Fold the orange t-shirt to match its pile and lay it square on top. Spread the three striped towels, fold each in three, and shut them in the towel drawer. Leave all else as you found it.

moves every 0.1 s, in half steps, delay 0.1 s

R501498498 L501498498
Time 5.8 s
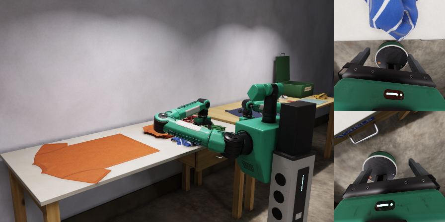C513 R642658747500600499587500549110e733616759 L557649712500600500587500550110e493608647

E510498
E534493
E568487
E599481
E618477
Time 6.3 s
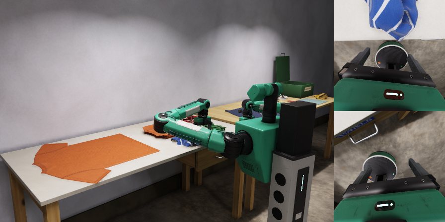C513 R642658747500600499587500549110e733616759 L557649712500600500587500550110e493608647

E621477
E607480
E576486
hold
hold
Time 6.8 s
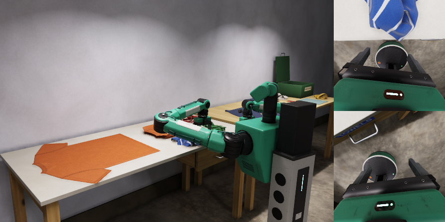C513 R642658747500600499587500549110e733616759 L557649712500600500587500550110e493608647

hold
hold
hold
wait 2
E508498
E531495
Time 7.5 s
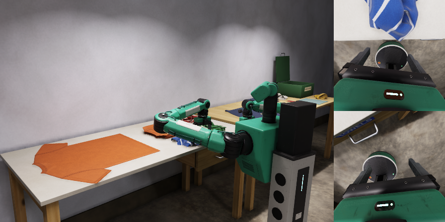C513 R642658747500600499587500549110e733616759 L557649712500600500587500550110e493608647

E564491
E597486
E621483
E630481
E622483
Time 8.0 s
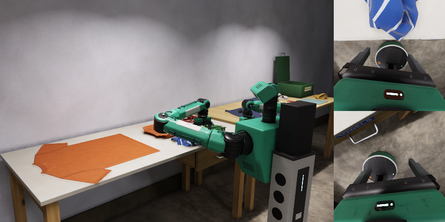C513 R642658747500600499587500549110e733616759 L557649712500600500587500550110e493608647

E600486
E565491
hold
hold
hold
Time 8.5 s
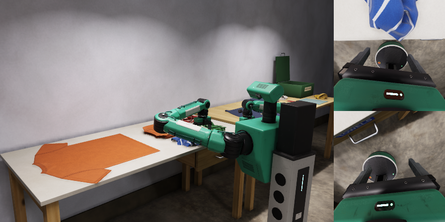C513 R642658747500600499587500549110e733616759 L557649712500600500587500550110e493608647

hold
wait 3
R499494497 L499494497
R499486497e497488501 L499486497e500490500
R501476498e497476501 L501476498e499478502
R501464498e499466502 L501466498e499466502
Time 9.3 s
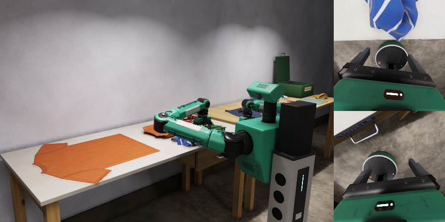C513 R642657747500600499587500549110e733615759 L557648712500600500587500550110e493607647

R501456498e497458501 L501458498e499458502
R501450498e497454501 L501450498e502454501
R501444498e497454501 L501444498e502454501
R501450498e497458501 L501448498e501458503
R499452497e497458501 L501452498e501458503
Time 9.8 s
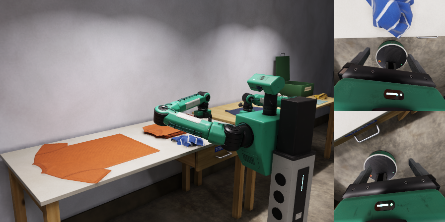C513 R642645747500600499587500549110e733604759 L557636712500600500587500550110e493596647

R499458497e497460501 L501458498e499462502
R501458498e497460501 L499458497e500462500
R501462498e499464502 L499462497e500464500
R501458498e497462501 L502460496e499462502
R502456496e497460501 L502458496e501460503
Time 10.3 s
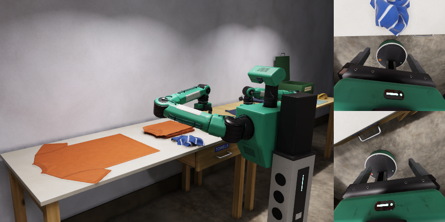C513 R642634747500600499587500549110e733593759 L557624712500600500587500550110e493585647

R501458498e497458501 L501456498e501460503
R499458497e497460501 L501456498e501460503
R499460497e497462501 L501460498e499462502
R501458498e497460501 L501460498e499462502
R501456498e497458501 L499456497e499460502
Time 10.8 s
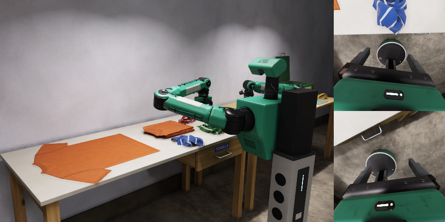C513 R642623747500600499587500549110e733582759 L557613712500600500587500550110e493574647

R501454498e497456501 L499454497e500458500
R499454497e497458501 L501454498e501458503
R502458496e497462501 L501458498e501460503
R501458498e497460501 L501458498e499460502
R501458498e497458501 L501460498e500460500
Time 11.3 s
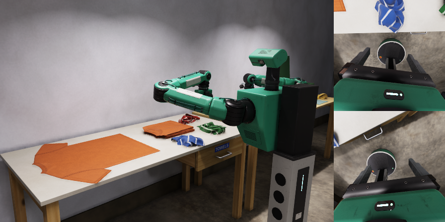C513 R642611747500600499587500549110e733570759 L557602712500600500587500550110e493562647

R499464497e497462501 L502464496e500464500
R500474496e497470501 L500472496e499472502
R501482498e499480502 L499482497e499482502
R501492498
hold
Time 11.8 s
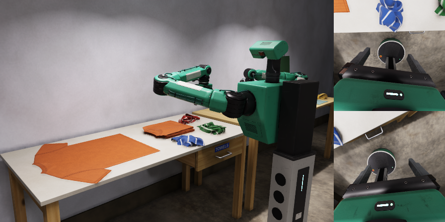C513 R642603747500600499587500549110e733561759 L557594712500600500587500550110e493553647

hold
hold
hold
R524506495 L480512465
R546518494 L462526433
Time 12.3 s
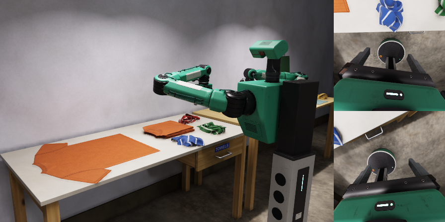C513 R642604747500600499587500549110e733561759 L557594711500600500587500550110e493553647

R557522490 L454532416
R557520490 L453532418
R558520493 L454534421
R557522495 L453534423
R557522495 L453532423e488518399
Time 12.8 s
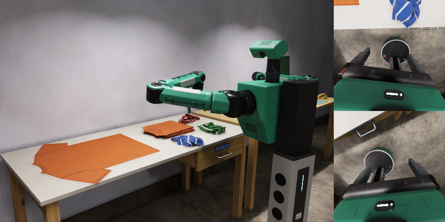C513 R657610745500600500587500549110e748566751 L544604690500600500587500550110e484561624

R556520492 L454532421
R558520493 L454532421
R556522492 L454532421
R555522494 L453532423
R557522495 L454532421
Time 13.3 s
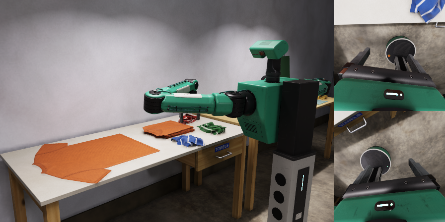C513 R672616744500600500587500549110e763570738 L532613670500600500587500550110e483567594

R558520493 L455532423
R558522493 L454534421
R557522495500500500500 L454532421
R553520495 L458528427
R535512496 L472518455
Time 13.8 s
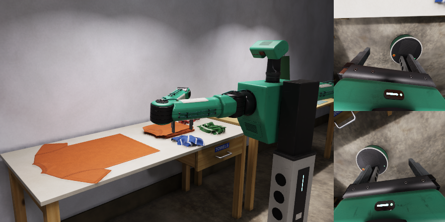C513 R687622743500600500587500549110e776572721 L519622649500600500587500550110e492572563

R512504497
L499500502
hold
hold
hold
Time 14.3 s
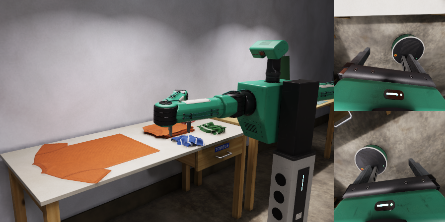C513 R690624743500600499587500549110e779573716 L517624646500600500587500550110e496573555

R502496496 L502496495
R502496495 L502496495
hold
hold
hold
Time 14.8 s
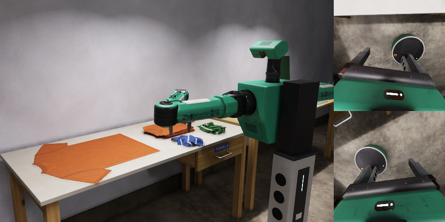C513 R690623742500600500587500549110e779573716 L517623645500600500587500550110e497573554

E497500
E482502
E455505
E421508
E390512
E367514
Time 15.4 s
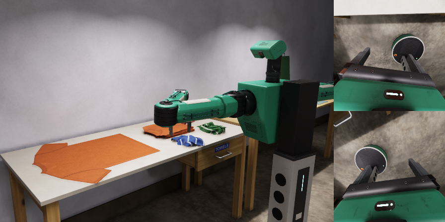C513 R690623742500600500587500549110e779573716 L517623645500600500587500550110e497573554

E355515
E355515
E367514
E391512
E425508
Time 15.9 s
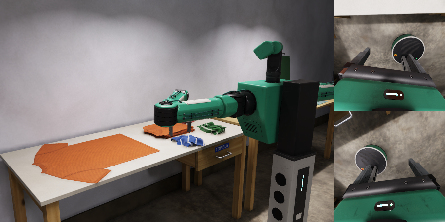C513 R690623742500600500587500549110e779573716 L517623645500600500587500550110e497573554

L502498499
R502498499
hold
hold
hold
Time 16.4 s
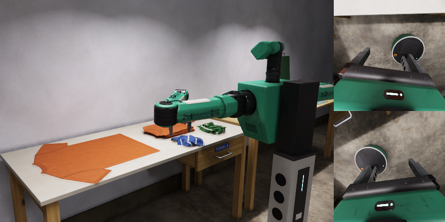C513 R690623742500600500587500549110e779573716 L517623645500600500587500550110e497573555

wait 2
B500501500
B502505501
B504512502
B505519504
B507526505
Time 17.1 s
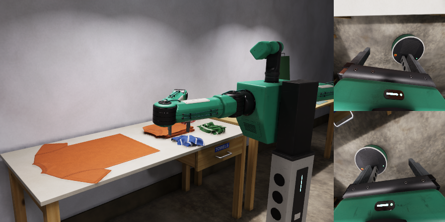C513 R687623742500600500587500550110e777573715 L515623644500600500587500550110e495573554

B509532506
B511538507
B512543508
B514549510
B515554511
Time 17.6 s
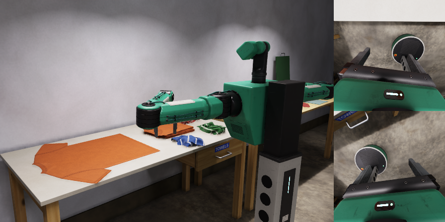C513 R664623738500600500586500552110e756573714 L494623635500600500585500552110e478573545

B516558511
B517561511
B518565512
B519567513
B519569514
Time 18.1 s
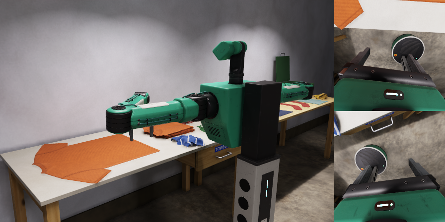C513 R626623730500600500583500556110e720573710 L461623620500600500583500556110e450573530

B519569514
B520571514
B520570513
B519569513
B519568513
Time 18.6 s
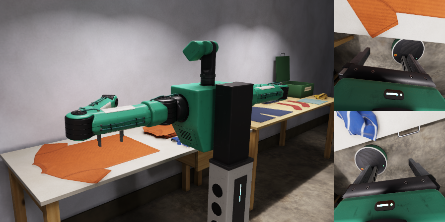C513 R582623718500600500580500560110e678573704 L423624600500600500580500560110e417573510

B519567513
B518564512
B517560512
B515556511
B514552510
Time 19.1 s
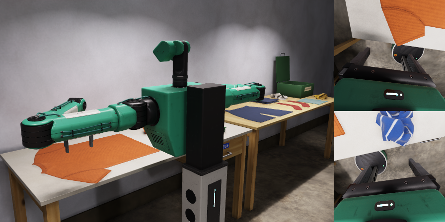C513 R543623706500600500577500563110e639573696 L389624581500600500577500564110e387573490

B513546509
B512541508
B510536507
B508529505
B507523504
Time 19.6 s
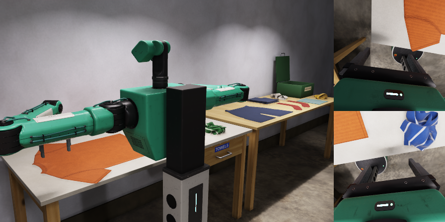C513 R518623697500600500575500566110e612573689 L368624567500600500575500566110e367573475

B505516503
B503510502
hold
hold
hold
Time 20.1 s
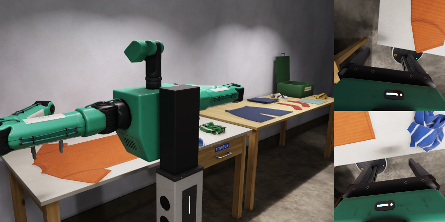C513 R511623694500600500575500566110e604573687 L362624563500600500575500567110e361573471

hold
hold
E499500
E488504
E464512
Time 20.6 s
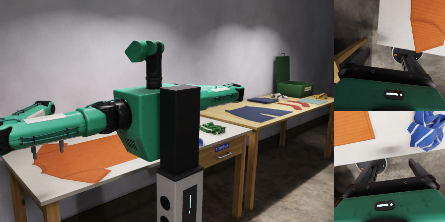C513 R511623695500600500575500566110e604573687 L362623563500600500575500567110e361573471

E440520
E430523
E443519
hold
hold
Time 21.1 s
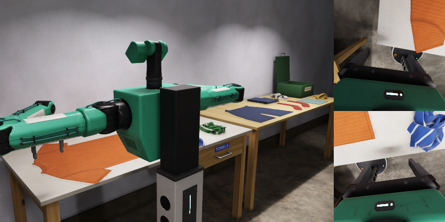C513 R511623695500600500575500566110e604573687 L362623563500600500575500567110e361573471

hold
hold
hold
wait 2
B495499500
B484496500
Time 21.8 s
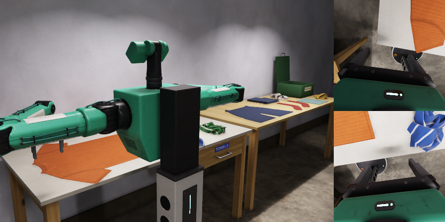C513 R511623695500600500575500566110e604573687 L362623563500600500575500567110e361573471

B469493501
B455490501
B447489501
B446488501
B451489501
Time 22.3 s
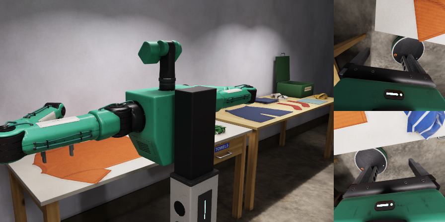C513 R529623681500600500575500566110e619573676 L380623550500600500574500567110e377573459

B460491501
B474494500
B488497500
hold
hold
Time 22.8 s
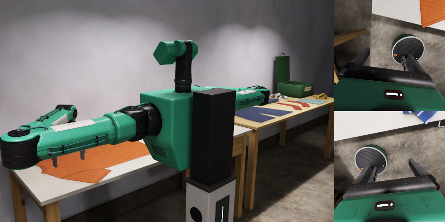C513 R542623673500600500575500567110e633573666 L393623541500600500574500567110e392573449

hold
hold
hold
hold
hold
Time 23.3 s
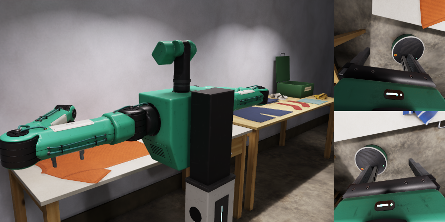C513 R541623673500600500575500567110e633573666 L393623541500600500574500567110e392573449

hold
R492504503500508500497 L503504508500508500497
R481510507500516500491 L507510517500516500491
R467516513500524500500 L507518528500524500500
R456522519500530500494 L506522538500530500494
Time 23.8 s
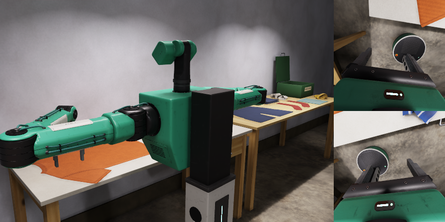C513 R538625674500600500580500561101e631573669 L393625544500600500579500561101e390573451

R451524521500534500500 L508524542500534500500
R451524518501534501493 L509524541500536500493
R453524517501534501500 L510522539501536499500
R454524518500536500494 L512522540503534500494
R453522519500534500500 L509524541501534501500
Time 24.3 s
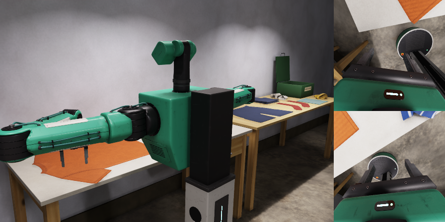C513 R524631680500600500595500532082e619574680 L395632555500600500595500533082e380574463

R453522519501534501494 L508524542500534500494
R453522519501534501500 L508524542500536500500
R453524519500534500494 L509524541500534500494
R453524519500534500500e446504530 L509522541500534500500e476506554
R453522519501534501494 L509522541503534500494e480502552
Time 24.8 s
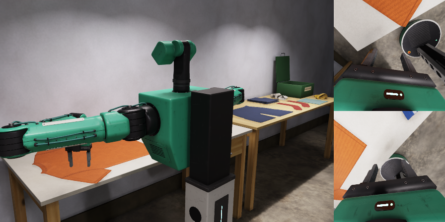C513 R511638685500600499600500500070e605576689 L397639567500600499600500501070e373576477

R453522519503534500500 L509522541503534500500
R453524517501534501494 L509524541500536500494
R453524519501534501500 L509524541500536500500
R451522521500536500493 L509524541500534500493
R451522518500536500500 L509524541501534501500
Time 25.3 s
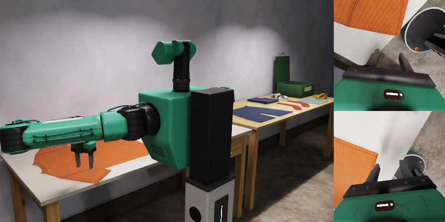C513 R498645691500600500595500469051e592578695 L399645578500600499595499468052e368578491

R451522518501534501494 L509522541501534501494
R453522519501534501500 L509522541501534499500
R453524519501534501494 L509524541501534499494
R453524519501534501500 L509524541500534500500
R454522518501532501497e449510508 L508522539501534501497
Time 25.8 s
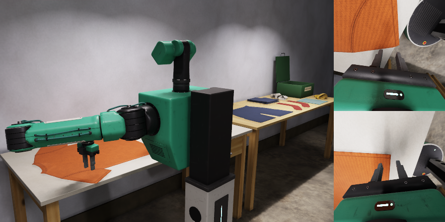C513 R484652696500600500580500440039e578583699 L401652590501600500580499440039e365582504

R463516515501526501500 L506518532501528501500
R475510510500520500500 L507512522500520500500
R488504505 L505504510500510500500
L501500501
R501498499501500501500
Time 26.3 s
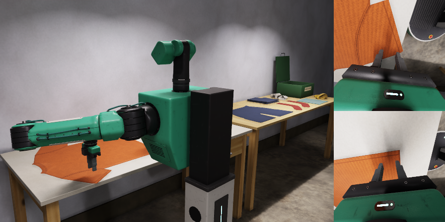C513 R477656700500600499567499426036e569585700 L402656597500600499567499426036e365585513

L501498499
hold
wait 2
R500500500 L500500500
L499500499
hold
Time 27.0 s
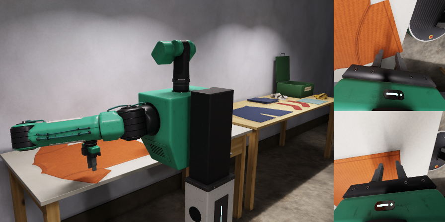C513 R477656700500600500567500426036e569585700 L401656597500600500567500426036e365585513

hold
L501498499
hold
R501502499 L501502499
R501512496 L504512496
R504524493 L507524493
R505532491 L509532490e500510500
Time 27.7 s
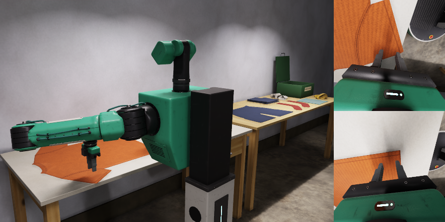C513 R477657699500600500567500426036e569585700 L401657596500600499567500426036e365585513

R505532491 L509532490503502500500e501510499
R505528491 L507526493e501508501
R504516493 L505518494e501508501
R503506497
hold
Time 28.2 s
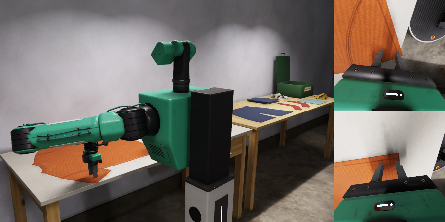C513 R478665698500600500567500426036e569589700 L403665595500600501567500426036e365588513

hold
hold
R501500499
R500502497 L501502499
R500504497 L501504499
R501504499 L501504499
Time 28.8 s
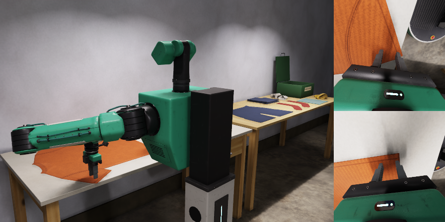C513 R478666698500600500567500426036e569589700 L403666595500600501567500426036e365588513

R501504499 L501504499
R501504499 L501504499
R501504499 L501504499
R501504499 L501504499
R501504499 L501504499
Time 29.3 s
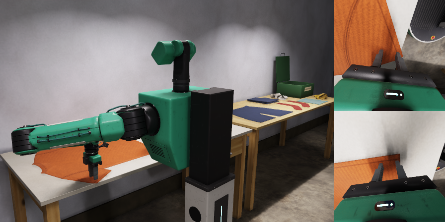C513 R478667698500600500567500426036e569589700 L403667595500600501567500426036e365589513

R501506499 L501504499
R501506499 L501504499
R501504499 L501504499
R501504499 L501504499
R501504499 L501504499
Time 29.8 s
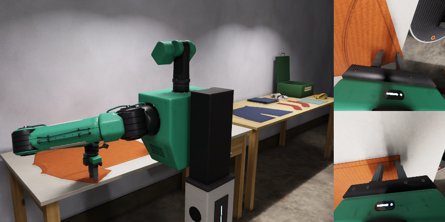C513 R478669698500600500567500426036e568590699 L403668595500600501567500426036e365589513

R501504499 L501504499
R499504499 L501504499
L501504499
R501500499
hold
hold
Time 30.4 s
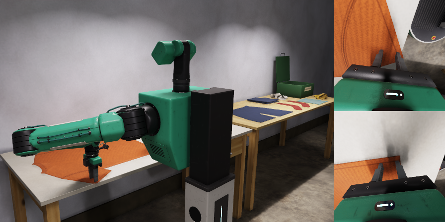C513 R478670698500600500567500426036e568591699 L403669595500600501567500426036e366590513

hold
R501502499
R501504499
hold
hold
hold
R501504499500500500493 L501504499500500500493
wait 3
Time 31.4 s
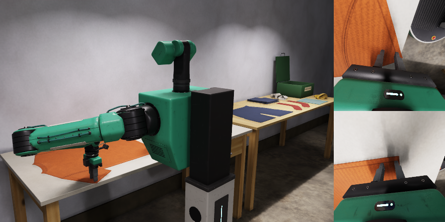C513 R478670698499600500567500426029e568591699 L403669595500600501567501426030e366590513

R501504499500500497496 L501502499500500500496
hold
R501506499500500500494 L500504497500500500495
hold
R504504498500500500496 L501504499499500501495
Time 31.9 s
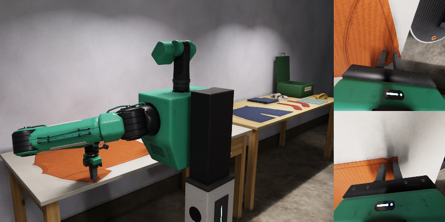C513 R477670698500600500567500426021e568591699 L403669595500600501567501425021e366590513

hold
R503504500499500499494 L501502499500500500495
hold
R501504499500500500497 L501504499500500500496
hold
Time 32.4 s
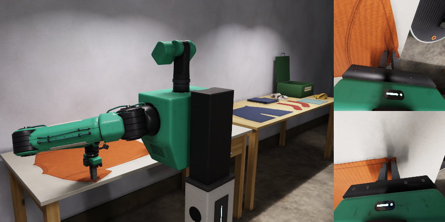C513 R477670698500600500567500426009e568591699 L403669595500600501567501426008e366590513

R503504497500500500497 L500504497499500499497
hold
hold
hold
hold
L501502499500498500490
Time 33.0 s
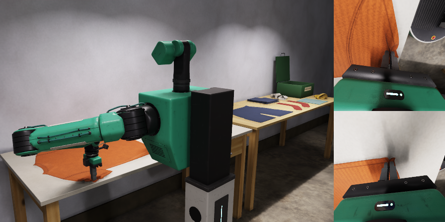C513 R477670698500600500567500426004e568591699 L403669595500600500567500425005e366590513

hold
R503506500 L501504499
hold
R501504499
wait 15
R503506500
hold
R501504499
hold
hold
hold
hold
hold
hold
hold
hold
R503506500
hold
R501504499
hold
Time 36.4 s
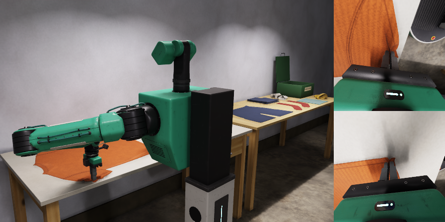C513 R477670698500600500567500426004e568591699 L403669595500600500567500426004e366590513

hold
hold
hold
hold
R503506500
hold
R501504499
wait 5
R503506500
hold
hold
R501504499
hold
hold
R503500500 L500498497
R503496500 L500492497
R501490501 L500486500
R500484500 L499478501
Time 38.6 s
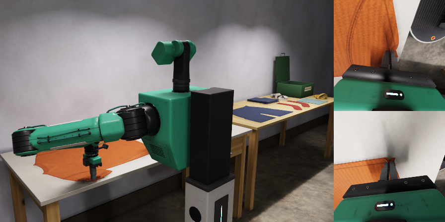C513 R478670698500600500567500426004e568591699 L403669595500600500567500426004e365590513

R500480500 L499474501
R501480501 L499476501
R501484501 L497480500
R500488500 L497486500
L500492500
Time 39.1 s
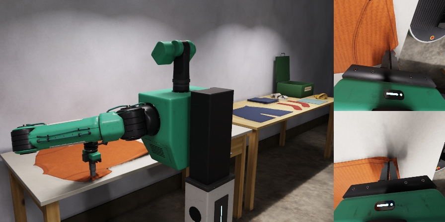C513 R477666699500600500567500426004e569589700 L402663595500600500567500426004e365588513

hold
hold
hold
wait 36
R503498497 L503498497 B501500500
R505498494 L505498494 B502500500
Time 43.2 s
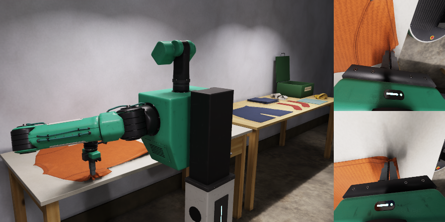C513 R477665699500600500567500426004e569589700 L402662596500600500567500426004e365587513

R507498493 L508498491 B504500500
R509498490 L509500490 B506500500
R512498489 L511500488 B508500500
R515500487 L513498485 B509500500
R516500482 L516498482 B510500500
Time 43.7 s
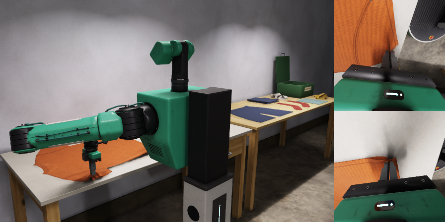C513 R478665699500600500567500426004e569589701 L402663595500600500567500426004e364587513

R517498481 L517498481 B512500500
R519498479 L519498479 B513500501
R520500478 L520498478 B514500501
R520500475 L520500475 B514500500
R523498475 L523498475500502500500 B515500500
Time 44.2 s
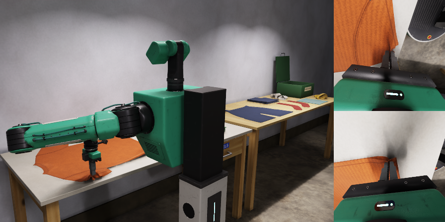C513 R477665698500600500568500426004e568589705 L402662595500600501567500426004e360588515

R524498476 L523498475 B516500500
R523498475 L523498475 B517500500
R523500475 L523500475e500494494 B516500500
R524498473 L524498473e501496496 B516500501
R526498472 L524496473 B516500501
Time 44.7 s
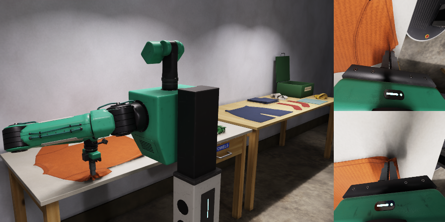C513 R478665698500600500568500426004e568589711 L402663595500600501567500426004e354588518

R524498473499502499500 L524498473 B516500500
R522500476 L522500476 B516500500
R522498476500500500500 L522500476 B515500500
R520498478 L520498478 B514500500
R519498479 L519498479 B513500500
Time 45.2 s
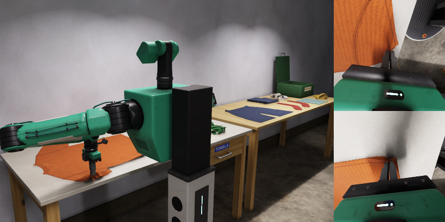C513 R478665698500600500567500426004e567589716 L403663595500600500567500426004e349589521

R516498479 L517498481 B512500501
R515498484e504496498 L516500482 B510500501
R513498485e506494500 L513498485 B509500500
R512498487 L512498487 B508500500
R509500490 L509498490 B506500500
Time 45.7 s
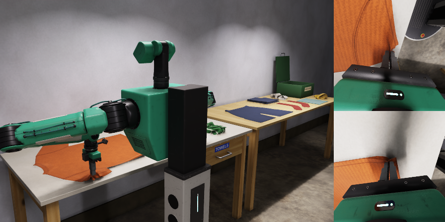C513 R478665698500600500567500426004e566588720 L403662595500600501567500426004e345590524

R507498493 L507500493 B504500500
R505498494 L505498494 B503500500
hold
hold
hold
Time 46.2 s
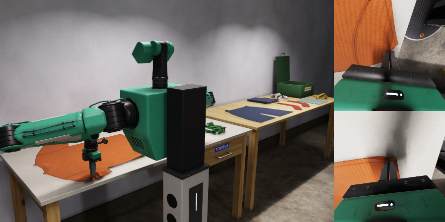C513 R478665698500600500567500426004e565588721 L403662595500600500567500426004e344590525

hold
hold
R499510501499500499500 L495500506499500499500
R497522506497500497500 L487502515497500497500
R493534510496500496500 L480502525494500495500
R492538515494500495500 L473502532494500495500
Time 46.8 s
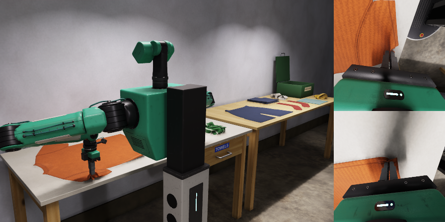C513 R477668699502600498567498426004e564589721 L401663597502600499567498426004e344590526

R491532513493500493500 L470502535494500495500
R492534515493500493500 L470500535493500493500
R491534519493500493500 L469496537493500493500
R491532519493500493495 L468492538493500496500
R492530517493502493500 L468486538493500496500
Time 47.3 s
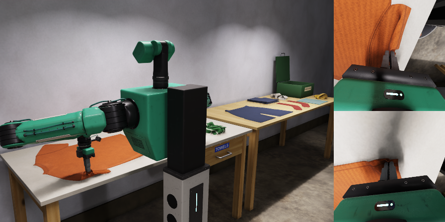C513 R474670702507599492567490427003e559591722 L393662606508599493567489426004e343589532

R494526516494502492500 L469482537494500495500
R495522514494500492500 L472478537494500495500
R495518514493500493500 L472476537494500495500e497486530
R496514513494500495500 L470476535494500495500e497482530
R496512513495500493500 L472478534494500495500
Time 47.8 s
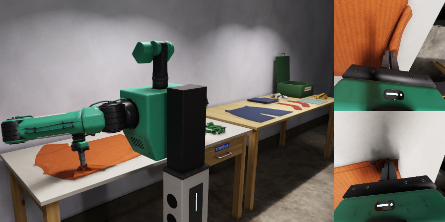C513 R471670705512598486566481428002e554591723 L384658615513598487566482427004e342587539

R495508512495500493500 L473482532493500496500
R495506512494502495500 L472486531493500496500
R495506512494502495500 L470490533494500495500
R493506510494500495500 L470496533494500495500
R493508510494500495500 L472502534494500495500
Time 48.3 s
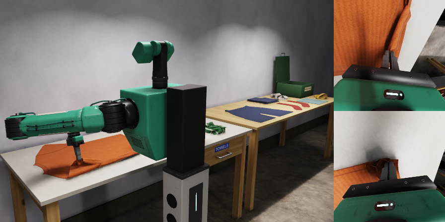C513 R469669708517596480565474429002e550591724 L376654624518597481565474428004e342585546

R495508509494500495500 L472508534494500495500
R495510509494500495500 L469512534494500495500
R495510509495500493500 L469514534494500495500
R495512509494500492500 L469518534494500495500
R495514509493500493500 L472520534493500496500e509508549
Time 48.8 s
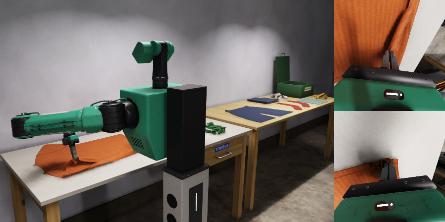C513 R467669711523594475563466430002e545592725 L368657633523594475563466430004e343587556

R495516509494500495500 L472522534493500496500e511508550
R496518510494500495500 L473520532494500495500
R495520509494500495500 L474524528493500493500
R495524509495500493500 L474524528493500493500
R498526509494500492500 L476526529493500493500
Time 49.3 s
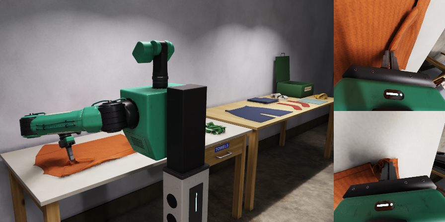C513 R465669713528591468561458433002e539593725 L360663642529591469561458433004e346590568

R498530509493500493500 L479530526491500495500
R498536509493500493500 L480534525491500495500
R499540507495502493500 L480536525493500493500
R500544508497502494500 L481536521494500495500
R500548508498500496500 L487544515496500499500
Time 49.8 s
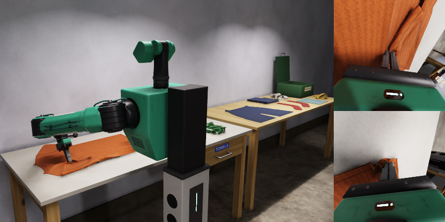C513 R463669714534586461558448437002e532595725 L355667648536585462557448436004e352595581

L489546509
R499548507
hold
hold
R500536508 L494536503
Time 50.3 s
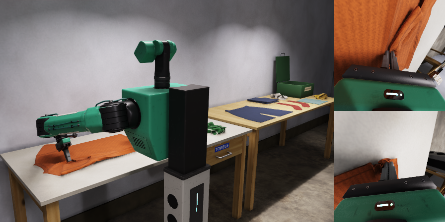C513 R463669714536584460557446438002e530596724 L354667649537584460556446437004e354597586

R500522508506502503500 L494524503505500507500
R502500507509502505500 L494506500506500508500e483484468
R503480503510500507500e527474506 L500486494509500508500
R506466497507500507500 L505468488509500508500
R508458491507500507500 L511454485509500508500
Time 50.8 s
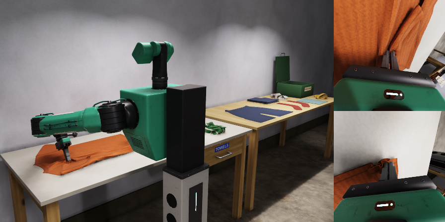C513 R463667716533587464559451435002e533593725 L353666650533587463558451436004e351594582

R509468490509500508500 L513452482509500508500
R508482491509500508500 L513458482509500508500
R508490491507500507500 L516464482507498507500
R509492490507500507500 L519466479507498507500e487476467
R512492487509502508500 L523464475509500508500
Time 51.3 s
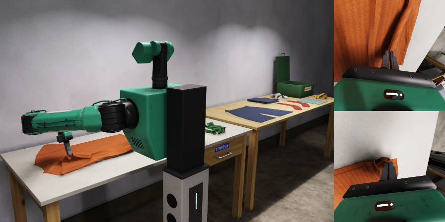C513 R465661714527592471562460432002e541589726 L357655645526592471562461432004e346588571

R515492484509500508500 L526464472510500507500
R516494482509500508500 L525468469510500507500
R515496484509500508500 L524470471509500508500
R513498485509500508500 L526474472507500507500
R514500488509500508500 L527476470507500507500
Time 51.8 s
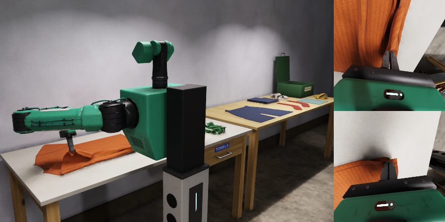C513 R468659710519596478564471429002e548587725 L363646638519596479565472429004e343582559

R512500487507500507500 L527478470507500507500
R512500487507500507500 L527478470507500507500
R512500487507500507500 L525480469507500507500
R512500487507500507500 L528480469507500507500e497488470
R512500490509500508500 L528480469507500507500e497482470
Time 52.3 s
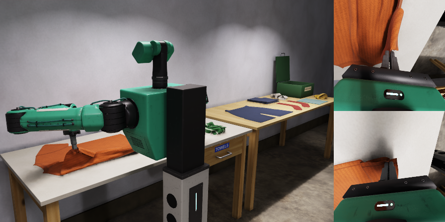C513 R471659707513598485566480427002e555586724 L370641630512598486567481428004e341579549

R511502488509500508500 L528482469507500507500
R512502490507500507500 L530484465507500507500
R511502488507500507500 L530486465507500507500
R511502488507500507500 L531488466507500507500
R511502488507500507500 L531488466509500505500
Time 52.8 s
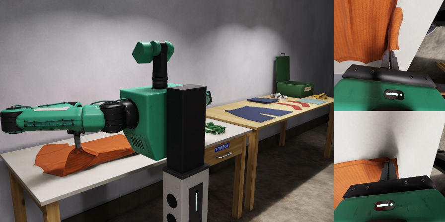C513 R474660704506600493567490426002e561586723 L378637622506600493567491427004e341576540

R509502490506500505500 L526490472507500504500
R508502491504500504500 L519494479504500504500
L511498488
hold
hold
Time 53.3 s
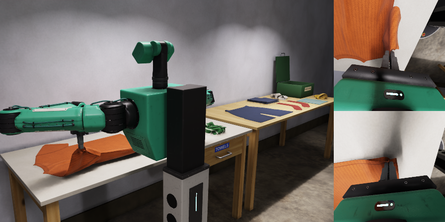C513 R476660703503600497567496426002e564586722 L383635617502600497568496426004e341575535

hold
hold
hold
hold
hold
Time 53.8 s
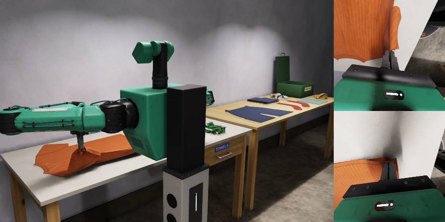C513 R476660703503600496567496426002e564586722 L383635617502600497568496426004e341575535

hold
R497496503500500497500 L495498506499500499500
R493492507498500496500 L487498515496500496500
R488488513494500495500 L476498524493500493500
R484486518491500492500 L469498531491502492500
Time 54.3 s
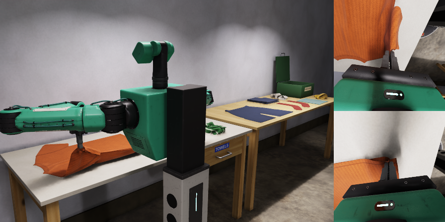C513 R475659704505600495567493426002e563586722 L381635619504600495567493427004e341576536

R482486519491500492500 L468496533491502492500
R484486518491500492500 L470496533491500492500
R485488516491498492500e468492509 L470498533491500492500e499496537
R485490516491498492500 L470498533491500492500
R485494516491500492500 L469498531491500492500
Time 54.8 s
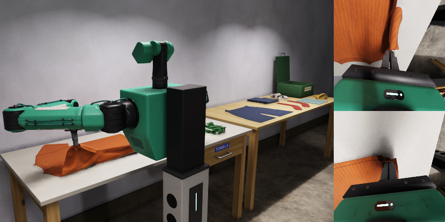C513 R470656709513598486566481427002e556585724 L372635628513598486566481427004e341576545

R487496515491500492500 L473500530493500493500
R487498515493500493500 L473504530493500493500
R488498513493500493500 L473508530493500493500
R488500513493500493500 L473516530493500493500
R488502513494500492500 L473522530493500493500
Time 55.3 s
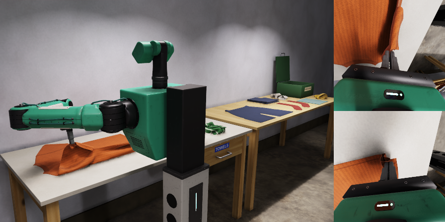C513 R466656713520596479565471430002e548585725 L364636637520596478564470429004e342577556

R488504513493500493500 L472526528493500493500
R488504513493500493500 L473528527493500493500e511512550
R489504512493500493500 L474530528493500493500
R489504512494500492500 L476530527493500493500
R489506512493500493500 L478532524493500493500
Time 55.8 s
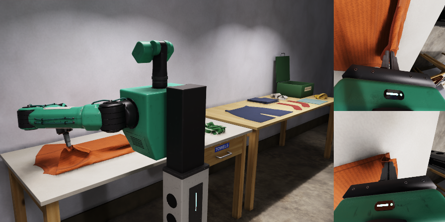C513 R463658717526592472562462432002e541587726 L356643645527592471562461432004e344580567

R491506510491500492500 L478532524493500493500
R491506510491500492500 L480532522491500495500
R492508509493500493500 L481532521491500495500
R492510509493500493500 L481534521493500493500
R492512509492500490500 L482536519493500493500
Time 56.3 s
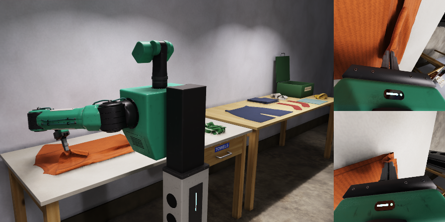C513 R460660721532588465559452435002e533589726 L350652652533587464559451435004e349586580

R493514507492500490500 L484538518493502493500
R493514507493500493500 L484538515493502493500
R495510506494500495500 L488532510494500495500
R497506503496500496500 L493522507494500497500
R499502499 L499510501
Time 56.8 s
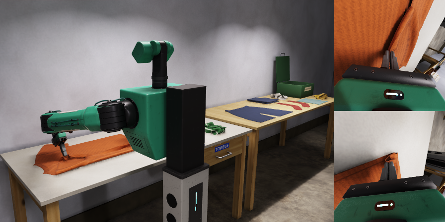C513 R458664723538583459556444439002e525592725 L346662657539582458555443439004e357593594

hold
hold
hold
hold
hold
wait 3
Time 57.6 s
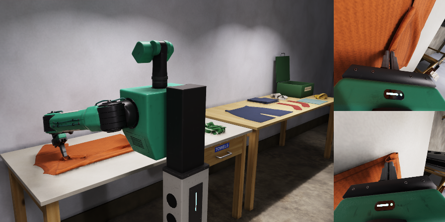C513 R458664723539582458555443439002e524592725 L346663657538582457555443439004e359594596

R500498500499500499523 L500498497501500499522
R499498501499502499500 L499498499
L499498499500498500500
L501498499
L503498497500500500500
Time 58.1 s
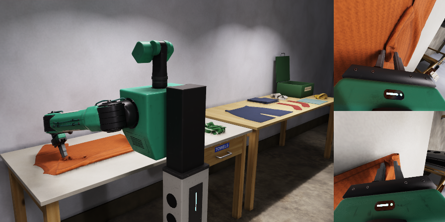C513 R457664724539582457555442439025e523593725 L345663657539582458555443440026e360595597

hold
hold
R492498506503500503500 L493498507503500503500
R482496516506500505500 L485498516506500505500
R474494525510498509500 L477496525509500508500
R472494531513498512500 L470494530512500514500
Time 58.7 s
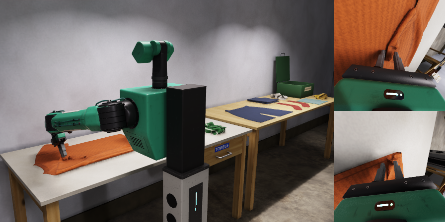C513 R455664726537584460556446438025e522592725 L343663660537584460556445438026e361594599

R470488533516500515500 L472488531515500516500
R474482528518500516500 L477484525519500518500e490476496
R476470524521500519500 L478474521521500519500
R478460521522500520500 L480464517521500519500
R481454518521500519500 L486460512521500519500
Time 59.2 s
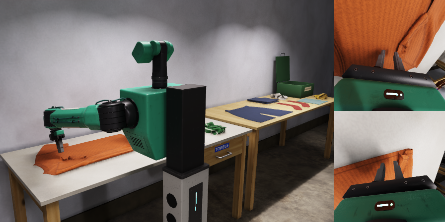C513 R447660734523594474563465431025e523589725 L336659668523594474563465431026e360589599

R487456515519500518500 L495460506521500516500
R488456513518500516500 L497458503521500516500
R489456512516500515500 L500456500519500515500
R489452509516500515500 L501452499516500515500
R493452507516500515500e519474503 L503452497515500513500e484470470
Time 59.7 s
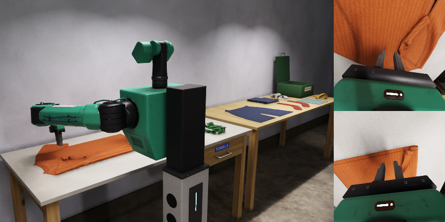C513 R443648739508599491567488427025e530582727 L334648670508599491567488427026e351581585

R495462506513500512500 L503458497513500512500
R497472503510500509500 L503470494510500509500
R499484499 L503484497
hold
L501498499
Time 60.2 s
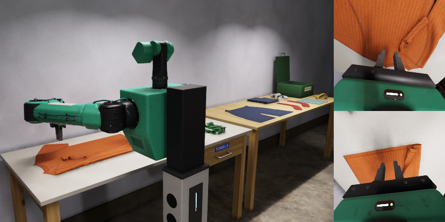C513 R442640740500600500567500426025e535578727 L335640669500600500567500426026e347575577

hold
hold
hold
R505498491500492500500 L510498492500492500500
R511500483500484500500 L516500488500484500505
R519502474500476500500 L526500480500476500500
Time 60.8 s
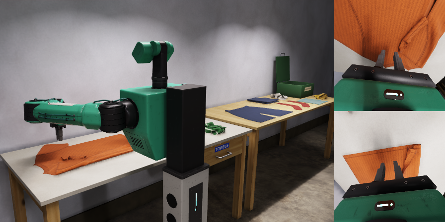C513 R442641739500600500569500428025e535578727 L335641669500600500569500428026e347575577

R523502469500470500500 L531502474500470500505
R523504466500466500500 L533506473500466500500
R523508466500464500500 L531508474501466499504e495500482
R521512468500464500500 L530510476501466499500
R521514471500466500500 L529512475500464500503
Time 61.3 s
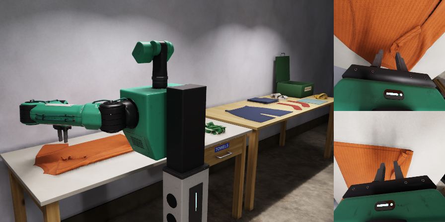C513 R448642732500600500586500449025e541578727 L343642663500600500586500449038e345575571

R521518471499466499500 L529518475500464500500
R518516471499466499500 L527516476500466500503
R518516471500466500500 L527518476500466500500
R519518474500466500500 L524518476500466500504
R517520475500464500500 L522520476500466500500e497506489
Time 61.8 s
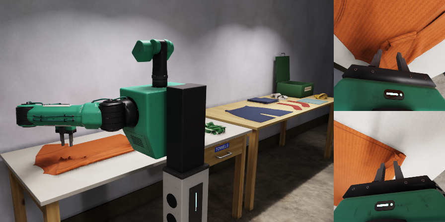C513 R453647724500600500598500479025e546579726 L350647657500600500598500479044e344577565

R517522475500466500500e507514498 L522520476500466500503
R517522475501466499500e504508498 L520520478500466500500
R516522477500468500500e504504498 L519520479500466500500
R516536477500470500500e504512498 L520534475500468497500
R516542477500472500500 L520540475501472499500
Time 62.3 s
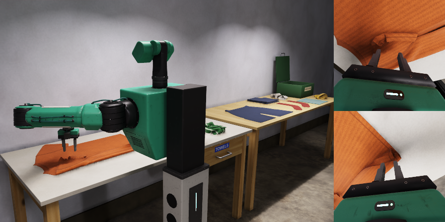C513 R457653718500600500599500511025e549582726 L356653651499600500599501512051e343578561

R515548478500472500500 L517546475500474500500
R513548482500472500500 L513546480500474500500
R505538491500478500500 L505538494500480500500
R500528500499486499500 L498528509500486500500
R488516513500494500500 L487516529
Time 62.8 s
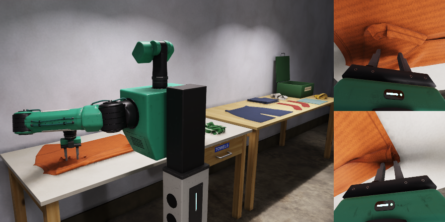C513 R461665714500600500594500535025e550586725 L359664647500600500594500535051e343584559

R481508524 L479508543500498500500
R477502528 L478504551
R475500531 L478502551
R472498534 L478498548
R469498537 L478496548
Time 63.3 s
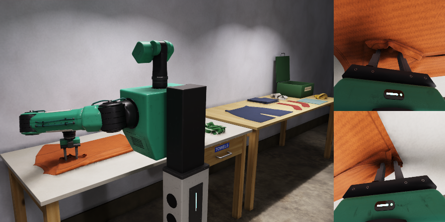C513 R455668720500600500593500538025e545588725 L354668658500600500593500538051e346587569

R468498538 L478498548e518504552
R469496537 L479498546e519504553
R470496535 L479498543e519502550
R473496532 L481498539
R476494529 L483494533
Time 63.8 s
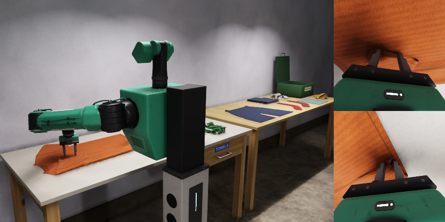C513 R447668730500600499593500538025e537588726 L348667671500600500593500538051e350588581

R480488525 L484490526
R482476519 L485480522
R484464518 L487466520
R487452518e482478502 L488452519
R489444515e483470504 L489446515
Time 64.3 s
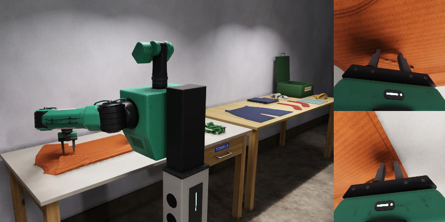C513 R441664737500600500593500538025e532587726 L344663679500600500593500538051e353587589

R491448510e487478502 L492450512
R496462504 L495464506
R499480501 L497480503
L501492499
hold
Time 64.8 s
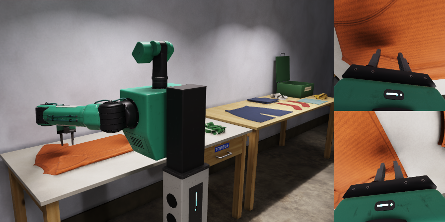C513 R439653740500600500593500538025e531582727 L341653682500600500593500538051e354582591

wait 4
R500496497
hold
hold
hold
B502500500
B509499500
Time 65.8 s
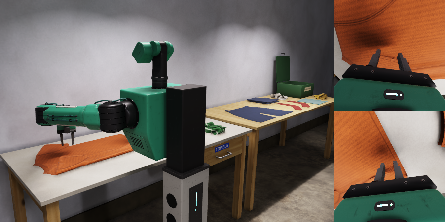C513 R439653740500600500593500538025e531582727 L342653682500600500593500538051e354582591

B518499500
B527499500
B535498499
L499500499 B543497499
B547497500
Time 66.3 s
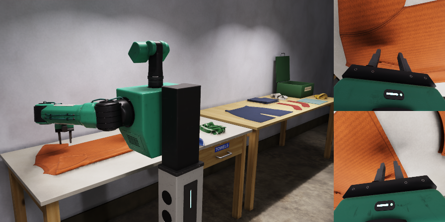C513 R432653749500600500593500538025e523582735 L335653691500600500593500538051e347583600

B549497500
B550497500
R501496496 B549497499
B546497499
B542498500
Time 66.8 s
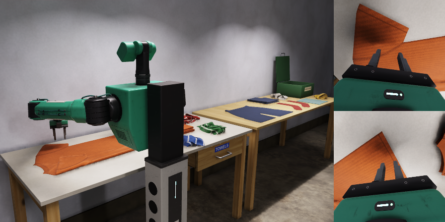C513 R416653769500600500593500538025e508582756 L318653711500600500593500537051e331582620

B535498500
B527498500
B518499500
B508500500
hold
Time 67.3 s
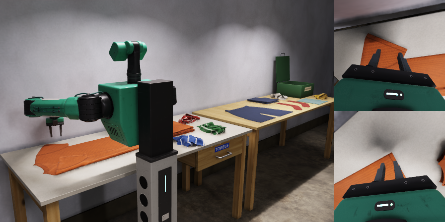C513 R405653783500600499593500538025e497582769 L308653725500600500593500537051e319582633

hold
hold
hold
L499500499500500500497
R500498497500498500500 L497498497
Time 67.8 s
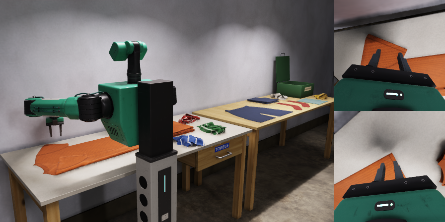C513 R405653783500600500593500538025e497582769 L308653725500600500593500537051e319582634

R500498494499496499500 L494498495503502500500
R500500494499494499500 L491502495504504501500
R498502496499494499500 L488504495504504501500
R498502496497494497503 L488502495504504501500
R498502496497494497500 L490502496504504501494
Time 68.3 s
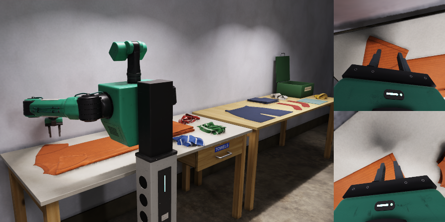C513 R405654782501600499591500541025e496582769 L306654725500600502594500535048e319583632

R498502496499494499500 L491502495504504501500
R500504497497494500500 L493504496
R500504497496494499500 L493504496504504501500
R498502496497492497500 L491504498504504501500
R498502496499492499500 L488504495504504501500
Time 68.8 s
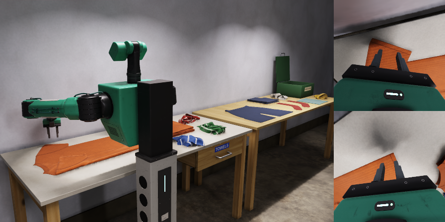C513 R404655782502600495589500546028e494583769 L303655724499600506595499532042e318584630

R500504494499494499500 L491504495504504501500
R500504494497494497500 L491504495504504501495
R498504496497492497500 L493504496504504501500
R500504497497492497500 L493506496504504501500
R500506497497492497500 L494506497504504501500
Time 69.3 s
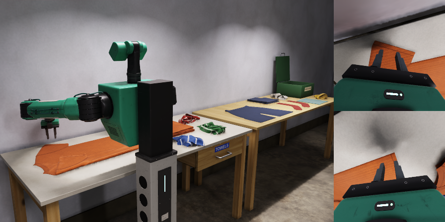C513 R404656781505600493585499552028e492584769 L300657724498600510596499528037e317585628

R500506497497492497500 L493504496504504501500
R500506497497492497500 L491504498506504503500
R498504496499492499500 L491506498506504503500
R498506496496492499503 L494506497504504501494
R500508497496492499500 L497506497504506501500
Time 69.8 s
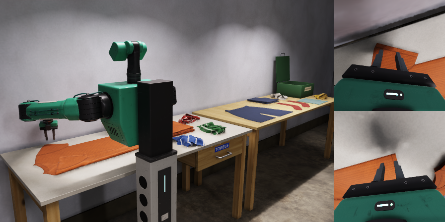C513 R403659781508599491581499559028e490585768 L298659723497599514597500525037e316587625

R503508497497492497500 L499508499506506503500
R503508497497490497500 L499510499506506503500
R500508497496490496500 L496508499506506503500
R500510497497490497500 L496508499504504501500
R500510497499494499500 L499508499503502500500
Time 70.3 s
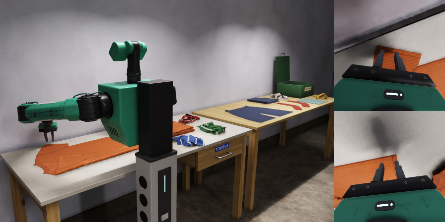C513 R403661781511599488576500565031e487586768 L297661724496598519598500519031e315588623

R503510500 L501508499
R503508500 L501508499
R501508499 L501510499
R500510497 L501510499
R501510499 L500508497
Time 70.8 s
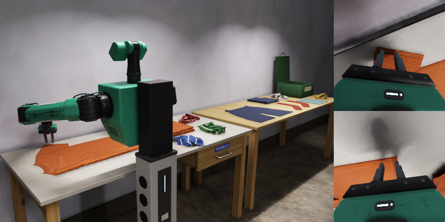C513 R403664781512598487574500567031e486588768 L296664724496598520598500518031e316590623

R501510499 L501508499
R501510499 L501508499
R501510499 L501508499
R501508499 L501506499
L503504500
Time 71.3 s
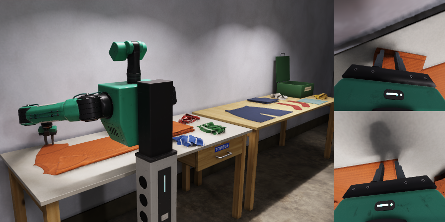C513 R403668781512598487574500567031e485589767 L296667724496598520598500518031e316592624

hold
hold
hold
R501500499
R501502499 L501502499
R500504497 L501504499
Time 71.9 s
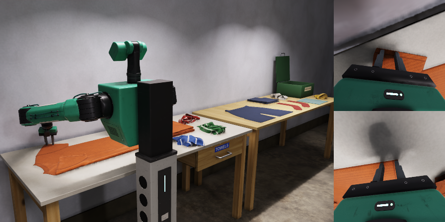C513 R403669781512598487574500567031e485590767 L296668724496598520598500518031e316592624

R500506497 L501504499
R503506497
R503506497
R501504499 L501504499
R501504499500500500497
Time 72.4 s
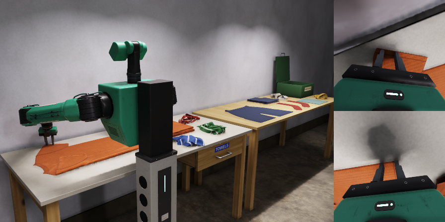C513 R403670780512599487574500567031e485591767 L296668724496598520598500518031e317593624

R501506499500500500508
L501506499
hold
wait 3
R503506497504500501500
R503506497512500508500
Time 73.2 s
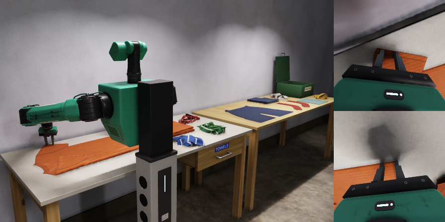C513 R403670780511599487574500567029e485591767 L296668724496598520598500518030e317593624

R503506497515498513500 L501504499
R504506496516500515500
R504504496513500512494 L501504499501502501491
R503504494
R500504494501500501493 L501506499500500500493
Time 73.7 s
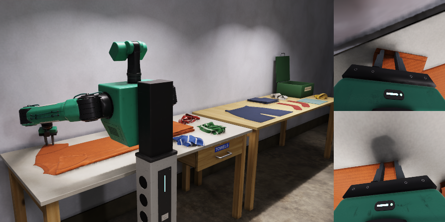C513 R403671780501600499574500567024e492590768 L296668724496598520598500518025e317593624

R498506496
R498506496500500500496 L500504497500500500495
R497504494
R497504494500500500495 L500506497500500500496
R497506494
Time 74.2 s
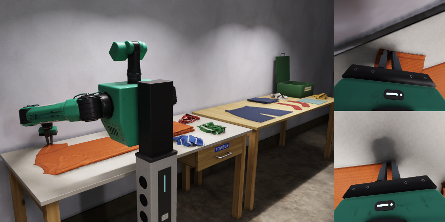C513 R403671779500600500574500568014e492590768 L296668724496598521598500518014e317593624

R498504496500500500497 L503506497500500500497
R497504494
R497504494 L500506497
R497504494
hold
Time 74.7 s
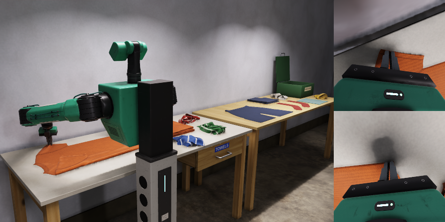C513 R402671778500600500574500568005e491590768 L296668724496598521598500518005e317593624

R498506496500500500490
hold
hold
hold
R503500497 L501498496499498499500
R503496497 L503492494
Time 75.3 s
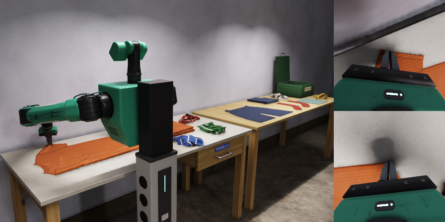C513 R401671778500600500574500568004e491590768 L296668724496598521598500518005e317593624

R503488497 L505480491497496500500
R506480497 L508470491497494500500
R507476495 L508464491497494500500
R506478497 L505466491497494500500
R504482498500502500500 L507472493496494499500
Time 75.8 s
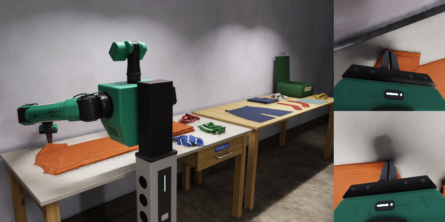C513 R402667778500600500574500568004e493589768 L297663723496598518598500522005e315590623

R504488498 L505482494
L503490497
hold
hold
hold
hold
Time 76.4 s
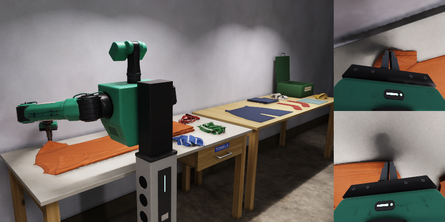C513 R403665778500600500574500567004e494588768 L298659722496599516597500525005e315588622

Re490482502
Re486464504
R500494500e485460502
Re483460501
R501496499501500501500e483462501 L503496497
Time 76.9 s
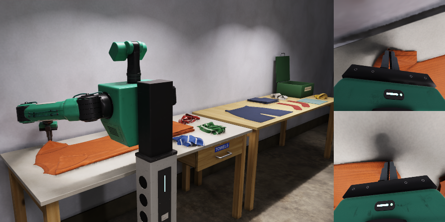C513 R403665778500600500574500567004e492581769 L298659722496599516597500525005e315588622

R504494498e492474500 L505488494500498500500
R504488496503502503500 L508472488500494500500
R507482493504502504500 L513458482501492501500
R511478491504502504500 L517452475501492501500
R512478489504502504500 L519450474500492500500e489470479
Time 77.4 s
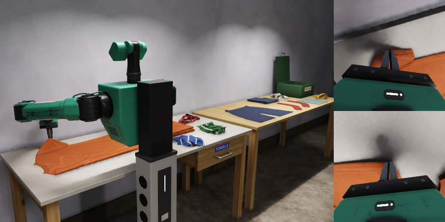C513 R404662777498600502575500567004e492574769 L300653719495598517596500529005e313586619

R511480488504504504500 L521450473500490500500
R511480488507504504500 L521456473500490500500
R512480487507502504500 L523458472500492500500
R513482485504502504500 L524460470501492499500
R515484487504502504500 L525462469501490499500
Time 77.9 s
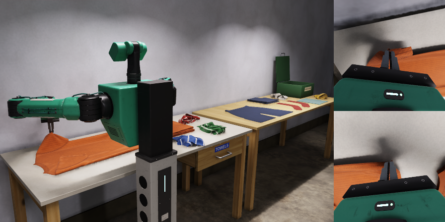C513 R406657774494600508576500565004e498572770 L306641712493598517593500536005e310578611

R513484485506502505500 L525466469500490500500
R513486485506502505500 L525468469500490500500
R515486484506504505500 L527470468500488500500
R516486482509504505500 L529472465501486501500
R517486481510502507500 L531472463503484503500
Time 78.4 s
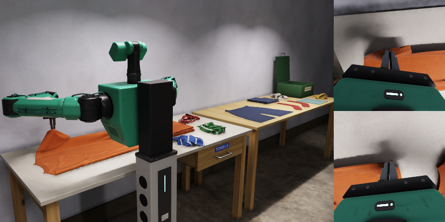C513 R410654770489599513578500563004e504570769 L313633704491598517589500546005e308575603

R519486479509502505500 L532472462503484503500e496482469
R519486479507502507500 L535474461503484500500
R519486479507502507500 L536476460503486500500
R520490478509504505500 L535480459501486501500
R520490478509504505500 L535482459501484501500
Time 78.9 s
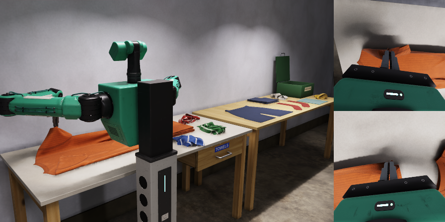C513 R415650765484596521579500561004e511569769 L321627694487597518581500558005e307571594

R520492478507502507500 L533486460501484501500
R520494481507502507500 L535490461503486503500
R520498481509502505500 L535496461503486503500e499496480
R519500479509502505500 L536502460501486501500e499494480
R517502481509502505500e507502498 L535508459501488501500
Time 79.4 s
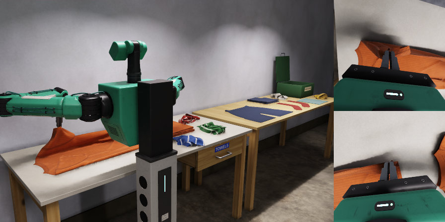C513 R420649760479593529580500559004e517569768 L331624684482597518572500569005e307570588

R517504481509502505500 L536510460501490501500
R516504479509502505500 L536514460501490501500
R519510479507502504500 L536520460501488501500
R517508481507502507500 L535522461503488503500
R517508481507502507500 L535524461501488501500
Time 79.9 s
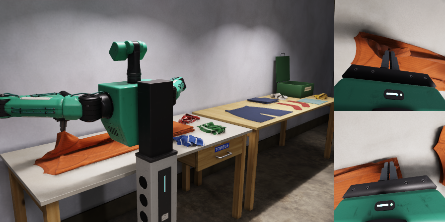C513 R424651755475590536581499558004e520571767 L340629673479596518564500576005e307571583

R517510481509502505500 L534524463501490501500
R516510482509502505500 L532526464501490501500
R515510484509502505500 L531526466500488503500
R513510485507502504500 L530526467502488504500
R512512487507500504500 L528528469503490503500
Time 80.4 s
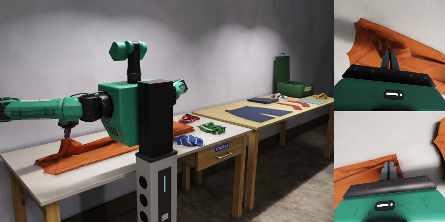C513 R428654751471585544583500556004e522575767 L348636664474595517556500583005e307575581

R512512487506500505500 L528530469501492501500
R512510487504500504500 L527532470500492503500e499516507
R512512487506500503500 L526534472500492503500
R511514488506500503500 L524538473501492501500
R511516488504500504500 L524540473503492503500
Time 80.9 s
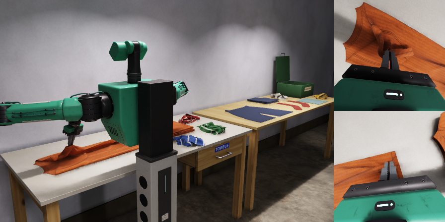C513 R431657747468582548583500556004e523579767 L355645657471594516549500587005e307580582

R509516490506500505500 L524542473502492504500
R509516490507500504500 L524544476502492504500
R509516490506500503500 L521546476501492501500e506532511
R502518486504500504500e478500507 L519544479501492501500
R490516475500498506500e422450518 L515534484501494501500
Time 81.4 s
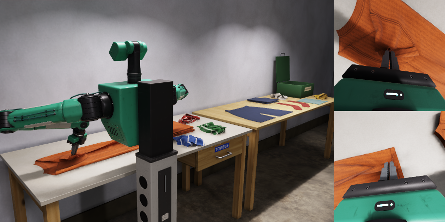C513 R434662745465578552583500556004e523583766 L361657650467593516542500591005e308590584

R492510485500498503500e377386523 L509524490501496501500
R509498511503502497500e380370507 L504516490
R514494518504504496500e433418499
R510496507e477472498
hold
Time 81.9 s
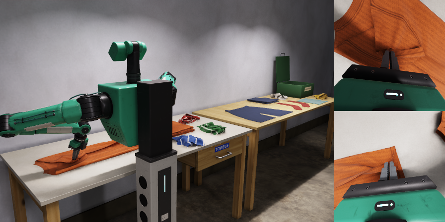C513 R433664744464577553582500557004e501562769 L362662648466593515540500592005e309594585

R503498500
L500500500
hold
hold
hold
R501498499500500500522 L501498499500500500521
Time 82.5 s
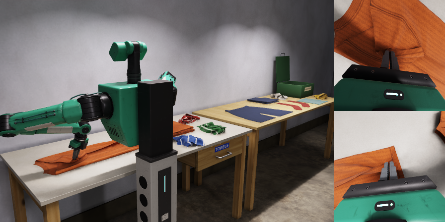C513 R434664744464577553583500557004e501562769 L362662648466593515540500592005e309594585

L501498499
hold
hold
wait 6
R503500500
hold
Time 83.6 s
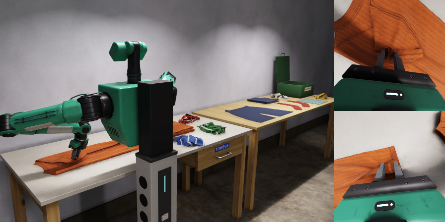C513 R434664744464577553582500557026e501562769 L362662649466593515540500592026e309594585

R504500498
hold
hold
R500490500496500496500e511490499 L500494500498500496500
R499482501490500493500e527484497 L497486503495502490500
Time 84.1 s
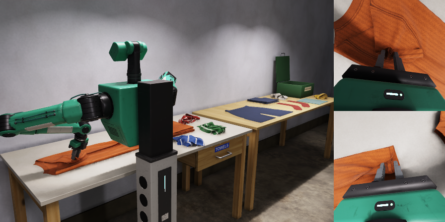C513 R434664744465577553582499557026e501562769 L363662648466593515540500592026e309594585

R497472503482500490500e538474494 L493480507492502485500
R496470504478502486500e542470495 L490476508491504481503
R492472506474502484500e538474494 L489478512489504479500
R490480508472502483500e527484494 L488486513491504481506
R488488511474502484500e511492497 L487492515492502485500
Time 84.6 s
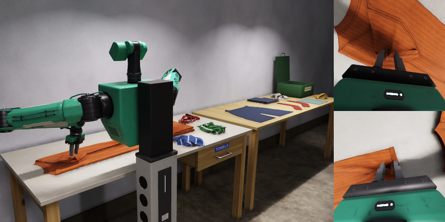C513 R433657746475589537583500556026e511556768 L360657651482598508543501590034e308587581

R484492512474502484503e503502500 L487492515494502486506
R482494514474502484500e496510502 L487494515494502489500
R479496514475502483500e487516505 L485496516495502490506
R478496515475502483500e479522505 L485496519497504489500
R475496515474504484500e473524506 L484496518497502489504
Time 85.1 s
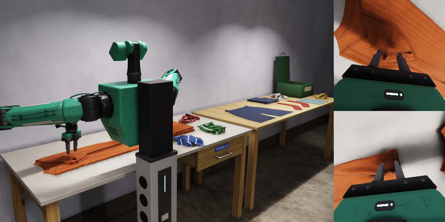C513 R428656750490598515584500555029e512557768 L356656656493600503545501589047e308584580

R479498514480502487500e476518505 L487498515497502492500
R485498511487502491500e473508503 L491498510497502494500
R493498505493502496500
L500498500
R503498497500500500500
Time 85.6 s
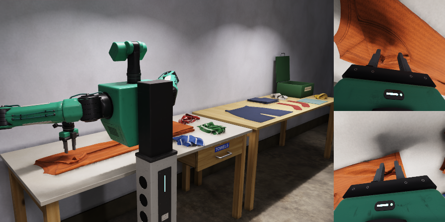C513 R423656753499600501585500553029e507560768 L353656659500600500546500589051e307584580

hold
hold
hold
R500498500
hold
hold
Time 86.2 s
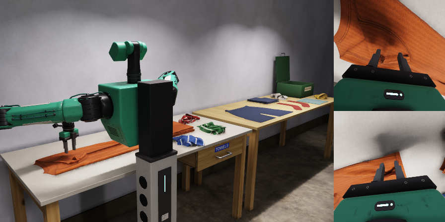C513 R423656753500600501585500553029e506560768 L353656659499600500546500589051e307584580

hold
R500498500
R500498503 L501498501 B499501500
R499498504 L499498504 B497501500
R499498504 L499498507 B496502500
R499496507 L498498509 B495502500
R498498511 L496500513 B493503500
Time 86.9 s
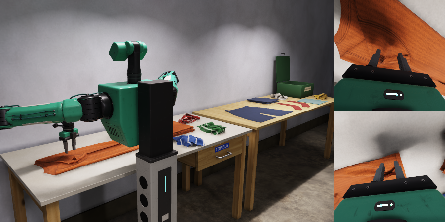C513 R423656753500600501585500553029e507560767 L353656659499600500546500589051e308584580

R495498517 L497500516 B492503500
R497498519 L498498517 B491504500
R495498520 L494498519 B490505501
R494498522 L491498522 B489505501
R493496523 L493498523 B488505500
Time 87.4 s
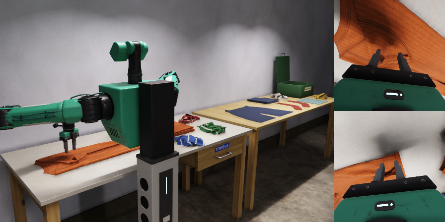C513 R423656753500600500585500553029e508561763 L353656659499600500546500589051e309584579

R493498526 L493498526500500500500 B487506500
R494498527 L493498529 B487506500
R491498527 L492500530 B486506500
R490498529 L490500529 B486506500
R492498530 L492498530e501494528 B485507501
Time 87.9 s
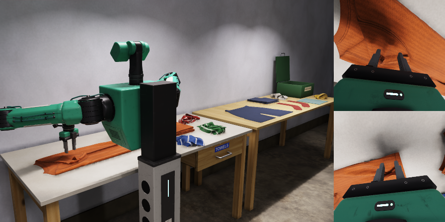C513 R423656754500600501585500553029e509561756 L353656659500600500546500589051e312585578

R492496530 L492498530 B485507501
R492498530 L490498532 B484507500
R491498530 L490498532 B484507500
R491498530 L490498532 B485507500
R491496530 L491500530 B485507501
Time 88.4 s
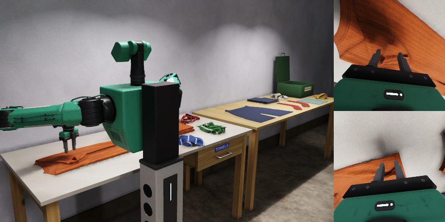C513 R423656753500600500585500553029e509562748 L353656659500600500546500589051e315584576

R490498532e482498499 L490500529 B485507501
R491498527 L491498527 B486506500
R491496527 L491498527 B486506500
R494498527 L494498527 B487506500
R494498524 L494498524 B488506500
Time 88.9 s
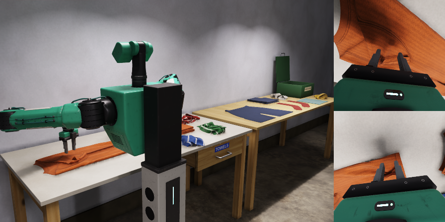C513 R423656754500600500584500553029e508563740 L353656659500600500546500589051e319585575

R494496522 L491498522 B489505500
R495498520 L492498520 B489504501
R495498517 L497498519 B490504501
R495498514 L496498516 B492504500
R496498513 L496500513e503496514 B493503500
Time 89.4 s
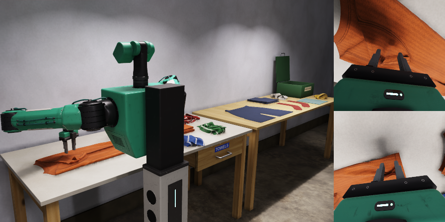C513 R423656753500600500584500554029e507564733 L353656659500600500546500589051e322586573

R498498511 L496500510 B494503500
R498498509 L498498509 B496502500
R499496504 L499498504 B497501500
L499498501
hold
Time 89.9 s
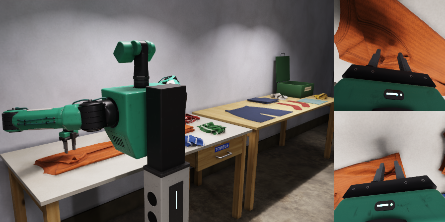C513 R422656754499600500584500554029e507564731 L353656659500600500546500589051e324585573

R501498499
hold
hold
L501498499
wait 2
R497508494 L503508500500498500500
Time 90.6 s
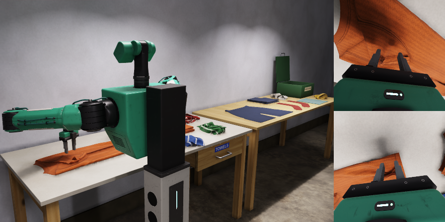C513 R423656754499600500584500554029e507564731 L353656659500600500546500589051e324585573

R495520490 L506520503500496500500
R497532486 L507530504500494500500
R499538483 L507534504500492500500
R505534480 L507532501500492500500
R510526480 L506524497501492499500
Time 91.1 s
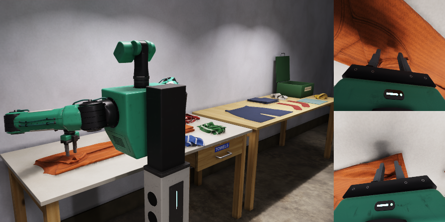C513 R422662751499600500585500553029e505567731 L354662660500600500542500591051e325588574

R517520478499500499500 L510516480
R524514476 L517508464
R529506475 L521502457
R531500472 L522500458e493496478
R531498472 L521500457
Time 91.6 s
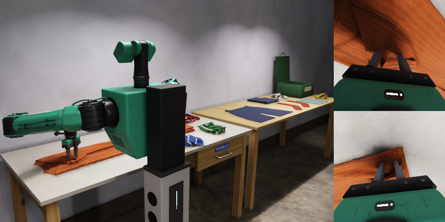C513 R427668746500600500584500554029e509569731 L357666655500600500539500592051e324591570

R533498473e525490499 L521498457
R531498472 L519498455
R530498470 L519498455
R527498473 L517498458
R525498479 L514498464
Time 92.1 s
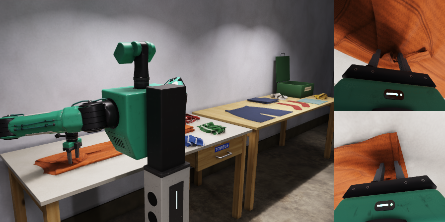C513 R435668739500600500584500554029e517567731 L363666644500600500539500592051e322591562

R519494482 L511494470500504500500e498492485
R515488484 L510490471500508500500
R512476487 L507478474500512500500
R511464485 L506468476500514500500
R508452488 L503456479500514500500
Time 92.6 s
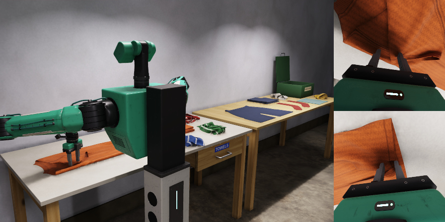C513 R440665734500600500584500554029e522565730 L366664636500600500543500590051e321589556

R508448488 L502454480500514500500
R505454491 L504460484500512500500
R503466494 L501468490499508501500
R501482499
L501494499
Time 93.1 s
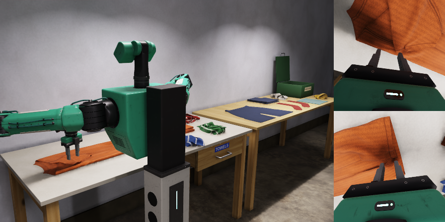C513 R441654732500600500584500554029e527561729 L366654631500600500553500585051e320584552

hold
hold
B500501500
B503508500
B509520500
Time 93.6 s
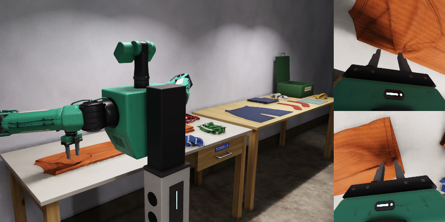C513 R441653733500600500584500554029e527561729 L366653631500600500554500584051e320584552

B516534500
B520545500
B523551500
B523551500
B520544500
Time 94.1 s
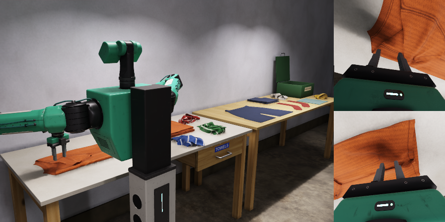C513 R421653726500600500584500554029e507561723 L346653625500600500553500585051e301584545

B515535500
B510522500
L506496500500500500500
hold
B498496500
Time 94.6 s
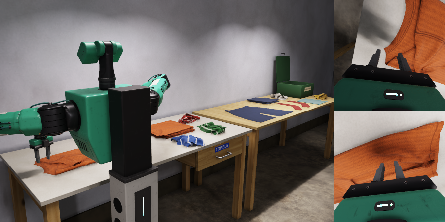C513 R405653720501600500584499554029e492561717 L330653619500600500554500584051e285584540

B496491500
B496491500
hold
hold
hold
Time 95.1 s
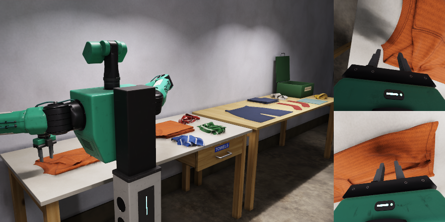C513 R409653722500600500584500554029e495561718 L334653620500600500554500584051e288584541

hold
hold
hold
hold
hold
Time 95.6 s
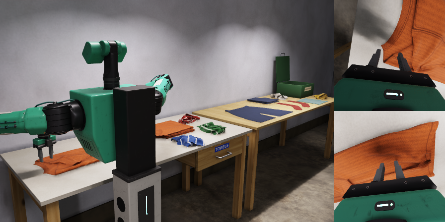C513 R409653722500600500584500554029e495561718 L334653620500600500554500584051e288584541

hold
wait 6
B499498500
B498496500
B498495500
B498496500
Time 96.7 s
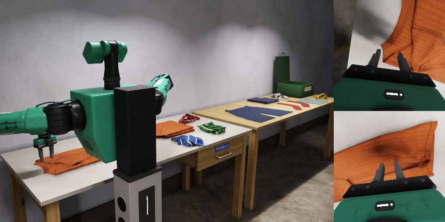C513 R410653722500600500584500554029e496561718 L335653621500600500554500584051e289584541

R500498497500502500500 L500498500500502500500 B500501500
R497496486500508500500 L496498502500508500500
R492492473500514500500 L490496502500518500497
R488488462500522500500 L489494506500528500500
R492488458500528500503 L492490512501534501500
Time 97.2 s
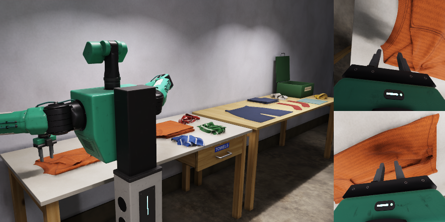C513 R409652718500600500588500547029e496561718 L333653621500600500561500579048e289583542

R490488455501530501500 L491490513500536500500
R487488455501530501500 L488492513500536500500
R485490454500530500500 L488494513500536500500
R487490452500530500500 L488494510500536500497
R487490455500530500500e475490501 L488492510500536500500
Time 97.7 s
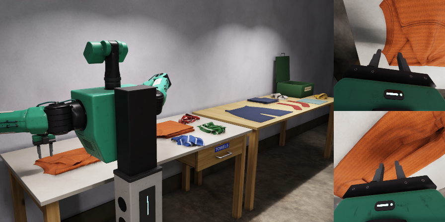C513 R406650707500600500598500521032e492559719 L330651625500600500584500554048e289582544

R487490455499532501500e472488501 L489492512501536501497e498488511
R487492455499532501500 L489494512501536501500
R485492457500530500500 L491494513500536500500
R484492455500530500500 L491494513500536500500
R484492455500530500500 L489494512500536500500
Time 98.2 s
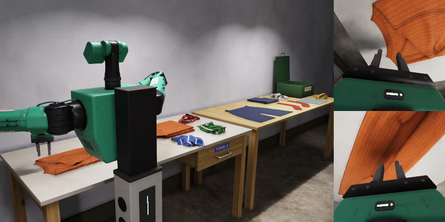C513 R402648695500600500600500492032e485556719 L327649629500600500597500523043e289580546

R485494457500530500500 L489496509500536500500
R485494457500530500500 L491496510501536499496
R483494457500530503500 L489496512503536500500
R483494457500530503500 L491496510501536501500
R483496457500530500500e457494496 L492496512500536500500
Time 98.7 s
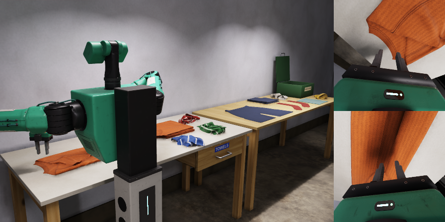C513 R397646684500600500593500464032e477556719 L324649632500600500599500489039e289579547

R483496460500530500500e456492495 L492496512500534500500
R480496460500530500500 L491496510501534501500
R481496458500530500500 L491498510501536501496
R481498458500530500500 L491498510500536500500e502494515
R480498460500530503503 L491498510500536500500
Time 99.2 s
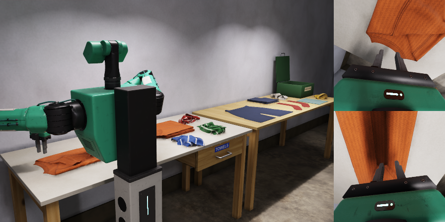C513 R392646673501600500580500439032e466554718 L321648636500600500590500457035e289579549

R478498461500532503500 L492496512500536500500
R482498467500528500500e457496491 L495498509500532500500
R491500481500516500500 L497498503501518501500
R498498493
hold
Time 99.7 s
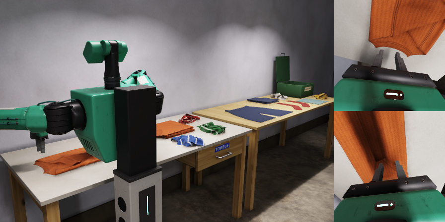C513 R387646665500600500564500424035e457553716 L319648638500600500577500436035e290577551

hold
hold
hold
R491500483500512500500 L499500504500516500500
R482500467500526500500 L495500509500530500500
R477500460500532500500 L492500512500536500500
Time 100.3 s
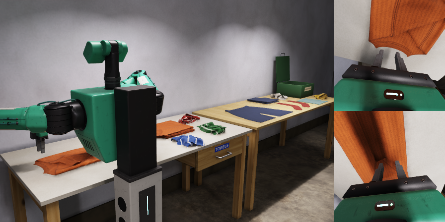C513 R387646664500600500562500422035e455554715 L319648638500600500574500433035e290577551

R476500461500534500500 L492500512500536500500
R478500461501534501500 L493500510500536500500
R478502461500532503500 L493500510500536500500
R478502461499532501500e457504482 L495500512500536500500
R477504463500532500500e455502481 L495502512501536501500
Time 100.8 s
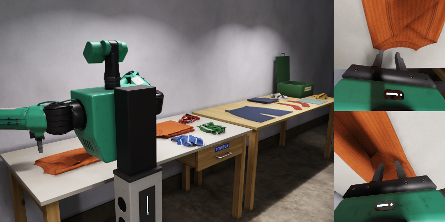C513 R380646654500600500535500406035e444555712 L317649642501600500547500412035e290578554

R476504461500532500500e455506481 L495502512501536501500
R476504461499532501500e458510481 L495502512500536500500
R477504463500532503500 L495502512500536500500
R476506464501532501500 L496504510501536501500
R476506461500532500500 L498504511501536501500
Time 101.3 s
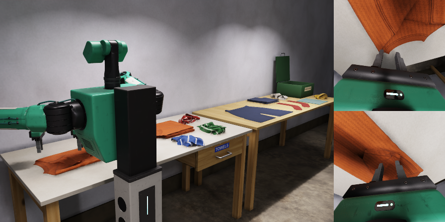C513 R373648644500600500505500400035e432556706 L315650645501600500515500401035e291578557

R476506461500532500500 L496504513500536500500
R476506464500532503500 L496504513500536500500
R474506466500532503500 L498504511500536500500e504496517
R474508463499534501500e462508471 L498504511501536501500
R474508463500532500500e460506469 L498504511501536501500
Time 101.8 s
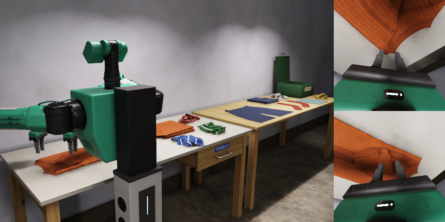C513 R366650634500600500475500403035e421558700 L313652648501600500481500402035e291578560

R473508464501532501500 L498504511500536500500
R473508464500532503500 L498506511500536500500
R473512464499532501500 L498508511500536500500
R472510466500532500500 L499506513500536500500
R472510466500532500500 L499506513501536501500
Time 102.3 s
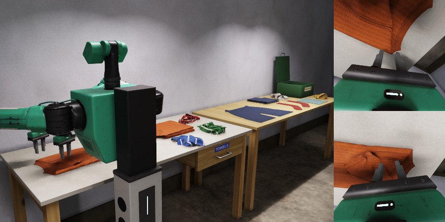C513 R358653624500600500447500415035e411561692 L312654651501600500449500414035e292579563

R473510467500532503500 L500506511501534501500
R479510473500526503500 L500506508500528500500
R485506481500518500500 L500502506500520500500
R494502492500510500500 L502500504500510500500
hold
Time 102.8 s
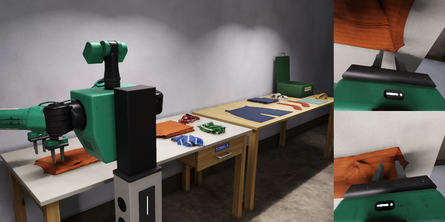C513 R351656616501600500427501431035e404564684 L311656654501600500427500431035e293581565

L503498500
R503498500
R504500498
R507506498 L506504500
R513514498 L508512500
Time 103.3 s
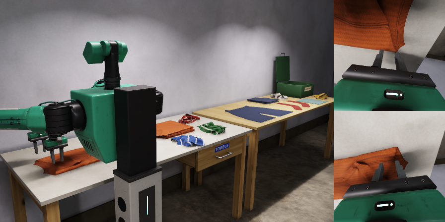C513 R351656616500600500426500433035e404564684 L311656654501600500426500432035e293581566

R516524501 L511520500500500503500
R518530501 L513528498e505510513
R514534499499498501500 L510532498
R508534500 L506532500
R504528501 L503526500
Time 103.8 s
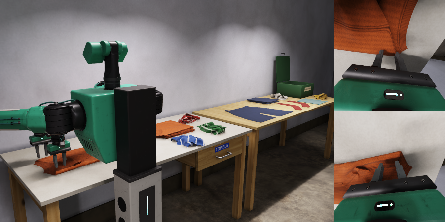C513 R354663616500600500427500432035e404568685 L313662654500600500427500432035e294583567

R503520500 L503520500
R501510501 L503510500
R503502500500500500497
hold
hold
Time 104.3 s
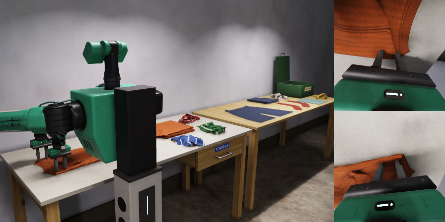C513 R354668616500600500427500432032e404571684 L313667654500600500427500432035e294586567

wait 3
R503500500501500501503
hold
R503498500500500500500
R503498500500500500497
hold
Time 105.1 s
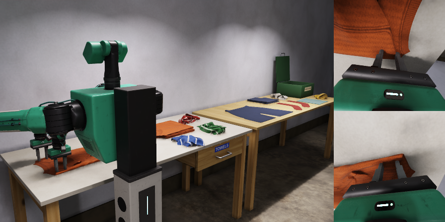C513 R354668616500600500427500432035e403571684 L313667654500600500427500432035e294586567

hold
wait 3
R501502499500500500503 L503502500
R503504500 L503504500
R503506500 L503506500
R503504500500500500497 L503506500
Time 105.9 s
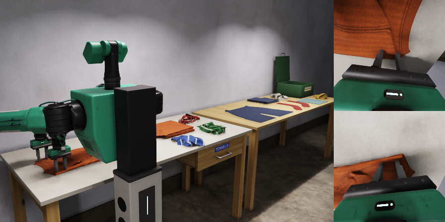C513 R354668616500600500427500432035e403572684 L313668654500600500427500432035e294586568

R503504500 L503506500
R503504500 L503504500
R503504500 L503504500
R503504500
hold
R503504500500500500495 L503506500500500500490
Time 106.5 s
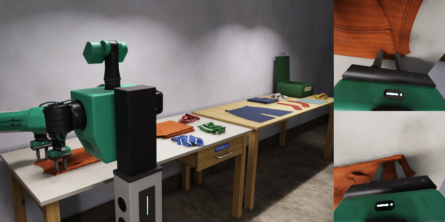C513 R354669616500600500427500432032e403572684 L313668655499600500427500432035e294587568

R504504501 L504506501500500500490
R507504504500500500492 L507504501500500500490
L507504501500500500496
R506504505500500500495 L506506503500500500490
R507504507 L506506503
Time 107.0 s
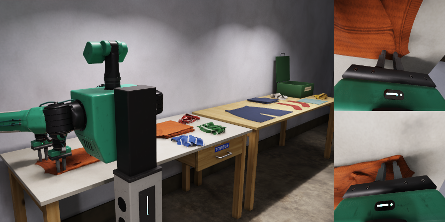C513 R355669616500600500427500432017e404572684 L314669655500600501427500432015e295587568

R507504507500500500493 L506504503497500500495
R506504505 L507506504
R506506505500500500496 L507506504500500500496
R507504507 L507504501
R507504507 L507504501500500500495
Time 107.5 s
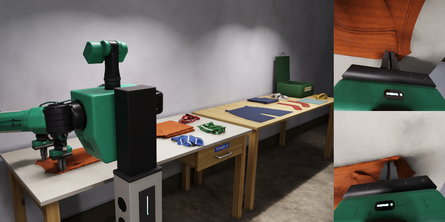C513 R356669617500600499427499432005e404572685 L315669656500600501427500432005e295587569

R507506507 L506506503
L506506503
R506504503500500500490
hold
L503504500
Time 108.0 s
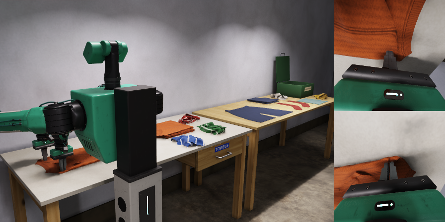C513 R357669618500600499427499432004e405572686 L315669657499600501427500432000e295587570

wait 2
R504498504 L504498501
R507492507 L507490504
R510482507503500500500 L510480507
R510472507 L512472505
R510466507 L512466505
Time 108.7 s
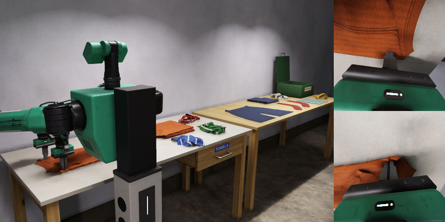C513 R358667619500600500427500432004e406571687 L316666658500600500427500432000e295587571

R512466508500502500500 L510466507499502499500
R512468508 L512468508
R510470507 L512470508
R509476505 L510476507
R507482504 L507480504
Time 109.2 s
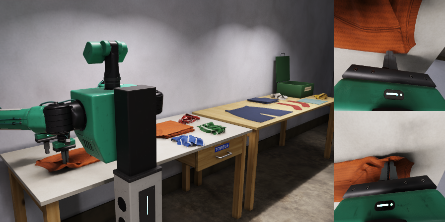C513 R360659621500600501426500432004e409565690 L319658660500600500426500433000e295583572

R506490503
L503496500
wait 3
L503498500
hold
R501500499 L500498497499500501510
R498504496 L497500492
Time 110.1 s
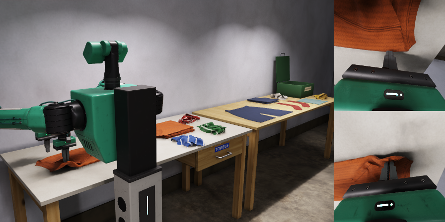C513 R360657622500600501426500432004e410564691 L319656660500600500426500433000e296582572

R497510494 L492502485500498500526
R494514492 L486506477
R491516492 L483510477501500501518e494500483
R493518493 L488514481
R495518493 L494514486500500500506
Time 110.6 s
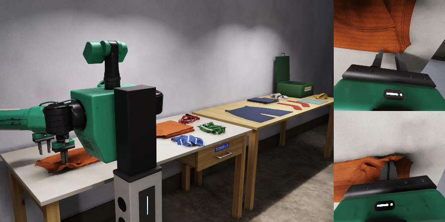C513 R358660620500600501426501432004e408566689 L316658656500600500426500432044e294582568

R496516496 L497518492
R496514496 L500520497
R497514497 L503524500
R500512497 L503524500
R500508497 L503520500
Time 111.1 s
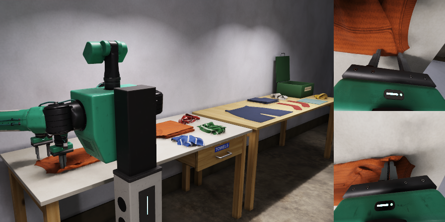C513 R357665619500600501426501432004e406570687 L315664654500600500426500432050e294585567

R500504500 L503512500
hold
R503500500 L503500500
hold
hold
hold
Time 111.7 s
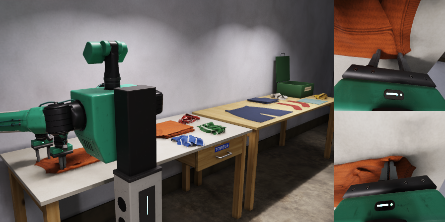C513 R356667619500600500426500432004e406571687 L315667654500600500426500432050e294587567

L501500499
L501504499
L503506500
L503508500
L503508500
L503508500
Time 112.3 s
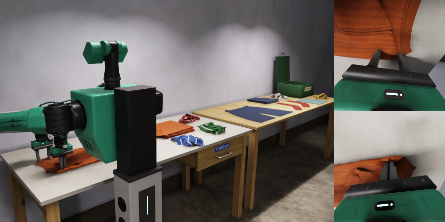C513 R356667619500600500426500432004e406571687 L315669654500600500426500432050e294588567

hold
hold
hold
L503506497499500501494
hold
L503506500500500500490
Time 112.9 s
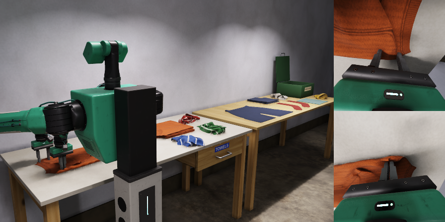C513 R356667619500600500426500432004e406571687 L315669654500600500426500432044e294588567

L503506500500500500490
L503508500499498501496
L504506501499498501494
L504506501499500501490
hold
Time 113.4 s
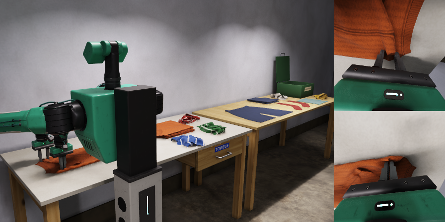C513 R356667619500600501426500432004e406571687 L315669655500600500427500432024e295588568

L504508498499500501495
hold
L506506500499500499490
L504506501499500499490
L504508501499500501496
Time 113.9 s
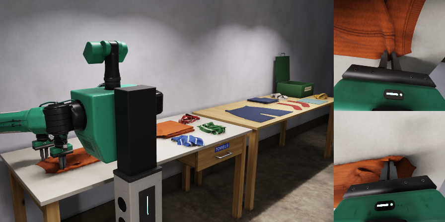C513 R356667619500600501426500432004e406571687 L316669655500600500427500432012e295588568

hold
L506506500
hold
L506506503
hold
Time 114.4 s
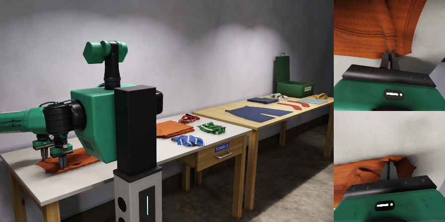C513 R356667619500600501426500432004e406571687 L316669655499600500427499432007e295588569

hold
hold
L504508498
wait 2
R504492501 L507496504
R507482504 L510484512500502497500
R512472508 L515468519
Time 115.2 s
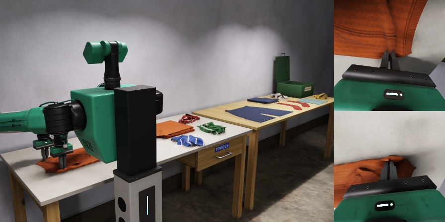C513 R356666619500600501426500432004e406570687 L317668656500600500427499432007e295588570

R517466511497500500500 L518452522
R520462510 L524448524
R522460515e524472522 L525450529499500501500
R523460519499500501500e526468521 L527454527
R526460521 L527456527499500501500
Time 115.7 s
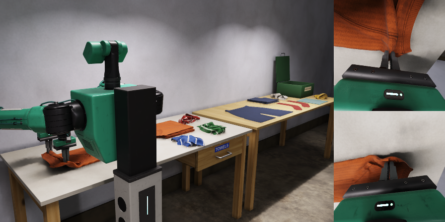C513 R361656622500600499426499432004e410564691 L321657663500600499426499432007e297584575

R528458523499500501500 L528456528499500501500
R532456524 L530456530499500501500
R534458525499500501500 L532458530499500501500e519476539
R534458528 L532458530
R535458530497500500500 L532460530499500501500
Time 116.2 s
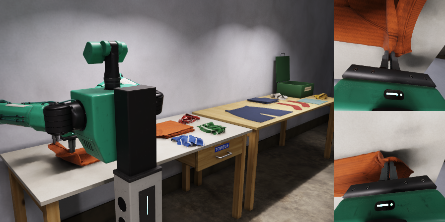C513 R368645629498600498426497432004e420556698 L329645671499600498426498432007e300578583

R537458528497500500500 L534460531497500503500
R537460528499500501500 L534462531
R537462528499500501500 L534462531
R535462527499500501500 L534462528500500503500
R534462525497500503500 L534462528499500504500
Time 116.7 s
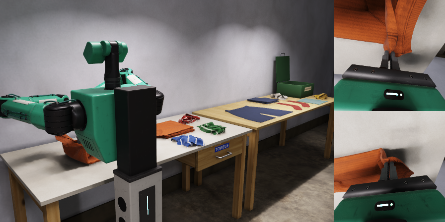C513 R377635638496600496426495432004e435550706 L338635679497600497426496432007e306573593

R532462527497500503500 L534464528496500504500
R534464528494500503500 L534462531496500504500e537476542
R534466528494500503500 L535464530496500504500e539476541
R534464528496500504500 L535464530496500504500e540480539
R534466525496500504500 L534466528496500504500e541484538
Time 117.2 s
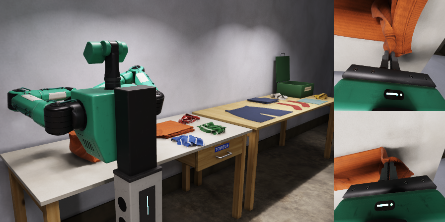C513 R386625646493599493427490433004e452546712 L347626688493600493427490433007e315567604

R534466525496500504500 L534466528496500504500
R535466527496500504500 L535466530497500506500
R535466530496500504500e574496508 L534466531497500506500
R537468528496500504500 L535468530496500504500
R537468528497500503500 L535468530496502504500
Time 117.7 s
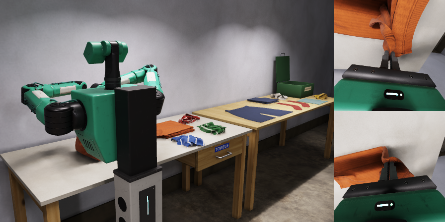C513 R395617654488599489427484433004e472545716 L356617696489599489427485433007e327562614

R535468530497500503500 L535468530497502506500
R534470528496500504500 L534470528497500506500
R526476521 L528476523
R519482515499500501500 L519482515499500501500
R509490505497498500500 L509490505
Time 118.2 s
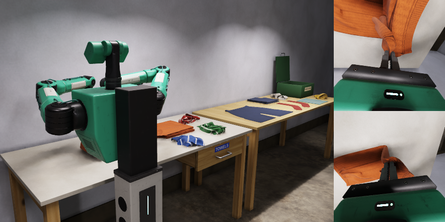C513 R404610662485598486428480434004e491546716 L365610704485598486428480434007e341559623

hold
R500498497500500500500
hold
hold
hold
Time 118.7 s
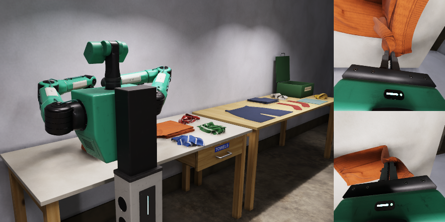C513 R405609663485598485428479434004e494547716 L365609705485598486428480434007e344559624

R498498496 L498498496
R497498494 L497498494
hold
hold
hold
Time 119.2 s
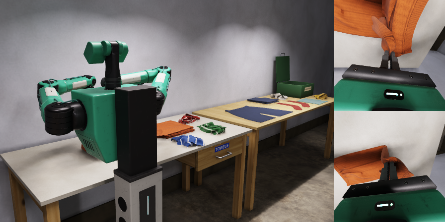C513 R404609663485598485428479434004e493547716 L365609705485598486428480434006e343559624

hold
hold
hold
hold
R500498494 L500498494
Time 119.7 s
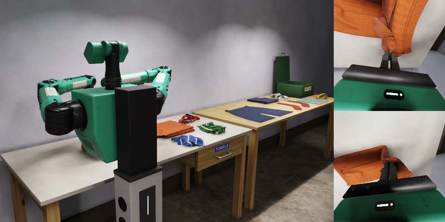C513 R404609663485598485428479434004e493547716 L365609705485598486428480434006e343559624

R498498493 L498498493 B500499500
R495498493 L497496492 B501497500
R495498493 L494496492e499494499 B501496500
R495498493 L494498492 B500496500
R494498489 L493498490 B500495500
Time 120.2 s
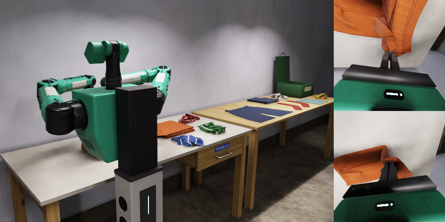C513 R404609663485598485428479434004e492546717 L365609705485598486428480434007e343558624

R491498486 L491498486 B500494500
R490498488 L491498486 B500494500
R490498488 L490500488 B500493500
R489498485 L488498486 B501492500
R489498485 L489498485 B501491500
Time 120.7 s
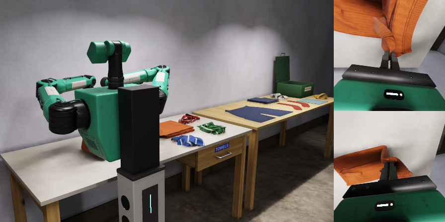C513 R404609662485598485428479434004e491546719 L365609705485598486428480434006e342558624

R487498485e479492500 L488498484 B500491500
R485498484e476488497 L486498482 B500490501
R485498481 L484496479 B501490501
R484498479 L485496481 B501489500
R482498481 L482498481 B501488500
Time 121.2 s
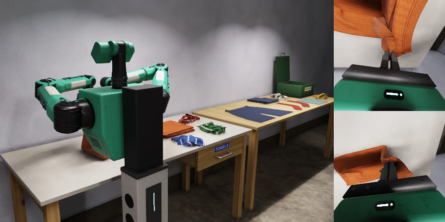C513 R404609662485598485428479434004e488543722 L364609704485598486428480434006e340558625

R484498479 L484498479 B500487500
R482498478 L482498478 B500487500
R482498475 L482498478 B501487500
R479498475 L479498475e481496485 B501486500
R478498477 L478498477 B501486500
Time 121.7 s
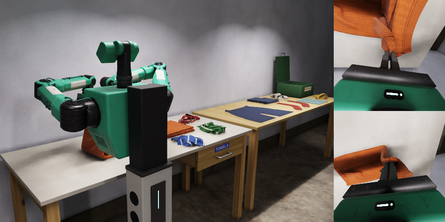C513 R404609662485598485428479434004e485541726 L365609704485598486428480434006e339558625

R479498475 L479498475 B501485501
R481498474 L479496475 B501484501
R478498474 L478498474 B500484500
R479498475 L478498474 B501484500
R478498474501500501500 L476498473 B501484500
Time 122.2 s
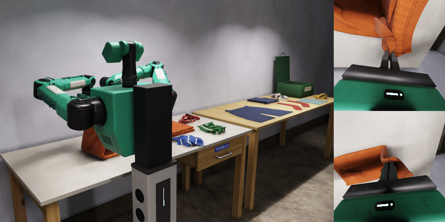C513 R404609662485598485428479434004e481540731 L364609704485598486428480434007e338557625

R476498473 L476498473 B501483500
R476498473 L476498473 B501483500
R476498473e463492487 L479498473e481496480 B501483501
R476500473 L478498474 B501483500
R475498471 L475498471 B501482500
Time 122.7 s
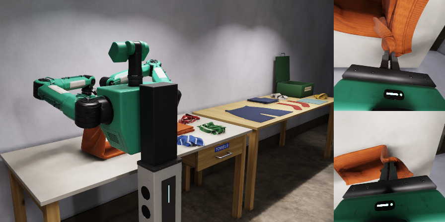C513 R403609662485598486428479433004e477538734 L364610704485598486428480434006e338557625

R476498473 L476498473 B501482500
R476498473 L476498473 B501482501
R476498473 L476498473 B501482500
R476498473 L475498471 B501482500
R476500473 L476498473 B501483500
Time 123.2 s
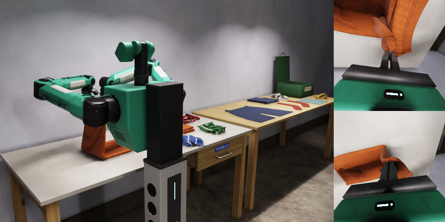C513 R403609662485598486428479433004e473536737 L364610704485598486428480434006e339557625

R476498473 L476496473 B501483501
R478498474 L478498474e485496475 B500483501
R478498474 L478498474 B500482500
R478498474 L478496474 B501483500
R479498475 L479496475 B501483500
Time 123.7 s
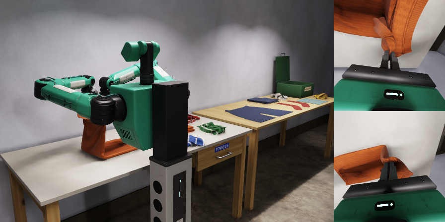C513 R403609662485598486429479433004e471536739 L364609703486598486428480434006e341556624

R476500475 L476498475 B501483500
R479498475 L479498475 B501484500
R479496475 L481498477 B501485501
R479498475e475496480 L479498475 B501485501
R481500477 L479498475 B501485500
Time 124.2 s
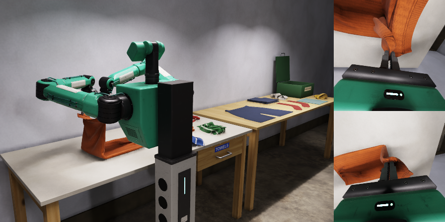C513 R403609661485598485429479433004e469536740 L363609703486598486428480433006e343557623

R482498478 L482496478 B501485500
R484498479 L482498481 B501485500
R484498479 L485498481e494494483 B501486500
R485498481 L485498481 B500487500
R484498479 L485496481 B500487500
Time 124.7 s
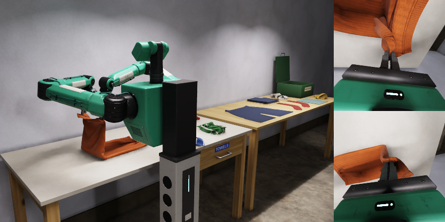C513 R403609662485598485429479433004e468535740 L364609704486598486428480434006e345557622

R485498481 L484498479 B501488500
R488498483 L485498484 B501489501
R487498485 L487500485 B500489501
R487498485 L488498483 B500489500
R491498486 L492496485 B501490500
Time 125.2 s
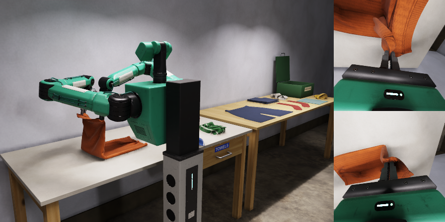C513 R403609661485598485429479433004e468535741 L363610703486598486428480433006e348557621

R492498488 L492496488 B501491500
R491498489 L491498489 B500492500
R491498489 L491498489 B500493500
R494498489 L494498489 B500493500
R495498490 L495498490 B501494500
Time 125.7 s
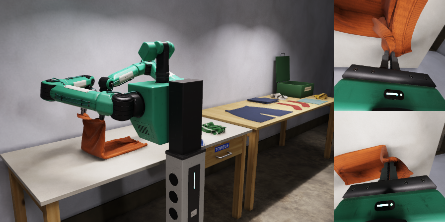C513 R403609661485598485429479433004e468536741 L363609703486598486428480433006e350557621

R497498494 L496498493 B501495500
R497498494 L496498496 B500496500
R497500494 L497498494 B500496500
R500498494 L500496494 B500497500
R501498496
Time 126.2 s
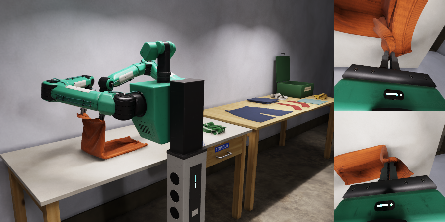C513 R403609661485598485429479433004e468536741 L363609703486598486428480433006e351557621

L501498499 B500499500
hold
hold
hold
hold
hold
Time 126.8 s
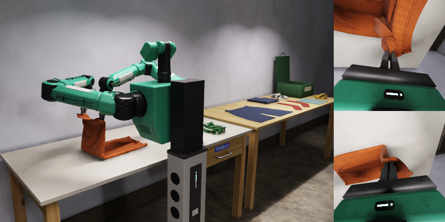C513 R403609661485598485429479433004e468536741 L363609703486598486428480433007e351557620

hold
hold
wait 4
R510502507499500501500 L510502507499500501500
R520508513497500503500 L519506515497500503500
R531514526496500504500 L531512526496500504500
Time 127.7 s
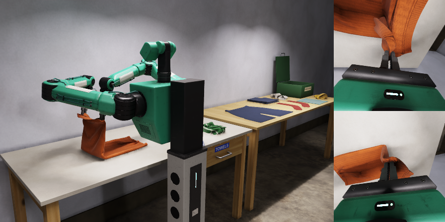C513 R404610662485598485429479433004e468536742 L364610704485598485428479433006e351557621

R536518531495500506500 L538516533495500506500
R538520533495500506500 L539518534496500507500
R539522531496500504500 L539520531496500507500
R538524530496500504500 L538520530495500506495
R538524530495500506500 L538522533495500506500e525508556
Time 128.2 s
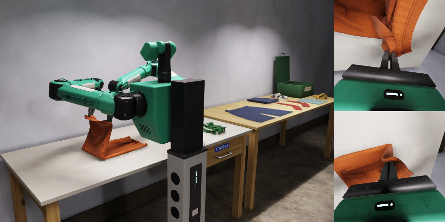C513 R413615671480596481430472434004e477539752 L373615712480596481430472434006e355559633

R538524533495500506500 L538522533496500504500e526506554
R536524531495500506500 L538522533496502504500e527508553
R536526528495500506500 L535524530496502507500e527514550
R536526528496500504500 L535524530496500507500e529514549
R535528530496500504500 L535526527495500506500e531516551
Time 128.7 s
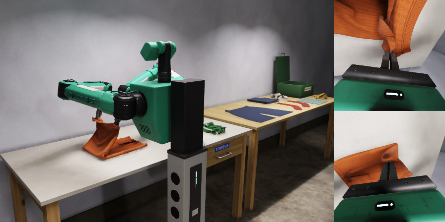C513 R422622679475594476431465436004e489544762 L382622721475594477431466436005e362561647

R534528529495500506500 L535526527495500506500e534512551
R534528529495500506500 L534528529496500507500
R534528529495500506500 L534526529496500507500
R532530527495500506500 L532528527495500506500
R531532526495500506500 L531530526495500506500
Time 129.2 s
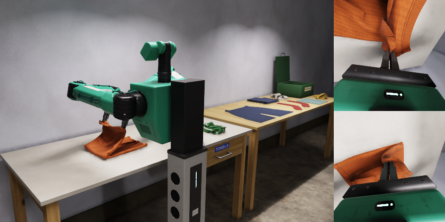C513 R431630687470591471433459438004e502551771 L391630729470591472433459438005e371564660

R531532526495500506500e552528521 L529532524495500506500
R531532526496500507500 L529532524496502507500
R531534523496500507500 L529532524496502507500
R531536523495500506500 L529532524495500506500
R529536524495500506500 L529536524495500506500
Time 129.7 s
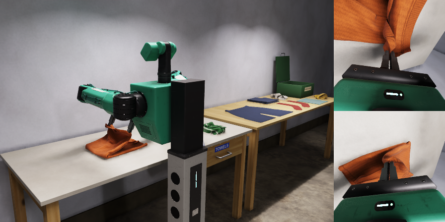C513 R438640695464588467436452440004e516560777 L399639737464588467436452440005e381570671

R529536524495500506500 L528538523496500507500
R528538523495500506500e556532511 L528536520496500507500
R526538522495500506500e553528508 L528536520495500506500
R526538522495500506500e548524504 L526536522495502506500
R526538522495500506500 L525538520495502506500
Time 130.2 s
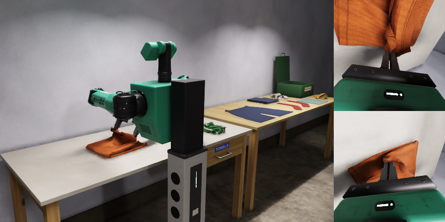C513 R446650702460583462439445443004e531569780 L406649744460584462439445443005e394578680

R525540520495500506500 L525538520496500507500
R525538518495500506500 L523538519495500509500
R520532513495500506500 L520530513
R514522508 L514520508497500503500
R506510503499500501500 L506510503499500501500
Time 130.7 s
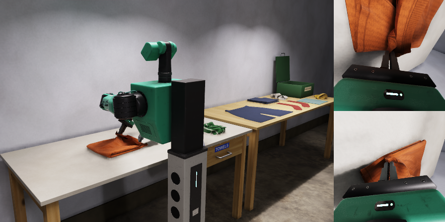C513 R452660707455579458442439446004e543576780 L412659749455579459442439446005e409587687

R501502499
hold
hold
hold
L500498497
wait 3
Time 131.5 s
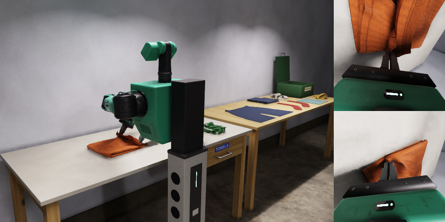C513 R452661708455579458442438447004e545577780 L413660750455579458442439446005e412588688

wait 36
R497498494 L498498496 B500499500
R494498492 L496498493 B500497500
R493498490 L491498489 B500495500
R491500489e480500501 L490498488e491494497 B500493500
R488500483e477504501 L487498485 B500492500
R485498481e473506500 L484496482 B500490500
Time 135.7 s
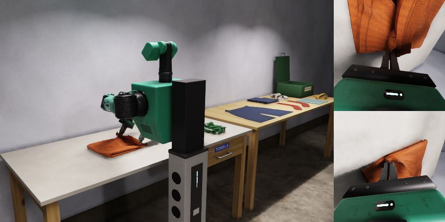C513 R452661708455579458442438447004e544577782 L413660750455579458442439446005e411587688

R482498481e473508500 L484498479 B500488500
R481498479e469508498 L481498479 B500487500
R481498477e470510500 L479498478 B500486500
R478498474e467510500 L477498475 B501485499
R475500474 L476498473 B501484499
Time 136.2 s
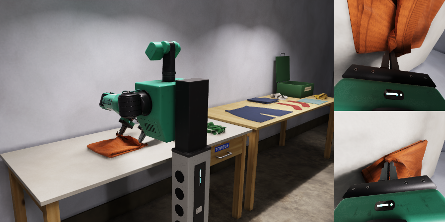C513 R452660707455579458442438447004e541580786 L412660750455579458442439446005e408586689

R476500475 L476498475 B500484500
R475498474 L475498474 B500484500
R478498474501500501500 L478496474 B500484500
R478498474e464508494 L475496474 B500484500
R478498477 L476498475 B500484500
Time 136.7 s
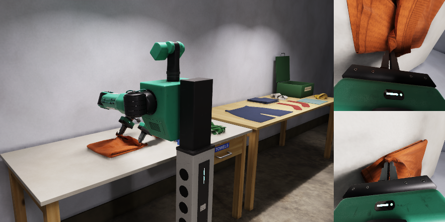C513 R452661707455579458442438447004e539584791 L412660749455579458442439446005e406584691

R478498477 L479500478 B500486500
R479500478 L481500479 B500487500
R481500479 L481498479 B500488500
R485498481 L482496481e487490491 B500489500
R490498485 L487498485 B500491500
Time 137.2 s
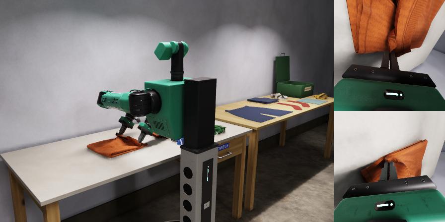C513 R451661707455579458442438447004e536587794 L412660749455579458442439446005e405583692

R490498488 L490498488 B501493499
R493500490 L493498490 B500495500
R494500492 L496498493 B500496500
L497498494
hold
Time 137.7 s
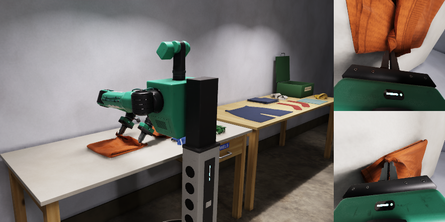C513 R452661707455579458442438447004e535588796 L412660749455579458442439446005e405582692

hold
R500498497
hold
hold
hold
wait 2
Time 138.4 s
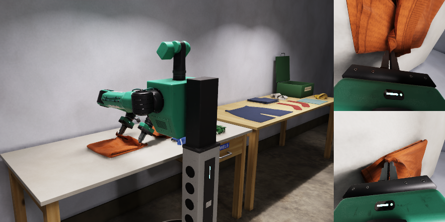C513 R452660707455579458442438447004e536588796 L412660749455579458442439447005e405582693

hold
R500498497497500503500 L500498497497500503500
R500498497493500507500 L500498497493500507500
R501498496489500512500 L503496497489500512500
R501498496486500515500 L503496497486500517500
R501498496485498516500 L503496497485500519500
R501496496485498519500 L501496496485500516500
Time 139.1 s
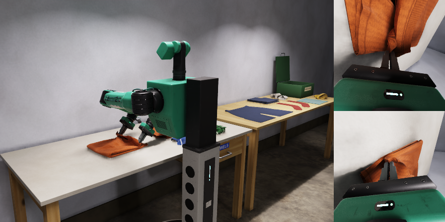C513 R452660707449572453447431452004e541592796 L412660749449572453447430451004e410583696

R501496496485500519500e531518499 L501496496485500516500
R500496494485500516500 L501496496485500516500
R500496494485500516500 L501496499485500516500
R501498496485500516500 L500496497485500516500e546510521
R501498499488500513500 L503496497488502513500e543500521
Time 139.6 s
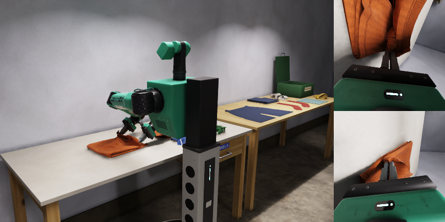C513 R452659707439556444459417462004e550598796 L413659749440556443459417462004e419587702

R501498496492498509500 L503494497493502510500
R500498494496500504500 L501498496497500506500e522502512
R498498496499500501500
L500498497500500500500
hold
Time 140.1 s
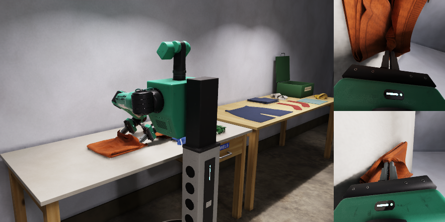C513 R452659707435547440465412468004e553600796 L413659749435547440466412468004e426586705

hold
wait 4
R501498496500500500516 L500498497500500500516
hold
hold
hold
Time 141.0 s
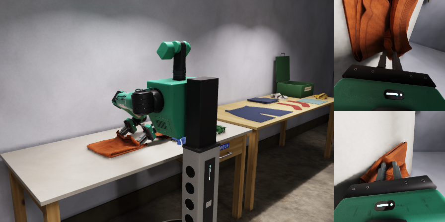C513 R452659707435547440465412468020e553599796 L413659749435547440466412468020e426586705

hold
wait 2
R510498507501500499500 L510498507501500499500
R522498518504500496500 L520498516504500496500
R534496528507500493500 L532496527507500493500
R539496534510500493500 L537492531510500490500
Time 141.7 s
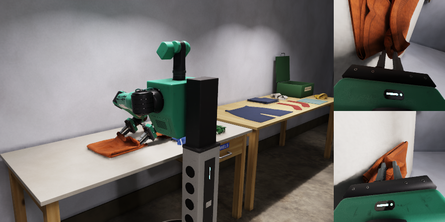C513 R454659709436549440464413467020e555596797 L415659751436549441464413467020e428587706

R537494534511500491500 L536490528511500488500
R531490526512500487500 L529490524511500488500
R525486520516500482500e486428506 L525488520515500484500
R520480516520500478500 L522482518520500478500
R519474515523500475500 L520474516523500475500
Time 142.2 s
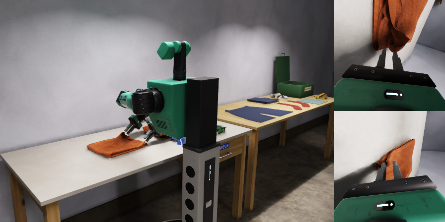C513 R463658718442561446455421458020e558580800 L424657759442561446455421458020e431585707

R517470514522500474500e474430498 L517472514523500475500e460464484
R517466511523500475500e476442497 L516468512525498474500e456460483
R514466508523500475500e466442493 L515468511523498475500
R509468505523500475500e454440490 L510470507523500475500
R506472503523500475500e443436485 L506474503523500475500
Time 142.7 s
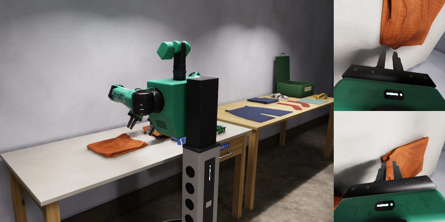C513 R468650722459583462440444444020e552563799 L429650764459583462440444443020e419575703

R504474501525500474500e441438484 L501476499523500475500
R504474501525500474500e438442478 L500476497523500475500
R504474501523500475500e440444474 L498476496522500474500
R504476501522500477500e440446471 L498474496522500474500
R504478501523502475500 L494476492523500475500
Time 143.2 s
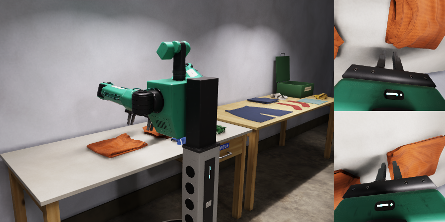C513 R469643723480596482430473434020e536547794 L429643765480596481429473435020e403570692

R503476500523502475500 L491476489523498475500
R500480497518500481500 L491482489518498481500
R500486497512500487500 L493486490512500487500
R503494500507500493500 L498492496507500493500
hold
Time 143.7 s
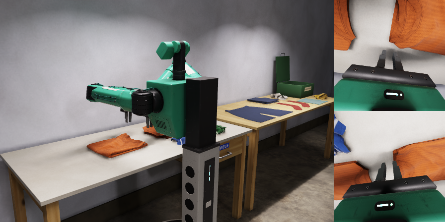C513 R470638724498600499427498432020e523536786 L427638763499600499427498432020e391571679

hold
R501498499500500500500
hold
R500500497500500500507 L500500494500500500506
R494508497 L498506493
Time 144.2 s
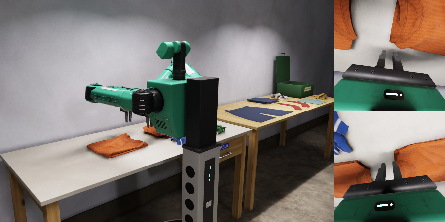C513 R470638724500600500427500432020e522536785 L427638763500600500427500432020e390571679

R487516496500500500514 L498514490500500500513
R480526492 L498526487
R476532491500500500512 L497534483500502500512
R471536493e463524490 L495536482
R471536493500500500513 L495534482500500500513
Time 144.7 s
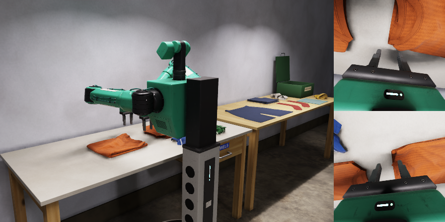C513 R466643723500600500427500432051e516540784 L427644760500600500427500432051e389574677

R471536493 L496536480
R474534492501500501506 L498536482500500500506
R479528494 L498528487
R486520495 L500520489
R494508497500500500500
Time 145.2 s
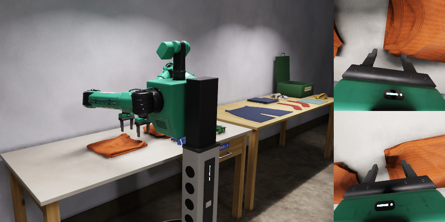C513 R458653721500600500427500432070e507546782 L425653756500600500427500432070e387579674

R500502497
L501498499
R501498499
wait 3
R503498500 L501498501
hold
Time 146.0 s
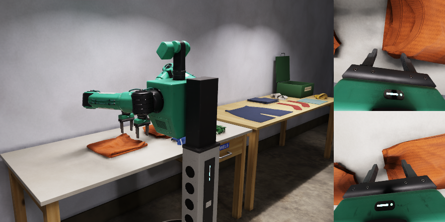C513 R457654721500600500427500432070e506548781 L425655756500600500427500432070e387580674

hold
hold
R501506493499500501500 L503506491499500501500
R502516489496500504500 L502514486497500506500e504498507
R504526484493500507500 L502524483495500509500
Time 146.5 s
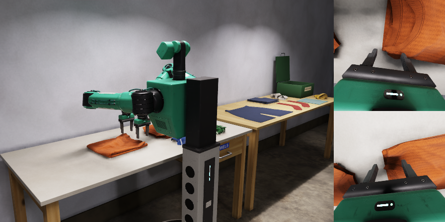C513 R458655720499600499427499432070e507548782 L425656755499600499427499432070e387580674

R504534484492500509500 L504530484492500509500
R503538491493500507500e500532508 L505536488
R501538499e494526503 L501534496497500503500
R500532497 L500528497
R501522496 L500520497
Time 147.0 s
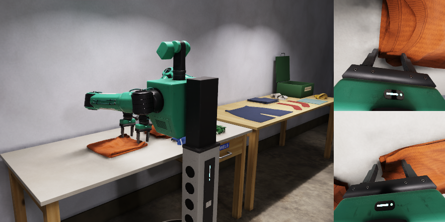C513 R458665718494600494427492432070e506555783 L426664753494600494427491432070e389582676

R501510499 L501508499
hold
hold
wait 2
R501500499
R501502499 L501502499
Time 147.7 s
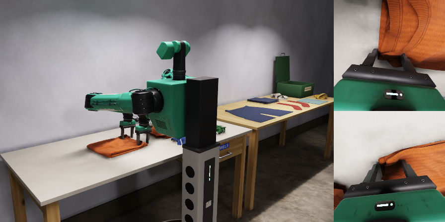C513 R458667718494600494427492432070e505558783 L425666753494600494427491432070e389584677

R501504499 L501504499
R500506497 L501506499
R500508497 L500506497
R501506499 L500506497
R501506499
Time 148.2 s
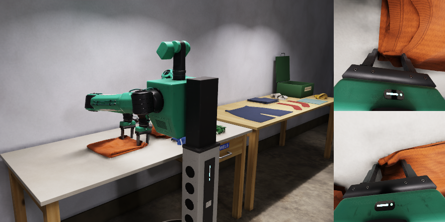C513 R458669718494600494427491432070e505559783 L425668753494600494427491432070e389585677

R501506499 L503504497
R501506499
L501506499
R501504499503500500496 L500506497500500500493
R500506497 L498506496
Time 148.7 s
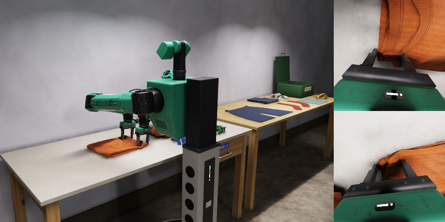C513 R458669718493600494427491432070e505560783 L425668753493600494427491432070e390585677

R498506496501500499494 L500506494501500499495
R498506496 L500506494
R500506497501500499492 L498506496501500499495
R498506496 L497508494
R500506497501500499497 L498508493501500499495
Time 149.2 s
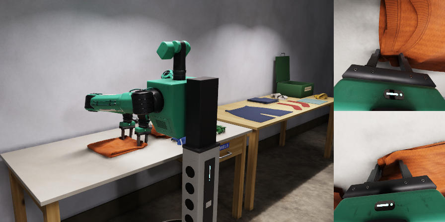C513 R457669717493600494427490432054e504560783 L425668752493600494427491432055e389585676

R498506496 L497506494
R498506496500500497493 L497506494500500497495
R498506496 L496508493
R500506497503502497496 L497508494501500499495
R498506496 L496506493
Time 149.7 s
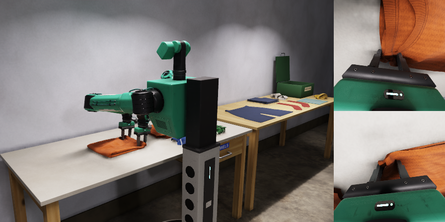C513 R456669716493600493427490432044e503560782 L424668751493600494427491432045e388585675

R498508496501500499495 L498508493501498499495
R498506496 L497508494
R500506497501500499495 L497508494500500497495
R498506496 L497506492
R498506496501500499494 L498508493500500500494
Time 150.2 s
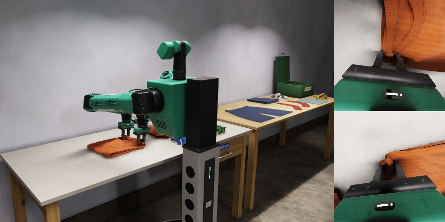C513 R455669715493600494427490432032e502561782 L423668750493600494427491432032e387585674

R497508494 L496508493500500500500
R498506496501500499495 L498506493501500499495
R498506496 L496508493
R498506496501500499490 L496508493499500499490
R500506497501500499490 L497506494499500499490
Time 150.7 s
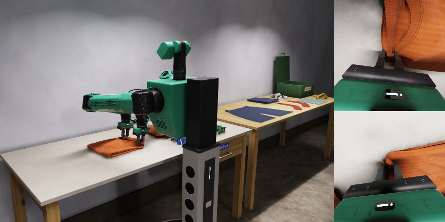C513 R454669714493600494427491432023e501561781 L422668749493600495427492432024e386585673

R501508499501500499492 L498508496500500500491
R503508500501500499492 L500508497500498500492
R504506498500500497494 L500508497500498500494
R504506498499500499495 L500508497500500500494
R503508500500500500495 L500506497500500500495
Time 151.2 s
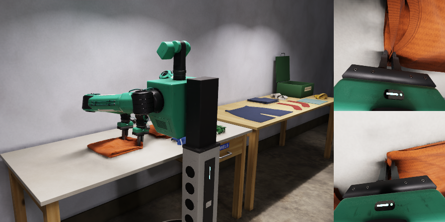C513 R453669714493600494427491432010e500561780 L422668749494600495427492432010e386585673

R504508498501500499495 L500506497500500500495
R504506498500500497495 L497508497500500500495
L497508497
hold
hold
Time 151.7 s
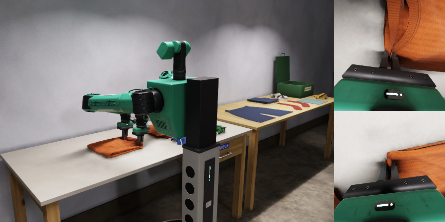C513 R453669714493600494427491432009e501561781 L422668749494600495427492432009e386585672

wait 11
R503498497501502499500 L497498497
R500488494503502497500 L494488495501498499500
R497474492 L493476493503498497500
R495462490503500494500 L491464492503500497500
R495456487 L490458490503500497500
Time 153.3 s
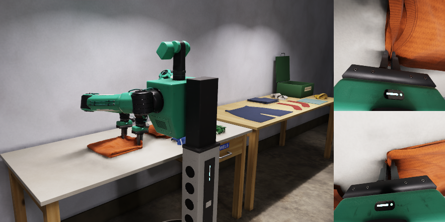C513 R453665713495600495427493432009e500559780 L420664748495600496427493432009e385584671

R492456488503502497500 L490458490503500497500
R491458489503502497500 L490460488
R490458488503500497500 L488460486501500499500
R488460486e491474483 L488460486503500497500
R487460485501500499500e492476488 L487460488e485478481
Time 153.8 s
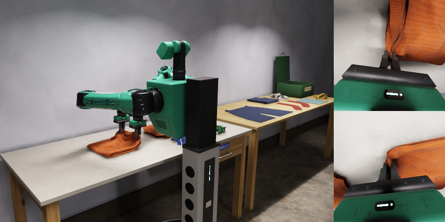C513 R450654711498600498426497432009e499552777 L417654745497600497427496432009e381579665

R487460482501500499500e491480486 L485458486501500499500
R488460483503500497500 L485460486501500499500
R485462484 L485462484
R485464484501500499500 L484462482501500499500
R487470485 L488468486503500497500
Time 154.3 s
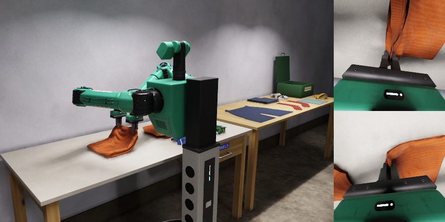C513 R446644706500600500427500432009e496545773 L413643741499600499427499432009e377573659

R491478489501502499500 L493476490
R497488494 L497488494
R501496499500500500500
hold
hold
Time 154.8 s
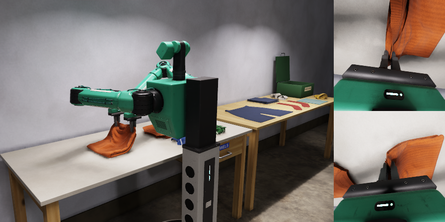C513 R444640705501600500426501432009e495543771 L411639739500600500427500432009e375571655

L503498500
hold
hold
R504500498 L504498501
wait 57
R497488494 L496488493
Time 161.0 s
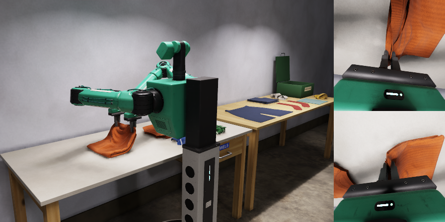C513 R444640705500600500426501432009e495543771 L411639739500600500427500432009e375571655

R490476488 L490476488
R481464479 L482464481
R476454475 L478456477
R476450475 L475450477e492470473
R476450475 L477448478e493468475
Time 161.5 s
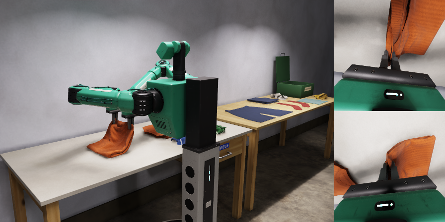C513 R440633701501600500426501432009e493540768 L407633736500600500427500432009e374568650

R478448477 L478448477e493476475
R479448478 L479448478
R481448477 L479448478
R481448479 L482448481
R482446481499500501500 L481446482
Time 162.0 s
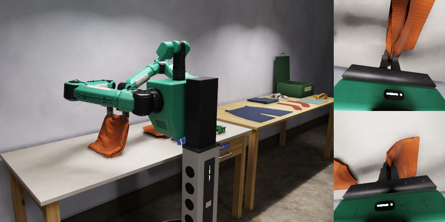C513 R433620695501600500426501432009e490535762 L401619730501600500427500432009e371561642

R484444479 L482444484
R484442479 L482444481
R482442481 L482442481e501472482
R484442479 L482440481
R484440479 L481438482500498503500
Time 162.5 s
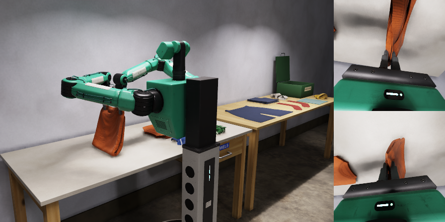C513 R428605690500600500427500432009e489529757 L395605725501600500427500432009e371555636

R487440485 L485440484
R491444489 L491442489
R498444493500496500500 L496446496500498500500
R504448501500492500500 L499450499500492500500
R515450516500488500500 L503450506500486500500e509474511
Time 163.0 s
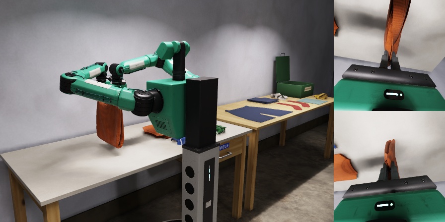C513 R424590686500600500428500431009e489524752 L391590721500600500428500431009e371549632

R525452532500482500500 L505450513500482500500e510472515
R534462540500478500500 L506460514501480501500e509478517
R534472543500478500500 L506472511501478501500
R531484540501476499500 L503484503500474500500
R530492536500474497500 L501490499500472500500
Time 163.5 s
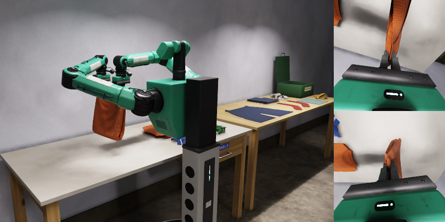C513 R430580695500600500440500420009e497521759 L392579723500600500440500420009e373543634

R528494534499472499500 L501494496500472500500
R527494536500472500500 L504494496500472500500
R528494537500472500500 L508494497499472501500
R527494536500472500500 L508492497500472503500e504490501
R524496539501472499500 L508494494501472501500e504490498
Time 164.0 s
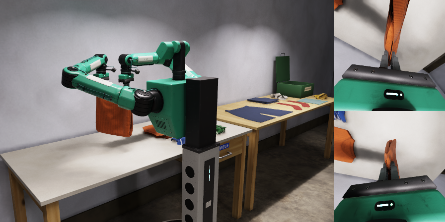C513 R436578705500600500462500408009e504524768 L392578723500600500462500407009e374542634

R523496537501472499500 L508496494500472500500e501496499
R521496536500472500500 L510498493500472500500e501494499
R521498539499472499500 L511498494500472500500
R520500540500472497500 L512498492500472500500
R518498539501472499500 L514498494500472500500
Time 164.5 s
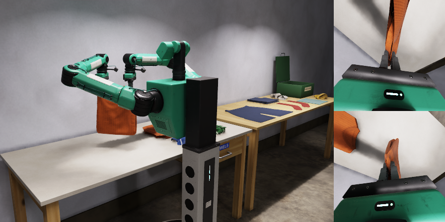C513 R441578715500600500487500401009e511529776 L394577721500600500487500401008e374539632

R516498539500472500500 L514498494499472501500
R516498539500472500500 L515496492499472501500
R516498539500472500500 L517496494500472500500
R516498539500472500500 L518498492500472500500
R511498538500472500500 L520498494500472500500e504490501
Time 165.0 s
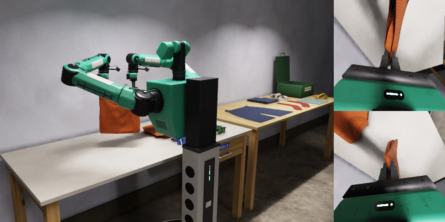C513 R444578726500600500513500401009e518534782 L397577720500600500513500401008e374538631

R510498536501474499500 L520498494500474500500e504488501
R508498521501484499500 L513498495499484501500
R504498507
hold
hold
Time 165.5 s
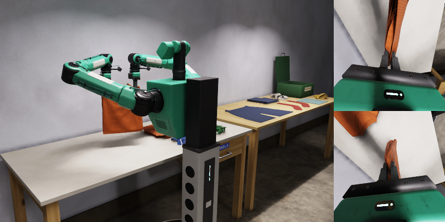C513 R446578733500600500530500405009e521536785 L400577719500600500530500405008e375536631

R506498514500488500500 L511496497500488500500
R508498532500478500500 L521496495500476500500
R510498539500472500500 L525496496501472501500
R508498538500472500500 L525498496500472500500
R506498535500472500500 L524498495500472500500
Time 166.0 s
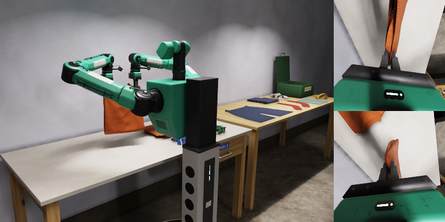C513 R446578738500600500542500409009e524539787 L403577718500600500542500409008e375535631

R503498535501472499500 L525498493499472501500
R503498535501472499500 L527498495499472501500e509484508
R501498534500472500500 L530498497500470500500e509484508
R503498532500472500500e510504504 L531498499500472500500e507488510
R500496533501472499500e513490501 L530498498499472499500e508488512
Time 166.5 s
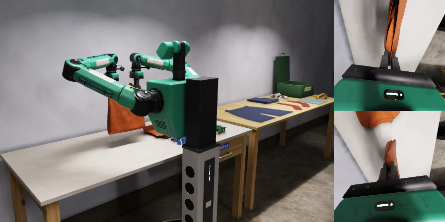C513 R446578748500600499564500423009e527543790 L410577717500600500564500423008e377532631

R498496531503472500500e513484498 L530498498499472499500
R498496531501472501500e510494501 L531498499500472500500
R498498531500472500500e504506504 L534498499499472501500
R497498530500472500500e502510504 L535498503499472501500
R495500528501474499500 L534498504500472500500
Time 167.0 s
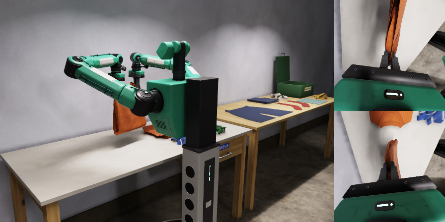C513 R445578757500600500582500442009e531541790 L418577718500600500582500442008e379528634

R495498526501472499500 L535498503500472500500
R494496524500472500500 L535498503500472500500
R494498524501472501500 L537498504499472499500
R494498524501472501500 L536498506499472499500
R495498523501472499500e497494497 L536498509500472500500
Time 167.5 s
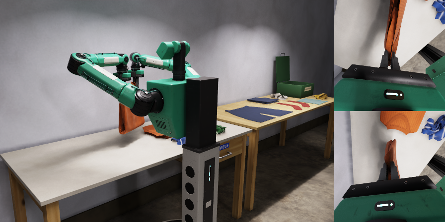C513 R443578764500600500594500465009e530543791 L427577719500600500594500465008e383524638

R494498521501474499500e498480493 L536498509500472500500
R492496520501474501500e497486494 L539498508500472500500
R491496519501472501500 L539498508499472499500
R491498519500472500500 L539498511497472500500e525478529
R492500517501472499500 L537498516499470501500
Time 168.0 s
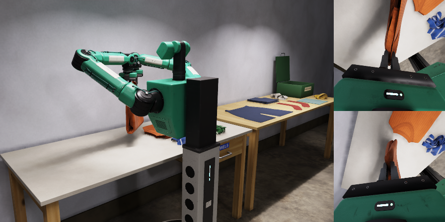C513 R441578770500600500599500490008e530541790 L436577722500600500599500490008e387520644

R494498516501472499500 L539498514500470500500
R492496514501472501500 L539498514500472500500
R491496513501472501500 L537498516499472499500
R492498512500472500500 L539498517499472499500
R490498510500472500500 L537498518500472500500e529484530
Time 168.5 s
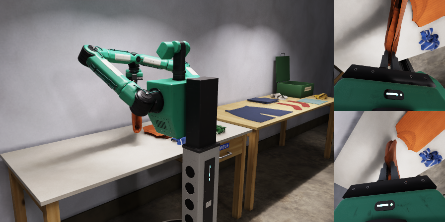C513 R438578775500600500599500516008e528543790 L445577727500600500599500516008e394514651

R492498509501472501500 L539498520500472500500e532482530
R493498507503472500500 L539498520500472500500e532486530
R492498506501472499500 L538498521500472500500e531490531
R490498505500472500500 L536500523499472499500e531490531
R492498506501472501500 L535498524500472497500e532490533
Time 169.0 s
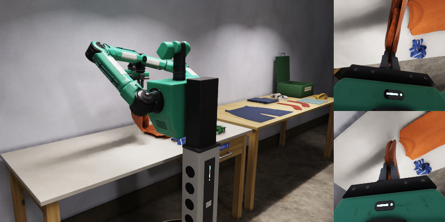C513 R436578777500600500591500541008e525544790 L455577734499600500591500541008e403510658

R495498506501474501500 L533498526500472500500e534492531
R496496502500474500500 L535498527500472500500e535494533
R496496499500472500500 L535498524500474500500e534496531
R496496499501478501500e493494496 L528498520500478500500e526498527
R496498499501484501500 L519498515500484497500e519500521
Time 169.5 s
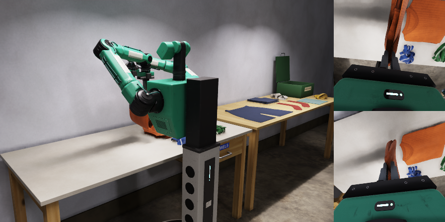C513 R434578779500600499578500562008e524545789 L463577741500600500578500562008e412507666

L512498505500492497500
R500498497500496500500 L506498500
hold
hold
L501498496500500500500
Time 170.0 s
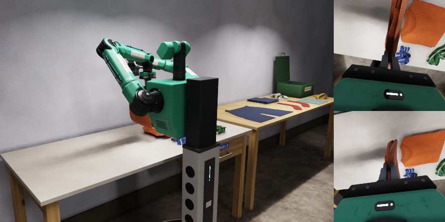C513 R434578779500600499573501568008e524544789 L466577744500600500573500568008e415506668

hold
hold
B500497500
B500490500
B500479500
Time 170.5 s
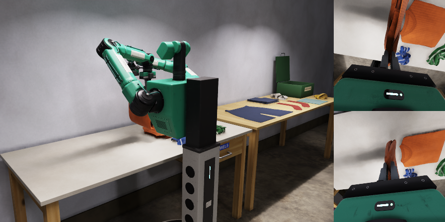C513 R434578779500600499573500568008e524544789 L466577744500600500573500568008e415506668

B499468499
B499459499
B499451499
B499445499
B499439499
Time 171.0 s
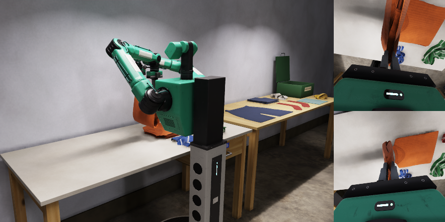C513 R447578791500600499573500568008e538544801 L479577756500600500573500568008e429506680

B499434499
B499432499
B499432499
B499432499
B499435499
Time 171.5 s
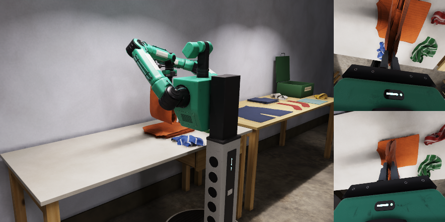C513 R474578815500600499573501568008e564544825 L506577780500600500573500568008e455506704

B499440499
B499445499
B499453499
B499461499
R495496493 B500471499
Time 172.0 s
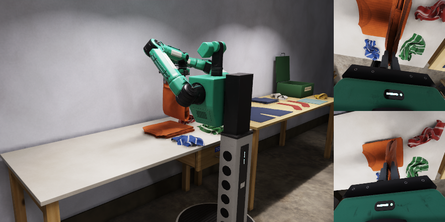C513 R498578837500600499574501568008e588544845 L530577801500600500574500568008e478506725

B500480499
B500491500
hold
hold
hold
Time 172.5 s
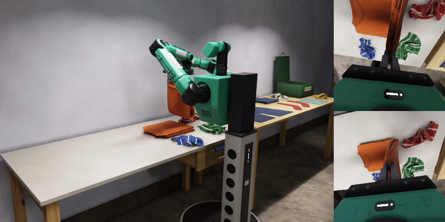C513 R505578843500600499574501567008e595544851 L537577807500600500574500567008e485506731

hold
hold
hold
hold
hold
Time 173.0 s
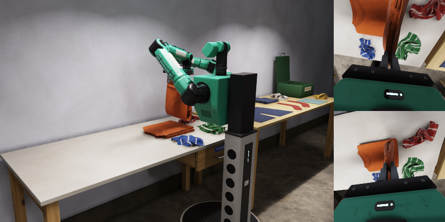C513 R505578843500600499574501567008e595544851 L537577807500600500574500567008e485506731

R501498496500500500500 L500498497
L500498497500500500500
hold
hold
hold
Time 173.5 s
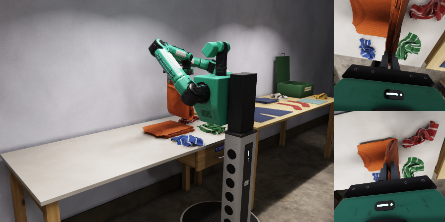C513 R505578842500600499574501567008e595544851 L536577807500600500574500567008e485506731

hold
hold
hold
hold
hold
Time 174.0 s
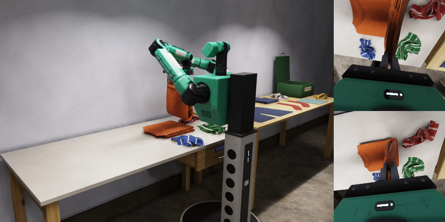C513 R505578842500600499574501567008e595544851 L536577807500600500574500567008e485506731

hold
hold
hold
hold
hold
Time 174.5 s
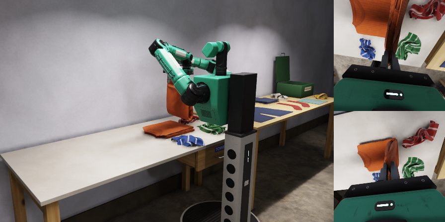C513 R505578842500600499574501567008e595544851 L536577807500600500574500567008e485506731

hold
hold
hold
hold
hold
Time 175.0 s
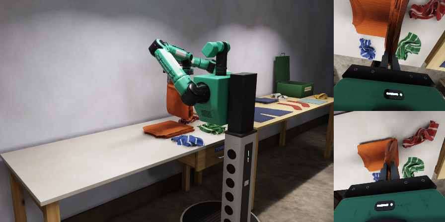C513 R505578842500600499574501567008e595544851 L536577807500600500574500567008e485506731

R506500505 L509500505
R513502515 L515504516
R521508524 L522510526
R524514527503500500500 L524516530
R519520520 L520520523
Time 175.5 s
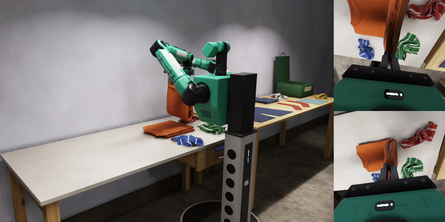C513 R507579845500600499574501567008e598545853 L539578810500600500574500567008e487507735

R510524509 L509524511
R500530500 L501530499e501512511
R494536492 L495536490e495512509
R492538490 L494538489e489514506
R491538489501498499500 L491538489501498499500e485516505
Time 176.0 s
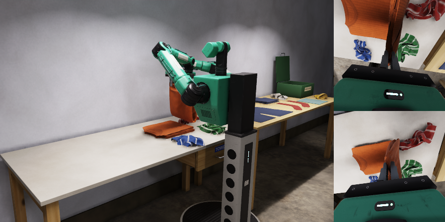C513 R510587848500600500574500567008e601549855 L541586814500600500574500567008e489510740

R490534488503498497500 L491534486504498496500e479516497
R487530485506500497500 L488530484505500494500e473514491
R482526481507500495500 L483528480505500494500
R479524478505500494500 L480526477504500496500
R478524477505500494500 L478524474504500496500
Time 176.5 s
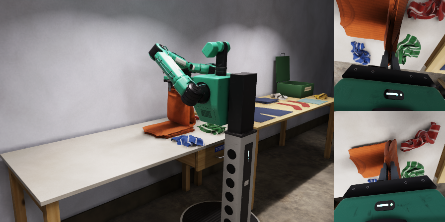C513 R506597845503600503574496567008e597553854 L538596811503600504574495567008e484513738

R476526476507500495500 L478524474505500494500
R476524473507498495500 L476524473505498494500
R476524473505500494500 L476524473504498493500
R476524476505500494500 L478524474504500493500
R476526478504500496500 L479526476505500494500e471514479
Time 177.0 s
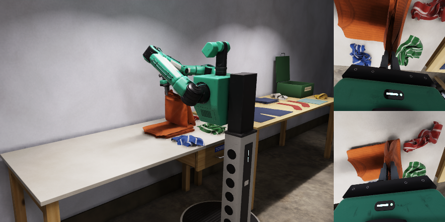C513 R500604839509599508573489567008e587554851 L531603805508599508573489567008e474516732

R479526478506500497500 L479526476504500496500e473512479
R482524478506498497500 L480526477504500496500e472516480
R481524480507498495500 L482526478505500494500e472520480
R479526481505500494500 L480526477505500494500
R479526478505500494500 L480526477504500496500
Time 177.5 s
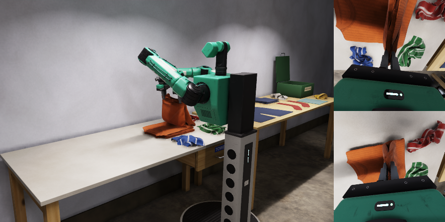C513 R494611834513598512573483567008e579557847 L526611799513598512573482566008e467519725

R479524478506500497500 L480524477504500496500
R481526480506500497500 L482526478504498496500
R482524481504500496500 L482526478504498496500
R481524480505500494500 L482526478503500494500
R481524480 L482524481504500493500
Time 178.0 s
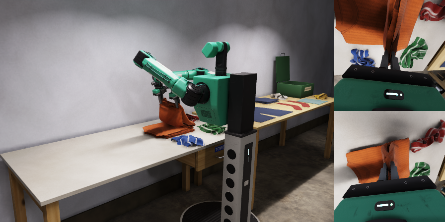C513 R488619828517597516572476565008e570560841 L520618794516597517572477566008e460524719

R485520484506498497500 L486520482504500496500
R491514489 L491514486503500497500
L498506493
R501500499
L504498498
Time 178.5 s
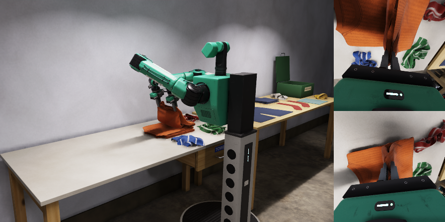C513 R485624825520596519571472565008e564562837 L516623790520596519571472565008e455528715

hold
hold
hold
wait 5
R504498501 L506498500 B500501500
R507498504 L509498502e505498510 B501503500
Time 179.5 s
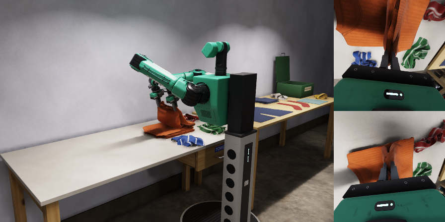C513 R485624825520596519571473565008e564562837 L516623790520596519571472565008e455528715

R512498505 L513498504 B501505500
R516498506501500499500 L514498505 B502506501
R517498508 L519500506 B502508501
R519498509 L522498509 B503509501
R523498510500502500500 L523498510 B503511501
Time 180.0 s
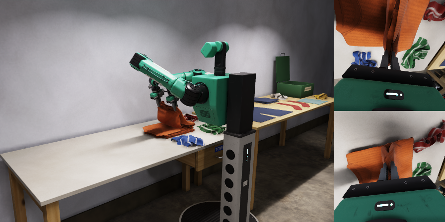C513 R485624825520596519571472565008e564562838 L516623791520596519571473565008e455527716

R527498511 L526498510 B503512501
R529498513 L529500510 B504513501
R530496514 L530498511 B504514501
R532498516 L533498514500502500500 B504515501
R533498517 L533498514e518500528 B504515501
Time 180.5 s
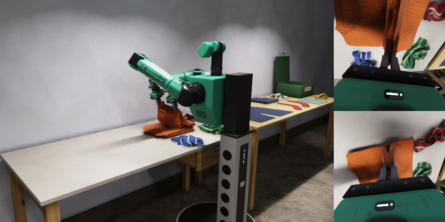C513 R485624825520596519571472565008e564562839 L516623791520596519571473565008e452526719

R535498516 L533498511e518500528 B505515502
R535498516 L533498514e518502528 B504516502
R533498517 L533498514e518504528 B504516501
R533498514500502500500 L534498513e517506526 B504516501
R533496514 L533498514501502499500e517506526 B505515502
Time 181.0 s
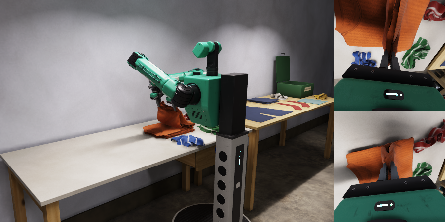C513 R485624825520596519571472565008e564561840 L516623791520596519571473565008e451525722

R530498514 L530498514 B504514502
R530498515 L530498512 B504514501
R530500512 L529498510 B504513501
R527498509 L527498509 B503512501
R523498511 L522498509 B503511501
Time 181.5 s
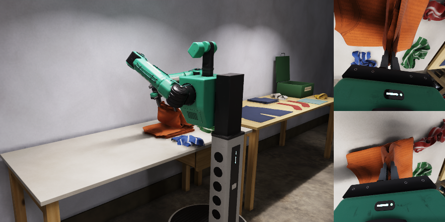C513 R485624825520596519571473565008e564561841 L517623791520596519571472565008e448525724

R522498509 L520498508 B503510501
R516498507 L517498505 B502508501
R513500504 L513498504 B501506500
R511498503 L510498501 B501504500
R509496503 L508498500 B501503500
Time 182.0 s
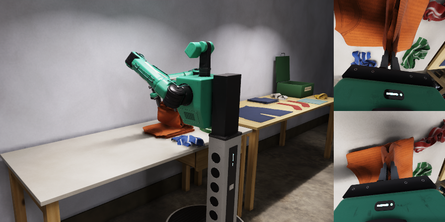C513 R485624825520596519571473565008e564561840 L516623791520596519571472565008e447525725

hold
hold
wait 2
R500498497500500500500
R500498497
R498500496501500499500 L498500496
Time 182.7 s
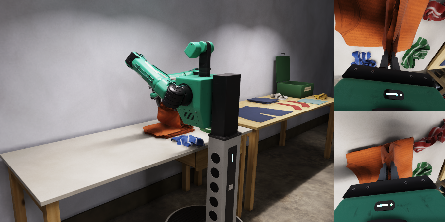C513 R485624825520596518571473565008e564561840 L516623791520596519571472565008e447525725

R496504493503500497500 L496506493503500497500
R491512489504500496500 L493512487504500496500
R485518486507500496500 L488516483505500494500
R483520484508500494500 L485520481507500493500
R482520481507498493500 L484522479507500493500
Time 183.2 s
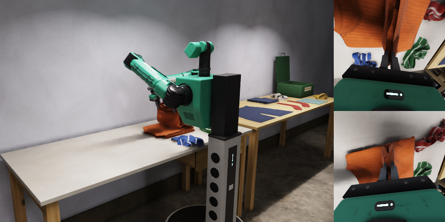C513 R483627823523595522570469564008e560562839 L514626789523595522570468564008e444527723

R484520482507498493500 L485520481505500491500
R484520485508500494500 L485522481505498491500
R484520485508500494500 L487522482507498493500
R483520484507500493500 L487522482507500493500
R485522483507500493500 L487520482507500493500e477518484
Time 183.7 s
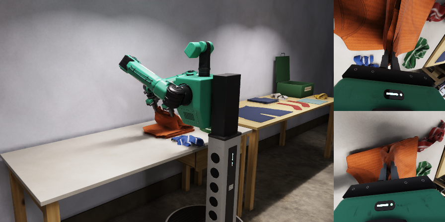C513 R478633819529592527568460562008e550564834 L510633785529591528567460562008e438530718

R485522483507500493500e463504476 L484522482507500493500e478518482
R484520485508498494500e458490471 L487522482505500491500e477522484
R484518485508498494500e458490469 L487522482505500491500e475526482
R484518485507500493500 L487522482507500493500e474526481
R485522483508500491500 L488522481507500493500e465540476
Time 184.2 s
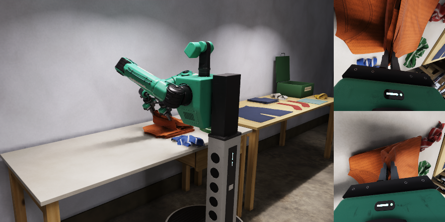C513 R474640815535588533564452559008e540564828 L505639781535587533564452559008e432534714

R484520485510500493500 L487520482508500491500e455558466
R484522485511500491500 L487522482510500490500e452566460
R485520483510500490500 L487524482510500490500e461558463
R487520485510500490500e458504457 L490522482510500490500e468548464
R487520488511500491500e456500453 L490522482510500490500e472544463
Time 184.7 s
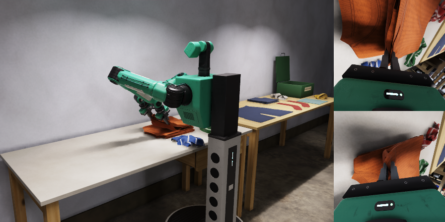C513 R470646811543581539560442555008e530568820 L501645776542581540560442555008e422547705

R485518486511498491500 L488522483510500490500e473546461
R488516486508498491500 L490520485508500491500
R491514492507500493500 L493514487505500491500
R496508496 L497510492503500494500
R500500497503500500500
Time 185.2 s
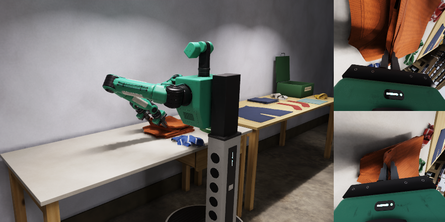C513 R466651807549574545555433550008e521571810 L497650773548575546555433551008e415558695

R503498500
hold
hold
hold
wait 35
R501502499501498499500 L504502496501500499500
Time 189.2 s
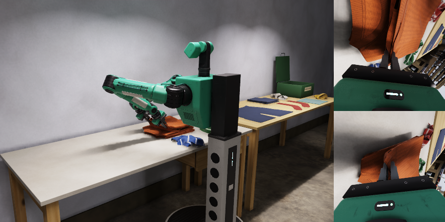C513 R466651807549574546555433550008e520571809 L497651773549574546555433550008e415559694

R501506496503498497500 L505506491503500497500
R501510490506500497500 L505510486504502496500
R501512487507500496500 L507514484505502494500
R501510490505500494500 L505512486505500494500
R501508493504500496500 L505508489504500496500
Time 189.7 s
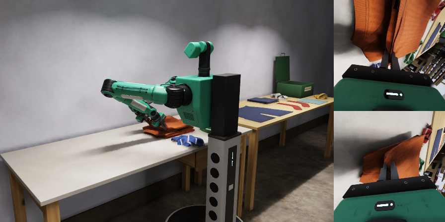C513 R466654805551571548552429548008e518573806 L497653770551571549552430548008e413565690

hold
hold
hold
L503498500500500500500
hold
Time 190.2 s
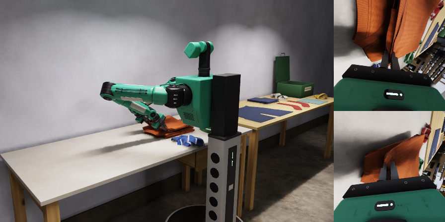C513 R466655804553570549551428547008e517575804 L497654770552570550552428547008e412569687

hold
hold
R503498503501498501516 L507498498500500500517
hold
hold
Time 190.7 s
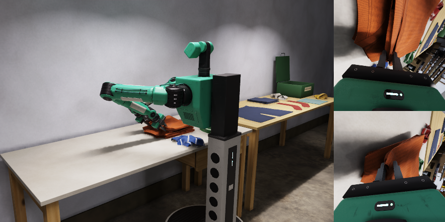C513 R465655804552569550551428547024e517575804 L497654769552569550551428547024e412569687

hold
hold
hold
L503500500
hold
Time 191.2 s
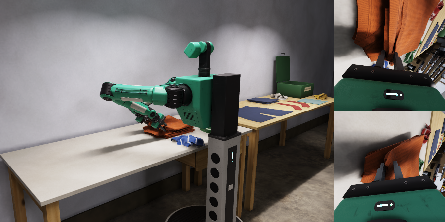C513 R466655804552569550551428547024e517575804 L497654769552569550551428547025e412569687

hold
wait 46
R495498490 L497498492
R484496479499500501500 L488498481497500500500
R472494468 L476494470
R466490463496500502500 L469494466496500502500
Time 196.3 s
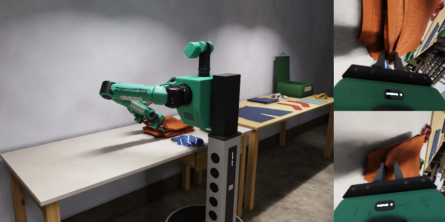C513 R463655802552570549552429547024e516575802 L495654767552570549551429547025e412567685

R468488464 L469492466
R471484470496498504500 L474488470494502503500
R475480474489498512500 L477482472489500512500
R478476477482500519500 L475478477482498522500e536404526
R481470476478500523500 L479472475478500523500e533418515
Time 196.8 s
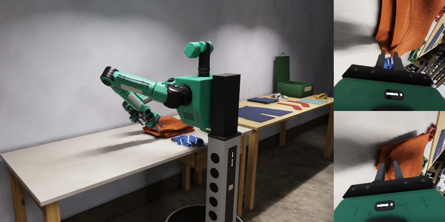C513 R454651793547576545555435552024e511575795 L486650759548576545555434552025e415546685

R481464477477500525500 L481466474477502525500e525434499
R484462482478500523500 L484468471477502525500e511464483
R488466486479500522500 L479470469478500523500e499486472
R494468492484500517500 L475474471484500517500e490500463
R498468493488500513500 L476478470488500513500e486510457
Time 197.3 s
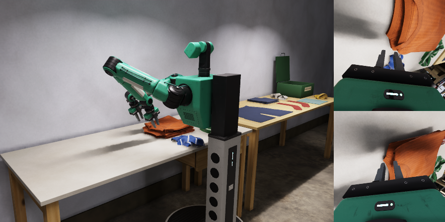C513 R449642788530591528566459563024e517568804 L479642751530591528566459563025e420531683

R500470492489500512500 L478478468489500512500e484514452
R501470490490500510500 L476478467489500512500e486516451
R503472491490500510500 L475478465490500510500e489516451
R503474491489500512500 L475480463490500510500e489518451
R504474490489500512500 L475480460489500512500e489520451
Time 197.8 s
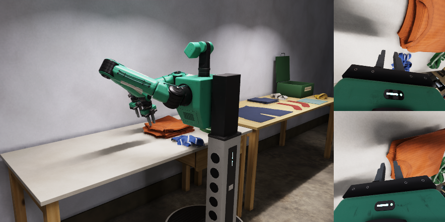C513 R448634786520596519570472566024e522564810 L472637742521596519570472566025e417534669

R505474489489500512500 L475482457489500512500e490522449
R505474489490500510500 L476484455489500512500e492524451
R505476489490500510500 L475486454489500512500e493526452
R508478488490500510500 L473486453489500512500e493528449
R508478488489500512500 L473488450489500512500e494532448
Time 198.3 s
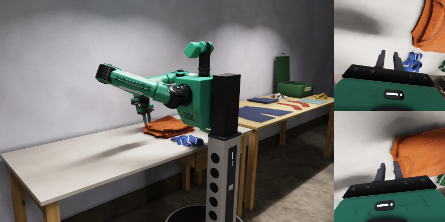C513 R449628783510599510572486568024e528561816 L465632730511599509572486568025e415539655

R510480487489500512500 L473490447489500512500e496542446
R510482487490500510500 L473492450490500510500e497546445
R508486488492500509500 L478496457492500509500e499542455
R505490491492500506500 L485498466493500507500e501526470
R504494496 L494498483
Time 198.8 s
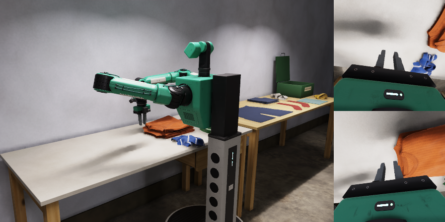C513 R451624780501600501573499569024e533561821 L457631717502600501573498569025e414550640

L498498496
hold
L503498500
R504498501501500501503
R506498505501508501500
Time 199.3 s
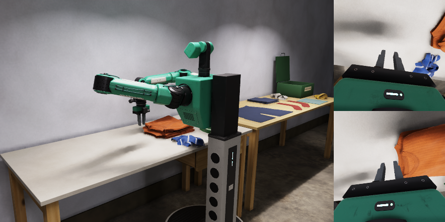C513 R451623780500600500573500569025e534561822 L456631716501600500573500569025e414551637

R506498511500516500506
R508498518500526500500
R509498522500532500505
R511498524500536500500
R512498525499536501506
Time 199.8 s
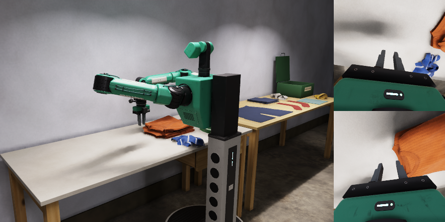C513 R452623784500600500585500552038e536561824 L456631716501600500573500569025e414551638

R512500525500536503500
R511500524501536501506
R511498524500536500500
R511498524500536500506
R511500524500536500500
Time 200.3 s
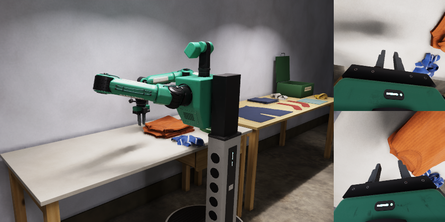C513 R454623791500600500598500520056e540560827 L456631716501600500573500569025e414551637

R511500524500536500505
R512500525501538501500
R512500525501538501506
R511500524499536501500
R511500524499536501506
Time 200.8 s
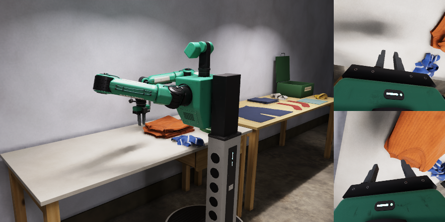C513 R456624797500600500599500486067e543560829 L456631716501600500573500569025e414551637

R511502524500536500500
R512502522501536501506e509494505
R512500522501536501500
R512498525500536500505
R512502525500536500500
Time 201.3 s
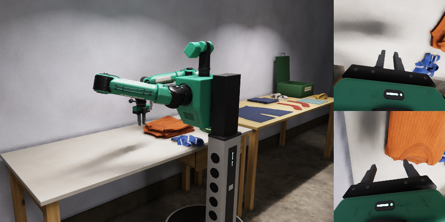C513 R458625803500600500588500453084e547559831 L456631716501600500573500569025e414551637

R511502524500536500506
R512502522500536500500
R512500522501536501500
R512500522500536500500
R513500521500536497500
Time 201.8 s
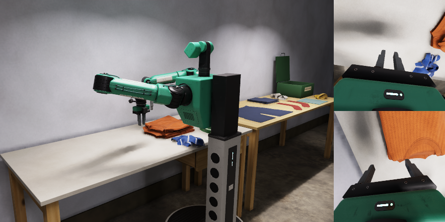C513 R461626810501600500568500426090e550559833 L456631716501600500573500569025e414551637

R515504522500536494500
R515504522500536494500
R515504522500536494500
R513504521501536496500
R513506521500536497500
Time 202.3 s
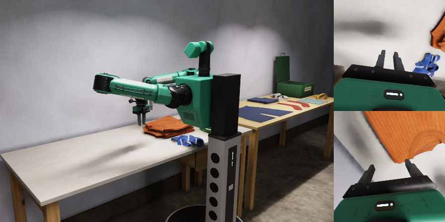C513 R463627816506600499539497408090e551560834 L456631716501600500573500569025e414551637

R513506521498534496500
R515506522500534494500
R513508521501536496500
R513508521501536496500e500500500
R513508521500536494500
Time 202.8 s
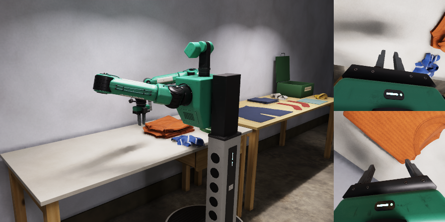C513 R466629822510599496506496400090e553561835 L456631716501600500573500569025e414551637

R513508521498536496500
R515510519500536497500
R515510519501534496500
R515510519500534494500
R513512521500536494500
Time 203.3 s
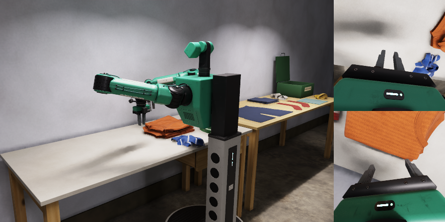C513 R469632827513599493473496404090e554561836 L457631716501600500573500569025e414551637

R513512521500536494500
R513510518500536497500
R513510518500536497500
R515510519500536494500
R512512519500534494500
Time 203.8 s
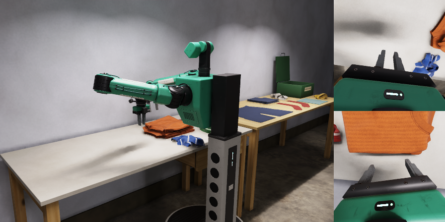C513 R472636833514598487442498418090e556564837 L457631716501600500573500569025e414551637

R510510515500528497500
R509506511501520499500
R507502504501510499500
hold
hold
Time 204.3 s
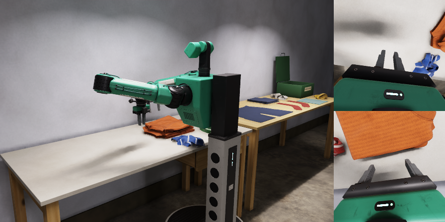C513 R474638836515598485428500431090e558565838 L457631716501600500573500569025e414551637

hold
R510498501 L512502508
R518498501500500503500 L522504518500500500504
R527500503503500506500 L531506529
R534502505504500504503 L539508537499500501506
R535502503504500504500 L542510540
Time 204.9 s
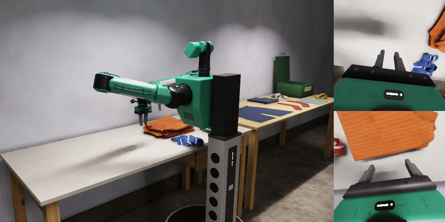C513 R477638836513598486428500431090e561565840 L460632719501600499573500569029e413550645

R534500502504500504500 L541512541501500501503
R531500502504500504500 L538512541e499492579
R528502502504500504500e529492508 L538512539501500499503e505492579
R527504501504500504500 L539510540
R525504499504500504503 L538510541500500500503
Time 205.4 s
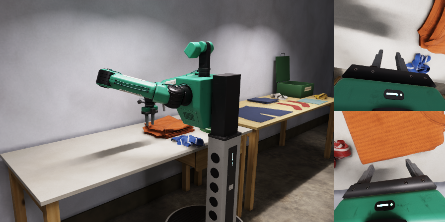C513 R485639837509599490428500431093e571563843 L470635731500600499573500569038e412547667

R524506501504500504500 L538512541
R521506501506500505504 L538512541501500501503
R518506501506500505500 L538512541
R516506501504500504500 L537512540501500499503
R513506501504500504500 L535512539e520510563
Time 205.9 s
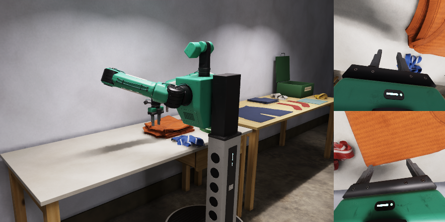C513 R490641837505600495428500431097e579562845 L480639742499600499573501569044e415548688

R511508500504500504500 L535512541500500500503e523506566
R508510500504500504500 L537512543501500501500e523508563
R506510500504500504503 L538512541e523514560
R504512498 L535512541e524514556
R501518499503500503500 L534514540e524514553
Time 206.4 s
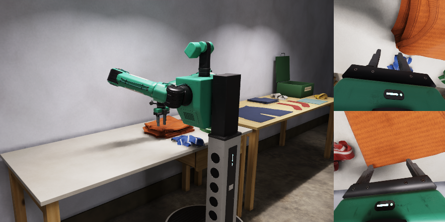C513 R493644838501600499427500431100e582563846 L489642754499600499572501569050e421550705

R500530497 L534514540e524518550
R500538497 L532512542e528514549
R501546499 L531512543
R501548499 L531512543
R501542499 L526510533
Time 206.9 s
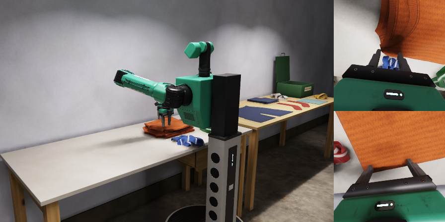C513 R493653838500600500427500431100e581567846 L498646766499600499572501569050e429554719

R500530497 L518508522
R500514497 L509502511
hold
hold
hold
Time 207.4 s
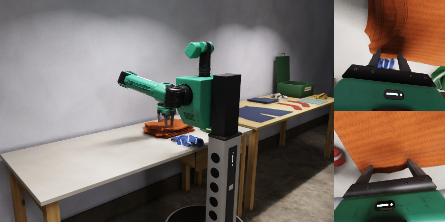C513 R493659838500600500427500431100e580570846 L502648772499600500572501569050e433556724

hold
hold
L497500497
L496500496
hold
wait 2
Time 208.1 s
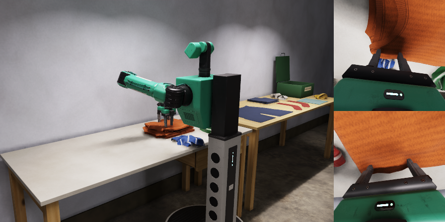C513 R493659838500600500427500431100e580570846 L502648771499600500573501569050e432556724

hold
R501490496
R501472496
R500452494e506474500
R500438494e501468499
R498442496e501474499
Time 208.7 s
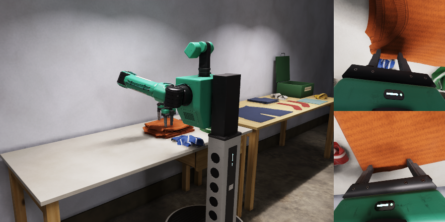C513 R493652838500600500427500431100e581568846 L501648772499600500573501569050e432556724

R500460494499500499494e501484499
R494476489
R488490481500500500489
R478494471
R471494461500500500494
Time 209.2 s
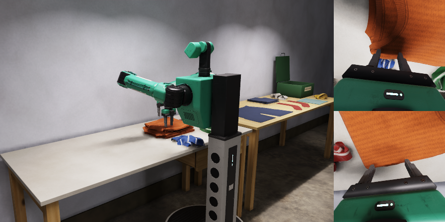C513 R491645835500600499427500431088e581563845 L501648771499600500573501569050e432556724

R465494450
R460496446500500500493
R457496443
R457498443500500500495
R460498446
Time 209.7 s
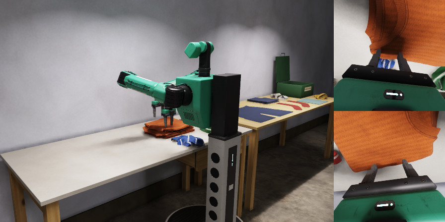C513 R481644822500600499427500431070e570563843 L501648771499600500573501569050e432556724

R463500449
R466506454e454502482
R469514460501500501500
R475514468
R484514476
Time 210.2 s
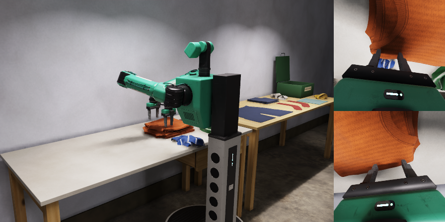C513 R472646810500600500427500431070e558563838 L501648771499600500573501569050e432556724

R493506487
hold
hold
hold
hold
hold
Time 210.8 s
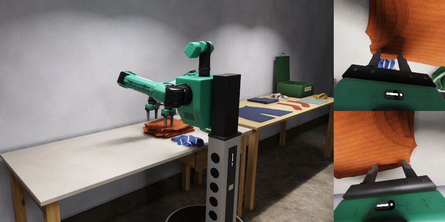C513 R470648808500600500428500431070e555564837 L501648771499600500573501569050e432556724

R500498497
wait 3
R500504500 L501504499
R500510500 L501508499
R501518499 L501514499
R503522500 L501520499
R503524500 L503522497
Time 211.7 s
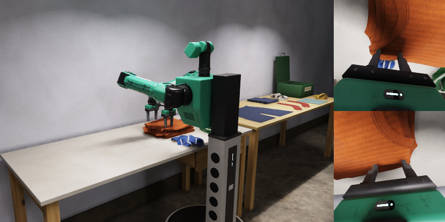C513 R470650808500600499427500431070e554566837 L501650771499600500573501569050e432557725

R503524500 L503520497
R501524499 L503520497
R501524499 L501522499
R501520499 L501518499501502499500
R501514499 L501512499
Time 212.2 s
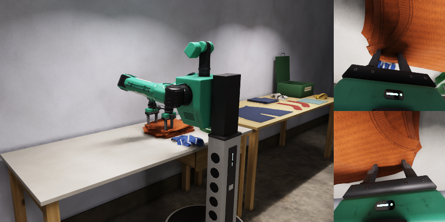C513 R470657808500600499427500431070e554570836 L502656771499600500572501569050e433561726

hold
R501502499 L501504499
hold
hold
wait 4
R501484499 L501486499
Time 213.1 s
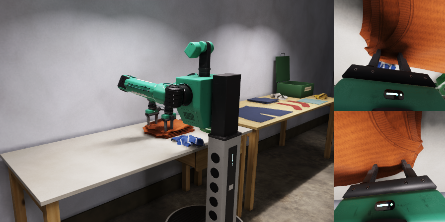C513 R470659808500600500428500431070e553571836 L502658771500600500573500568050e432563726

R501466499 L501470499500498500500e501478496
R501444499 L499450499
R501432499e501462499 L500436497
R500438497501500499500e500464497 L501442499
R501454496501498499500 L500458497
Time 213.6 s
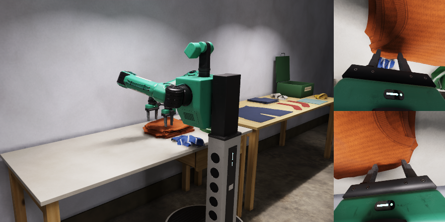C513 R470647809500600500427500431070e555565837 L502647771500600500573500569050e432556724

R501470499500494500500 L497472497
R501476501500490500500 L496480496
R503480503500488500500 L494484492
R503480503500486500500 L491484486
R504482504500486500500 L487484482
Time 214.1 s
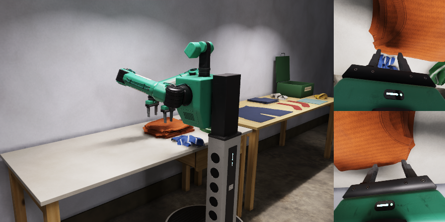C513 R470640809500600500433500426070e556561837 L500640770500600500573500569050e431551721

R506484505501488499500 L484486479
R507484507500488500500 L481486476
R507484510500488500500 L478486474
R509484511500488500500 L474488470
R509484511500488500500 L471488467
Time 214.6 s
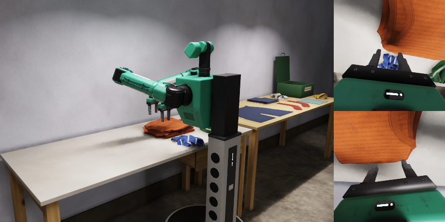C513 R472636812500600500442500418070e559559838 L495637764500600500572500569050e427549714

R509486514500488500500 L468488464e479490455
R510488515500486500500 L465490461
R512488517500486500500 L462490459
R512488519500488500500 L460490454
R512488519500488500500 L458490452
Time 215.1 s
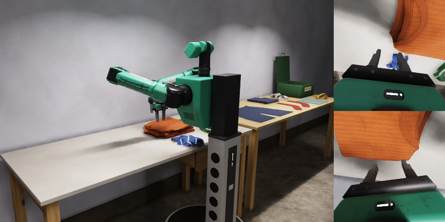C513 R474633816500600500453500412070e562558839 L486634754500600500573499569050e420547700

R513488521501488499500 L455492449
R515490522501488499500 L452492446e478498419
R515492522500488500500 L449494443e482498414
R516492526500488500500 L446494441
R516492526500488500500 L446494438
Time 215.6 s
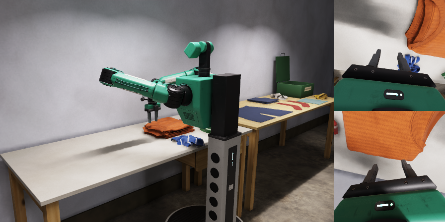C513 R477630823500600500463500407070e567557841 L472633740501600501573499569050e414546679

R516492526500486500500 L443494435499500501500
R518494528500486500500 L437494432
R519494532500488500500 L434494430e507516382
R519494532500488500500 L434496427
R521494533500488500500 L433496426
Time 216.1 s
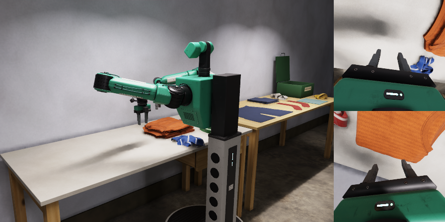C513 R481629831500600500474500403070e573558843 L456631723501600500573499569050e412551648

R522496535500488500500 L430496423
R522498535500488500500 L426496419499498501500
R522498535500488500500 L428498421
R518498531500490500500 L440498435
R515498522500492500500 L456498453
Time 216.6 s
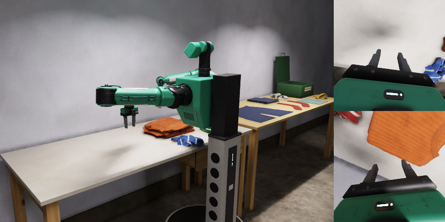C513 R487628840500600500486500401070e579559844 L437631702501600500572499569050e422563613

R507498513 L477498475
R504498504e496496499 L494498492
Re496496499
hold
hold
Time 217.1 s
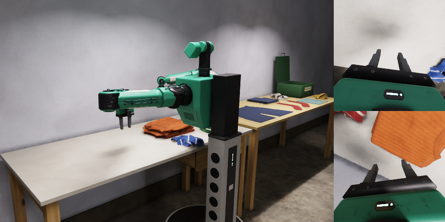C513 R488628842500600500488500401070e580558845 L432631697501600500572500569050e427568605

hold
R503500500
L504496501
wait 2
R504498498 L503498500
hold
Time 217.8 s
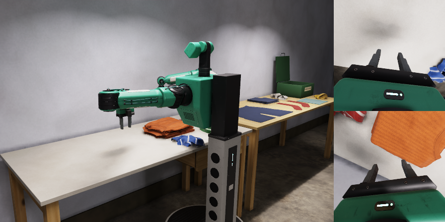C513 R488629842500600500488500401070e580558845 L432631697500600500572500569050e426568605

R507498501500496500500
R511498505500490500500
R521500509500482500503
R530500512500472500500
R536500515500464500500
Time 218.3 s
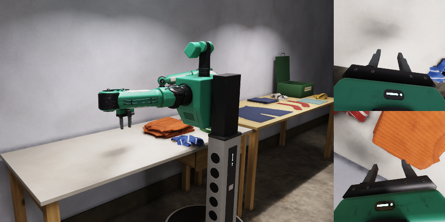C513 R490629843500600500496500400071e582559845 L432631697500600500572500569050e426568605

R536500515500462500500
R536500515500464500500 L503498500
R536500515500464500500
R536500515500464500503
R536500515500464500500
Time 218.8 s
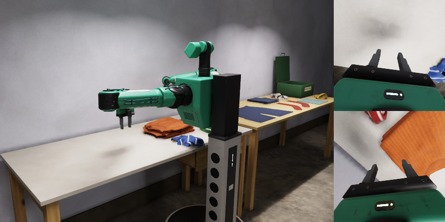C513 R499629847500600500529500404073e592560847 L433631697500600500572500569050e426568605

R537500513500464500500e530496501
R536500515500464500500e527498501
R536498515500464500500
R536500515499464499500
R536500515499464499503
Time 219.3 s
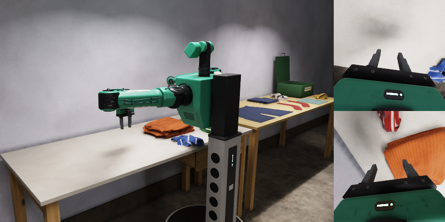C513 R508629852499600500559501420076e601560847 L433631697500600500572500569050e426568605

R534500513500464500500
R536500515500464500500
R536500515500464500500
R534500513500466500503
R536500515501464499500
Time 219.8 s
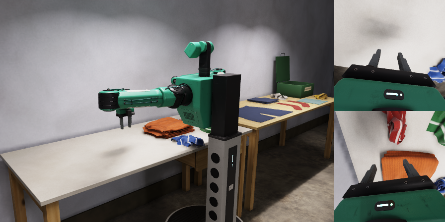C513 R517630856499600500583500444079e610562847 L433631697500600500572500569050e426568605

R536500515501464499500
R536500515500464500500
R534498513500464500500
R536498515499464499500e524498495
R536500515499464499504
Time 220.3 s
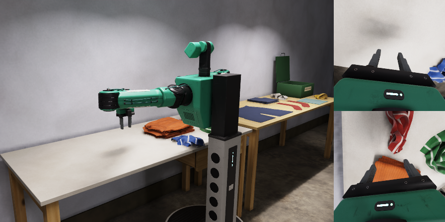C513 R526630860499600500597501475082e618564846 L433631698500600500572500569050e426568605

R536500515500464500500
R534500513500464500500
R536500515500464500500
R534500513500464500500
R534500513500464500500
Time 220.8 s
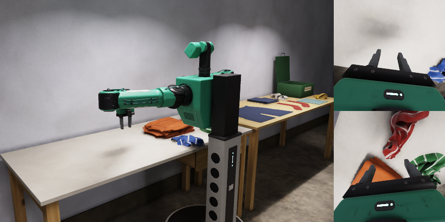C513 R535630864500600500600500509086e626564844 L433631698500600500572500569050e426568605

R534500513500464500503
R536500515501464499500
R533500512501468499500
R526498508500476500500
R517498505500484500500
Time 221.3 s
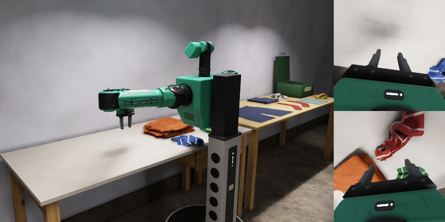C513 R544631868500600500591500541089e633566842 L433631698500600500572500569050e426568605

R509498503500492500500
hold
hold
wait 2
R500498497
hold
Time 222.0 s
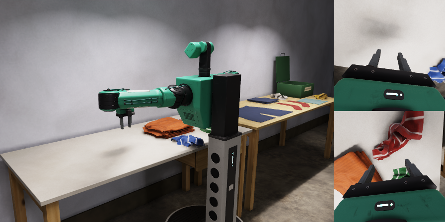C513 R546630869500600500588500547089e635566841 L433631698500600500572500569050e426568605

hold
hold
R499502499500508500497e489492503
R496506499500516500492
R494508500500524500500
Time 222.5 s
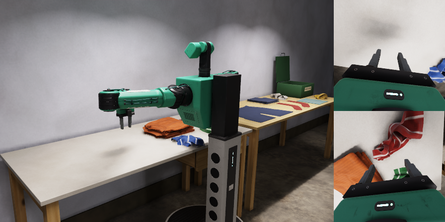C513 R545631869500600500590500544081e634566841 L433631698500600500572500569050e426568605

R494512500500530500495
R492512500500534500500
R492514500500536500494
R493514499500536500500
R493514499501534501494
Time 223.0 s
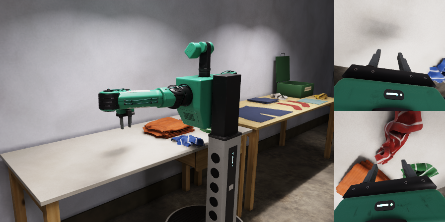C513 R543635870500600499599500516070e631566842 L433631698500600500572500569050e426568605

R492512500501534501500
R493512502500534500494
R494514500500534500500
R493514499500536500494
R492514500501536501500
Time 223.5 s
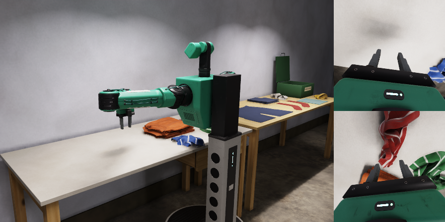C513 R541639870500600500599500483052e629568843 L433631698500600500572500569050e426568605

R492512500501534501495e485498505
R493514499500534500500
R493514499500534500494
R492514500500534500500
R492512500501534501494
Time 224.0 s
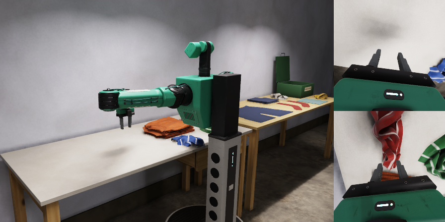C513 R538643870500600500588500453041e626568844 L433631698500600500572500569050e426568605

R492512500501534501500
R494512500500534500497
R494510500500528500500
R496506499500520500500
R499502499500510500500
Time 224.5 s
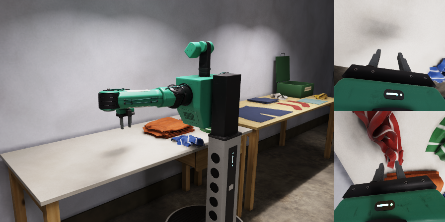C513 R536647870500600500571500429032e623570845 L433631698500600500572500569050e426568605

hold
hold
R504496507501508501500
R508492515501516501500
R513490524500526500500
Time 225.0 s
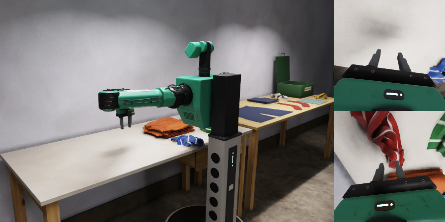C513 R536647872500600500566500425032e623570845 L433631698500600500572500569050e426568605

R516488529500532500500e497490500
R516488532500536500500
R514488532501536501500
R515488531501536501500
R516490532500536500500
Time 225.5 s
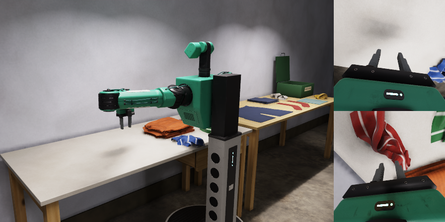C513 R539644880500600500540500408032e624568845 L433631698500600500572500569050e426568605

R515494534500536500500
R512496531501534501503
R514496529501534501500
R514496529500536500504
R512498531500536500500
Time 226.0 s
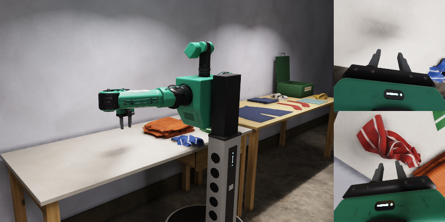C513 R543643889500600500508500400038e624569845 L433631698500600500572500569050e426568605

R511498529501536499503
R511498529501536499500
R511498529501534501504
R511500529501534501500
R512500531500536500503e484498502
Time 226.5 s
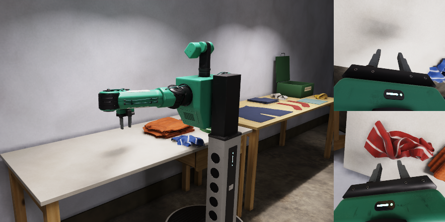C513 R545643897500600500475500403046e622569845 L433631698500600500572500569050e426568605

R511500529500536500500e480494503
R509498528501536501503e482500505
R509500528501536501500
R511500529500534500503
R511502529500534500500
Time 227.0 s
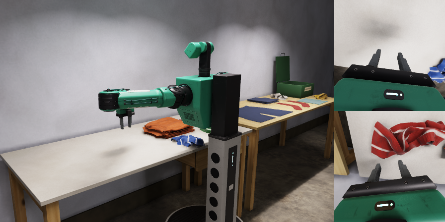C513 R548644906500600500444500417054e618569846 L433631698500600500572500569050e426568605

R509502528501536499504
R508502527503536500500
R508502527501534501500
R506502522500528500500
R503502514500520500500
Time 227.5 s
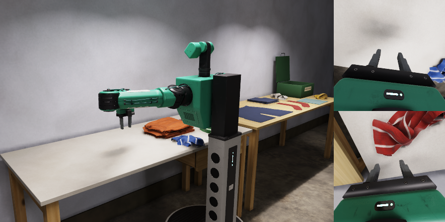C513 R550645914500600500420500439059e614571847 L433631698500600500572500569050e426568605

R503500506500510500500
hold
R501498499
hold
hold
R500498497 B500499500
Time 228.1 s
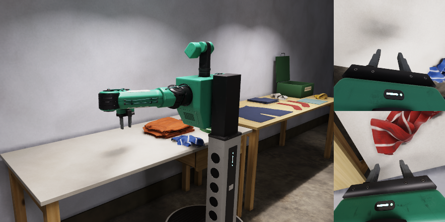C513 R550646915500600500417500445059e611571847 L433631698500600500572500569050e426568605

R497498494 B500498500
R496498493 B500496500
R493498490 B500495500
R491498489 B500493500
R490498485 B500491500
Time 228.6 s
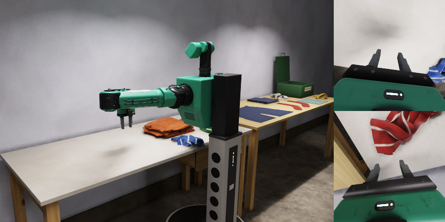C513 R550646915500600500417500445059e612571848 L434631699500600500572500569050e427568606

R488498483 B500490500
R487498482 B501489500
R482498481 B501488500
R481498479 B500487500
R480500478 B500486500
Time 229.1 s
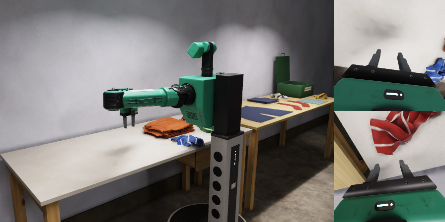C513 R549646915500600500417500445059e616571852 L438631703500600500572500569050e431568610

R479498475 B500485500
R477498475 B501484500
R478498477 B501484500
R477498475e489494500 B501484500
R477500472e489492500 B500484500
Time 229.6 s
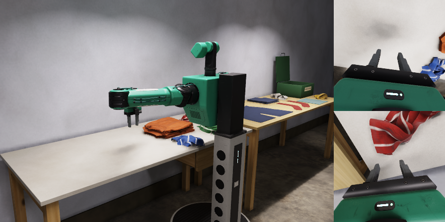C513 R549646915500600500417500445059e621570858 L444631709500600500572500569050e437568616

R475498471 B500483500
R478496474 B500483500
R477498475 B500483500
R478498477 B501484500
R477498475 B501484500
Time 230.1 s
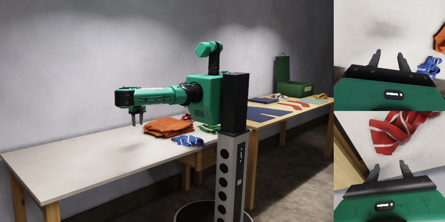C513 R549646914500600500417500445059e625569864 L451631715500600500572500569050e443568622

R478498477 B500485500
R481498476 B500486500
R482496478 B500487500
R482498481 B500488500
R484500482 B500489500
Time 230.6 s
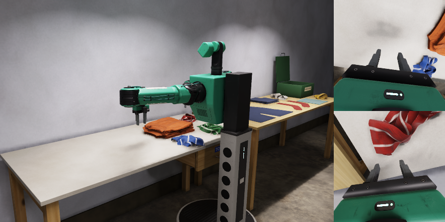C513 R549645914500600500417500445059e629569870 L456631720500600500572500569050e449568628

R488498483 B501490500
R490498488 B501492500
R491498489 B500493501
R493498490 B500495500
R497496492 B500496500
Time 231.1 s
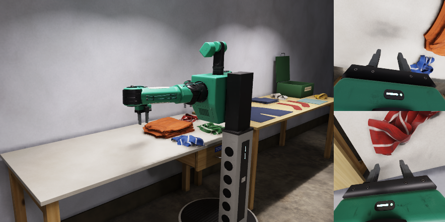C513 R548646914501600500417500445059e630569874 L459631724500600500572500569050e452568631

R498496496
hold
R500498497
hold
hold
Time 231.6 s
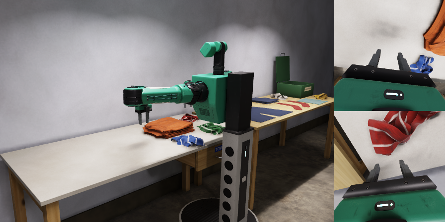C513 R548646913500600500417500445059e631569874 L460631724500600500572500569050e453568632

hold
R516498504497500506500
R530500509493500510494
R546502516489500517500
R551506518488500522495
R556510520486502523500
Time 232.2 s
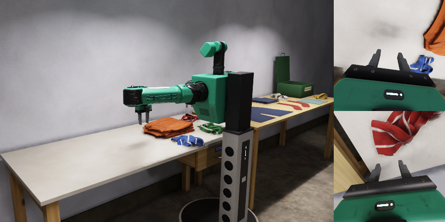C513 R553646915493600495417492445053e638570874 L460631724500600500572500569050e453568632

R549510518485502524495
R541514514484500523500
R534516510485500522495
R530518506486502523500
R526518505486502523495
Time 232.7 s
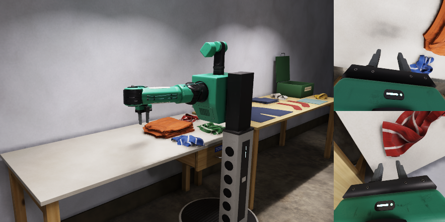C513 R566649920473594482421467448038e651576871 L460631724500600500572500569050e453568632

R520520502486500523500
R511520500485500524500
R506522497485500524500
R500524494485500524500
R494530492485500524500
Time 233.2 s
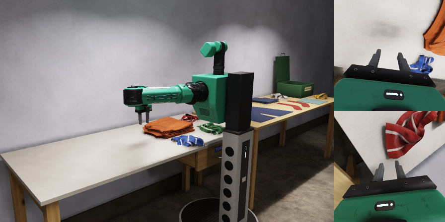C513 R570655921453583470430444455033e655583870 L460631724500600500572500569050e453568632

R491536489485500524497
R491532489486500520500
R493524490492500514500
R497512494496500507500
hold
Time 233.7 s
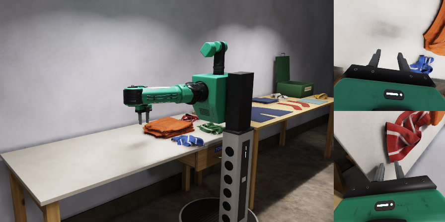C513 R568664919438568461443426463030e652593869 L460631724500600500572500569050e453568632

hold
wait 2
R501500496
R500502492
R498504490
R497504489
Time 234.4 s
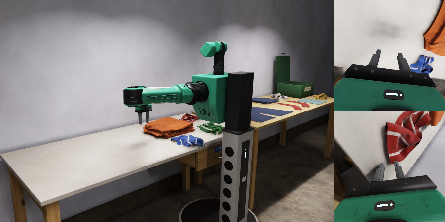C513 R568665918437567460444426464030e652593869 L460631724500600500572500569050e453568632

R495502490
R494500489
R493498490
R493498490
R493498490
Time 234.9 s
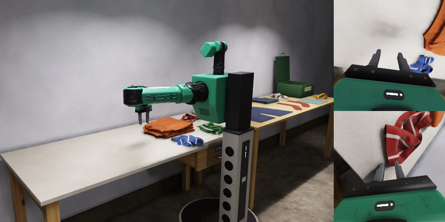C513 R566666916437567460444426464030e653594869 L460631724500600500572500569050e453567632

R493498490
R491498492
R491498492
R491498492
R491498492
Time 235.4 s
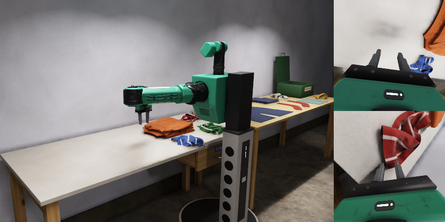C513 R564666914437567460444426464030e653594869 L460631724500600500572500569050e453567632

R491498492
R493498493e492494503
hold
hold
hold
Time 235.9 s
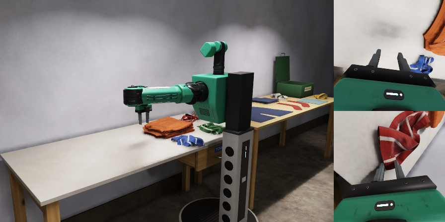C513 R562666913437567460444426464030e652593869 L460631724500600500572500569050e453567632

R501498499500502500470
hold
R501498499500500500500
hold
hold
hold
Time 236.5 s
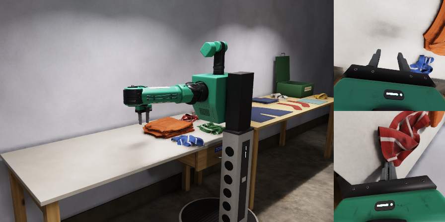C513 R562666913437567460443426464002e652593869 L460631724500600500572500569050e453567632

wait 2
R501488499501500499500
R501480499503500494500
R503470497505500491500
R504462496508500488500
R504460496510498487500
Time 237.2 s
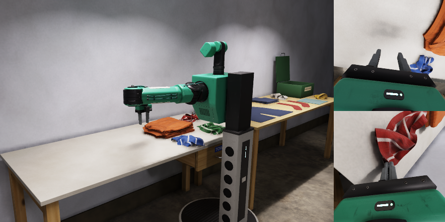C513 R562661913441571462440430462002e654590869 L460631724500600500572500569050e453567632

R503462494508496486500
R501462493508496486500
R501462490510496487500
R500462489510496487500
R497462486510494487500
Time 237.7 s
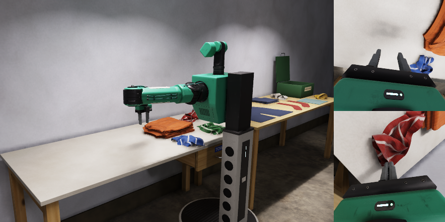C513 R562652911451581467433441455002e656582869 L460631724500600500572500569050e453567632

R495464485510494487500
R495464482508496486500
R494464480508496486500
R492464479511496486500
R492466476511496486500
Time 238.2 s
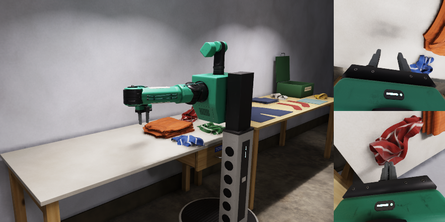C513 R560642907464589473428455447002e657576870 L460631724500600500572500569050e453567632

R491466475510496487500
R492472479507496490500
R493480485505496491500
R497490492
hold
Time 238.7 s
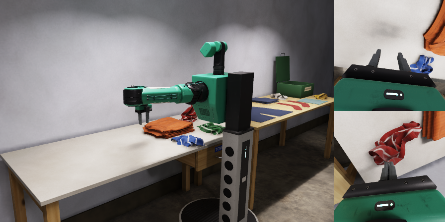C513 R558636902474594479426466441002e655572870 L460631724500600500572500569050e453567632

hold
hold
hold
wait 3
R498484490501506499500
R494470480503514494500e501482499
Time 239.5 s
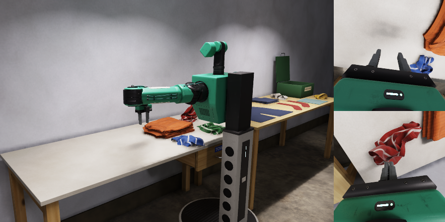C513 R558636902474594478426466441002e655572870 L460631724500600500572500569050e453567632

R489456471505520491500e497472500
R486446465507526487500
R486440462505528486500
R486442462505530486500
R489446468507530487500
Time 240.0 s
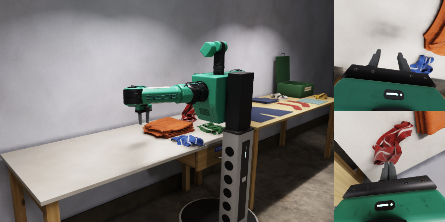C513 R555624895479597487414475456002e655565870 L460631724500600500572500569050e453567632

R492446471507528487500
R494448472504528487500
R495450473504530487500
R497454477504530490500
R498454479501530493500e482470499
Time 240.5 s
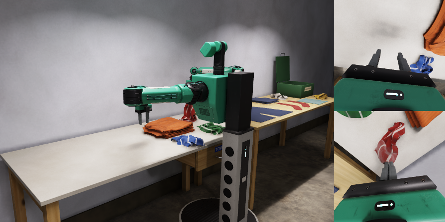C513 R553610887489599497403488480002e651558870 L460631724500600500572500569050e453567632

R499456480500532494500
R499456480498532496500
R499458480498532496500
R499458480500532497500
R498460482500532497500
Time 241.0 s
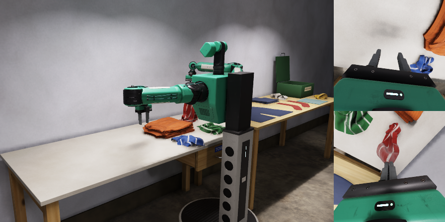C513 R552599882494600500401494509002e648552870 L460631724500600500572500569050e453567632

R501460484499532499500
R501462484497534497500
R502464486498532496500
R502466486500532497500
R504468487500532497500
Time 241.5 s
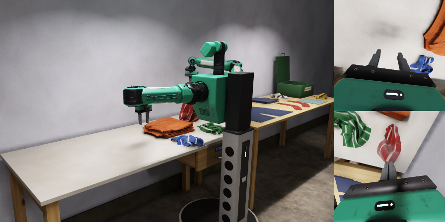C513 R552589878497600501408497539002e646547869 L460631724500600500572500569050e453567632

R504468490500532497500
R504470490497530497500e491478495
R504476493499526499500
R504484496500518497500
R504492498500510500500
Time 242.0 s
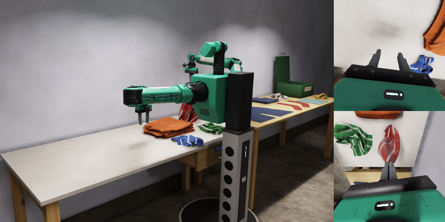C513 R552581876500600500422499563002e644542868 L460631724500600500572500569050e453568632

R503496500500504500500
hold
hold
hold
R503498497
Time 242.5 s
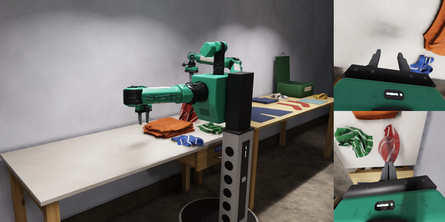C513 R552580876500600500425500566002e644541868 L460631724500600500572500569050e453568632

R503492497e497494500 L501492499e497492503
R501482499e497484500 L501482499e497482503
R501474499e496474502 L501474499e497472503
R501466499e496468502 L503466500e496464504
R503458500e497462500 L503458500e497458503
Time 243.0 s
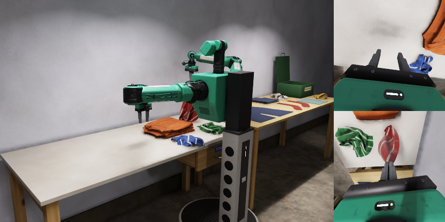C513 R552577876500600500425500566002e644538868 L459628724500600500572500569050e453565632

R503450500e497458500 L501450499e497458503
R503446497e497456500 L501446499e499456501
R503452497e496456502 L503452497e497456503
R501454499e497456500 L503454497e497454503
R503458500e497458500 L501456499e497454503
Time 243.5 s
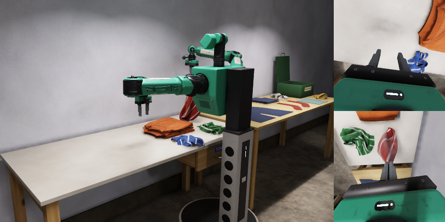C513 R552565876500600500425500566002e644527868 L459615724500600500572500569050e453554632

R503460500e497460500 L503460500e497458506
R501462499e497462500 L503462500e496460504
R503462497e496464502 L501464499e496462504
R503458497e496460502 L501458499e497458503
R501454499e497458500 L501454499e497454503
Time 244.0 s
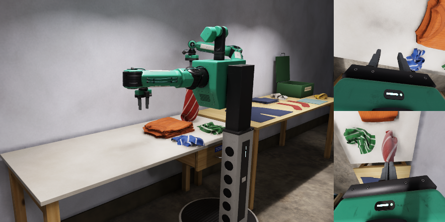C513 R552554876500600500425500566002e644516868 L459605724500600500572500569050e453543632

R501456499e496460502 L503456500e497456503
R504460498e497460500 L503458500e496456504
R504462498e497462500 L503462497e497460503
R503460500e496462502 L501460499e497462503
R501456499e496460502 L501458499e497458503
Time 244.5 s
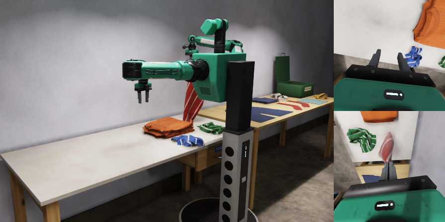C513 R552543876500600500425500566002e644505867 L460593724500600500572500569050e453532632

R501458499e497458500 L501458499e496454504
R503458497e497460500 L501458499e497456503
R503460497e497462500 L504460498e497458503
R504460498e496464502 L504460498e497462503
R503460500e496462502 L501460499e496460504
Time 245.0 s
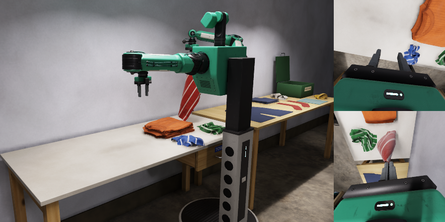C513 R552532876500600500425500566002e644494867 L459583724500600500572500569050e453521632

R501458499e496458502 L501458499e496456504
R501456499e496456502 L501456499e496454504
R503452497e497454500 L503454497e497452503
R504452498e497456500 L504454498e497452503
R504458498e497460500 L504458498e497456506
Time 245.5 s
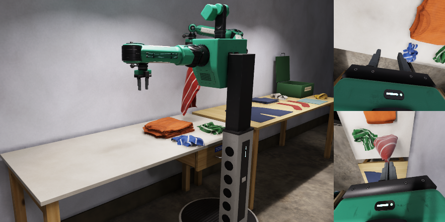C513 R552521876500600500425500566002e644483868 L459571724500600500572500569050e453509632

R503466500e496464502 L501464499e497460506
R501476499e497468503 L501474499e496464507
R501484499e497480503 L501484499e497474506
Re497492500
hold
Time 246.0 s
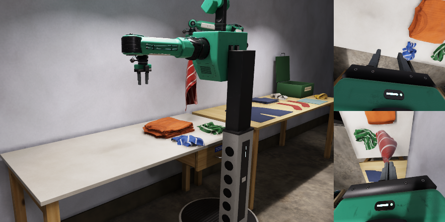C513 R552513876500600500425500566002e644474868 L460564724500600500572500569050e453500632

L503496500
hold
hold
hold
hold
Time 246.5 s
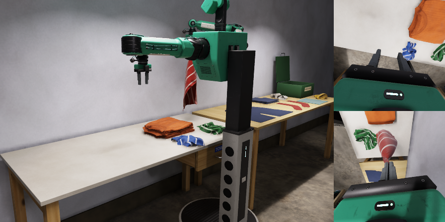C513 R552513876500600500425500566002e644474868 L460564724500600500572500569050e453500632

hold
hold
hold
hold
hold
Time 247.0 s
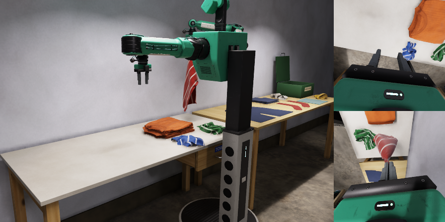C513 R552513876500600500425500566002e644474868 L460563724500600500572500569050e453500632

hold
hold
hold
hold
hold
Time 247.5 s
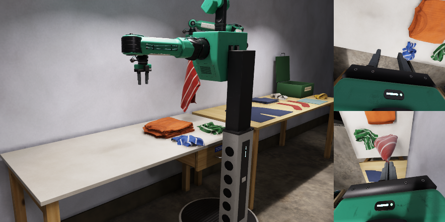C513 R552513876500600500425500566002e644474868 L460563724500600500572500569050e453500632

hold
hold
hold
hold
hold
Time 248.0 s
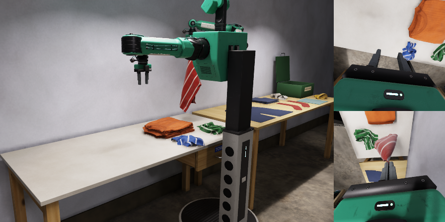C513 R552513876500600500425500566002e644474868 L460563724500600500572500569050e453500632

hold
hold
hold
hold
hold
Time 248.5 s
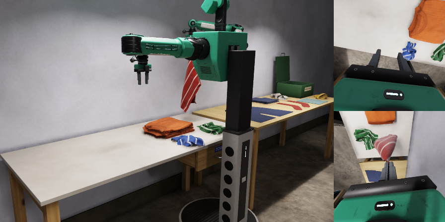C513 R552513876500600500425500566002e644474868 L460563724500600500572500569050e453500632

hold
hold
hold
hold
hold
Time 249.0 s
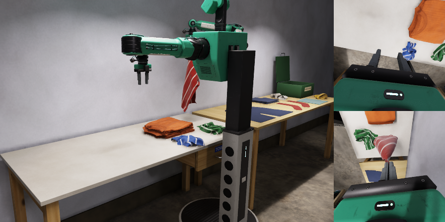C513 R552513876500600500425500566002e644474868 L460563724500600500572500569050e453500632

hold
hold
hold
hold
hold
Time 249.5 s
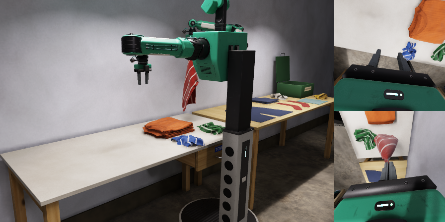C513 R552513876500600500425500566002e644474868 L460563724500600500572500569050e453500632

hold
hold
hold
hold
hold
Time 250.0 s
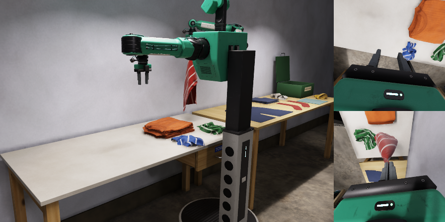C513 R552513876500600500425500566002e644474868 L460563724500600500572500569050e453500632

hold
hold
hold
hold
hold
B500501500
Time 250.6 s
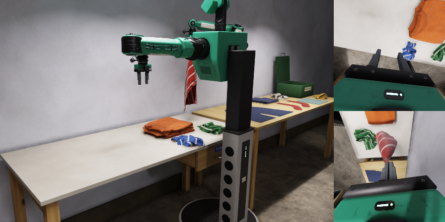C513 R552513876500600500425500566002e644474868 L460563724500600500572500569050e453500632

B499505500
B499511500
B498517500
B498523500
B497530500
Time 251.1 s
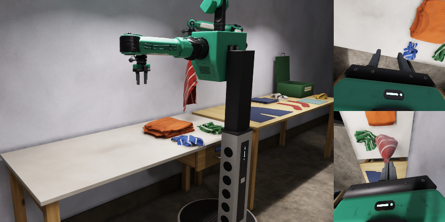C513 R549513872500600500425500566002e642474864 L457563721500600500572500569050e451500629

B496536499
B496540499
B495545500
B495550500
B494555499
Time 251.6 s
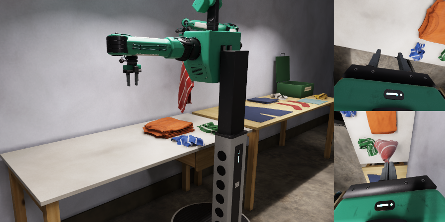C513 R535513856500600500425500566002e629474849 L442563704500600500572500569050e437500614

B494559499
B493562500
B493565500
B493567499
B493570499
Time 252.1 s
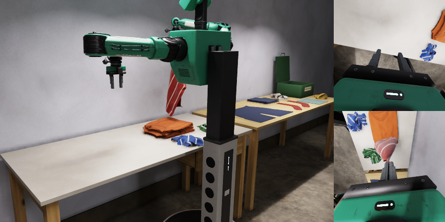C513 R514513831500600500425500567002e608474825 L421563679500600500572500569050e416500590

B493572499
B493573499
B492573499
B492573500
B492573500
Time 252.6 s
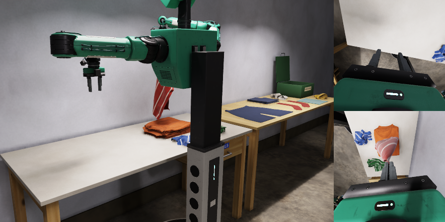C513 R488513801500600500426500567002e583474795 L395564650500600500573500569050e391500561

B493572499
B493570499
B493567500
B493564500
B493562499
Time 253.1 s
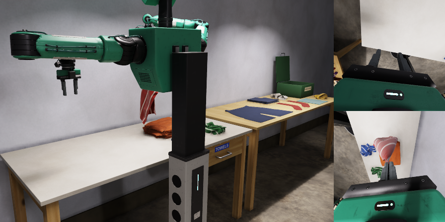C513 R463513772501600501426500567002e558474767 L370564622501600500573500569050e365500532

B494558499
B495553500
B495549500
B495544499
B496539499
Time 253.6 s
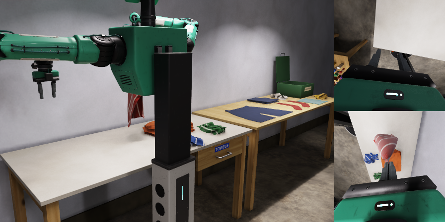C513 R444513750501600501426500567002e538474743 L350564600501600500573500569050e345500510

B497534500
B497528500
B497522500
B498516500
B499510500
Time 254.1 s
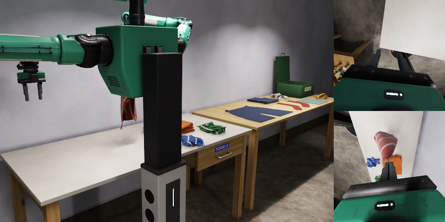C513 R434513738501600501426500567002e527474730 L340564588501600500573500569050e333500497

hold
hold
hold
hold
hold
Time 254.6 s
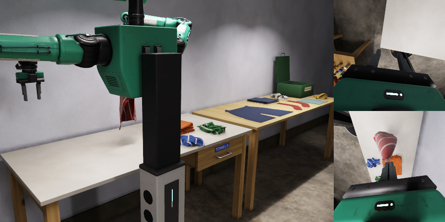C513 R434513738500600500426500567002e526474728 L339563587500600500573500568050e332500495

hold
hold
R497498489500502500500
R492498479500506500500
R483498465500508500500
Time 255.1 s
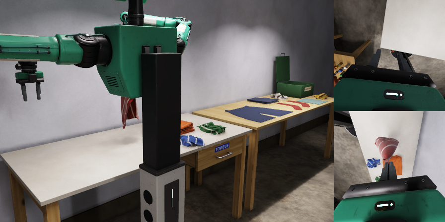C513 R433513736500600500427500568002e525473728 L339563587500600500573500569050e332500495

R477496454500508500500
R474496449500510500500
R474496449499510501500
R474496449499510501500
R475496450499510501500
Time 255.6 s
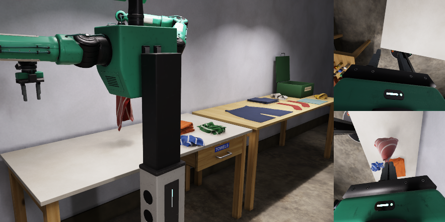C513 R426513724500600500433500574002e519471728 L339563587500600500573500568050e332500495

R475496450500510500500
R477498451500510500500e467480494
R475496450500510500500
R475496450499512501500
R475496450499512501500
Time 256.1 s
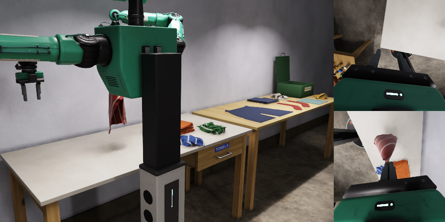C513 R418512711501600500440500580002e511466727 L339563587500600500573500568050e332500495

R475496453500510500500
R475496453500510500500
R475496450500510500500
R475496450499510501500e463478487
R475496450500510503500e466456474
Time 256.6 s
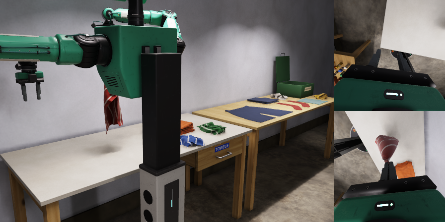C513 R411512698501600500448500586002e501462725 L339563587500600500573500568050e332500495

R477496451500510503500e471422452
R477494451500510500500e472398430
R477494451500510500500e470400421
R475494450500510503500e467412418
R475494453500510503500e464426421
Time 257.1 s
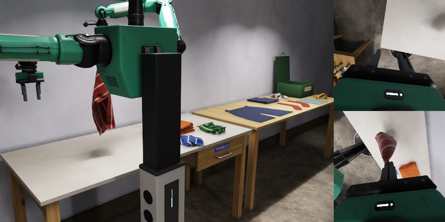C513 R404511684501600500456500590002e493441711 L339564587500600500573500569050e332500495

R476494456499512501500e463438422
R477496457499512501500e462448424
R478496456500510500500e462454424
R483496462501508501500e469468439
R488496472e477480457
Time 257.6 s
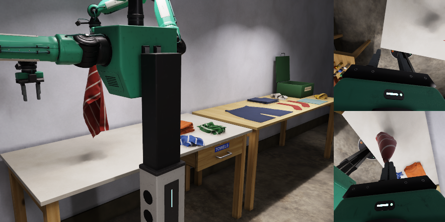C513 R396511672501600500466500594002e484424689 L339563587500600500573500568050e332500495

R497496486499502501500
hold
R506500503
hold
hold
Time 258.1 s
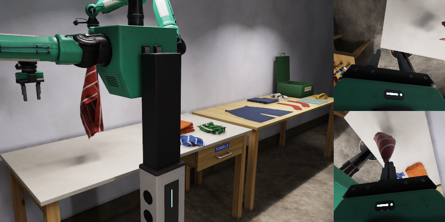C513 R395511670500600500467500594002e482421684 L339563587500600500573500568050e331500495

hold
R504498496
R506498497
hold
hold
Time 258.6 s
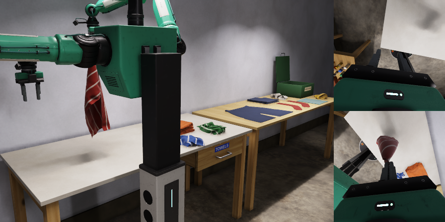C513 R395511669500600500467500594002e482421684 L339564587500600500573500569050e332500495

R506498500
hold
hold
E500488
E500468
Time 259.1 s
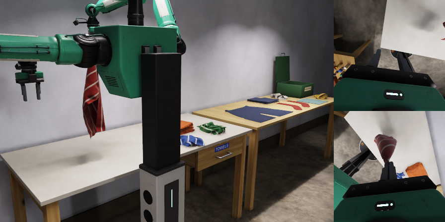C513 R395510669500600500467500594002e482421684 L339563587500600500573500568050e332500495

E500451
E500453
hold
hold
hold
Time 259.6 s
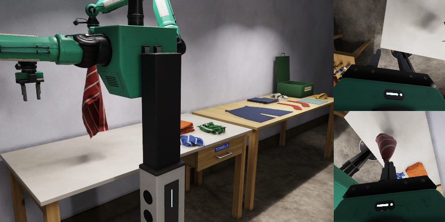C513 R395511669500600500467500594002e482421684 L339563587500600500573500568050e332500495

hold
hold
hold
hold
hold
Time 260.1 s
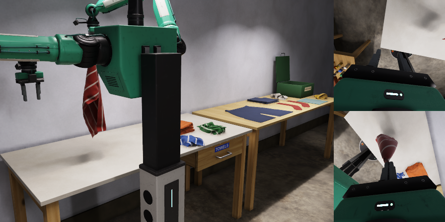C513 R395510669500600500467500594002e482421684 L339563587500600500573500568050e332500495

hold
hold
hold
hold
hold
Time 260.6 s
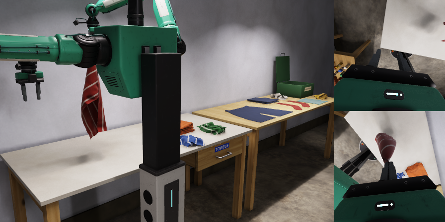C513 R395510669500600500467500594002e482421684 L339563587500600500573500568050e332500495

hold
hold
hold
hold
hold
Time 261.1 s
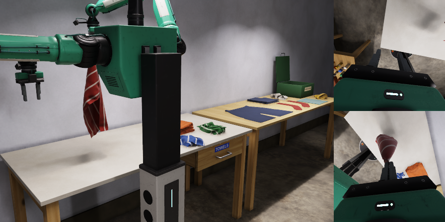C513 R395510669500600500467500594002e482421684 L339563587500600500573500568050e332500495

hold
hold
hold
hold
hold
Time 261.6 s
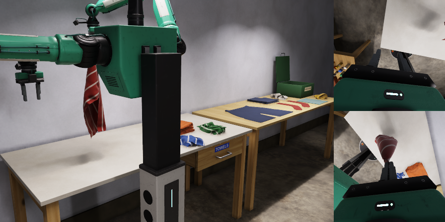C513 R395510669500600500467500594002e482421684 L339563587500600500573500568050e332500495

hold
hold
hold
hold
hold
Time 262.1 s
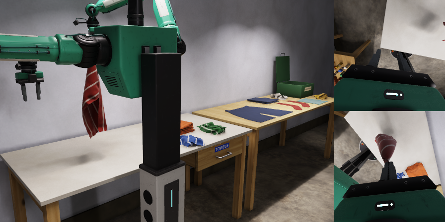C513 R395510669500600500467500594002e482421684 L339563587500600500573500568050e332500495

hold
hold
hold
hold
hold
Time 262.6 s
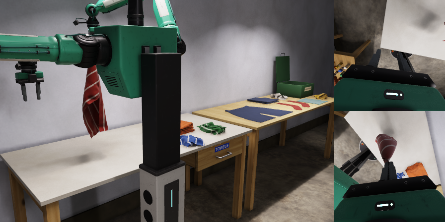C513 R395510669500600500467500594002e482421684 L339563587500600500573500568050e332500495

hold
hold
hold
hold
hold
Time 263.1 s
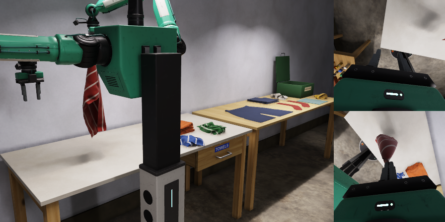C513 R395510669500600500467500594002e482421684 L339563587500600500573500568050e332500495

hold
hold
hold
hold
hold
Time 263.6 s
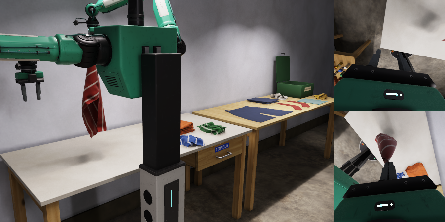C513 R395510669500600500467500594002e482421684 L339563587500600500573500568050e332500495

hold
hold
hold
R504498501500488500500 L502504507499498499500
R503498500501474499500 L498512514497494494500
R504498501501462499500 L497520524497490492500
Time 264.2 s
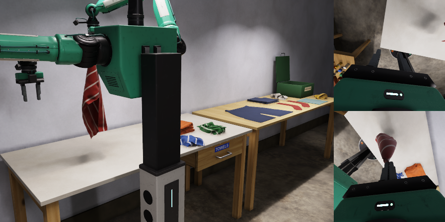C513 R395510669500600500461500592002e482422684 L339564588501600499572500569050e331500496

R504500501500450500500 L494524530495488490500
R504500501500438500500 L494526533494486489500
R506500500500430500500 L497524533494486489500
R504498498500426500500 L497524533495486490500
R504498498500426500500 L498524531495486490500
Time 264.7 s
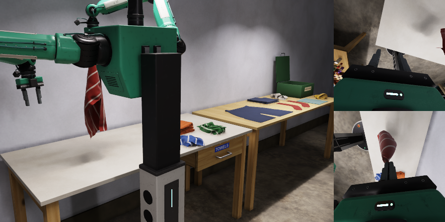C513 R395511669500600500419500559002e482427692 L336571596512599495563497577050e325496507

R503498497500426500500 L500524530494486489500
R504498498501428499500 L500524530495486490500
R504500498501426499500 L500522533495486490500
R504500498500426500500 L501522531494486489500e484496553
R506500500500428500500 L504522531494486489500e485498552
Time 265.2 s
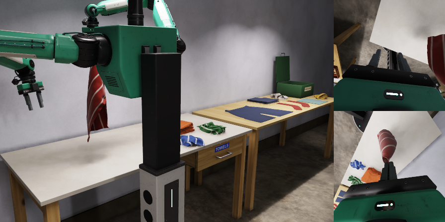C513 R395510669500600500400500494002e481435701 L335578605522597492552495585050e320495520

R506498500500428500500 L505522530495486490500e488504546
R506498500500426500500 L505520530497486489500e490504540
R504500498500426500500e491530519 L507518528497486489500e490508543
R504500498500426500500 L510518528495486490500
R504498498501426499500 L511520526494486489500
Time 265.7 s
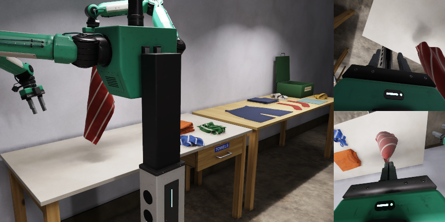C513 R395510669500600500426500433002e480443708 L336584613534594491540494592050e317496531

R504500498501426499500 L511520526494486489500
R503498500500426500500 L512518528495486490500
R503498500500426500500 L514516526495486490500
R506498500500428500500e489526515 L516516523494486489500
R506498497500426500500 L516516523494486489500
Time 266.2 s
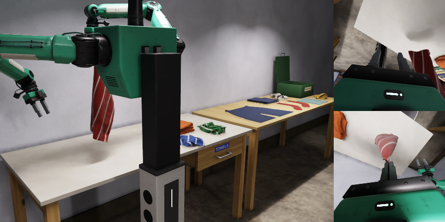C513 R395510669500600500486500401002e478450713 L338590620544589491527496596050e315500540

R504498498500426500500 L518516522495486490500
R504500498501426499500 L519514523495486490500
R506500500501428499500e488524510 L521514522494486489500
R504500498499428499500 L522514520497486489500
R504498498499426499500 L525514517497486489500
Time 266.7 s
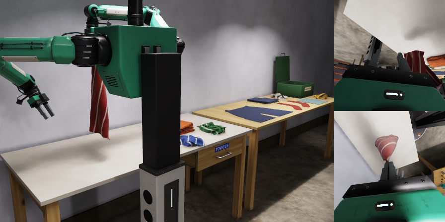C513 R395510669500600500551500414002e476457717 L343594626555583493514499599050e315504548

R504498498500426500500 L525514517498486487500
R504498501500426500500e490522507 L525512520501486487500
R506500500500426500500 L526512522504486487500
R504500498501426499500 L526512522504488487500e501518517
R504498498501426499500 L529512521501488487500e502522518
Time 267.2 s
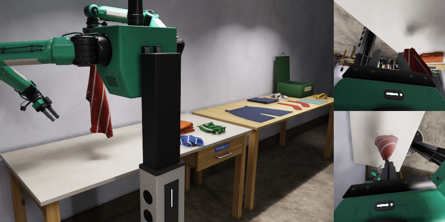C513 R395511669500600500594500466002e474463720 L348598632565576501501498600050e315510550

R503498500500426500500 L528510523501486487500e502524513
R503500500500426500500 L531510523501486487500
R506500500500426500500 L531510523501486487500
R504496498500426500500 L531508523504488487500
R504498498500428500500 L532508521504488487500
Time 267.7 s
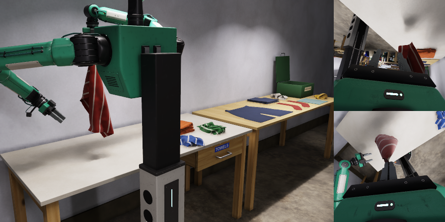C513 R395510669500600500594500534002e471469722 L355602638573568509489498599050e315516553

R504500498501426499500e489520503 L533508523501486487500
R504498498501426499500 L533508523501486487500
R504498498501426499500e497502500 L536506523502486486500
R504498501500428500500e504490498 L536508523502486486500e507542498
R506498500500434500500 L538506521501486487500e510548498
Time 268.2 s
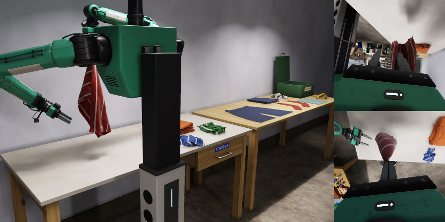C513 R395510669500600500552500586002e469473722 L364604644579558520476499597050e316523554

R504498498500442500500 L538506518502488489500e510544498
R504498498500456500500 L532504516501490490500e508534500
R503500500500468500500 L525502512501492493500e508532500
R503498500500482500500 L513500507501496496500
hold
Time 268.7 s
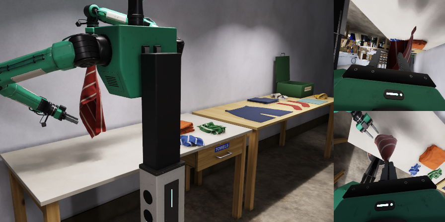C513 R395511669500600500511500599002e469474723 L371606649582550528468500595050e319533553

hold
R504500498500500500500
hold
hold
R504498501
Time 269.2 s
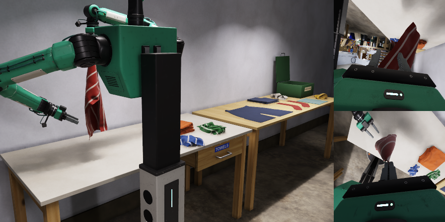C513 R395511669500600500510500599002e469475723 L371606649582550528468500595050e319534552

R504498504
hold
hold
hold
hold
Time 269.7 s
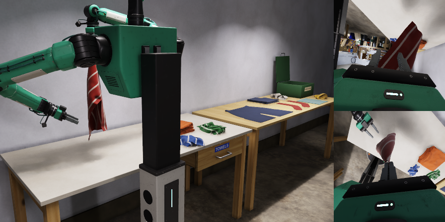C513 R395511670500600500510500599002e469475723 L371606649582550528468500595050e319534552

hold
hold
hold
hold
hold
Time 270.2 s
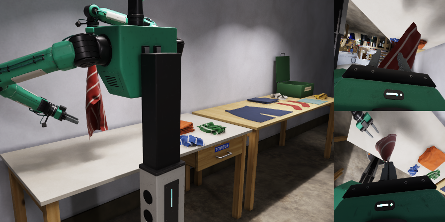C513 R395511670500600500510500599002e469475723 L371606649582550528468500595050e319534552

hold
hold
hold
hold
hold
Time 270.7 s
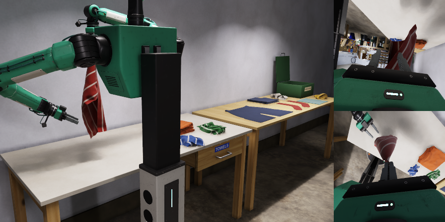C513 R395511670500600500510500599002e469475723 L371606649582550528468500595050e319534552

hold
hold
hold
hold
hold
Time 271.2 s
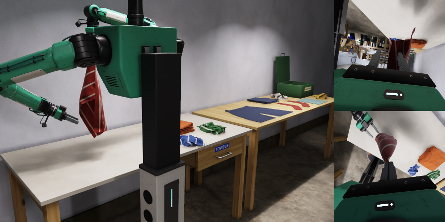C513 R395511670500600500510500599002e469475723 L371606649582550528468500595050e319534552

hold
hold
hold
hold
hold
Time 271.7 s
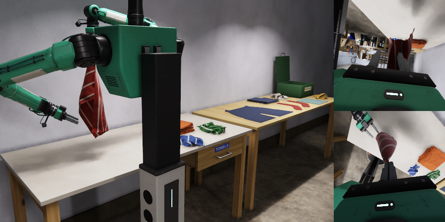C513 R395511670500600500510500599002e469475723 L371606649582550528468500595050e319534552

hold
hold
hold
hold
hold
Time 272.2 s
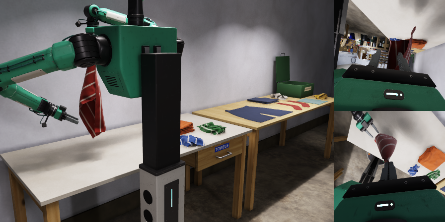C513 R395511670500600500510500599002e469475723 L371606649582550528468500595050e319534552

hold
hold
hold
hold
hold
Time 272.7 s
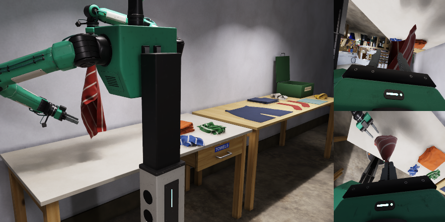C513 R395511670500600500510500599002e469475723 L371606649582550528468500595050e319534552

hold
hold
hold
hold
hold
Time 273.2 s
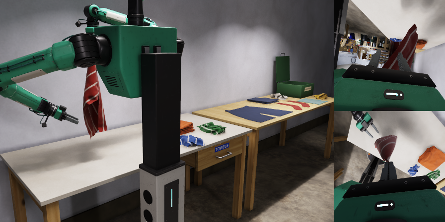C513 R395511670500600500510500599002e469475723 L371606649582550528468500595050e319534552

hold
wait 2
L510502501
L517508505
L524516509
L529520510500500500497
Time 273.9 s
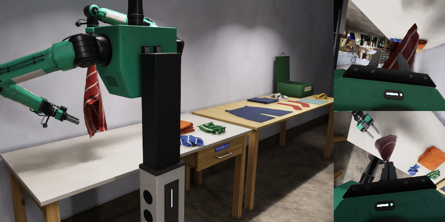C513 R395511670500600500510500599002e469475723 L373607649582550528468500595050e319534553

L532522510
L532522510
L530520512
L532520510
L530522512
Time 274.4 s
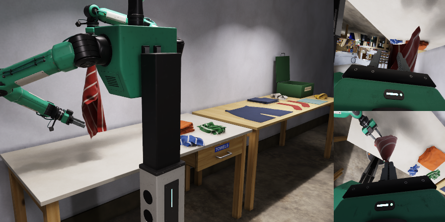C513 R395511670500600500510500599002e469475723 L380613652582550528468500595047e321539558

L529522510
L526516507e507510522
L520512505
hold
hold
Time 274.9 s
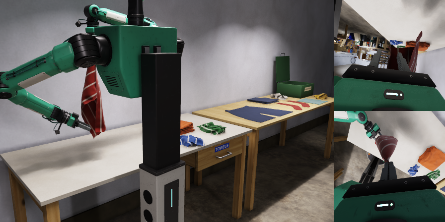C513 R395511670500600500510500599002e469475723 L386618655582550528468500595047e323543563

hold
hold
L503498500
hold
hold
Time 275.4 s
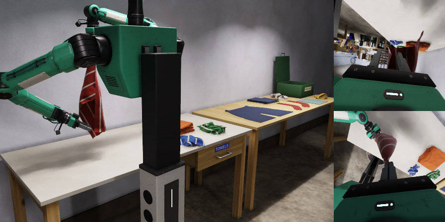C513 R395511670500600500510500599002e469475723 L386619655582550528468500595047e323543563

hold
hold
hold
hold
hold
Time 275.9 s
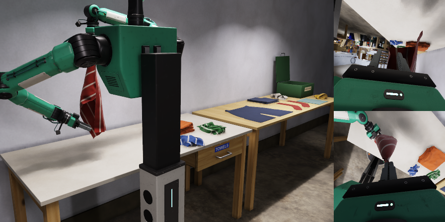C513 R395511670500600500510500599002e469475723 L387619655582550528468500595047e323543563

hold
hold
hold
hold
hold
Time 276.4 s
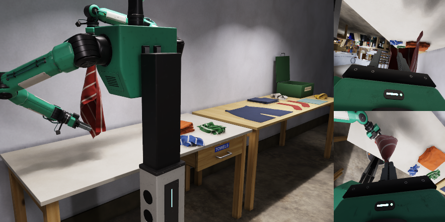C513 R395511670500600500510500599002e469475723 L387619655582550528468500595047e323543563

hold
hold
hold
hold
hold
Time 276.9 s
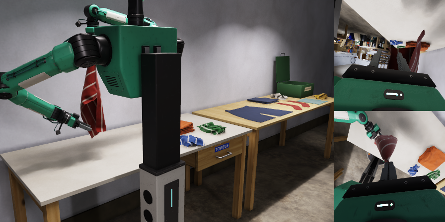C513 R395511670500600500510500599002e469475723 L387619655582550528468500595047e323543563

hold
hold
hold
hold
hold
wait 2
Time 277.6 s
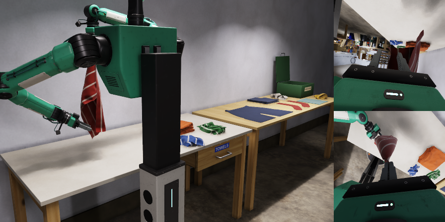C513 R395511670500600500510500599002e469475723 L386619655582550528468500595047e323543563

hold
hold
hold
hold
hold
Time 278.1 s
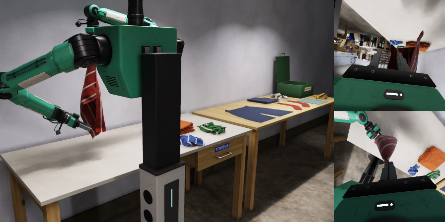C513 R395511670500600500510500599002e469475723 L387619655582550528468500595047e323543563

hold
hold
L508500500
L516502504
L526506505501498501500
L530508506
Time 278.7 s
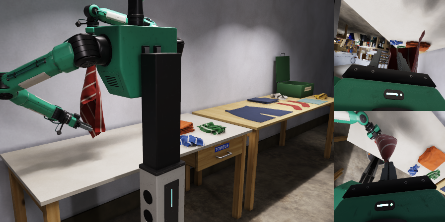C513 R395511670500600500510500599002e469475723 L388619656582550528467500595047e323543563

L533508506
L531506507
L526506505499500501500
L518504501
L511500500
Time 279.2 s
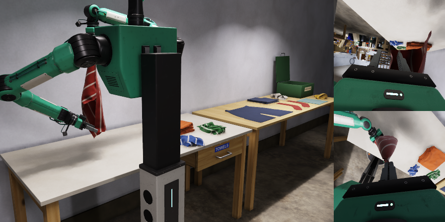C513 R395511670500600500510500599002e469475723 L395622657581550529467500594047e325546566

hold
hold
hold
hold
hold
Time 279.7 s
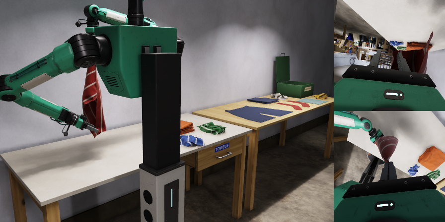C513 R395511670500600500510500599002e469475723 L396622657581551529467500594047e325546567

hold
L503500500500500500460
L503500500500500500460
L503498500500500500460
L501498499
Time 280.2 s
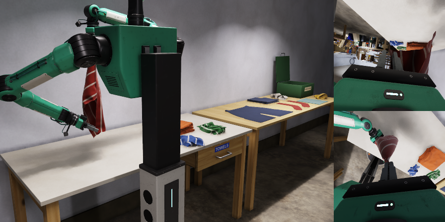C513 R395511670500600500510500599002e469475723 L396622657581550529467500594008e325546567

hold
hold
hold
hold
hold
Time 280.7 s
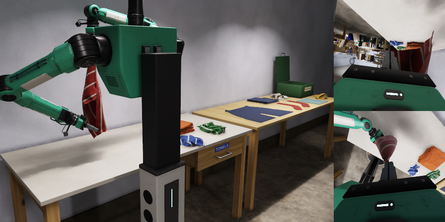C513 R395511670500600500510500599002e469475723 L396622657581550529467500594002e325546567

hold
hold
hold
hold
hold
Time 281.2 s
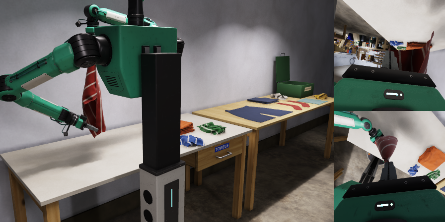C513 R395511670500600500510500599002e469475723 L396622657581550529467500594002e325546567

R504500498500506500500 L504498498
R504500501500514500500 L504498496500498503500
R506502503500522500500 L507498493499496504500
R506502503500528500500 L507498490499496504500
R507504504500532503500 L504498490499496504500
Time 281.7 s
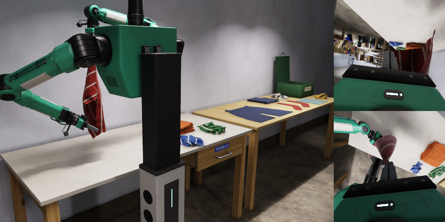C513 R396511670501600500523500597002e470475723 L397622656580552530465500594002e324545566

R507506504500532503500 L502498489499496504500
R509506505500532500500e511494502 L501498487499496504500
R510506507500532500500 L502496486499496504500
R510506507500532500500 L499496486497496506500
R513508507500532500500 L499496486497496506500
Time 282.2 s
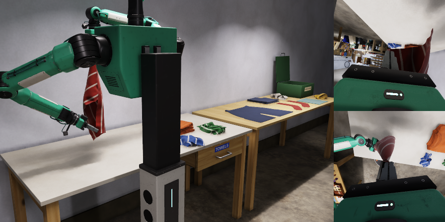C513 R397513672500600500550500586002e473473724 L397622653577556532462500592002e323542564

R512510508500532500500 L498496487497496503500
R512510508500532500500 L498496485497496503500
R512510508500530500500 L497496483499496504500e493480496
R513510507500530503500 L497496483499496504500
R514510508500532503500 L497496483499496504500
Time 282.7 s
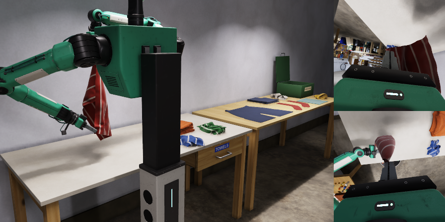C513 R399516674500600500573500568002e476473725 L396621649573559534458500591002e321538562

R515510511500532500500 L497494483497496506500
R513510509500532500500 L495494482496494507500
R514512508500532500500e516498504 L491496481495494509500
R517514511500532500500e520498505 L489494476495494509500
R519514512500532500500e521500506 L488492475495494509500
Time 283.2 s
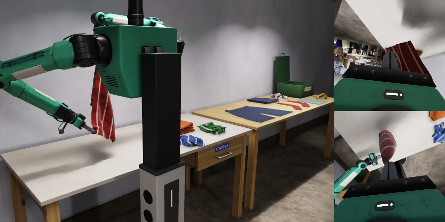C513 R402520677500600500590500543002e481473726 L393620645568565535454500589002e319531561

R522514512500532500500 L485490472493492510500
R522514512500532500500 L482488470493492510500
R523518513500532500500 L480486468493494510500e493456493
R525520515500532500500 L480486468493494510500e492460485
R525520515501532501500 L479486467495494509500e495462487
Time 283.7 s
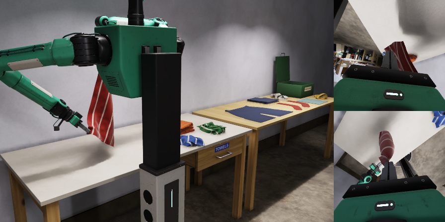C513 R408525681500600500599500514002e487474728 L388617637559572536448501585002e316518560

R526520513501530501500 L479484467495494509500e495460485
R526522513500532500500 L476482470493494510500e497462483
R526522513499532501500 L476482470493494510500e496464478
R526524516499532501500 L478480471493494510500e498468476
R526526516499530501500 L476478473492494512500e499470475
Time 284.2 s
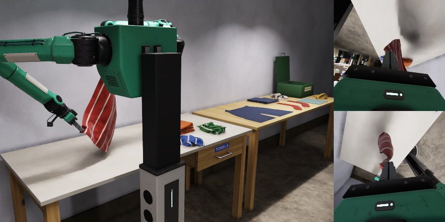C513 R414531685500600500599500485002e495476730 L381613629551579535443500582002e315507556

R525528515496530502500 L472474477489494515500e500470476
R526534513492530503500 L468470476488492516500e501474466
R529538516490530505500 L464462477487492518500e502488448
R529538516492530506500 L461454480487494518500e503494440
R529540516492528506500 L460452485488494516500e505498445
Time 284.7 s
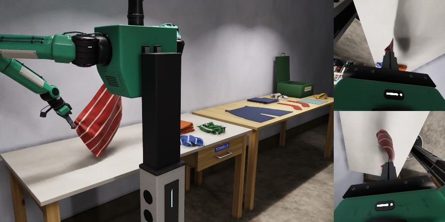C513 R420540690496600494591501458002e505482732 L372605623537588529438500578002e315500545

R529546516490528505500 L458450486488494516500e507502452
R526544516490530505500 L464446489485494516500e506504464
R526546516490528507500 L470446494485494516500e503504479
R525546515489522509500 L476446500485494516500e501502496
R523546510486514512500 L482448502487496518500
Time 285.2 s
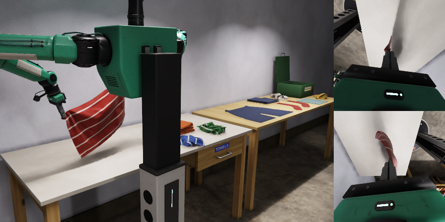C513 R427553694489599487577500436002e519490733 L362591620522596519433500575002e316500533

R523546508486510515500 L485448502485498519500
R523546508486506515500 L486444503484498518500
R521548506485506513500 L486442503482496516500
R517548505486506515500 L486444503485496516500
R514540502488504513500 L490452502488498513500e501460528
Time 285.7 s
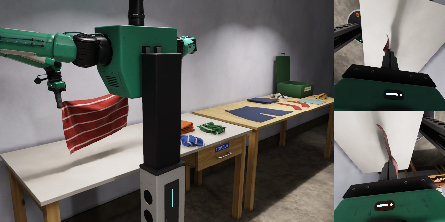C513 R432566696475594475571500430002e534501731 L357577621506600505431500572002e316493538

R511526500492502509500 L494464500492500509500
R506512500496502504500 L496480499496498504500
hold
R498498496 L498500496500500500500
L500500497
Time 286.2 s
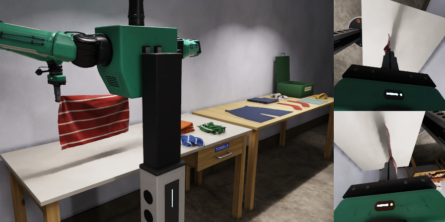C513 R434571697470591471570500428002e541505729 L356570622500600500430500572002e317487542

hold
E500505
E500523
E500545
E500557
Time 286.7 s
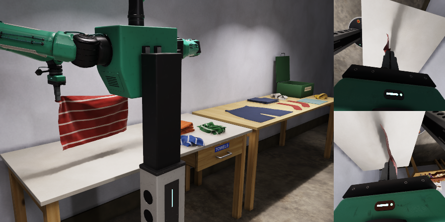C513 R434571697470591471570500428002e541505729 L356570622500600500431500572002e317487542

E500548
hold
hold
hold
hold
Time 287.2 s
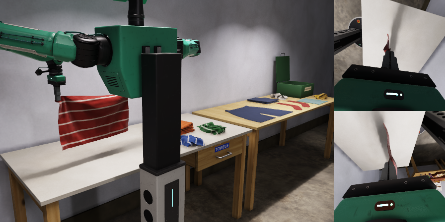C513 R433571697470591471570500428002e541505729 L356570622500600500431500572002e317487542

hold
hold
hold
hold
hold
hold
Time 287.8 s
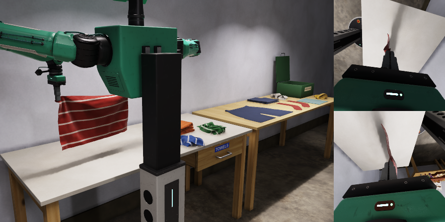C513 R433571697470591471570500428002e541505729 L356570622500600500431500572002e317487542

B499502500
B493510501
B485522503
B476534505
B471542506
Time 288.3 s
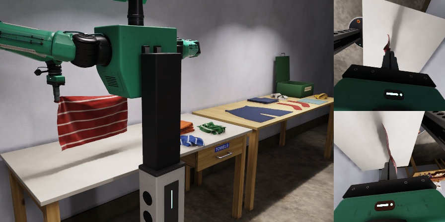C513 R432572694470590470570500429002e539505724 L355571618500600499430500572002e316487536

B467546507
B468546506
R503502506 B471541506
B477532504
B485521503
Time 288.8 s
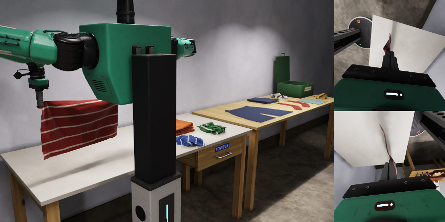C513 R423570661471591471572501430002e530505698 L347570584500600501429499570002e311487505

B494509501
hold
hold
hold
hold
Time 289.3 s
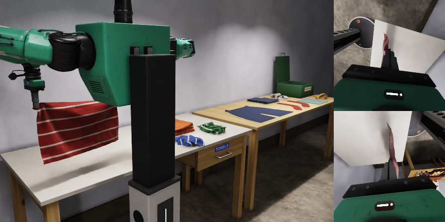C513 R422571657471591470572500430002e528506692 L346571579500600500428500570002e310487498

hold
hold
hold
hold
hold
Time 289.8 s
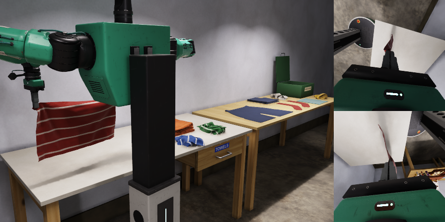C513 R422571655471591470572500431002e528505692 L346570578500600500428500570002e310487498

hold
hold
R493492504 L493494504
R483488514 L480488514
R472482526 L468482527
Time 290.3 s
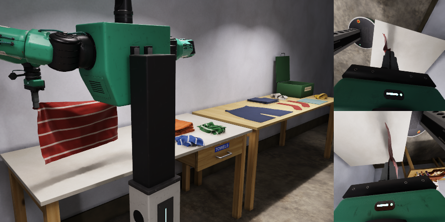C513 R421570656471591470572500431002e528505692 L346570579500600500428500570002e310487498

R465478533500502500500 L462478536
R462476538 L459476539
R461476537 L458476537
R462476536 L458476537501502501500e502486527
R462474536 L459476536
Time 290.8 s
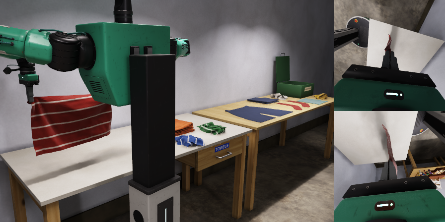C513 R412565666471591470571500430002e520504694 L335565588500600500428500570002e310485502

R464474537501502501500e462486507 L458476537e499494518
R462476536 L458476537e500496531
R461476537500502500500 L458476537e502492535
R461474537 L458476537
R462474536 L459476539500502500500
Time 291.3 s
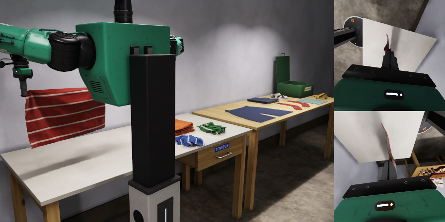C513 R401559676470591470571500429002e511501696 L324559599500600500429500571002e310482509

R462476536501502501500 L459476539
R462476536 L458476537
R462474536 L458476537
R464474537 L459476536500500503500e506492542
R465476536500502500500 L461476534e507490544
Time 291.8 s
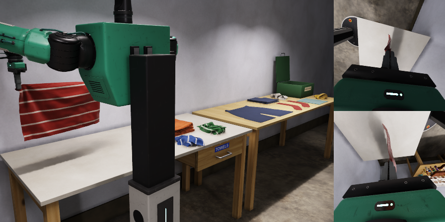C513 R390553686470591470570500429002e500500697 L312552610501600500430500571002e311482518

R471480527 L468478530
R479486519 L478486520
R492492509 L489492509
R500496500
hold
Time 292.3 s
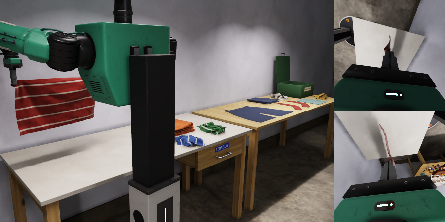C513 R383549693470590470570500428002e493498696 L304548617500600500430500571002e312480524

hold
hold
hold
R500498497 L499498496
R499498496
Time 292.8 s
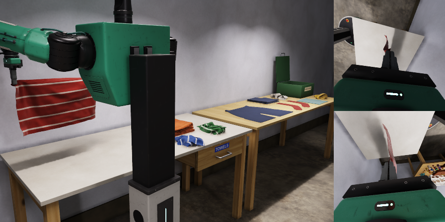C513 R383549693469590470570500428002e493498696 L304548617500600500430500571002e312480525

L500498494
L501498496500502500500
hold
hold
hold
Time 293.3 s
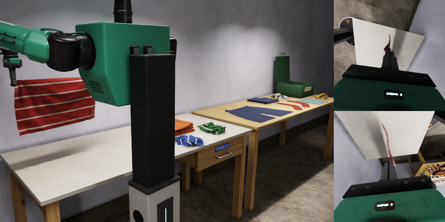C513 R382549693469590470570500428002e492498696 L304548616500600500431500572002e312480524

R501502499 L501504499
R503514497e492512500 L501514499e500518508
R503528497e492526500 L503528497e500532508
R501540499e492538500 L503540497e500542508
R501542499e492542500 L500544497e500544508
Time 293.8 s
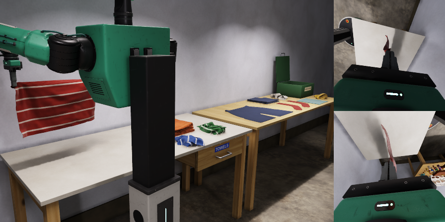C513 R382553693470590470570500428002e492501696 L304552616500600500431500572002e312483524

R500542497e492544500 L500542497e500544508
R503538497e492542500 L503538497e500544508
R503534497e492540500 L503534497e501542507
R503536497e492544500 L503538497e501546507
R501542499e492548500 L501544499e500548508
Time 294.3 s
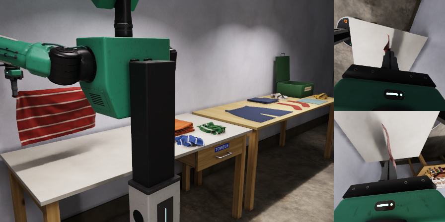C513 R382564693470590470570500428002e492512696 L304564616500600500431500572002e312494524

R501540499e492544500 L500540497e500544508
R501538499e492540500 L500536497e501542507
R503538497e492544500 L503538497e501546507
R503540497e492546500 L503540497e500548508
R501540499e492546500 L503540497e500546508
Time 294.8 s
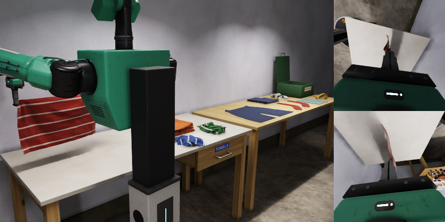C513 R382576693470590470570500428002e492523696 L304575616500600500431500572002e312506524

R501538499e492544500 L500540497e500544508
R501536499e492540500 L500536497e501542507
R503528497e493538499 L501526499e501540507
R501514496e489526500 L503514497
hold
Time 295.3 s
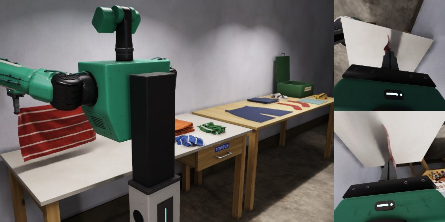C513 R382586693470590470570500428002e492534696 L304585616500600500431500572002e312517524

hold
hold
hold
hold
hold
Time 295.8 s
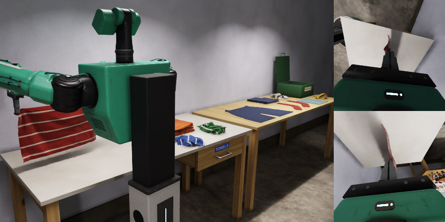C513 R382586693470590470570500428002e492535696 L304586616500600500431500572002e312518524

hold
hold
R499498516 L494498517
R493498533500502500500 L483500540
R489502548501504499500 L476502558500502500500
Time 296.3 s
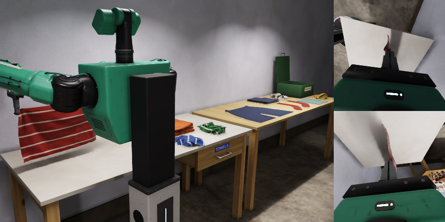C513 R382586694469590470570500428002e492535696 L303586618500600500431500572002e312518526

R488506555501504499500 L474506567
R490506547501504501500 L478506560500504500500
R495506534501504501500 L486508543
R500510517503504500500 L493512521501502501500
R503520503501504499500 L500520503501502501500e504514518
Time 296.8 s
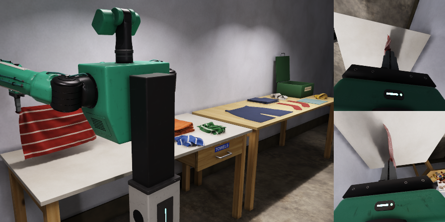C513 R379588707469591471568500426002e487537696 L297588633501600499432501574002e315522542

R507540490 L507538490e500516506
R513556484 L513554484e496522499
R517558483503500503500 L515558481503500500500e491524489
R518552481504500504500 L518554479506500503500
R521548476506500506500 L521546476506500506500
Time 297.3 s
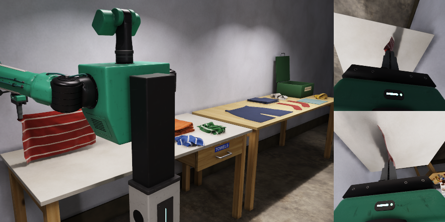C513 R381600705468591473566501425002e489542696 L299599632500600500433500574002e314526541

R524544473507500507500 L524542473507500507500
R525542472507500507500e527510501 L525542469509500506500
R527540470507500507500e528510500 L527540467509500506500e490514470
R527540467509500506500 L528540469507500507500e493508476
R531538466509500506500 L529538467507500507500e493508476
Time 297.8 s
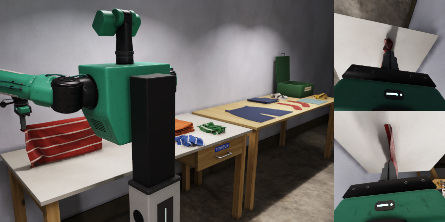C513 R387612699463590478566509426002e499546697 L305611625494600507434491574002e311529532

R532540464507500507500 L532538464509500506500e493510470
R531536463507500507500 L532536462509500506500e494508475
R532538462507500507500 L532536462507500507500
R534536463507500507500 L531536463506500506500
R532536464506500506500 L532536464507500504500
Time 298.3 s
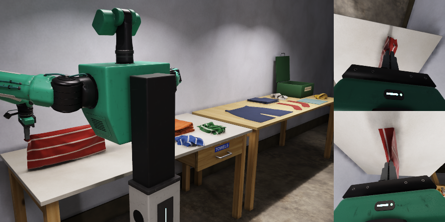C513 R395623689457589485565519426002e509549696 L313622616488598514434482573002e309531524

R531536466507500504500 L532536464509500506500e494532475
R529538464509500506500 L531536463509500508500e493544465
R529538464509500508500 L529538464509500508500e494554466
R529538464509500508500 L528538466510500507500e495556465
R529538467509500508500 L529538467510500507500
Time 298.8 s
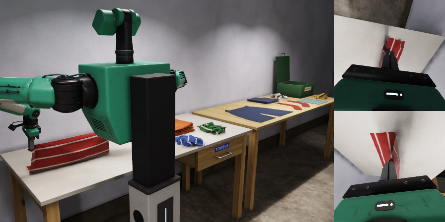C513 R403633680452587491564528428002e517553694 L321633607482596521436472572002e308540515

R529540467509498508500 L529538467510500507500e503570460
R529538467510498507500 L529536467509500508500e507584456
R529538467510500507500 L529538464509500508500e511582455
R528538466510500510500 L529538467511500508500e514572457
R531538466510500510500 L529538467511500508500e518572456
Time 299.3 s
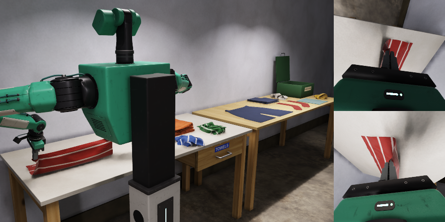C513 R411644672446584498562538431002e524559692 L329643599475593528438462569002e309558504

R531536466510500507500 L531536466510500510500e522572455
R529534464510500507500 L532534464509500508500e524566453
R528532466509500508500 L528530466510498507500e527560456
R524524473507500507500 L522522472509500506500e525548463
R520514480506500506500 L518514479506500506500e520536472
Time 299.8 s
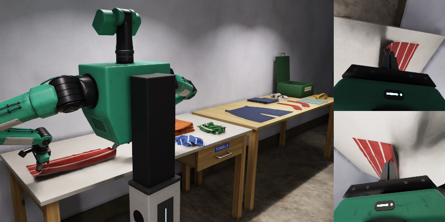C513 R418654663439579505558549435002e531568687 L336653590468588536441452565002e315576491

R514510483504500504500 L514512483504500504500e518530479
R513512482504500504500e527540476 L514512486504500504500e517528480
R511512480504498504500e542562457 L513510484504500504500e518526479
R515510481504500504500e549568447 L517508483504500504500e518526479
R514508483504500504500e548566443 L517508483504500504500e518524479
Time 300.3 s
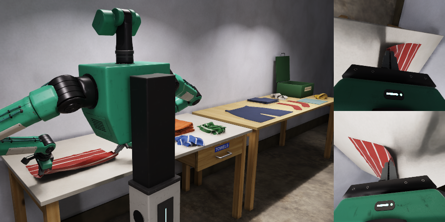C513 R422658658436577508556553437002e538578681 L340657585465585540443447563002e320584484

R514510483504500504500e545566437 L514510483504500504500e520522477
R513510482504500504500e543564433 L513510484504500504500e520522477
R514508480506500506500e543564425 L514508483504500504500e521522476
R517510477506500506500e546570408 L518510479506500506500e527524470
R520510477506500506500e544568395 L521510476509500506500e531526466
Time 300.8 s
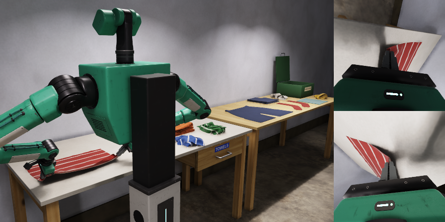C513 R426660654433574511554558439002e550594664 L344659581462582543446442561002e325590478

R521512476507500507500e542564389 L522510474509500506500e532526464
R521510476509502506500e535552394 L521510476506500506500e532524467
R520510477507502504500e526542402 L518510479504500504500e531522471
R511506486e514524438 L513504487503500503500e521514481
R504502496e504510476 L506500494
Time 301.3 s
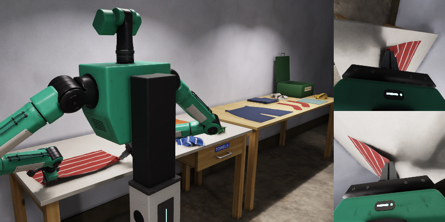C513 R431663649430570515551564442002e561609637 L349662575458577548448437558002e333596468

hold
L500500500
hold
hold
R499496493506502503500e501526448 L503498497504500504500e510508490
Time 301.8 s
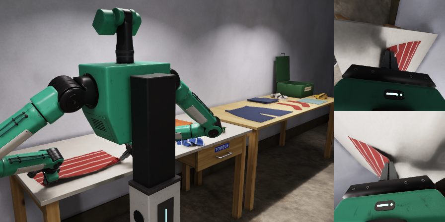C513 R432664648430570516551564443002e561610634 L350663575458577548449436557002e334597468

R500496492511504506500e499550387 L503498494509498508500e524516479
R506494489516506507500e489564326 L506496489513498510500e538522467
R510494490518510507500e470562291 L507496487516500513500e549524459
R510496490521512507500e449548284 L507496487516500515500e558526456
R508496491524512507500e438526304 L507496487516500515500e566528453
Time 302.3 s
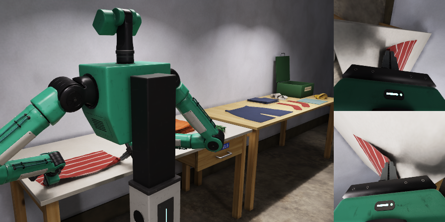C513 R433663647428565525546572447002e559621601 L351662573453570554453428552002e342601461

R508496494523510505500e446508352 L506496489513500513500e562524457
R508498494516508504500e461498403 L504498490510500510500e549516467
R506498497509504503500e478496448 L504498496507500507500e530510481
hold
hold
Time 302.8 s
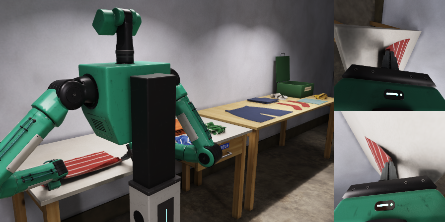C513 R435662645428557541539581456002e547624567 L352662571446559561461419544002e355606452

hold
R501500499
hold
hold
hold
R501498501500500500518 L501498501500500500518
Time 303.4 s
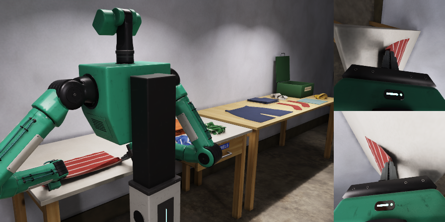C513 R435663645428556541539581457002e547624567 L352662571446558561461419543002e355606452

hold
hold
R501500499
hold
hold
hold
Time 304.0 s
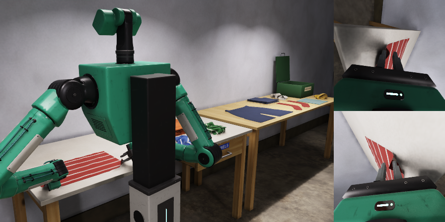C513 R435662645428557541539581457020e547624567 L352662571446558561461419543020e355606452

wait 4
R501498501
hold
hold
R504500499 L503498497
R513496490499502499500e500492477 L510494487499498499500e514500486
R524492481497502497500e497484458 L518490476496498496500e525496474
R534486471493500496500e498478448 L527484464493500496500e528490466
R535482470491500494500 L528480460491500494500e524484464
R524480479487500487500 L520478472486500489500e514488477
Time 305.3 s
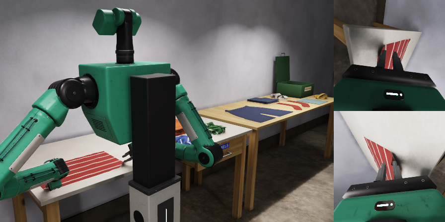C513 R439661642430559540541579454020e547621560 L355660566447561559459421546020e359605447

R513478490483500483500 L508476489481500485500e503498497
R504476499477500480500 L503474500479500482500e496508510
R501474501476500479500 L501472501476500479500e492514520
R500470503476500476500 L500470503474500478500e479514530
R499466507476500476500 L499468504474500478500e466514543
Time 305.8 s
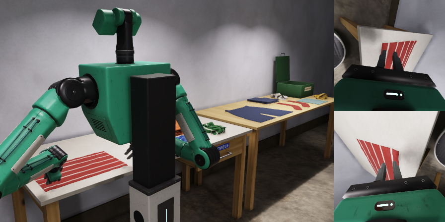C513 R443655638440575528551563442020e542624560 L357654562458578547448437558020e360605446

R494462511474500478500 L493464510477500478500e461514554
R492462514476500479500 L489462514477500478500e461516560
R490466516481500482500e450538594 L492466514480500483500e468516555
R493474513486500486500e475524594 L494474511486500489500
R499486507e492512559 L499486507493500493500
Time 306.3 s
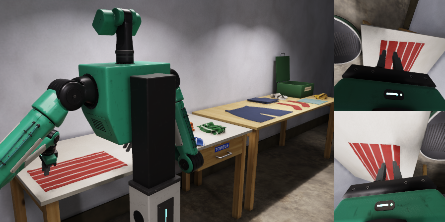C513 R440646641456589511561539431020e527637580 L355645565474592528438462569020e351609459

Re499504521 L501494501
hold
hold
hold
hold
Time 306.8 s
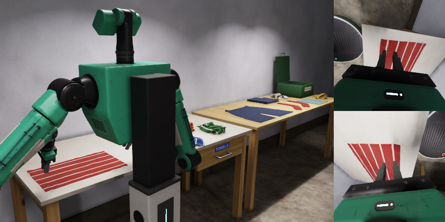C513 R440644642459591508562535430020e526638587 L355643565477594525437466570020e349610462

L501500501
R500500500
hold
hold
hold
R503496506500498497500e503500523 L497494500497506500500
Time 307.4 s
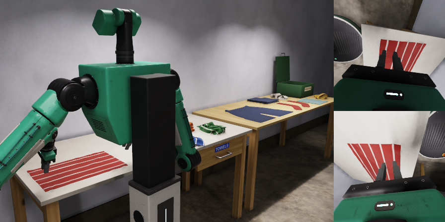C513 R440644642459591508562535430020e526639587 L355643566477594525437466570020e349610462

R504490510500494494505e506500548 L494490500494514500505
R504486518500490492500e509500576 L492486500493524499500
R503482523500488489505e511496595 L492482500493530499503
R503480525501488487500e508490603 L489480500492532500500
R503480525500488489503e508484600 L487480499490532499503
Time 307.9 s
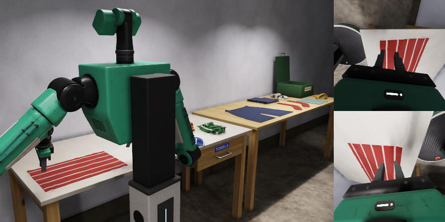C513 R440641646465593505570530435028e527638602 L352640566482595524452470582028e344606463

R504480524500488489500e506482596 L487480499490532499500
R504478524500488489503e504476596 L487478499490532499503
R504480524500488489500e501472593 L489480500490532499500
R503480525500488489503e501468591 L487480499490532499503
R503480525501486487500e499464586 L487480499490532499500
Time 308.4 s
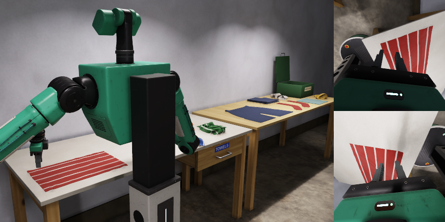C513 R440636653475597502579522443037e529633628 L348635566490598519478479595037e337599465

R503478525501486487503e498460582 L487480499490532499503
R503480523500488489500e498458576 L486480497492532500500
R503478523500488489503e498456574 L486480497492532500500
R503478525500488489500e495454571 L486480497490532499500
R503478525501488490503e495454565 L487480499490532499506
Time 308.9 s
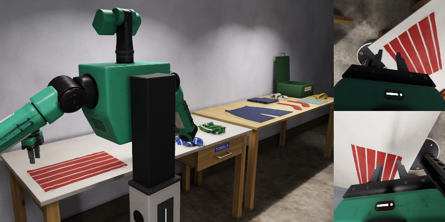C513 R440630659486599500588513454043e529622649 L344630565496599512508488599040e332594468

R503480525500488489500e495452562 L487480499490532499500
R503478525500488489503e492450559 L486478497490532499503
R503478525500488489500e491450555 L486480497490532499500
R503480523501488490500e492454548 L487480496492532500500
R504482518501490490500e490462538 L489484497492526500500
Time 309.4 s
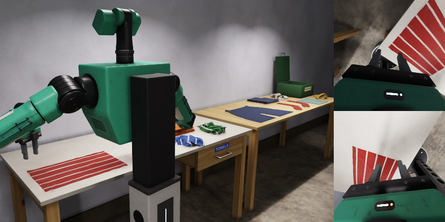C513 R440625667496600500593503464049e527609666 L340625565500600504537497593049e327590473

R503486511501492493500e492472526 L491488497494518500500
R503492506500496497500e496486513
Re497496506 L500496497500502500500
hold
hold
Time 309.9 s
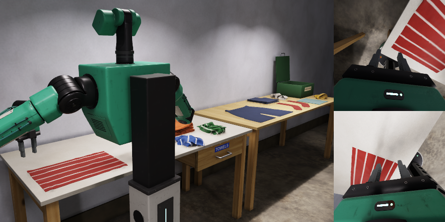C513 R441623669501600500595499469049e526602672 L339623565500600500547500588049e325589475

hold
hold
hold
R501498496 L503498497
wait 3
B500499500
B499494500
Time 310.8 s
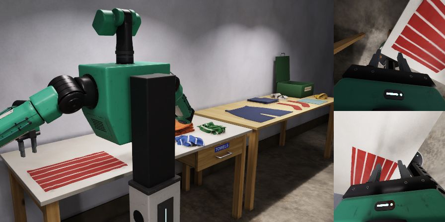C513 R440623669500600500595500469049e526602672 L339623565500600500547500588049e325589475

B499488500
B499481499
B498474499
B497467499
B497462499
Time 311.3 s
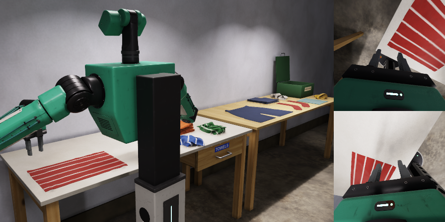C513 R448623675501600500595499468049e532602677 L346623571500600500547500588049e331589480

B497457498
B497452498
B497447498
B496442498
B495438497
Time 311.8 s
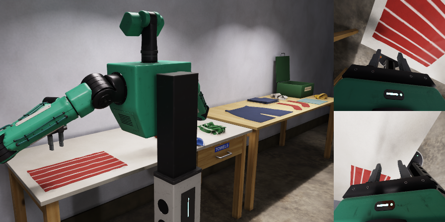C513 R468623691501600500595499468049e551602692 L365623588500600500548500588049e349589497

B495434497
B495432497
B495430497
B495428497
B495427498
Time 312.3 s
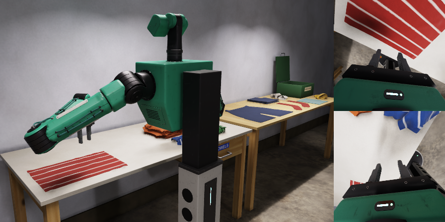C513 R498623715500600500594500467049e580602714 L394623613500600500549500587049e376589521

B494426498
B494427497
B495427497
B495428497
B495431497
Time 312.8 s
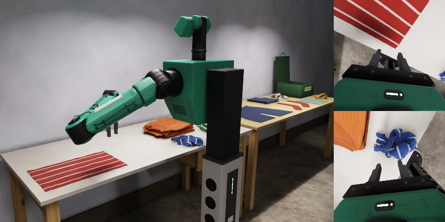C513 R530623740500600500594500466049e612602739 L425623639500600500550500587049e406589547

B495433497
B496437498
B496439498
B496443498
B496448498
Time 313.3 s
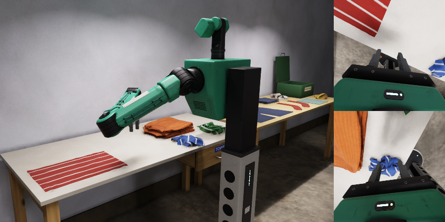C513 R558623762500600500594500465049e641602760 L452623662500600500551500586049e433589571

B496453498
B497458498
B497463498
B498470499
B498476499
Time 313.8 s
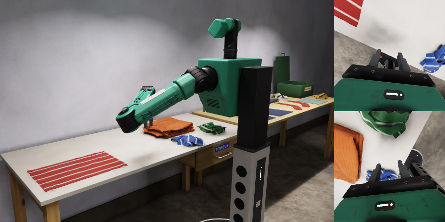C513 R578623777500600500593500464049e662602775 L471623677500600500551500586049e452589587

B499483499
B499490500
hold
hold
hold
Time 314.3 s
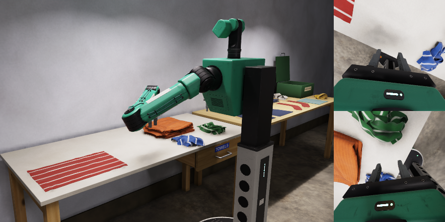C513 R583623780500600500593500464049e668602780 L476623681500600500551500586049e459589592

hold
hold
hold
hold
hold
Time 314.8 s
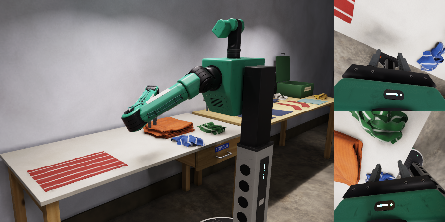C513 R582623780500600500593500464049e668602779 L476623681500600500551500586049e458589592

R501498499500502500500e500494506 L509502508500498500500e495498514
R501500499500504500500e503488508 L520508520500496500496e490498529
R504500498500506500500e506484508 L530514535500494500500e494516546
R505500497500508500500e506486508 L536516543500492500496e497524557
R504500493501508501500e507486507 L542518546500492500500e496520561
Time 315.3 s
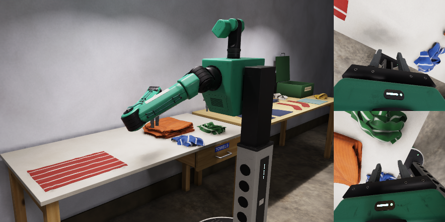C513 R583623780501600500592499461049e669600781 L480625687500600500548500588041e457590597

R504500493501508501500e507486507 L542520546500492500497e493510561
R507502490500508500500e507486507 L541522545500490500500e499516558
R508502488500508500500e507486507 L542522543500490500496
R508502488500508500500e509486505 L542524543501492499500e510528558
R508502488499508501500e509486505 L542524540501492499496e503508554
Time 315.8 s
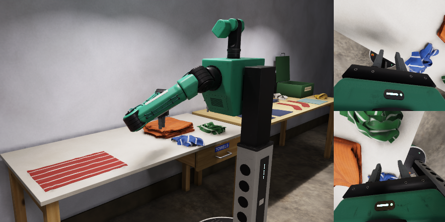C513 R584624778501600500589500454049e672596782 L491631699500600500541500591034e457595613

R506502487499508501500e509486505 L542524540501490501500e504510555
R508502485500508500500e509486505 L542524540501492501497
R508504483500508500500e507488504 L543526539500492500500
R508504483500510500500e507488504 L543524536500490500500
R509504481500512500500e507488504 L543526536501490499500
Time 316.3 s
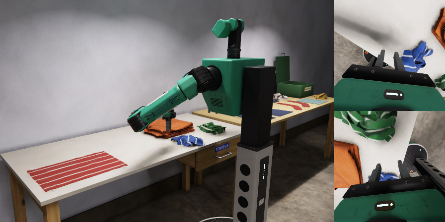C513 R585625774500600500585500448049e675592784 L502639710500600500533500594027e460601628

R509502478501516501500e509488502 L545528537501492499500
R508504473501520501500e507488504 L543528536500490500500
R508504470500522500500 L542528535500490500500
R508506467500520500500 L543530533501490501500
R508506464500520500500 L543530533501490501500
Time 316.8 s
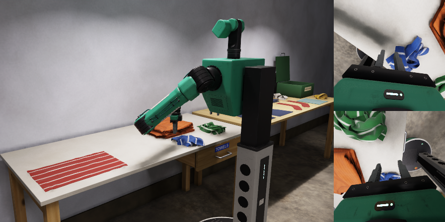C513 R588627768500600500575500434049e677589784 L513647721500600499524501597027e468608640

R508504467500518500500 L535524526501492499500
R506502476500512500500 L525518517501496499500
R502500486500506500500 L513510506
L503502500500498500500
hold
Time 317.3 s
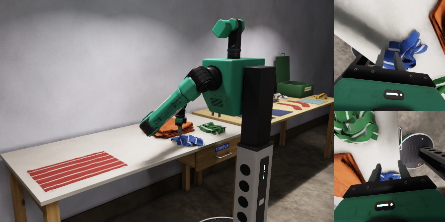C513 R589628763500600500567500426049e677592782 L520652726500600500519500598027e475613647

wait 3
L498498496
hold
hold
L500498497
hold
hold
L499506501
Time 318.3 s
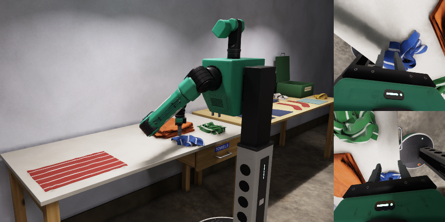C513 R589628763500600500567500426049e677592782 L520652726500600500519500598027e475613647

L497514506
L499524510
L499530510501500501500
L500534508
L499536504
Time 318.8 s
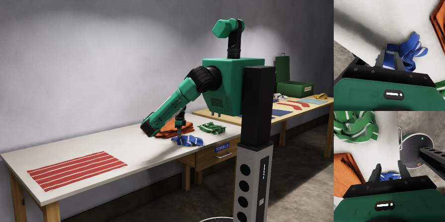C513 R589628763500600500567500426049e677592782 L519658729500600500519500598027e476614647

L500536500
L500536497e503504497
L501530499
L499518499
L500508497
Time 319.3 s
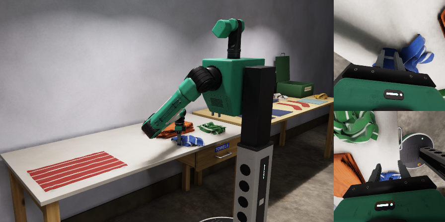C513 R589628763500600500567500426049e677592782 L519667729500600500519500598027e478616646

L500502497
hold
hold
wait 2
L500502497
hold
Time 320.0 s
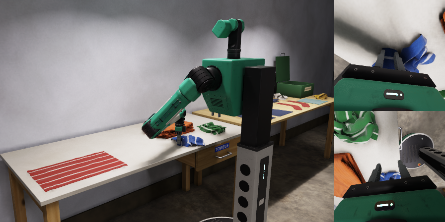C513 R589628763500600500567500426049e677592782 L519668729500600500519500598027e478616646

L500504497
L500504497
L500504497
L501502499
L501502499500502500497
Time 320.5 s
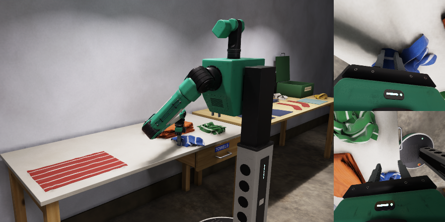C513 R589628763500600500567500426049e677592782 L519669729500600500519500598027e478617646

L500504497500502500493
L499504499
L500504500500500500497
R500500497
L500504500500498500497
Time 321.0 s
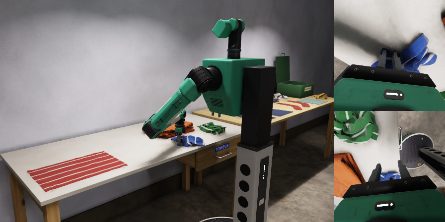C513 R589628763500600500567500426049e677592782 L520669730500600500520500598018e479617646

hold
L500502500500500500495
L500502500
L500504500500500500494
L500502500500500500494
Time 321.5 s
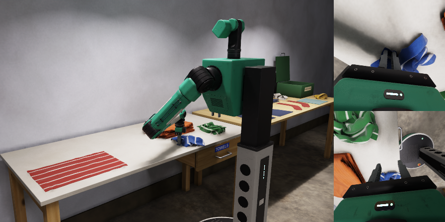C513 R589628763500600500567500426049e677592782 L520669730500600500519500598005e479617647

hold
hold
L500504497
hold
L500502497
hold
L500504497
hold
hold
hold
L500502497
hold
L500504497
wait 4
L500502497
hold
L500504497
hold
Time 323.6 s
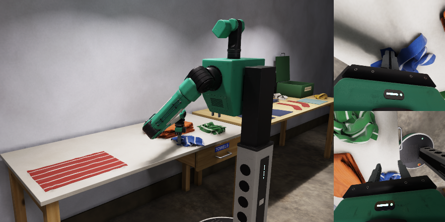C513 R589628763500600500567500426049e677592782 L520669731500600500519500598004e479617647

hold
hold
hold
L500502497
hold
L500504497
hold
hold
hold
hold
hold
L500502497
hold
L500504497
hold
hold
hold
hold
hold
hold
L500502497
hold
L500504497
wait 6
L500502497
hold
hold
L500490497
L498482496
L498468496500500500495
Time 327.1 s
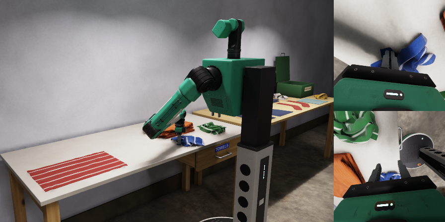C513 R589628763500600500567500426049e677592782 L520669731500600500519500598003e479617647

L500458494
L501452496500498500500
L501452496
L503454497500496500500
L503454497500494500500
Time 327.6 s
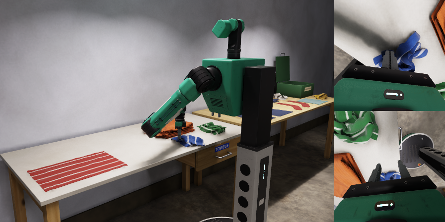C513 R589628763500600500567500426049e677592782 L520658730500600500519500598002e477615648

L504452498500494500500
L506454500500494500500e491484519
L509454502500494500500e483474525
L509454502500496500500e477464528
L511454502500496500500e476460530
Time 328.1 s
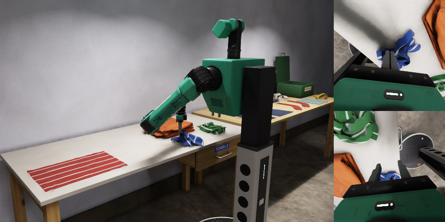C513 R589628763500600500567500426049e677592782 L521646730500600500513500599002e475611652

L511454502500494500500e476456532
L513454504499494499500e478456534
L513454506499494499500e481454534
L516456506500494500500e483454533
L516456506e485454532
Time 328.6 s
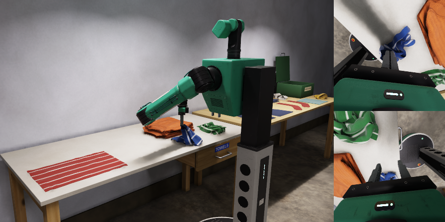C513 R589628763500600500567500426049e677592782 L524634732500600500508500600002e469600661

L513464504501496499500e487460526
L510474504e491468519
L506486500500498500500e495484512
hold
hold
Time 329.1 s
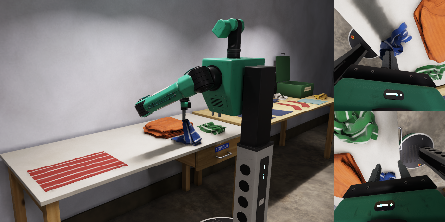C513 R589628763500600500567500426049e677592782 L527626734500600500505500600002e466590667

hold
hold
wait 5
L503490494e497486506
L505480491500500503500e492472512
L507466490500500506500e488454522
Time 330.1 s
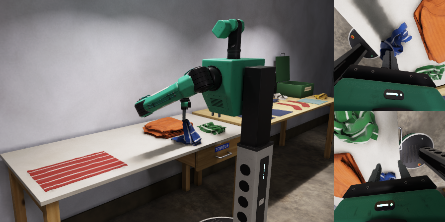C513 R589628763500600500567500426049e677592782 L528626734499600500505500600002e466590667

L509460487500500508500e487446526
L509456487499500510500e487436529
L511454485499500510500e489432530
L509454487500500508500e492430527
L509454487500500508500e493428526
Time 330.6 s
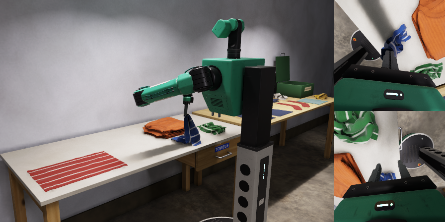C513 R589628763500600500567500426049e677592782 L530615731492600500505500600002e463574674

L509454487500500508500e496424526
L509456487500500508500e500426524
L508454488499500510500e501422523
L506454487499500510500e507418522
L509454487501500511500e508418521
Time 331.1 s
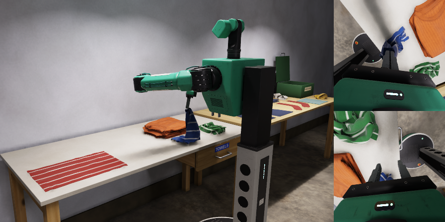C513 R589628763500600500567500426049e677592782 L532604728483599501505500600002e462554681

L508454488501498511500e511416518
Re500500500 L508454488501498511500e516416515
L508454488501500511500e521412513
L506454487501500511500e520416507
L507452490499500510500e523416504
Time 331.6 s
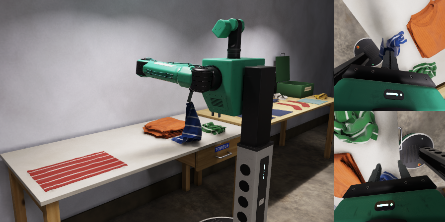C513 R589628763500600500567500426049e677592782 L534592726472596501505500600002e466531686

L505464491500500508500e521434503
L504474493500500506500e516452501
L503484494500500503500
hold
hold
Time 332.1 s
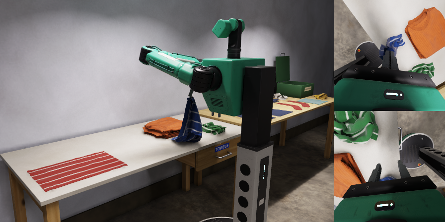C513 R589628763500600500567500426049e677592782 L536583724466594501505500600002e471515687

hold
hold
hold
hold
hold
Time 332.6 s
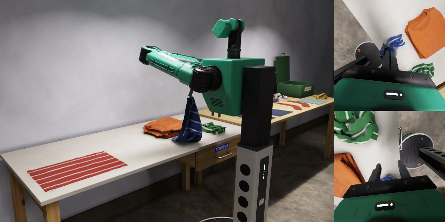C513 R589628763500600500567500426049e677592782 L536583724466594501505500600002e471515687

R500496497 L500496497
R500486497e499490501 L500488497e499490499
R500474497e499478501 L500476497e499476499
R500462497e500466500 L500462494e499466499
R500454497e499458501 L500452494e499458499
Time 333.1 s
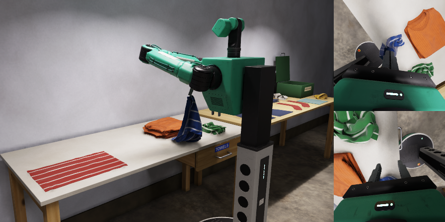C513 R589625763500600500567500426049e677590783 L536581725466594501505500600002e471513687

R500444497e497454503 L500444497e500452497
R500448497e497456503 L500450497e499456499
R500454497e499458501 L500456497e500460500
R500458497e500460500 L500458497e500460500
R500456497e499460499 L500456497e500460500
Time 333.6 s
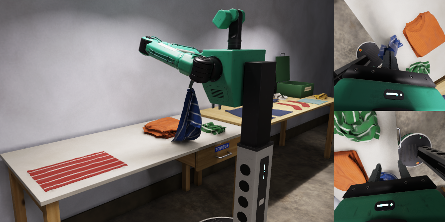C513 R589613763500600500567500426049e677578783 L536568724466594501505500600002e471501686

R500456497e499458499 L501456496e500460500
R500454497e499456501 L501454496e500458500
R500456497e499458501 L500456497e499458499
R498458496e499460501 L500458497e499462499
R500458494e497460500 L498458496e499462499
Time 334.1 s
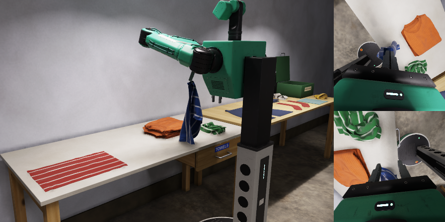C513 R589601763500600500567500426049e677566783 L536556725466594501505500600002e471489687

R500458497e500460500 L498458496e500462500
R500458497e500460500 L501460496e500462500
R500460497e500460500 L501462496e499462501
R501468496e501462496 L500468497e499466501
R501480496e501474496 L500480497e499478501
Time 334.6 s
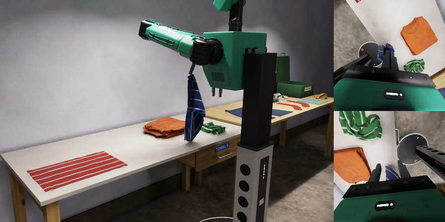C513 R589590763500600500567500426049e677555783 L536546724466594501505500600002e471478687

hold
R500498497
hold
hold
L500496494
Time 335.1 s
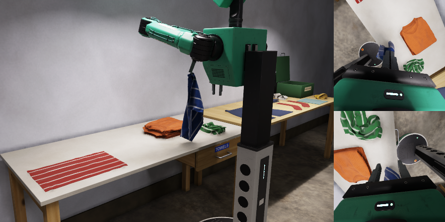C513 R589588763500600500567500426049e677552782 L536544725466594501505500600002e471475687

hold
hold
L493486496500498497500
L486472495501496496500
L477456493501492493500
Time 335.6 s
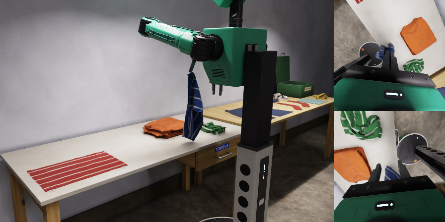C513 R589588763500600500567500426049e678552782 L535542724467594501504500600002e471475686

L468446490501490490500
L464444489501490490500
L463448491500490492500e474472448
R500498497 L463454491500490492500e481458443
L463460491501490490500e478472443
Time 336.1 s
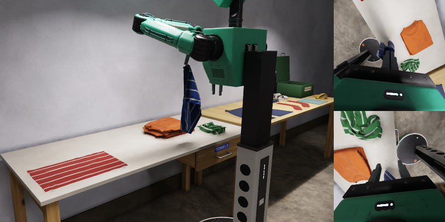C513 R589588762500600500567500426049e678552782 L527530723475597499496500600002e463470674

L460468491501488490500
L456480490501488490500
L451488489501484493500
L450490487501480496500
L450492487503478497500
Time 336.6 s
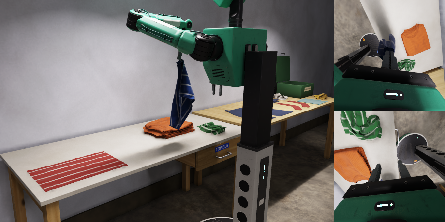C513 R589588763500600500567500426049e678552782 L516523721484599498485500599002e457468660

L445494486503478497500
L442494483503478497500
L441494485503478497500
L438494485501478496500
L438496485500480497500
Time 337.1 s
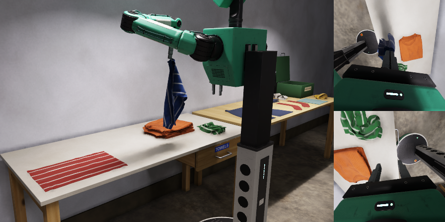C513 R589588763500600500567500426049e678552782 L501521718488599497465498594002e451471647

L438496485501480499500
L440496486503478497500e489508455
L441496485503478497500
L443496486503478497500
L444498487501478496500
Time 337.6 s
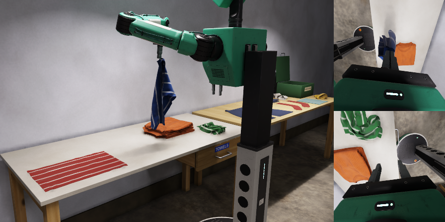C513 R589588763500600500567500426049e678552782 L484520715492600496447499585002e447474634

L446498489501478496500
L450498493503478497500
L453498493501476499500
L454498494501474499500
L457498494503474500500
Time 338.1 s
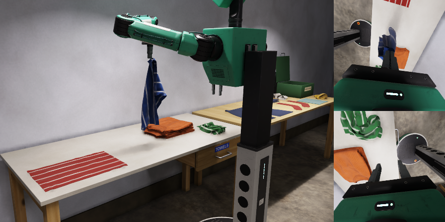C513 R589588763500600500567500426049e678552782 L470520713496600496430500572002e446477627

L457498497503472500500
L457498497503472500500
L459498495503474500500e501498490
L460498497503474500500
L462496498503472500500
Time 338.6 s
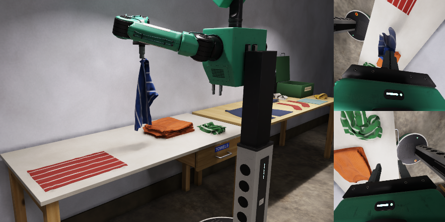C513 R589588763500600500567500426049e678552782 L458521712498600498415499552002e445478622

L462498498503472500500
L463500499501472499500
L466500499501474499500
L474498499501480501500
L483496498501484501500
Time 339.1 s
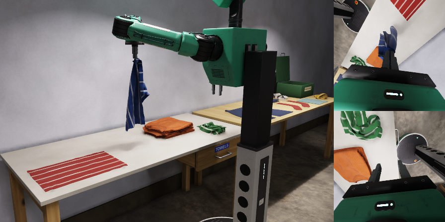C513 R589588762500600500567500426049e678552782 L447520713500600499404500529002e445479621

L493496499
hold
hold
hold
hold
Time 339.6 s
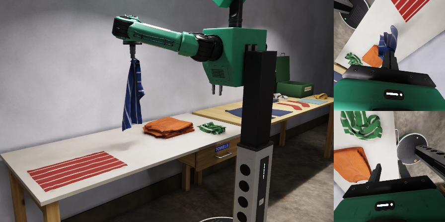C513 R589588762500600500567500426049e678552782 L445520713499600500403499522002e445479621

hold
L504498498
hold
hold
hold
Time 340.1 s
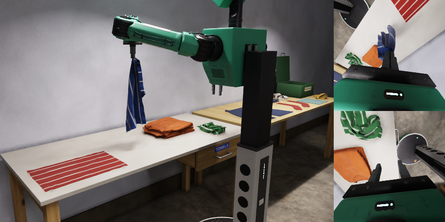C513 R589588762500600500567500426049e678552782 L445520713499600500403499523002e445479621

hold
hold
hold
hold
hold
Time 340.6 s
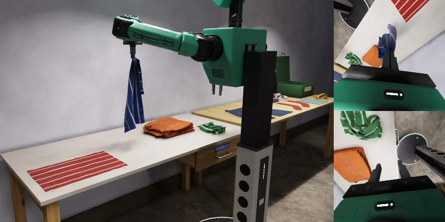C513 R589588762500600500567500426049e678552782 L445520713499600500403499523002e445479621

hold
hold
hold
hold
hold
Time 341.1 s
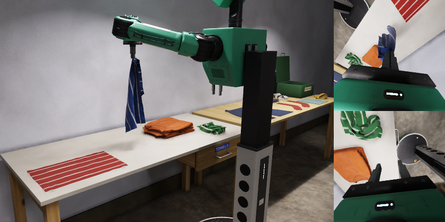C513 R589588762500600500567500426049e678552782 L445520713499600500403499523002e445479621

hold
hold
hold
hold
hold
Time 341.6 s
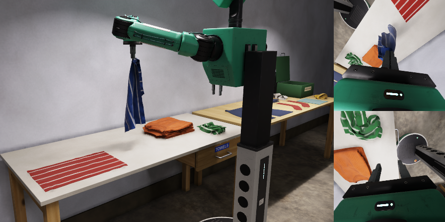C513 R589588762500600500567500426049e678552782 L445520713499600500403499523002e445479621

hold
hold
hold
hold
hold
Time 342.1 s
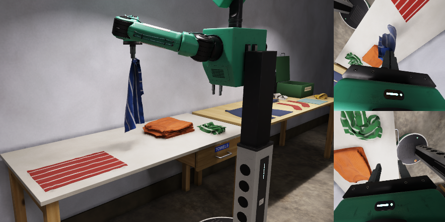C513 R589588762500600500567500426049e678552782 L445520713499600500403499523002e445479621

hold
hold
hold
hold
hold
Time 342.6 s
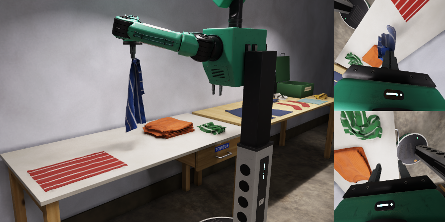C513 R589588762500600500567500426049e678552782 L445520713499600500403499523002e445479621

hold
hold
hold
hold
hold
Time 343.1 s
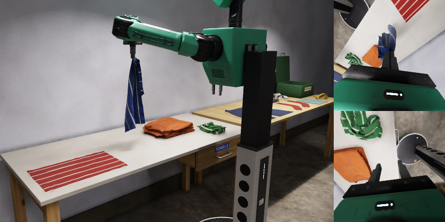C513 R589588762500600500567500426049e678552782 L445520713499600500403499523002e445479621

hold
hold
hold
hold
hold
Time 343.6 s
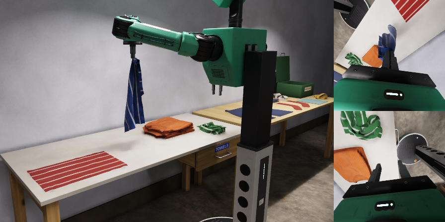C513 R589588762500600500567500426049e678552782 L445520713499600500403499523002e445479621

hold
hold
hold
hold
hold
R490492493497504503500e489494509
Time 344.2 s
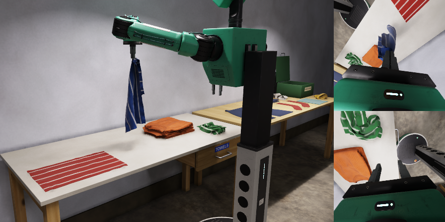C513 R589588762500600500567500426049e678552782 L445520713499600500403499523002e445479621

R474482487496510507500e474490517
R458472481496516510500e460498521
R446466476495520512497e447500523
R440464473494522513500e442508520
R439464472492522515500e440518513
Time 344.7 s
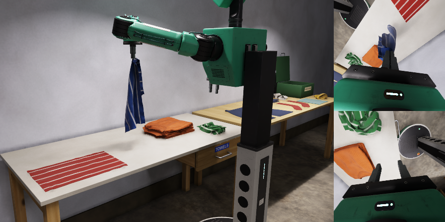C513 R581583759494600497559502419046e670551786 L445520713499600500403499523002e445479621

R439466472492522515500e440508516
R439468472492522515497e440502516
R440472471492522515500e440512508
R440474471494522513500
R442478472495522514500
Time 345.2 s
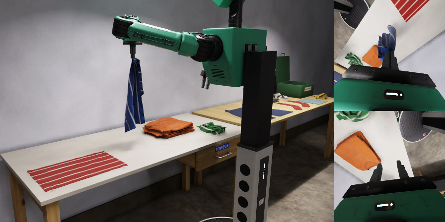C513 R564575752480598493540502408043e654554790 L445520713499600500403499523002e445479621

R440482471494522516497
R440488471494520516500
R439492472495518514500
R439496472498516514500
R440496471499512516500
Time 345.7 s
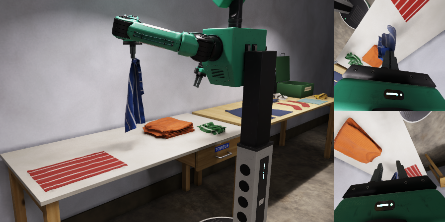C513 R547571745466594493522500402040e638561788 L445520713499600500403499523002e445479621

R440496471501510517500
R442498472502512515500
R442498472502512515500
R440498471501510517500
R440498473501510517500
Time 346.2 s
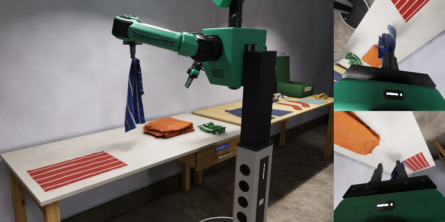C513 R530570737453588498510503401040e624567782 L445520713499600500403499523002e445479621

R440496471501512517500
R440498471501512517500
R440498471502510515500
R442500469502510515500
R443498471501512517500
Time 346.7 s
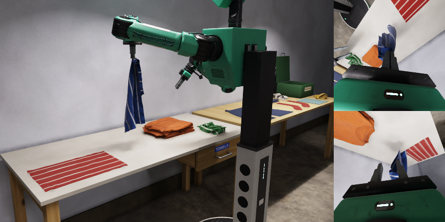C513 R513570730441581504499504400040e610572775 L445520713499600500403499523002e445479621

R443500471501512517500
R440500471501510517500
R440500471501510517500
R440500471501512517500e451468504
R442500469501512517500e436410550
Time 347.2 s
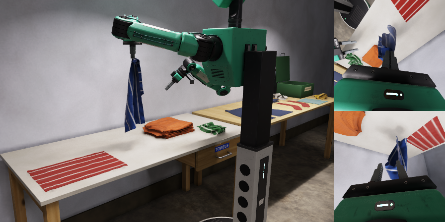C513 R496571722431571512488504401040e599575765 L445520713499600500403499523002e445479621

R442502472501512517500e421372567
R442504475499510516500e412356553
R442504475501510514500e407352529
R442504475501512514500e404354502
R443504473501512514500e411372479
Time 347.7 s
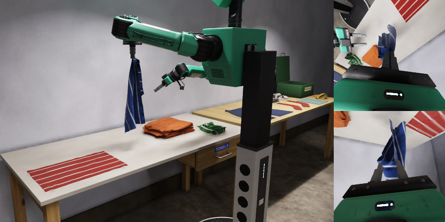C513 R479572714423560520477502403040e577544776 L445520713499600500403499523002e445479621

R455502478499508513500e433410470
R471500485499506510500e456440474
R488500495e476468484
R499498499e491492492
R504498501500500500500
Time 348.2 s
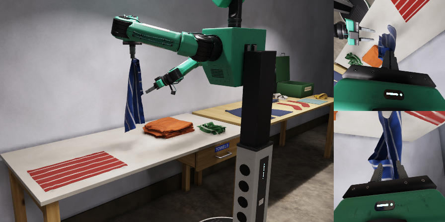C513 R468573708419553526469500405040e561522770 L445520712499600500403499523002e445479621

hold
R504498498
hold
hold
hold
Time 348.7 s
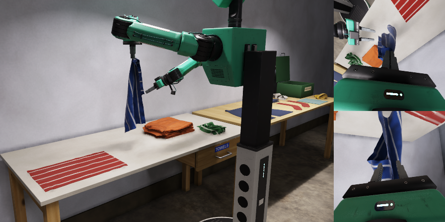C513 R468574708419553526469500405040e561522770 L445520713499600500403499523002e445479621

hold
hold
hold
hold
hold
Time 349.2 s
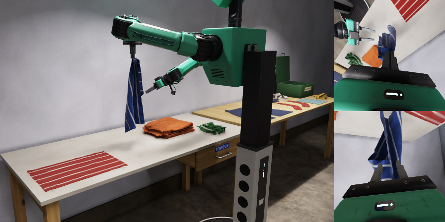C513 R468574708419553526469500405040e561522770 L445520713499600500403499523002e445479621

hold
hold
hold
hold
hold
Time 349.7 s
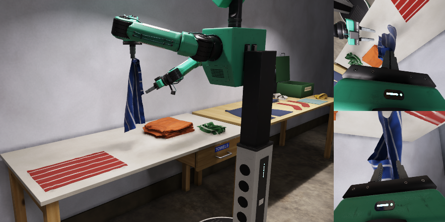C513 R468574708419553526469500405040e561522770 L445520713499600500403499523002e445479621

hold
hold
hold
hold
hold
R499502499500500500497
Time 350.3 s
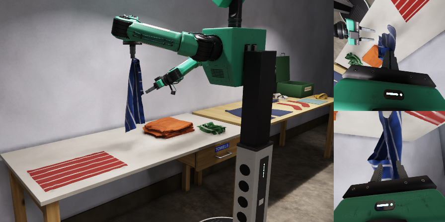C513 R468574708419553526469500405040e561522770 L445520713499600500403499523002e445479621

R493508496500500500493e492502491
R488514495e488498486
R483516498500500500497e486496485
R479518500e488504484
R480516501e489504485
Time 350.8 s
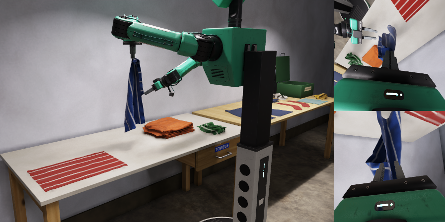C513 R464577708419553526469500405030e559522768 L445520713499600500403499523002e445479621

R482516505e491506486
R481514507e491506486
R483510507e494502492
R490506505
R497502503
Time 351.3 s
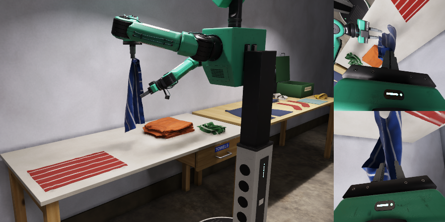C513 R458581709419553526469500405030e557523765 L445520713499600500403499523002e445479621

R501498501
hold
hold
hold
hold
R504498501
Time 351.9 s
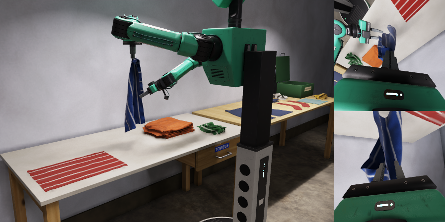C513 R457582709419553526469500405030e557523765 L445520713499600500403499523002e445479621

hold
hold
R506496500
hold
hold
R503498500500500500470
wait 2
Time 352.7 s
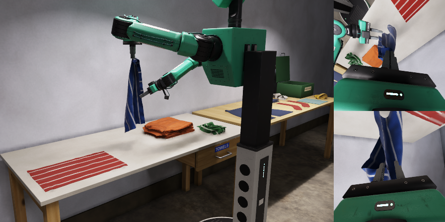C513 R458582709419553526469500405020e557523765 L445520713499600500403499523002e445479621

hold
hold
hold
hold
hold
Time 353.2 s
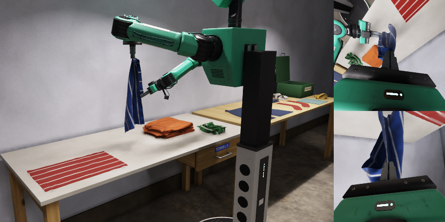C513 R457582709419553526469500405002e557523765 L445520713499600500403499523002e445479621

hold
R513496506500496497500 L501498499500502500500
R522492514498490493500 L500498497500504500500
R531486522498482487500 L497498495500506500500
R538480526498478485500 L497498492500510500500
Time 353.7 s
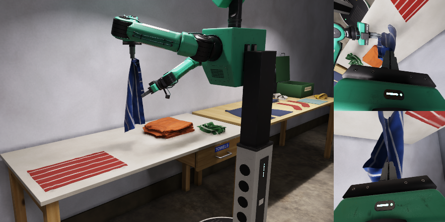C513 R459581711420555523473500404002e559521768 L444521712500600500403500524002e445479621

R541478526498476485500e537444549 L494498489501512499500
R537476525496476483500 L492498488500512500500
R531474522498476482500 L489498485500512500500
R528470523500476482500 L488500486500512500500
R525468526502478480500 L486500485500512500500
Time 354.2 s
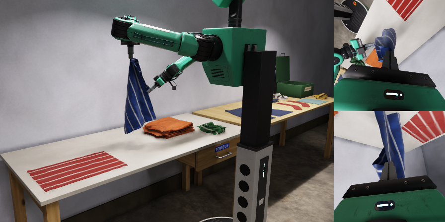C513 R468576718426567505495501400002e568507780 L441521710500600500406500534002e445480618

R523464529503480479500 L486500482500512500500
R520460531503480479500e516408501 L485500481500512500500
R519458533503478479500e515412495 L483500480500514500500
R514454532503478481500e515428495 L482502478500514500500
R512454532503480481500 L482504481500512500500
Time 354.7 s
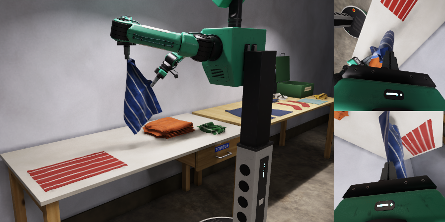C513 R473566725440580493516503401002e574484782 L436521705501600500411500545002e445482614

R509454529503480479500 L483504482499512501500
R506454524503478479500 L485504484499514501500
R504454517505478480500 L486502485500514500500
R502456513506480478500 L489502485500512500500
R502456510509480478500 L489502485500512500500
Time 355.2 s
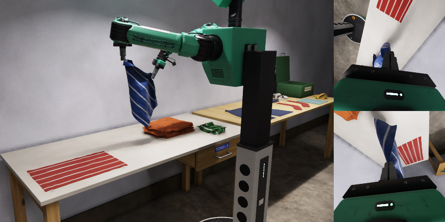C513 R474554733458589486535502406002e577476782 L431523700500600500417501556002e445484610

R502454507512480478500 L491504486500512500500
R500450508513482479500 L492504488500512500500
R500450508513482479500 L494504489500514500500e501496499
R502450510513482479500 L492506490500514500500e501498499
R500450508513482479500 L494504492501512501500
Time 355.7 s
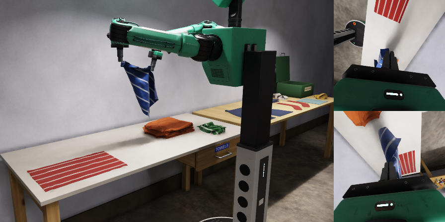C513 R473542735479597489552502414002e571472776 L427525697501600500424501565002e445485607

R499448507512482481500 L497506492500512500500
R499450504512482481500 L497506492500512500500
R499458504512484484500 L498506493499510501500
R501468501509490490500 L500502494499506501500
R504482501504494496500 L501500499500504500500
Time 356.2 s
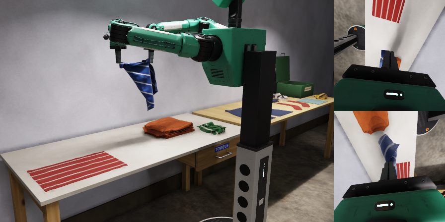C513 R472530737497600498565500424002e564468765 L425527695500600500432501573002e445486605

R504492501501498499500 L504498501
hold
hold
hold
hold
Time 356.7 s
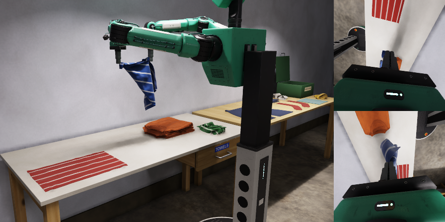C513 R472528737500600500567500426002e562467764 L425527695501600500433501574002e445486605

hold
L506496500
hold
hold
hold
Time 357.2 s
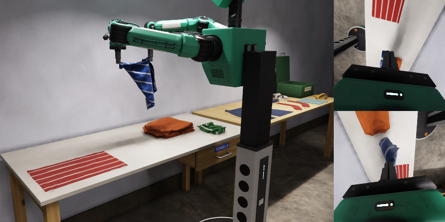C513 R472528737500600500567500426002e562467764 L425527695501600500433501574002e445486605

hold
hold
hold
hold
hold
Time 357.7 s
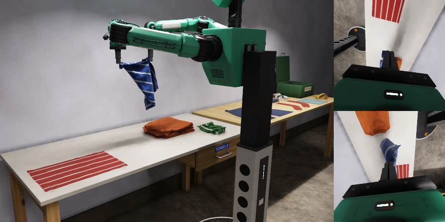C513 R472528737500600500567500426002e562467764 L425527695501600500433501574002e445486605

hold
hold
hold
hold
hold
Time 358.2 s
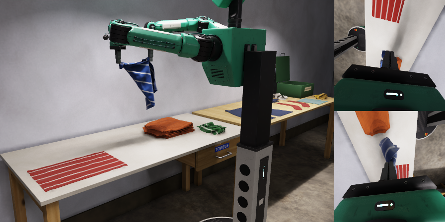C513 R472528737500600500567500426002e562467764 L425527695501600500433501574002e445486605

hold
hold
hold
hold
hold
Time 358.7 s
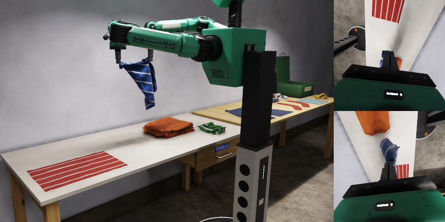C513 R472528737500600500567500426002e562467764 L425527695501600500433501574002e445486605

hold
hold
hold
hold
hold
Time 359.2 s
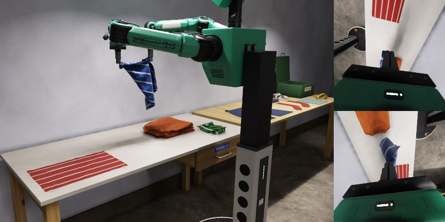C513 R472528737500600500567500426002e562467764 L425527695501600500433501574002e445486605

hold
hold
hold
R506508500496504504500e503502505 L507496501500498500500
R508522500493508510500 L509492502500494500500
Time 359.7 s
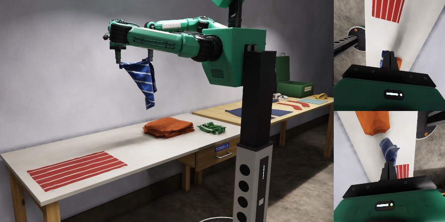C513 R472528737500600500567500426002e562467764 L425527695501600500433501574002e445486605

R513536498491512516500 L512490505501490501500
R512546495488516519500 L512488508500488503500
R511548494487518521500 L513488509499488501500
R510548492487520521500 L513488509500488500500
R508546491487520521500 L513490509500488500500
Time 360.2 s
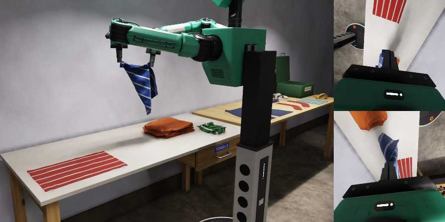C513 R473538736485599492557502418002e569470773 L427525696500600500427500568002e445485606

R507548490486518522500 L515490508500488500500
R508546488486518522500 L516490509500488500500
R508544488487520521500 L519490512500488500500
R508542488491520522500 L521492513500486500500
R506542487494520522500 L519492515500486500500
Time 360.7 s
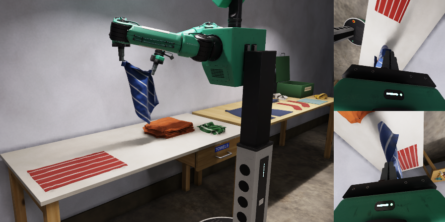C513 R474551734465592485541501409002e576475781 L429523699500600500419500559002e445484609

R503542481494520522500 L521492516501486501500
R501542474497522521500e485496487 L524492516501488501500
R500542470497522521500e478496480 L525492517500488500500
R497540468495522520500e475524489 L526492518500486500500
R495542466495522520500e474558499 L525492520500486500500
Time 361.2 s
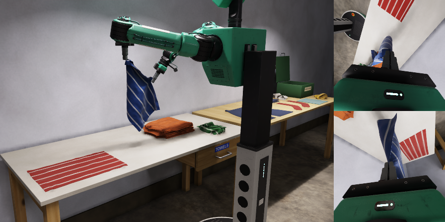C513 R474563728445583490522503402002e574474780 L434522703500600500413500549002e445483612

R491540468497522521500e476576503 L527494521500486500500
R486536468497522521500e476586500 L527494521500486500500
R483532468497522521500e474590493 L524494519500486500500
R479528473500522521500 L521494513500488500500
R476526476501522520500 L518496510500488500500
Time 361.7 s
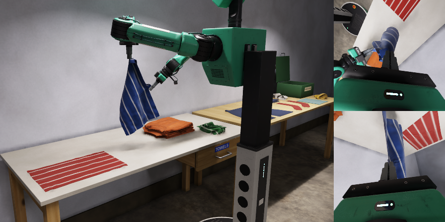C513 R470574719430571500501501400002e568493779 L440521709500600500407500537002e445481617

R473522476501522520500 L518496510500488500500
R469520478502524518500 L516496509500490500500e501490514
R465518476504524517500 L516496509500490500500
R463514475502522515500e459548444 L515496508500490500500
R469512480502518513500e466538451 L513498506500490500500
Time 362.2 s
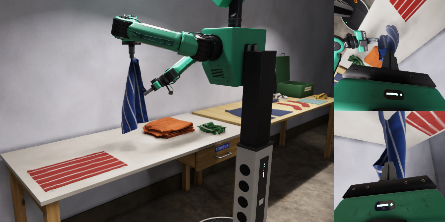C513 R461580713421559517480501402002e560512771 L444520712500600500404500527002e445479620

R477506487502512510500e478524467 L510498504
R490502493 L509498502501496501500
R500498497500502503500
L506496500500500500500
R506498500 L504498498
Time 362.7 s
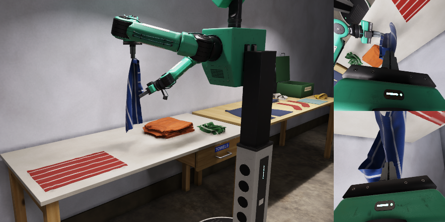C513 R455582710419553526470500405002e555518763 L445520713500600500402500522002e445479621

hold
hold
hold
hold
hold
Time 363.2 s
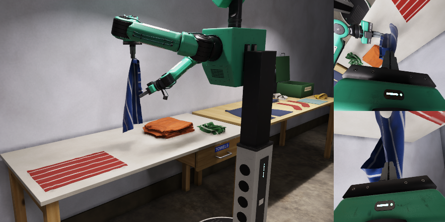C513 R455582710419553526470500405002e555518763 L445520712500600500403500522002e445479621

hold
hold
hold
hold
hold
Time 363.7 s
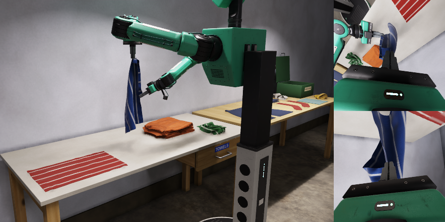C513 R456582710419553526470500405002e555518763 L445520713500600500403500522002e445479621

hold
hold
hold
hold
hold
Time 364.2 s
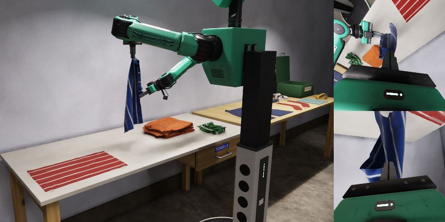C513 R455582710419553526470500405002e555518763 L445520713500600500403500522002e445479621

hold
hold
R504498501500502500524
hold
R504498498500500500500
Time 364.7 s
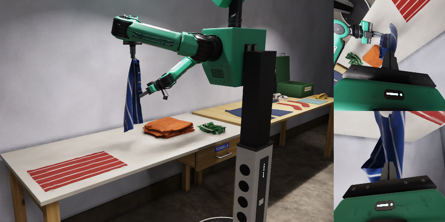C513 R456582710419553526469500405010e555518763 L445520713500600500403500522002e445479621

hold
hold
hold
hold
hold
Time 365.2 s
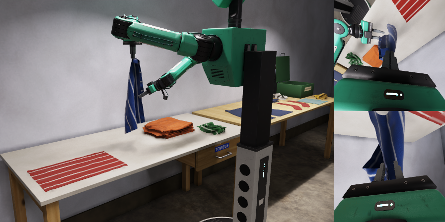C513 R456582710419553526469500405026e555518763 L445520713500600500403500522002e445479621

hold
hold
hold
hold
R507496498
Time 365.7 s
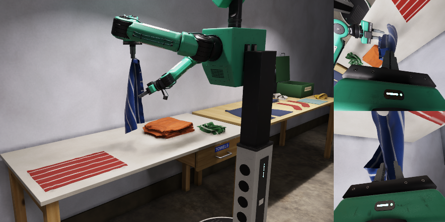C513 R456582710419553526469500405026e555518763 L445520713500600500403500522002e445479621

R513496498
R517498496
R521498495
R520496496
R517496496
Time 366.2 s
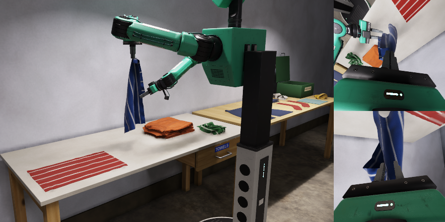C513 R458582709419553526469500405026e555518764 L445520713500600500403500522002e445479621

hold
hold
hold
hold
hold
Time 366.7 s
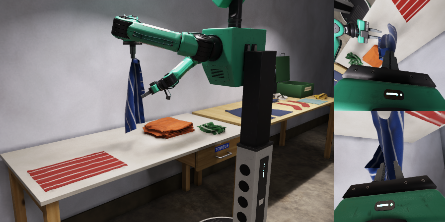C513 R460582709419553526469500405026e556518765 L445520713500600500403500522002e445479621

hold
hold
hold
hold
hold
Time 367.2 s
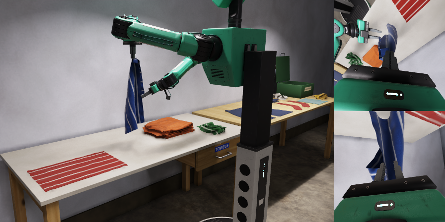C513 R460582709419553526469500405026e556518765 L445520713500600500403500522002e445479621

hold
hold
hold
hold
hold
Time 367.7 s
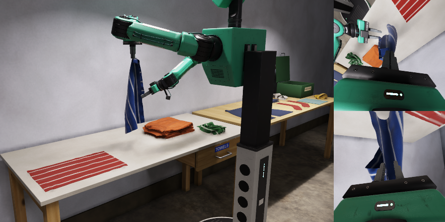C513 R460582709419553526469500405026e556518765 L445520713500600500403500522002e445479621

hold
hold
hold
hold
hold
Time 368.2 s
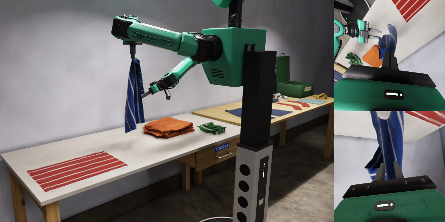C513 R460582709419553526469500405026e556518765 L445520713500600500403500522002e445479621

hold
hold
R509500502
R513500504
R514500505
R513500506
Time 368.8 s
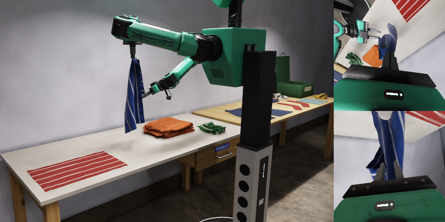C513 R461582709419553526469500405026e556518765 L445520712500600500403500522002e445479621

R509500505
R506498503
R506498500501500499500
hold
hold
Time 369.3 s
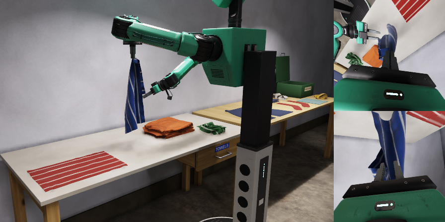C513 R462582710420553526469501405026e557518766 L445520713500600500403500522002e445479621

R503498500
hold
hold
hold
hold
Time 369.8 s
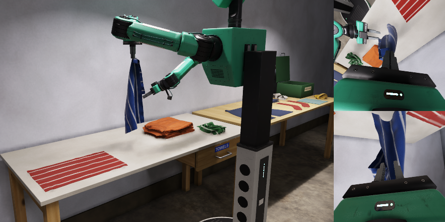C513 R462582710420553526469501405026e557518766 L445520713500600500403500522002e445479621

hold
hold
hold
hold
hold
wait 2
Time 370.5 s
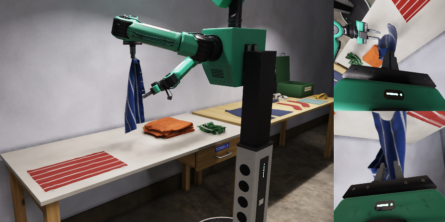C513 R462582710420553526469501405026e557518766 L445520713500600500403500522002e445479621

hold
hold
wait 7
R503498500500500500474
hold
hold
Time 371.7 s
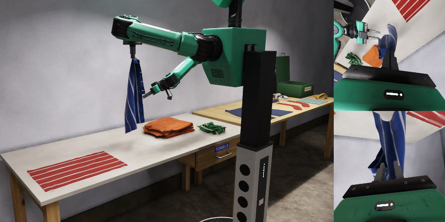C513 R462582710420553526469501405020e557518766 L445520713500600500403500522002e445479621

hold
hold
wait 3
R510494504499498499500
R516488506498494496500
R522484512498490496500e517472526
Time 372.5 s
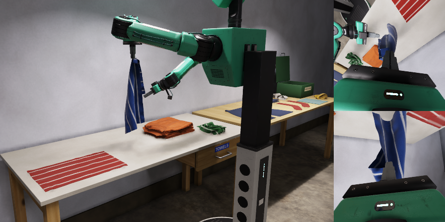C513 R463582711420554525470500404000e557518767 L445520712500600500403500522002e445479621

R528482514498486493500
R531480517498484490500
R531478517498486490500
R529478515497486492500
R528480514497486492500
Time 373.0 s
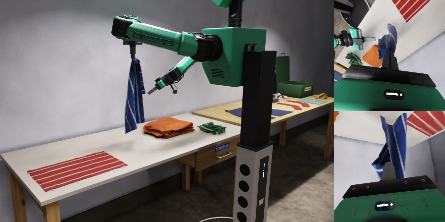C513 R470577714421560514483501401000e564509775 L445520713500600500403500522002e445479621

R523484513498488493500
R518486510498492496500
R512494505
R506496503500498500500e501488501
Re499492499
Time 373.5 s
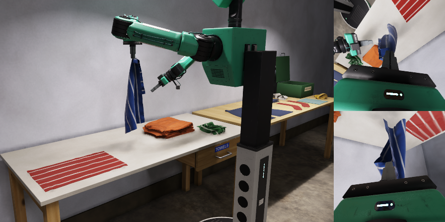C513 R474574717423564507491499400000e569503781 L445520713500600500403500522002e445479621

hold
R504500498
hold
hold
hold
hold
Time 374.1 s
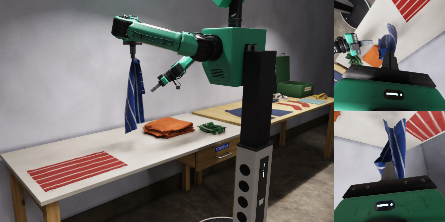C513 R474574717423564506491500400000e569502781 L445520713500600500403500522002e445479621

hold
hold
hold
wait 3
R498498496500502503510
R491498489500506508522
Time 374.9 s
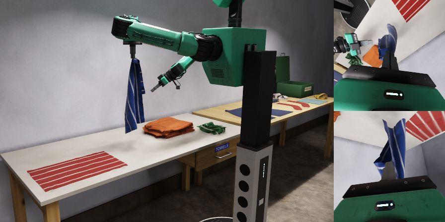C513 R473574717423563507491500400001e569502781 L445520713500600500403500522002e445479621

R483496482502508515500
R479494481504510520508e476532476
R479496481504508517500e463484464
R482498487502506513500e455438454
R481502494500504508500e464454459
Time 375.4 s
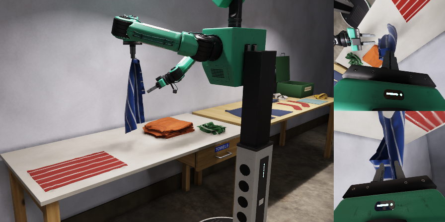C513 R468574713416553514484500401030e563506775 L445520713500600500403500522002e445479621

R480508498502502504500e480492477
R478514507e489514488
R475512513e491510489
R481514512e491510489
R486508509e492500490
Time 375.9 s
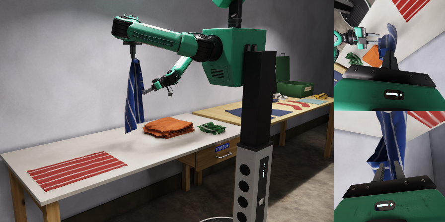C513 R461578714415550515482500402030e558501769 L445521713500600500403500522002e445479621

R495504503e494496492
hold
hold
hold
hold
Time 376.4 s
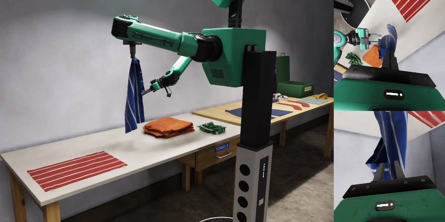C513 R459579714415550515483500402030e557501767 L445520712500600500403500522002e445479621

hold
hold
hold
hold
hold
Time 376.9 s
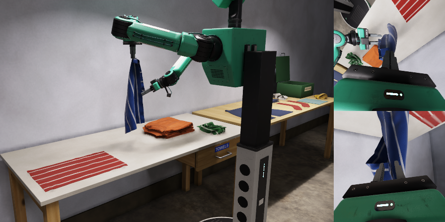C513 R459579714415550515483500402030e557501767 L445520712500600500403500522002e445479621

hold
hold
hold
hold
hold
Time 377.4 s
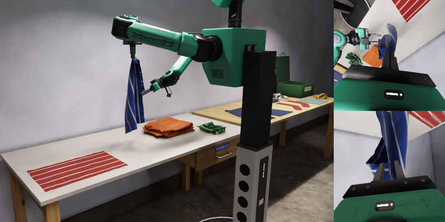C513 R459579714415550515483500402030e557501767 L445520713500600500403500522002e445479621

hold
hold
hold
hold
R504498498
R510496495e486468480
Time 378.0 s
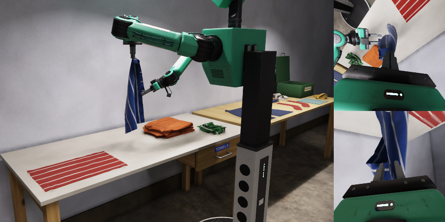C513 R459579714415550515483500402030e557501767 L445520713500600500403500522002e445479621

R513496498499498501500e478436464
R510496501e483446468
hold
hold
hold
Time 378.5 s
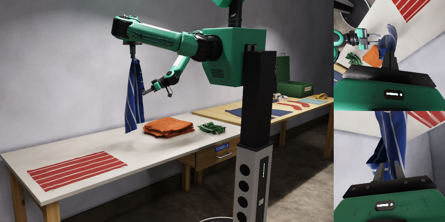C513 R461579714415550514483500401030e554491762 L445520712500600500403500522002e445479621

hold
hold
R504498498500500500470
hold
hold
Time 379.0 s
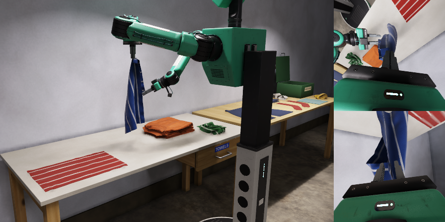C513 R461579714415550514483500401018e554491762 L445520712500600500403500522002e445479621

hold
hold
hold
hold
hold
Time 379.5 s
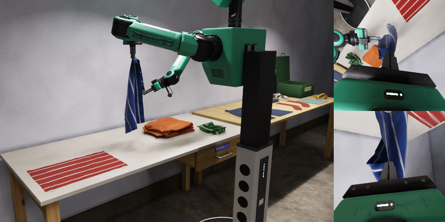C513 R461579714415550514483500401002e554491762 L445520713500600500403500522002e445479621

hold
R511494502500498497500e506498508
R519488506500496494500e518496524
R529482510499492489500e529492537
R535478512499488486500e536488543
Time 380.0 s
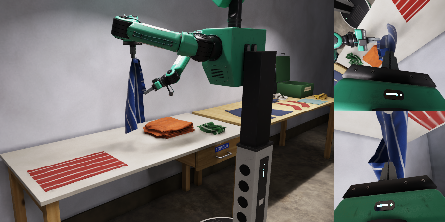C513 R463578715416553512485500401002e555490764 L445521712500600500403500522002e445479621

R538476515498486485500e538476539
R536476514499486486500e534468531
R530480511499490489500e527470521
R522486506500492492500e518482513
R513492504
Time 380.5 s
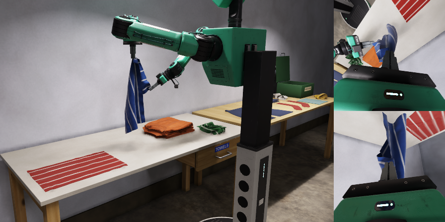C513 R471572719422563503496500400002e564484774 L445520713500600500403500522002e445479621

hold
hold
hold
hold
hold
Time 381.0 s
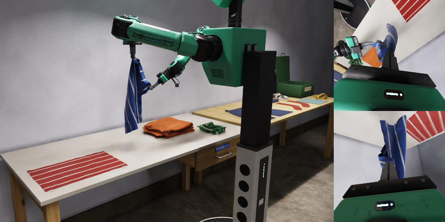C513 R472572719423564502498500400002e566483775 L445520713500600500403500522002e445479621

hold
hold
hold
hold
hold
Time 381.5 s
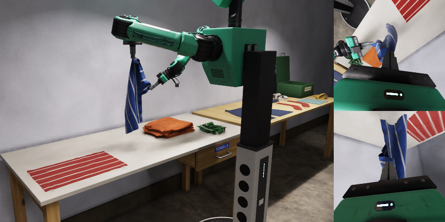C513 R472572719423564502498500400002e566483775 L445520713500600500403500522002e445479621

hold
hold
R505494507500496494500e504488501 L498498496500504500500
R508486515502490489500e511472502 L491498489500508500500
R510478525502484483500e517450499 L486500482500512500500
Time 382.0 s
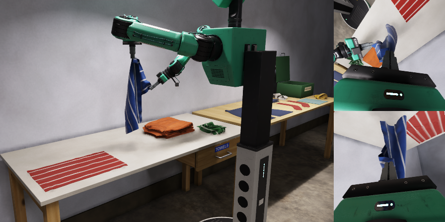C513 R472571720425566501500501400002e566482775 L444520712500600500403500524002e445479620

R511472529503482479500e513422479 L482500478499514501500
R510466531504480477500e506400457 L478500477500516503500
R511464526504480477500e499392435 L478502477501516501500
R510466522502482480500e493400421 L483502480500514500500
R505468521503486484500e495432439 L488502484500512500500
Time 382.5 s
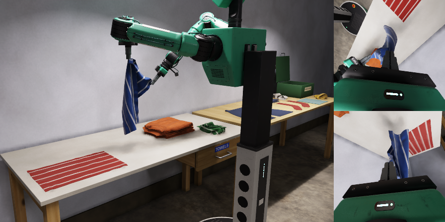C513 R474564727440579491518502402002e570461768 L438522707500600500407500537002e445481615

R504470520504488487500e505480488 L488500486500512500500
R508472515503484481500e521534554 L487500488500514500500
R509470516502480477500 L487502488499516501500
R508466518503480476500 L487504488499518501500
R506462514507480477500 L488504484500516500500
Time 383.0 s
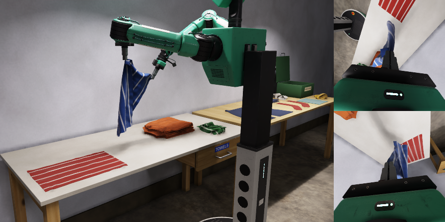C513 R474556732456588485533501405002e573457769 L433523703500600500413500549002e445482612

R502456507509480478500 L486504480500516500500
R500454503512480478500 L487504478500516500500
R500454506513480479500 L489504482500516500500
R499452510513482479500 L489506488500516500500
R501450511513482479500 L491506492500516500500
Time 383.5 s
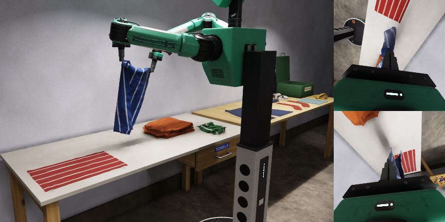C513 R473544735477597488550501413002e572461770 L429524698500600500421500562002e445484608

R501450511513480479500 L491506492501514501500
R499446507513480479500 L492504488501514501500
R499448504513482479500 L494504486500514500500
R500454500512486484500 L495504490500512500500
R501466499508490488500 L497504495500510500500
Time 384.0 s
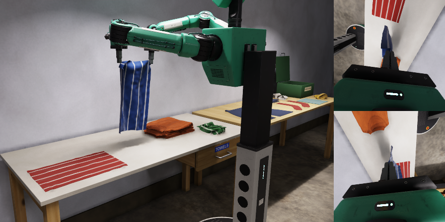C513 R472531737497600497565500424002e565459762 L426527695500600500430500572002e445486605

R504482501
R504494504501498499500
hold
hold
hold
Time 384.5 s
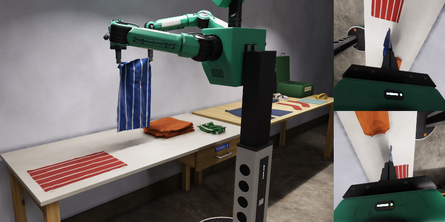C513 R472528738501600500567499426002e563458758 L425527695500600500433500574002e445487605

hold
R505498497
R505498497
hold
hold
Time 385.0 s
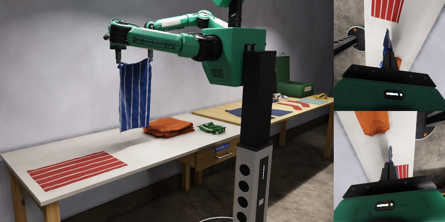C513 R472528737501600500567499426002e563458758 L425527695500600500433500574002e445487605

hold
L504498498
hold
hold
R506498500 L506496500
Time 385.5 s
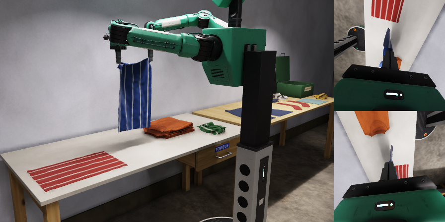C513 R472528737501600500567499426002e563458758 L425527695500600500433500574002e445487605

R507498501 L507496501 B500501500
R510498504 L509496502 B501502500
R511498502 L511498502 B501503500
R511498502 L513498504 B502504500
R513498504 L513498504 B502505500
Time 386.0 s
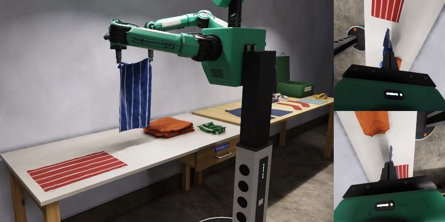C513 R472528737501600500567499426002e563458758 L425527695500600500433500574002e444487605

R514498505 L514498505 B502506500
R517498505 L517498505 B502507500
R520498505 L520496505 B502507500
R522498506e509494505 L522496506 B503508500
R525498509 L522498509 B503509500
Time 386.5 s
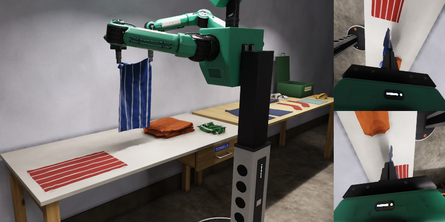C513 R472528737501600500567500426002e562457759 L425527695500600500433500574002e441487604

R523498510 L523498510e499492513 B504510500
R525498509 L525498509 B504510500
R525498509 L525496509 B504511500
R527498508 L526498510 B504512499
R529498510 L529498510 B504512499
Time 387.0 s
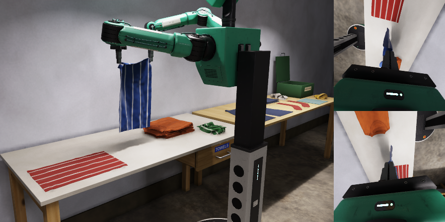C513 R472528738501600500567500426002e562454760 L425527696500600500433500574002e436485604

R530498511 L530498511 B504513500
R532498512 L532498512 B504513500
R533498511 L533496511 B505514500
R533498511 L533498511 B505514500
R532498512 L532498512 B505515500
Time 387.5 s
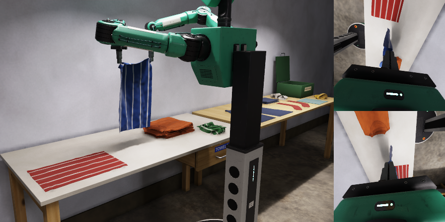C513 R473528738500600500567500426002e561452762 L426527696500600500433500574002e429485604

R535498512 L533498514 B505515500
R536498514 L536496514 B506516500
R536498514 L538498512e501488520 B506516500
R536500514 L535498512e501490520 B506516499
R536498514 L536496514 B506516499
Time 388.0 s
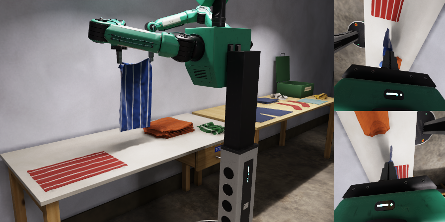C513 R473528738501600500567500426002e561450763 L426528696500600500433500574002e420484604

R538498512e525494511 L538496515 B506516500
R538498512e525494511 L536498513 B505516500
R539498513e526496515 L538498512 B505517500
R536498513e526498515 L539496513 B506517500
R536498513 L536498513 B506517500
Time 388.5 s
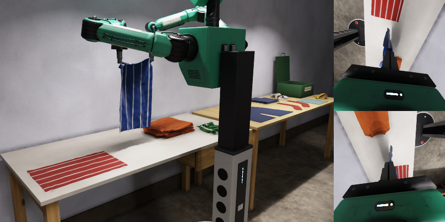C513 R473528739500600500567500426002e561448763 L426527697500600500433500574002e412482605

R536500513499500499500 L535498515 B506517500
R536498513 L535498515 B506516500
R538498512 L536498513 B506516500
R536498513 L538498512 B505516499
R536498513 L538496512 B505516499
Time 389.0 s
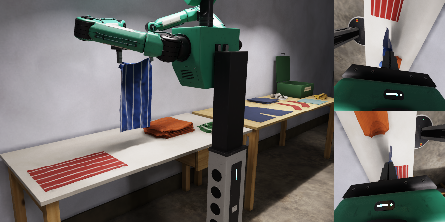C513 R473528739501600500567499426002e560447764 L426527697500600500433500574002e403481608

R535498512 L536496511 B505515500
R533498511 L535498512 B505515500
R533498511 L532500512 B505514500
R532498512e526498507 L530498511 B505514500
R530500511 L530498511 B505513500
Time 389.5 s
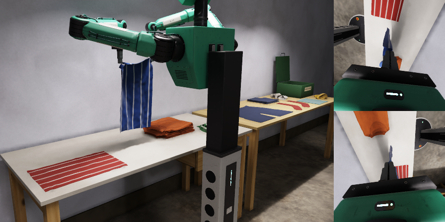C513 R474528739501600500567499426002e561447763 L427527697500600500433500574002e396480610

R529498510 L530498511e506490524 B505513500
R527498508 L529498510 B505512500
R527498508 L526496510 B504512500
R526498507 L525498508 B503511499
R524498506 L524498506 B503511499
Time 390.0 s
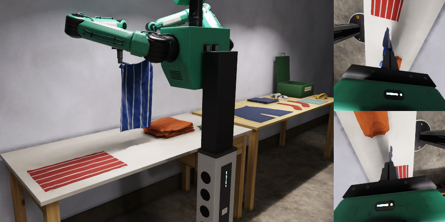C513 R474528740501600500567499426002e561446762 L427527698499600500433500574002e390477613

R523498507 L524498506 B504510500
R520498507 L520498507 B504509500
R517500507 L517498507 B503508500
R517500507 L516498506 B502507500
R519498503 L516498503500502500500 B502506500
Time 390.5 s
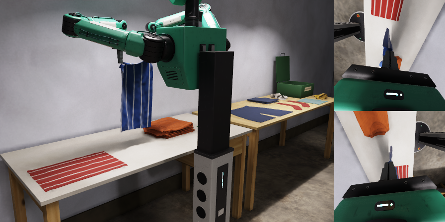C513 R474528740501600500567499425002e561447762 L427527698500600500433500574002e386477615

R516496500 L517498502 B502506500
R513498501 L514498502 B502505500
R510500501 L510498501 B501504500
R509500502 L507498501 B501503500
L507498501 B501502500
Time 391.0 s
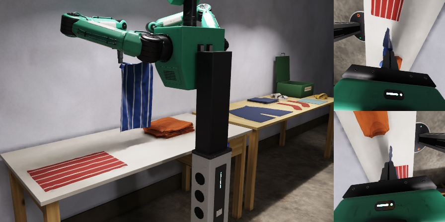C513 R474528740501600500567499425002e562447761 L427527698500600500434500575002e384476616

R506498500 B501501500
hold
hold
hold
hold
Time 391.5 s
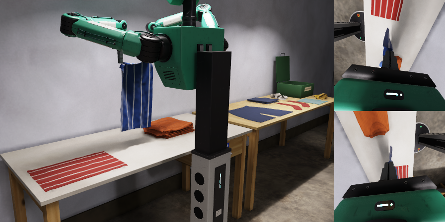C513 R474528740501600500567499425002e562447761 L427527698500600500434500575002e383476616

R501502499 L501502499
R501514499e496518502 L501514499e500518503
R501532499e496536502 L501530499e500536503
R503544497e496548502 L503544497e500548503
R501550499e495550503 L501550499e499550504
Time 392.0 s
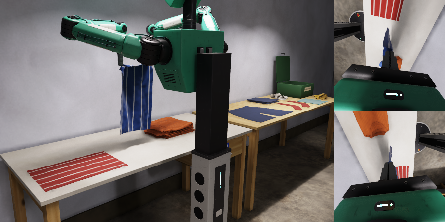C513 R474533740501600500567499425002e562451761 L427532698500600500434500575002e383480617

R501548499e495548503 L501548499e499548504
R503542497e495546503 L503542497e500544503
R503534497e497542500 L504534498e500540503
R503522497e499536499 L504522498e503534503
L503508497
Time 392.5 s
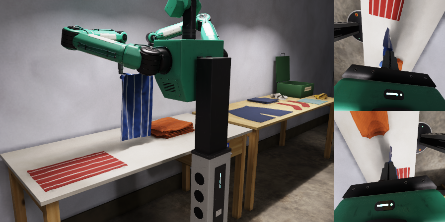C513 R474545740501600500567499425002e561463762 L427544698500600500434500575002e383492617

hold
hold
hold
hold
hold
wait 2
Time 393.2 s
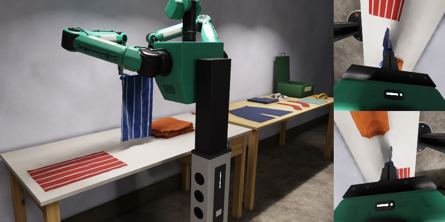C513 R474546740501600500567499425002e562465761 L427545698500600500434500575002e383494616

hold
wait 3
Re496516510
Re497544527
R501500499e498566538
R503502500e497574540
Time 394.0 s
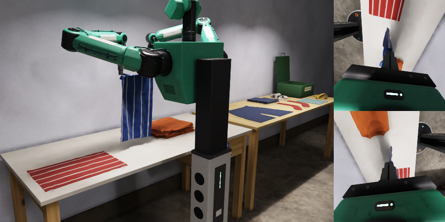C513 R474546740501600500567500425002e562469764 L427545698500600500434500575002e383494616

Re494576537
R503500497e492576533
Re489576528
Re486580525
R501500496e484576521
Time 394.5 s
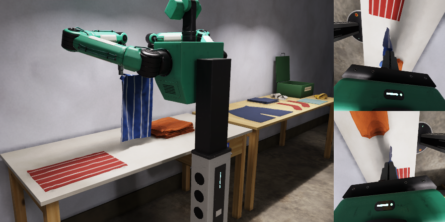C513 R474546740500600500567500425002e561488773 L427545698500600500434500575002e383494616

Re480578517
Re478578513
Re476578509
Re475574504
hold
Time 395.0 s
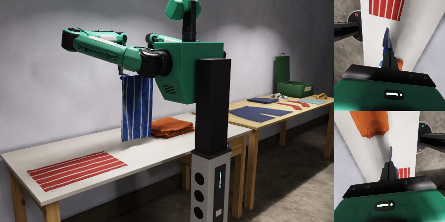C513 R474546740500600500566500425002e558508777 L427545698500600500434500575002e383494616

hold
hold
hold
R503498497
hold
hold
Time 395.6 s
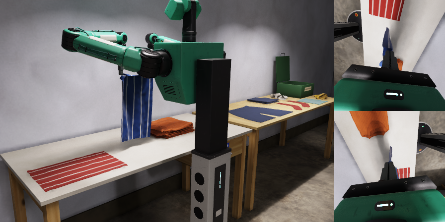C513 R474546740500600500566500425002e556514777 L427545698500600500434500575002e383494616

hold
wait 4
Re493512499
Re491514498 L501496499e502508504
Re491512498 Le502512504
R501494499e491510498 Le503514503
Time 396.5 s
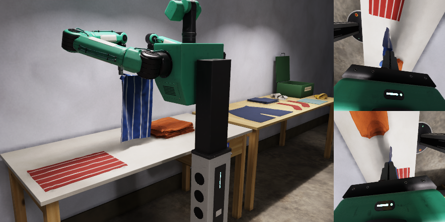C513 R474546740500600500566500425002e556515777 L427544698500600500434500575002e383495616

R503496497e491514498 Le506516502
Re493516496 Le506520502
Re490518496 Le506520505
R501496499e490518496 Le504522504
Re491516495 Le506522502
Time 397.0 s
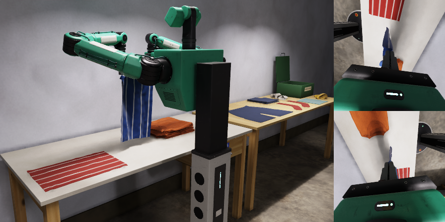C513 R474546740500600500566500425002e555519777 L427544698500600500434500575002e385499616

Re491518495 Le507524504
Re490520494 Le507524504
Re490522494 Le509524505
R503498497e490522494 Le509526505
Re490522494 Le507528507
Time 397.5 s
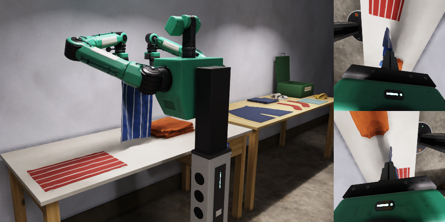C513 R474546740500600500566500425002e553524776 L427544698500600500434500575002e386505616

Re490520494 Le507526507
Re490520494 L501498499e507524507
Re490520494 Le507524507
Re494514492 Le507524507
Re497510492 Le509524505
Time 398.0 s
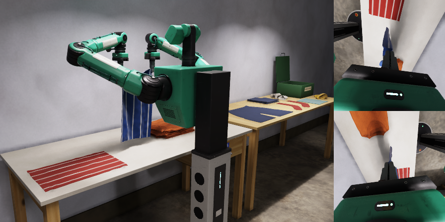C513 R474546740500600500567500425002e551529774 L427544698500600500434500575002e388511617

Re498508490 Le507522507
Re498504493 L503500500e507518507
Le505512507
R503500497
R503500497e499502499 Le500508503
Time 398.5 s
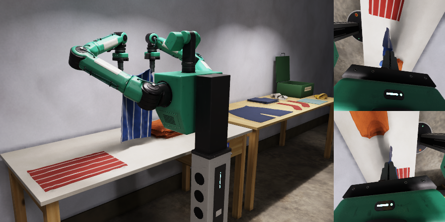C513 R474546740500600500567500425002e551530772 L427545698500600500434500575002e390516617

hold
hold
hold
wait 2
R491500508e498490496 L490500505e504492501
R478498518e498476490 L478500515e511480499
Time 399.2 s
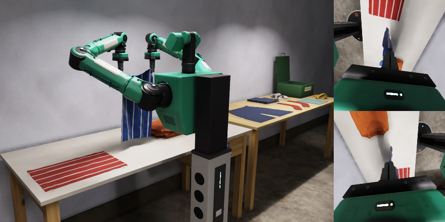C513 R474546740500600500567500425002e552530772 L427545698500600500434500575002e390516617

R465498530e493464486 L464500529e519470503
R454498540e488458481 L453500535e522466509
R450500544e482458478 L449500540e519474517
R450500547e479460476 L449500540501498501500e513492528
R450498547e473460473 L449500543e508506536
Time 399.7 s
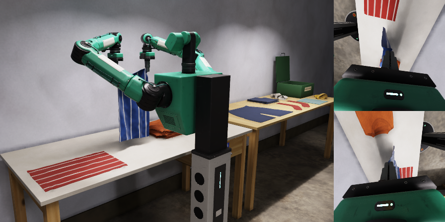C513 R464546748501600500567499425002e550520768 L417545706500600500434500575002e395509618

R452498545e465474477 L452502543e505512542
R455498545e456494483 L452502543e507512544
R453500547501498501500e451506486 L453502544e510512546
R455500548 L455502545e512512553
R456500549 L455502548e515514556
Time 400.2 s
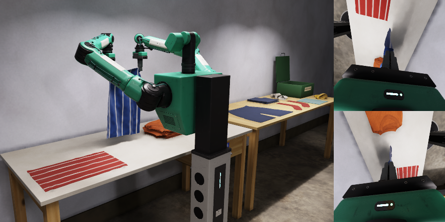C513 R450546761501600500567499426002e541515762 L403545718500600500433500574002e397511628

R454502552 L454504552e521516564
R450502557 L450504557
R447502560 L447504560
R446504561 L446508561
R454506552 L454510552
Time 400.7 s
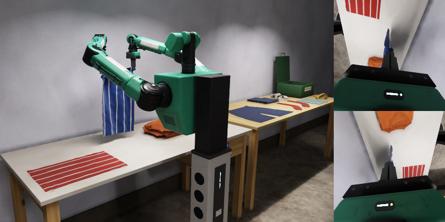C513 R436547777501600499567499426002e524518756 L389546733500600500433500574002e403515644

R462506543 L460508542
R476510527 L475510528
R491518510 L489518512
R503538500 L501536499
R512558489 L511556491e471518482
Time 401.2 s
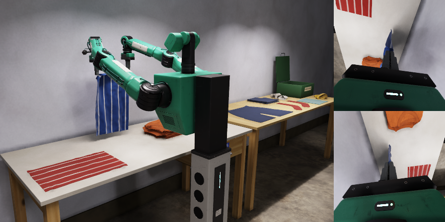C513 R426551788501600499567499426002e504524743 L379550744500600500433500574002e411521660

R518570486501500501500 L515566486e464518471
R519568482502500504500 L519564482e464518474
R520560478503500505500 L520558478
R523554475503500505500 L524554473
R524552473504500504500 L527550470
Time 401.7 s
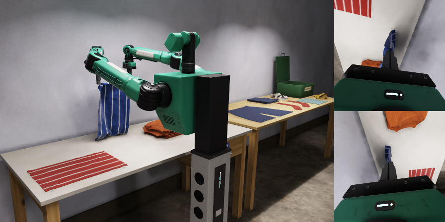C513 R429567784499600502567503426002e520528758 L382567741499600500433500574002e401525650

R527554470504500504500 L528550469
R528552469506498505500 L529550467
R531550468505498507500 L532548467
R533548465503500505500 L533546465
R536548462504500504500 L534546461
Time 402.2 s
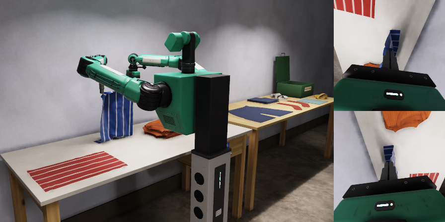C513 R436582776494600507567510427002e534532767 L389581733499600500433499574002e393529640

R527536470 L527534470
R512514484501500501500 L513514485
hold
L501500499499500499500
L501498499
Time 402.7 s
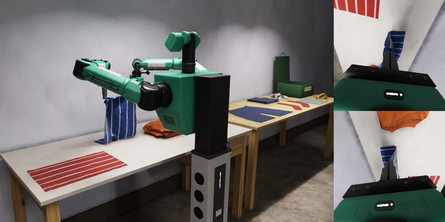C513 R441589771491599510567513427002e540534770 L394588728500600500433500574002e390531634

hold
hold
hold
R500498500 L500498497
L499498499
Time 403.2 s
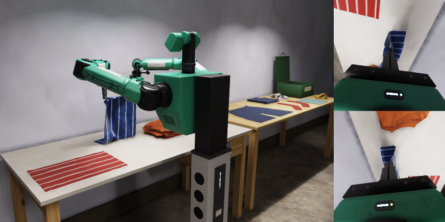C513 R441589771491599510567513427002e540534770 L394588728500600500433500574002e390531635

hold
hold
hold
R519516482503500503500 L517516481
R532538467504500504500 L532536464
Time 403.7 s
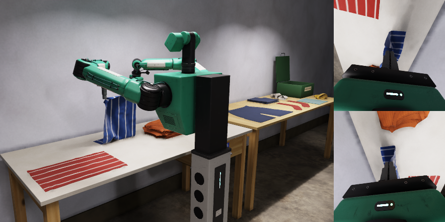C513 R441589771492599510567513427002e540534770 L394588728500600500433500574002e390532635

R537546458506500505500 L538546457
R538546457506500505500 L540544458
R537546458504498504500 L539544459
R536546460504500504500 L536546460
R536546460506500505500 L536546460e490512481
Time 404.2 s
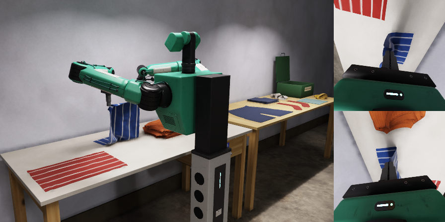C513 R450600761487598515566520428002e548538773 L403600718500600500433500574002e386535627

R536546460506500505500 L536544460
R536546462505500507500 L536542462
R533546463507500507500 L533544463
R532548464507500507500 L533546465
R531546466509500508500 L532546464
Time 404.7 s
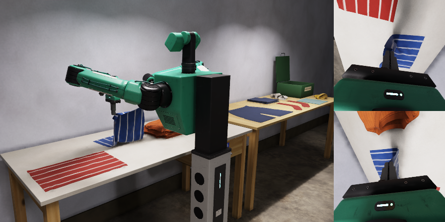C513 R459613751482596520565527429002e554542776 L412612708500600500433500574002e383539622

R530548466509498508500 L532546464
R532548464509498508500 L532546464e495516493
R533546465510500509500 L533546465e497512497
R533546465510500509500 L533544465
R530546466509500508500 L532544464
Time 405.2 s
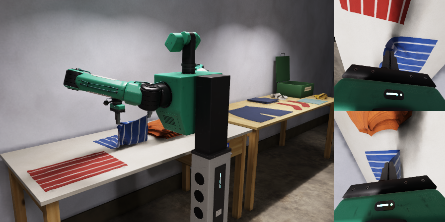C513 R467626742474592528562538432002e555549777 L420626699500600500433500574002e382543619

R532546464509500508500 L532546464
R533546463510500509500 L533546463
R532542464510500509500 L532542464
R527534470507500507500e484530500 L527532470
R520524478506500505500e486520498 L521522479e496526496
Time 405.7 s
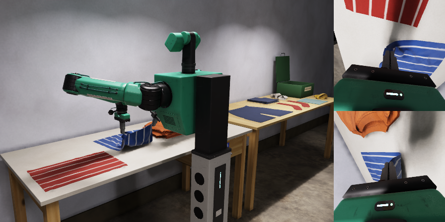C513 R476639733467587536558549436002e553559777 L428638689500600500433500574002e380550618

R520522480506500502500 L522520482e492566485
R520522480506500502500 L520522480501500499500
R523524475507500507500 L523526475e498654451
R528530469509500508500 L528528469e509690439
R532534464509500508500 L530538457e525686439
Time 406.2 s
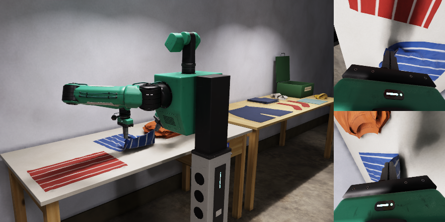C513 R481645727463583541556555438002e549566776 L434644684500600500433500575002e379566614

R536534460509500508500 L533538454e532648446
R537532458509500508500 L537532458e536614460
R540532458509500508500e456542480 L540532458e539598462
R538530457509500508500e400494465 L541530456e540586464
R540528455509500508500e352462444 L540528455e543578461
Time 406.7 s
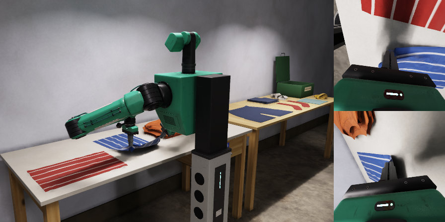C513 R490655717457577548551564443002e541579773 L443654673500600500433500574002e387604600

R533520463510500506500e366470437 L536522460e536562468
R527514473507500504500e410492447 L528516469e528542477
R518508486e453500469 L519508482e519524488
R510504495501500501500 Le507508495
hold
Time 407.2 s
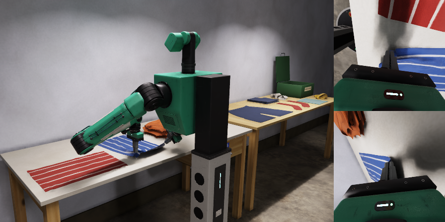C513 R498660708453571552548570447002e514575760 L451659664500600500433500574002e395619592

hold
hold
hold
L503500500
R501500501
hold
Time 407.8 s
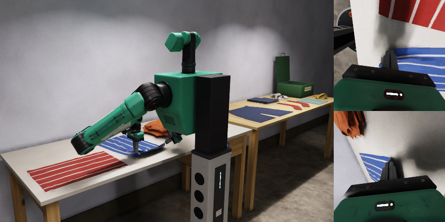C513 R498660708453571552548570448002e513576759 L451660664500600500433500574002e396619592

hold
R502500494499500499500 L502502494497502503500
R502502491 L502506489495506506500
R504504490497502497500 L501510487493510507500
R506506490496502496500 L501512487492512509500
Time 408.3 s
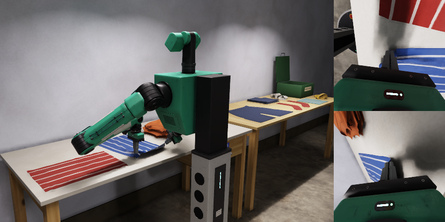C513 R498661707453572551549569447002e513576759 L451660663498600498435500576002e396619592

R509508492 L502514494491508510500
R513508498499500499500 L504514504492504509500
R513506501 L505512510495502506500
R511506502 L507510514496500504500
R509504502e501498501 L508508515
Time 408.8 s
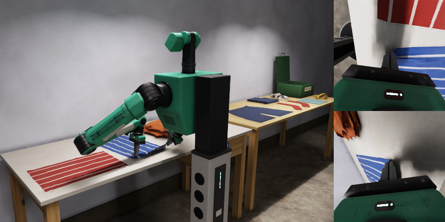C513 R500663706455574550550567445002e514578759 L451664663490599491439501580002e397621597

R509502502e496492499 L507506517
R507502501e496494499 L505502518
Re497496500 L505502518
R503500500 L507500517
L505500512
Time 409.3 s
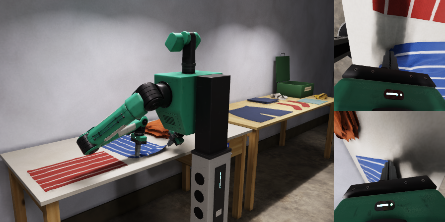C513 R502664706455574550550567445002e514578759 L452666668490599491439501579002e399623603

R503498500
L501498501
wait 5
R503500500
hold
hold
hold
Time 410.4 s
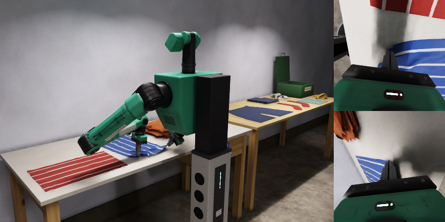C513 R502664707455574550550567445002e514578759 L453666670490599491439501579002e400624605

R501498499500500500518 L501500499500500500518
hold
hold
hold
hold
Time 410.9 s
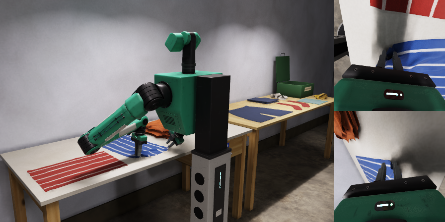C513 R502664707456574550550567445020e514578759 L453666670490599491439501579020e400624604

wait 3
L503484500
L503468500503500497500
L501454501504502496500e487482502
L500448500504504496500e483478504
L496452499504510496500
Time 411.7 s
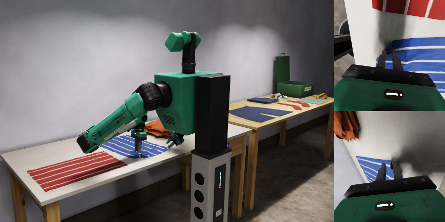C513 R502664707456574550550567445020e514578759 L453659670492599493440501580020e398622605

L493460499504520496500
L483466498504528496500
L473470500502532494500
L460472500502532494500
L452476500502532494500
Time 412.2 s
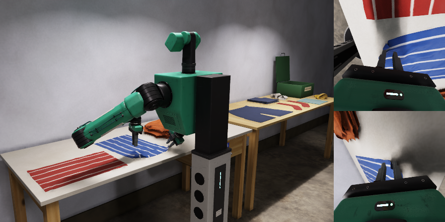C513 R502664707456574550550567445020e514578759 L448650670496600497459501591020e393615602

L441480501504532496500
L438486501503532497500
L445490502503526497500
L460494500500518497500
L479496500500510500500
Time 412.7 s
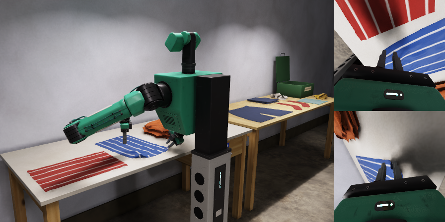C513 R502664707456574550550567445020e514578759 L432646670499600500485500599020e387604591

L494498500
hold
L503498500500500500500
hold
L503498500 B499500500
B491500501
B476500502
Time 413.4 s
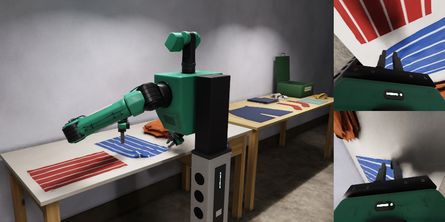C513 R502664707456574550550567445020e514578759 L431646670500600500488500599020e387603589

B461500502
B453500503
B455500503
B465500503
B482500501
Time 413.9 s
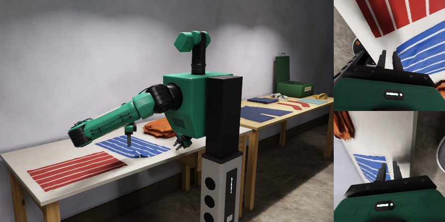C513 R515663691455574550550567446020e525578744 L444645654499600500487499599020e400603574

hold
hold
hold
R507496495
hold
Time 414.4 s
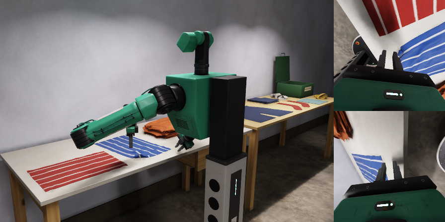C513 R516664690455574549550567445020e528577742 L445646652500600500487500599020e403603571

hold
hold
hold
hold
R496494510496500496500 L500492497500504500500
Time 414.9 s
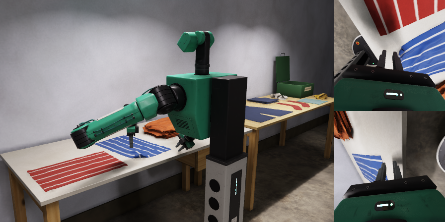C513 R517664689455574550550567445020e528577741 L446646651500600500487500599020e403603570

R490488523491500492500 L494486495500508500500
R484480539485502487500e559418548 L487478494500512500500
R481476548481502483500e595422559 L485474492500514500500
R481472553478500483500e622434562 L484474491500516500500e498486496
R486472552479500484500e627450553 L485476489500518500500e494482486
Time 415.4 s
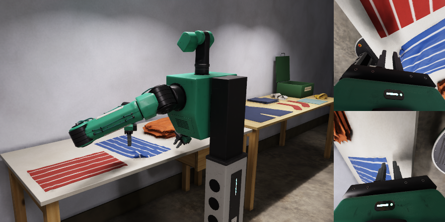C513 R513660696463583542556556439020e540563750 L443642650500600500495500600020e402600568

R487468550481500485500e621466539 L485478487500518500500
R490466550482500487500e615478528 L484480485500520500500
R491466554484500485500e606486520 L485482484500522500500
R494464557485500487500e600492515 L484484482500522500500
R496460561485500489500e587490506 L484484482500522500500
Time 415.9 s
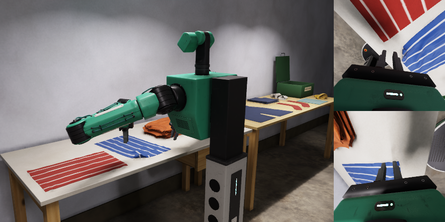C513 R509652710476593527563536431020e571555760 L438636647500600500513500599020e400595563

R500460559487500488500e568476502 L484486482500522500500
R503460559487500488500e555466499 L484486482501524501500
R508460556487500488500e545466495 L484486482500522500500
R515460552487500488500e545470495 L485486484500522500500
R525462547487502488500e544476494 L485486484500524500500
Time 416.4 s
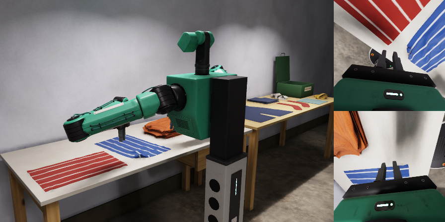C513 R509642727486598514566520428020e590548761 L434633642500600500534500594020e400590556

R533464541488504489500 L487484485500524500500
R539466535491506492500 L488484486499526501500
R544466532493510493500 L489484488500528503500
R550468532494514495500 L489484488501530501500
R558470528494516495500 L489484488500530500500
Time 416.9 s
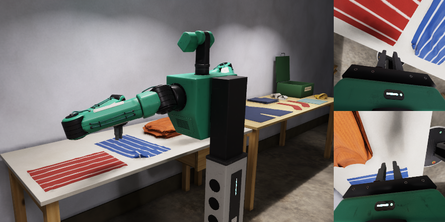C513 R517633738495600505564507423020e604544759 L430629639500600500555500584020e400585551

R561470525494516495500 L491484489500530500500
R552476520496512496500e553496483 L494486492500524500500
R540482512497508497500 L497490494500518500500
R520490505 L497494497
R507498501499502499500
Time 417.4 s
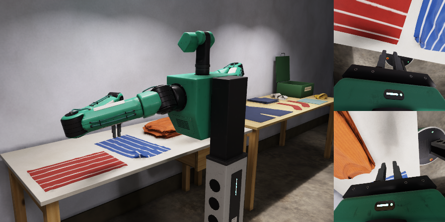C513 R531626744499600500554501416020e620544754 L428626636500600500573500568020e400583548

R501500499 L501498499500500500500
hold
hold
hold
hold
R500496497
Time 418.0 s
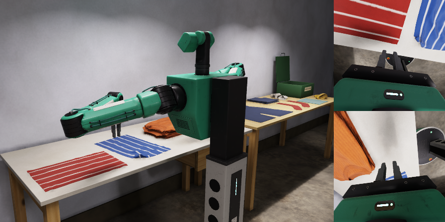C513 R532626745500600500554500416020e621544754 L427625636500600500574500567020e400583548

hold
hold
hold
B500499500
B500494500
B500488500
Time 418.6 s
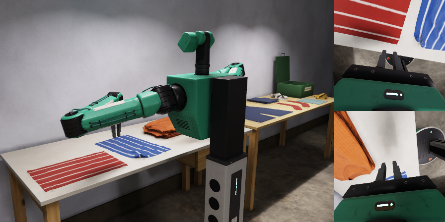C513 R532625745500600500554500416020e621544754 L428625637500600500574500567020e400583548

B500481500
L504498501 B500474500
B500468500
B500462500
B501457500
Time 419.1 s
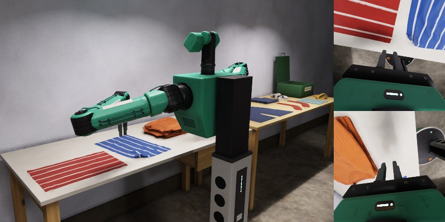C513 R541625753500600500554500416020e629544761 L437626645500600500574500567020e409583556

B501452501
B500447501
B500442500
B500438500
B501435500
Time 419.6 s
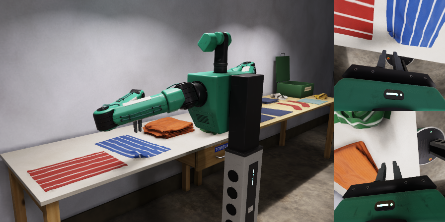C513 R562625772500600500554500416020e649544780 L458626664500600500574500567020e429583574

R503500500 B501432500
B501429500
B500428501
B500426501
B500425500
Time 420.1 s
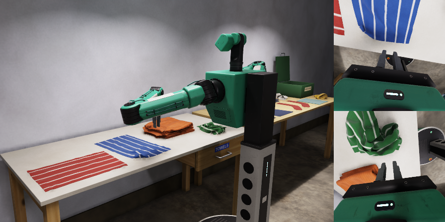C513 R589626798500600500554500416020e676544805 L485626689500600500574500568020e456583598

B501426500
B501427500
B501429500
B500431500
B500433501
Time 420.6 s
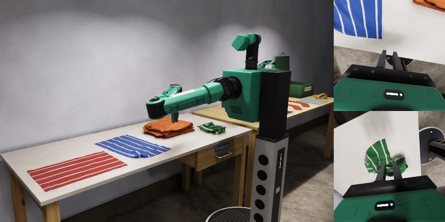C513 R618626825500600499554500416020e705544832 L514626716500600500574500568020e485583625

B500435501
L501498499 B501438500
B501443500
B500447500
B500453500
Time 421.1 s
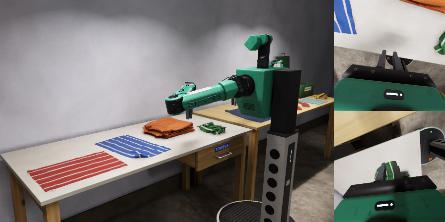C513 R643626848500600499554500416020e730544855 L539625739500600500574500568020e510583649

B500457500
B500462500
B500469500
B501475500
B501481500
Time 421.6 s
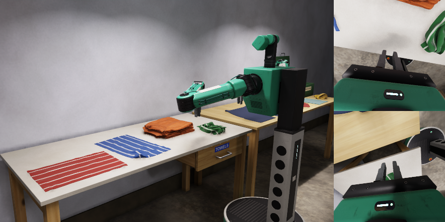C513 R658626861500600499554500416020e746544870 L554625753500600500574500568020e526583663

B500488500
B500495500
hold
hold
hold
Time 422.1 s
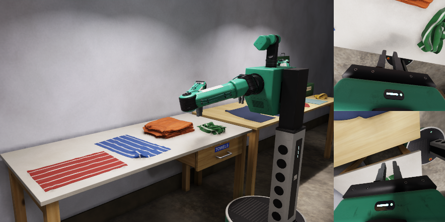C513 R661625864500600500554500416020e750544874 L557625755500600500574500568020e530583667

hold
hold
R495502493500506500500 L502498513500508500500
R485504487500512500503 L501500528500516500503
R475510480500520500500 L499502548500524500500
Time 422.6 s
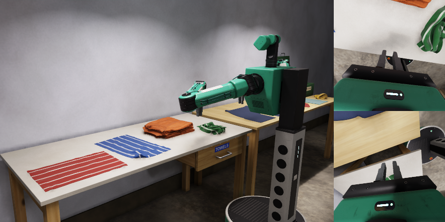C513 R660626863500600500551500414020e749544874 L557625758500600500576500565020e530583669

R469514477500526500500 L500504562500532500503
R468514476501528501500 L502506566500536500500
R469514474501530501500 L504506566501536501500
R470516473500530500500 L506508565501536501500
R469516474500528500504e450494511 L503508565501536501503
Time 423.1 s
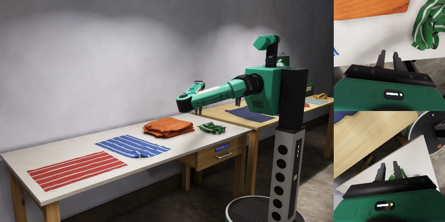C513 R651630857500600500529500404023e739543877 L557627774500600500592500539024e528588686

R468516476500528500500 L504510564500536500500
R468516476501528501500 L504512564500536500500
R471518476501528501500 L506514562501536501500
R472518477500528500503 L506512562501534501504
R474518479499528501500 L507514561501534501500
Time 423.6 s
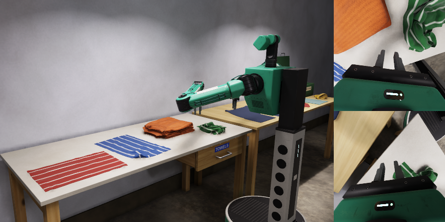C513 R643635851500600500503500400030e725543880 L558631792500600500600500506031e528591704

R474518479499528501500 L508516559501536499500
R474520479499530501500e455506502 L508514559501534499500
R471520479499530501500 L508516559501534499500
R471520479499530501500 L510520558500534500500
R472520480499530501500 L511524556500534500500
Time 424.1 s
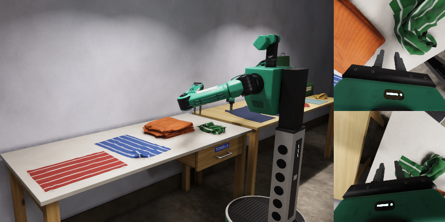C513 R635641846500600499475499403030e714545880 L559635809501600499597499474031e531593720

R475520480499530501500 L511524556501532499500
R475522480499530501500 L511526556500532497500
R474522481500530503500 L511530556500534497500
R475524480499532501500 L512532555501534499500
R477524481499532501500 L511532553501532499500
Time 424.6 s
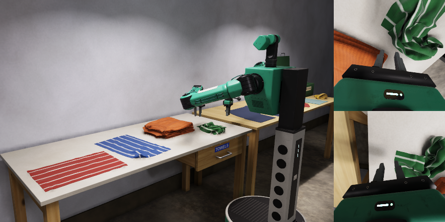C513 R628647841498600498449497414030e704550880 L562643825503600498583496445031e537594734

R475524483499530501500e467516497 L512534552500532500500
R475526483499530501500e466516496 L514538553500534500500
R478526483499528501500 L514536550501532499500
R482520487499524501500 L510530539501526499500
R487512491499518501500 L510522528500520500500e524498536
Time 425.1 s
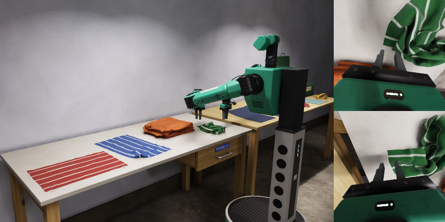C513 R621654836497600497427495432030e695555879 L565653839504600496563495423031e545596748

R495506493 L505510513500510500500
R498500496501502501500
hold
L500498497
hold
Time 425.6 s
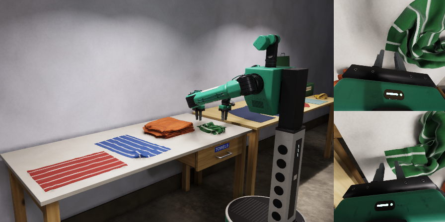C513 R620656836496600497423495436030e694557879 L566656842504600496558495419031e547596752

hold
hold
R500498500
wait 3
R503504494 L501504496
R505512491 L501512493
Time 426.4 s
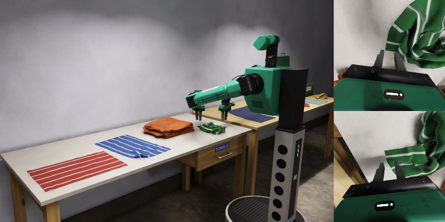C513 R620656836496600497423495436030e694557879 L566656842504600496558495419031e547596752

R508520488 L502520491
R509526487 L501524493
R508528491 L501526493
R505528494 L501528496
R503530497 L501528496
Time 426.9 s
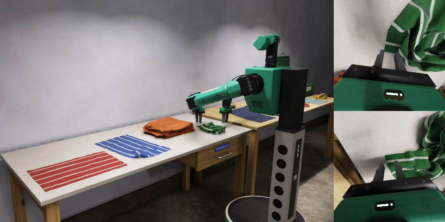C513 R621661834496600497423495436030e693561879 L566661841504600496558495419031e548599751

R500530497 L503524497
R500522497 L501518499
R501516499e491508498 L501512499
R501508499500500500500 L500506497
hold
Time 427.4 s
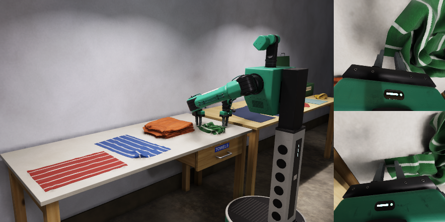C513 R622669834496600497423495436030e691565878 L566668841504600496558495419031e549602751

hold
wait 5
R501500499 L500500497
R501502499 L500502497
R501504499 L501504496
R500504497 L503504497
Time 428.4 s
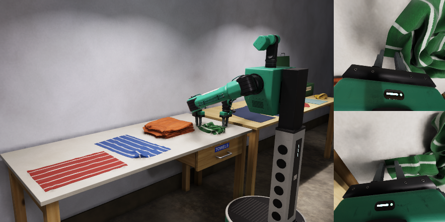C513 R622669834496600496423495436030e691565878 L566668840504600496558495419031e549602751

R500504497 L501504499
R500504497 L501506499
R501504499
R501504499
R500506497500500500497 L501504496500500500494
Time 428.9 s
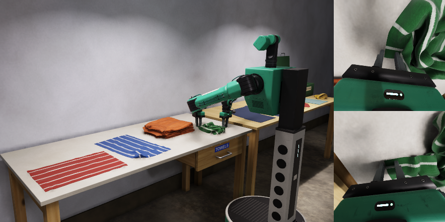C513 R622670834496600497423495436030e690566878 L566669840503600496558495419031e550603751

R498504496 L503504494
R497504494499500501495 L504504493
R495504493499500501494 L503504494500500500497
R497504494500500500494 L504504493500500500493
R495504493 L504504493
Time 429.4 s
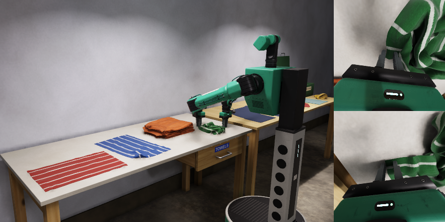C513 R621670833496600496423495436022e690566878 L567669840503600496558495419022e550603751

R497504494500500500497 L503504494501500499497
R497504494 L503504494
R498504496500500500497 L503504494500500500497
R498504496 L504504493
R498504496500500500494 L503504494500500500494
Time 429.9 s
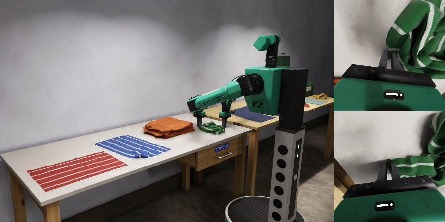C513 R620670832496600496423494436012e689566878 L567669839504600496558495419012e549603750

R500504497500500500494 L503504494500500500494
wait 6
L500504497
hold
hold
hold
R501506499
hold
R501504499
hold
L500506497
hold
R501506499 L500504497
hold
hold
R501504499
hold
hold
hold
hold
R501506499
hold
R501504499
hold
hold
R501506499
hold
R501504499
hold
hold
R501506499
hold
R501504499
hold
L500506497
hold
R501506499 L500504497
hold
hold
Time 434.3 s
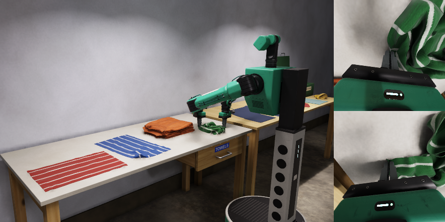C513 R620670832496600496423494436004e689567878 L568669838504600496558494419003e549603750

R501504499
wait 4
R501506499
hold
hold
hold
R503490500501498499500 L500490497501500501500
R504474501503496497500 L498474496504500501500
R506452503504494496495 L498452496506500503500
R509436502505490494500 L500438494506500505500
R510434504505484494500e504450501 L498434493504500504500
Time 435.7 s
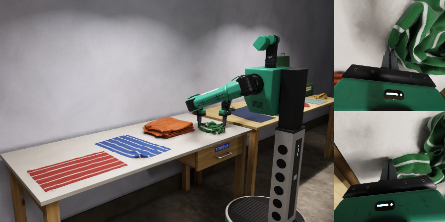C513 R620663833498600498426497433002e689563878 L567663838502600498558498419003e547602748

R509438505503478497500 L497438492503498503500
R509440508501472499500 L498442490
R512444511501468499500 L499444486500498500500
R512446514501466499500 L501444482500498500500
R512448514500466500500 L500448479500498500500
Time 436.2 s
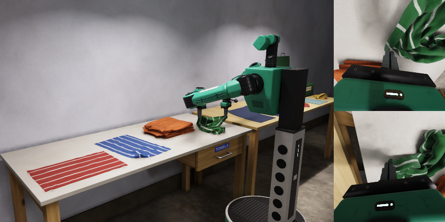C513 R623648835500600500444501417002e694551879 L567646835500600500559500420003e543595746

R512448514499468499500 L499450475500496500500
R512448516499468499500 L500448476e484474488
R512450516500466500500 L502448474500498500500
R512450516500466500500e528470499 L500448473500498500500
R511448515501466499500 L503450473499496499500
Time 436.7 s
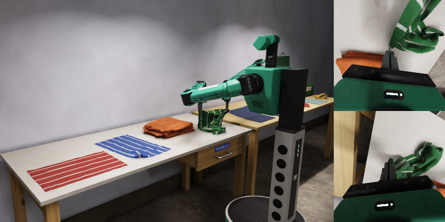C513 R626634840500600500473500404002e702544879 L567633829500600501561501421003e538589741

R508448515501466499500 L502448474
R505448515500468500500 L502446477500498500500
R505444515500468500500 L503444479500498500500
R502442513500468500500 L505444480500498500500e490466496
R498440514500468500500 L503440481500496500500e487446496
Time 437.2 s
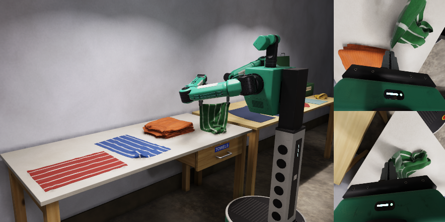C513 R628620845500600500503500400002e710537878 L567619823500600501563500423003e535584738

R495440514500468500500 L503438481e485438492
R492438517501468499500 L503438481500498500500e487436491
R492438520501468499500 L505438480500498500500e490442491
R490436520500468500500 L505436480e494444495
R488436522499470499500 L503434481500498500500e494440495
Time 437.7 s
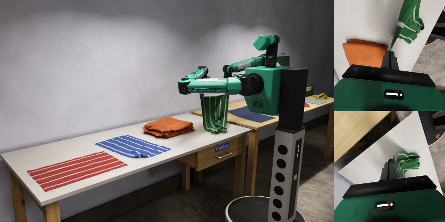C513 R625603850499600500533501406002e713532877 L569603819500600501565501424003e531568736

R487434523501470499500e496490496 L504434484500496500500e497444494
R486436525501468499500e491484492 L502436486e500438494
R487438523501470499500 L501438487499498501500e501440493
R485436522503474500500 L500436492499498501500e504450498
R485436522503478500500 L500436494500498503500e506450497
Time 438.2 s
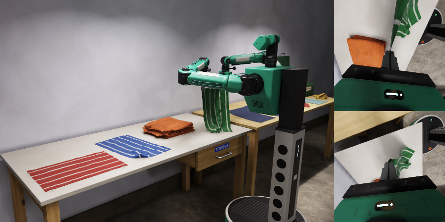C513 R621586856499600500558500419002e713526875 L570586816500600501567501426003e530552733

R484438523504486501500 L496438499503498503500e508444497
R483436525506494503500 L492438503504498504500e510450501
R484438523506498503500 L488438508503500506500e512462508
R484440523507500504500 L485438511503500506500e514454505
R483438525507500504500 L481440515503500506500e517444502
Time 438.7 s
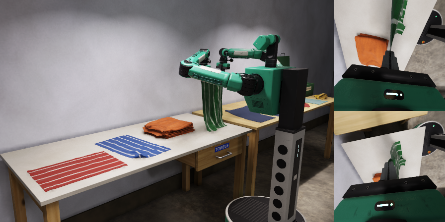C513 R616570862497600503566504425002e711521873 L568569817497600504567505426003e533539733

R483438525507500504500 L479438516503500506500e517454505
R481438523507500504500 L475438518505500507500e516468512
R481440526507500504500 L471440523505500507500e516474515
R481440526506500503500 L469440525503500506500e519474520
R481440526506500503500 L470442527503500506500e523464516
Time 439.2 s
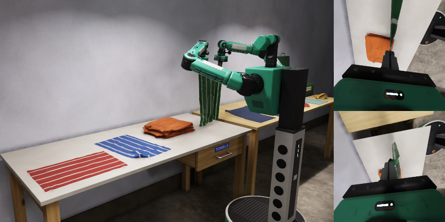C513 R610554869492599507567510426002e707515870 L563553823494599508567510427003e537527734

R485450522506500503500 L474452522503500506500e525458512
R491464516506500503500 L479464516503500506500e519468509
R496482510 L488480508
R500494506503502500500
hold
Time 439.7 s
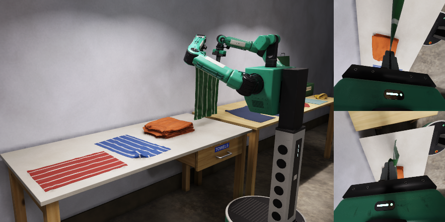C513 R606544873490599510567514427002e703511867 L558544828491599511567514427003e542519737

hold
hold
L497500494
hold
hold
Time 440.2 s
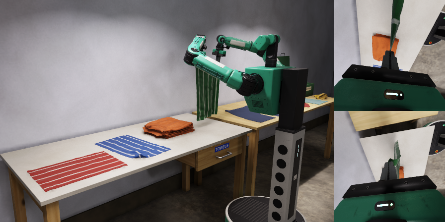C513 R606545873490599510567514427002e703511867 L558544828491599511567514427003e542519737

hold
hold
hold
hold
hold
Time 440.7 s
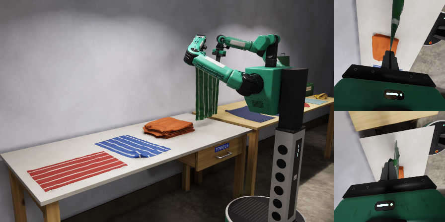C513 R606545873490599510567514427002e703511867 L558544828491599511567514427003e542519737

hold
hold
hold
hold
hold
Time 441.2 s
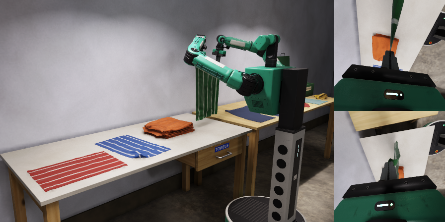C513 R606545873490599510567514427002e703511867 L558544828491599511567514427003e542519737

hold
hold
hold
hold
hold
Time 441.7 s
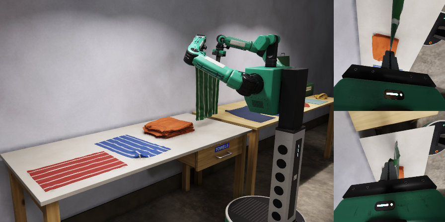C513 R606545873490599510567514427002e703511867 L558544828491599511567514427003e542519737

hold
hold
hold
hold
hold
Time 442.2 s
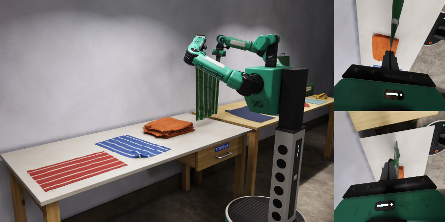C513 R606545873490599510567514427002e703511867 L558544828491599511567514427003e542519737

hold
R495500512504502501500 L488500508503498503500
R483500525507502504500 L477500522503498506500
R469500540509502505500 L465502538506500508500
R460502553512502508500 L457504550509500511500
R454502556513502509500 L453504554509498511500e517504532
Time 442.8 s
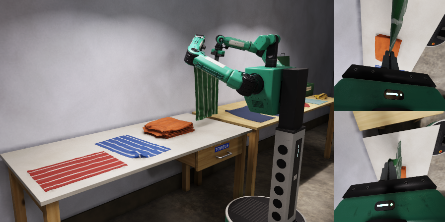C513 R602544877488598513567518428002e700511867 L554543833488598514566518428003e543519739

R454502556513502509500 L451504553510498512500e518504533
R456500554513502509500 L453502552510500512500e517508535
R454502553513502509500 L450504552509500511500e519512539
R450504557512502508500 L444506555508498510500e523514546
R445506563510502507500 L442508561509500508500e529514557
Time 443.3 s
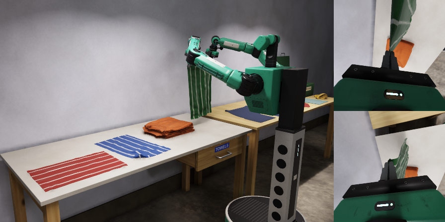C513 R590545892480595522564530430002e691514866 L542544848480595522565530430003e547520747

R442506566509500505500 L438510565507500507500
R443508565509500505500 L438512562506500508500
R447510560507502507500 L444514555506500508500
R457512550509502508500 L454514545506500508500
R472516534509502505500 L467518530506498508500
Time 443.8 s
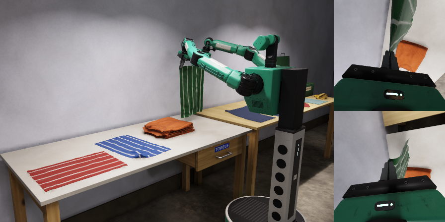C513 R574548908475593528563537432002e674519862 L527547865475593528563538432003e556524762

R485522519507502504500 L481526515505498507500
R500544503 L496546499504500504500
R510562492 L505564488e464528478
R512570487 L509568481
R516568485 L513566480
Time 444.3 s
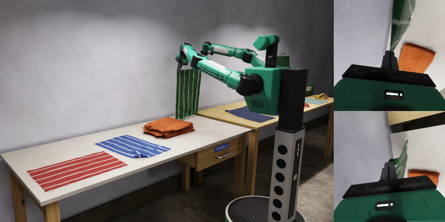C513 R570557913472591531561542433002e673524864 L523556869471591531562543434003e554530762

R520564481 L517564475
R524558476 L520560472
R527558473e533514517 L524558468
R530558470 L525556466
R531556469 L527554465e478516474
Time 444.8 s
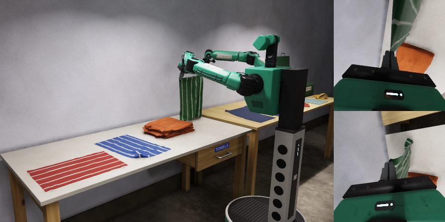C513 R575573907472591532561542433002e683528870 L528573864471590531562543434003e545536753

R533556467 L529554462e478520474
R535554464 L532552462e479520475
R538552462 L535554459
R538552462 L533550457
R535550462 L532548459
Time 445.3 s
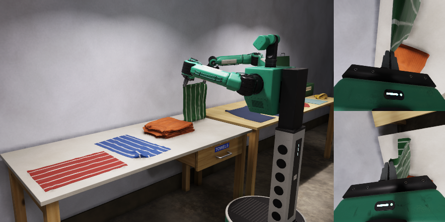C513 R584587898472591532561542433002e693530874 L536586855471590532562543434003e538539745

R523530475 L520530472
hold
hold
R503502500 L500502497
hold
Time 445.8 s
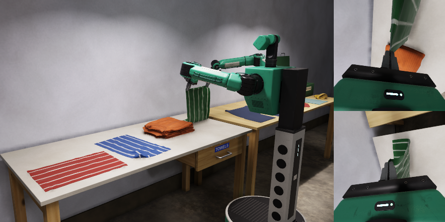C513 R588593893472591532561542433002e697532875 L541593849471590531562543434003e536542741

R510508492 L505508491
R523526478 L520526475
R535542464 L532542462
R539550457 L536548457e489514482
R539550457 L535548456
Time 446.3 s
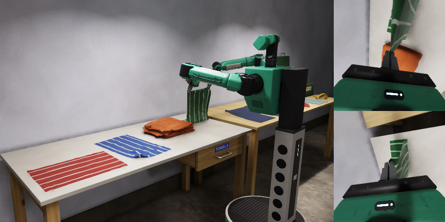C513 R592598889472591532561542433002e700533876 L545598845471590531562543434003e534543739

R538550462e519514506 L535548456
R538552462500500500500e514512505 L536550457
R536550460 L534550460
R536552460501502501500 L534550460
R535550462 L534550460501500501500
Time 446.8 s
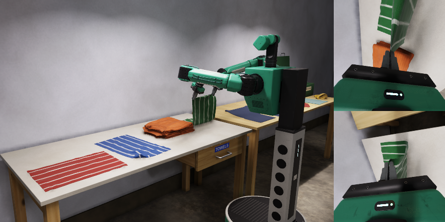C513 R601611879472590532561543433002e706536878 L554610835471590531562543434003e532547734

R537550463501500501500 L534550460
R537550463501500501500 L534548460501500501500
R536550460503500503500 L534548460500500503500e496524496
R536550460 L534548460502500504500e499520501
R536550460501502501500 L535548459
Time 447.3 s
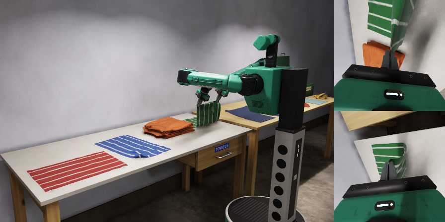C513 R610624869470589534560545434002e710542880 L563623825470589533561545435003e530553732

R535548462501502501500 L535548459501500501500
R536548460503500503500 L535548459501500501500
R538548459 L535548459501500501500
R538546459501502501500e496528502 L535546459503500503500
R538548459501502501500e496530502 L535546459e503532503
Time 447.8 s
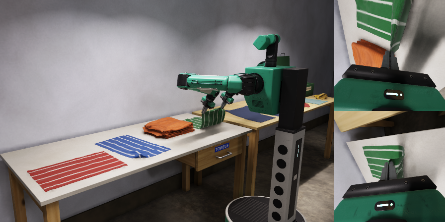C513 R619636860468588535560547435002e712549881 L572636816468588534560547435003e529560732

R538548459503500503500e497534503 L535546459500500503500e503532508
R539546460 L536544460500500503500e505534510
R539546460501502501500 L538546459503500503500e506540508
R538546459503502503500 L538546459503500503500e506540508
R538544459504500504500 L536544457503500503500e509544508
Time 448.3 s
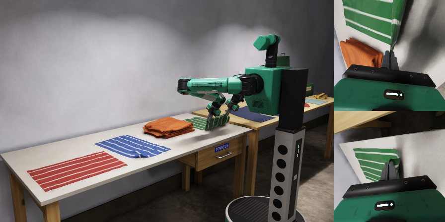C513 R629648849467587537558549436002e711558881 L581648806466587536559550437003e530569733

R539544457506500505500 L536542457506500505500e510546509
R539544457507500507500 L536542457507500507500e513548512
R539544457507500507500 L538542459507500507500
R534538460506500505500e477536495 L535538462505500507500
R525528466503502506500e422476494 L526528469505500507500
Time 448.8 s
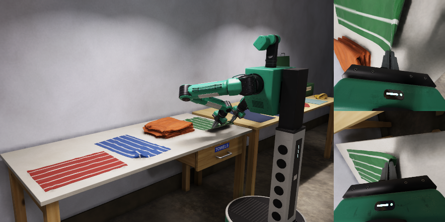C513 R638660839463583542556556439002e710571881 L590659795462583541557556439003e533581736

R516518477504502504500e349412481 L517520478
R509508490e366412475 L509512487501500501500
R504500498e443456486 L502504491
hold
hold
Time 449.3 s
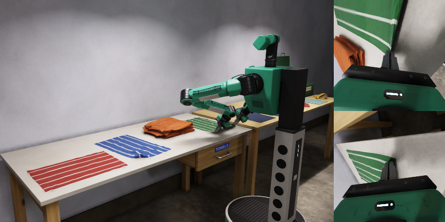C513 R642664834461581544554559440002e687559877 L594664791460581543555559441003e536587738

hold
hold
hold
hold
hold
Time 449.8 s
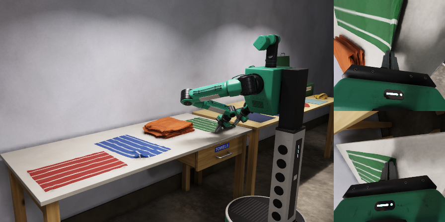C513 R642664835461581544554559440002e686559877 L595664791460581543555559441003e536587738

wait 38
R501498499500500500520 L500498497500500500519
hold
hold
R503500497
hold
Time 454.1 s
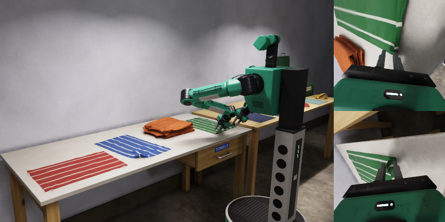C513 R642664835461581544554559440022e687559877 L594664790460581543555559441022e535587737

hold
hold
hold
hold
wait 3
R512498484499500499500 L511496488499500499500
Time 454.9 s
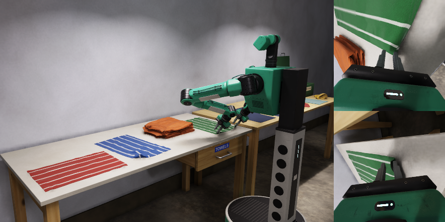C513 R642665835461581544554559440022e687559877 L594664791460581543555559441022e535587737

R523494472496500496500e513512504 L522494476496500496500
R526488469491498492500e533512511 L524488471492498490500
R523480475490496488500e549500512 L519482471490496488500e497494492
R519472488485494484500e559476513 L505472474486492482500e482476472
R517466502482494481500e570456512 L491466478485488478500
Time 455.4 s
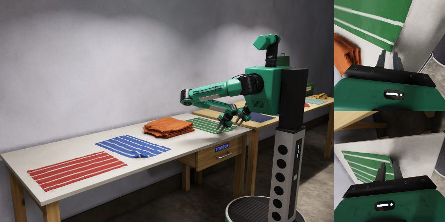C513 R647662829465585539558552438022e693561879 L599662785464585538559552439022e535587736

R516458512481494480500e578444509 L478458480483484477500
R518456516482492478500e579448505 L475458477483484477500
R518456519482492481500e581456501 L472460477485484478500
R516460521484494482500e572468498 L469464480486482479500
R514464526485494484500e566480496 L467466486488478484500
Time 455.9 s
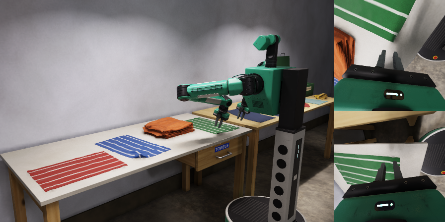C513 R652652833480596522571529436022e713549881 L593652779480596521576529442022e528576723

R511466532487494485500e566490496 L463466490489478485500
R509468538487494488500e568504494 L459468495488478486500
R508470542487496488500e562514494 L456470498488476486500
R505472548487496488500e554522495 L452470499490476488500
R504474549490494488500e537518496 L450474501490478488500
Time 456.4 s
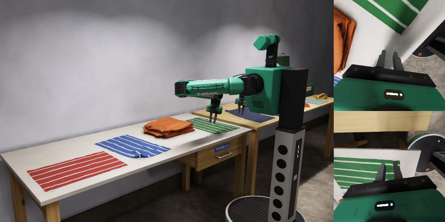C513 R654643842492599508577512437022e732547879 L583643777491599507590511457022e524569709

R505478542491494489500 L456478503491482489500
R503484530493496493500 L469486501494486492500
R501490517 L483492501
hold
hold
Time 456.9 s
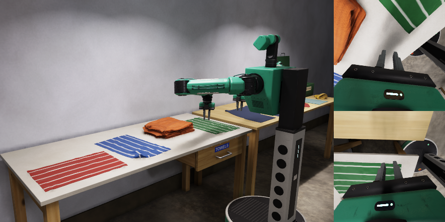C513 R655638852499600500579501439022e738549878 L573638778500600500596500470022e523565702

L501500499500500500500
hold
hold
hold
R500498497
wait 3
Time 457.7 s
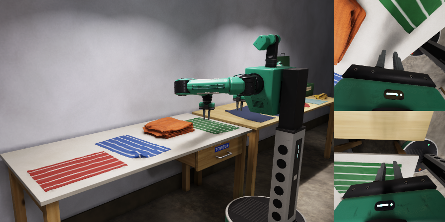C513 R654638852499600500580501439022e738549878 L573638778500600500596500470022e524565702

B504502500
B514506500
B527511500
R493502502500500497500 L493504502 B536514500
B536515500
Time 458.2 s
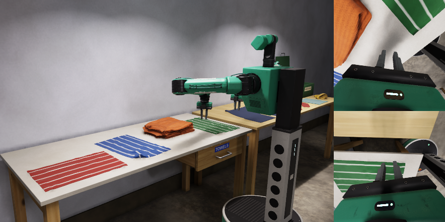C513 R648638856499600500579501439022e732549881 L566638782499600500595501470022e518565705

B528512500
B514506500
hold
hold
hold
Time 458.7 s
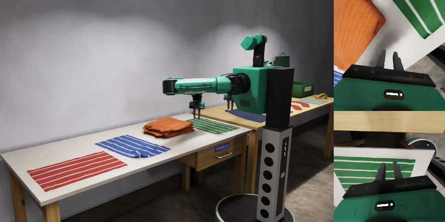C513 R638638860500600501580500439022e721549886 L556638786500600500596500470022e506565710

hold
R492502503
hold
hold
hold
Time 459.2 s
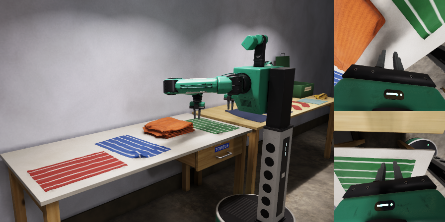C513 R637638861500600500580500439022e720549886 L556639786500600500596500470022e507565710

hold
hold
R499508499e496510502 L500508500e500510503
R500524497e496526502 L501524499e500526503
R503538497e496538502 L503540497e500540503
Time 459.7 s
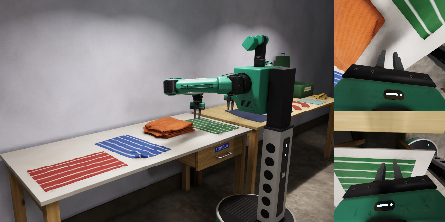C513 R637640860500600500580500439022e720549886 L556640786500600500596500470022e507566710

R501546499e496540502 L501546499e500542503
R501546499e496544502 L500546497e500544503
R501540499e497544500 L500540497e500544500
R501530499e500538500 L501530499e500540500
R501518499e500528500 L501518499e499528501
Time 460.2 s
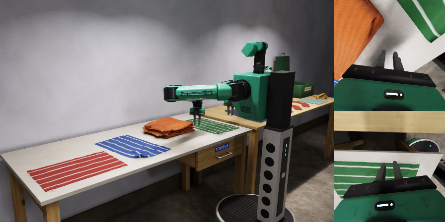C513 R637652860500600500579500439022e720560887 L556652786500600500596500470022e507577710

hold
hold
hold
hold
R501500496 L504500498
R504500487500502500500 L514502499500506500500
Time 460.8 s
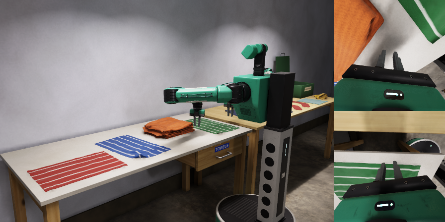C513 R638653860500600500579500439022e720564886 L556653786500600500596500470022e507580710

R506502478501504501503 L528502499501512501503
R510506466501506501500 L545504501501518501500
R514508456501508501500 L558508502501522501500
R513508453501510501500 L564508501501524501500
R513508450501510501500 L564508501501524501500
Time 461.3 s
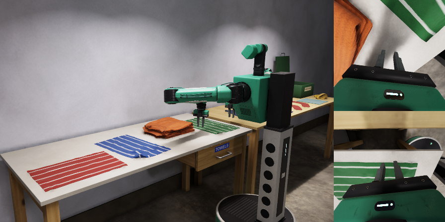C513 R639655854499600501577501436025e720565887 L565655787499600501591501459025e507582717

R513510450501508501500e482502505 L562508503501524501500
R513510450500508503503 L564508501501524501503e516506563
R512508451500508503500 L564508501501524501500
R515508451501510501500 L564508501501526501500
R513508450501510501500 L565508500501526501500
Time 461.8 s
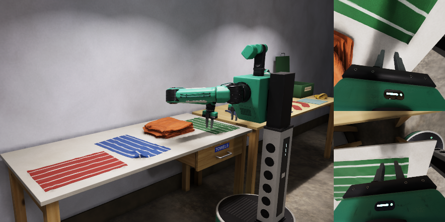C513 R643657841498600502571503430028e716567888 L582657788497600502580503440028e511585733

R511508453501508501500 L561508502501524501500
R510506460501506501500 L551506501501520501500
R507504471501506501503 L535502500501514501503
R504502484 L518500498
hold
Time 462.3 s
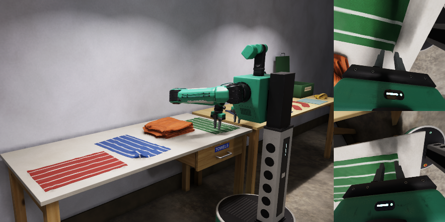C513 R646659830497600504565505425031e710571889 L596659789496600504566505425031e517588747

L500500497
hold
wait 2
R504508496 L501508499
R507518493 L501518499
R508530491e490516502 L499528499
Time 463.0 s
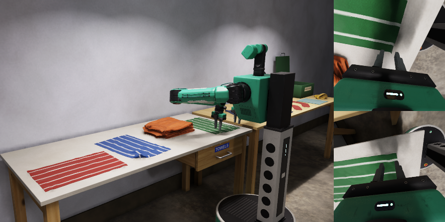C513 R646660830497600504565505424031e709572889 L597660789496600504565505425031e517589748

R508536491 L499532499
R508534491500498500500 L499530499501500499500
R507524493e506530500 L500522497
R504512496 L499510499
hold
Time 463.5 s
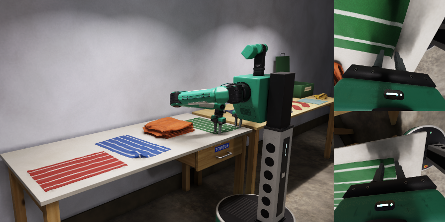C513 R648668828497600504566505425031e708578889 L597668789497600504565505425031e517594747

hold
hold
L501500499
R501500499 L501502499
R501504499 L501504499
L500504497
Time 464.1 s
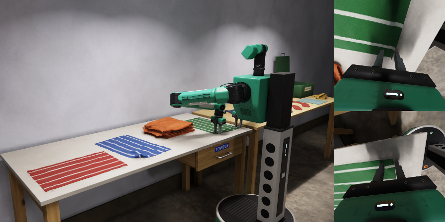C513 R648669828497600504566505425031e709579889 L597669789497600504565505425031e517594747

R500504497 L500504497
R500504497500500500497 L500504497
R500504497 L501504499
L501504499
R499504501501500501497 L500504500500500500496
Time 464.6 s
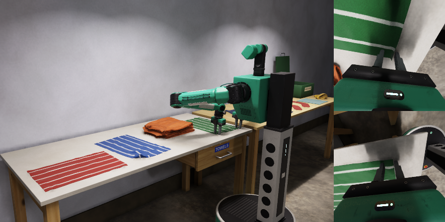C513 R648670828497600503566505425028e709580889 L597670789497600504565505425031e518595747

L497504500
R496502504503500500496 L494504503500500500494
R493502507 L493504505
R493502507501500501495 L495504506501500501495
R493504507
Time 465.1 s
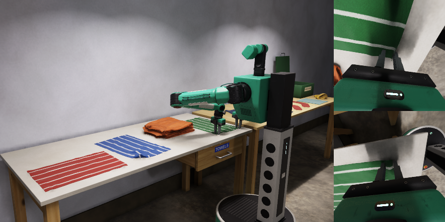C513 R648670828497600503566505425019e708580889 L596670790497600504565505425019e517595747

R495502506501502501497 L497502500500500500497
R495502506 L496502502
R494502503500500500496 L494504503500500500495
R494502503 L496504502
R499504501500500500494 L496502502500500500493
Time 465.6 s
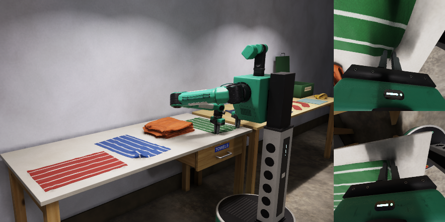C513 R647670830497600503566505425011e708579889 L595670790497600504565505424013e517595747

R499502501501500501494 L497502500500500500493
R501504499
L500504497500500500495
hold
R501502499
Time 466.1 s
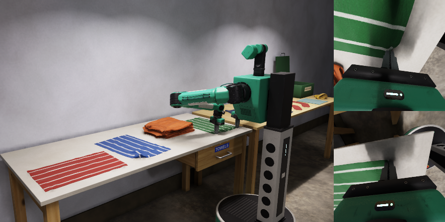C513 R646670830496600504566506425003e709579889 L595670791497600504565505424002e517594747

hold
R501504499 L500502497
hold
hold
L500504497
hold
hold
hold
hold
hold
hold
L500502497
R501502499
L500504497
R501504499
hold
hold
hold
hold
hold
hold
hold
hold
hold
hold
hold
hold
R501502499
hold
R501504499
L500502497
hold
L500504497
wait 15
R499492501498502496500 L497492500497500497500
R496478504497502494500 L494478503496500496500
R489462509493500493500 L491462510494500495500
R488452513491500492500 L486452515491500495500
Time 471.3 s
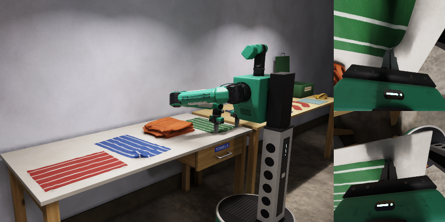C513 R646667831499600502565502424003e708578889 L594667792499600502565502424002e517593746

R484450518491502492500 L484450518490500493500
R481454521490502491500 L481454521490500491500
R477456522490500491500e497464500 L478458524488500489500
R474458525488500489500 L476460527488500489500
R474462528488500489500 L474464528488500489500
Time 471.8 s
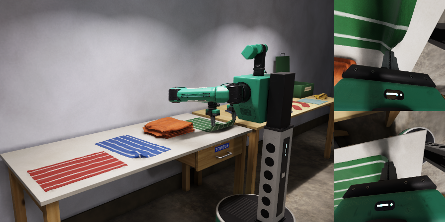C513 R640655837507599493565490425003e710569889 L589655798507599492565489425002e515585744

R472468531488500489500 L472468531487500491500
R469474534488500489500 L469472534487500491500
R470480535487500488500 L468480535488500489500
R469482537485500489500 L468486535488500489500
R466486537487500491500 L466488537488500489500e508496518
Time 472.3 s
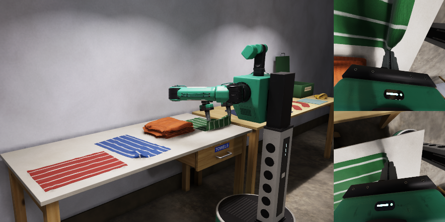C513 R632648846518596480563474427003e706565889 L581647807517597480563474427002e515583745

R466488537488500489500 L466488537488500489500
R469492537488500489500e456500501 L466492537488500489500
R468500535488500489500 L468502535487500491500
R466508537488500489500 L468508535487500491500
R469516537488500489500 L468518535488500489500
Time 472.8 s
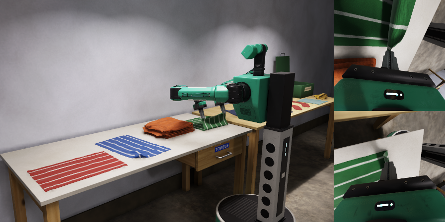C513 R623646857527591469559459431003e697566889 L572646818527591469560459431002e518583751

R470522535490500491500 L469524534488500489500
R470526532490500491500 L472528531488500492500
R472528531490500491500 L473528530488500492500
R474530531490500491500 L473532530490500491500
R476530529490500491500 L474532528490500491500
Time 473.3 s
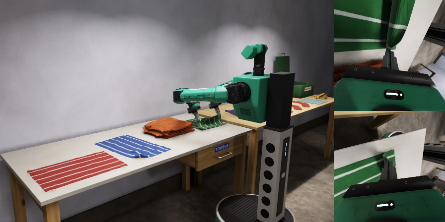C513 R615653866536584459555446436003e684572888 L563653827535584459555446436002e523590759

R476534527490500491500 L476536527491500492500
R478536524492500490500 L478536524490500493500
R482530519494500492500 L482532516491500495500
R488520513496500496500 L488524510496500496500
R496510504 L494512503
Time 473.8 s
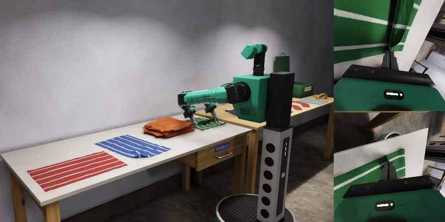C513 R609663873542577452550436442003e671582886 L557662834542577452551436442002e533597769

R499502499500500500500 L500502500499500499500
hold
L500498497500500500500
hold
hold
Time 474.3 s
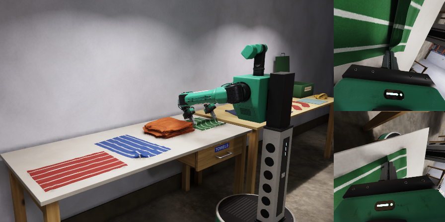C513 R608664874542576451550435442003e670583885 L557663835542576451550435442002e534599771

hold
hold
R501498499500500500519 L501498499500500500520
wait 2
L501498496
hold
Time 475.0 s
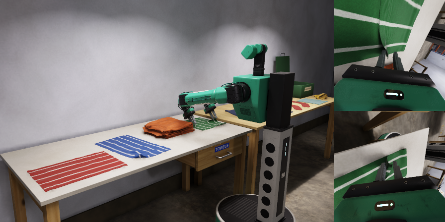C513 R608664874542576451550435442022e670583885 L557663835542576451550435442022e534599771

hold
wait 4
L500496497
Le505494507
hold
hold
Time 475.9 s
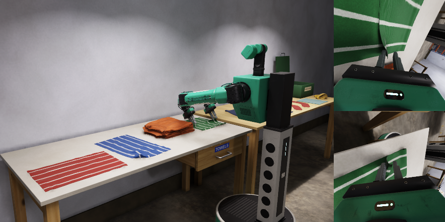C513 R608664874542576451550435442022e670583885 L557663835542576451550435442022e534598771

hold
R493494505e481496494 L495496506
R484490515 L485494516
R476486527503500503500 L476490527501500501500
R469484534504500504500 L470488532504500504500
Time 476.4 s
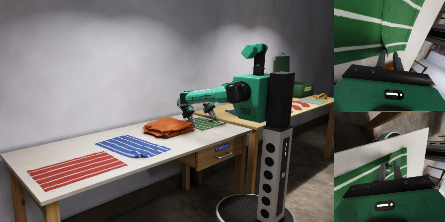C513 R606663876542576451550436442022e667582884 L555662837542576451550435442022e536597773

R465476538509500508500 L468480538510500509500
R465474538516498512503 L465476538515500514503
R466476540519500515500 L462476538518502516500
R465484538519500515500 L465484538518502516500
R462492541519500518500 L464494540521500516500
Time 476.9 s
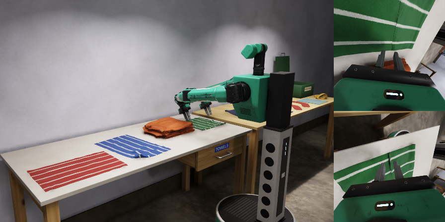C513 R597658887534585461555448435025e663579883 L545657848534585460556448435025e541593779

R462498544519500518500 L462500541521500516500
R462500544522500517500 L462502541521500519500
R461502543522498517503 L465502541521500519503
R462502544522498517500 L462502541522500517500
R461504546522500517500 L461502543522500517500
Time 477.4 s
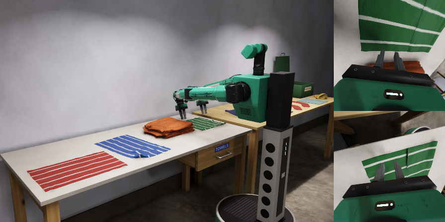C513 R586658900520595478563470428028e660577882 L535658861520595477562470428028e545590783

R459504544521500519500 L461504543521500519500
R461504543521500519500 L464506540521500519500
R469504537516500515500 L472506534518500516500
R477504525513500509503 L478504521512500511503
R488502510509500505500 L489502509509500505500
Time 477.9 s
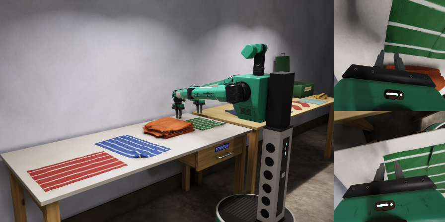C513 R576660911505600494565492424028e657578880 L525660872505600494565492424029e551590787

R499498501503500503500 L499498499
hold
R501496496 L504496493500500500500
hold
hold
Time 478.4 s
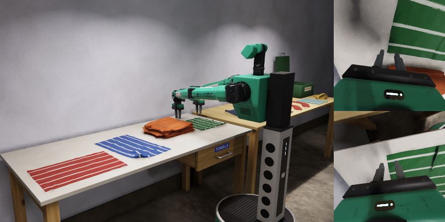C513 R575660912504600496565495424031e657578880 L524660873503600496565495424031e552590788

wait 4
R501496496
hold
hold
hold
R501506496 L505506491
R501516496 L507514490
R501526496 L509524487
R501532496 L512530487e501514501
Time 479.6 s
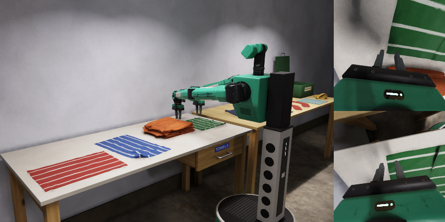C513 R575662912504600496565495424031e657579880 L524662873503600496565495424031e551591787

R501530493e484516491 L511526488
R503520494e485510492 L505516491
R501506496
L504502493
hold
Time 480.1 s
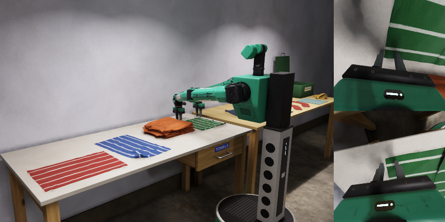C513 R575669911504600496565495424031e655581879 L526668872503600496565495424031e550593786

hold
hold
hold
L502494491
hold
hold
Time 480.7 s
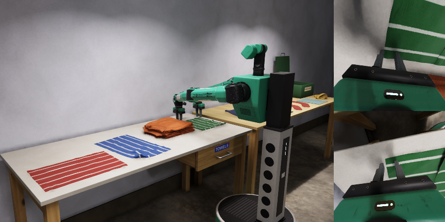C513 R575669911504600496565495424031e655582879 L526668871503600496565495424031e549593785

hold
L503498494
R501500499 L503500494
R500502497 L503502494
R501504496 L503504494
R501504496 L501504493
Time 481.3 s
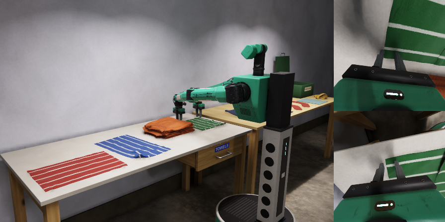C513 R575670911504600496565495424031e655582879 L526669871503600496565495424031e549593785

R503504497 L503504494
R501506499 L503506494
R501506499 L501504493
R500506497500500500496 L501504493500500500496
R501504496 L502504491
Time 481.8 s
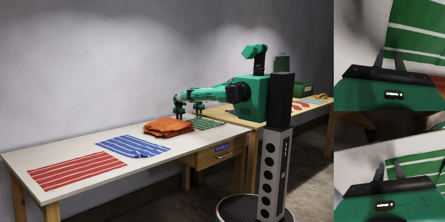C513 R575672911504600496565495424030e655583879 L526669871503600496565495424029e549593785

R503504494500500500494 L507504490499500499494
R504506493 L507504490
R507506493500500500496 L507504490499500499497
R507504493 L507504490
R505506494500500500497 L507504490500500500497
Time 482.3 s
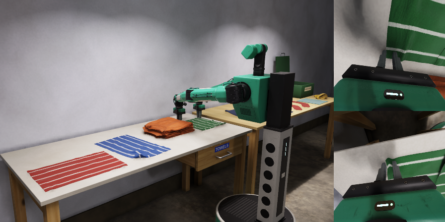C513 R576672911503600496565495424018e655583879 L527669871503600496565495424019e548593784

R504506493
R504506493500500500495 L504504490499500499496
R507504493 L505504491
R505506494500500500495 L505504491499500499494
R505506494501500499495 L505504491500500500494
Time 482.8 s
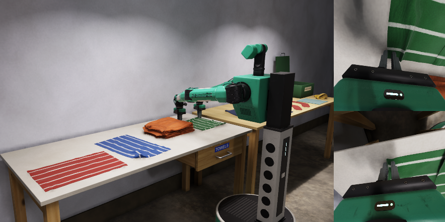C513 R577672910503600496565495424005e657583880 L528669870503600496565495424004e545592783

R503504494 L504504493500500500495
hold
hold
hold
R501506496 L501506496
hold
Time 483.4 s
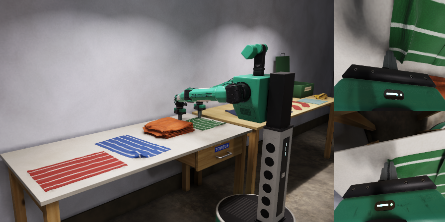C513 R577671909504600497565495424004e657582880 L528669869503600496565495424000e545592782

R501504496
hold
hold
R501506496 L501504496
hold
hold
R501504496
L501506496
hold
hold
L501504496
R501506496
hold
L501506496
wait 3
L501504496
hold
R501504496 L501506496
hold
hold
L501504496
R500506497
hold
hold
R503504497 L501506496
hold
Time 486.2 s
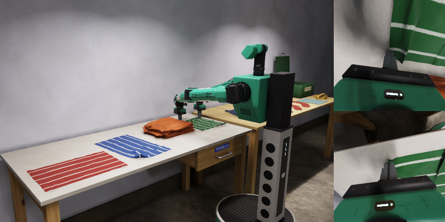C513 R577671909504600497565495424003e657582880 L528669869503600496565495424000e545592782

hold
R500506497
hold
L501504496
hold
R501504496 L501506496
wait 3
L501504496
hold
R501506499
hold
L501506496
R500504497
hold
hold
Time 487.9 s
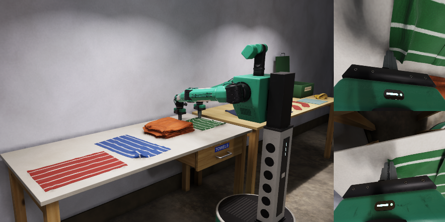C513 R577671909504600497565495424003e657582880 L528669869503600496565495424000e545593782

hold
L501496496500500500510
L501492496500498500518
L500484497501498501500
R503504497 L501476499503500503516
L503476500
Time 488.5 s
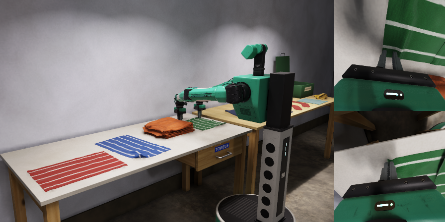C513 R577671909504600496565495424003e657582880 L528667869502600497566496425028e544592781

L504482498503500500500
L503490497
hold
hold
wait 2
L501500499
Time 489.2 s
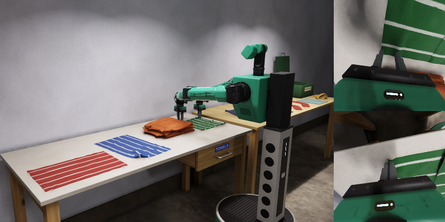C513 R577671909504600497565495424003e657582880 L528664869502600498566497425034e541589780

L501500501
hold
hold
hold
L497506500501500501500
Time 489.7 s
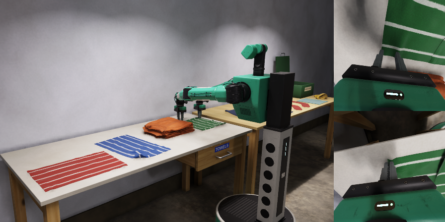C513 R577671909504600497565495424003e657582880 L529664870502600498566497425034e542590781

L496512504503500503500
L495514506502500504500
L497512506502502504500
L499508501
hold
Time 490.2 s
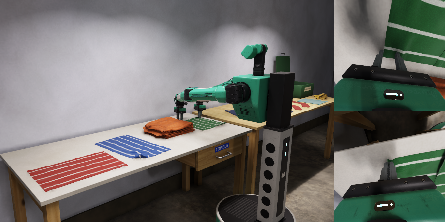C513 R577671909504600497565495424003e657582880 L527668872499600500565500424034e545592782

L500498497
hold
hold
hold
L501502496
L501504496
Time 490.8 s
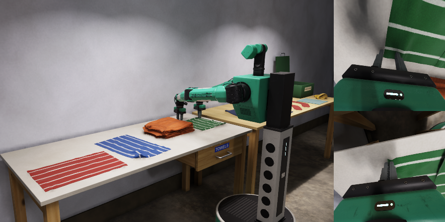C513 R577671909504600497565495424003e657582880 L527668872499600500565500424034e545592782

L500506497
L501506499
L503508497
L503508497
hold
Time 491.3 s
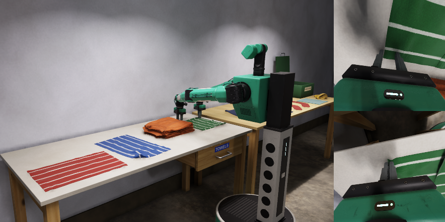C513 R577671909503600497565495424003e657582880 L527669872499600500565500424034e546593783

L503508497501500499494
hold
L504506496
L503506494501500501497
L503506494501500501493
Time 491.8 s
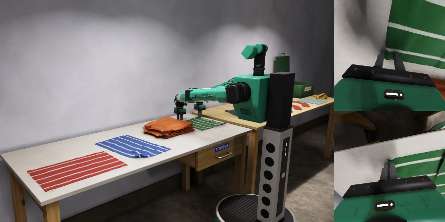C513 R577671909503600497565495424003e657582880 L527669872500600500565500424026e546593783

L503506494
L501506496500500500497
L504506496
L504506496500500500497
hold
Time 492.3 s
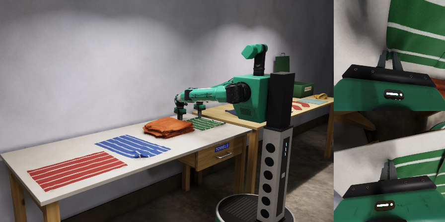C513 R577671909503600497565495424003e657582880 L528669871500600499565500424016e545593782

L503506494501500501496
hold
L501506496501500499494
L501508496501500499494
L501506496
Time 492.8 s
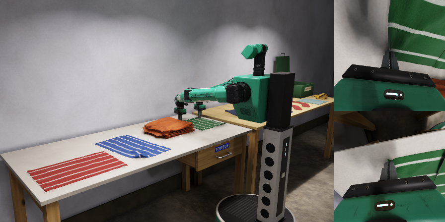C513 R577671909503600497565495424003e657582880 L528669871500600500565500424004e544593781

hold
hold
L501508496
hold
hold
L501506496
hold
L501508496
hold
hold
L501506496
hold
L501508496
hold
hold
hold
L501506496
hold
L501508496
hold
hold
hold
L501506496
hold
L501508496
hold
hold
hold
L501506496
hold
L501508496
hold
hold
hold
L501506496
hold
L501508496
hold
hold
hold
L501506496
hold
L501508496
hold
hold
L501506496
hold
L501508496
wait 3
R503494494501500501500 L504498493
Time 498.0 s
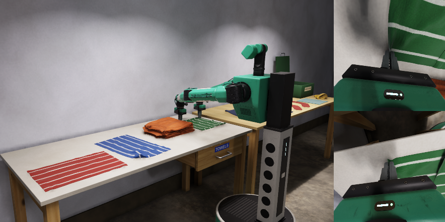C513 R577671909503600497565495424003e657582880 L528669871500600500565501424003e543593781

R507480490503500503500 L507486490501500501500
R512462487506500505495 L509468484503500503500
R515448481507498507500 L513454480504500504500
R519446477509500508500 L517450475504500504500
R520452475509500508500 L519456474504500504500
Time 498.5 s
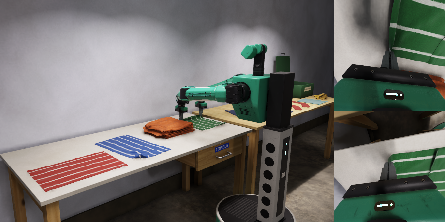C513 R579663907499600501566501425002e664576883 L530662868497600503565504424003e537588776

R521456474507500507500 L519458474506500505500e470468470
R523458472509500508500 L523458472509500505500e469464466
R526460469509500508500 L526456469510500507500
R527462465509500508500 L528460463510500509500
R527468465510500509500 L531468463510500509500
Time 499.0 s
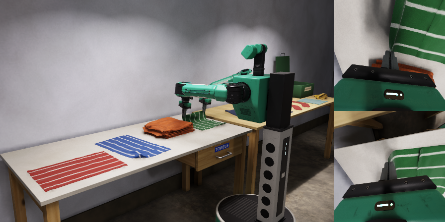C513 R586652900492599510565513425002e677565887 L536651861491599510565513425003e527579766

R530476465510500509500 L531474463510500507500
R532480462510500509500 L532480462510500507500
R532484459509500508500e534480501 L534482460510500509500
R532486459510500509500 L535484459510500509500
R532488459510500509500 L534488457510500509500
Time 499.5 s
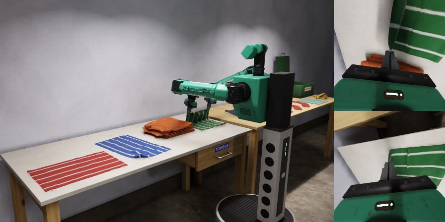C513 R594646890483597519563526427002e689559888 L545646851482596520563526427003e521572757

R534492457510500509500 L534492457509500508500e489488479
R534496460512500508500 L534496457509500508500e492490485
R532506462512500508500 L535504459512500508500e492498485
R532514462510500507500 L534512460512500508500e494504489
R531522460509500508500 L532520462510500509500e495510493
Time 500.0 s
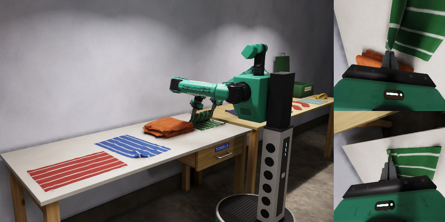C513 R603646880475592529560539430002e698557888 L554645840475592529561539431003e518569751

R531526463510500509500 L532524462510500509500e499516499
R531530463512500508500 L532528462509500508500e500518503
R530528465512498508500 L530528465509500508500
R527530465509498508500 L528532466509500508500
R527534468509500508500 L528534466507500507500
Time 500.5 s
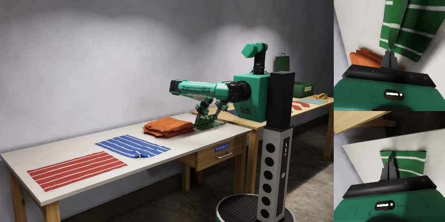C513 R611653870468587537557550435002e702562889 L562653831467587538557550435003e517572750

R524534471509500508500 L527534468507500507500
R523538472509500508500e504554501 L526536469509500508500
R517532475507500507500e510558501 L519532477507500507500e505526510
R513524482504500504500e507544501 L513524482504500504500
R508510491e503520500 L505510491e502506504
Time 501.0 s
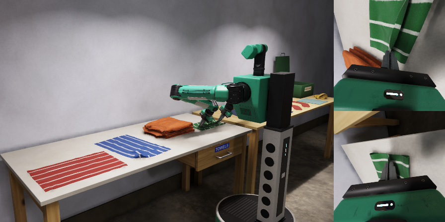C513 R616662864462582543553558438002e704575889 L568662824462582543553558438003e518581752

L503502494e499502499
hold
hold
hold
R499498499503500500500
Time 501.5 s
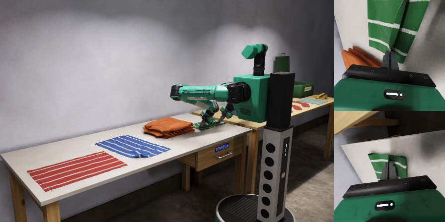C513 R617664863462581544553558438002e705577889 L569663823461581544553558439003e519582753

hold
L500498500
hold
hold
hold
R501498499500500500520 L500500497501500501519
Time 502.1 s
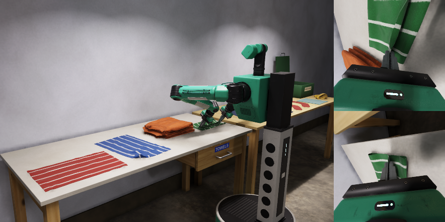C513 R617664863462581544553559439002e704577889 L569663823461581544553558439003e519582753

hold
hold
hold
hold
hold
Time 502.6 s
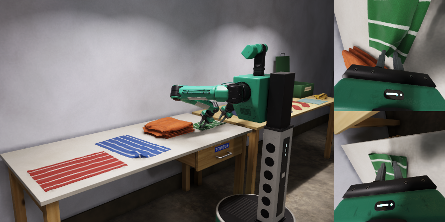C513 R617664863462581544553558439022e704577889 L569663823461581544553559439022e519582753

hold
hold
R508496488499500499500 L508496488501500499500
R515496478 L516496479
R524494468497500497500 L526494469500502497500
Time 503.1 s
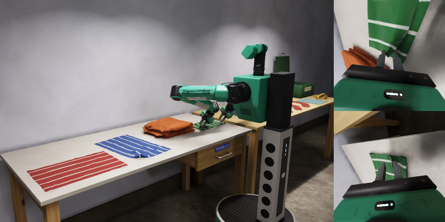C513 R618663863462581544553558439022e704577889 L569663823461581544553559439022e519583753

R529492462493500496503 L532490462497502497503
R534486457490500493500 L535484459493500493500
R534482457488500489504 L535482459487500488500e500484500
R534476460485500486500 L532476462484500485500e494476495
R531472463484500485500 L530472465481500485504e494482492
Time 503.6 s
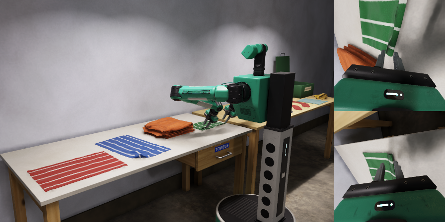C513 R625661853466586538556551435027e707576889 L578660813466585540556552436025e518582752

R527466465481502482500 L525466466478500483500e491476486
R523464469479502481503 L523464469477500481500
R520470475482500484500 L520468475481500482500
R512474484485500489500e504470496 L515474484485500486500
R507486490e500484497 L507486490
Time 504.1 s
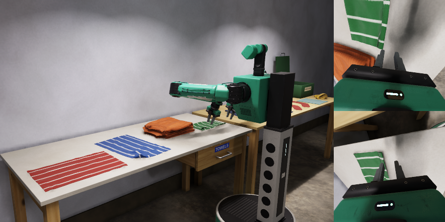C513 R632653845480595523562530428030e710568889 L584651805481595523562530428029e517576750

hold
hold
hold
hold
hold
B495501500
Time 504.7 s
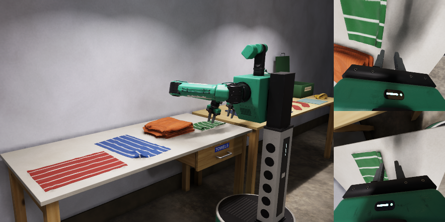C513 R633651844483596520563526427030e711566888 L585650804483597520563526427029e517575749

B485503500
L501498496500500500500 B473506501
B463508501
L504496493 B454509501
B448511501
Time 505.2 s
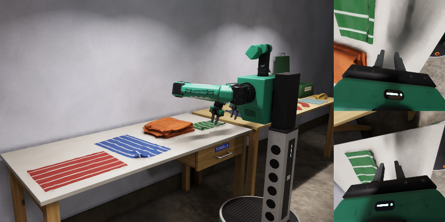C513 R640651833482596519563526427030e716566879 L592650793483597520563526427029e522575740

B441512501
B437513501
B435514502
B434514502
B435513502
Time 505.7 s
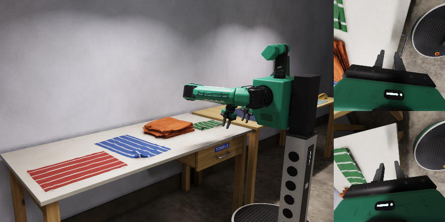C513 R656651804482596519563526427030e732566852 L609650764483597520564526427029e538575712

B439513501
B444512501
B450510501
B458508501
B467507501
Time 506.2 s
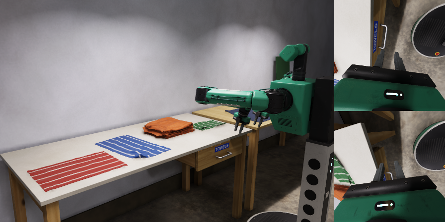C513 R672651777482596520564526428030e747566824 L624650737483597520564526428029e555575683

B477505501
B489503500
hold
hold
hold
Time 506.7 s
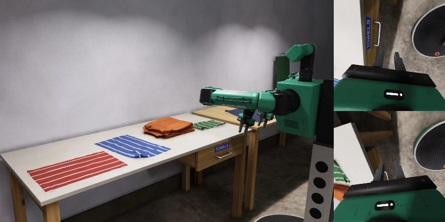C513 R676651770482596519564526428030e753566815 L628650730483597520564526428029e560575673

hold
hold
hold
hold
L499502499
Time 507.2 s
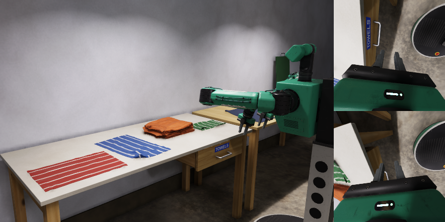C513 R676651770482596519564526428030e753566815 L628650730483597520564526428029e560575674

L499512499506500505500
L494526500512498511503
L490546502517498516500
L485560505522498521500
L482564508525498520500
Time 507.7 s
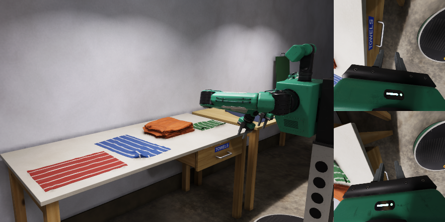C513 R676651770482596519564526428030e753566815 L627658731474592528562538431032e561579675

L481562512526498522503
L481562512525500523500e518552519
L479564513525500523500e520552519
L475564518525500523500e522556515
L472562521526500522504
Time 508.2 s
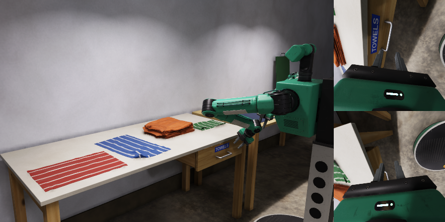C513 R676651770482596519564526428030e753566815 L621675735456576548551565444035e566594680

L470560526526500522500e517574491
L468558528523500522500e515588473
L474548522519500518500e513582466
L481532515515500514500e510560469
L489516509e506532481
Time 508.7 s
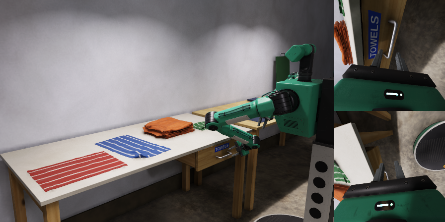C513 R676651770482596519564526428030e753566815 L613690742444556561538583459039e570613677

L497504503503500503500
hold
hold
L499504504
L499512513
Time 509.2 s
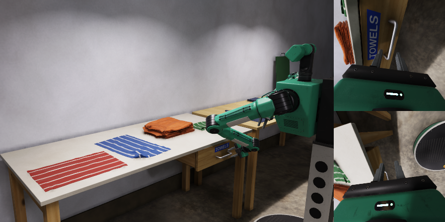C513 R676651770482596519564526428030e753566815 L612692743442553562536585461039e571618675

L496520521
L494524527501500499500
L488526527
L482524525500500500497
L478522523e505500510
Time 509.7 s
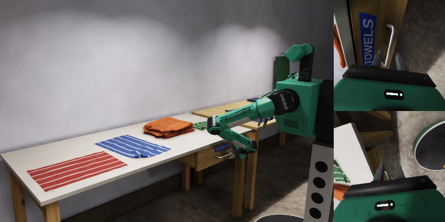C513 R676651770482596519564526428030e753566815 L610698749442553562536585461039e573620676

L478520523
L481516520
L485510513
L492504506
hold
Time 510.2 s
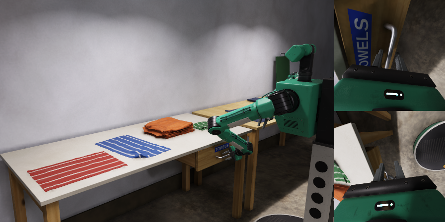C513 R676651770482596519564526428030e753566815 L605703755442553562536585461036e575621678

hold
L501498499500500500464
hold
hold
hold
hold
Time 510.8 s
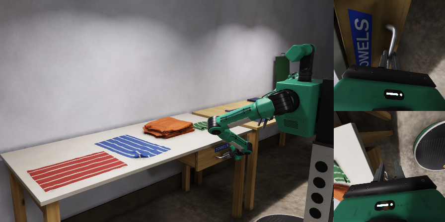C513 R676651770482596519564526428030e753566815 L605703755442553562536585461012e575621678

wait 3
L501500496
L504500493
L508500488
L512500484
L516500480
L519500477
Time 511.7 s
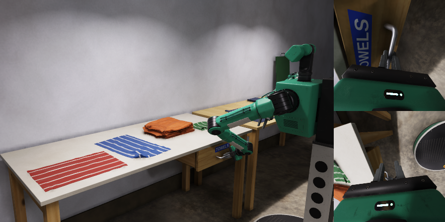C513 R676651770482597519564526428030e753566815 L606703754442553562535585461012e575621678

L523500472
L527500468
L533500465
L537500461
L538500459
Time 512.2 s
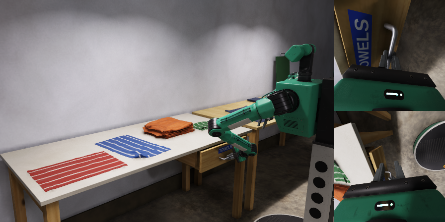C513 R676651770482596519564526428030e753566815 L611703748442553562535585461012e575624676

L540500458
L540498458
L540498458
L540498461
L541498459
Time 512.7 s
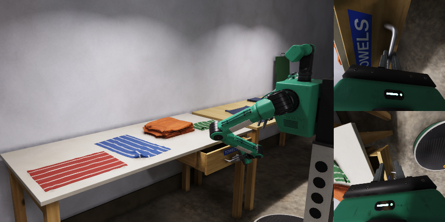C513 R676651770482597519564526428030e753566815 L619703739442553562535585461012e577628674

L541498459
L541498459
L541498462
L543498460
L544498459501500496500
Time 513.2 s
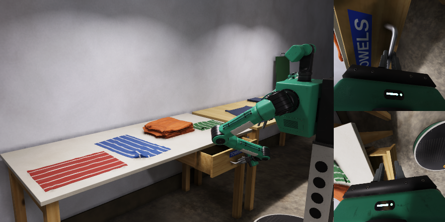C513 R676651770482596519564526428030e753566815 L627703729442552562535585461012e580634671

L543498460
L544498462
L544498462
L543498463
L539496468
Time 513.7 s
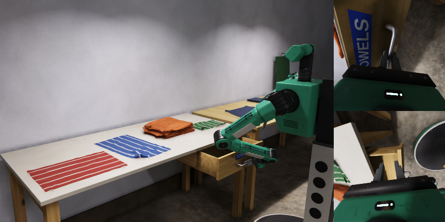C513 R676651770482596519564526428030e753566815 L636703720442552562535585461012e584640669

L536496473
L532496478
L528496482
hold
hold
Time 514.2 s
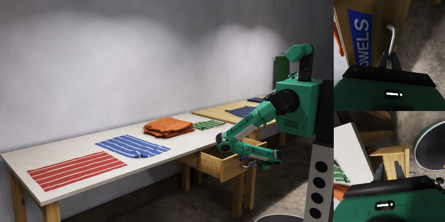C513 R676651770482596519564526428030e753566815 L641703714442553562535585461012e587644667

hold
L514496497
L518496492
L521496489
L522496488501502496500
L521496489
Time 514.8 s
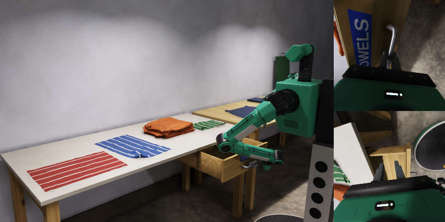C513 R676651770482596519564526428030e753566815 L641703713442553562535585461012e588645667

L521496489503504497500
L522496488
L521496487
L521496487
L519496488
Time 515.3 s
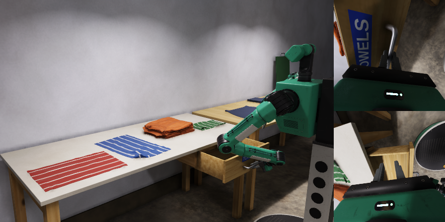C513 R676651770482596519564526428030e753566815 L644703711442552563535585461012e589646666

L519496488
L519496488
L521496487
L521496487
L519496488
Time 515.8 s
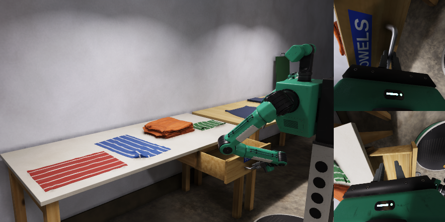C513 R676651770482596519564526428030e753566815 L646703709443552563535585461012e590648666

L519496488
L519496488
L519496488
L519496488
L519496488
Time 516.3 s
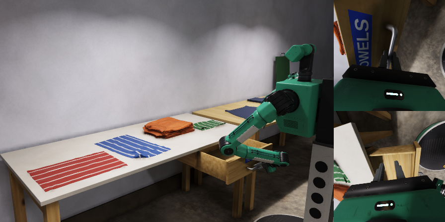C513 R676651770482596519564526428030e753566815 L648703706443552563535585461012e591649665

L521496487
L519496485
L518496487
L518496487
L518496487
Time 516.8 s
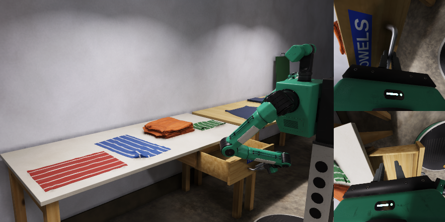C513 R676651770482596519564526428030e753566815 L650703704443552563535585461012e593651664

L518496487
L518496487
L519496485
L518496487
L518496487
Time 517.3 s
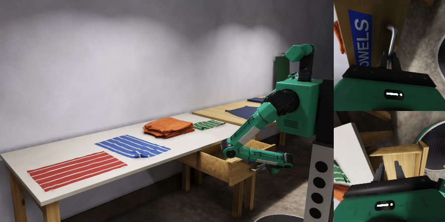C513 R676651770482596519564526428030e753566815 L652703702443552563535585461012e595652663

L518496487
L518496487
L518496487
L518496487
L518496487
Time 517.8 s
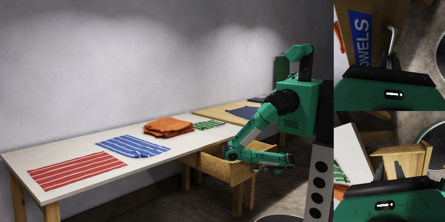C513 R676651770482596519564526428030e753566815 L654703699443552563535585461012e596655658

L518496487
L518496487
L517496485
L517496485
L517496485
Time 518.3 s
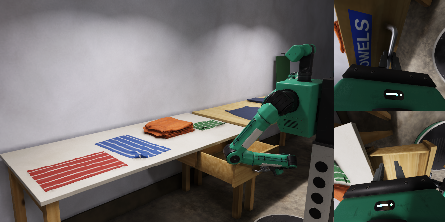C513 R676651770482596519564526428030e753566815 L656703697443552563535585461012e598658654

L517496485
L517496485
L517496485
L517496485
L517494485
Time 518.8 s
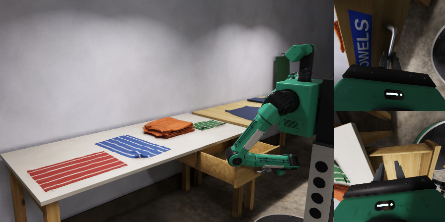C513 R676651770482596519564526428030e753566815 L658703695443553563535585461012e599660650

L517494485
L517494485
L517494485
L517494485
L517494485
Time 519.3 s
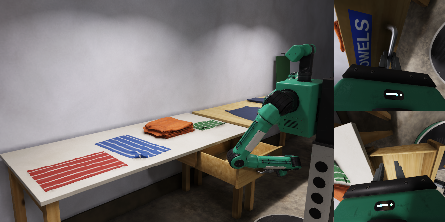C513 R676651770482596519564526428030e753566815 L660703692443553563535585460012e601662646

L517494485
L517494485
L517494485
L515494484
L515494484
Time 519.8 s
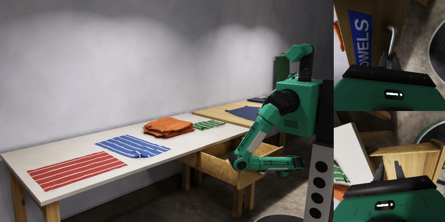C513 R676651770482596519564526428030e753566815 L662703690443553563535585460012e603663642

L516494483
L516494483
L515494484
L514494485
L515494484
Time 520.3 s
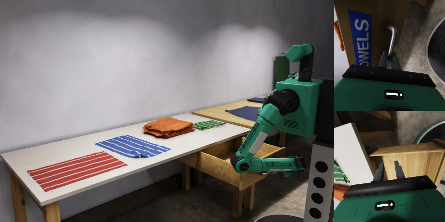C513 R676651770482596519564526428030e753566815 L664703688443553563535585460012e605665639

L515494484
L515494484
L515494484
L515494484
L514494485
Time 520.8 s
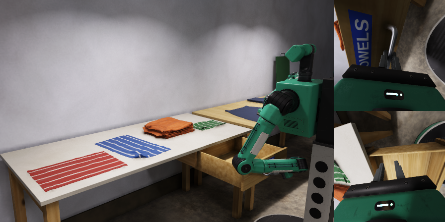C513 R676651770482596519564526428030e753566815 L666703685443553563535585460012e607666636

hold
hold
hold
L501498499500500500500
hold
hold
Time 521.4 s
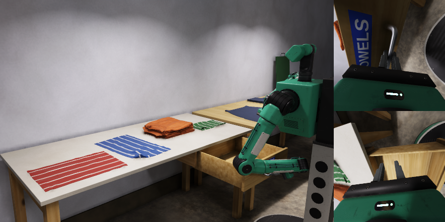C513 R676651770482596519564526428030e753566815 L667703685443553563535585460012e608667634

hold
L500500500
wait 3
L500500500500500500524
hold
hold
L500498497
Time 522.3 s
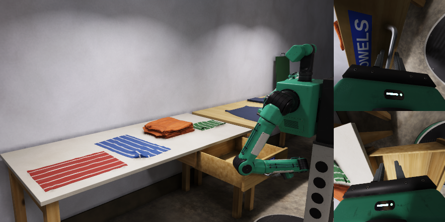C513 R676651770482596519564526428030e753566815 L667704685443553563535585460036e608667634

hold
hold
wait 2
L505498494497500494500e501500487
L510494490491498489500e502502472
L509492487485498483500e503502459
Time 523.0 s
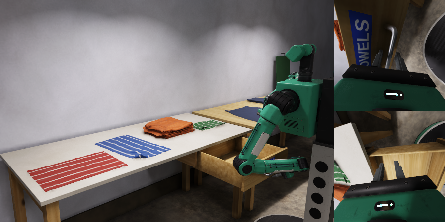C513 R676651770482596519564526428030e753566815 L668703684445556562537583459036e608667633

L509490487482498481500e504500449
L509488487480498481500e507500446
L512484487481498482500e513500449
L515478484481500482500e517500450
L515472481481500482500e518502454
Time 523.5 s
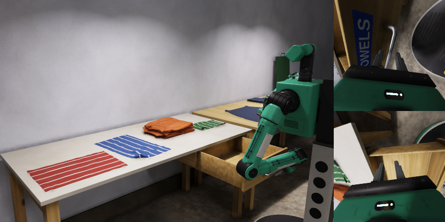C513 R676651770482596519564526428030e753566815 L671700681454574549551567446036e610667620

L512472484484500485500e519502463
L508476488490500490500e516502474
L504486493496500496500e509502487
hold
L501500499
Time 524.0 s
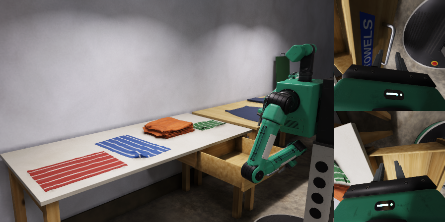C513 R676651770482596519564526428030e753566815 L673695678462583541557556440036e615667612

hold
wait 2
B500502500
B500506500
B499513500
B498520500
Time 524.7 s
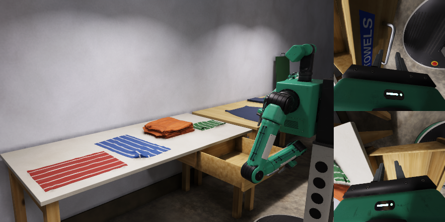C513 R675651769482596519564526428030e752566815 L672695677462583541557556440036e614668611

B498527500
B498534499
B498540499
B498546499
B497551500
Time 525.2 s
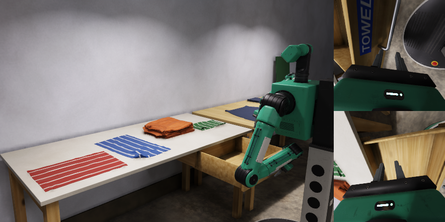C513 R663651756482596519564526428030e741566803 L660695664462583541557556440036e603667600

B497556499
B496560499
B496564499
B496567500
B496570499
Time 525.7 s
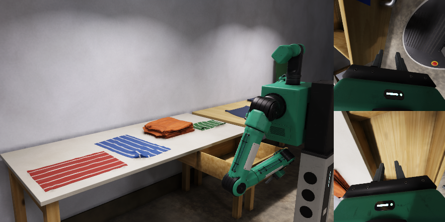C513 R641651733482596519564526427030e721566781 L638695641462583541557556439036e582668578

B496571499
B496573499
B496573499
B496573499
B496571499
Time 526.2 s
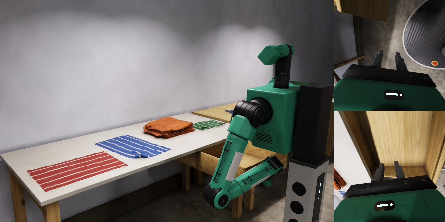C513 R614651705482596520563526427030e694566753 L611695613463583542556556439036e555668550

B496571499
B496568499
B496565500
B496562500
B497558499
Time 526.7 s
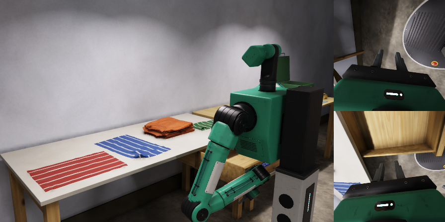C513 R589651679483596520563526427030e669566726 L585695587463583542556556439036e529668524

B497554499
B497548499
B497542500
B498536500
B498530499
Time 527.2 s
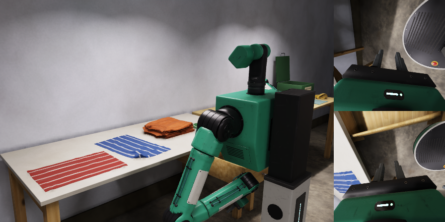C513 R571651660483596520563526427030e650566706 L567695568463583542556556439036e509668504

B499523499
B499517500
B500509500
hold
hold
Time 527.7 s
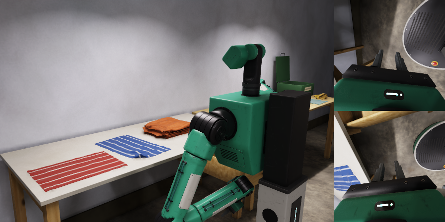C513 R564651653483596520563526427030e642566697 L560695561463583542556556439036e501668496

L485496511499500499500e495496487
L464492521496500496500e488490478
L441486532493498493500
L424480545491498492500
L417476549490500491500
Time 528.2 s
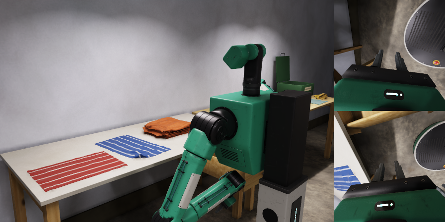C513 R565651653482596520563526427030e642566698 L551693567466586538559551437036e498666494

L420472549490500491500
L426468546490498493500
L429466546490498493500
L429462546491498492500e441470541
L430456544491498489500e438464544
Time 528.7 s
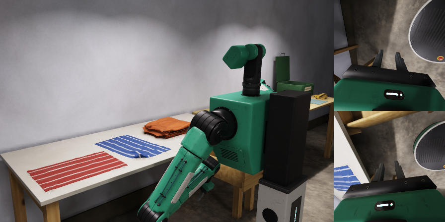C513 R565651653482596520563526427030e642566698 L531685580473592529563539433036e485660500

L433450544490500491500
L434446543490500491500
L437442543491498492500
L437440543491498492500e440446551
L437442543490500491500e418416555
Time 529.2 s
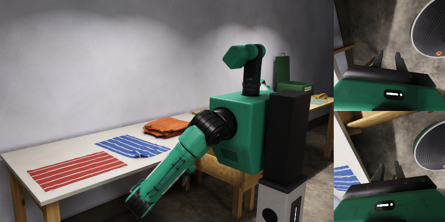C513 R565651653483596520563526427030e642566697 L513670592481596520567527431036e472652511

L436442544490500491500e412400549
L436444544491498489500e421394542
L436448544492498490500e435398533
L434448546491498492500e448404531
L433450547491498492500e463420529
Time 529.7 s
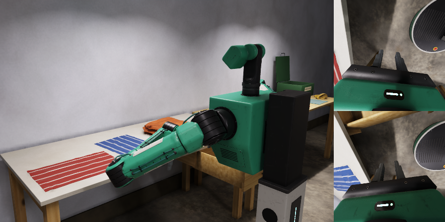C513 R564651653483596520563526427030e642566698 L495656605489599511569515430036e451626524

L432452551493498493500e477442531
L432456551493498493500e487460532
L432462554493496493500e484448532
L432470554493496493500e489450536
L431476558494496495500e498466541
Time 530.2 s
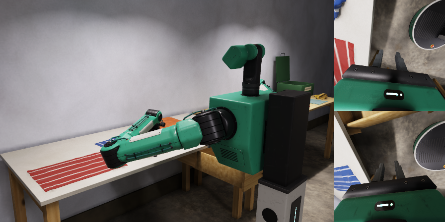C513 R564651653483596520563526427030e642566697 L476644619496600503572505431036e445609532

L433482558497496494500
L446488551
L459494536500498500500
L478496518
hold
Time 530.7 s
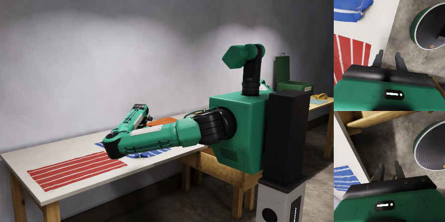C513 R564651653483596520563526427030e642566697 L461641632500600500574500433036e445603542

L501500499500500500500
hold
hold
hold
R501500496
R500500492496502499500
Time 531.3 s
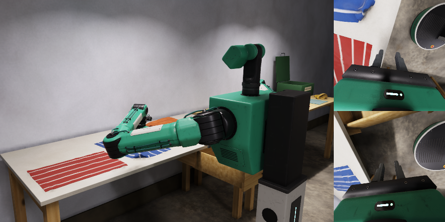C513 R565651653483596520563526427030e642566697 L461641633500600500574500433036e445603542

R499504486491502498500
R498506479487504499500
R496508472483504498500
R494508465479506497500e497524503
R491508457474508498500
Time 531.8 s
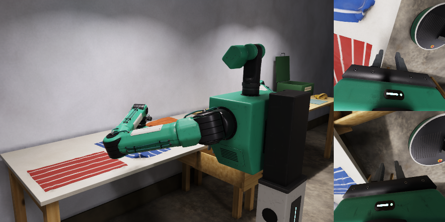C513 R564653648485598509561516422030e641567698 L461641633500600500574500433036e445603542

R489506450470510497500
R487504443464512497500e493526502
R484500437460514496500e494538503
R480494433456516498500e497540500
R473488429453518498500e494542500 L501498499
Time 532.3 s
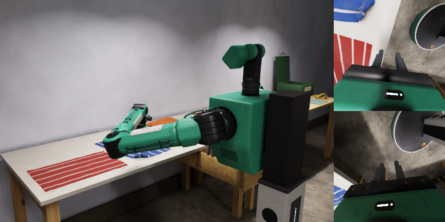C513 R560654634488597479552488415030e640575698 L461641633500600500574500433036e445603542

R468478428450520498500e491542498
R463468428445524498500e497542497
R453458430440528497500e496550496
R445448439439530499500e498558493
R438438449436532499500
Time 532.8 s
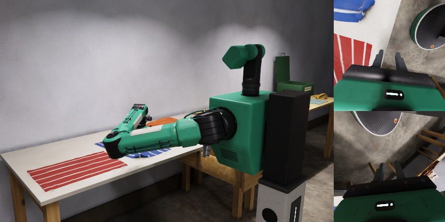C513 R550646616481576438533445423030e638587698 L461641633500600500574500433036e445603542

R433428463433536496500
R425420481432540495500
R421418501429544495500
R416418524427548493500
R415422549427550491500
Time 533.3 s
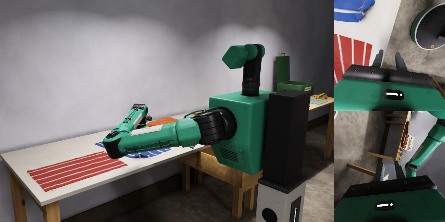C513 R530626611456530415507407464030e639601695 L461641633500600500574500433036e445603542

R416430575424550488500e510564477
R420442600423552487500e513564474
R428460621424554482500e517564469
R438482639424554479500e520564467
R448506652425554478500e517558467
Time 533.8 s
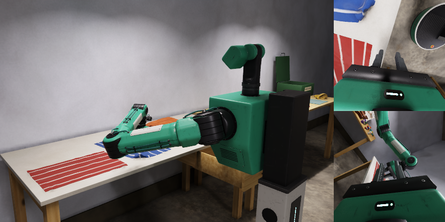C513 R509611636421486440491406533030e643618689 L461641633500600500574500433036e445603542

R454528658429554474500e510552471
R456550655436554469500e499542477
R456570641444552463500e484528485
R453582614458544454500
R450586579473532446500e447492511
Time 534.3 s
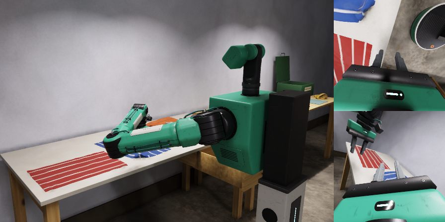C513 R496623677401493492497443582030e644629683 L461641633500600500574500433036e445603542

R451578550487524443500e434478521
R460566523497512441500e429464525
R471556508503504440500e429452527
R484548499506498440500e430444526
R500540494509494440500
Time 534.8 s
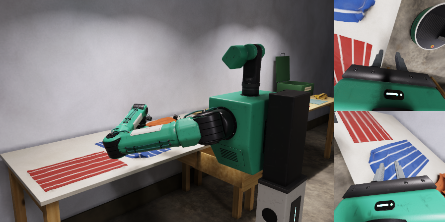C513 R485643686410544505482455587030e629622688 L461641633500600500574500433036e445603542

R511528491507492442500
R521520492506490443500
R528512490506488446500
R535502491506486449500e448440509
R539494493505486453500e457436509
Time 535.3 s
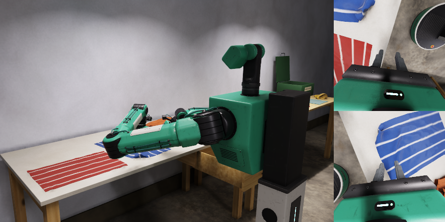C513 R489650684444583502452466581030e614606693 L461641633500600500574500433036e445603542

R541488494505488456500e461444505
R541484494504488460500e463450502
R539478495504488463500e467454500
R538476497503488467500e472460498
R534476496500490470500e473462497
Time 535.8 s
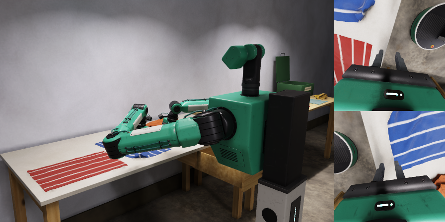C513 R499647683478598501433485573030e604591694 L461641633500600500574500433036e445603542

R531474496500492476500
R525478496500492479500
R521482498501494484500
R517486499499496489500e489482498
R513490498500498492500
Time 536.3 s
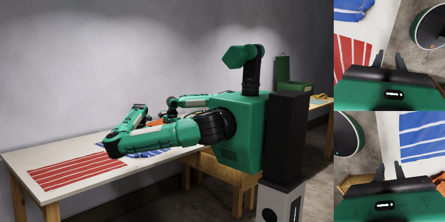C513 R506642682497600500426498568030e600584694 L461641633500600500574500433036e445603542

R506492500
hold
R501498499
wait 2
B501501500
B505501500
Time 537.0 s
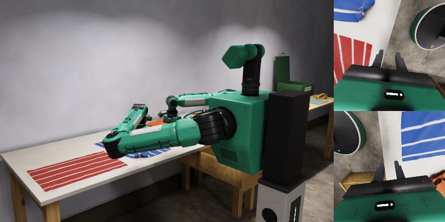C513 R507641682500600500426500567030e599581694 L461641633500600500574500433036e445603542

B510500500
B516499500
B521500500
B525500500
B530500500
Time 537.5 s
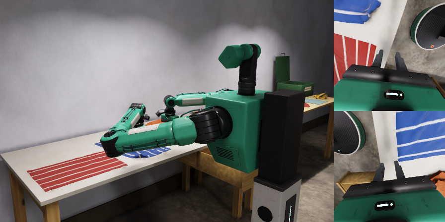C513 R502641687500600500426500567030e595582698 L457641637500600500574500433036e441603547

B535500501
B539500501
B543499500
B546499500
B549500501
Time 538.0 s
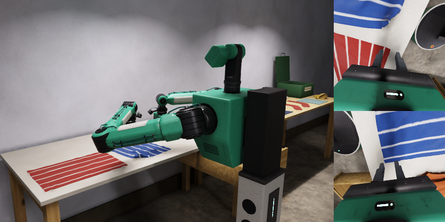C513 R489641701500600500426500567030e582582713 L444641651500600500574500433036e428603561

B551500501
B554500500
B556499500
B557499501
B558500501
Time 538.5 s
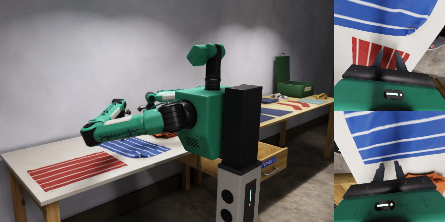C513 R470641722500600500426500567030e563581734 L425641672500600500574500433036e409603582

B557500500
B558500500
B557499501
B555499501
B554499501
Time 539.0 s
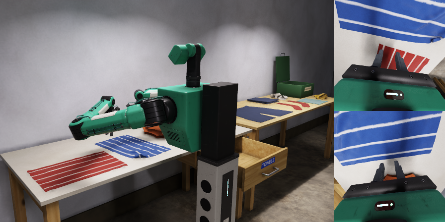C513 R449641744500600500426500567030e542581756 L404641695500600500574500433036e389603604

B551500500
B548500500
B545500500
B541500501
B537500501
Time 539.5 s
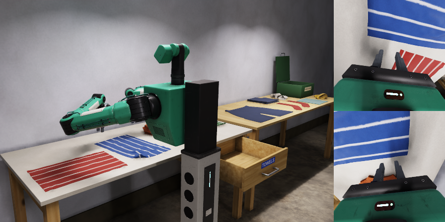C513 R431641764500600500425500567030e523581777 L385641714500600500575500433036e370603624

B533500500
B528499500
B524499500
B519500500
B514500500
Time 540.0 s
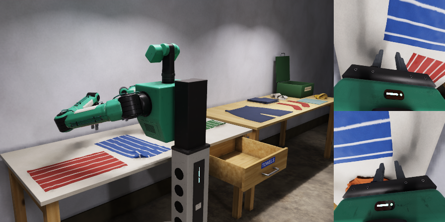C513 R419641777500600500425500567030e512581789 L374641727500600500575500433036e359603636

B508500500
hold
hold
hold
hold
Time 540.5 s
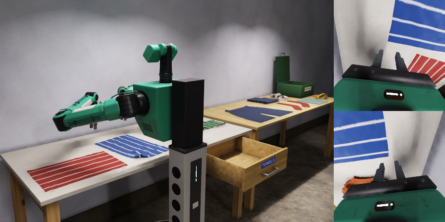C513 R417640779500600500425500567030e509581792 L371641730500600500575500433036e356603639

hold
hold
hold
R503500497 L503500497500500500497
R504512498 L506512500
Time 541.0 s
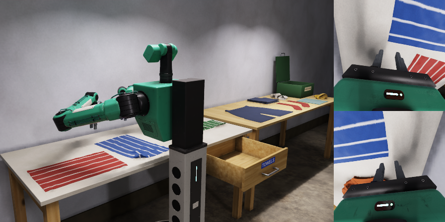C513 R416641780500600500425500567030e509581792 L371641730500600500575500433036e356603639

R506528497 L509526503
R510546495499502499500 L512544505500502500500
R514558494499502499503 L513556507
R515566492500502500500 L516562506499502499500
R512562492500502500500 L516560506499502499500
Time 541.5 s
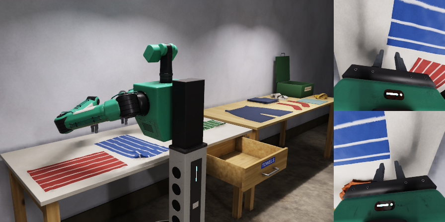C513 R418650779501600499426501567032e510587792 L373650731500600500574499433033e358608640

R511552494 L514550505
R507536495500502500500e500514497 L511534502500502500500
R506516497 L506516500
hold
R501498499
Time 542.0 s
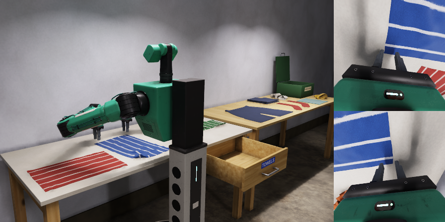C513 R420662777501600499427502568033e511592791 L376662732501600499573498432033e361613641

hold
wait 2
R503498500
hold
R501498501
hold
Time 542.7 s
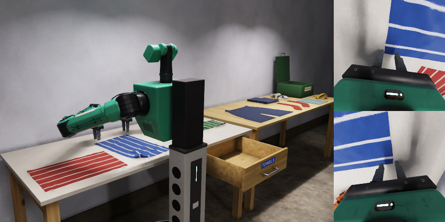C513 R420662778501600499427501568033e511592791 L376662732501600499573498432033e360613641

hold
hold
R503510497 L501512499
R503522497499500499500 L501524499
R503530497 L501530499
R503526497 L501526499
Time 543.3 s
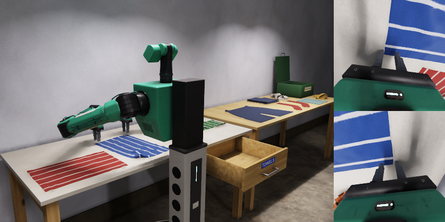C513 R421665778501600498427502568033e511593791 L376664732501600499573498432033e361614641

R503516497 L503516497
hold
hold
hold
hold
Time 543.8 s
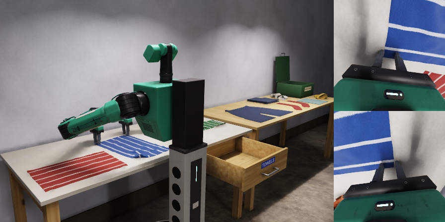C513 R421669777502600498427502568033e511596791 L376668732501600499573498432033e362616641

R501502499 L500500500
R501504499 L501504499
R501506499 L501506499
R501506499 L501506499
R501506499 L501506499
R501506499
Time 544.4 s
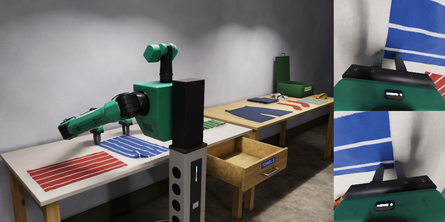C513 R421670777502600498427502568033e511596790 L376669732501600499573498432033e362616641

R501506499500500500497
R501508499500500500492 L501506499500500500493
R501508499 L503506497
R503506497501500499497 L504506496499500499492
L504506496
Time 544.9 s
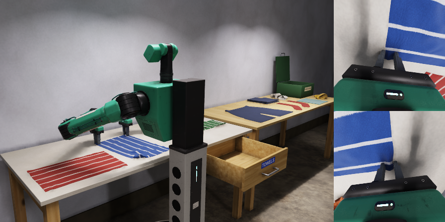C513 R421671777502600498427503569025e511597790 L376669732501600500573499432026e362616641

R504506498500500500497 L504506496499500499497
R506506497 L505506494
R506506497501500501496 L505506494500500500496
R505504494 L505506494
R504506496500500500496 L505506494499500499496
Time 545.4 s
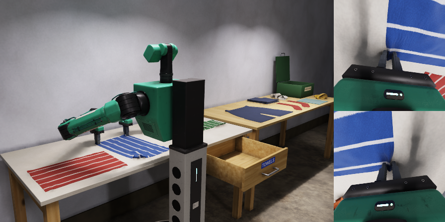C513 R421671777502600498427503568015e511597790 L377669732501600500573499432016e362616640

R507506495 L505506494
R506506497500500500494 L504506496497500500494
R506504497500500500494 L504506496499500501494
L501506496500500500500
R504506498
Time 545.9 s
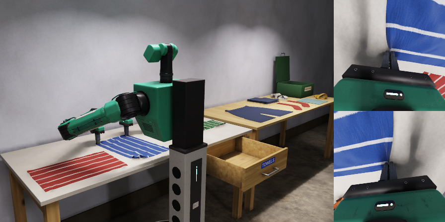C513 R422671776502600498427503569003e512597791 L377669731501600499573499432003e362617640

hold
hold
hold
hold
hold
hold
hold
hold
L503508497
hold
L501506496
hold
hold
hold
hold
hold
hold
hold
hold
L503508497
hold
L503506497
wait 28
R500498503500500497500 L497500500499500499500
R496490507498500496500 L493494505496500496500
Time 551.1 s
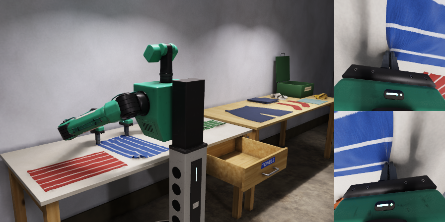C513 R422671776502600498427503569003e512597791 L377669731501600499573499432003e362617640

R488484513497500497500 L485488513496502496500
R484482518497500497500 L481484518496502496500
R482488519497500497500 L481488521496500496500
R480492522497500497500 L477494522497500497500
R478496523498502496500 L475498524499500499500
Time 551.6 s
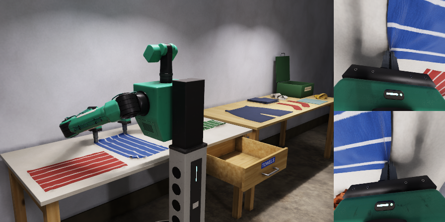C513 R418668781505600495427507568003e508596790 L373667735505600495572493431003e362615645

R477496522498502496500 L475498524497500497500
R478498523497500497500 L475498524497502497500
R477496525499500499500 L476498526499502499500
R476496526499500499500 L474498528499500499500
R473496527499502499500 L473496529497500497500
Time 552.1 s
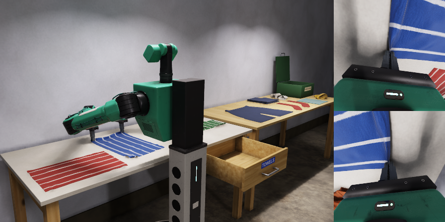C513 R411668787508599493428511569003e500596786 L366667743508599492571489431003e365612652

R471498528497502497500 L470498529
R473498529 L471498528499502499500
R477496525499500499500 L475498524499502499500
R484496518 L484498518
R492496506 L493498507
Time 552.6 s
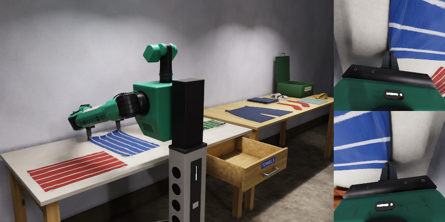C513 R404668795510599490429514569003e489596781 L358667750510599490571486431003e369609663

R499496501
hold
hold
hold
R497498503 L497498503
R493498507 L490498507
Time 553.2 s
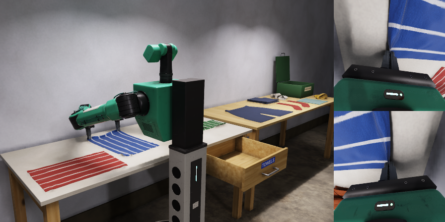C513 R403667796510599490429514569003e487596780 L357667751510599490571486431003e370608664

R488498513501500501500 L484498515501498501500
R482498519503500503500 L481498521503498503500
R481496521503500503500 L480496522503500503500
R482496519503500503500 L480496519503500503500
R486496515 L485498516
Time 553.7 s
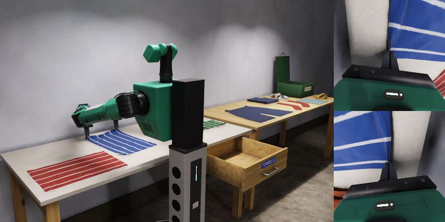C513 R399668800509599491429512569003e482596776 L353667755509599491571488431003e373606670

R490498510 L489498512
R496498504501500501500
L499496499501500501500
L503498497
hold
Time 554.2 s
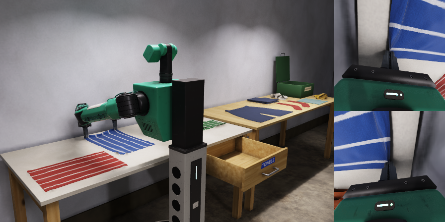C513 R396668803508599492429511569003e477595772 L350666759508599493571489431003e375604674

hold
hold
hold
R504498496
hold
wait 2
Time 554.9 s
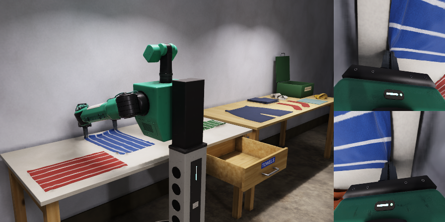C513 R396668803508599492429511569003e478595772 L350667759508599493571489431003e375605674

R508488494503500503500e506490511 L505486494503500503500
R512476490504500504500 L512474490503500506500
R518462484507500507500 L518462484506500508500e472494466
R520456478510502510500 L522456479510500510500
R525456476510502512500 L523454475512500511500
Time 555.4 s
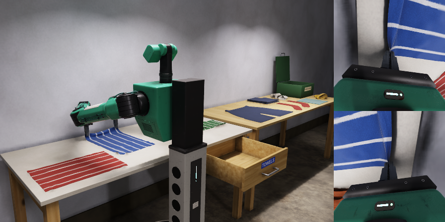C513 R398662801504600497428505570003e484592778 L352661756503600496572495430003e371604668

R527458473510500512500 L526456475512500511500
R529460472510500512500 L527458473512500511500
R530462471510500512500 L530460471512500511500
R531466469512500511500 L531464469512500514500
R533470468513500512500 L533468468513500512500
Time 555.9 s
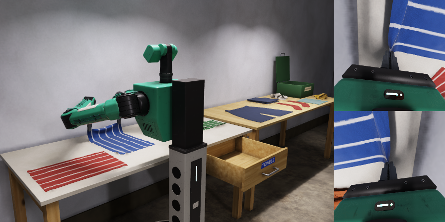C513 R405651794492599508429489570003e502587789 L359650749492599508571511431003e362604653

R534478466512500514500 L534476466513500512500
R537484463512498514500 L535482465513500512500
R538488462512498514500e540492513 L538486465512500514500
R538490462513500512500 L538488462512500514500
R538492462513500512500 L538490462512500511500
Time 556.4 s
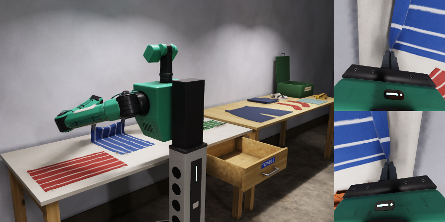C513 R415646784480596520432472567003e516584794 L369645740479596520569529433003e358605641

R538496462512500514500 L538496462512500511500e493504466
R535504465510500512500 L538504465513500512500
R535512465512500511500 L537510463512500514500
R535520465513500512500 L535520465510500512500
R535526465513500512500 L534526466512502511500
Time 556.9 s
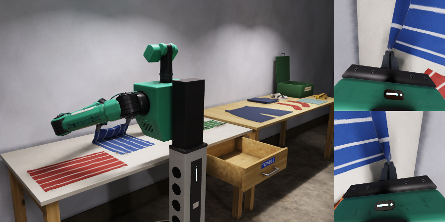C513 R424647775469590531436456563003e525585796 L378646731468590530564544438003e356607632

R534528466512500511500 L533526468512500511500
R533528468512500511500 L533526468510500512500
R530530471512500511500 L531528469512500514500
R529532472512498511500 L530532471512500511500
R529534472512498511500 L530534471512500511500
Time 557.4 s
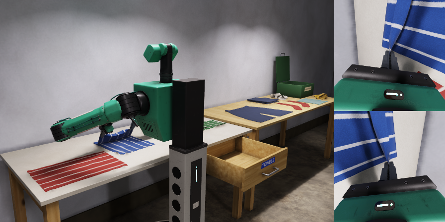C513 R433655767459582541442443558003e531592795 L387654722458582540558558443003e357614625

R529534472510500512500e511534494 L529534472510500512500
R523530478509500511500e505526494 L523530478509500511500
R515522484507500507500 L515522487507500507500
R507510493 L508510491
R504504496
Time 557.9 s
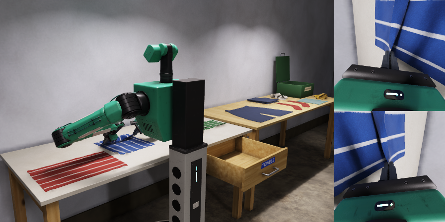C513 R439663761453575547447433552003e533599794 L392662717452574546553567448003e360621620

L501498499
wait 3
R500498500 L500498500
R499498501
hold
hold
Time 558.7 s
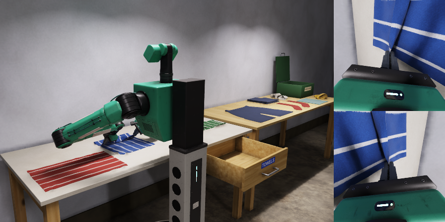C513 R439663761453575547447433552003e533600794 L392662717452574546553567448003e360621620

hold
R501498499501500501519 L501498499500500500519
hold
hold
hold
hold
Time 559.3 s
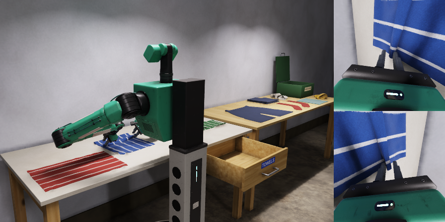C513 R438663761452574547447433552022e533600794 L392662717452574546553567448022e360621620

hold
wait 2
R510496490 L510498490
R520496478499498499500 L519496479
R533492468497498497500 L531492469499500499500e497498497
R540488463494500495503 L541488462494502495503
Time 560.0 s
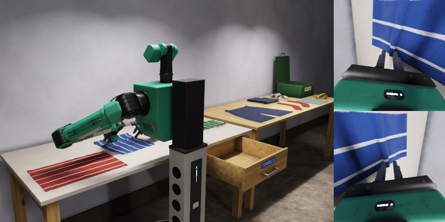C513 R440663759452574547447433552022e534600794 L394662715452575546553567448022e360622619

R542480460487500488500 L544480459490502488500
R542476457481500482500 L544476459482500481500
R544480456479500478500 L545478460478500480500
R544488456479500478503e494478503 L548488460478500480500
R546496456478502477500e497484503 L549496458478500477500
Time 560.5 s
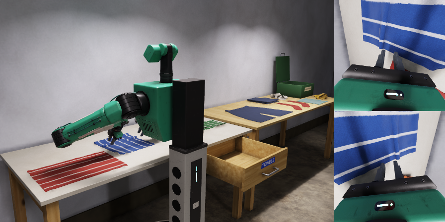C513 R451658749462585536439447559025e536598795 L405657705462585537560553440025e360621621

R546502453476502475500 L548502457476500475504
R549506453475500474500 L551504457475500474500
R549508453476500475503 L552506456475500477500
R549508453475500477500 L555510455475500477500e498494514
R549510453475500477500 L554514457476500475503e495488512
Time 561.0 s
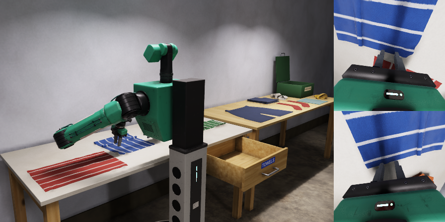C513 R464659737483597517431476568031e537596795 L419658694482597518569525432029e362624623

R540510463481500480500 L543512466481498480500e499500504
R529510472487500485500 L532510475485500486500
R515506484493500493500 L516504485493500493500
hold
hold
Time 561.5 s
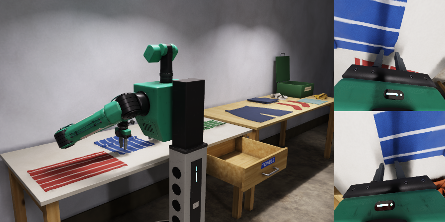C513 R473662728498600502428497570031e538598795 L429661686498600502571503430032e362624625

R501498499
R499498501 L499498501
R489496509 L490496510
R474492519 L478494523499500499497
R456490530499500499500 L463492537
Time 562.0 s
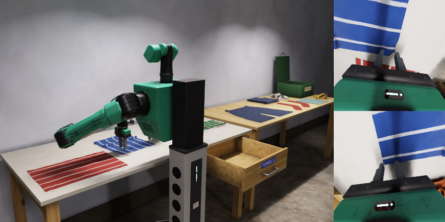C513 R471661730498600501428497570031e538598795 L427661687498600502571503430032e361623625

R445490539500502497497e473480502 L454490550
R439490542 L450490554
R439492542500500500500 L451492556499500499500
R438494543 L451494556
R438494543499500499497 L453496557500500500496
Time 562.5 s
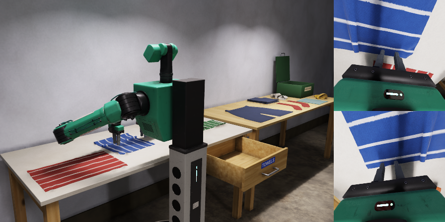C513 R456660741499600501429499570028e531594795 L414659701500600500572500430029e360618628

R438496541 L454496556500500500500
R436498539 L454498556
R435500541 L454500558
R432502541e453494492 L453504563
R429504541 L453508563
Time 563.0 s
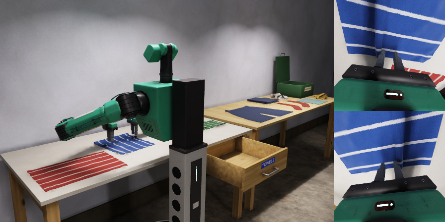C513 R438660752501600500429501570025e522594794 L402659717500600500571500430025e360615634

R432508541 L456510563
R442516539 L460516555
R456522533 L468522544
R471528522 L477528528
R485530513 L486530515
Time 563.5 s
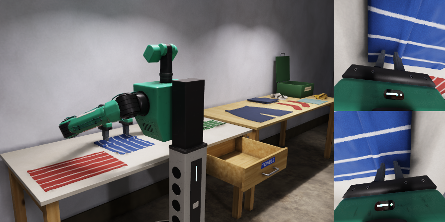C513 R422664762501600500429501570025e511595791 L391663732500600499571499430025e362615643

R495520506 L496522504
hold
hold
hold
R507500493 L505498494
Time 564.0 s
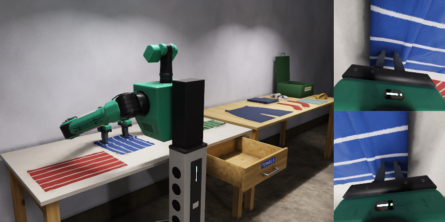C513 R421668764500600500429500570025e509597790 L389667733500600500571500430025e363617644

R514504485 L514500488
R522504477 L522500479
R527502473 L527500473
R530500471e510496504 L530498471
R531500469e510496504 L531498469
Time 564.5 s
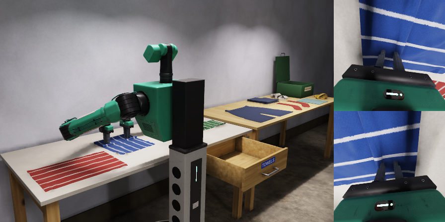C513 R426669759500600500429500570025e512598790 L394668729500600500572500430025e363618642

R530498471 L530498471
R530500471 L530500471e498504487
R530500471 L530498471e497500489
R531500469 L531498469
R531500469 L531498469
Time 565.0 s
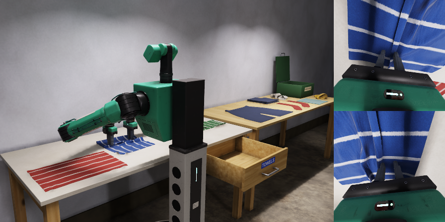C513 R434669751500600500429500570025e516597792 L402668721500600500572500430025e362619638

R531500469 L531498469
R531498469 L530498471
R530498471 L530496471
R530494476 L527494471
R533490479500498500503 L523490469501500499503
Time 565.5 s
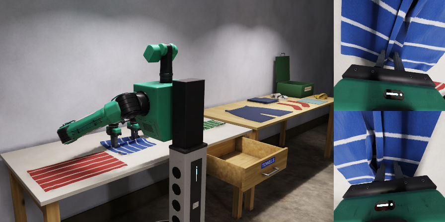C513 R442669743500600500429500570025e519599792 L410667713500600500571500430025e362621635

R536486484500498500503 L520486470501500499503
R538484489 L517482470499500499500
R539482490 L517482470
R539484490 L517484470
R538488486 L519488468
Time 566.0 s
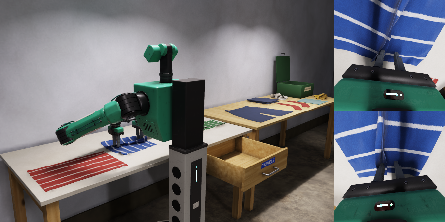C513 R451665740500600500428500570028e526598794 L415664705500600500572500430028e361621631

R538492483 L521492468501500501500
R536494482 L524494468
R535494480501500501503e516492504 L524494468501500501503
R536494479e514494502 L523494469
R536494479 L523494467
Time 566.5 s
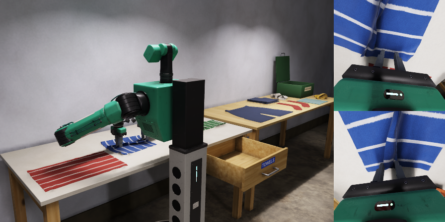C513 R461663736499600501428499570031e532597795 L420662697499600501572501430031e361622627

R537496477 L526494466
R536496476501500501500 L527496468
R536496476 L527496468501500501500
R533496476 L526496469
R528498479 L522498474
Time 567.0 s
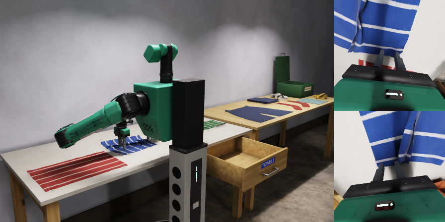C513 R470662730498600502428498570031e536597795 L427661689499600502572502430031e362623625

R521500484 L516500480
R511500491 L508498488
L504498496
hold
hold
R497494503500504500500 L492496506500504500500
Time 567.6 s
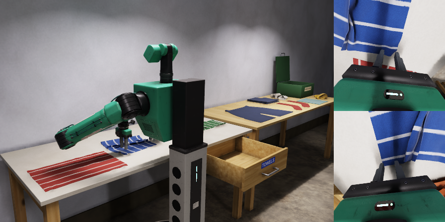C513 R474662728498600502428498570031e537598795 L430661685499600502572502430031e362625625

R490490507500506500500 L482492516500506500500
R484486515500508500500 L470490527500508500500
R478484521499510499500 L462490533499512499500
R477486522499512499500 L458490537497514500500
R475490521499512499500 L458492537497514500500
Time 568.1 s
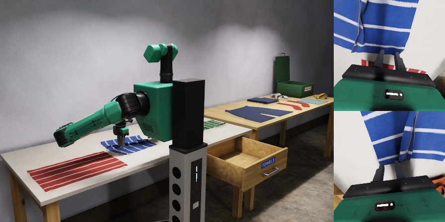C513 R471660731499600501432499574031e537597795 L424659691499600501567501426031e360621625

R475494521500512500500 L458494537500512500500
R477496522500510500500 L458498537500512500500
R477500522500510500500 L459502536500512500500
R477502522500510500500 L458504537500512500500
R477506522500510500500 L458506537501512501500
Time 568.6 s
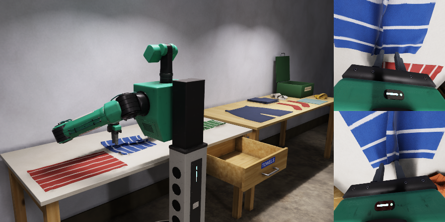C513 R464659737500600500441500580031e536596795 L412658701500600500558500418031e358617627

R478508521501510501500e490498499 L459508536501512501500
R482508516501508501500 L467508530501508501500
R488506513500506500500 L478506521500506500500
R495504506 L489502509
hold
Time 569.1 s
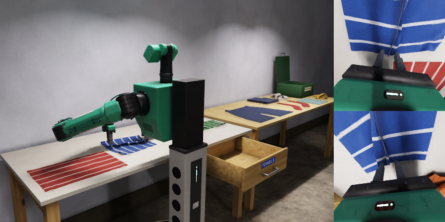C513 R458661742500600500447500585031e534596795 L402661710500600500550500413031e358615629

L501498499
hold
R501498499500500500497 L501498499500500500497
R501500499494500497500 L503500497499502499500
R500500500488500495497 L501502496497502497500
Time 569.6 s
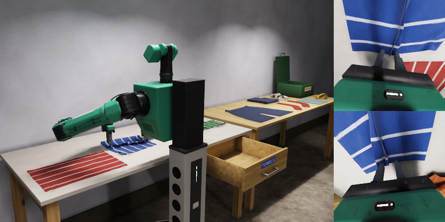C513 R458661742500600500448500585028e534596795 L402661710500600500550500413028e358615629

R501504499483500489500 L503506494493502496500
R501508496478500488500 L501508493491504495496
R501510496478500488500 L503510494491504495500
R503512497483500489500 L503512494493502496500
R504516496490500493500 L504516496
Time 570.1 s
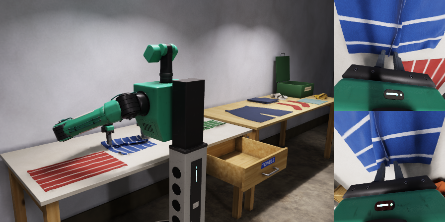C513 R458663742509598484448518584025e534598795 L402663709504600493547492412024e358615630

R504520496497500497497 L504518496499500499500
R503518497500500500497 L503514497
R501514496 L500510497e500498500
hold
hold
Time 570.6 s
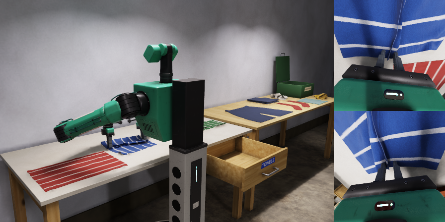C513 R458668742512597480449524583022e534601794 L402667709505599491546490412024e359617630

L501500499
hold
hold
hold
R503500497500500500497 L501498499500502500495
R504500496500500500493 L501498499500502500491
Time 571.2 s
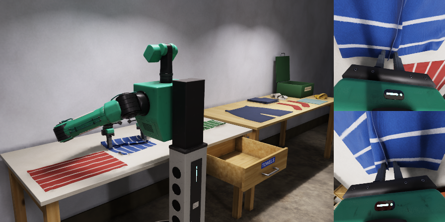C513 R458668741512597480449524583022e534601794 L402667708505599491547490412024e359616630

R505500494
R504498493 L503500497
R504498493
R503500494500500500496 L501500496
R503500497
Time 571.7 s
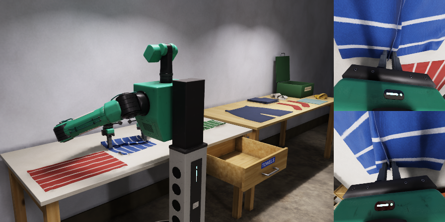C513 R459668740512597480449524583015e534601794 L403668708505599491546490412015e359616630

L501498499500498500497
R501498499500500500495 L501498499500500500485
R501498499500500500495
R501498499500500500495
hold
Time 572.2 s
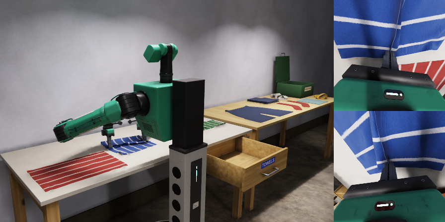C513 R460668740513597479449524583002e534601794 L403668708505599491546490412002e359616630

hold
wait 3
R497488503501500501500 L499486501501498501500
R492474506503500503500 L496474504501496501500
R488460510506498503500 L493460507501496501500
R485452513506498503500 L490452510500496500500
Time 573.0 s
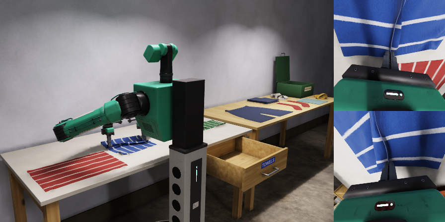C513 R459666741512597480449523583002e534600794 L402665709505600492547491412002e359615630

R481450518506498503500e486468506 L488450513500494500500
R478454521506498503500 L485452516501494501500
R475456524504498504500 L484458518501494501500
R475458524503496503500 L481460518501494501500
R474460528504496501500 L480462519500494500500
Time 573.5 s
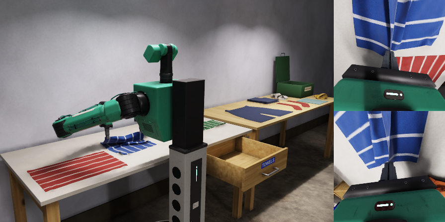C513 R453654746509598485446517583002e531593795 L398653713504600493551492415002e357610633

R471462531504494501500 L478460523500494500500
R469464534503494503500 L475464524500494500500e494462521
R466466534503496503500 L474468525499494501500e489450517
R466470534503496503500 L471470525500494500500e495464517
R466474537503494503500 L473474527501494501500e501480520
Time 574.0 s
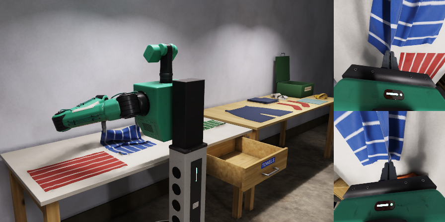C513 R445644755508599488443514581002e527587796 L392643719505600493556491418002e356602638

R465480538503494503500 L470482527501494501500e502488518
R465488535503496503500 L471488528500494500500e504490520
R465494535503496503500 L471494528500494500500
R465496538501496501500 L471498528500494500500
R465498538503496500500 L469500528500494500500
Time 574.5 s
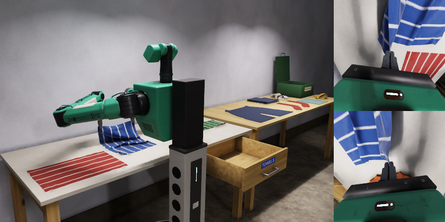C513 R435640765507599491439512578002e521585795 L384639727505600493560491421002e356598642

R462498538503494500500 L469498528500494500500
R462498538501494501500 L469498528500494500500
R462496538501496501500e467492491 L467498530500494500500
R462496538501496501500 L469498531500494500500
R462496538501496501500 L469498531
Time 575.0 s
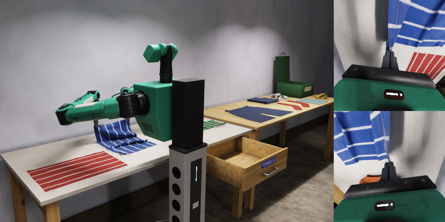C513 R424640776507599492435511575002e513584793 L375639735507600493565490424002e358597648

R463498537501496501500 L469500528501496501500
R463498537501496501500 L469500528499494501500
R463500534501496501500 L470500529499494501500
R466504534500496500500 L470504529500496500500
R469510534 L470512529500498500500
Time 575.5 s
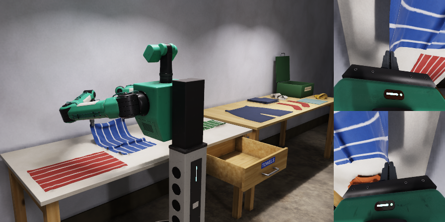C513 R414641786507599492433511573002e503583790 L366640744507599492568489428002e361595655

R467516532500498500500 L470518529499498499500
R467524532500496500500 L471524528499496499500
R467528532e442508471 L470528527
R469530531500498500500 L470532529500498500500
R470528529500498500500 L471532528500498500500
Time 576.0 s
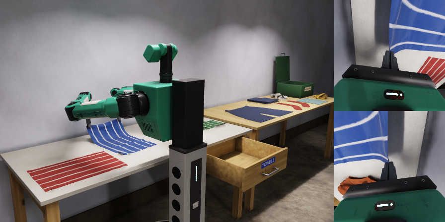C513 R404647796509599491431513571002e492585784 L357645752509599491570487429002e366595664

R478526523501498499500 L477526522
R485518516501498499500 L485520516500498500500
R493508507 L495508506
L500500500
hold
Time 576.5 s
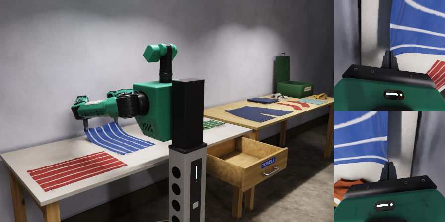C513 R398653801510599491430514570002e482588777 L351652758510599491570486430002e371596672

hold
hold
hold
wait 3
R510492490503498503500 L510492490502500504500
R518488481506498508500 L518486484506500508500e478500471
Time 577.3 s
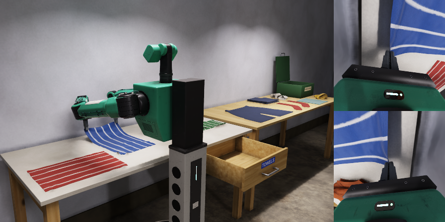C513 R398653801510599491430513570002e482588777 L351652758509599491571487430002e371596672

R530480473510500512500 L527478473510500510500e465500449
R536476468513500515500 L534474466513498512500
R538478462513498515500 L540476460515498514500
R538482462513498515500e562490530 L540480463515500514500
R537486463513500515500 L538484462515500514500
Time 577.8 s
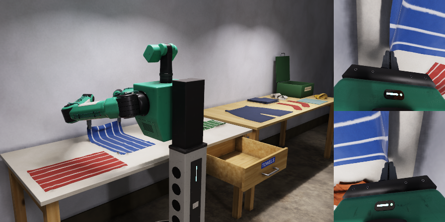C513 R406648793497600503428496570002e499586788 L359647750497600502572503430002e362597657

R538488462513500515500 L541486462515500514500
R540490460512498514500 L541488462515500514500
R540490460515498514500 L540488460515500514500
R540492460515500514500 L540490460515500514500
R540496460513500515500 L541494462512500514500
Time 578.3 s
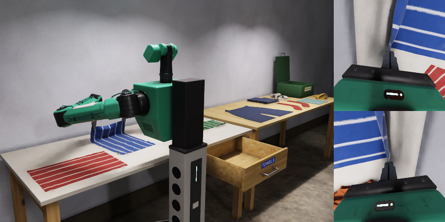C513 R417645783484597516430477568002e516584794 L370644740484597516570523432002e356598642

R538502462512500514500 L541502462512500514500
R538508465515500514500e533504506 L538508462513500515500e493506466
R538516462515500514500e531508504 L538514462515500514500
R538520462513500515500 L538518462515500514500
R537524463513500515500 L540522463515500514500
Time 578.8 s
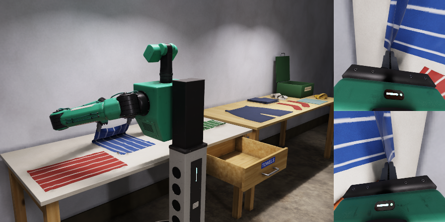C513 R427647773471591528434460564002e526585796 L380646730471592528566540436002e354600633

R535524465515500514500 L535524465513500515500
R534526466515500514500 L534526466513500515500
R531528469515500514500 L533526468513500515500
R531530469515500514500 L533530468515500514500
R531534469515498514500 L531534469515500514500
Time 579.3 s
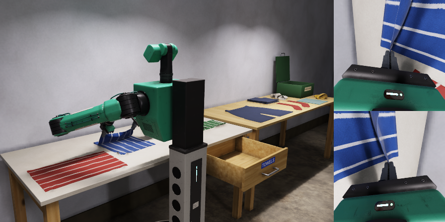C513 R436654765459582540441443557002e533592796 L389653721459582539559557443002e355607626

R530538471515498514500 L530536471513500515500
R527538473515500514500 L529536472513500515500
R520532478510500512500e504530493 L523532478512500511500
R516524482507500510500 L518524484507500507500
R508512491504500504500 L508512491504500504500
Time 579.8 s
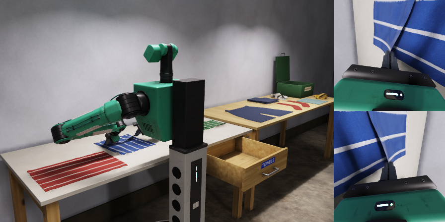C513 R442664758450572548449430550002e536603794 L396663714450572548552569450002e358616623

hold
hold
hold
L501498499
R501498499500500500518 L501498499500500500518
hold
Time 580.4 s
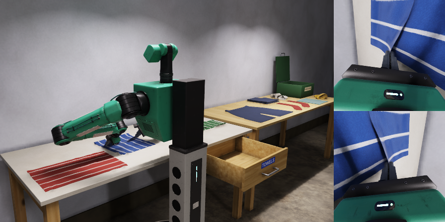C513 R443665757449571549449430549006e536604793 L397664713449571549551570451002e359618622

hold
hold
hold
hold
hold
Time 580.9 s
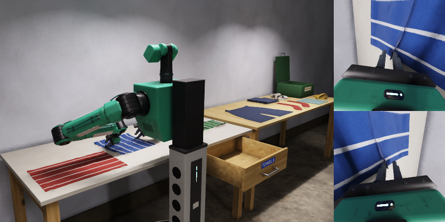C513 R443665757449571549449430549020e536604793 L397664713450571549551570451020e359618622

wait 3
R510496490 L510496490
R520494481 L519494482e500498503
R530488471497500497500 L530488471497502497500
R538484465493500490503 L538482465491500492503
R540478460485500484500 L541478462484500485500
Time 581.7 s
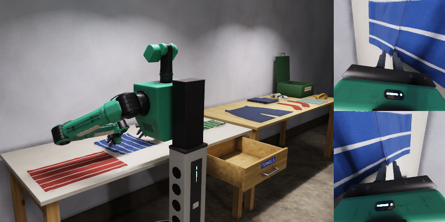C513 R448663753451573548448431551020e537604793 L401662709451573548552569449021e359618622

R540476460481502480500 L542476463478500480500
R541484459478502477500 L544484462477500478500
R542494457476500475500e502484507 L545494460476500475500
R544500459476500475500e500484506 L548500460476500475500
R544502459476502475503 L548502460478500477503
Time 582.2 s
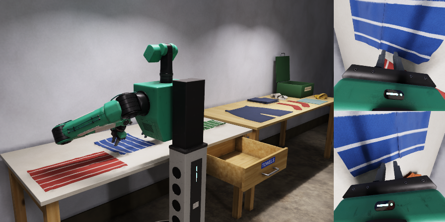C513 R459660742467589533436453561023e538601794 L413659699467589532563546438023e359618624

R544504459475502477500 L548504460478500477500e503504508
R544504456477500478504 L549504458476500475500
R544506456478500477500 L551504457476500475500
R544508456478500477500 L549506458477500478500
R535506465481500480500 L540506466481500482500
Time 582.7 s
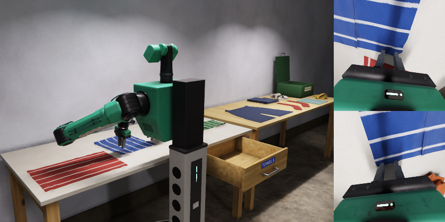C513 R470661731487598513430482569028e538600794 L426660688488598512570517431026e360620626

R526504475485500486500 L530506476485500486503
R515502487493500493500 L518504487
hold
hold
hold
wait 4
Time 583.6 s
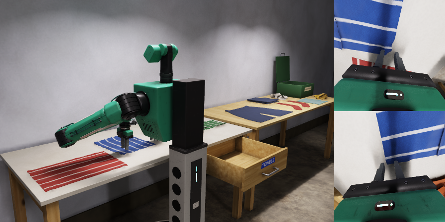C513 R475662727496600504428494570028e539602794 L431661684495600504571506430029e362623627

R499500499
hold
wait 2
R501512499 L500512500500500497500
R500524500499500499500 L497526500
R499530499 L496532502
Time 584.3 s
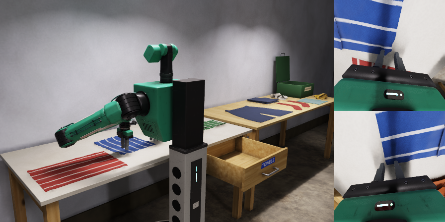C513 R475663727496600504428494570028e539602794 L431662684496600504571505430029e362623626

R499528499499500499500 L497528503499500499500
R500518500 L499516501
hold
L501500499
hold
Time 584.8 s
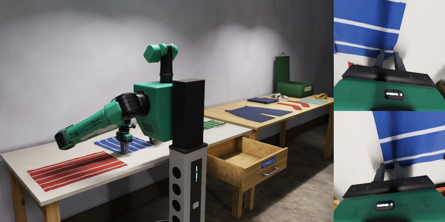C513 R474669727497600503428496570028e539605793 L430668685497600503571504430029e362625624

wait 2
R500500497
R500502497 L501502499
R501504499 L500504497
R501506499 L500504497
R501506499 L501504499
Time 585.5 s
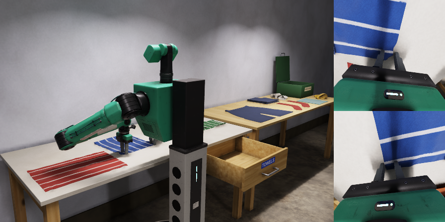C513 R474670727497600503428496570028e539605793 L430669685497600503571504430029e362625623

R500506500 L501504499
L500504500
L500506500
R500504500500500500496 L500506500500500500496
hold
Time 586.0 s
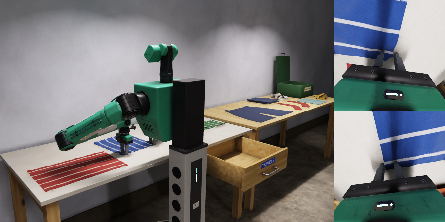C513 R474670727497600502428496570028e539605793 L430670685497600503571504430029e363626623

R499504501501502501493 L499504501501500499495
R497504503 L499504501
R496504504501500499497 L499504501500500500496
L499504501
R496504504501500501497 L499504501499500499496
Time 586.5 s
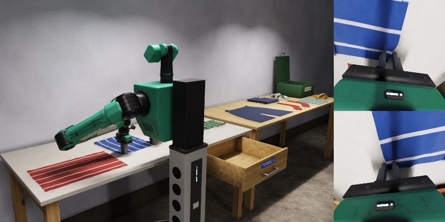C513 R474670728497600503428496570017e539605793 L429670686497600504571505430019e362625623

L497504500
R499504504500500500497 L497504500500498500497
R499504504
R497504503503500500494 L499504501500500500493
R499504501503500500494 L499504501500500500494
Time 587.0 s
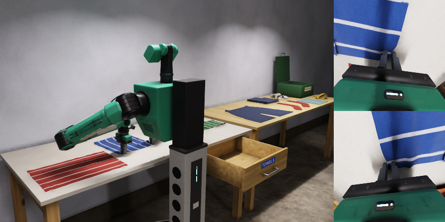C513 R473670728497600502428496570004e540605793 L429670686497600503572505430005e362625623

R500504500500500500495 L500504500500500500495
hold
L501504499
hold
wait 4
R501490499500500497510
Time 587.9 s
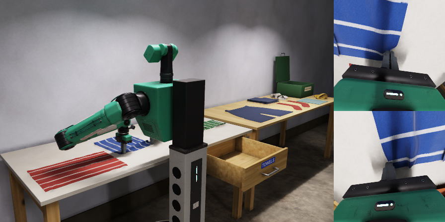C513 R473670728497600503428496570000e539605793 L429670686497600503571505430003e362625623

R501482499500502497530
R504478496498502496500
R507478493496500496500
R505484494497500497500
hold
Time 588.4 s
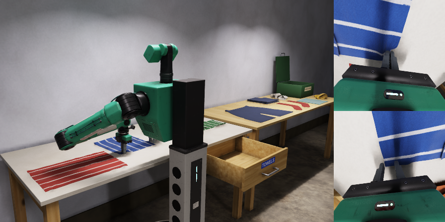C513 R474666728500600500429500570030e538603793 L429670686497600503571505430003e362625623

hold
hold
R501512496
R503524494
R504518496
hold
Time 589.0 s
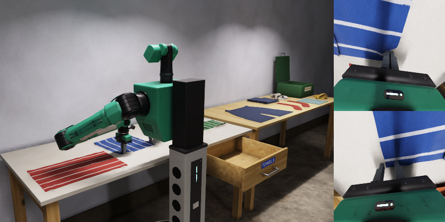C513 R474668727500600500429500570030e538605793 L429670686497600503571505430003e362625623

hold
hold
R500500500
R501504499
R501506499
R500506497
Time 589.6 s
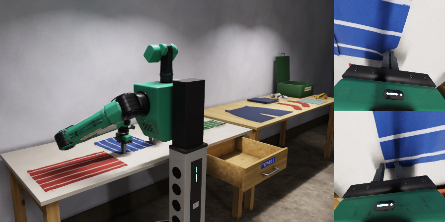C513 R474669727500600501429500570030e539605793 L429670686497600503571505430003e362625623

R500506497
R501506499
R501506499
R501506499499498499500
R501506499499500499497
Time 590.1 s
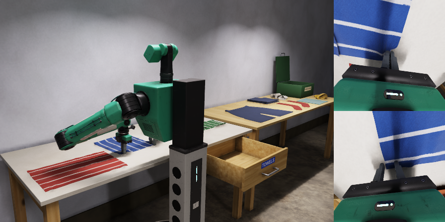C513 R474670727500600501429499570030e539606793 L429670686496600503571505430003e362625623

R500506500499500499500
R500506500499500499497
R500504500499500499496
R500504500499500499494
hold
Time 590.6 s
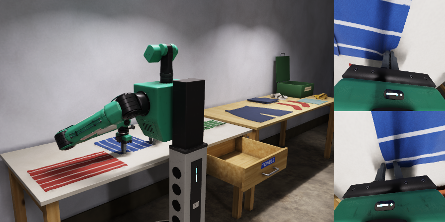C513 R474670727500600500429500570020e539606793 L429670686497600503571505430003e362625623

R501506499499500499497
R500506500
R500506500500500500497
R500504500
R500504500499500499497
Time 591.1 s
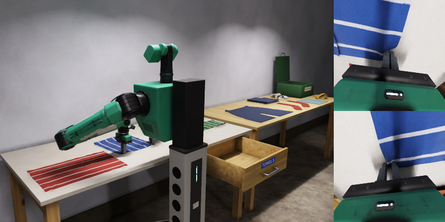C513 R473670728500600500429499570015e539606793 L429670686497600503571505430003e362625623

R500506500
R500506500500500500494
R500506500500500500494
hold
hold
R503504500
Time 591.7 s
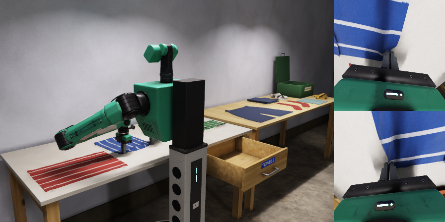C513 R473670728500600500429500570005e539606793 L429670686497600503571505430003e362625623

R503504500500500500490
R501506499
hold
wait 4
R499494501499500499500 L499492501498500496500
R494482503497500497500 L496478507497500494500
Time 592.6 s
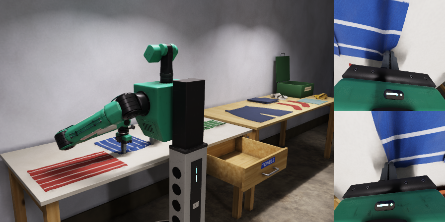C513 R473670728500600500428500570002e539606793 L429670686497600503571505430003e362625623

R488464508497500494500 L491462513494500495500
R482452511497500494500 L488452516493500493500
R478450515494500495500 L484448520491500492500
R478454518493500493500 L482452522490500490500
R475454521491500492500 L478454523488500489500
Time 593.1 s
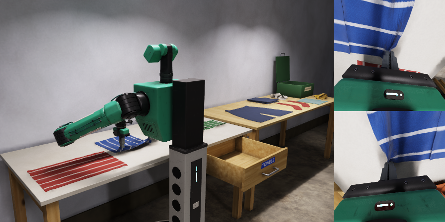C513 R469661731504600497429505570002e536600794 L426660690503600498571496430003e360620626

R473454524490500490500 L474456525490500488500e485458516
R471458528490500488500 L471458528490500488500e481446518
R470462529490500488500 L467462530488500489500e487456517
R469468531488500489500 L467470530488500489500e495476517
R467474532487502488500 L467478532488500486500e498482517
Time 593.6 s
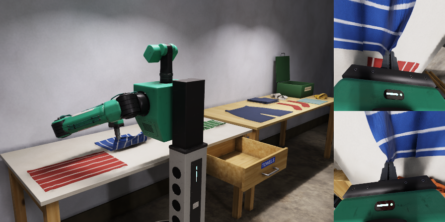C513 R462650738514598487429519568002e532594795 L418649697514598487570481431003e356610631

R466482534488502486500 L466482534488500486500e495468523
R463484537490500488500 L463484537488500489500e494464524
R463486537488500489500 L462486535488500489500e500478527
R463488537488500489500 L463490537488500489500e501478528
R463494534488500489500 L465494535488500489500e501470531
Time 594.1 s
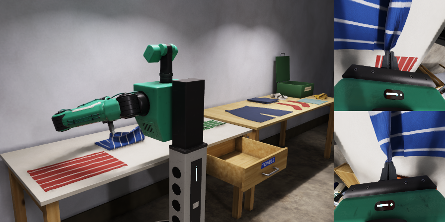C513 R452645748525594476433535566002e525592795 L408644707525594476567465434003e356603637

R465500535490500488500 L463500534488500489500e505480532
R466508534490500488500 L463510534490500488500e508490535
R465516535490500488500e451494488 L465518535490500488500e509484538
R466522534490500488500e449486488 L466522534490500490500e513490542
R466524534490500490500e447496484 L467526532490500490500e519502545
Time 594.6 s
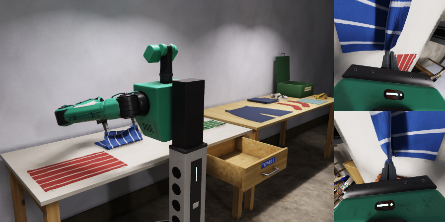C513 R441646758536587466438549561002e514592792 L398645717536587466562451439003e357597645

R469528531490500490500e448512479 L469530531488500489500e522506547
R470530529490500490500e443506477 L470530529488500489500e522496550
R471530531491500489500e438502473 L471532528490500490500e525502550
R473530529491500489500e437510468 L470532527490500490500
R474534525490500490500 L473538524490500490500
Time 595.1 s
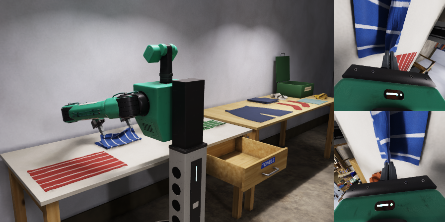C513 R432654767544579457444562555002e500592787 L389653726544579457556438445003e362597657

R475538524490500490500 L475538524490500490500
R481530521493500490500 L482532519491500492500
R489522512495500493500 L489524512494500495500
R496510504 L494512503
hold
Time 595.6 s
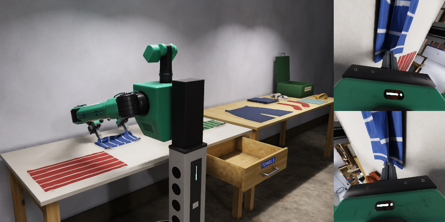C513 R426663773551570451450571549002e486598778 L383662732551570451550429451003e371602669

hold
hold
hold
hold
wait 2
R500498500497500497500 L499500501497500497500
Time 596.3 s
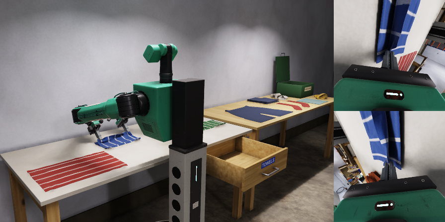C513 R426664773551571451449571549002e485598778 L383663732551571451551429451003e371603670

R499500504496500496500 L495502506496500496500
R499502507494500495500e466502474 L493504507494502495500e534498540
R500500508496500496500e466496474 L493502505496502496500e530492538
Re475498483 L497498503
hold
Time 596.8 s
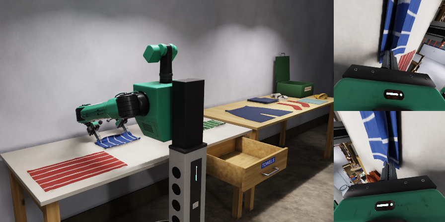C513 R425664775553567448452574546002e481598774 L381664734553567448548426453003e376602675

hold
hold
hold
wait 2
R504498496 L504496496
hold
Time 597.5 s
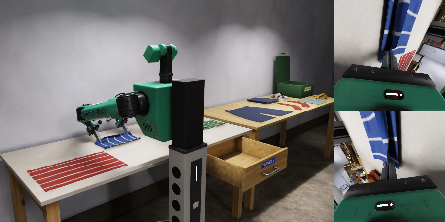C513 R425664775553567448452574546002e480598774 L381664734553567448548426453003e376602676

L501498496
hold
hold
R504496498500500500512 L503498497500500500512
hold
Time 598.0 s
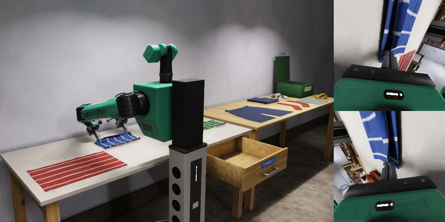C513 R425664775553567448452574546002e481598774 L381664734553567448548426453003e376602676

hold
hold
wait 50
R493498505501500501500 L495496506501500501500
R486498512504500504500 L486496512503500506500
R480498519510500510500 L480496519507500510500
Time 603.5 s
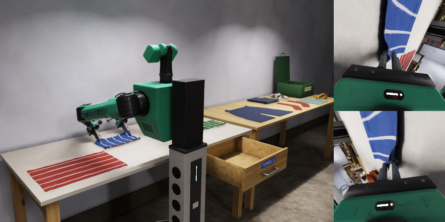C513 R425664775553567448452574547014e480598774 L380664735553567448548426453015e377602676

R476498526515502514500 L474496525513500512500
R474492525518500519500 L476490526519500518500
R477486525521500522503 L477486525522500523503
R484480518523500522500e528464529 L482480516524500525500
R490476510523500522506e538458535 L489476509522500523504e465464465
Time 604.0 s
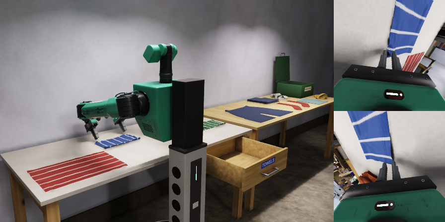C513 R418663782543580458443560556015e480593775 L373662742543580458557440444017e375597677

R496468504522500523500 L493466505522498523500
R499462501522500523503 L497460503523498522503
R500458500522500523500 L499458501523500522500
R499456499522500523500 L499456499523500522500
R501460496518500519500 L503458494519500518500
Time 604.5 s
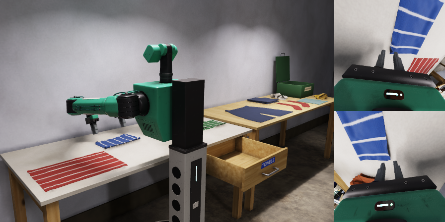C513 R416655784524594477433533566024e494581785 L371654744524594477568467434024e364587664

R505464491515500516500 L505462491516500515500
R511464488513500515500 L511464488513500515500e485470475
R515466484512500514503 L513464483512500514503
R519466479512500514500 L518466478513500512500
R520470475513500512500e532476510 L519470477513500512503
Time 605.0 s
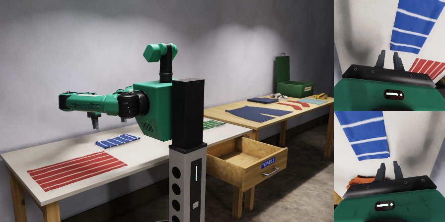C513 R417645782509599491429512570026e505573791 L373644741509599491571488431025e358578654

R518476478510500510500e524474506 L516474480512500511500
R513482483507500507500e516486504 L513480483507500507500
R508490491504500504500 L510490490503500503500
R504496496
hold
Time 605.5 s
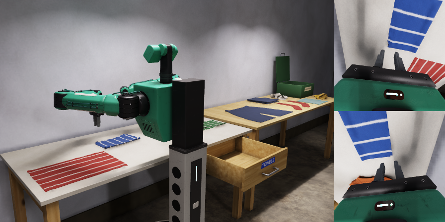C513 R421639777500600500429500570027e512568793 L377638737500600500572500430028e355575647

hold
hold
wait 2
R500498500
hold
hold
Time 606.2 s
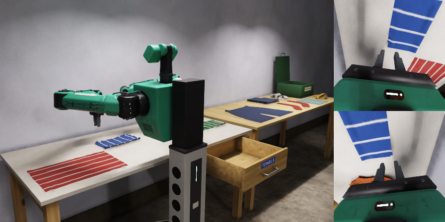C513 R421639777500600500429500570027e512568793 L377639737501600500572499430028e355575647

hold
B499502500
B497508500
B494517500
B490527500
B486535500
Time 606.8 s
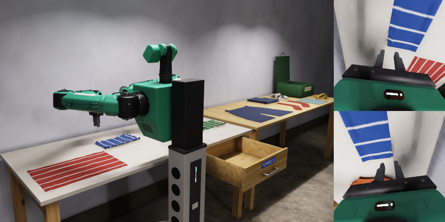C513 R420640775500600500429500570027e510568789 L376639734500600499572499430028e353575644

B483543500
B481549500
B479555500
B478558501
B476562501
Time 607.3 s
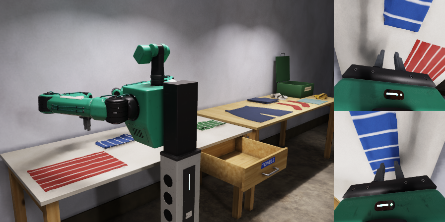C513 R408639751500600500429500570027e499568766 L364638711500600500572499430028e342575620

B475564500
B475565500
B475564501
B476561501
B478559500
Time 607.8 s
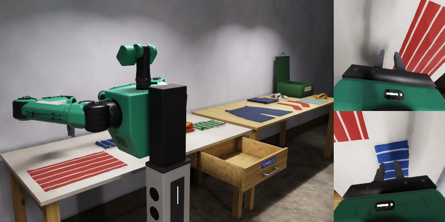C513 R392639718500600500429500570027e483568734 L348638677501600500572499430028e326575587

B480554500
B482548500
B484541500
B487533500
B490525501
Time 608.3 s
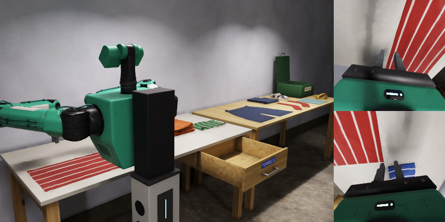C513 R378639691500600500429500570027e469568707 L334639650501600500572499430028e313575561

B494516500
B497507500
hold
hold
hold
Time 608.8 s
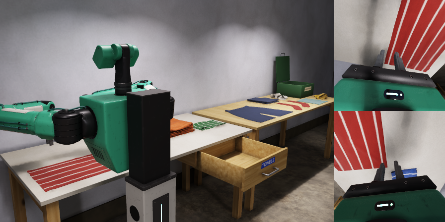C513 R375639684500600500429500570027e466568700 L331639643501600500572499431028e310575553

hold
hold
hold
hold
R508498480500506500500 L497498494500508500500
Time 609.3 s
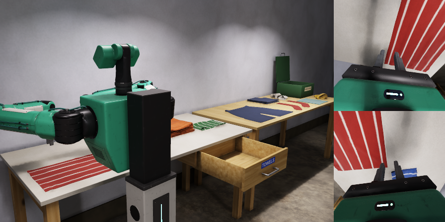C513 R375639684500600500429500570027e466568700 L331639643501600500572499431028e309575553

R511500456500516500500 L492498488500516500500
R515500432501524501500 L485500481500524500500
R517500415501530501500 L481502477501530501500
R518502407500532500500e481494494 L479504475501532501500
R515504407500534500500e471494490 L479506475500534500500
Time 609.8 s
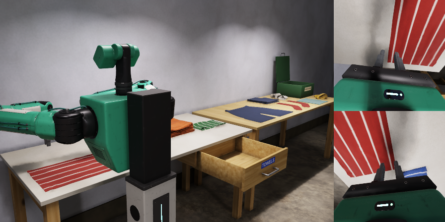C513 R378640671500600501441499581027e465567699 L328639640500600500559500420028e308576549

R511506409499534501500e471498490 L481506477500534500500
R508508409499534501503 L481508477500534500500
R505508409500534500500 L482508478500534500500
R503508412500534500500 L485508478500534500500
R498508414499534501500 L485508478500534500500e497500486
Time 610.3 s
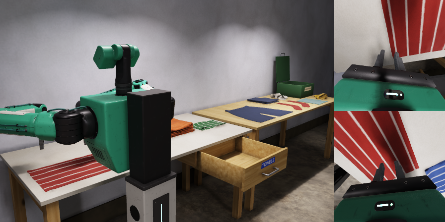C513 R381641647500600501469499595030e457566696 L322641634500600500531500405028e306577543

R496508417499534501500 L484508479501532501500
R491510418500534500500 L485508481501532501500
R489512418500534500500e439506465 L488512481500534500500
R483512421499534501500 L487512482500534500500
R482512423499534501500 L488512483500534500500
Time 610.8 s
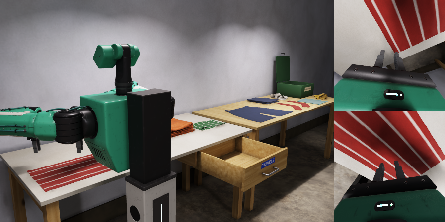C513 R379644624500600501500499600030e442568689 L318644629500600500500500400028e305578537

R479514420500534500500 L491514483501534501500
R477516422501532501500 L489516482501534501500
R475518422500534503500e440516447 L491518481500534500500
R473520423500534503500e441518443 L491518483501534499500
R470524423499534501500e441524437 L492520485501534499500
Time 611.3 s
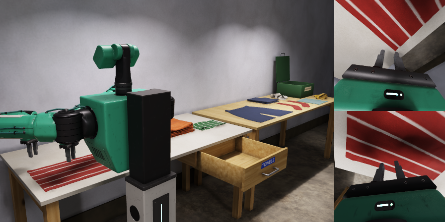C513 R372649603500600501531499595030e425571676 L314649624500600501468501405028e304580532

R466524422499534501500e444524434 L492522485500532500500
R463526422500534503500 L494524483501532501500
R462526423501532501500 L494524483501534501500
R458528425501534501500 L495524485500534500500e500506492
R456528427499532501500 L495524487500532500500
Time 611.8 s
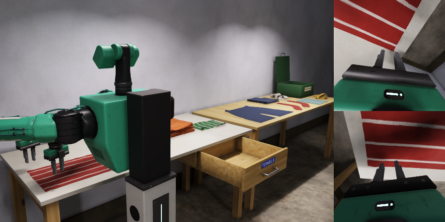C513 R362656582501600501559499581030e410577658 L311655620501600501440502420028e304583528

R464522442499526501500 L495520490500526500500
R475516460500518503500 L500514492500520500500
R487508479500510503500 L501506496
L503500500
hold
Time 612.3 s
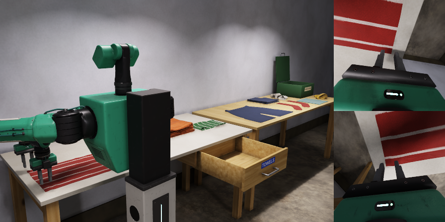C513 R354661568501600501575499566030e403583643 L310661617502600501425502434028e304584527

hold
hold
hold
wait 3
R501506499 L503504500
R503514497 L504512498
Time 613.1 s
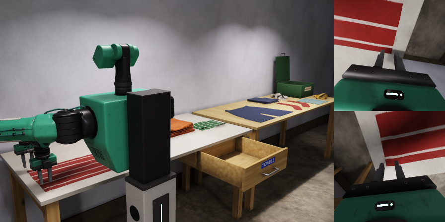C513 R354661568501600501575499566030e403583643 L310661617502600501425502434028e304584527

R504524496e498512493 L506522497500502500500
R504528496e498512493 L506528497
R504526496 L507526496
R503518497 L504518496501500501500
R503508497
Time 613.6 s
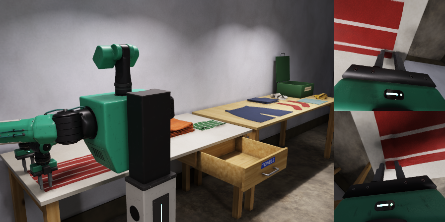C513 R354668567501600501575499566030e403586642 L311667616502600501424502435028e304587527

L503500500
hold
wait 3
R503498503
hold
hold
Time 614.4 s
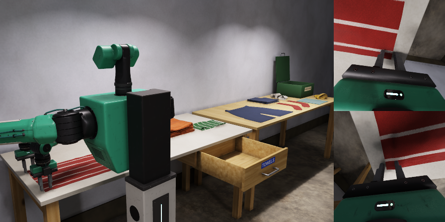C513 R354669567501600501575499566030e403587641 L311668616501600502424502435028e304588526

hold
R503500500 L503500500
R503502500 L503504500
R503504500 L503506500
R503506500 L503506500
R503506500 L504506498
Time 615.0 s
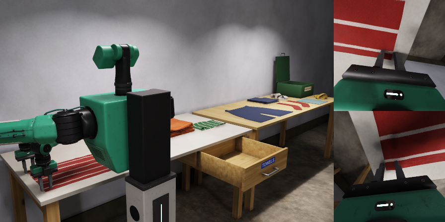C513 R354670567501600501575499566030e403588641 L311669616501600502424502435028e304588527

R503506500 L504506498500500500503
L501508499500500500503
hold
R503506500500502500496 L503506500497500500496
R504506501 L504506501
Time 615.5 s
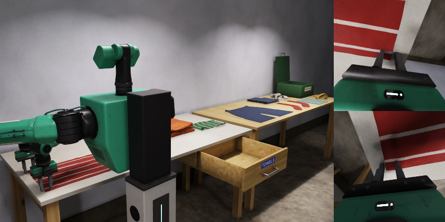C513 R354670567501600501575499566030e403588641 L311669616501600502424502435031e304589526

R504506501499500501494 L503506500499500501496
R504506501 L506506500500500500500
R506506503500500500496 L504506498500500500495
R506504503 L506506500
R506504503500500500497 L506506500499500501495
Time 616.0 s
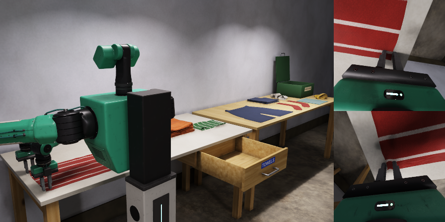C513 R355670567501600501575499566019e403588642 L311669617501600502424502435020e305589527

hold
R506506503499500501495 L506506503499500499493
hold
R504504504500500500494 L504506501500500500494
R504506504500500500494 L504506498499500501494
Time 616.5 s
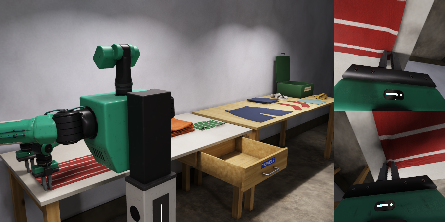C513 R355670568501600500575499566011e403588643 L312669617502600502424502435013e305589528

hold
L503506500
hold
hold
hold
R503504500
hold
R501506501
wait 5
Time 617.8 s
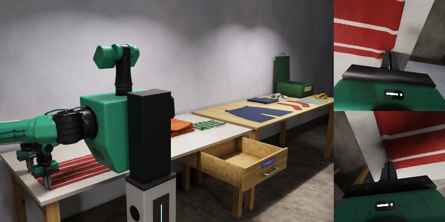C513 R355670568501600500575499566003e403588643 L312669618501600501424501435005e305589528

hold
hold
hold
hold
hold
hold
hold
hold
hold
hold
hold
hold
hold
L503508500
hold
L503506500
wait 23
R506494505 L507496501
R509480508499500504500 L510482504499500501500
R513462512497500506500 L517462511496498504495
R519450518495500506500 L526448513496498507500
R525448520493500507500 L529446516495500509500
R526454522493500507500 L527454517492500509500
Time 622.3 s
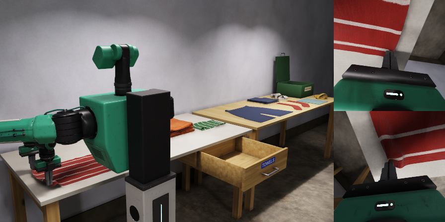C513 R357663571498600498575503566003e406584649 L315663619498600499425498434001e305586531

R528458523490500510500e530478553 L528456523489500512500
R531460526488500513500e537480560 L532460527488500513500
R535464527488500513500e543486562 L535462530488500513500e507488539
R539470528488500513500 L538468530486500515500
R538476530488500513500 L539476531486500515500e523472578
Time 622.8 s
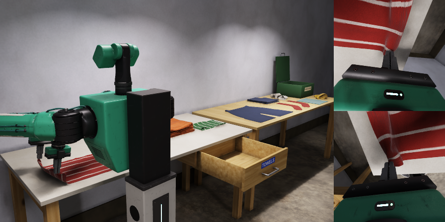C513 R365652578487599489574517565003e415578664 L323652626488599490426484435001e306581543

R541480533486500515500 L539480534486500515500
R544484532486500515500 L542484534488500516500
R544488532486500515500 L545488534488500516500
R542492534489500515500 L542490534486500515500
R542496534489500515500e573512554 L541494533486500515500
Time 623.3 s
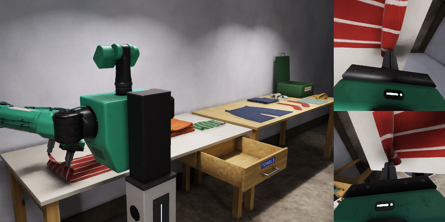C513 R375647587474594477571535562003e431580681 L333647635474594478429466438001e314575563

R541506533488500513500 L541502533489500515500
R539514531486500515500 L541512533489500515500
R539522531486500515500 L539522531486500515500e553506572
R541528530488498513500 L539528531486502515500e562492574
R538532527488498513500 L536530528488502516500e563500570
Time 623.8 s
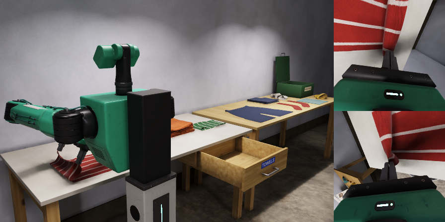C513 R386649596461586467565551556003e452587694 L343649644462586467435450443001e326576582

R533534526488500513500 L533530526489500515500
R531536523488500513500 L531536523489500515500
R529538522489500515500 L528538520489500515500
R529540522489500515500 L528540520488500513500
R528540520488500513500 L528538520488500513500
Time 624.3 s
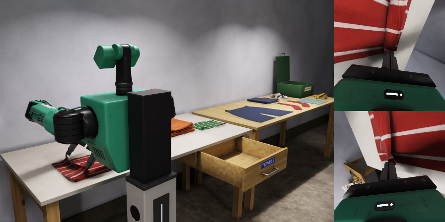C513 R394658603451576458557565550003e475599700 L352658651451576457443435450001e342581598

R522530518489500512500e565516503 L523528516491500513500
R516520512492500509500 L517518511493502510500
R507508504495500506500 L507508504
L501502499499500501500
R500498497
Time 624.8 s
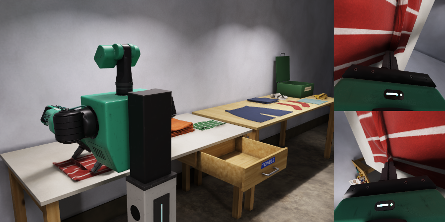C513 R399666608444567451551574544003e491605700 L357665656444567451449426456001e355589605

hold
hold
hold
R500500494
R498500493 L497498497
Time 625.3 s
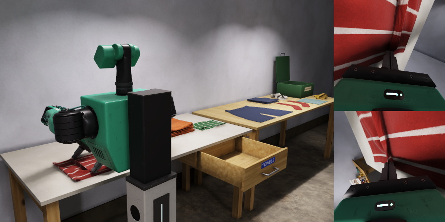C513 R399666608444567451551574544003e492604700 L357665656444567451450426456001e355589606

hold
L498498496
hold
hold
R500498500 L504496498
R501496501 L506496500
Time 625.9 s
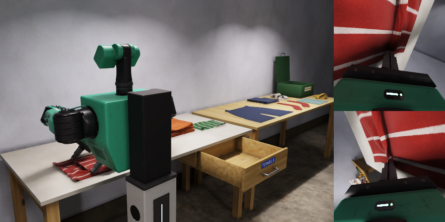C513 R399666608444567451551574544003e491605700 L357665656444567451450426456001e355589605

R502494504 L510494501
R503494506 L514494502
R504494507 L514492502
R504494507 L514494502
R503494506503500500500 L510494501
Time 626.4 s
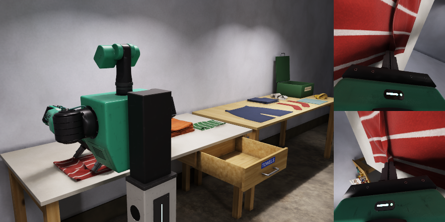C513 R400665609444567451551574544003e493603701 L360664657444567451450426456001e356589606

R502496504 L508496500
L504496498
hold
hold
hold
R500498497500500500511 L500498497500500500513
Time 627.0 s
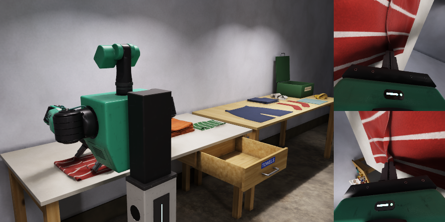C513 R400664611444567452551574544003e493601701 L362664658444567451450426456001e358589607

hold
hold
hold
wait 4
R509498503501500499500 L509498505503500497500
R519500512504498496500 L517498514504500496500
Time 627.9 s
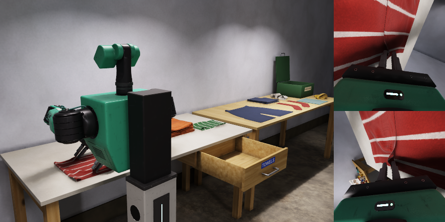C513 R400664611444567452551574544014e493601701 L362664658444567451450426456014e358589607

R529500522508498491500 L529498522508500491500e519498509
R535496530511500485503e510448510 L535498527512500487503e514494508
R536488531515500481500e503438511 L538488530518500481500
R538482530520500478503e493432510 L538482530520500478503
R541482530522500477500 L536480531522500477500
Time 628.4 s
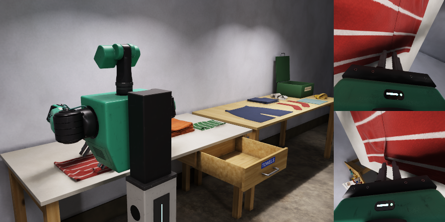C513 R408663618451576457557565550017e496591703 L369663664451577458443436450017e360587609

R541482530520500475503 L538484533520500475503
R545486531520500475500 L538484538520500475500
R545488528520500475504 L538486538522500477503
R546490530520502475500 L538488538522500477500
R546490530522500477500e490456499 L537492537522500477500
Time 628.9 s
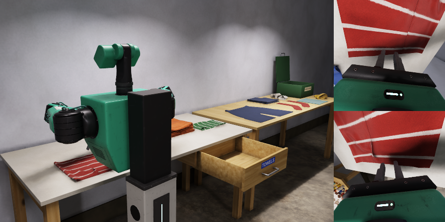C513 R419660626470592473569540561026e496577704 L379659675470592474431460439025e357585607

R545496531522500477500 L537498537519500477500
R545502531519500477503 L537502537518500478503
R543508530518500478500 L539506537519500480500
R542510531519500480500 L538508535519500480500e506514503
R532510524515500484500 L531510526515500484500
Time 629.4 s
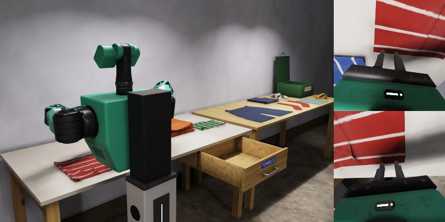C513 R432660635490599491574514566029e494569704 L390659685490599491425487435028e357589607

R525508518511500488500 L520508519511500488500
R513504509507500493500 L513504509507500493500
hold
hold
hold
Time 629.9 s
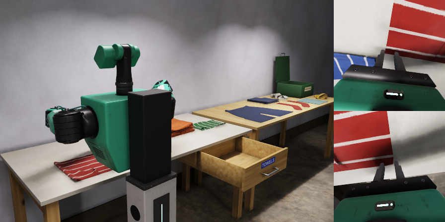C513 R437662640499600499575501566029e493568704 L395661690499600500425499434028e357591607

R500514497 L500512497
R501528499e501530501 L501526499
R503534500e513544504 L503532500
R503530500e513540501 L501528499e513512504
R503518500e507520501 L500516497e510512504
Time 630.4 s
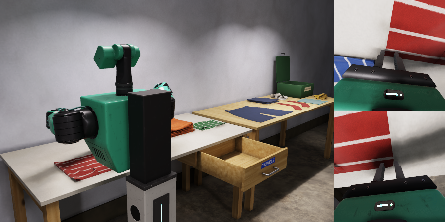C513 R437667640499600499575501566029e493574704 L395666691499600500425499434028e359594607

hold
hold
L500498497500498500500
hold
R500498497
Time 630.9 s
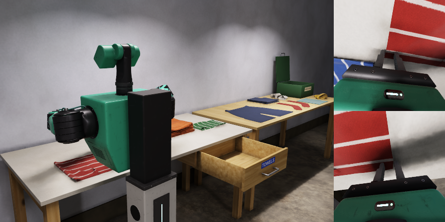C513 R437669640499600499575501566029e494576704 L395668691499600500425499434028e360595607

hold
R500500497 L500500497
R500504497 L500504497
R500506497 L500506497
R500506497 L500506497
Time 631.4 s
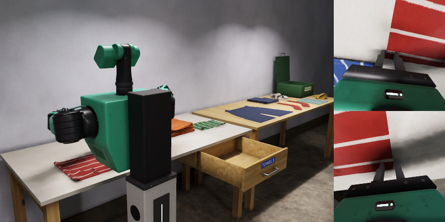C513 R437670640499600499575501566029e494577704 L395669691499600499425499434028e360595607

R500504497 L500506497
R500506497
hold
R501504499500502500496 L498506496500500500497
R500504497
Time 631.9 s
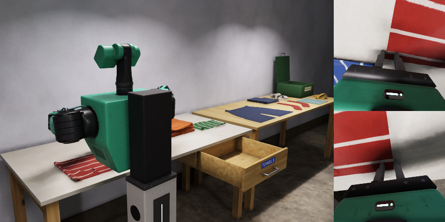C513 R437670640499600499575501566028e494577704 L395669691499600499425499434028e360596607

R498504496501500499496 L498506496501500499497
L498506496500500497496
R497506497500500500497 L497504494500500497494
R497504497
R498504496501500499494 L497506494500500500497
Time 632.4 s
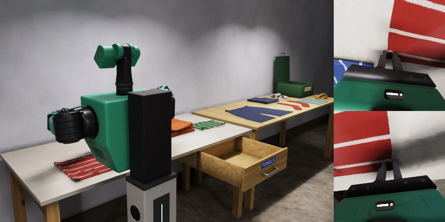C513 R437670640498600499575502566020e494577704 L394669690499600499425499434018e360596607

R497504494
R498504496500500500497 L497506494500500500495
R497506497 L496504493
R498504496500500500494 L497504494500500500494
R498504496501500499494 L497506494500500500494
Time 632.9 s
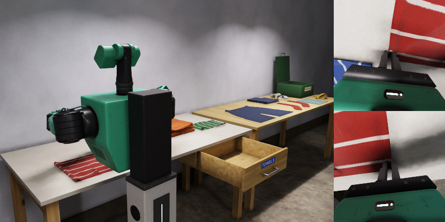C513 R436670639498600499575502566005e493578704 L394669690499600499425499434004e359596606

R500504497500500497495 L498506496
hold
R501506499500500500500
hold
hold
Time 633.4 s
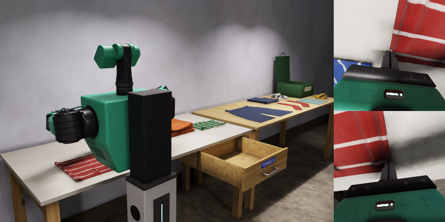C513 R436670639499600499575502566002e492578704 L394669690499600500425499434003e358596606

R501504499
hold
hold
R501506499 L498504496
hold
L500506497
R501504499
hold
R501506499
hold
hold
hold
R501504499
hold
R501506499
hold
hold
hold
hold
R501504499
hold
R501506499
hold
hold
hold
hold
R501504499
hold
R501506499
hold
hold
hold
hold
hold
R501504499
hold
R501506499
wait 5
R501504499
hold
R501506499
hold
hold
R496494496501500499500 L497494492501502499500
R491480495503500497500 L495480487503502497500
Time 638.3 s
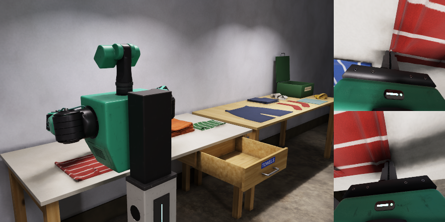C513 R436670639499600499575501566002e492578704 L394669689499600499425499434003e358596606

R483462489505500494500 L489462482504500496495
R475448485504500493500 L486448474504500493500
R474448481505500491500 L482446472505500491500
R474452478508500491500e437464491 L479450472508502491500
R472454477510500490500e423460483 L475454474510500490500
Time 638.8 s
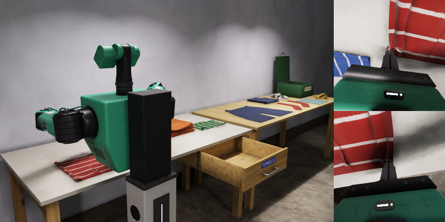C513 R431659636505600504575494566002e483572703 L390658684505600504425506434002e348592601

R469454474511500488500 L471456473509500487500
R468458470512500487500 L468456470511500485500
R468464467512500487500 L465464467512500487500
R465470467512500487500 L463470466511500488500
R463478466511502488500 L463478466509500487500e451500447
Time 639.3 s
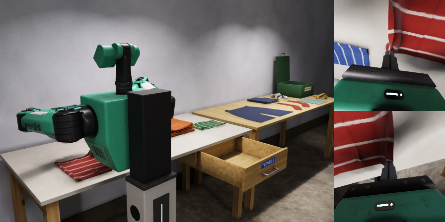C513 R422648629516598514573479565002e460563697 L382648677516598514426521436002e332589588

R461482463511500488500 L462482465511500485500
R461484463512500487500 L459484462512500487500
R459486462512500487500e422488449 L458486460512500487500
R459490462512500487500e426494447 L458490460512500487500
R461496463511500488500e430502443 L459496462511500485500
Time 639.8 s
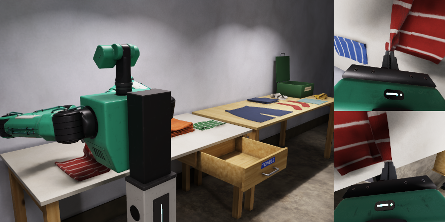C513 R412644620527593524570463561002e438559685 L371644667527593524430536439002e319591571

R462502465511500488500 L462500465511500485500
R463510466511500488500 L463510466511500488500
R463518466512500487500 L462516465511500488500
R464524469512500487500 L463524463512500487500
R465526467512500487500 L463526466512500487500
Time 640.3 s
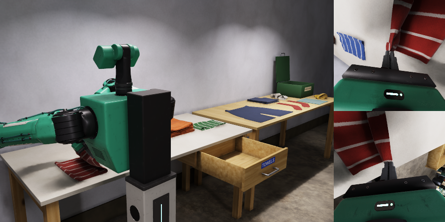C513 R401647610539586534564449557002e420562669 L360646658538586533435551443002e312598553

R466528469511500488500 L466530469512500487500
R469530471511500488500 L469528471511500485500e495528446
R472532474511500488500 L471532473512500487500
R472534474511500488500 L471534473511500488500
R472536474511500488500 L472536471511500488500
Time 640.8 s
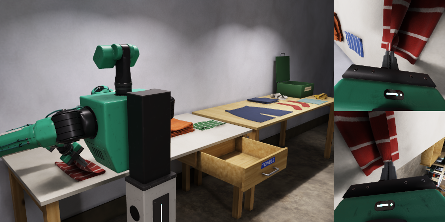C513 R392655602549576542557435550002e408570653 L351655649549576543442565450002e309606536

R474534475512500487500 L472534474512500487500
R478526480511500488500e480556451 L478526477511500488500
R484516485507498493500e495572479 L484518482508500491500
R494508492504498496500e503554494 L493508493
R501502499503500500500
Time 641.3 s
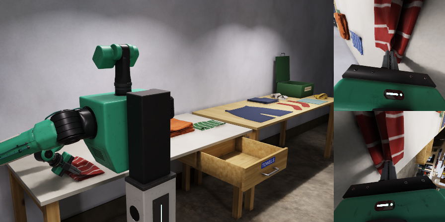C513 R385662597556567549550426545002e402584640 L344662643556567549449575457002e311614525

L503496500500500500500
hold
hold
hold
R504498501 L504498501
L506498503
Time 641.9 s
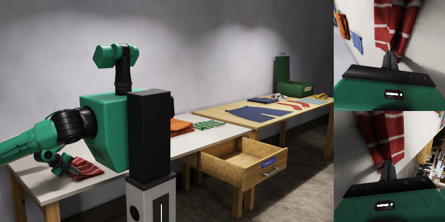C513 R385663597556567549550425544002e402587640 L344662643556567549450575457002e311615524

R503498503
hold
L503498500
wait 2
R500498497 L500498494
R496498493e498512493 L495498490
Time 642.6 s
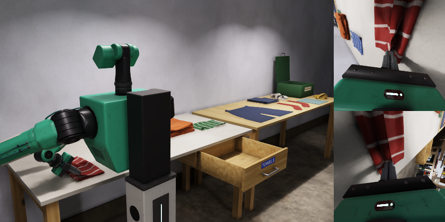C513 R385663597556567549550425544002e402587640 L344662644556567549450575457002e311615524

R491500492e503524497 L494498486
R491500495e503526497 L494498486
R497498497e503514500 L497498492
R501498499 L500498497
L503498500499498501500
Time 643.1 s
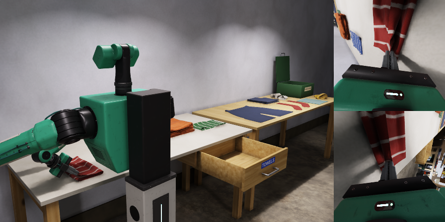C513 R383663596556567549550425544002e402591639 L342662641556567549450575457002e311614522

hold
R503498500499500499500 L503498500500500500500
hold
R503498500500500500500
hold
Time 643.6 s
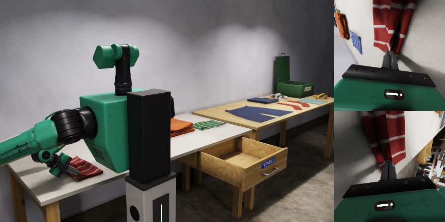C513 R383663596556567549550425544002e402591639 L342662641556567549450574456002e311614522

R503498500500500500512 L503498500500500500512
hold
hold
hold
hold
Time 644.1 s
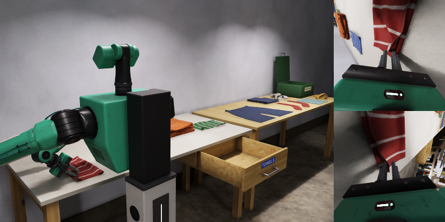C513 R383663596557567549550425544014e402591639 L342662641556567549450574456014e311614522

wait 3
R496498493497500506500 L496494493499500501500
R487496485492500512500 L487492485497500503500
R478490480486498517500 L477488478495500506500
R471488473482498522505 L471486473492500509505
R466486469481500523500 L468486470488500516500e487462488
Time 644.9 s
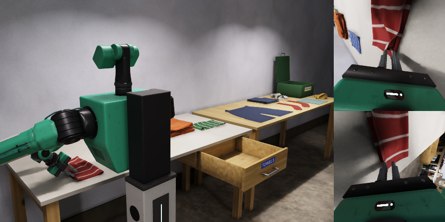C513 R380662593551573545555432548014e403590640 L339661638555569548448572454014e310613520

R466484469481500523509 L466486469482500522513
R475480477480500525500 L476480475478500523500
R487478485478500523512 L487478485477500525511
R493474490480500522500 L493472493478502526500
R496470493482500522505 L494470495480502525506
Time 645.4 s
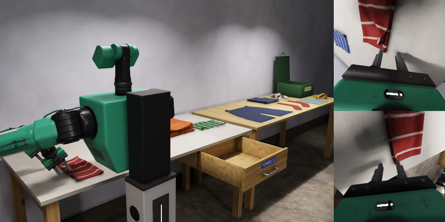C513 R372657586533590530568455559040e404587645 L331657631540585535437553444039e307602520

R497472494485500519500 L497470494481500520500
R498478496488500513500 L500478494486500515500
L500486497493500507500
L501494499497500503500
hold
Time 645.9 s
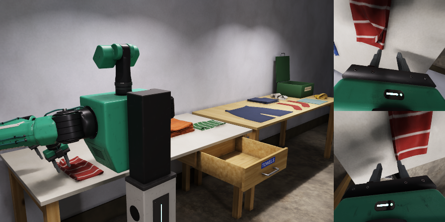C513 R371651585520596518573473563045e408584653 L330651630526594523429534438045e305595525

R503498500
R504498501500500500503 L504498501
R510500507497498503500 L510500507497500503500
R516504512495498506504 L516502512493500507500
R523508522493498507500 L525502520491498513500
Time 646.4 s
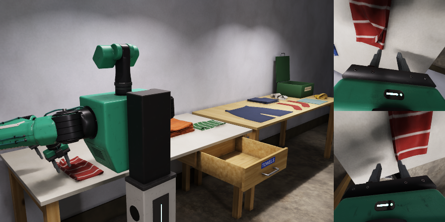C513 R371652585520596518572474564048e409584654 L330651630525594522429533438045e305595527

R529510530490500510504e533500550 L532502527489498515500
R534512531490500510500e540504557 L535504527486500515500
R532510530490498510503 L535504527485500516500
R531512529490498510500 L535502527485498516500e515486572
R531510529490498510500 L533502526488498516500e517486567
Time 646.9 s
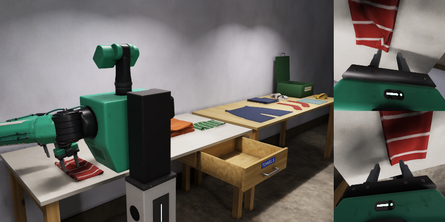C513 R378655592511599510574485566058e417586667 L338652637513599511426517434045e307593542

R526508525492498509500 L528502523491500513500e516490556
R519506518493498507500 L520502516492500509500
R510502507 L510498507
R504500501500500500503 L504498501
hold
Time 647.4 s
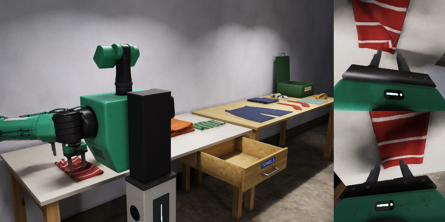C513 R383657598504600503573495568058e426588676 L344653642503600502426504433045e311590554

hold
hold
hold
R501506501 L506500497496500504507
R499514501500500500495 L508504491492500512522
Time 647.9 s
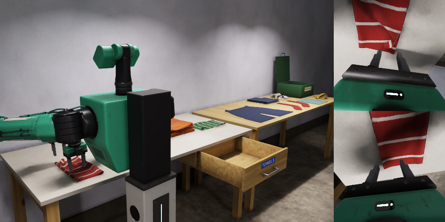C513 R383657598504600504573495568061e426588676 L344653642503600503426504433045e311590554

R497522503 L510510490488500516500
R497524503501502501500 L508516488485500516503
R500526503 L508520491488500513500
R501524501500500500500 L503524494492500509500
R501522499 L503526497
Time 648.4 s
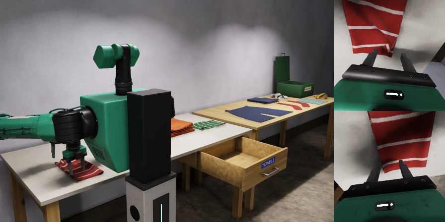C513 R382663599504600504574494567056e426591675 L345657640491599492427488433070e313590560

R501518499 L501530499
R503514500 L501526499
R503508500 L503518500
L503508500
hold
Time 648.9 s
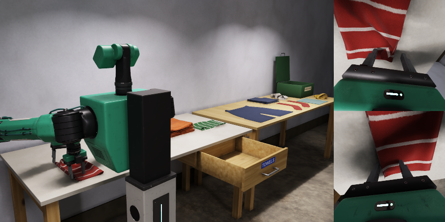C513 R382667599504600504574494567056e426594675 L345664640490599491427486433070e314593561

hold
hold
R501502501
R503504500
R503504500
R501504499
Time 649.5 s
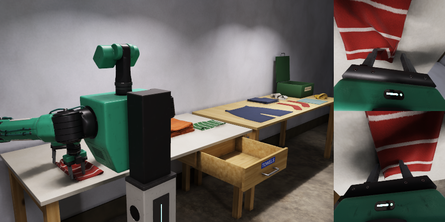C513 R382668599504600504574494567056e427595675 L345664640490599491427486433070e314593561

R503504500
R503504500
R503504500
R503504500
R503504500
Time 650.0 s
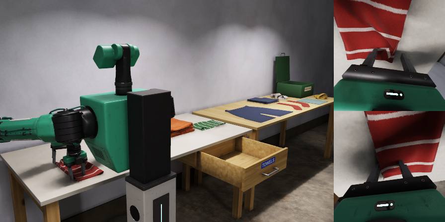C513 R382669599504600504574494567056e427595675 L345664640490599491427486433070e314593561

hold
hold
L498500496
L494500492
L487500488
L482500484
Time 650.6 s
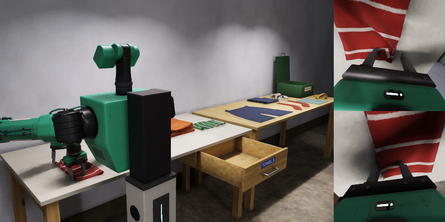C513 R382669599504600503574495567056e427596675 L344665639490599491427486433070e314593561

L481498482
R503504500 L481498485
L480496489
L480496492
L477494495
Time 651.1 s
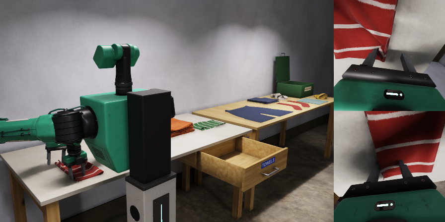C513 R382669599504600504574495567055e427596675 L339665635490599491427486433070e312593556

L474494495
L474494495e496490493
L476494494
L474494495
L474494495
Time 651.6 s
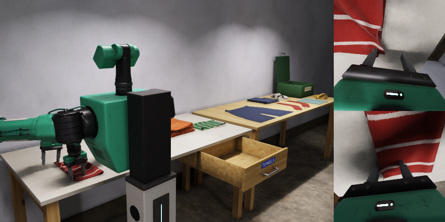C513 R382669599504600503574495567056e427596675 L332664634490599491427486433070e310591552

L479492497
L483490495
L486484495
L490480496
L494478497
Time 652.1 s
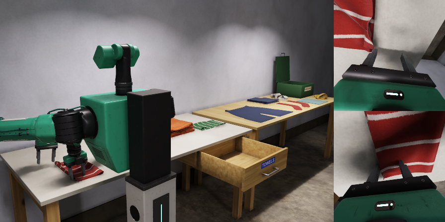C513 R382669599504600503574495567055e427596675 L326662633490599491427486433070e309590550

L497482497
L500490497
hold
hold
hold
L510488501501500499500
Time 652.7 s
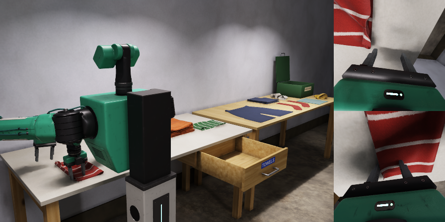C513 R382669599504600503574495567055e427596675 L325658632490599491427486433070e309588548

L519478504504500496494
L529472510507498493500
L537474513510498490497
L543484515510500490500
L544496517508500491497
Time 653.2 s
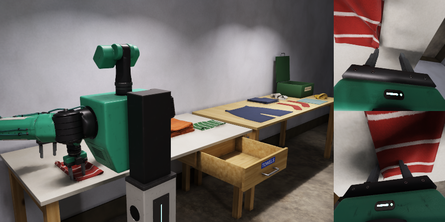C513 R382669599504600503574495567056e427596675 L331653634496600496427495432061e308588548

L549500521508500491500e505506513
L549502521508500491500
L542504517507500493500
L532504513505500494500
L517502508
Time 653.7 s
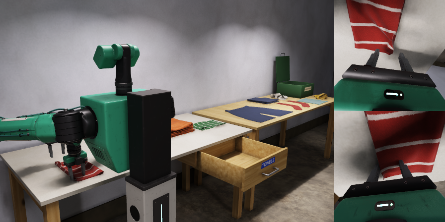C513 R382669599504600503574495567056e427596675 L342654639503600503427505432058e310590551

hold
hold
L501498499
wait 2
L501506499
L503516497
L503528497
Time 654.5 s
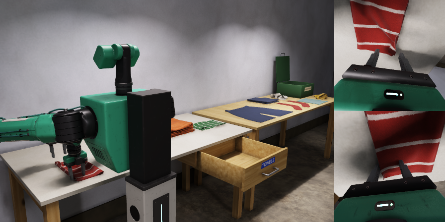C513 R382669599504600503574495567056e427596675 L344655640504600504427506432058e310591551

L501536496
L503538494500502500500
L503536494
L503530497
L503522497
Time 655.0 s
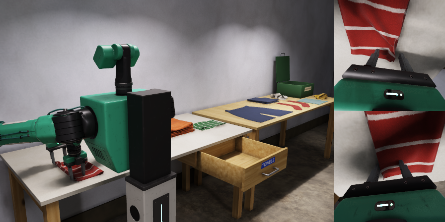C513 R382669599504600503574495567055e427596675 L344664639504600504426506433058e311596551

L501510499
hold
hold
hold
L503500500
R503506500 L503502500
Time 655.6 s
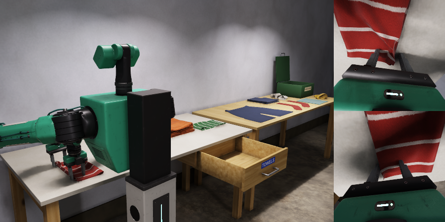C513 R382669599504600503574495567056e427596675 L344667639504600504426506433058e311598550

L503506500
L503508500
L503508500
L500506500
L500506500
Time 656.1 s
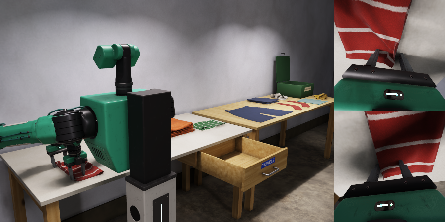C513 R382669599504600503574495567055e427596675 L344669639504600504426506433058e311599551

hold
R503506500501500499494 L501506501501500499493
R506506503 L503506503
R507506504501500499495 L506506503501500499488
R509506505 L509506505
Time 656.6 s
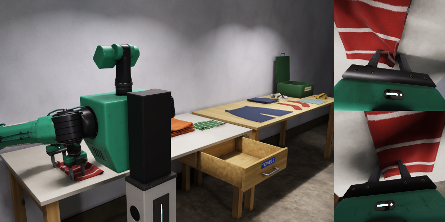C513 R382670599504600504574495567045e427596675 L344669639504600504426505433047e311599551

R510506507501500499490 L512506508501500499493
R510506507501500499490 L512504508
R510504507501500499497 L510504507501500499490
R509506508 L510504504501500499490
R507506507501500499493 L509504503501500499497
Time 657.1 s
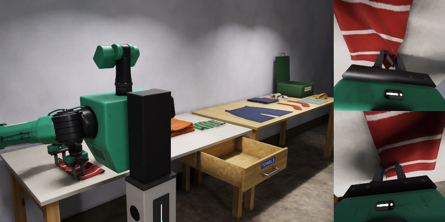C513 R383670600504600503574495567033e428596676 L345669640504600504426506433030e312599552

R509506505 L509506503
R509506505501500499495 L507506504500500500494
R510506507 L510506504
R509506508501500499494 L509506503497500500495
R507506507 L507506504
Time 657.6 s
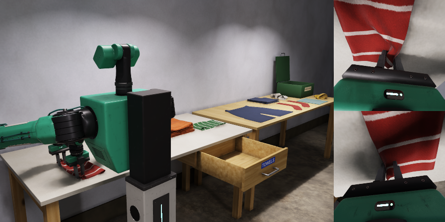C513 R385670601504600504574495567017e429596677 L346669641504600505426507433017e312599553

R507504504500500500492 L506506503500500500492
R506506503500500500492 L506506500500500500492
R504506501500502500495 L504506498500500500495
R504506501501502499495 L503506500500500500495
R503506500500500500500
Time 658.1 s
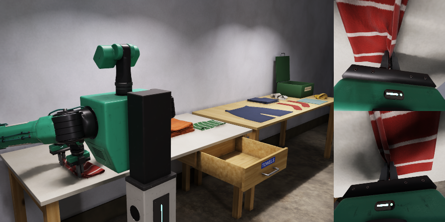C513 R385670602504600504574494567005e430596678 L347669642504600505426506433006e312599554

hold
hold
R503506500500500500490 L501504499
hold
L503506500499500499490
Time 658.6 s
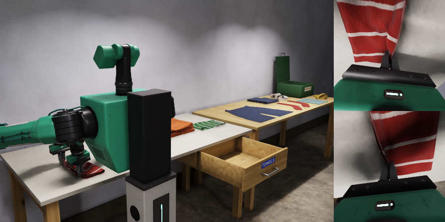C513 R385670602504600504574494567004e430596678 L347669642504600505426506433006e312599554

hold
hold
hold
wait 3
R506492503 L506492503
R509476505 L509476505499498501500
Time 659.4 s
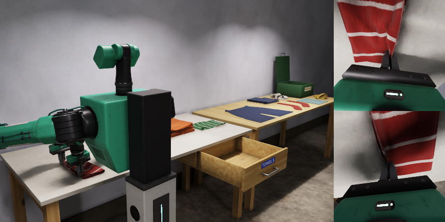C513 R385670602504600504574494567004e430595677 L347669642505600504426506433004e312599554

R513456509497498500500 L513454512
R517442514497496500500 L519440515499498501500
R522438518 L523438519499498501500
R525440520 L528440523
R526444522 L529442524499500501500
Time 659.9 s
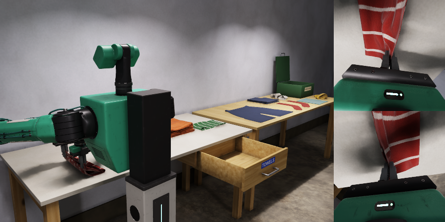C513 R389657605503600503573495569004e434589682 L351656646504600503427505432004e313595558

R529444524499500501500e535460530 L531444526499500501500
R532444524499498501500 L526444525499498501500e514466538
R532442524499496501500 L525442520499496501500e514464535
R531440523497494500500 L522438515499494504500
R532438522496490502500 L519436509497490503500
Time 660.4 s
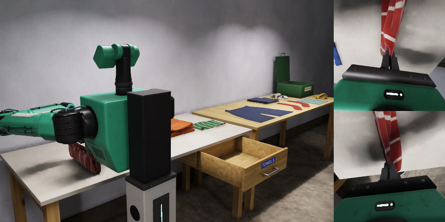C513 R397642612502600502571497570004e442579689 L358641652502600502429503430004e316586567

R533440520497488503500 L514440505497488503500
R532448519499486501500 L513450501497486503500
R527464517497482500500 L508464494499482501500
R523480519499478499500 L504478487499478501500
R520488519500474500500 L499486480499474501500
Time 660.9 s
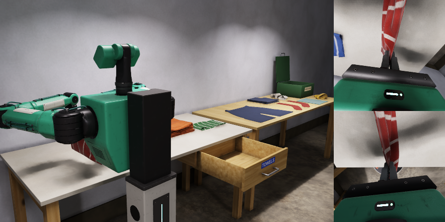C513 R404629618500600499561500579004e454571695 L361628652500600500439500421004e318579571

R520488516500474500500 L499488475500472500500
R522490515500474500500 L496490469499472499500
R519492515501474499500 L495492465499474499500
R517492514501472499500 L493492461500474500500
R516494512500472500500 L493494461500474500500e483492468
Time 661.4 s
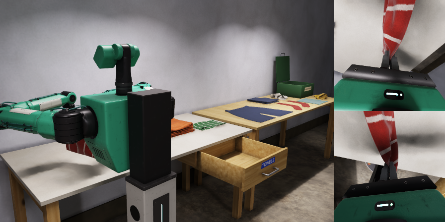C513 R409627623500600500540500592003e462571699 L360626645500600500460500408004e315578566

R516496512500472500500 L494496462500472500500e486494471
R515496514499474499500 L499496463500472500500
R513498512499474499500 L500496465500474500500
R512500511500474500500 L499498466497474500500
R508498512501472499500 L502498466497472500500
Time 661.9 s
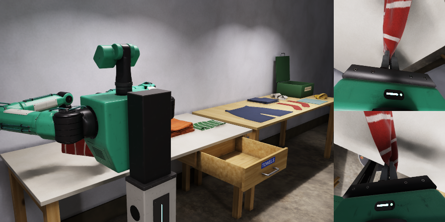C513 R413626627500600499516501599003e469571701 L359625635500600500484500401004e311577557

R506498514501472499500 L502498466500472500500
R505498515500474500500 L502498463500474500500
R503500517500474500500 L504498463500474500500
R501500520500472500500 L506500464500472500500
R499498518500472500500 L504500466500472500500
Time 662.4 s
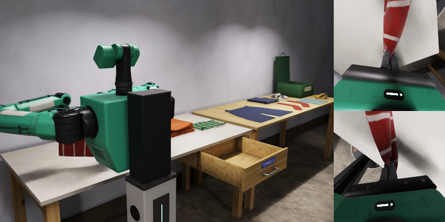C513 R414626632501600500490500600003e474572702 L359625626500600500510500400004e309578550

R498498517500474500500 L507498466499474499500
R496498516501474499500 L510498469499474499500
R495498514501474499500 L512498470499472501500
R495498514500474500500 L513498471499472501500e497492489
R493500516500472500500 L515498470500474500500
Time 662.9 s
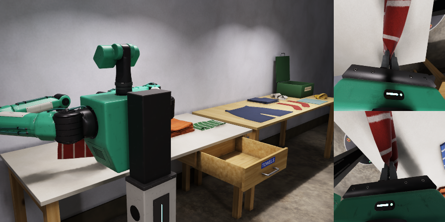C513 R412626636501600500466500594003e477573703 L362625618500600499535500406004e307578545

R493500516500472500500 L516498471500474500500
R492498514500474500500 L516498471500474500500
R491498516500474500500 L516498471500474500500
R489498515500472500500 L517498473500472500500
R489498515501474501500 L518498475499474499500
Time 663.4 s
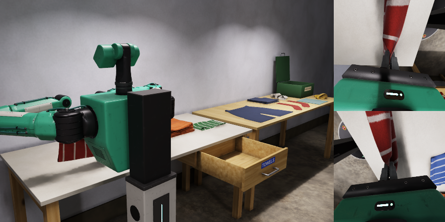C513 R410626641501600500443501582003e479573703 L365625611500600500556500417004e306577541

R492498512501478501500 L516498480499478499500
R495498509500484500500 L512498484500484500500
L508498491
R500498500 L504498496500498500500
hold
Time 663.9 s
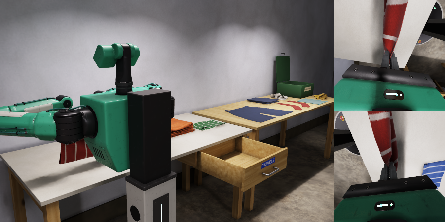C513 R408626644500600500432500573003e479574703 L368625607500600500568500427004e306578540

L501500499
hold
hold
hold
L500498497
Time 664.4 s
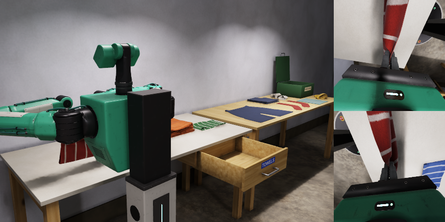C513 R408626644500600500432500573003e479574703 L368625607500600500568500427004e306578540

hold
hold
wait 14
B499498500
B498495500
R503498497 B497490500
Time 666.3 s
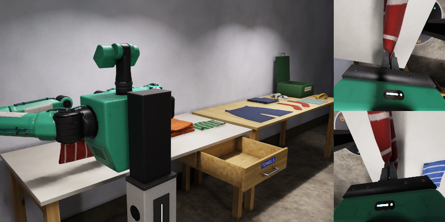C513 R408626644500600500432500573003e479574703 L368625607500600500568500427004e306578539

B496485500
B494479501
B493475501
B492471500
B491467500
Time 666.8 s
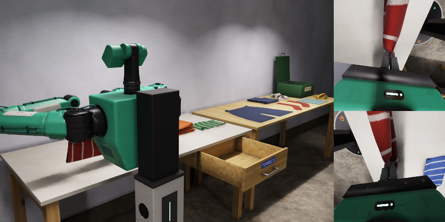C513 R417626648500600500432500573003e487574707 L378625612500600500568500427004e314578543

B489463501
B487458501
B486455500
L506498500 B486451500
B485448500
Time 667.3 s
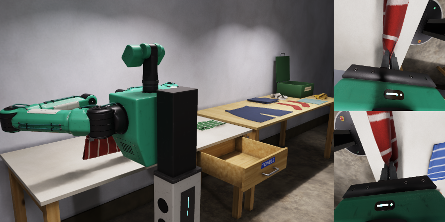C513 R438626658500600500432500573003e506574717 L398625622500600500568500427004e334578553

B484445501
B483441501
B482438501
B482437501
B481434501
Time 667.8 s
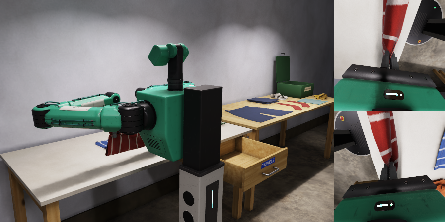C513 R466626673500600500432500573003e534574731 L427625636500600500568500427004e362578567

B480432501
B479431500
B479429500
B479429501
B479427501
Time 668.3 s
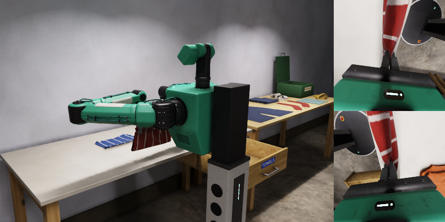C513 R501626690500600500432500573003e568574749 L462625654500600500569500427004e396578584

B479427501
B479426501
B479427501
B479428501
B479429501
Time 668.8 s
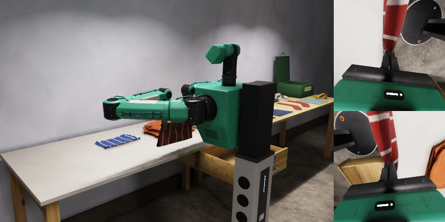C513 R537626709500600500431500573003e603574768 L498625672500600500569500427004e432578602

B479430501
B480432500
B481433500
B481436501
B482438501
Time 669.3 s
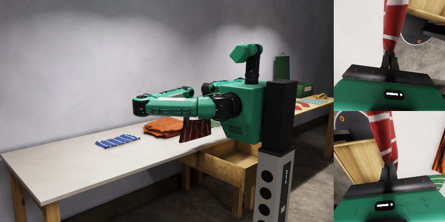C513 R571626727500600500431500572003e637574786 L532625690500600500569500428004e467578620

B483440501
B483442501
B484446501
B485450500
B487454500
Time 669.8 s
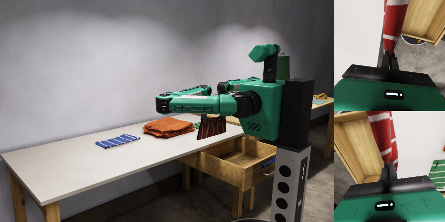C513 R599626742500600500431500572003e666574801 L561625704500600500569500428004e496578634

B488458501
B489462501
B490466500
B491470500
B492474500
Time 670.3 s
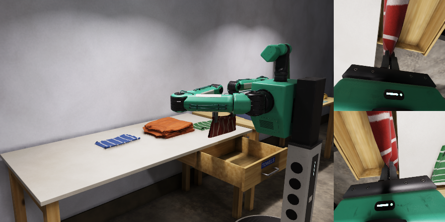C513 R618626752500600500431500572003e686574812 L580625714500600500569500428004e517578645

B494478500
B495483500
B496488500
B498493500
hold
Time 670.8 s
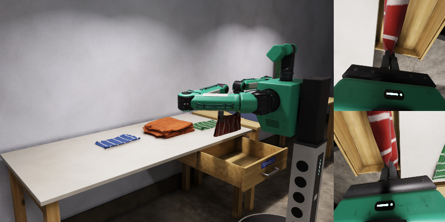C513 R627626756500600500431500572003e696574817 L589625719500600500569500428004e527578650

hold
hold
hold
hold
hold
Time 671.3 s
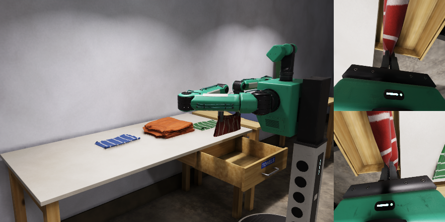C513 R627626756500600500431500572003e697574817 L588625719500600500569500428004e527578650

hold
hold
hold
hold
hold
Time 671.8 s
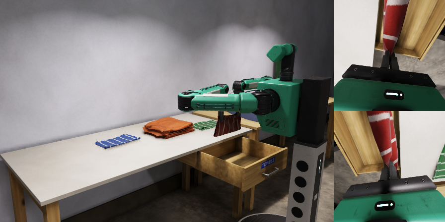C513 R627626756500600500431500572003e697574817 L588625719500600500569500428004e527578650

R507512504 L506510506
R511526511501500501500 L509526514501500501500
R516542518503502503500 L514542522503502503500
R517554522503502503500 L516552527504502504500
R516562521503502503500 L515560525504502504500
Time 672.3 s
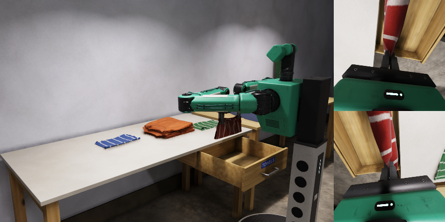C513 R629633759499600501431498573003e700577818 L590632723499600501569501427004e528581654

R514562517504502504500 L512562522503502503500
R510562513504502504500 L506562517503502503500
R504562510504502504500 L503562511506502503500
R499564507504502504500 L499562507507502504500
R496564504506500506500e499528496 L496562504507500507500
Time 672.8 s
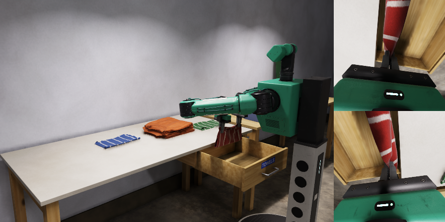C513 R631650764496600504433494574003e707586818 L592649728496600504567506426004e530590659

R496564504507500507500 L497564503507500507500
R497562503507500507500 L497562503507500504500
R499552501506500506500 L499550501507500504500e504520499
R499536501506498503500 L499536499504500504500e503512500
R500518500 L500516500
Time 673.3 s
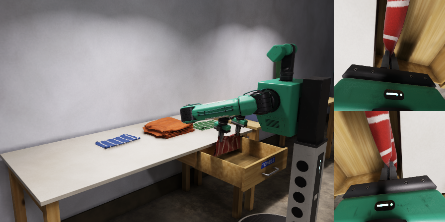C513 R630666765491599510434487574003e707595817 L591665729491599510566513426004e532599658

L500504500
hold
hold
hold
hold
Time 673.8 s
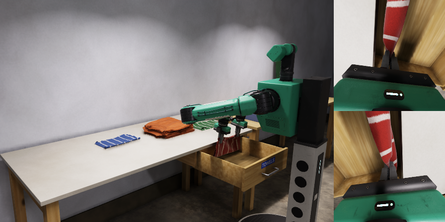C513 R630668765491599511433486573003e706596817 L591667730491599510566514426004e532600659

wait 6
R501506499503500503500 L501506499503500503500
R501516501504500504500 L501516499504500504500
R501526501506500506500 L501528499506500506500
R501532501507500507500 L500534500510500507500
R500536500509500508500 L500536500511500508500
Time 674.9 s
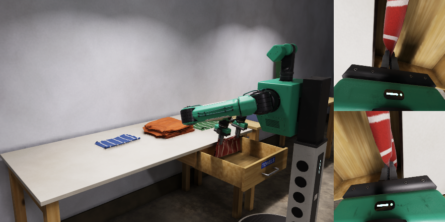C513 R630671765489599513434483573003e707598816 L591670730488599512566517427004e533602659

R500536500510500510500 L501536499509500508500
R500536500510500510500 L501538499509500508500
R501538499509500508500 L501538499510500507500
R503538497509500508500 L503536497511500508500
R503536497509500508500e496520493 L503536494510500510500
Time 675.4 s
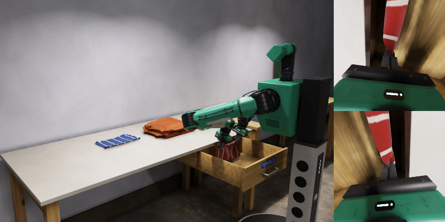C513 R630681765481596521436472572003e707605814 L591681730481596521564528429004e534609657

R506534494510500507500 L506534494509500508500
R507530493510498507500 L507530493509500508500
R513528487509498508500 L513528487509500508500
R517526483509500508500 L518526481510500507500e510522498
R519524477509500508500 L519524477510500507500
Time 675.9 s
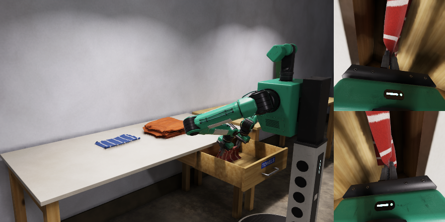C513 R631691764474592528438462569003e707611812 L592690728474592529562539431004e537616657

R519522477510500510500 L519522477509500508500
R519522477510500510500 L519522477509498508500
R521522478510500507500 L519520477509498508500
R519522477510500507500 L519520477509500508500
R519522477509500508500 L519520477510500510500
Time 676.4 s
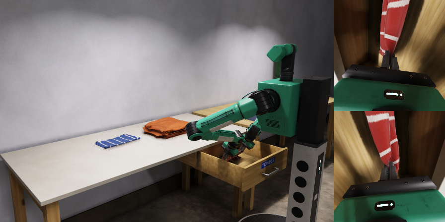C513 R637697758467587536442451565003e709620809 L597697723467587536559549435004e540623655

R519520477510500510500 L519520477510500510500
R521520478511500508500 L521520478510500510500
R519520480511500508500 L521520478511500508500
R518518479510498510500e497526483 L518520479511500508500
R515514481510498510500e497522486 L515516481509500508500
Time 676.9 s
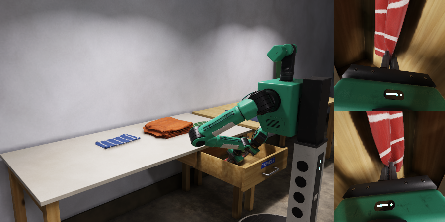C513 R642703753461581544446441560003e709629804 L602702717460581544554559440004e545632654

R513510487507500507500e497516489 L511510486507500507500
R507506493e500508494 L507504493
hold
hold
hold
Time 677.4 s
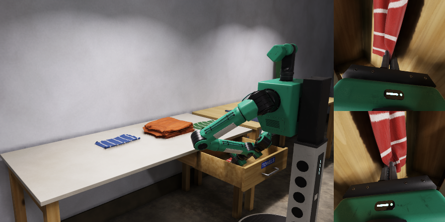C513 R644706750457577547449436557003e709633801 L605705714457576548551565444004e548636653

hold
hold
R500498500 L499498499
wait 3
R504500496 L504500496
R508500491503500500500 L508500491
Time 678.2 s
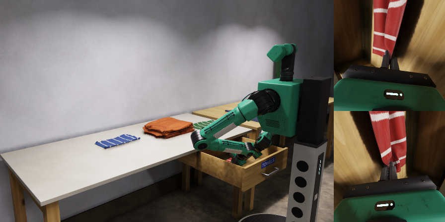C513 R644706750457577547449436557003e709632801 L605705714457576548551565444004e548635653

R513502487 L513500487500500503500e504504507
R514502483 L515500484
R512502484501500501500 L513500487501500501500
R511500489 L508500489501500501500
L504500493
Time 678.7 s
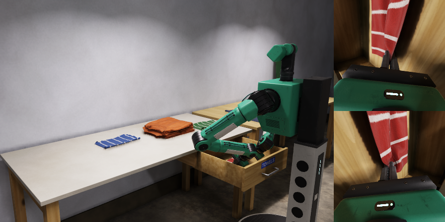C513 R647707747456576548449435556003e709635799 L608706711456576548551565444004e549637653

L503500497
R501500499
hold
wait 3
R501498499501500501527 L501498499500500500526
hold
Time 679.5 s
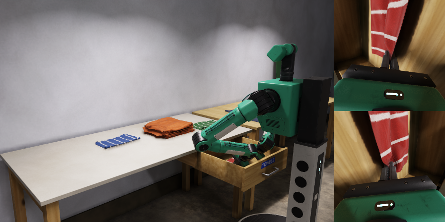C513 R647707746456576549449435556003e710635799 L608706711456576548550566444004e550638653

hold
hold
hold
hold
hold
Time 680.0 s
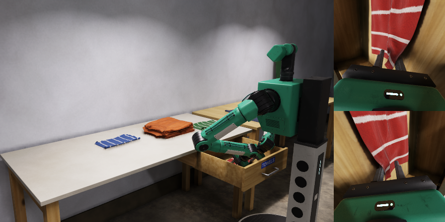C513 R648707746456575549450434556030e710636799 L608706711456576548550565444030e550638653

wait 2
R508496491497500497500 L508498491497500497500
R515494481493500493500 L515496481494500494500
R525488471489500489500 L524488473490500490500
R531482466484500485500e501494504 L531482466486500486503
R531474466481500482500e500488508 L531474466483500483500
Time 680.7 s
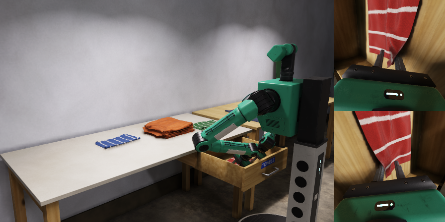C513 R650705743459580545447439559030e711636799 L611705707459579545553561441030e550638652

R525468469480500481503e502484513 L526468470480500481500
R517462480480500483500e503476517 L517462480479500482500
R510458490481502485500 L508458491481500485500
R504456496483502483500 L504454496484500485500e479468507
R501452496484500485503 L504450496484500485503
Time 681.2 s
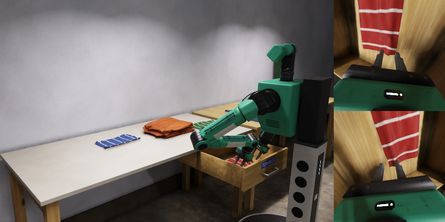C513 R656697737473592530439460568033e711631803 L617696701473592530561540432033e547635651

R503452494486500486500 L503450494484500488500
R504450496486500486500 L504452496484500488500
R501452499489500489500 L501452499489500489500
R500454500493500493503 L499454501493500493503
R496454501494502494500 L494454503494500494500
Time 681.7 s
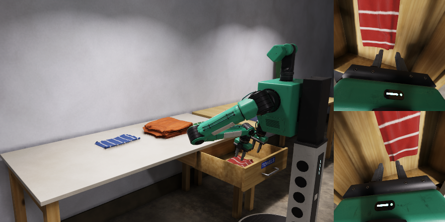C513 R657684736485598517434478572036e711623807 L617683700485597517565523428036e542627653

R493452504494502494500 L493454507494500494500
R492454509494500494500e492464517 L490454510494500494500
R489454511494500494503 L490454510493500496504
R487454513494500494500 L487454513493500496500
R486454514493500496500 L488456516494500494500
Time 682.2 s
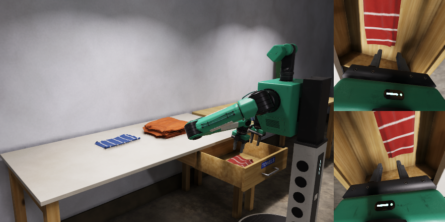C513 R655672738490599511433485573042e709615811 L615671702490599511566515426043e539620655

R485456516493500496500 L486456517496500496500
R485456516494500494503 L485456516496500496500
R487464513496500496500 L487466513496500496500
R490474510497500497500 L490476510496500496503
R496486504 L496486504
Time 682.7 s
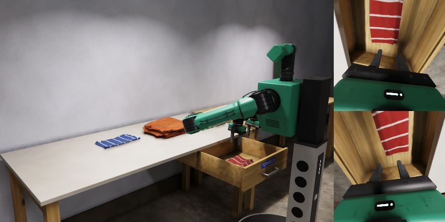C513 R651660742495600506433492574045e709607814 L611660707495600506567508426043e536613656

hold
hold
hold
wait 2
B500496499
B501483497
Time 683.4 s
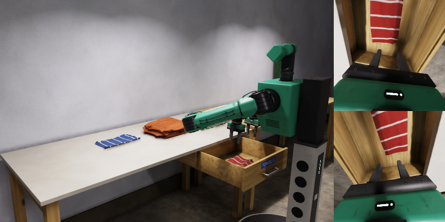C513 R650659743496600505433493574045e709606814 L611658708496600505567507426046e535612656

B501467494
B502456491
B502452490
B502456491
B501468494
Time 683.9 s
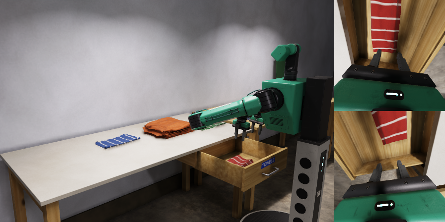C513 R665659757496600505435493575045e725606826 L624658723496600505565507424046e547612673

B500486497
hold
hold
hold
hold
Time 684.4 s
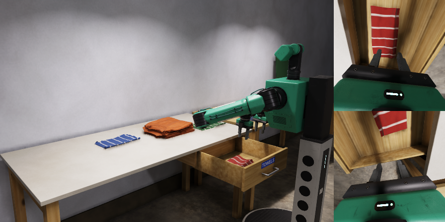C513 R670659762496600505435493576045e731606831 L630658728496600506564507424046e553612679

hold
hold
hold
hold
hold
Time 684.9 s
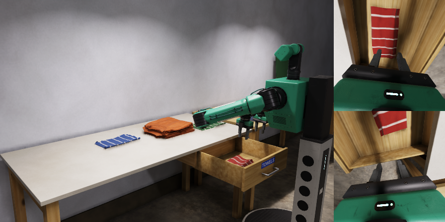C513 R671659763496600505435493576045e732606832 L630658729496600505564507423046e553612680

R491492513 L492492512
R479482529500500500503 L480484528
R464474549 L467476546500498500500
R456470560500498500500 L459470557500498500504
R452468568 L455468565
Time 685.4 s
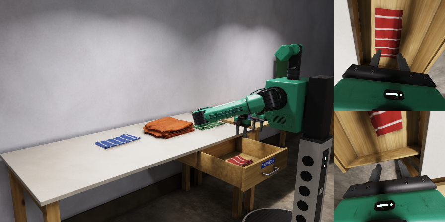C513 R667656769496600505435493576048e733602833 L626655734496600505564507424046e552609680

R454472569501498501503 L457472566501498501503
R457474569 L457474566
R457476569 L457476566500498500500
R455480570 L458480567
R457484572500498500504e494482503 L460486569501498501503
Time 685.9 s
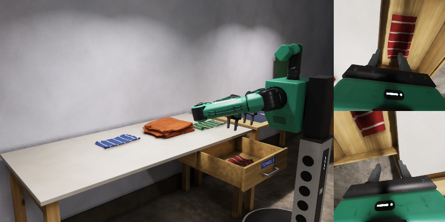C513 R654649787496600505434493575051e735595834 L614648752496600505566507425052e551602685

R457488572e492482503 L458490570501498501500
R457492572 L458492570501498501503
R460496571 L458496570
R461498576501500501505 L460500574
R463498577 L461502576
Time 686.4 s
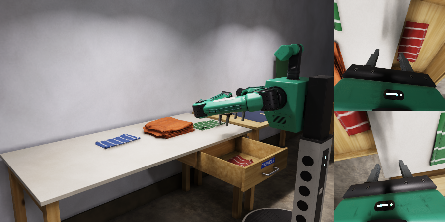C513 R642647807496600505433494574055e732591835 L603646772495600505567507426058e554599692

R464500578 L463502580501500501504
R467500578 L464502578e524488548
R467502578501500501504 L464504578501500501503
R466502577e469492499 L463504577
R464504575 L461506576
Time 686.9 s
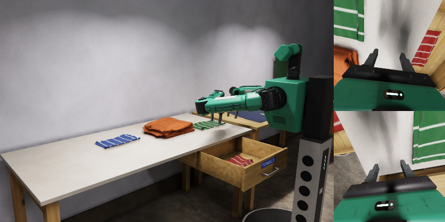C513 R632647829495600505433493574064e728591835 L592647793495600505567507426065e560596705

R463504571 L460508571
R461512567 L459512566
R459524563503502500500 L459524563501502501500
R460534556503502500503 L459538557
R468536544 L465540544
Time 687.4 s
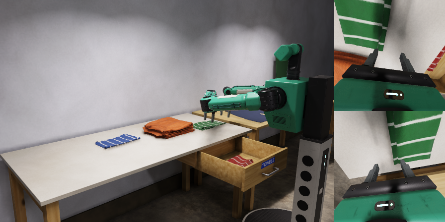C513 R622651849495600505434493574064e717591833 L581650813495600505566507425065e569596718

R476528530 L476530530
R488514513 L488516513
hold
hold
hold
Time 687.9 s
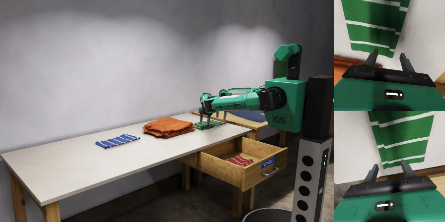C513 R616658856495600505434493575067e710594831 L576657820495600505566507425065e576597724

hold
hold
R499504499 L501504499
R499512499 L500510500
R499522499499500499500 L499520501500500497500
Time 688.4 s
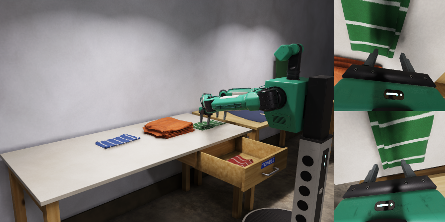C513 R616659856495600506434493575067e709594831 L576658821495600505566507425065e576598724

R499528499 L499526501
R497530500 L499530501499502499500
R497528500500502500500e485510492 L500528503
R499522499 L500522503
R500516497 L497514500
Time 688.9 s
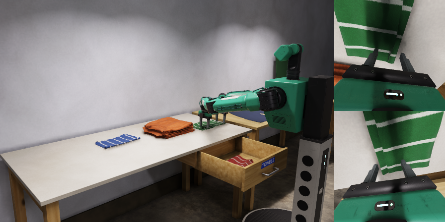C513 R615667857496600504435494575067e707597830 L575665822496600504565506425065e580601726

L499506499
hold
L501498496
hold
hold
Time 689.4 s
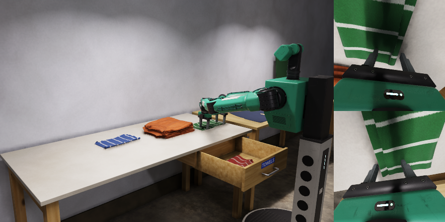C513 R615668857496600504435494575067e707598829 L575667823496600505565506425065e581602727

hold
hold
L501496496
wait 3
L500500497
R500502497 L500504497
R500506497 L501506496
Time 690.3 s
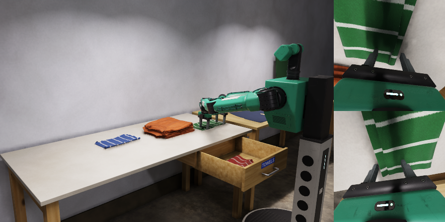C513 R615668857496600505435494575067e707598829 L575667822496600505565506425065e581602727

R500508497 L501506496
R500506497 L500506497
R500506497 L501506499
R500506497 L501506499
R500506497
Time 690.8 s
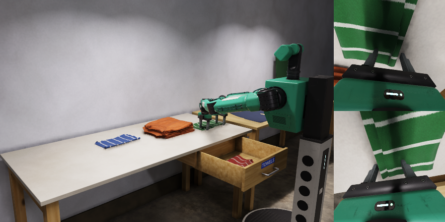C513 R615671857496600505435494575067e706599829 L575669822496600504565506425065e582603727

R499508499500500500492 L501508499501500499495
R499508501 L499508501
R495506506501500501491 L496506504501500501489
R492506509 L493506507
R492506509501500501490 L492506506501500501490
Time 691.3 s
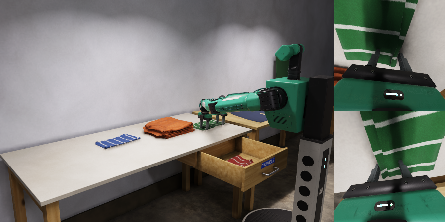C513 R615671857497600503434495575054e705600828 L575669823497600504565505424054e583603728

R492506509501502501490 L492506506503500500490
R493506507504502501490 L493506505503500500490
R493506507504500501490 L493506505501498501490
R493506507501500501490 L493506505501500501490
R493506507501502501492 L494506503500500500496
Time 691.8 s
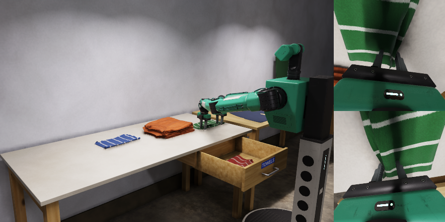C513 R614671858497600504434495575036e703600828 L573669824496600505566506425035e585602730

R495506506501502501490 L493506502500500500490
R497506503501500501495 L493506502
R499506504500500500490 L494506500500500500490
R499506504 L494506500500500500490
R499506501501500499492 L497506500499500499491
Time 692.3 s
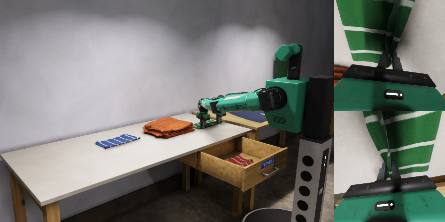C513 R612671860495600504435494575015e701600827 L572669826496600505565506425017e587602731

R499508501501500499492 L497508497499500499492
R501508501500500500495 L498508496500500500495
R503508500499500499495 L497508494500500500495
L497508494
R503506500
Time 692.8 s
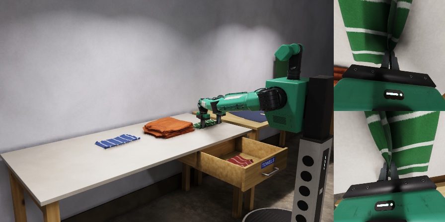C513 R612671860496600504434494575008e701600827 L572669827497600505565506424005e588601732

hold
R503508500 L497506494
L497506494500498500490
hold
L498506493499500501500
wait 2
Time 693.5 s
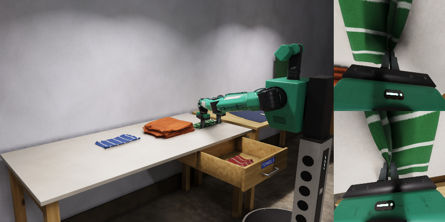C513 R612671860496600504434494575008e701600827 L572669826496600505565506425004e588601732

R500492503501500499500 L496492496
R497474503 L493474499
R496452504503502500500 L492450500
R496430502 L496432499
R499418499501500501500 L498422496
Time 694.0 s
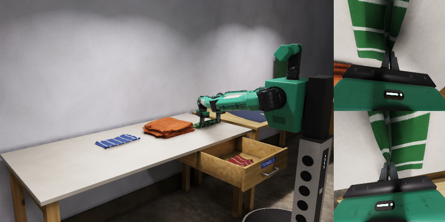C513 R611665862496600505435493576006e701597827 L571662827496600504566506425004e587599732

R501416496 L501420496501500501500
R503426497 L503426494
R503434494e493464505 L502434491
R510440477 L510442477e475476486
R521448459 L523448459e459482471
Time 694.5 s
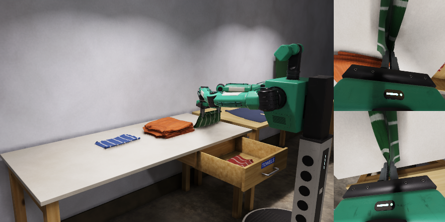C513 R611645861496600506435493575006e703588830 L571643826495600505566507425004e582591731

R532456440500498500500 L532456437
R536464430 L537464429499498499500
R532478429 L534478426
R525490431 L529490429
R519498431 L522498431
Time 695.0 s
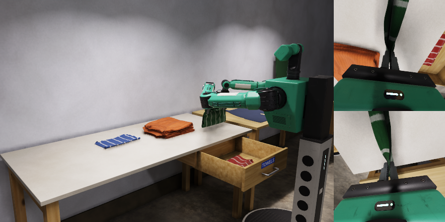C513 R619635845495600506434492575006e714584833 L580634810495600505566507425004e568589717

R515500430 L516500428
R510500426 L512500424e465510447
R506498422 L509500422e466508445
R504498420499498499500 L506500422e467508441
R503500422 L504500420
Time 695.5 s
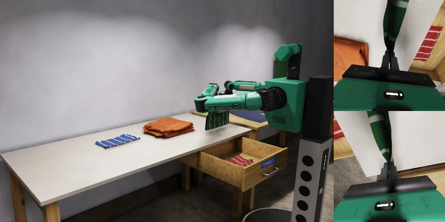C513 R622635826495600506434492575006e717586834 L583634791495600505566507425004e557592703

R503500422 L504498420500498500500
R503498422 L504498420
R506498422e480502495 L506498422
R509498422e480502495 L509500422
R510500420e480504495 L510500420
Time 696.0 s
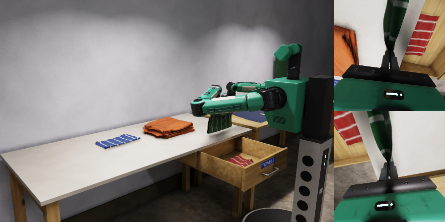C513 R624635805496600506433493574006e714587833 L584634770495600505567507426004e550594686

R513502417e474506493 L513500417
R514504413501500501500 L515504414
R515506411 L517506413500500500500
R514510416 L515508414
R514512421 L514510421500500500500
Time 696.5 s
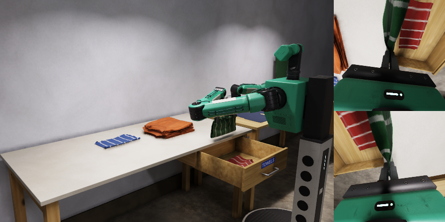C513 R627636783495600506433492574006e707589831 L588635748494600505567508426004e545596667

R515514433500500500500 L514512434500500500500
R514516445501500501500 L514514445
R511520461 L512520460501500501500
R510528474503500503500 L509528473503500503500
R509546481504498504500 L509544481503500503500e503510479
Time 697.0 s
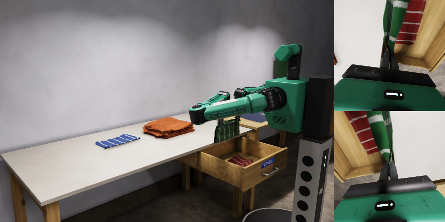C513 R630641768494600507434491574006e700593828 L591640733494600507567509426004e545597653

R506560484503498506500 L508560485504500504500e506520478
R505576488503500506500 L505574488504500504500
R505582491504500504500 L507580490504500504500
R504572496 L504572493504500504500
R504552498503500503500 L503552497
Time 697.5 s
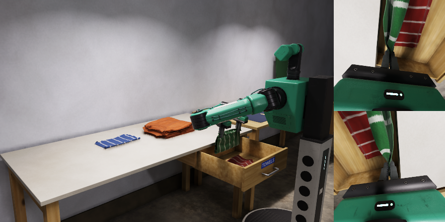C513 R631660764491599511434486573006e700603826 L592659729491599510566514426004e546604646

R503526500 L501526499
R503508500 L503508500
hold
hold
hold
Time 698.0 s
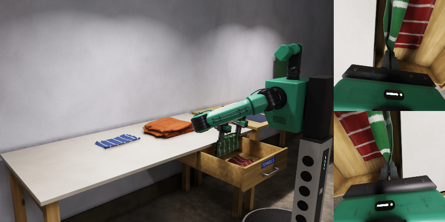C513 R631665764490599512434484573006e701607825 L592664729490599511566515427004e548607645

R503498500
R504498501 L503498503
L503498503501500501500
hold
hold
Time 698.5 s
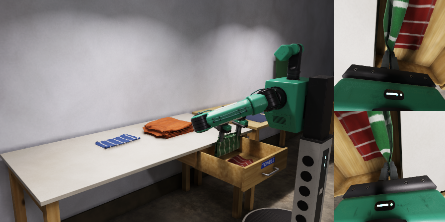C513 R631665765490599512434484573006e701607825 L592664730490599511566515427004e548608646

hold
L503498500
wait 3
R500508500501500501500e497496500 L503506500501500501500
R499516501504500504500 L503516500504500504500
R497526503506498505500 L501526501507498507500
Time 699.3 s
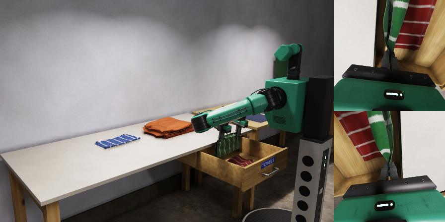C513 R631666765490599512434484573006e701606825 L592665730490599512566516427004e548608645

R496534504507498507500 L501534501509498508500
R496538504509498508500 L501536501509498508500
R499538501509498511500 L501538501508498510500
R500538500509496511500 L501538501510498509500
R501538501509496508500 L504538498510498509500
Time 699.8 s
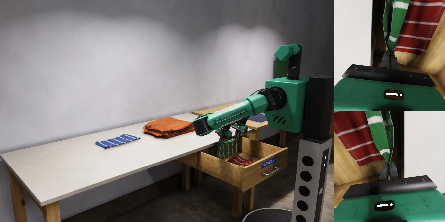C513 R629675765483597519434475571006e701610824 L592674730483597518566525429004e550613644

R503536500509498508500 L506536497510498509500
R504534498510498509500 L507534495509498508500
R507532493510498509500 L511532491509498508500
R511528488508498510500 L515528486509500508500e508516494
R516526482508498510500 L520524481509500508500
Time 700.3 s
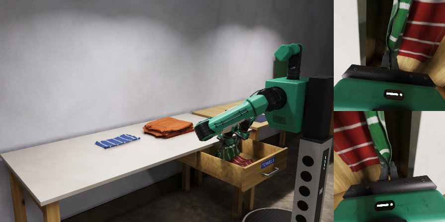C513 R630685765475593527435463567006e702616821 L593684729475593526565536433004e553619641

R522524479509498508500 L521522476508498510500
R523522478509498508500 L523520475508498510500
R522520479509500508500 L523520478509498508500
R522520479509500508500e495518488 L523520478509500508500
R520520478509498508500 L523520478509500508500
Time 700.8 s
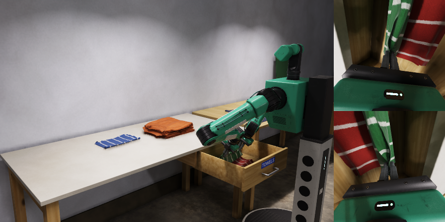C513 R635692760468589533438454563006e702623818 L598691723467589533562546437004e556624638

R520518478508498510500 L521518476508500510500
R521518476508500510500 L523518475508498510500
R524518476509500508500 L524516476510498509500
R523516478510500509500 L524514476510500509500
R523516475512500511500 L523514475511500512500
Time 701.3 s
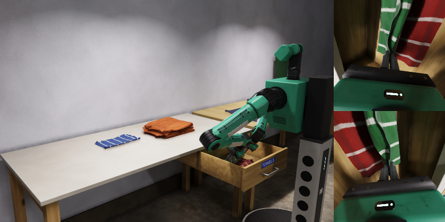C513 R640697754461583540441444559006e702630813 L604696717460583539559556442004e560630634

R521514476512498511500 L521514476511500512500
R520510481508500510500 L520512481509500508500
R515506486505500507500 L515506486506500505500e507508498
R508504491 L508502491
R503500497501500501500 L503500497501500501500
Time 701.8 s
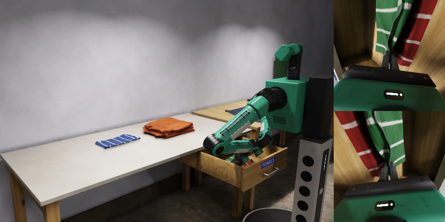C513 R645701748454576546447435554006e702637808 L609699712454576546554565446004e565635630

hold
hold
R506500497
R508500494501502501500 L504500498501502501500
R512500489501504501500 L504500496501504501500
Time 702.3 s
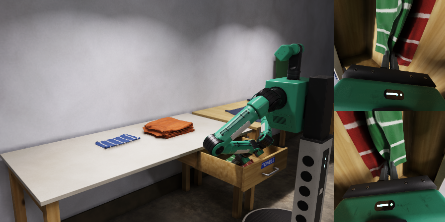C513 R645701748454576546447434554006e701637808 L609700711454576546554566447004e565635630

R512500487501506501500e492510488 L505500494501506501500
R511500488 L505500494500506503500
R510500492501502501500 L504500496
L504500498501502501500
R504500498
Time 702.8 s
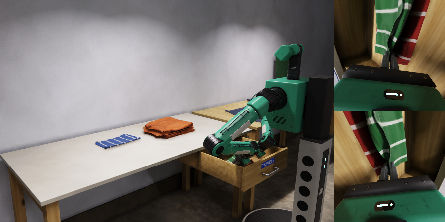C513 R648701745455575549449433555006e701640805 L610700710454575549550567445004e565634629

hold
hold
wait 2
R501498499500500500524 L500498500500500500526
hold
hold
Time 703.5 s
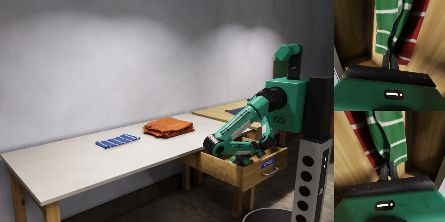C513 R648701745455575549449433555018e701640805 L610700710455574549550567445012e564634629

L503498500
hold
hold
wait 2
R510498492497502497500 L511498491497500497500
R519496482494502495500 L519496482493500493500
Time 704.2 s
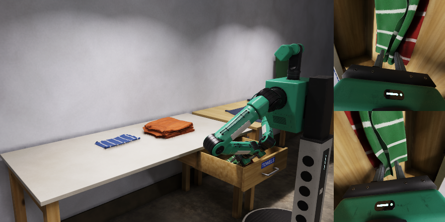C513 R648701745455575549449434555030e701640805 L610700710455575549550567445030e564634629

R530492470490502491500 L527490470488502489500
R532486464485502487503 L532484464485502487503
R531476466479502481500 L534478466481500483500
R528470472476500479504e508494510 L527470473476500479500
R515464486476500479500e505482521 L511462488475500477500
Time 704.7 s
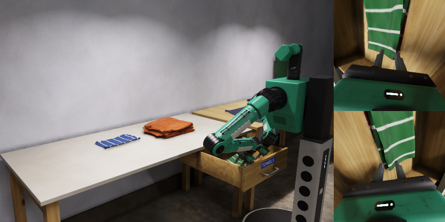C513 R655697737466586538443449564035e703642804 L617697702466586538558551436033e564633627

R500460503478502480500e508474526 L497458503475500480504
R489460512479502481500 L491460513478500483500
R484464518484500485504 L485466519484500485500
R479472524487500488500 L479472524488500489500
R473476530490500491500 L473476530491500492503e477470525
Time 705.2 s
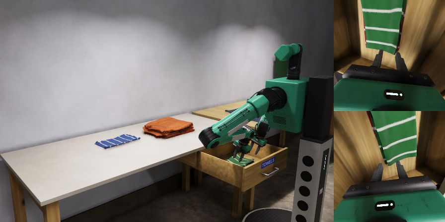C513 R653688739481596521436471571039e705636810 L615687704481596521564528429037e558625631

R471478535491500492500 L471480535491500492500
R468478538491500492503 L469480537491500492500
R469478537490502493500 L469478537491500492500
R473476533491502495500 L471476533491500492503
R476472530494500495500 L475472528493500493500
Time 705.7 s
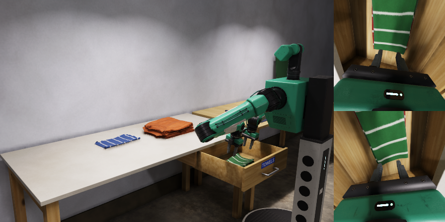C513 R645682748489599512434483574042e706629816 L607681714489599512566517427043e553618637

R479468524496500496500 L480466525496500496500
R481464521496500496500 L481462524497500497500
R483458522497500497504 L484458521496500499503
R484454521497500497500 L484454521496500499500
R484452518497500497500e488466513 L484454521497500497500
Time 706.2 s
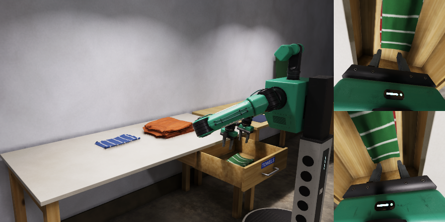C513 R639673755493599508434489574046e705622819 L601672720493599508566511426046e550613641

R485450516497500497500 L484452518
R485450516 L485450516499500499500
R488452516499500499500 L488450513497500497500
R489452515497500497503 L489452515497500497503
R489450515 L489452515
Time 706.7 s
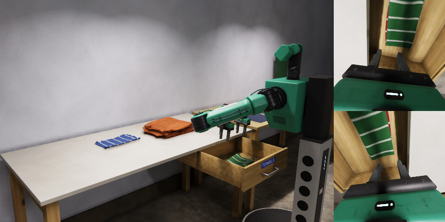C513 R635660759495600506433492574046e702614822 L597659725495600506567507426046e547607645

R489450512 L489450515499500499504
R491450510499500499500 L489450512
R491450510e489456512 L491452510
R495458509e491450513 L495460509
R497470506500502500500e493460510 L497470506497500500500
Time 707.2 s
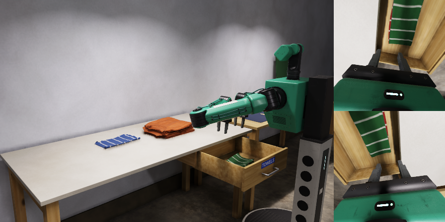C513 R632647763496600505433494574049e700606825 L593646728496600505567506426050e546601648

R500484503e497478506 L501484501
L501492501500500500500
hold
hold
hold
hold
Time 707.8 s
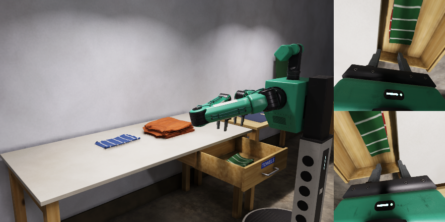C513 R631644763497600504434494574049e699600826 L593643729497600504567505426050e545600650

B500502500
B500507500
B501514500
B502523500
B502531500
B502537500
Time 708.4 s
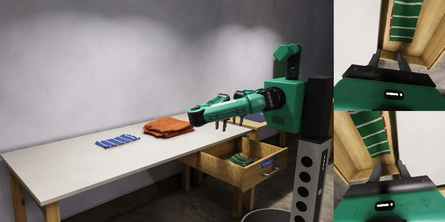C513 R627644760496600504433494574049e694600822 L589643726496600503567505426050e541600646

B502544500
B503550500
B503555500
B503561501
B503564501
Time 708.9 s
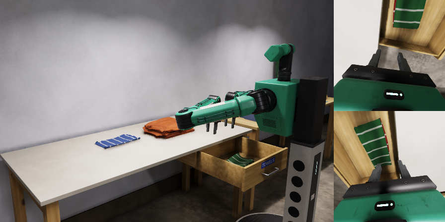C513 R608644745496600504434494574049e675600807 L570643710496600504567505426050e521600631

B504568500
B504570500
B504571500
B504571501
B504572501
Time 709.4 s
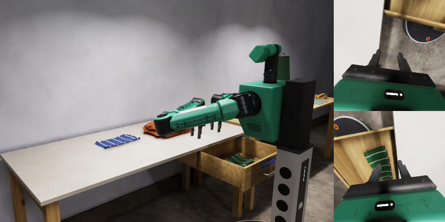C513 R579644721497600504433494574049e646600784 L541643687497600504567505426050e493600607

B504571500
B504569500
B503566500
B503562500
B503557500
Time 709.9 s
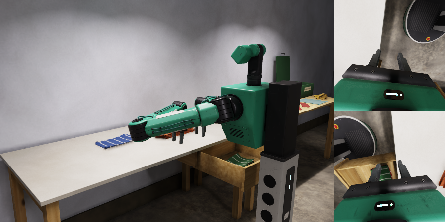C513 R550644697497600505433494574049e617600760 L511643663497600504567505426050e464600583

B503553501
B503547501
B502541500
B502533500
B501526500
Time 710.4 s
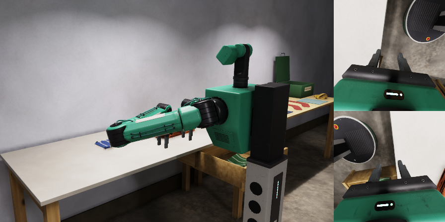C513 R528644680497600505433494574049e596600743 L490643645497600504567505426050e443600566

B501519500
B501510500
B502505500
B508507500
B518514500
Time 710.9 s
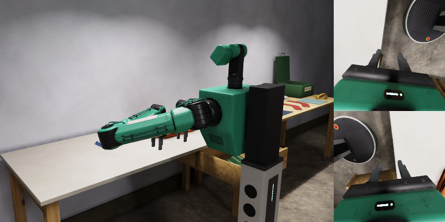C513 R522644675497600505433494574049e589600738 L483643640497600504567505426050e436600561

B528522500
B537530500
B544536500
B548539500
B549539500
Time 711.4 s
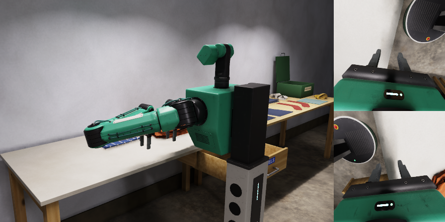C513 R501644678496600504433494574049e569600741 L463643643497600504567505426050e416600564

B548539500
R504498498 B544536500
B537530500
B530524501
B520516501
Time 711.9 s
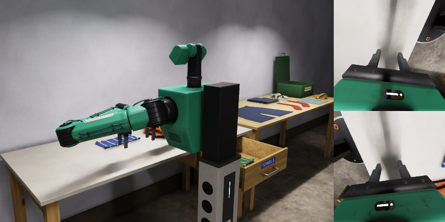C513 R470644683497600504433495574049e538600745 L432644648497600504567505426050e385600568

B509507500
hold
hold
hold
hold
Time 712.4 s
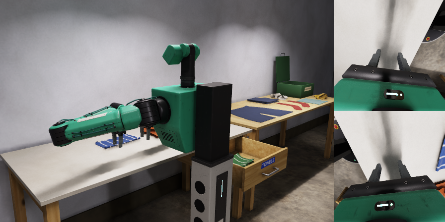C513 R465644684496600505433494574049e531600747 L427643649496600504567505426050e378600570

R495500520 L495500517
R496498540500500500503 L495498538500500500503
R493500564 L493500564
R488502578 L488504578
R484504586500498500500 L484506583501498501500
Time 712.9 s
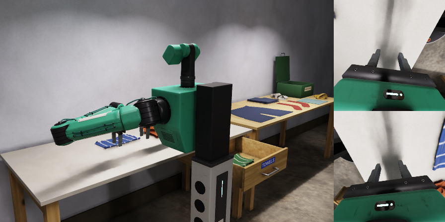C513 R463644691497600504433494574052e535599749 L424643656497600504567505426053e379601576

R483504584500498500503 L481506583
R480504582 L478508580
R478506580 L475508578501500501503
R475508578501498501500 L472510575
R472510578 L471512574501498501504
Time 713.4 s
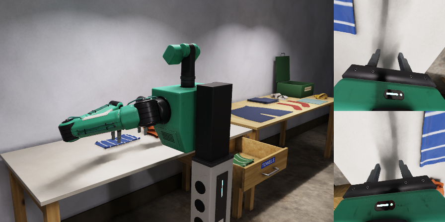C513 R457646714497600504432495573055e543598751 L419646679496600504568505427053e381602593

R469514575 L471516571
R469516572501500501503e493496499 L469518569
R469520572e484498496 L466522570
R467524572e478500494 L464526570
R462530571500498500500 L462530568
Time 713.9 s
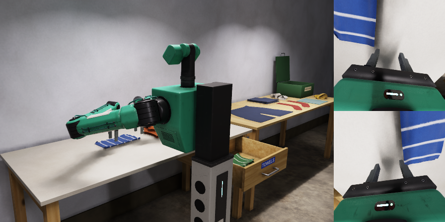C513 R448651735496600504432494573058e542597751 L410650698496600504568505427057e386603607

R462530568 L463530564501498501500
R470526554 L468526550e522500544
R479518535 L476520535e517498532
R491508516 L488508516
R497500503 L497502503
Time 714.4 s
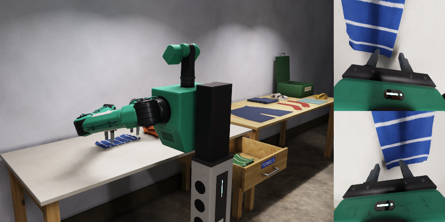C513 R440659751497600504431495572058e535598749 L401658714496600504569505428057e391604619

hold
R500498497
hold
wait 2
R501498496
hold
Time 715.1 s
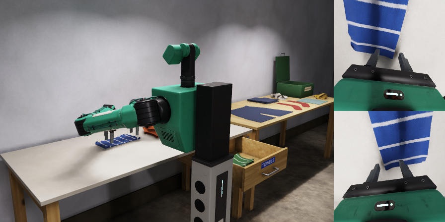C513 R439659751496600504431494572058e534598748 L400659714496600504569506428057e392604619

hold
hold
R501508499 L501508499
R500518500 L501518499
R500530503501500501500 L500528500
R500534503 L499532504
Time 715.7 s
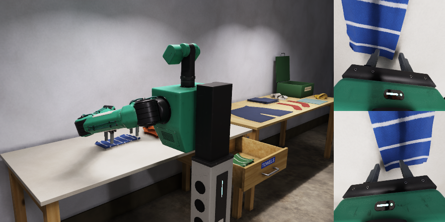C513 R439661751496600504431495572058e534599748 L400661714496600504569506428057e392605619

R500532500 L500530503
R500522500 L501522501500502500500
hold
R500500497
hold
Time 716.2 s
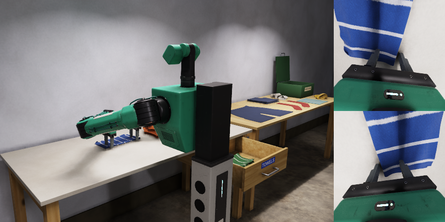C513 R439669752496600505431494572058e534603747 L400668715496600504568506427057e394608620

R501498499
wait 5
R501500499 L501500499
R501502499 L501504499
R501506499 L501506499
R500508500 L501508499
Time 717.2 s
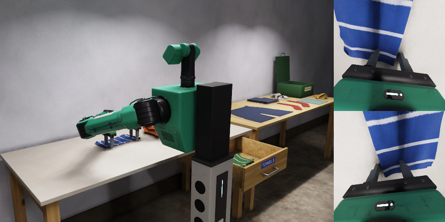C513 R439669752496600505431494572058e534603747 L400668715496600504568506427057e394608620

R500508500 L501508499
R501506499 L499506499
R501506499 L499508499
R501510499
R500510500500500500494 L499506499501500501495
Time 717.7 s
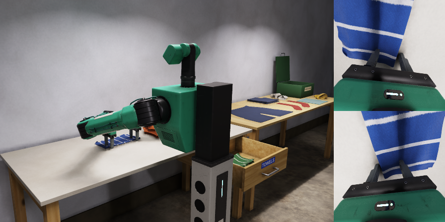C513 R438670752496600505431494572058e533604746 L400669716496600504568505427057e394609621

R499510501 L496508502
R495508506501500501493 L493508505501500501494
R493506507 L492508506
R493506510503502503493 L492506509501498501490
R493506510 L490506508501498501490
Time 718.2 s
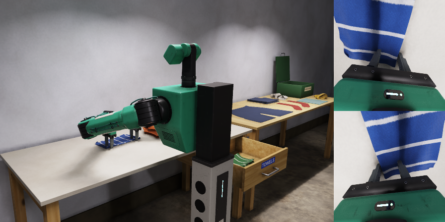C513 R438671752496600504431495572048e532604746 L400669716496600504568505427048e395609621

R495506509501500501490 L496506504501500501494
R495506509501500501490 L496506504
R495504506503502503493 L496506504500500500494
R495504506 L494506503
R497506506501500501494 L496506502500500500493
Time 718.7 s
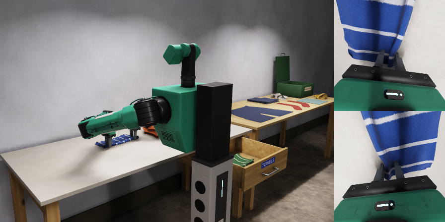C513 R437671754496600504431494572027e531604746 L398669718496600504569506428028e395608623

R497506506 L494506503
R499506504501500499494 L496506502500500500495
R497506506 L494506503
R500508503501500499492 L496508502500500500492
R501508501500500500492 L497506500500500500492
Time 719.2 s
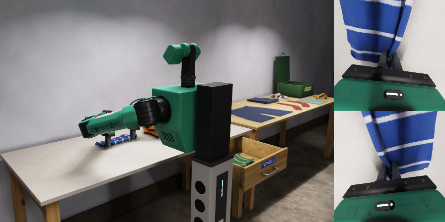C513 R435671755495600505431493572016e530604745 L397669719495600505569507428017e396608623

R503508500 L500506497499500499495
L500508497499500499495
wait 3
R503510500 L500506497
hold
R503508500
L499508499
hold
hold
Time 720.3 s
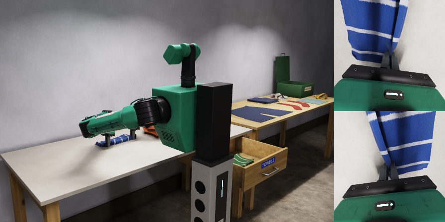C513 R435671755495600505431493572008e530604745 L397669719496600504568506427005e396608624

hold
L500506497
hold
hold
L500508497
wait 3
R503510500
hold
R503508500
hold
hold
L500506497
hold
hold
L499508499
hold
hold
L500506497
R503510500
L499508499
R503508500
hold
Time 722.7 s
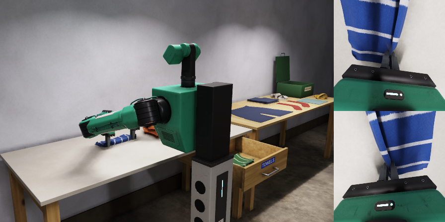C513 R435671756495600505431493572008e530604745 L397669719496600504568506427005e396608624

hold
hold
hold
R503510500
hold
R503508500
hold
hold
hold
L500506497
R503510500
hold
R503508500 L500508497
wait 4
R501496501 L497494500
R500480503 L496480502
R497458503500502497500 L494460503
R496440504 L494442503
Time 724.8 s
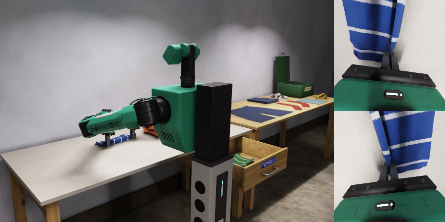C513 R435669756495600504431494572007e530603745 L396667720496600504569506427005e396607624

R493432505 L493434507
R493434507 L491436510
R491436510499500499500 L489438512
R491438510 L491438510499500499500
R494440503 L496442504
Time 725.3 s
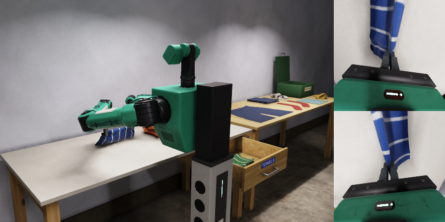C513 R432651759497600504431495573007e528596746 L393650722496600504569506427005e395600626

R505442494e493470505 L504442496
R515440481499502499500e505470507 L515442481e488472495
R525444469 L524444471499500499500
R532454462499500499500 L531454463
R536466457499500499500 L535464459
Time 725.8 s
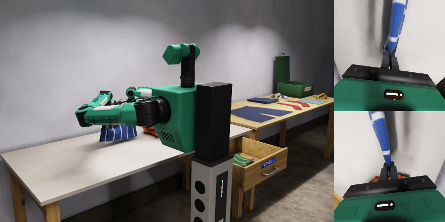C513 R436636755498600503432496573007e529588748 L396635719497600503569505427005e392593625

R536476457 L535478456499500499500
R535486456 L535486456
R536492454 L536490454
R537494450 L539492454
R540494447 L540494450499502499500
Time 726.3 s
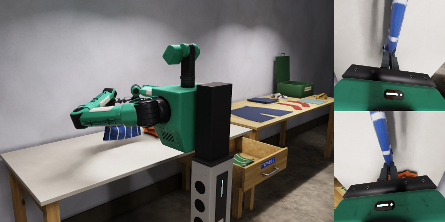C513 R445632744498600503432496573007e538588751 L406630707497600503569504427005e388593617

R543494447e526502507 L542494449
R543494447e522498506 L543494447
R543494447499502499500 L543494447e489500474
R541498446 L543496447e485478472
R542498449 L542496449e485476472
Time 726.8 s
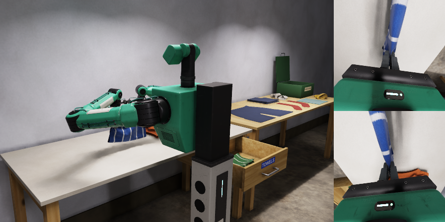C513 R456630730498600503433497574007e545589753 L417629694498600503568504427005e384595609

R542498449 L542496449e489492474
R540498450 L540498450e493506478
R540500450 L542500451e495506482
R540500450 L542498451
R540498450 L542498451
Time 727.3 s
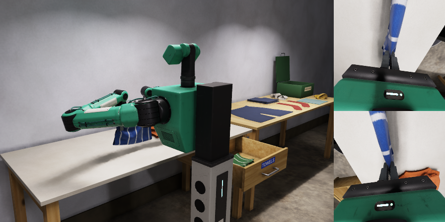C513 R467630716498600503433497574007e550590754 L428629681498600503568504427005e381592602

R542498451 L540498450
R542500451 L540498450e494496483
R539500451 L539498454e491474486
R532498459 L532498462e494474492
R524498471e503486503 L523498472500502500500
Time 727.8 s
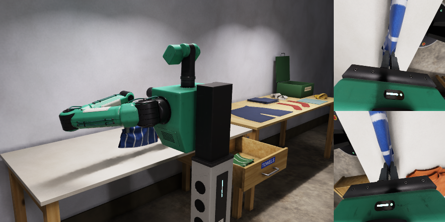C513 R477630704498600503433497574007e553592755 L438629668497600503568504427005e380591598

R513498485e503482503 L513498485
L505498494
hold
hold
hold
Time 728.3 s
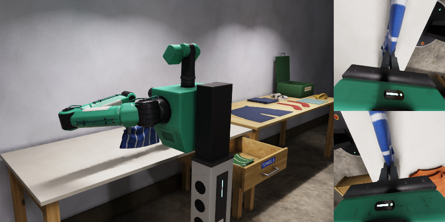C513 R480630701499600502433497574007e554590755 L440629666498600503567504426005e380589597

hold
hold
hold
hold
hold
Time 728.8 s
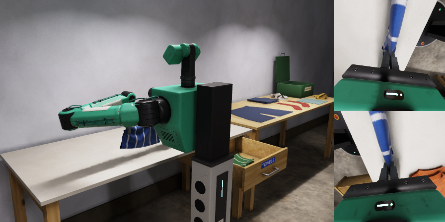C513 R480630701499600502433497574007e554590755 L440629666498600503567504426005e380589597

hold
B498498500
B492493500
B482486500
B473479500
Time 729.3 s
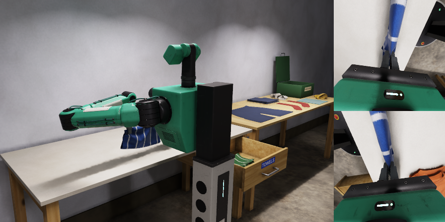C513 R482631701499600502433498574007e556590755 L442630665498600503567503426005e381589597

B464472500
B458467500
B452463500
B450461500
B449460501
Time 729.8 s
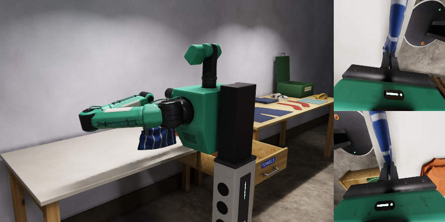C513 R510630696499600502433497574007e580589751 L470629661498600503567504426005e406589593

B450461501
B453463500
B458467499
R499500499 B465473500
B473479500
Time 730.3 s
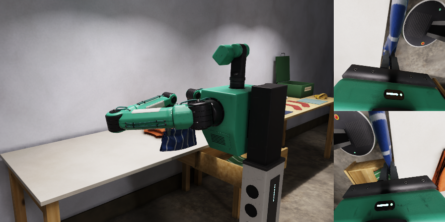C513 R541630691498600502433497574007e612590745 L502629655497600503567504426005e438589587

B483487500
B492494500
B498495500
B500489500
L504498498 B499479500
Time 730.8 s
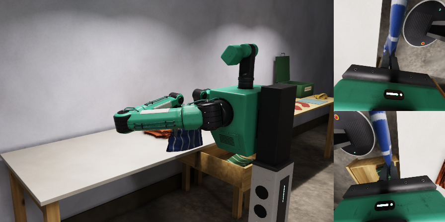C513 R549630690499600502432497574007e623590744 L509629654498600503567503426005e449589586

B497469499
B496461499
B496454499
B495448499
B495442499
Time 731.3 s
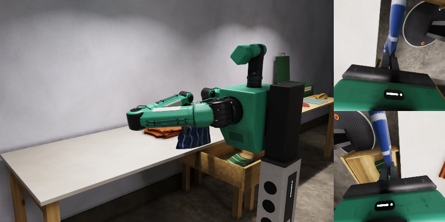C513 R565630702499600502433497574007e637590754 L526629667498600503567504426005e463589597

B494437499
B494433499
B494431499
B494429499
B493430499
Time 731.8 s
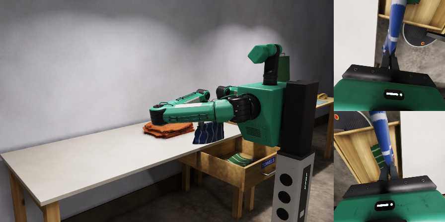C513 R594630724499600502433497574007e665590775 L554629688498600503567504426005e490589618

B493431498
B494434498
B495438499
B495442499
B495448499
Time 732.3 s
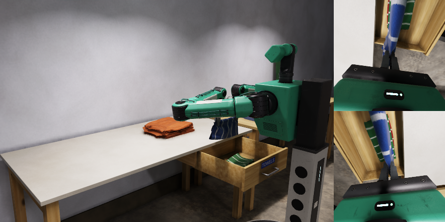C513 R623630746498600502433497574007e695590796 L583629710497600503566504425005e519589641

B496455499
B497463499
B497472499
B498481500
B499490500
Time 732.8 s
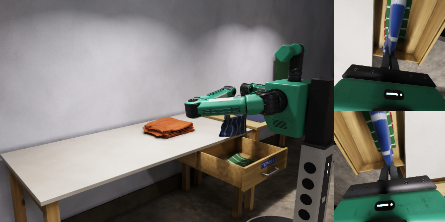C513 R640630758498600502434497575007e714590810 L600629723497600502566504425005e537589655

hold
hold
hold
hold
hold
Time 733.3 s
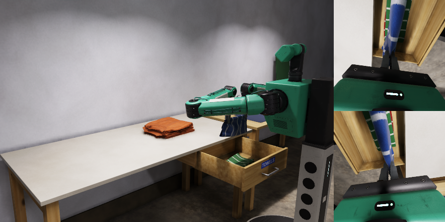C513 R641630759499600502434497575007e716590811 L601629723498600503566504425005e539589656

hold
hold
R492510503 L493510502
R482522508501498501500 L485522505501498501500
R471538514503496503500 L477538511
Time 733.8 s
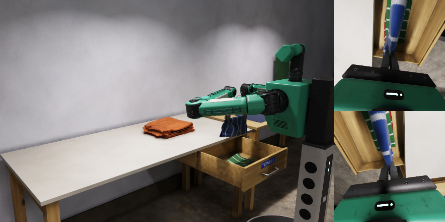C513 R640632759499600502434497575007e716590811 L600631724498600503566504425005e539590656

R466548518 L472550513503496503500
R467556519503498503500 L472556513503496503500
R473556516503496505500 L477556511503496503500
R481558512505496507500 L485558508504498504500
R488558511506496505500 L492558506506498505500
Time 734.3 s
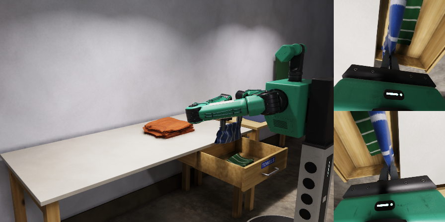C513 R631646764495600505431494572007e713597810 L593645728496600505569506428005e540596652

R491560510509498508500 L495560506509498508500
R491562510509498511500 L495562506509498511500
R493566507509498511500 L496566504509498511500
R495562506510498509500 L496562504510498509500
R497554503509498508500 L497552503509498508500e505522494
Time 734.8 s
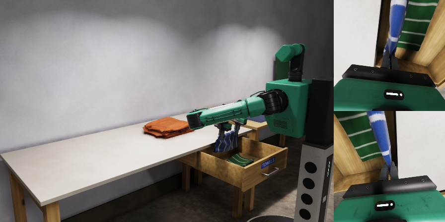C513 R629663767488599512431483570007e715605808 L591662730488599512569517430005e541605650

R499538501507500507500 L500538500507500507500e504514498
R501518501 L500518500504500504500
L501504499
R501498499
hold
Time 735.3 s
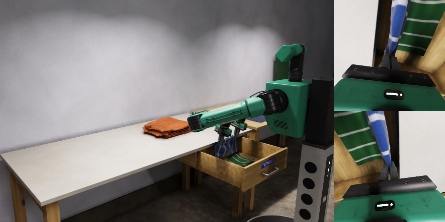C513 R628670767484597516431477569007e716609807 L591669730484597516569523431005e542608649

hold
hold
hold
R500508500503498503500e500498500 L501508499501500501500
R500518500503498505500 L501518499504500504500
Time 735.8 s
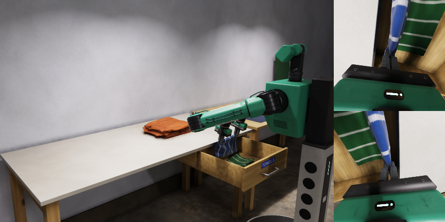C513 R628671767484597516431477569007e716609807 L591669730484597516569523431005e542608649

R500530500506498508500 L501530499507498507500
R501536499510498509500 L503536497510498509500
R501536499510498509500 L504536496510498509500
R503532497509498511500 L505532494510498509500
R508528491509498511500 L511528488509498511500
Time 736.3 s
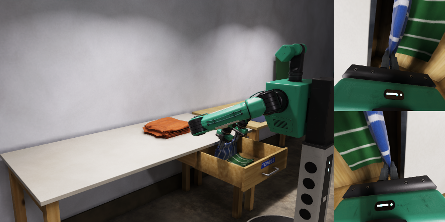C513 R628679767477595523432467566007e718613805 L591678730477595523568533434005e544613648

R515526484509500508500 L517526483509500511500
R520524478509500508500 L523524477509500508500
R525524474509500511500 L524522473509500508500
R525522474509500511500 L524522473508500509500
R524520473509500508500 L524520476508500509500
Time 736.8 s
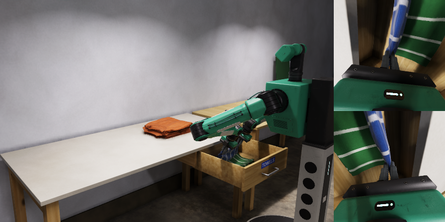C513 R632687762468590530436456563007e721619803 L596686724469590530565544437005e547620645

R521520476509500508500 L523520475509500508500
R523522475509498508500 L521520476509500508500
R524520476509500508500e508520491 L523520475508500509500e511520499
R524518476508500509500 L524518476508500509500
R523516475508500509500 L524516476510500509500
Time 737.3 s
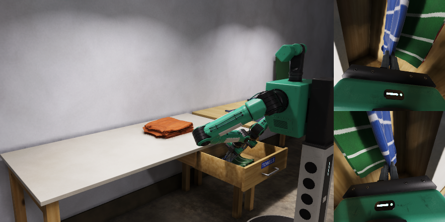C513 R638692756461584537439446559006e724626799 L602691718462585537561553441005e550626644

R524516473510500509500 L523516475512500511500
R524514473512500511500 L523514475511502512500
R523514475511500512500 L523512475511502512500
R519510479509500511495 L520508480509500508500
R515506484507500507500 L515506486507500507500
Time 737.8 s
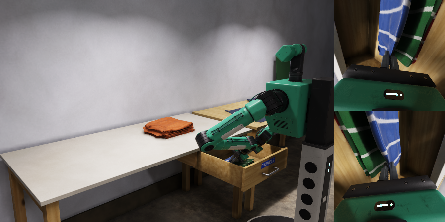C513 R644697750454577545445436554006e728633795 L607696712454576545554564446005e554634642

R508502491 L507502493
R504500496501500501500
hold
L501500499
R500498500
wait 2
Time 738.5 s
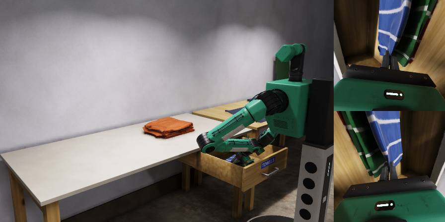C513 R646697748452574547447433552004e728636793 L609696711453574547553567448005e556636641

hold
hold
hold
R500500500 L500498500
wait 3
R505500497500504500500 L501500499500502500500
R510502495500506500500 L504502501500504500500
R514502494501508501500 L504504504500506500500
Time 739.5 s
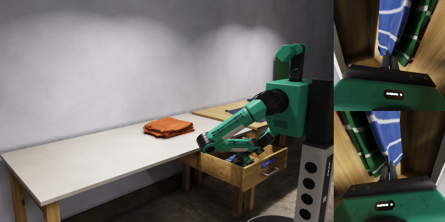C513 R646698748453574547447433552004e728636793 L609696711453575547553567447005e556636641

R512500495501506501500 L504502504500506500500
R508500497500504500500
hold
L501500499
hold
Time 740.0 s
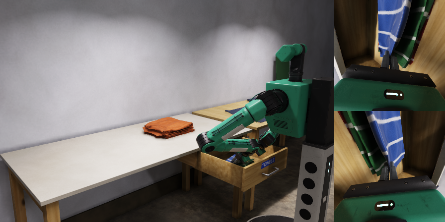C513 R648698747455574549450433555004e729638792 L609697711455575549551567445005e555635642

hold
L501498499
R501498499500500500526 L501498499501500501526
hold
hold
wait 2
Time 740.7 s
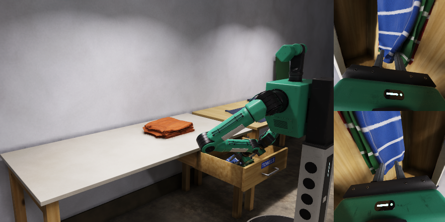C513 R648698747455574549450433555030e729638792 L609697711454574549551567446031e556636642

hold
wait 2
R508498491497500497500e496496502 L508498491497500497500e498496506
R517498481494500495500e497498503 L517496481493500493500
R525494472490500491500 L527492473488500489500
R533488465485500487500 L533486465485502487500
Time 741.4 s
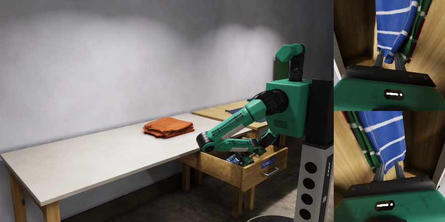C513 R650698746456576548448435556030e729637792 L611697710456576547552565444031e555635642

R535480464482500484500 L535478464482502484500
R532474467480500480503 L531472466479500481503
R519466479479500479500 L519466479478500480500
R508460491478500480500 L508462491479500481500
R501454499479502481500e486468522 L501456499479500481500e479464511
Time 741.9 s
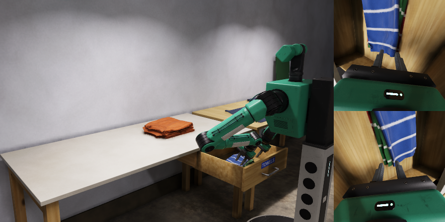C513 R657692738469589533439454565033e730636793 L618691702469589533560545434034e554634641

R499452501481500483500 L499452501481500483500
R496452502485500487500 L497450503485500487500
R496452502491500489503 L496452504488500489503
R495452503492500491500 L495454506491500492500
R493454507491500492500 L492454509493500493500
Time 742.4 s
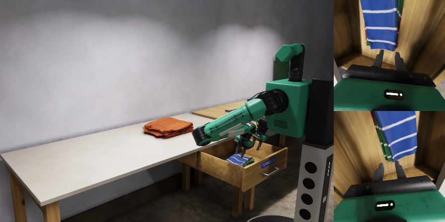C513 R657680738482597519434474571035e727629798 L618679702483597518565525429036e549626643

R491454510491502492500 L492454509491500492500
R491454510491502492500 L491456510491500492500
R491462508493500493500 L491464508494500495500
R493474507496500496500 L493474505496498496500
R497486503 L497486503
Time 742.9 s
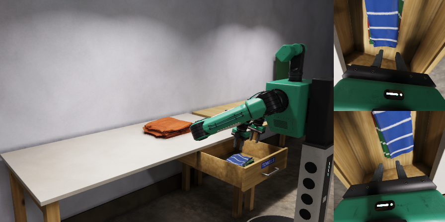C513 R654668741490599511433485573036e724623801 L616667705489599511567515427037e546619646

hold
L501498499
L501498499
B499500500
B493500500
B480500501
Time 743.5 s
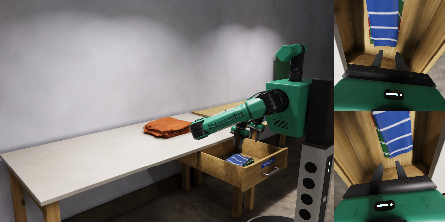C513 R654667741490599510433486573036e723622802 L615666705490599510567514427037e546618646

B465500502
B453499503
B445499504
B441499504
B440499504
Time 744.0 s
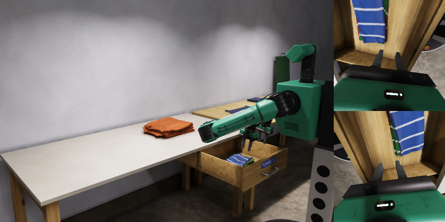C513 R666666726490599510432486572036e735622788 L628665690490599510568514428037e559618630

B443499504
B450499504
B460500503
B473500502
B487500500
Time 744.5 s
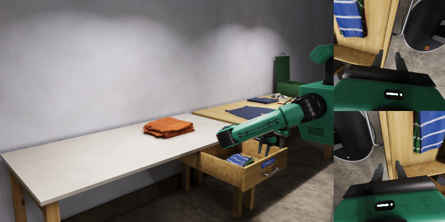C513 R685666705490599510431486571036e752622767 L647665668490599510569514429037e579618607

hold
hold
hold
hold
hold
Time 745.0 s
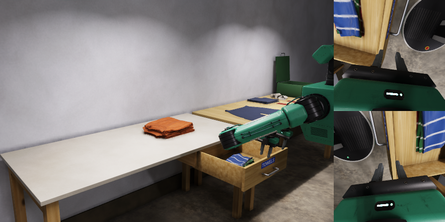C513 R686667703490599510431486571036e755622765 L648666666490599510569514429037e581618605

hold
hold
R507494510 L510500504503500503497
R515488519 L519502509506500505500
R523480535499502499500 L530506514509502508493
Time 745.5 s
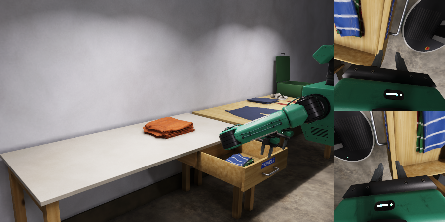C513 R687666703490599510431486571036e756621765 L649666666490599510569515429034e581618606

R528476543497502497500 L535510519512502511487
R530474547497502497500 L538514521513502512500
R530474547497502497500 L536516523513502512495
R530474547 L535518521513502512500
R530474547499502499500 L530520520513502512494
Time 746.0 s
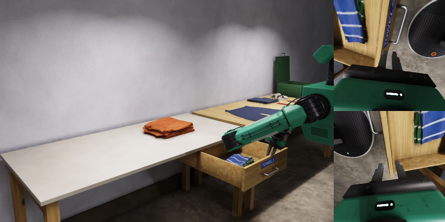C513 R694661715492599508432489572036e770613769 L658669672480596521566528430016e588625617

R530476547497502497500 L532524521515500514500
R530476547 L531526523516500515500
R530476547499500499500 L531530523518500516500
R529474546499500499500 L526534522518500516491
R530474544497500497500 L520536516519500515500
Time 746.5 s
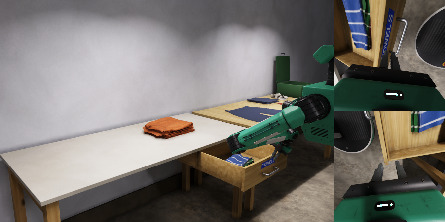C513 R702654728494600506432491573036e786603769 L666676678468589534560546435009e597633628

R530474544497500497500 L512536514519500515500
R530472544 L502538513516500515500e516508515
R528472543500500497500 L495536514515502514500
R523478535 L491530513512500511500
R518484525499500499500 L490524510509500508500
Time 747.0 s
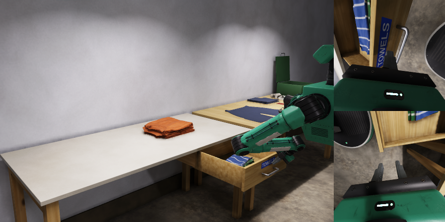C513 R710648740496600504432494573036e800594767 L668686683456577547552564443000e604637633

R509490511
L497502500
hold
hold
hold
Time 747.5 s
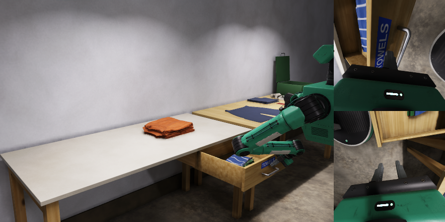C513 R712646744496600504432495573036e804592766 L667690685454573549550568446000e604638633

hold
hold
R500496494
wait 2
L500498497501500501500
hold
L500500500
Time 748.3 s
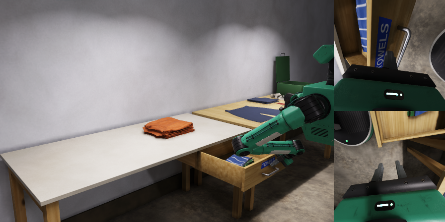C513 R712646744496600504432495573036e804592766 L667689685453573550550568446000e604638633

L499500501
L496500504
L492500506
L489500509503500500500
L489498509
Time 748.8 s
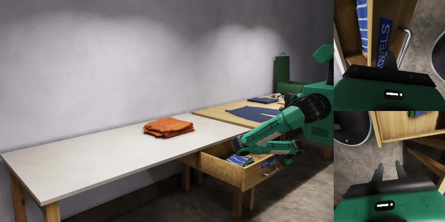C513 R712646744496600504432495573036e804592766 L666690686453573550549568446000e604637633

L490500507501500501500
L492500509501500501500
L492500509501500501500
L489500512
hold
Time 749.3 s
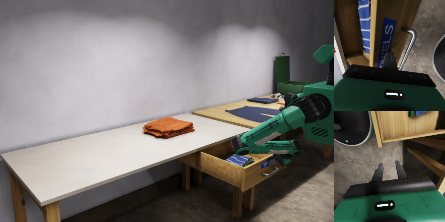C513 R712645744496600504432495573036e804592766 L664690688453572551549569447000e603636633

hold
hold
L490500510503500503500
L484502518
L474502528504500504500e490484507
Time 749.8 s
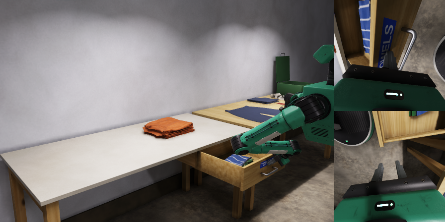C513 R712645744496600504432495573036e804592766 L662690690452571551548570448000e602636633

L470502532e488482508
L467502538504498504500e489484506
L469504537504498504500e490486505
L469504537504500504500e490484505
L467504535504500504500
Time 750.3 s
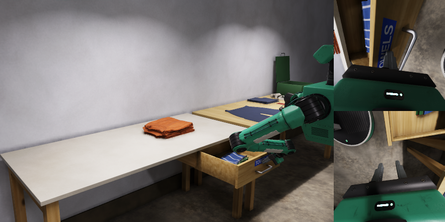C513 R712645744496600504432495573036e804592766 L656690697450568553547573450000e600632634

L467504535506500503500
L467504535504500504500
L467504535504500504500
L466504537504500504500
L466504537503500503500e495484509
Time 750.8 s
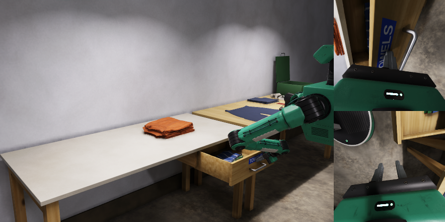C513 R712646744496600504432495573036e804592766 L648690706448564556544577453000e598629635

L467504535503500503500e495484512
L467504535504500504500
L469504537504500504500
L467504535503500503500
L469504534503500503500
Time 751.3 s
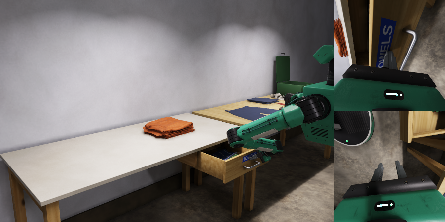C513 R712645744496600504432495573036e804592766 L641690715446560559541580456000e597626636

L469502534
L469504534501500501500e499488510
L467504535501500501500e499486513
L467504535501500501500
L467504535501500501500
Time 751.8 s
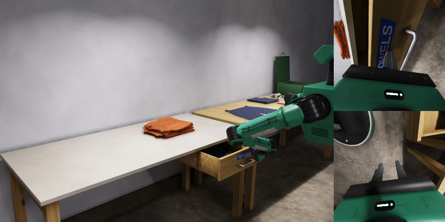C513 R712645744496600504432495573036e804592766 L633690723445558560540581458000e596624638

L467502535
L469502534501498501500
L469502534503498503500
L469504534
L469504537501500501500e503490514
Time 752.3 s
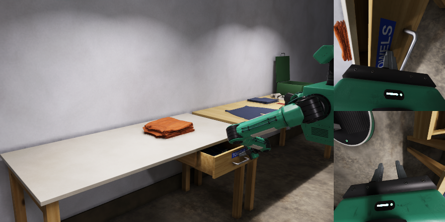C513 R712645744496600504432495573036e804592766 L626691732444556561539583459000e596622640

L469504537501500501500e505488515
L469502537
L470502532501500501500
L470502532
L469502534501500501500
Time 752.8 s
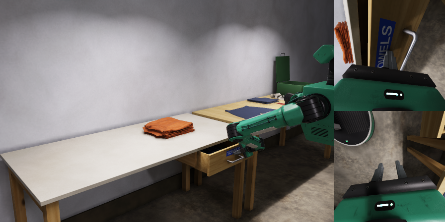C513 R712646744496600504432495573036e804592766 L619691740443554561538584461000e597620642

L470502535501500501500
L470502535503500503500
L472502534e508494518
L476502529
L480502522
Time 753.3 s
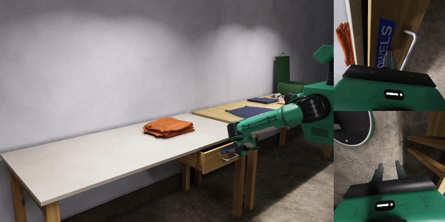C513 R712646744496600504432495573036e804592766 L612691748442552562536585462000e598620645

L489502512
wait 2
L497502503
L495502506
L492502509
L490502510
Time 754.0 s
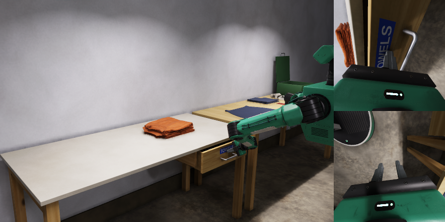C513 R712645744496600504432495573036e804592766 L610691750442552562536585462000e599619646

L490502510
L492502512
L493502510
L493502510
L492502512
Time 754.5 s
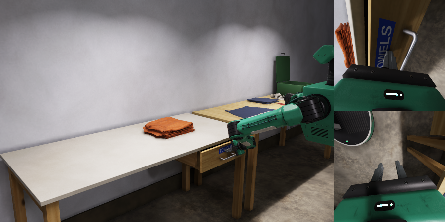C513 R712645744496600504432495573036e804592766 L608691752442552562536585462000e599619647

L492502512
L493502510500502500500
L493502510
L492502512
L493502510
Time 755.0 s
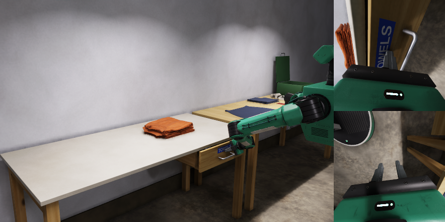C513 R712645744496600504432495573036e804592766 L606691754442552563536585462000e600619647

L495502509500500500500
L496502507
L495502509
L495502509
L495502509
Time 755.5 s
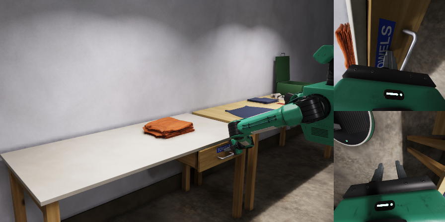C513 R712645744496600504432495573036e804592766 L605691756442552562536585462000e600619648

L495502509
L495502509
L496502507
L496502507
L496502507
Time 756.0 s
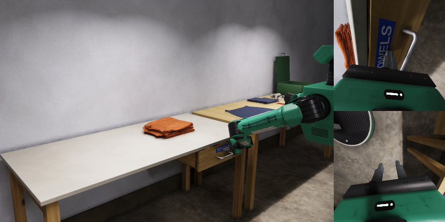C513 R712645744496600504432495573036e804592766 L604691757442552562536585462000e601619649

L495502509
L495502509
L495502509
L496502507
L496502507e506494511
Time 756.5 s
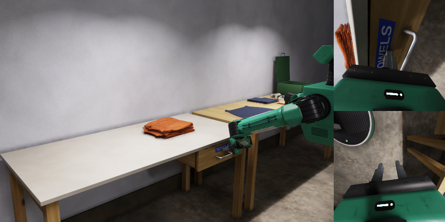C513 R712645744496600504432495573036e804592766 L603691758442552562536585462000e601619649

L495502509
L495502509
L495502509
L495502509
L493502510
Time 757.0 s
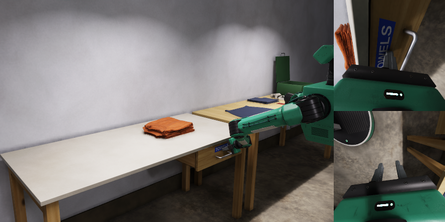C513 R712645744496600504432495573036e804592766 L602691759442552562536585462000e601618650

L492502512
L491502513
L500500500
L500502500
hold
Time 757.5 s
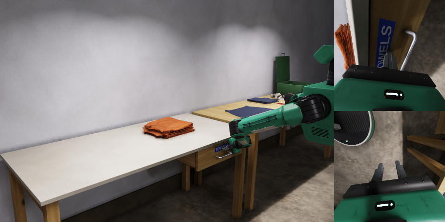C513 R712646744496600504432495573036e804592766 L602691759442552562536585462000e601618650

hold
hold
hold
L511490488499500499500
L523478472496500496510
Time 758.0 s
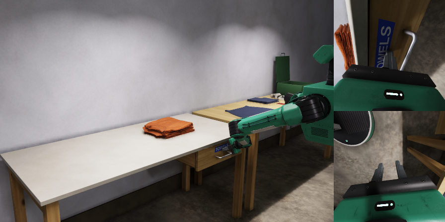C513 R712645744496600504432495573036e804592766 L602691759442552563536585462000e601618650

L535464453494500495507
L540456439491500495500e466472474
L541454429487502491504e464466474
L535456426485500486509e462464470
L525460423482500484500
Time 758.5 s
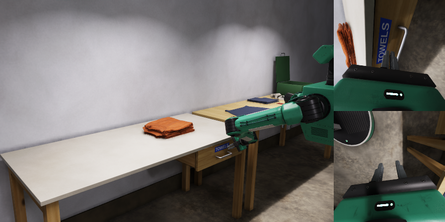C513 R712645744496600504432495573036e804592766 L611682747445560559540580456008e594612644

L515460419479500481505
L508460412479500481500
L501460408479500481505
L497464407479500481500e461458439
L495464405479498481504
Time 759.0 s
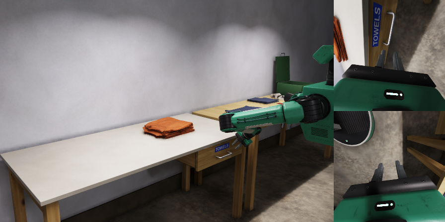C513 R712646744496600504432495573036e804592766 L616672725457577547552564443023e583603631

L497464407481498482500
L498466408481500482503
L497466410481500485500
L494466410483500487504
L494466410485500486500e482464426
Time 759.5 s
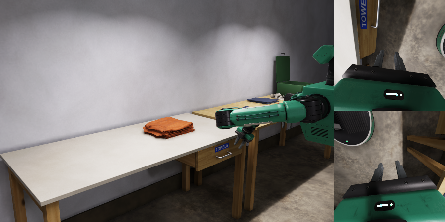C513 R712646744496600504432495573036e804592766 L615663701470590533561544434030e574593613

L492466408485500486503
L489468408485500486500
L487470409484500485503
L485468410484498485500
L485468407484498485503
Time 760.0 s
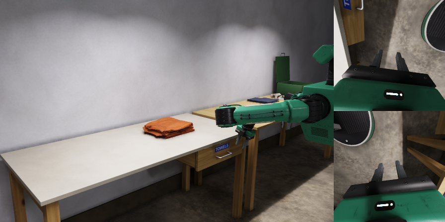C513 R712646744496600504432495573036e804592766 L613654677482596520565527429040e571585591

L484470409485500486500
L482472410484500488500
L483478427487500491500
L488484448491500492500
L495492473
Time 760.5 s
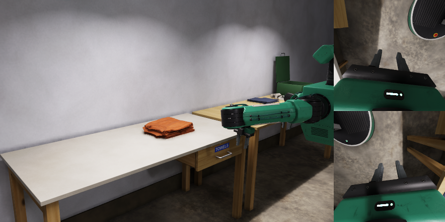C513 R712645744496600504432495573036e804592766 L608647654493600507568510427043e574579567

L498498490499500499503
L501500499
hold
hold
hold
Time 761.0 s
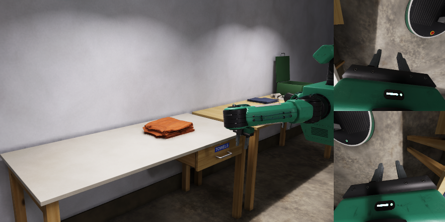C513 R712646744496600504432495573036e804592766 L607646651496600505568507427046e575579563

L501498499
hold
hold
hold
hold
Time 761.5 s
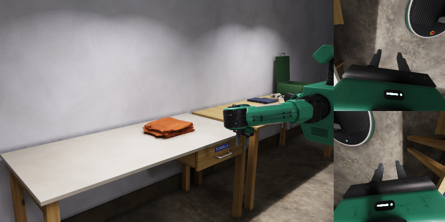C513 R712645744496600504432495573036e804592766 L608646651496600505568507427046e575579563

hold
hold
hold
hold
hold
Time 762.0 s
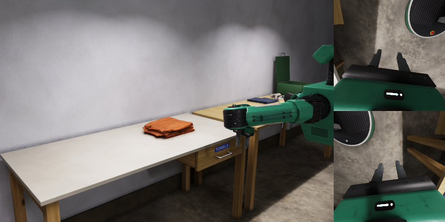C513 R712645744496600504432495573036e804592766 L608646651496600505568507427046e575579563

done
